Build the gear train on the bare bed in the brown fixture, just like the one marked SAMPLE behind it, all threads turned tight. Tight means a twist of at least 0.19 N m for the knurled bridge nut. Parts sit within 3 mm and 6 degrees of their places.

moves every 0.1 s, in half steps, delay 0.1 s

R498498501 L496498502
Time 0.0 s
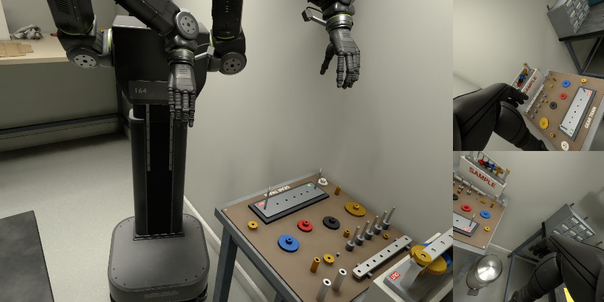C531 R484584425500600500521500402081t513490603i518589604m503590605r489590602l476588586e414502433 L574557446500600500479500598081t513510603i518411604m503410605r489410602l476412586e501494468

R498496501 L496496502
R498488501e500488500 L498486501e500488500
R497474504e500476500 L499474503e502476499
R497460504e500460500 L499460503e502460499
R497448504e497452499 L497448504e499452498
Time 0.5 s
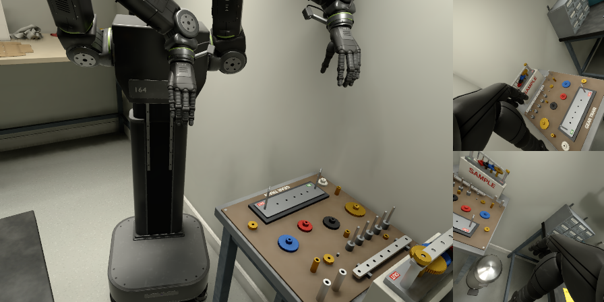C531 R484582424500600500521500402081t513490603i518589604m503590605r489590602l476588586e414500433 L574555446500600500479500598081t513510603i518411604m503410605r489410602l476412586e501493468

R498436501e494446501 L497436504e497448499
R498436501e496446500 L496436502e497448499
R498442501e497448499 L496440502e499448498
R496446502e499448498 L498446501e499448498
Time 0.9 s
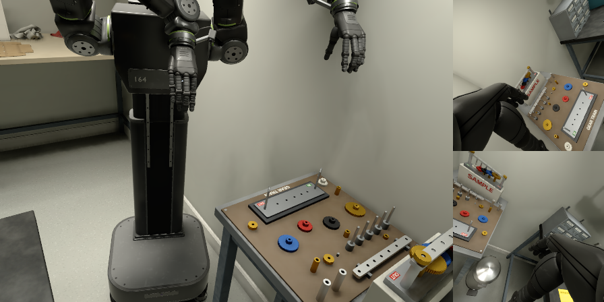C531 R484571425500600500521500402081t513490603i518589604m503590605r489590602l476588586e413490433 L574544446500600500479500598081t513510603i518411604m503410605r489410602l476412586e500482468

R498448501e499448498 L499446503e502448499
R499446503e499448498 L499446503e500448500
R499448503e502448499 L497446504e500448500
R497446504e502448499 L496446502e499448498
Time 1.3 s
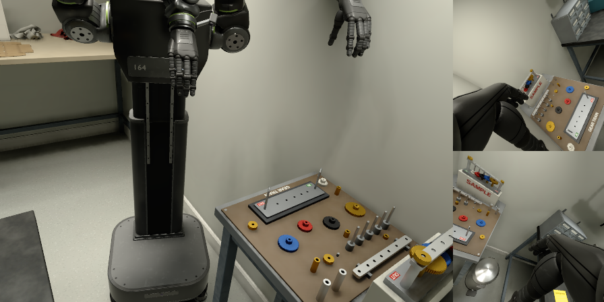C531 R484562425500600500521500402081t513490603i518589604m503590605r489590602l476588586e413481433 L574535446500600500479500598081t513510603i518411604m503410605r489410602l476412586e500473468

R496446502e499448498 L496446502e501448497
R496446502e499448498 L498446501e501448497
R498448501e501448497 L498446501e502448499
R499446503e502448499 L499446503e502448499
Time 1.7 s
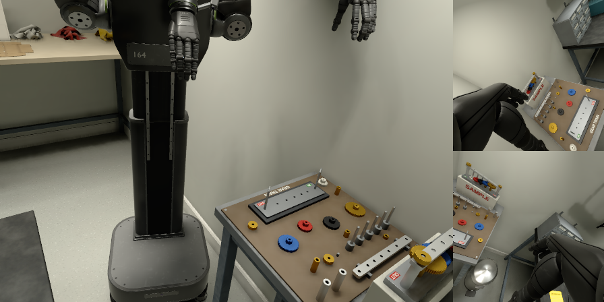C531 R484554425500600500521500402081t513490603i518589604m503590605r489590602l476588586e413474433 L574528446500600500479500598081t513510603i518411604m503410605r489410602l476412586e500466468

R499446503e502448499 L497446504e500448500
R497446504e500448500 L497446504e499448498
R496448502e501448497 L496448502e499448498
R496452502e503448496 L496450502e501448497
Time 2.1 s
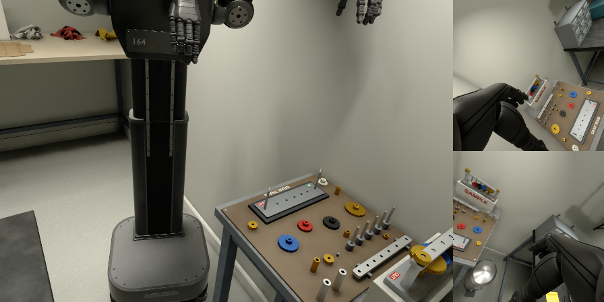C531 R484545425500600500521500402081t513490603i518589604m503590605r489590602l476588586e413465433 L574519446500600500479500598081t513510603i518411604m503410605r489410602l476412586e500458468

R498460501e507450497 L496458502e505446497
R499472503e507464497 L499472503e504460498
L499486503
hold
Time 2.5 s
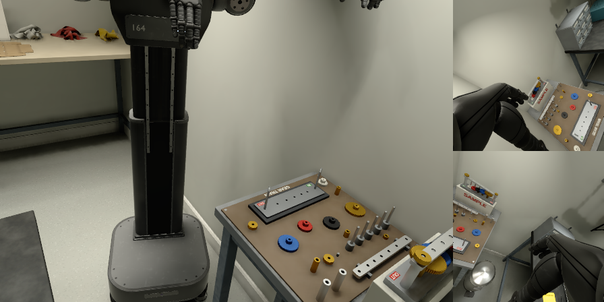C531 R484538425500600500521500402081t513490603i518589604m503590605r489590602l476588586e414457433 L574511446500600500479500598081t513510603i518411604m503410605r489410602l476412586e501449468

hold
L496496502
hold
hold
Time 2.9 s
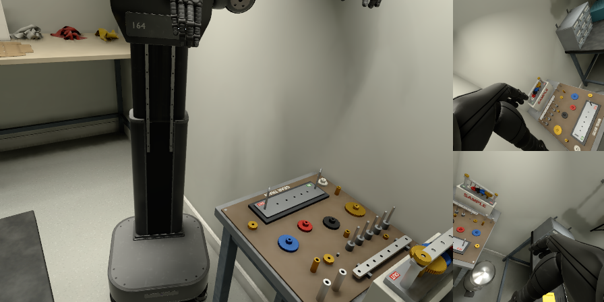C531 R484538425500600500521500402081t513490603i518589604m503590605r489590602l476588586e414456433 L574511446500600500479500598081t513510603i518411604m503410605r489410602l476412586e501448468

R496498502
Rm500498500
Ri498500500m500483498r500489501l500497502
Ri496500500m500460486r500467495l501480506
Ri496500500m501453466r501449473l505453495
Ri497500500m502468462r502458459l506450470
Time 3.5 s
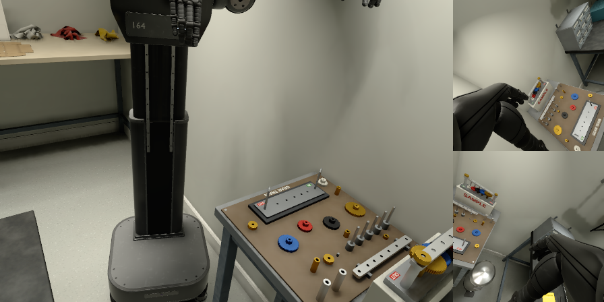C531 R484538425500600500521500402077t513490603i516589604m503569602r489575603l477581589e414456433 L574511446500600500479500598081t513510603i518411604m503410605r489410602l476412586e501448468

Rm501488473r502480461l504469461
Rr501496482l501493473
Rl500501488
Rt500501500i500499500r500500497
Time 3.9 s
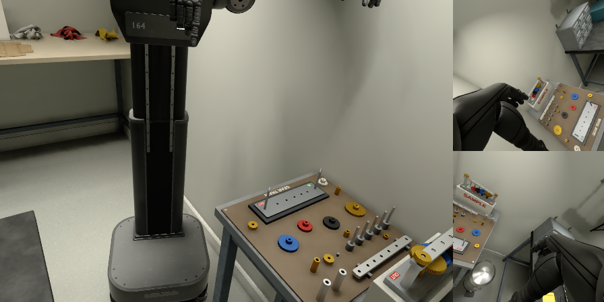C531 R484538425500600500521500402061t513489603i513589604m505537564r492534559l482532555e414456433 L574511446500600500479500598081t513510603i518411604m503410605r489410602l476412586e501448468

R497500499505502497500t500506501i500494501 L503502492504502498500e506500499
R496502495514506491500t500511501i500489501 L512506474507506497500e517498499
R493508490526514485500t500515501i500486501 L527514445515510495500e533498495
R492512484540522477500t500513500i500486500 L540520417523512491500e552502489
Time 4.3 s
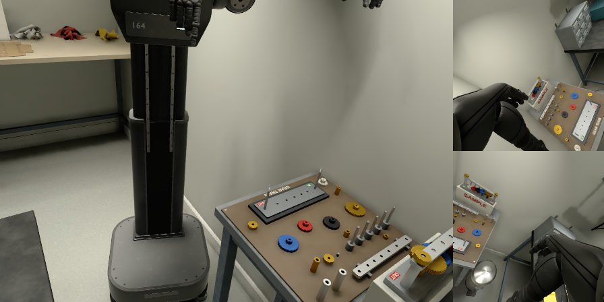C531 R484538424501600503520503402051t513496604i513582605m505537563r492534556l482533551e413457431 L575512445500600502480498598081t513510603i518411604m503410605r489410602l476412586e502448468

R490518474554530470500t500512500i500487500 L557528387532514483500e569512474
R486524467568538461500t500513500i500488500 L574536363539516475500e583528452
R482530462575542458500t500512500i500488500 L590540353545512465500e585550427
R480534463578546454500t500509500i500488500 L601540359549506454500e577576401
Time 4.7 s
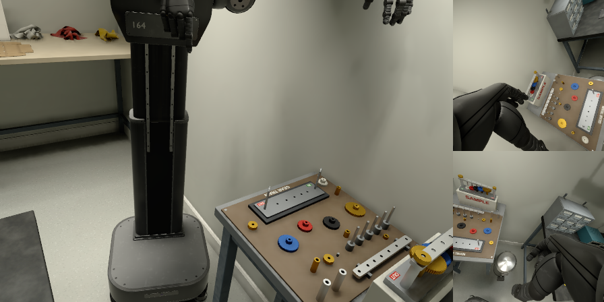C531 R483540422519594529507528404026t513512605i513565605m505537563r492533556l482533551e403465422 L584516429508598519487482597081t513510603i518411604m503410605r489410602l476412586e512450464

R478536464578548454500t500509500i500495500 L601538372550500443500
R479536466578550454500t500503500i500496500 L594538386551500434500
R476536467578552454500t500504500 L580540398552504424500
R476538467575554453500t500505499i500494499m500500499l500500499 L568540406554508419500
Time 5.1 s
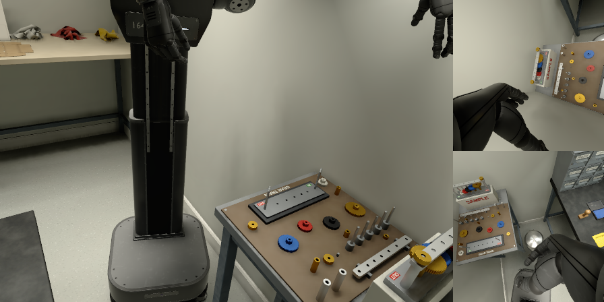C531 R482546416553564556496568427011t513523605i513555605m505537563r492533556l482533551e385483412 L603522407534582547480458588081t513510603i518411604m503410605r489410602l476412586e522465445

R474538468573554454500t499500500i500499500 L554542414556514413500
R473538471574556456500t500501500 L543542422558518413500
R471538472573558459500 L532544432559522410500
R471538472572560461500t500501500 L521544441561526409500
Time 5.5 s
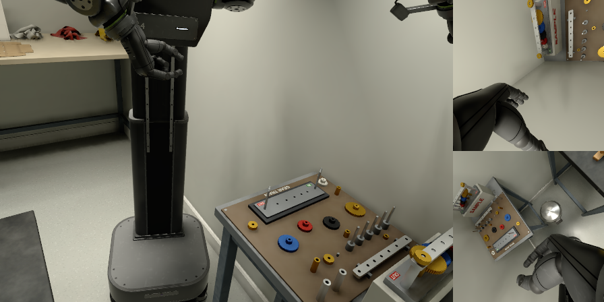C531 R479551410582519553501593465008t513525604i513553605m505537562r492533556l482533550e370503411 L615528393566539564461445573081t513510603i518411604m503410605r489410602l476412586e521493428

R469538473571560462500 L509546449563530410500
R467538473571562464500 L495544456564532412500
R463538473573562467500 L481544465567534413500
R460536472574562469500 L466542470568534415500e485686538
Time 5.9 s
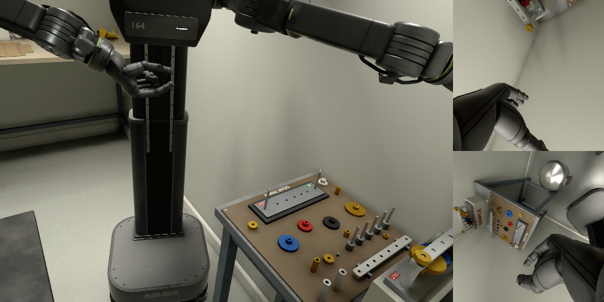C531 R474556403596482521517598504007t513525605i513553605m505537562r492533556l482533550e359521417 L618533383580478556442445560081t513510603i518411604m503410605r489410602l476412586e518521424

R458536471573562472500 L452540478569534416500e489692561
R454534473574560474500 L439538483570536418500e500692584
R451534472576558477500 L427538491568534419500e515680606
R447532472576556477500 L417536497566534420500e531664627
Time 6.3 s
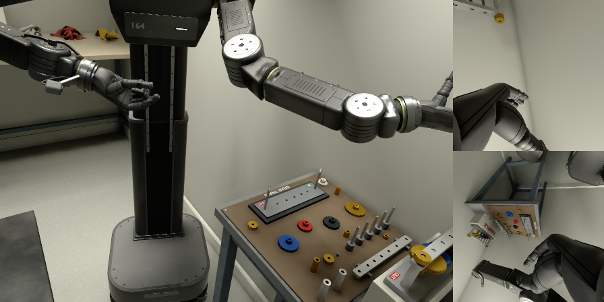C531 R467561397591467475540585534007t513525605i513553605m505537562r492533556l482533550e351534426 L612538378564427523428454553081t513510603i518411604m503410605r489410602l476412586e515552432

R445530473577556476500 L407536504564532421500e549646645
R442530472577554476500 L397536511563532423500e564624658
R440530471577554475500 L379540520558532426500e561600661
R440528471577552475500 L364542527553532430500e559576660
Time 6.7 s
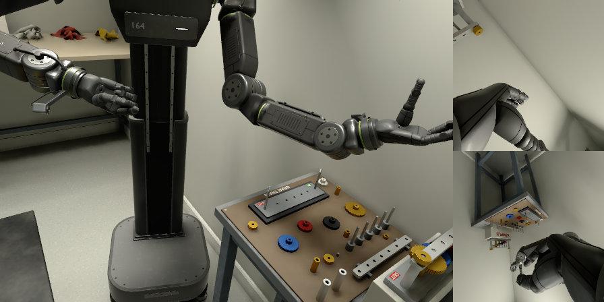C531 R457567390572478434564558550007t513525605i513553605m505537562r492533556l482533550e345542436 L596543376526405482420468552081t513510603i518411604m503410605r489410602l476412586e521578454

R436528473576552473500 L348546535545532436500e546556653
R433526472575552471500 L336550542539532442500e534540646
R431526471574554469500 L325554552531534450500e521528636
R429524472572556470500 L320556559525536455500e512518627
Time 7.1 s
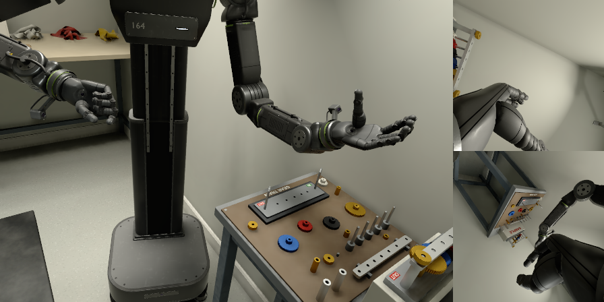C531 R446573384547504412585524546007t513525605i513553605m505537562r492533556l482533550e342547446 L572551380486412454421482559081t513510603i518411604m503410605r489410602l476412586e528589480

R428522474569558469500 L321566565520538464500
R427520477568560470500 L326582567518540474500
R423520479567562468500 L334602570516542483500
R420520481565562469500 L341618571518542491500
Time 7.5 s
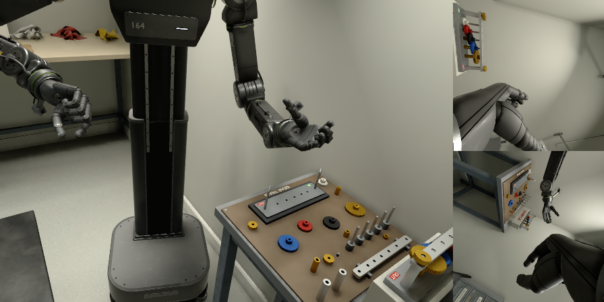C531 R432578379520537409598493519007t513525605i513553605m505537562r492533556l482533550e340551454 L541562389458426448431488572081t513510603i518411604m503410605r489410602l476412586e528592501

R417518484562564468500 L347626575516544497500
R416518487561566469500 L351630578517544503500
R415516489561568469500 L359636580520542506500e488496541
R412516493559568470500 L366642581523540507500e481498531
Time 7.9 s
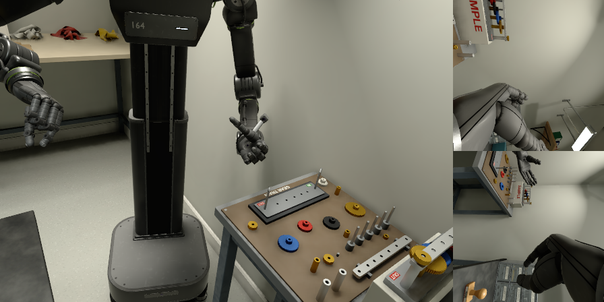C531 R416583376497571430593475471007t513525605i513553605m505537562r492533556l482533550e339552461 L512585402444432453452480586081t513510603i518411604m503410605r489410602l476412586e527591514

R412514497556570469500 L384654582530534508500
R410514501556572469500 L401664580537530507500
R410514503554572470500 L424672583544524504500
R410512505554572470500e499502512 L440674584547518500500
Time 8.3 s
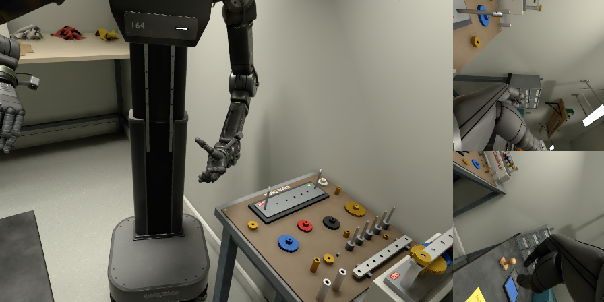C531 R402586376490590457572476434007t513525605i513553605m505537562r492533556l482533550e338551463 L494608414439437453468465588081t513510603i518411604m503410605r489410602l476412586e524591517

R418510508550568474500 L458660580547512497500
R428508512542560478500 L474640570543508497500
R445504511532546483500 L486608555536506496500
R460502510523534489500 L497580539526504494500
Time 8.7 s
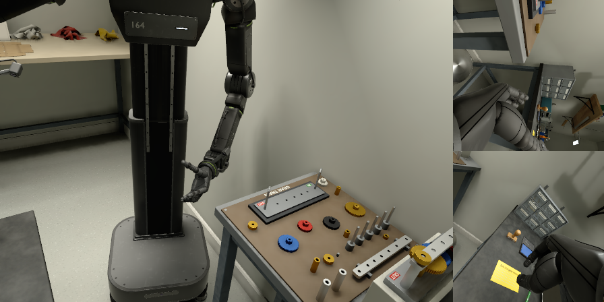C531 R388589378495599489537491408007t513525605i513553605m505537562r492533556l482533550e338551465 L486636426435450443476443578081t513510603i518411604m503410605r489410602l476412586e522591517

R477500507514522493500 L502548523517502494500
L503524512
hold
hold
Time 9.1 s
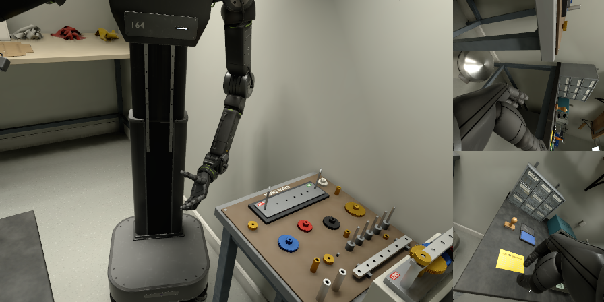C531 R383590379500600500521500402007t513525605i513553605m505537562r492533556l482533550e337551466 L485647431432459439475434571081t513510603i518411604m503410605r489410602l476412586e521592517

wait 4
R504496503 L504498503
hold
hold
R502498504
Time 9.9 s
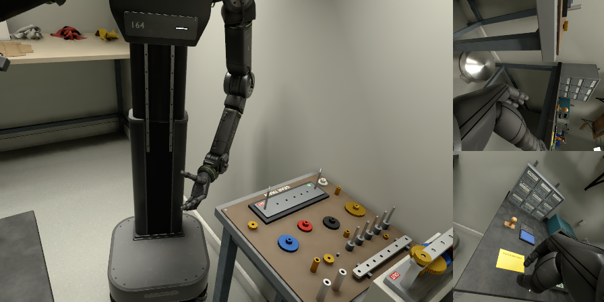C531 R383589379500600500521500402007t513525605i513553605m505537562r492533556l482533550e337551465 L485647432432460439475434571081t513510603i518411604m503410605r489410602l476412586e521592517

hold
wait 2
B500500502
B500499508
B501498516
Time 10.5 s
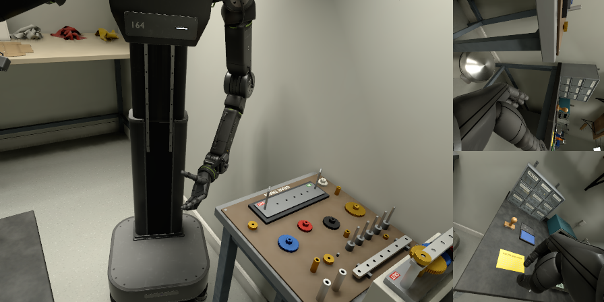C531 R383589379500600500521500402007t513525605i513553605m505537562r492533556l482533550e337551465 L486647432433460438475434571081t513510603i518411604m503410605r489410602l476412586e521592517

B501497524
B502497532
B502496539
B503496546
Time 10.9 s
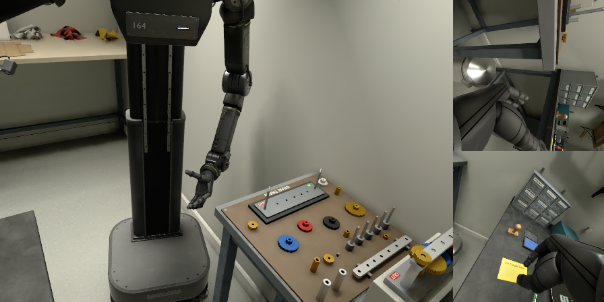C531 R394589372500600500530500405007t513525605i513553605m505537562r492533556l482533550e341551454 L491647434438460432468434568081t513510603i518411604m503410605r489410602l476412586e519592522

B503495553
B503494559
B503493565
B503493569
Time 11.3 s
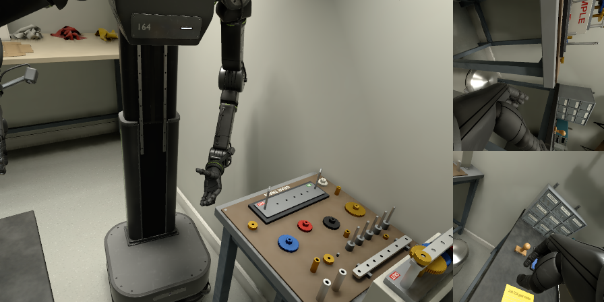C531 R412589364500600500543500410007t513525605i513553605m505537562r492533556l482533550e346551439 L499647439449460424459434563081t513510603i518411604m503410605r489410602l476412586e515592529

B504493574
B504492578
B505492582
B505492584
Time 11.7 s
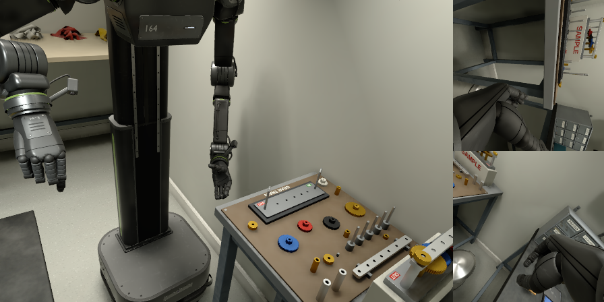C531 R441589356500600500562500421007t513525605i513553605m505537562r492533556l482533550e360551416 L510647448466460415446434553081t513510603i518411604m503410605r489410602l476412586e506592539

B505492586
B504491588
B504491588
B505491588
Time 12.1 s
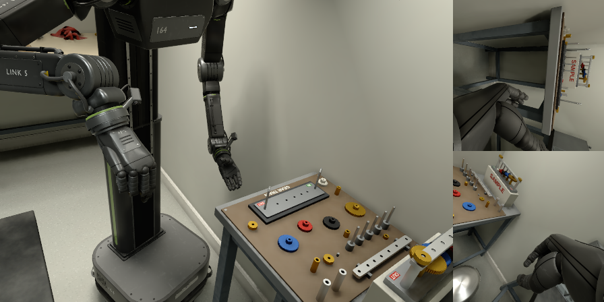C531 R476589355500600500580500439007t513525605i513553605m505537562r492533556l482533550e382551393 L520647461488460409435434538081t513510603i518411604m503410605r489410602l476412586e494592548

B505491587
B505491585
B504492582
L499498503498500501500 B504492579
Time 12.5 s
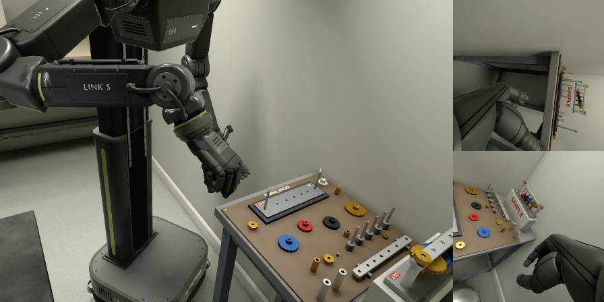C531 R510589362500600500592500461007t513525605i513553605m505537562r492533556l482533550e410551376 L526647476511460409428434520081t513510603i518411604m503410605r489410602l476412586e479592554

L499498503 B504493576
B504493572
B504493567
B503494561
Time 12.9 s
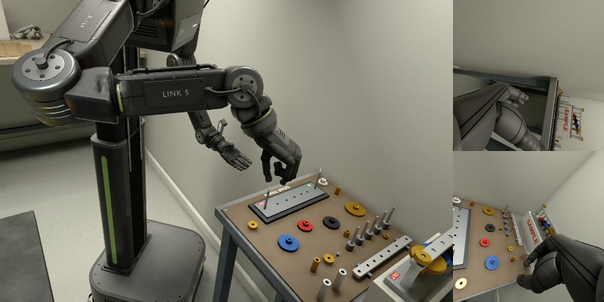C531 R537589375500600500598500482007t513525605i513553605m505537562r492533556l482533550e437551367 L528647490531459414425434505081t513510603i518411604m503410605r489410602l476412586e465592556

B503495555
B503495549
B502495542
B501496535
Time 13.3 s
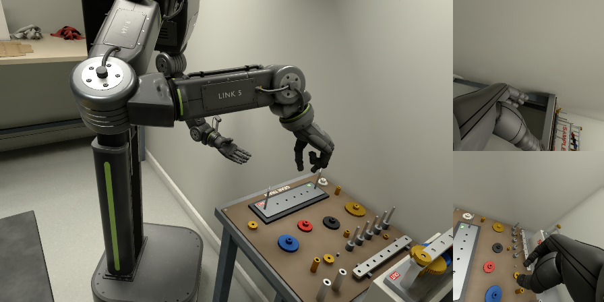C531 R556589389500600500600500499007t513525605i513553605m505537562r492533556l482533550e462551365 L528647501545459420425434492081t513510603i518411604m503410605r489410602l476412586e453592555

B501497527
B501498520
B501499512
hold
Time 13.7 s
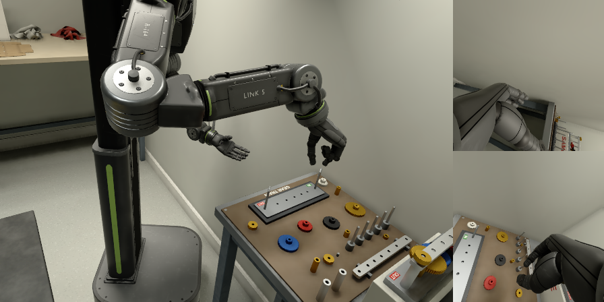C531 R561589395500600500600500504007t513525605i513553605m505537562r492533556l482533550e469551365 L527647505549459423426434488081t513510603i518411604m503410605r489410602l476412586e449592555

hold
hold
R512500503500502500500
R531506505500506500500
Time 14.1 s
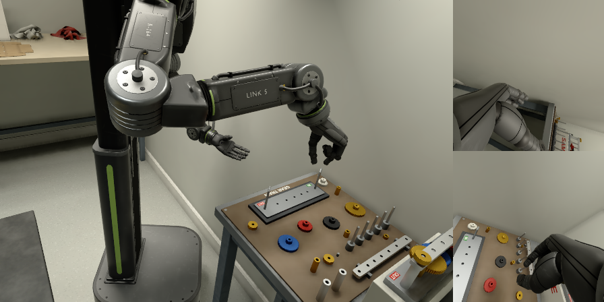C531 R562589395500600500600500505007t513525605i513553605m505537562r492533556l482533550e470551365 L527647505550459423426434487081t513510603i518411604m503410605r489410602l476412586e449592554

R563520508500510500500
R591534510500514500500
R612546511499518498500
R620548514499518498500
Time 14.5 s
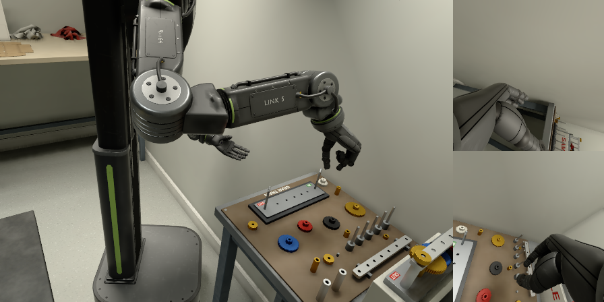C531 R573593396499600500600501499007t513525605i513553605m505537562r492533556l482533550e478555367 L527647505550459423426434487081t513510603i518411604m503410605r489410602l476412586e449592554

R622550515499520498500
R621550518499518498500
R621552518499520498500
R619552517499518498500
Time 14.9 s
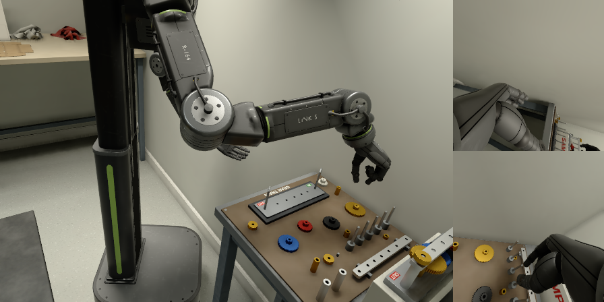C531 R594602398499600501599501488007t513525605i513553605m505537562r492533556l482533550e496565380 L527647505550459423426434487081t513510603i518411604m503410605r489410602l476412586e449592554

R615552514499518498500
R610552512496518497500
R587546512496514497500
R561536511497510499500
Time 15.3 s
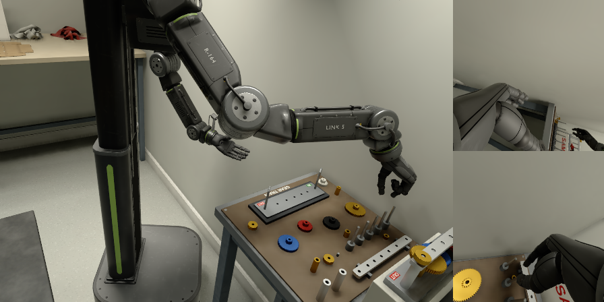C531 R614611400499600501597501477007t513525605i513553605m505537562r492533556l482533550e514566395 L527647505550459423426434487081t513510603i518411604m503410605r489410602l476412586e449592554

R532522507499506498500
hold
hold
hold
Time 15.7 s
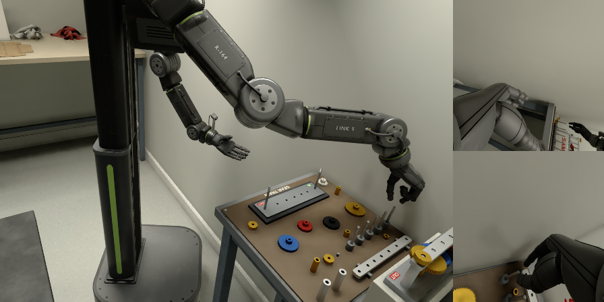C531 R620615401500600500597501474007t513525605i513553605m505537562r492533556l482533550e522564404 L527647505550459423426434487081t513510603i518411604m503410605r489410602l476412586e449592555

hold
hold
R497510504
R498522505
R498536505
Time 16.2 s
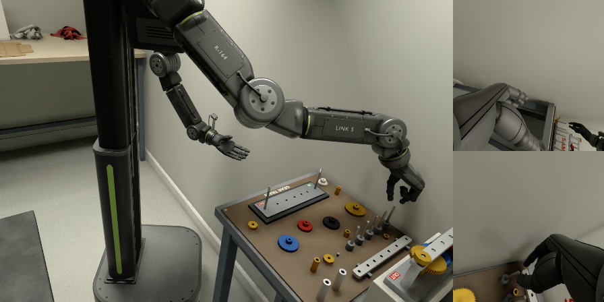C531 R620616401500600500597500474007t513525605i513553605m505537562r492533556l482533550e522564404 L527647505550459423426434487081t513510603i518411604m503410605r489410602l476412586e449592555

R497540504t500503500i500497500
R497536504t500505500i500495500
R496526502t500505500i500495500m500500501
Rt500503499i500497499m501500500
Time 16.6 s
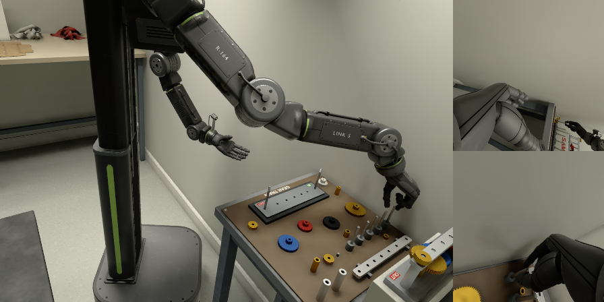C531 R620622402500600500597500474003t513528605i513551606m505537562r492533556l482533550e523564406 L527647505550459423426434487081t513510603i518411604m503410605r489410602l476412586e449592554

Rt500503499i500496499m500500499r500501498l501500499
Rm500500498r500500498
Rt500502500m500500498r500500498l500500498
Rm500500498r500500498
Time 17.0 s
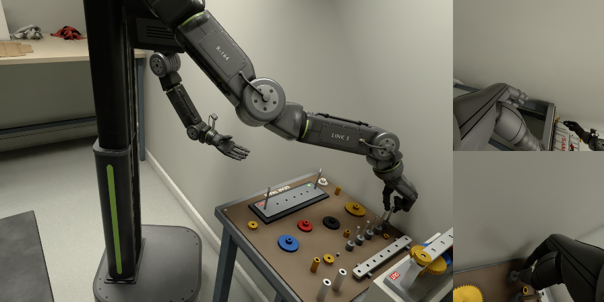C531 R620624402500600500597500474000t513532604i513547605m505537561r492534554l482533549e523564407 L527647505550459423426434487081t513510603i518411604m503410605r489410602l476412586e449592554

Ri500498499
hold
hold
hold
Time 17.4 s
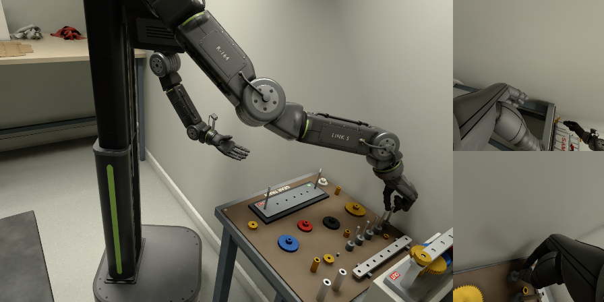C531 R620624402500600500597500474000t513533604i514547605m505537559r492534552l482533547e523564407 L527647505550459423426434487081t513510603i518411604m503410605r489410602l476412586e449592554

hold
Rt500499500i500499500
R498496501t500497500i500502500m500500501r500500501l500500501
Rt500494500i500505500m500500502r500500502
Rt499494500i499505500m500500503l500500501
Rm500500502r500500502l501500501
Rl501500501
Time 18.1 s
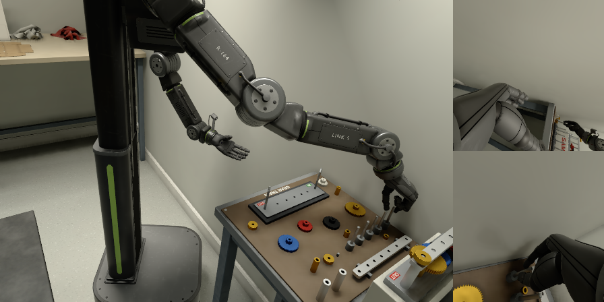C531 R620624402500600500596500474005t513527604i513552605m505537562r492534554l482533549e524564407 L527647505550459423426434487081t513510603i518411604m503410605r489410602l476412586e449592554

Rl500500501
Rl500500501
R496488500
R496472500
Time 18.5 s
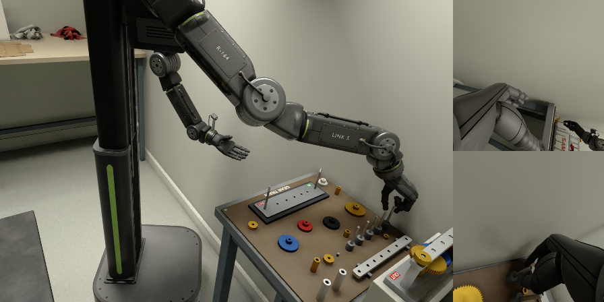C531 R620624402500600500597500474006t512526604i513552605m505537562r492534555l482533550e524564407 L527647505550459423426434487081t513510603i518411604m503410605r489410602l476412586e449592554

R497458499
R498452501
R498460501500498500500
hold
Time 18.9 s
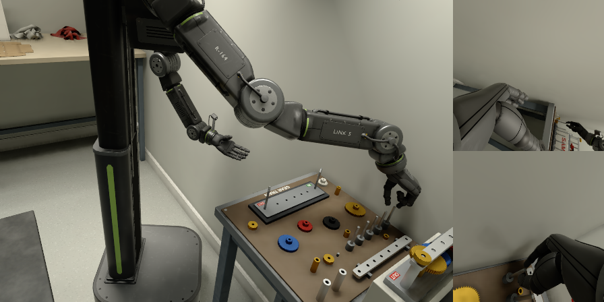C531 R620619402500600500596500474006t512526604i513552605m505537562r492534555l482533550e522564405 L527647505550459423426434487081t513510603i518411604m503410605r489410602l476412586e449592554

R498488501
hold
hold
hold
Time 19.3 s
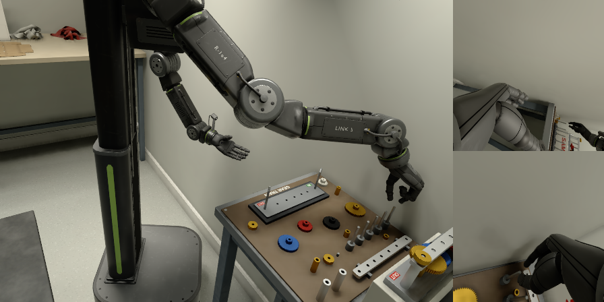C531 R620616402500600500597500475006t512526604i513552605m505537562r492534555l482533550e522564404 L527647505550459423426434487081t513510603i518411604m503410605r489410602l476412586e449592554

hold
R498510501
R497524499
R498536501
R498540501t500501500i500498500
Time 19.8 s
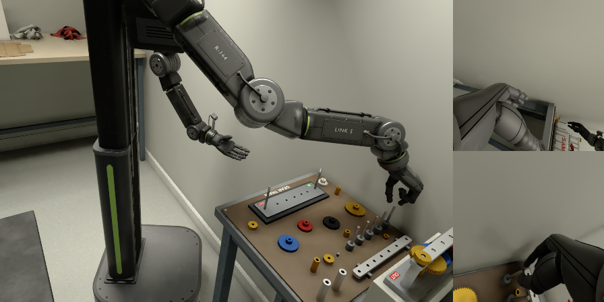C531 R620619401500600500597500475006t512526604i513552605m505537562r492534555l482533550e523564405 L527647505550459423426434487081t513510603i518411604m503410605r489410602l476412586e449592554

R498534501t501503500i501496500
R497524499i501496500
R498512501t500503500i500496500
Rt500503500i500498500
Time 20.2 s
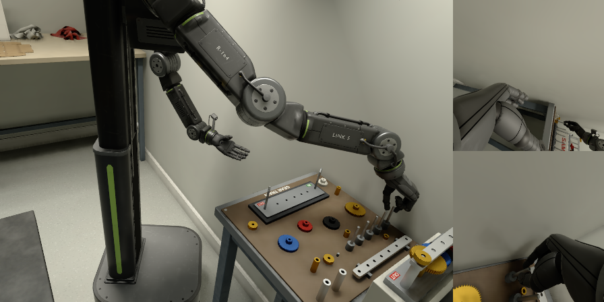C531 R620624401500600500597500475002t513529604i514549605m505537562r492534555l482533550e524564407 L527647505550459423426434487081t513510603i518411604m503410605r489410602l476412586e449592554

Rt500499501
Rt500501500i500498499m500500499r500500499l500500499
Ri500496499m500500498r500500498l500500498
Rt500502499m500500497
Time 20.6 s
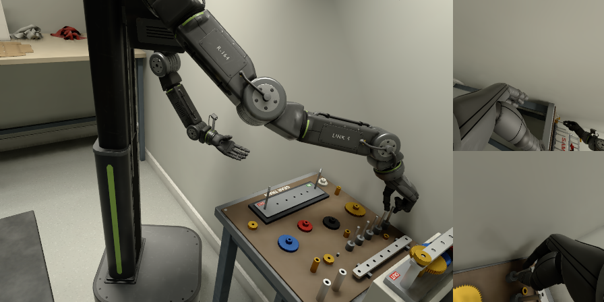C531 R620624401500600500597500475000t513530604i514547605m505537562r492534555l482533549e524564408 L527647505550459423426434487081t513510603i518411604m503410605r489410602l476412586e449592554

Rr500500498
hold
hold
R496498500l500501499
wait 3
Ri500499499
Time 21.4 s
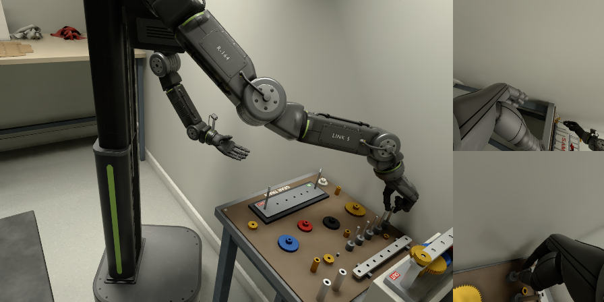C531 R620624401500600500597500475000t513531604i514546605m505537559r492534553l482534547e524564407 L527647505550459423426434487081t513510603i518411604m503410605r489410602l476412586e449592555

R496496502t500498501i500502500m500500501r500500501l500500501
Rt500496501i499505500m500500502r500500502l501499502
Rt500495501i499506500l501499502
R498496501r500500502l500499502
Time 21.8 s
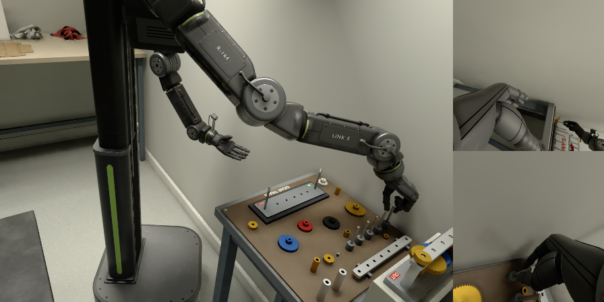C531 R620624401500600500597500475002t513528604i513549605m505537561r492534554l482533549e524564407 L527647505550459423426434487081t513510603i518411604m503410605r489410602l476412586e449592555

Rm500500501l500500501
hold
hold
R496482502
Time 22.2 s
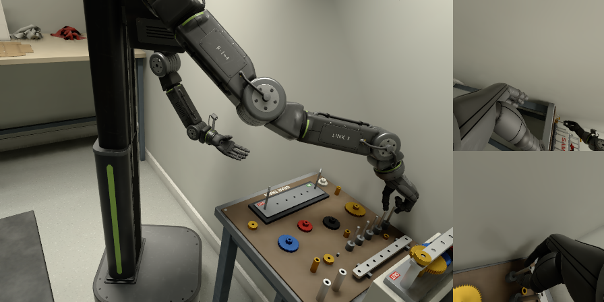C531 R620624401500600500597500475007t513526605i513553605m505537562r492534555l482533550e524564407 L527647505550459423426434487081t513510603i518411604m503410605r489410602l476412586e449592555

R496464502
R496454500
R497454499
R498466501
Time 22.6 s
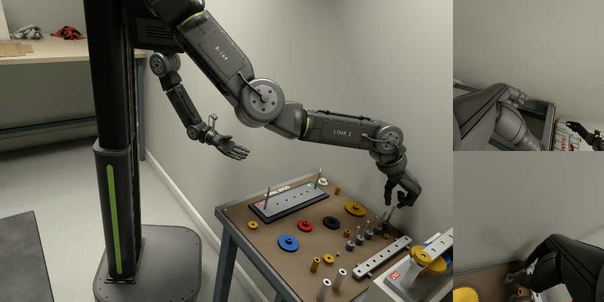C531 R620619401500600500597500475007t513526605i513553605m505537562r492534555l482533550e523564406 L527647505550459423426434487081t513510603i518411604m503410605r489410602l476412586e449592554

hold
hold
hold
R498498501499500498500
hold
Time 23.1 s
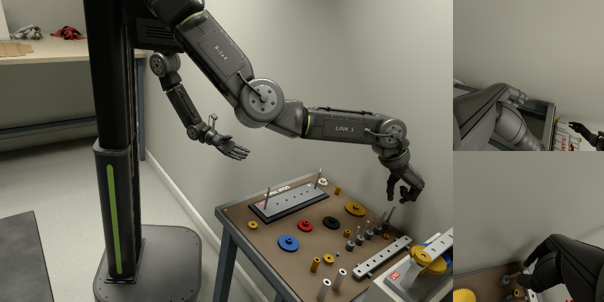C531 R620616402500600500597500475007t513526605i513553605m505537562r492534555l482533550e522564404 L527647505550459423426434487081t513510603i518411604m503410605r489410602l476412586e449592554

hold
hold
R499510498
R502522495
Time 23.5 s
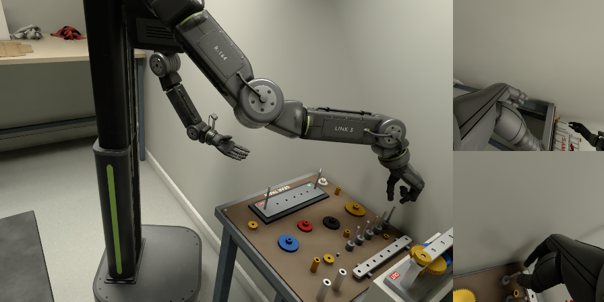C531 R620616401501600500597499475007t513526605i513553605m505537562r492534555l482533550e522564404 L527647505550459423426434487081t513510603i518411604m503410605r489410602l476412586e449592554

R502534495
R501538497t500504500i500498500
R499534498t500506500i500496501
R498524501
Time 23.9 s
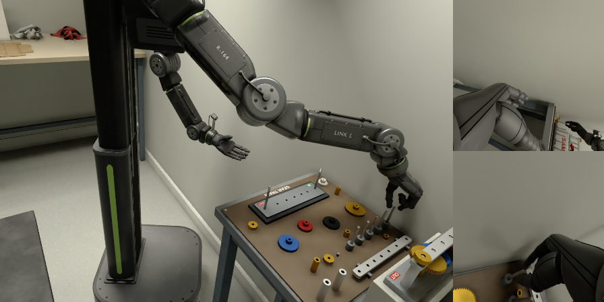C531 R621622401500600500597500475005t513527605i513552605m505537562r492534555l482533550e524564406 L527647505550459423426434487081t513510603i518411604m503410605r489410602l476412586e449592554

R498512501t500502499i500498499
Rt500501500i501497500
Ri500498500
Rt500503499i500497499
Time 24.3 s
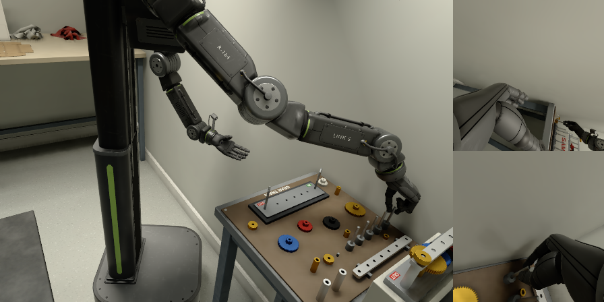C531 R621624401501600500597499475000t513531605i513549606m505537562r492534555l482533550e525564408 L527647505550459423426434487081t513510603i518411604m503410605r489410602l476412586e449592554

Rt500504499i500496499m500499499r500500498l500500499
Rm500499498
R496492502l500500499
R496480502
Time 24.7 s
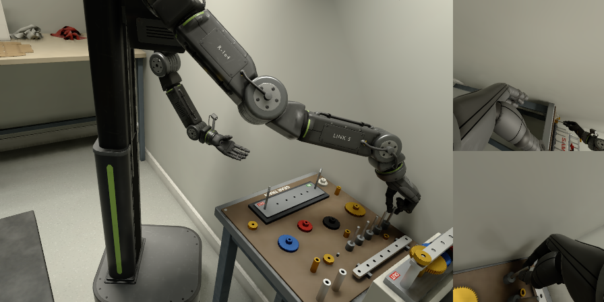C531 R621624401501600500597499475000t512532605i513547606m505536561r492534554l482533549e525564408 L527647505550459423426434487081t513510603i518411604m503410605r489410602l476412586e449592554

R496468502t500502499i500498499
R498460501
R487460506
R466468516
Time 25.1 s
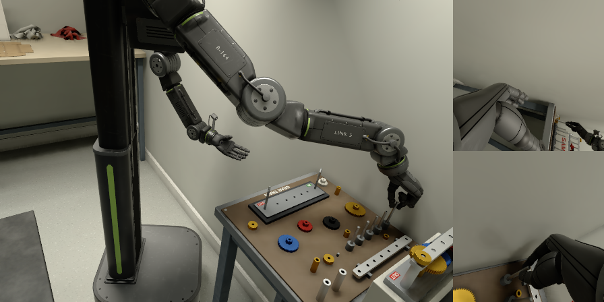C531 R621619401501600500597499475000t512531604i513547606m505536560r492534554l482533549e524564406 L527647505550459423426434487081t513510603i518411604m503410605r489410602l476412586e449592554

R435476531t501503499i501497499
R404482546t501504499e416544449
R382486554501500502500m500500499l500500499e404544446
R372492561i500497499r500501499
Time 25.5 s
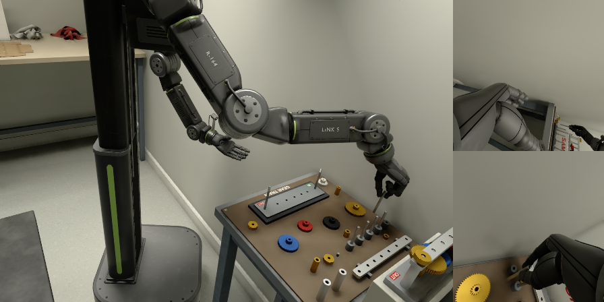C531 R610615406501600499597499474000t513532604i514547605m505536560r492534554l482533549e514569400 L527647505550459423426434487081t513510603i518411604m503410605r489410602l476412586e449591555

R368496563
R371498564
R387502556
R411506545
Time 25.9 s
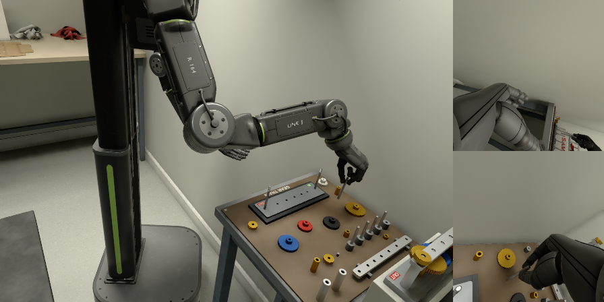C531 R588614416501600500597499474000t513532604i513547605m505536559r492535553l482533548e498576392 L527647505550459423426434487081t513510603i518411604m503410605r489410602l476412586e449592555

R440508528
R469506515
hold
hold
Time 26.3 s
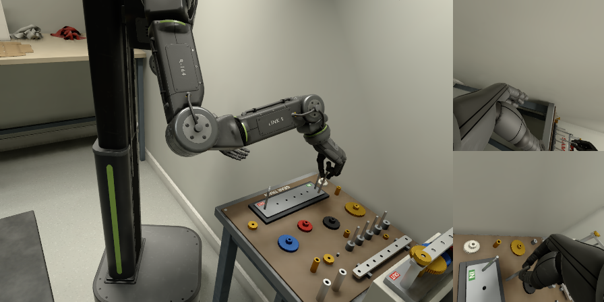C531 R579615420500600500597500474000t513532604i513547605m505536559r492535553l482533548e489578391 L527647505550459423426434487081t513510603i518411604m503410605r489410602l476412586e449592554

hold
hold
R489502514
R482506526
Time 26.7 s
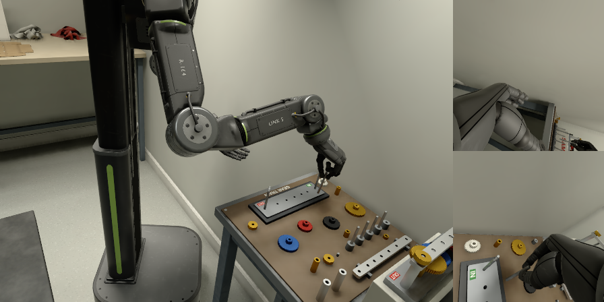C531 R579616420500600500597500474000t513532604i513547605m505536559r492535553l482533548e489578391 L527647505550459423426434487081t513510603i518411604m503410605r489410602l476412586e449592554

R476510538
R476510538
R481514531
R486516522
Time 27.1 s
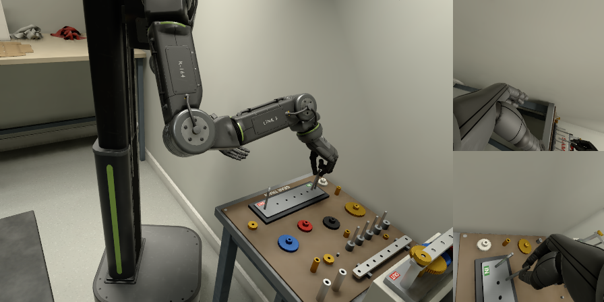C531 R575617426500600500597500474000t513532604i513547605m505536559r492535553l482533548e488580393 L527647505550459423426434487081t513510603i518411604m503410605r489410602l476412586e449592554

R492514511
R495512504
R498508501
R498508501
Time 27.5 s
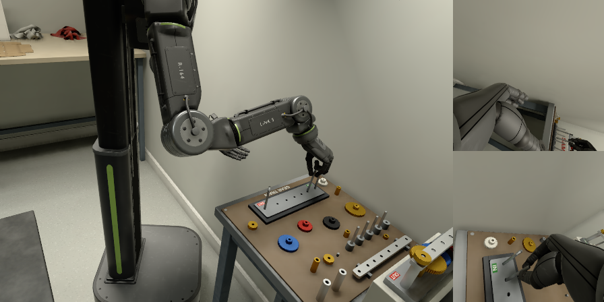C531 R574620428500600500597500474000t513532604i513547605m505536559r492535553l482533548e487581394 L527647505550459423426434487081t513510603i518411604m503410605r489410602l476412586e449592555

R498508501
R498508501
hold
hold
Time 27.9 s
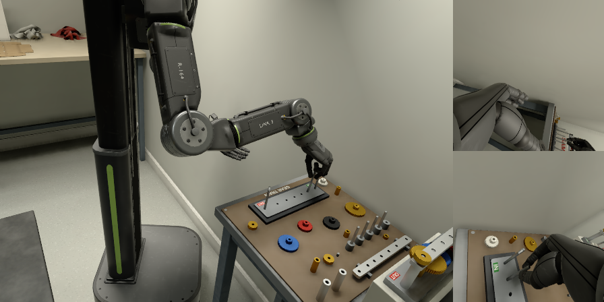C531 R574622428500600500597500474000t513532604i513547605m505536559r492535553l482533548e486581395 L527647505550459423426434487081t513510603i518411604m503410605r489410602l476412586e449592554

hold
R494502501
R490504502t500502500
R490506502t500501500i500499500
Rt500499500i500501500
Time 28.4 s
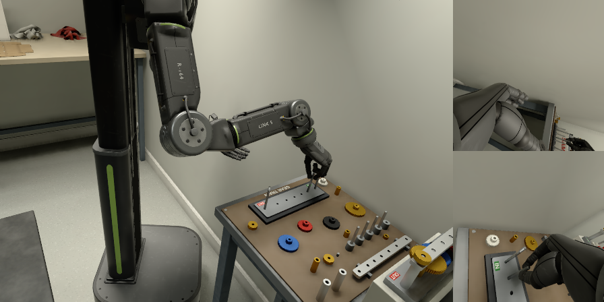C531 R574623428500600500597500474000t513531605i513547606m505536559r492535553l482533548e486582395 L527647505550459423426434487081t513510603i518411604m503410605r489410602l476412586e449592554

R496502502i500502500
Rt500498500i500502500
Rt500497500i499503500
Rt500496500i499504500m500500501r500500501
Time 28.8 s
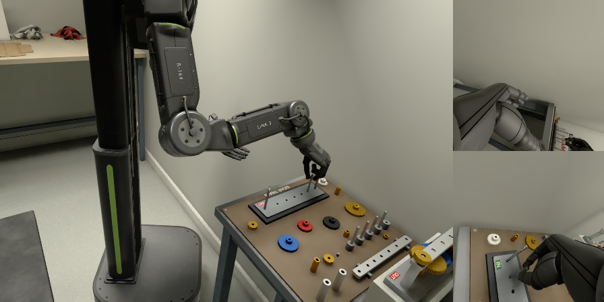C531 R573623428500600500597500474000t512530604i513549606m505536559r492535553l482533548e485582395 L527647505550459423426434487081t513510603i518411604m503410605r489410602l476412586e449592555

Rm500500502l500500501
Rt500498500r500500502
R498488501m500500502l500500501
R499468498l501500501
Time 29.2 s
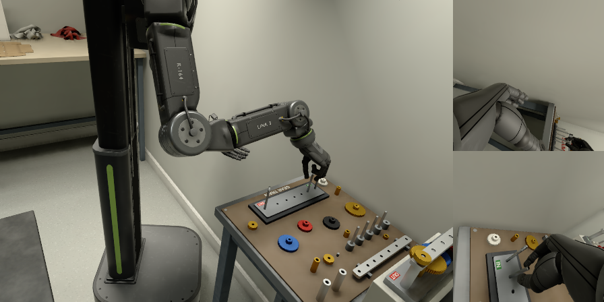C531 R573623428500600500597500474005t512526604i513552605m505536561r492534554l482533549e486582395 L527647505550459423426434487081t513510603i518411604m503410605r489410602l476412586e449592554

R515450486r500499501e521484483
R542442462t500499500e539474479
R571452440l500500501
R591474421
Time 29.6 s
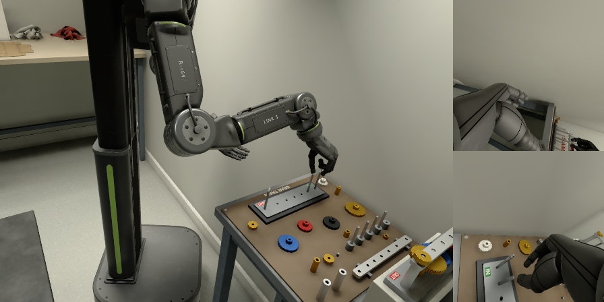C531 R579615423500600500597500474006t512526604i513553606m505536562r492534555l482533550e491578392 L527647505550459423426434487081t513510603i518411604m503410605r489410602l476412586e449592554

R603492413
R607502409
R606504410
R602506412
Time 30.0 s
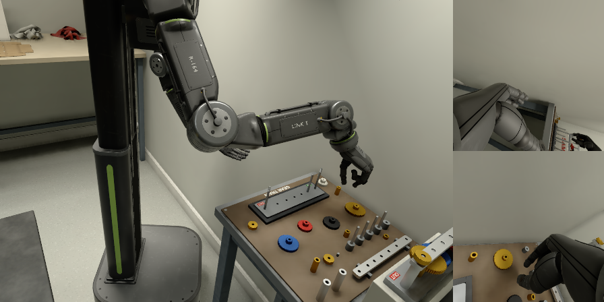C531 R595614410499600500597501475007t512525604i513553606m505536562r492534556l482533550e499574392 L528647505550459423426434487081t513510603i518411604m503410605r489410602l476412586e449592554

R589504422
R571504440
R547500460
R524500480
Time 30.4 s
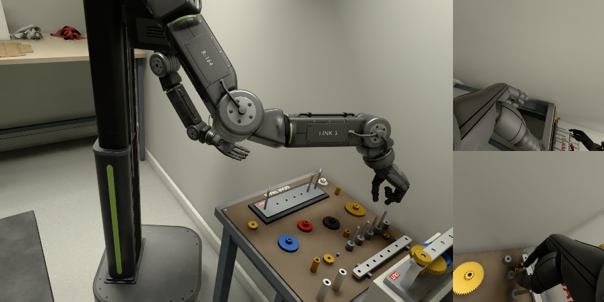C531 R610615398499600501597501475007t512525604i513553606m505536562r492534556l482533550e512568395 L528647505550459423426434487081t513510603i518411604m503410605r489410602l476412586e449592554

hold
hold
hold
R500510500
R501524497
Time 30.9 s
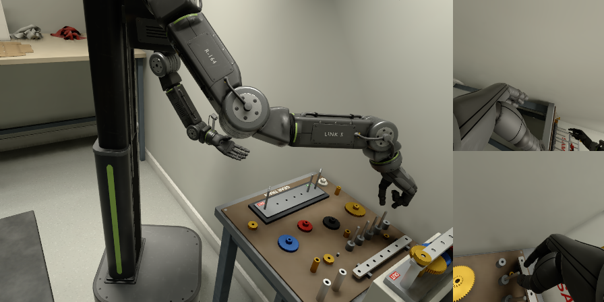C531 R612615396500600500597500474007t512525604i513553606m505536562r492534556l482533550e514567397 L527647505550459423426434487081t513510603i518411604m503410605r489410602l476412586e449591554

R503536496
R501542497t500503500i500497500
R500536500t501505500i501494500
R498526501t500505500
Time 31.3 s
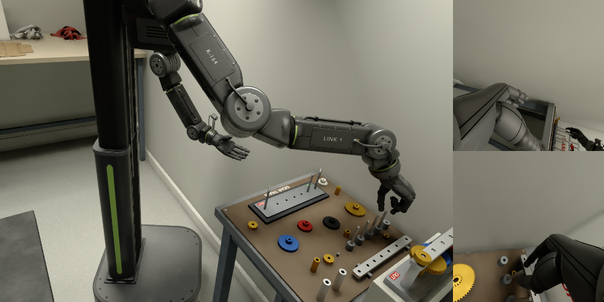C531 R613621395500600500597500474006t512526604i513552606m505536562r492534556l482533550e516567399 L527647505550459423426434487081t513510603i518411604m503410605r489410602l476412586e449592554

R496512502t500503499i500496499
R496504502t500503499i500496499m500500498r500500498l500500499
Rt500501500i500498500m500501500r499500500
Rt500502499i500497499m500500499r500500499
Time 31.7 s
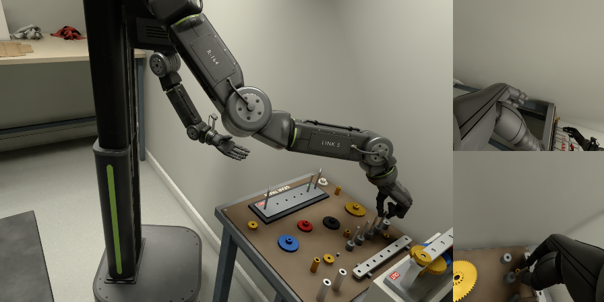C531 R613624395500600500597500474000t513530604i514547605m505536562r492534555l482533550e516568400 L527647505550459423426434487081t513510603i518411604m503410605r489410602l476412586e449591554

Rm500500499r500501499l500500499
Rt500503499m500500498r500501498
R498492501l500501499
R498480501
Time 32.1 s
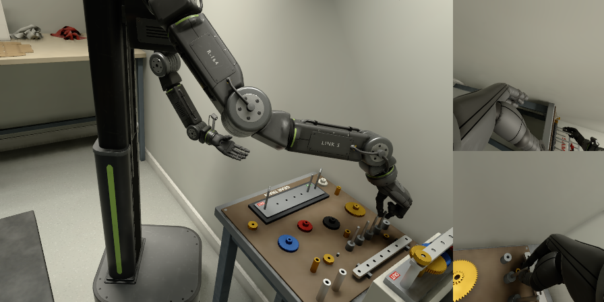C531 R613624395500600500597500474000t512530604i514546605m505537560r492534554l482533549e516568400 L527647505550459423426434487081t513510603i518411604m503410605r489410602l476412586e449592554

R498468501m500500499
R498460501
R487460506
R468466517
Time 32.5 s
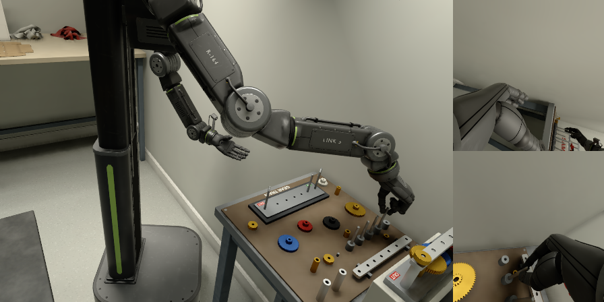C531 R613620395500600500597500474000t512530604i514546605m505537559r492534553l482534548e515567399 L527647505550459423426434487081t513510603i518411604m503410605r489410602l476412586e449592554

R440476533
R412482548
R391486560e411528458
R381490566
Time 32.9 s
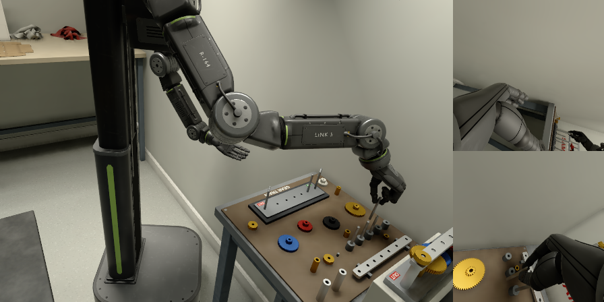C531 R605616399500600500597500474000t512531604i514546605m505537559r492534553l482534548e508570394 L527647505550459423426434487081t513510603i518411604m503410605r489410602l476412586e449592554

R378494569
R380498568
R395502559
R418506546
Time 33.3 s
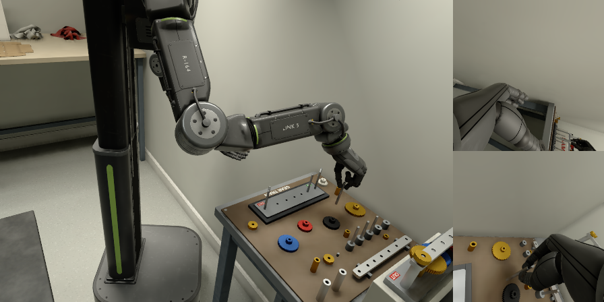C531 R585614410501600499597499474000t512531604i514546605m505537559r492534553l482534548e492575388 L527647505550459423426434487081t513510603i518411604m503410605r489410602l476412586e449592554

R446508530
R470506516
hold
hold
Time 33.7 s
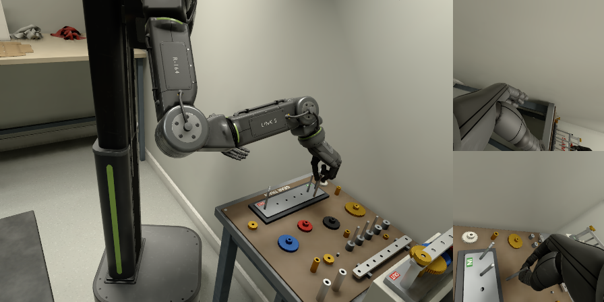C531 R574616416500600500597500474000t512531604i514546605m505537559r492534553l482534548e484576387 L527647505550459423426434487081t513510603i518411604m503410605r489410602l476412586e449592554

hold
R489502514
R482504528
R474510539
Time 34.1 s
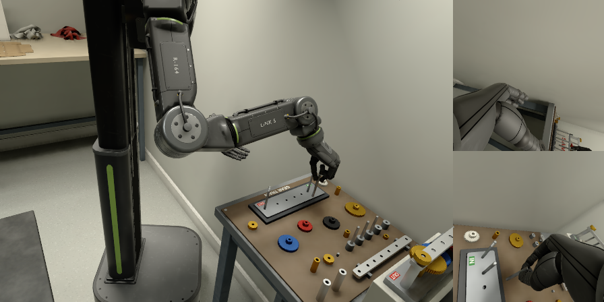C531 R573616417500600500597500474000t512531604i514546605m505537559r492534553l482534548e484577387 L527647505550459423426434487081t513510603i518411604m503410605r489410602l476412586e449592554

R473512542
R478514533t501503500l501500499
R486514522
R493514512
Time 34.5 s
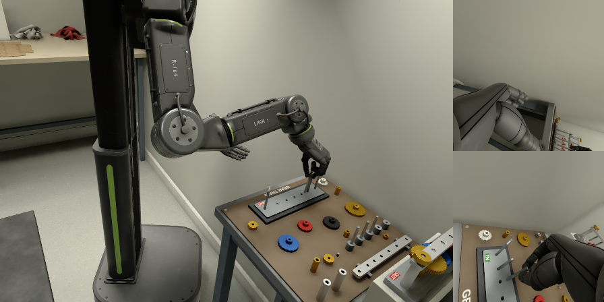C531 R570618423500600500597500474000t512531604i514546605m505537559r492534553l482534548e482579390 L527647505550459423426434487081t513510603i518411604m503410605r489410602l476412586e449592554

R495512504
R496510502
R498508501
R498508501
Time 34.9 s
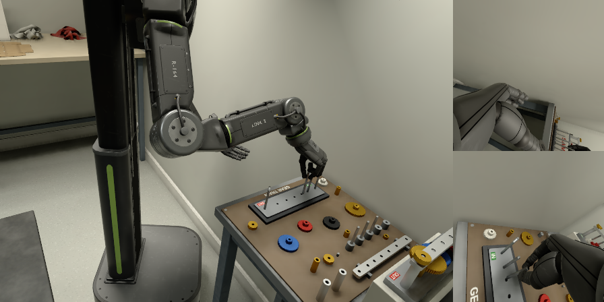C531 R569620424500600500597500474000t513531605i514546605m505537559r492534553l482534547e482580391 L527647505550459423426434487081t513510603i518411604m503410605r489410602l476412586e449592554

R498508501
hold
hold
hold
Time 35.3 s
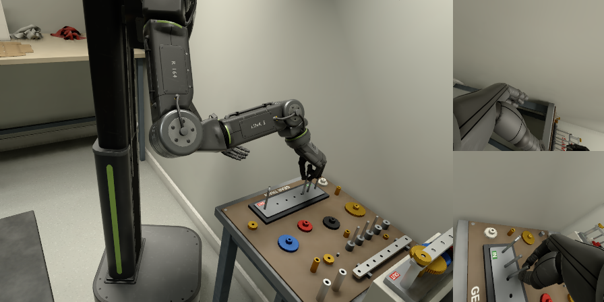C531 R569622424500600500597500474000t513531604i514546605m505537559r492534553l482534547e481580391 L527647505550459423426434487081t513510603i518411604m503410605r489410602l476412586e449592554

Rt500499500i500502501m500500502r500500502l500500501
hold
Rm500500503l500500501
Rr500500501l500500501
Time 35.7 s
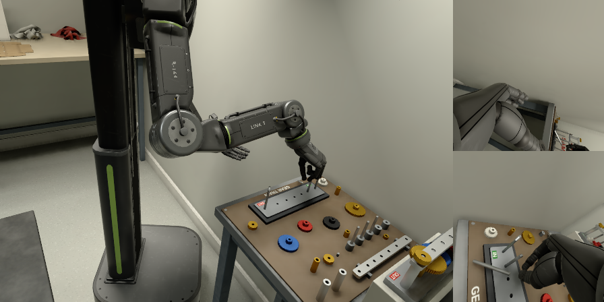C531 R569622424500600500597500474000t513532604i514546605m505537561r492534554l482534548e481580391 L527647505550459423426434487081t513510603i518411604m503410605r489410602l476412586e449592554

Rl500500501
hold
hold
Rl500499501
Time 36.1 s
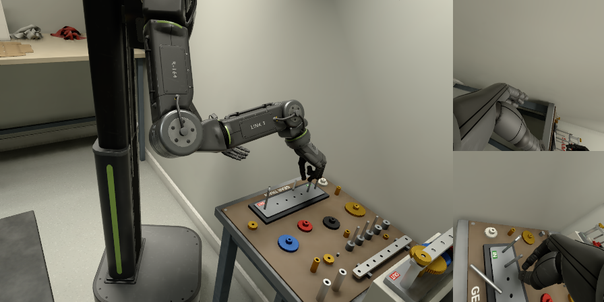C531 R569622424500600500597500474000t513531604i514547606m505537562r492534555l482534549e481580391 L527647505550459423426434487081t513510603i518411604m503410605r489410602l476412586e449592554

hold
hold
hold
hold
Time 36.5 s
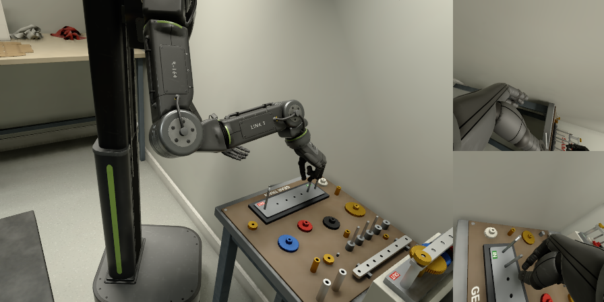C531 R569622424500600500597500474000t513531604i514547606m505537562r492534555l482533550e481580391 L527647505550459423426434487081t513510603i518411604m503410605r489410602l476412586e449592554

hold
hold
hold
hold
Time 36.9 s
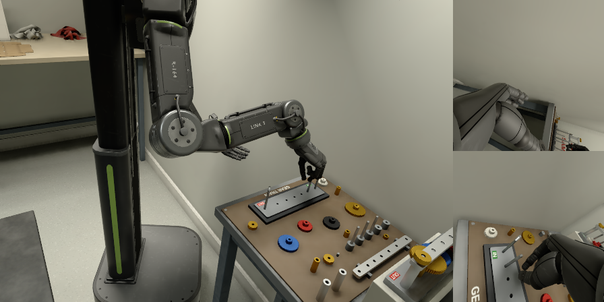C531 R569622424500600500597500474000t513531604i514547606m505537562r492534555l482533550e481580391 L527647505550459423426434487081t513510603i518411604m503410605r489410602l476412586e449592554

hold
hold
hold
hold
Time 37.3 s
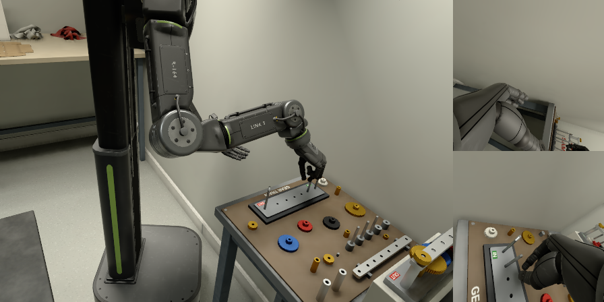C531 R569622424500600500597500474000t513531604i514547606m505537562r492534555l482533550e481580391 L527647505550459423426434487081t513510603i518411604m503410605r489410602l476412586e449592554

hold
hold
hold
hold
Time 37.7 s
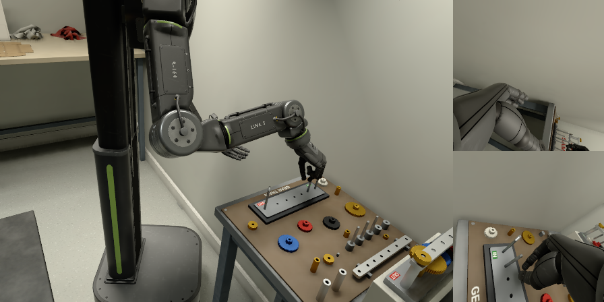C531 R569622424500600500597500474000t513531604i514547606m505537562r492534555l482533550e481580391 L527647505550459423426434487081t513510603i518411604m503410605r489410602l476412586e449592554

hold
L497504504504500500500
L496510506510498498500
L493520512519496498500
L490528516527494496500
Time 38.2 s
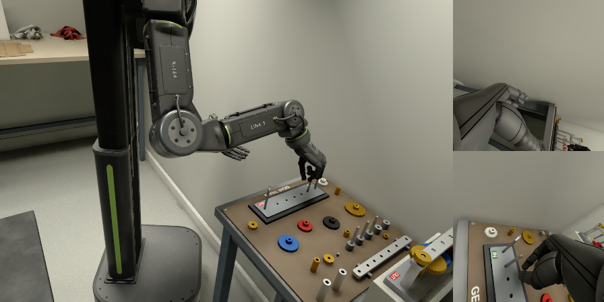C531 R569622424500600500597500474000t513531604i514547606m505537562r492534555l482533550e481580391 L527648506550461423426434486081t513510603i518411604m503410605r489410602l476412586e449592554

L487538519538494495500
L484546523545494496500
L482552528551494496500
L478558533555496498500
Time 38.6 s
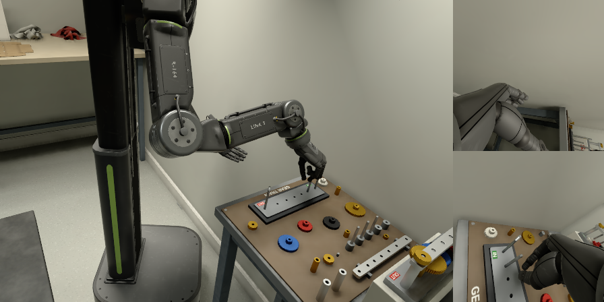C531 R569622424500600500597500474000t513531604i514547606m505537562r492534555l482533550e481580391 L526654508551475418425440471081t513510603i518411604m503410605r489410602l476412586e448592553

L476560534557498499500
L474560534557500499500
L472558533555500500500
L471556532552502502500
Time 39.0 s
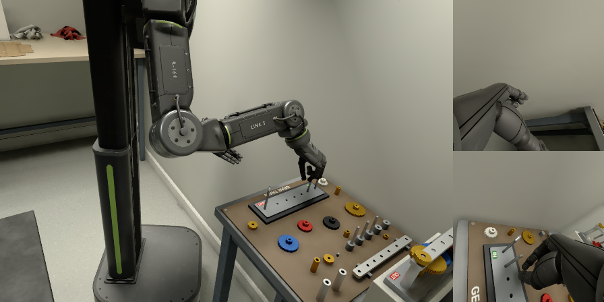C531 R569622424500600500597500474000t513531604i514547606m505537562r492534555l482533550e481580391 L522665514553502415425454453081t513510603i518411604m503410605r489410602l476412586e446592550

L474548528546504504500
L477540526539504503500
L481530520530504503500
L485522514521502503500
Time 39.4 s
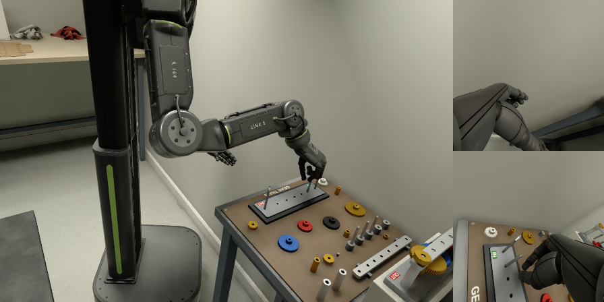C531 R569622424500600500597500474000t513531604i514547606m505537562r492534555l482533550e481580391 L518675519551526418425467443081t513510603i518411604m503410605r489410602l476412586e445592548

hold
L495506504
hold
hold
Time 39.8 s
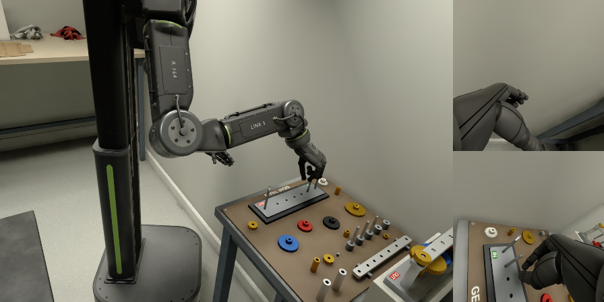C531 R569622424500600500597500474000t513531604i514547606m505537562r492534555l482533550e481580391 L516678521550535420425472441081t513510603i518411604m503410605r489410602l476412586e445592547

hold
R498484501t500494500i499506500 L498498501
R498466501i499507499
R498440501i499506500
R498426501
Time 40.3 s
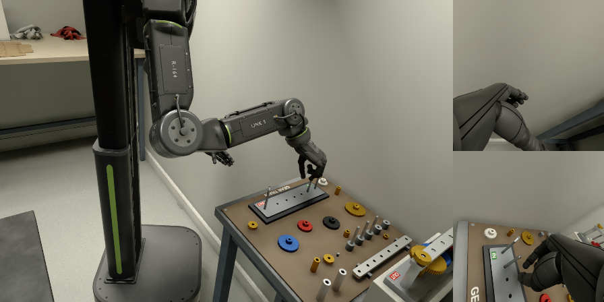C531 R569620424500600500597500474004t513527604i513551605m505537562r492534555l482533550e482580391 L516678521550535420425472441081t513510603i518411604m503410605r489410602l476412586e445592547

R498428501e525474473
R498440501e535452452
R498464501e530452452
hold
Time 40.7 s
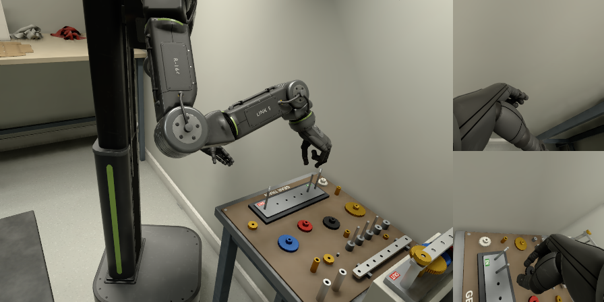C531 R569608425500600500597500475007t513525604i513554606m505537562r492534555l482533550e485576387 L516678521550535420425472441081t513510603i518411604m503410605r489410602l476412586e445592547

hold
hold
R498498501
hold
hold
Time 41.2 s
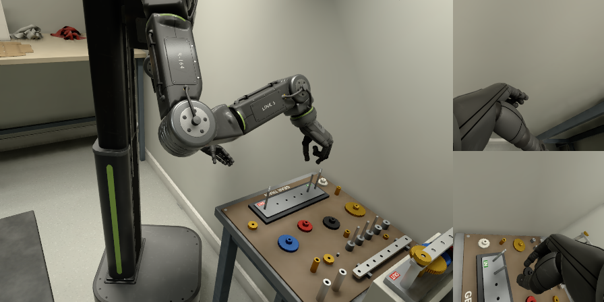C531 R569606424500600500597500474007t513525604i513554606m505537562r492534555l482533550e488572383 L516678521550535420425472441081t513510603i518411604m503410605r489410602l476412586e445592547

hold
R497498499
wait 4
B496503494
B488507485
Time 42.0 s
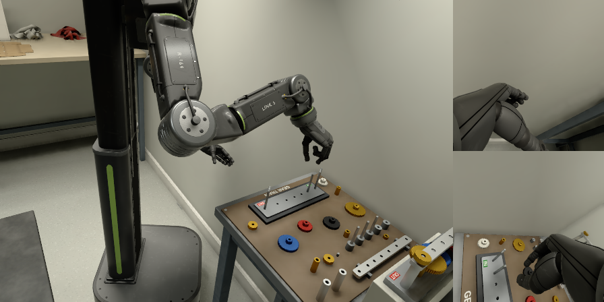C531 R569606424500600500597500474007t513525604i513554606m505537562r492534555l482533550e487572383 L516678521550535420425472441081t513510603i518411604m503410605r489410602l476412586e445592547

B479513473
R491494504 B471518462
B463523452
B456527443
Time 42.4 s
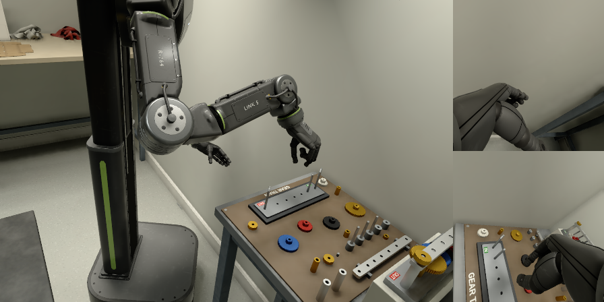C531 R557607420500600500595500468007t513525604i513554606m505537562r492534555l482533550e472572384 L511678520544535417421472446081t513510603i518411604m503410605r489410602l476412586e441592552

B451532436
B447535429
B444538425
B441539422
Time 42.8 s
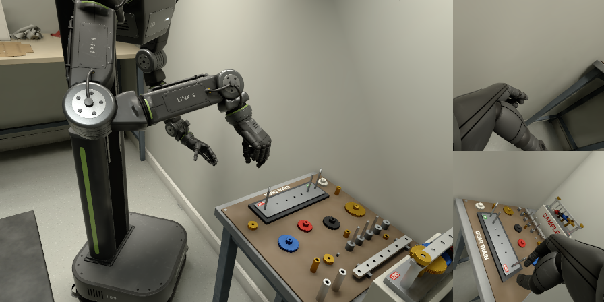C531 R523607414500600500587500451007t513525604i513554606m505537562r492534555l482533550e434572394 L496678521528535411412472461081t513510603i518411604m503410605r489410602l476412586e433592564

B440540420
B441539421
B443539423
B446536427
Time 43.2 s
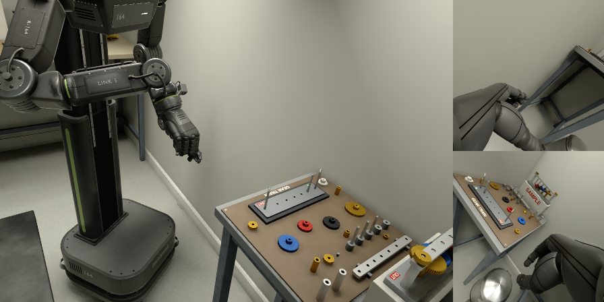C531 R480606415500600500574500433007t513525604i513554606m505537562r492534555l482533550e389572416 L478678526507535407406472482081t513510603i518411604m503410605r489410602l476412586e427592582

B449533433
B455529440
B461525448
B468521458
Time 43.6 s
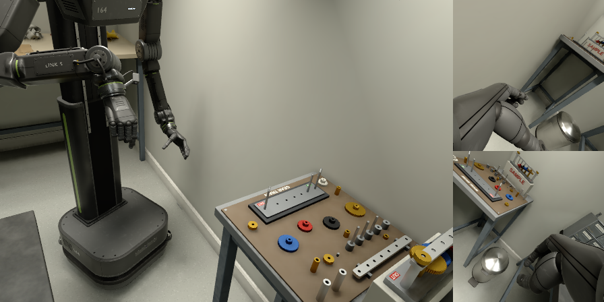C531 R444606424500600500559500420007t513525604i513554606m505537562r492534555l482533550e355572443 L463678533489535407404472501081t513510603i518411604m503410605r489410602l476412586e425592598

B475515469
B484510479
hold
hold
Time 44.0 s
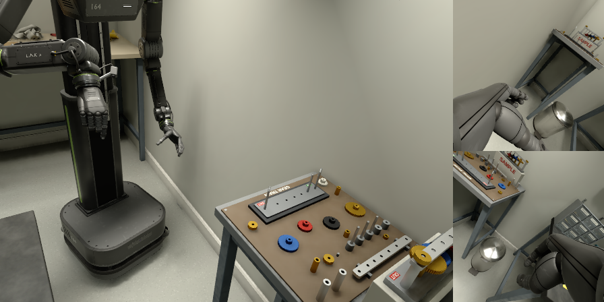C531 R427606432500600500551500414007t513525604i513554606m505537562r492534555l482533550e340572460 L457678538479534408405472511081t513510603i518411604m503410605r489410602l476412586e425592607

hold
hold
hold
hold
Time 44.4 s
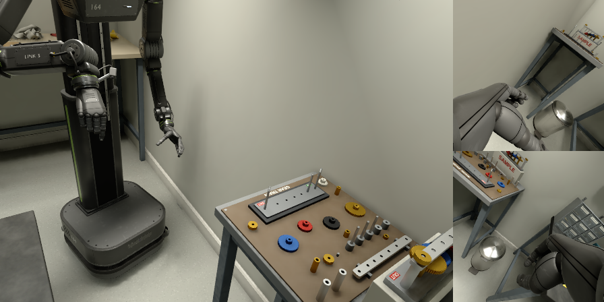C531 R427607431500600500551500414007t513525604i513554606m505537562r492534555l482533550e340572459 L457678537479535409405472511081t513510603i518411604m503410605r489410602l476412586e425592606

hold
hold
hold
Rt500499500i500501500
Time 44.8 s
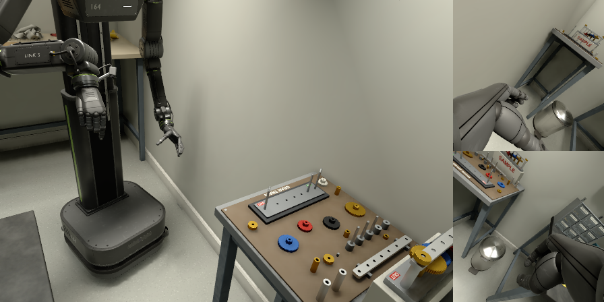C531 R427606431500600500551500414007t513525604i513554606m505537562r492534555l482533550e340572459 L457678538480535408405472511081t513510603i518411604m503410605r489410602l476412586e425592606

Rt499492502i499509502
Rt499480502i499522501
Rt500471500i500529499
Rt501473497i501525496
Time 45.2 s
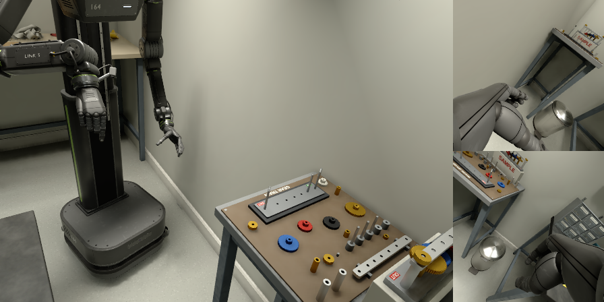C531 R427606431500600500551500414021t512517606i512564607m505537562r492534555l482533550e340572459 L457678537479535408405472511081t513510603i518411604m503410605r489410602l476412586e425592606

hold
Rt500492498
hold
hold
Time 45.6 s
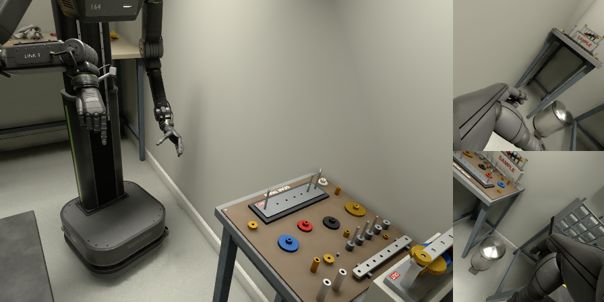C531 R427606431500600500551500414059t512490603i513585605m505537562r492534555l482533550e340572459 L457678538479535408405472511081t513510603i518411604m503410605r489410602l476412586e425592606

hold
R507500501495498498500
R517504499488492497500e504492489
R531508496478486495500e508482479
R545512496467478491500e509472467
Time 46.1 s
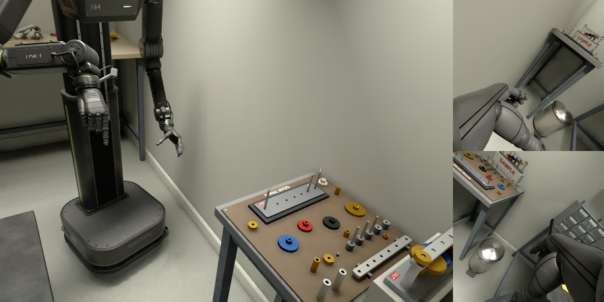C531 R429607431501600496553496415059t512490603i513585605m505537562r492534555l482533550e340572459 L457678537479535408405472511081t513510603i518411604m503410605r489410602l476412586e425592606

R553516499459468488500e511466462
R554524507456456488500e510460460
R545534516455446490500e506452457
R528548526457438494500e503446459
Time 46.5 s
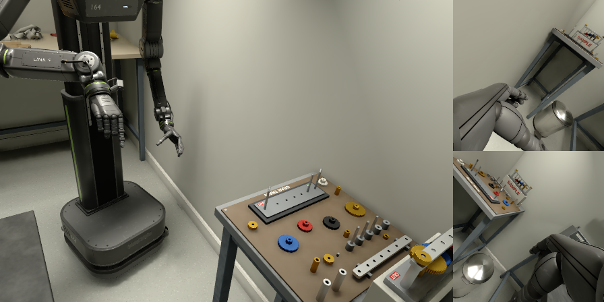C531 R438610430509596474567475430059t512490603i513585605m505537562r492534555l482533550e342567453 L457678537479535408405472511081t513510603i518411604m503410605r489410602l476412586e425592607

R506560535464430499500e496442460
R480572541472428507500e490444465
R456578543480430514500e488446470
R438580543486436518500e486452476
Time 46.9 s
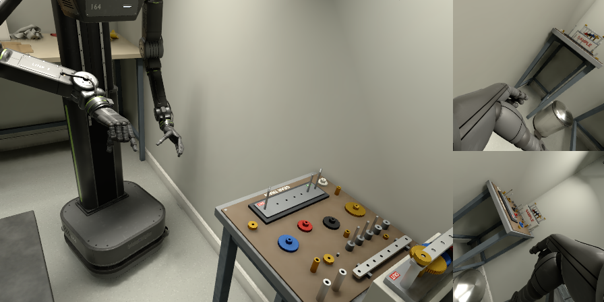C531 R440620435522589461587464468059t513490603i513585605m505537562r492534555l482533550e343558446 L457678537479535408405472511081t513510603i518411604m503410605r489410602l476412586e425592606

R429572536492446521500e487458482
R431560528498458519500e487466486
R447540519501472515500e491476491
R470522512
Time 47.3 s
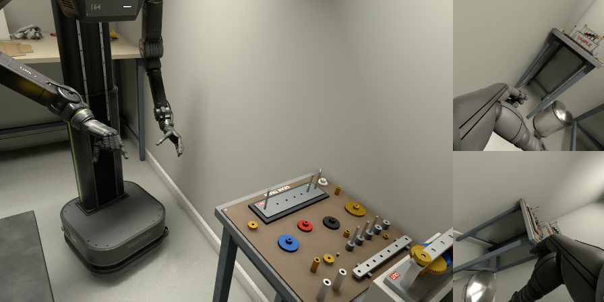C531 R429632440524590463596473497059t513490603i513585605m505537562r492534555l482533550e340551443 L457678537479535408405472511081t513510603i518411604m503410605r489410602l476412586e425592607

R487508506500494504500
hold
hold
hold
L499486498496504495500
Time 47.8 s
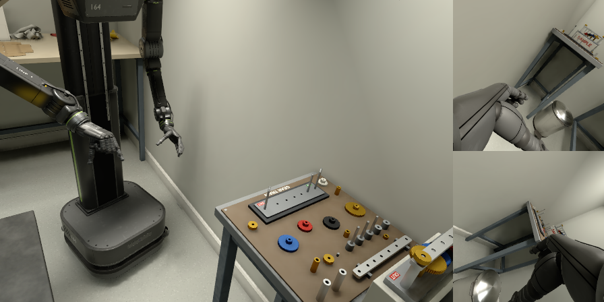C531 R426634441523591465597475502059t513490603i513585605m505537562r492534555l482533550e340549442 L457678537479535408405472511081t513510603i518411604m503410605r489410602l476412586e425592607

L499468494492508488500
L496440486485514478500
L495416480478518468500
L494384474471524458500
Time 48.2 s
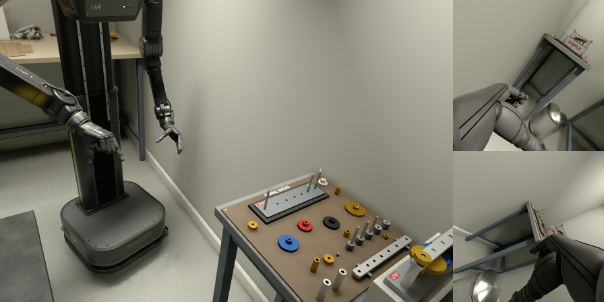C531 R426634441523591465597475501059t513490603i513585605m505537562r492534555l482533550e340549442 L457671536477532408403480517081t513510603i518411604m503410605r489410602l476412586e424591609

L493360470467526449500
L491342467464528442500
L491336467464528438500
L492336464465526435500e498480538
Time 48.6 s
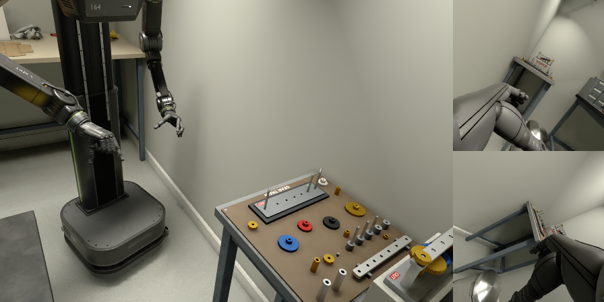C531 R426634441523591465597475501059t513490603i513585605m505537562r492534555l482533550e340549442 L455648530471523407406513532081t513510603i518411604m503410605r489410602l476412586e422588618

L494336463468522433500
L496338460469516431500
L495340458469512426500
L499344456470506423500
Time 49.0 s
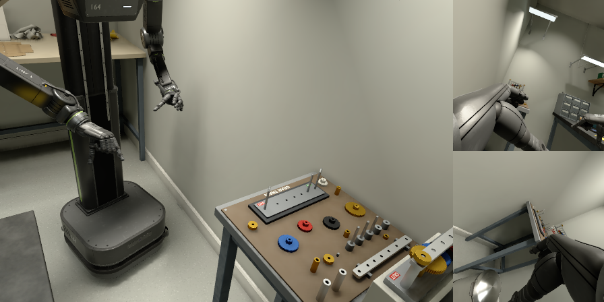C531 R426634441523591465597475501059t513490603i513585605m505537562r492534555l482533550e340549442 L454621524468520407424553538081t513510603i518411604m503410605r489410602l476412586e422584624

L502344457470502423500
L503344461473498424500e507504492
L501344469476496425500
L493356481481496432500
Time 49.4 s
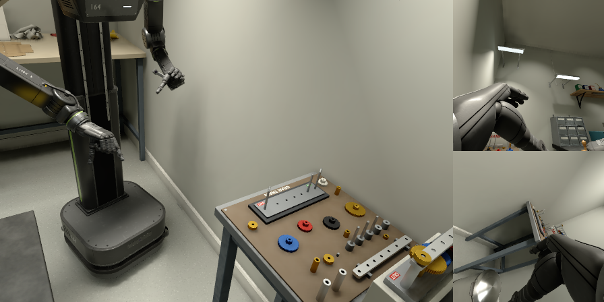C531 R426634441523591465597475501059t513490603i513585605m505537562r492534555l482533550e340549442 L455595516475518405456585528081t513510603i518411604m503410605r489410602l476412586e424584625

L488376493483496442500
L485404501488498457500
L486430504492498469500
L491458504
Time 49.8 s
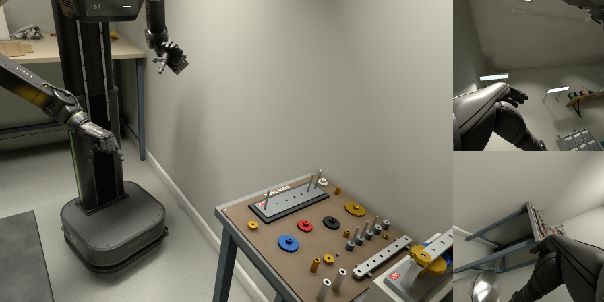C531 R426634441523591465597475501059t513490603i513585605m505537562r492534555l482533550e340549442 L453575514483518403485597520081t513510603i518411604m503410605r489410602l476412586e427584626

L495480504
hold
hold
hold
L499500503499500498500 B500500502
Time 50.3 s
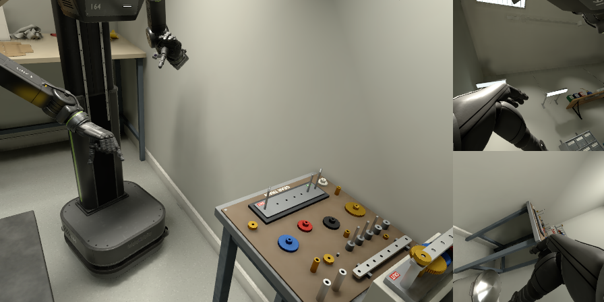C531 R426634441523591465597475501059t513490603i513585605m505537562r492534555l482533550e340549442 L453571514484517403490598519081t513510603i518411604m503410605r489410602l476412586e428583627

B498501506
B496501513
B494502520
B492503528
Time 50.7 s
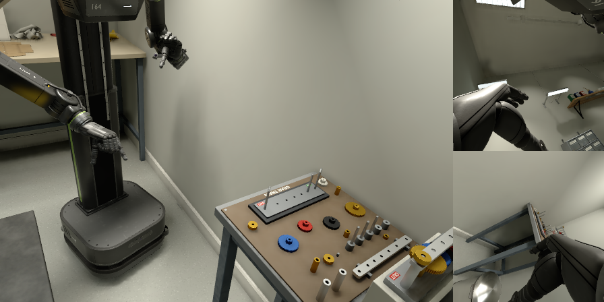C531 R429634444525591465597475505059t513490603i513585605m505537562r492534555l482533550e343549442 L453572518487517402490598519081t513510603i518411604m503410605r489410602l476412586e425583630

B490504534
B488505541
B486505547
B484506553
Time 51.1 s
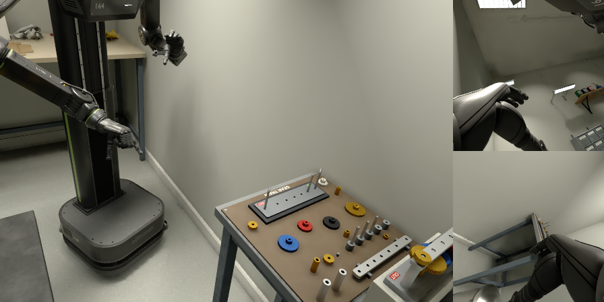C531 R438634452528591468596475514059t513490603i513585605m505537562r492534555l482533550e351549443 L455571529497517402489598517081t513510603i518411604m503410605r489410602l476412586e418583636

B482506559
B481507564
B480507569
B478507573
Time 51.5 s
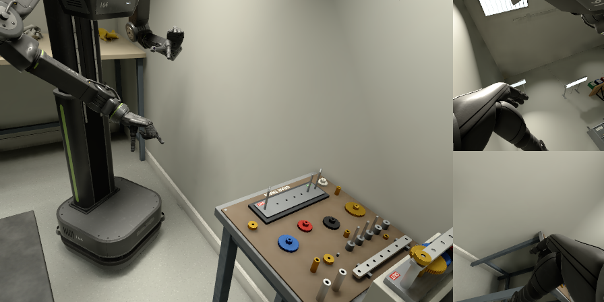C531 R452634470533591473592475530059t513490603i513585605m505537562r492534555l482533550e367549445 L455571548514517402486598515081t513510603i518411604m503410605r489410602l476412586e401583647

B477507577
B476508580
B475508583
B474508585
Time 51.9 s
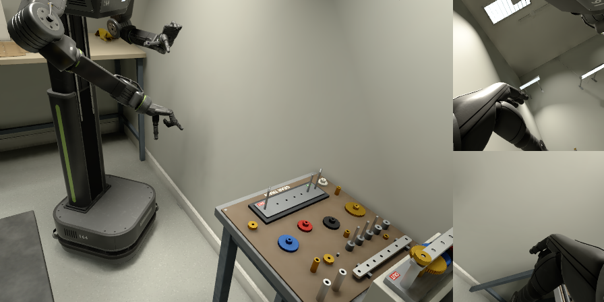C531 R465634496538591481583475550059t513490603i513585605m505537562r492534555l482533550e387549452 L451571573535517408483598512081t513510603i518411604m503410605r489410602l476412586e376583657

B474508587
B474509588
B473509589
B473508589
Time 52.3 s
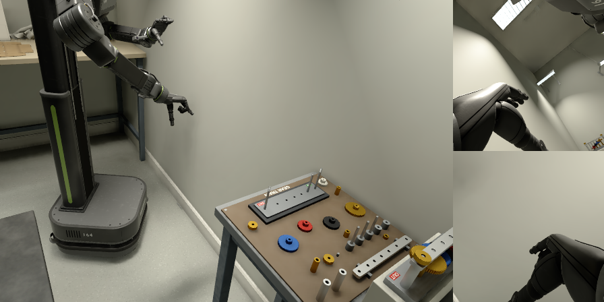C531 R472634528542591491568476569059t513490603i513585605m505537562r492534555l482533550e407549466 L439571599557517420480598507081t513510603i518411604m503410605r489410602l476412586e346583661

B474508588
B474508587
B474508585
B475508582
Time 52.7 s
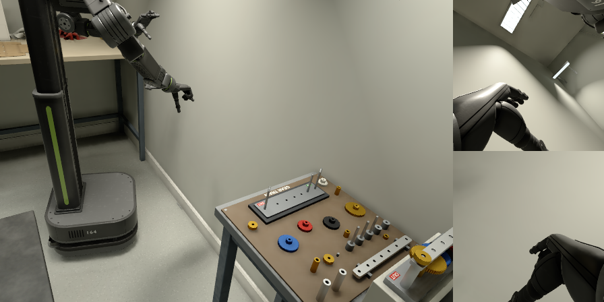C531 R471634561542591502548476584059t513490603i513585605m505537562r492534555l482533550e424549484 L421571621576517437479598502081t513510603i518411604m503410605r489410602l476412586e315583658

B477508579
B478508576
B478507572
B480507568
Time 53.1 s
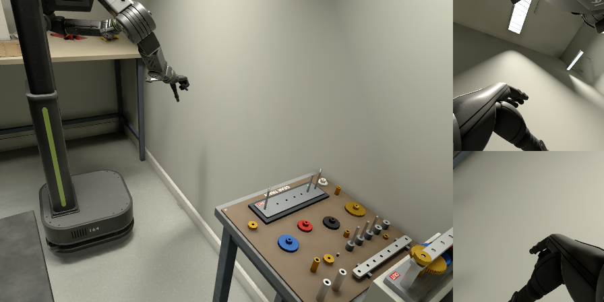C531 R463634589541591512528476593059t513490603i513585605m505537562r492534555l482533550e435549504 L401572636588517456479598497081t513510603i518411604m503410605r489410602l476412586e289583648

B481506563
B483506557
B485505551
R499500498 B487505545
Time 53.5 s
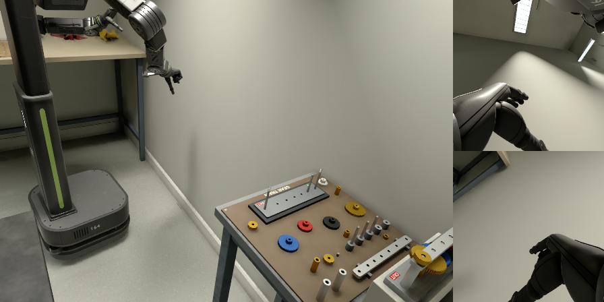C531 R452634609538591519511476596059t513490603i513585605m505537562r492534555l482533550e440549522 L383571644594517472480598493081t513510603i518411604m503410605r489410602l476412586e270583636

B488504539
B490504532
B493503526
B495502519
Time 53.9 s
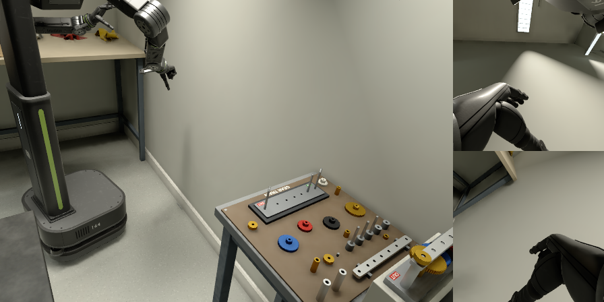C531 R443634621536590523500475597059t513490603i513585605m505537562r492534555l482533550e441549535 L370571648597517483481598491081t513510603i518411604m503410605r489410602l476412586e258583626

B497501511
hold
hold
hold
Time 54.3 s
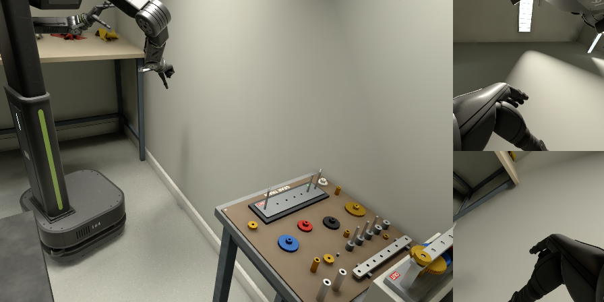C531 R442634623535591524498475597059t513490603i513585605m505537562r492534555l482533550e441549537 L369571649597517485481598491081t513510603i518411604m503410605r489410602l476412586e256583624

hold
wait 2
R497502499 L497502499
R497508499e500510500 L497510499e500510500
R497518499e500518500 L497518499e500520500
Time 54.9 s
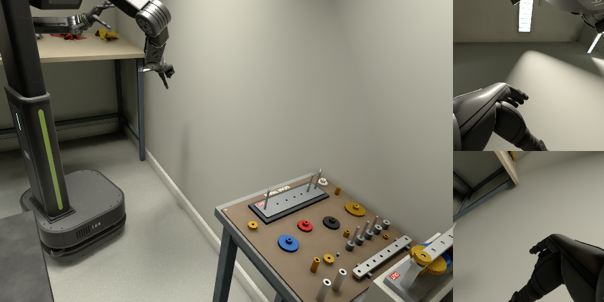C531 R442634623535591524498475597059t513490603i513585605m505537562r492534555l482533550e441549536 L369572649597517485481598491081t513510603i518411604m503410605r489410602l476412586e256583624

R497526499e500528500 L497526499e500530500
R500532500e500534500 L497532499e500536500
R500540500e500542500 L497542499e500544500
R500548500e500550500 L497550499e500550500
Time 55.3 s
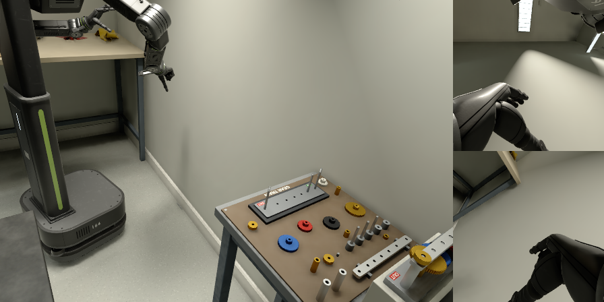C531 R442638623535591524498475597059t513490603i513585605m505537562r492534555l482533550e441553537 L369576649597517485481598491081t513510603i518411604m503410605r489410602l476412586e256587624

R497556499e498556501 L497556499e500554500
R497562499e496562502 L497562499e502554499
R497562499e496560502 L497562499e502554499
R497560499e498558501 L497560499e502554499
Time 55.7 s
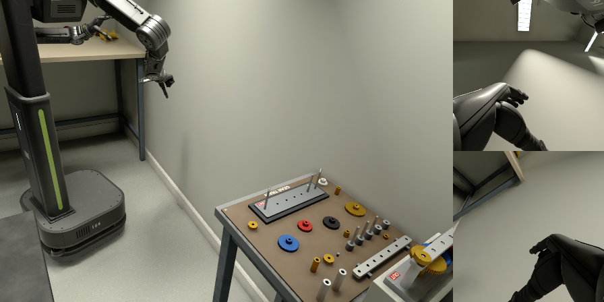C531 R442647623535591524498475597059t513490603i513585605m505537562r492534555l482533550e441562537 L369585649597517485481598491081t513510603i518411604m503410605r489410602l476412586e256596624

R499554498e500554500 L497554499e500554500
R497554499e500554500 L498554501e502554499
R498550501e500552500 L498552501e500552500
R498548501e500550500 L497548499e500552500
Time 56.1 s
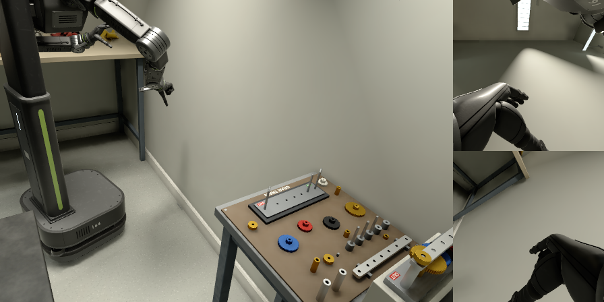C531 R442657623535591524498475597059t513490603i513585605m505537562r492534555l482533550e441572537 L369595649597517485481598491081t513510603i518411604m503410605r489410602l476412586e256605623

R498548501e502550499 L497550499e498552501
R499550498e500552500 L497552499e500554500
R499550498e500552500 L497552499e500554500
R499554498e500554500 L497554499e500554500
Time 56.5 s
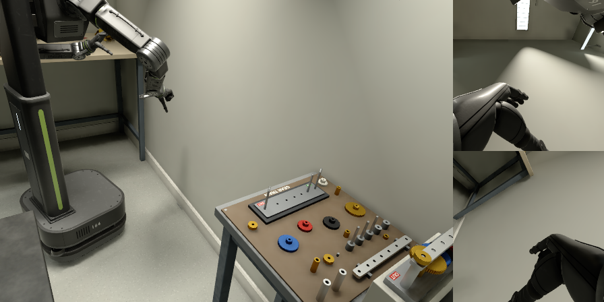C531 R442666623535591524498475597059t513490603i513585605m505537562r492534555l482533550e441581537 L369604649597517485481598491081t513510603i518411604m503410605r489410602l476412586e256614623

R497552499e500554500 L497552499e500554500
R497554499e500556500 L497556499e500554500
R497552499e500554500 L497552499e500554500
R500552500e500554500 L499552498e501554502
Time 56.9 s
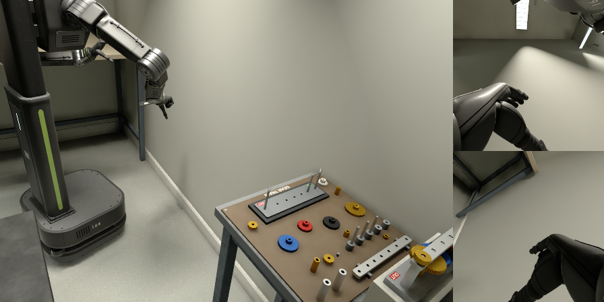C531 R442675623535591524498475597059t513490603i513585605m505537562r492534555l482533550e441590537 L369613649597517485481598491081t513510603i518411604m503410605r489410602l476412586e256623623

R498550501e500552500 L499550498e501554502
R498552501e500554500 L498554501e500554500
R497552499e500554500 L498554501e500554500
R499552498e500554500 L497552499e500554500
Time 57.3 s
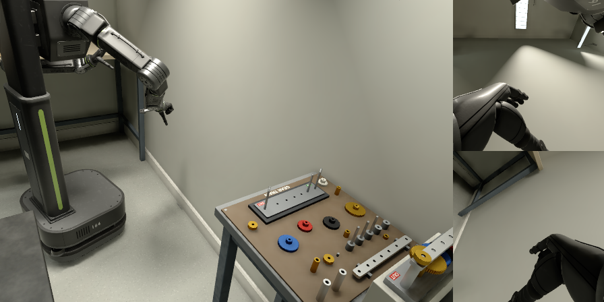C531 R442684623535591524498475597059t513490603i513585605m505537562r492534555l482533550e441599537 L369622649597517485481598491081t513510603i518411604m503410605r489410602l476412586e256632623

R499554498e500554500 L497554499e500554500
R499552498e500554500 L497552499e500554500
R497554499e500556500 L497554499e500554500
R498552501e500554500 L497552499e500554500
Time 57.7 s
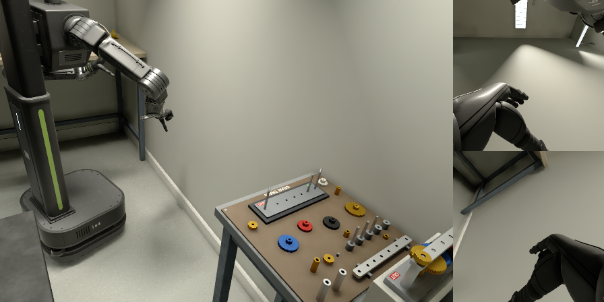C531 R442694623535591524498475597059t513490603i513585605m505537562r492534555l482533550e441608537 L369631649597517485481598491081t513510603i518411604m503410605r489410602l476412586e256641623

R498552501e500554500 L497554499e500554500
R500552500e500554500 L498554501e500554500
R499550498e500552500 L500552500e501554502
R499550498e500552500 L499550498e501552502
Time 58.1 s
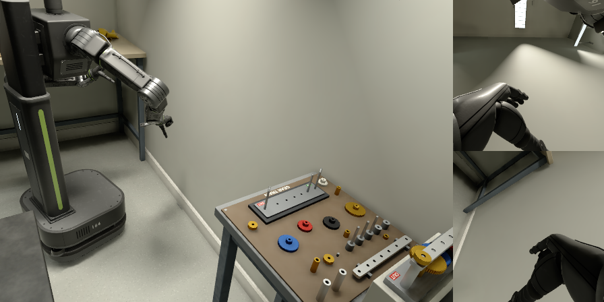C531 R442704623535591524498475597059t513490603i513585605m505537562r492534555l482533550e441620537 L368642649597517485481598491081t513510603i518411604m503410605r489410602l476412586e256653623

R497550499e500552500 L499550498e500552500
R498550501e500552500 L497550499e500552500
R498552501e500554500 L497552499e500552500
R500552500e500554500 L497552499e500552500
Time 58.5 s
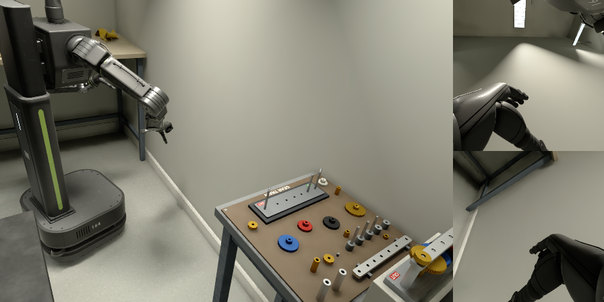C531 R442712623535591524498475597059t513490603i513585605m505537562r492534555l482533550e441626537 L369649649597517485481598491081t513510603i518411604m503410605r489410602l476412586e256659623

R499552498e500552500 L497552499e500552500
R499552498e500552500 L498552501e500552500
R497550499e500552500 L498550501e500552500
R498550501e500552500 L498550501e501552502
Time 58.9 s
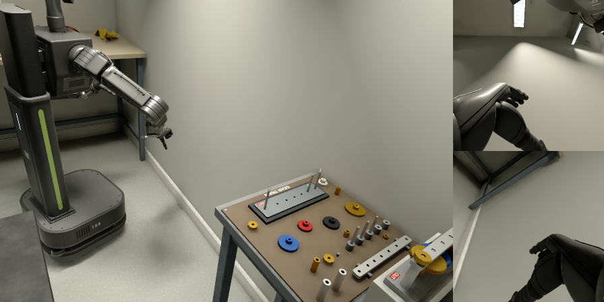C531 R442721623535591524498475597059t513490603i513585605m505537562r492534555l482533550e441635537 L369658649597517485481598491081t513510603i518411604m503410605r489410602l476412586e256668623

R498548501e500550500 L499548498e498552501
R500544500e502548499 L499546498e499552503
R499538498e503544496 L499540498e497552504
R499530498e503536496 L497532499e497542504
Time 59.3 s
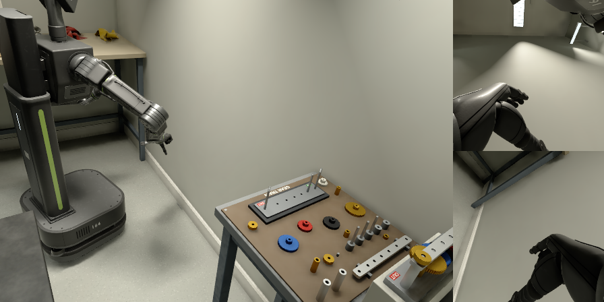C531 R442729623535591524498475597059t513490603i513585605m505537562r492534555l482533550e441644537 L369666649597517485481598491081t513510603i518411604m503410605r489410602l476412586e256677623

R497522499e502526499 L497522499e498530501
R498514501 L497514499e500516500
hold
hold
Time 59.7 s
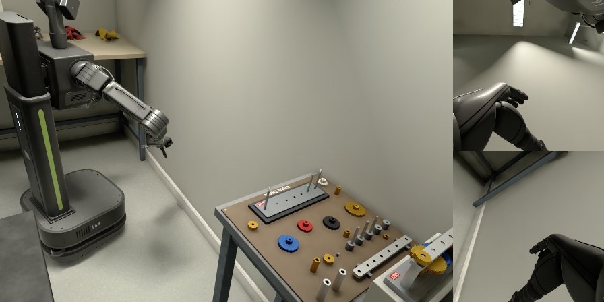C531 R442734623535591524498475597059t513490603i513585605m505537562r492534555l482533550e442649536 L369671649597517485481598491081t513510603i518411604m503410605r489410602l476412586e256683624

hold
hold
R497502499 L498502501
R497508499e500508500 L498508501e500508500
R499516498e500518500 L498516501e500516500
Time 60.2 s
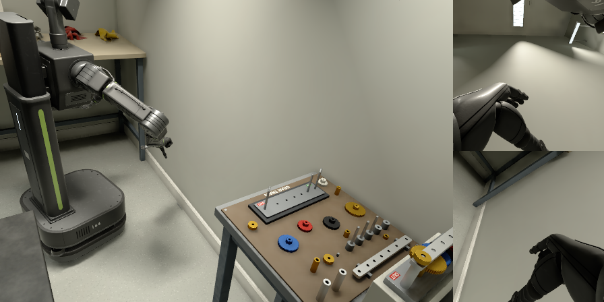C531 R442734623535591524498475597059t513490603i513585605m505537562r492534555l482533550e442649537 L369672649597517485481598491081t513510603i518411604m503410605r489410602l476412586e256683624

R500524500e500526500 L499526498e500528500
R500532500e500534500 L499532498e500536500
R498540501e500544500 L499542498e500544500
R497550499e500550500 L497548499e500550500
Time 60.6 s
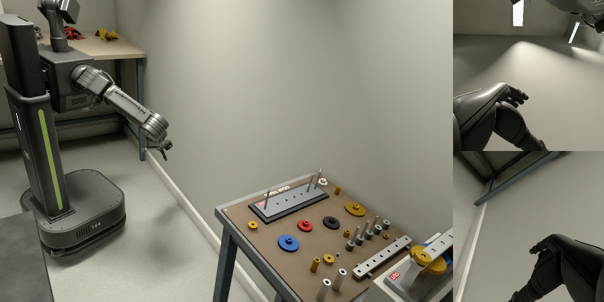C531 R442740623535591524498476597059t513490603i513585605m505537562r492534555l482533550e442655537 L369677649597517485481598491081t513510603i518411604m503410605r489410602l476412586e256689624

R499556498e498556501 L498558501e502554499
R499564498e496562502 L498564501e503554496
R500562500e496560502 L498562501e503554496
R500560500e497558504 L497560499e501554497
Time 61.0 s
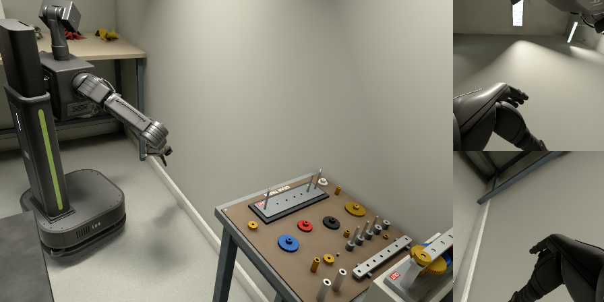C531 R442748623535591524498475597059t513490603i513585605m505537562r492534555l482533550e441662537 L369686649597517485481598491081t513510603i518411604m503410605r489410602l476412586e256696624

R500554500e500554500 L499556498e500554500
R498552501e500554500 L499554498e500554500
R497552499e500554500 L500552500e501554502
R499552498e500554500 L498552501e500554500
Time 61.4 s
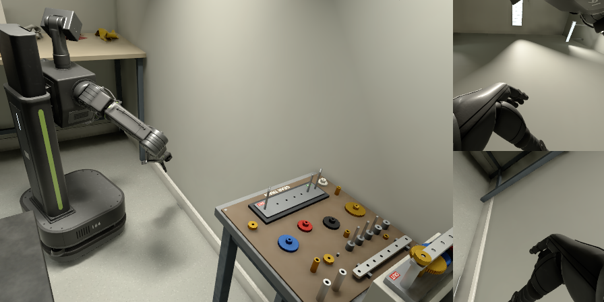C531 R442758623535591524498475597059t513490603i513585605m505537562r492534555l482533550e441672537 L369696649597517485481598491081t513510603i518411604m503410605r489410602l476412586e257705623

R500550500e500552500 L498550501e498554501
R500552500e500554500 L497552499e498554501
R500554500e500556500 L497554499e500554500
R499554498e500554500 L499554498e500554500
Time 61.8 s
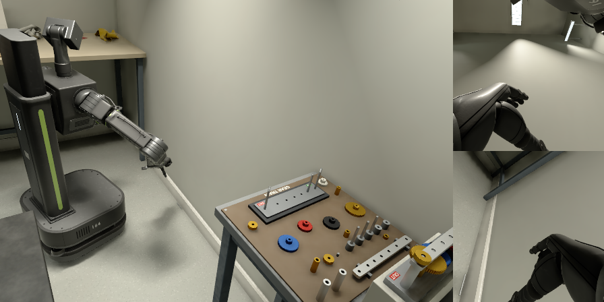C531 R442767623535591524498475597059t513490603i513585605m505537562r492534555l482533550e441681537 L368705649597517485481598491081t513510603i518411604m503410605r489410602l476412586e256714623

R500550500e500552500 L500552500e500554500
R498552501e500554500 L500554500e500554500
R498552501e500554500 L498554501e500554500
R497552499e500554500 L497552499e500554500
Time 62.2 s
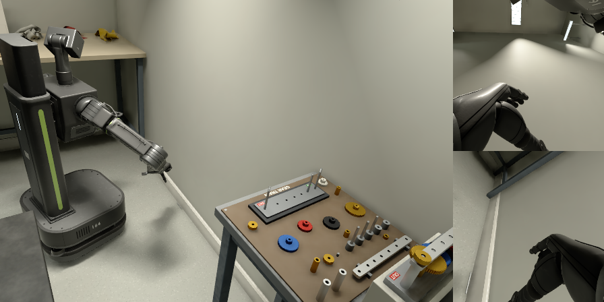C531 R442776623535591524498475597059t513490603i513585605m505537562r492534555l482533550e441690537 L369714649597517485481598491081t513510603i518411604m503410605r489410602l476412586e256723623

R500554500e500554500 L497554499e500554500
R500552500e500554500 L499554498e500554500
R500552500e500554500 L500552500e501554502
R499552498e500554500 L500552500e500554500
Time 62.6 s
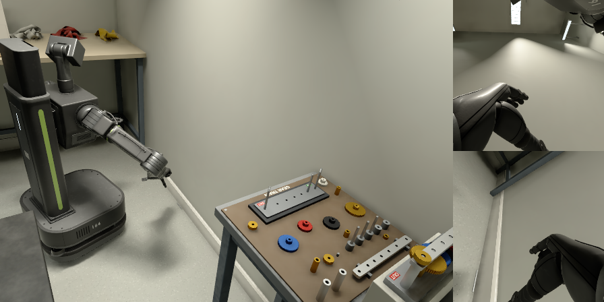C531 R442786623535591524498475597059t513490603i513585605m505537562r492534555l482533550e441699537 L368723649597517485481598491081t513510603i518411604m503410605r489410602l476412586e256732623

R499552498e500552500 L498552501e500554500
R500554500e500554500 L498554501e500554500
R500550500e500554500 L497552499e498554501
R500552500e500554500 L499554498e498554501
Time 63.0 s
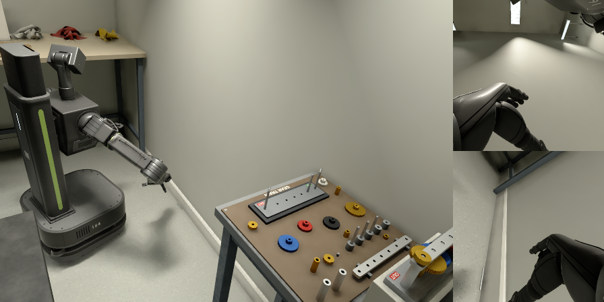C531 R442795623535591524498475597059t513490603i513585605m505537562r492534555l482533550e441708537 L368732649597517485481598491081t513510603i518411604m503410605r489410602l476412586e256741623

R500552500e500554500 L499554498e500554500
R500554500e500554500 L500554500e500554500
R498552501e500554500 L500552500e500554500
R498554501e500554500 L498554501e500554500
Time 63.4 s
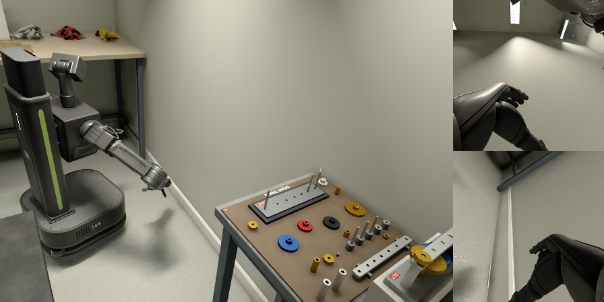C531 R442804623535591524498475597059t513490603i513585605m505537562r492534555l482533550e441717537 L369741649597517485481598491081t513510603i518411604m503410605r489410602l476412586e256750623

R498554501e500554500 L498554501e500554500
R499554498e500554500 L498554501e500554500
R499550498e499552498 L499552498e500554500
R500550500e499552498 L499550498e500554500
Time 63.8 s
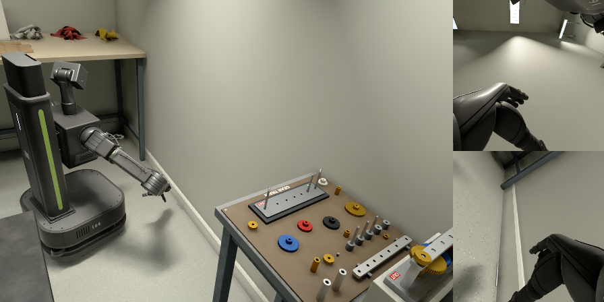C531 R442813623535591524498475597059t513490603i513585605m505537562r492534555l482533550e441726537 L368751649597517485481598491081t513510603i518411604m503410605r489410602l476412586e256760623

R500550500e500552500 L499550498e500554500
R500552500e500552500 L500552500e500554500
R500548500e502550499 L500550500e499552503
R500542500e501546497 L500544500e497552504
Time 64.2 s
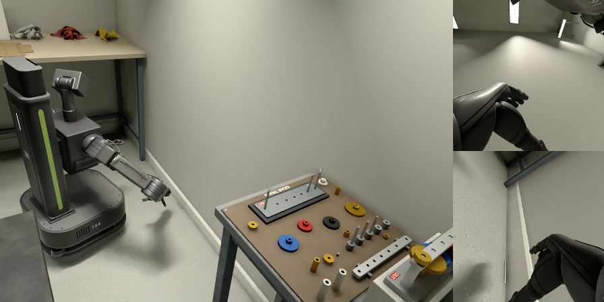C531 R442823623535591524498475597059t513490603i513585605m505537562r492534555l482533550e441738537 L369760649597517485481598491081t513510603i518411604m503410605r489410602l476412586e256771623

R500534500e503540496 L498534501e497546504
R500526500e501530497 L498526501e498534501
R500516500 L497516499e498520501
L499508498
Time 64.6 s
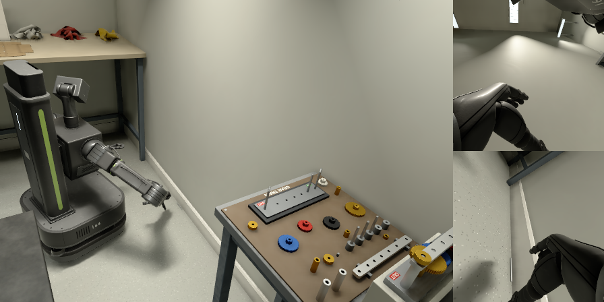C531 R442828623535591524498475597059t513490603i513585605m505537562r492534555l482533550e441742536 L368765649597517485481598491081t513510603i518411604m503410605r489410602l476412586e256777624

hold
hold
R498502501
R501506506497494495500
R505512515494488487500
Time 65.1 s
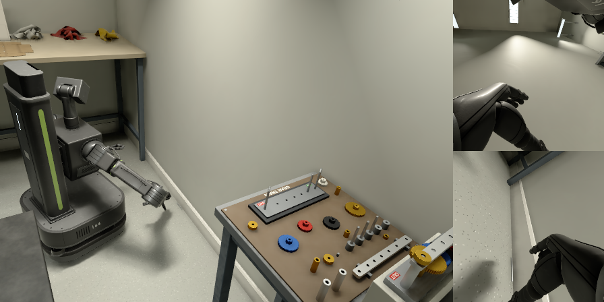C531 R442828623535591524498475597059t513490603i513585605m505537562r492534555l482533550e441744536 L368766649597517485481598491081t513510603i518411604m503410605r489410602l476412586e256778624

R511522528491476476500
R514532540489468468500
R516538548490460460500
R518542551493458457500
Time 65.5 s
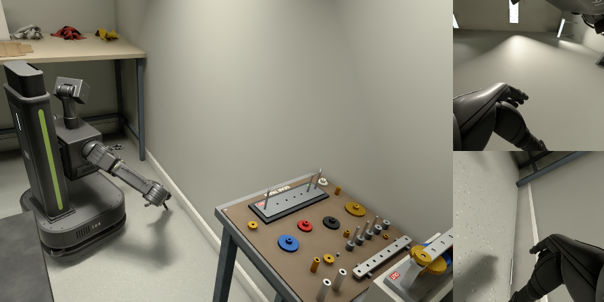C531 R444832627542587524485481597059t513490603i513585605m505537562r492534555l482533550e442746541 L368766649597517485481598491081t513510603i518411604m503410605r489410602l476412586e256778624

R520544552496456453500
R522546551498458454500e481546553
R528550549500462458500e477548553
R531552547503468465500e472548558
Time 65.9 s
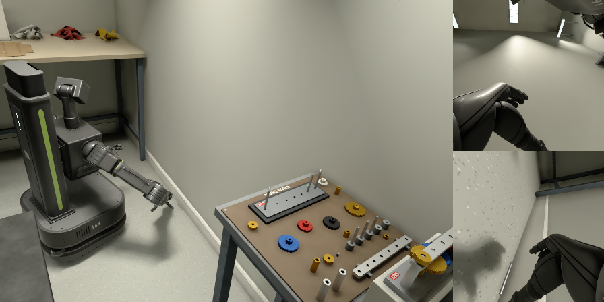C531 R448839636557575534457491590059t513490603i513585605m505537562r492534555l482533550e440753550 L368766649597517485481598491081t513510603i518411604m503410605r489410602l476412586e256778624

R531548538502476477500
R526540527502486486500
R518524516
hold
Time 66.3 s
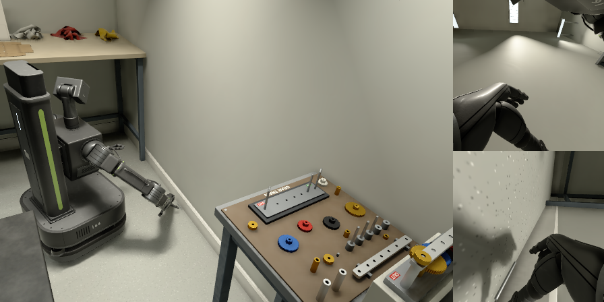C531 R453847644562565545442498582059t513490603i513585605m505537562r492534555l482533550e435760561 L368766649597517485481598491081t513510603i518411604m503410605r489410602l476412586e256778624

hold
hold
hold
R507508506
R516518510
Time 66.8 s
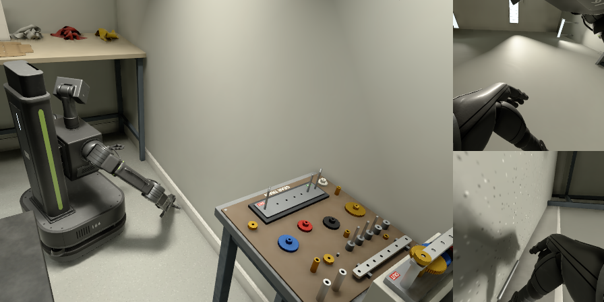C531 R454848644562564545442499582059t513490603i513585605m505537562r492534555l482533550e435760562 L368766649597517485481598491081t513510603i518411604m503410605r489410602l476412586e256778624

R523528516
R526530517
R523524516
R519516511
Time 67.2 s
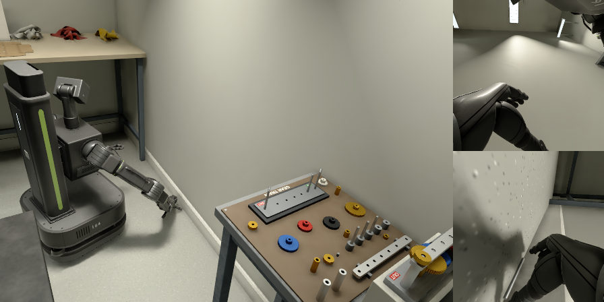C531 R457852646562564545442498582059t513490603i513585605m505537562r492534555l482533550e433762568 L368766649597517485481598491081t513510603i518411604m503410605r489410602l476412586e256778624

hold
hold
R501500502
Rt500502501i500497501
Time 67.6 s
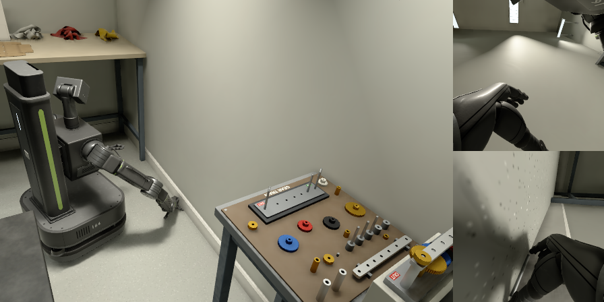C531 R459854648562564545442498582059t512490603i513585605m505537562r492534555l482533550e431763573 L368766649597517485481598491081t513510603i518411604m503410605r489410602l476412586e256778624

Rt500507501i500495499
Rt500510498
Rt501506500i500497496
Rt501502501i500498496
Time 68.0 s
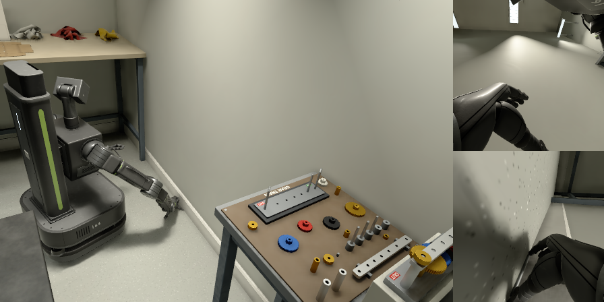C531 R460855648562564545442499582052t512494603i513580605m505537562r492534555l482533550e431763573 L368766649597517485481598491081t513510603i518411604m503410605r489410602l476412586e256778624

Rt501499503i500496502m500500499
Rt500500501i500495503m500500497r500500498l501501498
Rt500503501i500495501l501500498
Rm500500497r500500498
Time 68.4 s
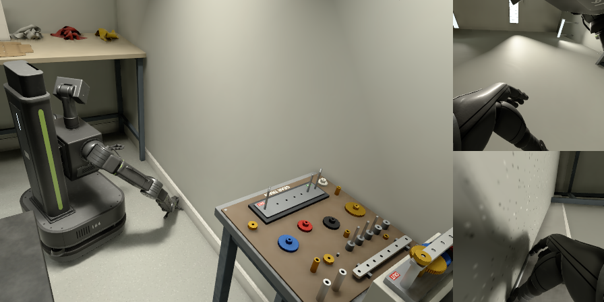C531 R459855648562564545442499582051t512494605i513579604m505537561r492534555l482533550e431763573 L368766649597517485481598491081t513510603i518411604m503410605r489410602l476412586e256778624

Rm500500498r500500498l500500498
Ri500497499m500500498
Rr500500498
Rl500501499
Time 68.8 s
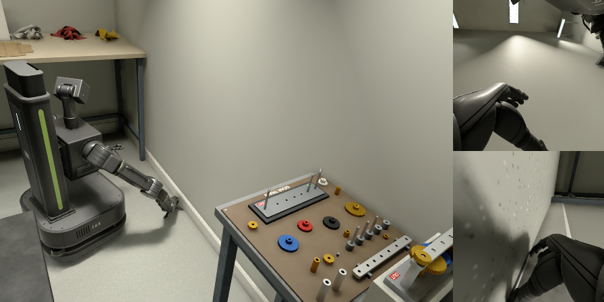C531 R459855648562564545443499582050t512494605i513577603m506537558r492534552l482533547e431763573 L368766649597517485481598491081t513510603i518411604m503410605r489410602l476412586e256778624

R499498498
R494498496498498501500
R488498493497498499500
R481498489
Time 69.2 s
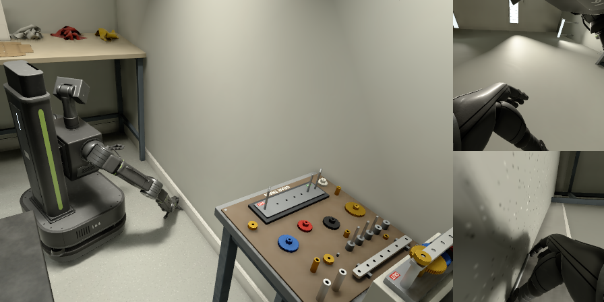C531 R459854648562564545442499582050t512495605i512577602m506537557r492534551l482534546e431763572 L368766649597517485481598491081t513510603i518411604m503410605r489410602l476412586e256778624

R477498484t500503501
R474498482
R471498481
R470498479i500499500
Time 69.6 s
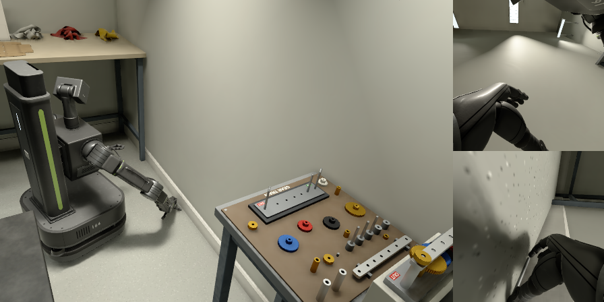C531 R456854646562564544442500581046t512497605i513575603m506537557r492534551l482534546e432763568 L368766649597517485481598491081t513510603i518411604m503410605r489410602l476412586e256778624

R468500480t501497499i500503499m500500505r500500505l500499504
Rt501500498
R488498493
Rt500503496r500500501
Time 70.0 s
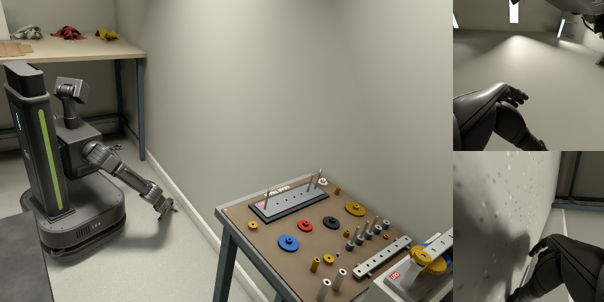C531 R451855642562564544442500581047t512497605i513577602m506537561r492534555l482533549e432764563 L368766649597517485481598491081t513510603i518411604m503410605r489410602l476412586e256778624

Rt500504500i500497500
Rt500503502i500496500m500500498r500500498l501500498
Rt502495502i500505503m499500500r500499500l501500500
R503498501t500492500i500509503m500500501
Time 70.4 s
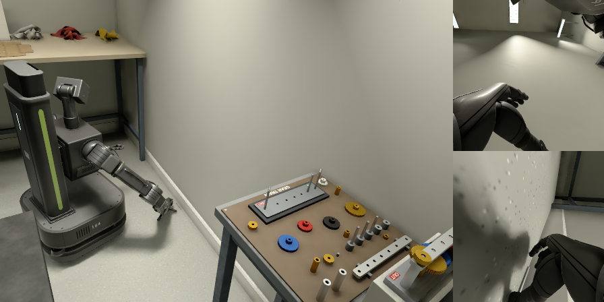C531 R450854642562564544442500581043t513501605i513575602m505537561r492534555l482533549e432764562 L368766649597517485481598491081t513510603i518411604m503410605r489410602l476412586e256778624

R506496504t500491499i500508502m500500501r500500501l500500501
R510496506t499495499i500505500
R514494511498502501500
R519496513
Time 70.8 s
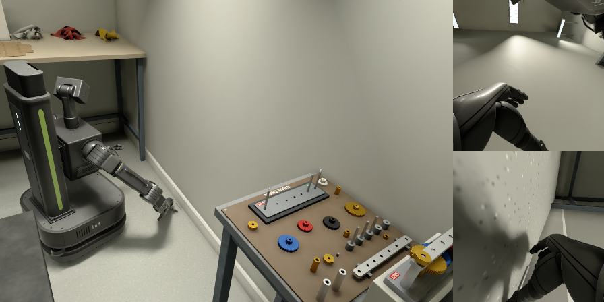C531 R451854642562564544442500581057t513492604i512586605m505537562r492534556l482533550e432763563 L368766649597517485481598491081t513510603i518411604m503410605r489410602l476412586e256778624

R523496516
R524500517498502501500
R525500519
R523502516497502499500
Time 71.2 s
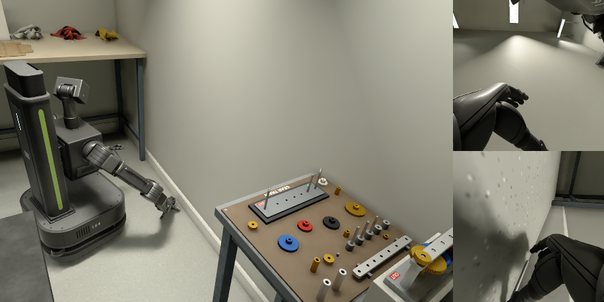C531 R455854645562565543443500582058t512491604i512587604m505537562r492534556l482533550e432763566 L368766649597517485481598491081t513510603i518411604m503410605r489410602l476412586e256778624

R520502515
R513502509
R507502506
hold
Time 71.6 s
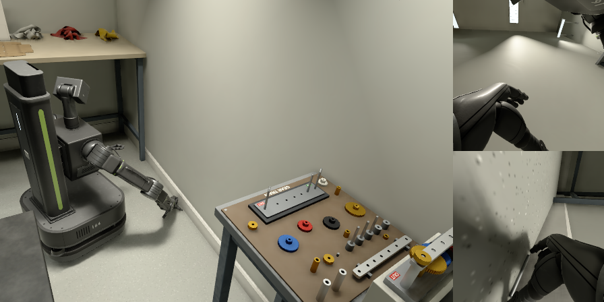C531 R458854647563565542443501582058t512491604i512587604m505537562r492534556l482533550e432763571 L368766649597517485481598491081t513510603i518411604m503410605r489410602l476412586e256778624

R503500501
hold
Rt500506500i500494500
R500500500t500507500i500493500
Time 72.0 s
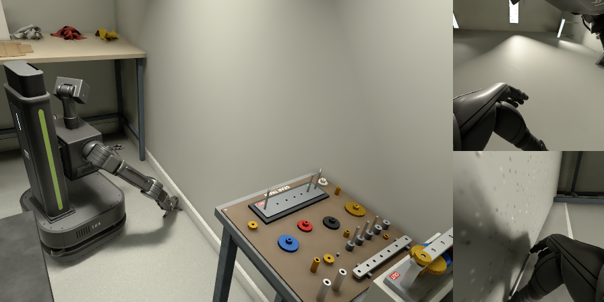C531 R459855648563565542443501582058t512492604i512587604m505537562r492534556l482533550e431763572 L368766649597517485481598491081t513510603i518411604m503410605r489410602l476412586e256778624

Rt500507502i500492502m500500498r500500498l500500499
Rt500506501i500493501m500500497l500500498
Rr500500497
Ri501495500m500500497l500500498
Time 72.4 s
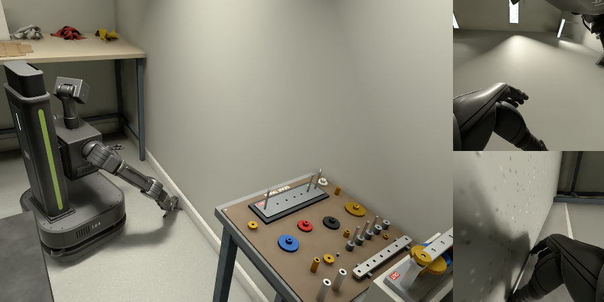C531 R459855648563565542443501582049t512498605i512581605m505537561r492534554l482533549e431763572 L368766649597517485481598491081t513510603i518411604m503410605r489410602l476412586e256778624

hold
Rr500501498l500501498
hold
hold
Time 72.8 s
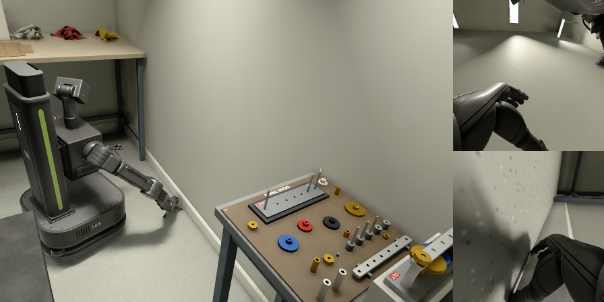C531 R459855648563565542443501582047t512498605i511580605m505537558r492534552l482533547e431763572 L368766649597517485481598491081t513510603i518411604m503410605r489410602l476412586e256778624

Rt501503500i501497500
Rt500501500i500499500r500500501
Rt500499500i500501501l500500501
Rt500498500i500502501
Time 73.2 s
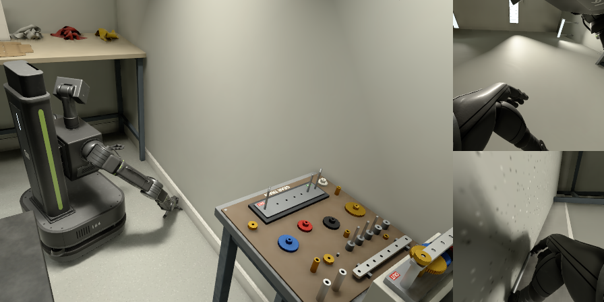C531 R459855648563565542444501583048t512498604i511580604m505537558r492535551l482534546e431763572 L368766649597517485481598491081t513510603i518411604m503410605r489410602l476412586e256778624

Rt500498501i500502501
Rt500498500i500502500
Rt500498500i500502500
Ri501502500
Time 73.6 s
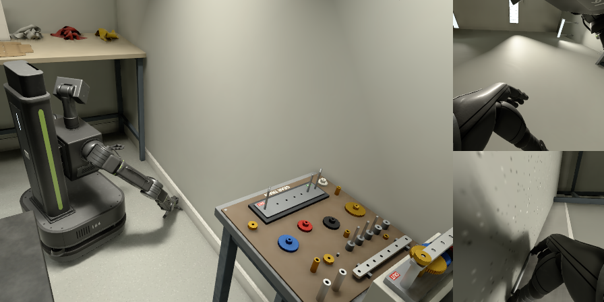C531 R459855648563565542443501582052t511495605i511583605m505537558r492535552l482534547e431763572 L368766649597517485481598491081t513510603i518411604m503410605r489410602l476412586e256778624

hold
R497498499501502502500i501501500
R495498498
hold
R497498499
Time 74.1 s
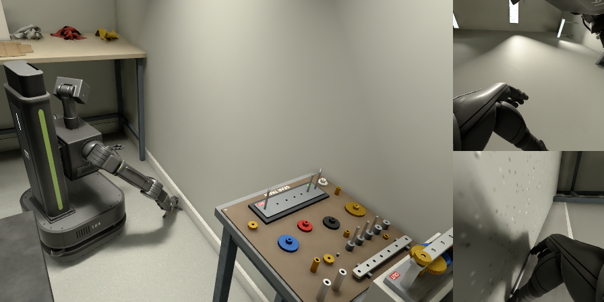C531 R458855648563566542444501583054t511494605i512585605m505537558r492535552l482534547e431763571 L368766649597517485481598491081t513510603i518411604m503410605r489410602l476412586e256778624

hold
Ri500499500
Rt501500500i501499500m500500505r500499504l501499503
Rt501504499i501495499
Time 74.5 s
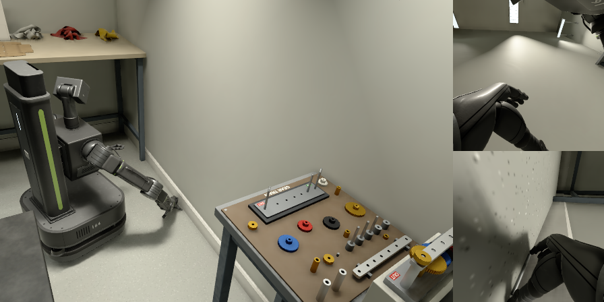C531 R458855647563566542444501583054t512494605i512584605m505537558r492534552l482534547e431763571 L368766649597517485481598491081t513510603i518411604m503410605r489410602l476412586e256778624

Ri501496498
Rt500504499i500497500l500500501
Rt500502501i500497501m500500499r500500499l500500499
Rt500503501i500496501m500500498r500500498
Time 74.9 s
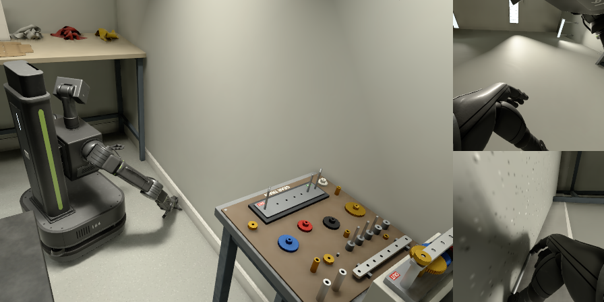C531 R458855647563566542444501583050t512497604i512581604m505537563r492534556l482533550e431763571 L368766649597517485481598491081t513510603i518411604m503410605r489410602l476412586e256778624

Ri500495499m500500497l500500498
Rt500504501r500501498
hold
hold
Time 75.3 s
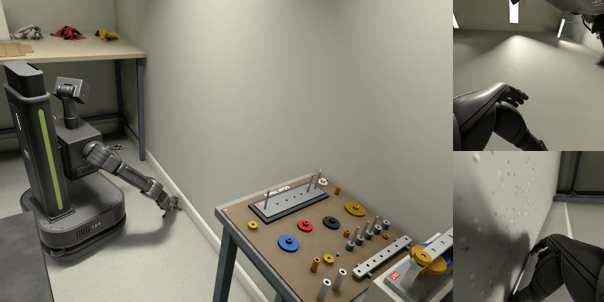C531 R458855647563566542444501583049t512497604i512579603m505537560r492534553l482533548e431763571 L368766649597517485481598491081t513510603i518411604m503410605r489410602l476412586e256778624

hold
R499496498
R497494499
R496492497
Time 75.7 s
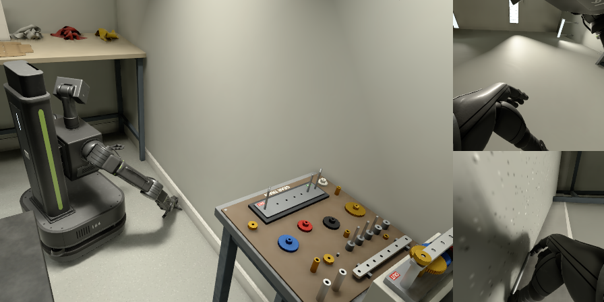C531 R458854647563566542444501583048t512498605i512579603m505537559r492534553l482533548e431763570 L368766649597517485481598491081t513510603i518411604m503410605r489410602l476412586e256778624

R495492498
R493492494i501498500
R487494491
R481494487
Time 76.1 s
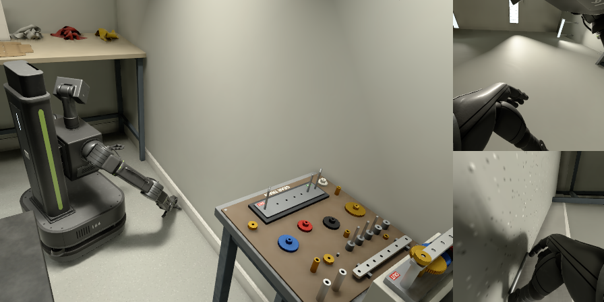C531 R457853647563566542444501583044t512500605i512577603m505537559r492534553l482533548e432763569 L368766649597517485481598491081t513510603i518411604m503410605r489410602l476412586e256778624

R472496482
R466496479
R461498474t500498498i499502499m500500503r500499503l500500502
R471498481t501500498i500501500
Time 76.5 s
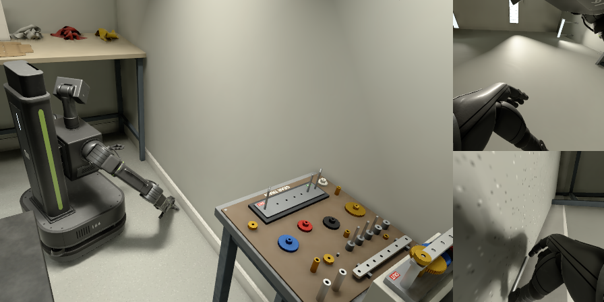C531 R452853644563566542444501583043t512501605i513576603m505537560r492534553l482533548e432763564 L368766649597517485481598491081t513510603i518411604m503410605r489410602l476412586e256778624

Rt500501500i500499500m500500501r499500501l500500501
Rm500500498r499501498l500500499
Rr500500498
Rm500500498r500500498
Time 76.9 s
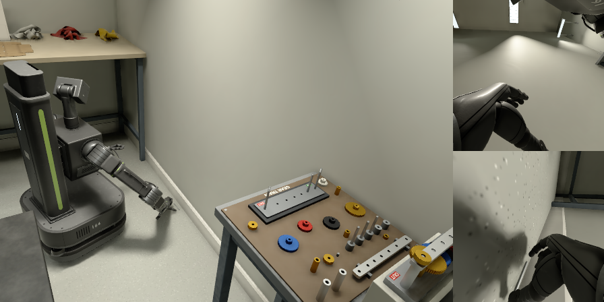C531 R450853642563566542444501583043t513501605i513576603m505537561r491534554l482533549e432764560 L368766649597517485481598491081t513510603i518411604m503410605r489410602l476412586e256778624

R496490497499508503500l500500499
R491478495496516506500
R485470496493532514500
R482466495489546523500
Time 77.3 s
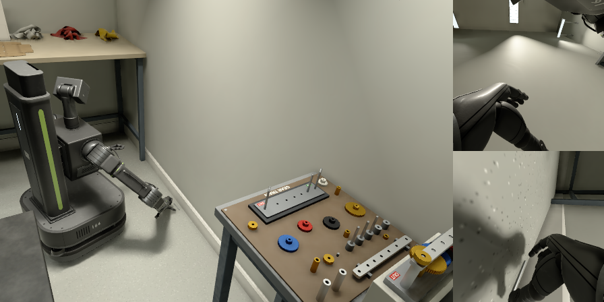C531 R448850641564569535451500587042t512502605i513576603m505537559r492534553l482533548e432763557 L368766649597517485481598491081t513510603i518411604m503410605r489410602l476412586e256778624

R484470494488558530500
R485478492486564536500
R488486493488568539500
R494490496491574542500e509488529
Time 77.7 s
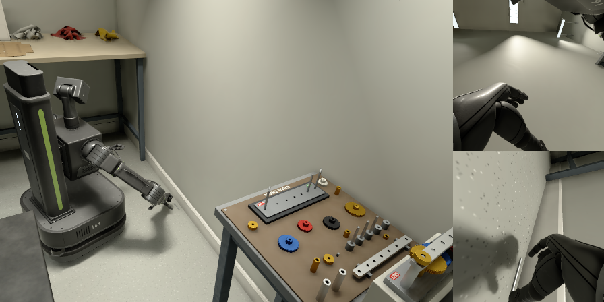C531 R446847640559580512479500598042t512502605i513576603m505537559r492534553l482533548e436759558 L368766649597517485481598491081t513510603i518411604m503410605r489410602l476412586e256778624

R501492502497578546500e505494529
R507494506504580545500e499500525
R512498507508582545500
R517502507514582544500
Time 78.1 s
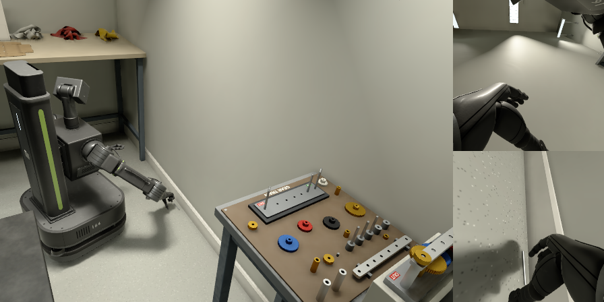C531 R446846639536593489524502597042t512502605i513576603m505537559r492534553l482533548e437758563 L368766649597517485481598491081t513510603i518411604m503410605r489410602l476412586e256778624

R520504510520580542500
R522506509524578537500
R522506509524570531500
R519506507519556522500e489514505
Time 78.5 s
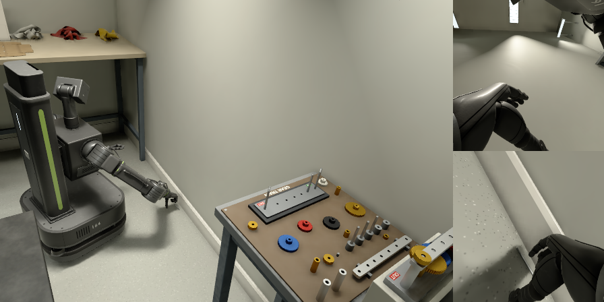C531 R448847641507599490565503576042t512502605i513576603m505537559r492534553l482533548e434761564 L368766649597517485481598491081t513510603i518411604m503410605r489410602l476412586e256778624

R512504503513538514500
R507500501508520507500
hold
hold
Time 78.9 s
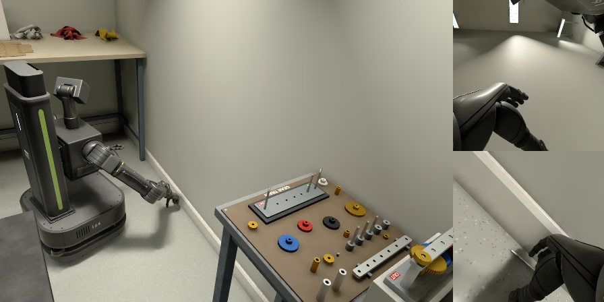C531 R450848642496600497580505560042t512502605i513576603m505537559r492534553l482533548e433763564 L368766649597517485481598491081t513510603i518411604m503410605r489410602l476412586e256778624

hold
hold
hold
R501500502
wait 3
R504502503
R504508505498502501500
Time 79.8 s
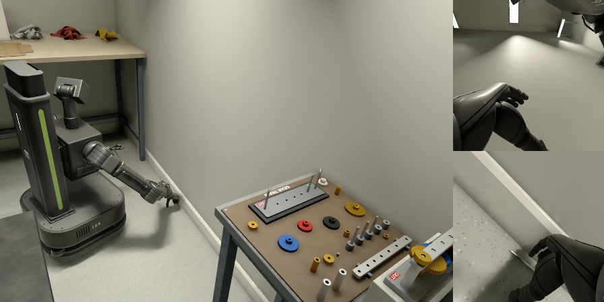C531 R450848642496600497580505560042t512502605i513576603m505537559r492534553l482533548e433763565 L368766649597517485481598491081t513510603i518411604m503410605r489410602l476412586e256778624

R507516506
R504522505
R504524503
R501522502
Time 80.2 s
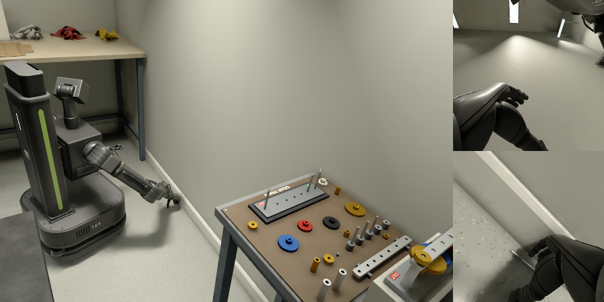C531 R451850643496600496580506560042t512502605i513576603m505537559r492534553l482533548e431764567 L368766649597517485481598491081t513510603i518411604m503410605r489410602l476412586e256778624

R500514500
R498508496
R496502495
R490500494
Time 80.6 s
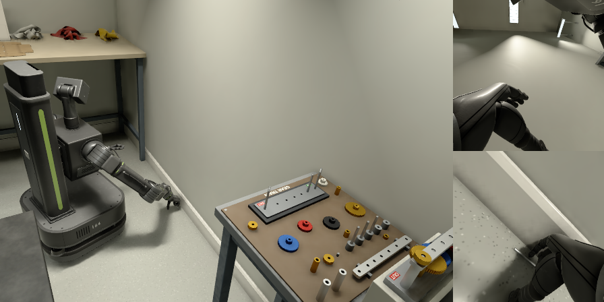C531 R451854643496600496580506559042t512502605i513576603m505537559r492534553l482533548e430765568 L368766649597517485481598491081t513510603i518411604m503410605r489410602l476412586e256778624

R486500489
R482500486
R479500483
R477498484
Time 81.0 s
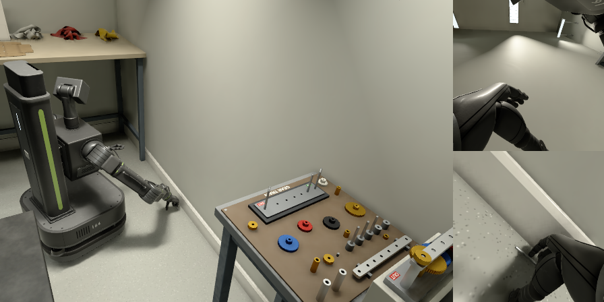C531 R449854641496600496580506559042t512502605i513576603m505537559r492534553l482533548e430766567 L368766649597517485481598491081t513510603i518411604m503410605r489410602l476412586e256778624

R474498483
R476498483
R479498483
R482500486
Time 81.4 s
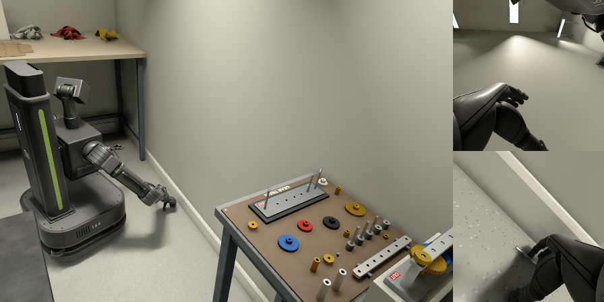C531 R445854638496600496580505559042t512502605i513576603m505537559r492534553l482533548e430766563 L368766649597517485481598491081t513510603i518411604m503410605r489410602l476412586e256778624

R485500487
R488500493
R493498494
R495498498
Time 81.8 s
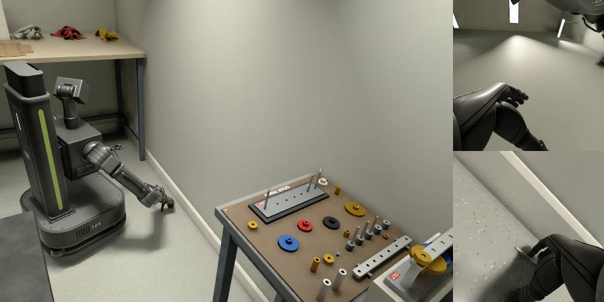C531 R442854636496600496580505559042t512502605i513576603m505537559r492534553l482533548e429767561 L368766649597517485481598491081t513510603i518411604m503410605r489410602l476412586e256778624

R499492498
R501486502
R504476503e514484498
R504468503
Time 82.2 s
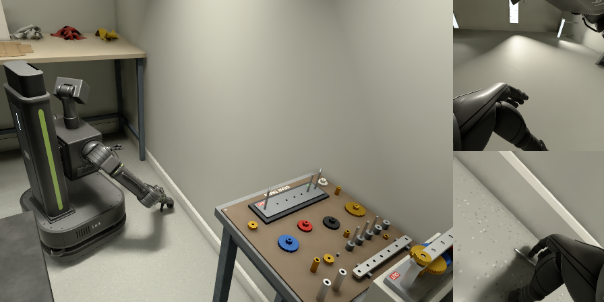C531 R442853636496600496580505559042t512502605i513576603m505537559r492534553l482533548e430766560 L368766649597517485481598491081t513510603i518411604m503410605r489410602l476412586e256778624

R503474501
hold
hold
hold
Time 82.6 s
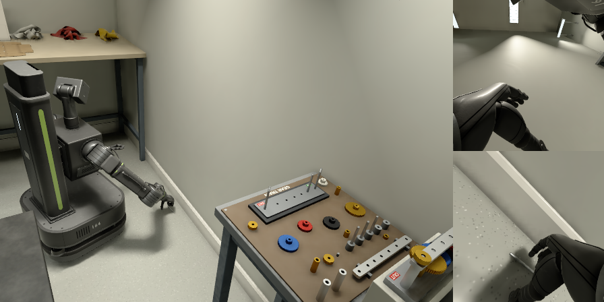C531 R442849636496600496580506559042t512502605i513576603m505537559r492534553l482533548e432764560 L368766649597517485481598491081t513510603i518411604m503410605r489410602l476412586e256778624

R504498498t500497498i500501497m500500503r500500503l501500502
R510498498502498499500t500501494i500496490
R512498497t500508487i500491489
R514498496t500510488i500490493l500500501
R512498497502498499500t501510491i501490497
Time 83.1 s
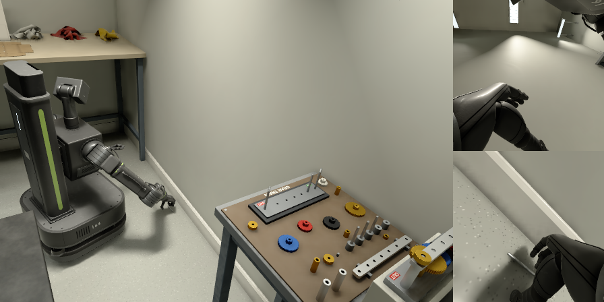C531 R443849636496600497580505560036t513505599i513570594m505537562r492534555l482533550e432764559 L368766649597517485481598491081t513510603i518411604m503410605r489410602l476412586e256778624

R514500498501498497500t501509496i501490499
R514500498t501511499i501492500
R514500496501500497500t501510500
R512500497503500496500i501496500
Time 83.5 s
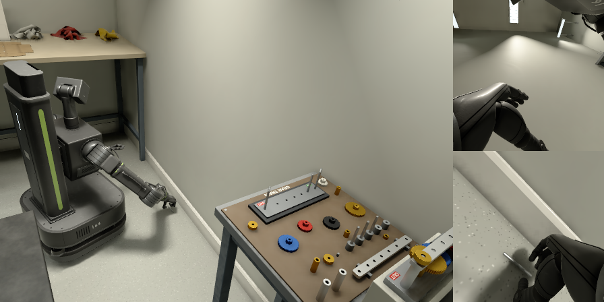C531 R446849635497600497579504561018t514517590i514558592m505537562r492534555l482533550e433763559 L368766649597517485481598491081t513510603i518411604m503410605r489410602l476412586e256778624

R512500497t500502500i500499499
R512502497504498498500t499496499i500495498r500500499l500500499
R514502496502498499500t500497500i500499500r500499500l501500500
R514502496502498499500t500501500i500501501r500500501l501500500
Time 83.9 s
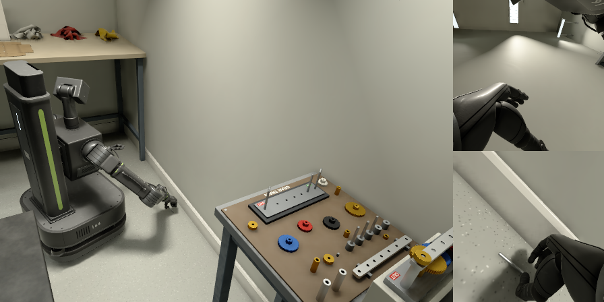C531 R448849635498600499579502561011t514523590i515554591m505537562r492534555l482533550e433763558 L368766649597517485481598491081t513510603i518411604m503410605r489410602l476412586e256778624

R514502496501498497500t500503500i500499500r500500499
R512502497t500501500i500500501r500501500
R512502497t500501500i500499500
R508502498501500497500t501504499i501497499m500500499r500500499l500500499
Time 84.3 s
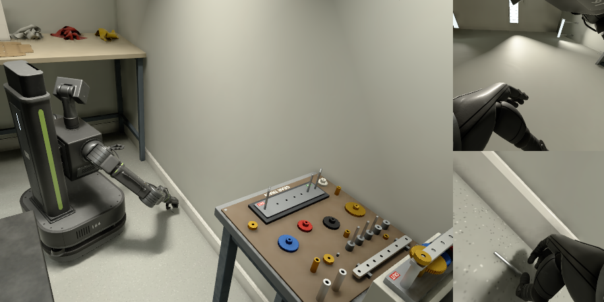C531 R450850634499600499578501562009t514523590i515553591m505537562r492534555l483533550e433763557 L368766649597517485481598491081t513510603i518411604m503410605r489410602l476412586e256778624

Rt501502500i500500499m500500501r500499500l499500500
Rt500501500i499501500m500500501
Ri499502501r500500501l500500501
hold
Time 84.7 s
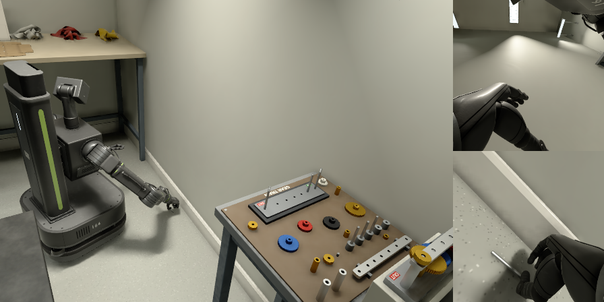C531 R451850634500600500578500562007t515525590i515553591m505537563r492533555l482533550e433763558 L368766649597517485481598491081t513510603i518411604m503410605r489410602l476412586e256778624

hold
R499514498
R499528498
R499536498
R500532500
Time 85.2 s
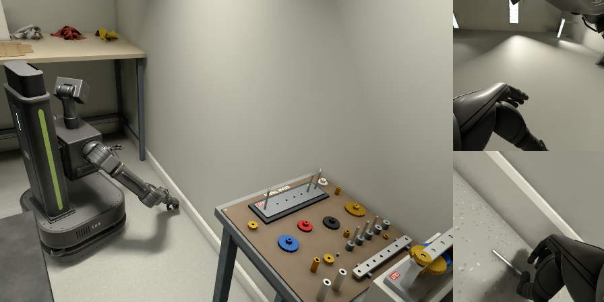C531 R451852634500600500579500562008t514525590i515554592m505537563r492534556l482533550e432764558 L368766649597517485481598491081t513510603i518411604m503410605r489410602l476412586e256778624

R500520500
hold
hold
hold
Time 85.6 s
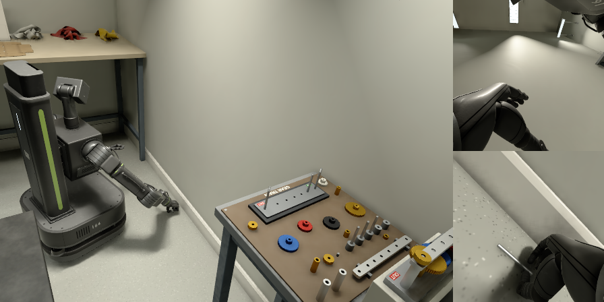C531 R451857634500600500578500562008t514525590i515554592m505537563r492534556l482533550e430766560 L368766649597517485481598491081t513510603i518411604m503410605r489410602l476412586e256778624

hold
R500502500
R500504500
R500504500
R500502500
R500502500
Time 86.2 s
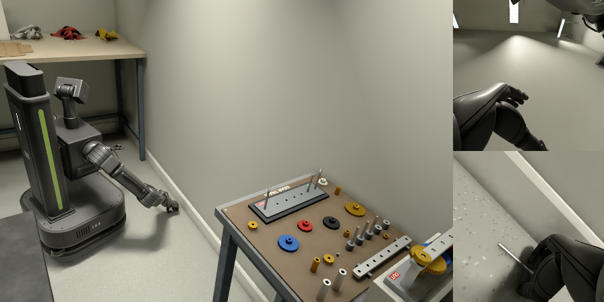C531 R451857634500600500579500562007t514525590i515554592m505537563r492534556l482533550e429767560 L368766649597517485481598491081t513510603i518411604m503410605r489410602l476412586e256778624

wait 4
Rt500505500i500496500
hold
Ri500495500
Rt500502500i500496500
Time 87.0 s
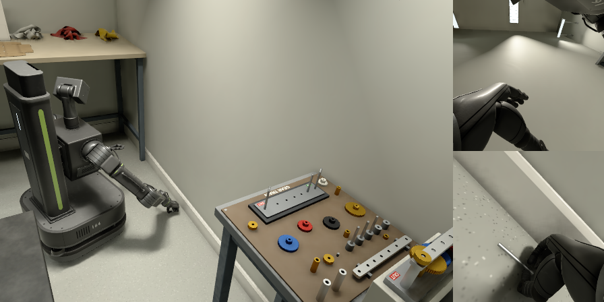C531 R451857634500600500579500562003t514529590i515551591m505537563r492534556l482533550e429767560 L368766649597517485481598491081t513510603i518411604m503410605r489410602l476412586e256778624

Ri500496500
Rt500502500i500496500
Rt500503500i500496501
Rt500504500i500496500
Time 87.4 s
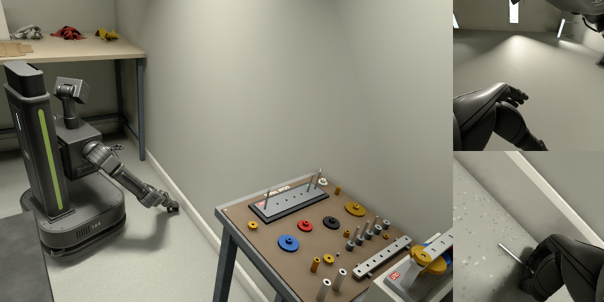C531 R451858634500600500579500562000t514531590i515547591m505537563r492534556l482533550e429767560 L368766649597517485481598491081t513510603i518411604m503410605r489410602l476412586e256778624

Rt500500499i500499500
R499502498i500499499m500500498r500500498l500500499
Rl500500498
Rt500502500i500498500m500500497r500500498
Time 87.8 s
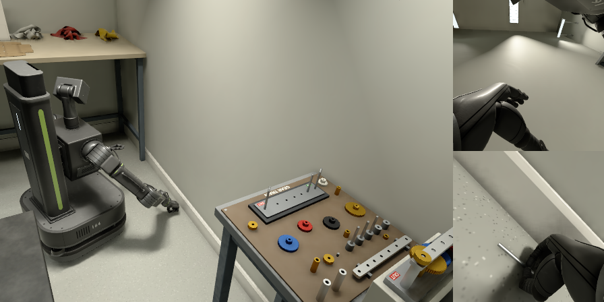C531 R451857634500600500579500562000t514531590i516546591m505537562r492534555l482533550e429767560 L368766649597517485481598491081t513510603i518411604m503410605r489410602l476412586e256778624

Rr500501498
Rl501500499
hold
hold
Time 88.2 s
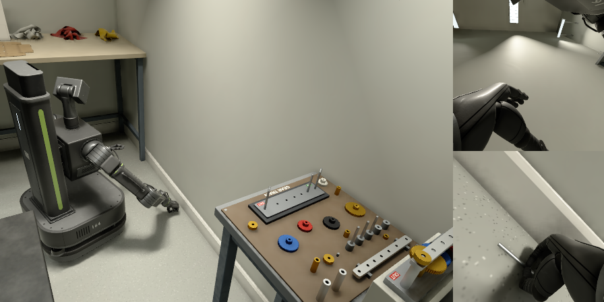C531 R451857634500600500579500562000t514532591i516546591m505537559r492535553l482533548e429767560 L368766649597517485481598491081t513510603i518411604m503410605r489410602l476412586e256778624

R499498498i500498499
R500494500
R500488500
R499484503
R498480501
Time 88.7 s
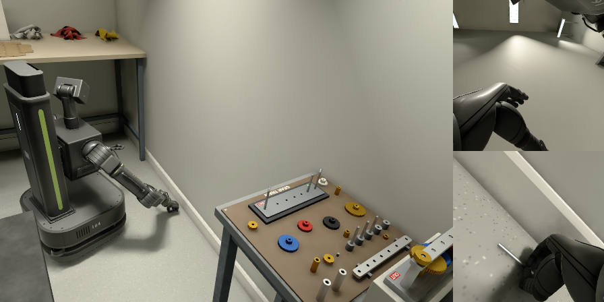C531 R451857634500600500578500562000t514532591i516546592m505537559r492535553l483533548e429766560 L368766649597517485481598491081t513510603i518411604m503410605r489410602l476412586e256778624

R499478503
R495474504501500502500
R494472507
R494472510
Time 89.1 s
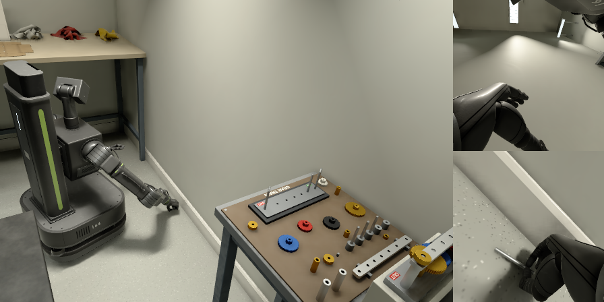C531 R451854634500600500578500562000t514532591i516546591m505537559r492535553l483533548e431765559 L368766649597517485481598491081t513510603i518411604m503410605r489410602l476412586e256778624

R492470511
R491472513
R487472515
R486476518
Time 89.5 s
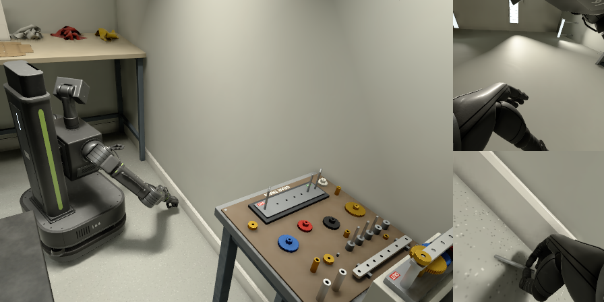C531 R449848636500600500579500562000t514532591i516546592m505537559r492535553l483533548e432763558 L368766649597517485481598491081t513510603i518411604m503410605r489410602l476412586e256778624

R486476518
R491476513
R494476507
R498476501
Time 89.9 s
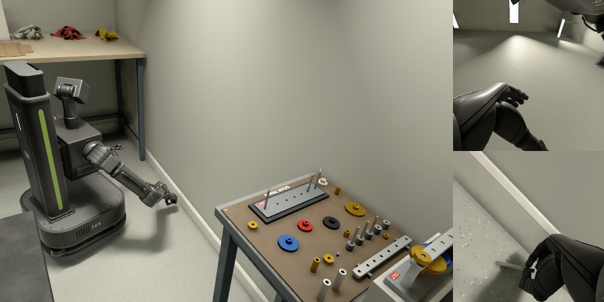C531 R447845639500600500578500562000t514532591i516546592m505537559r492535553l483533548e433763558 L368766649597517485481598491081t513510603i518411604m503410605r489410602l476412586e256778624

R500476500
R502474499
R500474500e512486497
R500476500
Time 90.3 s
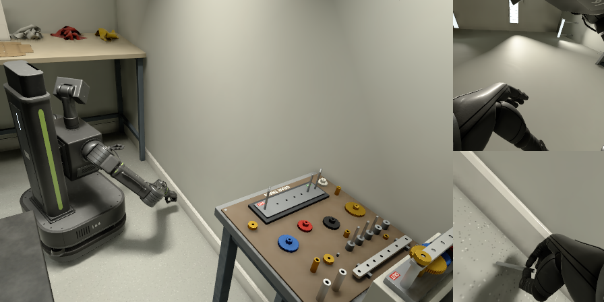C531 R447841639500600500578500562000t514532591i516546592m505537559r492535553l483533548e434762557 L368766649597517485481598491081t513510603i518411604m503410605r489410602l476412586e256778624

R500480500
hold
hold
hold
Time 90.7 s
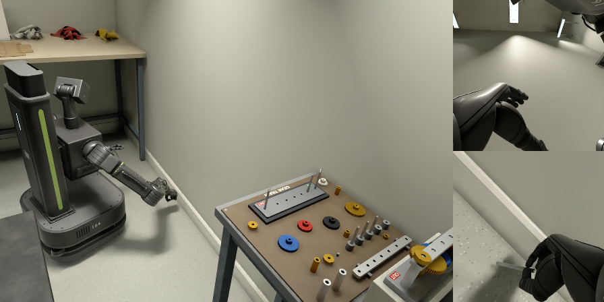C531 R447838639500600500578500562000t514532591i516546592m505537559r492535553l483533548e435760557 L368766649597517485481598491081t513510603i518411604m503410605r489410602l476412586e256778624

hold
R500490496496496497500
R500480491495492494500
R503464483489486492500
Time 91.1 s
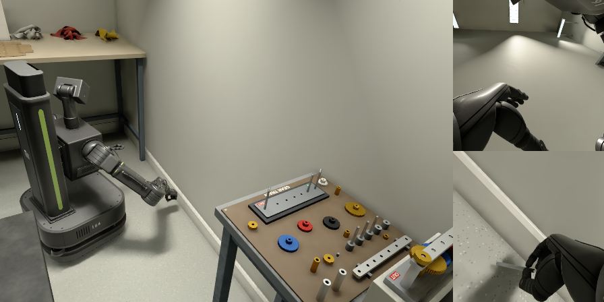C531 R447837638500600499578500563000t514532591i516546592m505537559r492535553l483533548e436759557 L368766649597517485481598491081t513510603i518411604m503410605r489410602l476412586e256778624

R503452479486482489500
R506440471482478484500
R508432465480474481500
R509428458481472478500
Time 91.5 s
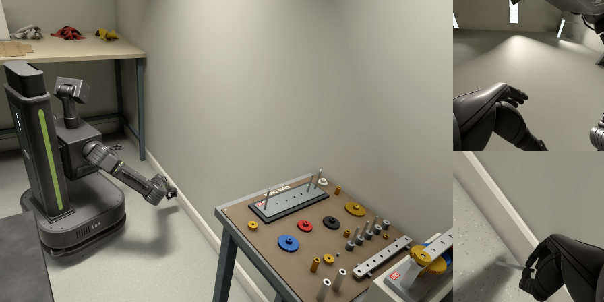C531 R448829634508599491571500571000t514532591i516546592m505537559r492535553l483533548e439755553 L368766649597517485481598491081t513510603i518411604m503410605r489410602l476412586e256778624

R509426454480470476500
R509428449480470476500e522446458
R510430447482472475500
R511432444482472475500
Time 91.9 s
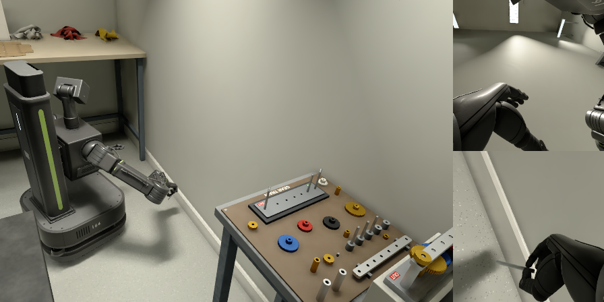C531 R450816626524596483557500582000t514532591i516546592m505537559r492535553l483533548e442747547 L368766649597517485481598491081t513510603i518411604m503410605r489410602l476412586e256778624

R511434439484472475500
R513436439485472474500
R511440435485472474500t501502499i500499500
R513442434488474475500
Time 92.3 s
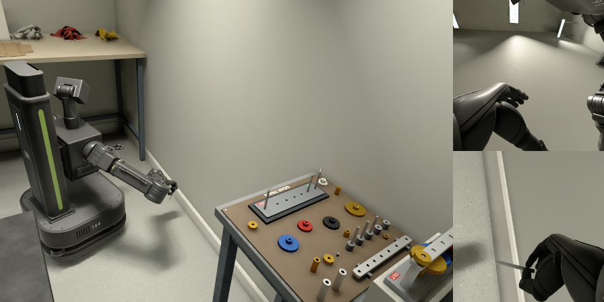C531 R453805616541589480543500590000t514532591i516546592m505537559r492535553l483533548e444738537 L368766649597517485481598491081t513510603i518411604m503410605r489410602l476412586e256778624

R513444434488474475500
R513450439491476477500
R510456447492480479500
R507466459495486485500
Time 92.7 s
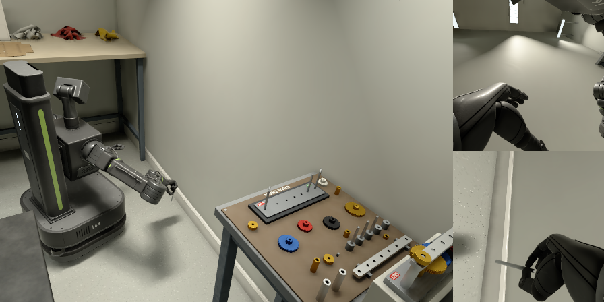C531 R456795604558580483528500596000t515532591i515546592m505537559r492535553l483533548e441727523 L368766649597517485481598491081t513510603i518411604m503410605r489410602l476412586e256778624

R506476471497490488500
R503486483
R501494493
hold
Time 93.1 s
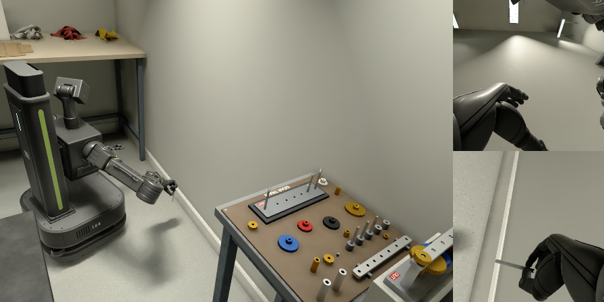C531 R457792601562577485523500597000t515532591i515546592m505537559r492535553l483533548e440724519 L368766649597517485481598491081t513510603i518411604m503410605r489410602l476412586e256778624

hold
Ri500498499
R500496500 L500496500
R500488500e501488502 L500490500e500488500
R500480500e501480502 L500482500e500480500
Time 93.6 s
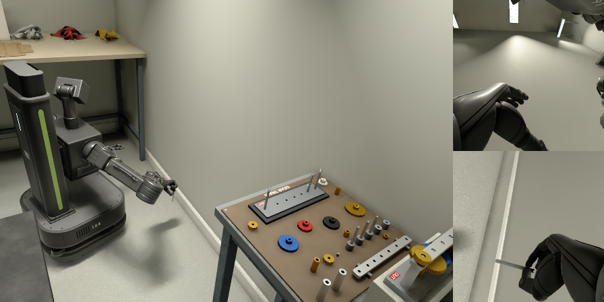C531 R457792601562577485523501597000t515532591i515546592m505537559r492535553l483533548e440724519 L369766649597517485481598491081t513510603i518411604m503410605r489410602l476412586e256778624

R500472500e501470502 L498472501e501470497
R500464500e501464502 L498466501e501464497
R500456500e500456500 L497456499e499456498
R498448501e500450500 L499448498e500450500
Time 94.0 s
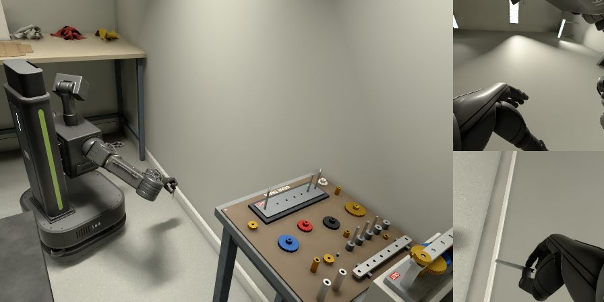C531 R457787601562577485523501597000t515532591i515546592m505537559r492535553l483533548e440719519 L368761649597517485481598491081t513510603i518411604m503410605r489410602l476412586e256774624

R498440501e499446498 L499442498e499446503
R498434501e498442496 L500434500e498444505
R499436498e499442498 L500436500e497444504
R500438500e499442498 L498438501e499446503
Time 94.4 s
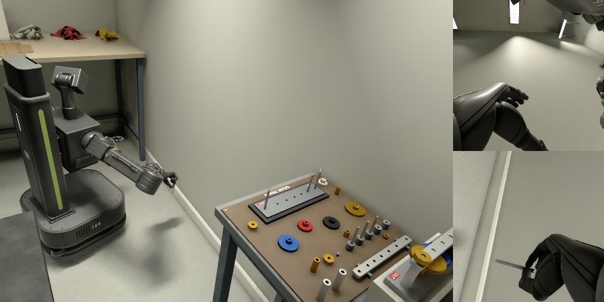C531 R457777601562577485523501597000t515532591i515546592m505537559r492535553l483533548e440710519 L368751649597517485481598491081t513510603i518411604m503410605r489410602l476412586e256765624

R500444500e500446500 L498444501e500448500
R500444500e500448500 L498446501e500448500
R499446498e500448500 L500448500e500448500
R497448499e500448500 L500450500e500448500
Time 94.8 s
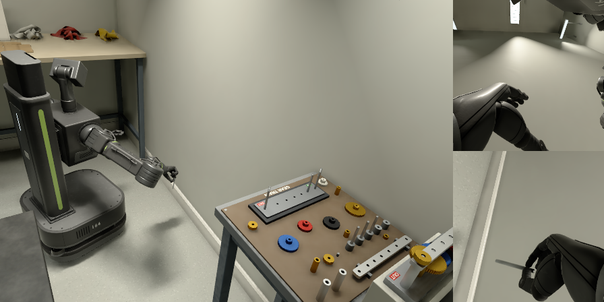C531 R457766601562577484523501597000t515532591i515546592m505537559r492535553l483533548e440699519 L368740649597517485481598491081t513510603i518411604m503410605r489410602l476412586e256754625

R498446501e500448500 L500448500e500448500
R498448501e501448502 L499448498e500448500
R500448500e501448502 L497448499e499448498
R500450500e500450500 L497450499e499448498
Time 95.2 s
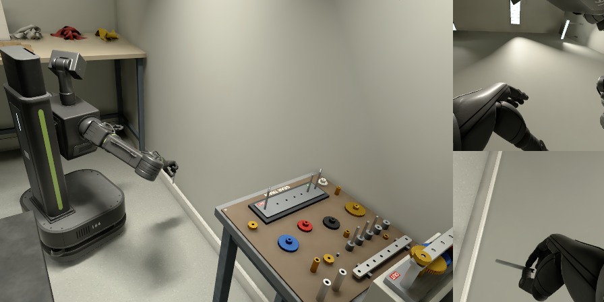C531 R457758601562577485523501597000t515532591i515546592m505537559r492535553l483533548e440692519 L369733649597517485481598491081t513510603i518411604m503410605r489410602l476412586e256747625

R500446500e500448500 L498446501e500448500
R500446500e500448500 L500446500e500448500
R500446500e500448500 L500446500e500448500
R497448499t499501499i500497498e500448500 L500448500e502448499
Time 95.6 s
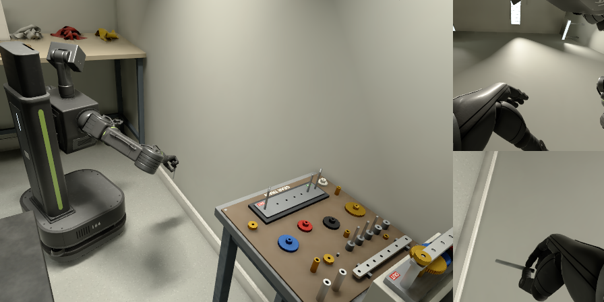C531 R457749601562577485523501597000t515532591i515546592m505537559r492535553l483533548e440681519 L369723649597517485481598491081t513510603i518411604m503410605r489410602l476412586e256736625

R497444499e500446500 L498446501e500446500
R498444501e500446500 L498446501e500446500
R500446500e500446500 L497446499e500446500
R500448500e500448500 L499448498e500448500
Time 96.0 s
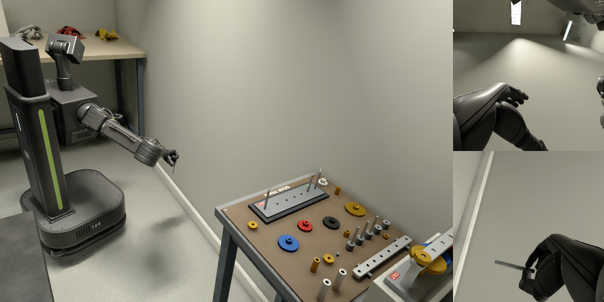C531 R457741601562577485523501597000t514531591i516546591m505537559r492535553l483533548e440674519 L368715649597517485481598491081t513510603i518411604m503410605r489410602l476412586e256729625

R500448500e500450500 L499450498e502448499
R498444501e500448500 L500448500e500448500
R498446501e500448500 L498448501e502448499
R498444501e500446500 L498444501e500448500
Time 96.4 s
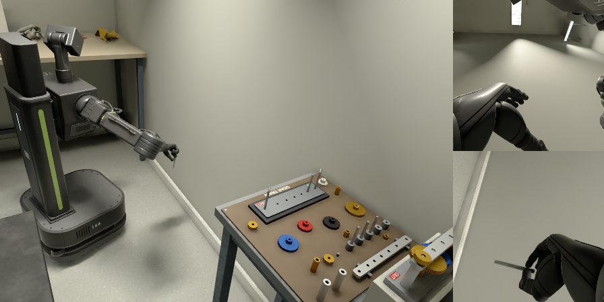C531 R457732601562577485523501597000t514531591i516546591m505537559r492535553l483533548e440666519 L369706649597517485481598491081t513510603i518411604m503410605r489410602l476412586e256720625

R499448498e500448500 L498446501e500448500
R499446498e500446500 L498446501e500448500
R499446498e500448500 L497448499e500448500
R498448501e500450500 L499450498e500448500
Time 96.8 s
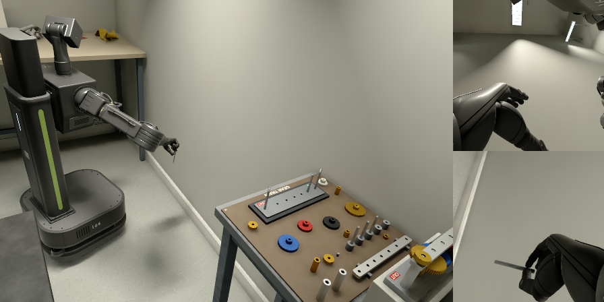C531 R457722600562577485523501597000t514531591i516546591m505537559r492535553l483533548e440654519 L368696649597517485481598491081t513510603i518411604m503410605r489410602l476412586e256709625

R498446501e500448500 L499448498e500448500
R498448501e500448500 L500448500e500448500
R500446500e500448500 L498446501e500448500
R499448498e500448500 L498446501e500448500
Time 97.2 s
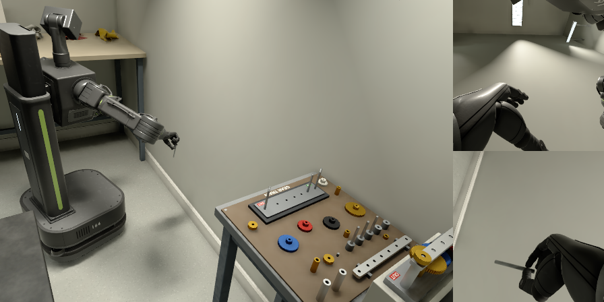C531 R457714601562577485523501597000t514531591i516546591m505537559r492535553l483533548e440648519 L369688649597517485481598491081t513510603i518411604m503410605r489410602l476412586e256703625

R499446498e500448500 L498446501e500448500
R498446501e500448500 L498448501e500448500
R498446501e500448500 L497448499e500448500
R498448501e501450502 L497450499e500448500
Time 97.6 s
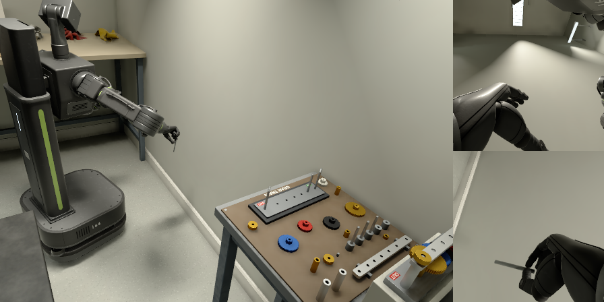C531 R457705601562577485523501597000t514531591i516546591m505537559r492535553l483533548e440639519 L369679649597517485481598491081t513510603i518411604m503410605r489410602l476412586e256694625

R498452501e501450502 L499452498e501448497
R497458499e502452504 L500460500e504448494
R499466498e502462504 L500468500e505458496
R499476498e501472502 L498476501e503470496
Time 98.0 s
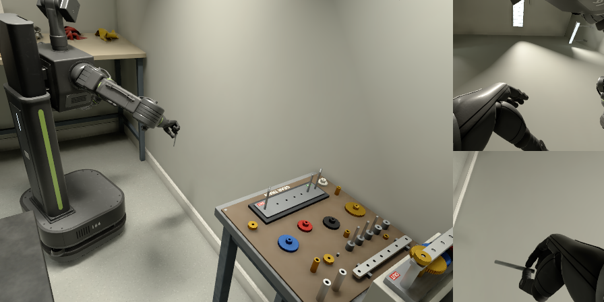C531 R457698601562577485523501597000t514531591i516546591m505537559r492535553l483533548e440630519 L369672649597517485481598491081t513510603i518411604m503410605r489410602l476412586e256685624

R500484500 L497484499
hold
hold
hold
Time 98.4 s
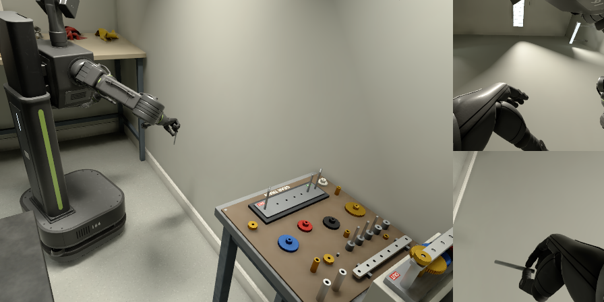C531 R457695601562577485523501597000t514531591i516546591m505537559r492535553l483533548e440627519 L369670649597517485481598491081t513510603i518411604m503410605r489410602l476412586e256681624

L498498501
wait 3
R497492499e500494500 L500492500e500494500
R497486499e500486500 L499486498e500486500
R497476499e500478500 L497476499e500476500
R498468501e501470502 L497470499e500468500
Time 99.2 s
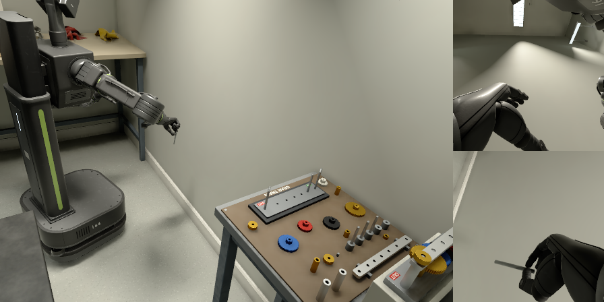C531 R457694601562577485523501597000t514531591i516546591m505537559r492535553l483533548e440626519 L369669649597517485481598491081t513510603i518411604m503410605r489410602l476412586e256680624

R498460501e500462500 L498462501e500462500
R498452501t501502499i500498499e500454500 L498454501e500454500
R500446500e500448500 L498446501e499448503
R499438498e499442498 L497438499e499444503
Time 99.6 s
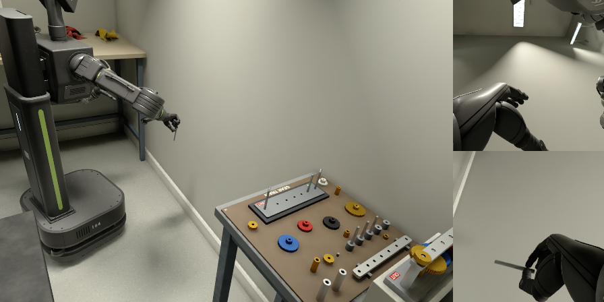C531 R457689601562577485523501597000t514531591i516546591m505537559r492535553l483533548e440620519 L369663649597517485481598491081t513510603i518411604m503410605r489410602l476412586e256675624

R500432500e498440496 L497434499e497444504
R497434499e498442496 L497436499e499446503
R498440501e499446498 L498442501e499448503
R498446501e500448500 L500446500e501448502
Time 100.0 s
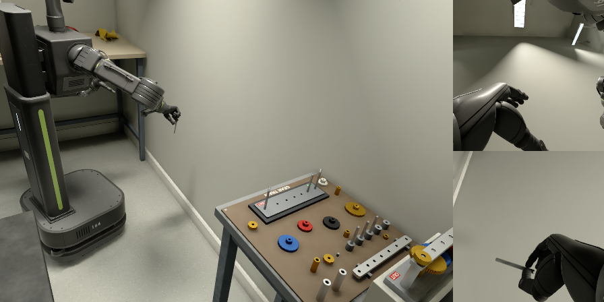C531 R457678601562577485523501597000t515531591i516546591m505537559r492535553l483533548e440610519 L368652649597517485481598491081t513510603i518411604m503410605r489410602l476412586e256665624

R498448501e501448502 L500446500e500448500
R497446499e500446500 L497446499e500446500
R497446499e500448500 L497448499e501446497
R497446499e500446500 L497446499e499446498
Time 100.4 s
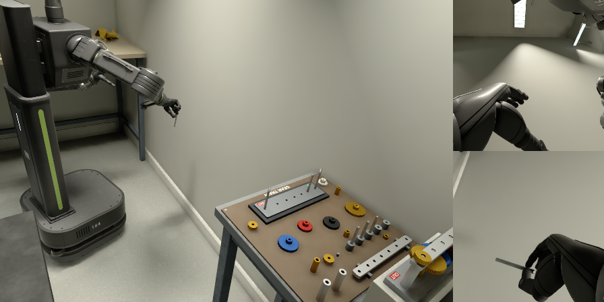C531 R457669601562577485523501597000t515531591i516546591m505537559r492535553l483533548e440601519 L369643649597517485481598491081t513510603i518411604m503410605r489410602l476412586e256656625

R498444501e500446500 L498444501e500446500
R500444500e500446500 L498446501e500446500
R500442500e500446500 L498444501e500446500
R499446498e500446500 L497446499e500446500
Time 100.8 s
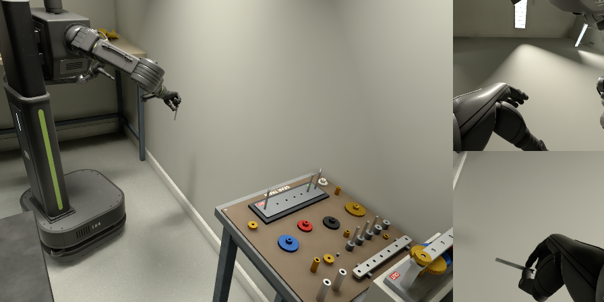C531 R457660601562577485523501597000t515531591i516546591m505537559r492535553l483533548e440592519 L369634649597517485481598491081t513510603i518411604m503410605r489410602l476412586e256647625

R497446499e500446500 L497446499e500446500
R497444499e500446500 L497446499e500446500
R498444501e500446500 L498446501e500446500
R498446501e501446502 L498446501e502446499
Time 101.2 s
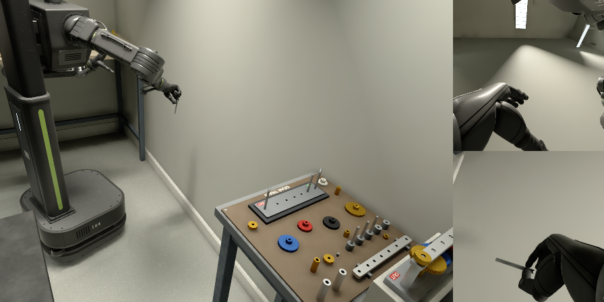C531 R457651600562577485523501597000t515531591i516546591m505537559r492535553l483533548e440583519 L369625649597517485481598491081t513510603i518411604m503410605r489410602l476412586e255638625

R498444501e500446500 L498444501e500446500
R497444499e500446500 L499446498e500446500
R497446499e500446500 L497446499e500446500
R497444499e500446500 L497446499e500446500
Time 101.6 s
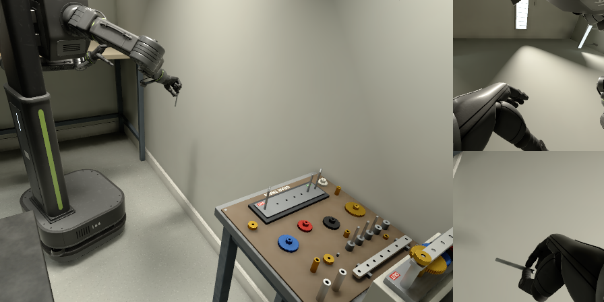C531 R457641601562577485523501597000t515531591i516546591m505537559r492535553l483533548e440574519 L369616649597517485481598491081t513510603i518411604m503410605r489410602l476412586e256629625

R498446501e500448500 L497446499e500446500
R498444501e500446500 L497444499e500446500
R498444501e500446500 L497444499e500446500
R497446499e500446500 L498446501e502446499
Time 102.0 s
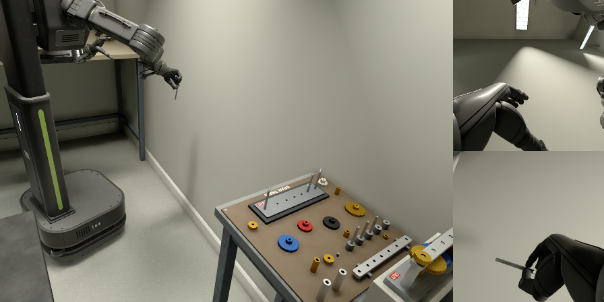C531 R457632601562577485523501597000t515531591i516546591m505537559r492535553l483533548e440565519 L369607649597517485481598491081t513510603i518411604m503410605r489410602l476412586e256620625

R497444499e500444500 L498444501e500446500
R497444499e500446500 L498444501e500446500
R500444500e500446500 L497446499e500446500
R497444499e500446500 L497446499e500446500
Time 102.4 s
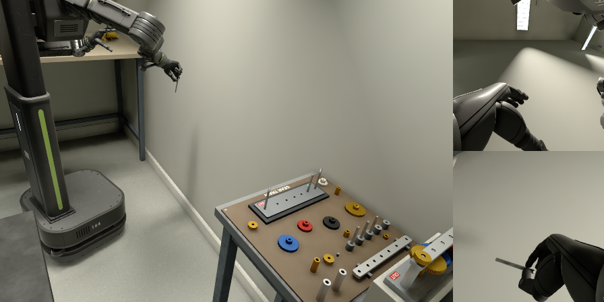C531 R457623601562577485523501597000t515531591i516546591m505537559r492535553l483533548e440556519 L369597649597517485481598491081t513510603i518411604m503410605r489410602l476412586e256610625

R497444499e500446500 L497446499e500446500
R497446499e500446500 L497446499e500446500
R498446501e500448500 L497446499e500446500
R498446501e500446500 L497446499e500446500
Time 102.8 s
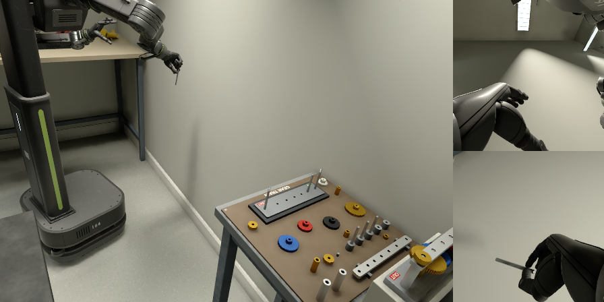C531 R457614601562577485523501597000t515531591i516546591m505537559r492535553l483533548e440546519 L369588649597517485481598491081t513510603i518411604m503410605r489410602l476412586e256601625

R498444501e500446500 L498446501e502446499
R497446499e501446502 L498448501e502446499
R497452499e501448502 L498454501e503448496
R497460499e502456504 L497460499e502452495
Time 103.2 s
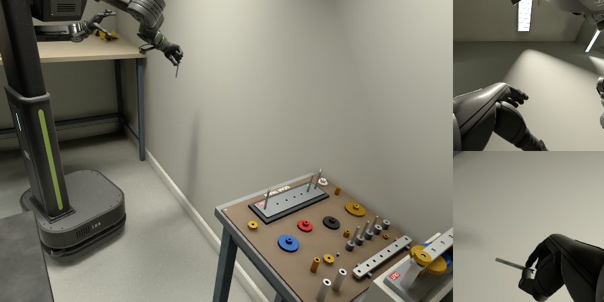C531 R457605601562577485523501597000t515531591i516546591m505537559r492535553l483533548e440537519 L369579649597517485481598491081t513510603i518411604m503410605r489410602l476412586e256592624

R498470501e502466504 L497470499e503462496
R497478499e501478502 L497478499e501474497
hold
R497492499
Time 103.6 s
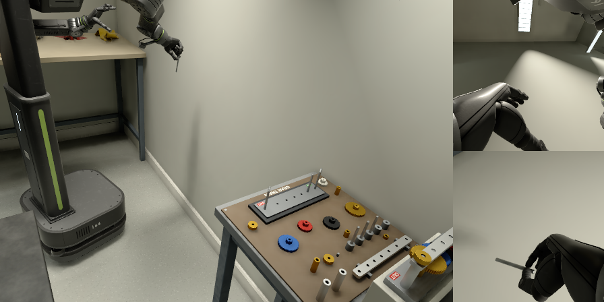C531 R457600601562577485523501597000t515531591i516546591m505537559r492535553l483533548e440531519 L369574649597517485481598491081t513510603i518411604m503410605r489410602l476412586e256585624

hold
hold
hold
B502496497
B505490492
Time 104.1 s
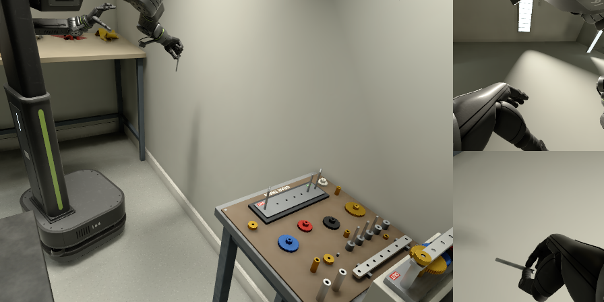C531 R457599601562577485523501597000t515531591i516546591m505537559r492535553l483533548e440530519 L369573649597517485481598491081t513510603i518411604m503410605r489410602l476412586e256585624

B509483487
B513478482
B516472477
B518466472
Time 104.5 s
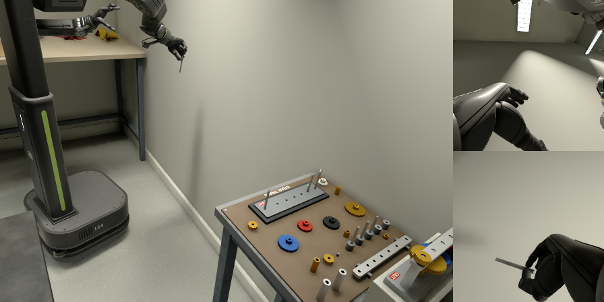C531 R464598595562576482527501596000t515531591i516546591m505537559r492535553l483533548e444530514 L377573646597517482481598491081t513510603i518411604m503410605r489410602l476412586e264585625

L502498499 B521460468
B524455464
B526450460
B527446456
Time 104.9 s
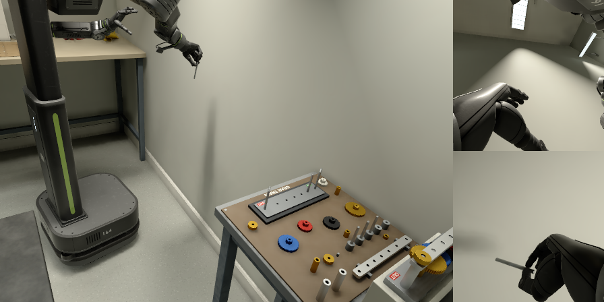C531 R482599578560576477535501594000t515531591i516546591m505537559r492535553l483533548e456530499 L400573636595517473481598493081t513510603i518411604m503410605r489410602l476412586e286585625

B529442453
B531439451
B533436449
B533435448
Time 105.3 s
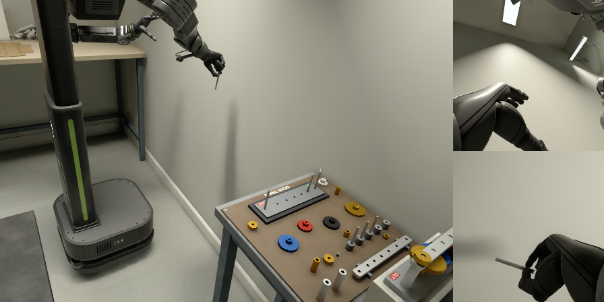C531 R509599545556577468549501587000t515531591i516546591m505537559r492535553l483533548e472530468 L437573616590517459480598496081t513510603i518411604m503410605r489410602l476412586e327585621

B534433447
B534432446
B534432445
B533433446
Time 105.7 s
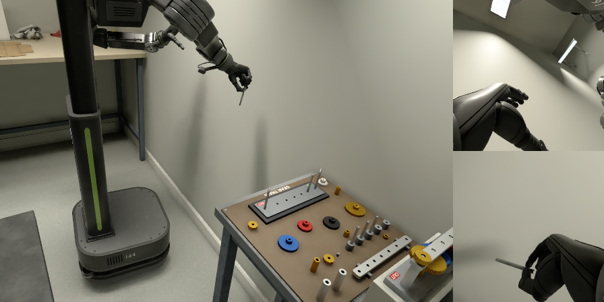C531 R529599513551577461560501580000t515531591i516546591m505537559r492535553l483533548e481530445 L467573593583517447479598499081t513510603i518411604m503410605r489410602l476412586e354585615

B533434447
B533435449
B532438450
B530441453
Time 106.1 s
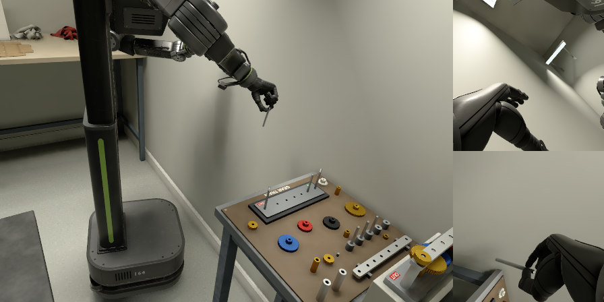C531 R546599473544577454572501570000t515531591i516546591m505537559r492535553l483533548e488530414 L497573561574517435479598502081t513510603i518411604m503410605r489410602l476412586e389585601

B528445455
B526448459
B524453462
B522458466
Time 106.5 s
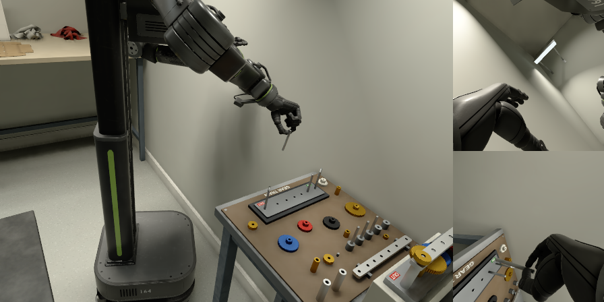C531 R556599438538577448580501560000t515531591i516546591m505537559r492535553l483533548e490530387 L519573532565517426480598505081t513510603i518411604m503410605r489410602l476412586e416585585

B520464470
B517469475
B514475480
B510481485
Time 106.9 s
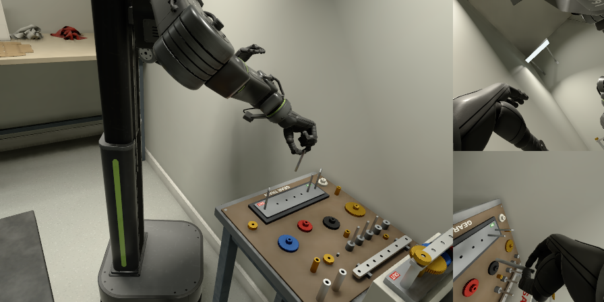C531 R559599413533577445585501552000t515531591i516546591m505537559r492535553l483533548e489530368 L531573510558517420480598507081t513510603i518411604m503410605r489410602l476412586e433585573

B507488490
B503494495
hold
hold
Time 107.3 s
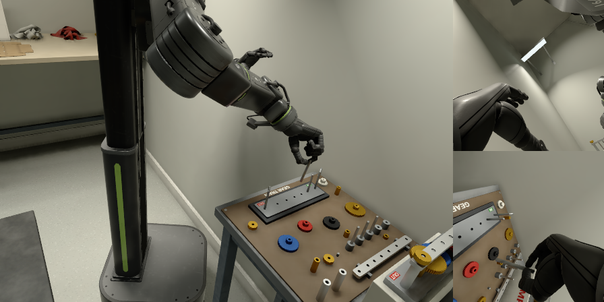C531 R560599404531577444587501549000t515531591i516546591m505537559r492535553l483533548e489530362 L535573502555517419480598507081t513510603i518411604m503410605r489410602l476412586e439585568

hold
hold
hold
hold
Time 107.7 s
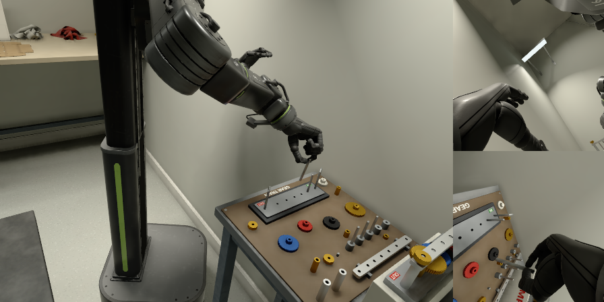C531 R560599405531577444587501549000t515531591i516546591m505537559r492535553l483533548e489530362 L534573503556517419480598507081t513510603i518411604m503410605r489410602l476412586e440585568

hold
hold
R496506511497498499500
R493514519495494498500
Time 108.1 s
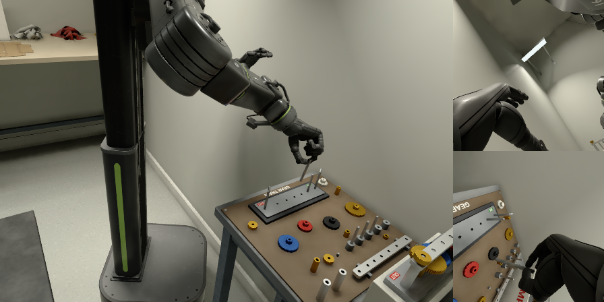C531 R560599405531577444587501549000t515531591i516546591m505537559r492535553l483533548e489530362 L535573502556517419480598507081t513510603i518411604m503410605r489410602l476412586e440585568

R490528529489490496500
R487536537487486495500
R485544543487484495500
R486550544487486495500
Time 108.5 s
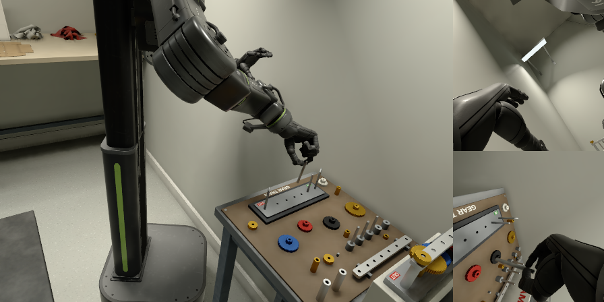C531 R559603408535573442585502553000t515531591i516546591m505537559r492535553l483533548e491534363 L535573502556517419480598507081t513510603i518411604m503410605r489410602l476412586e440585568

R488556539488488494500
R489560532491490495500
R492556521494492496500
R495548513
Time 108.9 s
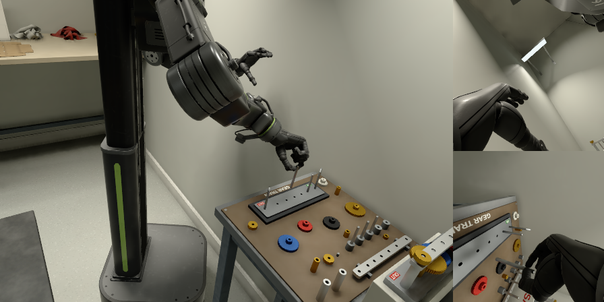C531 R557612415542568440580503559000t515531591i516546591m505537559r492535553l483533548e496543367 L535573502556517419480598507081t513510603i518411604m503410605r489410602l476412586e440585568

R496536506
R496526502
R496516502
hold
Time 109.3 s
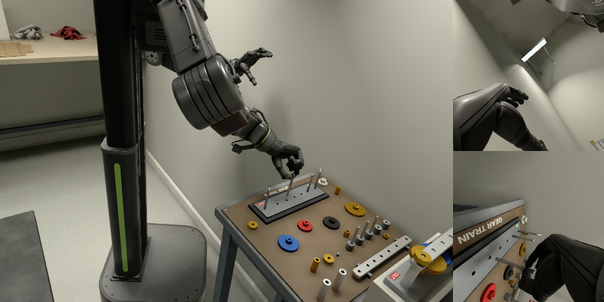C531 R557619416544567440579503561000t515531591i516546591m505537559r492535553l483533548e497548369 L535573502555517419480598507081t513510603i518411604m503410605r489410602l476412586e440585568

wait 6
R496498502
hold
hold
R498498501
hold
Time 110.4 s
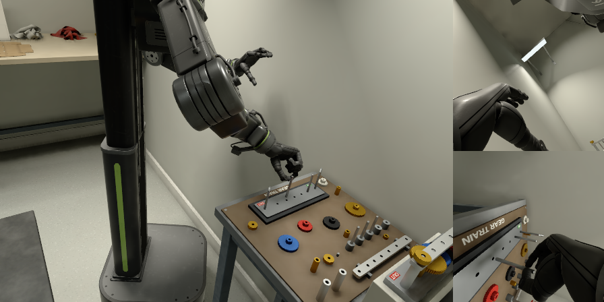C531 R557620416544567440579503561000t515531591i516546591m505537559r492535553l483533548e497548369 L535573502556517419480598507081t513510603i518411604m503410605r489410602l476412586e440585568

hold
R499500498
R499504498
R499506498
R499508498
hold
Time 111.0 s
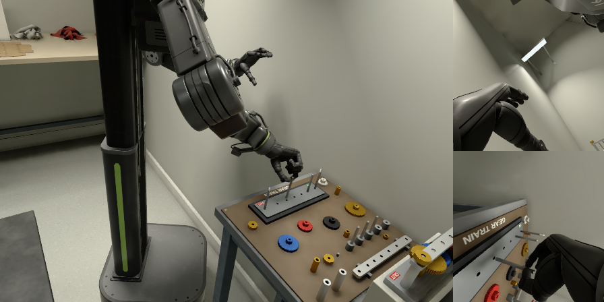C531 R557621416544567440579503561000t515531591i516546591m505537559r492535553l483533548e497548369 L535573502556517419480598507081t513510603i518411604m503410605r489410602l476412586e440585568

R498502501
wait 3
R498500501
R500502500
hold
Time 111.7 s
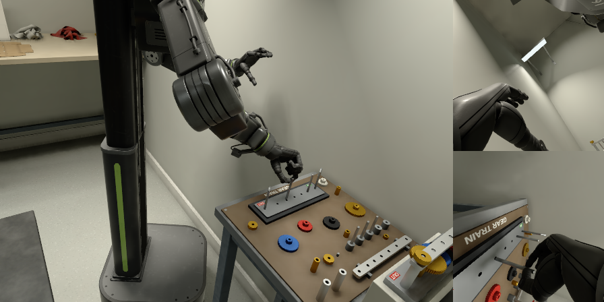C531 R557621416544567440579503561000t515531591i516546591m505537559r492535553l483533548e497549369 L535573502556517419480598507081t513510603i518411604m503410605r489410602l476412586e440585568

R501504502
R499504503
R498506501
R498506501
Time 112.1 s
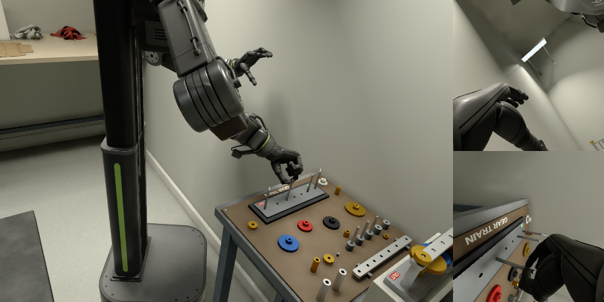C531 R557622416544567440579503561000t515531591i516546591m505537559r492535553l483533548e497549369 L535573502556517419480598507081t513510603i518411604m503410605r489410602l476412586e440585568

R498506501
R498504501
R498502501
hold
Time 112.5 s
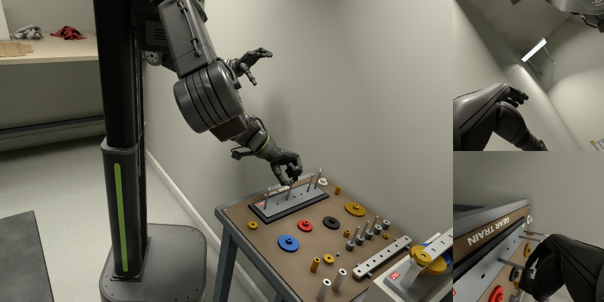C531 R557623416544567440579503561000t515531591i516546591m505537559r492535553l483533548e497550370 L535573502556517419480598507081t513510603i518411604m503410605r489410602l476412586e440585568

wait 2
R498502501
R498506501
R498506501
R498506501t499502499i500499499
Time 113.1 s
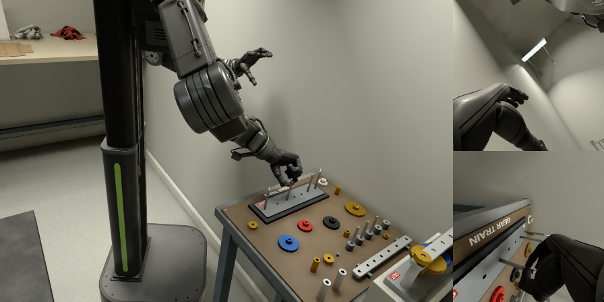C531 R557624416544567440579503561000t515531591i516546591m505537559r492535553l483533548e497550370 L535573502556517419480598507081t513510603i518411604m503410605r489410602l476412586e440585568

Rt500501500i500499500
R498502501t500499500i500501500
hold
Rt500497500i500502500
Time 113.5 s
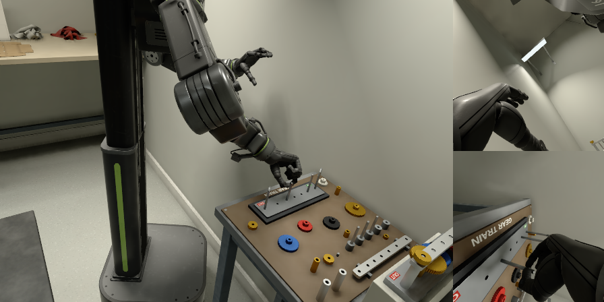C531 R557625416544567440579503561000t515531591i516546592m505537559r492535553l483533548e497551370 L535573502556517419480598507081t513510603i518411604m503410605r489410602l476412586e440585568

Rt500495500i499506500m500500501r500500501
Ri499507500m500500502l500500501
Ri499505500r500500502
Rm500500502l500500502
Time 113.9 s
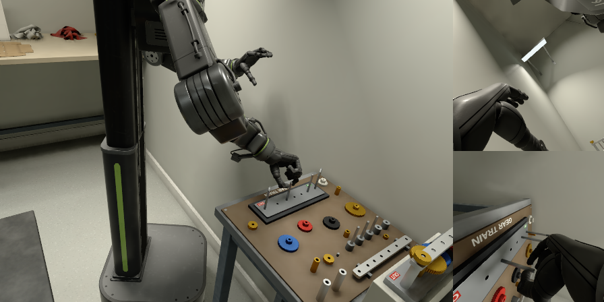C531 R557625416544567440579503561006t515526591i515553592m505537561r492534554l482533549e497551370 L535573502556517419480598507081t513510603i518411604m503410605r489410602l476412586e440585568

hold
Rr500499501
hold
hold
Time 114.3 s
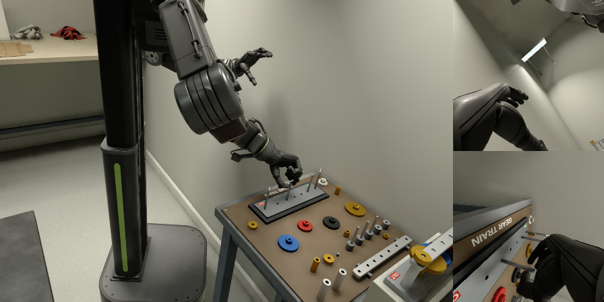C531 R557625416544567440579503561007t515526591i515553592m506537562r492534555l482533550e497551370 L535573502556517419480598507081t513510603i518411604m503410605r489410602l476412586e440585568

hold
hold
R498494501
R498488501
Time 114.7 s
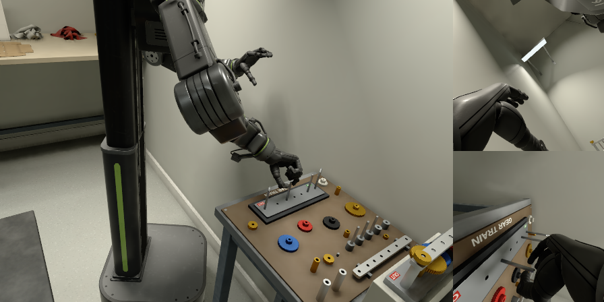C531 R557625416544567440579503561007t515526591i515553592m506537562r492534555l482533550e497550370 L535573502556517419480598507081t513510603i518411604m503410605r489410602l476412586e440585568

R498482501
R500480500
R507478497506508504500
R520478491513518509500e514480496
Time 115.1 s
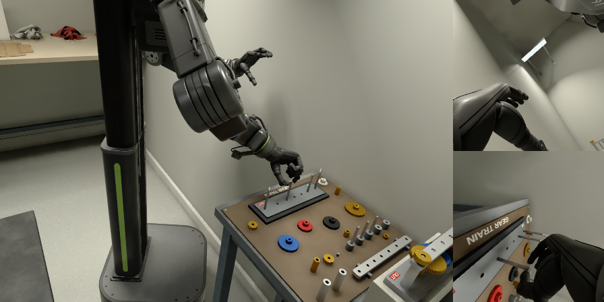C531 R557622416543567440579503561007t515526591i515553592m506537562r492534555l482533550e497549370 L535573502556517419480598507081t513510603i518411604m503410605r489410602l476412586e440585568

R536476483525532515500
R551476476534544519500
R559476470542550518500
R561476466545554516500
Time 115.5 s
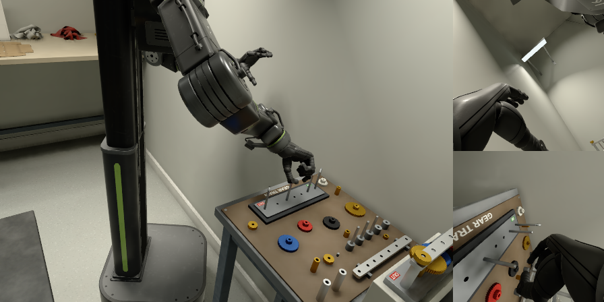C531 R563619412526579444589503545007t515526591i515553592m506537562r492534555l482533550e499546369 L535573502556517419480598507081t513510603i518411604m503410605r489410602l476412586e440585568

R561476466548554513500
R561478465549556510500
R561480465551556505500
R558482464551556500500
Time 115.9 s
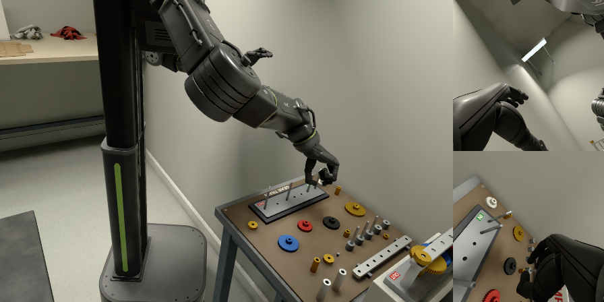C531 R573616407504593463599502515007t515526591i515553592m506537562r492534555l482533550e502543369 L535573502556517419480598507081t513510603i518411604m503410605r489410602l476412586e440585568

R556484464549554496500
R551488467546550494500
R542494471536542492500
R528500480525530492500
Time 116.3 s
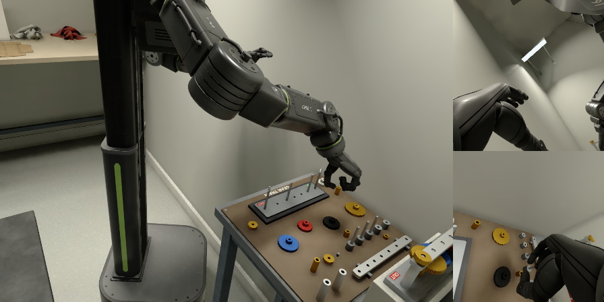C531 R583614402498600491599501484007t515526591i515553592m506537562r492534555l482533550e503542369 L535573502556517419480598507081t513510603i518411604m503410605r489410602l476412586e439585568

R515502490514518496500
hold
hold
hold
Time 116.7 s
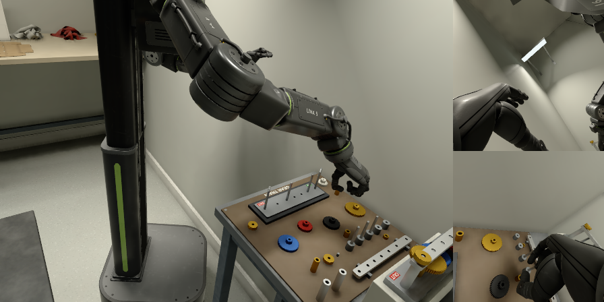C531 R586615400499600500596501474007t515526591i515553592m506537562r492534555l482533550e503542369 L535573502555517419480598507081t513510603i518411604m503410605r489410602l476412586e439585568

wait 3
Re490518502
Re483534506
Re476546509
Re475552512
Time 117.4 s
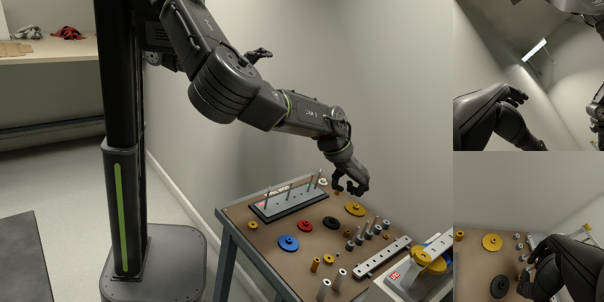C531 R586615400499600500597501474007t515526591i515553592m506537562r492534555l482533550e502545370 L535573502555517419480598507081t513510603i518411604m503410605r489410602l476412586e439585568

Re472556516
Re472560520
Re471564527
Re472570533
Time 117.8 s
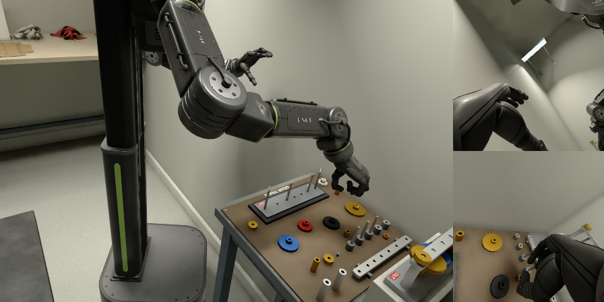C531 R586615400499600500597501474007t515526591i515553592m506537562r492534555l482533550e498554372 L535573502555517419480598507081t513510603i518411604m503410605r489410602l476412586e439585568

Re475560532
hold
hold
R498498501
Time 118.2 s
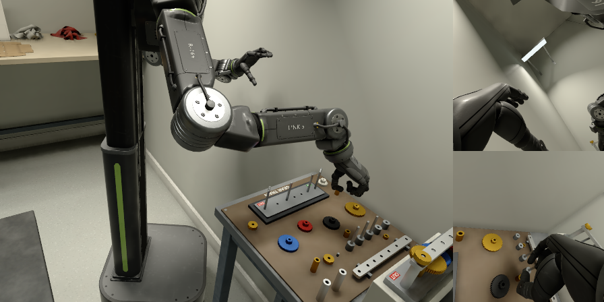C531 R586615400499600500597501474007t515526591i515553592m506537562r492534555l482533550e494564377 L535573502555517419480598507081t513510603i518411604m503410605r489410602l476412586e440585568

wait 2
Ri500501501
Rt500495505i499506507
Rt500484513i498519513
Rt500473513i498526511
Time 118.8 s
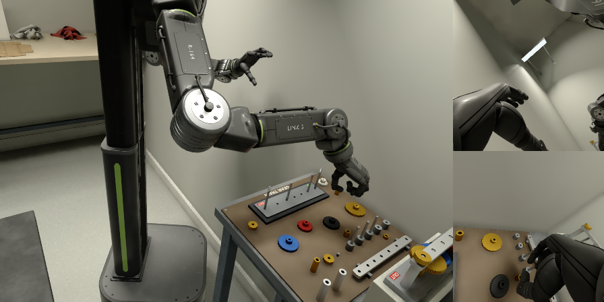C531 R586615400499600500597501474009t515525592i514556594m506537562r492534555l482533550e494564377 L535573502555517419480598507081t513510603i518411604m503410605r489410602l476412586e440585568

Rt500470506i500526504
Rt498480500
Rt498490498i500507498
Ri500502499
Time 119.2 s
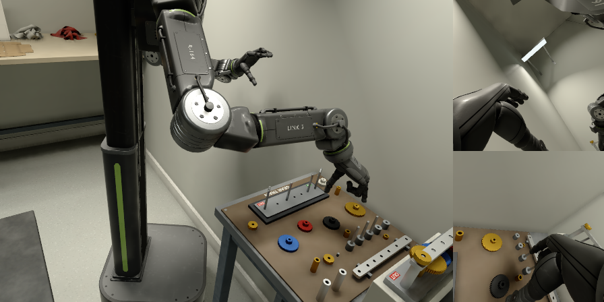C531 R586615400499600500597501474056t514493604i513587605m506537562r492534555l482533550e494564377 L535573502555517419480598507081t513510603i518411604m503410605r489410602l476412586e440585568

hold
R498498501t500507501i500494501
R504496498t500513502i500487502
R509496496t500517501i500483501
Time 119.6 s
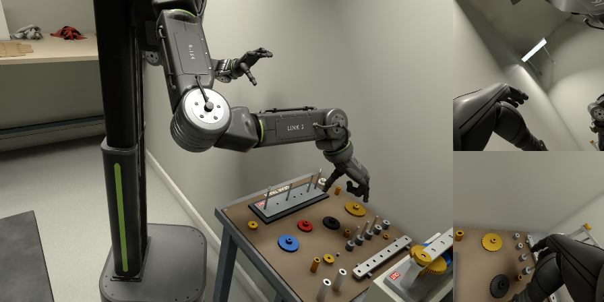C531 R586615400499600500597501474058t513492603i513587604m506537562r492534555l482533550e494564377 L535573502555517419480598507081t513510603i518411604m503410605r489410602l476412586e440585568

R513494494t500514500i500486500
R514494493t500512500i500488500
R515492490t500512500i500488500
R515494490t500512500i500488500
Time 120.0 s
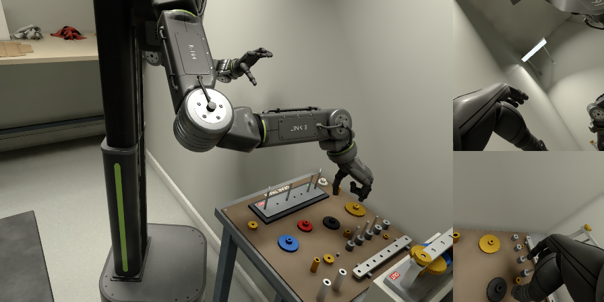C531 R588614399499600500597501474027t513511604i513566605m506537562r492534555l482533550e496564378 L535573502556517419480598507081t513510603i518411604m503410605r489410602l476412586e440585568

R523494487t500509500i500489500
R530496484t500508500i500495500
R535498481t500503500i500496500
R537498480t500504500
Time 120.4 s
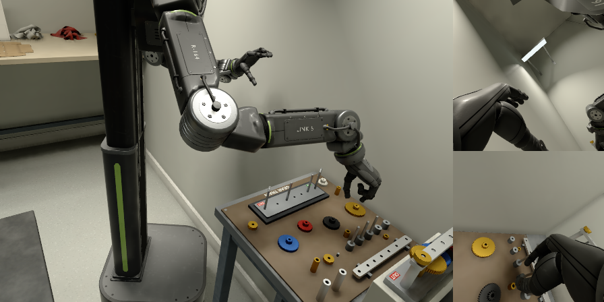C531 R593614396499600500597501474010t513523605i513555605m506537562r492534555l482533550e499564379 L535573502556517419480598507081t513510603i518411604m503410605r489410602l476412586e439585568

R537498480499500498500t500502499i500496499m500500499
R537498480t500501500i500499500m499500500
R530498484t500501500
R523500487i500501500m500500501
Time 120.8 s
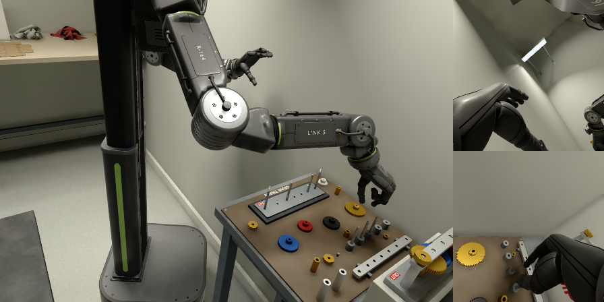C531 R599614393500600500597500474007t513525604i513552605m505537562r492534555l482533550e504564382 L535573502556517419480598507081t513510603i518411604m503410605r489410602l476412586e439585568

R516504492
R514504493
R514504493
R514504493
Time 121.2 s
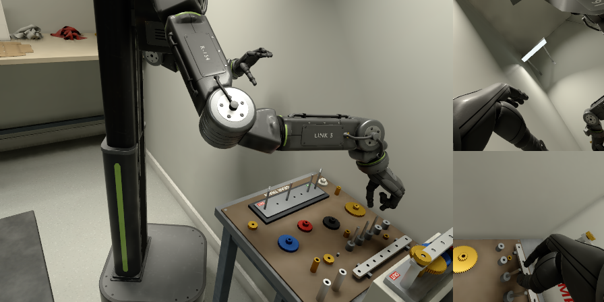C531 R603615391500600500597500474006t513526604i513553605m505537563r492534555l482533550e506564383 L535573502556517419480598507081t513510603i518411604m503410605r489410602l476412586e439585568

R511502495
hold
hold
hold
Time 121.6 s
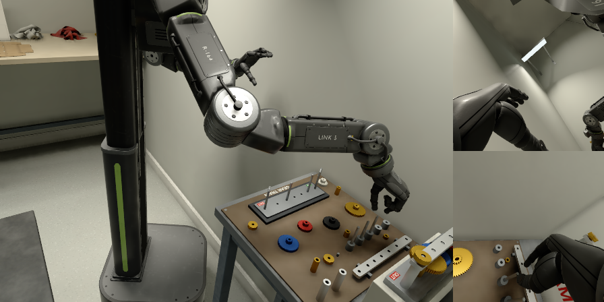C531 R605615390500600500597500474006t513526604i513553605m505537563r492534555l482533550e508564385 L535573502556517419480598507081t513510603i518411604m503410605r489410602l476412586e439585568

R498510501
R498522501
R498536501
R496540502t500502500i500499500
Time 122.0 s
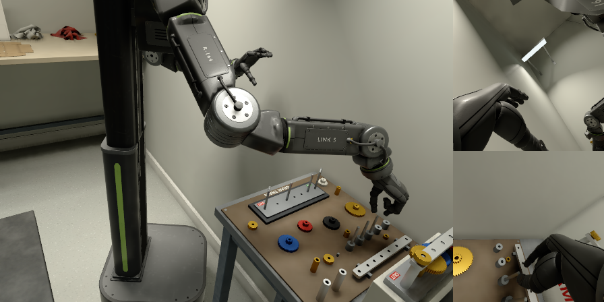C531 R605618390500600500597500474006t513526604i513553605m505537563r492534555l482533550e508565385 L535573502556517419480598507081t513510603i518411604m503410605r489410602l476412586e439585568

R496534502t499505500i500497500
R496524502
R498512501t500504500i500496500
Rt500501500i500499500
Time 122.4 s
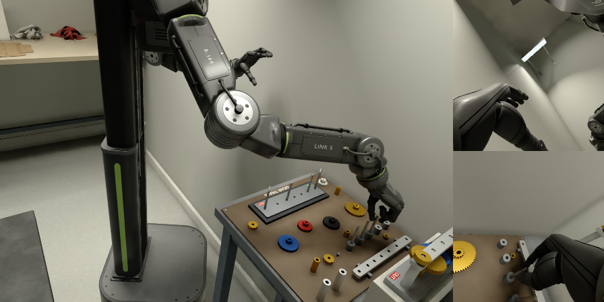C531 R605624390500600500597500474000t512530604i513550605m505537563r492534555l482533550e508567387 L535573502556517419480598507081t513510603i518411604m503410605r489410602l476412586e439585568

Rt500503499i500498499m500500498r500500499l500500499
Rt500501500i500501500m500500499r499500500l500500501
Rt500502500i500498500m500500499r500500499l500500499
Rm500500499
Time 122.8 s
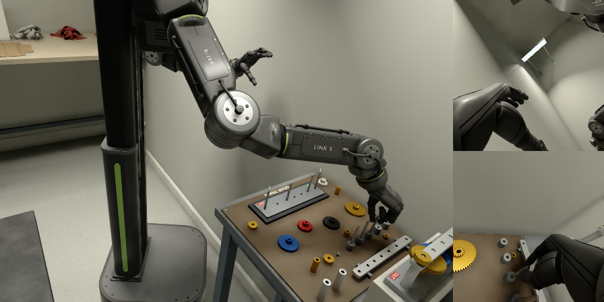C531 R605624390500600500597500474000t512532604i513549605m505537562r491533555l482533550e508567387 L535573502556517419480598507081t513510603i518411604m503410605r489410602l476412586e439585568

Rt500502499m500500498r500501498l500500498
Rt500503499i500497499
hold
Rm500500499r500500499
hold
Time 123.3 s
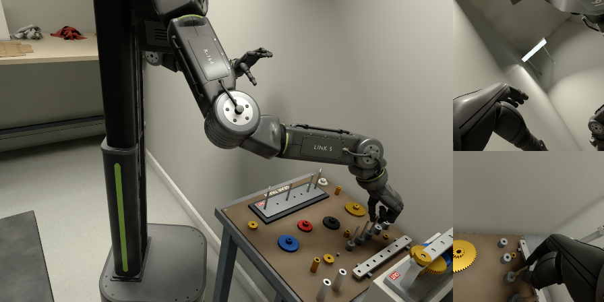C531 R605624390500600500597500474000t512532604i513548605m505537559r492534553l482533548e508567387 L535573502556517419480598507081t513510603i518411604m503410605r489410602l476412586e439585568

hold
R498486501
R498474501
R498462501
R495458504
R483462515
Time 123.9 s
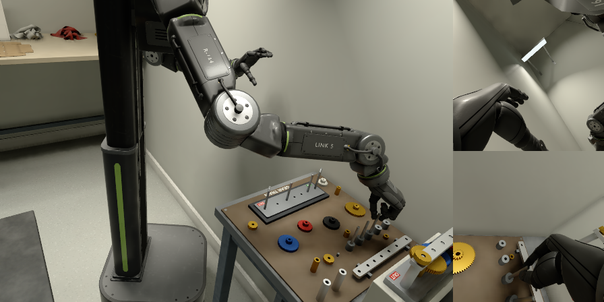C531 R605621390500600500597500474000t512532604i513548605m505537559r492534552l482533548e508566386 L535573502555517419480598507081t513510603i518411604m503410605r489410602l476412586e439585568

R467472529
R443480547
R424484563
R410488576
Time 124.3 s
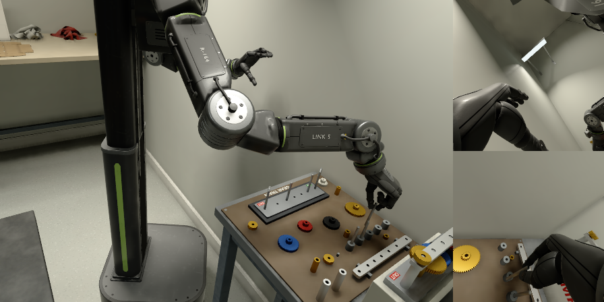C531 R599615395500600500597500474000t512532604i513548605m505537559r492534552l482533548e502566382 L535573502555517419480598507081t513510603i518411604m503410605r489410602l476412586e439585568

R404492581
R405496580
R411500578
R428504563
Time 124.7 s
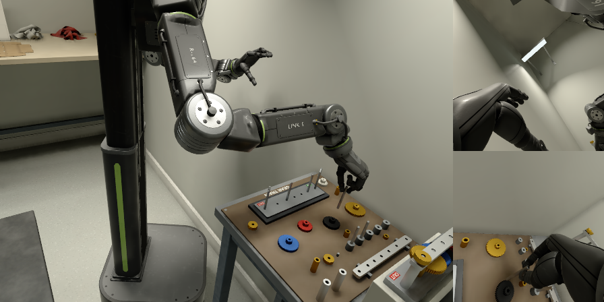C531 R585614406501600499597499474000t512532604i513548605m505537559r492534552l482533548e494567380 L535573502555517419480598507081t513510603i518411604m503410605r489410602l476412586e439585568

R448508545
R470508525
hold
hold
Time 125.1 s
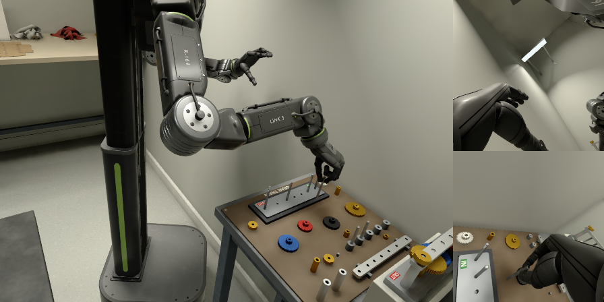C531 R575615415500600500597500474000t512532604i513548605m505537559r492534552l482533548e489569379 L535573502555517419480598507081t513510603i518411604m503410605r489410602l476412586e440585568

hold
hold
R486502518e498500501
R476504534
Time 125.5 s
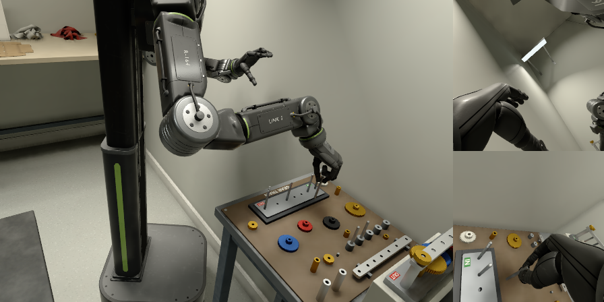C531 R575616415500600500597500474000t512532604i513548605m505537559r492534552l482533548e489569380 L535573502555517419480598507081t513510603i518411604m503410605r489410602l476412586e440585568

R469508546
R468512549
R473516537
R482516526
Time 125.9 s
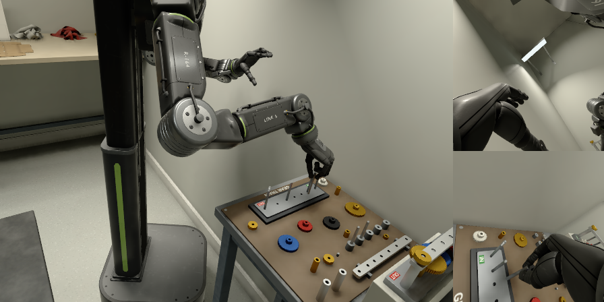C531 R571617421500600500597500474000t512532604i513548605m505537559r492534552l482533548e488571381 L535573502556517419480598507081t513510603i518411604m503410605r489410602l476412586e439585567

R491514513
R495512504
R496510502
R498508501
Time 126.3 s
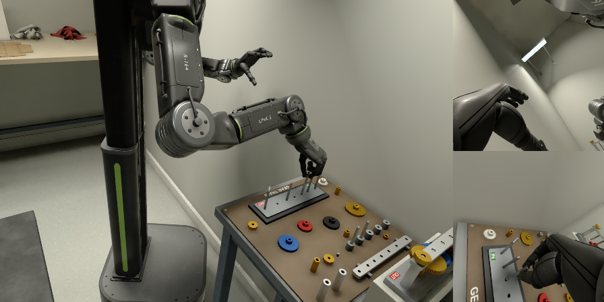C531 R569620424500600500597500474000t512532604i513548605m505537559r492534552l482533548e487573383 L535573502556517419480598507081t513510603i518411604m503410605r489410602l476412586e440584567

R498508501
R498508501
hold
Rt501503499
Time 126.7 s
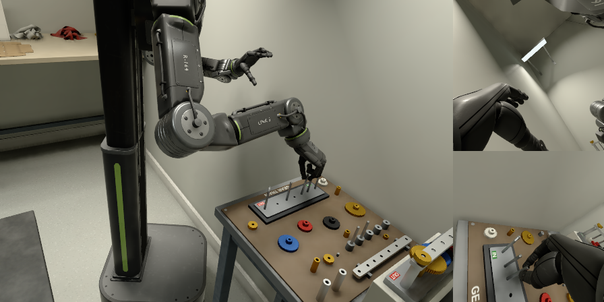C531 R569621424500600500597500474000t512532604i513548605m505537559r492534552l482533548e486573383 L535573502556517419480598507081t513510603i518411604m503410605r489410602l476412586e440584567

hold
hold
R498502501
R496506502t500502500i500498500
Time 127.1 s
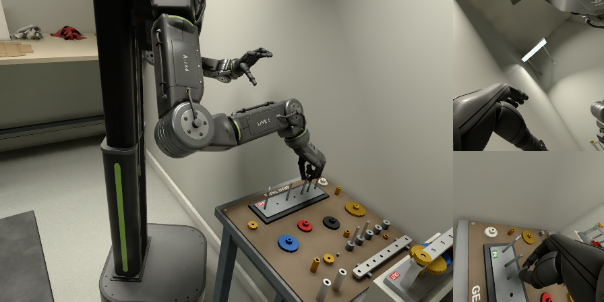C531 R569622425500600500597500474000t513532604i513548605m505537559r492534552l482533548e486573383 L535573502555517419480598507081t513510603i518411604m503410605r489410602l476412586e440584567

Rt500501500i500499500
R496504502t500499500i500501500
Rt500499500
Rt500498500i500502500
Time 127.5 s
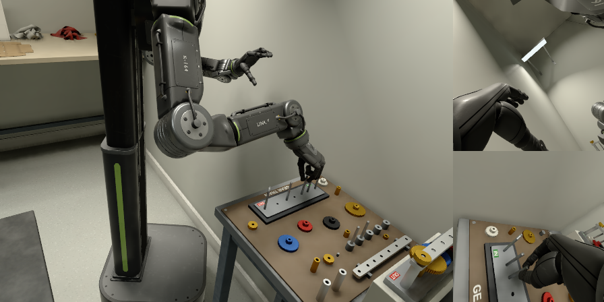C531 R569623425500600500597500474000t513532605i513548605m505537559r492534552l482533548e486574384 L535573502556517419480598507081t513510603i518411604m503410605r489410602l476412586e440585567

Rt500497500i499503500
Rt500496500m500500501r500500501
Rt500496500i499503500m500500502r500500502l500500501
Ri500502500
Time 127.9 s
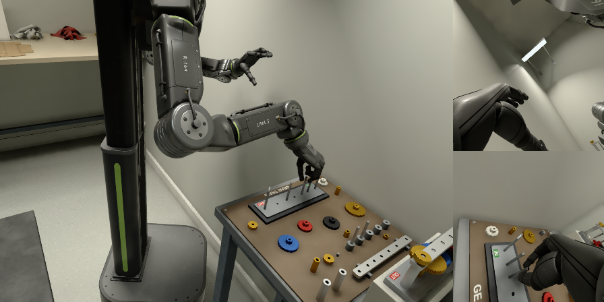C531 R568623425500600500597500474003t512529604i513551605m505537559r492534553l482533548e486574384 L535573502556517419480598507081t513510603i518411604m503410605r489410602l476412586e440585567

R497496499m500500502r500500502l500500501
R499480498l501500501
R502460495
R521446470
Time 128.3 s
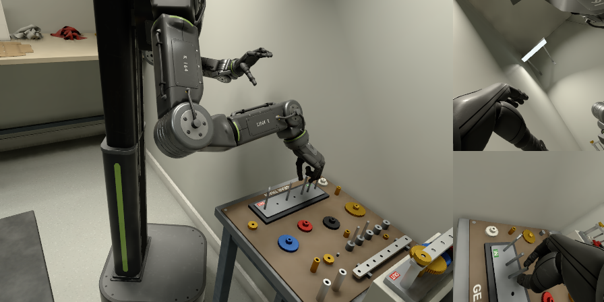C531 R568622424500600500597500474006t512526604i513553605m505537562r492534555l482533549e486573383 L535573502556517419480598507081t513510603i518411604m503410605r489410602l476412586e440585567

R541444441
R560462412
R571482398
R576498391
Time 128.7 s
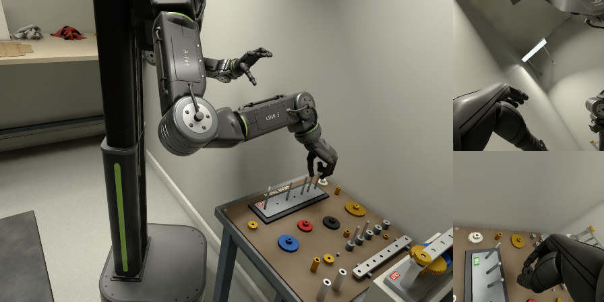C531 R574614417500600500597500474006t512526604i513553605m505537562r492534555l482533550e489568380 L535573502556517419480598507081t513510603i518411604m503410605r489410602l476412586e439584567

R577504388
R577506388
R572506395
R559504414
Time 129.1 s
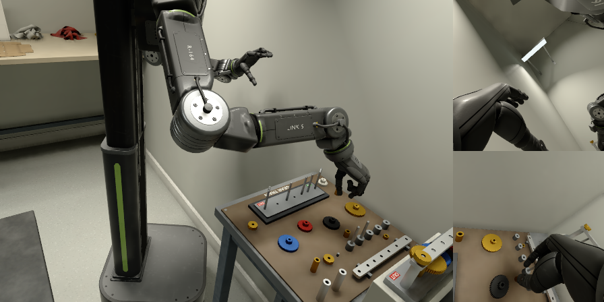C531 R588614398499600500597501474006t512526604i513553605m505537562r492534555l482533550e494564378 L535573502556517419480598507081t513510603i518411604m503410605r489410602l476412586e439584567

R543504437
R523502465
R510500484
R500498496499500498500
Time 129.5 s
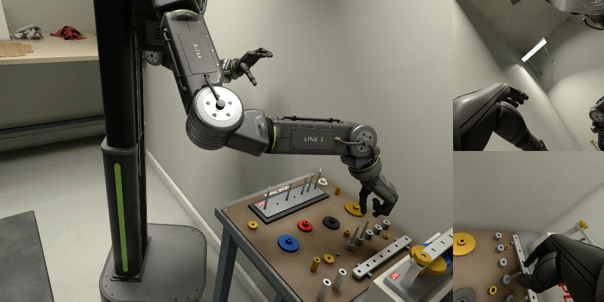C531 R597615386500600500597501474006t512526604i513553605m505537562r492534555l482533550e500563379 L535573502556517419480598507081t513510603i518411604m503410605r489410602l476412586e439584567

hold
hold
hold
R498510501
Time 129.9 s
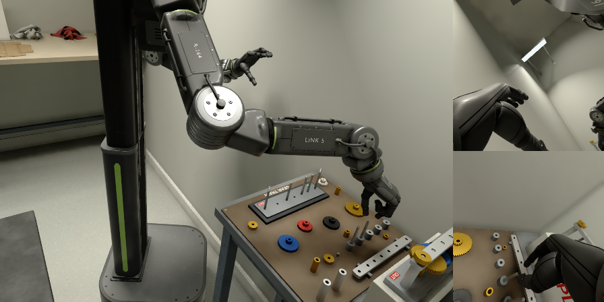C531 R597615385500600500597500474006t512526604i513553605m505537562r492534555l482533550e500563379 L535573502556517419480598507081t513510603i518411604m503410605r489410602l476412586e439584567

R498524501
R498536501
R498540501t500503500i500498500
R497534504t500505500i500496500
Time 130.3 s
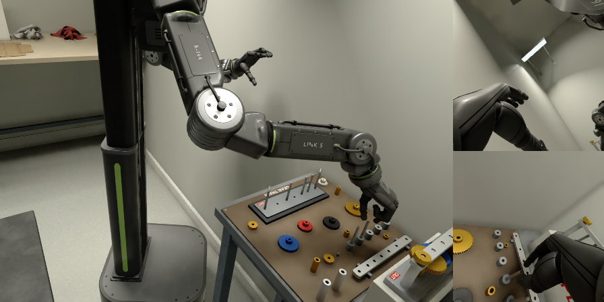C531 R597619385500600500597500474006t512526604i513553605m505537562r492534555l482533550e500564380 L535573502556517419480598507081t513510603i518411604m503410605r489410602l476412586e439584567

R497524504t500505500i500495500
R496512502t500502499i500498499
R498504501t500503499i500497499m500500499r500500499l500500499
Rt500501500i500499500m500499500r500499500l500500501
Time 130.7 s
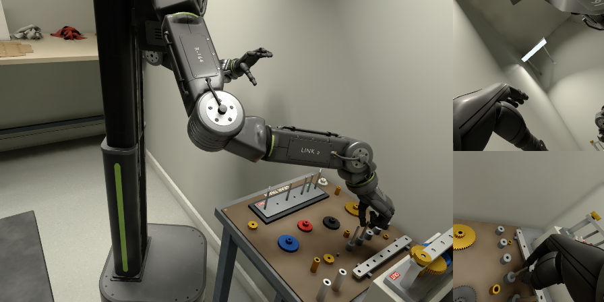C531 R597624385500600500597500474000t513531604i513548605m505537562r492534555l482533549e501566382 L535573502556517419480598507081t513510603i518411604m503410605r489410602l476412586e439584567

Rt500502500i500498500m500500499r500500499l500500499
Rm500500499r500500499
Ri500498499m500500498r500500498
R499492503t500502499i500498499r500500498l500500499e502492495
R499482503
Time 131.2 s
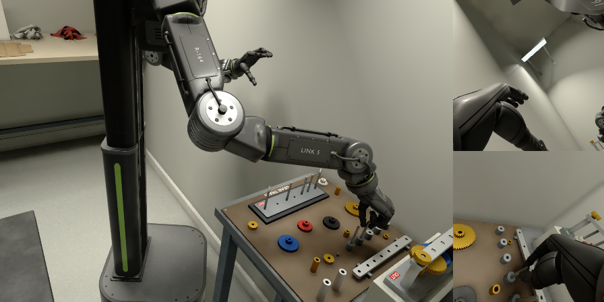C531 R597624385500600500597500474000t513531604i513547605m506537560r492534554l482533549e501566382 L535573502555517419480598507081t513510603i518411604m503410605r489410602l476412586e439584567

R498468501m500500499
R498460501
R493452503
R487446510
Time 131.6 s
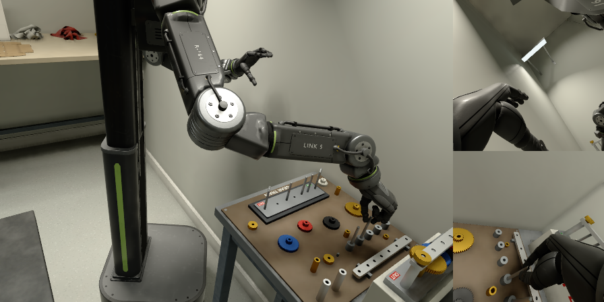C531 R597619385500600500597500474000t512531604i514547605m506537559r492534553l482533548e501564380 L535573502555517419480598507081t513510603i518411604m503410605r489410602l476412586e439584567

R471448527
R445458553
R424478574
R409498588
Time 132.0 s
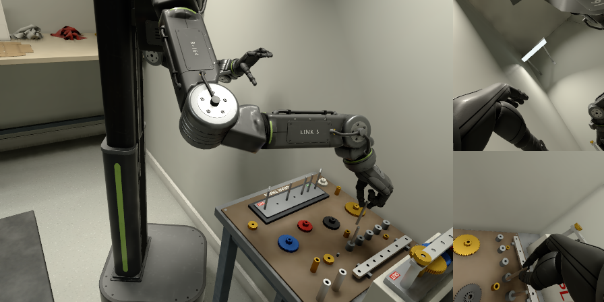C531 R591611390501600500597499474000t512531604i514547605m506537559r492534553l482533548e497561376 L535573502555517419480598507081t513510603i518411604m503410605r489410602l476412586e439584567

R406514591
R406522591
R419522581
R435518564
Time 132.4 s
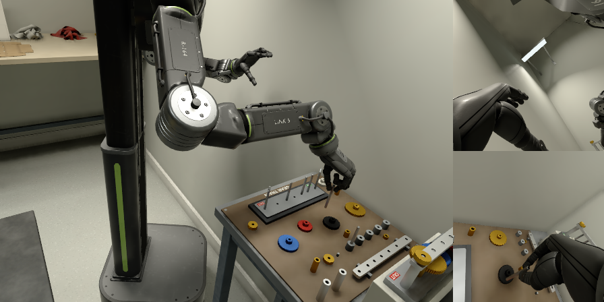C531 R576613405501600500597499474000t512531604i514547605m506537559r492534553l482533548e488562374 L535573502555517419480598507081t513510603i518411604m503410605r489410602l476412586e439584567

R457512540
R477506522
hold
hold
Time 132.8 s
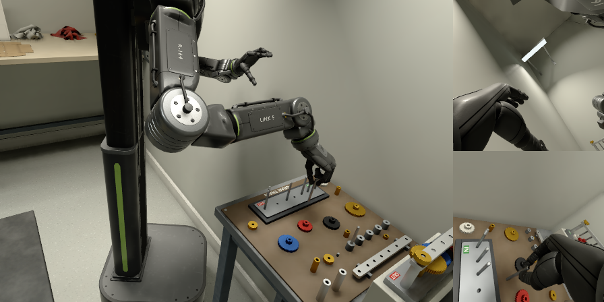C531 R569615411501600500597499474000t512531604i514547605m506537559r492534553l482533548e484564375 L535573502555517419480598507081t513510603i518411604m503410605r489410602l476412586e440584567

hold
hold
R486502518
R476506534
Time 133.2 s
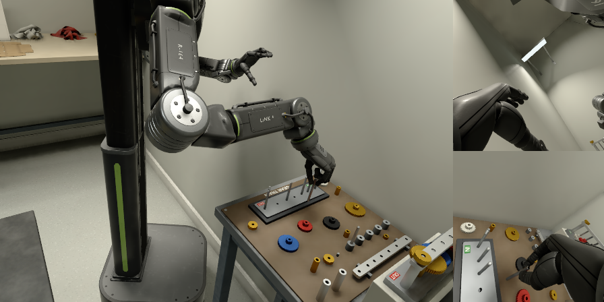C531 R569615411500600500597500474000t512531604i514547605m506537559r492534553l482533548e484564375 L535573502555517419480598507081t513510603i518411604m503410605r489410602l476412586e439584567

R467510547e494518512
R468512549e495520513
R476514538
R482516526
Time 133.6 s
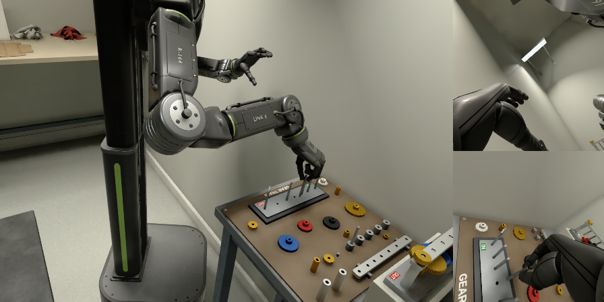C531 R564617418500600500597500474000t512531604i514547605m506537559r492534553l482533548e482567377 L535573502555517419480598507081t513510603i518411604m503410605r489410602l476412586e440585568

R491514513
R494512507
R497510504
R498510501
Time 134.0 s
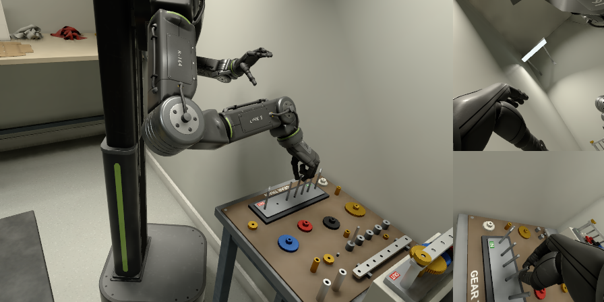C531 R563620421500600500597500474000t512531604i514547605m506537559r492534553l482533548e482569378 L535573502555517419480598507081t513510603i518411604m503410605r489410602l476412586e440585568

R498510501
R497508499
R498504501
hold
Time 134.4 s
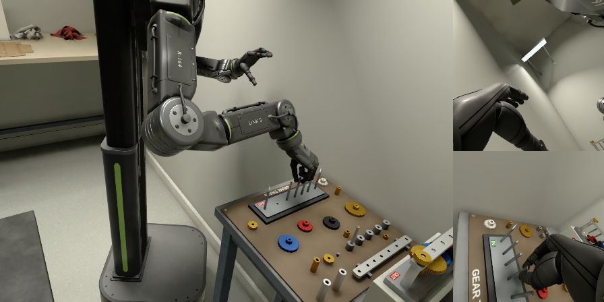C531 R563622421500600500597500474000t512531604i514547605m506537559r492534553l482533548e481570379 L535573502556517419480598507081t513510603i518411604m503410605r489410602l476412586e440585568

Rt501502500i500498500
hold
hold
hold
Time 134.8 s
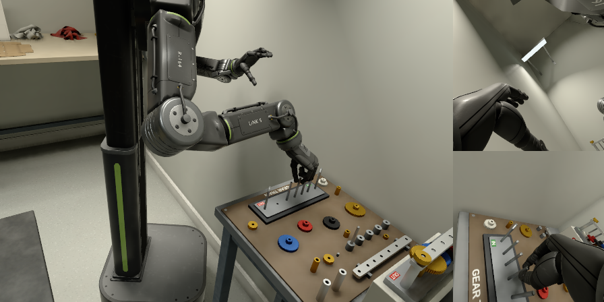C531 R563622421500600500597500474000t513531604i513548605m506537559r492534553l482533548e481570379 L535573502556517419480598507081t513510603i518411604m503410605r489410602l476412586e440585568

R497502499
R496506500
R496506500t500501500i500499500
R496504502t500499500i500501500
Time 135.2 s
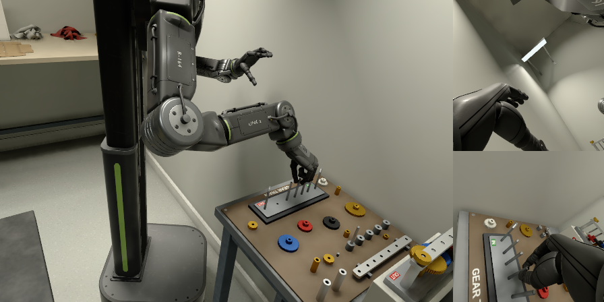C531 R563622421500600500597500474000t513531604i513548605m506537559r492534553l482533548e481570379 L535573502556517419480598507081t513510603i518411604m503410605r489410602l476412586e440585568

R498502501t500498500i500501500
Rt500498500i500502500
Rt500497500i499503500
Rt500496500i499504500m500500501r500500501l500500501
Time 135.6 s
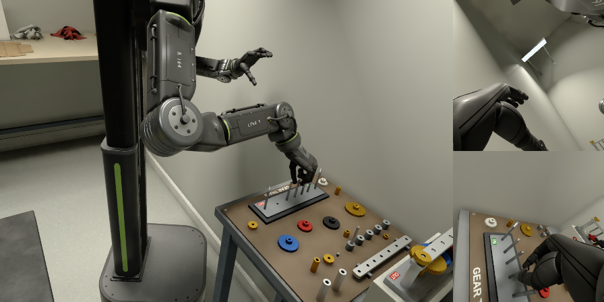C531 R563623421500600500597500474001t513529605i513549605m506537559r492534553l482533548e481570379 L535573502556517419480598507081t513510603i518411604m503410605r489410602l476412586e440585568

Rm500500502r500500502
Rl500500502
R498488501i500501500m500500502r500500502
R500468500i500501500
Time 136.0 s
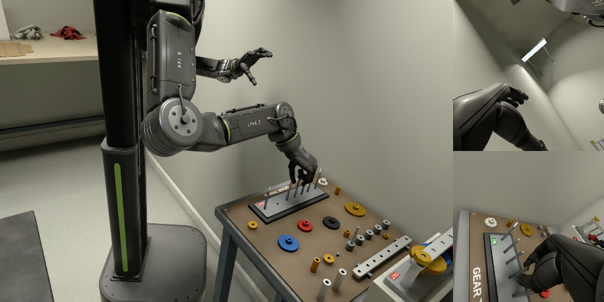C531 R563623421500600500597500474006t513526604i513552605m506537561r492534554l482533549e481570379 L535573502556517419480598507081t513510603i518411604m503410605r489410602l476412586e440585568

R509452482
R527442454
R546454425
R562472402
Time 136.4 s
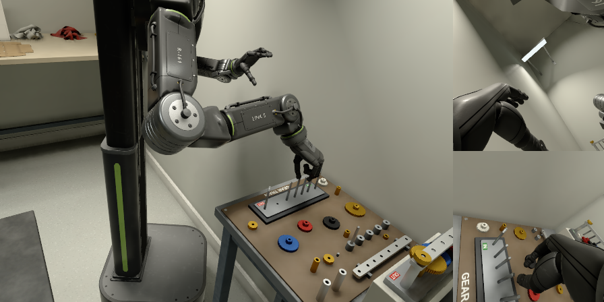C531 R565616416500600500597500474007t513526604i513553605m506537562r492534555l482533550e482567377 L535573502556517419480598507081t513510603i518411604m503410605r489410602l476412586e440585568

R571492389
R573502383
R571504384
R570506387
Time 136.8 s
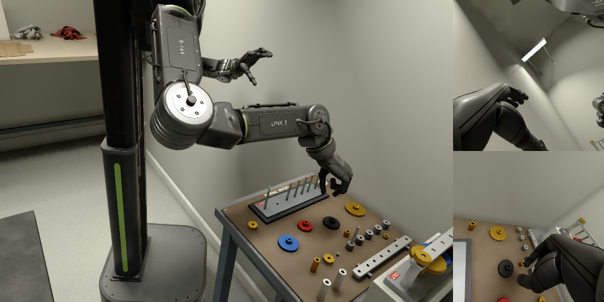C531 R579614396500600500597500474007t513526604i513553605m506537562r492534555l482533550e487560372 L535573502556517419480598507081t513510603i518411604m503410605r489410602l476412586e440585568

R561504400
R547504422
R530502450
R515502475
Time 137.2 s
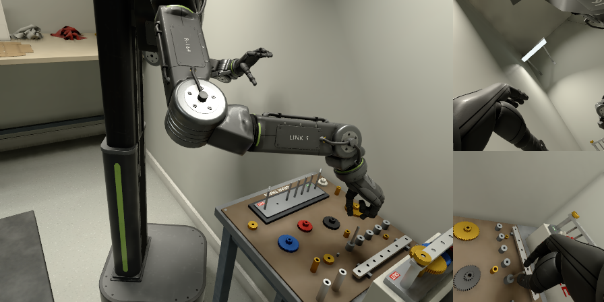C531 R588615382500600501597500474007t513526604i513553605m506537562r492534555l482533550e492559373 L535573502556517419480598507081t513510603i518411604m503410605r489410602l476412586e439585568

hold
hold
hold
R498510501
R498522501
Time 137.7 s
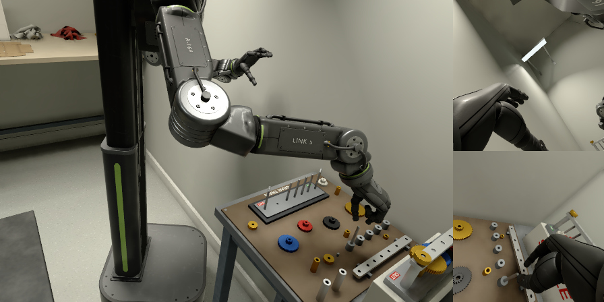C531 R589615380500600500597500474007t513526604i513553605m506537562r492534555l482533550e493559373 L535573502556517419480598507081t513510603i518411604m503410605r489410602l476412586e439585568

R498534501
R496540502t500503500i500497500
R496534502t500505500i500495500
R496524502t500505500i501495500
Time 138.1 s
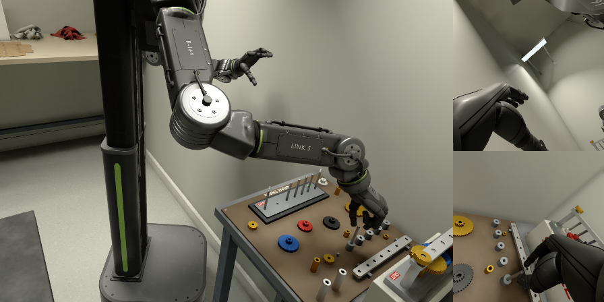C531 R589620379500600500597500474006t513526604i513552605m506537562r492534555l482533550e493561375 L535573502556517419480598507081t513510603i518411604m503410605r489410602l476412586e440585568

R496512502t500503499i500496499r500500499
Rt500503499i500497499m500500498r500500498l501500499
R498500501t500501500m499500500r499500500l501500500
Rt500502500i500498500m500500499r500500499l500500499
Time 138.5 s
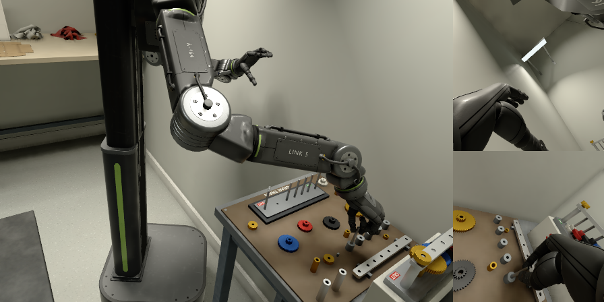C531 R589624379500600500597500474000t513531604i513547605m506537561r492534554l482533550e494563376 L535573502555517419480598507081t513510603i518411604m503410605r489410602l476412586e440585568

Rm500500499l500500499
Rt500503499m500500498l500500498
R499492503i500497499r500501499
R497482504
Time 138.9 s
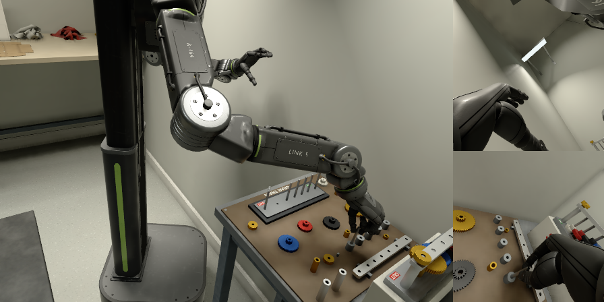C531 R589624379500600500597500474000t513531604i513547606m505537560r492534554l482533548e494563376 L535573502555517419480598507081t513510603i518411604m503410605r489410602l476412586e440585568

R498468501
R496460502r500500499
R488460508e493476481
R474466519
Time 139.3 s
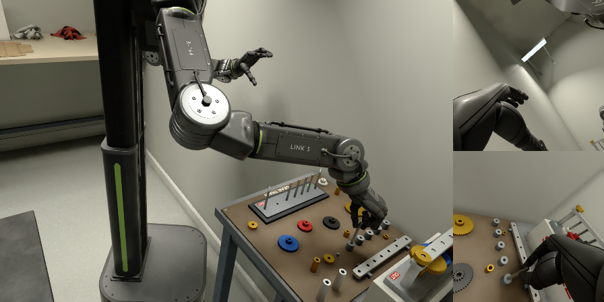C531 R589619380500600500597500474000t512531604i514547605m505537560r492534553l482533548e493561375 L535573502555517419480598507081t513510603i518411604m503410605r489410602l476412586e440585568

R450476535
R425482551
R407486564
R395490572501500502500
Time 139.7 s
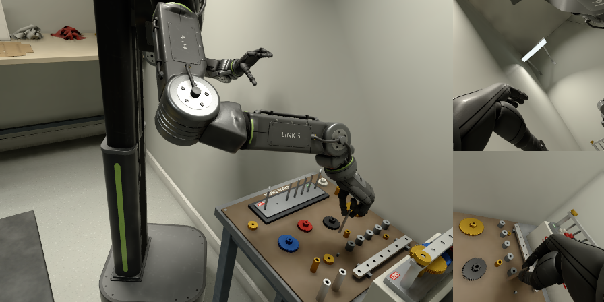C531 R580615385501600500597499474000t512531604i514547605m505537560r492534552l482533548e488557371 L535573502555517419480598507081t513510603i518411604m503410605r489410602l476412586e439585568

R394494575
R397498573
R411502564
R430506549
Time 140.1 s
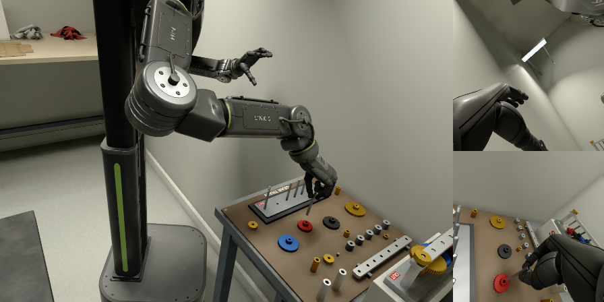C531 R563614397500600500597500474000t512531604i514547605m505537560r492534552l482533548e478551366 L535573502555517419480598507081t513510603i518411604m503410605r489410602l476412586e440585568

R456508532
R477504517
R490502507
hold
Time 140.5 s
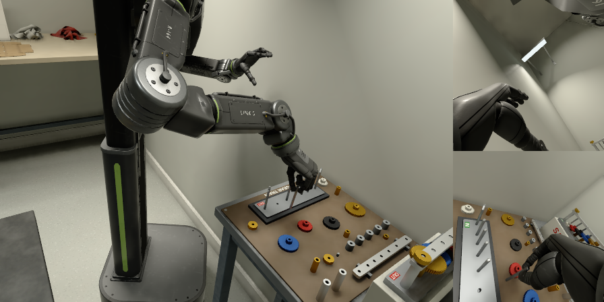C531 R556615402500600500597500474000t512531604i514547605m505537560r492534552l482533548e474550366 L535573502555517419480598507081t513510603i518411604m503410605r489410602l476412586e440585568

hold
hold
R489502519
R479504534t501503499m500500499
R471510547
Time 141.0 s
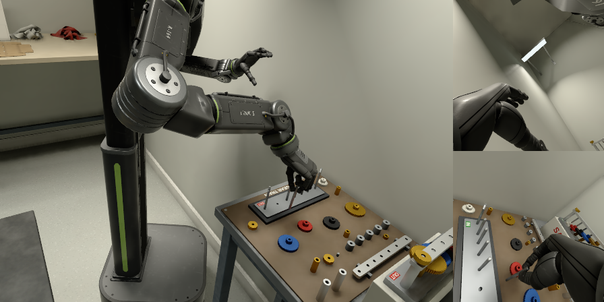C531 R555616403500600500597500474000t512531604i514547605m505537560r492534552l482533548e474550366 L535573502556517419480598507081t513510603i518411604m503410605r489410602l476412586e440585568

R470512548
R476514538
R484516527
R492514515
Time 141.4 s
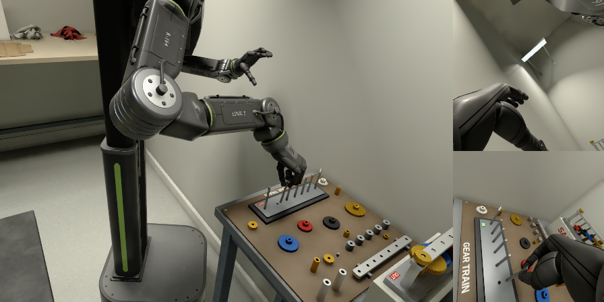C531 R551618410500600500597500474000t513531604i514547605m505537559r492534552l482533548e472555368 L535573502556517419480598507081t513510603i518411604m503410605r489410602l476412586e440585568

R496512506
R498510501
R498510501
R498508501
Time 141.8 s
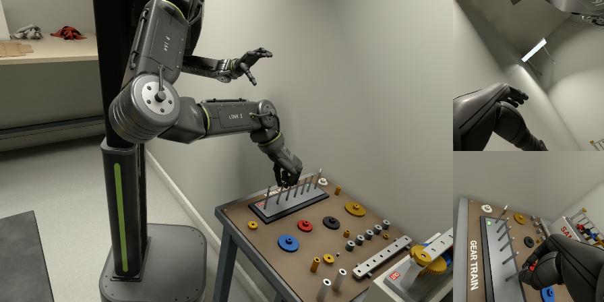C531 R550620412500600500597500474000t513531604i514547605m505537559r492534552l482533548e471558370 L535573502556517419480598507081t513510603i518411604m503410605r489410602l476412586e440585568

R499506503
R499504503
hold
hold
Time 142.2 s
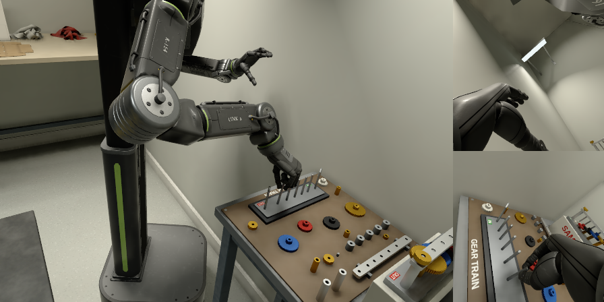C531 R550622412500600500597500474000t513531604i514547605m505537559r492534552l482533548e471559370 L535573502556517419480598507081t513510603i518411604m503410605r489410602l476412586e440585568

hold
R496502500
R494506501t501502500
R494508501t500501500i500499500
Rt500499500i500501500
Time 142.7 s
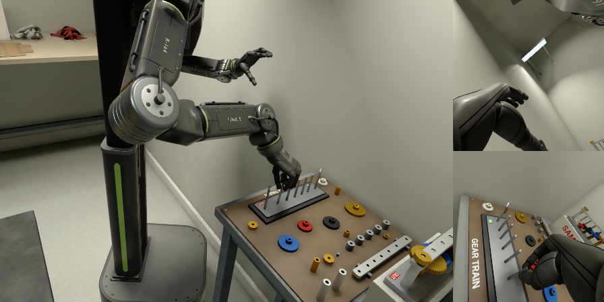C531 R549622412500600500597500474000t513531604i514547605m505537559r492534552l482533548e470559370 L535573502556517419480598507081t513510603i518411604m503410605r489410602l476412586e440585568

Ri500502500
Rt500498500i500502500
Rt500497500i500503500
Rt500497500i499504500m500500501r500500501l500500501
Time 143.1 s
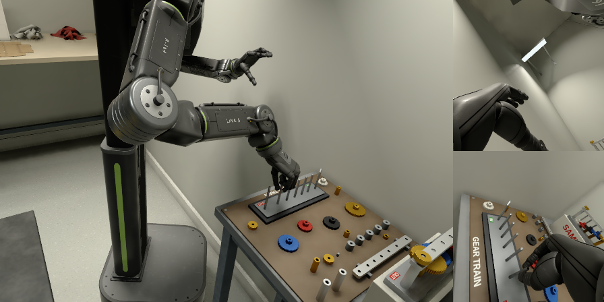C531 R549623412500600500597500474001t513529604i514549605m505537559r492534552l482533548e470559371 L535573502556517419480598507081t513510603i518411604m503410605r489410602l476412586e440585568

Ri499504500m500500502r500500502
Rt500498500l500500501
R500488500m500500502r500500502l500500502
R503468501e509478487
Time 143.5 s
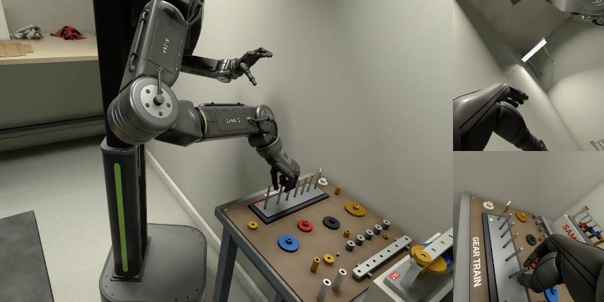C531 R549623412500600500597500474005t513527604i513552605m505537561r492534554l482533549e470559371 L535573502556517419480598507081t513510603i518411604m503410605r489410602l476412586e440585568

R516442497500496500500e521462479
R538418491500488500500m500500501e535444470
R564416481500480500500
R591432472500470500500
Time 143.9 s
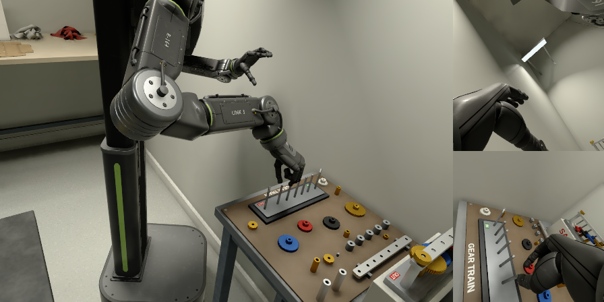C531 R552615411500600500597500476007t513526604i513553605m505537562r492534555l482533550e473554368 L534573502556517419480598507081t513510603i518411604m503410605r489410602l476412586e440585568

R611460467500464500500
R622484464499462498500
R622502464501462497500
R621514465501462497500
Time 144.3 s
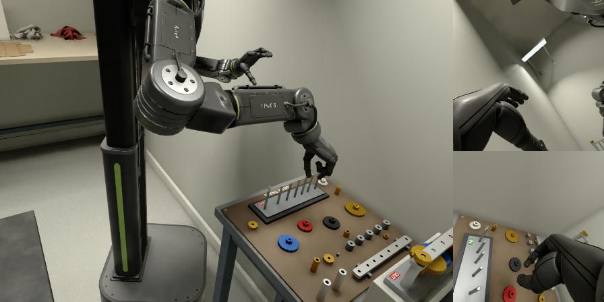C531 R569607406499600500600501495007t513526604i513553605m505537562r492534555l482533550e483551367 L535573502556517419480598507081t513510603i518411604m503410605r489410602l476412586e439585568

R603522471499466498500
R578528478499474498500
R545526487499484498500
R520518495
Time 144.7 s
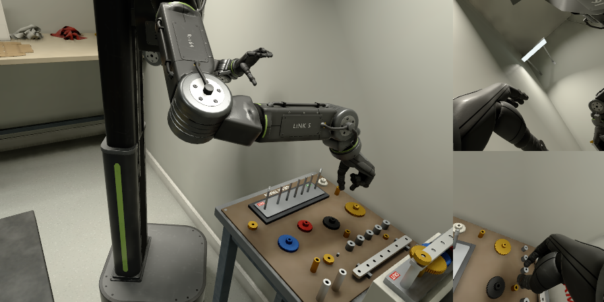C531 R587610400499600500599501515007t513526604i513553605m505537562r492534555l482533550e494556372 L535573502556517419480598507081t513510603i518411604m503410605r489410602l476412586e439585568

hold
hold
hold
hold
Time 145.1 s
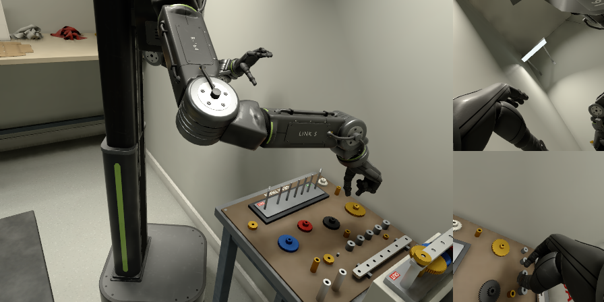C531 R590612399500600500598500518007t513526604i513553605m505537562r492534555l482533550e496558374 L535573502556517419480598507081t513510603i518411604m503410605r489410602l476412586e439585568

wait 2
Rt500499500i500502500
Rt500491502i500511502m499500510
Rt500479502i503523502m499507527
Rt500470500i506530499m499531539
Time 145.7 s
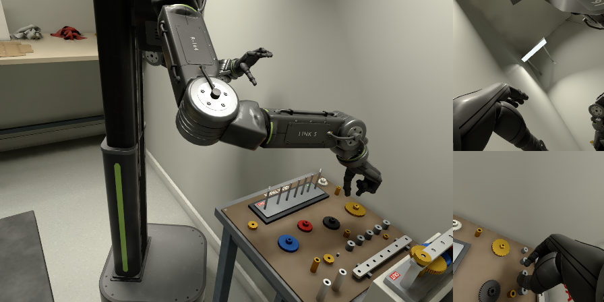C531 R590612400500600500598500518011t512523605i513556606m505536565r492534555l482533550e496558374 L535573502556517419480598507081t513510603i518411604m503410605r489410602l476412586e439585568

Rt500473497i505524497m500549531
Ri504514497m501540514
Rm501525502
Rm501510499
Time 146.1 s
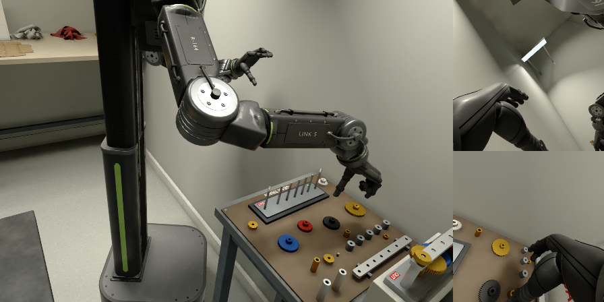C531 R590612400500600500598500518079t512492604i518588605m504580606r492534555l482533550e496558374 L535573502555517419480598507081t513510603i518411604m503410605r489410602l476412586e439585568

hold
R502498499500498500500t500505501i501495501m500493499
R508494498t500511501i501489501m500489500
R512490497500496500500t500514501i500488501m500488500
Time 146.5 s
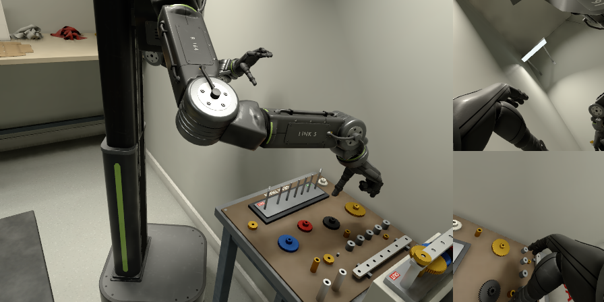C531 R590612399500600500598500518081t512491604i520588605m505587605r492534555l482533550e496558374 L535573502556517419480598507081t513510603i518411604m503410605r489410602l476412586e439585568

R514488498500494500500t500512500i500489500m500488500
R518488496500492500500t500511500i500489500m500488500
R523488493500492500500t500512500i500489500m500488500
R530486493499490498500t500513500i500489500m500488500
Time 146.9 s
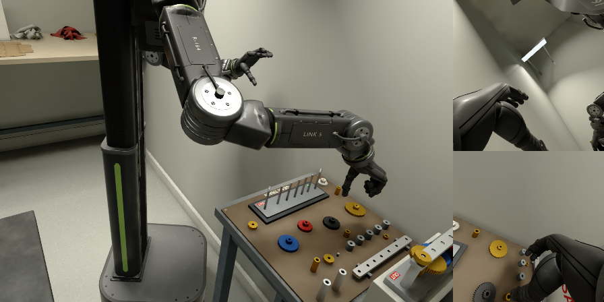C531 R593611399500600500598500521052t512507605i520572606m505571605r492534555l482533550e499557375 L535573502556517419480598507081t513510603i518411604m503410605r489410602l476412586e439585568

R535486490499488498500t500511500i500488500m500489500
R540486490500486500500t500505500i500494500m500495500
R543486488500486500500t500503500i500495500m500497500
R545486487500486500500i500497499m500498499
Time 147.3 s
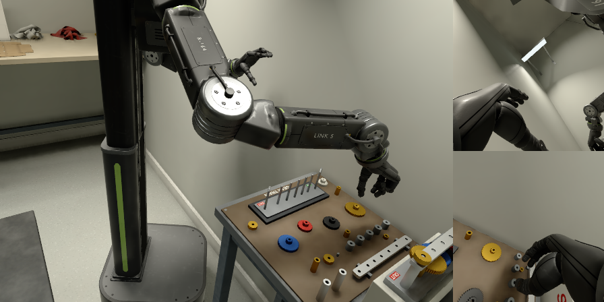C531 R599609397500600500596500528026t512520605i520558606m505558605r492534555l482533550e504558377 L535573502556517419480598507081t513510603i518411604m503410605r489410602l476412586e439585568

R543486488499486498500t500502499i500497499m500497499r500500499l501500499
R542486487499486498500t500502500i500500499m500499500r500499500l501500500
R542486487499486498500t500501500i500501501m500501501
R541488487500486500500r500500501
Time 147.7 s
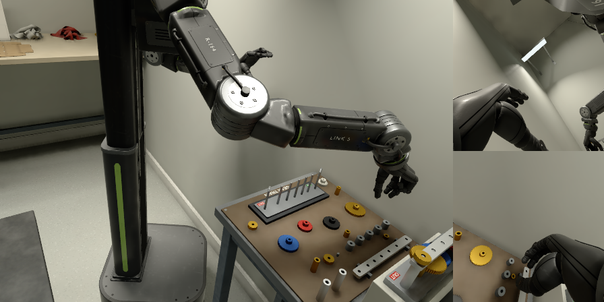C531 R607607394500600500593500537022t512522604i520556605m505556605r492534555l482533550e514557383 L535573502556517419480598507081t513510603i518411604m503410605r489410602l476412586e439585568

R537490489500488500500
R531494492499490498500
R524496495499492498500
R518498496499494498500
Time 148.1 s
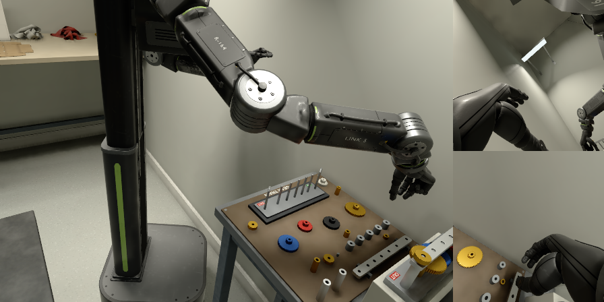C531 R613606392500600501590500543022t512522604i520557606m505557606r492534556l483533550e520555387 L535573502556517419480598507081t513510603i518411604m503410605r489410602l476412586e439585568

R515500495498494501500
R512500497
hold
R501498502500498500500
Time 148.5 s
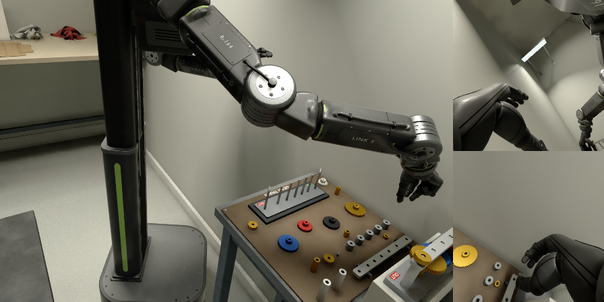C531 R617606391500600500589500546022t512522604i520557606m505557606r492534556l483533550e525554390 L535573502556517419480598507081t513510603i518411604m503410605r489410602l476412586e439585568

hold
R498498501
R498498501
hold
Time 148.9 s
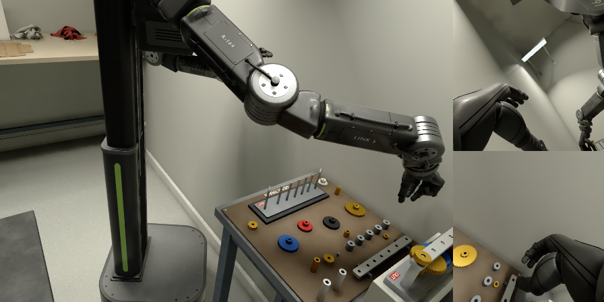C531 R617606391500600500588500547022t512522604i520557606m505557606r492534556l483533550e525553391 L535573502556517419480598507081t513510603i518411604m503410605r489410602l476412586e439585568

hold
R498506501e499508498 L498508501e502510499
R496520502e499522498 L498522501e502524499
R496540502e500540500 L498540501e502540499
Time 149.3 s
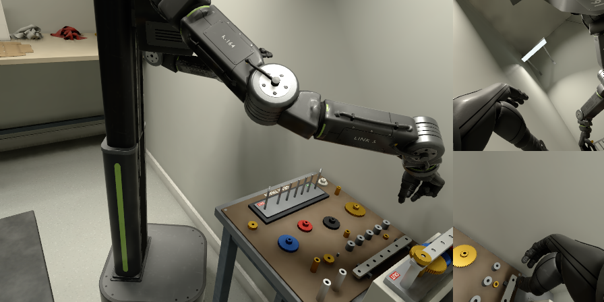C531 R617607391500600500588500547022t512522604i520557606m505557606r492534556l483533550e525554391 L535574502556517419480598507081t513510603i518411604m503410605r489410602l476412586e439585567

R496556502e502552504 L498556501e501550497
R498562501e503556505 L498564501e501554497
R499560503e503556505 L497562504e501556497
R499556503e502556504 L497558504e500556500
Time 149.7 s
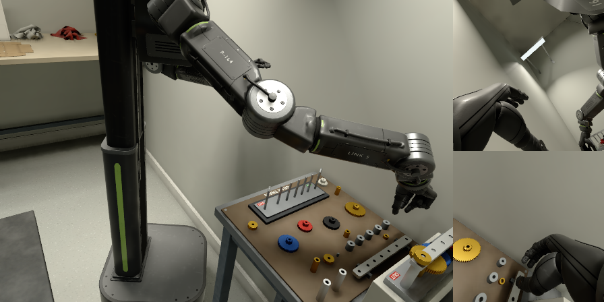C531 R617616391500600500588500547022t512522604i520557606m505557606r492534556l483533550e525561391 L535583502555517419480598507081t513510603i518411604m503410605r489410602l476412586e439592567

R498552501e501556502 L497554504e501556502
R498554501e500556500 L498554501e503556501
R498552501e500556500 L498554501e503556501
R498546501e498554496 L498546501e502556504
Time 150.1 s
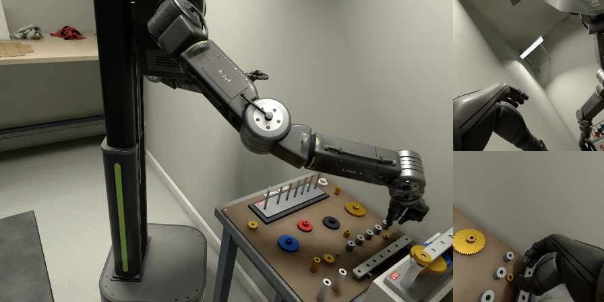C531 R617626391500600500588500547022t512522604i520557606m505557606r492534556l483533550e526571392 L535593502555517419480598507081t513510603i518411604m503410605r489410602l476412586e439602567

R498530501e497542495 L498532501e502544504
hold
hold
L496500502
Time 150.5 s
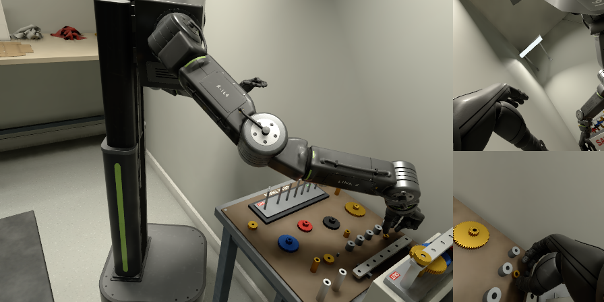C531 R617631391500600500588500547022t512522604i520557606m505557606r492534556l483533550e525578391 L535598502556517419480598507081t513510603i518411604m503410605r489410602l476412586e439610568

hold
hold
R497514504
R497528504499500498500t500503500i500495500m500497500
R495534504t500505500i500493500m500494500
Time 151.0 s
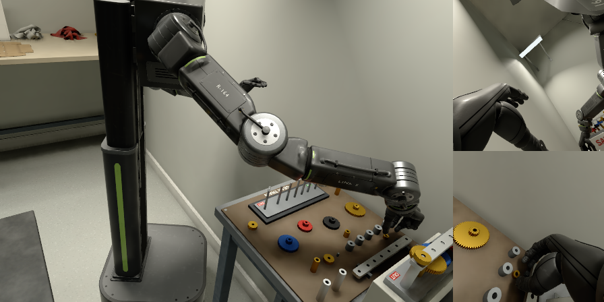C531 R617632391500600500588500547022t512522604i520556606m505557606r492534556l483533550e526579392 L535598502556517419480598507081t513510603i518411604m503410605r489410602l476412586e439610568

R497528504t500505500i500493499
R497516504t500505500i500492499m500494499
Rt500504500i500494500m500494500
Rt500505500i500495500m500495500
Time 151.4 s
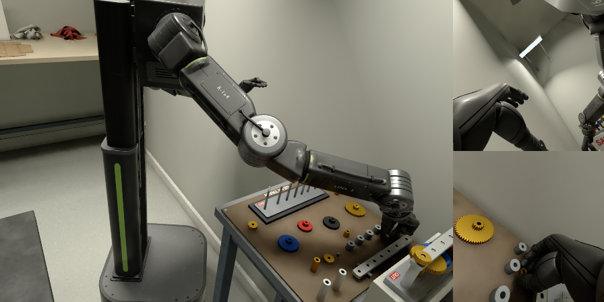C531 R617637392500600500588500547010t513527605i520548605m505551605r492534556l483533550e526580393 L535598502556517419480598507081t513510603i518411604m503410605r489410602l476412586e439610568

R498500501t500502499i499499499m500499499
Rt501507498i499498499m500498498r500500498l500500499
Rt501509497i499498499m500497498l500500498
Ri499496499r500500497
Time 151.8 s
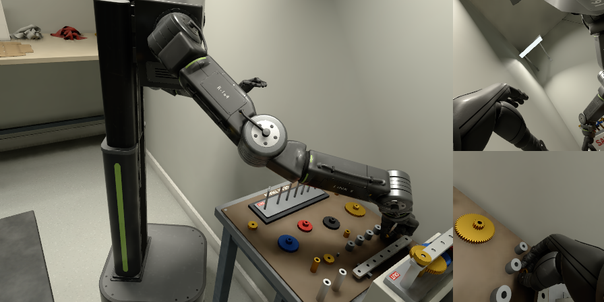C531 R617637392500600500588500547007t513528605i520546605m505549605r492534555l482533550e526580393 L535598502556517419480598507081t513510603i518411604m503410605r489410602l476412586e439610568

R498494501m500496499l500500498 L498496501
R498484501t500507498m500496498r500500498l501500498e501484502 L498484501e503484501
R498466501r500500498e501466502 L498468501e502466499
R498448501t500505499i500498499r500500498l500500498e501450502 L498448501e501450502
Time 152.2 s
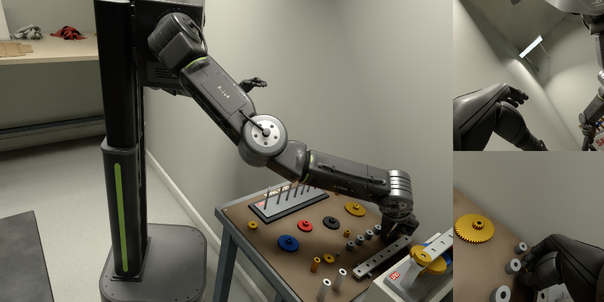C531 R617637392500600500588500547006t513529604i520545606m506549605r492534552l482533547e526580393 L535597502555517419480598507081t513510603i518411604m503410605r489410602l476412586e439609568

R496434502m499497499e498444496 L496436502e502446504
R496436502r499501499l500501499e499446498 L496436502e502446504
R496438502e499446498 L497440504e502448504
R496446502e501448502 L499448503e502448499
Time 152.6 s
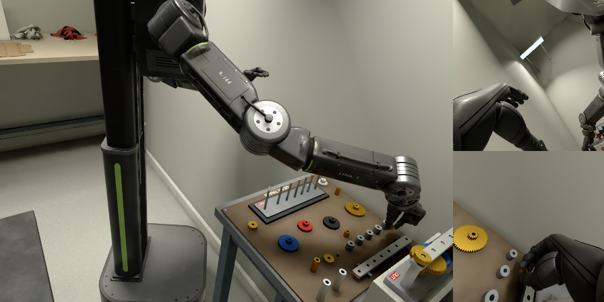C531 R617627391500600500588500547006t513529605i520545605m505549605r492534550l482533545e526571393 L535588502555517419480598507081t513510603i518411604m503410605r489410602l476412586e439601568

R498444501e501446502 L498446501e502448499
R498446501e504446503 L498448501e502448499
R499446503e504446503 L498448501e502448499
R497456504e505448506 L496458502e500448496
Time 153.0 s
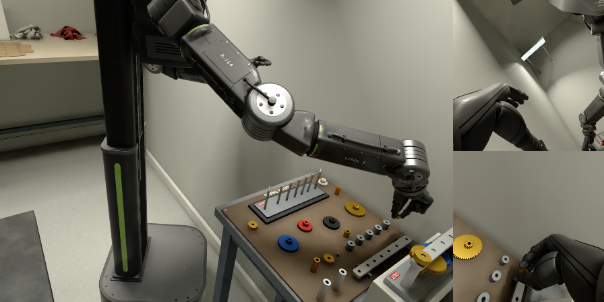C531 R617618391500600500588500547006t513529605i520545605m505549605r491534550l482534545e526562392 L535578502555517419480598507081t513510603i518411604m503410605r489410602l476412586e440592568

R497470504e503462507 L496472502e499462494
R496486502
hold
hold
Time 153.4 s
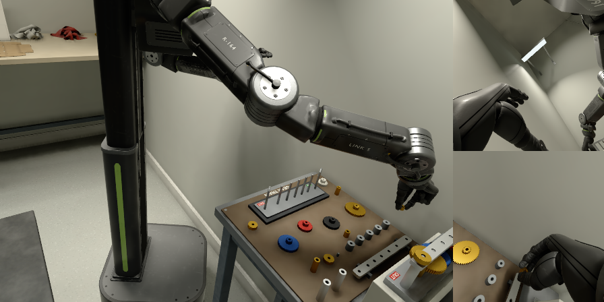C531 R617612392500600500588500547006t513529605i520545605m505549605r491534550l482534545e526555393 L534573502556517419480598507081t513510603i518411604m503410605r489410602l476412586e439585567

R488492508500506500500
R471488518500514500500
R446490535500524500500
R422494550500534500500t499506498i499497499m500496498
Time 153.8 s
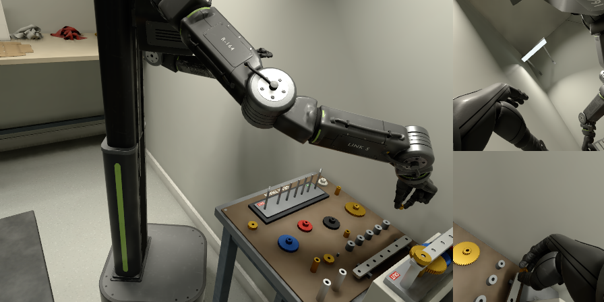C531 R616612393500600500590500544006t513529605i520545605m505549605r491534550l482534545e523556391 L535573502555517419480598507081t513510603i518411604m503410605r489410602l476412586e439585567

R405498565500540500500t499507498r500501499
R399498572502544499500t500508498i499496499m500495498l500501499
R398498575502544499500
R397500573503544501500r500500499
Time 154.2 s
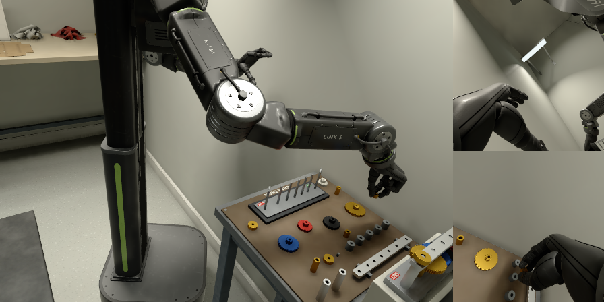C531 R600611403500600499598500521005t512529605i520545605m505549605r491535549l482534545e504560378 L534573502555517419481598507081t513510603i518411604m503410605r489410602l476412586e439585567

R398500570501546502500
R398502570501546502500
R401504567500546500500
R407506564500542500500
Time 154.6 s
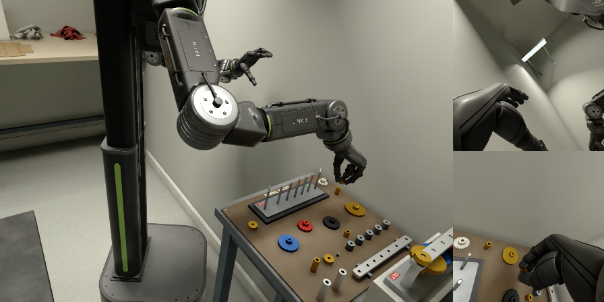C531 R585612414500600500600500498005t512529605i520545605m505549605r491535549l482535544e496562377 L535573502555517419480598507081t513510603i518411604m503410605r489410602l476412586e439585567

R423508552500536500500
R443510538501526502500
R468508522501516502500
R485506510
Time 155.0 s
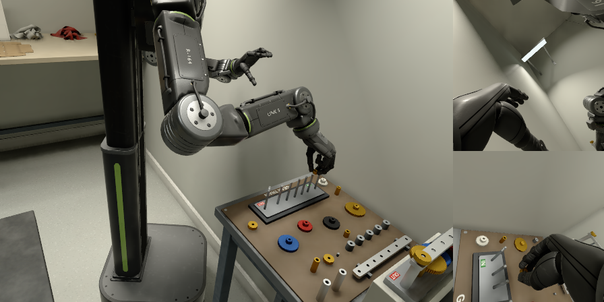C531 R571613423501600500597499476005t512529605i520545605m505549605r491535549l482535544e490568379 L534573502555517419480598507081t513510603i518411604m503410605r489410602l476412586e439585567

hold
hold
hold
hold
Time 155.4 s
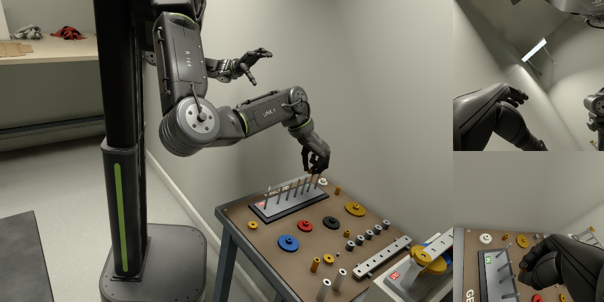C531 R569614424500600500596500473005t512529605i520545605m505549605r491535549l482535544e489569380 L535573502555517419480598507081t513510603i518411604m503410605r489410602l476412586e439585568

R495504504
R495512509
R495516509
R496518506
R497514504
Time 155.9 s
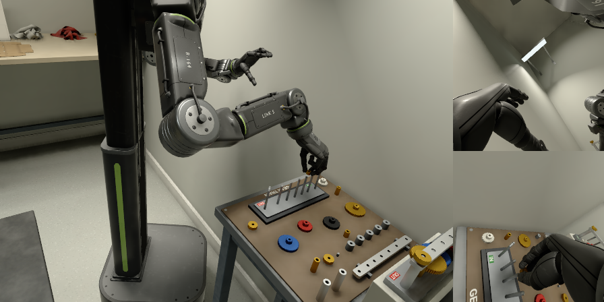C531 R569616425500600500596500473005t512529605i520545605m505549605r491535549l482535544e489570381 L535573502556517419480598507081t513510603i518411604m503410605r489410602l476412586e439585567

R496512502
R498510501
R498510501
hold
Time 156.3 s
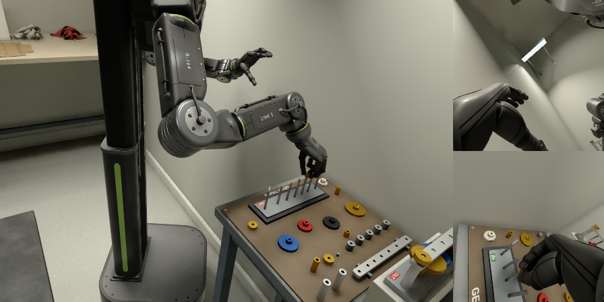C531 R569618425500600500596500473005t512529605i520545605m505549605r491535549l482535544e488571382 L535573502556517419480598507081t513510603i518411604m503410605r489410602l476412586e439585567

hold
hold
hold
R498514501
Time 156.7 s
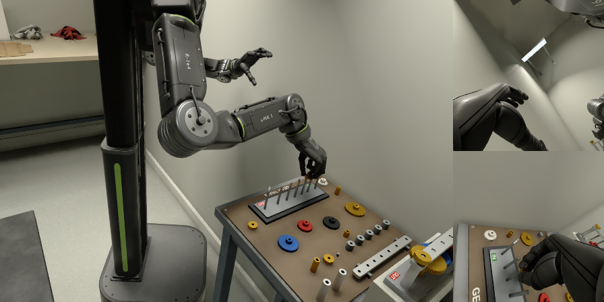C531 R569619425500600500596500473005t512529605i520545605m505549605r491535549l482535544e488572382 L535573502556517419480598507081t513510603i518411604m503410605r489410602l476412586e439585568

R498532501
R496552502
R496562502
R497560499
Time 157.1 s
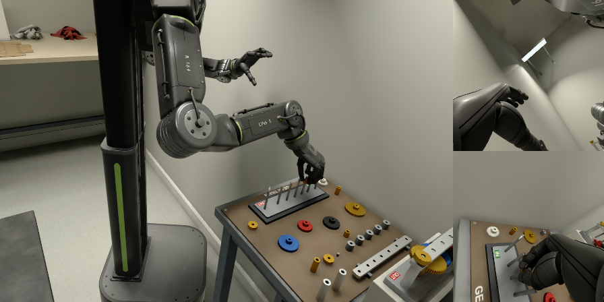C531 R569625425500600500596501473005t512529605i520545605m505549605r491535549l482535544e488573383 L535573502556517419480598507081t513510603i518411604m503410605r489410602l476412586e439585568

R498552501t501506498i499498499m500496499
R497532499t500502500i500499500m500499500
R498518501t500499500i500501500m500501500
Rt500499500i500501500
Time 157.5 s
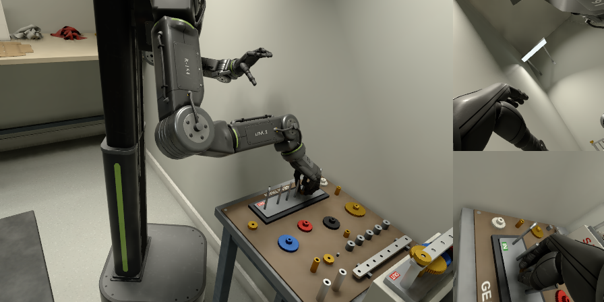C531 R569633425500600500596500473006t512528605i520545606m505549606r491535549l482535544e486576386 L535573502556517419480598507081t513510603i518411604m503410605r489410602l476412586e439585568

Rt500498500i500502500m500502500
Rt500498500i500503500m500503500
Rt500495500i500508500m500506500r500500501l500500501
Ri500509500r500498502l500500502
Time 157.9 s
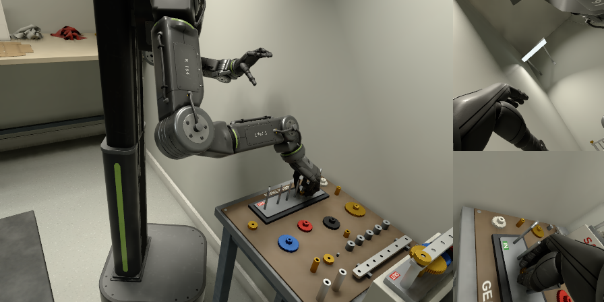C531 R569633425500600500596500473011t512526605i520548606m505552606r491535549l482535544e486576386 L535573502556517419480598507081t513510603i518411604m503410605r489410602l476412586e439585568

Rm500502500r500498503l500498504
Ri500503500r500498503
Rt501500500r500500502l500500501
Rr500500502l501500501
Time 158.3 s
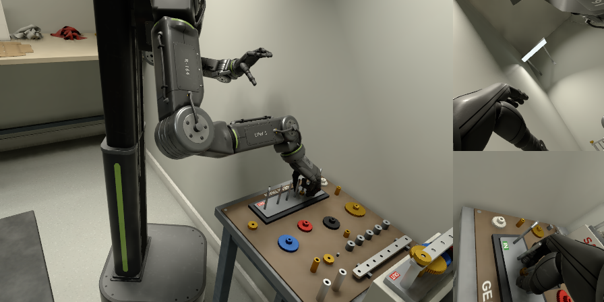C531 R569633425500600500596500473021t512523605i520556606m505556606r492533552l482533548e486576386 L535573502556517419480598507081t513510603i518411604m503410605r489410602l476412586e439585568

R498494501l501500501
R498478501
R498452501r500501501l500500501
R499418498
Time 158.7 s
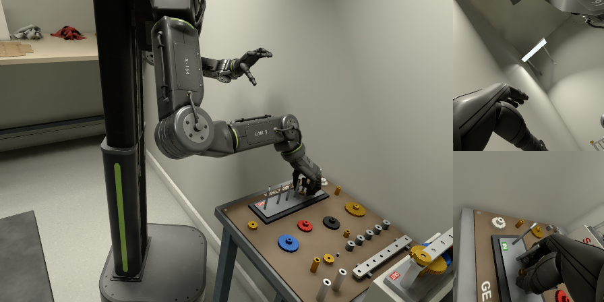C531 R569632425500600500596500473020t513523605i520556606m505555606r492533554l482533549e486576386 L535573502555517419480598507081t513510603i518411604m503410605r489410602l476412586e439585568

R503396492500496500500t500499500i500501500m500501500r500501501
R518412467498482501500
R536446441498466501500r500500501
R549490417500456500500
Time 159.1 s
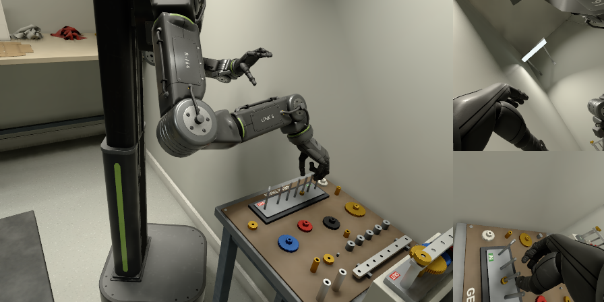C531 R571616421499600500598500482022t513522605i520557606m505556606r492534555l482533550e488568379 L534573502556517419480598507081t513510603i518411604m503410605r489410602l476412586e439585567

R557518406502452499500
R557534402502450499500
R557540402500450500500
R558542404499452498500
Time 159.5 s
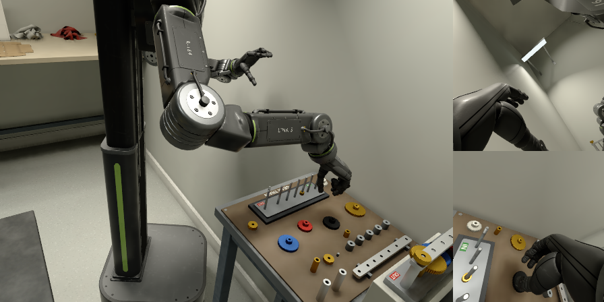C531 R580620407499600500600501507022t513522605i520557606m505556606r492534556l482533550e490561374 L535573502556517419480598507081t513510603i518411604m503410605r489410602l476412586e439585567

R556540407501454497500
R544538426500464496500
R531532448500474496500
R514520473
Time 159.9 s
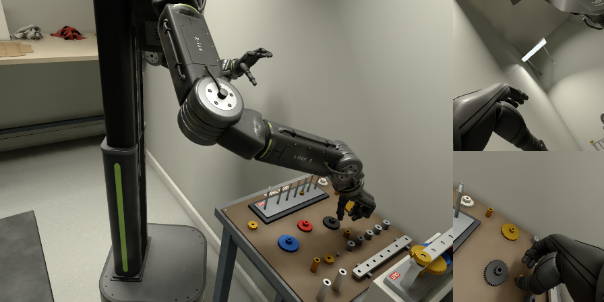C531 R589627392499600500595501531022t513522605i520557606m505556606r492534556l482533550e498558374 L535573502556517419480598507081t513510603i518411604m503410605r489410602l476412586e439585567

R505508491
hold
hold
hold
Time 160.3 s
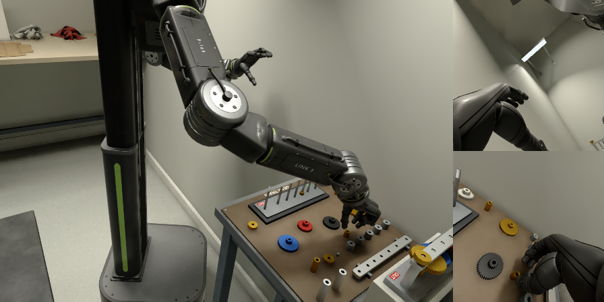C531 R590629390500600500594500535022t513522605i520557606m505556606r492534556l482533550e500559376 L534573502556517419480598507081t513510603i518411604m503410605r489410602l476412586e439585568

hold
R498516501
R496530502t500505500i500496500m500496500
R496538502t500507500i500494500m500494500
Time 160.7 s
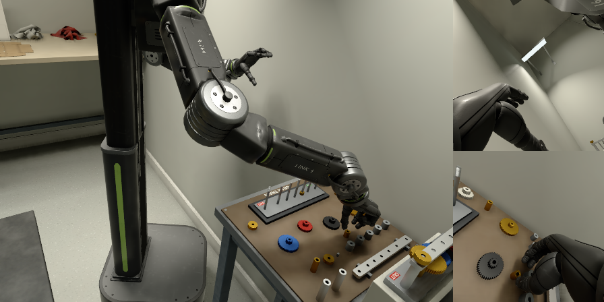C531 R591630390500600500594500535022t513522605i520557606m505556606r492534556l482533550e500559376 L535573502556517419480598507081t513510603i518411604m503410605r489410602l476412586e439585567

R496532502t500507500i500494500m500494500
R498520501498500501500t500507499i500494499m500494499
Rt500506499i500494499m500494499
Rt500501500i500494500m500499500
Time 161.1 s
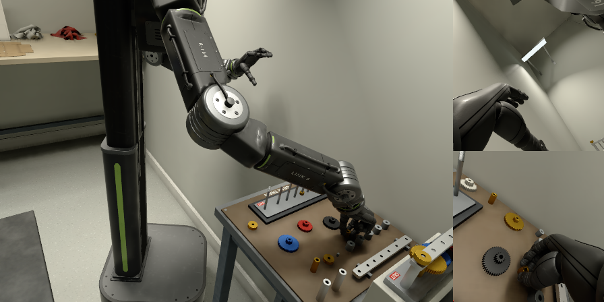C531 R590636390500600500594500535007t513529605i520549605m505549606r492534556l482533550e501562379 L535573502556517419480598507081t513510603i518411604m503410605r489410602l476412586e439585567

Rt500504499i499499500m500499499
Rt501509497i499498499m500497498r500500498l500500499
Ri499499498l501500498
R494492507500502500500t501506498m500497499r500500497
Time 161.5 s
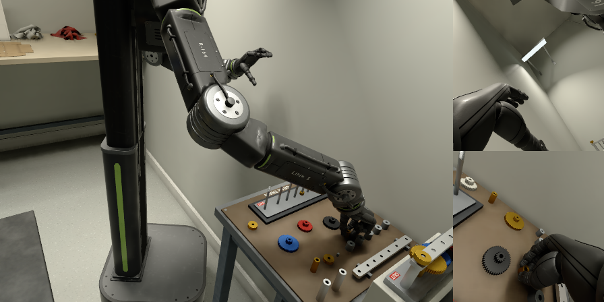C531 R590636390500600499594500535006t513531605i520549605m505549605r492534554l482533549e502562379 L535573502555517419480598507081t513510603i518411604m503410605r489410602l476412586e439585568

R487480515502508499500l500500498
R473466531500520500500r500500498l500500498
R455454550500534500500i499497499r500500498
R439446567500544500500t500506498m500496498l500501498
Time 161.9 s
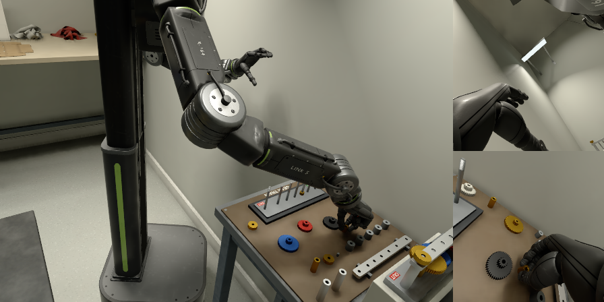C531 R588633393500600499596501529006t513530604i520549605m505549606r492534552l482533547e499561377 L535573502555517419480598507081t513510603i518411604m503410605r489410602l476412586e439585567

R433440574502550499500t500507498i499496499r500501498
R432436576502552499500
R433436578500554500500l500500499
R434438576500554500500r500501499
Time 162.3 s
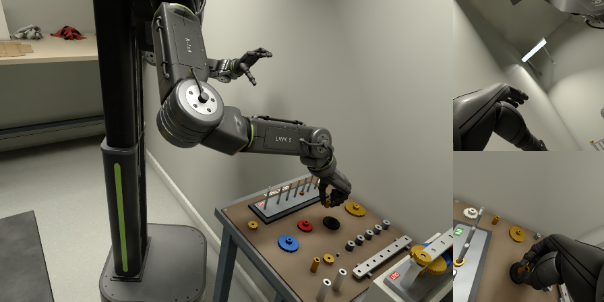C531 R577623405500600500600500502006t513530604i520549605m505549605r492534550l482534545e490559372 L534573502555517419480598507081t513510603i518411604m503410605r489410602l476412586e439585567

R434442576500554500500
R441452566500548500500
R450468553500538500500
R466482536500526500500
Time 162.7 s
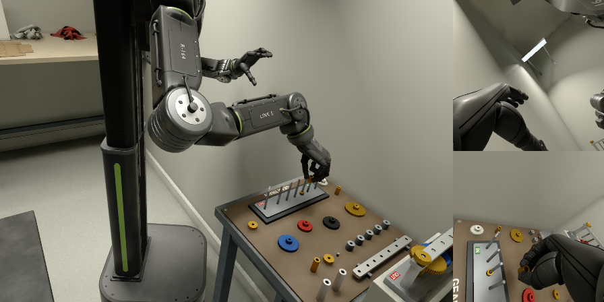C531 R566614417500600500596500472006t513530604i520549605m505549605r492535549l482534544e485564375 L535573502555517419480598507081t513510603i518411604m503410605r489410602l476412586e439585567

hold
R493498508
hold
hold
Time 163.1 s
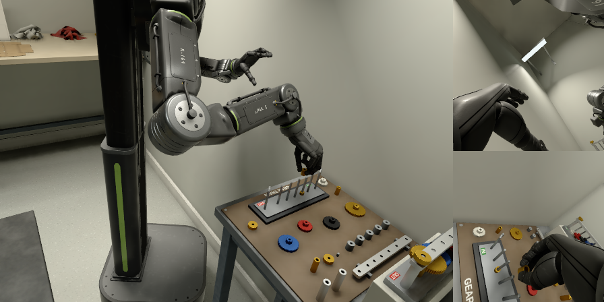C531 R563612420500600500593500464006t513530604i520549605m505549605r492535549l482534544e485567377 L535573502555517419480598507081t513510603i518411604m503410605r489410602l476412586e439585568

hold
hold
R498500501
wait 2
R494506505
R492512506
R491518509
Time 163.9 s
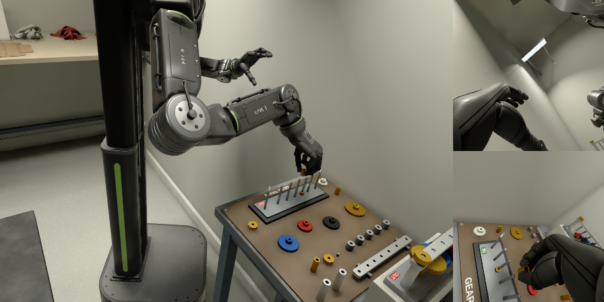C531 R563613420500600500593500464006t513530604i520549605m505549605r492535549l482534544e485568377 L535573502556517419480598507081t513510603i518411604m503410605r489410602l476412586e439585567

R494518505
R495514504
R496512502
R498510501
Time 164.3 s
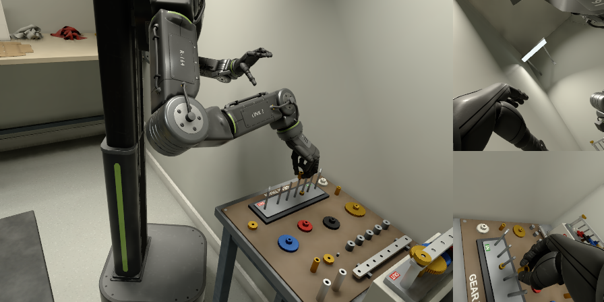C531 R562616421500600500593500464006t513530604i520549605m505549605r492535549l482534544e484569378 L534573502556517419480598507081t513510603i518411604m503410605r489410602l476412586e439585568

R498510501
hold
hold
hold
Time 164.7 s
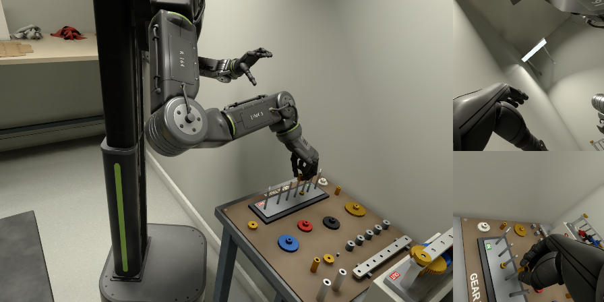C531 R562618421500600500593500464006t513530604i520549605m505549605r492535549l482534544e483569379 L534573502556517419480598507081t513510603i518411604m503410605r489410602l476412586e439585568

hold
hold
R498514501e503500501
R498532501
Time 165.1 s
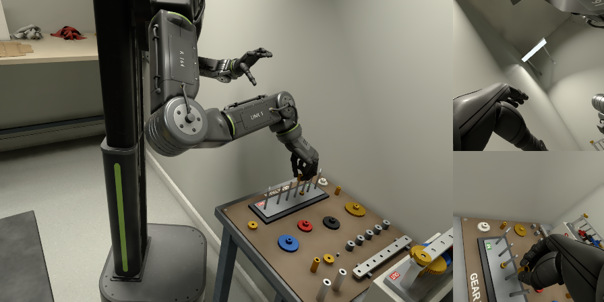C531 R562618421500600500593500464006t513530604i520549605m505549605r492535549l482534544e483569379 L534573502556517419480598507081t513510603i518411604m503410605r489410602l476412586e439585568

R498552501
R498562501
R498562501
R498550501t500506498i499498499m500497499r500500499
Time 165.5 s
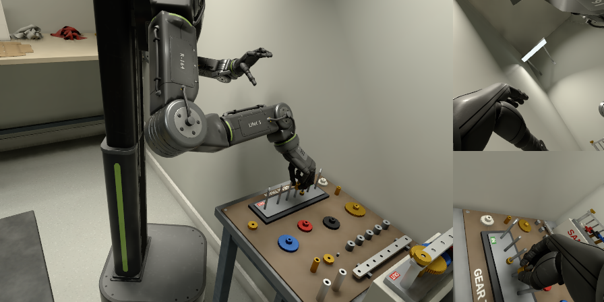C531 R562627421500600500593500464006t513530604i520549605m505549605r492535549l482534544e483571380 L535573502556517419480598507081t513510603i518411604m503410605r489410602l476412586e439585568

R498532501t500502500i500499500m500499500
R499516503t500499500i500501500m500501500r500500501
Rt500499500i500501500m500501500r500500501
Rt500498500i500502500m500502500
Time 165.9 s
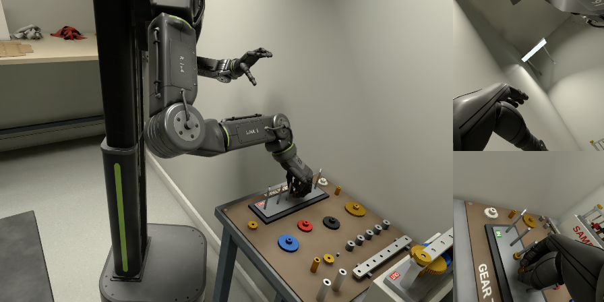C531 R562632421500600500593500464008t513529605i520550605m505550605r492535549l482534544e482574383 L534573502556517419480598507081t513510603i518411604m503410605r489410602l476412586e439585568

Rt500497500i500503500m500503500
Rt500495500i500505500m500506500r500500501l500500501
Rr500499502l500499503
Rt500497500m500502500r500499504
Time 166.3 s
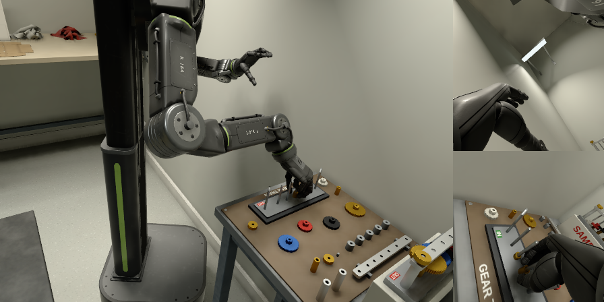C531 R562632421500600500593500464016t513525605i520554605m505555605r492535550l482534545e482574383 L534573502556517419480598507081t513510603i518411604m503410605r489410602l476412586e439585568

R498492501r500499504l500500503
R498474501r500500503
R497448499r500500502l501500503
R498414501
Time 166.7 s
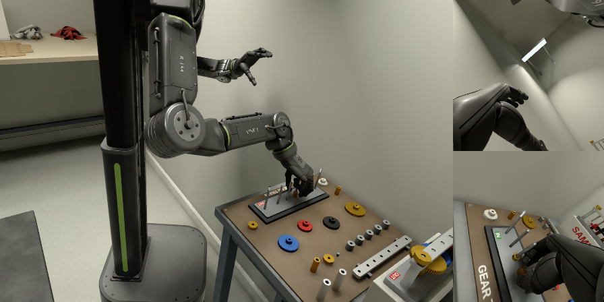C531 R562630421500600500593500464019t512523605i520555605m505556605r492534554l482534548e482574382 L535573502556517419480598507081t513510603i518411604m503410605r489410602l476412586e439585568

R504394503l500500501e521466474
R523396511500502500500e544468481
R544414519e590434470
R571450524501506502500t500499500i500501500m500501500l500499500e617436486
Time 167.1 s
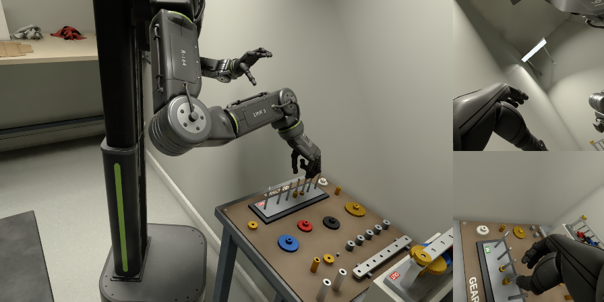C531 R565612423500600500593500464020t512523605i520555605m505555605r492534555l482533550e489567378 L534573502556517419481598507081t513510603i518411604m503410605r489410602l476412586e439585567

R599486526500510500500e620464518
R617516531501512502500e605508558
R625528540500512500500e595532583
R615546541500510500500
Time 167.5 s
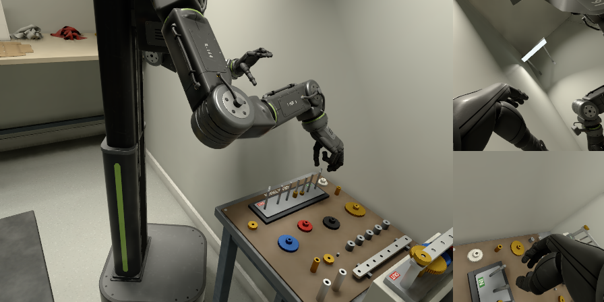C531 R581612427499600500591501459021t512522605i520556605m505556605r492534555l482532550e504563381 L535573502556517419480598507081t513510603i518411604m503410605r489410602l476412586e439585567

R599566535499508498500
R567576524499506498500
R536572514
R512550506
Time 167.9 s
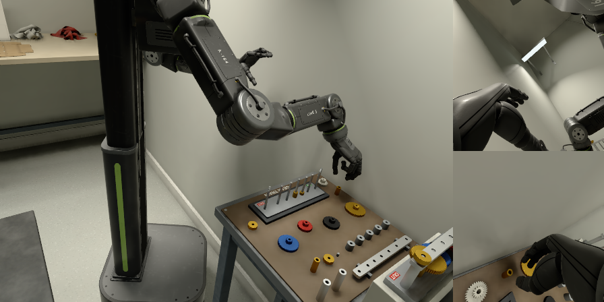C531 R597623433499600500589501454021t512522605i520556605m505556605r492534555l482532550e516569397 L535573502556517419480598507081t513510603i518411604m503410605r489410602l476412586e439585567

R501528502
hold
hold
hold
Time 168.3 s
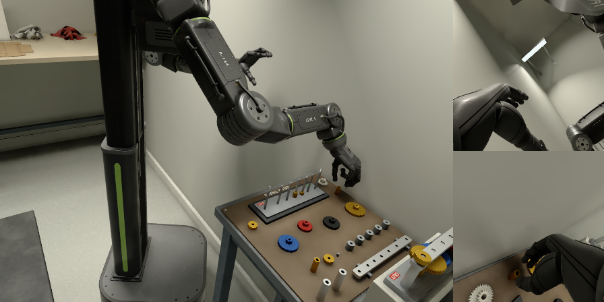C531 R598627433500600500589500454021t512522605i520556605m505556605r492534555l482532550e516571399 L534573502556517419480598507081t513510603i518411604m503410605r489410602l476412586e439585567

R498518501
R499534503t500504500i500497500m500497500
R497540504t500506500i500495500m500495500
R498534501t500506500i500495500m500495500
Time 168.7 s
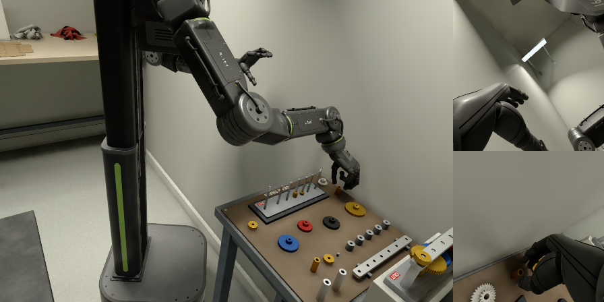C531 R598631433500600500589500454018t512524605i520555605m505555606r492534555l482532550e516572400 L535573502556517419480598507081t513510603i518411604m503410605r489410602l476412586e439585567

R497522499t500506500i500495500m500494500
Rt500506500i500495500m500494500
Rt500502500i500495500m500497500
Rt500500499i500494500m500500499
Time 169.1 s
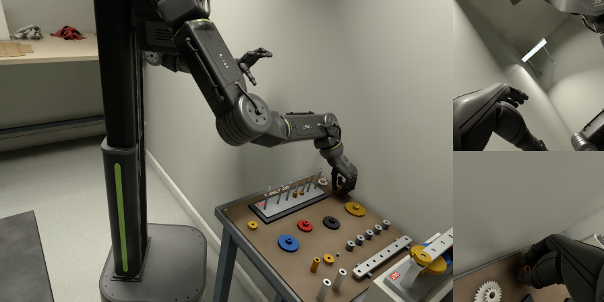C531 R598634433500600500589500454007t512529605i520549606m505549606r492534555l482532550e516573401 L534573502556517419480598507081t513510603i518411604m503410605r489410602l476412586e439585567

Rt500507498i499498499m500496498
Rt501512496i499498498m500494497r500500498l501501498
R496488502t501510498i499500499m500496499
R496468500t501508498i499498499r500500497l501500498
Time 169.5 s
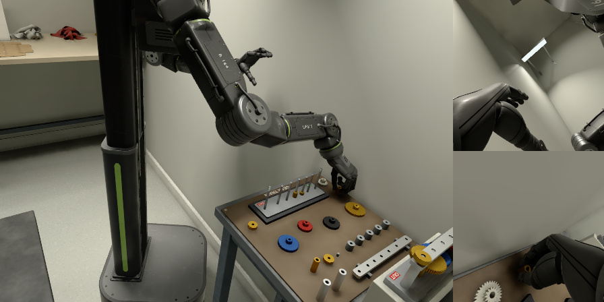C531 R598634433500600500589500454006t512530605i520548605m505549605r492534554l482533549e516573401 L535573502556517419480598507081t513510603i518411604m503410605r489410602l476412586e439585567

R481442493500498500500t501507498i499497499l500500498e494480465 L498498501
R461420483i499496499m500495498r500500498e481470441
R432412473500494500500
R407420462500492500500t501508498m500494498r499501498l500501499
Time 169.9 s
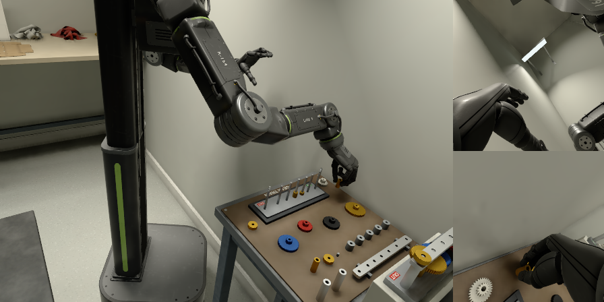C531 R594625432500600500589500455006t513531605i520549606m505550606r492534551l482533547e515571397 L535573502555517419480598507081t513510603i518411604m503410605r489410602l476412586e439585568

R388434456500492500500t501509497i499496498m500494497l500501498
R377450452501492502500r500501498
R375462451501492502500
R375470451501490502500i499496499e418420415
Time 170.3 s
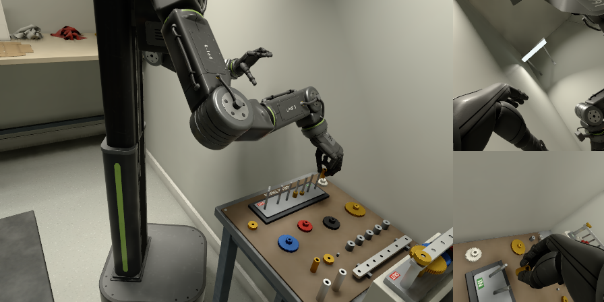C531 R576614424501600500591499459006t513530605i520548605m506549606r492535549l482534545e503564381 L535573502555517419481598507081t513510603i518411604m503410605r489410602l476412586e439585568

R389480458e429418430
R411488467501494502500
R441496479501496502500
R469500490
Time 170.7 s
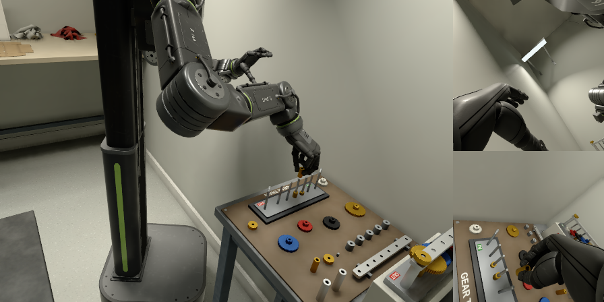C531 R559611417501600500593500463006t513530605i520548605m506549606r492535549l482534545e491551369 L535573502555517419481598507081t513510603i518411604m503410605r489410602l476412586e440585567

R488500497
hold
hold
hold
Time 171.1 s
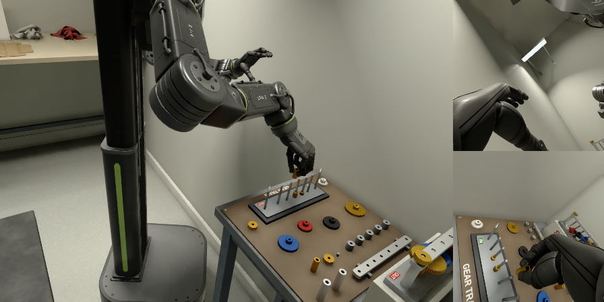C531 R557611416500600501593500464006t513530605i520548605m506549606r492535549l482534545e489548367 L535573502555517419480598507081t513510603i518411604m503410605r489410602l476412586e439584567

R495506504
R492512506
R492518506
R494518505
R495516504
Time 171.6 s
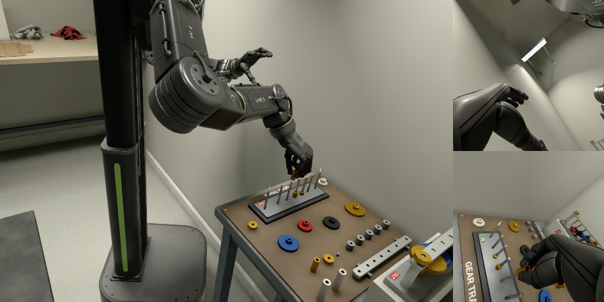C531 R556614417500600500593500464006t513530605i520548605m506549606r492535549l482534544e488549367 L535573502556517419480598507081t513510603i518411604m503410605r489410602l476412586e439584567

R497512504
R498510501
R498508501
R498506501
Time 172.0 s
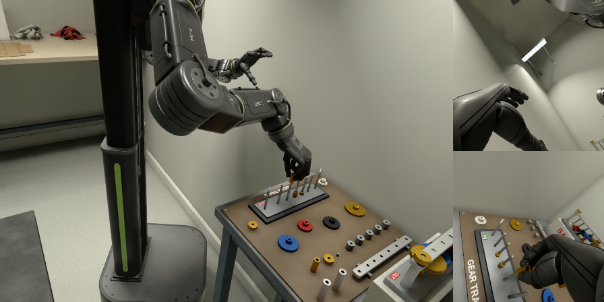C531 R556616417500600501593500464006t513530605i520548605m506549606r492535549l482534545e488550368 L535573502556517419480598507081t513510603i518411604m503410605r489410602l476412586e439584567

hold
hold
hold
R498514501
R498530501
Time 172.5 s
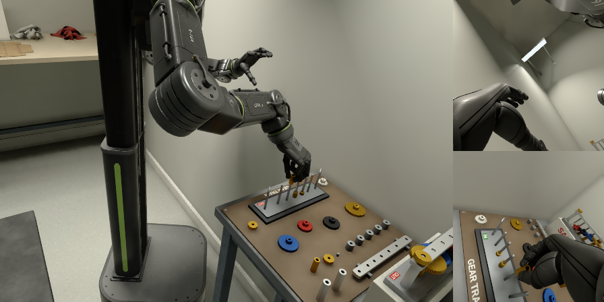C531 R556616417500600501593500464006t513530605i520548605m506549606r492535549l482534545e488551368 L535573502556517419480598507081t513510603i518411604m503410605r489410602l476412586e439584567

R498552501
R498562501
R498562501 L498500501
R498550501t500507498i500497499m499496499
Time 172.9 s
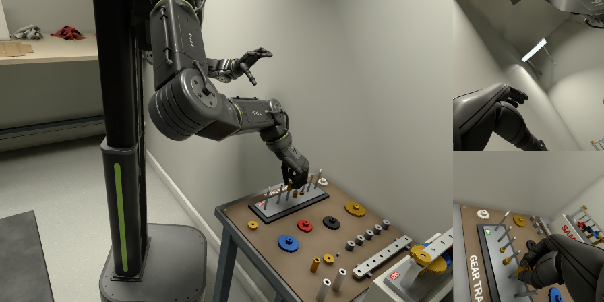C531 R556624417500600501593500464006t513530605i520548605m506549606r492535549l482534544e488555370 L535573502556517419480598507081t513510603i518411604m503410605r489410602l476412586e439584567

R498532501t500502500i500499500m500499500
R498516501t500499500i500501500m500501500
Rt500499500i499502500
Rt500498500i500502500m500502500
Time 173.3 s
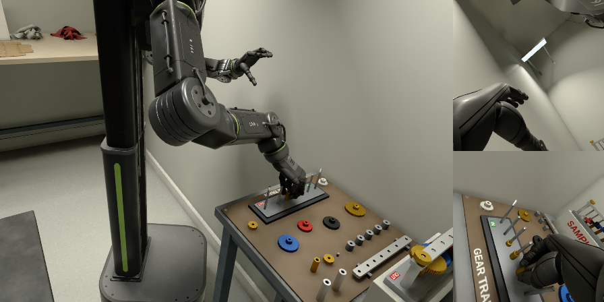C531 R556631417500600501593500464008t513529605i520549606m505550606r492535549l482534544e487558372 L535573502555517419480598507081t513510603i518411604m503410605r489410602l476412586e439584567

Rt500498500i500503500m500502500
Rt500495500i500505500m500505500r500500501l500500501
Rt500495499m500505499l500499502
Rm500503499r500500502l501498503
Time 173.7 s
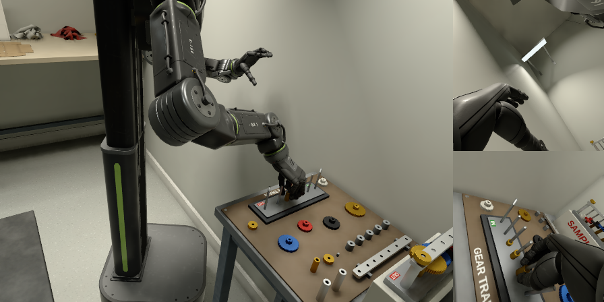C531 R556631417500600501593500464014t513526605i520553606m506553606r492535549l482534545e487558372 L535573502556517419480598507081t513510603i518411604m503410605r489410602l476412586e439585567

hold
R498494501r500500502l500499502
R498478501
R499454494r500500502l500500501
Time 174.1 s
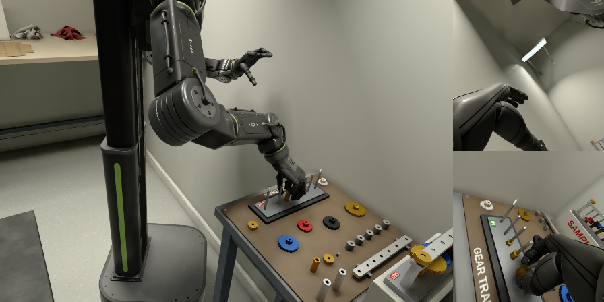C531 R556631417500600501593500464020t513523604i520555606m506556605r492535551l482532548e487558372 L535573502556517419480598507081t513510603i518411604m503410605r489410602l476412586e439585567

R501426475500498500500l500500501
R505412449500496500500t500499500i500501499m500501500r500500502
R507426417500494500500
R510454391500494500500i500501500l500501501
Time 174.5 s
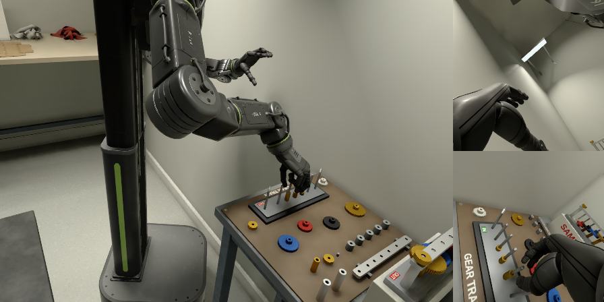C531 R556621413500600500594500465020t513523604i520555605m506556605r492535553l482532549e487551367 L535573502555517419480598507081t513510603i518411604m503410605r489410602l476412586e439585567

R513488374500494500500r500499501
R514512367497492499500
R514526367497492499500
R513532370497492499500
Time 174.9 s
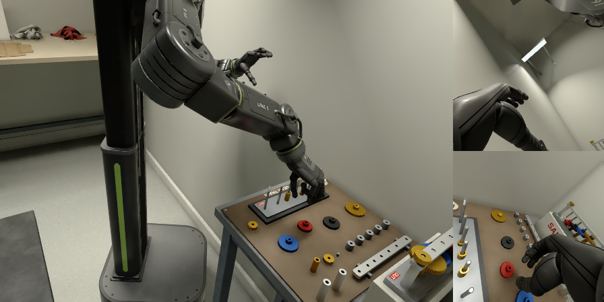C531 R559616393500600501595500468022t513522604i520557605m506557605r492534555l482533550e483535362 L535573502556517419480598507081t513510603i518411604m503410605r489410602l476412586e439585567

R512534372500494500500
R511532379500494500500
R509526403
R507518430499496498500
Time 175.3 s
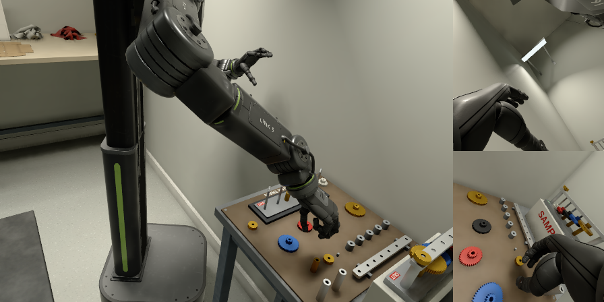C531 R561622371500600500596501473022t513522604i520556605m506557605r492534555l482533550e482531361 L535573502556517419480598507081t513510603i518411604m503410605r489410602l476412586e439584567

R504510463
hold
hold
R498498501
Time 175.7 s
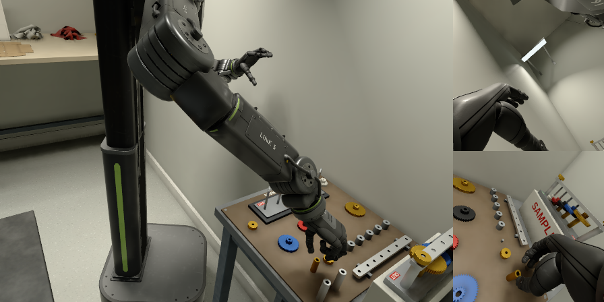C531 R562625362500600500597500474022t513522604i520556605m506557605r492534555l482533550e483533361 L535573502556517419480598507081t513510603i518411604m503410605r489410602l476412586e439584567

hold
hold
R499506503
R500518504
R500534504
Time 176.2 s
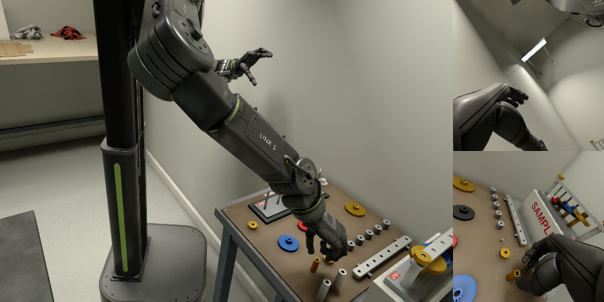C531 R562625362500600500597500474022t513522604i520556605m506557605r492534555l482533550e483533361 L535573502556517419480598507081t513510603i518411604m503410605r489410602l476412586e439584567

R499542503i500499500
R497542504t500504500i500495500m500495500
R498532501
R498520501t500504500i500495500m500495500
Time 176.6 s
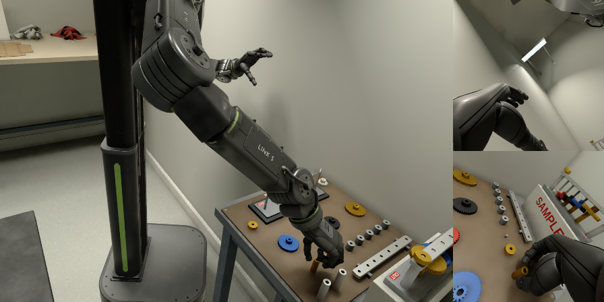C531 R563632362500600500597500474020t513523604i520555605m506556605r492534555l482533550e484539363 L535573502556517419480598507081t513510603i518411604m503410605r489410602l476412586e439584567

Rt500503500i500495500m500495500
Rt500503500i500495500m500495500
Rt500503500i500494500m500495500
Rt500500501i500494500
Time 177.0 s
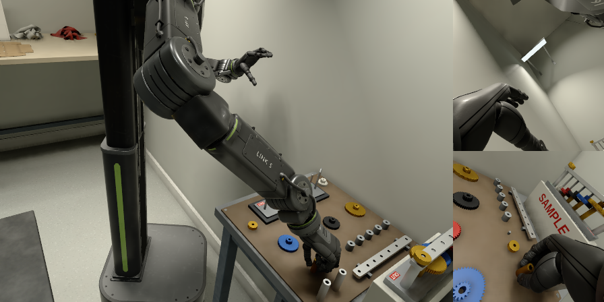C531 R563635362500600500597500474009t513527604i520549606m506549605r492534555l482533550e484541363 L535573502555517419480598507081t513510603i518411604m503410605r489410602l476412586e439584567

Rt500502499i499498499m500499499
Rt501507498i499498498m499497498r500500499l501500499
Rt501508497r500500497l501500498
R497494504t501506498m500498499
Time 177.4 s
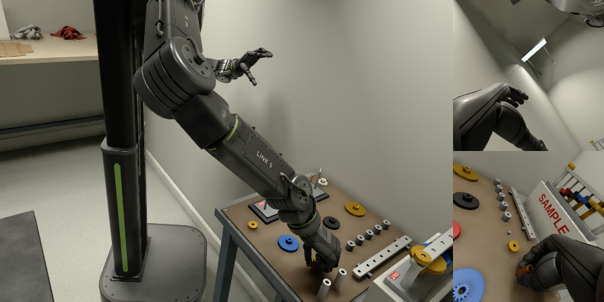C531 R563634362500600500597500474007t513527604i520546606m505547605r492534555l482533550e484541363 L535573502556517419480598507081t513510603i518411604m503410605r489410602l476412586e439585567

R497486504t500504499l500500498
R499480503i499497499r500500498l500500498
R498476501t500504499m500497499
R495472513
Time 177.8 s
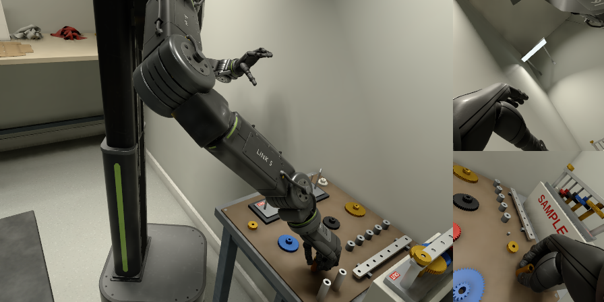C531 R563633362500600500597500474007t513528604i520547605m506548605r492534551l482533547e484539363 L535573502555517419480598507081t513510603i518411604m503410605r489410602l476412586e439585567

R490466531t500505499r499501499l500501499
R484460559
R478452588t500506499l500501499
R472450609t501507498r500501499
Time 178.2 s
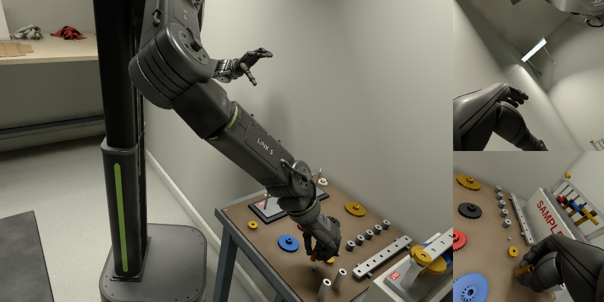C531 R562628366500600500597500474007t512528604i520547605m506548605r491534550l482534546e483536362 L535573502555517419480598507081t513510603i518411604m503410605r489410602l476412586e439585567

R468448619i499497499m499497498l500500499
R468448624r500501498
R468450624m500496498l500500499
R468452624
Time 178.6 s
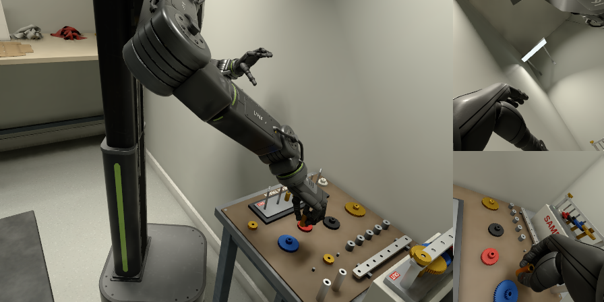C531 R557620385500600500597499474006t513528604i520547605m505548605r492535549l482534545e481531361 L535573502556517419480598507081t513510603i518411604m503410605r489410602l476412586e439585567

R469456621e512524506
R473464606
R477478582
R486488553
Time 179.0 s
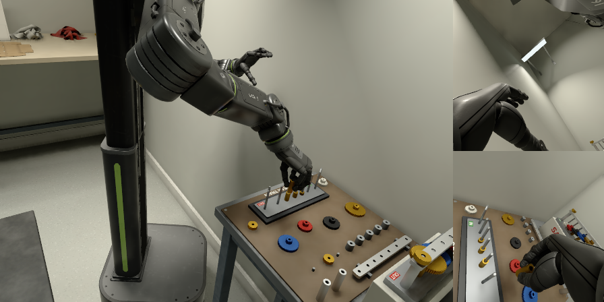C531 R552612405501600500597499474007t513528604i520547605m506547605r491536548l482534544e483534361 L535573502556517419480598507081t513510603i518411604m503410605r489410602l476412586e440585567

hold
R496498511
hold
hold
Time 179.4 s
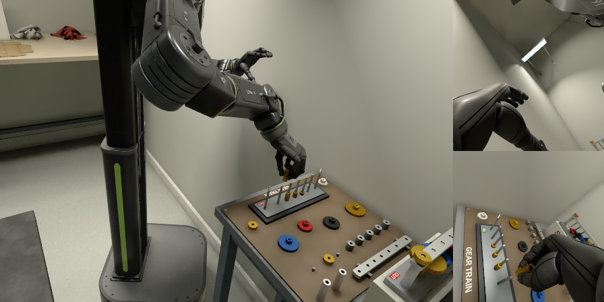C531 R550611411500600500597500474007t513528604i520547605m506547605r491536548l482534544e484537362 L535573502555517419480598507081t513510603i518411604m503410605r489410602l476412586e440585567

R495506504
R494512507
R494518507
R495518504
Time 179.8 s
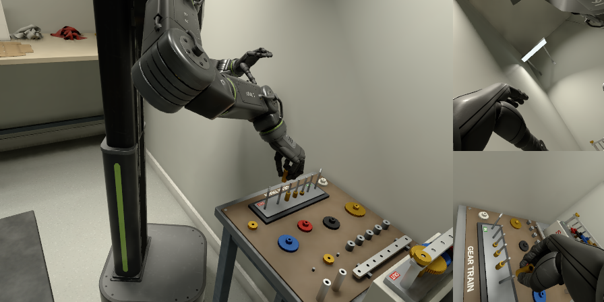C531 R549612412500600500597500474007t513528604i520547605m506547605r491536548l482534544e484538362 L535573502556517419480598507081t513510603i518411604m503410605r489410602l476412586e440585567

R496516502
R496512502
R496510502
R499508503
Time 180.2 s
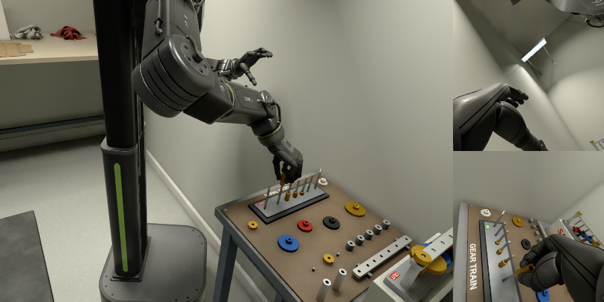C531 R549615412500600500597500474007t513528604i520547605m506547605r491536548l482534544e483540363 L535573502556517419480598507081t513510603i518411604m503410605r489410602l476412586e440585567

R499506503
hold
Rt499507498m499497499
hold
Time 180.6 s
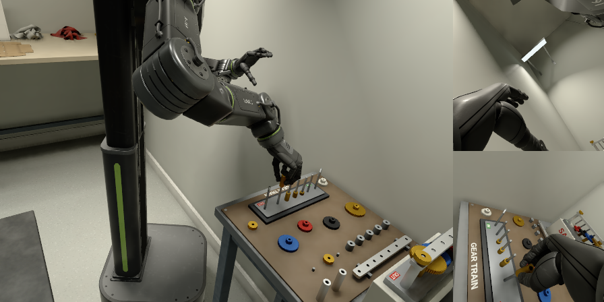C531 R549616412500600500597500474006t513528604i520547605m505548605r491536548l482534544e483541363 L535573502556517419480598507081t513510603i518411604m503410605r489410602l476412586e440585567

hold
R498514501
R498532501
R498552501
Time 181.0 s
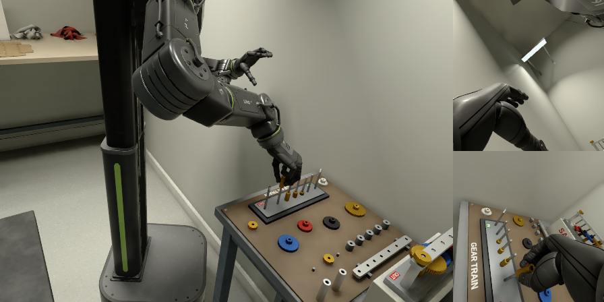C531 R549617412500600500597500474006t511529604i520547605m505548605r491536548l482534544e483542363 L535573502556517419480598507081t513510603i518411604m503410605r489410602l476412586e440585567

R498562501
R498560501498502501500
R498552501t501505499i500498500
R498534501t500502500i500499500m500499500
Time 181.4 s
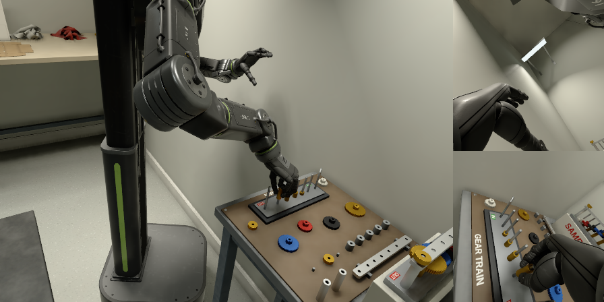C531 R549628412500600500597500474006t511529604i520547605m505548605r491536548l482534544e483548366 L535573502556517419480598507081t513510603i518411604m503410605r489410602l476412586e440585568

Rt500499500i500501500m500501500
Rt500499500m500501500
Rt500498500i500502500m500502500
Rt500498500i500503500m500503500
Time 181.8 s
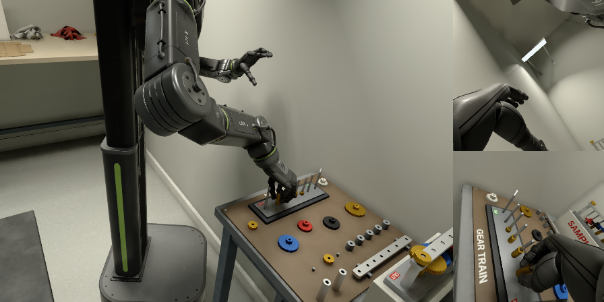C531 R549631412500600500596500473009t511527604i520548606m505549606r491536548l482534544e483551367 L535573502556517419480598507081t513510603i518411604m503410605r489410602l476412586e440585568

Rt500495500i500507500m500506500r500500501l500500501
Rt501497500r500500503l500500502
Rr500500503l500500503
R499494503t501500500r500498505
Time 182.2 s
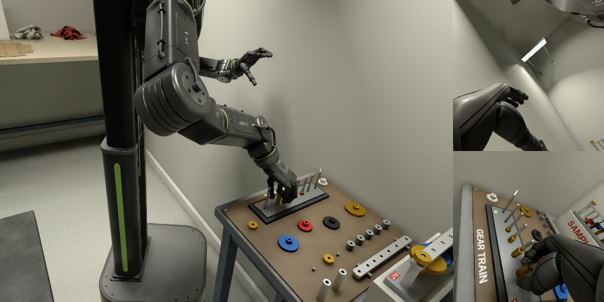C531 R549631412500600500596500473019t512523604i520555605m505555606r492535550l481534546e483551367 L535573502556517419480598507081t513510603i518411604m503410605r489410602l476412586e440585567

R499478503m501500500r500498503l501498503
R502456495r500499503l501499503
R508432479
R516424455t501498500i500502500m500502500
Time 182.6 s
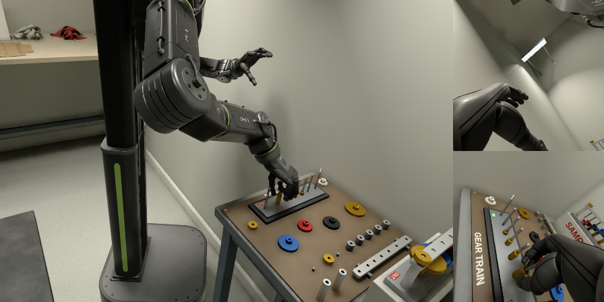C531 R549627411500600499596500473020t512523604i520555606m506555606r492534554l482533549e483550366 L535573502556517419480598507081t513510603i518411604m503410605r489410602l476412586e440585567

R527438425r500500501
R536462399t500498500
R542484383
R545496375
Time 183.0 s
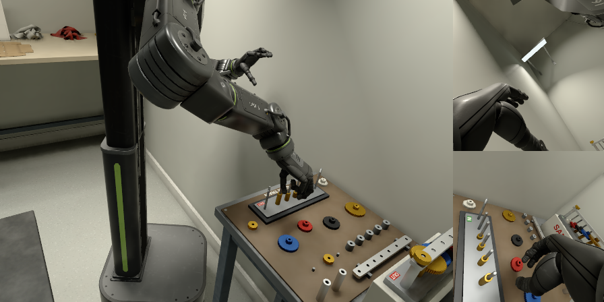C531 R554617398500600500596500474023t513521604i520557606m505557606r492534556l482533550e483536362 L535573502556517419480598507081t513510603i518411604m503410605r489410602l476412586e440585567

R545500375
R545500375
R545500377
R544502377
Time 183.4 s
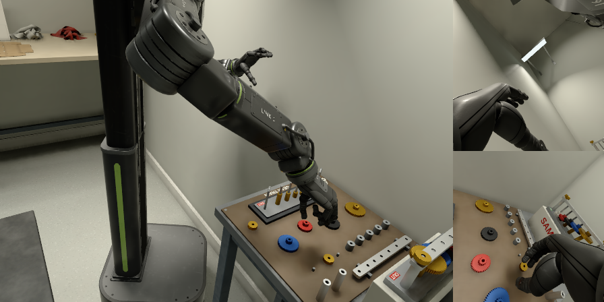C531 R562618377499600500596501474024t512521604i520557606m505557606r492534556l482533550e482530361 L535573502556517419480598507081t513510603i518411604m503410605r489410602l476412586e439585568

R543504380499500498500
R539506391
R532510414
R522512443
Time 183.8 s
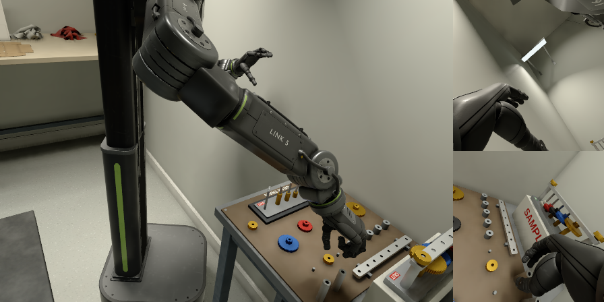C531 R570619357500600500597500474024t512521604i520557606m505557606r492534556l482533550e484533361 L535573502556517419480598507081t513510603i518411604m503410605r489410602l476412586e440585568

R510508471
hold
hold
hold
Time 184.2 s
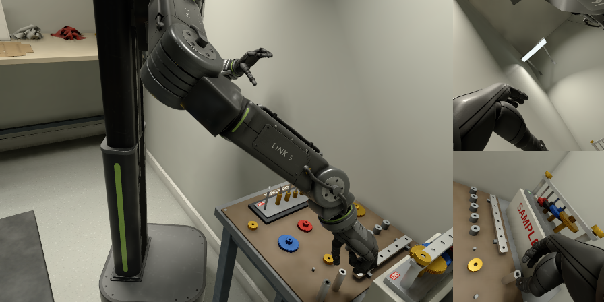C531 R572620352500600500596500474024t512521604i520557606m505557606r492534556l482533550e486536362 L535573502556517419480598507081t513510603i518411604m503410605r489410602l476412586e439585568

hold
R496516502
R496534502
R497552504
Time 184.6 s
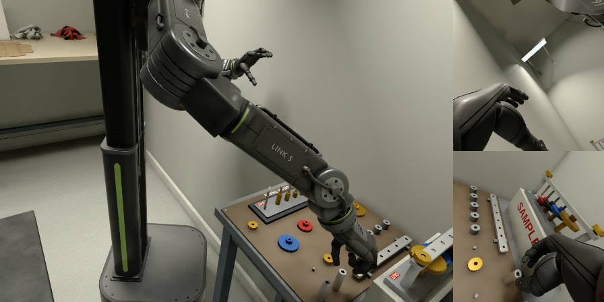C531 R572623351500600500596500474024t512521604i520557606m505557606r492534556l482533550e487538363 L535573502556517419480598507081t513510603i518411604m503410605r489410602l476412586e439585568

R499558503t500503500i500496500m500496500
R499552503t500506500i500494500m500494500
R499540503i500494500m500494500
R496522502t500505500i500494500m500494500
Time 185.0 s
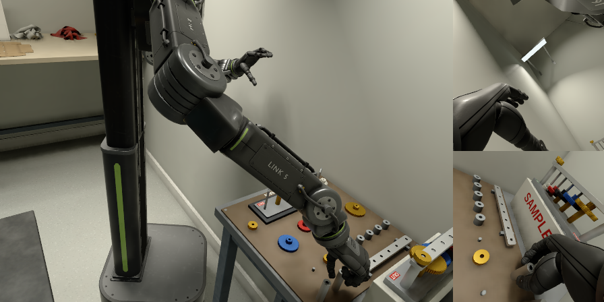C531 R572631352500600500597500474016t513525604i520553606m505553606r492534556l482533550e488543365 L535573502556517419480598507081t513510603i518411604m503410605r489410602l476412586e439585568

Rt500504500i500494500m500494500
Rt500501500i500494500m500494500
Rt500502499i499498499m500498499
Rt501507498i499497498m500496497r500500499l500500499
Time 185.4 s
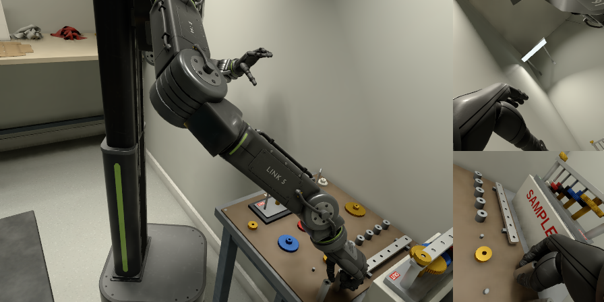C531 R572633351500600500596500474009t513526605i521548606m506549607r492534556l482533550e489545366 L535573502555517419480598507081t513510603i518411604m503410605r489410602l476412586e439585568

Rt501510497i499497498r500500497l500500498
R499494503t501509498
R499488503t500508498i499496499m499496498r500500498l501500498
R499480503r500500498l501500498
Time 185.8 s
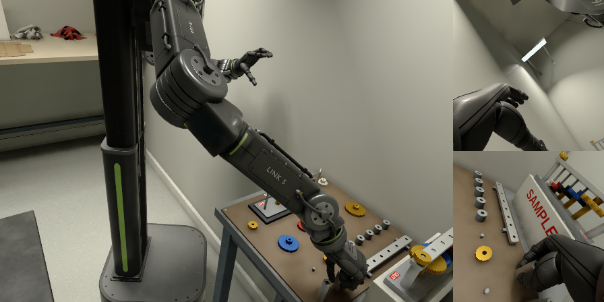C531 R571633352500600500596500474008t513528604i520548605m506549605r492534553l482533548e489546366 L535573502556517419480598507081t513510603i518411604m503410605r489410602l476412586e440585567

R499476503r500500498
R500472513
R503470534r500500498l500500498
R506466568
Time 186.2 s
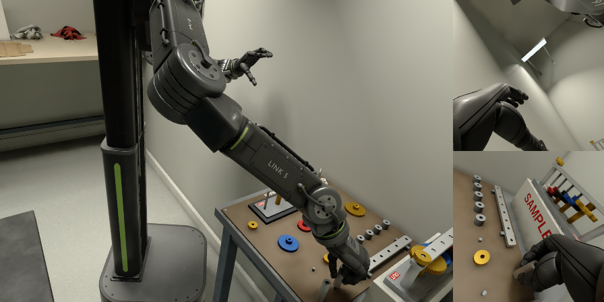C531 R572629352500600500596500474008t513528604i520548606m505549605r492534551l482533546e488543365 L535573502555517419480598507081t513510603i518411604m503410605r489410602l476412586e439585568

R511462599
R514458622e499494498
R515458634e508504503
R515458639
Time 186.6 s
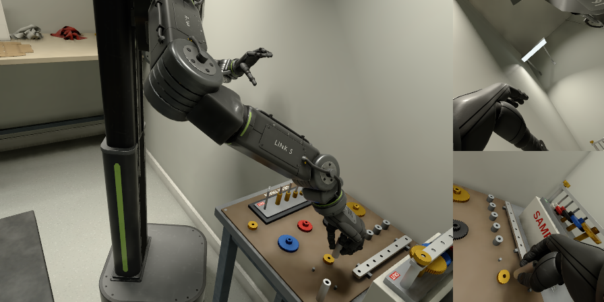C531 R574623369500600499596500474008t513528604i520548606m505549605r492533550l482533545e487542364 L535573502556517419480598507081t513510603i518411604m503410605r489410602l476412586e439585568

R515460639r500501499l500501499
R517460638
R518460640
R516462641
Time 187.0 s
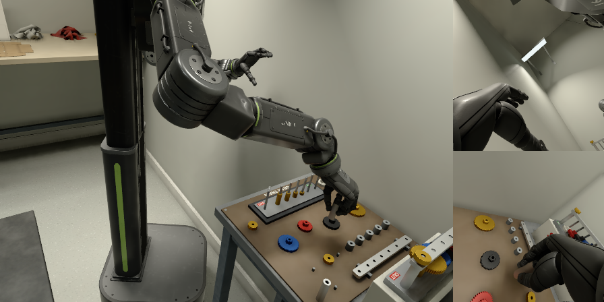C531 R577617392500600499596500474008t513528604i520548606m505549605r492534549l482534544e490545366 L535573502556517419480598507081t513510603i518411604m503410605r489410602l476412586e439585567

R516462641r500501499
R515464639
R516466636e561556558
R514472622
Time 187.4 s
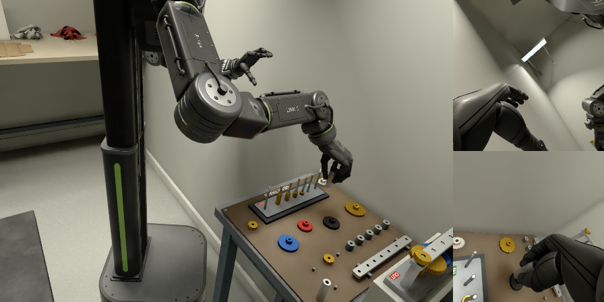C531 R580611415500600499596500474008t512528604i520548606m505549605r492535548l482534544e497556373 L535573502556517419480598507081t513510603i518411604m503410605r489410602l476412586e439585567

R511482597
R504492564
hold
R499498512
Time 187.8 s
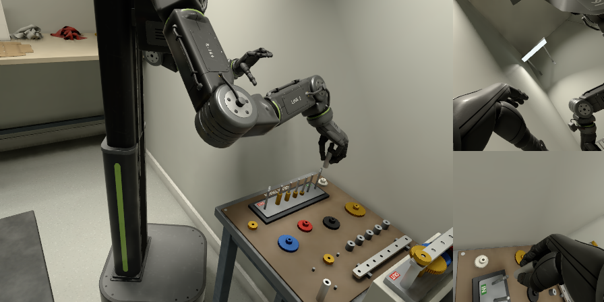C531 R581608431500600499596500474008t512528604i520548606m505549605r492535548l482534544e505563382 L535573502556517419480598507081t513510603i518411604m503410605r489410602l476412586e439585567

hold
hold
hold
R495504504
R492508511
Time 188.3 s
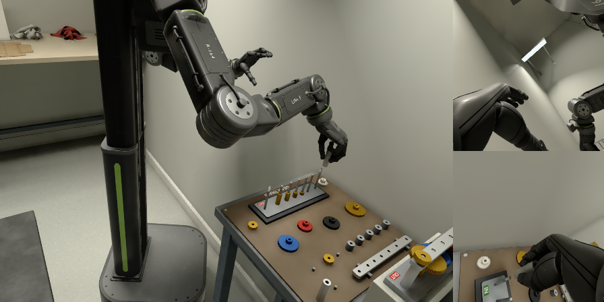C531 R582608431500600500596500474008t512528604i520548606m505549605r492535548l482534544e506564383 L535573502556517419480598507081t513510603i518411604m503410605r489410602l476412586e439585567

R490510511
R493510508
R495510504
R497510504
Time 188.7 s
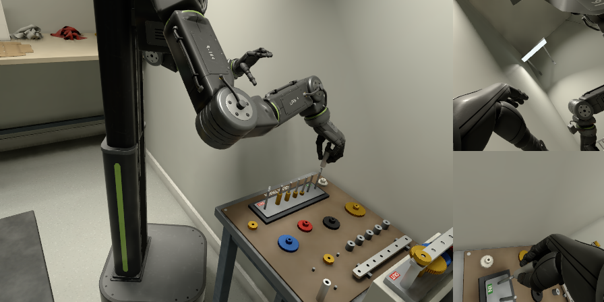C531 R581609433500600500596500474008t512528604i520548606m505549605r492535548l482534544e506565383 L535573502556517419480598507081t513510603i518411604m503410605r489410602l476412586e439585567

R498510501
R498508501
R498506501
hold
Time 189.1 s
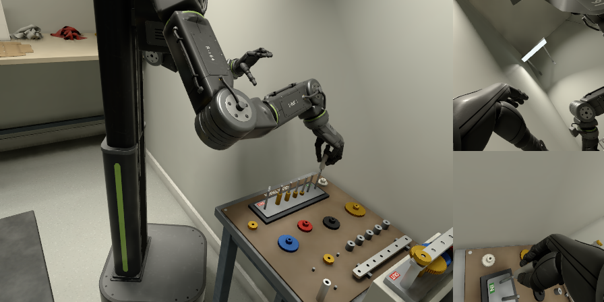C531 R580611433500600500596500474008t512528604i520548606m505549605r492535548l482534544e505565384 L535573502555517419480598507081t513510603i518411604m503410605r489410602l476412586e439585567

Rm500497499
hold
hold
R498518501
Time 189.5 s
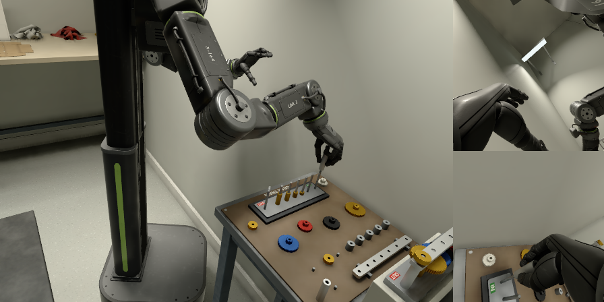C531 R580612433500600500596500474008t512528604i520548606m505549606r492535548l482534544e505565384 L535573502555517419480598507081t513510603i518411604m503410605r489410602l476412586e439585567

R498538501
R497562499
R497574499
R498574501
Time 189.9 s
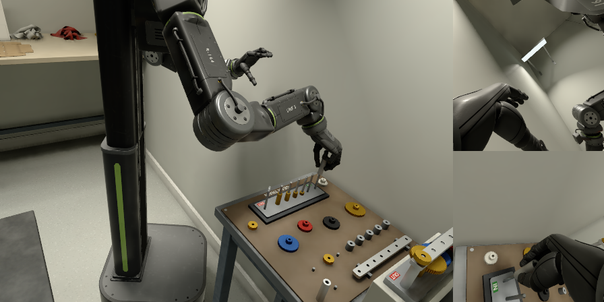C531 R581617433500600500596500474008t512528604i520548606m505549606r492535548l482534544e504567385 L535573502556517419480598507081t513510603i518411604m503410605r489410602l476412586e439585567

R498562501t500506498i499497499m500497499
R496540502t500502500i500499500m500499500
R498520501t500499500i500501500m500501500
Ri500502500m500501500
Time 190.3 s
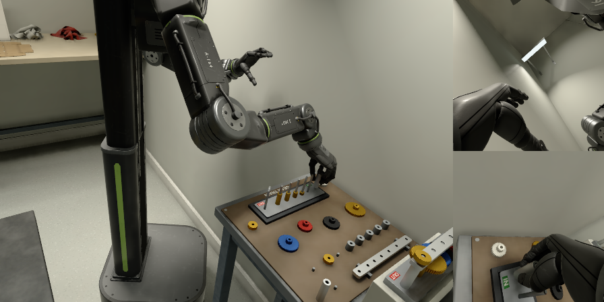C531 R581628433500600500596500474009t512527605i520548606m505549606r492535548l482534544e503571388 L535573502556517419480598507081t513510603i518411604m503410605r489410602l476412586e440585567

Rt500499500i500502500m500502500
Rt501498500i500503500m500503500
Rt501495500i500507500m500506500r500500501l500500501
Rr500500503
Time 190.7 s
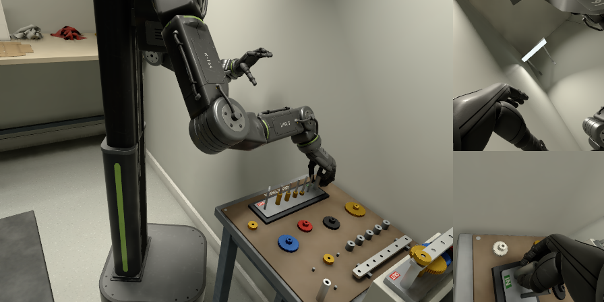C531 R581629433500600500596500474013t512525605i520550606m505552606r492535548l482534544e503571388 L535573502556517419480598507081t513510603i518411604m503410605r489410602l476412586e439585567

Rt500498500r500499503l500499504
Rr500498503
R497496499m500500499r500498503e505492496
R497478499l500500501
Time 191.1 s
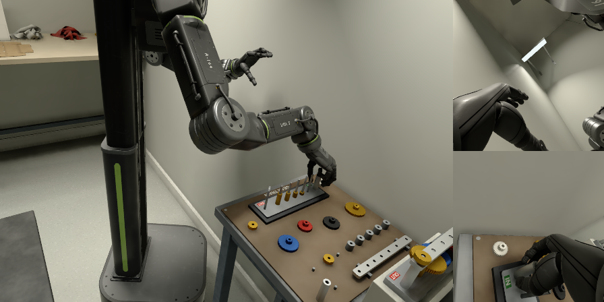C531 R581629433500600500596500474022t512522605i520556606m505557606r492534551l482533547e503571388 L535573502556517419480598507081t513510603i518411604m503410605r489410602l476412586e439585567

R497456499r500500502l500500501
R495426489r500501502l501500502
R491408471t500499500i500501500m500501500
R484420434l500500501
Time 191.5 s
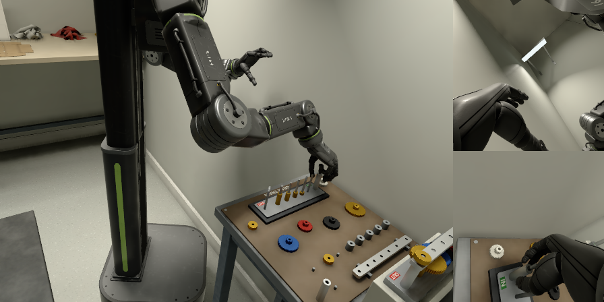C531 R580623432500600500596500474022t512522605i520557606m505556605r492533554l482533549e504569386 L535573502555517419480598507081t513510603i518411604m503410605r489410602l476412586e439585567

R476446398m500501500
R469478375
R467496365
R468504362
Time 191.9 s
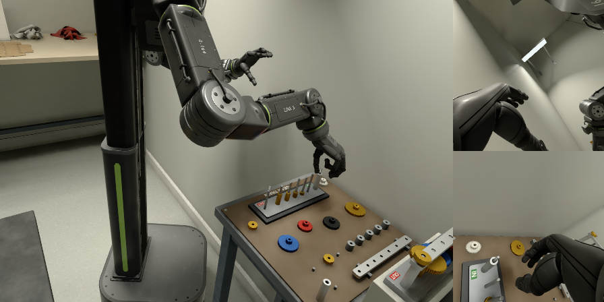C531 R577613418500600500596500474024t512521605i520557606m505557605r492534555l482533550e498558375 L535573502555517419480598507081t513510603i518411604m503410605r489410602l476412586e439585567

R469506364
R469508364
R469508364500500500500
R469508364
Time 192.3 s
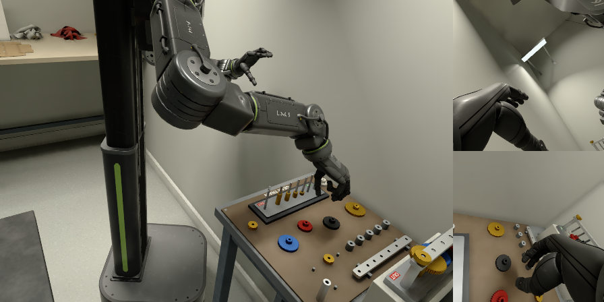C531 R572614395500600500597500474024t512521605i520557606m505558605r492534555l482533550e488544365 L535573502555517419480598507081t513510603i518411604m503410605r489410602l476412586e440585567

R469508364
R467510365
R467510365
R469510369
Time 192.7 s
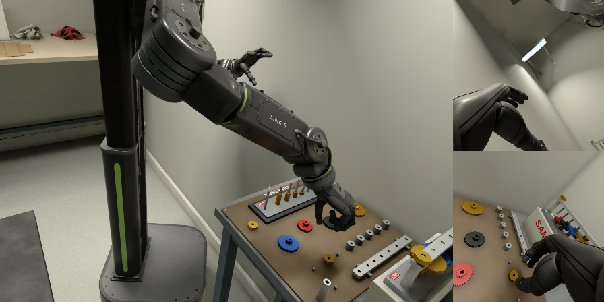C531 R567616372500600500597500474024t512521605i520557606m505558605r492534555l482533550e483532361 L535573502555517419480598507081t513510603i518411604m503410605r489410602l476412586e440585567

R471512374
R476514398
R483514426
R490510460
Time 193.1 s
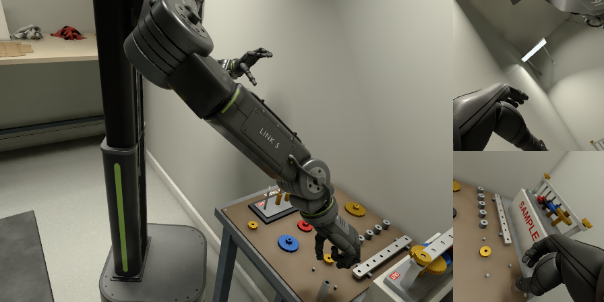C531 R563619350500600501597500474024t512521605i520557606m505558605r492534555l482533550e482528360 L535573502555517419480598507081t513510603i518411604m503410605r489410602l476412586e439585567

R496504482
hold
hold
hold
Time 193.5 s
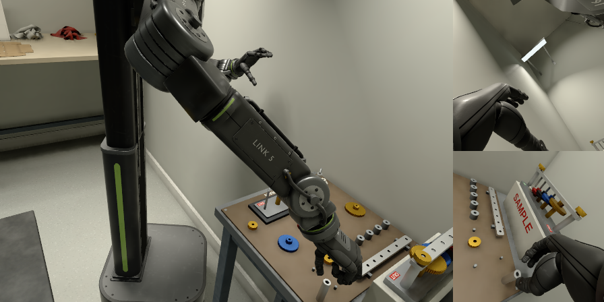C531 R562620345500600500597500474024t512521605i520557606m505558605r492534555l482533550e482529360 L535573502555517419480598507081t513510603i518411604m503410605r489410602l476412586e439585567

hold
hold
R497498504
hold
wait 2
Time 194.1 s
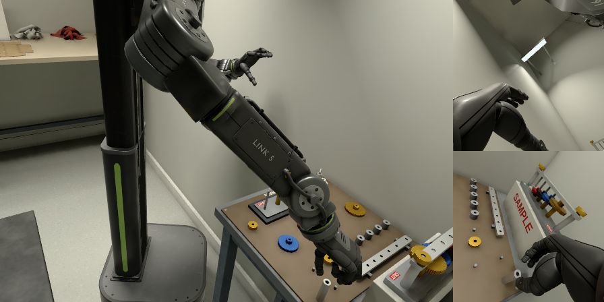C531 R562620345500600500597500474024t512521605i520557606m505558605r492534555l482533550e482529360 L535573502556517419480598507081t513510603i518411604m503410605r489410602l476412586e439585567

hold
R499498503
hold
Re496512500
Re489516501
Re483520501
Re481524502
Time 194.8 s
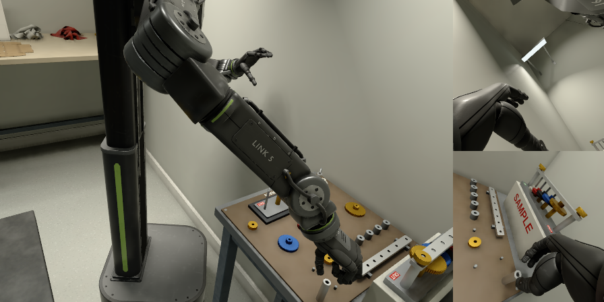C531 R562620345500600500597500474024t512521605i520557606m505558605r492534555l482533550e481530361 L535573502556517419480598507081t513510603i518411604m503410605r489410602l476412586e439585567

Re478530504
Re472538507
Re473544508
hold
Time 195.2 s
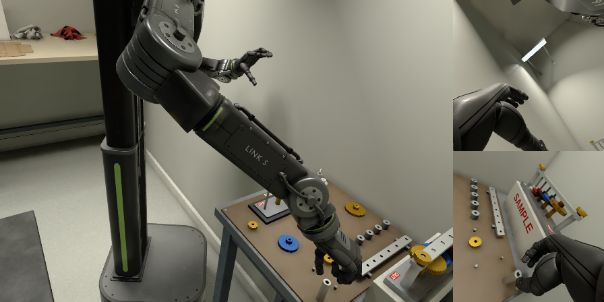C531 R562620345500600500597500474024t512521605i520557606m505558605r492534555l482533550e478535361 L535573502555517419480598507081t513510603i518411604m503410605r489410602l476412586e439585568

hold
hold
hold
R498514501
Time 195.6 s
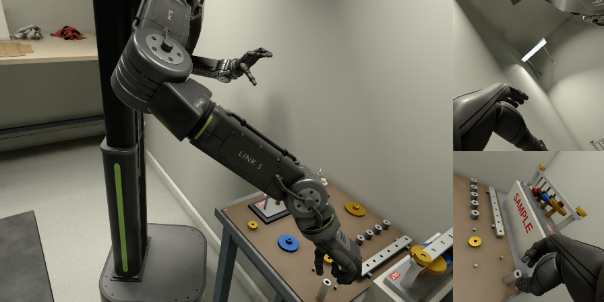C531 R562620345500600500597500474024t512521605i520557606m505558605r492534555l482533550e476539362 L535573502555517419480598507081t513510603i518411604m503410605r489410602l476412586e440585568

R498532501
R497552504
R499560503t500504500i500496500m500497500
R499554503t500506500i500493500m500495500
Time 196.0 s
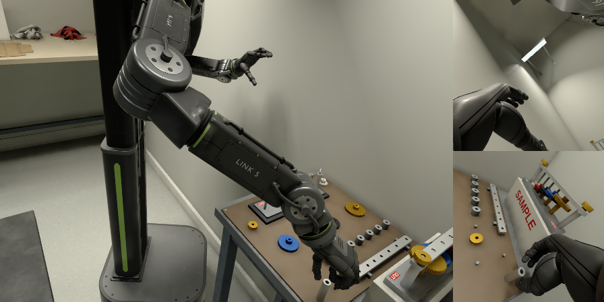C531 R562625345500600500597500474024t512521605i520557606m505558605r492534555l482533550e476544363 L535573502556517419480598507081t513510603i518411604m503410605r489410602l476412586e439585568

R499540503t500506500
R499522503t500506500i500493500m500495500
Rt500505500i500493500m500495500
Rt500505499i500493499m500495500
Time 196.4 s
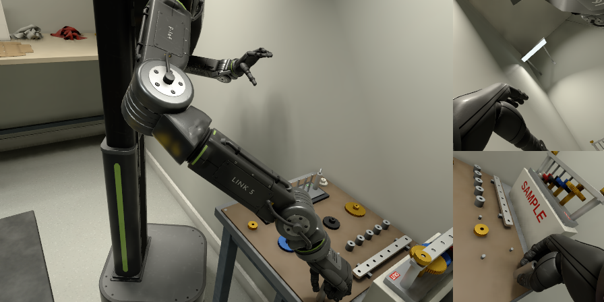C531 R562633345500600500597500474012t512527605i520550606m505552605r492534555l482533550e477551366 L535573502556517419480598507081t513510603i518411604m503410605r489410602l476412586e439585568

Rt500504499i499497499m500499500
Rt501509497i499497498m500498498r500500499l501500499
Rt501510497i499497498m500497498r500500497l501500498
R499494503t501509497
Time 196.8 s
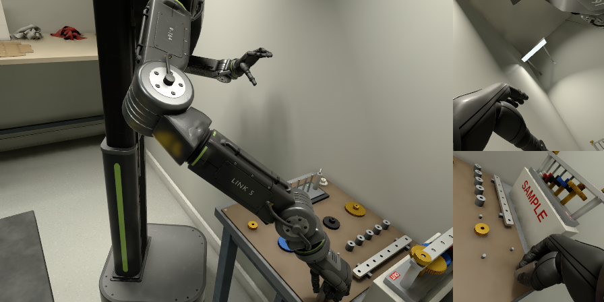C531 R562633345500600500597500474008t512528605i520547606m505551605r492534555l482533550e477551366 L535573502556517419480598507081t513510603i518411604m503410605r489410602l476412586e440585568

R499488503i499496499l500500498
R499482503t501507498r500500498l500500498
R498476501
R494472512m500496498r500500498l500500498
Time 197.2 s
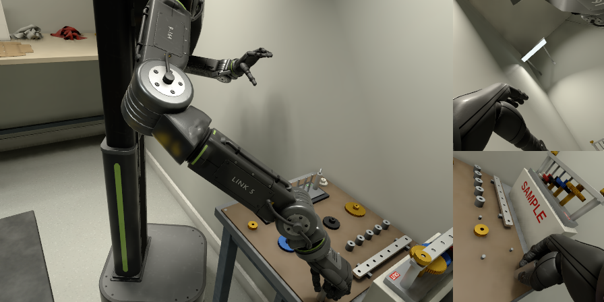C531 R562632345500600500597500474007t513529604i521548606m505551605r492534552l482533547e477550366 L535573502556517419480598507081t513510603i518411604m503410605r489410602l476412586e440585568

R488468530
R478464557
R471458587r499501499l500501499
R463454608e444486498
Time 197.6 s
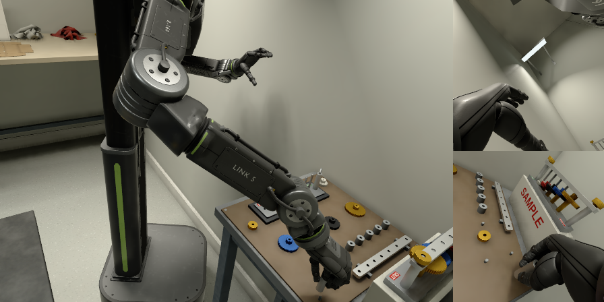C531 R560627349500600500596500474008t513529604i521547606m505551605r492534550l482533545e474545364 L535573502555517419480598507081t513510603i518411604m503410605r489410602l476412586e440585568

R459452619e433504508
R456452623e432520515
R456452621r500501499e438524518
R456454623
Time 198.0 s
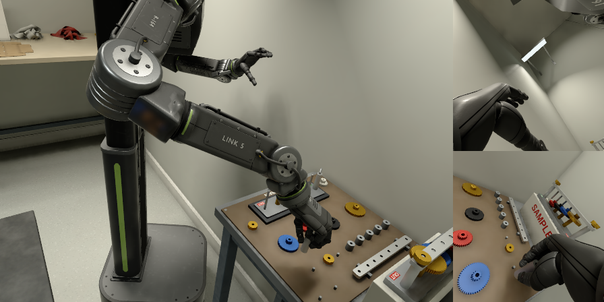C531 R554619367500600500597500474008t513529604i521547606m505551605r491534549l482534544e463545364 L535573502555517419480598507081t513510603i518411604m503410605r489410602l476412586e440585567

R456454623
R456458623
R457462620
R462470607e492524515
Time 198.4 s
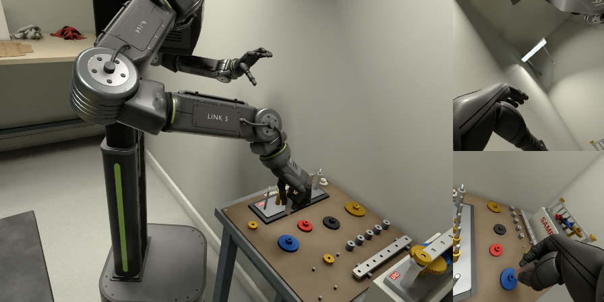C531 R547612387501600499596499474008t513529604i521547606m505551605r491535548l482534544e455550368 L535573502555517419481598507081t513510603i518411604m503410605r489410602l476412586e440585567

R472480586
R481490558
hold
hold
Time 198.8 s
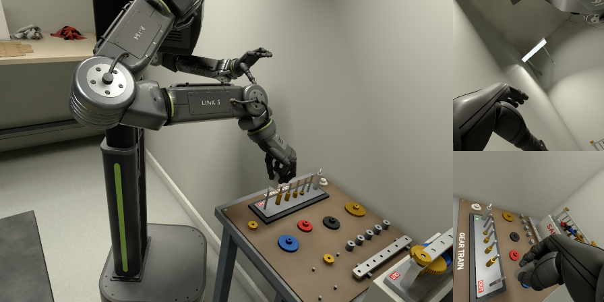C531 R541608403500600499596499474008t513529604i521547606m505551605r491535548l482534544e454554370 L534573502556517419481598507081t513510603i518411604m503410605r489410602l476412586e439585567

hold
R499500503
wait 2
R496504506
R493508512
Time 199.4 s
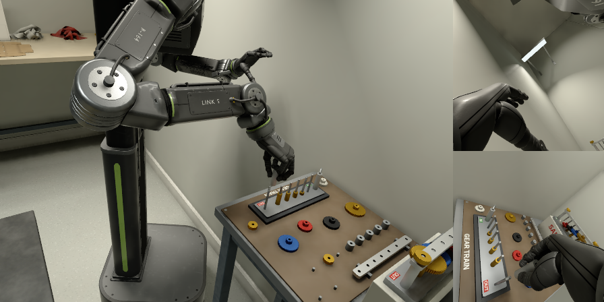C531 R541608404500600500597500474008t513529604i521547606m505551605r491535548l482534544e454554371 L534573502556517419480598507081t513510603i518411604m503410605r489410602l476412586e439585567

R493510512
R494510512
R496510506
R497510504
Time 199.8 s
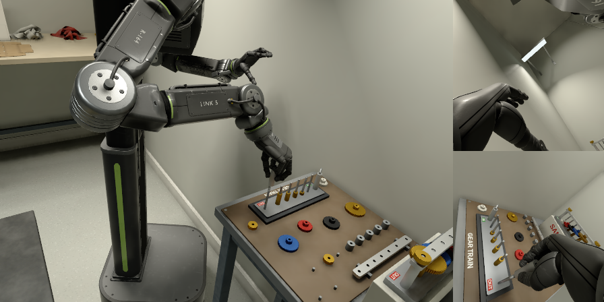C531 R540609406500600500597500474008t513529604i521547606m505551605r491535548l482534544e453556372 L534573502556517419480598507081t513510603i518411604m503410605r489410602l476412586e439585567

R498510501
R500508500
R501506502
hold
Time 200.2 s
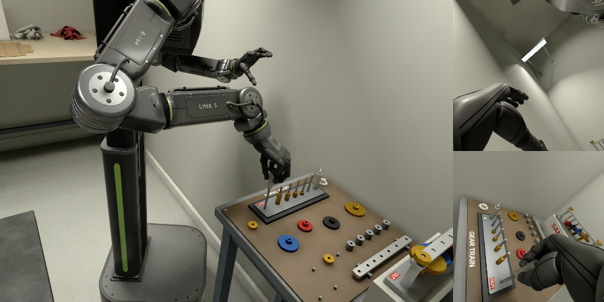C531 R539611406500600500597500474008t513529604i521547606m505551605r491535548l482534544e453557372 L534573502556517419480598507081t513510603i518411604m503410605r489410602l476412586e439585567

hold
hold
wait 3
R500500500
hold
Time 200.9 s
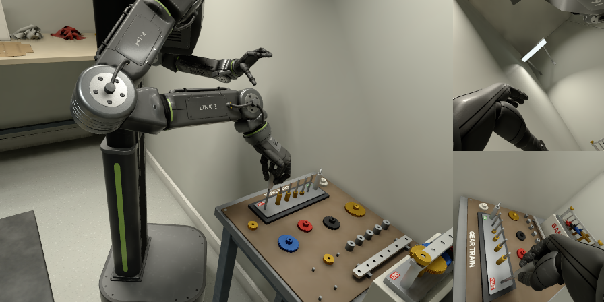C531 R540612406500600500597500474008t513529604i521547606m505551605r491535548l482534544e453557372 L534573502556517419480598507081t513510603i518411604m503410605r489410602l476412586e439585567

hold
R500498500
hold
hold
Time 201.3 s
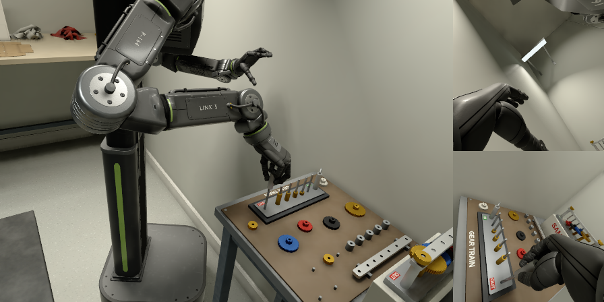C531 R540612406500600500597500474008t513529604i521547606m505551605r491535548l482534544e453557372 L534573502556517419480598507081t513510603i518411604m503410605r489410602l476412586e439585567

R498518501
R498540501
R498564501
R498574501
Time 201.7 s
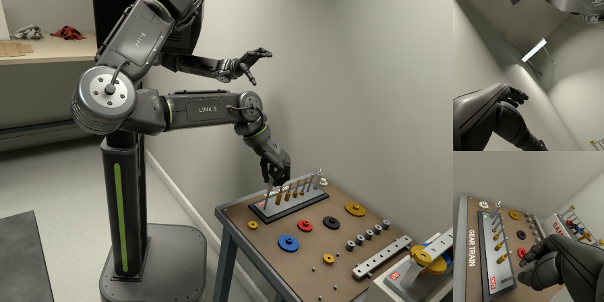C531 R540616406500600500597500474008t513529605i521547606m505551605r491535548l482534544e453559374 L534573502556517419480598507081t513510603i518411604m503410605r489410602l476412586e439585567

R498572501
R498562501t501506499i499497499m500497499
R499542503t500502500i500499500m500499500
R501522502t500499500i500501500m500501500
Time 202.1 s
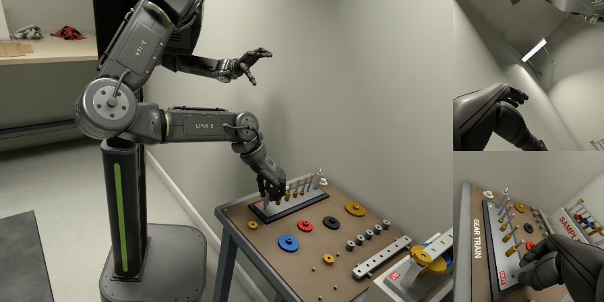C531 R540626406500600500597500474008t513529605i521547606m505551605r491535548l482534544e452564378 L534573502556517419480598507081t513510603i518411604m503410605r489410602l476412586e439585567

Ri500501500m500501500
R500500500t500498500i500502500m500502500
Rt500498500i500503500m500503500
Rt500495500i500507500m500506500r500500501l500500501
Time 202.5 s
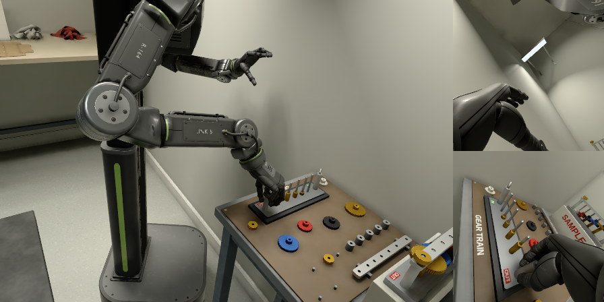C531 R540629406500600500597500474011t513527605i521549606m505552605r491535548l482534544e452565379 L534573502556517419480598507081t513510603i518411604m503410605r489410602l476412586e439585567

Ri499507500m500504500r500500503l500499502
Ri499505499m500501500l501498503
Rr500500503
R499496503l501499502e506494493
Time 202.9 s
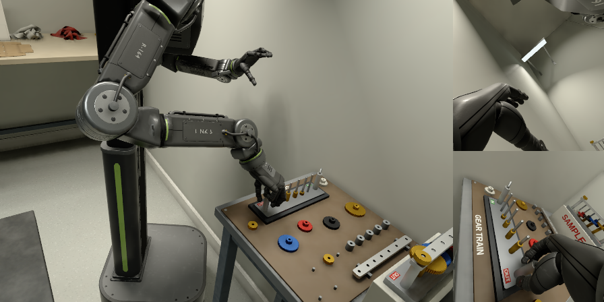C531 R540629406500600500597500474022t512522605i520556606m505557605r492535551l482533546e452565379 L534573502556517419480598507081t513510603i518411604m503410605r489410602l476412586e439585567

R499480503r500500502e505486487
R501458502l500500501
R505428506r500500502l500500501
R515408513500502500500m500501500
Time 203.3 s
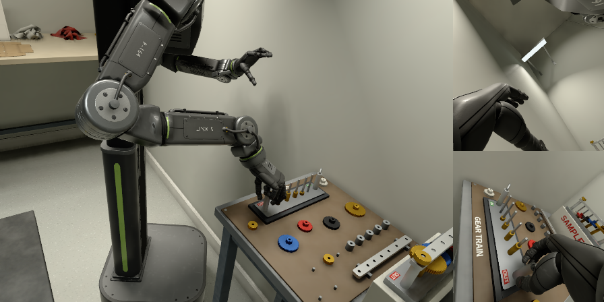C531 R540626406500600500597500474022t512522605i520557605m505556605r492535553l482532548e452564377 L534573502556517419480598507081t513510603i518411604m503410605r489410602l476412586e439585567

R543416535500506500500l500500501
R572442554500508500500r500499501
R594472573501512502500l500501501
R603490582501512502500e625582558
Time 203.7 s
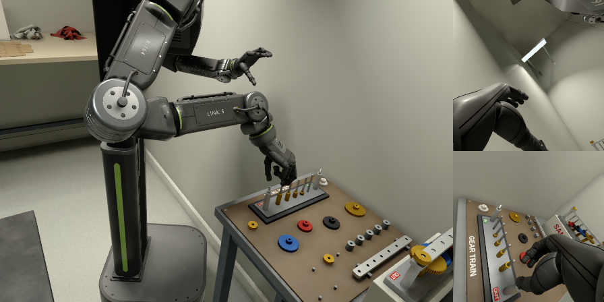C531 R545613410500600500596500471022t512522605i520557605m505557605r492535555l482532550e459564376 L534573502556517419481598507081t513510603i518411604m503410605r489410602l476412586e439585567

R602496584502510499500e656518516
R592498578502508499500e683444475
R586500565499508498500e695396463
R584504555500512500500e685392488
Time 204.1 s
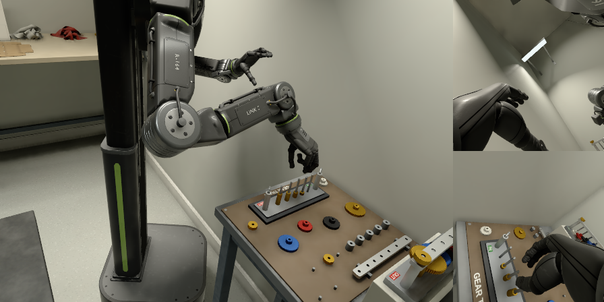C531 R563612425500600501594500466023t512522605i520557605m505557605r492534555l482533550e485571380 L535573502556517419480598507081t513510603i518411604m503410605r489410602l476412586e439585567

R586506554500514500500e663414522
R591512561500514500500e636452553
R594522566500512500500e607488575
R583548562500508500500e575518584
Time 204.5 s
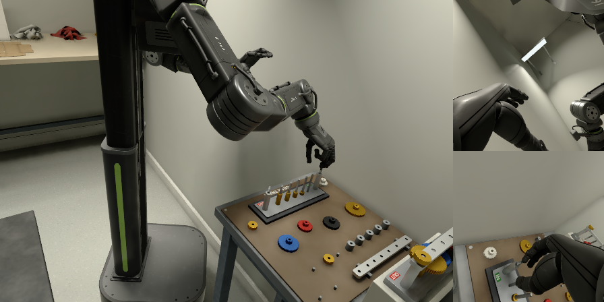C531 R577614435499600500591501459023t512522605i520557605m505557605r492534555l482533550e513557382 L535573502556517419480598507081t513510603i518411604m503410605r489410602l476412586e439585567

R564570551502506499500e547534580
R537574531501504497500e524536560
R514562515
R503538505
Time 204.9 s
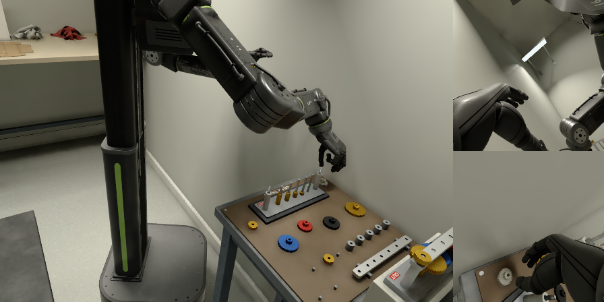C531 R590624444499600500589501455023t512522605i520557605m505557605r492534555l482533550e524560396 L535573502556517419480598507081t513510603i518411604m503410605r489410602l476412586e439584567

hold
hold
hold
R497502499
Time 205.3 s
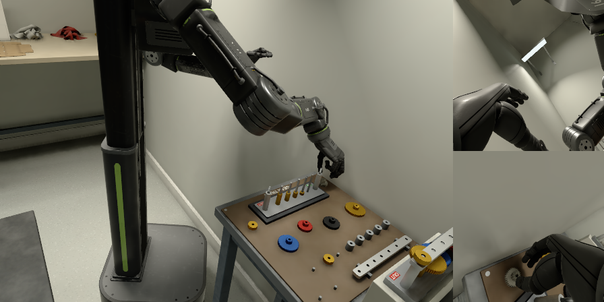C531 R590629444500600500589500454023t512522605i520557605m505557605r492534555l482533550e524562398 L535573502556517419480598507081t513510603i518411604m503410605r489410602l476412586e439585567

R496516500
R496530500t500505499i500498500m500497500
R496534502t500507499i500496500m500495500
R496530502t500506500m500495500
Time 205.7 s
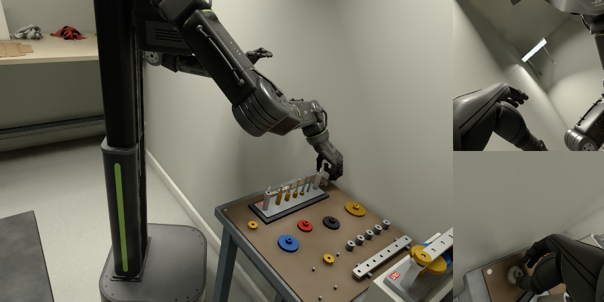C531 R590632444500600500589500454019t512524605i520556605m505556605r492534555l482533550e523563398 L535573502556517419480598507081t513510603i518411604m503410605r489410602l476412586e439585567

Rt500504500i500496500m500495500
R497508499t500504500i500496500m500495500
Rt500504500i500496500m500495500
Rt500499500i500496500m500500499
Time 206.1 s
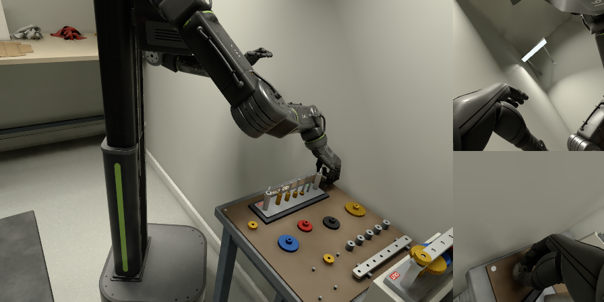C531 R590635444500600500589500454009t513529605i520551605m506550606r492534555l482533550e523565400 L535573502556517419480598507081t513510603i518411604m503410605r489410602l476412586e439585567

Rt500501499i500499500m500498499
R498500501t500507498m500496499l500500499
R498488501t501509497i499499499r500500497l500500498
R498470501t501508498
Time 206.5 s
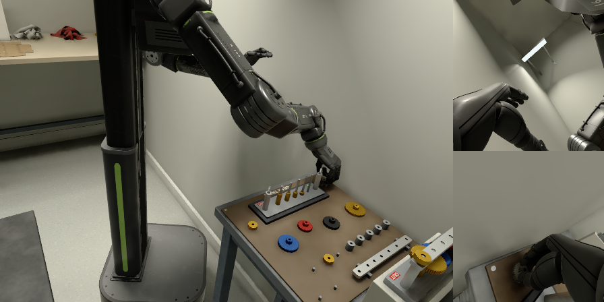C531 R590635444500600500589500454008t513529604i520550605m506549606r492534555l482533550e523565400 L535573502555517419480598507081t513510603i518411604m503410605r489410602l476412586e439585567

R496438497i499497499m499496498l501500498
R492406493500498500500r500500498l501500498e504460463
R482388480500492500500t500506498r500500498
R466388461498486501500t500508498i500496499m500496498r500500498l500500498
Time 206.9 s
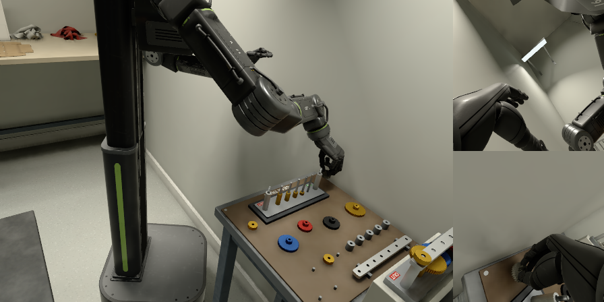C531 R590624444500600500589500455007t513530604i519550605m505549606r492534552l482533547e523562397 L535573502555517419480598507081t513510603i518411604m503410605r489410602l476412586e439585567

R450412442498480501500m500495498r500500498l500500498
R435448424501474502500t499509497r500500498
R433480424501474502500r500501498l500501498
R442498434501478502500
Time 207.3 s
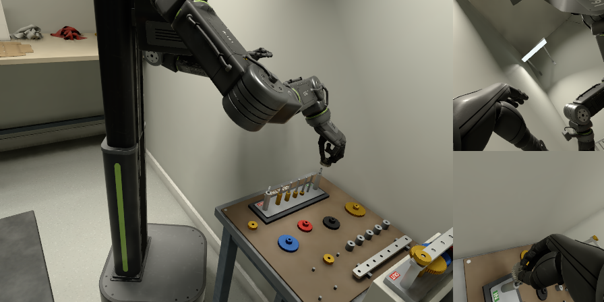C531 R582611434500600500594500466006t513531604i520550605m505549606r492534549l482533545e517553383 L535573502555517419480598507081t513510603i518411604m503410605r489410602l476412586e439585567

R460504457500486500500
R480502476500492500500t500507498m500496498r500501499l500501499
hold
hold
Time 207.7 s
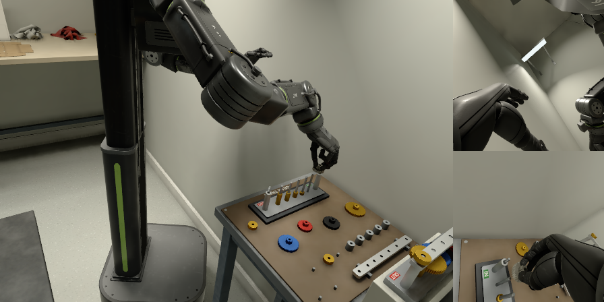C531 R575611426500600500597500474006t513531604i520550605m505549606r492535548l482535543e508548374 L535573502555517419480598507081t513510603i518411604m503410605r489410602l476412586e439585567

Rt500507498
Rt500506498i499497499l500500501
R496498502r500500501
hold
R495502504
R489510510
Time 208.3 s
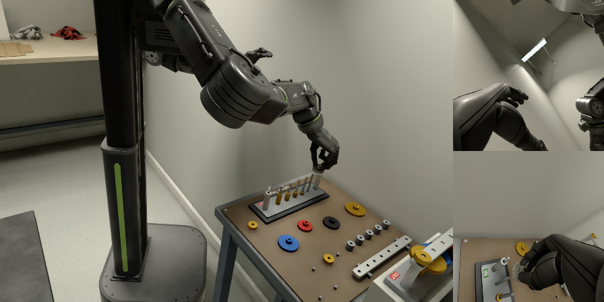C531 R575611426500600500597500474007t513530604i520550605m505549605r492535548l482535544e508548374 L535573502556517419480598507081t513510603i518411604m503410605r489410602l476412586e439585567

R486516513
R486520513
R490518507
R495516503
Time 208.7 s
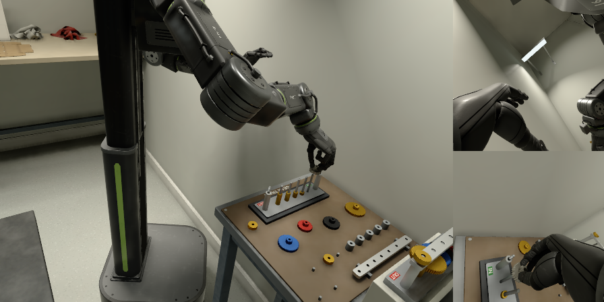C531 R573614428500600500597500474007t513530604i520550605m505549605r492535549l482535544e508550375 L535573502556517419480598507081t513510603i518411604m503410605r489410602l476412586e439585567

R496512502
R498510501
R499506503e505498502
R498504501
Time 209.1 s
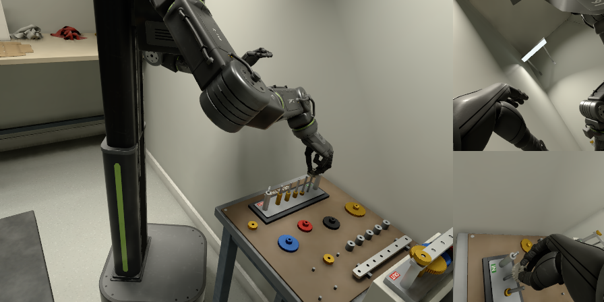C531 R573616428500600500597500474007t513530604i520550605m505549605r492535549l482535544e508550375 L535573502555517419480598507081t513510603i518411604m503410605r489410602l476412586e439585567

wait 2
R498498501
hold
R498500501
R498514501
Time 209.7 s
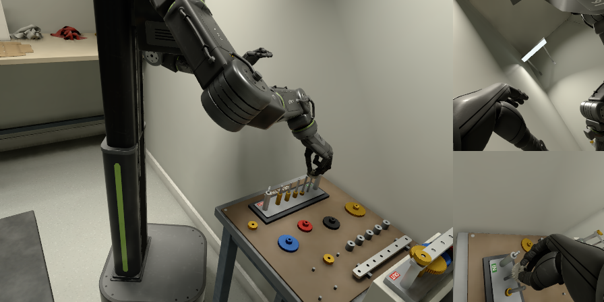C531 R573617428500600500597500474007t513530604i520550605m505549605r492535549l482535544e508550375 L535573502556517419480598507081t513510603i518411604m503410605r489410602l476412586e439585567

R498532501
R498552501
R498562501
R496560502
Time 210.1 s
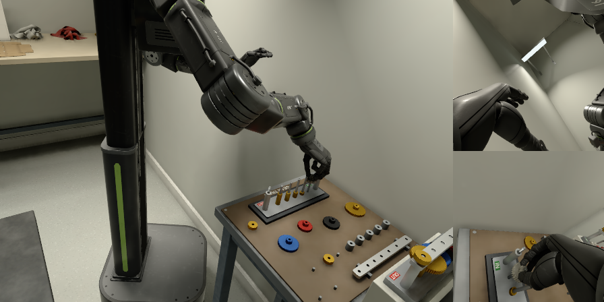C531 R573623428500600500597500474007t513530604i520550605m505549605r492535549l482535544e508552376 L535573502556517419480598507081t513510603i518411604m503410605r489410602l476412586e439585567

R496550502t500505499m500498499
R496532502t500502500i500499500m500499500
R498516501t500499500i500501500m500501500
Ri500502500m500501500
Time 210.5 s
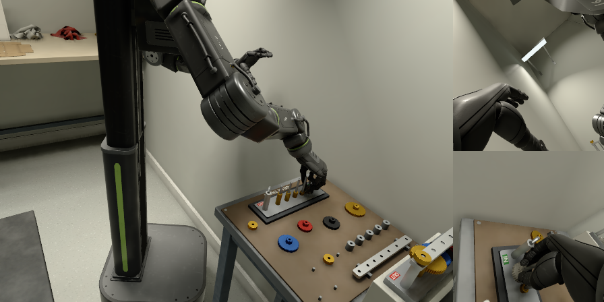C531 R573631428500600500597500474008t512529605i520550605m505550606r492535549l482535544e508556379 L535573502556517419480598507081t513510603i518411604m503410605r489410602l476412586e439585567

Rt500498500i500502500m500502500
Rt500498500i500503500m500503500
Rt500495500i500504500m500505500r500500501l500500501
Rr500498503l500499503
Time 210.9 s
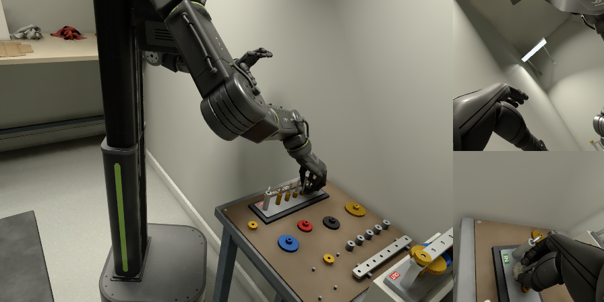C531 R573631428500600500597500474013t512527605i520553605m505552606r492535549l482535544e508557379 L535573502555517419480598507081t513510603i518411604m503410605r489410602l476412586e439585567

Rr500498503
R498492501r500498503l501498503
R498476501r500500502l501499502
R497450499r500501503l501499502
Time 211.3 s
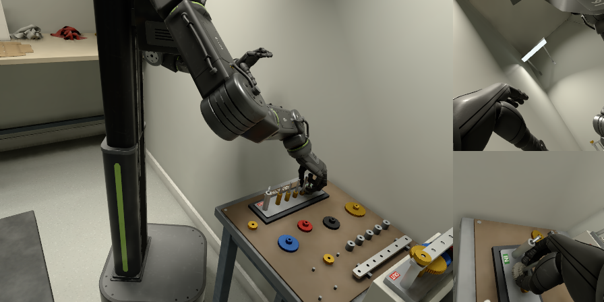C531 R573631428500600500597500474020t512523605i520555605m505556606r492533552l482533548e508556379 L535573502556517419480598507081t513510603i518411604m503410605r489410602l476412586e439585567

R496420495e500460476
R492414479500502500500t500498500i500502500m500501500r500500502l500500501
R485444445500506500500l500500501
R476486412498508501500i500501500
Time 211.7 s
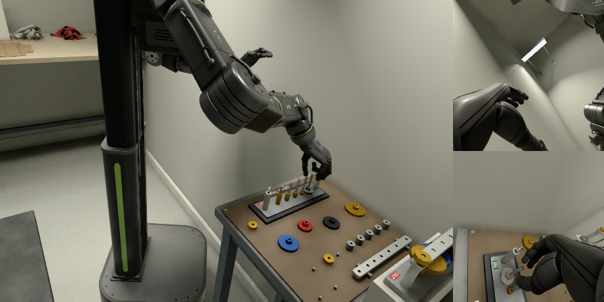C531 R573619426500600500596500473021t512522605i520556605m505556606r492534555l482533549e508551375 L535573502555517419480598507081t513510603i518411604m503410605r489410602l476412586e439585567

R473524391500510500500
R470542386500510500500
R471548388500510500500
R472544400498510501500
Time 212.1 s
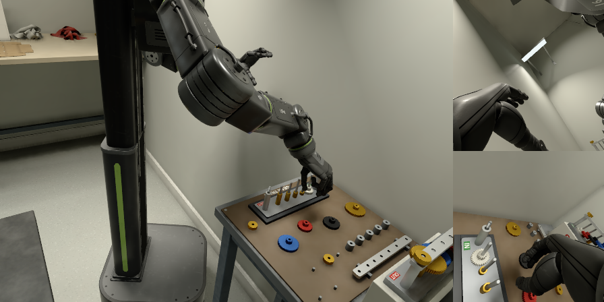C531 R569622409500600500595500468023t512521605i520557605m505557606r492534555l482533550e499545368 L535573502555517419480598507081t513510603i518411604m503410605r489410602l476412586e439585568

R478534422
R483524446
R491512471500502500500
hold
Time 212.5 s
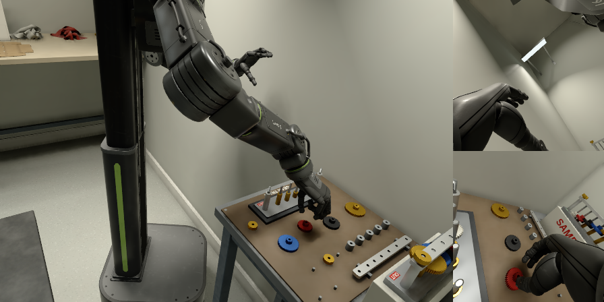C531 R565628396500600500594500465023t512521605i520557605m505557606r492534555l482533550e494542366 L535573502555517419480598507081t513510603i518411604m503410605r489410602l476412586e440585568

hold
hold
R497514504
R497528504t500504500i500497500m500496500
R497536504t500506500i500495500m500494500
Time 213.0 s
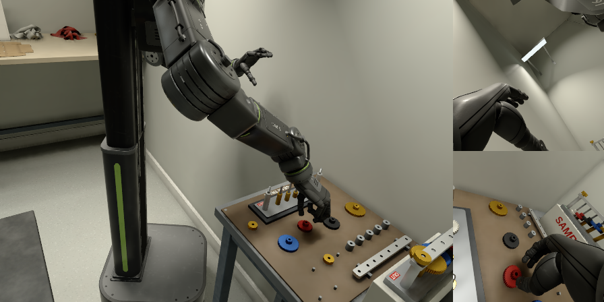C531 R565629395499600500593500464023t512521605i520557605m505557606r492534555l482533550e494542366 L535573502555517419480598507081t513510603i518411604m503410605r489410602l476412586e440585568

R499530503t500506500i500495500m500494500e511516510
R499518503t500505500i500495500m500494499e510508506
Rt500505500i500495500m500494500
Rt500505500i500495500m500494500
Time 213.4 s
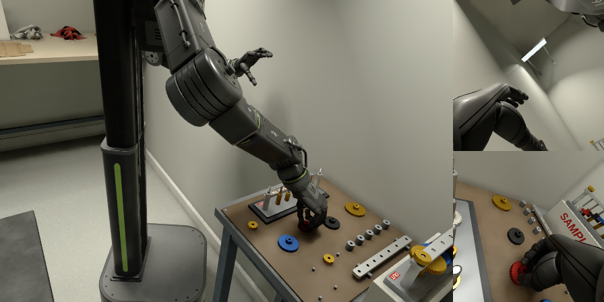C531 R565635395499600500593501464011t512528605i520551605m505550606r492534555l482533550e495545367 L535573502556517419480598507081t513510603i518411604m503410605r489410602l476412586e439585567

Rt500502500i500497500m500499500
Rt501507498i499498499m500498498
Rt501512496i499496498m500496497r500500498l500500498
R499494507t501510496i499497498
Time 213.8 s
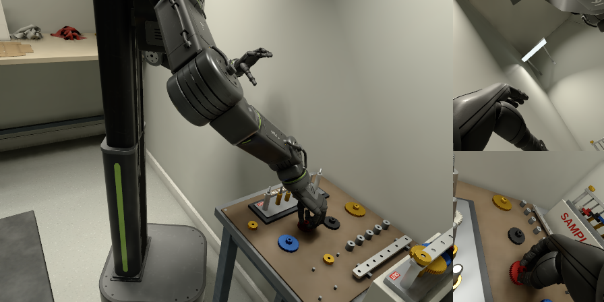C531 R565635395499600500593501464007t512528605i520549606m505548606r492534555l482533550e495545367 L535573502556517419480598507081t513510603i518411604m503410605r489410602l476412586e439585567

R501482515t501507498m500497499r500500497l501500498
R505464533t500506498l501500498
R509446556m499497498r499500498
R512434576r499500498l500500498
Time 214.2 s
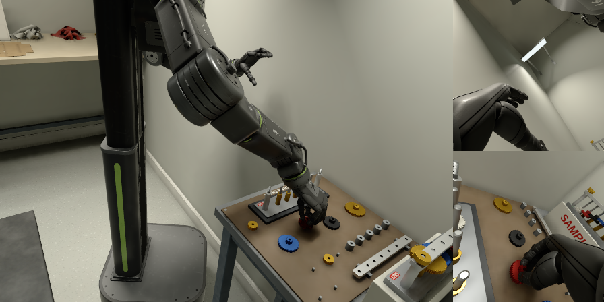C531 R566632398500600500593500464007t513530605i520550605m506548606r492534552l483533547e496544367 L535573502555517419480598507081t513510603i518411604m503410605r489410602l476412586e439585567

R515426588499500498500
R516424590
R515426588t501508498i499496499r500501499l500501499
R513436578t501509497i499495499m500497499r500501498
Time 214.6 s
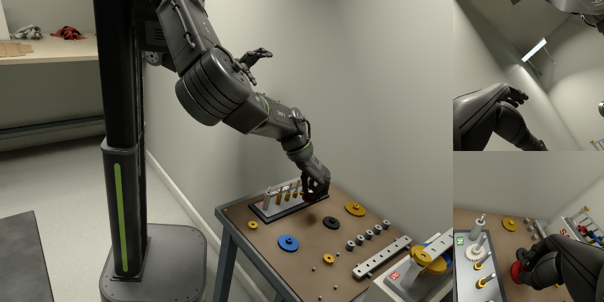C531 R568620412500600500593500464006t512530605i520550605m505547605r491533551l482533546e501545369 L535573502556517419480598507081t513510603i518411604m503410605r489410602l476412586e439585567

R509450560t501508498l500501499
R505468539t501506498i499496499r500501499l500501499e525500510
hold
hold
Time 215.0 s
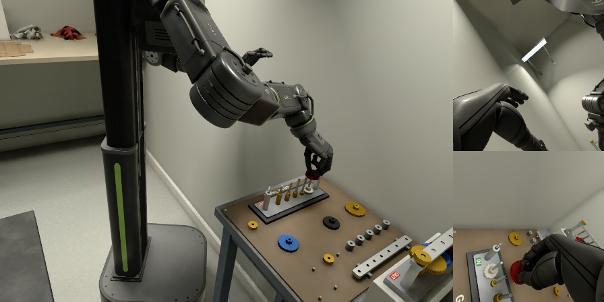C531 R570612421500600500593500464006t512530605i520550606m505547605r492534549l482534544e504546371 L535573502556517419480598507081t513510603i518411604m503410605r489410602l476412586e439585567

R498496501m500498499
hold
R498498501
R496500502
R491506509
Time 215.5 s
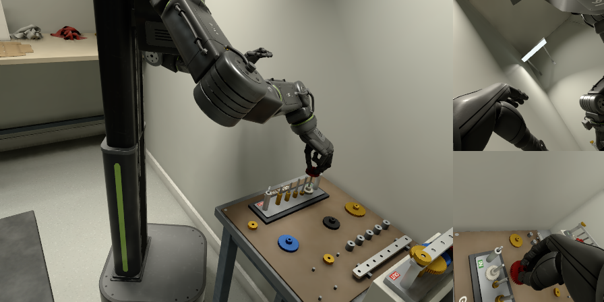C531 R570611422500600500593500464006t512530604i520550606m505548605r492535549l482535544e505546371 L535573502555517419480598507081t513510603i518411604m503410605r489410602l476412586e439585568

R485512516
R484518517
R486520513
R491516509
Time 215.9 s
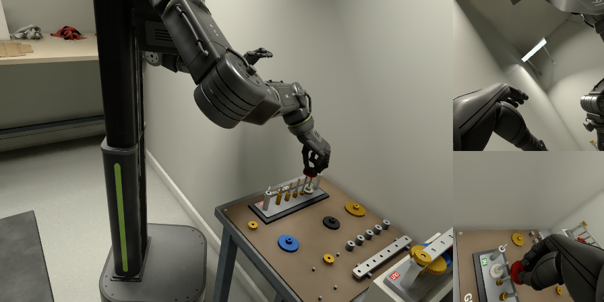C531 R569613424500600500593500464006t512530604i520550606m505548605r492535549l482535544e505547372 L535573502555517419480598507081t513510603i518411604m503410605r489410602l476412586e440585568

R495512504
R499510503
R498510501
hold
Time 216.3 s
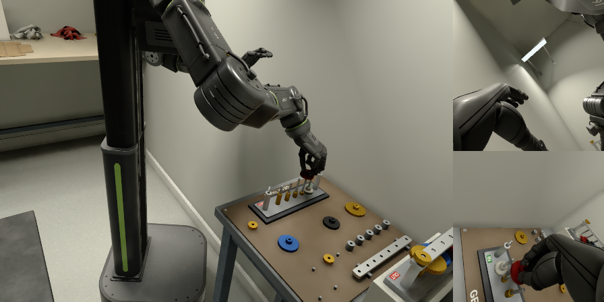C531 R568616425500600500593500464006t512530604i520550606m505548605r492535549l482535544e506549373 L535573502555517419480598507081t513510603i518411604m503410605r489410602l476412586e440585568

hold
hold
hold
Rt500506498
R498500501
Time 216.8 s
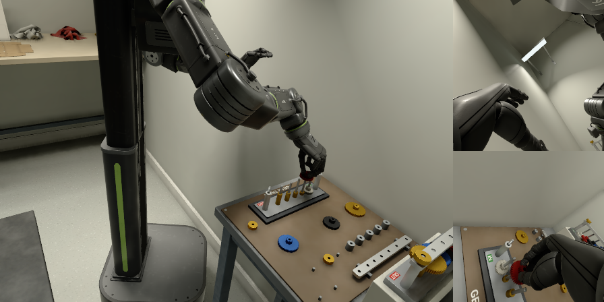C531 R568617425500600500593500464006t512530604i520550606m505548605r492535549l482535544e506549373 L535573502555517419480598507081t513510603i518411604m503410605r489410602l476412586e440585568

R498512501
R498526501
R498542501
R496552502
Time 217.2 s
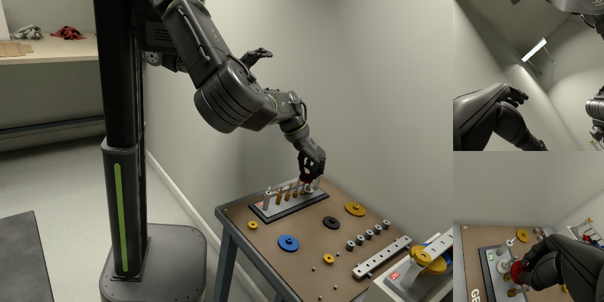C531 R568620425500600500593500464006t512530604i520550606m505548605r492535549l482535544e506550374 L535573502556517419480598507081t513510603i518411604m503410605r489410602l476412586e440585568

R496552502
R496544502t500504499
R498526501t500501500i500499500m500499500
R497514499t500499500i500501500m500501500
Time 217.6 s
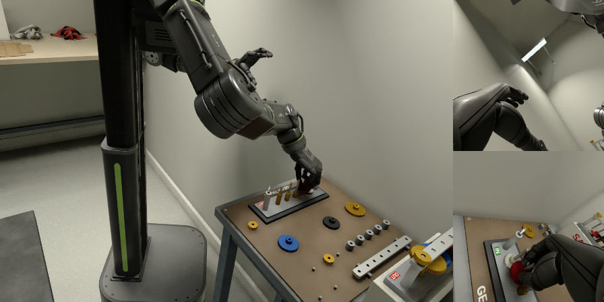C531 R568628425500600500593500464007t512529604i520550606m505548605r492535549l482535544e506554376 L535573502556517419480598507081t513510603i518411604m503410605r489410602l476412586e440585568

Rt500499500i500502500m500502500
Rt500498500i500502500m500502500
Rt500498500i500503500m500503500
Rt500496500i500505500m500506500r500500501l500500501
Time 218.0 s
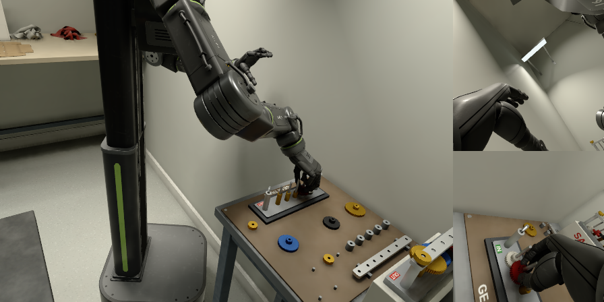C531 R568629425500600500593500464011t512527605i520552606m505550605r492535549l482535544e506555376 L535573502555517419480598507081t513510603i518411604m503410605r489410602l476412586e439585568

Ri500504500r500500503
Rt501497500i500502500r500500503l501498503
R498492501r500500503l501498503
R498472501r500500503
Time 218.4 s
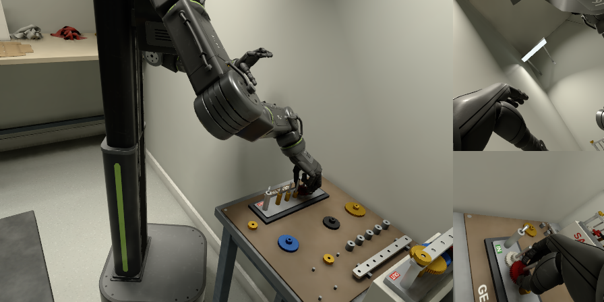C531 R568629425500600500593500464020t512524605i520556606m505555605r492535552l482533546e506555376 L535573502555517419480598507081t513510603i518411604m503410605r489410602l476412586e440585568

R502446495r500500502
R511416481500502500500r500500502l500500502
R523414460t500498500i500501500m501502500
R542456434500504500500e493456477
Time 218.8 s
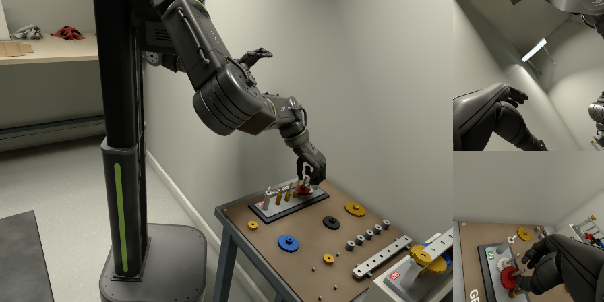C531 R569620423500600500593500463020t513523605i520556606m505556605r492535554l482532549e505552374 L535573502555517419480598507081t513510603i518411604m503410605r489410602l476412586e439585568

R554510412500506500500t500499500r500499501l500500501e497476488
R560554403500506500500e504494500
R556568407500506500500e509510509
R544560426
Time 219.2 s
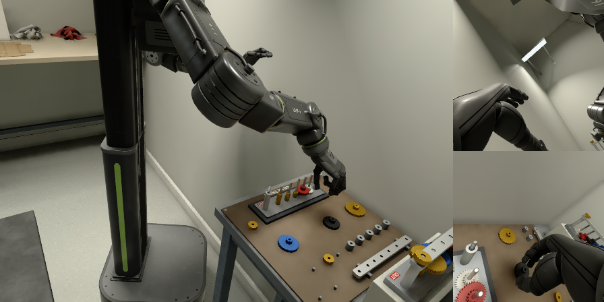C531 R578621409500600500592500461023t512522605i520557606m506557605r492534556l482532550e505546371 L535573502556517419480598507081t513510603i518411604m503410605r489410602l476412586e439585567

R531544448499504498500
R516524473499502498500
hold
hold
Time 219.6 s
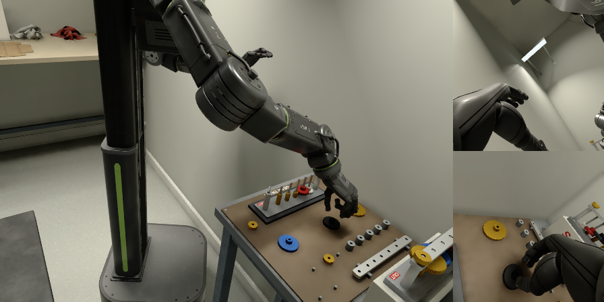C531 R584629400500600500591500459023t512522605i520557606m506557605r492534556l482532550e506549373 L535573502556517419480598507081t513510603i518411604m503410605r489410602l476412586e439585567

hold
R499514503
R499530503t500504500i500496500m500497500
R499536503t500506500i500493500m500495500
R498530501m500495500
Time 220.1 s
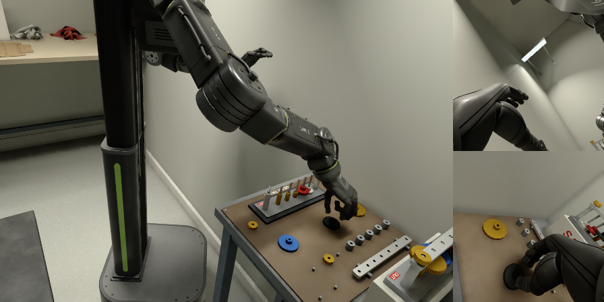C531 R584631400500600500591500459021t513522605i520556606m506557605r492534556l482532550e506550374 L535573502556517419480598507081t513510603i518411604m503410605r489410602l476412586e439585567

R498516501t500505500i500493500m500495500
Rt500505500i500493500m500495500
Rt500505500i500493499m500495500
Rt500502499i500497499m499499499
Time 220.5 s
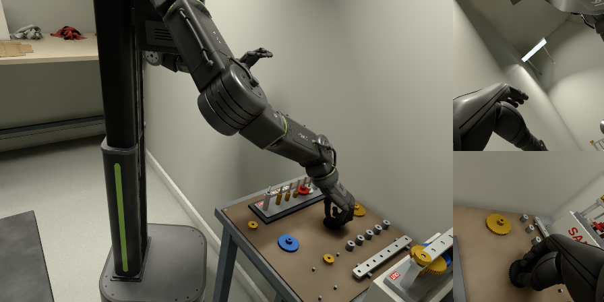C531 R584635400500600500591500459008t512528605i520547606m506550606r492534556l482532550e507552375 L535573502556517419480598507081t513510603i518411604m503410605r489410602l476412586e439585567

Rt501507497i499497498m499497498r500500499l500500499
R498500501t502511496i499496498m499496498r500500497l501500498
R495494504
R489482510t501509497r500500497l501500498
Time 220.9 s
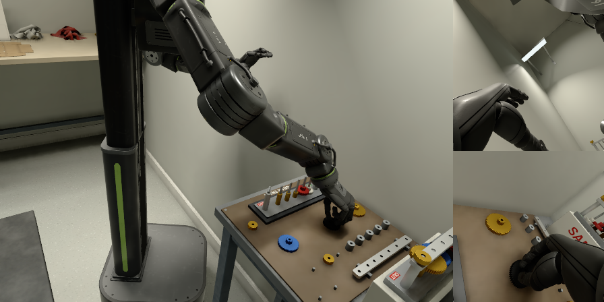C531 R584635400500600500591500459006t513529604i520546605m505550605r492534555l482532549e507552375 L535573502555517419480598507081t513510603i518411604m503410605r489410602l476412586e439585567

R475464521l501500498
R460446537m500495498r500500498
R445434548r500500498l500500498
R436426557
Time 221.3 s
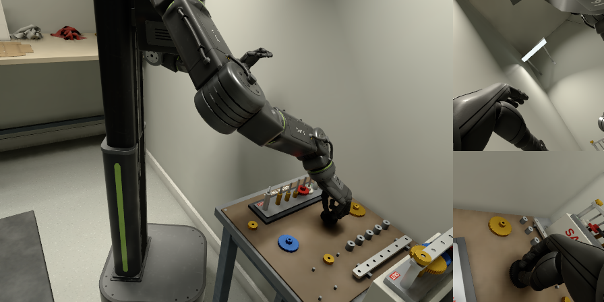C531 R581630403500600500591500459005t513530604i521546605m505550606r492534552l483532547e505550373 L535573502555517419480598507081t513510603i518411604m503410605r489410602l476412586e439585567

R435424560r500500498l500500498
R437424559
R444434551
R456450539i498495498r500501498l500501499
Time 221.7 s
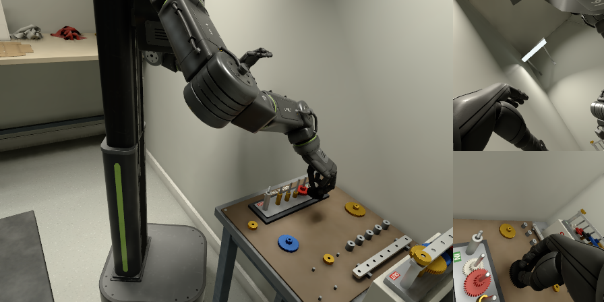C531 R570618412501600500591499459005t513530604i521546605m505550605r492533549l483533544e501546370 L535573502555517419480598507081t513510603i518411604m503410605r489410602l476412586e439585567

R471468527
R485482514
hold
hold
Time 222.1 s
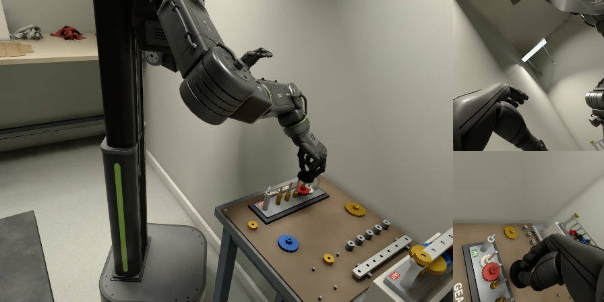C531 R565611417500600500591500459005t513530604i520546605m505550605r492534548l482533543e500544369 L535573502555517419480598507081t513510603i518411604m503410605r489410602l476412586e440585567

Rt500508498i499496499m500495497r499501499l500501500
hold
hold
R495502509
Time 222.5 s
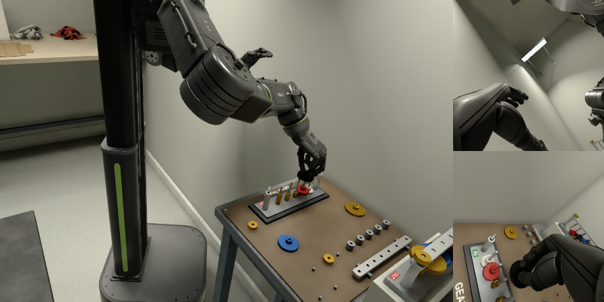C531 R565611417500600500591500459005t512530604i520546606m505549605r491535547l482534543e500544369 L535573502555517419480598507081t513510603i518411604m503410605r489410602l476412586e439585567

R492504515
R488510521
R488512521e511510508
R491516518
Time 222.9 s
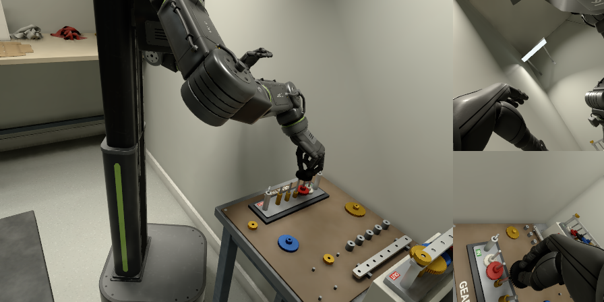C531 R564612419500600500591500459005t512530604i520546606m505549605r491535547l482534543e501545369 L535573502556517419480598507081t513510603i518411604m503410605r489410602l476412586e439585567

R493516512
R496514506
R497512504
R496510502
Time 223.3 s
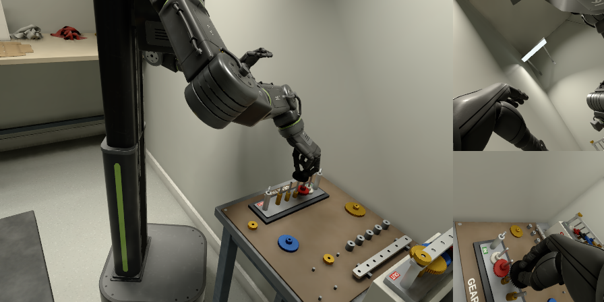C531 R563615421500600500591500459005t512530604i520546606m505549605r491535547l482534543e502547370 L535573502556517419480598507081t513510603i518411604m503410605r489410602l476412586e439585567

R496508502
R496506502
hold
hold
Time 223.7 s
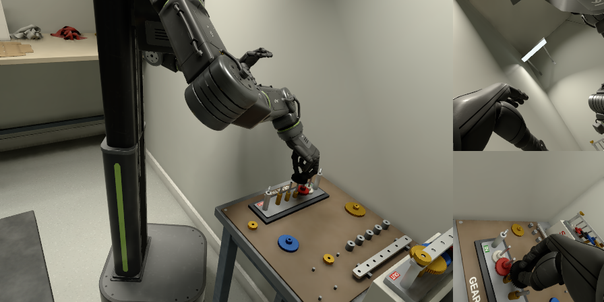C531 R563617422500600500591500459005t512530604i520546606m505549605r491535547l482534543e502548371 L535573502555517419480598507081t513510603i518411604m503410605r489410602l476412586e439585567

hold
R498518501
R497538499
R497552499
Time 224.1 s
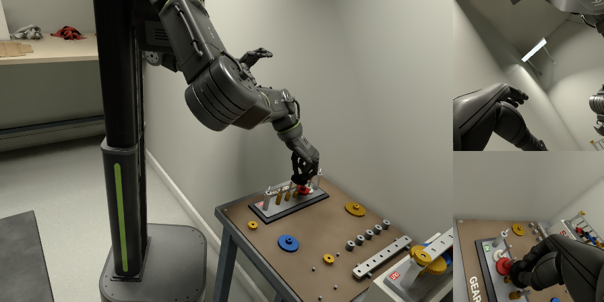C531 R563620422500600500591500459005t512530604i520546606m505549605r491535547l482534543e502549371 L535573502556517419480598507081t513510603i518411604m503410605r489410602l476412586e439585567

R497552499t500507498i499497499m500497499r500501500l500501500
R498536501t500502500i500499500m500499500l500501500
R498520501t500499500i500501500m500501500r500499500l500499500
Rt500499500i500501500r500499500l500499500
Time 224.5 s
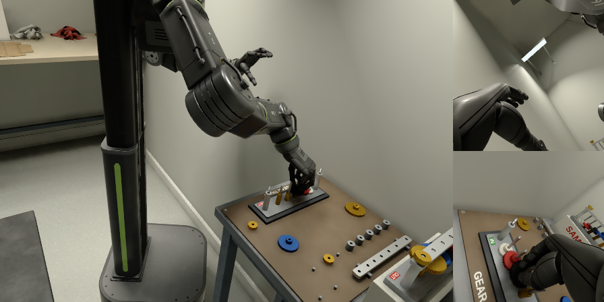C531 R563626421500600500591500459007t512529605i520546606m505550605r491536547l482535543e502552373 L535573502556517419480598507081t513510603i518411604m503410605r489410602l476412586e439585567

Rt500498500i500502500m500502500
Rt500498500i500503500m500502500
Rt501495500i500508500m500506500r500500501l501500501
Rt501496500i500508500m500504500l501498502
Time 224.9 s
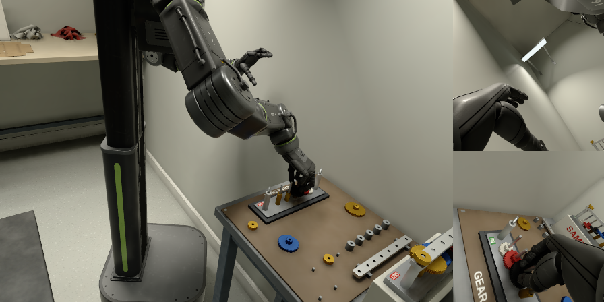C531 R563627421500600500591500459014t512526605i520550606m505554605r491535548l482534543e502553373 L535573502555517419480598507081t513510603i518411604m503410605r489410602l476412586e439585567

Rm500502500r500499505l501499504
R496494502r500499504
R496476500l500500502
R496454491t500498500i500501500m500501500r500500502l500500501
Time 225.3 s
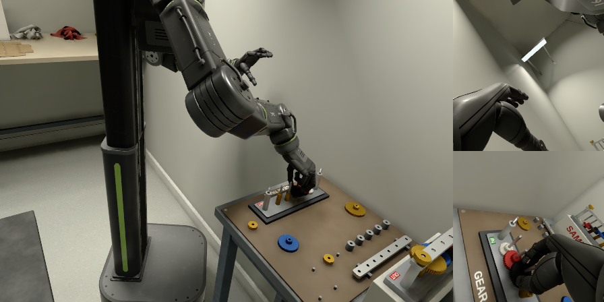C531 R563627421500600500591500459020t512523605i520556606m505556605r492534552l482533547e502552373 L535573502555517419480598507081t513510603i518411604m503410605r489410602l476412586e439585567

R490432465500496500500l500500501
R482426438500494500500r500500502l500500501
R471452405500490500500r500500502l500500501
R466486386500488500500l500500501
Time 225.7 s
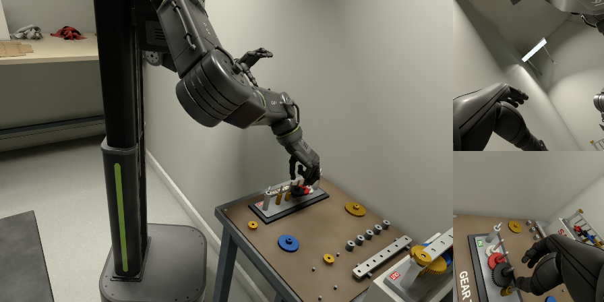C531 R561616415500600500592500461023t512521605i520557606m505557605r492534554l482533548e498545368 L535573502555517419480598507081t513510603i518411604m503410605r489410602l476412586e440585567

R464520373500486500500l501500501
R464536373500486500500r500500501l501500501
R464548378500486500500
R467552389500488500500l500500501
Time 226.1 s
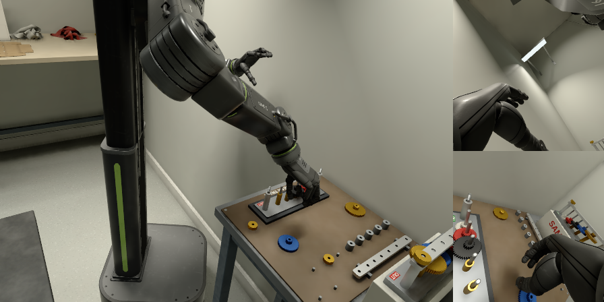C531 R555620391500600500595500470023t512521605i520557606m505557605r492534556l482533550e485531361 L535573502555517419480598507081t513510603i518411604m503410605r489410602l476412586e439585567

R475552415500490500500
R482544444
R490528474
hold
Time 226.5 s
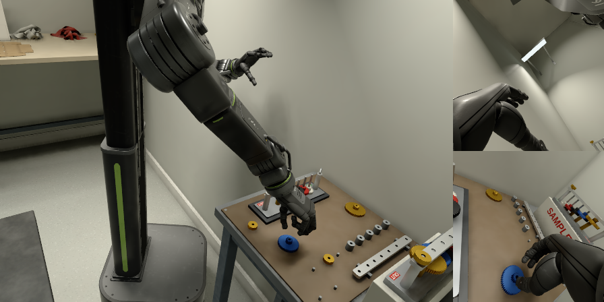C531 R552628380500600501597500474023t512521605i520557606m505557605r492534556l482533550e483530361 L535573502556517419480598507081t513510603i518411604m503410605r489410602l476412586e440585567

hold
hold
R498502501
R499514503
R501528502t500504500i500495500m500498500
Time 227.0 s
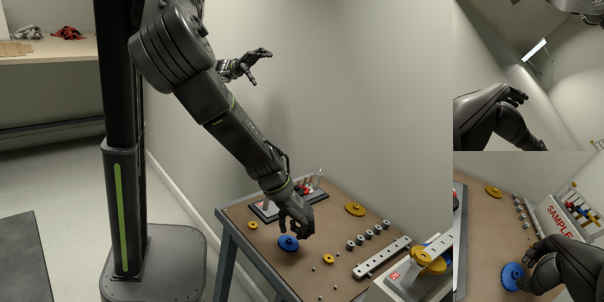C531 R551629379500600500597500474023t512521605i520557606m505557605r492534556l482533550e483530361 L535573502555517419480598507081t513510603i518411604m503410605r489410602l476412586e439585567

R500534504t500506500i500493500m500495500
R499530503i500493499
R497518504t500505500i500493499m500495500
Rt500505500i500494500m500495500
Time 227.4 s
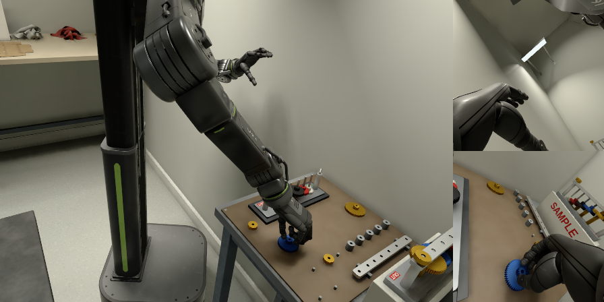C531 R552634379500600500597500474013t512526605i520551606m505553605r492534556l482533550e485534362 L535573502556517419480598507081t513510603i518411604m503410605r489410602l476412586e439585567

Rt500503500i500498500m500495500
Rt500500499i500501500m501495500
Rt501505499i499496499m500499499
Rt501510497i499494498m500498498r500500498l500500498
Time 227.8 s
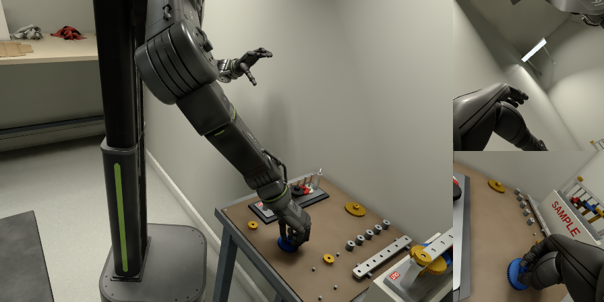C531 R551635379500600500596500474008t512527605i520548606m505548606r492534556l482533550e485535362 L535573502556517419480598507081t513510603i518411604m503410605r489410602l476412586e439585567

R502492508t501508498i499495499m500500499
R504478518m500498499r500500497
R508460540t501507498m500497499l501500498
R515442568i499495498m500496498r500500498
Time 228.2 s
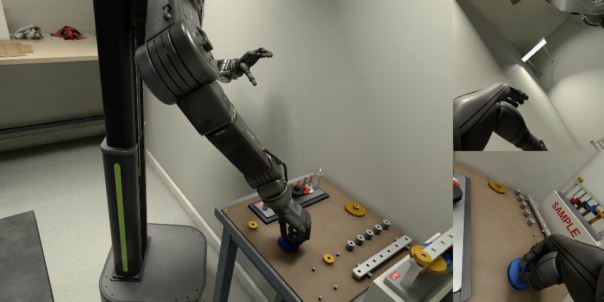C531 R552634380500600500597500474007t512529605i520547606m505549605r492534554l482533548e485534362 L535573502556517419480598507081t513510603i518411604m503410605r489410602l476412586e439585567

R519430591t501507498r500500498l501500498
R524422606t501508498i499495498r500500498
R523422609t501510497r500500498l500500498e528506507
R525424608i498495498m499496498r500500498e536512510
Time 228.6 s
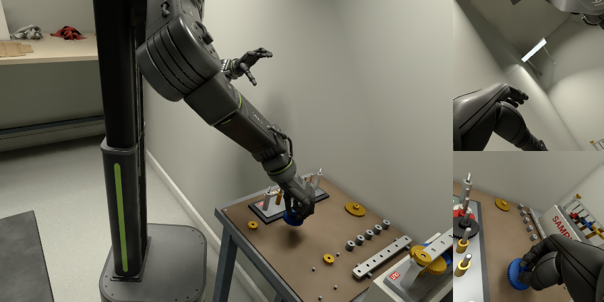C531 R555624393500600500596500473006t512529605i521546606m506549605r492533551l483533546e486533362 L535573502556517419480598507081t513510603i518411604m503410605r489410602l476412586e439585567

R521436594r500501498l500501498
R516456576
R509474551
R504488527r500501499l500501499
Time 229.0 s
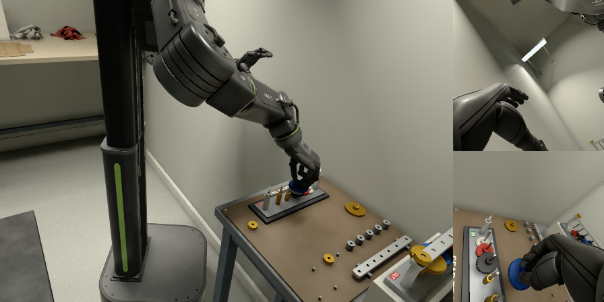C531 R559612411500600500596500474006t512529605i520546606m505549605r492534549l482534544e493536364 L535573502556517419480598507081t513510603i518411604m503410605r489410602l476412586e439585567

hold
hold
hold
R493502508r499501499
R487504515
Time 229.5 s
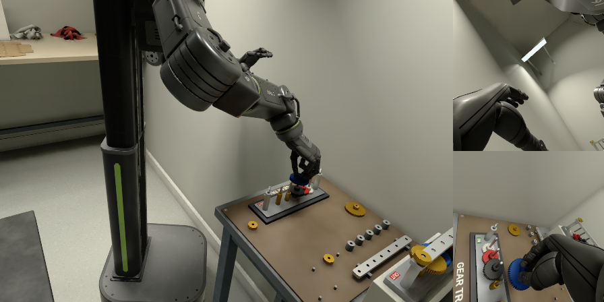C531 R559611413500600500596500474006t512529605i520547606m505549605r492535548l482535543e493537364 L535573502556517419480598507081t513510603i518411604m503410605r489410602l476412586e439585567

R483510521
R484512523
R487516519
R490516511
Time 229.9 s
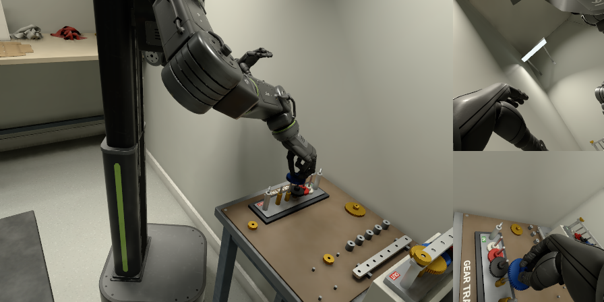C531 R557613416500600500596500474006t512529605i520547606m505549605r491536547l482535543e494539365 L535573502556517419480598507081t513510603i518411604m503410605r489410602l476412586e439585567

R494514505
R497512504
R497510504
R496510502
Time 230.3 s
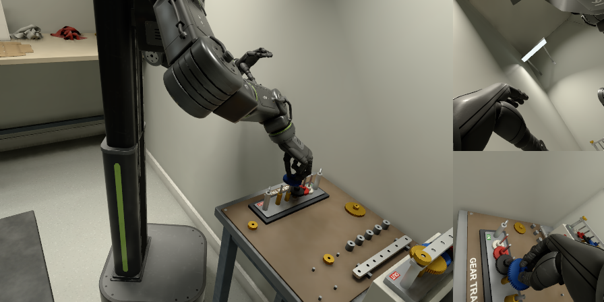C531 R556615417500600500596500474006t512529605i520547606m505549605r491536547l482535543e494541365 L535573502556517419480598507081t513510603i518411604m503410605r489410602l476412586e439585567

hold
R498502501
hold
hold
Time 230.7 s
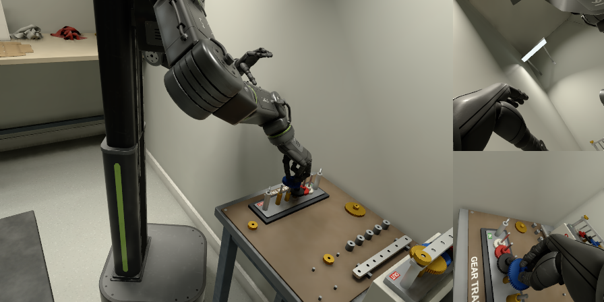C531 R556617417500600500596500474006t512529605i520547606m505549605r491536547l482535543e495541366 L535573502556517419480598507081t513510603i518411604m503410605r489410602l476412586e439585567

R498514501
R498530501
R496540502
R498540501t500507498i500496499m500497499
R498528501t500503500i500499500m500499500
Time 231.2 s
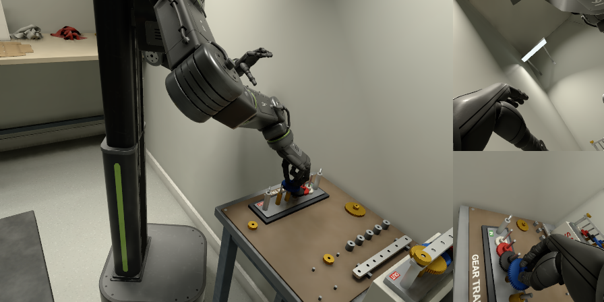C531 R556621417500600500596500474006t512529605i520547606m505549605r491536547l482535543e495543366 L535573502556517419480598507081t513510603i518411604m503410605r489410602l476412586e439585567

R498516501t500499500i500501500m500501500
Rt500499500i499501500m500501500
Rt500498500i499502500m500502500
Rt500498500i500502500m500503500
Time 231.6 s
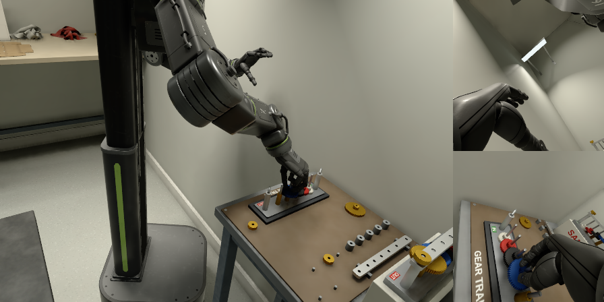C531 R556625417500600500596500474009t512528605i520548606m505550605r491536547l482535543e495545367 L535573502555517419480598507081t513510603i518411604m503410605r489410602l476412586e439585567

Rt501495500i500507500m500506500r500499501l500500501
Rr500499504l500499503
Ri500505499m500502500r500499503
Rm501500500r500499506l501499504
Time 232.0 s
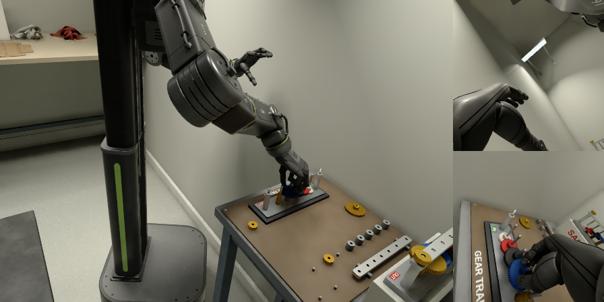C531 R556625417500600500596500474018t512524605i520554606m505555605r491535549l482534544e495545367 L535573502556517419480598507081t513510603i518411604m503410605r489410602l476412586e439585567

R498494501l501499503
R498478501l501499503
R503458501r500500502
R520438499l500500501
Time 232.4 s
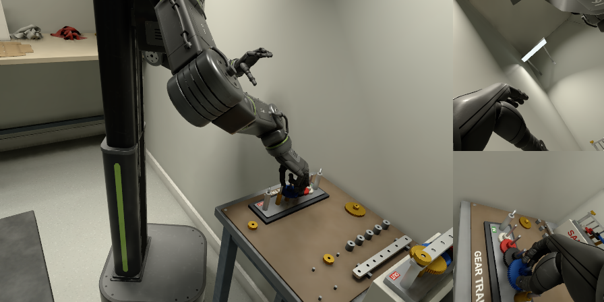C531 R556624417500600500597500474021t513522605i520556605m505556605r491534554l482533549e495545367 L535573502555517419480598507081t513510603i518411604m503410605r489410602l476412586e439585567

R542432500498500501500t500499499i500501500m500502500l500500501
R575460500
R604494499t500499500e555518527
R620524496e567530539
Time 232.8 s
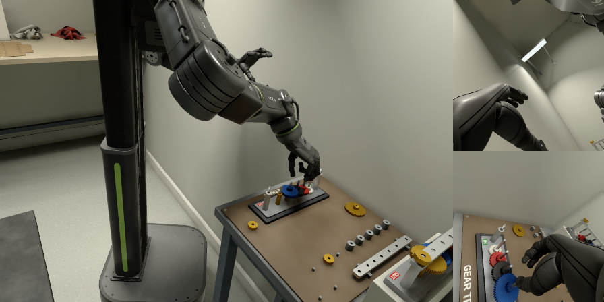C531 R564614417500600500597500474022t513522604i520556605m506557605r491534556l482533550e499543368 L534573502556517419481598507081t513510603i518411604m503410605r489410602l476412586e439585567

R624534496
R623538497
R621540498
R618540497
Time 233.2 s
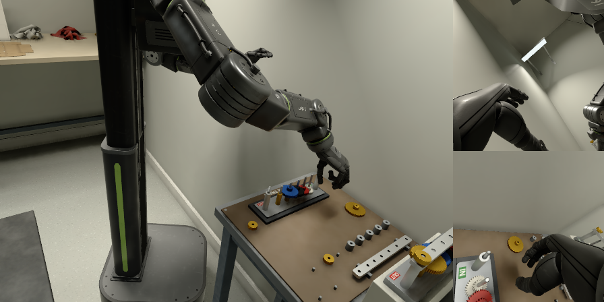C531 R583619416499600500597501474023t512521605i520557605m506557605r491534556l482533550e509548374 L535573502556517419480598507081t513510603i518411604m503410605r489410602l476412586e439585567

R609540497
R584536500
R557530499
R529520500
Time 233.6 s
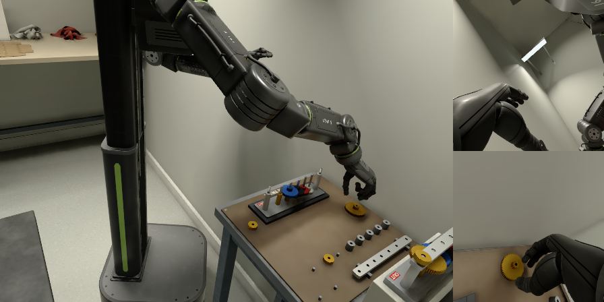C531 R603627416499600500597501474023t512521605i520557605m506558605r491534556l482533550e521554387 L535573502556517419480598507081t513510603i518411604m503410605r489410602l476412586e439585567

hold
hold
hold
hold
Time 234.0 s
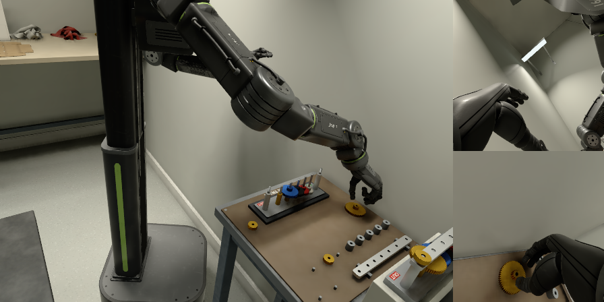C531 R606629416499600500597500474023t512521605i520557605m506558605r491534556l482533550e522555389 L535573502556517419480598507081t513510603i518411604m503410605r489410602l476412586e439584567

R498502501
R498514501
R498528501t500504500i500498500m500497500
R498534501t500506500i500496500m500495500e507510514
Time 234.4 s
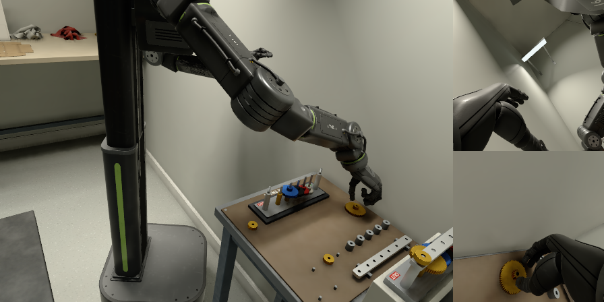C531 R606630416500600500596500474023t512521605i520557605m506557605r491534556l482533550e522555389 L535573502556517419480598507081t513510603i518411604m503410605r489410602l476412586e439585567

R498528501m500495500
R499516503t500505500i500496500m500495500
Rt500505500i500496500m500495500
Rt500500499i500496500m500495500
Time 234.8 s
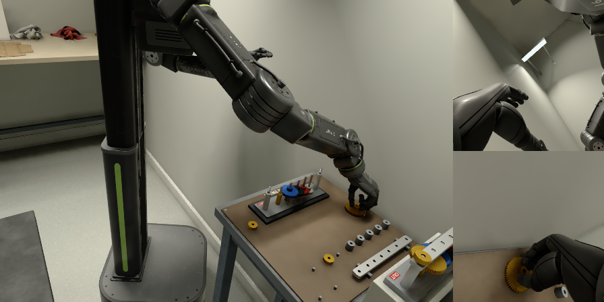C531 R606635416500600500597500474010t512528605i520551605m506550605r491534556l482533550e523557391 L535573502556517419480598507081t513510603i518411604m503410605r489410602l476412586e439585567

Rt500499500i500496500
Ri500496500m500500499
Ri500495500
Rt500504499i499500500m500497499
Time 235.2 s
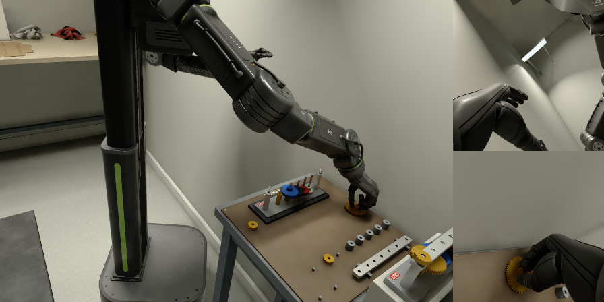C531 R606635416500600500597500474010t512526605i520548605m506549605r491534556l482533550e523557391 L535573502555517419480598507081t513510603i518411604m503410605r489410602l476412586e439585567

Rt501509497i499499499m499495499r500500498l500500499
Rl501500498
Rt501509498i499497499r500500497
Rt501508498i499496498m500495498l501500498
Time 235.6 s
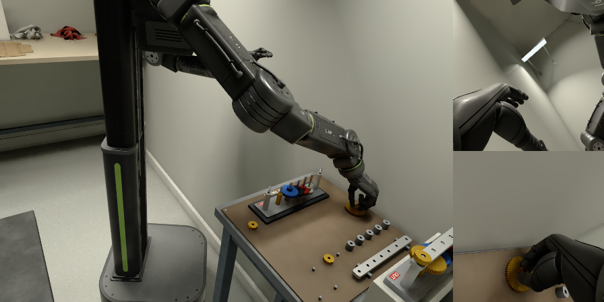C531 R606635416500600500597500474007t513529604i520548605m505548605r491534554l482533549e523557391 L535573502556517419480598507081t513510603i518411604m503410605r489410602l476412586e439585567

Rr500500498l501500498
Rr500500498
Rm500496498r500500498l500500498
R496498500
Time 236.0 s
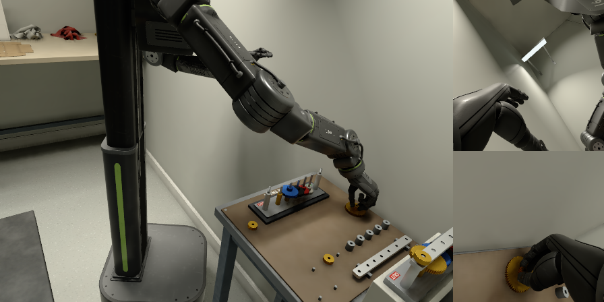C531 R606635416500600500597500474007t513529604i520548605m505547605r492534552l483533546e523557391 L535573502556517419480598507081t513510603i518411604m503410605r489410602l476412586e439585567

R486488498t499508497r500500498l500500498
R471478496
R444464494
R419456488
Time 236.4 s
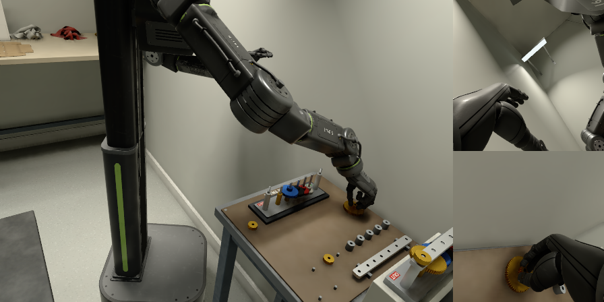C531 R603633415500600500597500474007t512529604i520548605m505548605r492533549l482533544e521557389 L535573502555517419480598507081t513510603i518411604m503410605r489410602l476412586e439585567

R398448486t500509498m500495498r500501499l500501499
R388446484t500510497i499496499m500494498
R384444484t500511496i499495498m500494497r500501499
R384444484r500501499l500501499
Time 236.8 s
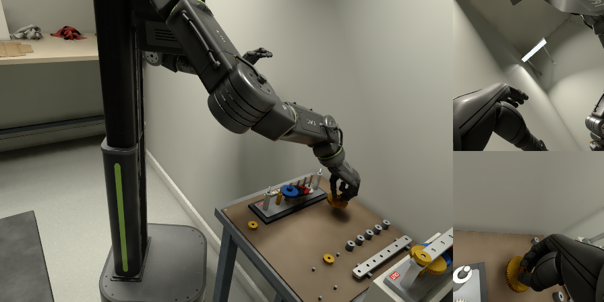C531 R587625413500600499596499474006t512529604i519548605m506548605r492534549l482534544e511552378 L535573502555517419480598507081t513510603i518411604m503410605r489410602l476412586e439585568

R384446484m499493497
R384448484t500511497i499495499r500501499
R386450483
R391456485
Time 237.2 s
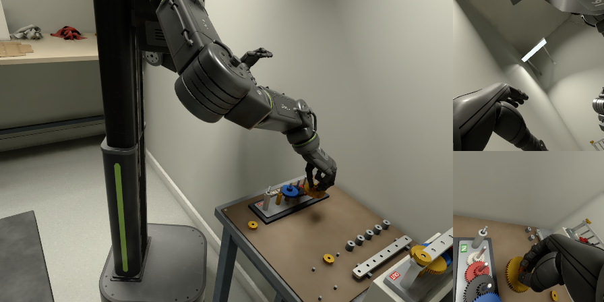C531 R566615409501600500596499474006t512529604i519548605m505547605r492535547l482534543e495540365 L535573502555517419480598507081t513510603i518411604m503410605r489410602l476412586e439585568

R411468489
R435482493
R463490496
hold
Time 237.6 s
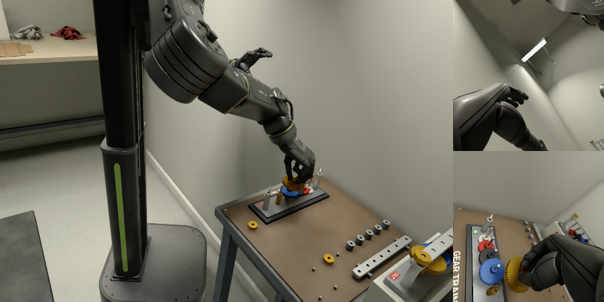C531 R554611408500600500596500474006t512529604i519547605m505547605r492535547l482534543e488533362 L534573502555517419481598507081t513510603i518411604m503410605r489410602l476412586e440585567

R494498501
hold
hold
hold
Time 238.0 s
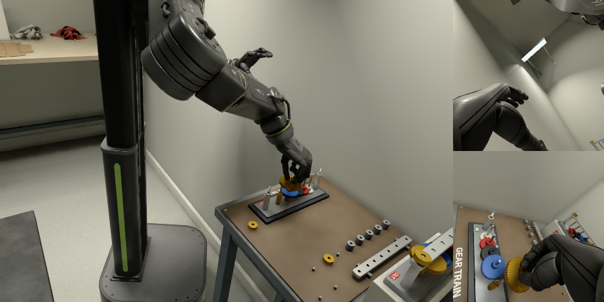C531 R553611407500600500597500474006t512529604i519548605m505547605r492535547l482534543e487532362 L535573502555517419480598507081t513510603i518411604m503410605r489410602l476412586e440585567

R493500508
R485502516
R482508522
R481512525
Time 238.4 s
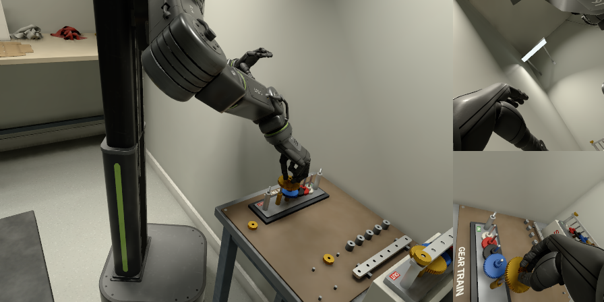C531 R552612409500600500596500474006t512529604i519548605m505547605r492535547l482534543e487533362 L535573502555517419480598507081t513510603i518411604m503410605r489410602l476412586e440585568

R485516520
R489516514
R494514507
R496510502
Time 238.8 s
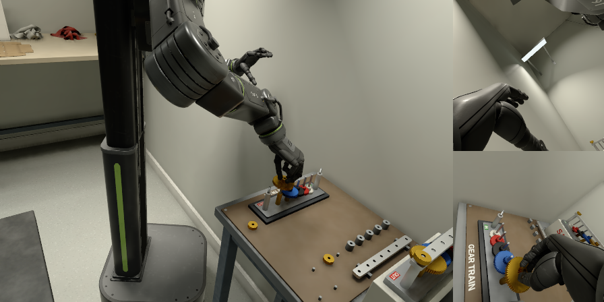C531 R549615412500600500597500474006t512529604i519548605m505547605r492535547l482534543e488535362 L535573502556517419480598507081t513510603i518411604m503410605r489410602l476412586e440585568

R498510501
R499508503t499510496m500493496r499501499l500501500
hold
hold
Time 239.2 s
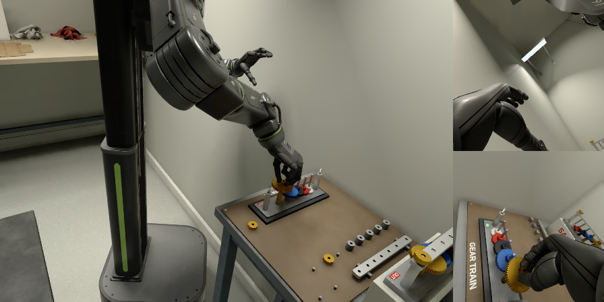C531 R549617412500600500597500474006t512529604i519547605m505547605r491536547l482535543e489537363 L535573502556517419480598507081t513510603i518411604m503410605r489410602l476412586e440585568

hold
R496508502e507498501
R496520502
R496528502
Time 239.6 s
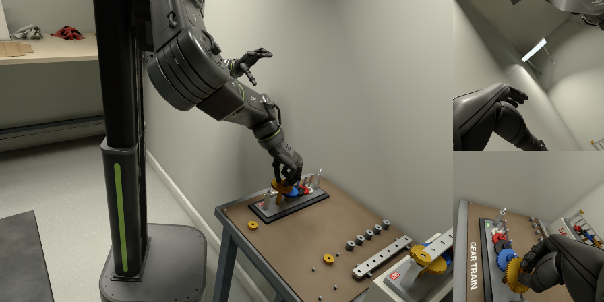C531 R549618412500600500596500474006t512528604i519547605m505547605r491536547l481535543e489537363 L535573502556517419480598507081t513510603i518411604m503410605r489410602l476412586e440585567

R498528501t500508498i500497499m500495498
R498520501t500503499i500499499m500498499
Rt500499500i500501500m500501500
Rt500499500i500502500m500501500
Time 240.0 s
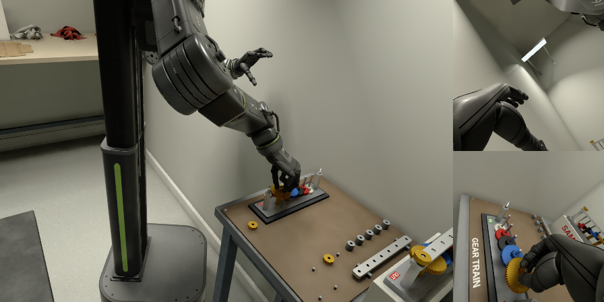C531 R549622412500600500597500474008t512527604i520548605m505548605r491536547l481535543e490539364 L535573502556517419480598507081t513510603i518411604m503410605r489410602l476412586e439585567

Rt500499500i500502500m500502500
Rt500498500i500503500m500502500
Rt500496500i500506500m500506500r500499501l500500501
Rm500506500
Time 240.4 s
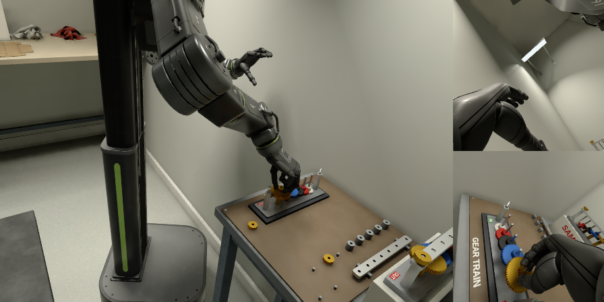C531 R549622412500600500597500474012t512525604i520550605m505550605r491536547l481535543e490539364 L535573502556517419480598507081t513510603i518411604m503410605r489410602l476412586e439585567

Rt501499500i500504500r500498505l500499503
Rt501500500r500499503l501498505
R500494500r500499506l501499503
R504478498
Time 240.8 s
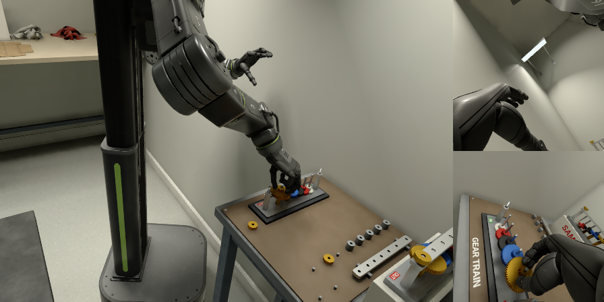C531 R549622412500600500596500474020t512523604i520555605m505555605r491534551l482534547e490539364 L535573502556517419480598507081t513510603i518411604m503410605r489410602l476412586e439585567

R514458491502504499500t500497500i500504500m500504500r500500504l500500501
R541450474502514499500t500494500i500506500m500506500
R569454454500526500500l500500501
R592474438500534500500m500503500l500500501
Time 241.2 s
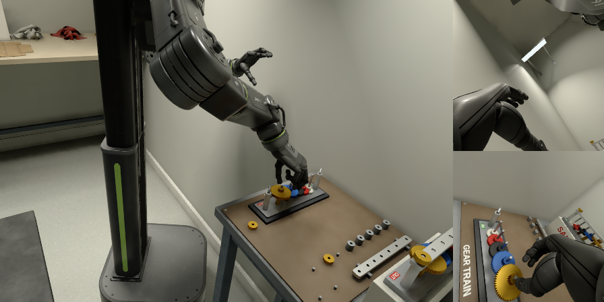C531 R553616409500600500595500470028t512519604i520560605m505560605r491534555l482534548e490536363 L535573502556517419480598507081t513510603i518411604m503410605r489410602l476412586e439585567

R603494433500538500500
R607514431499538498500
R606524430499540498500l501500501
R606530430499540498500
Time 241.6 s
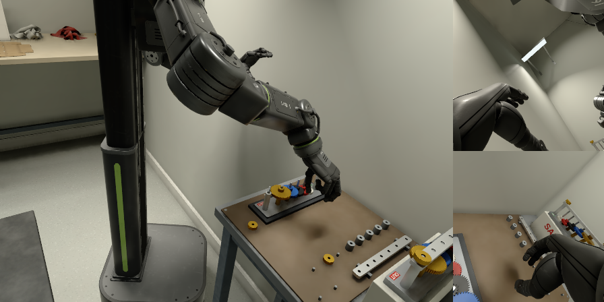C531 R573616396500600501585501447032t512517604i520561605m505562605r491534556l482534549e498541366 L535573502556517419480598507081t513510603i518411604m503410605r489410602l476412586e439585567

R604532430497538499500
R604534430497538499500l500499501e573542552
R604536430497538499500e580540562
R602538431499538498500
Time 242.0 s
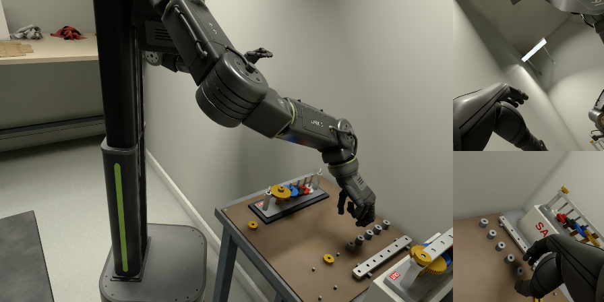C531 R589621386499600501573501432032t512517604i520561605m505562605r491534556l482533550e506546372 L535573502556517419480598507081t513510603i518411604m503410605r489410602l476412586e439585567

R596538437499536498500
R576534451496528497500
R553528466496520497500
R527516483
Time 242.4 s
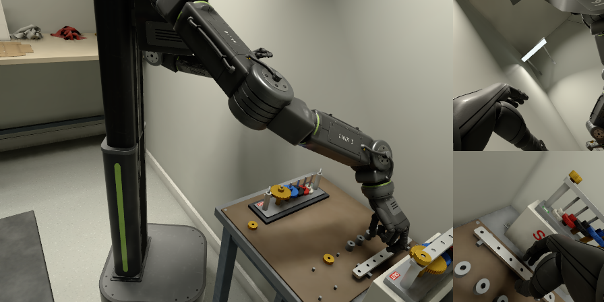C531 R605628376499600501559501419032t512517604i520561605m505562605r491534556l482533550e520553385 L535573502556517419480598507081t513510603i518411604m503410605r489410602l476412586e439585567

hold
hold
hold
R498500501
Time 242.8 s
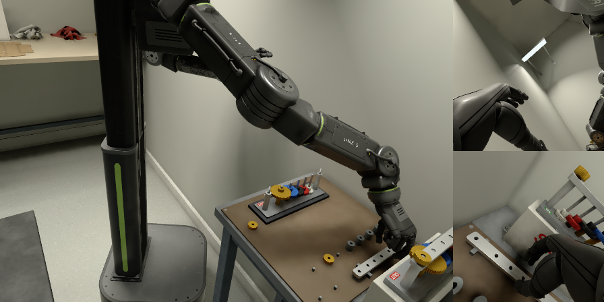C531 R607629374500600500556500417032t512517604i520561605m505562605r491534556l482533550e524554390 L535573502556517419480598507081t513510603i518411604m503410605r489410602l476412586e439585567

hold
hold
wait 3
R496496502
hold
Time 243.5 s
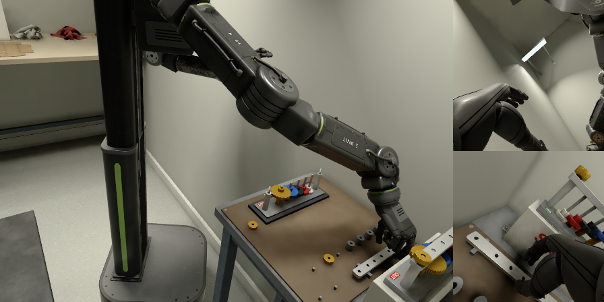C531 R607630374500600500556500417032t512517604i520561605m505562605r491534556l482533550e524554390 L535573502556517419480598507081t513510603i518411604m503410605r489410602l476412586e439585567

hold
hold
R496514500500502500500
R496528500t500503500i500498500m500497500
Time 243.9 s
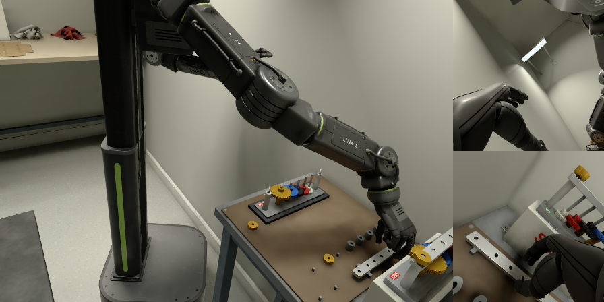C531 R607630374500600500556500417032t512517604i520561605m505562605r491534556l482533550e524555390 L535573502556517419480598507081t513510603i518411604m503410605r489410602l476412586e439585567

R496534500t500505500i500496500m500495500
R498528501i500496500m500495500
R498518501t500504500i500496500m500495500
Rt500504500i500496500m500495500
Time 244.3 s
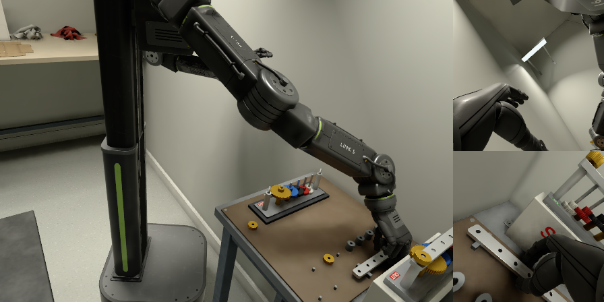C531 R607635374500600500555500417022t512522604i520557605m505556605r491534556l482533550e525557394 L535573502556517419480598507081t513510603i518411604m503410605r489410602l476412586e439585567

Rt500504500i500496500m500495500
Rt500504500i500496500m500497500
Rt500499500i500496500m500500499
Rt501504499i500499500m500497499
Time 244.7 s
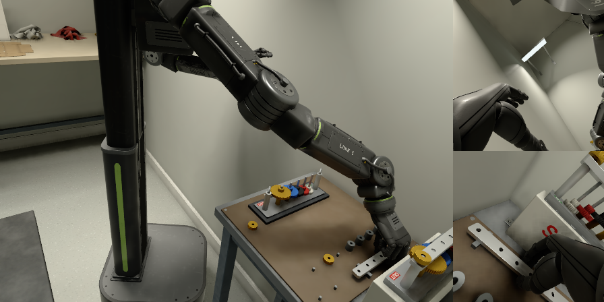C531 R607636374500600500555500417018t512523605i520554605m506553606r491534556l482533550e525557394 L535573502556517419480598507081t513510603i518411604m503410605r489410602l476412586e439585567

Rt501513496i499496498m499493497r500500498l501500498
Rt502521493i499492497m499490496
Rt502523492i499490497m499489496r500500497l501500498
Rl501500498
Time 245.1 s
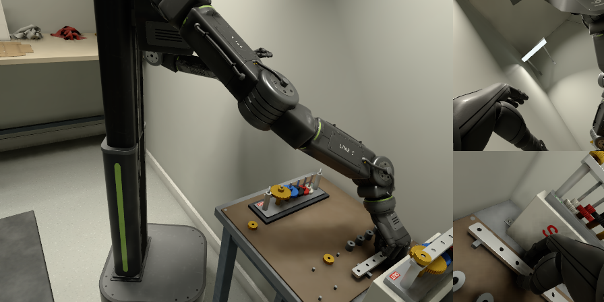C531 R607636374500600500555500417015t513525604i520553605m505553605r491534554l482533549e525557394 L535573502556517419480598507081t513510603i518411604m503410605r489410602l476412586e439585567

Rm500489495r500500498
Rr500500498l500500498
Rr500500498l500500498
hold
R497496504r500500498l500501498
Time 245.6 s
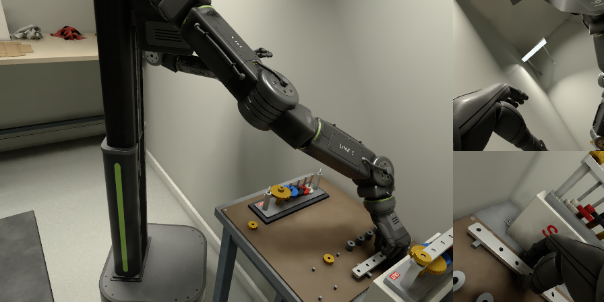C531 R607636374500600500555500417015t513525604i520552605m506552605r491534551l482533546e525557394 L535573502556517419480598507081t513510603i518411604m503410605r489410602l476412586e439585567

R495484504500496500500
R493472508500488500500
R481460516500466500500r500501498l500501499
R469456528500446500500
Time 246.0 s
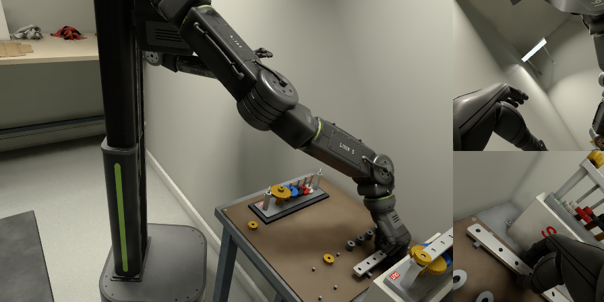C531 R607634374500600500557500418015t513525604i520552605m506552605r492534549l482534544e524557392 L535573502555517419480598507081t513510603i518411604m503410605r489410602l476412586e439585567

R458454538500424500500e435456414
R453456545500414500500e434448421
R448460549501406502500
R446464550501404502500
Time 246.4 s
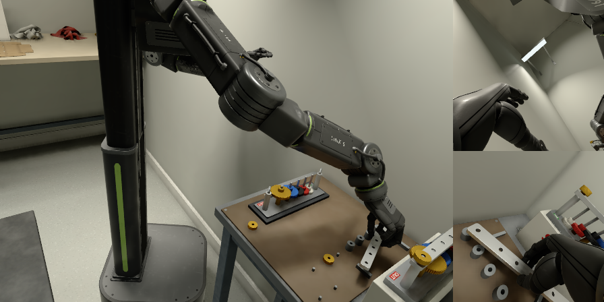C531 R601627379500600499583499444015t513525604i520552605m506552605r492535548l482535543e514550379 L535573502555517419481598507081t513510603i518411604m503410605r489410602l476412586e439585567

R448466549503404501500
R448468549502404499500
R449470551502404499500
R449470551502402499500
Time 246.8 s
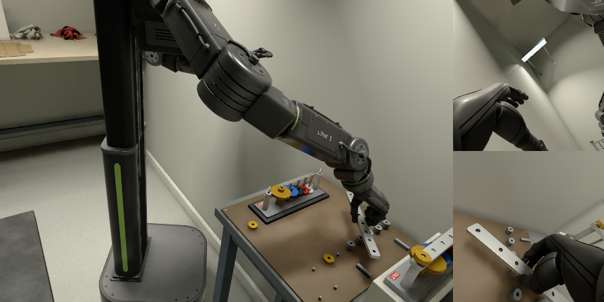C531 R591621388500600500600500504015t513525604i520552605m506552605r492535548l482535543e504540369 L535573502555517419480598507081t513510603i518411604m503410605r489410602l476412586e439585567

R451472550502402499500
R451474550502402499500
R451476550502402499500
R451478550502402499500
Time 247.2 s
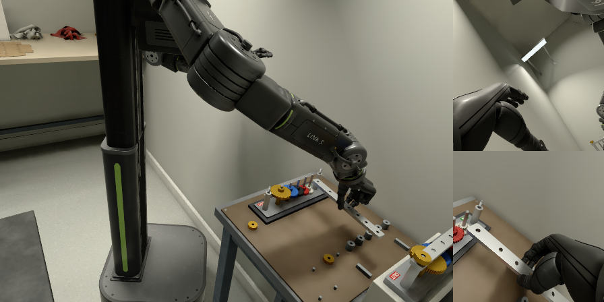C531 R584618395499600499586501550015t513525604i520552605m506552605r492535548l482535543e502537367 L535573502555517419480598507081t513510603i518411604m503410605r489410602l476412586e439585567

R452478552502402499500
R450480553502402499500
R450482553503402501500e524508513
R449484551503402501500i498490496m499490496r500501499l500501499e529506515
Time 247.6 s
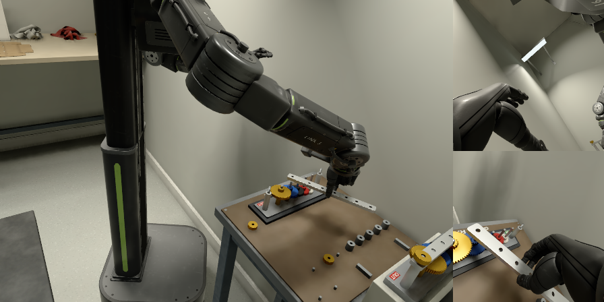C531 R576614403500600499546501589015t513525604i520552605m506552605r492535548l482535543e502539368 L535573502555517419480598507081t513510603i518411604m503410605r489410602l476412586e439585567

R449486551501402502500
R451488550500404500500
R453492549500406500500
R453494546500412500500
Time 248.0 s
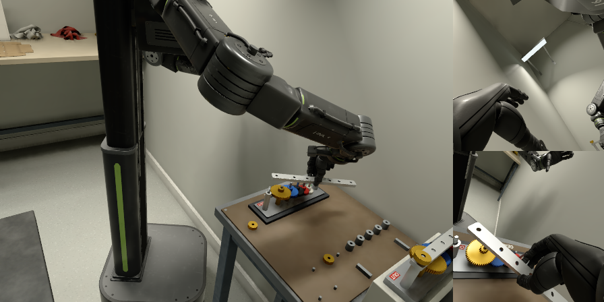C531 R567612412500600500491500600015t512525604i520552605m505552605r492535547l481536542e507540370 L535573502556517419480598507081t513510603i518411604m503410605r489410602l476412586e439585567

R463500538501428502500e534504521
R473504526501450502500e530496517
R485506516500470500500e526492512
R493504508e517492507
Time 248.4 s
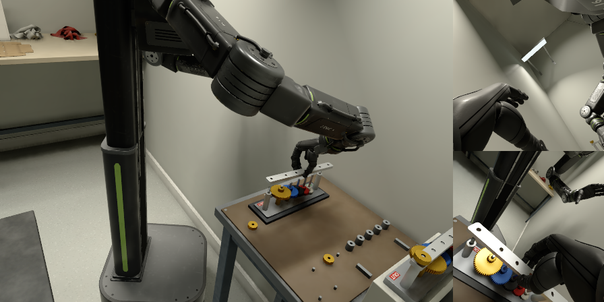C531 R561612418500600500450500586015t512525604i520552605m505552605r492535547l481536542e512541373 L535573502556517419480598507081t513510603i518411604m503410605r489410602l476412586e439585567

R495502504500494500500
hold
hold
hold
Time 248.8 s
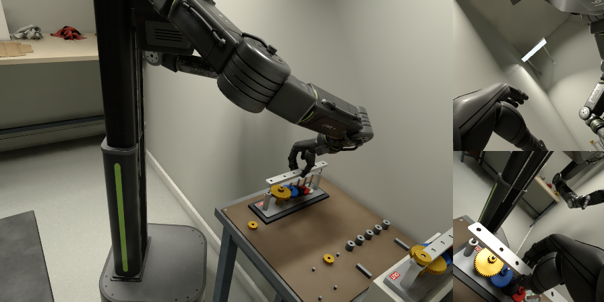C531 R560613419500600500444500583015t512525604i520552605m505552605r492535547l481536542e514540374 L535573502556517419480598507081t513510603i518411604m503410605r489410602l476412586e439585567

R499500503
R498504505499500498500
R498506505
R497508504
R499508503
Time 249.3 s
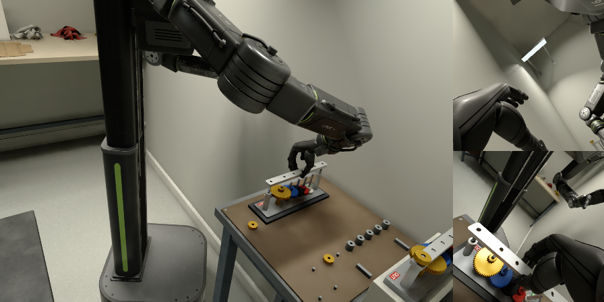C531 R560614419501600500444500583015t512525604i520552605m505552605r492535547l481536542e514540374 L535573502556517419480598507081t513510603i518411604m503410605r489410602l476412586e439585567

R498508501
R498508501
R496508502
hold
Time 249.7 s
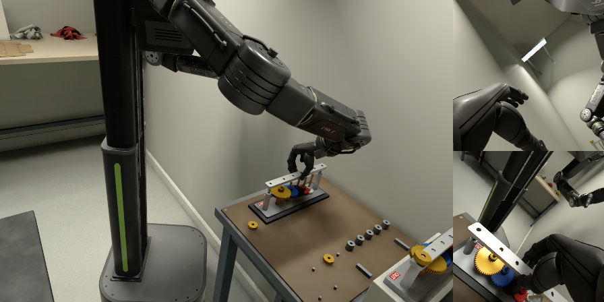C531 R560616419501600500444500583015t512525604i520552605m505552605r492535547l481536542e514541375 L535573502556517419480598507081t513510603i518411604m503410605r489410602l476412586e439585567

hold
hold
hold
hold
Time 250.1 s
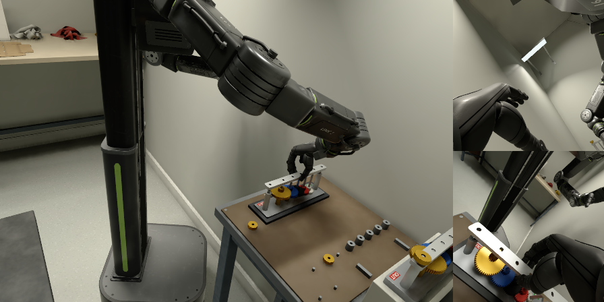C531 R560617419501600500444500583015t512525604i520552605m505552605r492535547l481536542e514541375 L535573502555517419480598507081t513510603i518411604m503410605r489410602l476412586e439585567

hold
hold
hold
hold
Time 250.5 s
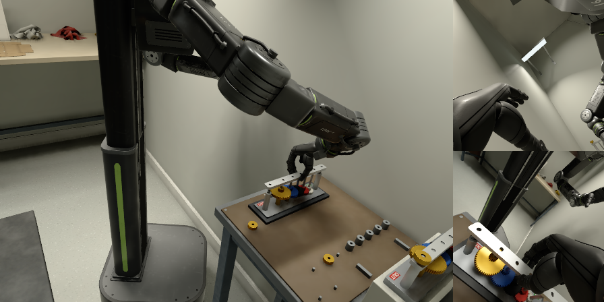C531 R560617419501600500444500583015t512525604i520552605m505552605r492535547l481536542e514541375 L535573502556517419480598507081t513510603i518411604m503410605r489410602l476412586e439585567

hold
hold
hold
hold
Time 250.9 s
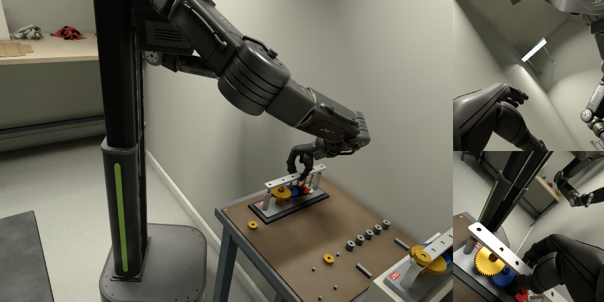C531 R560617419501600500444500583015t512525604i520552605m505552605r492535547l481536542e514541375 L535573502556517419480598507081t513510603i518411604m503410605r489410602l476412586e439585567

R498504501
R498508501
R498512501
R499510503
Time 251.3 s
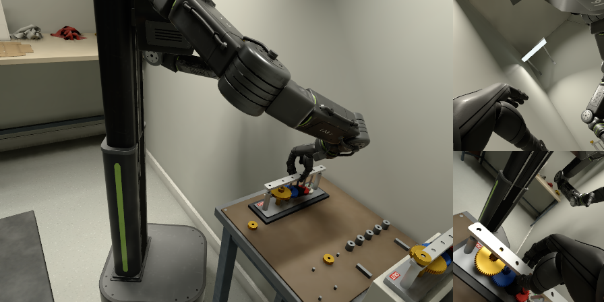C531 R560618419501600500444500583015t512525604i520552605m505552605r492535547l481536542e514542375 L535573502556517419480598507081t513510603i518411604m503410605r489410602l476412586e439585567

R499510503
R498508501
R498506501
R498504501t502517494i499493497m500492497r500501500
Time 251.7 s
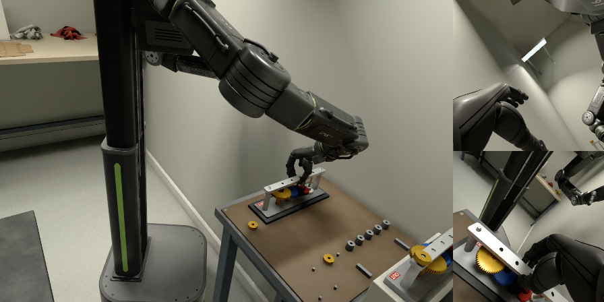C531 R560620419501600500444500583015t512525604i520552605m505552605r492535547l481536542e515543376 L535573502556517419480598507081t513510603i518411604m503410605r489410602l476412586e439585567

R498504501t501506498i499497499m500497499r500501500
Rt500499500i500501500m500501500r500499500
Rt500499500i500501500r500499500
Rt500499500i500502500m500502500
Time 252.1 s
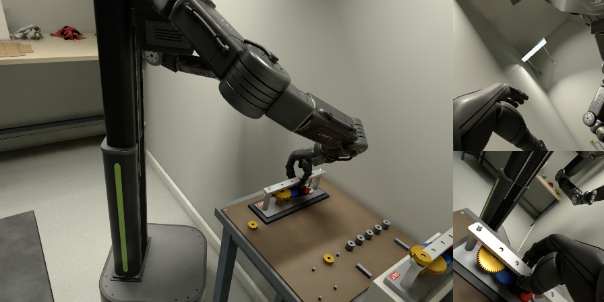C531 R560621419501600500444500583018t512523604i520554605m505554606r492535547l481536542e515543376 L535573502556517419480598507081t513510603i518411604m503410605r489410602l476412586e439585567

Rt500498500i500502500m500502500
Rt500495500i500505500m500506500r500500501l500499501
Rr500498502l501497502
Rt500497500r500499505l500499503
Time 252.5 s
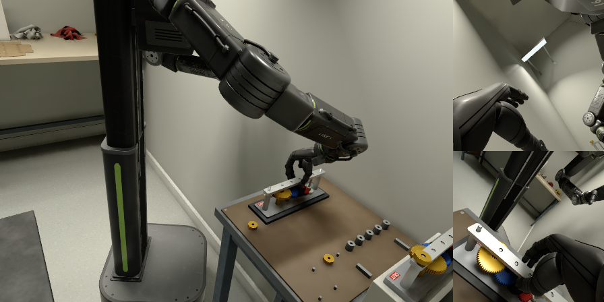C531 R560620419501600500444500583025t512520604i520557605m505558606r492535548l481535543e515543376 L535573502555517419480598507081t513510603i518411604m503410605r489410602l476412586e439585567

R498496501500502500500i500502500l500500504
R495486498500510500500r500500503l500499504
R490476494500524500500r500500502l500500503
R484472485500548500500m500500499r500500502
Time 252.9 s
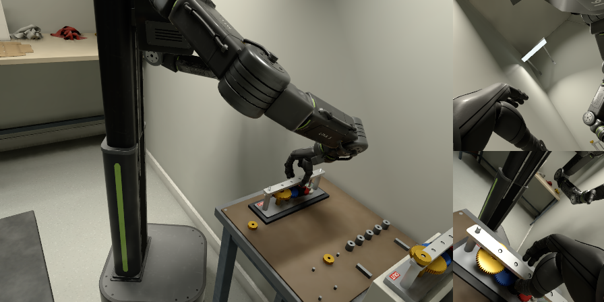C531 R560619419501600500447500585030t512518604i520560605m505560606r492534552l482533548e515543376 L535573502555517419480598507081t513510603i518411604m503410605r489410602l476412586e439585567

R477474480500570500500l501500501
R472480474500584500500r500500502l501499502
R471486472500588500500l500500501
R474490473502588499500l500500501
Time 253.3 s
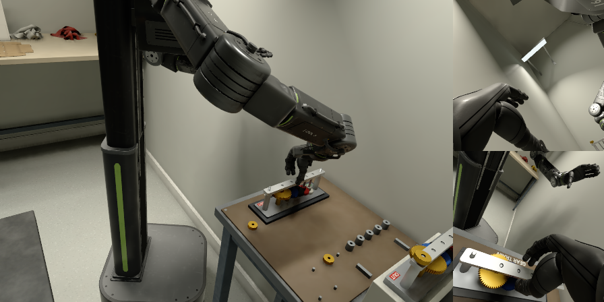C531 R556616415501600499483501599030t512518604i520560605m505560605r492534555l482533550e505538369 L535573502555517419480598507081t513510603i518411604m503410605r489410602l476412586e439585567

R475496476502582499500
R480502481502566499500
R484506485501548502500
R490504494
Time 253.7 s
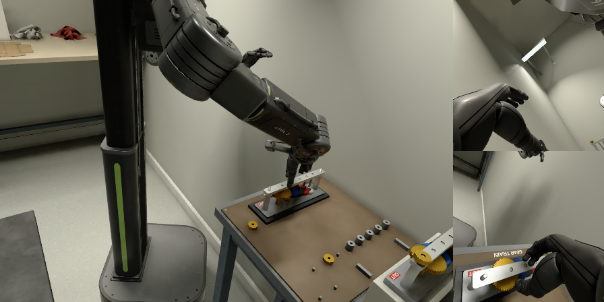C531 R553615411500600500528500596030t512518604i520560605m505560605r492534555l482533550e493532363 L535573502555517419480598507081t513510603i518411604m503410605r489410602l476412586e440585567

R495502498500512500500
hold
hold
hold
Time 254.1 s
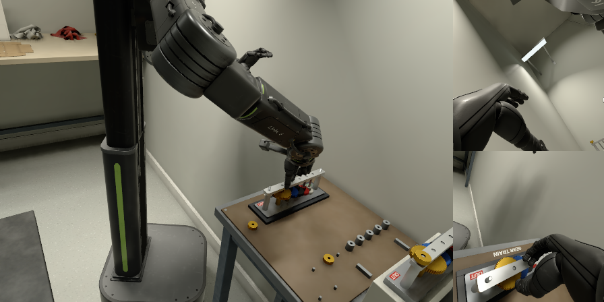C531 R552616410500600500536500593030t512518604i520560605m505560605r492534555l482533550e490531362 L535573502555517419480598507081t513510603i518411604m503410605r489410602l476412586e439585567

hold
hold
hold
R499500503
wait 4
Rt500496501i499506502m499495497
Rt500487501i497516502m499485487
Rt500478500i496523500m499478471
Rt501477498i495521497m500483465
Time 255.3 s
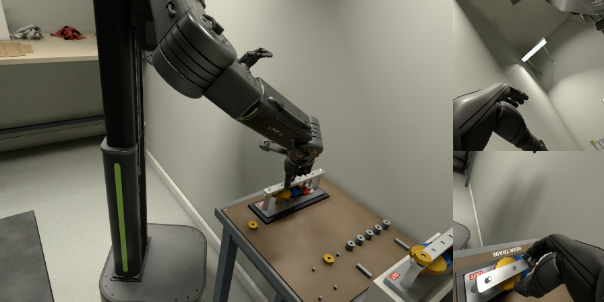C531 R552616411500600500536500593035t512513605i519568607m505553600r492534555l482533550e491531362 L535573502556517419480598507081t513510603i518411604m503410605r489410602l476412586e439585567

Rt501484498i496513497m501493474
Ri497505498m501498490
Rt500497499m501500495
hold
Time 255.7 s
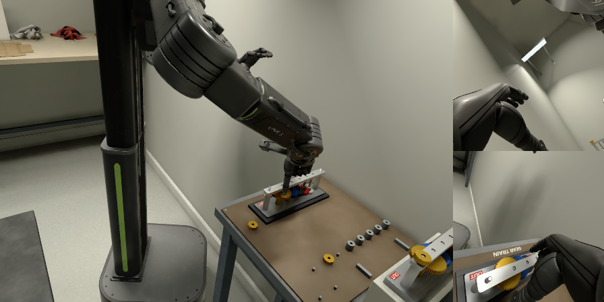C531 R552616411500600500536500593060t513490603i513589604m505536565r492534555l482533550e491531362 L535573502556517419480598507081t513510603i518411604m503410605r489410602l476412586e439585567

hold
hold
Re494512501
hold
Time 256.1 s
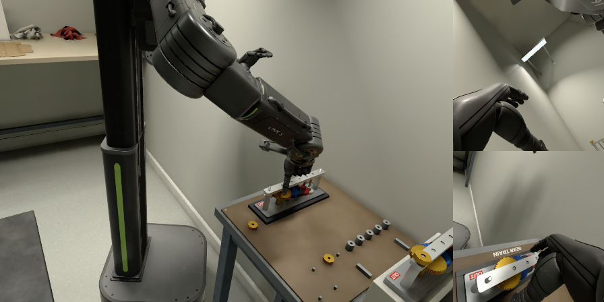C531 R552616411500600500536500593060t513490603i513589604m506537562r492534555l482533550e491531362 L535573502556517419480598507081t513510603i518411604m503410605r489410602l476412586e439585567

Re483526501
hold
Re479532503
Re479530503
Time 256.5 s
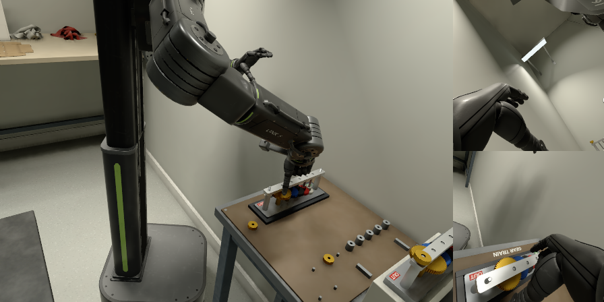C531 R552616411500600500536500593061t513490603i513589604m506537562r492534555l482533550e489534362 L535573502555517419480598507081t513510603i518411604m503410605r489410602l476412586e439585567

R498498501500500500500e476536505
Re475540508
Re472548511
Re468560517
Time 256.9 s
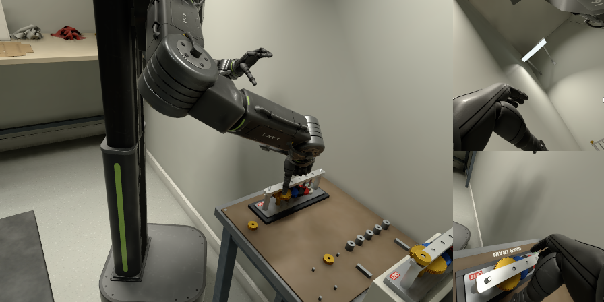C531 R552616411500600500536500593061t513490603i513589604m506537562r492534555l482533550e485540363 L535573502555517419480598507081t513510603i518411604m503410605r489410602l476412586e440585567

Re465570523
Re465576530
hold
hold
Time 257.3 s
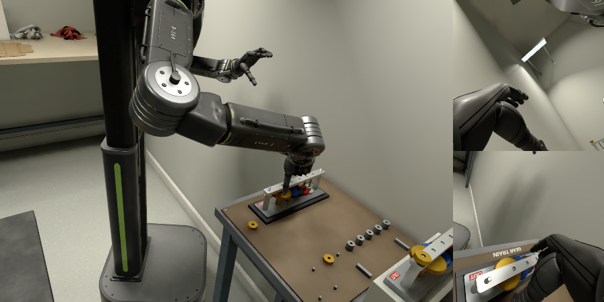C531 R552616411500600500536500593061t513490603i513589604m506537562r492534555l482533550e479551367 L535573502555517419480598507081t513510603i518411604m503410605r489410602l476412586e440585567

hold
hold
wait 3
R496496502t500502501i500498501
R491486495t500511501i500489501
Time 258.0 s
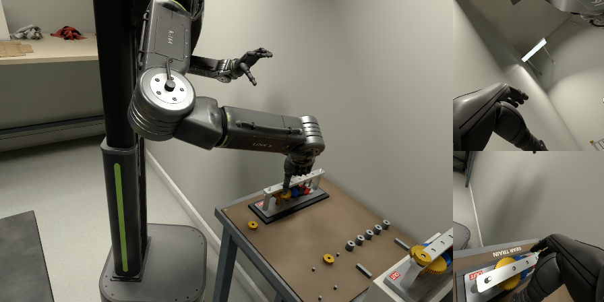C531 R552616411500600500536500593060t513490603i513589604m506537562r492534555l482533550e478554368 L535573502555517419480598507081t513510603i518411604m503410605r489410602l476412586e439585567

R482474486t500516501i500484501e482474486
R462466467i500489500e466448476
R440464449t500511500i500490500e447430472
R423474435t500511500i500489500e424442481
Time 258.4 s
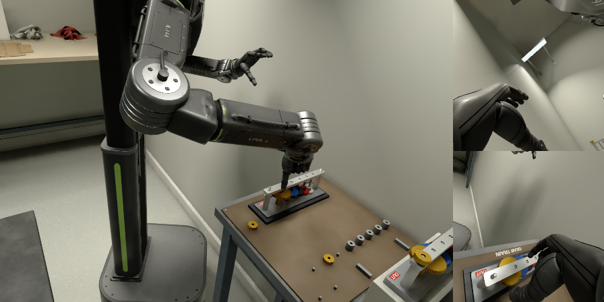C531 R549612407500600500536500593038t513505604i513574605m506537562r492534555l482533550e475550366 L535573502555517419480598507081t513510603i518411604m503410605r489410602l476412586e439585567

R416490429t500507500i500493500l500500499e412474497
R423526435t500501500i500499500l501500500e421506511
R436560444t500502500i500498500e446522517
R455590462t500501500
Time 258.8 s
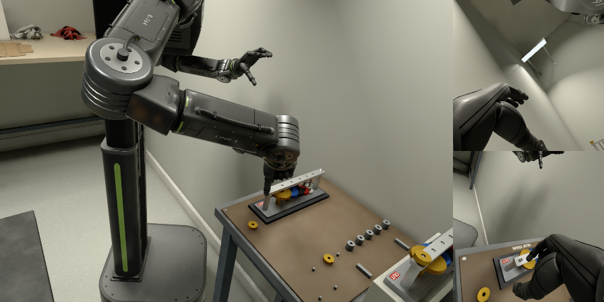C531 R536612396501600500536499593026t513512605i513566605m506537562r492534555l482533550e462544364 L534573502555517419481598507081t513510603i518411604m503410605r489410602l476412586e440585568

R474600477t501510499i501489499m500500499r500500499l500500499
R487586491t500501500i500499500m499500500r500500501l499500500
R495564498t500506499i500495499r499500500
R496536502t499498500i499504500m500500501r500500501
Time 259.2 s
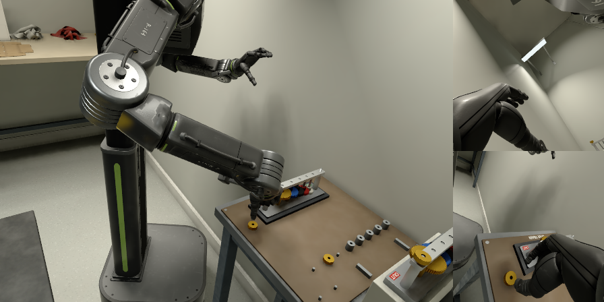C531 R531628391500600501536499593018t513517604i513560605m505537562r492534555l482533550e460550367 L535573502556517419480598507081t513510603i518411604m503410605r489410602l476412586e439585567

Rl501500500
Rl501500500
hold
Rt500499500
hold
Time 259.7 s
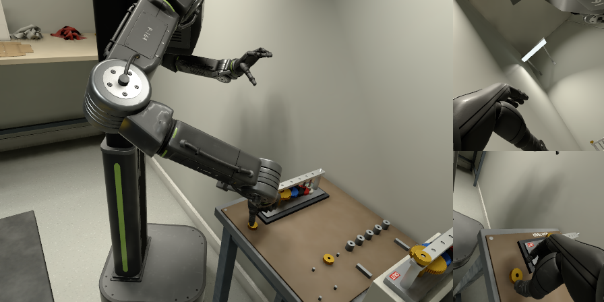C531 R531631391500600500536500593021t512516604i513563605m505537563r492534556l482533550e460553368 L535573502556517419480598507081t513510603i518411604m503410605r489410602l476412586e439585567

R500506500
R499522498
R497532499t500504500i500496500
R497532499
R498524501t500504500
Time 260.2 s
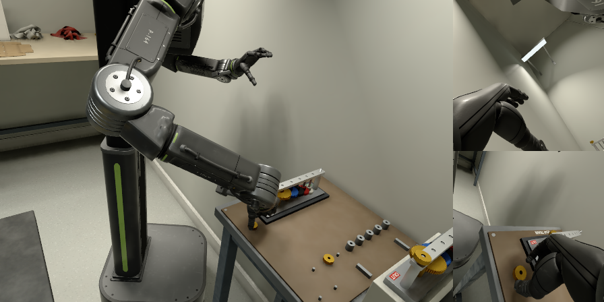C531 R531635391500600500536500593017t513518604i513560605m505537563r492534556l482533550e461556370 L535573502556517419480598507081t513510603i518411604m503410605r489410602l476412586e439585567

Rt500504500i500496500
hold
Rt500503500i500496500
Rt500503500i500496500
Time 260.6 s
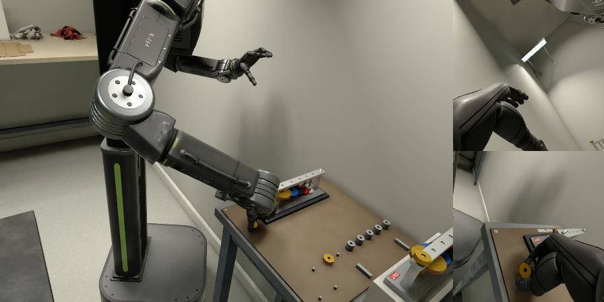C531 R531637391500600500536500593012t513522604i513557605m505537563r492534556l482533550e461557371 L535573502556517419480598507081t513510603i518411604m503410605r489410602l476412586e439585567

Rt500504500
Rt500502499m500500499r500500499
Rt501506498i501494498m500500497r500500498l500500498
Rr500500497
Rt501507498i501493498m500500497l500500498
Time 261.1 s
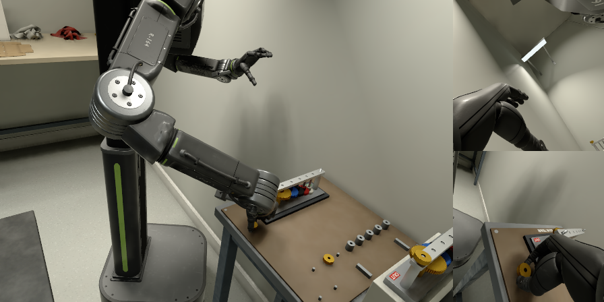C531 R531637391500600500536500593010t513523604i513555605m505537561r492534554l482533549e461557371 L535573502556517419480598507081t513510603i518411604m503410605r489410602l476412586e439585567

Rt500507499m500500497r500500498l500500498
Rr500500498
Rm500500497r500500498l501500498
hold
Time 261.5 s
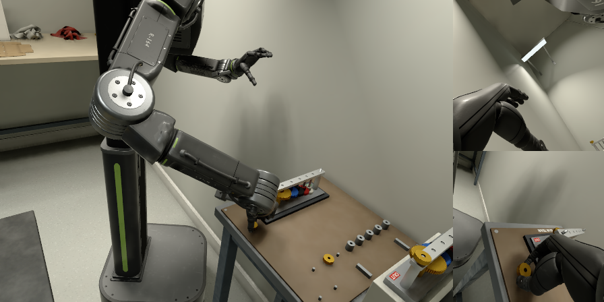C531 R531637391500600500536500593010t513523604i513555605m505537558r492534552l482533547e461557371 L535573502556517419480598507081t513510603i518411604m503410605r489410602l476412586e439585567

Rm500500497r500500498l500501498
R499490503
R499476503
R502450504r499501499l500501499
R506424508e494446474
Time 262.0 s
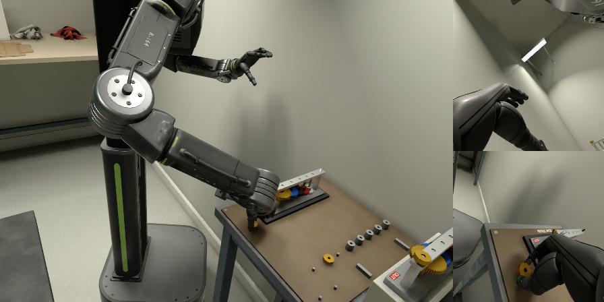C531 R531636391500600500536500593010t513523604i513555605m506537554r492534550l482534545e461556370 L535573502556517419480598507081t513510603i518411604m503410605r489410602l476412586e439585567

R512406521
R522400536
R535410554m500501500r500501499
R545428567
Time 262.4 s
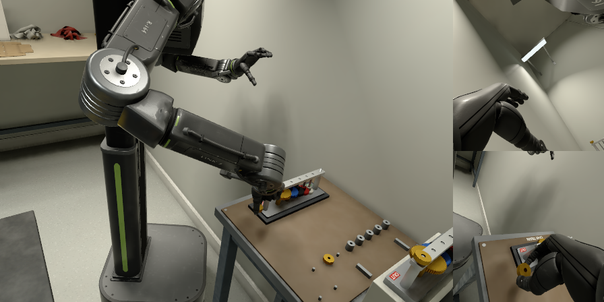C531 R533622393500600500536500593010t513523604i513555605m506537554r491534549l482535544e460547366 L534573502556517419481598507081t513510603i518411604m503410605r489410602l476412586e440585567

R546450569
R536466558
R524480537
R512488521
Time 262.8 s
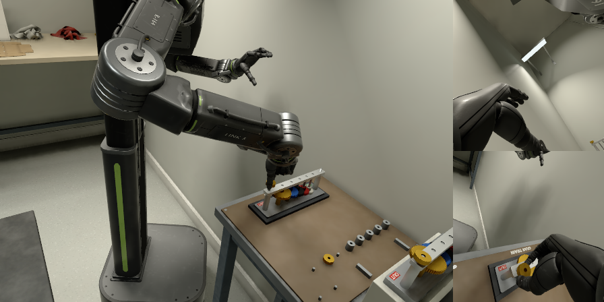C531 R540612404500600499536501593010t513523604i513555605m506538554r491535548l482535544e467543363 L535573502556517419480598507081t513510603i518411604m503410605r489410602l476412586e439585567

hold
hold
hold
hold
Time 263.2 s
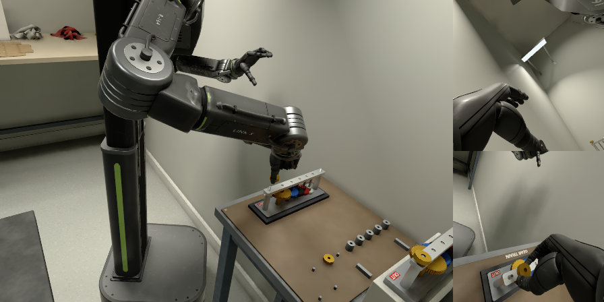C531 R542611406500600500536500593010t513523604i513555605m506538554r491535548l482535544e469543363 L535573502556517419480598507081t513510603i518411604m503410605r489410602l476412586e439585567

R493506499
R488512497
R487516495e494500501
R490516498
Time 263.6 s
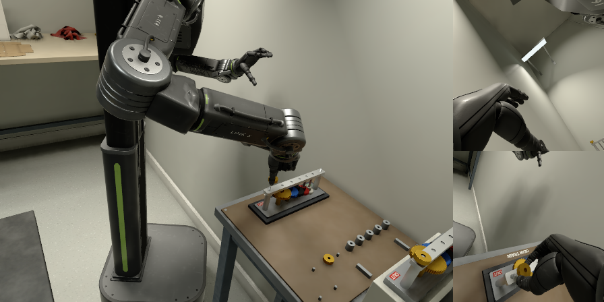C531 R541612406500600500536500593010t513523604i513555605m506538554r491535548l482535544e468543363 L535573502555517419480598507081t513510603i518411604m503410605r489410602l476412586e439585567

R493514499
R496512502
R498510501
R499508503
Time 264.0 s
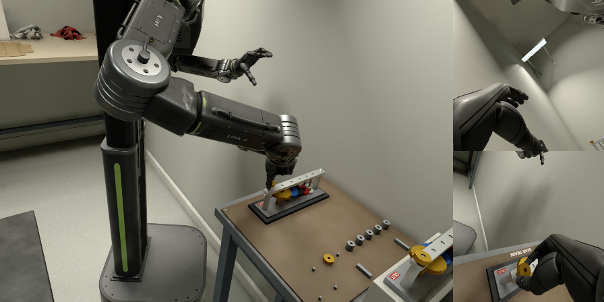C531 R540615405500600500536500593010t513523604i513555605m506538554r491535548l482535544e468544364 L535573502556517419480598507081t513510603i518411604m503410605r489410602l476412586e439585567

hold
R499502503
hold
hold
hold
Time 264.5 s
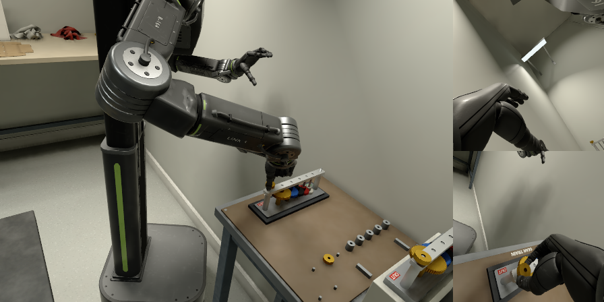C531 R540616406500600500536500593010t513523604i513555605m506538554r491535548l482535544e468544364 L535573502556517419480598507081t513510603i518411604m503410605r489410602l476412586e439585567

R498502501
R498504501
R499506503
R501504502500504500500
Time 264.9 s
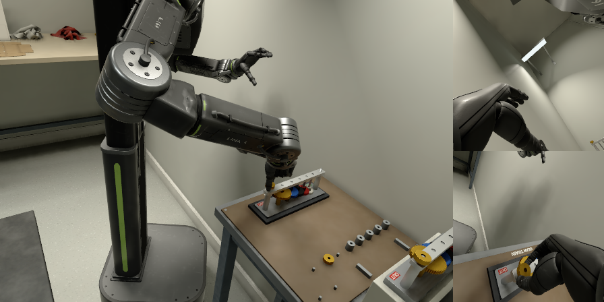C531 R540616405500600500536500593010t513523604i513555605m506538554r491535548l482535544e468545364 L535573502556517419480598507081t513510603i518411604m503410605r489410602l476412586e439585567

R501502502500520500500
R498500501500544500500
R498500501500576500500
R496500502500602500500t502508498e425520520
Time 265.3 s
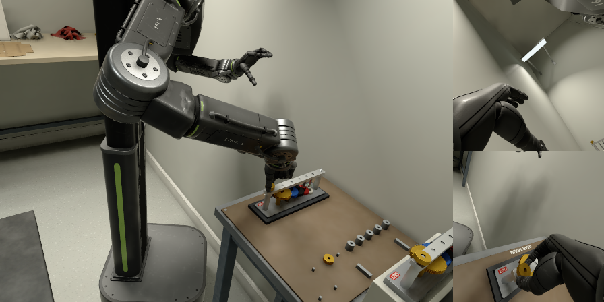C531 R540617405500600500545500589011t512523604i513555605m506538554r491535548l482535544e467545364 L535573502555517419480598507081t513510603i518411604m503410605r489410602l476412586e439585567

R497498504499620498500
R496498502499630498500e384630601
R498498501499634498500
R501498502499632498500
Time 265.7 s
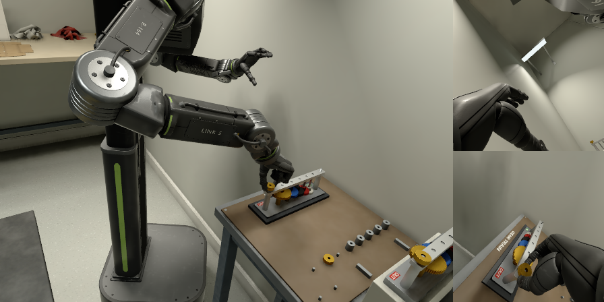C531 R539617405499600500589501546010t512524604i513556605m506538554r491535548l482535544e452553371 L535573502555517419480598507081t513510603i518411604m503410605r489410602l476412586e440585567

R501498502499616498500t503505499
R501498502499592498500
R499498503497556499500
R499498503498528501500
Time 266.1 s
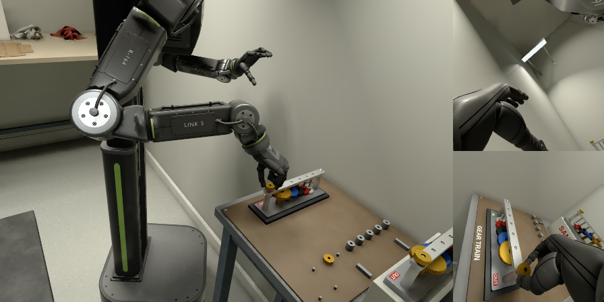C531 R539617405500600501598500479010t513524604i513556605m506538554r491535548l482535544e443577395 L534573502556517419481598507081t513510603i518411604m503410605r489410602l476412586e439585567

hold
hold
Rt501506499
hold
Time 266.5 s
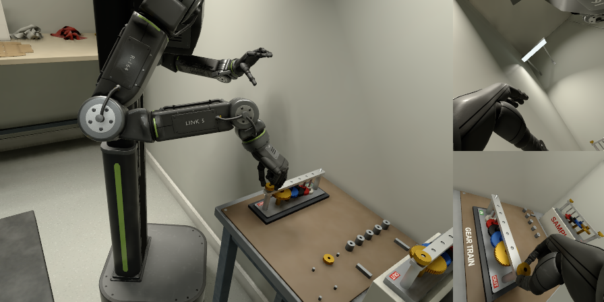C531 R539617405500600500594500467010t513524604i513556605m506538554r491535548l482535544e443580400 L535573502556517419480598507081t513510603i518411604m503410605r489410602l476412586e439585567

Rt500503499i500497499m500500501r500500501l500500501
Rt500496500i500504500m500500502r500500502
Rt499495500i502505500l500499502
Rt494497500i506503500m500500502r500499502
Rt489501500i511498500m500500502l501500502
Rt487506500i513494500m500500502r500500502
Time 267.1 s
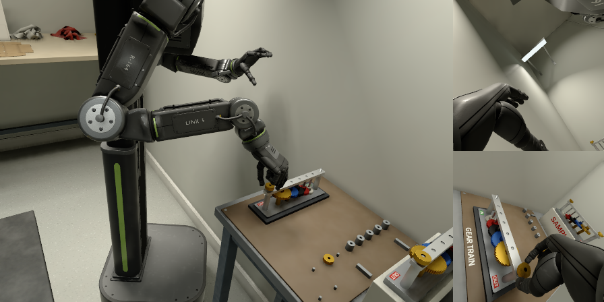C531 R539617406500600500594500467016t511520604i515560605m506538556r491535550l482534546e443580400 L534573502556517419481598507081t513510603i518411604m503410605r489410602l476412586e439585567

Rt491507500i509493500
Rt498508500i502493500m500500501l500500501
Rt505509499i496491498m500500501
Rt507510499i494490498
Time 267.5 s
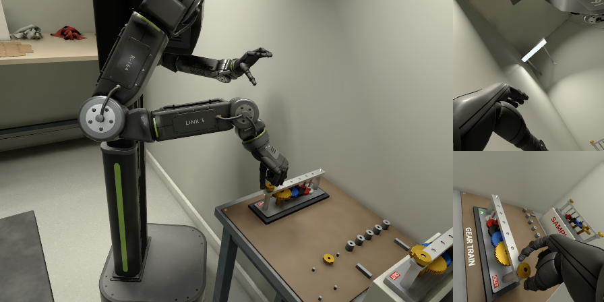C531 R539617405500600500594500467006t499527604i528553605m506538558r492535552l482535547e443580400 L534573502556517419480598507081t513510603i518411604m503410605r489410602l476412586e439585567

Rt507505499i495494498m500500501r500500501
Rt507504499
Rt508504499i495495498
R500500500t509505499i495495498
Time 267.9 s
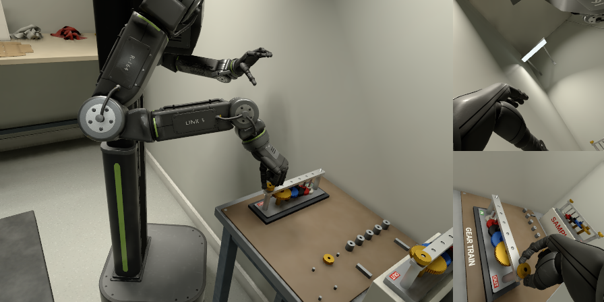C531 R539617406500600500594500467003t502529604i524551605m505538559r492535553l482534548e443580400 L534573502556517419480598507081t513510603i518411604m503410605r489410602l476412586e439585567

Rt510505499i494495498
Rt510506498i494494497
Rt510507497i494494497l500500501
Rt509508497
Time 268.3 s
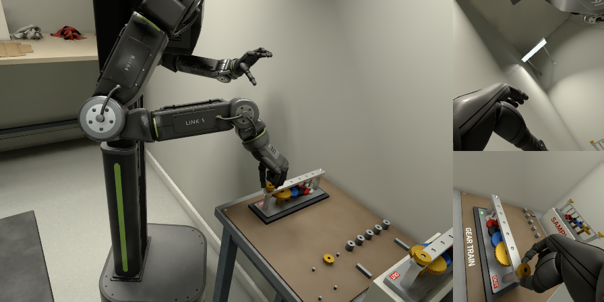C531 R540617405500600500594500467008t507525605i518554605m505538559r492535553l482534548e444580400 L534573502556517419480598507081t513510603i518411604m503410605r489410602l476412586e439585567

Ri498492498
Rt503499500i498501500m500500501
Rt502496500i498504500
Rt501496500i499504500
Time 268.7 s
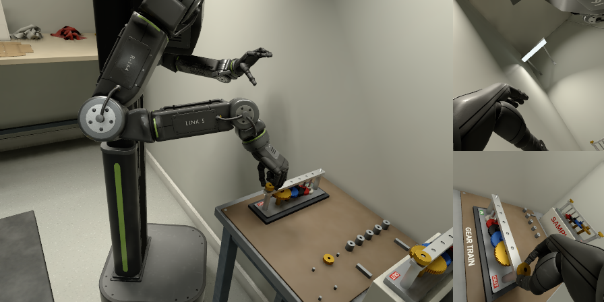C531 R540617405500600500594500467011t513524604i513556605m506538560r492535553l482534548e443580400 L534573502556517419480598507081t513510603i518411604m503410605r489410602l476412586e439585567

Rt496497500i503503500
Rt490500500i510500500
Rt486504500i514496500
Rt487507500i512494500
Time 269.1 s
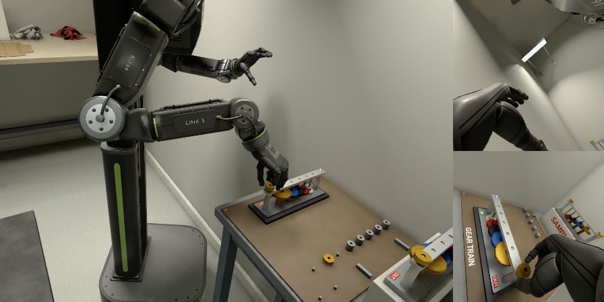C531 R539617405500600500594500467016t510520604i516560605m506538560r492535553l482534548e444580400 L534573502556517419480598507081t513510603i518411604m503410605r489410602l476412586e439585567

Rt494508500i505493500
Rt502509500i498491499
Rt507510499i494490498
Rt509506499
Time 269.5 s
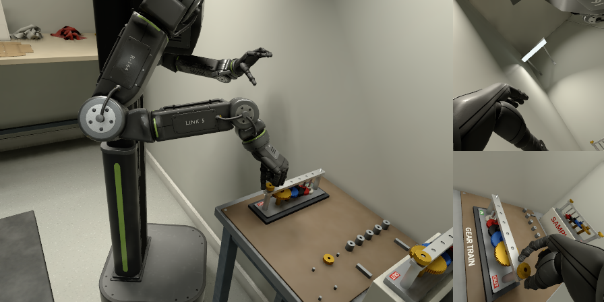C531 R539617405500600500594500467004t499528605i527552605m506538560r492535553l482534548e444580400 L534573502556517419480598507081t513510603i518411604m503410605r489410602l476412586e439585567

Ri496495498
Rt508505499i496495498
Rt508505499i495495498
Rt509505499i494495498
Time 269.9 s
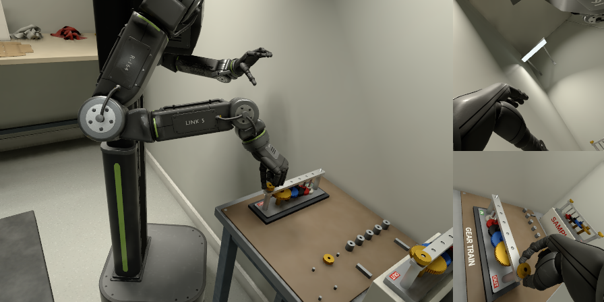C531 R539617405500600500594500467004t503528604i523552605m506538560r492535553l482534548e443580400 L534573502556517419480598507081t513510603i518411604m503410605r489410602l476412586e439585567

Rt510506498i494495498
Rt510507498i494494498
Rt510508497i495493497
hold
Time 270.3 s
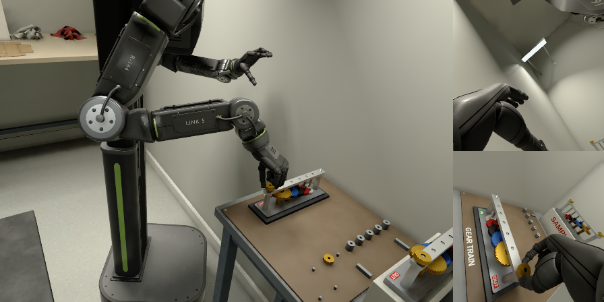C531 R540617405500600500594500467009t508525605i517555605m506538560r492535553l482534548e444580400 L534573502556517419480598507081t513510603i518411604m503410605r489410602l476412586e439585567

Rt504500500i497500500
Rt503497500i499503500
Rt502495500i499505500
Rt499496500i501504500
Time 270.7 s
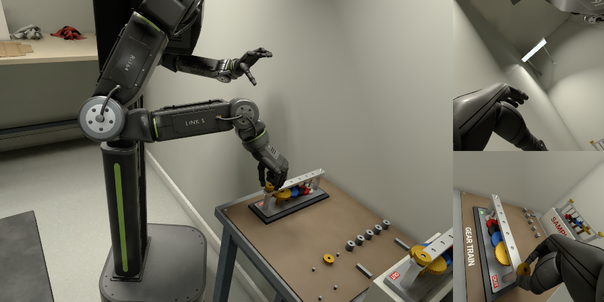C531 R539617405500600500594500467012t514523605i512557605m506538560r492535553l482534548e443580400 L534573502556517419480598507081t513510603i518411604m503410605r489410602l476412586e439585567

Rt492499500i507501500
Rt486503500i512497500
Rt485507500i513494500
Rt491507499i508493499
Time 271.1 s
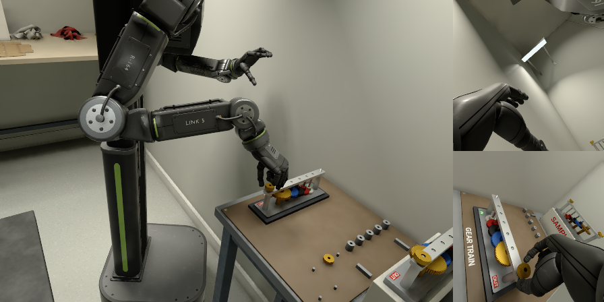C531 R539617405500600500594500467016t507520605i519559605m506538560r492535553l482534548e444580400 L534573502556517419480598507081t513510603i518411604m503410605r489410602l476412586e439585567

Rt499509499i501492499
Rt506510499i496491498
Rt508509499i495491498
Rt508505500i496494499
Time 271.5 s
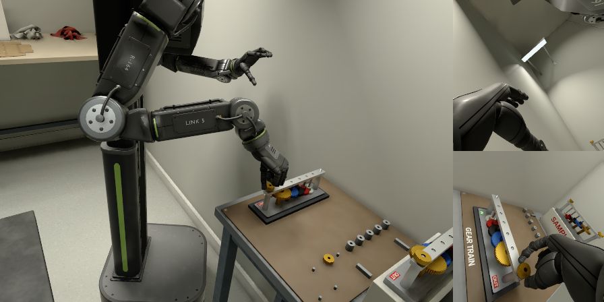C531 R539617405500600500594500467002t500529604i525550604m506538560r492535553l482534548e444580400 L534573502556517419480598507081t513510603i518411604m503410605r489410602l476412586e439585567

Ri496495499
Rt508504499i495495498
Rt509504499i494495498
Rt510505498i494495497
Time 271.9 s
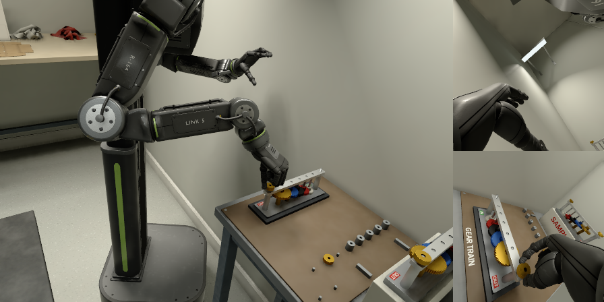C531 R539617405500600500594500467004t502529605i523552605m506538560r492535553l482534548e444580400 L534573502556517419481598507081t513510603i518411604m503410605r489410602l476412586e439585567

Rt511506498i494494498
Rt510507498i494493498
Rt509508498
Rt507509497
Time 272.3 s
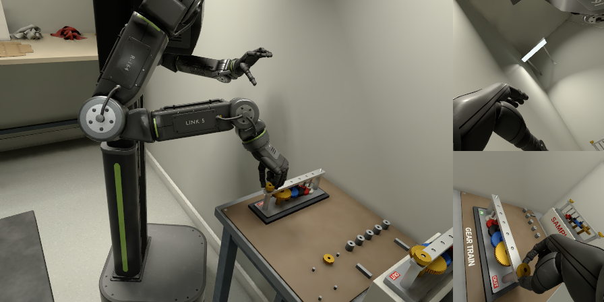C531 R540617405500600500594500467010t510524605i514556605m506538560r492535553l482534548e444580400 L534573502556517419480598507081t513510603i518411604m503410605r489410602l476412586e439585567

Rt504499500i499501500
Rt502496500i499504500
R499500503t501496500i500504500
Rt495497499i504503499
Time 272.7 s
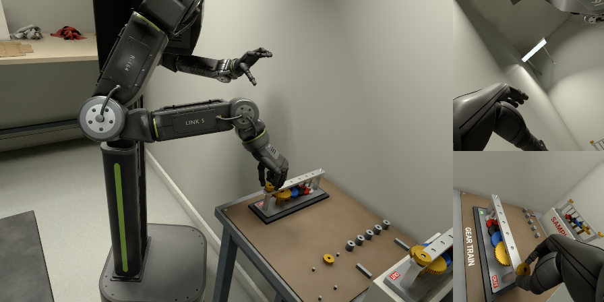C531 R539617405500600500594500467013t514522605i512558606m506538560r492535553l482534548e443580400 L534573502556517419480598507081t513510603i518411604m503410605r489410602l476412586e439585567

Rt489501499i511499499
Rt485505500i513495500
Rt489507500i511493500
Rt496508500i504493500
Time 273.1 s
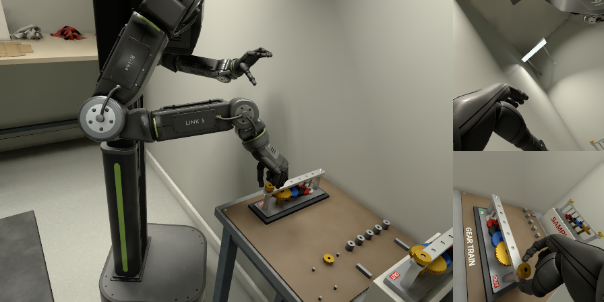C531 R539617406500600500594500467014t504522604i523558605m506538560r492535553l482534548e443580401 L534573502556517419480598507081t513510603i518411604m503410605r489410602l476412586e439585567

Rt503509500i497492499
Rt507510499i494491498
Rt508506499
hold
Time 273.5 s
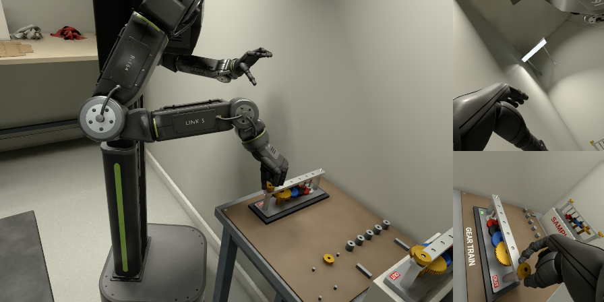C531 R539617406500600500594500467002t501530604i525550605m506538560r492535553l482534548e443580401 L534573502556517419481598507081t513510603i518411604m503410605r489410602l476412586e439585567

Rt508504499i496495498
Rt509505499i495495498
Rt510505499i494495498
Rt510506498i493495497
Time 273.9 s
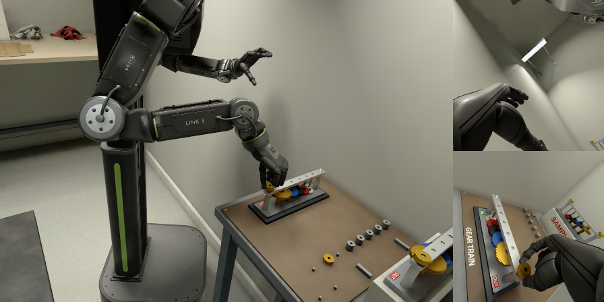C531 R539617406500600500594500467005t503528604i523552605m506538560r492535553l482534548e443580401 L534573502556517419480598507081t513510603i518411604m503410605r489410602l476412586e439585567

Rt510507498i494494498
Rt509508497i495493497
Rt508509497
Rt504499500i498501500
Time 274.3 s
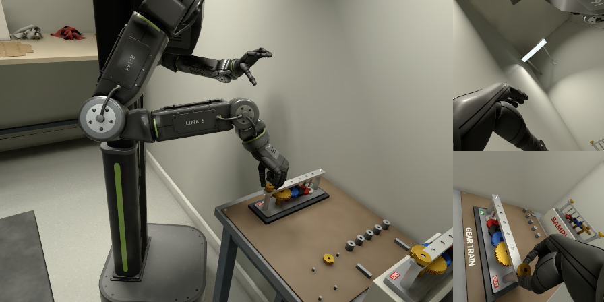C531 R540617406500600500594500467009t511525605i515556605m506538560r492535553l482534548e443580401 L534573502556517419480598507081t513510603i518411604m503410605r489410602l476412586e439585567

Rt503496500i499503500
Rt502495500i499504500
Rt498496500i502503500
Rt491499500i508501500
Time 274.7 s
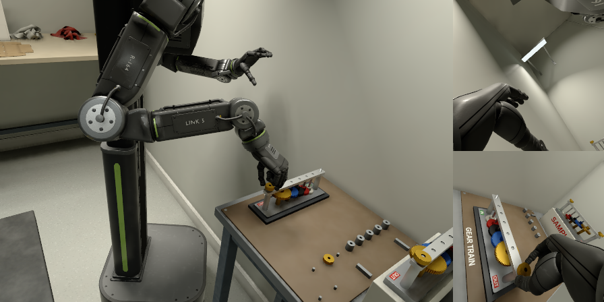C531 R539617406500600500594500467014t515521604i512559605m506538560r492535553l482534548e443580401 L534573502556517419480598507081t513510603i518411604m503410605r489410602l476412586e439585567

R500500500t485504500i513497500
Rt486507500i513494500
Rt493508500i507493500
Rt501509499i500492499
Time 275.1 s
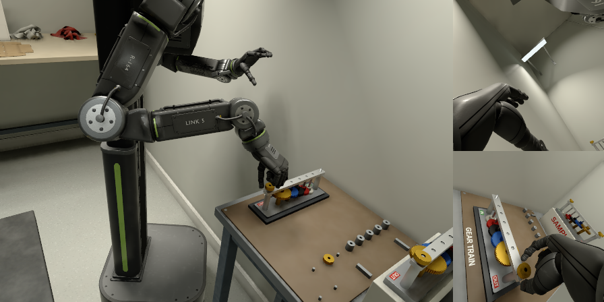C531 R539617406500600500594500467012t501523605i525557605m506538560r492535553l482534548e444580401 L534573502556517419480598507081t513510603i518411604m503410605r489410602l476412586e439585567

Rt506510499i495490498
Rt507509499i494491498
Rt508505500i496495499
Rt508505499i496495498
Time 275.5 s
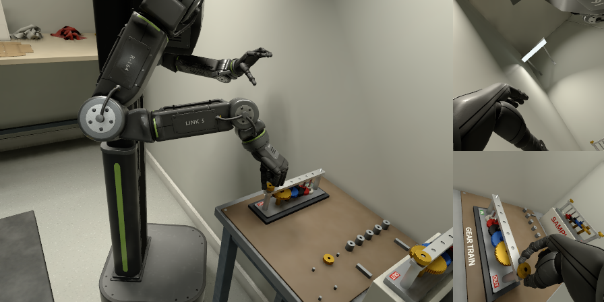C531 R539617406500600500594500467002t501529604i525550605m506538560r492535553l482534548e443580401 L534573502556517419481598507081t513510603i518411604m503410605r489410602l476412586e439585567

Rt508504499i495495498
Rt509505498i494495497
Rt510506498i494495498
Rt510507498i494494498
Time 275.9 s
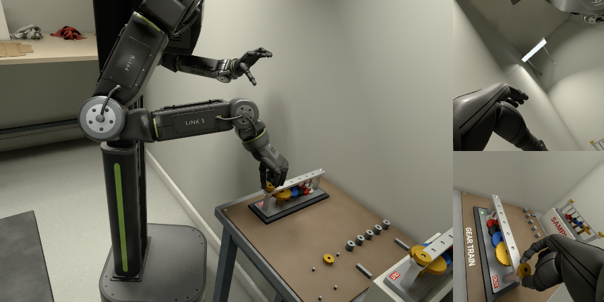C531 R540617406500600500594500467006t504527605i521553605m506538560r492535553l482534548e444580401 L534573502556517419480598507081t513510603i518411604m503410605r489410602l476412586e439585567

Rt510508498i495493498
Rt508509497
Ri498492498
Rt503498500i498503500
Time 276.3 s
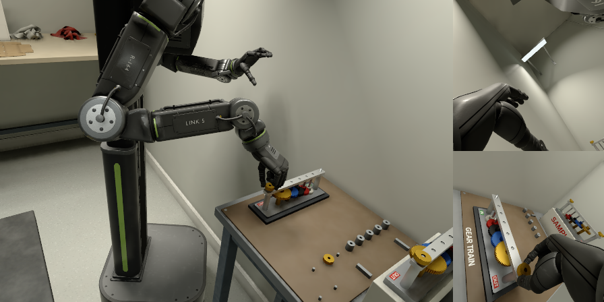C531 R540617405500600500594500467010t512524605i514555605m506538560r492535553l482534548e444580400 L534573502556517419480598507081t513510603i518411604m503410605r489410602l476412586e439585567

Rt502495500i498505500
Rt500496500i500505500
Rt494498500i506502500
Rt487502500i511498500
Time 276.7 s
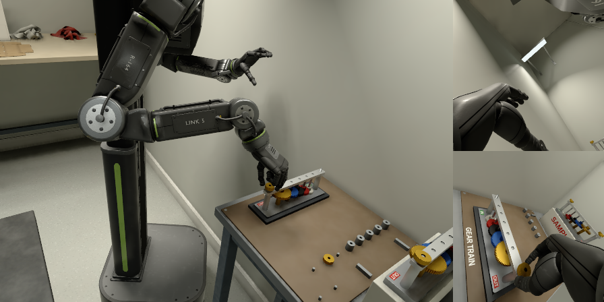C531 R539617406500600500594500467016t515521605i512560605m506538560r492535553l482534548e443580400 L534573502556517419480598507081t513510603i518411604m503410605r489410602l476412586e439585567

Rt485506500i514494500
Rt490507499i510493499
Rt498508499i503492499
Rt504509499i496491498
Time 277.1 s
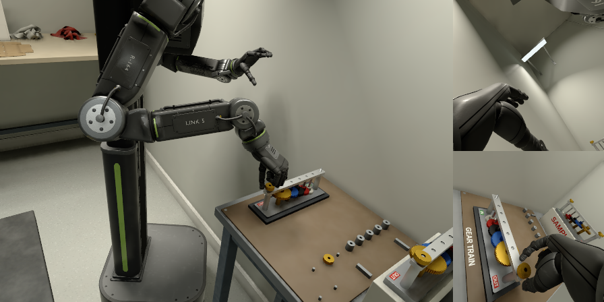C531 R540617406500600500594500467009t499525605i527555605m506538560r492535553l482534548e444580401 L534573502556517419480598507081t513510603i518411604m503410605r489410602l476412586e439585567

Rt507509499i494491498
Rt507506500i495494499
Rt508505500i496495499
Ri495495498
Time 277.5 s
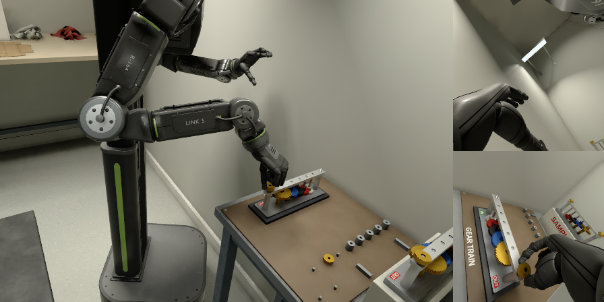C531 R539617406500600500594500467002t501529604i524550605m506538560r492535553l482534548e443580401 L534573502556517419481598507081t513510603i518411604m503410605r489410602l476412586e439585567

Rt509505499i495495498
Rt510505498i494495497
Rt510506497i494494497
Rt510507497i494494497
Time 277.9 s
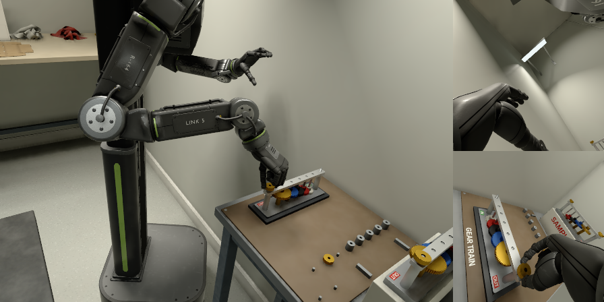C531 R540617406500600500594500467007t505526605i520553605m506538560r492535553l482534548e444580400 L534573502556517419480598507081t513510603i518411604m503410605r489410602l476412586e439585567

Rt509508498
Ri498492498
Rt503499500i498501500
Rt502496499i498504500
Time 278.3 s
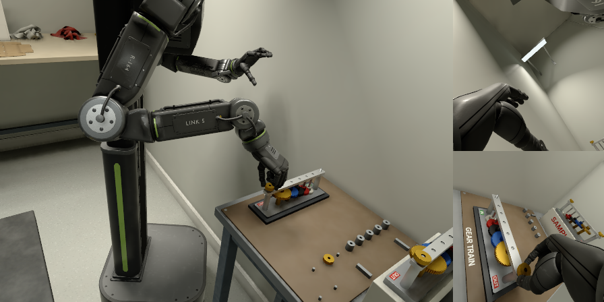C531 R540617405500600500594500467010t513524605i513556605m506538560r492535553l482534548e444580400 L534573502556517419480598507081t513510603i518411604m503410605r489410602l476412586e439585567

Rt501495500i499504500
Rt496497500i503503500
Rt490500500i510500500
Rt486505500i514496500
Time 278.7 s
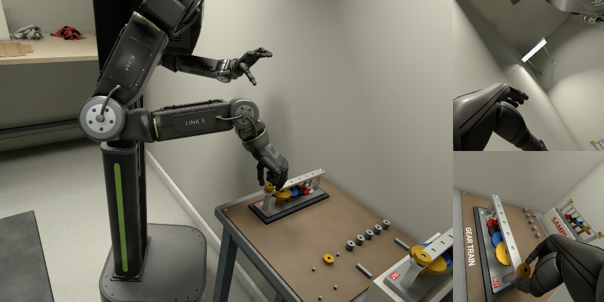C531 R539617406500600500594500467016t513520604i513560605m506538560r492535553l482534548e444580400 L534573502556517419480598507081t513510603i518411604m503410605r489410602l476412586e439585567

Rt487507500i512494500
Rt494508500i505493500
Rt502509500i498491499
Rt507510499i494490498
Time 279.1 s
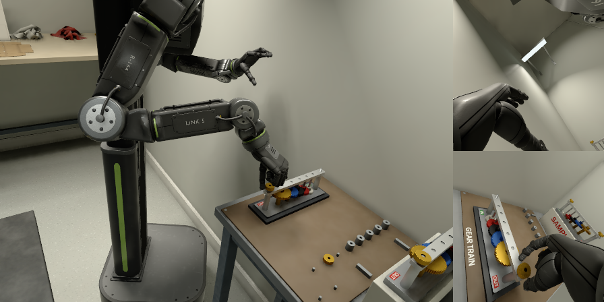C531 R539617406500600500594500467008t498526605i527554605m506538560r492535553l482534548e444580401 L534573502556517419480598507081t513510603i518411604m503410605r489410602l476412586e439585567

Rt509506499
hold
Rt507503499i496495498
Rt507504499i495496498
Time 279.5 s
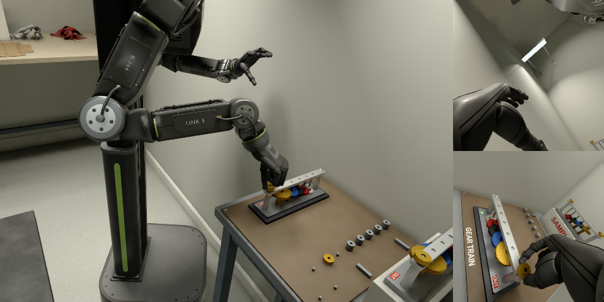C531 R540617406500600500594500467001t503530604i524550605m506538560r492535553l482534548e444580400 L534573502556517419480598507081t513510603i518411604m503410605r489410602l476412586e439585567

Rt508504499i494496498
Rt509505498i494495497
Rt510506498i495494498
Rt509507498i495493498
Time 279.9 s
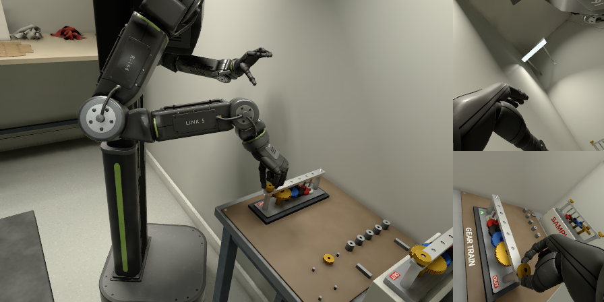C531 R540617406500600500594500467008t507526604i518555605m506538560r492535553l482534548e444580401 L534573502556517419480598507081t513510603i518411604m503410605r489410602l476412586e439585567

Rt508508498
Rt504500500i497500500
Rt503497500i499503500
Rt502495500i499504500
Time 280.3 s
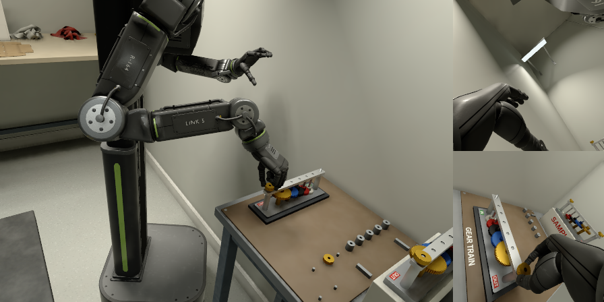C531 R539617405500600500594500467010t513524605i513556605m506538560r492535553l482534548e443580400 L534573502556517419480598507081t513510603i518411604m503410605r489410602l476412586e439585567

Rt499496499i501503499
Rt492498500i507501500
Rt486503500i512498500
Rt485506500i513494500
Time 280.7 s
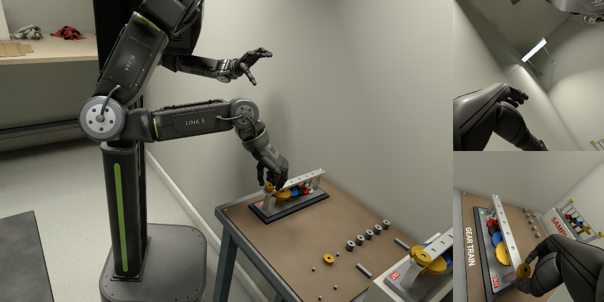C531 R539617406500600500594500467017t512520604i515560605m506538560r492535553l482534548e444580400 L534573502556517419480598507081t513510603i518411604m503410605r489410602l476412586e439585567

Rt491508500i508493500
Rt499509499i501492499
Rt506510499i496491498
Rt508509499i495491498
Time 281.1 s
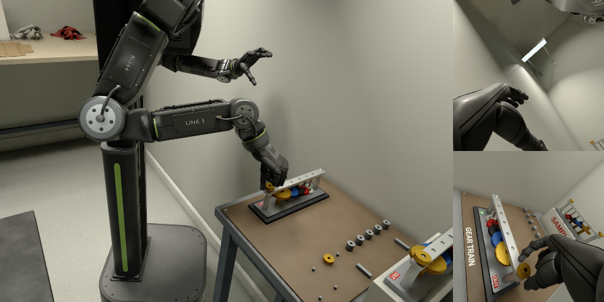C531 R540617406500600500594500467005t498527605i527552605m506538560r492535553l482534548e444580401 L534573502556517419480598507081t513510603i518411604m503410605r489410602l476412586e439585567

Rt508505500i496494499
Ri496495498
Rt508504499i495495498
Rt509504498i494495497
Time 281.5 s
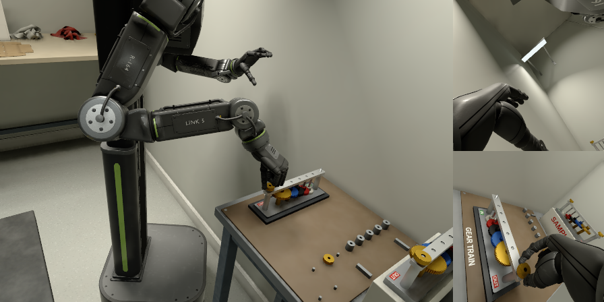C531 R539617405500600500594500467003t502529605i524551605m506538560r492535553l482534548e444580400 L534573502556517419481598507081t513510603i518411604m503410605r489410602l476412586e439585567

Rt510505498i494495498
Rt511506498i494494498
Rt511507498i495493498
Ri496493498
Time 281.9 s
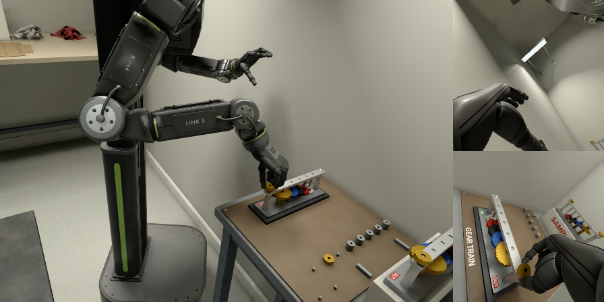C531 R540617406500600500594500467008t507525604i518554605m506538560r492535553l482534548e444580400 L535573502556517419480598507081t513510603i518411604m503410605r489410602l476412586e439585567

Rt508509497
Rt503499500i498502500
Rt502496500i499505500
Rt500496500
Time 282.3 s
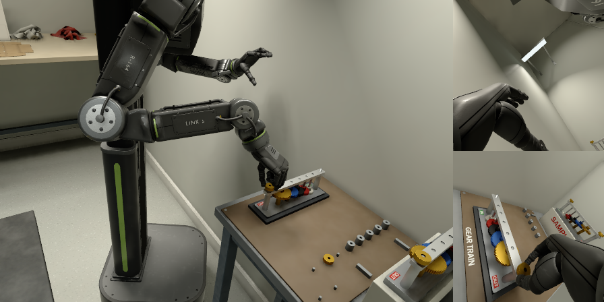C531 R540617405500600500594500467011t514524604i513556605m506538560r492535553l482534548e443580400 L534573502556517419480598507081t513510603i518411604m503410605r489410602l476412586e439585567

Rt495497500i504503500
Rt489501500i511499500
Rt486505500i514495500
Rt489507499i511493499
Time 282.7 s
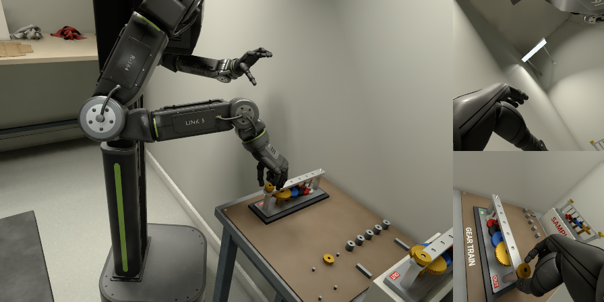C531 R540617406500600500594500467015t507521605i520560606m506538560r492535553l482534548e444580401 L534573502556517419480598507081t513510603i518411604m503410605r489410602l476412586e439585567

Rt496508499i504492499
Rt503509499i497491498
Rt507510499i494490498
Rt508506500i495494499
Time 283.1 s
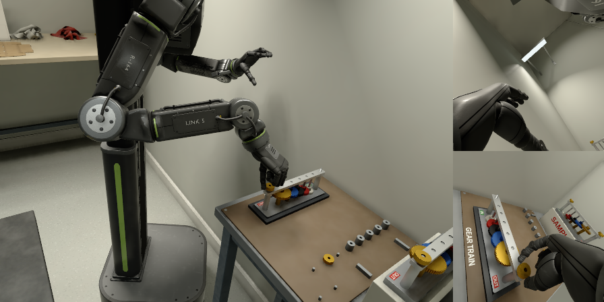C531 R539617406500600500594500467003t500529604i526551604m506538560r492535553l482534548e444580401 L534573502556517419480598507081t513510603i518411604m503410605r489410602l476412586e439585567

hold
Rt508505499i496495498
Rt509505499i495495498
Rt510505498i494496497
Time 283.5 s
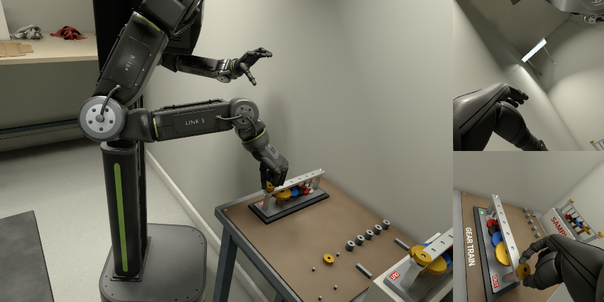C531 R539617406500600500594500467004t503528604i523551605m506538560r492535553l482534548e443580400 L534573502556517419481598507081t513510603i518411604m503410605r489410602l476412586e439585567

Rt510506498i493495497
Rt510507498i494494498
Rt509508498i495493498
hold
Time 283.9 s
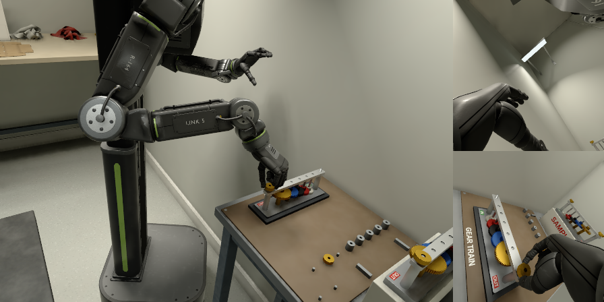C531 R540617406500600500594500467009t509525605i516555605m506538560r492535553l482534548e444580400 L534573502556517419480598507081t513510603i518411604m503410605r489410602l476412586e439585567

Rt504499500i498501500
Rt503496499i499503500
Rt502495499i499504500
Rt497497500i502503500
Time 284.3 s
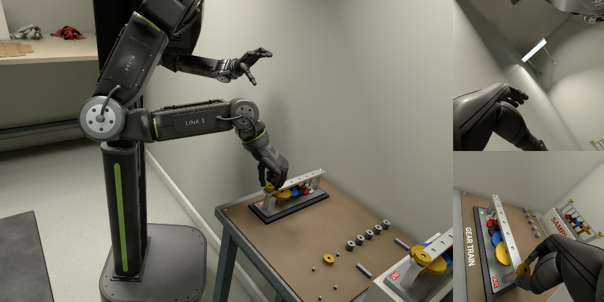C531 R540617405500600500594500467012t514523605i513557605m506538560r492535553l482534548e444580400 L534573502556517419480598507081t513510603i518411604m503410605r489410602l476412586e439585567

Rt491499500i508501500
Rt486504500i513497500
Rt486507500i513494500
Rt493508500i507493500
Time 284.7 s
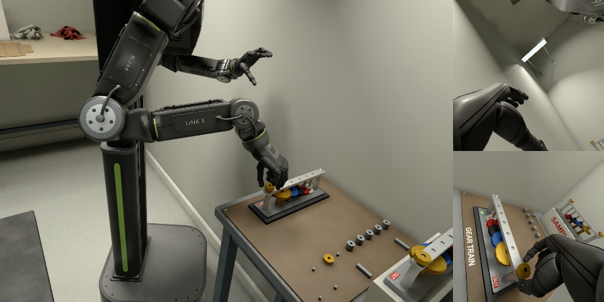C531 R539617406500600500594500467015t506521604i520559605m506538560r492535553l482534548e444580400 L534573502556517419480598507081t513510603i518411604m503410605r489410602l476412586e439585567

Rt501509500i500492499
Rt507510499i495490498
Rt507509499i494491498
Rt507505499i495495498
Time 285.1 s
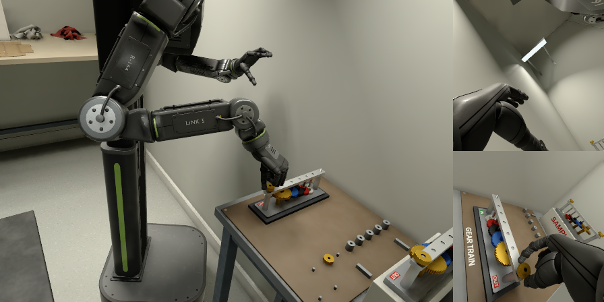C531 R539617405500600500594500467002t501529604i526550605m506538560r492535553l482534548e443580401 L534573502556517419481598507081t513510603i518411604m503410605r489410602l476412586e439585567

Rt508504499
R500500500t509504499i496495498
Rt509505499i495495498
Rt510506498i494495498
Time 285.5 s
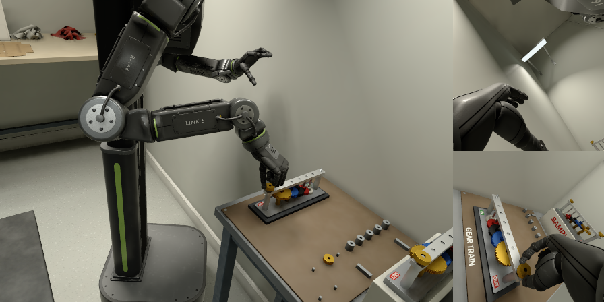C531 R540617406500600500594500467005t503527604i523551605m506538560r492535553l482534548e443580401 L534573502556517419480598507081t513510603i518411604m503410605r489410602l476412586e439585567

Rt510507498i494495498
Rt509508497i494493497
Rt508509497
Ri498492498
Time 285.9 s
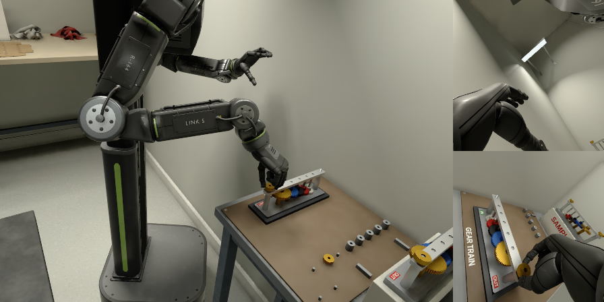C531 R540617405500600500594500467009t510525605i515555605m506538560r492535553l482534548e443580401 L534573502556517419480598507081t513510603i518411604m503410605r489410602l476412586e439585567

Rt503498500i499502500
Rt502495500i499505500
Rt500495500i500504500
Rt494497500i506502500
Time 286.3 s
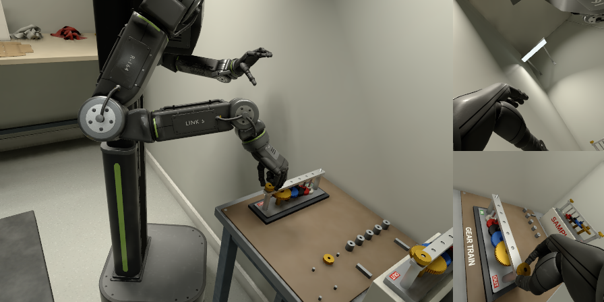C531 R539617405500600500594500467013t515522604i512558605m506538560r492535553l482534548e443580401 L534573502556517419481598507081t513510603i518411604m503410605r489410602l476412586e439585567

Rt487502500i511498500
Rt485506500i514495500
Rt490508500i510493500
Rt498508499i503492499
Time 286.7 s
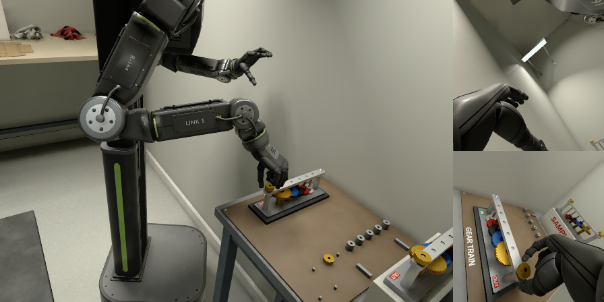C531 R539617406500600500594500467013t503522605i523558605m506538560r492535553l482534548e443580401 L534573502556517419480598507081t513510603i518411604m503410605r489410602l476412586e439585567

Rt504509499i496491498
Rt507510499i494491498
Rt507505500i495494499
Rt508505500i496495499
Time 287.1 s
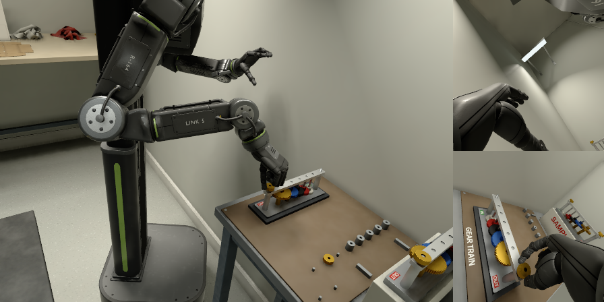C531 R539617406500600500594500467002t501529604i525550605m506538560r492535553l482534548e443580401 L534573502556517419481598507081t513510603i518411604m503410605r489410602l476412586e439585567

Rt508505499i495495498
Rt509505499i495495498
Rt510505498i494495497
Rt510506498i494494498
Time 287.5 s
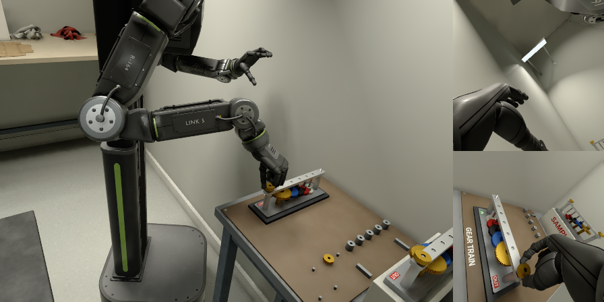C531 R539617406500600500594500467005t503527605i522552605m506538560r492535553l482534548e443580401 L534573502556517419480598507081t513510603i518411604m503410605r489410602l476412586e439585567

Rt510507497i494493497
Rt509508498
Ri498492498
R498500501t503499500i498501500
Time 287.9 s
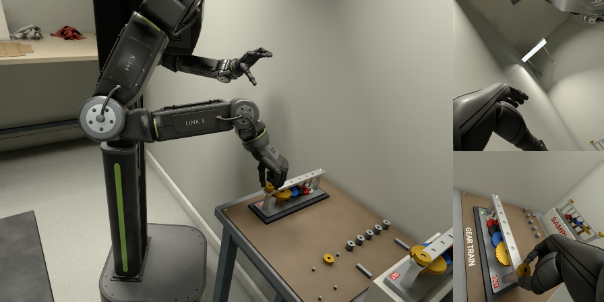C531 R540617406500600500594500467010t511524604i514555605m506538560r492535553l482534548e444580401 L535573502556517419480598507081t513510603i518411604m503410605r489410602l476412586e439585567

Rt502496500i499504500
Rt501496500i499504500
Rt496497500i503503500
Rt490500500i509500500
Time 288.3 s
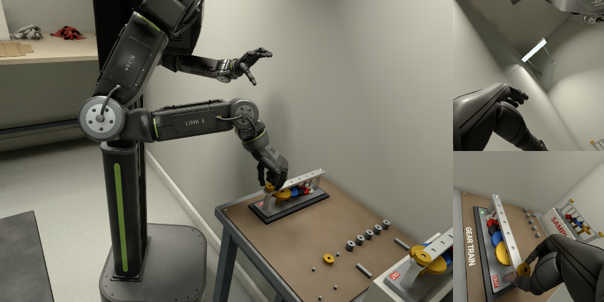C531 R539617406500600500594500467015t515521605i512559605m506538560r492535553l482534548e443580401 L534573502556517419480598507081t513510603i518411604m503410605r489410602l476412586e439585567

Rt485504500i513496500
Rt487507500i512494500
Rt495508499i506493499
Rt503509499i499491499
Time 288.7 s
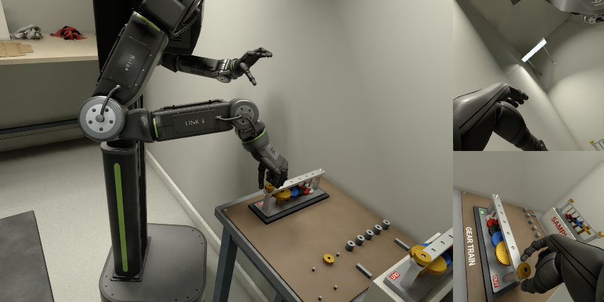C531 R539617406500600500594500467012t500523605i525557605m506538560r492535553l482534548e443580401 L534573502556517419480598507081t513510603i518411604m503410605r489410602l476412586e439585567

Rt507510499i494490498
Rt508506500
Ri496495498
Rt508505499i496495498
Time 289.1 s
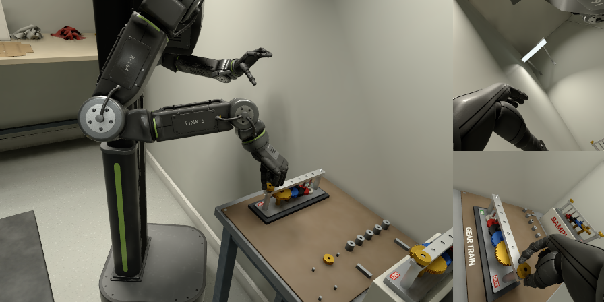C531 R539617406500600500594500467002t501529605i524550605m506538560r492535553l482534548e443580401 L534573502556517419481598507081t513510603i518411604m503410605r489410602l476412586e439585567

R500500500t508505499i495495498
Rt509505498i494495498
Rt510506498i494495498
Rt510507497i494494497
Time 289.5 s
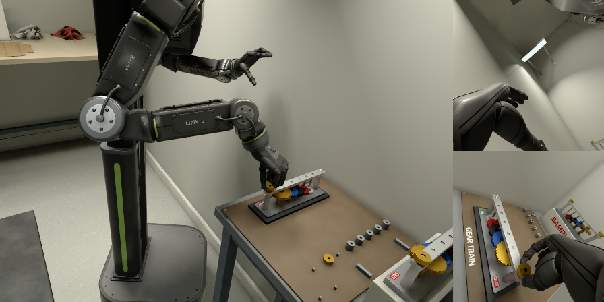C531 R540617406500600500594500467007t505526605i520554605m506538560r492535553l482534548e443580401 L534573502556517419480598507081t513510603i518411604m503410605r489410602l476412586e439585567

Rt509508497i495493497
Rt508509498i497492498
Rt504500500i498500500
Rt503497500i499503500
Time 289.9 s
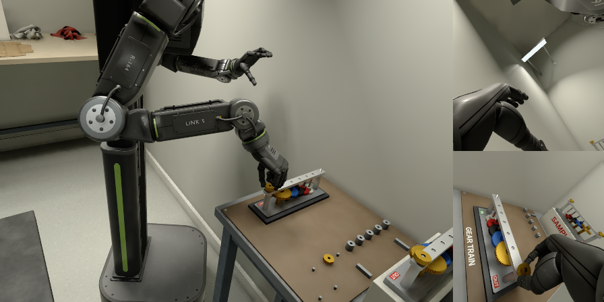C531 R540617405500600500594500467010t512524604i513556605m506538560r492535553l482534548e443580401 L535573502556517419480598507081t513510603i518411604m503410605r489410602l476412586e439585567

Rt502495500i499505500
Rt499496500i501503500
Rt492499500i507501500
Rt486503500i512497500
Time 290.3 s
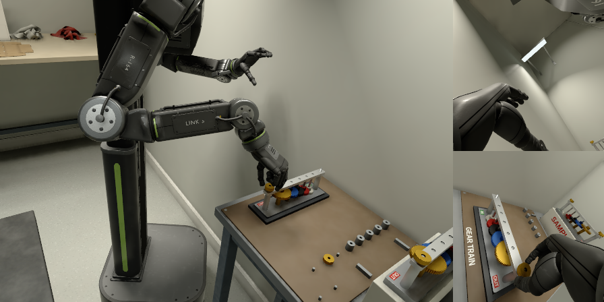C531 R539617406500600500594500467016t515520605i513560605m506538560r492535553l482534548e443580401 L534573502556517419480598507081t513510603i518411604m503410605r489410602l476412586e439585567

Rt485506500i513494500
Rt491507499i508493499
Rt500509499i501492499
Rt506510499i496491498
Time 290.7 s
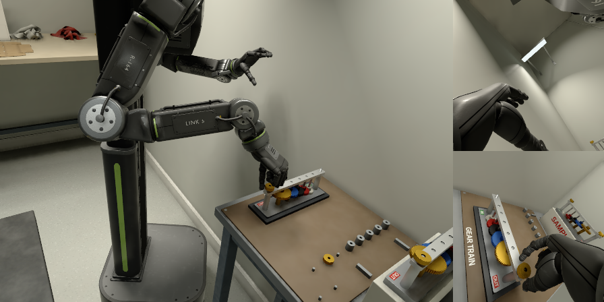C531 R539617406500600500594500467009t499525605i527555605m506538560r492535553l482534548e443580401 L534573502556517419480598507081t513510603i518411604m503410605r489410602l476412586e439585567

Rt507509499i494491498
Rt508505500i496494499
Ri496495498
Rt508504499i495495498
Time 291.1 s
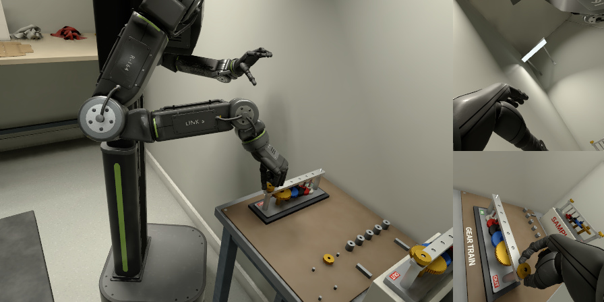C531 R539617406500600500594500467002t501529604i524550605m506538560r492535553l482534548e443580401 L534573502556517419481598507081t513510603i518411604m503410605r489410602l476412586e439585567

Rt509505499i494495498
Rt510505498i494495498
Rt510506498i494494498
Rt510507497i494493497
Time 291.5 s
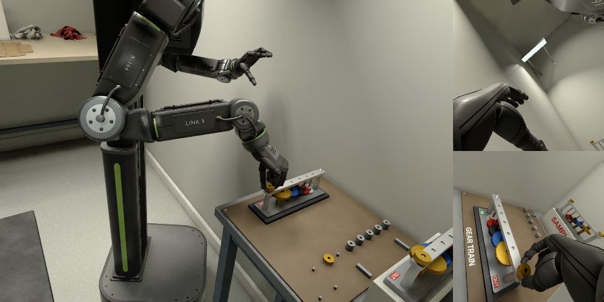C531 R540617406500600500594500467007t505526605i520554605m506538560r492535553l482534548e443580401 L534573502556517419480598507081t513510603i518411604m503410605r489410602l476412586e439585567

Rt509508497
Ri498492498
Rt503499500i499502500
Rt502496500i499505500
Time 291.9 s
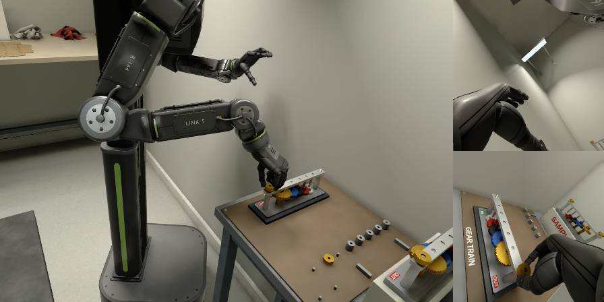C531 R540617405500600500594500467010t513524604i513556605m506538560r492535553l482534548e443580401 L535573502556517419480598507081t513510603i518411604m503410605r489410602l476412586e439585567

Rt501496500
Rt495497500i504502500
Rt488501500i510499500
Rt485505500i514495500
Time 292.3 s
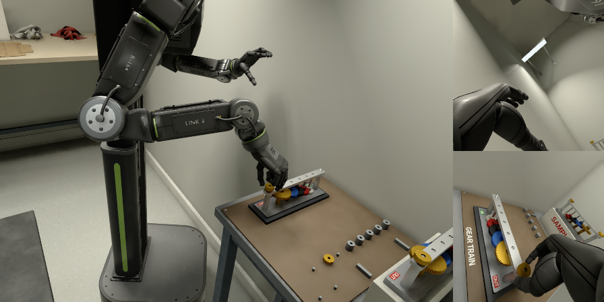C531 R539617406500600500594500467016t514520604i513560605m506538560r492535553l482534548e443580401 L534573502556517419481598507081t513510603i518411604m503410605r489410602l476412586e439585567

Rt489507500i511493500
Rt496508500i504493500
Rt503509500i497491499
Rt507510499i495490498
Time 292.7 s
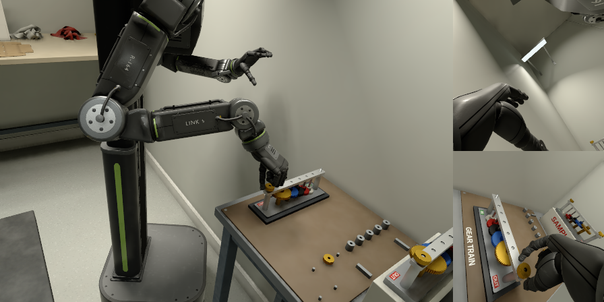C531 R539617406500600500594500467007t499526604i527553605m506538560r492535553l482534548e443580401 L534573502556517419480598507081t513510603i518411604m503410605r489410602l476412586e439585567

Rt508506499i496494498
Ri496495498
Rt508504499i495495498
Rt509504499i495495498
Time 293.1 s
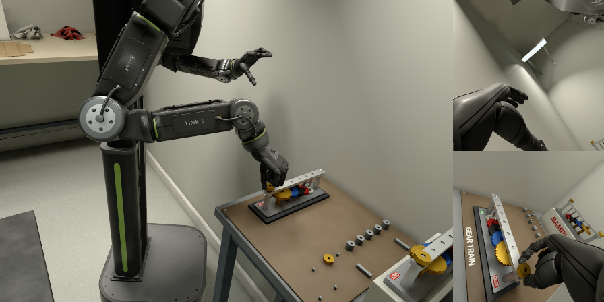C531 R539617405500600500594500467003t502529604i524551605m506538560r492535553l482534548e443580401 L534573502556517419481598507081t513510603i518411604m503410605r489410602l476412586e439585567

Rt509505498i494495497
Rt510506498i494495497
Rt510507498i494494498
Rt509508498i495493498
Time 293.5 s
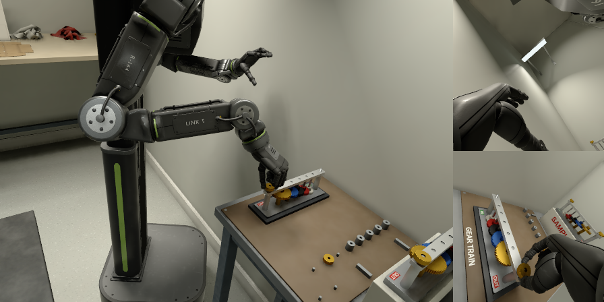C531 R540617406500600500594500467008t506526604i518554605m506538560r492535553l482534548e443580401 L535573502556517419480598507081t513510603i518411604m503410605r489410602l476412586e439585567

Rt508509497
Rt504499500i498500500
Rt502496500i499503500
Rt502495500i500504500
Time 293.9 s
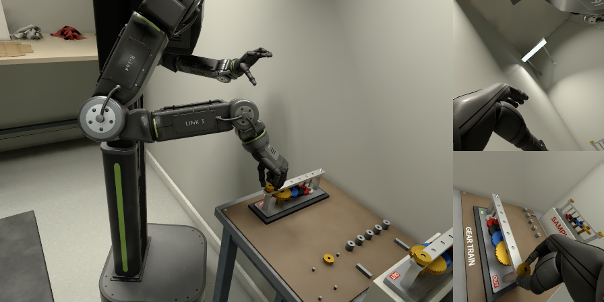C531 R539617405500600500594500467010t513524604i512556605m506538560r492535553l482534548e443580401 L534573502556517419480598507081t513510603i518411604m503410605r489410602l476412586e439585567

Rt497497500i502503500
Rt491499500i508501500
Rt486504500i513497500
Rt486507500i513494500
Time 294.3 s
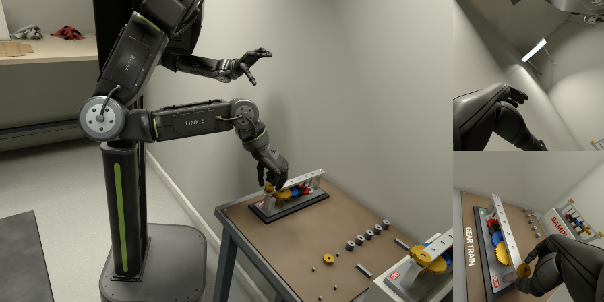C531 R539617406500600500594500467016t511520605i515560605m506538560r492535553l482534548e443580401 L534573502556517419480598507081t513510603i518411604m503410605r489410602l476412586e439585567

Rt493508499i507493499
Rt501509499i500492499
Rt507510499i495490498
Rt507508499i494491498
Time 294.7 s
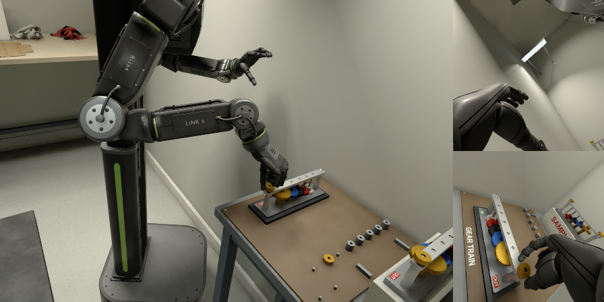C531 R539617406500600500594500467004t499528604i527552605m506538560r492535553l482534548e443580401 L534573502556517419480598507081t513510603i518411604m503410605r489410602l476412586e439585567

Rt508505500i496495499
Ri496495498
R500500500t509504499i495495498
Rt509505498i494495497
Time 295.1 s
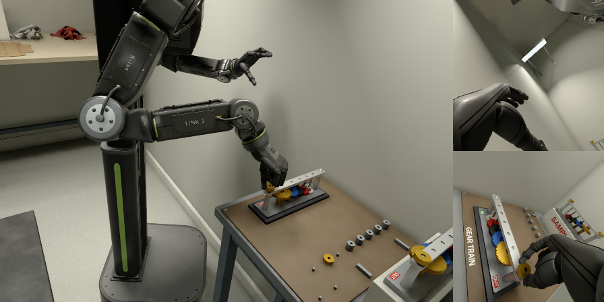C531 R539617406500600500594500467003t502529605i524551605m506538560r492535553l482534548e443580401 L534573502556517419481598507081t513510603i518411604m503410605r489410602l476412586e439585567

Rt510505498i494495498
Rt510507498i494494498
Rt510508498i495493498
Ri496492498
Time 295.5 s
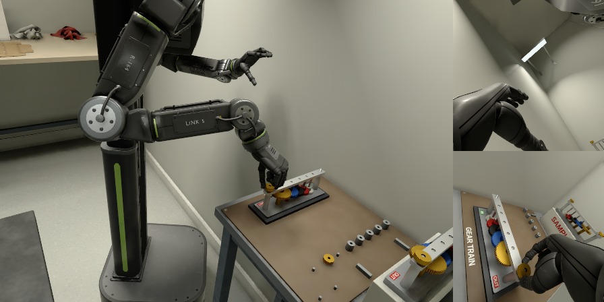C531 R540617406500600500594500467009t508525605i517555605m506538560r492535553l482534548e443580401 L535573502556517419480598507081t513510603i518411604m503410605r489410602l476412586e439585567

Rt506509497
Rt503498500i498502500
Rt502495500i499505500
Rt500495500i500504500
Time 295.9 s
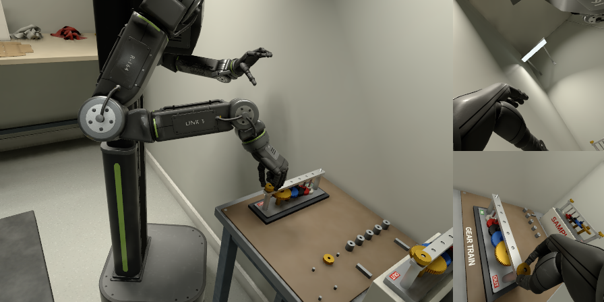C531 R539617405500600500594500467010t514524605i512556606m506538560r492535553l482534548e443580401 L534573502556517419480598507081t513510603i518411604m503410605r489410602l476412586e439585567

Rt494497499i506502499
Rt488502499i512498499
Rt485506500i514495500
Rt490507500i510494500
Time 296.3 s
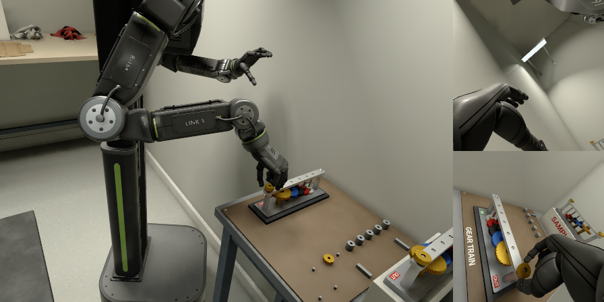C531 R539617406500600500594500467016t508520604i518559605m506538560r492535553l482534548e443580401 L534573502556517419480598507081t513510603i518411604m503410605r489410602l476412586e439585567

Rt497508500i502493500
Rt504510499i496491498
Rt507510499i494490498
Rt508506500i496494499
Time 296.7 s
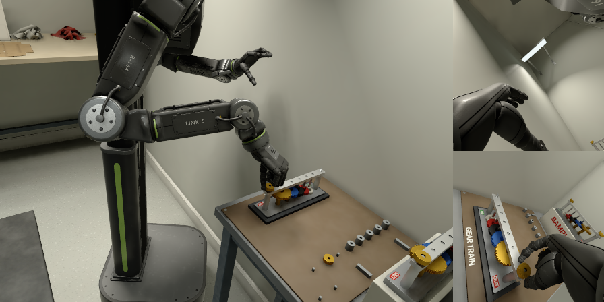C531 R539617406500600500594500467003t500529604i526551605m506538560r492535553l482534548e443580401 L534573502556517419480598507081t513510603i518411604m503410605r489410602l476412586e439585567

Rt508504500i496495499
Rt508504499i495495498
Rt509505498i495495497
Rt509505498i494495497
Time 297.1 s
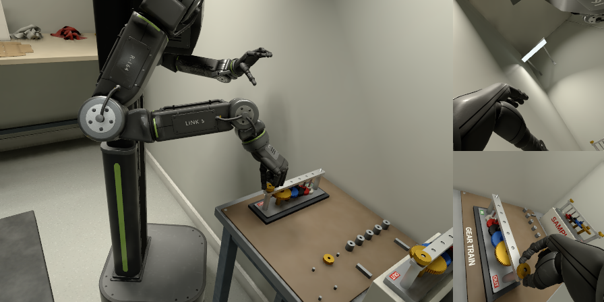C531 R539617406500600500594500467004t502528605i523552605m506538560r492535553l482534548e443580401 L534573502556517419481598507081t513510603i518411604m503410605r489410602l476412586e439585567

Rt510506498i494494498
Rt510507498i494494498
Rt510508498
Ri498492498
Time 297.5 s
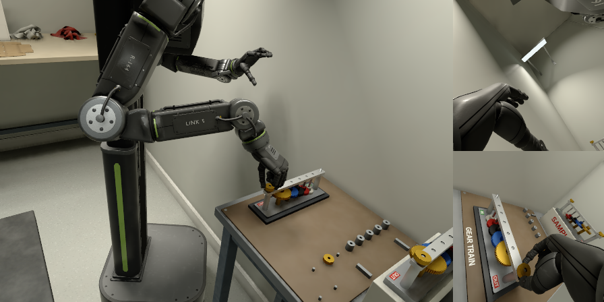C531 R540617406500600500594500467009t509525604i516555605m506538560r492535553l482534548e443580401 L534573502556517419480598507081t513510603i518411604m503410605r489410602l476412586e439585567

Rt504499500i498501500
Rt502496500i498504500
Rt501495500i499504500
Rt496497500i503503500
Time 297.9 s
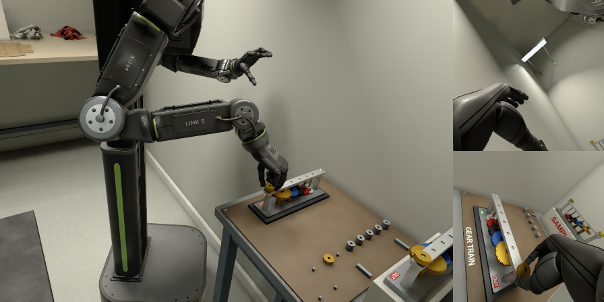C531 R539617405500600500594500467013t514523605i512558605m506538560r492535553l482534548e443580401 L534573502556517419481598507081t513510603i518411604m503410605r489410602l476412586e439585567

Rt490500500i510500500
R500500500t485505500i513496500
Rt487507499i512494499
Rt494508499i505493499
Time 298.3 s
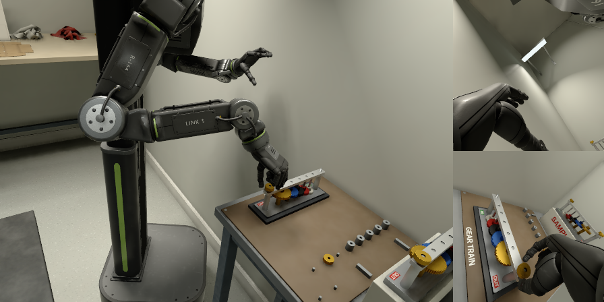C531 R539617406500600500594500467015t505521605i522559606m506538560r492535553l482534548e443580401 L534573502556517419480598507081t513510603i518411604m503410605r489410602l476412586e439585567

Rt503509499i499491499
Rt507510499i495490498
Rt508506500i495493499
hold
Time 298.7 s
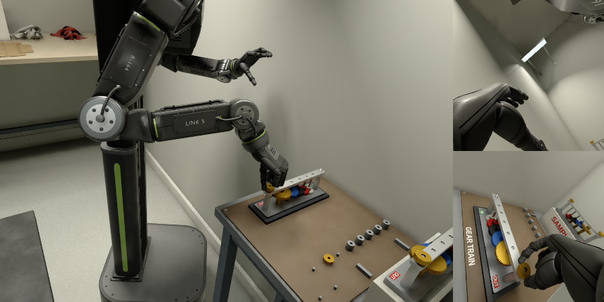C531 R539617405500600500594500467002t501529604i525550605m506538560r492535553l482534548e443580401 L534573502556517419481598507081t513510603i518411604m503410605r489410602l476412586e439585567

Rt508505499i496495498
Rt509505499i495495498
Rt510505498i494496497
Rt510506498i493495498
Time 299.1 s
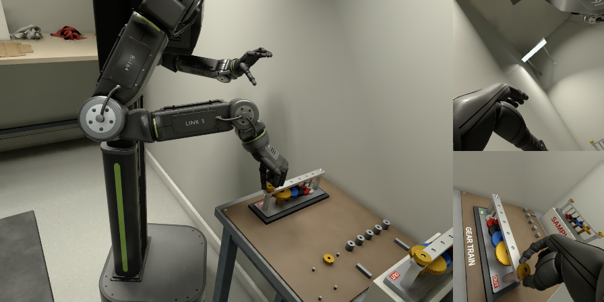C531 R540617405500600500594500467004t503528604i523552605m506538560r492535553l482534548e443580401 L534573502556517419480598507081t513510603i518411604m503410605r489410602l476412586e439585567

Rt510507498i494494498
Rt509508498i495493498
Rt508509498
Rt505500500i498501500
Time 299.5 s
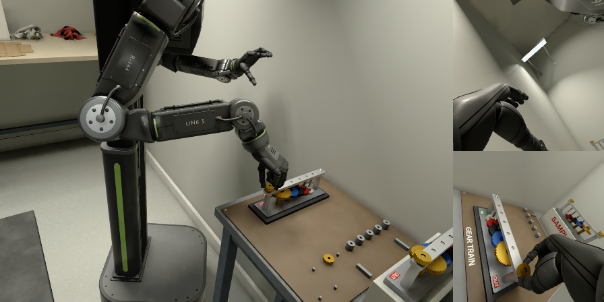C531 R540617405500600500594500467009t510524605i515555605m506538560r492535553l482534548e443580401 L534573502556517419480598507081t513510603i518411604m503410605r489410602l476412586e439585567

Rt503497499i499503500
Rt502495499i499505500
Rt499496500i501503500
Rt492499500i507501500
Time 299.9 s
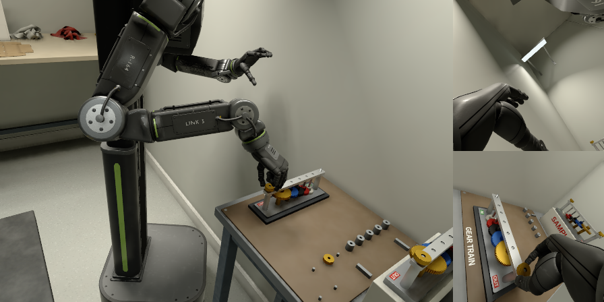C531 R539617405500600500594500467014t515522604i512559605m506538560r492535553l482534548e443580401 L534573502556517419481598507081t513510603i518411604m503410605r489410602l476412586e439585567

Rt486503500i512497500
Rt485507500i513494500
Rt491507500i508493500
Rt500508500i501492499
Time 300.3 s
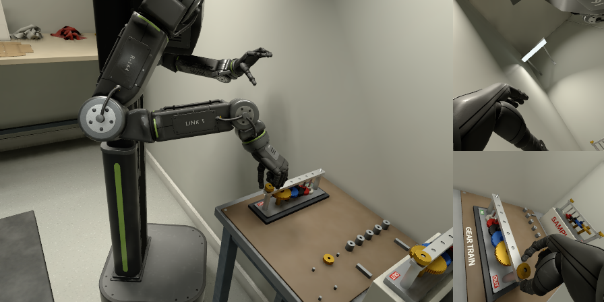C531 R540617405500600500594500467013t501522605i524557606m506538560r492535553l482534548e444580401 L534573502556517419480598507081t513510603i518411604m503410605r489410602l476412586e439585567

Rt506510499i496491498
Rt508510499i495491498
Rt508505499i496494498
Ri496495498
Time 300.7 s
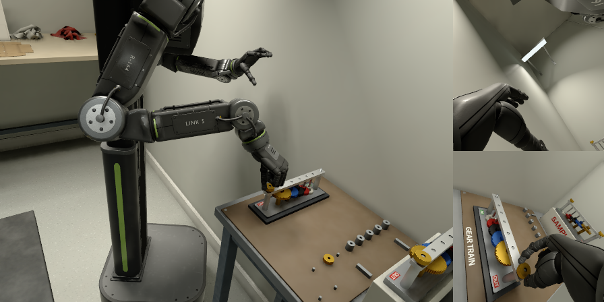C531 R539617405500600500594500467002t501529604i525550605m506538560r492535553l482534548e443580401 L534573502556517419481598507081t513510603i518411604m503410605r489410602l476412586e439585567

Rt508504499i495496498
Rt509505499i494496498
Rt510506498i494495497
Rt511506498i494494498
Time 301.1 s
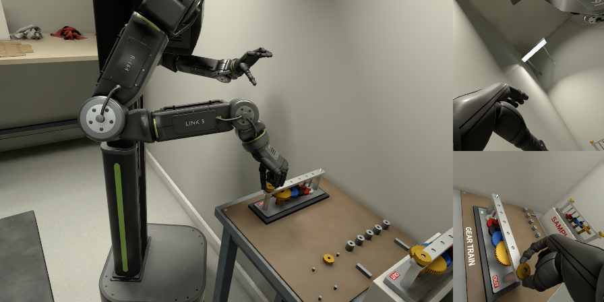C531 R540617405500600500594500467006t503527604i522552605m506538560r492535553l482534548e443580401 L534573502556517419480598507081t513510603i518411604m503410605r489410602l476412586e439585567

Ri494493498
Rt509509497
hold
Rt503499500i498502500
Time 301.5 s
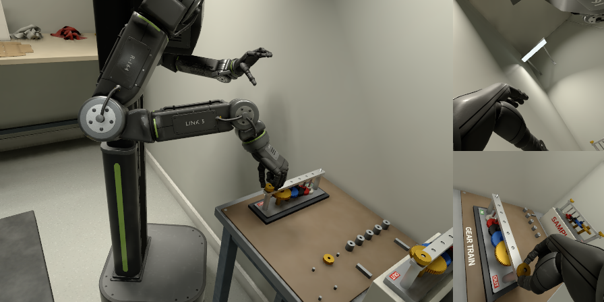C531 R540617405500600500594500467010t512524605i514555605m506538560r492535553l482534548e443580401 L534573502556517419480598507081t513510603i518411604m503410605r489410602l476412586e439585567

Rt502496500i499505500
R499500503t501496500
Rt495497500i504503500
Rt488501500i510499500
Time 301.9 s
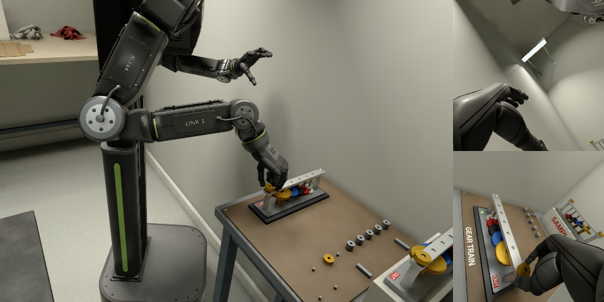C531 R540617405500600500594500467015t515521604i512559605m506538560r492535553l482534548e443580401 L534573502556517419480598507081t513510603i518411604m503410605r489410602l476412586e439585567

Rt485505500i514495500
Rt489507499i511493499
Rt496508499i504492499
Rt503509499i497491498
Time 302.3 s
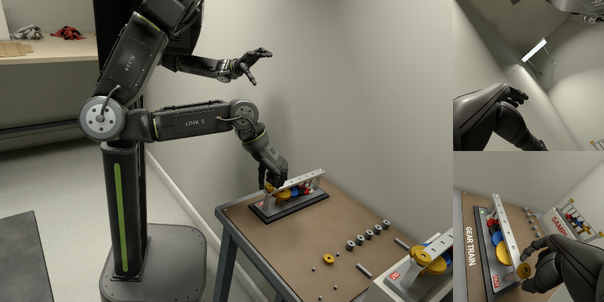C531 R539617406500600500594500467010t500524604i526556605m506538560r492535553l482534548e443580401 L534573502556517419480598507081t513510603i518411604m503410605r489410602l476412586e439585567

Rt507510499i494491498
Rt508506500
Rt508505500i496495499
Ri496495498
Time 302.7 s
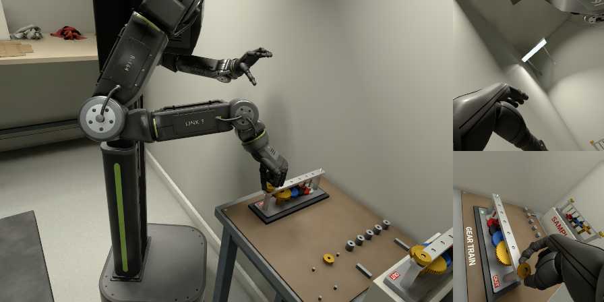C531 R539617406500600500594500467002t501529604i524550605m506538560r492535553l482534548e443580401 L534573502556517419481598507081t513510603i518411604m503410605r489410602l476412586e439585567

Rt509505499i495495498
Rt510505498i495495498
Rt511505498i494495498
Rt510507498i494494498
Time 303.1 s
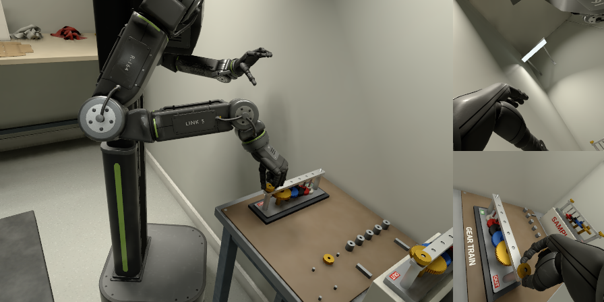C531 R539617406500600500594500467006t504527604i521553605m506538560r492535553l482534548e443580401 L534573502556517419480598507081t513510603i518411604m503410605r489410602l476412586e439585567

Rt509508498i494493498
Rt508509498i497492498
Rt504499500i498501500
Rt503496500i499503500
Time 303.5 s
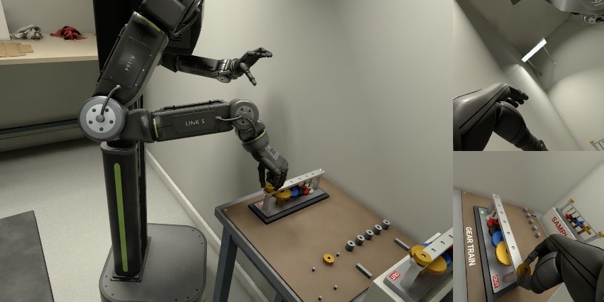C531 R540617406500600500594500467010t512524605i513556605m506538560r492535553l482534548e443580401 L534573502556517419480598507081t513510603i518411604m503410605r489410602l476412586e439585567

Rt502495499i499504499
Rt498496499i502503499
Rt491499500i508501500
Rt486504500i513497500
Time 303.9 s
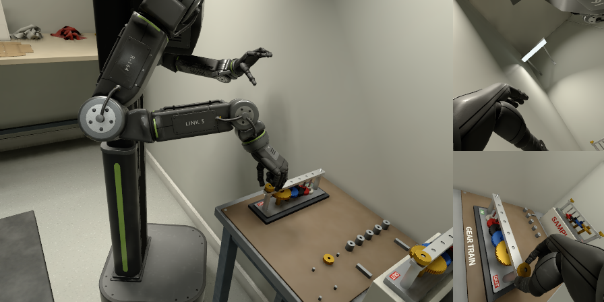C531 R539617406500600500594500467016t514520604i513560605m506538560r492535553l482534548e443580401 L534573502556517419480598507081t513510603i518411604m503410605r489410602l476412586e439585567

Rt486507500i513494500
Rt493508500i507493500
Rt501509499i500492499
Rt506510499i495490498
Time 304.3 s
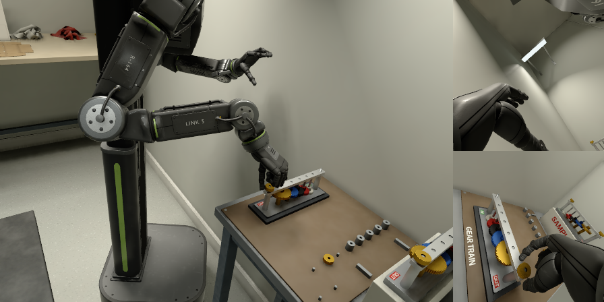C531 R539617406500600500594500467009t499525604i527555605m506538560r492535553l482534548e443580401 L534573502556517419480598507081t513510603i518411604m503410605r489410602l476412586e439585567

Rt507509499i494491498
Rt507505500i496495499
Rt508505499i496495498
Ri495495498
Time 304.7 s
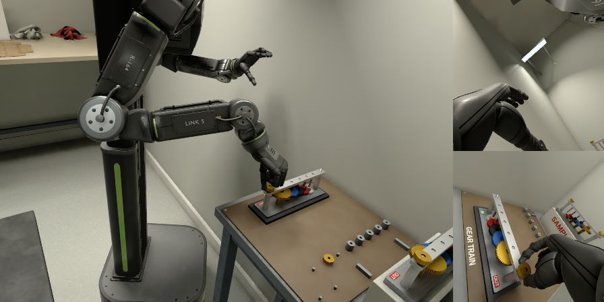C531 R539617406500600500594500467002t501529604i524550605m506538560r492535553l482534548e443580401 L534573502556517419481598507081t513510603i518411604m503410605r489410602l476412586e439585567

Rt509505499i494496498
Rt510506498i494495498
Rt510506498i494494498
Rt510508497i495493497
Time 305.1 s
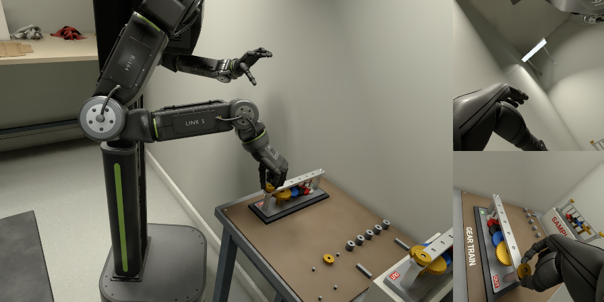C531 R540617406500600500594500467007t506526605i519554605m506538560r492535553l482534548e443580401 L534573502556517419480598507081t513510603i518411604m503410605r489410602l476412586e439585567

hold
Rt506509497i498492498
Rt502498500i498502500
Rt502495500i499505500
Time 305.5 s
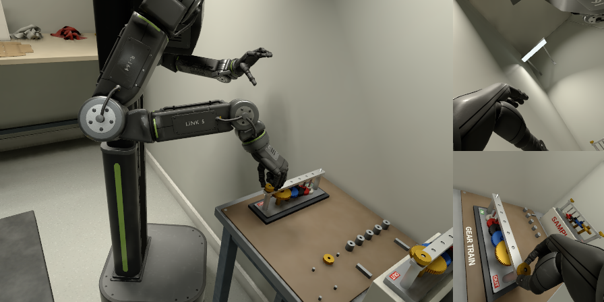C531 R540617405500600500594500467010t513524604i513556605m506538560r492535553l482534548e443580401 L534573502556517419480598507081t513510603i518411604m503410605r489410602l476412586e439585567

Rt500495500
Rt494497500i506502500
Rt487502500i511498500
Rt485506500i514494500
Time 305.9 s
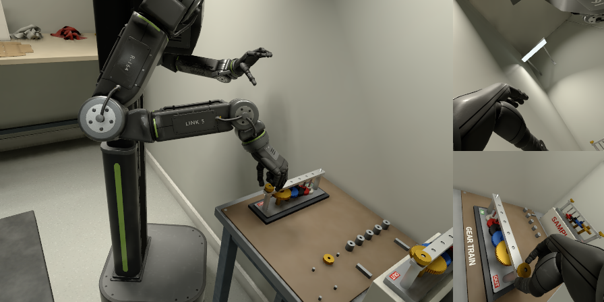C531 R539617406500600500594500467017t513520604i514560605m506538560r492535553l482534548e443580401 L534573502556517419480598507081t513510603i518411604m503410605r489410602l476412586e439585567

Rt490508500i510493500
Rt498508499i503493499
Rt505509499i496491498
Rt507510499i494491498
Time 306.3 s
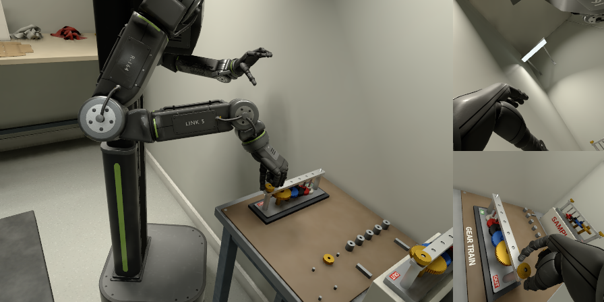C531 R539617406500600500594500467006t499527604i528553605m506538560r492535553l482534548e443580401 L534573502556517419480598507081t513510603i518411604m503410605r489410602l476412586e439585567

Rt507505500i495494499
Rt508505500
Rt508505499i495495498
Rt509505499i495495498
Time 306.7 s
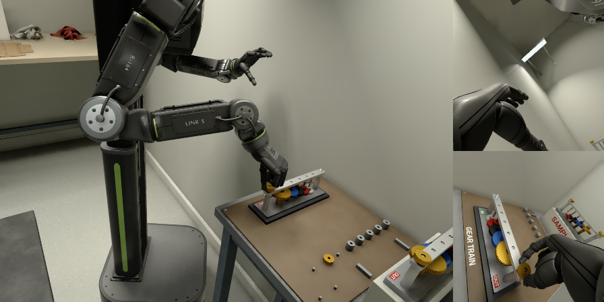C531 R539617406500600500594500467003t502529605i524551605m506538560r492535553l482534548e443580401 L534573502556517419481598507081t513510603i518411604m503410605r489410602l476412586e439585567

Rt510505498i494495497
Rt510506498i494494498
Rt510507497i494493497
Rt509508498i496492498
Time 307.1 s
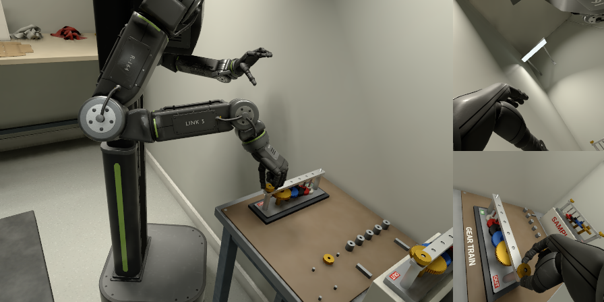C531 R540617406500600500594500467008t507525605i518554605m506538560r492535553l482534548e443580401 L534573502556517419480598507081t513510603i518411604m503410605r489410602l476412586e439585567

Ri498492498
Rt503499500i498501500
Rt502496500i499504500
Rt501495500i499504500
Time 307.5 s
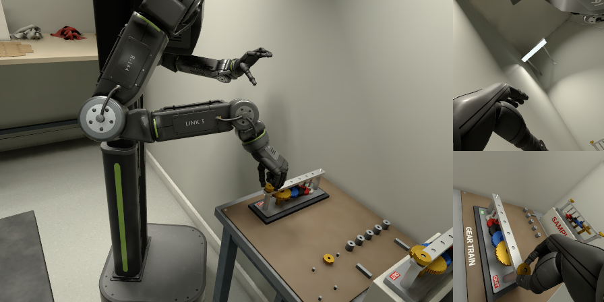C531 R540617406500600500594500467011t514524605i513556605m506538560r492535553l482534548e443580401 L534573502556517419480598507081t513510603i518411604m503410605r489410602l476412586e439585567

Rt496497500i503503500
Rt489500500i509500500
Rt485505500i513496500
Rt487507499i512494499
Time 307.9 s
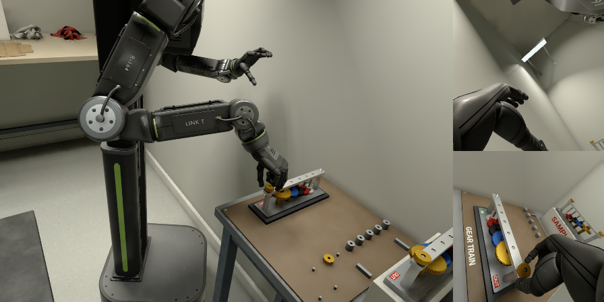C531 R539617406500600500594500467016t510520605i516560605m506538560r492535553l482534548e443580401 L534573502556517419480598507081t513510603i518411604m503410605r489410602l476412586e439585567

Rt495508499i506493499
Rt503509499i499492499
Rt507510499i495490498
Rt508506500i495493499
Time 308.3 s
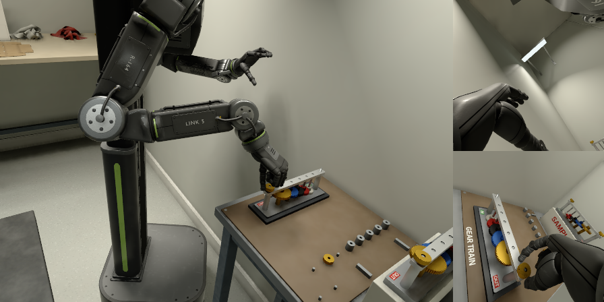C531 R539617406500600500594500467004t500528604i527552605m506538560r492535553l482534548e443580401 L534573502556517419480598507081t513510603i518411604m503410605r489410602l476412586e439585567

hold
Rt508505499i496495498
Rt509505499i495495498
Rt510505498i494496497
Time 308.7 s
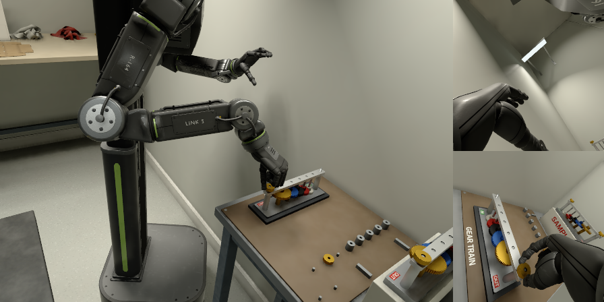C531 R539617406500600500594500467003t502529604i524551605m506538560r492535553l482534548e443580401 L534573502556517419481598507081t513510603i518411604m503410605r489410602l476412586e439585567

Rt510506498i494495498
Rt510507498i494494498
Rt509508498i494493498
Rt508508498
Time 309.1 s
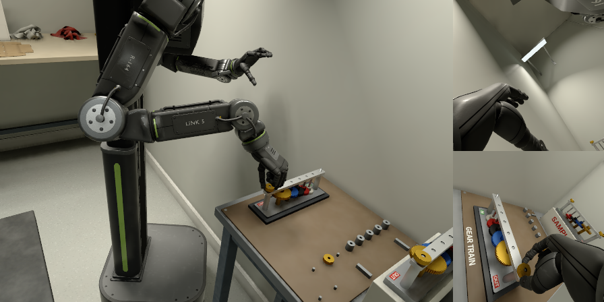C531 R540617406500600500594500467009t508525604i517555605m506538560r492535553l482534548e443580401 L534573502556517419480598507081t513510603i518411604m503410605r489410602l476412586e439585567

Rt504499500i497500500
Rt502497500i499503500
Rt502495500i499505500
Rt499496499i501504499
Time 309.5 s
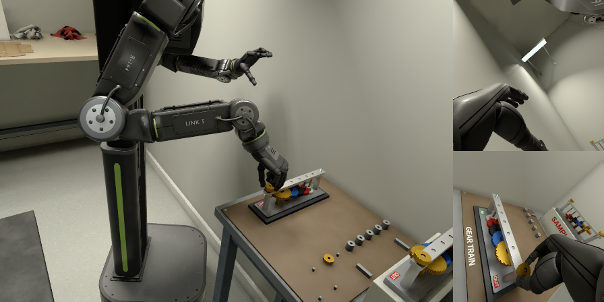C531 R540617406500600500594500467012t514523605i512557605m506538560r492535553l482534548e443580401 L534573502556517419480598507081t513510603i518411604m503410605r489410602l476412586e439585567

Rt492499500i507501500
R500500500t487503500i513497500
Rt486506500i514494500
Rt491508499i508493499
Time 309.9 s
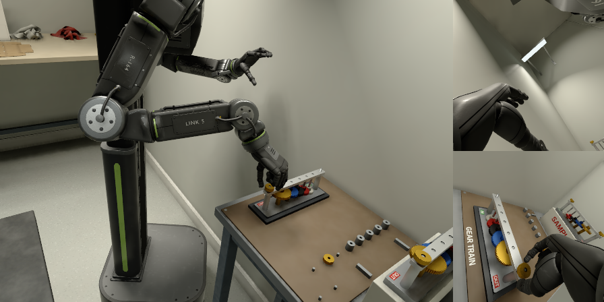C531 R539617406500600500594500467016t507520605i519560605m506538560r492535553l482534548e443580401 L534573502556517419480598507081t513510603i518411604m503410605r489410602l476412586e439585567

Rt499509499i501492499
Rt505510499i495491498
Rt507509499i494491498
Rt508505500i496494499
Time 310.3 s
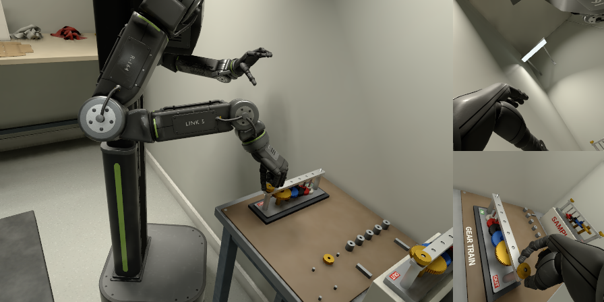C531 R539617405500600500594500467002t500529604i526550604m506538560r492535553l482534548e443580401 L534573502556517419480598507081t513510603i518411604m503410605r489410602l476412586e439585567

Ri496495499
Rt509504499i496495498
Rt510505499i495495498
Rt510505498i494495497
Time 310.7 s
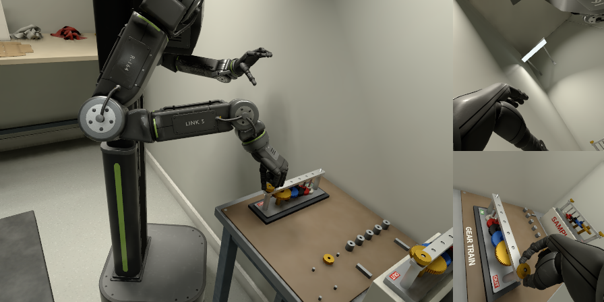C531 R540617405500600500594500467005t503528604i523552605m506538560r492535553l482534548e443580401 L534573502556517419480598507081t513510603i518411604m503410605r489410602l476412586e439585567

Rt511506498i494494498
Rt510507498i494493498
Rt509508498
Ri498492498
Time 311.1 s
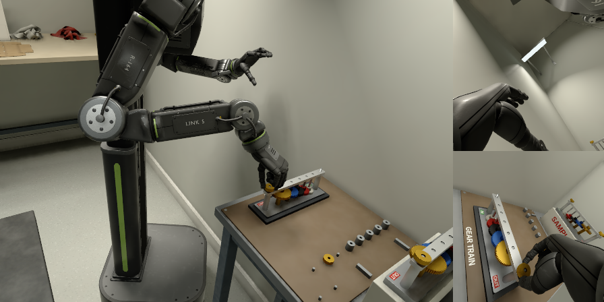C531 R540617405500600500594500467010t509524605i516555605m506538560r492535553l482534548e443580401 L534573502556517419480598507081t513510603i518411604m503410605r489410602l476412586e439585567

Rt503499500i498502500
Rt503496500i499505500
Rt501496500
Rt496497499i504503499
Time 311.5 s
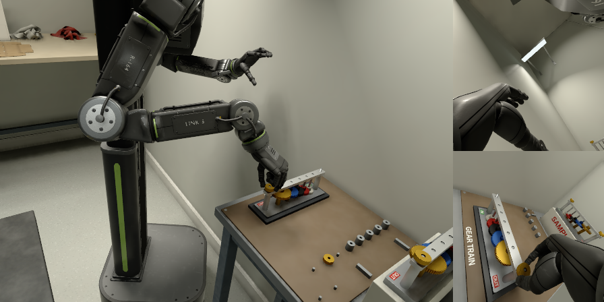C531 R539617405500600500594500467013t514522605i513558605m506538560r492535553l482534548e443580401 L534573502556517419481598507081t513510603i518411604m503410605r489410602l476412586e439585567

Rt488501499i510499499
Rt485505500i513495500
Rt489507500i511493500
Rt496508500i504492500
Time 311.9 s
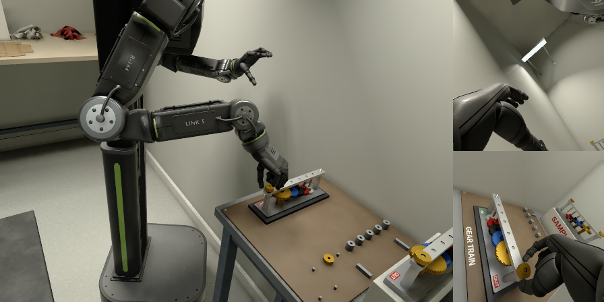C531 R540617405500600500594500467014t503522604i522559605m506538560r492535553l482534548e443580401 L534573502556517419480598507081t513510603i518411604m503410605r489410602l476412586e439585567

Rt504509500i498491499
Rt507510499i494491498
Rt508506499
Ri496495498
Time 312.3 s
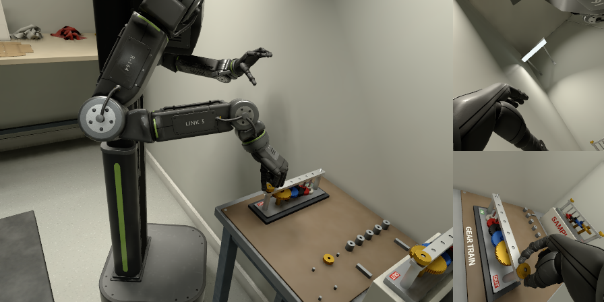C531 R539617405500600500594500467002t501529605i525550605m506538560r492535553l482534548e443580401 L534573502556517419481598507081t513510603i518411604m503410605r489410602l476412586e439585567

Rt508504499i496495498
Rt509505499i495495498
Rt510505499i494495498
Rt511506498i494495498
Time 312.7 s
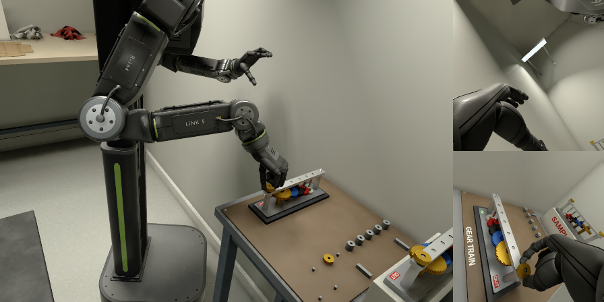C531 R540617406500600500594500467005t503527604i522552605m506538560r492535553l482534548e443580401 L534573502556517419480598507081t513510603i518411604m503410605r489410602l476412586e439585567

Rt510507498i494494498
Rt510508497i495493497
Ri497492498
Rt505499500i498501500
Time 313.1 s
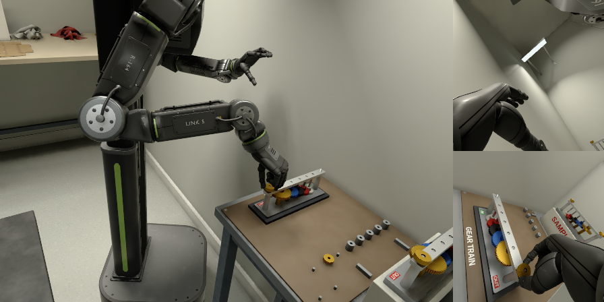C531 R540617406500600500594500467009t509524604i515555605m506538560r492535553l482534548e443580401 L535573502556517419480598507081t513510603i518411604m503410605r489410602l476412586e439585567

Rt504497500i498504500
Rt504496500i499505500
Rt498497500i502503500
Rt491499500i508501500
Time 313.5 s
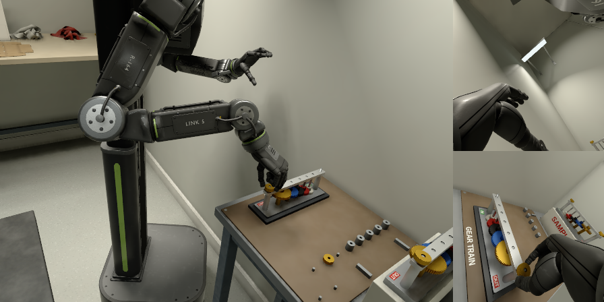C531 R539617405500600500594500467014t515521604i512559605m506538560r492535553l482534548e443580401 L534573502556517419481598507081t513510603i518411604m503410605r489410602l476412586e439585567

Rt486503500i513496500
Rt486506500i513494500
Rt493508500i507493500
Rt501509500i500492499
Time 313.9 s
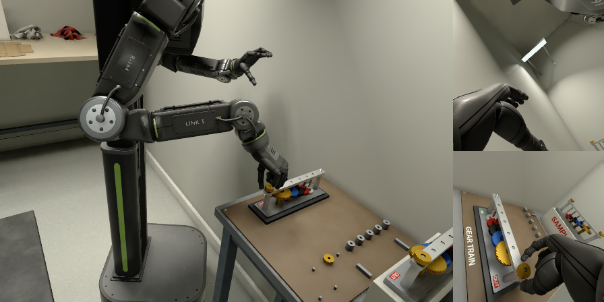C531 R540617405500600500594500467012t501522605i525557606m506538560r492535553l482534548e443580401 L534573502556517419480598507081t513510603i518411604m503410605r489410602l476412586e439585567

Rt507510499i495490498
Rt507509499i494491498
Rt508505499i496495498
Ri496495498
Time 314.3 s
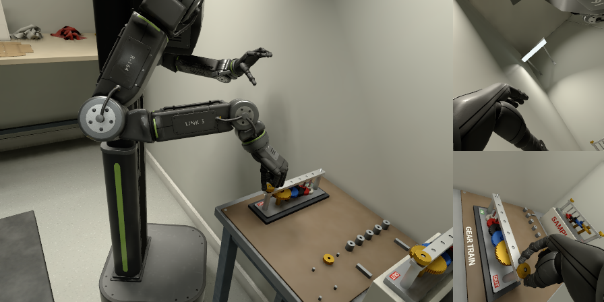C531 R539617405500600500594500467002t501530604i525550605m506538560r492535553l482534548e443580401 L534573502556517419481598507081t513510603i518411604m503410605r489410602l476412586e439585567

Rt509504499i495496498
Rt509505499i494496498
Rt511505498i494495497
Rt512506498i494495498
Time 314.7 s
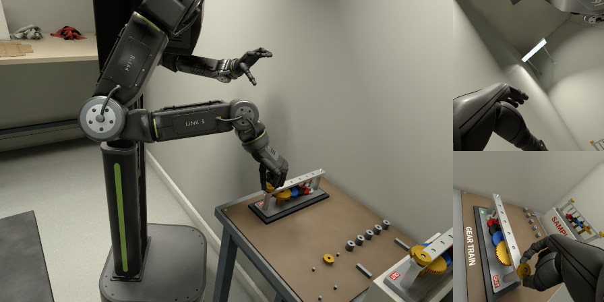C531 R540618406500600500594500467005t503527604i521553605m506538560r492535553l482534548e443580401 L534573502556517419480598507081t513510603i518411604m503410605r489410602l476412586e439585567

Rt512506498i494494498
R498500501500500500500t512508498
hold
R499498503t507505499i500496499
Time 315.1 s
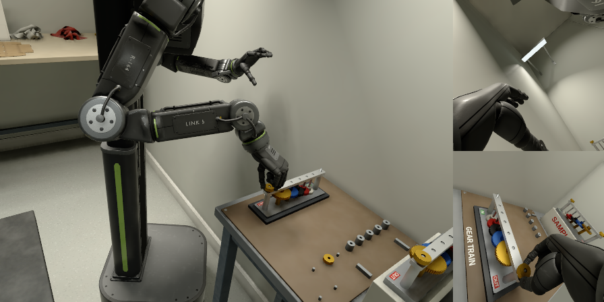C531 R540618405500600500594500467009t508524604i514555605m506538560r492535553l482534548e443580401 L535573502556517419480598507081t513510603i518411604m503410605r489410602l476412586e439585567

R499498503t506499500i499502500
Rt506495500i499505500
hold
Rt501497500
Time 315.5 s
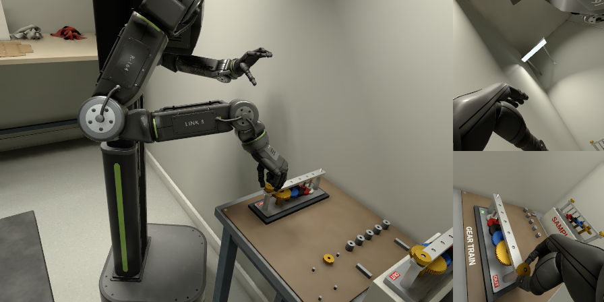C531 R539618406500600500595500467013t514522604i513558605m506538560r492535553l482534548e443580401 L534573502556517419480598507081t513510603i518411604m503410605r489410602l476412586e439585567

Rt499499500
hold
Rt501500500
Rt499499500m500499501r500500501
Rt498499500m500499502r500499502l501498501
Rl501498502
R500500500505498497500t499498500i500501500
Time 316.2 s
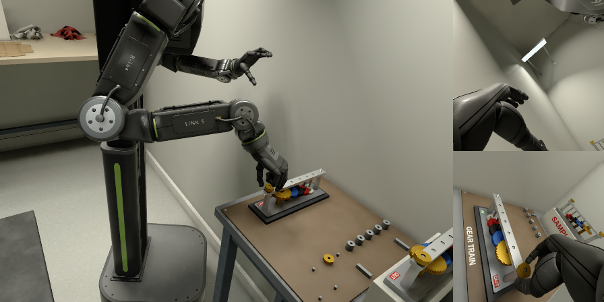C531 R539618406500600500594500467017t513519604i512560605m506537562r492534555l482533550e443580401 L534573502556517419480598507081t513510603i518411604m503410605r489410602l476412586e439585567

R499500498515492495500
R498500496531486490500
R498498492547480487500
R498498490558476486500
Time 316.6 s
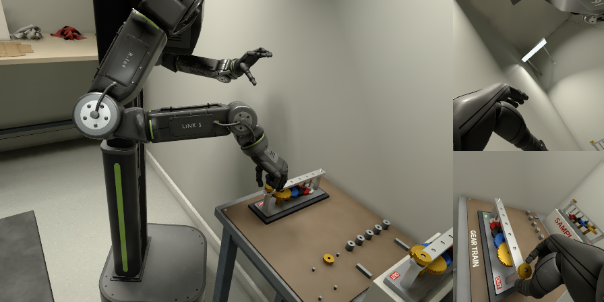C531 R539618406503599511596500472019t513518604i512561605m506537562r492534555l482532550e442578398 L534573502555517419480598507081t513510603i518411604m503410605r489410602l476412586e439585567

R499496489564474485500
R499498489567474488500e510434424
R501502488568474490500e524460444
R503504488567476492500e534496475
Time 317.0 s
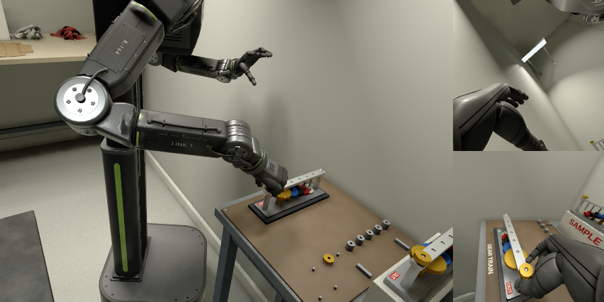C531 R539618405505588546599501488019t513517604i512561605m506537562r492534555l482532550e440567386 L534573502556517419481598507081t513510603i518411604m503410605r489410602l476412586e439585567

R506506488568476494500e547528500
R506506493567474497500e560546514
R505508496568474499500
R505508497560474500500
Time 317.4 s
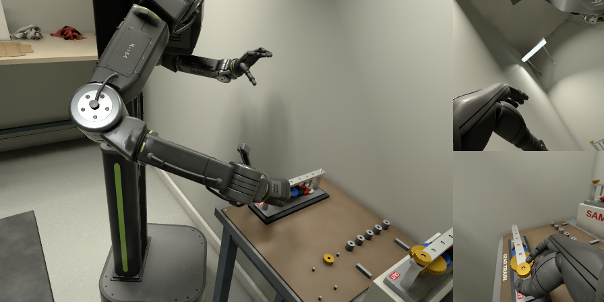C531 R540618404497564577600501503019t513517604i512561605m506537562r492534555l482532550e447569384 L534573502556517419480598507081t513510603i518411604m503410605r489410602l476412586e439585567

R504506500550480503500e568528503
R503504501532486502500
R501502502517492503500
hold
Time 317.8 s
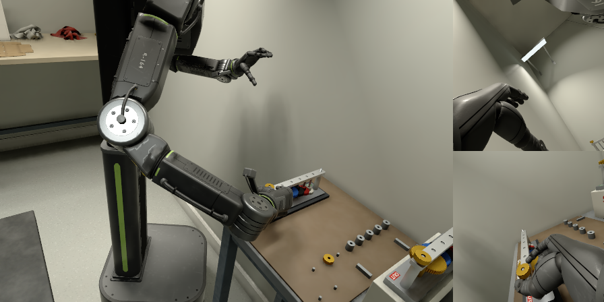C531 R540619404487540591599499514019t513517604i512561605m506537562r492534555l482532550e459575385 L535573502556517419480598507081t513510603i518411604m503410605r489410602l476412586e439585567

hold
R498498501500500500500
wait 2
Re498492492
R497500504t500503500i500497500
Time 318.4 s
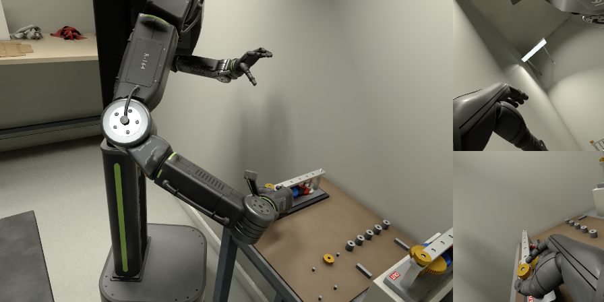C531 R540619404486539591599500515019t513517604i512561605m506537562r492534555l482532550e460575385 L535573502556517419480598507081t513510603i518411604m503410605r489410602l476412586e439585567

Rt500505500i500495500
hold
Rt500504500i500495500
Rt500503500i500495500
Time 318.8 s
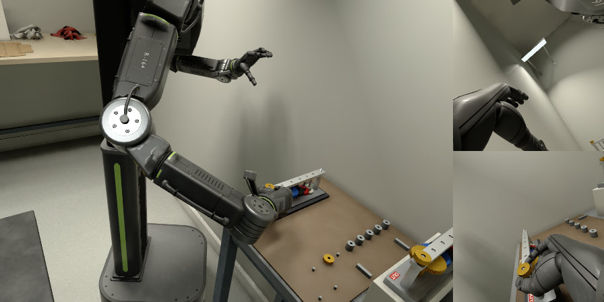C531 R540619404486539591599500515013t513521604i513557605m506537562r492534555l482532550e460574384 L534573502556517419480598507081t513510603i518411604m503410605r489410602l476412586e439585567

Rt500504500i500497500
Rt501511497i502489497m500500499r500500499l500500499
Rt502523492i504478491m500500497r500500498l500500498
Rt503531485i506469484r500500497
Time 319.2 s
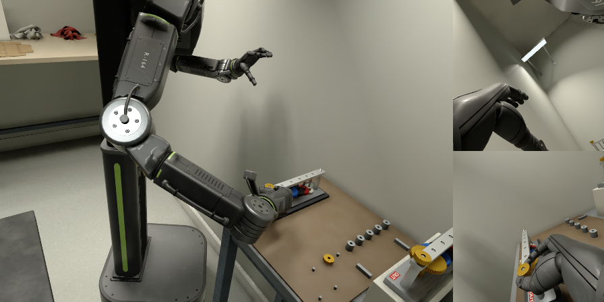C531 R540619404486539591599500515009t513524604i513555605m506537562r492534555l482532550e460574384 L535573502556517419480598507081t513510603i518411604m503410605r489410602l476412586e439585567

Rm500500497l501500498
Rt504531485i506469484m500500497r500500498l501500498
Rr500500498
Rm500500497r500500498l500500498
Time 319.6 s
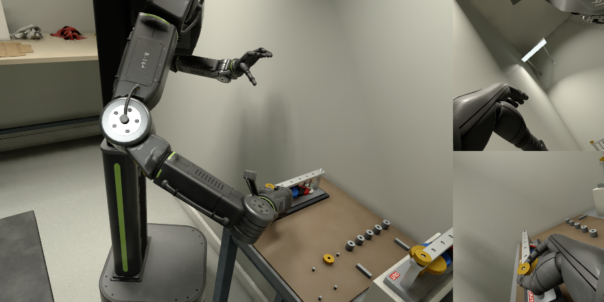C531 R540619404486539591599500515008t513525604i513554605m506537558r492534552l483533547e460574384 L535573502556517419480598507081t513510603i518411604m503410605r489410602l476412586e440585567

hold
Rm500500498r500500498l500500498
R498498501500504500500t504534482i507466481m500500498r500500498
R498498501500510500500t504535482i507465480l500501498
R496498502500516500500m500501498r500501498
R496498502500520500500i507465480
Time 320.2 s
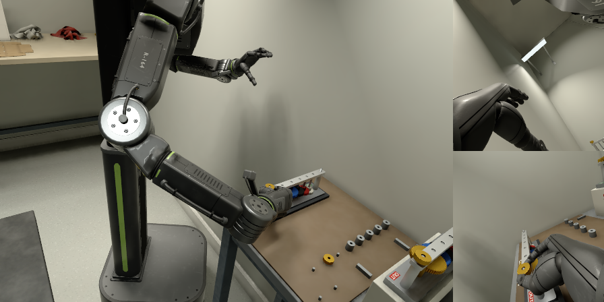C531 R540619404488539591599500513008t513525604i513554605m506537554r492533549l482533544e459574385 L535573502556517419480598507081t513510603i518411604m503410605r489410602l476412586e439585567

R496498502500520500500e467496509
R496498502500520500500
R496498502500520500500
R496500502500522500500t506535482r499501500l500501499
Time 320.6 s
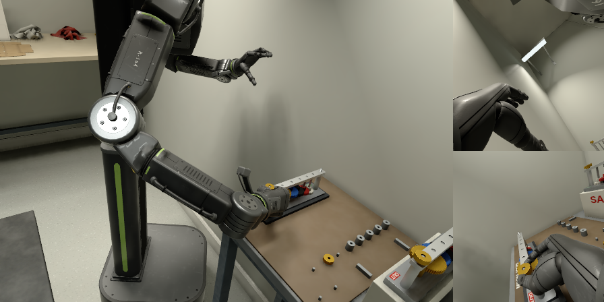C531 R540619405498539592600500502008t512525604i513554605m506538553r492534548l482534543e454574386 L534573502556517419481598507081t513510603i518411604m503410605r489410602l476412586e439585567

R496500502500518500500
hold
R501498502500506500500i507464479r500501499l500501500
hold
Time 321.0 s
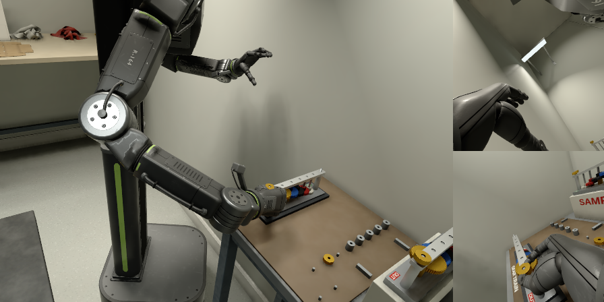C531 R539619405507539592600500492008t512526604i513555605m506538553r491535548l482535543e449574388 L534573502556517419481598507081t513510603i518411604m503410605r489410602l476412586e439585567

hold
hold
R499500503499508498500t507535481i508463478
R498500501499516498500t507536480i508462477
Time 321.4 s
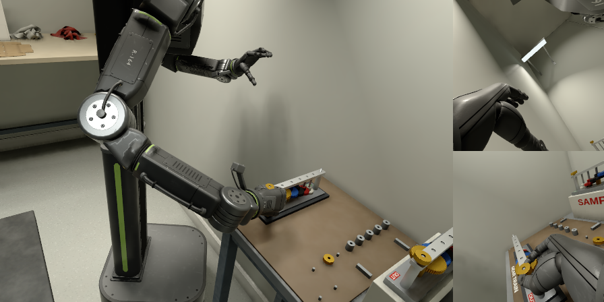C531 R539619405509539592600500491008t512526604i513554605m506538553r491536547l481535543e449574389 L534573502556517419481598507081t513510603i518411604m503410605r489410602l476412586e439585567

R496500502499522498500
R496500502500524500500t507536480
R499498503500518500500
hold
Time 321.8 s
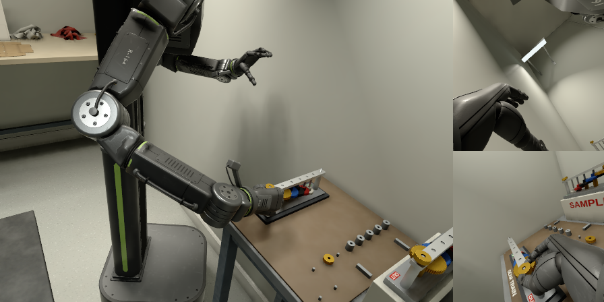C531 R539619405519539590598500480008t512526603i513555605m506538553r491536547l481535543e445575392 L534573502556517419481598507081t513510603i518411604m503410605r489410602l476412586e439585567

hold
hold
R499500503500508500500
R499500503500516500500t508536479i509461475
R497500504500522500500
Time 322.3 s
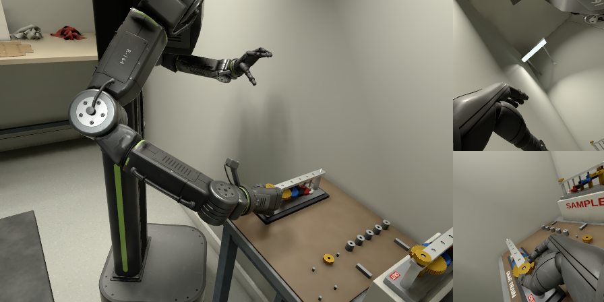C531 R539619405521539590597500477008t512526603i513555605m506538553r491536547l481535543e443575393 L534573502556517419481598507081t513510603i518411604m503410605r489410602l476412586e439585567

R497500504500524500500
R499498503500518500500
hold
hold
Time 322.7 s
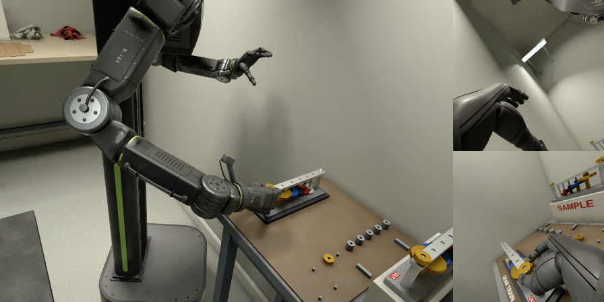C531 R539619405532539586594500465007t512527603i513556605m506538553r491536547l481535543e439575397 L534573502556517419481598507081t513510603i518411604m503410605r489410602l476412586e439585567

Rt509535481
hold
hold
R501500502500508500500
R499500503500516500500
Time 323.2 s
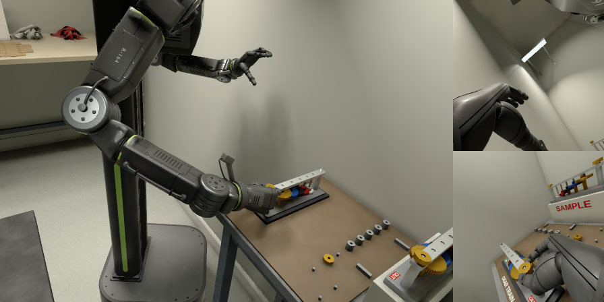C531 R539619405533539586593500464007t512527603i513556605m506538553r491536547l481535543e438575397 L534573502556517419481598507081t513510603i518411604m503410605r489410602l476412586e439585567

R499500503500524500500
R499498503500524500500
R499498503499518498500
hold
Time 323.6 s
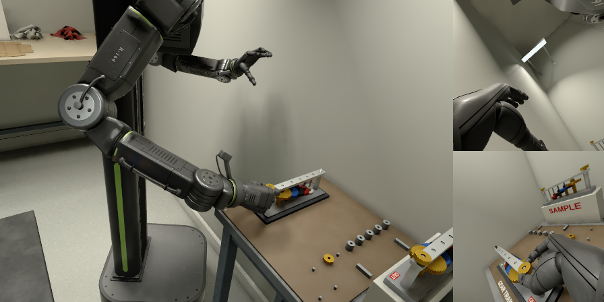C531 R539619405543539582589500454007t512527603i513556605m506538553r491536547l481535543e435576401 L534573502556517419481598507081t513510603i518411604m503410605r489410602l476412586e439585567

hold
R500500500500502500500
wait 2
R501500502500510500500e493496503
R499500503500516500500e484496512
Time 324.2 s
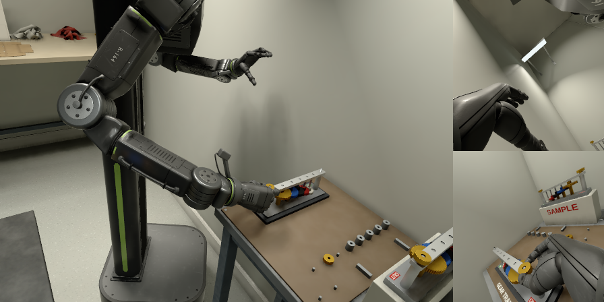C531 R539619405545539580587500452007t512527603i513556605m506538553r491536547l481535543e434576402 L534573502556517419481598507081t513510603i518411604m503410605r489410602l476412586e439585567

R499500503500524500500
R499500503500524500500
R499498503500518500500
hold
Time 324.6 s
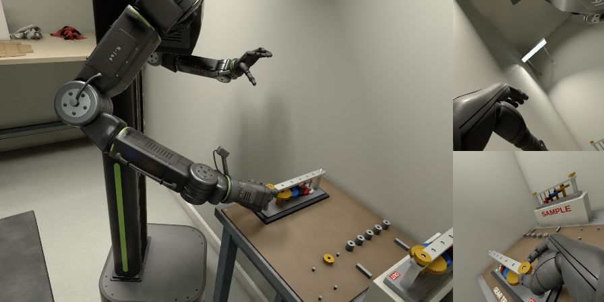C531 R539619405553539576582500443007t512527603i513556605m506538553r491536547l481535543e431575405 L534573502556517419481598507081t513510603i518411604m503410605r489410602l476412586e439585567

hold
R502500499
hold
hold
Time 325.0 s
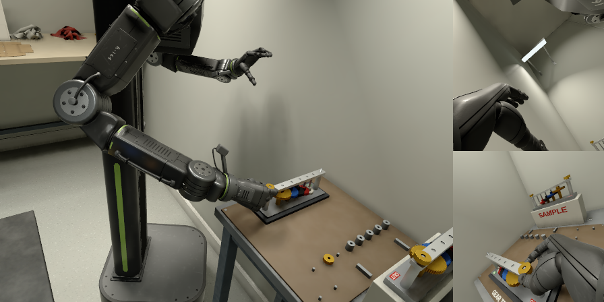C531 R539619405555539574580500440007t512527603i513556605m506538553r491536547l481535543e430575406 L534573502556517419481598507081t513510603i518411604m503410605r489410602l476412586e439585567

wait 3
Rt506519493i504477491
Rt500501500i500499500
R501498502t500499500i499501500
Rt500499500i499502500
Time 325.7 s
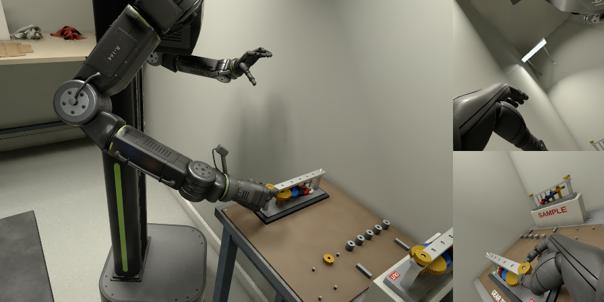C531 R539619405555539574580500440009t512526604i515556606m506538553r491536547l481535543e431575406 L534573502556517419481598507081t513510603i518411604m503410605r489410602l476412586e439585567

Rt500499499i499502499
Rt500498500i499502500
Rt501492500i499506500m500499504r500500502l501498502
Rt501492501i500504500m500500505r500499503l500499502
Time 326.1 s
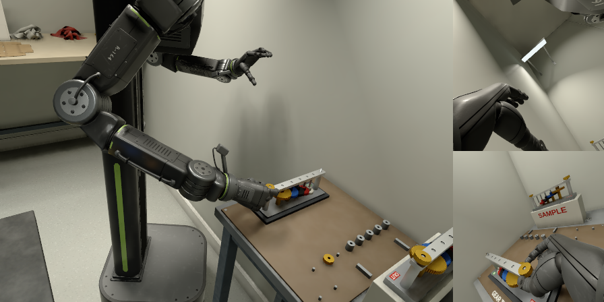C531 R539619405556539573580500440014t511523603i512560606m506538553r491536547l481535543e430575406 L534573502556517419481598507081t513510603i518411604m503410605r489410602l476412586e439585567

Rt501495501i500501500m500500505r500498506l500498505
Rm499500505l500500503
R500498500m499499504r500500503l500500502
Rm500499503r500500502l501500501
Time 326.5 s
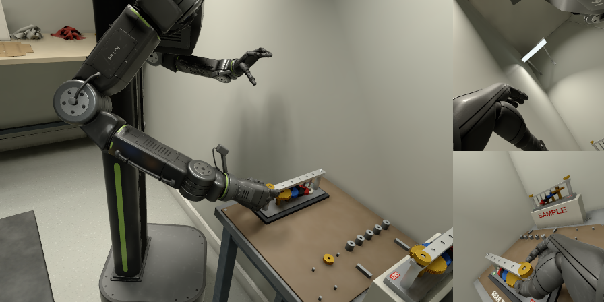C531 R539619405556539573580500440021t512516604i512562606m505537559r492534552l481533547e430575406 L534573502556517419481598507081t513510603i518411604m503410605r489410602l476412586e439585567

Rm500500502r500500502l500500501
Rl500500501
Rl500500501
Rr500500501
Rl501500501
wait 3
Rl500499501
R502500499
hold
hold
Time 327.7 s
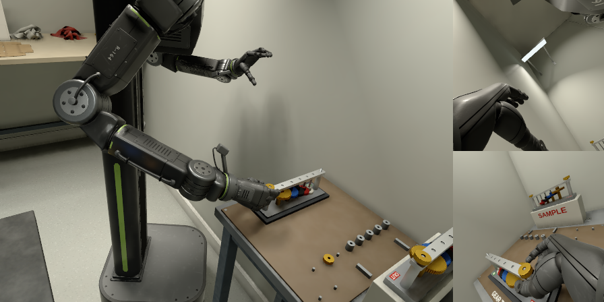C531 R539618405556539573580500440021t512516604i512562606m505537562r492534556l482533550e430575406 L534573502556517419481598507081t513510603i518411604m503410605r489410602l476412586e439585567

hold
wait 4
R504484498496498502500
R509468491494494505500
R525462477482486513500
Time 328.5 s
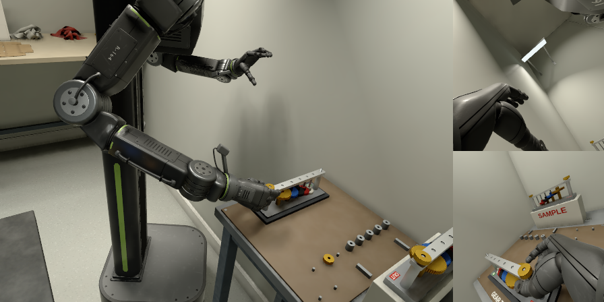C531 R539618405556539573580500440021t512516604i512562606m505537562r492534556l482532550e430575405 L534573502556517419481598507081t513510603i518411604m503410605r489410602l476412586e439585567

R539468461472476520500t500499500i500501500
R552484451460468523500
R558500446454464524500
R560512445451462523500
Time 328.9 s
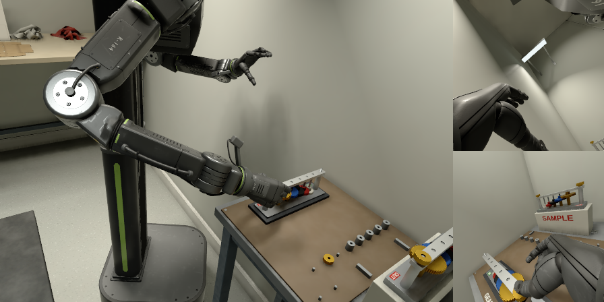C531 R544613399542554572586500450022t512516604i513563606m505537562r492534556l482532550e437563385 L534573502556517419481598507081t513510603i518411604m503410605r489410602l476412586e439585567

R561518447449462522500e625416405
R559522447447464519500
R557524447445464515500
R556526445446464512500
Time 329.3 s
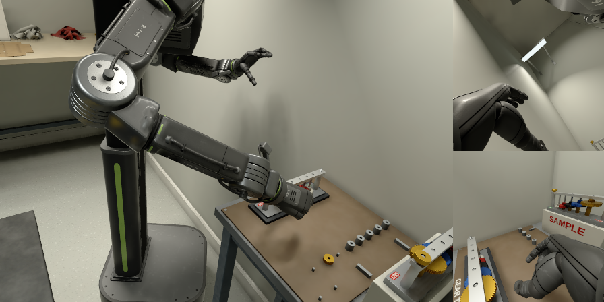C531 R554617390519578560595500470022t512515604i513563606m505537562r492534556l482532550e457550368 L535573502556517419480598507081t513510603i518411604m503410605r489410602l476412586e439585567

R554526446445464511500
R554528446444464507500
R553530448444464504500
R550532452447466501500
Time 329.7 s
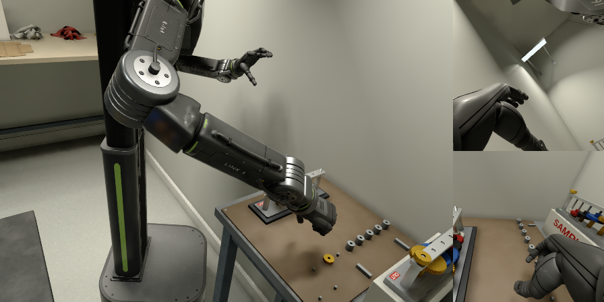C531 R563623380503594535600500491022t512515604i513563606m505537562r492534556l482532550e473548365 L535573502556517419480598507081t513510603i518411604m503410605r489410602l476412586e439585567

R547532455451468499500
R536530465459474497500
R526524476470480497500
R515516489
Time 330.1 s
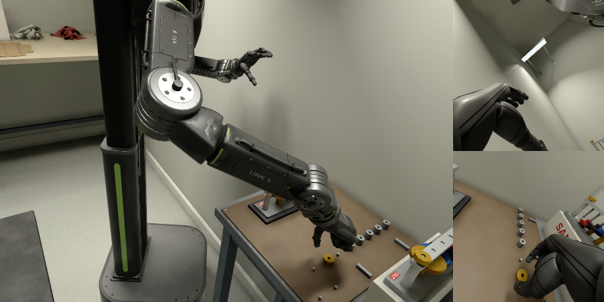C531 R571629371499600507599500511022t512515604i513563606m505537562r492534556l482532550e481554368 L535573502556517419480598507081t513510603i518411604m503410605r489410602l476412586e439585567

R505506496
hold
hold
hold
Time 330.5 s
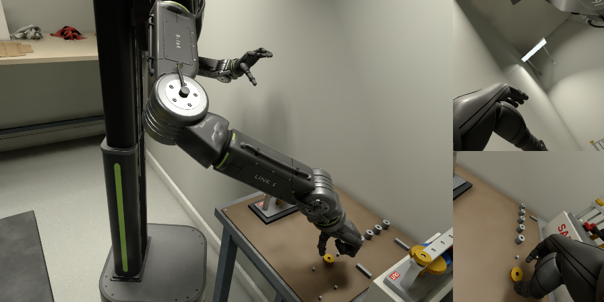C531 R573631369500600500599500516022t512515604i513563606m505537562r492534556l482532550e483557370 L535573502556517419480598507081t513510603i518411604m503410605r489410602l476412586e439585567

hold
hold
hold
R497496504
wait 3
R498514501
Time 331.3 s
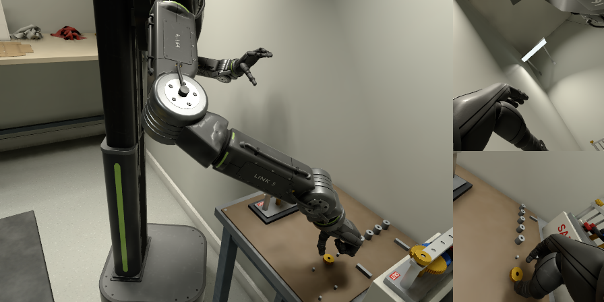C531 R573631369500600500599500515022t512515604i513563606m505537562r492534556l482532550e483556370 L535573502556517419480598507081t513510603i518411604m503410605r489410602l476412586e439585567

R498528501t500503500i500496500
R499536503t500505500i500494500
R499530503t500505500i500493500
R499518503t500505500i500493500
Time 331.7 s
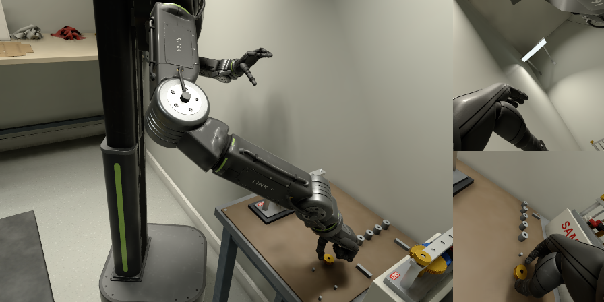C531 R573635369500600500599500516017t512519604i513559606m505537562r492534556l482532550e484559371 L535573502556517419480598507081t513510603i518411604m503410605r489410602l476412586e439585567

Rt500504500i500493500
Rt500504500i500493500
Rt501503499i501495498
Rt501508498i501492497m500500498r500500498l500501498
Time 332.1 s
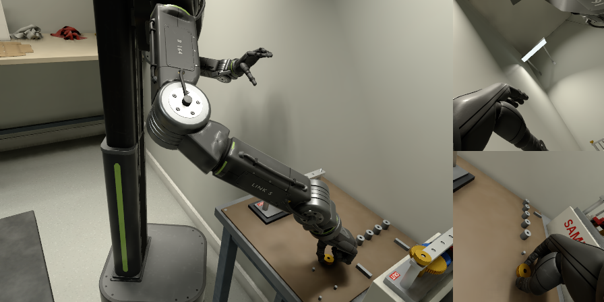C531 R573637369500600500599500516012t512521605i512554606m505537562r492534556l482532550e484561372 L535573502556517419480598507081t513510603i518411604m503410605r489410602l476412586e439585567

R498500501m500500497l501500498
R499494507500498500500t500510498i501492498r500500497l501500498
R500484518500492500500t500509498m500500497l501500498
R503474539500482500500r500500498
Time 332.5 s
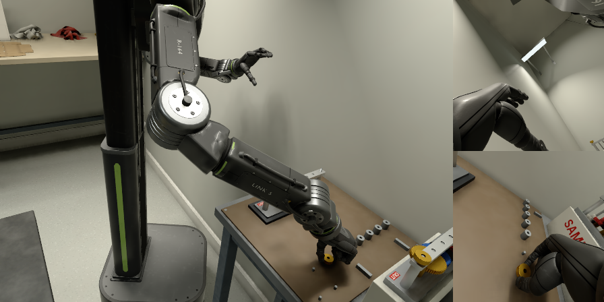C531 R573637369500600500599500516011t512522604i513553606m505537559r492534553l482533548e484561372 L535573502556517419480598507081t513510603i518411604m503410605r489410602l476412586e439585567

R508466563500472500500
R511460583500462500500t501508498m500500497r500500498l500500498
R512456596500456500500
R512456600500454500500
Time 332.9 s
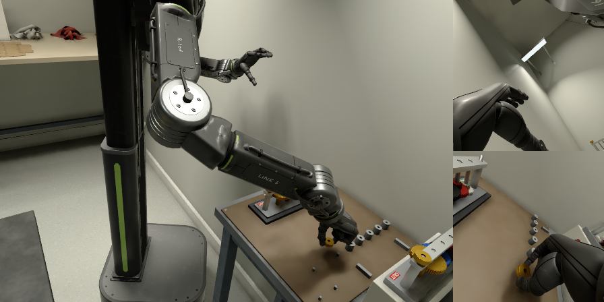C531 R574631380500600500595500532011t512522604i513553606m505537556r492534551l482533546e485559371 L535573502556517419480598507081t513510603i518411604m503410605r489410602l476412586e439585567

R513456602500454500500m500500498r500501498l500501499
R513456602500452500500
R513456602500452500500
R514456604502452499500
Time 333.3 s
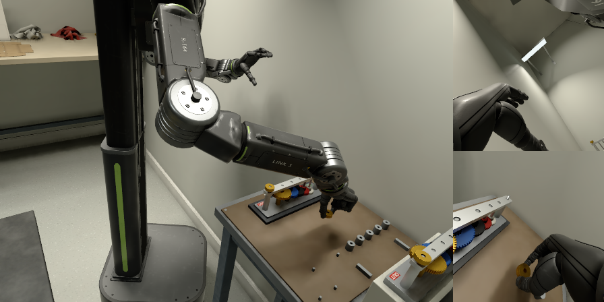C531 R577624396500600499582500557011t513522604i513553606m505537554r492534549l482534545e488559372 L535573502556517419480598507081t513510603i518411604m503410605r489410602l476412586e439585567

R514456604502452499500
R516456603502452499500
R515456601500454500500
R512458600500454500500
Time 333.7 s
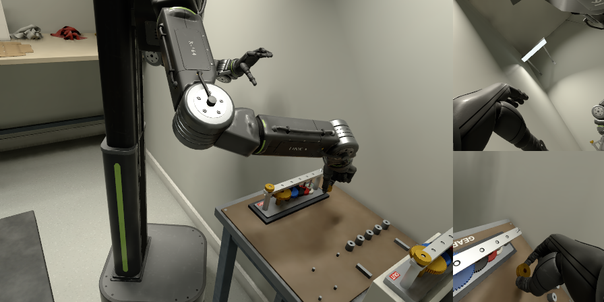C531 R580617414500600500564500577011t513522604i513553606m505537554r492534549l482534545e495561375 L535573502556517419480598507081t513510603i518411604m503410605r489410602l476412586e439585567

R513460598500456500500
R510470586500460500500
R508480569500468500500
R504490545500480500500
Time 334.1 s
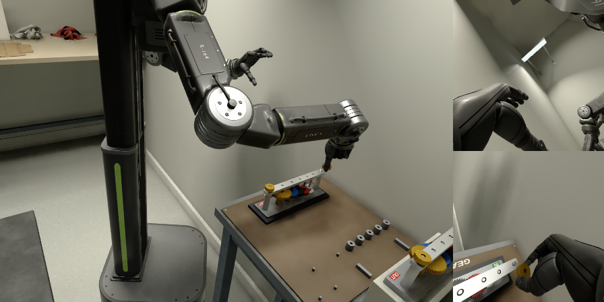C531 R582612429500600500542500591011t513522604i513553606m505537554r492534549l482534545e504563381 L535573502556517419480598507081t513510603i518411604m503410605r489410602l476412586e439585567

R500496524503490501500
hold
R499498503
R498498501500500500500
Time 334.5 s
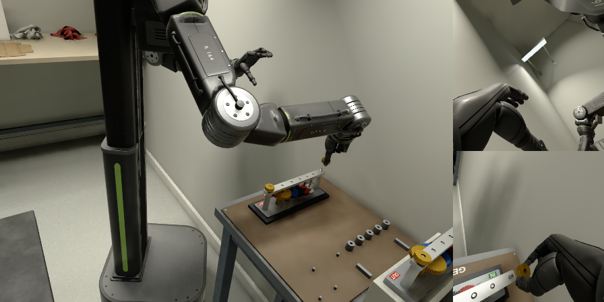C531 R582611434500600500536500593011t513522604i513553606m505537554r492534549l482534545e507564384 L535573502556517419480598507081t513510603i518411604m503410605r489410602l476412586e439585567

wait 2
R493504499
R488510499
R488514497
R490516498
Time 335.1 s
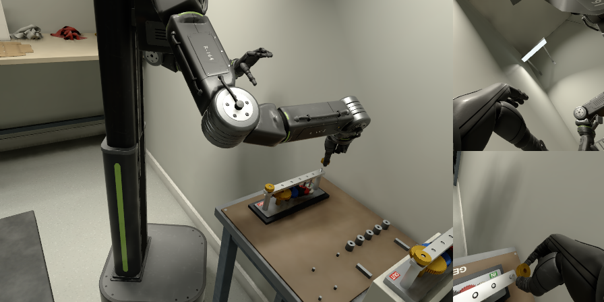C531 R582612433500600500536500593011t513522604i513553606m505537554r492534549l482534545e507565384 L535573502555517419480598507081t513510603i518411604m503410605r489410602l476412586e439585567

R495514498
R496512502
R496510502
R496508502
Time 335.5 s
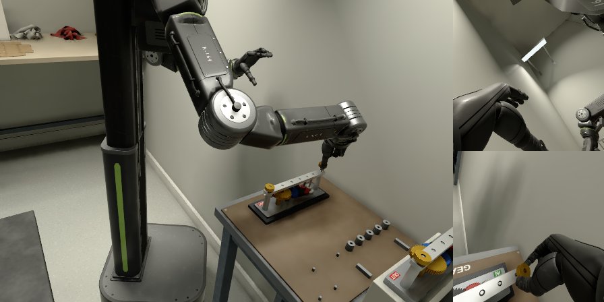C531 R581614433500600500536500593011t513522604i513553606m505537554r492534549l482534545e506565384 L535573502555517419480598507081t513510603i518411604m503410605r489410602l476412586e439585567

R498506501
R498502501
hold
Rt499508498r500501499l500501499
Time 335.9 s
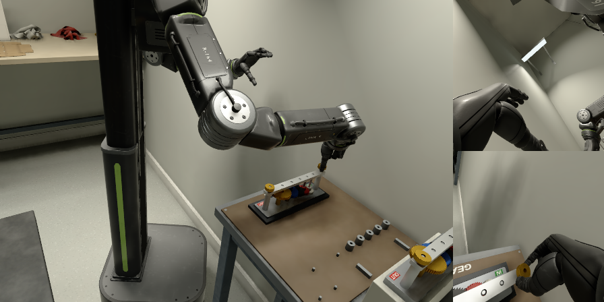C531 R581616433500600500536500593011t513522604i513553606m505537554r492534549l482534545e506566385 L535573502556517419480598507081t513510603i518411604m503410605r489410602l476412586e439585567

hold
hold
R498500501
R498504501
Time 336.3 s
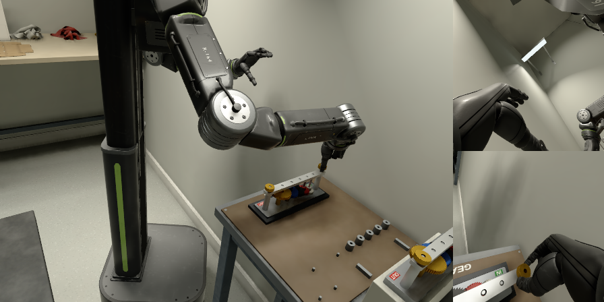C531 R581616433500600500536500593011t511522604i513553606m505537554r492535548l482535544e506566385 L535573502555517419480598507081t513510603i518411604m503410605r489410602l476412586e439585567

hold
R498504501500502500500
R498502501499520498500
R497502499499544498500t502508499
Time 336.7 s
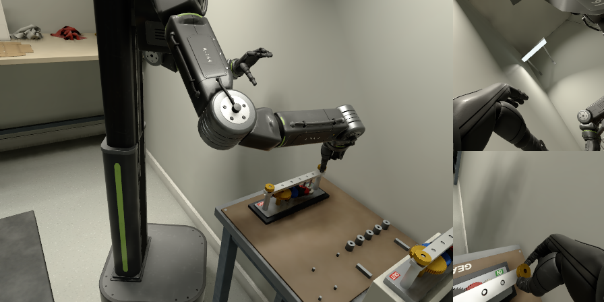C531 R581616433500600500536500593011t511522604i513553606m505537554r492535548l482535544e506566385 L535573502556517419480598507081t513510603i518411604m503410605r489410602l476412586e439585567

R497500499497576499500
R495498498500602500500
R496498500500620500500
R496498500502630499500
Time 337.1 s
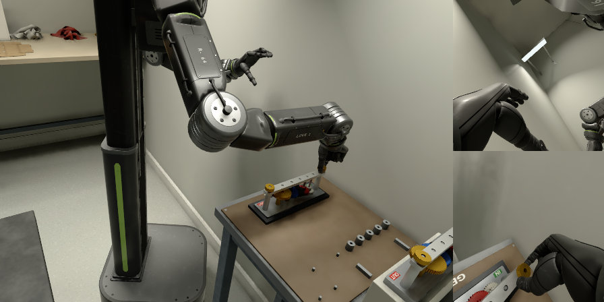C531 R581617433500600499567501574011t511522604i513554606m505537554r492535548l482535544e500567383 L535573502555517419480598507081t513510603i518411604m503410605r489410602l476412586e439585567

R496498502501634497500
R496498502499632498500
R496498502499614498500
R496498502499590498500
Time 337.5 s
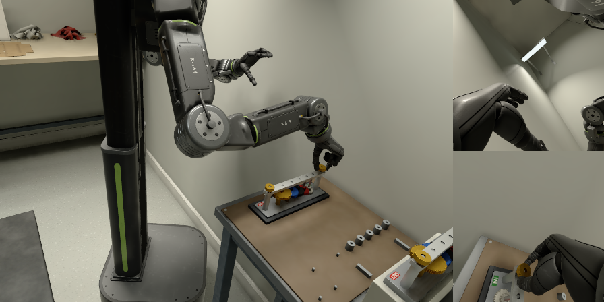C531 R581617433499600500600501509010t511523604i512554606m505537554r492535548l482535544e494577390 L535573502555517419480598507081t513510603i518411604m503410605r489410602l476412586e439585567

R496498502497556499500
R496498502497528499500
hold
hold
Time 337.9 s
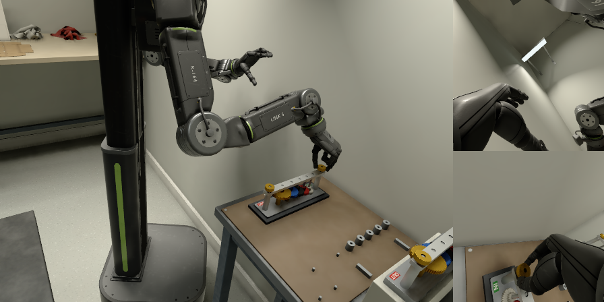C531 R581617433500600500595500468010t511523605i512554606m505537554r492535548l482535544e494584400 L535573502555517419480598507081t513510603i518411604m503410605r489410602l476412586e439585567

Rt504507498i502490497
hold
Rt500503499i500497499m500500501r500500501l500500501
Rt499496500i500504500m500500502r500500502
Rt497496500i501504500m500500503l500499502
Rt493497500i506502500r500499502
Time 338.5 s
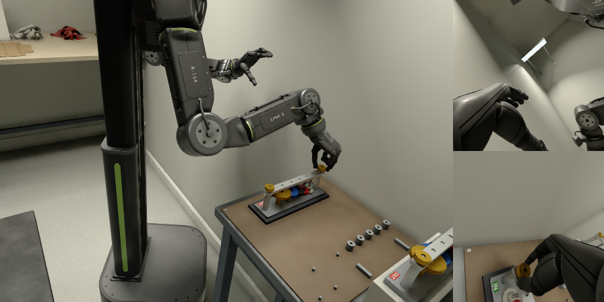C531 R580617433500600500595500468012t511522604i513556606m505537555r492535549l482535544e494584400 L535573502556517419480598507081t513510603i518411604m503410605r489410602l476412586e439585567

Rt489502500i511498500m500500502
R500500500t487506500i512494500r500500502l501500501
Rt492508500i508493500m500500501
Rt499508500i501492499m500500501l500500501
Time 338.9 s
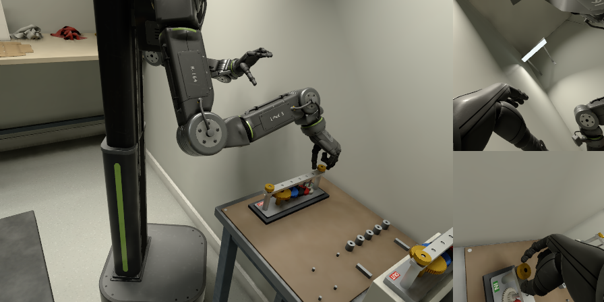C531 R580617433500600500595500468013t499521605i524556606m505537557r492534551l482534546e494584400 L535573502556517419480598507081t513510603i518411604m503410605r489410602l476412586e439585567

Rt506510500i496491499m500500501l500500501
Rt508509500i494491498m500500501r500500501
Rt508505500i496494498
Rt508504500i496495498
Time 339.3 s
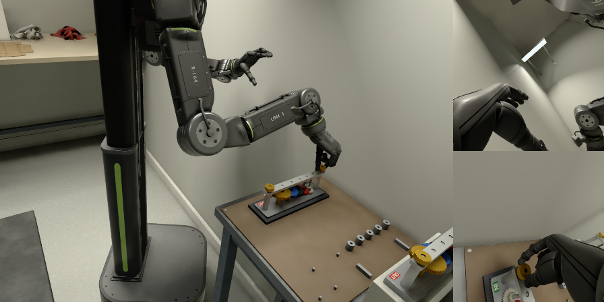C531 R581617433500600500595500468001t499529605i524548606m505537559r492535552l482534547e494584400 L535573502556517419480598507081t513510603i518411604m503410605r489410602l476412586e439585567

Rt509504500i496495498
Rt509504499i495495498m500500501l500500501
Rt509505498i494495497
Rt510506498i494494497
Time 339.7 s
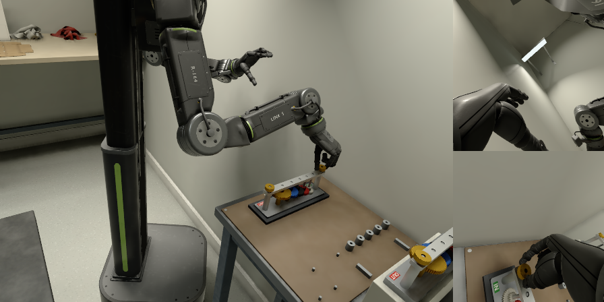C531 R581617433500600500595500468005t502526605i522551606m505537559r492535553l482534547e494584400 L535573502555517419480598507081t513510603i518411604m503410605r489410602l476412586e439585567

Rt510507498i495493498
Ri496493498
Rt507509498
Rt503499500i498501500
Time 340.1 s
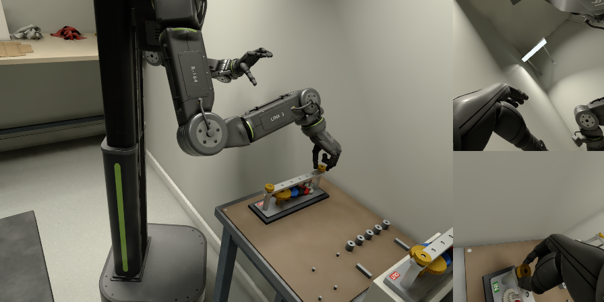C531 R581617433500600500595500468010t509523605i514554606m505537560r492535553l482534548e494584400 L535573502556517419480598507081t513510603i518411604m503410605r489410602l476412586e439585567

Rt502496500i499504500
Rt500495500i499505500
Rt496497500i503503500
Rt489501500i509499500
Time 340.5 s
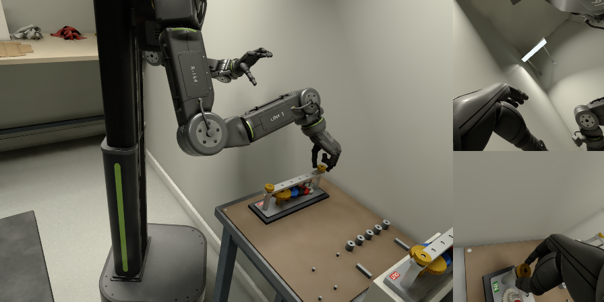C531 R580617433500600500595500468015t512520605i512557606m505537560r492535553l482534548e494584400 L535573502555517419480598507081t513510603i518411604m503410605r489410602l476412586e439585567

Rt486506500i513495500
Rt488508499i512493500
Rt495508499i505492499
Rt503509499i498491498
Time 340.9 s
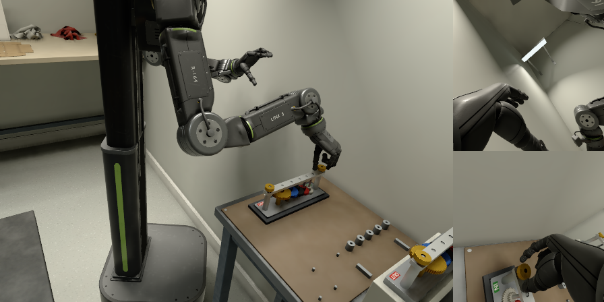C531 R581617433500600500595500468010t498523605i525554606m505537560r492535553l482534548e494584400 L535573502555517419480598507081t513510603i518411604m503410605r489410602l476412586e439585567

Rt508509500i494490498
Rt509505500
Ri496495498
Rt508504500i496495498
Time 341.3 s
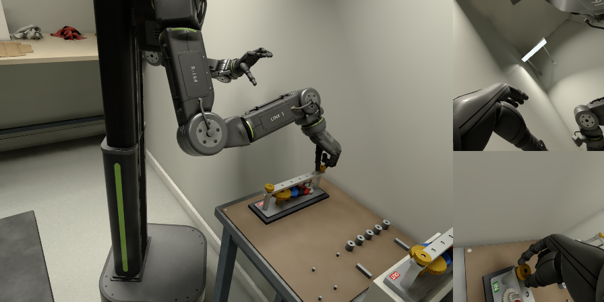C531 R581617433500600500595500468001t499529605i524548606m505537560r492535553l482534548e494584400 L535573502555517419480598507081t513510603i518411604m503410605r489410602l476412586e439585567

Rt509504500i495495498
Rt509504499i494495498
Rt510505498i494495497
Rt510506498i494494497
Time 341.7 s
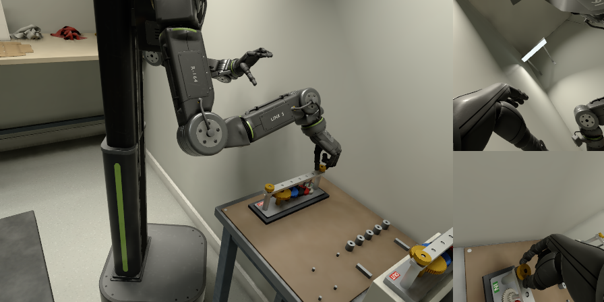C531 R581617433500600500595500468005t502526605i521551606m505537560r492535553l482534548e494584400 L535573502556517419480598507081t513510603i518411604m503410605r489410602l476412586e439585567

Rt510507498
Rt509508498i497492498
Rt505499500i498501500
Rt503497500i499503500
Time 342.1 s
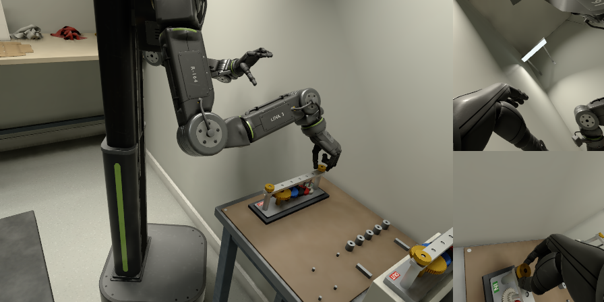C531 R581617433500600500595500468010t509523605i513554606m505537560r492535553l482534548e494584400 L535573502555517419480598507081t513510603i518411604m503410605r489410602l476412586e439585567

Rt502495500i499504500
Rt499497500i501503500
Rt492499500i507501500
R497500499t487504500i512497500
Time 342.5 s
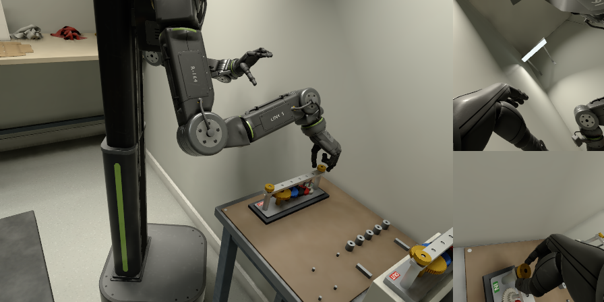C531 R581617433500600500595500468017t511519605i513558606m505537560r492535553l482534548e494584400 L535573502555517419480598507081t513510603i518411604m503410605r489410602l476412586e439585567

Rt486507500i513493500
Rt492508499i507492499
Rt500509500i501492499
Rt506510500i495491498
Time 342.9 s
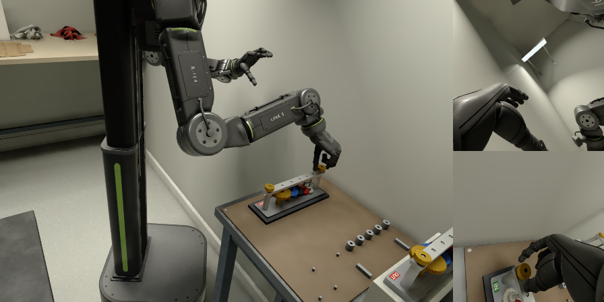C531 R580617433500600500595500468008t497524604i527552606m505537560r492535553l482534548e494584400 L535573502556517419480598507081t513510603i518411604m503410605r489410602l476412586e439585567

Rt508509500i494491498
Rt508505500i496494498
Rt508504500i496495498
Rt508504500i495495498
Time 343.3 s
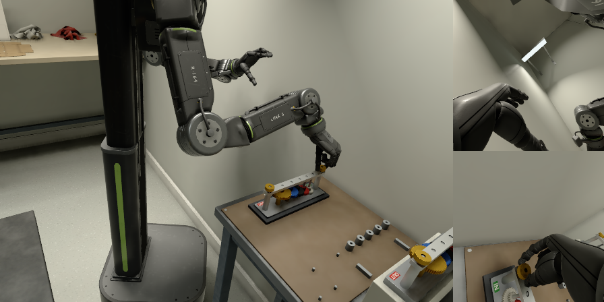C531 R580617433500600500595500468001t499529605i524549606m505537560r492535553l482534548e494584400 L535573502556517419480598507081t513510603i518411604m503410605r489410602l476412586e439585567

R497498499t507502499i494495498
Rt508503498i494495498
Rt509504498i495494498
Rt508506498i495493498
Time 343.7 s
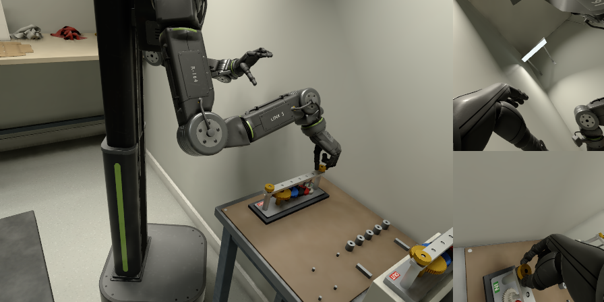C531 R581617433500600500595500468006t505526605i519552606m505537560r492535553l482534548e494584400 L535573503556517419480598507081t513510603i518411604m503410605r489410602l476412586e439585567

Rt507507498
Rt506508498
Rt502498500i499502500
Rt501495500i499505500
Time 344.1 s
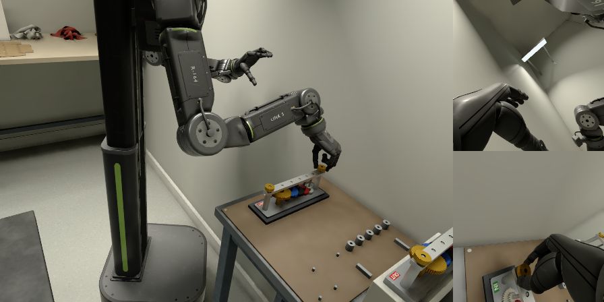C531 R581617433500600500595500468010t512524605i513554607m505537560r492535553l482534548e494584400 L535573502555517419480598507081t513510603i518411604m503410605r489410602l476412586e439585567

Rt499495499i499504499
Rt494497499i504502499
Rt488502500i510498500
Rt485506500i513495500
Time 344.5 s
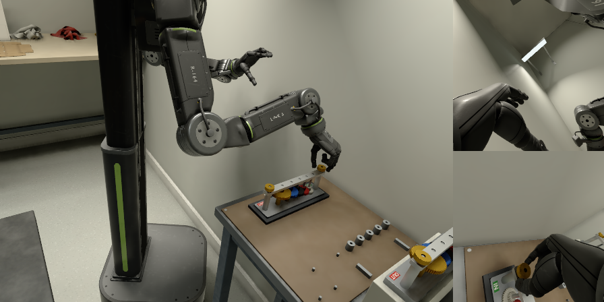C531 R580617433500600500595500468017t509518604i515558606m505537560r492535553l482534548e494584400 L535573502555517419480598507081t513510603i518411604m503410605r489410602l476412586e439585567

Rt490508500i510493500
Rt497509499i503492499
Rt504509500i497491499
Rt507509500i494490498
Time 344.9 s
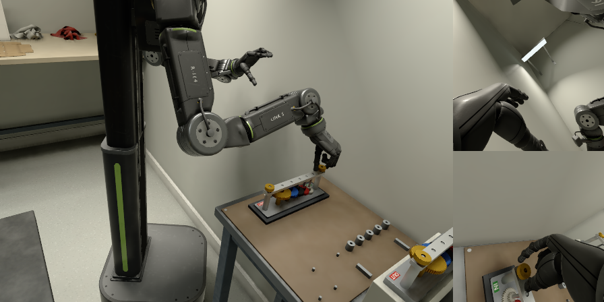C531 R580617433500600500595500468006t497526605i527551606m505537560r492535553l482534548e494584400 L535573502555517419480598507081t513510603i518411604m503410605r489410602l476412586e439585567

Rt508505500i495494498
hold
Rt508504500i496495498
Rt509504500i495495498
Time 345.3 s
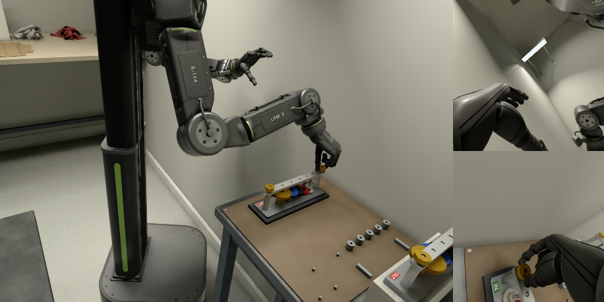C531 R581617433500600500595500468002t500528605i523549606m505537560r492535553l482534548e494584400 L535573502556517419480598507081t513510603i518411604m503410605r489410602l476412586e439585567

Rt510504499i495495498
Rt510505498i494494497
Rt510506498i494493497
Rt510507498
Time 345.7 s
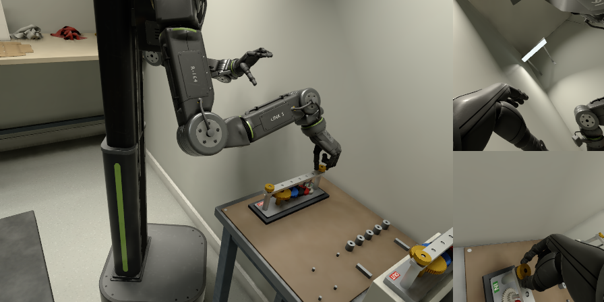C531 R581617433500600500595500468007t504525605i519553606m505537560r492535553l482534548e494584400 L535573502555517419480598507081t513510603i518411604m503410605r489410602l476412586e439585567

Ri498492498
Rt504499500i498501500
Rt503496500i499504500
Rt502495500i499504500
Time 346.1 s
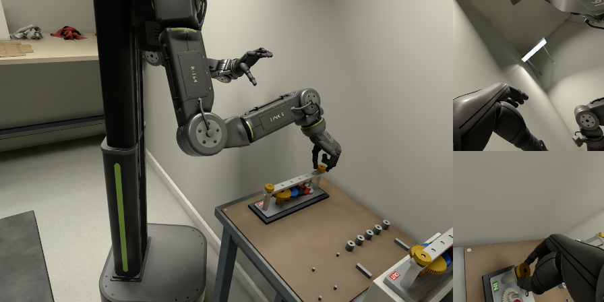C531 R580617433500600500595500468011t510523605i513555606m505537560r492535553l482534548e494584400 L535573502555517419480598507081t513510603i518411604m503410605r489410602l476412586e439585567

Rt498497500i502503500
Rt491500500i508500500
Rt486505500i513496500
Rt486508499i512493499
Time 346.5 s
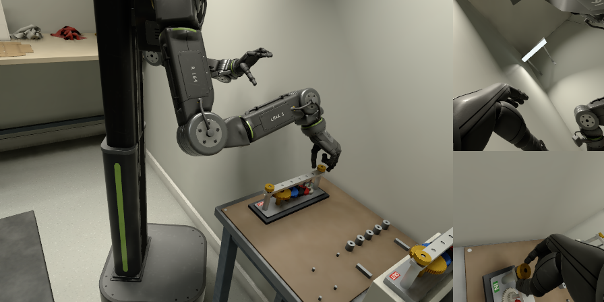C531 R580617433500600500595500468017t509519605i516558606m505537560r492535553l482534548e494584400 L535573502555517419480598507081t513510603i518411604m503410605r489410602l476412586e439585567

Rt493508499i506492499
Rt502509500i499492499
Rt508509500i495491499
Rt508509500i494491498
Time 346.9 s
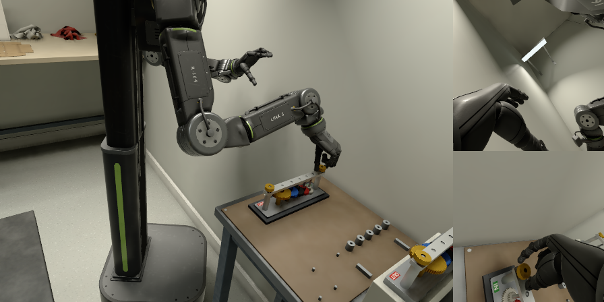C531 R580617433500600500595500468003t497527604i526550605m505537560r492535553l482534548e494584400 L535573502556517419480598507081t513510603i518411604m503410605r489410602l476412586e439585567

Rt508504500i496494498
Ri496495498
Rt509504499i495495497
Rt509504499i494495498
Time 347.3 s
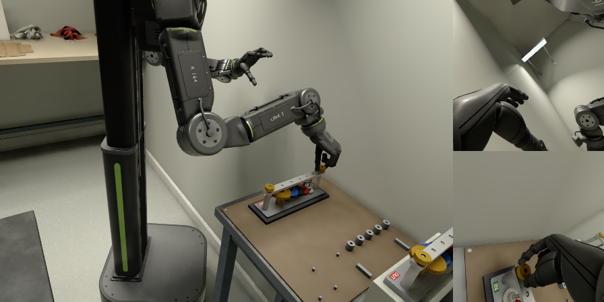C531 R581617433500600500595500468002t501528605i523549606m505537560r492535553l482534548e494584400 L535573502556517419480598507081t513510603i518411604m503410605r489410602l476412586e439585567

Rt510505498i494495497
Rt509506498i494494498
Rt509507498i495493498
Rt508508498
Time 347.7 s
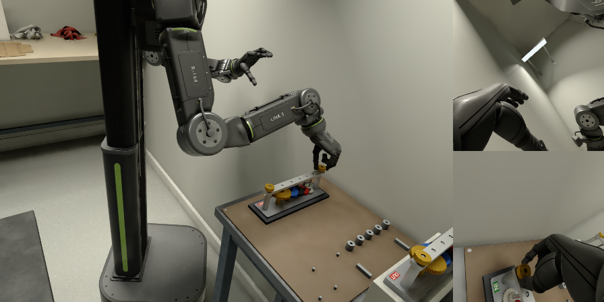C531 R581617433500600500595500468009t506524605i517553606m505537560r492535553l482534548e494584400 L535573502556517419480598507081t513510603i518411604m503410605r489410602l476412586e439585567

hold
Rt502498500i499502500
Rt501495500i499505500
Rt499495500i500504500
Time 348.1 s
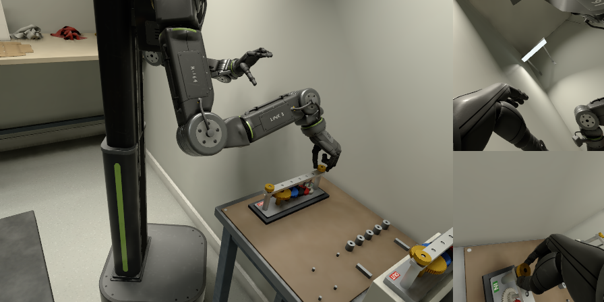C531 R580617433500600500595500468011t511523605i513555606m505537560r492535553l482534548e494584400 L535573502555517419480598507081t513510603i518411604m503410605r489410602l476412586e439585567

Rt493498500i505502500
Rt488503500i511497500
Rt486507500i513494500
Rt491508499i509492499
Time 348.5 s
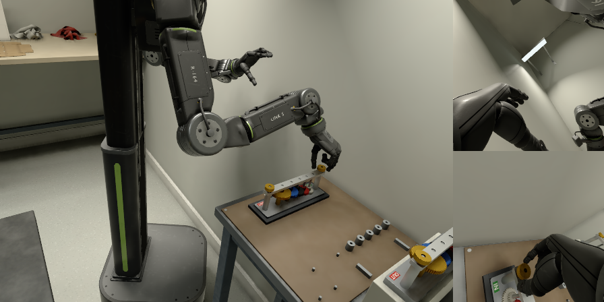C531 R580617433500600500595500468016t505519605i518558606m505537560r492535553l482534548e494584400 L535573502555517419480598507081t513510603i518411604m503410605r489410602l476412586e439585567

Rt498509499i502492499
Rt505509499i496491498
Rt508509500i494491498
Rt508504500i495494498
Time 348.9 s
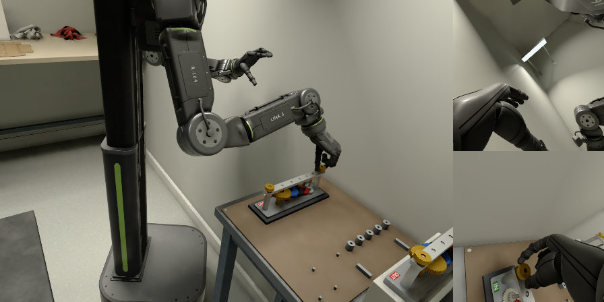C531 R580617433500600500595500468001t498529604i525549606m505537560r492535553l482534548e494584400 L535573502556517419480598507081t513510603i518411604m503410605r489410602l476412586e439585567

Rt508504500
Ri496495498
Rt509504500i495495498
Rt510504499i494495498
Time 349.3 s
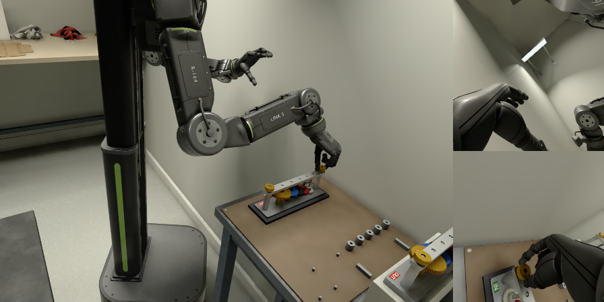C531 R581617433500600500595500468003t500528605i523550606m505537560r492535553l482534548e494584400 L535573502555517419480598507081t513510603i518411604m503410605r489410602l476412586e439585567

Rt511505498i494494497
Rt511506498i495493497
Ri496492498
Rt508508498i498492498
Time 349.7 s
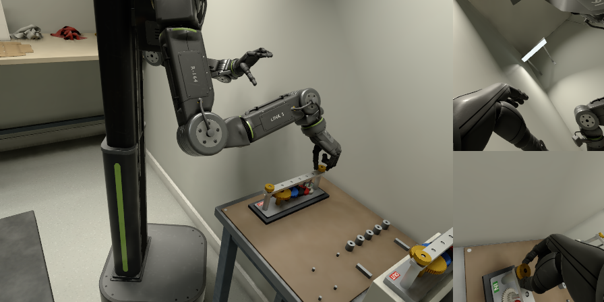C531 R581617433500600500595500468009t507524605i516554606m505537560r492535553l482534548e494584400 L535573502555517419480598507081t513510603i518411604m503410605r489410602l476412586e439585567

Rt503499500i498501500
Rt502496500i499504500
Rt501495500i499504500
R498500501t497497500i504503500
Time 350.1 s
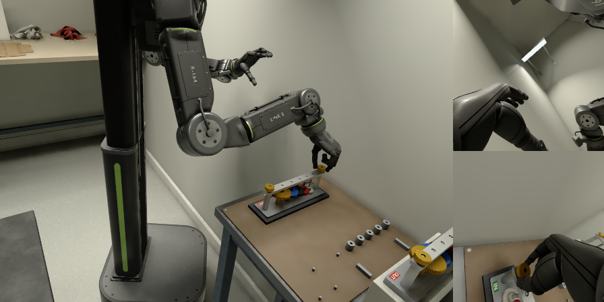C531 R580617433500600500595500468013t511521605i512556606m505537560r492535553l482534548e494584400 L535573502555517419480598507081t513510603i518411604m503410605r489410602l476412586e439585567

Rt490501500i509499500
Rt486505500i513495500
Rt487508499i511493499
Rt495508499i505492499
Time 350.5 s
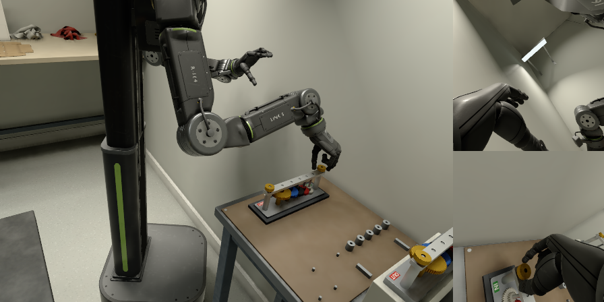C531 R581617433500600500595500468014t502520605i521557607m505537560r492535553l482534548e494584400 L535573502556517419480598507081t513510603i518411604m503410605r489410602l476412586e439585567

Rt503509500i498492499
Rt508510500i494491498
Rt509506500
hold
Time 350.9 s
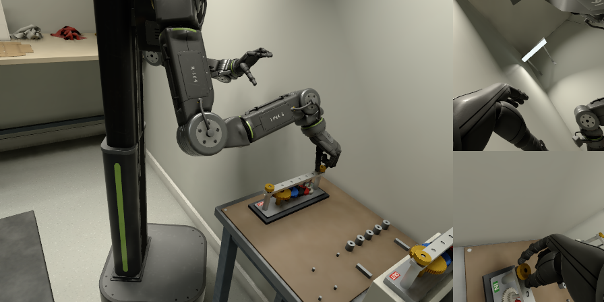C531 R581617433500600500595500468001t499529605i525549606m505537560r492535553l482534548e494584400 L535573502556517419480598507081t513510603i518411604m503410605r489410602l476412586e439585567

Rt508504500i496494498
Rt507503499i495495498
Rt507503499i494495498
Rt508504498i494495497
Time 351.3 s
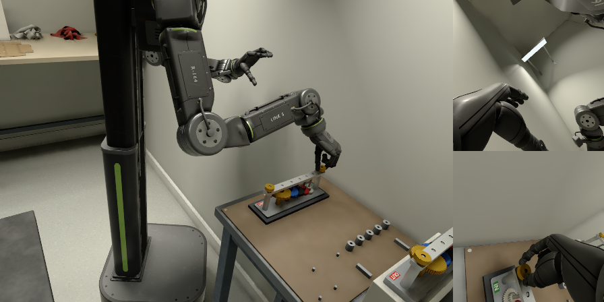C531 R581617433500600500595500468003t502528605i522550606m505537560r492535553l482534548e494584400 L535573502556517419480598507081t513510603i518411604m503410605r489410602l476412586e439585567

Rt509505498i495494497
Rt509506498i496493498
Ri497492498
Rt503499500i497501500
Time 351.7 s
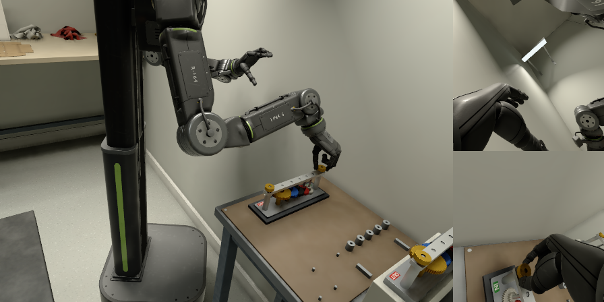C531 R581617433500600500595500468009t509524605i515554606m505537560r492535553l482534548e494584400 L535573502556517419480598507081t513510603i518411604m503410605r489410602l476412586e439585567

Rt502497500i499503500
Rt501495500i499504500
Rt498496500i501503500
Rt492499500i507501500
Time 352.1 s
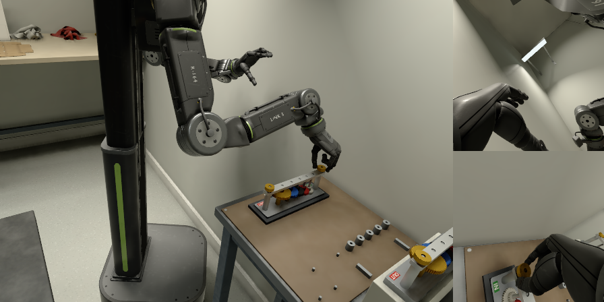C531 R580617433500600500595500468014t512520605i512557606m505537560r492535553l482534548e494584400 L535573502555517419480598507081t513510603i518411604m503410605r489410602l476412586e439585567

Rt487504500i512497500
Rt486508499i513493499
Rt492508499i507492499
Rt500509500i501492499
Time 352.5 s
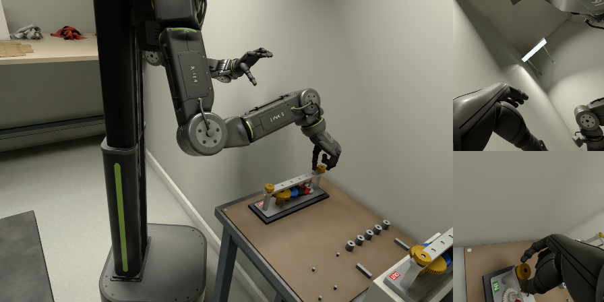C531 R580617433500600500595500468012t499522605i524555606m505537560r492535553l482534548e494584400 L535573502555517419480598507081t513510603i518411604m503410605r489410602l476412586e439585567

Rt506509500i495491499
Rt508509500i494491498
Rt507505500i495494498
Rt508504500i496495498
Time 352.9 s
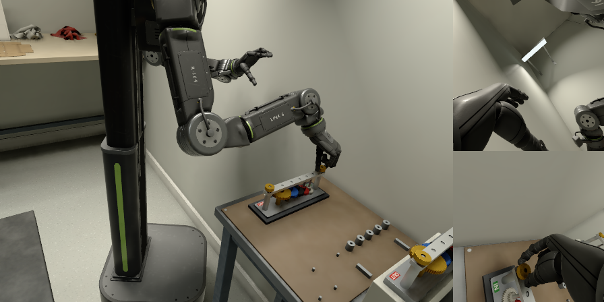C531 R581617433500600500595500468001t499529605i524548606m505537560r492535553l482534548e494584400 L535573502555517419480598507081t513510603i518411604m503410605r489410602l476412586e439585567

Rt509504500i496495498
Rt509504499i495495498
Rt510505498i494495497
Rt510505498i494494497
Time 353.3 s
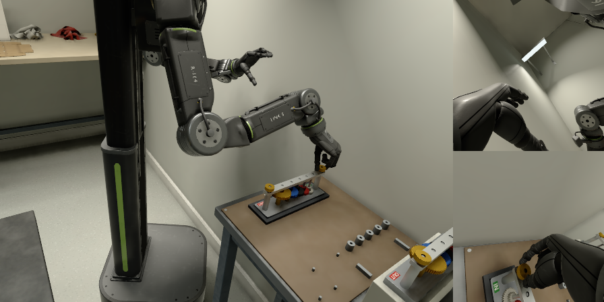C531 R581617433500600500595500468005t502527605i521551606m505537560r492535553l482534548e494584400 L535573502555517419480598507081t513510603i518411604m503410605r489410602l476412586e439585567

Rt510507498i495493498
Rt509508498i496492498
Rt508509498i498492498
Rt504498500i499502500
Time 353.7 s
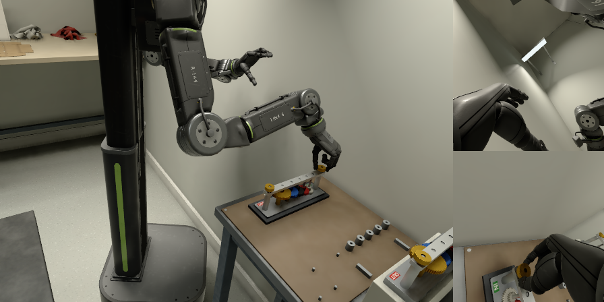C531 R581617433500600500595500468010t509523605i514554606m505537560r492535553l482534548e494584400 L535573502555517419480598507081t513510603i518411604m503410605r489410602l476412586e439585567

Rt502495500i500505500
Rt500495500
Rt495498500i504502500
Rt489502500i510498500
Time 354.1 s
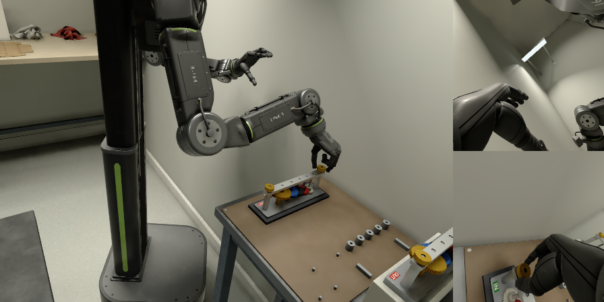C531 R580617433500600500595500468016t512519605i513558606m505537560r492535553l482534548e494584400 L535573502555517419480598507081t513510603i518411604m503410605r489410602l476412586e439585567

Rt486506500i513494500
Rt489508499i510492499
Rt496509499i503492499
Rt504509500i497492499
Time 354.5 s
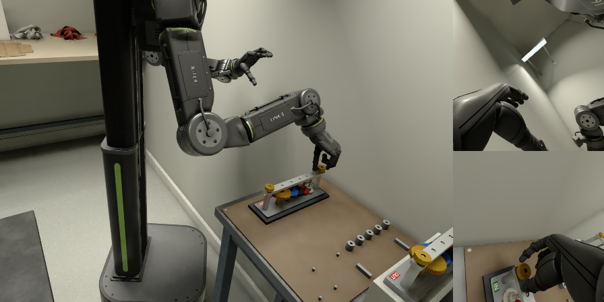C531 R581617433500600500595500468010t498523605i526553606m505537560r492535553l482534548e494584400 L535573502556517419480598507081t513510603i518411604m503410605r489410602l476412586e439585567

Rt508509500i494491498
Rt508505500i495494498
Rt508504500
Rt508504500i496495498
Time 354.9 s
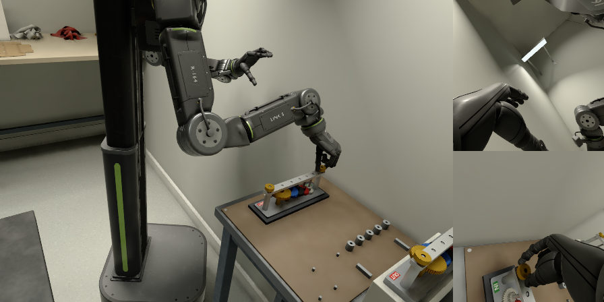C531 R581617433500600500595500468001t499529605i524549606m505537560r492535553l482534548e494584400 L535573502556517419480598507081t513510603i518411604m503410605r489410602l476412586e439585567

Rt508504499i495495498
Rt509505499i494495498
Rt510505498i494494497
Rt510506498i495493497
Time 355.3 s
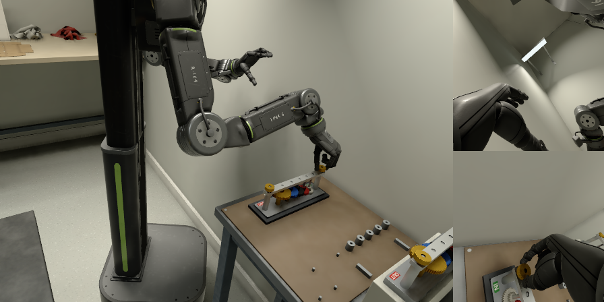C531 R581617433500600500595500468006t503526605i520552606m505537560r492535553l482534548e494584400 L535573502555517419480598507081t513510603i518411604m503410605r489410602l476412586e439585567

Rt510507498i496493498
hold
Rt504499500i498501500
Rt502496500i499504500
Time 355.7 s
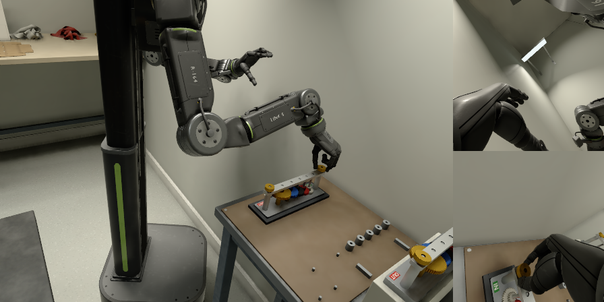C531 R580617433500600500595500468010t510523605i513554606m505537560r492535553l482534548e494584400 L535573502555517419480598507081t513510603i518411604m503410605r489410602l476412586e439585567

Rt501495500i499504500
Rt497497500i502503500
Rt491500500i508500500
Rt486505500i512496500
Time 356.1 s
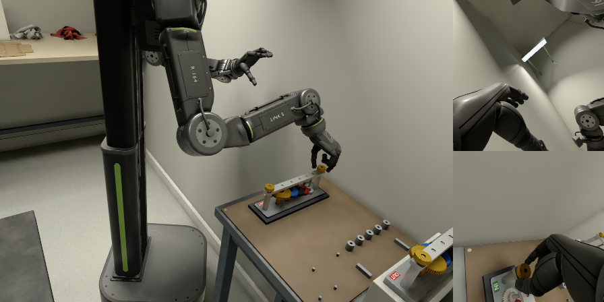C531 R581617433500600500595500468017t511519605i513558606m505537560r492535553l482534548e494584400 L535573502555517419480598507081t513510603i518411604m503410605r489410602l476412586e439585567

Rt487508499i512493499
Rt494508499i507492499
Rt502509500i500492499
Rt507509500i495491498
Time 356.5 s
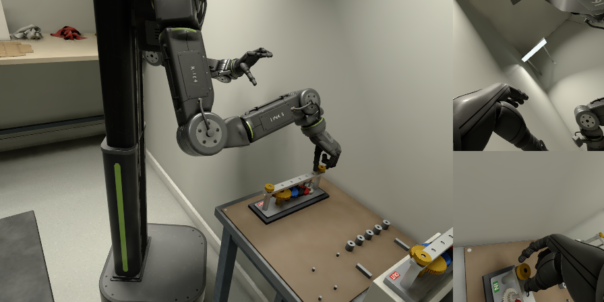C531 R580617433500600500595500468007t497525604i527552606m505537560r492535553l482534548e494584400 L535573502556517419480598507081t513510603i518411604m503410605r489410602l476412586e439585567

Rt508509500i494491498
Rt507505500i495494499
Rt508504500
Rt509504499i495495497
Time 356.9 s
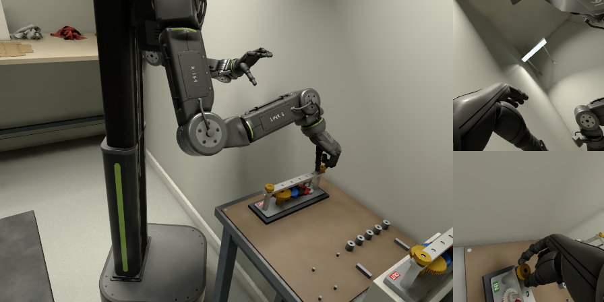C531 R580617433500600500595500468001t500529605i524549606m505537560r492535553l482534548e494584400 L535573502555517419480598507081t513510603i518411604m503410605r489410602l476412586e439585567

Rt509504499i494495497
Rt510505498i494495497
Rt510506498i494494498
Rt509507498i495493498
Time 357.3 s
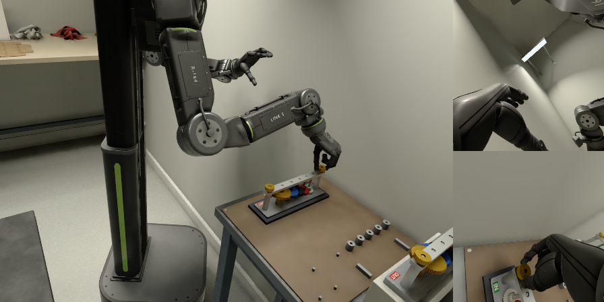C531 R581617433500600500595500468007t504525605i519552606m505537560r492535553l482534548e494584400 L535573502556517419480598507081t513510603i518411604m503410605r489410602l476412586e439585567

Rt509508498
hold
Rt503498500i499502500
Rt501495500i499505500
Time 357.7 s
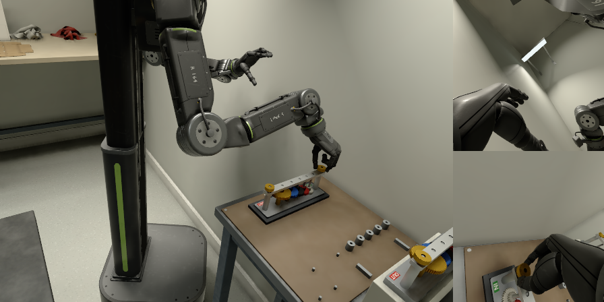C531 R580617433500600500595500468010t511523605i513554606m505537560r492535553l482534548e494584400 L535573502555517419480598507081t513510603i518411604m503410605r489410602l476412586e439585567

Rt499496500i500504500
Rt493498500i505502500
Rt487503500i511497500
Rt486507499i513494499
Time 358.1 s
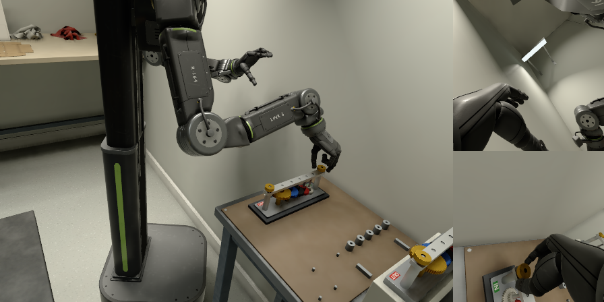C531 R580617433500600500595500468016t510519605i514558606m505537560r492535553l482534548e494584400 L535573502555517419480598507081t513510603i518411604m503410605r489410602l476412586e439585567

Rt491508499i509492499
Rt498508500i502492499
Rt505509500i496491499
Rt508509500i494491498
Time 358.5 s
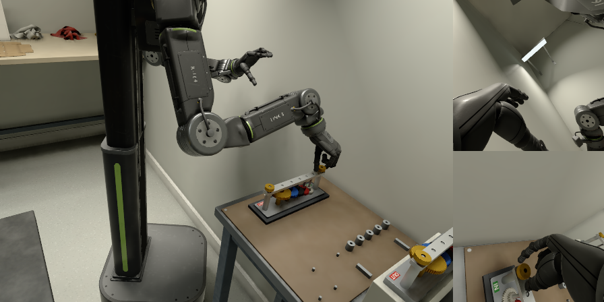C531 R581617433500600500595500468005t496526604i526550605m505537560r492535553l482534548e494584400 L535573502556517419480598507081t513510603i518411604m503410605r489410602l476412586e439585567

Rt508505500i495494498
Rt508504500
Rt508504500i496495498
Rt509504499i495495498
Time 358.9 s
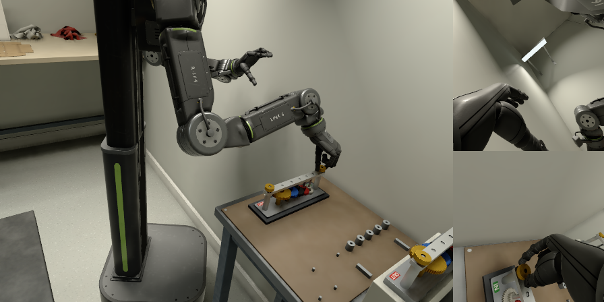C531 R581617433500600500595500468002t500528605i523549606m505537560r492535553l482534548e494584400 L535573502556517419480598507081t513510603i518411604m503410605r489410602l476412586e439585567

Rt510505499i495495498
Rt510505498i494494497
Rt510506498i495493497
Rt510508498i496493498
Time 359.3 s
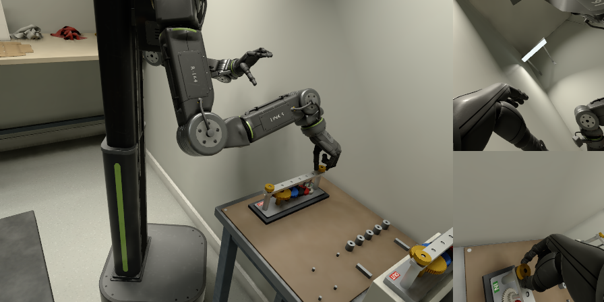C531 R581617433500600500595500468008t505525605i518553606m505537560r492535553l482534548e494584400 L535573502556517419480598507081t513510603i518411604m503410605r489410602l476412586e439585567

hold
Rt504499500i498501500
Rt502496500i498504500
Rt501495500i499504500
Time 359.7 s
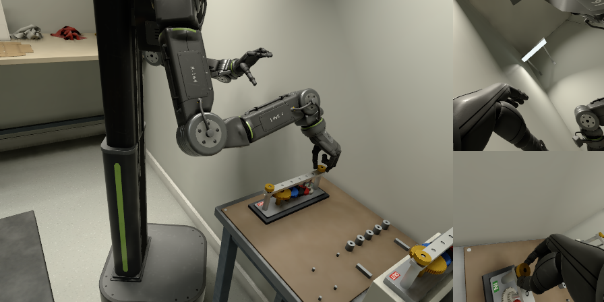C531 R580617433500600500595500468011t511523605i513555606m505537560r492535553l482534548e494584400 L535573502555517419480598507081t513510603i518411604m503410605r489410602l476412586e439585567

Rt496497500i503503500
Rt490501500i509499500
Rt486506500i513495500
Rt488508499i512493500
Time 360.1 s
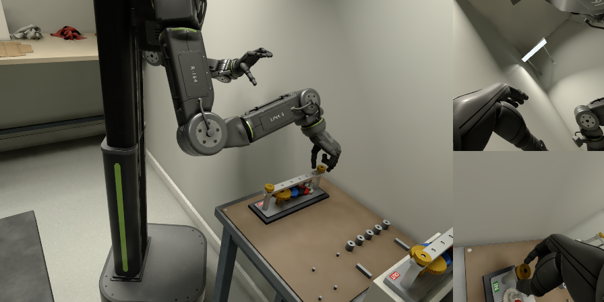C531 R581617433500600500595500468017t507519605i516558606m505537560r492535553l482534548e494584400 L535573502556517419480598507081t513510603i518411604m503410605r489410602l476412586e439585567

Rt495508499i505493499
Rt503509499i498491498
Rt507509500i494490498
Rt509506500
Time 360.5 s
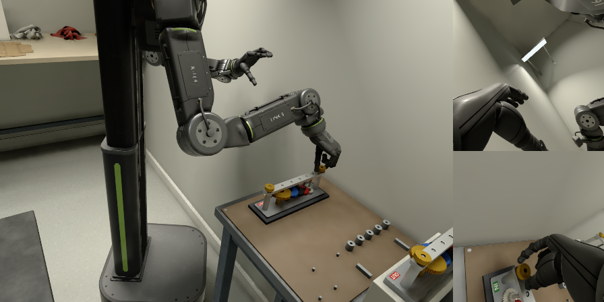C531 R581617433500600500595500468001t498529604i525548605m505537560r492535553l482534548e494584400 L535573502556517419480598507081t513510603i518411604m503410605r489410602l476412586e439585567

Rt508504500i496494498
Rt508504500i496495498
Rt508504499i494495497
Rt509504499i494495498
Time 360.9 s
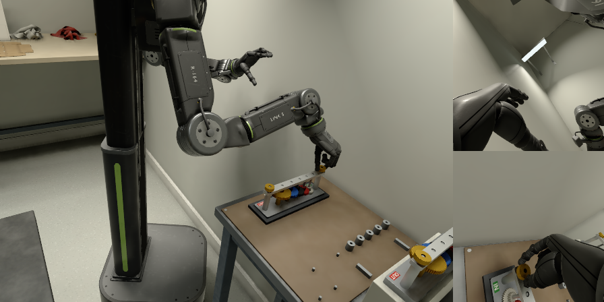C531 R581617433500600500595500468003t501528605i524549606m505537560r492535553l482534548e494584400 L535573502555517419480598507081t513510603i518411604m503410605r489410602l476412586e439585567

Rt510505498i494495497
Rt510506498i495494497
Rt509507498i495493498
Rt508508498
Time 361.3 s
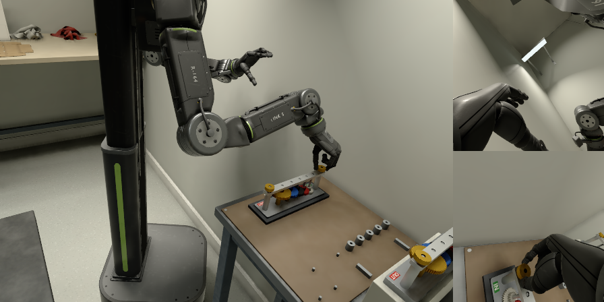C531 R581617433500600500595500468009t506524605i517553606m505537560r492535553l482534548e494584400 L535573502556517419480598507081t513510603i518411604m503410605r489410602l476412586e439585567

Rt504499500i498500500
Rt502497500i499503500
Rt501495500i499505500
R498500501t498497500i501503500
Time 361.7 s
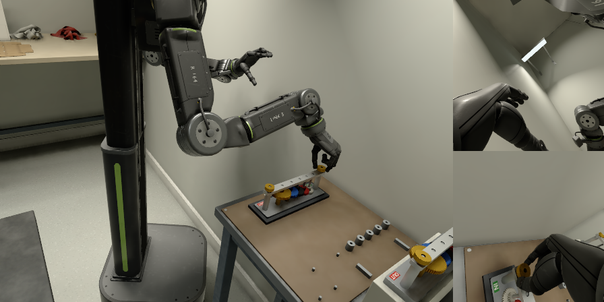C531 R580617433500600500595500468012t511521605i513556606m505537560r492535553l482534548e494584400 L535573502555517419480598507081t513510603i518411604m503410605r489410602l476412586e439585567

Rt492499500i506501500
Rt487504500i512496500
Rt487507500i513493500
Rt492508499i508492499
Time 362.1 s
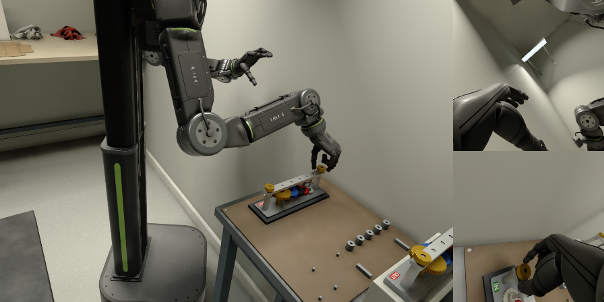C531 R581617433500600500595500468015t504519605i519558606m505537560r492535553l482534548e494584400 L535573502556517419480598507081t513510603i518411604m503410605r489410602l476412586e439585567

Rt500509500i500492499
Rt506510500i495491498
Rt508509500i494491498
Rt508505500i496494498
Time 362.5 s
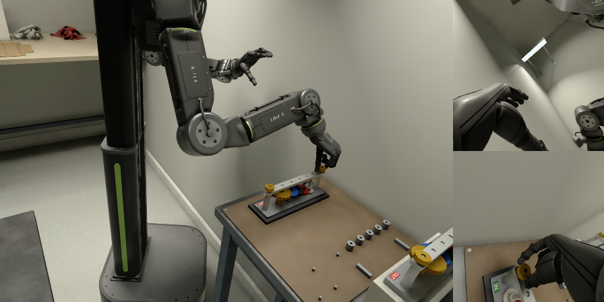C531 R581617433500600500595500468002t498529605i525548606m505537560r492535553l482534548e494584400 L535573502556517419480598507081t513510603i518411604m503410605r489410602l476412586e439585567

Rt508504500i496495498
Rt508504500i495495498
Rt509504499
Rt510505498i494495497
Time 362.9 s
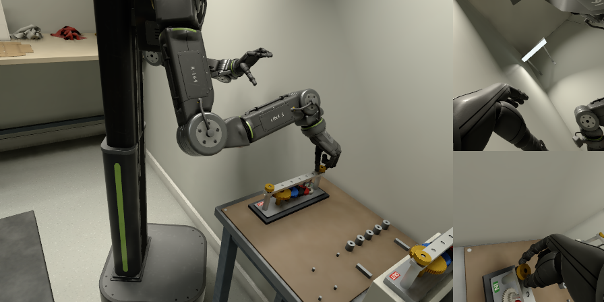C531 R581617433500600500595500468003t501527605i522550606m505537560r492535553l482534548e494584400 L535573502555517419480598507081t513510603i518411604m503410605r489410602l476412586e439585567

Rt510506498i494494497
Rt510507498i494494497
Rt509508498
Rt508509498i499492498
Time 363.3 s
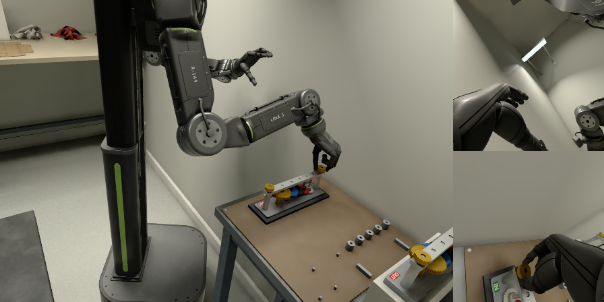C531 R581617433500600500595500468009t507524605i515554606m505537560r492535553l482534548e494584400 L535573502556517419480598507081t513510603i518411604m503410605r489410602l476412586e439585567

Rt504498499i499502500
Rt502495499i499505500
hold
Rt495498500i504502500
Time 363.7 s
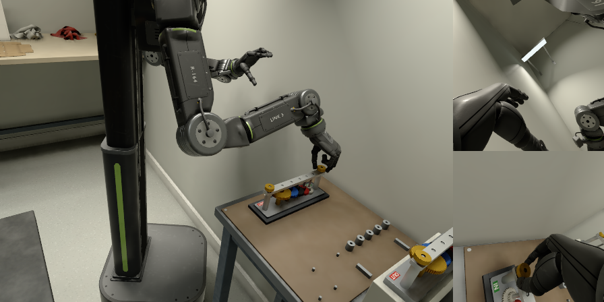C531 R580617433500600500595500468013t512521604i512556606m505537560r492535553l482534548e494584400 L535573502555517419480598507081t513510603i518411604m503410605r489410602l476412586e439585567

Rt488502500i510498500
Rt485506500i513494500
Rt489508500i510492500
Rt497508500i504492499
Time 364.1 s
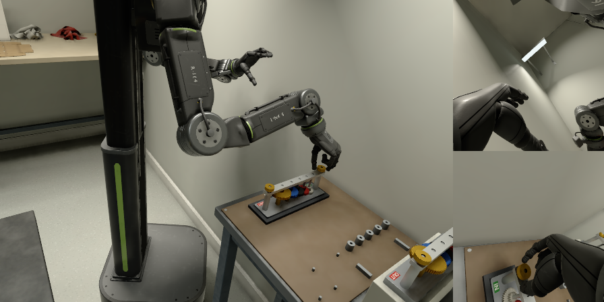C531 R581617433500600500595500468013t501521604i522556606m505537560r492535553l482534548e494584400 L535573502556517419480598507081t513510603i518411604m503410605r489410602l476412586e439585567

Rt504509500i497492499
Rt508510500i494491498
Rt508505500i495494498
Rt508504500
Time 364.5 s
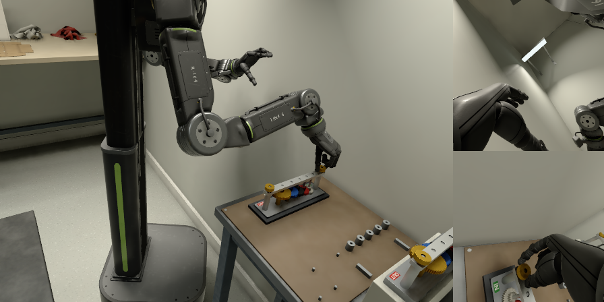C531 R581617433500600500595500468001t499529605i524548606m505537560r492535553l482534548e494584400 L535573502556517419480598507081t513510603i518411604m503410605r489410602l476412586e439585567

Rt508504500i496495498
Rt507503499i495495498
Rt508503499i495496498
Rt509504498i494495497
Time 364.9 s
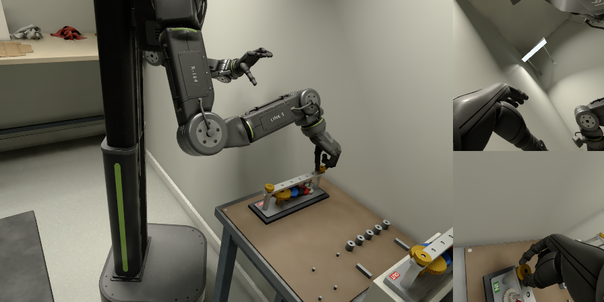C531 R581617433500600500595500468003t503528605i522550606m505537560r492535553l482534548e494584400 L535573502556517419480598507081t513510603i518411604m503410605r489410602l476412586e439585567

Rt509506498i495494498
Rt508507498i495493498
Rt507508498
Rt503499500i498501500
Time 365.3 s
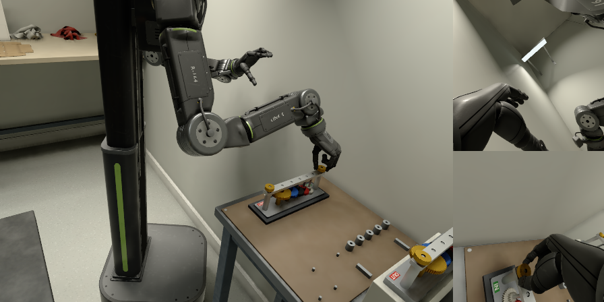C531 R581617433500600500595500468009t510524605i515554606m505537560r492535553l482534548e494584400 L535573502555517419480598507081t513510603i518411604m503410605r489410602l476412586e439585567

Rt501496500i499503500
Rt500495500i499505500
Rt497497500i502503500
Rt491500500i508500500
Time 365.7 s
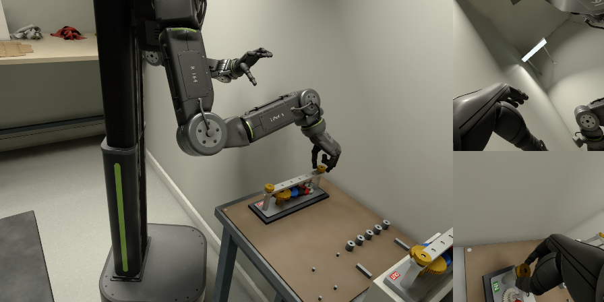C531 R581617433500600500595500468015t512520605i512557606m505537560r492535553l482534548e494584400 L535573502555517419480598507081t513510603i518411604m503410605r489410602l476412586e439585567

Rt486505500i513495500
Rt486507499i512493499
Rt493508499i506493499
Rt502509500i499492499
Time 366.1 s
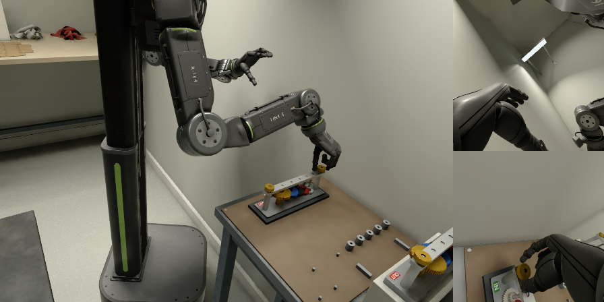C531 R581617433500600500595500468011t498522605i525554606m505537560r492535553l482534548e494584400 L535573502555517419480598507081t513510603i518411604m503410605r489410602l476412586e439585567

Rt508510500i495491499
Rt508509500i494491498
Rt508505500i496494498
Rt508504500i496495498
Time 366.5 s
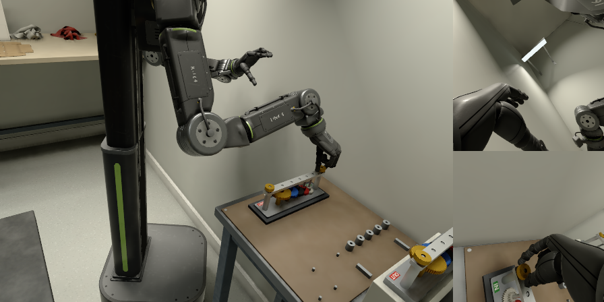C531 R581617433500600500595500468001t499529605i524549606m505537560r492535553l482534548e494584400 L535573502555517419480598507081t513510603i518411604m503410605r489410602l476412586e439585567

Rt509504499i496495497
Rt510504499i495495498
Rt510505498i494495497
Rt510506498i494494498
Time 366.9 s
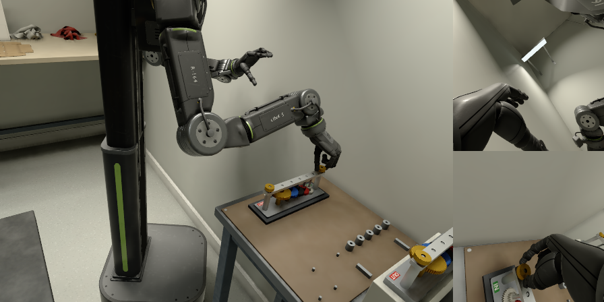C531 R581617433500600500595500468005t502526605i521551606m505537560r492535553l482534548e494584400 L535573502555517419480598507081t513510603i518411604m503410605r489410602l476412586e439585567

Rt510507498i494493498
Rt509508498
Ri499492498
Rt503498500i499502500
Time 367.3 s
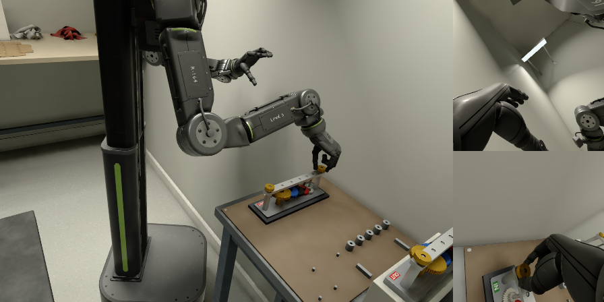C531 R581617433500600500595500468010t509523605i513554606m505537560r492535553l482534548e494584400 L535573502555517419480598507081t513510603i518411604m503410605r489410602l476412586e439585567

Rt502495500i499505500
Rt500496500i500505500
Rt494498500i506502500
Rt488503500i512497500
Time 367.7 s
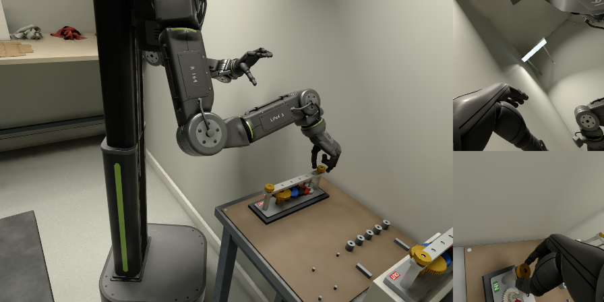C531 R581617433500600500595500468016t511519605i513558606m505537560r492535553l482534548e494584400 L535573502555517419480598507081t513510603i518411604m503410605r489410602l476412586e439585567

Rt486507500i513493500
Rt491508499i509492499
Rt498508500i501492499
Rt505509500i496492498
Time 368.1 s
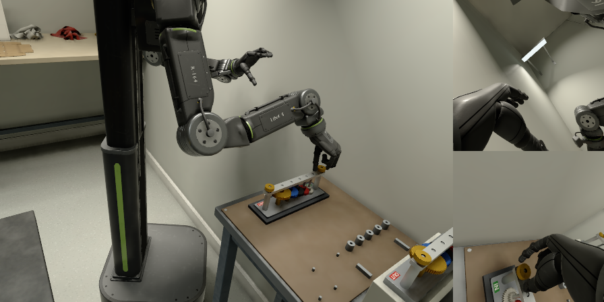C531 R581617433500600500595500468008t497524605i526552606m505537560r492535553l482534548e494584400 L535573502556517419480598507081t513510603i518411604m503410605r489410602l476412586e439585567

Rt508510500i494491498
Rt508505500i496494498
Ri496495498
Rt508504499i495495498
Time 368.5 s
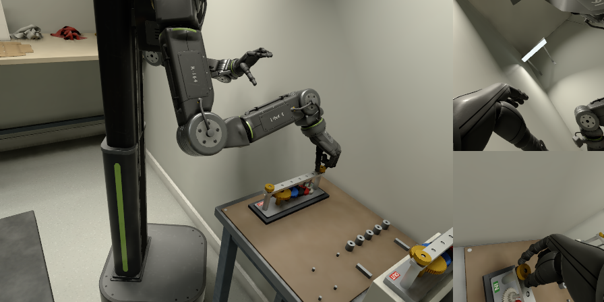C531 R581617433500600500595500468002t499529605i524548606m505537560r492535553l482534548e494584400 L535573502556517419480598507081t513510603i518411604m503410605r489410602l476412586e439585567

Rt509504499i495495498
Rt509505499i494495498
Rt510506498i494494497
Rt510507498i495494498
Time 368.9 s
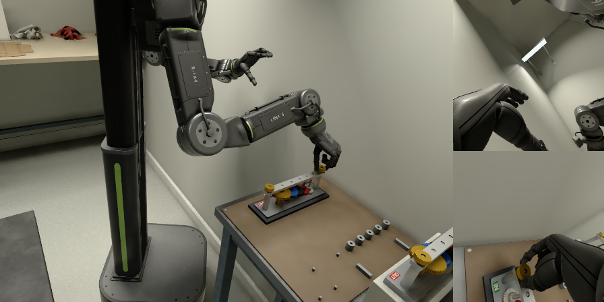C531 R581617433500600500595500468007t503525605i520551606m505537560r492535553l482534548e494584400 L535573502555517419480598507081t513510603i518411604m503410605r489410602l476412586e439585567

Rt509508498i496493498
hold
Rt503499500i498501500
Rt502496500i499504500
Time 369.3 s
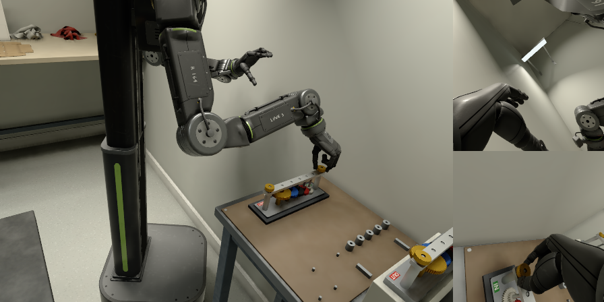C531 R580617433500600500595500468010t511523605i513554606m505537560r492535553l482534548e494584400 L535573502555517419480598507081t513510603i518411604m503410605r489410602l476412586e439585567

Rt501496500i499505500
Rt496497499i503503499
Rt490501499i509499499
Rt486505500i513495500
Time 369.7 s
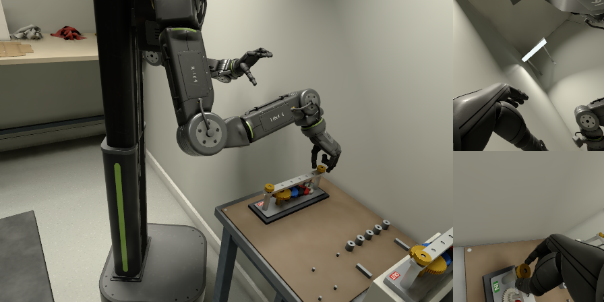C531 R581617433500600500595500468016t511519605i513558606m505537560r492535553l482534548e494584400 L535573502555517419480598507081t513510603i518411604m503410605r489410602l476412586e439585567

Rt488507499i512493500
Rt495508500i505493500
Rt503509500i498491499
Rt507510500i494490498
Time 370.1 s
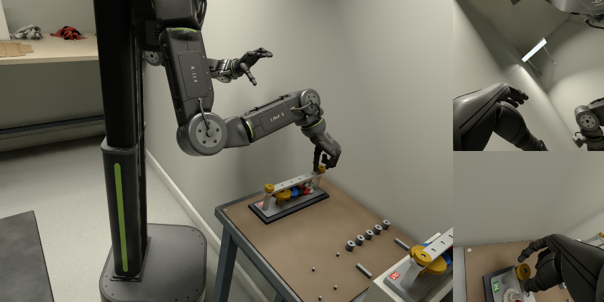C531 R581617433500600500595500468007t497525604i527552606m505537560r492535553l482534548e494584400 L535573502556517419480598507081t513510603i518411604m503410605r489410602l476412586e439585567

Rt509506500i495493498
hold
Ri496495498
Rt509504499i495495498
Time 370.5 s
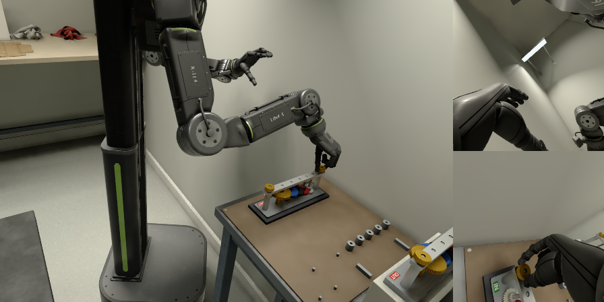C531 R581617433500600500595500468002t500528605i524548606m505537560r492535553l482534548e494584400 L535573502555517419480598507081t513510603i518411604m503410605r489410602l476412586e439585567

Rt509504499i494495498
Rt510505498i493495497
Rt510506498i494494497
Rt510508498i495493498
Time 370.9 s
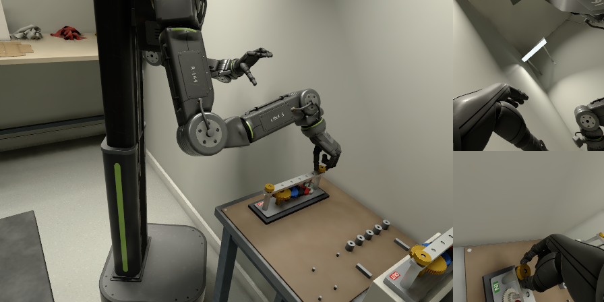C531 R581617433500600500595500468007t504525605i519552606m505537560r492535553l482534548e494584400 L535573502555517419480598507081t513510603i518411604m503410605r489410602l476412586e439585567

Rt509509498
Rt504500500i498501500
Rt502497500i499503500
Rt501495500i499504500
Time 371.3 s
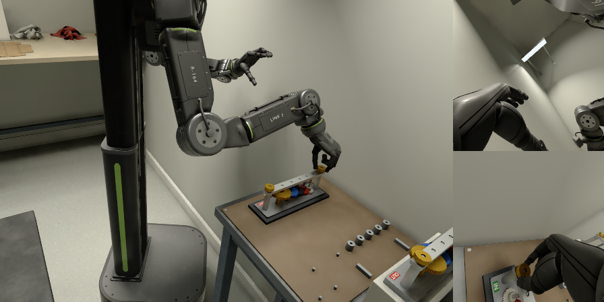C531 R580617433500600500595500468012t511522605i512555606m505537560r492535553l482534548e494584400 L535573502555517419480598507081t513510603i518411604m503410605r489410602l476412586e439585567

Rt499497500i501503500
Rt493499500i507501500
Rt487504500i512497500
Rt486507499i513493499
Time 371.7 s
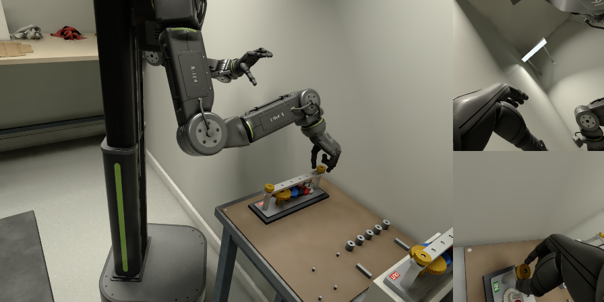C531 R581617433500600500595500468017t509519605i515558606m505537560r492535553l482534548e494584400 L535573502555517419480598507081t513510603i518411604m503410605r489410602l476412586e439585567

Rt492508499i508492499
Rt500509500i500492499
Rt506509500i495491498
Rt508509500i494491498
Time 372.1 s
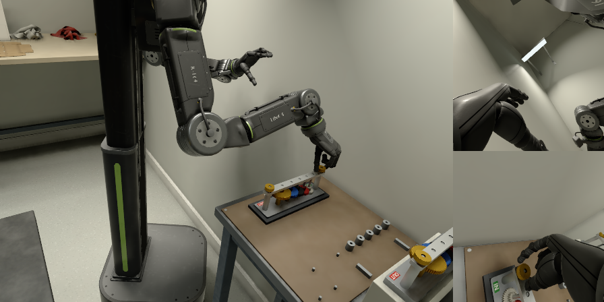C531 R581617433500600500595500468004t497527605i526550606m505537560r492535553l482534548e494584400 L535573502556517419480598507081t513510603i518411604m503410605r489410602l476412586e439585567

Rt508505500i496494499
Rt508504500i496495498
Rt509504500i495495498
Rt509504499i494495497
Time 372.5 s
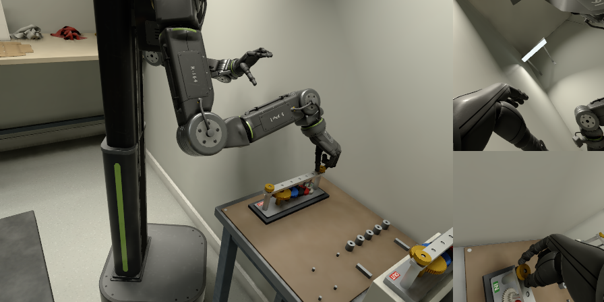C531 R581617433500600500595500468002t500528605i523549606m505537560r492535553l482534548e494584400 L535573502556517419480598507081t513510603i518411604m503410605r489410602l476412586e439585567

Rt510505498i494495497
Rt510506498i494494497
Rt510507498i495493498
Rt509508498
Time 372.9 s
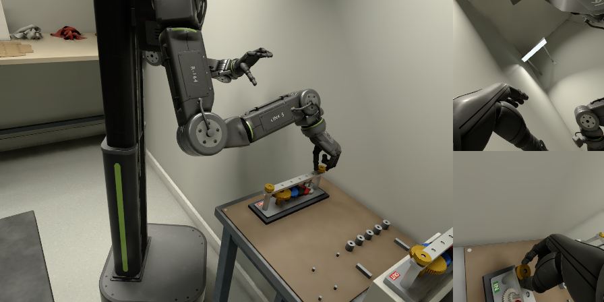C531 R581617433500600500595500468008t505524605i517553606m505537560r492535553l482534548e494584400 L535573502555517419480598507081t513510603i518411604m503410605r489410602l476412586e439585567

Ri499492498
Rt503498500i499502500
Rt501495500i499505500
hold
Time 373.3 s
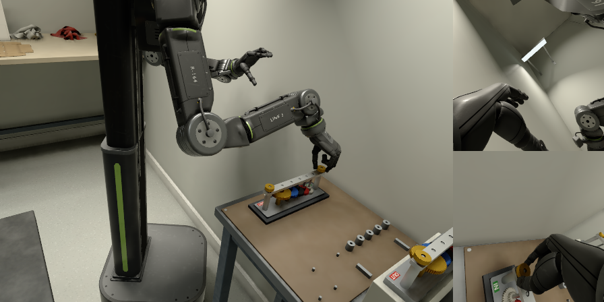C531 R580617433500600500595500468011t511522605i513555606m505537560r492535553l482534548e494584400 L535573502555517419480598507081t513510603i518411604m503410605r489410602l476412586e439585567

R496500502t495498500i504502500
Rt489502500i511498500
Rt485506500i513494500
Rt489508499i510492499
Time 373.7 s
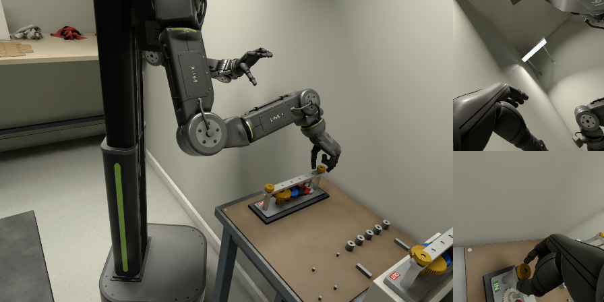C531 R580617433500600500595500468015t504519605i520557606m505537560r492535553l482534548e494584400 L535573502556517419480598507081t513510603i518411604m503410605r489410602l476412586e439585567

Rt497509499i503492499
Rt504509500i497492499
Rt508509500i495491498
Rt508505500i495493498
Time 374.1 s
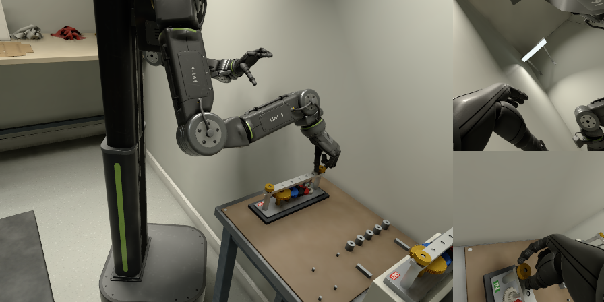C531 R580617433500600500595500468002t498528604i526549606m505537560r492535553l482534548e494584400 L535573502556517419480598507081t513510603i518411604m503410605r489410602l476412586e439585567

Ri496494498
Rt508504500i495495498
Rt509504500i495495498
Rt510504499i494495498
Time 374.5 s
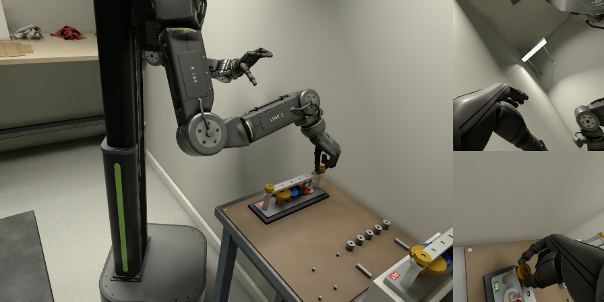C531 R580617433500600500595500468003t500528605i523549606m505537560r492535553l482534548e494584400 L535573502555517419480598507081t513510603i518411604m503410605r489410602l476412586e439585567

Rt510505498i494494497
Rt510506498i494493497
Rt509507498
Rt508508498i497491498
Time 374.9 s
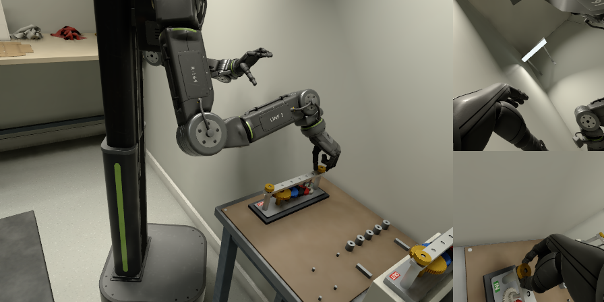C531 R580618433500600500595500468009t506524605i516554606m505537560r492535553l482534548e494584400 L535573502556517419480598507081t513510603i518411604m503410605r489410602l476412586e439585567

Rt504499500i498500500
R498498501t502496500i499503500
Rt501495500i500504500
Rt497496500i502503500
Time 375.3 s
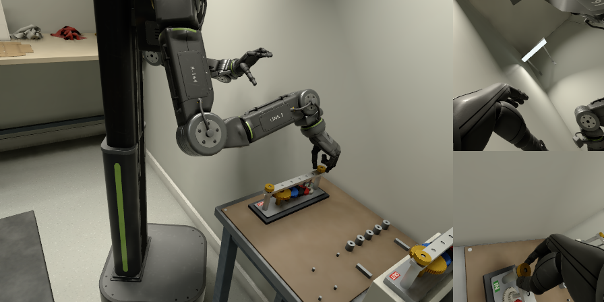C531 R580617433500600500595500468012t512522605i512556606m505537560r492535553l482534548e494584400 L535573502555517419480598507081t513510603i518411604m503410605r489410602l476412586e439585567

Rt491500500i508500500
Rt486505500i512495500
Rt487508499i512493499
Rt493508499i506493499
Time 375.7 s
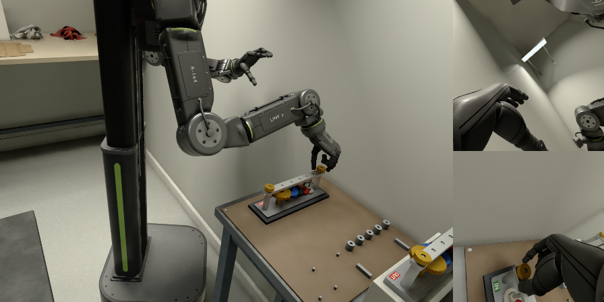C531 R580618433500600500595500468015t503520605i521557607m505537560r492535553l482534548e494584400 L535573502555517419480598507081t513510603i518411604m503410605r489410602l476412586e439585567

Rt501509500i499492499
Rt507509500i495491498
Rt508509500i494491498
Rt508504500i496494498
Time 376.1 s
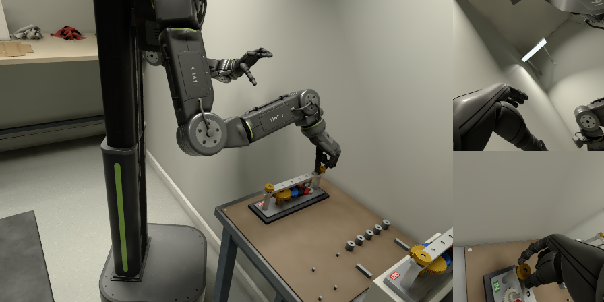C531 R580617433500600500595500468001t498529605i525548606m505537560r492535553l482534548e494584401 L535573502556517419480598507081t513510603i518411604m503410605r489410602l476412586e439585567

Ri496495498
Rt509503500i495495498
Rt510504499i495495498
Rt510505498i494495497
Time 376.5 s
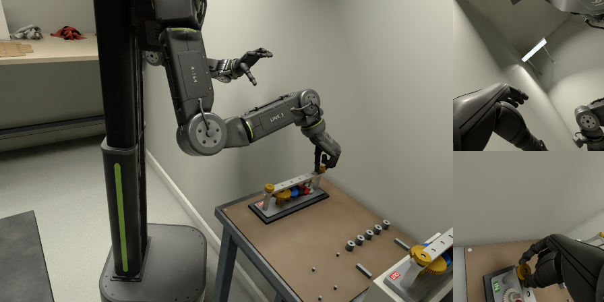C531 R581618433500600500595500468004t501527605i521551606m505537560r492535553l482534548e494584400 L535573502555517419480598507081t513510603i518411604m503410605r489410602l476412586e439585567

Rt510506498i494494497
Rt510507498i495493498
Rt509508498
hold
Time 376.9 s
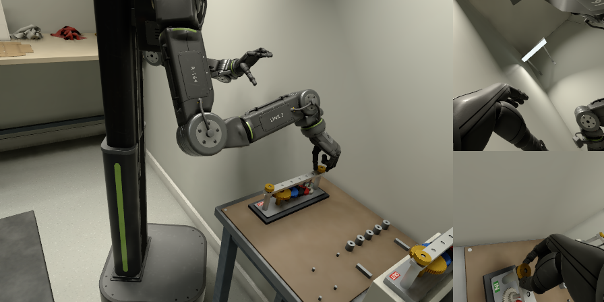C531 R581618433500600500595500468010t508523605i515554606m505537560r492535553l482534548e494584400 L535573502556517419480598507081t513510603i518411604m503410605r489410602l476412586e439585567

Rt503498500i499502500
Rt502495500i499505500
Rt500496500
Rt493498500i505502500
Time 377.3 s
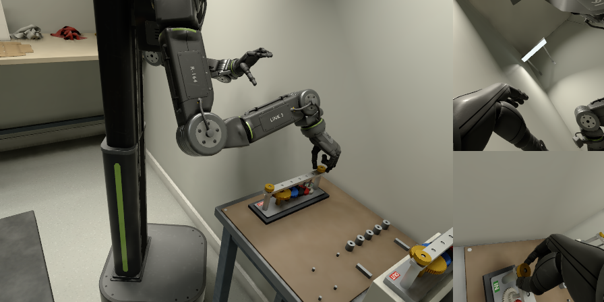C531 R580618433500600500595500468013t512521605i513557606m505537560r492535553l482534548e494584400 L535573502555517419480598507081t513510603i518411604m503410605r489410602l476412586e439585567

Rt487502500i511497500
Rt485507499i513493499
Rt491508499i509492499
Rt499509500i502492499
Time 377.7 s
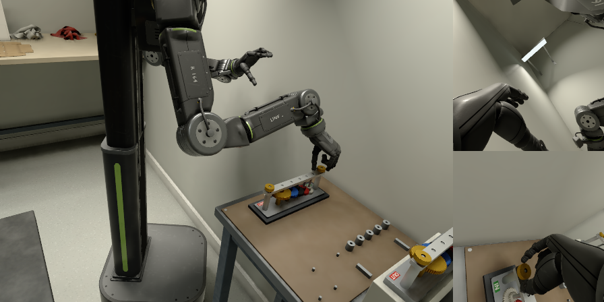C531 R580618433500600500595500468013t500521605i523556606m505537560r492535553l482534548e494584401 L535573502556517419480598507081t513510603i518411604m503410605r489410602l476412586e439585567

Rt505509500i496491499
Rt508509500i494491498
Rt508505500i495494498
hold
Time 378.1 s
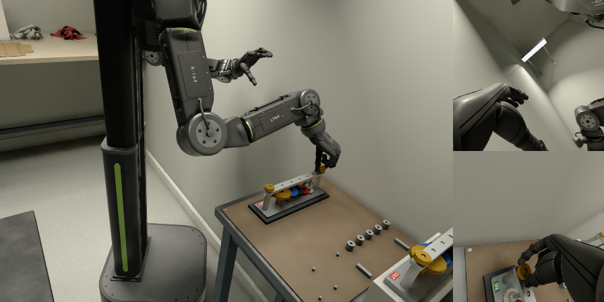C531 R580617433500600500595500468001t499529605i524548606m505537560r492535553l482534548e494584401 L535573502556517419480598507081t513510603i518411604m503410605r489410602l476412586e439585567

Rt509504500i496495498
Rt509504499i495495498
Rt510504499i494495498
Rt510505498i494494497
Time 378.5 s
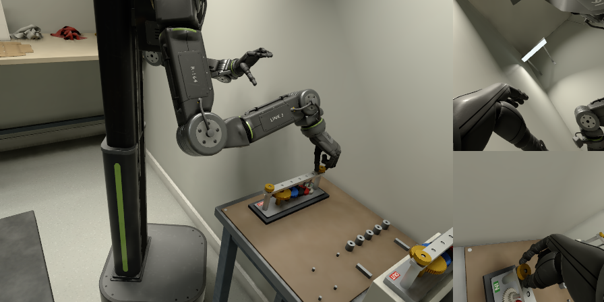C531 R581617433500600500595500468005t501527605i522551606m505537560r492535553l482534548e494584400 L535573502555517419480598507081t513510603i518411604m503410605r489410602l476412586e439585567

Rt510506498i495493497
Rt509507498i496493498
hold
Rt503499500i498501500
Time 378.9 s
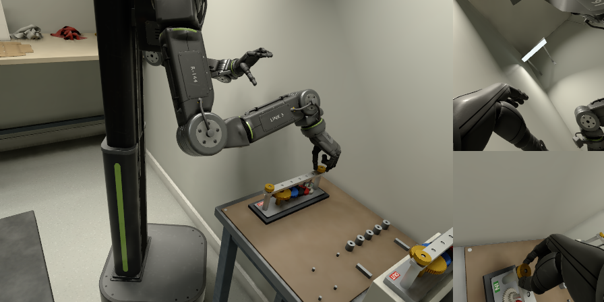C531 R581618433500600500595500468010t509523605i514554606m505537560r492535553l482534548e494584400 L535573502556517419480598507081t513510603i518411604m503410605r489410602l476412586e439585567

Rt501496500i499504500
Rt500495500
Rt496497500i503503500
Rt490501500i509499500
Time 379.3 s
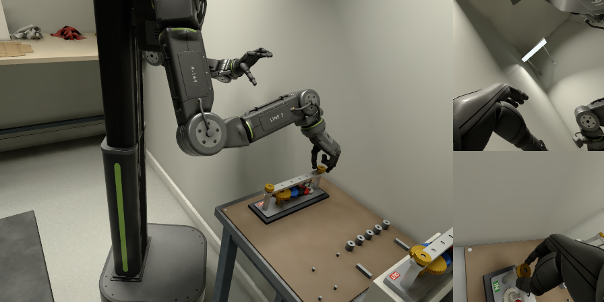C531 R580618433500600500595500468015t512520605i512558606m505537560r492535553l482534548e494584400 L535573502555517419480598507081t513510603i518411604m503410605r489410602l476412586e439585567

Rt486505500i513495500
Rt488508499i512493499
Rt495508499i505492499
Rt503509500i498492499
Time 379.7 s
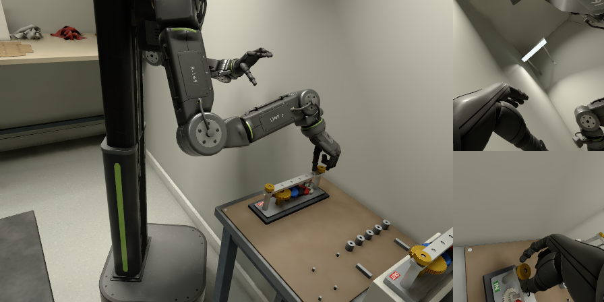C531 R580618433500600500595500468010t498523605i526554606m505537560r492535553l482534548e494584401 L535573502555517419480598507081t513510603i518411604m503410605r489410602l476412586e439585567

Rt508509500i494490498
Rt509506500i495493498
Ri496495498
Rt508504500i496495498
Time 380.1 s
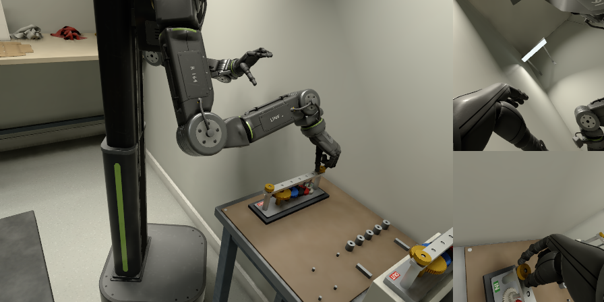C531 R580617433500600500595500468001t499529605i524548606m505537560r492535553l482534548e494584401 L535573502555517419480598507081t513510603i518411604m503410605r489410602l476412586e439585567

Rt509504499i495495498
Rt509504499i494495498
Rt510505498i494495497
Rt510506498i494494497
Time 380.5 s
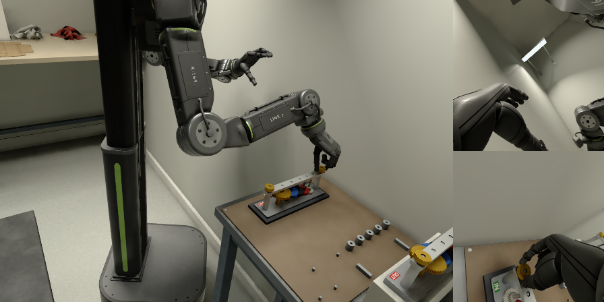C531 R581618433500600500595500468005t502526605i521551606m505537560r492535553l482534548e494584400 L535573502555517419480598507081t513510603i518411604m503410605r489410602l476412586e439585567

Rt510507498i495493498
Rt509508498
Rt504499500i498500500
Rt502497500i499503500
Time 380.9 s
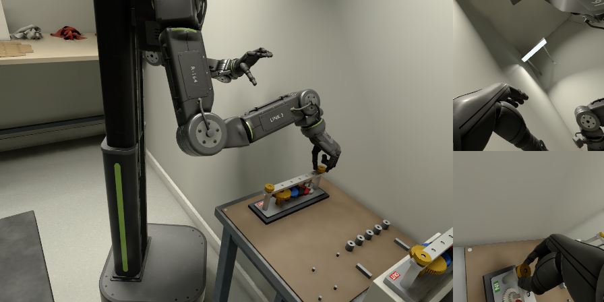C531 R580618433500600500595500468010t510523605i513554606m505537560r492535553l482534548e494584400 L535573502556517419480598507081t513510603i518411604m503410605r489410602l476412586e439585567

Rt501495500i499504500
Rt499497500i501503500
Rt492499500i506501500
Rt487504500i512497500
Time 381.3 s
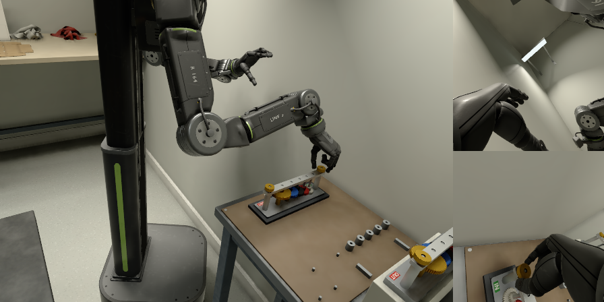C531 R580618433500600500595500468016t512519605i513558606m505537560r492535553l482534548e494584400 L535573502555517419480598507081t513510603i518411604m503410605r489410602l476412586e439585567

Rt486507499i513493499
Rt492508499i508492499
Rt500509500i501492499
Rt506509500i495491498
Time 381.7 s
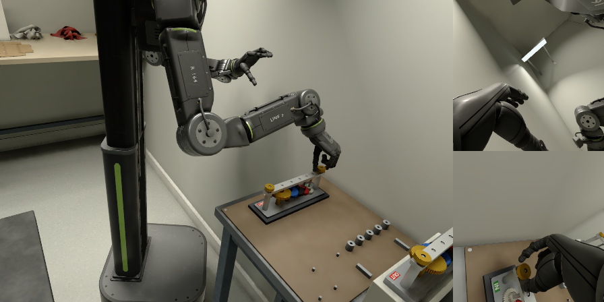C531 R580618433500600500595500468008t497524604i527552606m505537560r492535553l482534548e494584401 L535573502555517419480598507081t513510603i518411604m503410605r489410602l476412586e439585567

Rt508509500i494491498
Rt508505500i496494499
Rt508504500i496495498
R497500499t508504500i495495498
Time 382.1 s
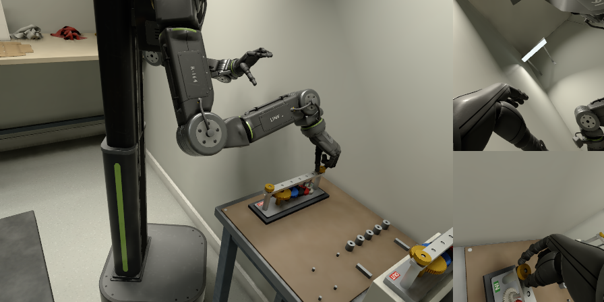C531 R580617433500600500595500468001t499529605i524548606m505537560r492535553l482534548e494584401 L535573502556517419480598507081t513510603i518411604m503410605r489410602l476412586e439585567

Rt509504499i494495497
Rt510504498i494495497
Rt511505498i494494497
Rt510506498i494493498
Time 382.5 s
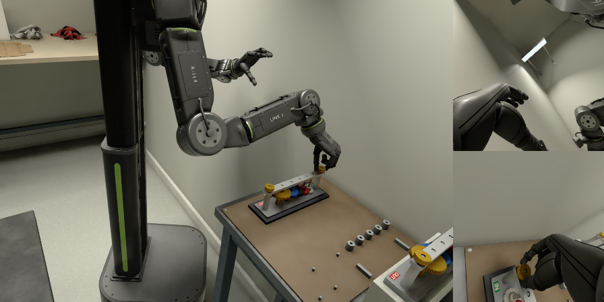C531 R581618433500600500595500468007t504525604i519553606m505537560r492535553l482534548e494584400 L535573502556517419480598507081t513510603i518411604m503410605r489410602l476412586e439585567

Rt508508498
Rt507509498
Rt502498500i499501500
Rt501495500i500504500
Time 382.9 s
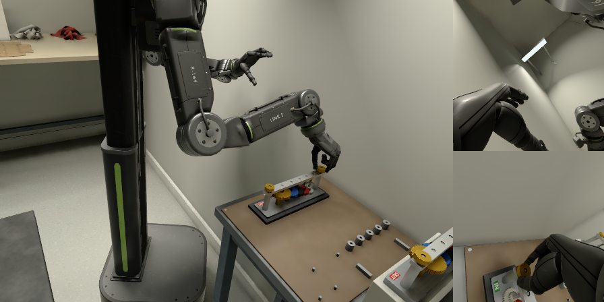C531 R580618433500600500595500468010t512523605i512555606m505537560r492535553l482534548e494584400 L535573502556517419480598507081t513510603i518411604m503410605r489410602l476412586e439585567

Rt500495500
Rt495497500i505502500
Rt489502500i510499500
Rt485506500i513494500
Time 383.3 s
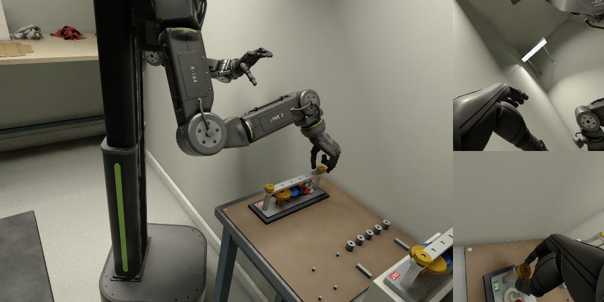C531 R580618433500600500595500468016t511519605i514558606m505537560r492535553l482534548e494584400 L535573502555517419480598507081t513510603i518411604m503410605r489410602l476412586e439585567

Rt489508499i510493499
Rt496509499i503492499
Rt504509500i497492499
Rt508509500i494491498
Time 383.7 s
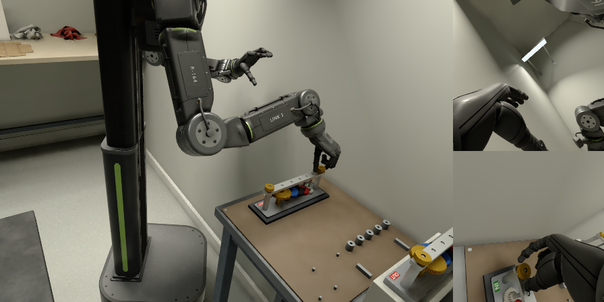C531 R580618433500600500595500468005t497526604i527551606m505537560r492535553l482534548e494584400 L535573502555517419480598507081t513510603i518411604m503410605r489410602l476412586e439585567

Rt508505500
Rt508504500i496494498
Ri496495498
Rt509504500i495495498
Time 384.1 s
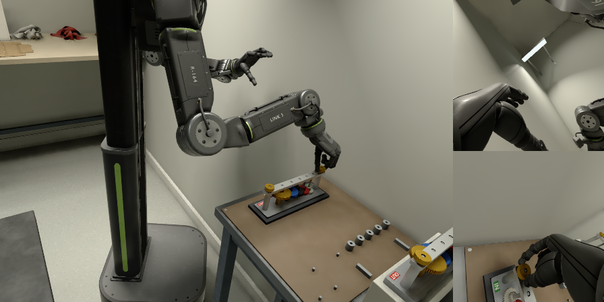C531 R580618433500600500595500468002t500529605i524549606m505537560r492535553l482534548e494584400 L535573502556517419480598507081t513510603i518411604m503410605r489410602l476412586e439585567

Rt510504499i494495498
Rt511505498i494494497
Rt510506498i494493497
Rt509507498
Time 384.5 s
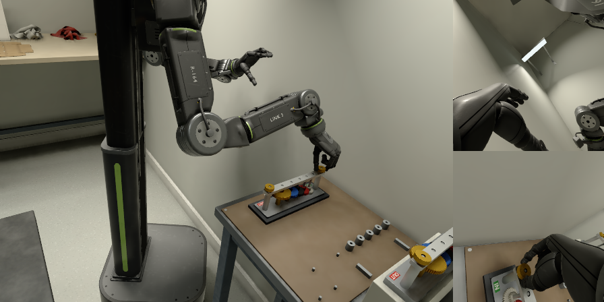C531 R580618433500600500595500468007t504525605i518553606m505537560r492535553l482534548e494584400 L535573502555517419480598507081t513510603i518411604m503410605r489410602l476412586e439585567

Rt508508498i497492498
Rt504499500i498501500
Rt503496500i498503500
Rt502495500i499504500
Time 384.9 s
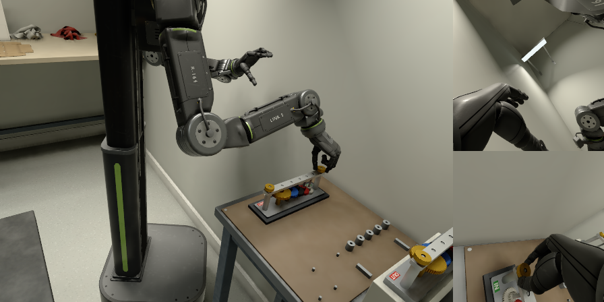C531 R580618433500600500595500468011t510523605i513555606m505537560r492535553l482534548e494584400 L535573502555517419480598507081t513510603i518411604m503410605r489410602l476412586e439585567

Rt498497500i502503500
Rt491500500i508500500
Rt487505500i513496500
Rt487507499i512493499
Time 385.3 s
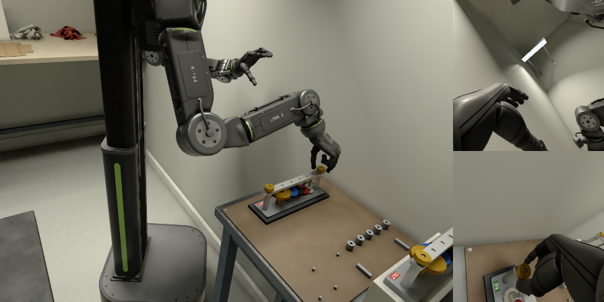C531 R580618433500600500595500468016t508519605i515558606m505537560r492535553l482534548e494584400 L535573502555517419480598507081t513510603i518411604m503410605r489410602l476412586e439585567

Rt493508499i506492499
Rt501509500i499492499
Rt507509500i495491498
Rt508509500i495491498
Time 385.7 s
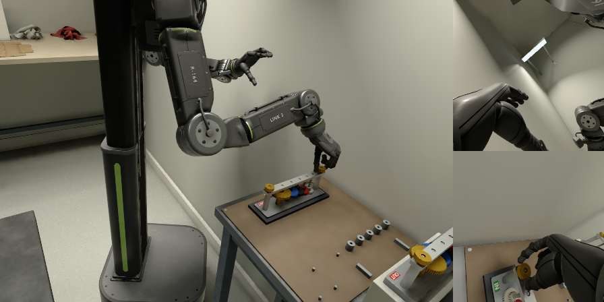C531 R580618433500600500595500468002t498528605i525549606m505537560r492535553l482534548e494584400 L535573502556517419480598507081t513510603i518411604m503410605r489410602l476412586e439585567

Rt508504500i496494498
Ri496495498
Rt507502499i495495498
Rt508502499i494495498
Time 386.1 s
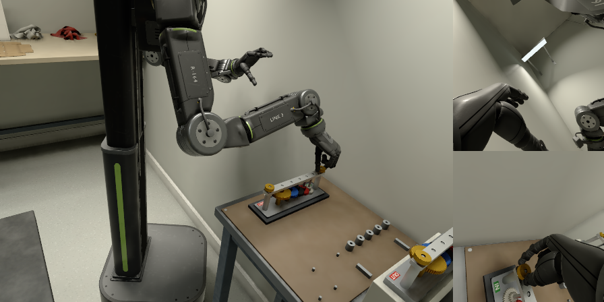C531 R581618433500600500595500468001t502530605i524549606m505537560r492535553l482534548e494584400 L535573502556517419480598507081t513510603i518411604m503410605r489410602l476412586e439585567

Rt509503499i494495498
Rt510504498i494494497
Rt510506498i495493497
Rt509507498i496492498
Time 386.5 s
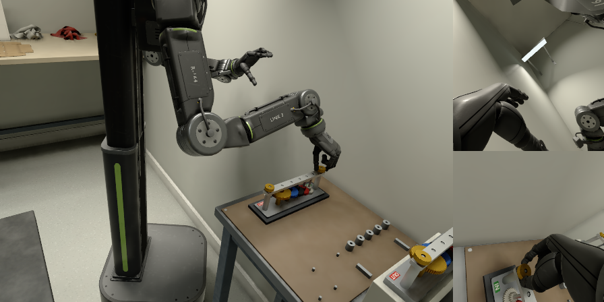C531 R581618433500600500595500468007t505525605i517553606m505537560r492535553l482534548e494584400 L535573502556517419480598507081t513510603i518411604m503410605r489410602l476412586e439585567

Ri498492498
Rt504497500i498502500
Rt503495500i499505500
Rt501495500i500504500
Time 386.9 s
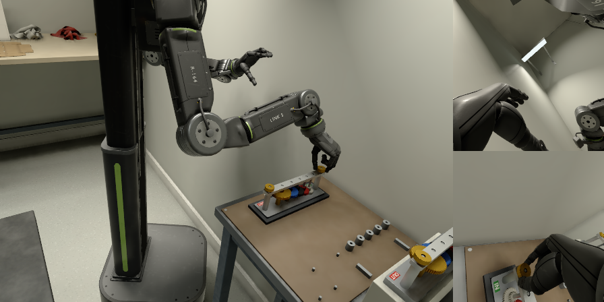C531 R580618433500600500595500468011t510523605i513555606m505537560r492535553l482534548e494584400 L535573502555517419480598507081t513510603i518411604m503410605r489410602l476412586e439585567

Rt494498500i506502500
Rt488502500i511497500
Rt486507500i513493500
Rt491508499i509492499
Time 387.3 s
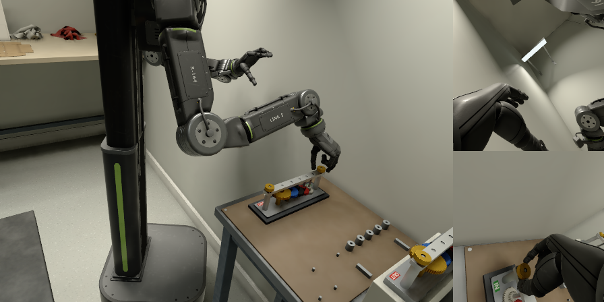C531 R580618433500600500595500468016t505519605i518558606m505537560r492535553l482534548e494584400 L535573502555517419480598507081t513510603i518411604m503410605r489410602l476412586e439585567

Rt498509500i502492499
Rt505509500i496491498
Rt508509500i494491498
Rt508505500i495494498
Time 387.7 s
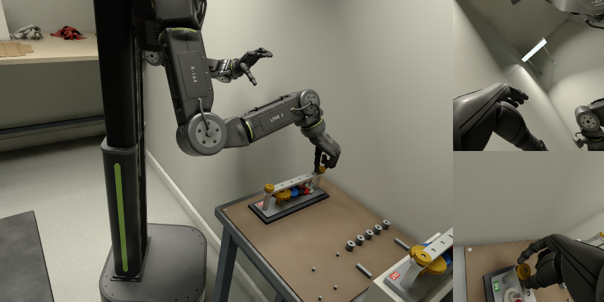C531 R580618433500600500595500468001t498529605i525549606m505537560r492535553l482534548e494584400 L535573502555517419480598507081t513510603i518411604m503410605r489410602l476412586e439585567

Rt508504500
Ri495495498
Rt509504499i495495498
Rt510504499i494495498
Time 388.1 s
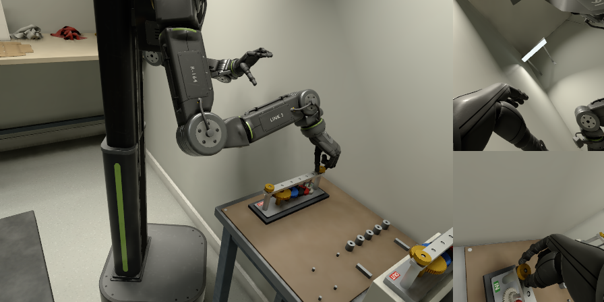C531 R580618433500600500595500468002t500529604i523550606m505537560r492535553l482534548e494584400 L535573502556517419480598507081t513510603i518411604m503410605r489410602l476412586e439585567

Rt511504499i494494498
Rt512505499i494494498
Rt512506498
Rt512507498
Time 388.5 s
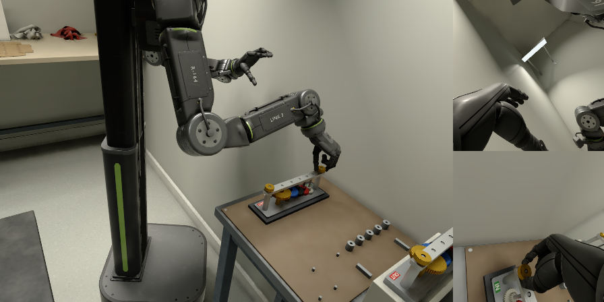C531 R581618433500600500595500468007t503525604i516553606m505537560r492535553l482534548e494584400 L535573502556517419480598507081t513510603i518411604m503410605r489410602l476412586e439585567

Rt508506499i499493498
Rt507500500i499499499
Rt506495501i499505500
Rt505494501
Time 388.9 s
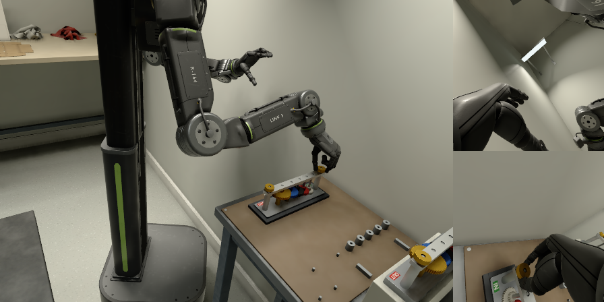C531 R580618432500600500595500468009t507524604i513554606m505537560r492535553l482534548e494584400 L535573502555517419480598507081t513510603i518411604m503410605r489410602l476412586e439585567

Rt502496500i499503500
Rt500498500
Rt499499500
Rt501500500
Rm500500501
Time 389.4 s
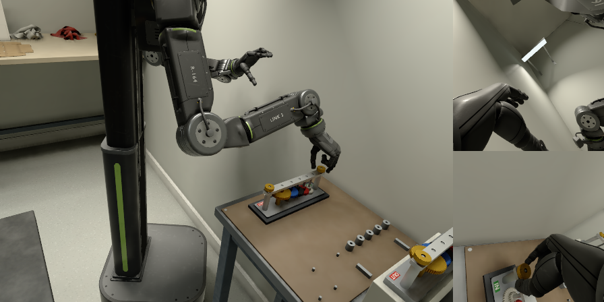C531 R580618433500600500595500468017t511518605i512559606m505537560r492535553l482534548e494584400 L535573502555517419480598507081t513510603i518411604m503410605r489410602l476412586e439585567

Ri500502499m500500502r500500501l500500501
hold
Rt500501500i500500499r500500501
R497500499510494498500t500499500i500502500r500499502l500499501
R498498496522484494500
R497498495538472491500
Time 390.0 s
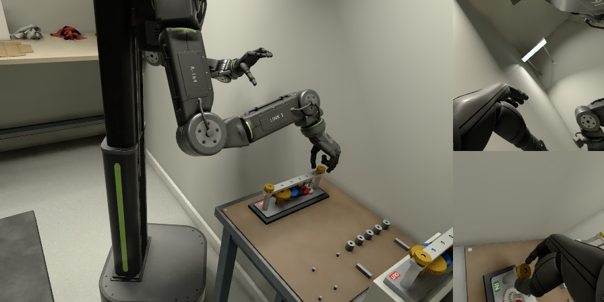C531 R580618433500600501595500468017t513518605i512560605m505537562r492535555l482534549e494584400 L535573502555517419480598507081t513510603i518411604m503410605r489410602l476412586e439585567

R496496491550464489500
R496498491560458491500
R498498490563456492500
R502498490564456496500
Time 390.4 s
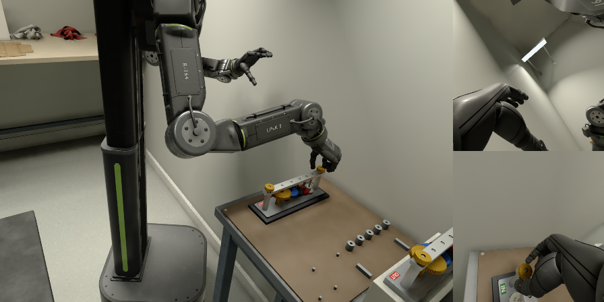C531 R580618433502597526599502487019t512517605i512561605m505537562r492534556l482533550e488580391 L535573502555517419480598507081t513510603i518411604m503410605r489410602l476412586e439585567

R503500488564458500500
R507502486564458505500
R507504488564458509500
R507506492565458511500
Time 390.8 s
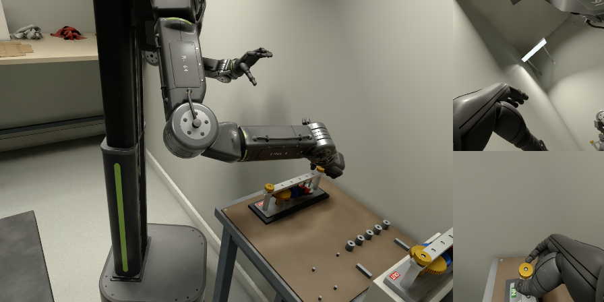C531 R580618432488578561599502517019t512517605i512561605m505537562r492534556l482533550e492574386 L535573502556517419480598507081t513510603i518411604m503410605r489410602l476412586e439585567

R505508497562458515500
R504506500553462514500
R502504504542470513500
R501502502525482510500e566484531
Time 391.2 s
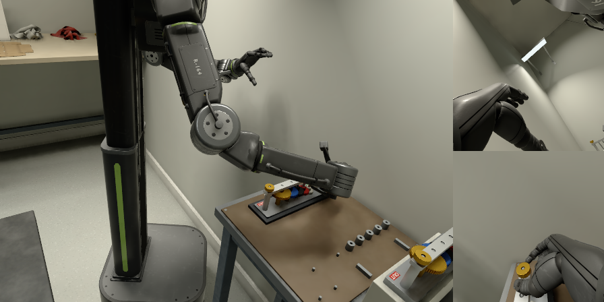C531 R581619431468554578593501538020t513517605i512561605m505537562r492534556l482533550e503576394 L535573502556517419480598507081t513510603i518411604m503410605r489410602l476412586e439585567

hold
hold
hold
hold
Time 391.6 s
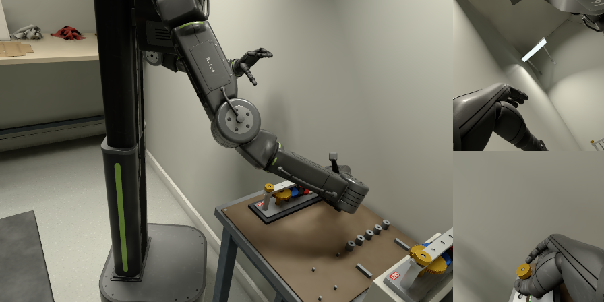C531 R581619432459543580589501545019t513517605i512561605m505537562r492534556l482533550e511574398 L535573502556517419480598507081t513510603i518411604m503410605r489410602l476412586e439585567

hold
hold
hold
hold
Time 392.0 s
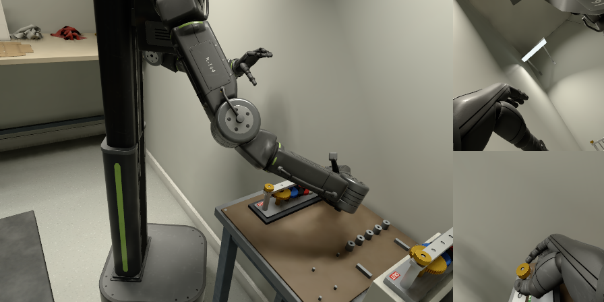C531 R581619432459544580589501545020t513517605i512561605m505537562r492534556l482533550e511574397 L535573502556517419480598507081t513510603i518411604m503410605r489410602l476412586e439585567

R496498502
Rt499504500i500497500
Rt500506500i500494500
Rt500506500
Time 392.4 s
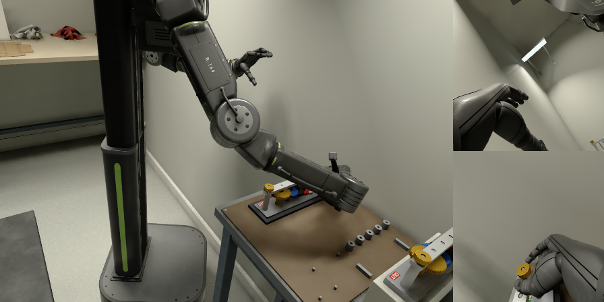C531 R581619432459544580589501545017t513519605i512560605m505537562r492534556l482533550e511574397 L535573502556517419480598507081t513510603i518411604m503410605r489410602l476412586e439585567

Rt500505500i500494500
Rt500502500i501494500
Rt500506498i501493498
Rt501519493i503482493m500500498r500500498l501500498
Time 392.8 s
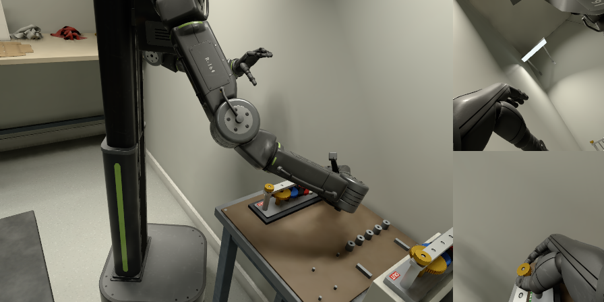C531 R581619432459544580589501545011t513523605i513555606m505537562r492534556l482533550e511574397 L535573502556517419480598507081t513510603i518411604m503410605r489410602l476412586e439585567

Rt503530487i505472486m500500497
Rt504533485i506469484r500500497
Rm500500497l500500498
Rr500500498
Rm500500497r500500498l500500498
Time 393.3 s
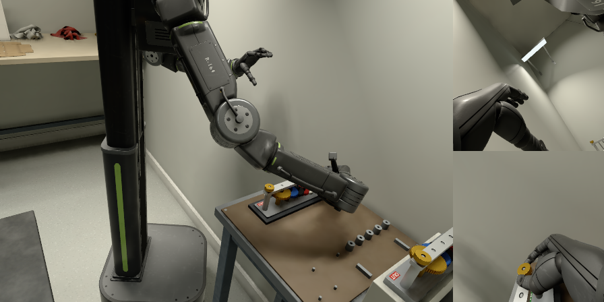C531 R581619432459544580589501545008t513525604i513554605m505537558r492534553l482533547e511574397 L535573502556517419480598507081t513510603i518411604m503410605r489410602l476412586e439585567

Rr500500498l501501498
hold
Rm500500498r500500498l500500498
R498498501499502498500t505535482i507466481m500500498r499500498l500500498
R496498500499510498500t505536481i507465480m500500498r499500498e480504485
R496498500499516498500m500501498r500501498l500501499
R496498500502520499500r500501499
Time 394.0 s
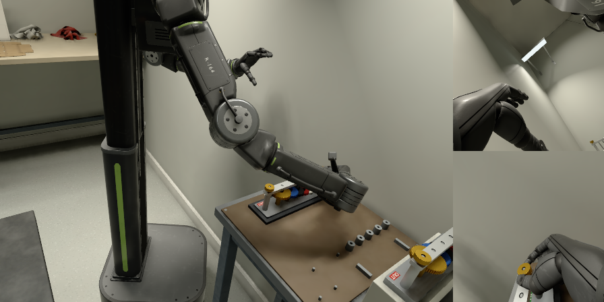C531 R581619432462544581591501542008t513525604i513554605m506537554r491534548l482534543e508574396 L535573502555517419480598507081t513510603i518411604m503410605r489410602l476412586e439585567

R496500500502520499500
R496500500500522500500
R496498500500522500500
R496498500500522500500t505532484i507467482r500501499l500501500
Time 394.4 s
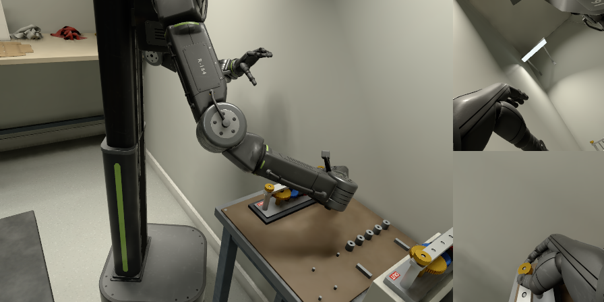C531 R580619432470544585594500533008t513526604i513554605m506538552r492535548l482535543e503576394 L535573502555517419480598507081t513510603i518411604m503410605r489410602l476412586e439585567

R497498499500518500500t504529487i505470485
Rt504521492i504477490m500500499l500501499
Rt503518494i503480493r500501499
Rt504520493i504478492
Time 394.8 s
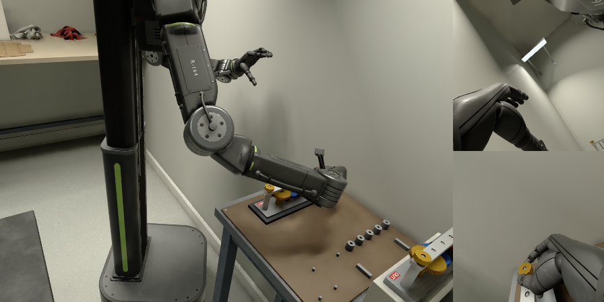C531 R580619432479544587597501523008t512525604i513554605m506538552r492535547l482536543e497577392 L535573502555517419480598507081t513510603i518411604m503410605r489410602l476412586e439585567

Rt505524490i505475489m500500501
Rt504526489i501473487
Rt505531485i499469482l500499501
R497500499t507534482i505466480
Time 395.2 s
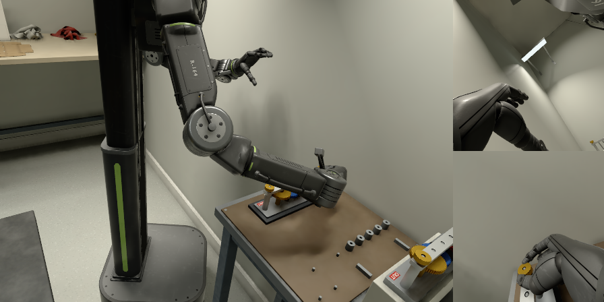C531 R580619432479544587597501523008t512525604i515554606m506538552r492536546l482536542e497577392 L535573502555517419480598507081t513510603i518411604m503410605r489410602l476412586e439585567

Rt508535481i506465479
hold
hold
hold
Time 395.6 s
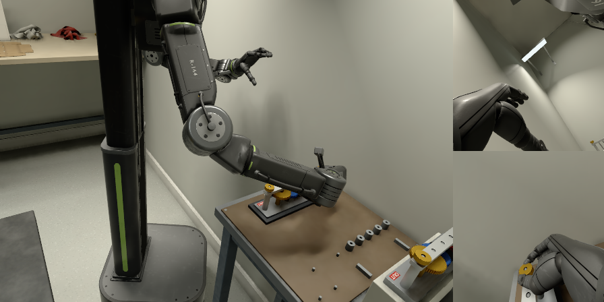C531 R580618432479544587597500523008t511526604i514554605m506538553r492536546l481535543e497577392 L535573502556517419480598507081t513510603i518411604m503410605r489410602l476412586e439585567

R500500500500500500500
hold
hold
R499500498
R500500500t509535481
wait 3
Rt507526489i504474488
R499500498t502508498i501492498
R498500496t500499500i500501500
Rt500499500i500501500
Rt500499500i500502500
Rt500499500i500501500
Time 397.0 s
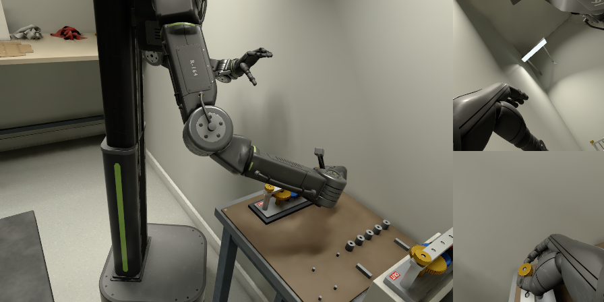C531 R580619432479544587597500523012t512523604i514556606m506538553r492536546l481535543e497577392 L535573502556517419480598507081t513510603i518411604m503410605r489410602l476412586e439585567

Rt500494500i500505500m500499502r500499501l500500501
Rt500492500i499508499m500499505r500498505l500499503
Rt501495500i499505499m500498506r500499504l501498503
Ri499501500m500499506r500498504l501499504
Rm500500504r500499504l500500503
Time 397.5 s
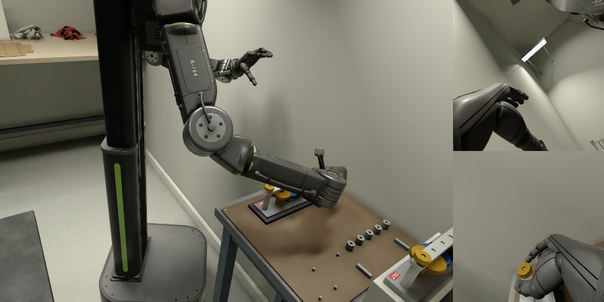C531 R580619432479544587597500523021t512516604i513563605m506537557r492534550l482534545e497577392 L535573502555517419480598507081t513510603i518411604m503410605r489410602l476412586e439585567

Rm500500503r500500504
hold
R498498501r500500502l501499502
hold
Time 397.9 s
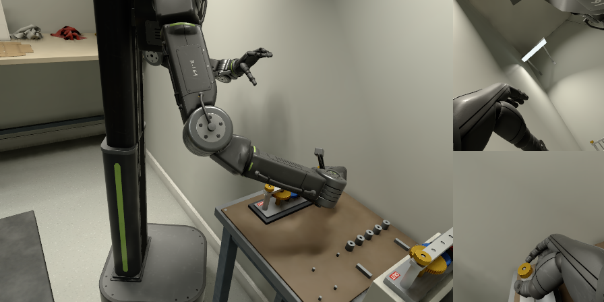C531 R580619432479544587597500523021t513516604i513562606m506536562r492533556l482533550e497577392 L535573502555517419480598507081t513510603i518411604m503410605r489410602l476412586e439585567

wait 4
R499498503500490500500t500501501
R501498502500478500500
R504498503500470500500t500501500
R503500501500470500500
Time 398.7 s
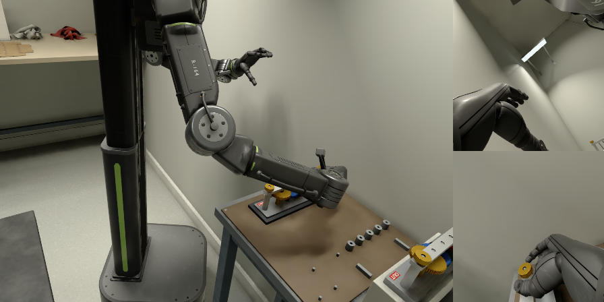C531 R580619432473544586596500529020t513517605i513562606m506536562r492533556l482533550e502576394 L535573502556517419480598507081t513510603i518411604m503410605r489410602l476412586e439585567

R503498501500480500500
hold
R498498501499496498500
hold
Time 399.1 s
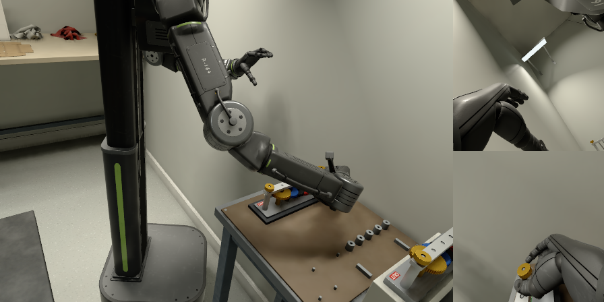C531 R581619432464543583592500540019t513517604i513562606m506536562r492533556l482533550e507575396 L535573502556517419480598507081t513510603i518411604m503410605r489410602l476412586e439585567

hold
R498498501
hold
R499498498
hold
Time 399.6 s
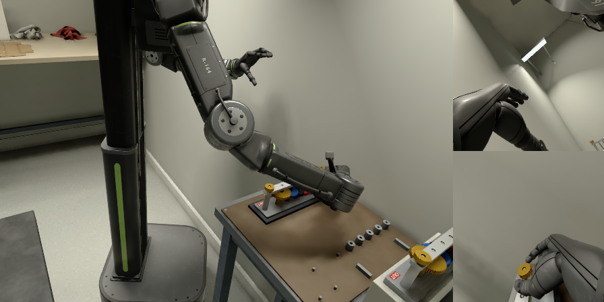C531 R581619432464544582591500541019t513517604i513562606m506536562r492533556l482533550e508575396 L535573502556517419480598507081t513510603i518411604m503410605r489410602l476412586e439585567

R499498498t500503500i500496500
Rt500505500i500494500
Ri500494500
Rt500504500i500494500
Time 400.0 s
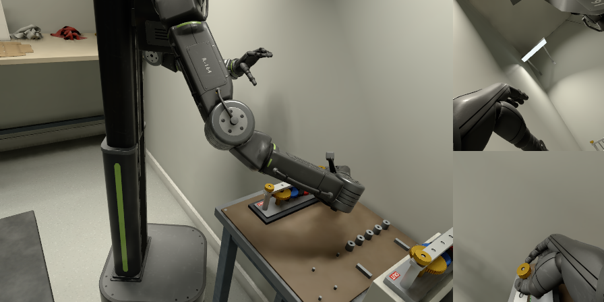C531 R581619431464544582591500540015t513520604i513559606m506536562r492533556l482533550e508574396 L535573502556517419480598507081t513510603i518411604m503410605r489410602l476412586e439585567

Rt500504500i501493500
Rt500504500i500498499
Rt501511497i502486496m500500499r500500499l500500499
Rt502523491i504475489m500500498r500500498l500500498
Rt504532485i507467483m500500497r500500497
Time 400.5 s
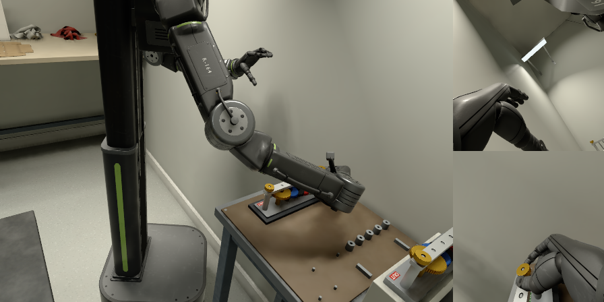C531 R581619431464544582591500540009t513524605i513555606m506536561r492533555l482533549e508574396 L535573502556517419480598507081t513510603i518411604m503410605r489410602l476412586e439585567

Rm500500497l501500498
Ri506467482m500500497r500500497l501500498
Rm500500497
Rr500500498l500500498
Rm500500497r500500498l500500498
hold
R497500499500504500500t505534482i508464479m500500498r500500498l500501498
R497500499500510500500t505535481i508463478m500501498
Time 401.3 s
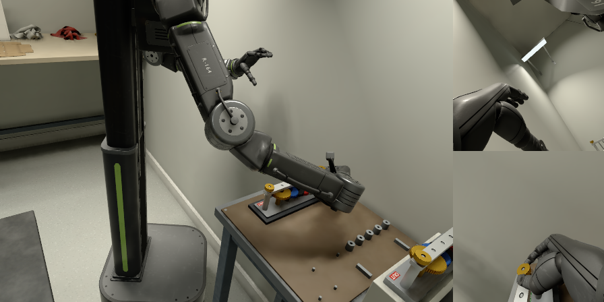C531 R581619431464544582591500541008t513525604i513554605m506536555r492533550l483533545e508574396 L535573502556517419480598507081t513510603i518411604m503410605r489410602l476412586e439585567

R496500500500516500500r499501499
R496498500500520500500l500501499
R496498500500522500500
R496500500500522500500r500501499
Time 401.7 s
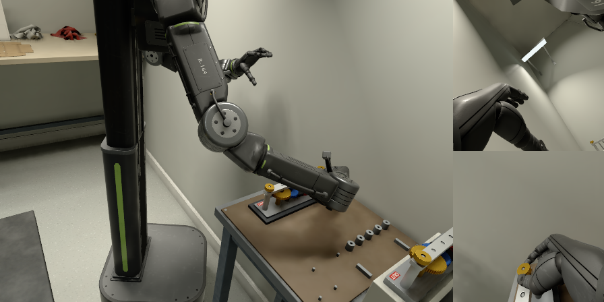C531 R581619431470544584594500534008t512525604i513554606m506537553r492534548l482534543e504576394 L535573502555517419480598507081t513510603i518411604m503410605r489410602l476412586e439585567

R496500500500522500500
R494500501500522500500
R494498501500518500500
hold
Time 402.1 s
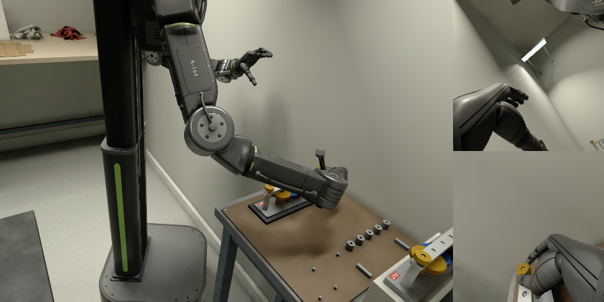C531 R581619431480544588598500522008t512526604i513554606m506537553r492535548l482534543e497577392 L535573502555517419480598507081t513510603i518411604m503410605r489410602l476412586e440585567

hold
hold
hold
R498500501500510500500t508535481i509461476r500501499l500501500
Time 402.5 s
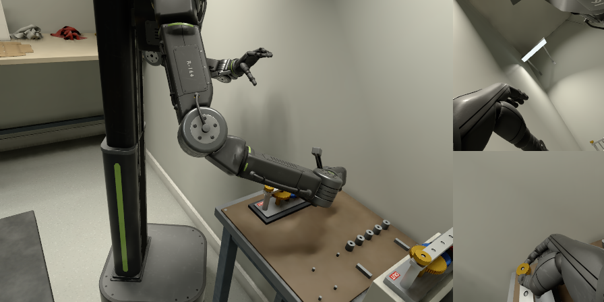C531 R580619431484544588598500518007t511526603i513555606m506537553r492535548l482534543e494578392 L535573502555517419480598507081t513510603i518411604m503410605r489410602l476412586e439585567

R496500502500516500500i509460475
R496500502500522500500
R495500503500524500500t507536480r500501500
hold
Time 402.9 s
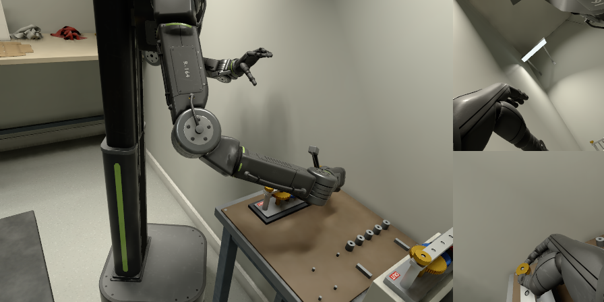C531 R580619431493544590600500508007t512526603i513554606m506537553r492536547l482535543e490579391 L535573502555517419480598507081t513510603i518411604m503410605r489410602l476412586e439585567

hold
hold
hold
R499500503500510500500t508536480i509459474
R497500504500518500500t509537479i510459473e474500492
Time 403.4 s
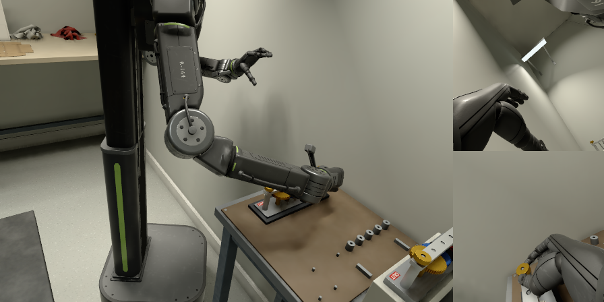C531 R580619431496544590600501504007t511526603i513555606m506537553r492536547l482535543e488579390 L535573502556517419480598507081t513510603i518411604m503410605r489410602l476412586e439585567

R495500503500524500500i510458472
R495500503499524498500
hold
R497500504500510500500
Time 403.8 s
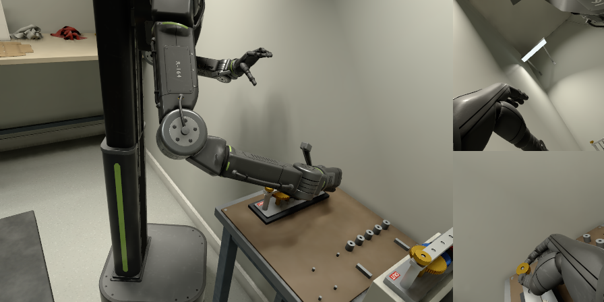C531 R580619431506544590600501494007t512527603i513555606m506537553r492536547l482535543e484579389 L535573502555517419480598507081t513510603i518411604m503410605r489410602l476412586e439585567

hold
hold
hold
Ri510460474
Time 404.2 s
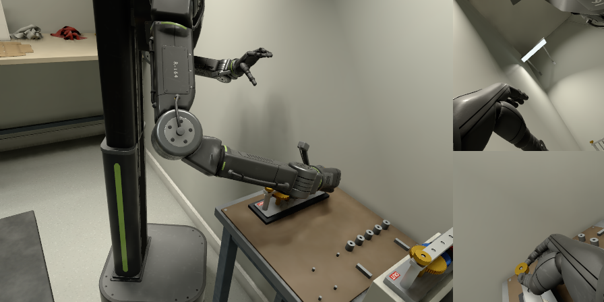C531 R580619430509544589599501489006t513527603i513554605m506537553r492536547l482535543e482579389 L535573502555517419480598507081t513510603i518411604m503410605r489410602l476412586e440585567

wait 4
R499498503
hold
hold
hold
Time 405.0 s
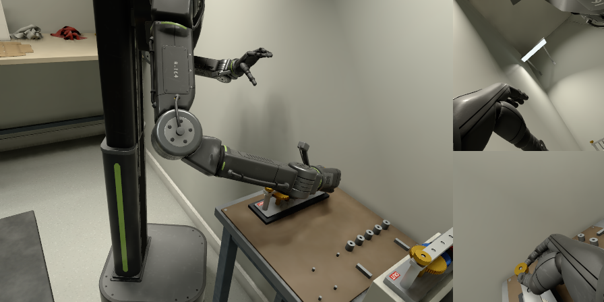C531 R580619430509544589599501489005t513527603i513553605m506537553r492536547l482535543e482579389 L535573502556517419480598507081t513510603i518411604m503410605r489410602l476412586e439585567

Rt507534482i509463478
R499498507t503516494i503481493
R500496509t500499500i500501500
hold
Rt500499500i500502500
R499498507i500501500
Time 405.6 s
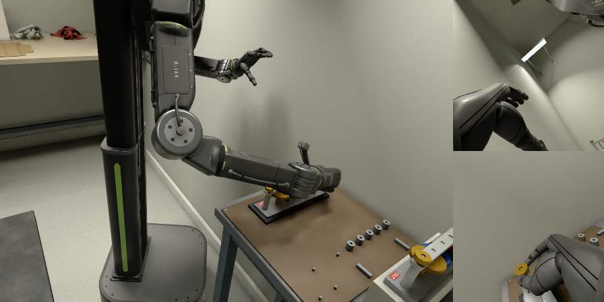C531 R580619430510544589599501489010t512524604i512555605m506537553r492536547l482535543e482579389 L535573502556517419480598507081t513510603i518411604m503410605r489410602l476412586e439585567

Rt501498500i500503500
Rt501492500i500508500m500499504r500498502l500498502
Rt501491500m500500505r500497503l500499502
Rt500494500i500503500m499500506r500499505l500498505
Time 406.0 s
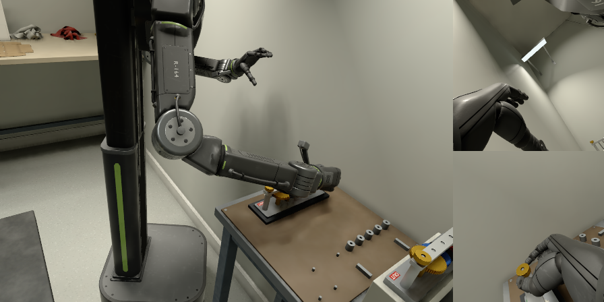C531 R580618431509544589599501489015t513521604i512560605m506537554r492536548l482535543e482579389 L535573502556517419480598507081t513510603i518411604m503410605r489410602l476412586e439585567

Rt500499500i500499500m499500505r500500503l500499503
Rm500500504r500500502l501498503
Rr500500502l501499502
Rm500500502
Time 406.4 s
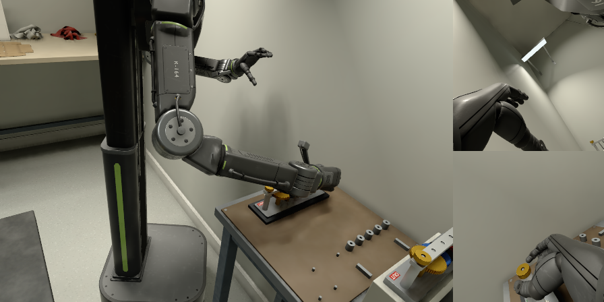C531 R580618431509544589599501489021t513516604i512562605m505537561r492534552l482532548e482579389 L535573502556517419480598507081t513510603i518411604m503410605r489410602l476412586e439585567

Rr500500502
Rr500500502l500500501
hold
Rl500501501
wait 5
R501498502499486498500i500499500
R502498504500470500500t500504500i501494499m500500499l500500499
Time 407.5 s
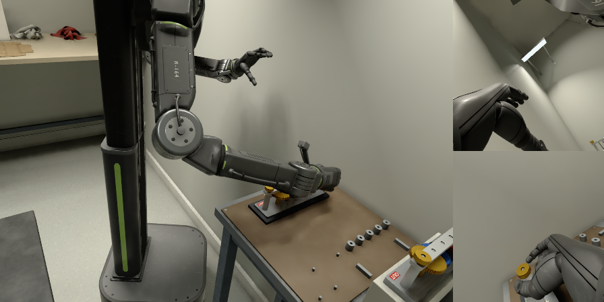C531 R580618431509544589599501489020t513516604i512562605m505536562r492534555l482533550e482579389 L535573502556517419480598507081t513510603i518411604m503410605r489410602l476412586e439585567

R506498504500450500500t500501501i500499500m500501500l500499500
R508500503500438500500i500501500m500500501l500499500
R509498500500438500500m500500501l500500501
R505498502502448499500l500501500
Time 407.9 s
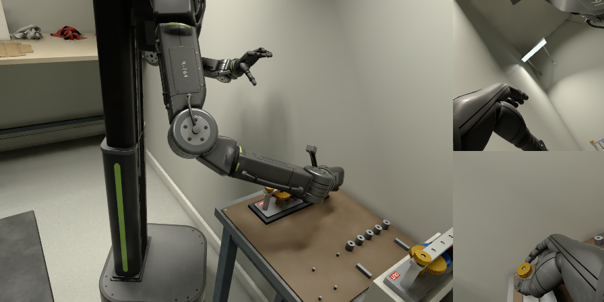C531 R580619432488544589599500513018t513518605i513561605m505537562r492534555l482532550e492578391 L535573502556517419480598507081t513510603i518411604m503410605r489410602l476412586e439585567

R501496502500468500500
hold
hold
R498498501
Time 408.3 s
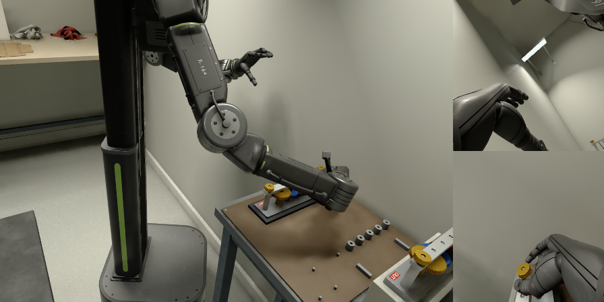C531 R581619432468543584594500535019t513517605i513562605m505537563r492534555l482533550e504576394 L535573502556517419480598507081t513510603i518411604m503410605r489410602l476412586e439585567

hold
hold
hold
hold
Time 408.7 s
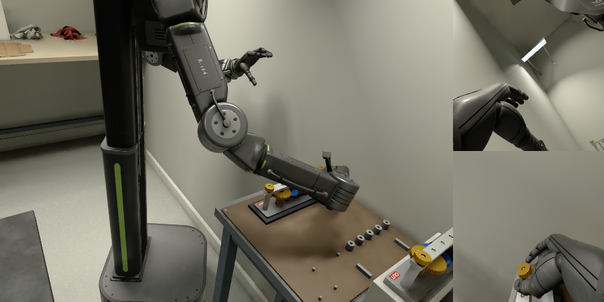C531 R581619432468544584593500536019t513517605i513562605m505537563r492534555l482533550e505576395 L535573502556517419480598507081t513510603i518411604m503410605r489410602l476412586e439585567

hold
Rt500504499i500498500
Rt500506499i500496500
Rt500506500i500496500
Ri500496500
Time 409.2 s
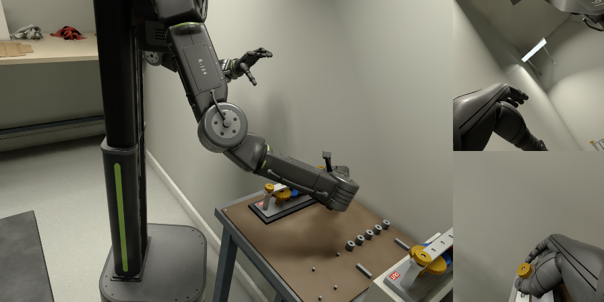C531 R581619432468544584594500535015t513520604i513560605m505537563r492534555l482533550e505576395 L535573502556517419480598507081t513510603i518411604m503410605r489410602l476412586e439585567

Rt500503500i500496500
Rt500499500i500496500
Rt500501500i500499500
Rt501514496i502488496m500500498r500500499l500500499
Rt503526490i504476490m500500497r500500497l500500498
Rt503533485i505470485l501500498
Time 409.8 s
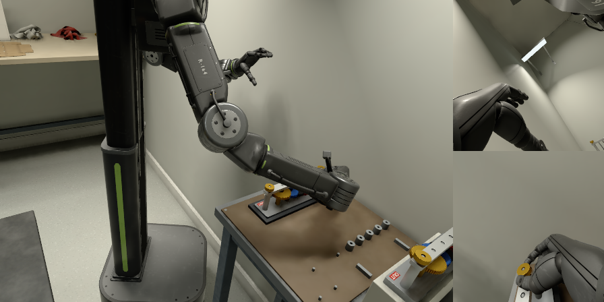C531 R581619432468544584594500535009t513524604i513555605m505537562r492534555l482533549e505576395 L535573502556517419480598507081t513510603i518411604m503410605r489410602l476412586e439585567

Rt503531485m500500497r500500498l501501498
Ri504470485r500500498l501501498
Rt504531485m500500497r500500498l500500498
Rr500500498l500500498
hold
Rm500500497r500500498l500500498
hold
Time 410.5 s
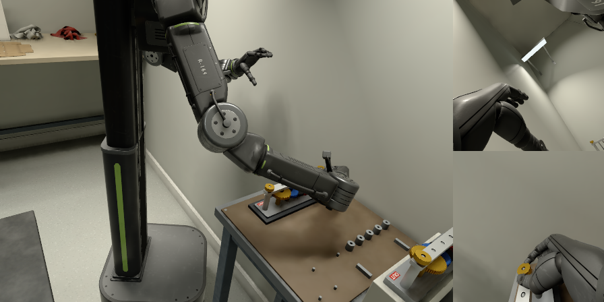C531 R581619432468544584594500535008t513526604i514555605m505537556r492534550l482534545e505576395 L535573502555517419480598507081t513510603i518411604m503410605r489410602l476412586e439585567

R498498501499504498500t505534482i506467482r500501498l500500498
R496498502499510498500t505535481i506466481m500501498l500501499
R496498502500516500500
R496498500500518500500r499501499
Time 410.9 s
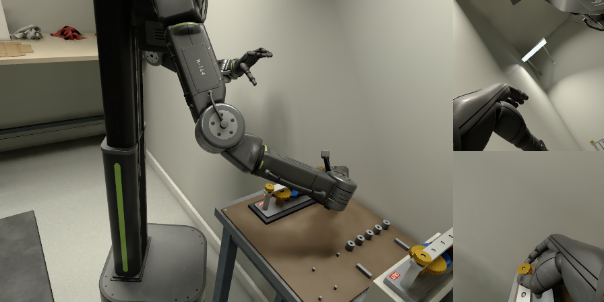C531 R581619432471544585595500532008t513526604i513555605m505537553r492535548l482534543e503576394 L535573502555517419480598507081t513510603i518411604m503410605r489410602l476412586e439585567

R496498500500520500500
R496500500500522500500
R496500502500522500500
R496500502502522499500
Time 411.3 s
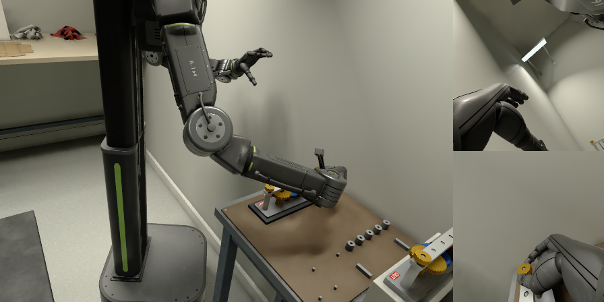C531 R580619432482544588598500520008t512526604i513555605m505538553r491535547l482535543e496578392 L535573502555517419480598507081t513510603i518411604m503410605r489410602l476412586e440585567

R496498502502518499500
hold
hold
R501500502t508533483i507464480r500501499
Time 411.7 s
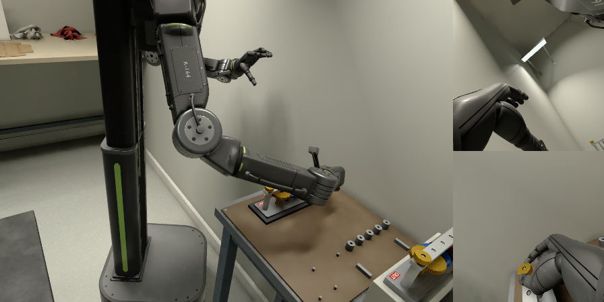C531 R580618432488544589599500513007t511527603i513556605m505538553r491535547l482535543e492579391 L534573502555517419480598507081t513510603i518411604m503410605r489410602l476412586e440585567

hold
hold
R498500501499510498500t508535481i508463478
R498500501499516498500
R496500502500522500500t508536480e466500489
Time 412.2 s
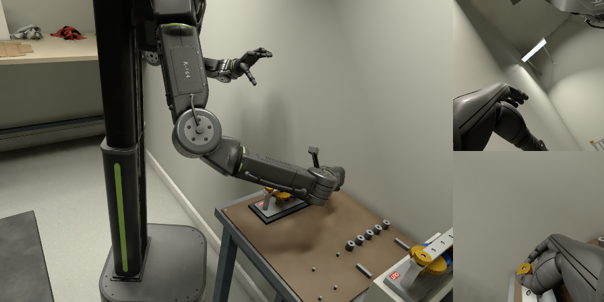C531 R580619432490544589599500512007t512527604i513555605m505538553r491536547l482535543e491579391 L535573502556517419480598507081t513510603i518411604m503410605r489410602l476412586e439585567

R496500502500524500500
R498498501500518500500
hold
hold
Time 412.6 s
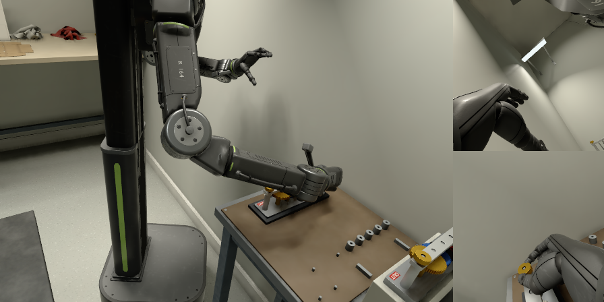C531 R580619432500544590600500500007t512527603i513556605m505538553r491536547l482535543e486579390 L534573502555517419481598507081t513510603i518411604m503410605r489410602l476412586e439585567

hold
R500500500500510500500t508536479i508462476
R498500501500518500500t509537478i509461475
R498500501500524500500
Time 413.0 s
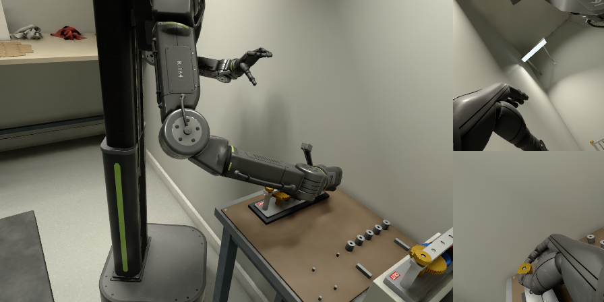C531 R580618432502544590600500498007t512527603i513556605m505538553r491536547l482535543e485579390 L535573502556517419480598507081t513510603i518411604m503410605r489410602l476412586e439585567

R496500502500524500500
hold
R500500500500510500500
hold
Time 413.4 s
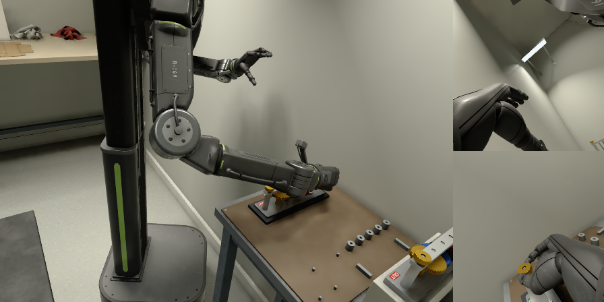C531 R580619432512544589599500486007t512527603i513556605m505538553r491536547l482535543e481579389 L534573502556517419481598507081t513510603i518411604m503410605r489410602l476412586e439585567

hold
hold
hold
R500498504
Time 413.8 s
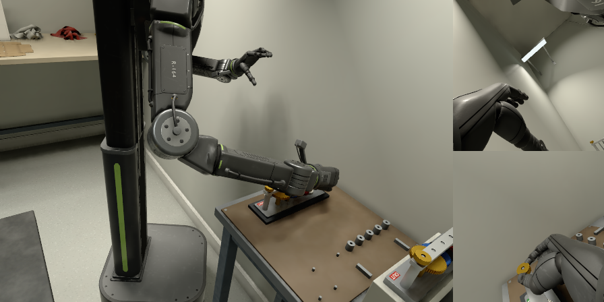C531 R580619431514544589599500484007t513527603i513555605m505538553r491536547l482535543e480579389 L534573502555517419481598507081t513510603i518411604m503410605r489410602l476412586e440585567

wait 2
Rt506530486i506469485
Rt502511497i502488497
R500498504t500499500i500501500
Ri500501500
Rt501499500i500502500
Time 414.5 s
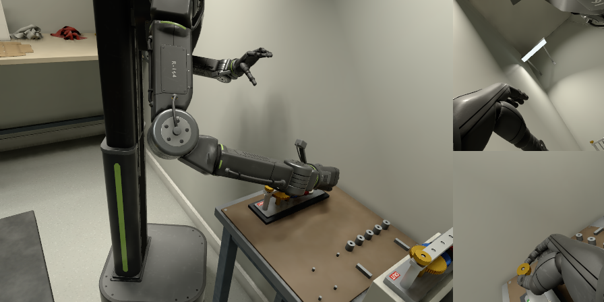C531 R580618431514544589599500484010t512524604i513557605m505538553r491536547l482535543e480579389 L535573502556517419480598507081t513510603i518411604m503410605r489410602l476412586e439585567

Rt501499500i500502500
Rt501494500i500505500m500500502r500499501l500500501
Rt501492500i500506500m500499505l500499503
Ri500503500m500498506r500498505
Rt500497500i500499500m500499506r500499503l501498503
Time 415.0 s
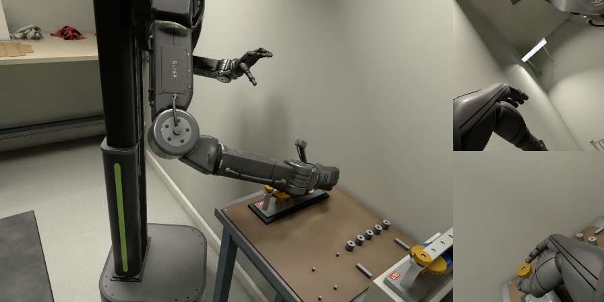C531 R580618432514544589599500484020t513517604i513563605m505537556r492535548l482534545e480579389 L535573502556517419480598507081t513510603i518411604m503410605r489410602l476412586e439585567

Ri500499500m500500505r500499506l501499503
R498498501t500501500l501499502
hold
Rr500500502l500500501
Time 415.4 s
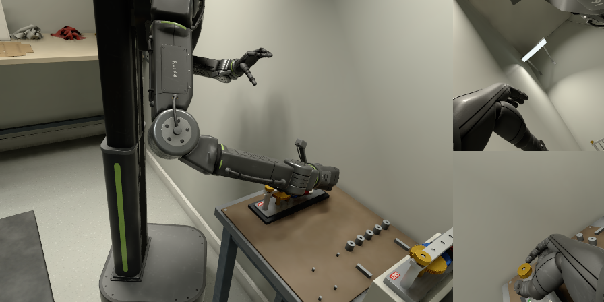C531 R580618432514544589599500484020t513516604i513562605m505536562r492534554l482532548e480579389 L535573502556517419480598507081t513510603i518411604m503410605r489410602l476412586e439585567

Rl500500501
R498498501l500500501
Rl500500501
hold
R498498501
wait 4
R498482501t500494500i500506500
R497462499t500488500i500512500
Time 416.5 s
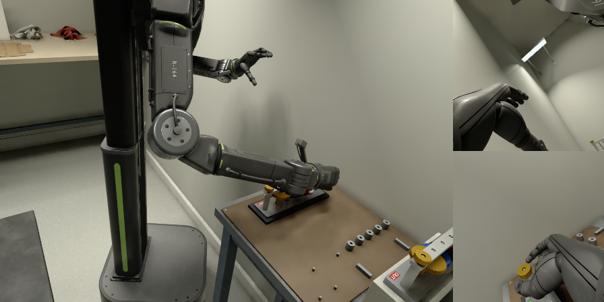C531 R580618432514544589599500484020t513517604i513562605m505536562r492534556l482532550e480579389 L535573502556517419480598507081t513510603i518411604m503410605r489410602l476412586e439585567

R493436486493496499500t500487500i500512500
R488420470483492501500
R480420450472486502500
R474430437464480504500
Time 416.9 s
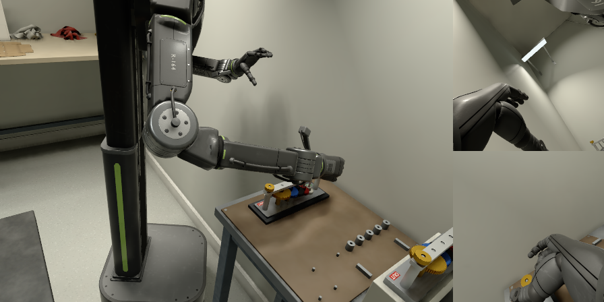C531 R579608428512549586599500486040t513504604i513575605m505536562r492534556l482532550e480573382 L535573502555517419480598507081t513510603i518411604m503410605r489410602l476412586e439585567

R469444426460476504500
R469450422457476503500
R469456422456476501500e497402448
R470462428458478500500
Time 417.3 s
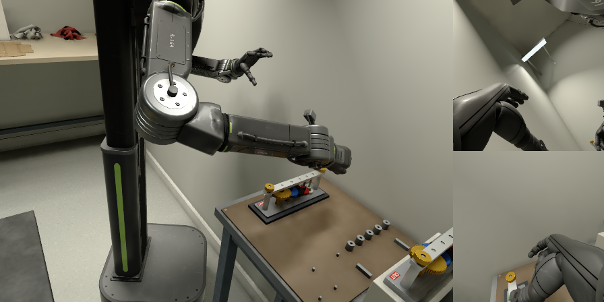C531 R574599415501568573600500499041t513503604i513575605m505536562r492534556l482532550e479557369 L535573502555517419480598507081t513510603i518411604m503410605r489410602l476412586e439585567

R474470441466482498500
R480478458475486499500
R489486477
R496492491493496499500
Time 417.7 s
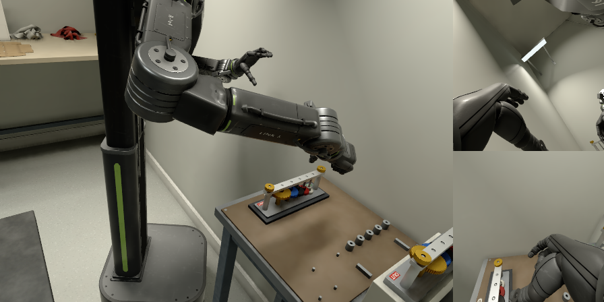C531 R570595405495581559600500509041t513503604i513575605m505536562r492534556l482532550e479543363 L535573502555517419480598507081t513510603i518411604m503410605r489410602l476412586e440585567

hold
hold
hold
hold
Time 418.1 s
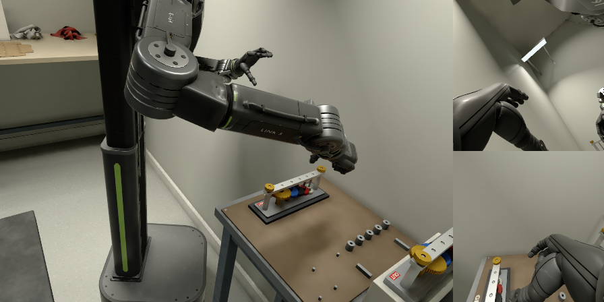C531 R570595404495582557599499510041t513503604i513575605m505536562r492534556l482532550e479541363 L535573502556517419480598507081t513510603i518411604m503410605r489410602l476412586e439585567

hold
hold
hold
hold
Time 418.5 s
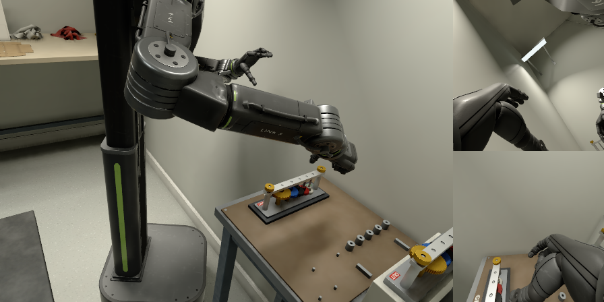C531 R570595404495582557599499510041t513503604i513575605m505536562r492534556l482532550e479541363 L535573502556517419480598507081t513510603i518411604m503410605r489410602l476412586e439585567

hold
hold
hold
hold
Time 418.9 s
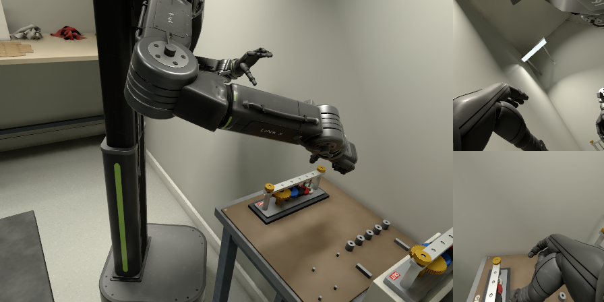C531 R570595404495582557599499510041t513503604i513575605m505536562r492534556l482532550e479541363 L535573502555517419480598507081t513510603i518411604m503410605r489410602l476412586e439585567

done
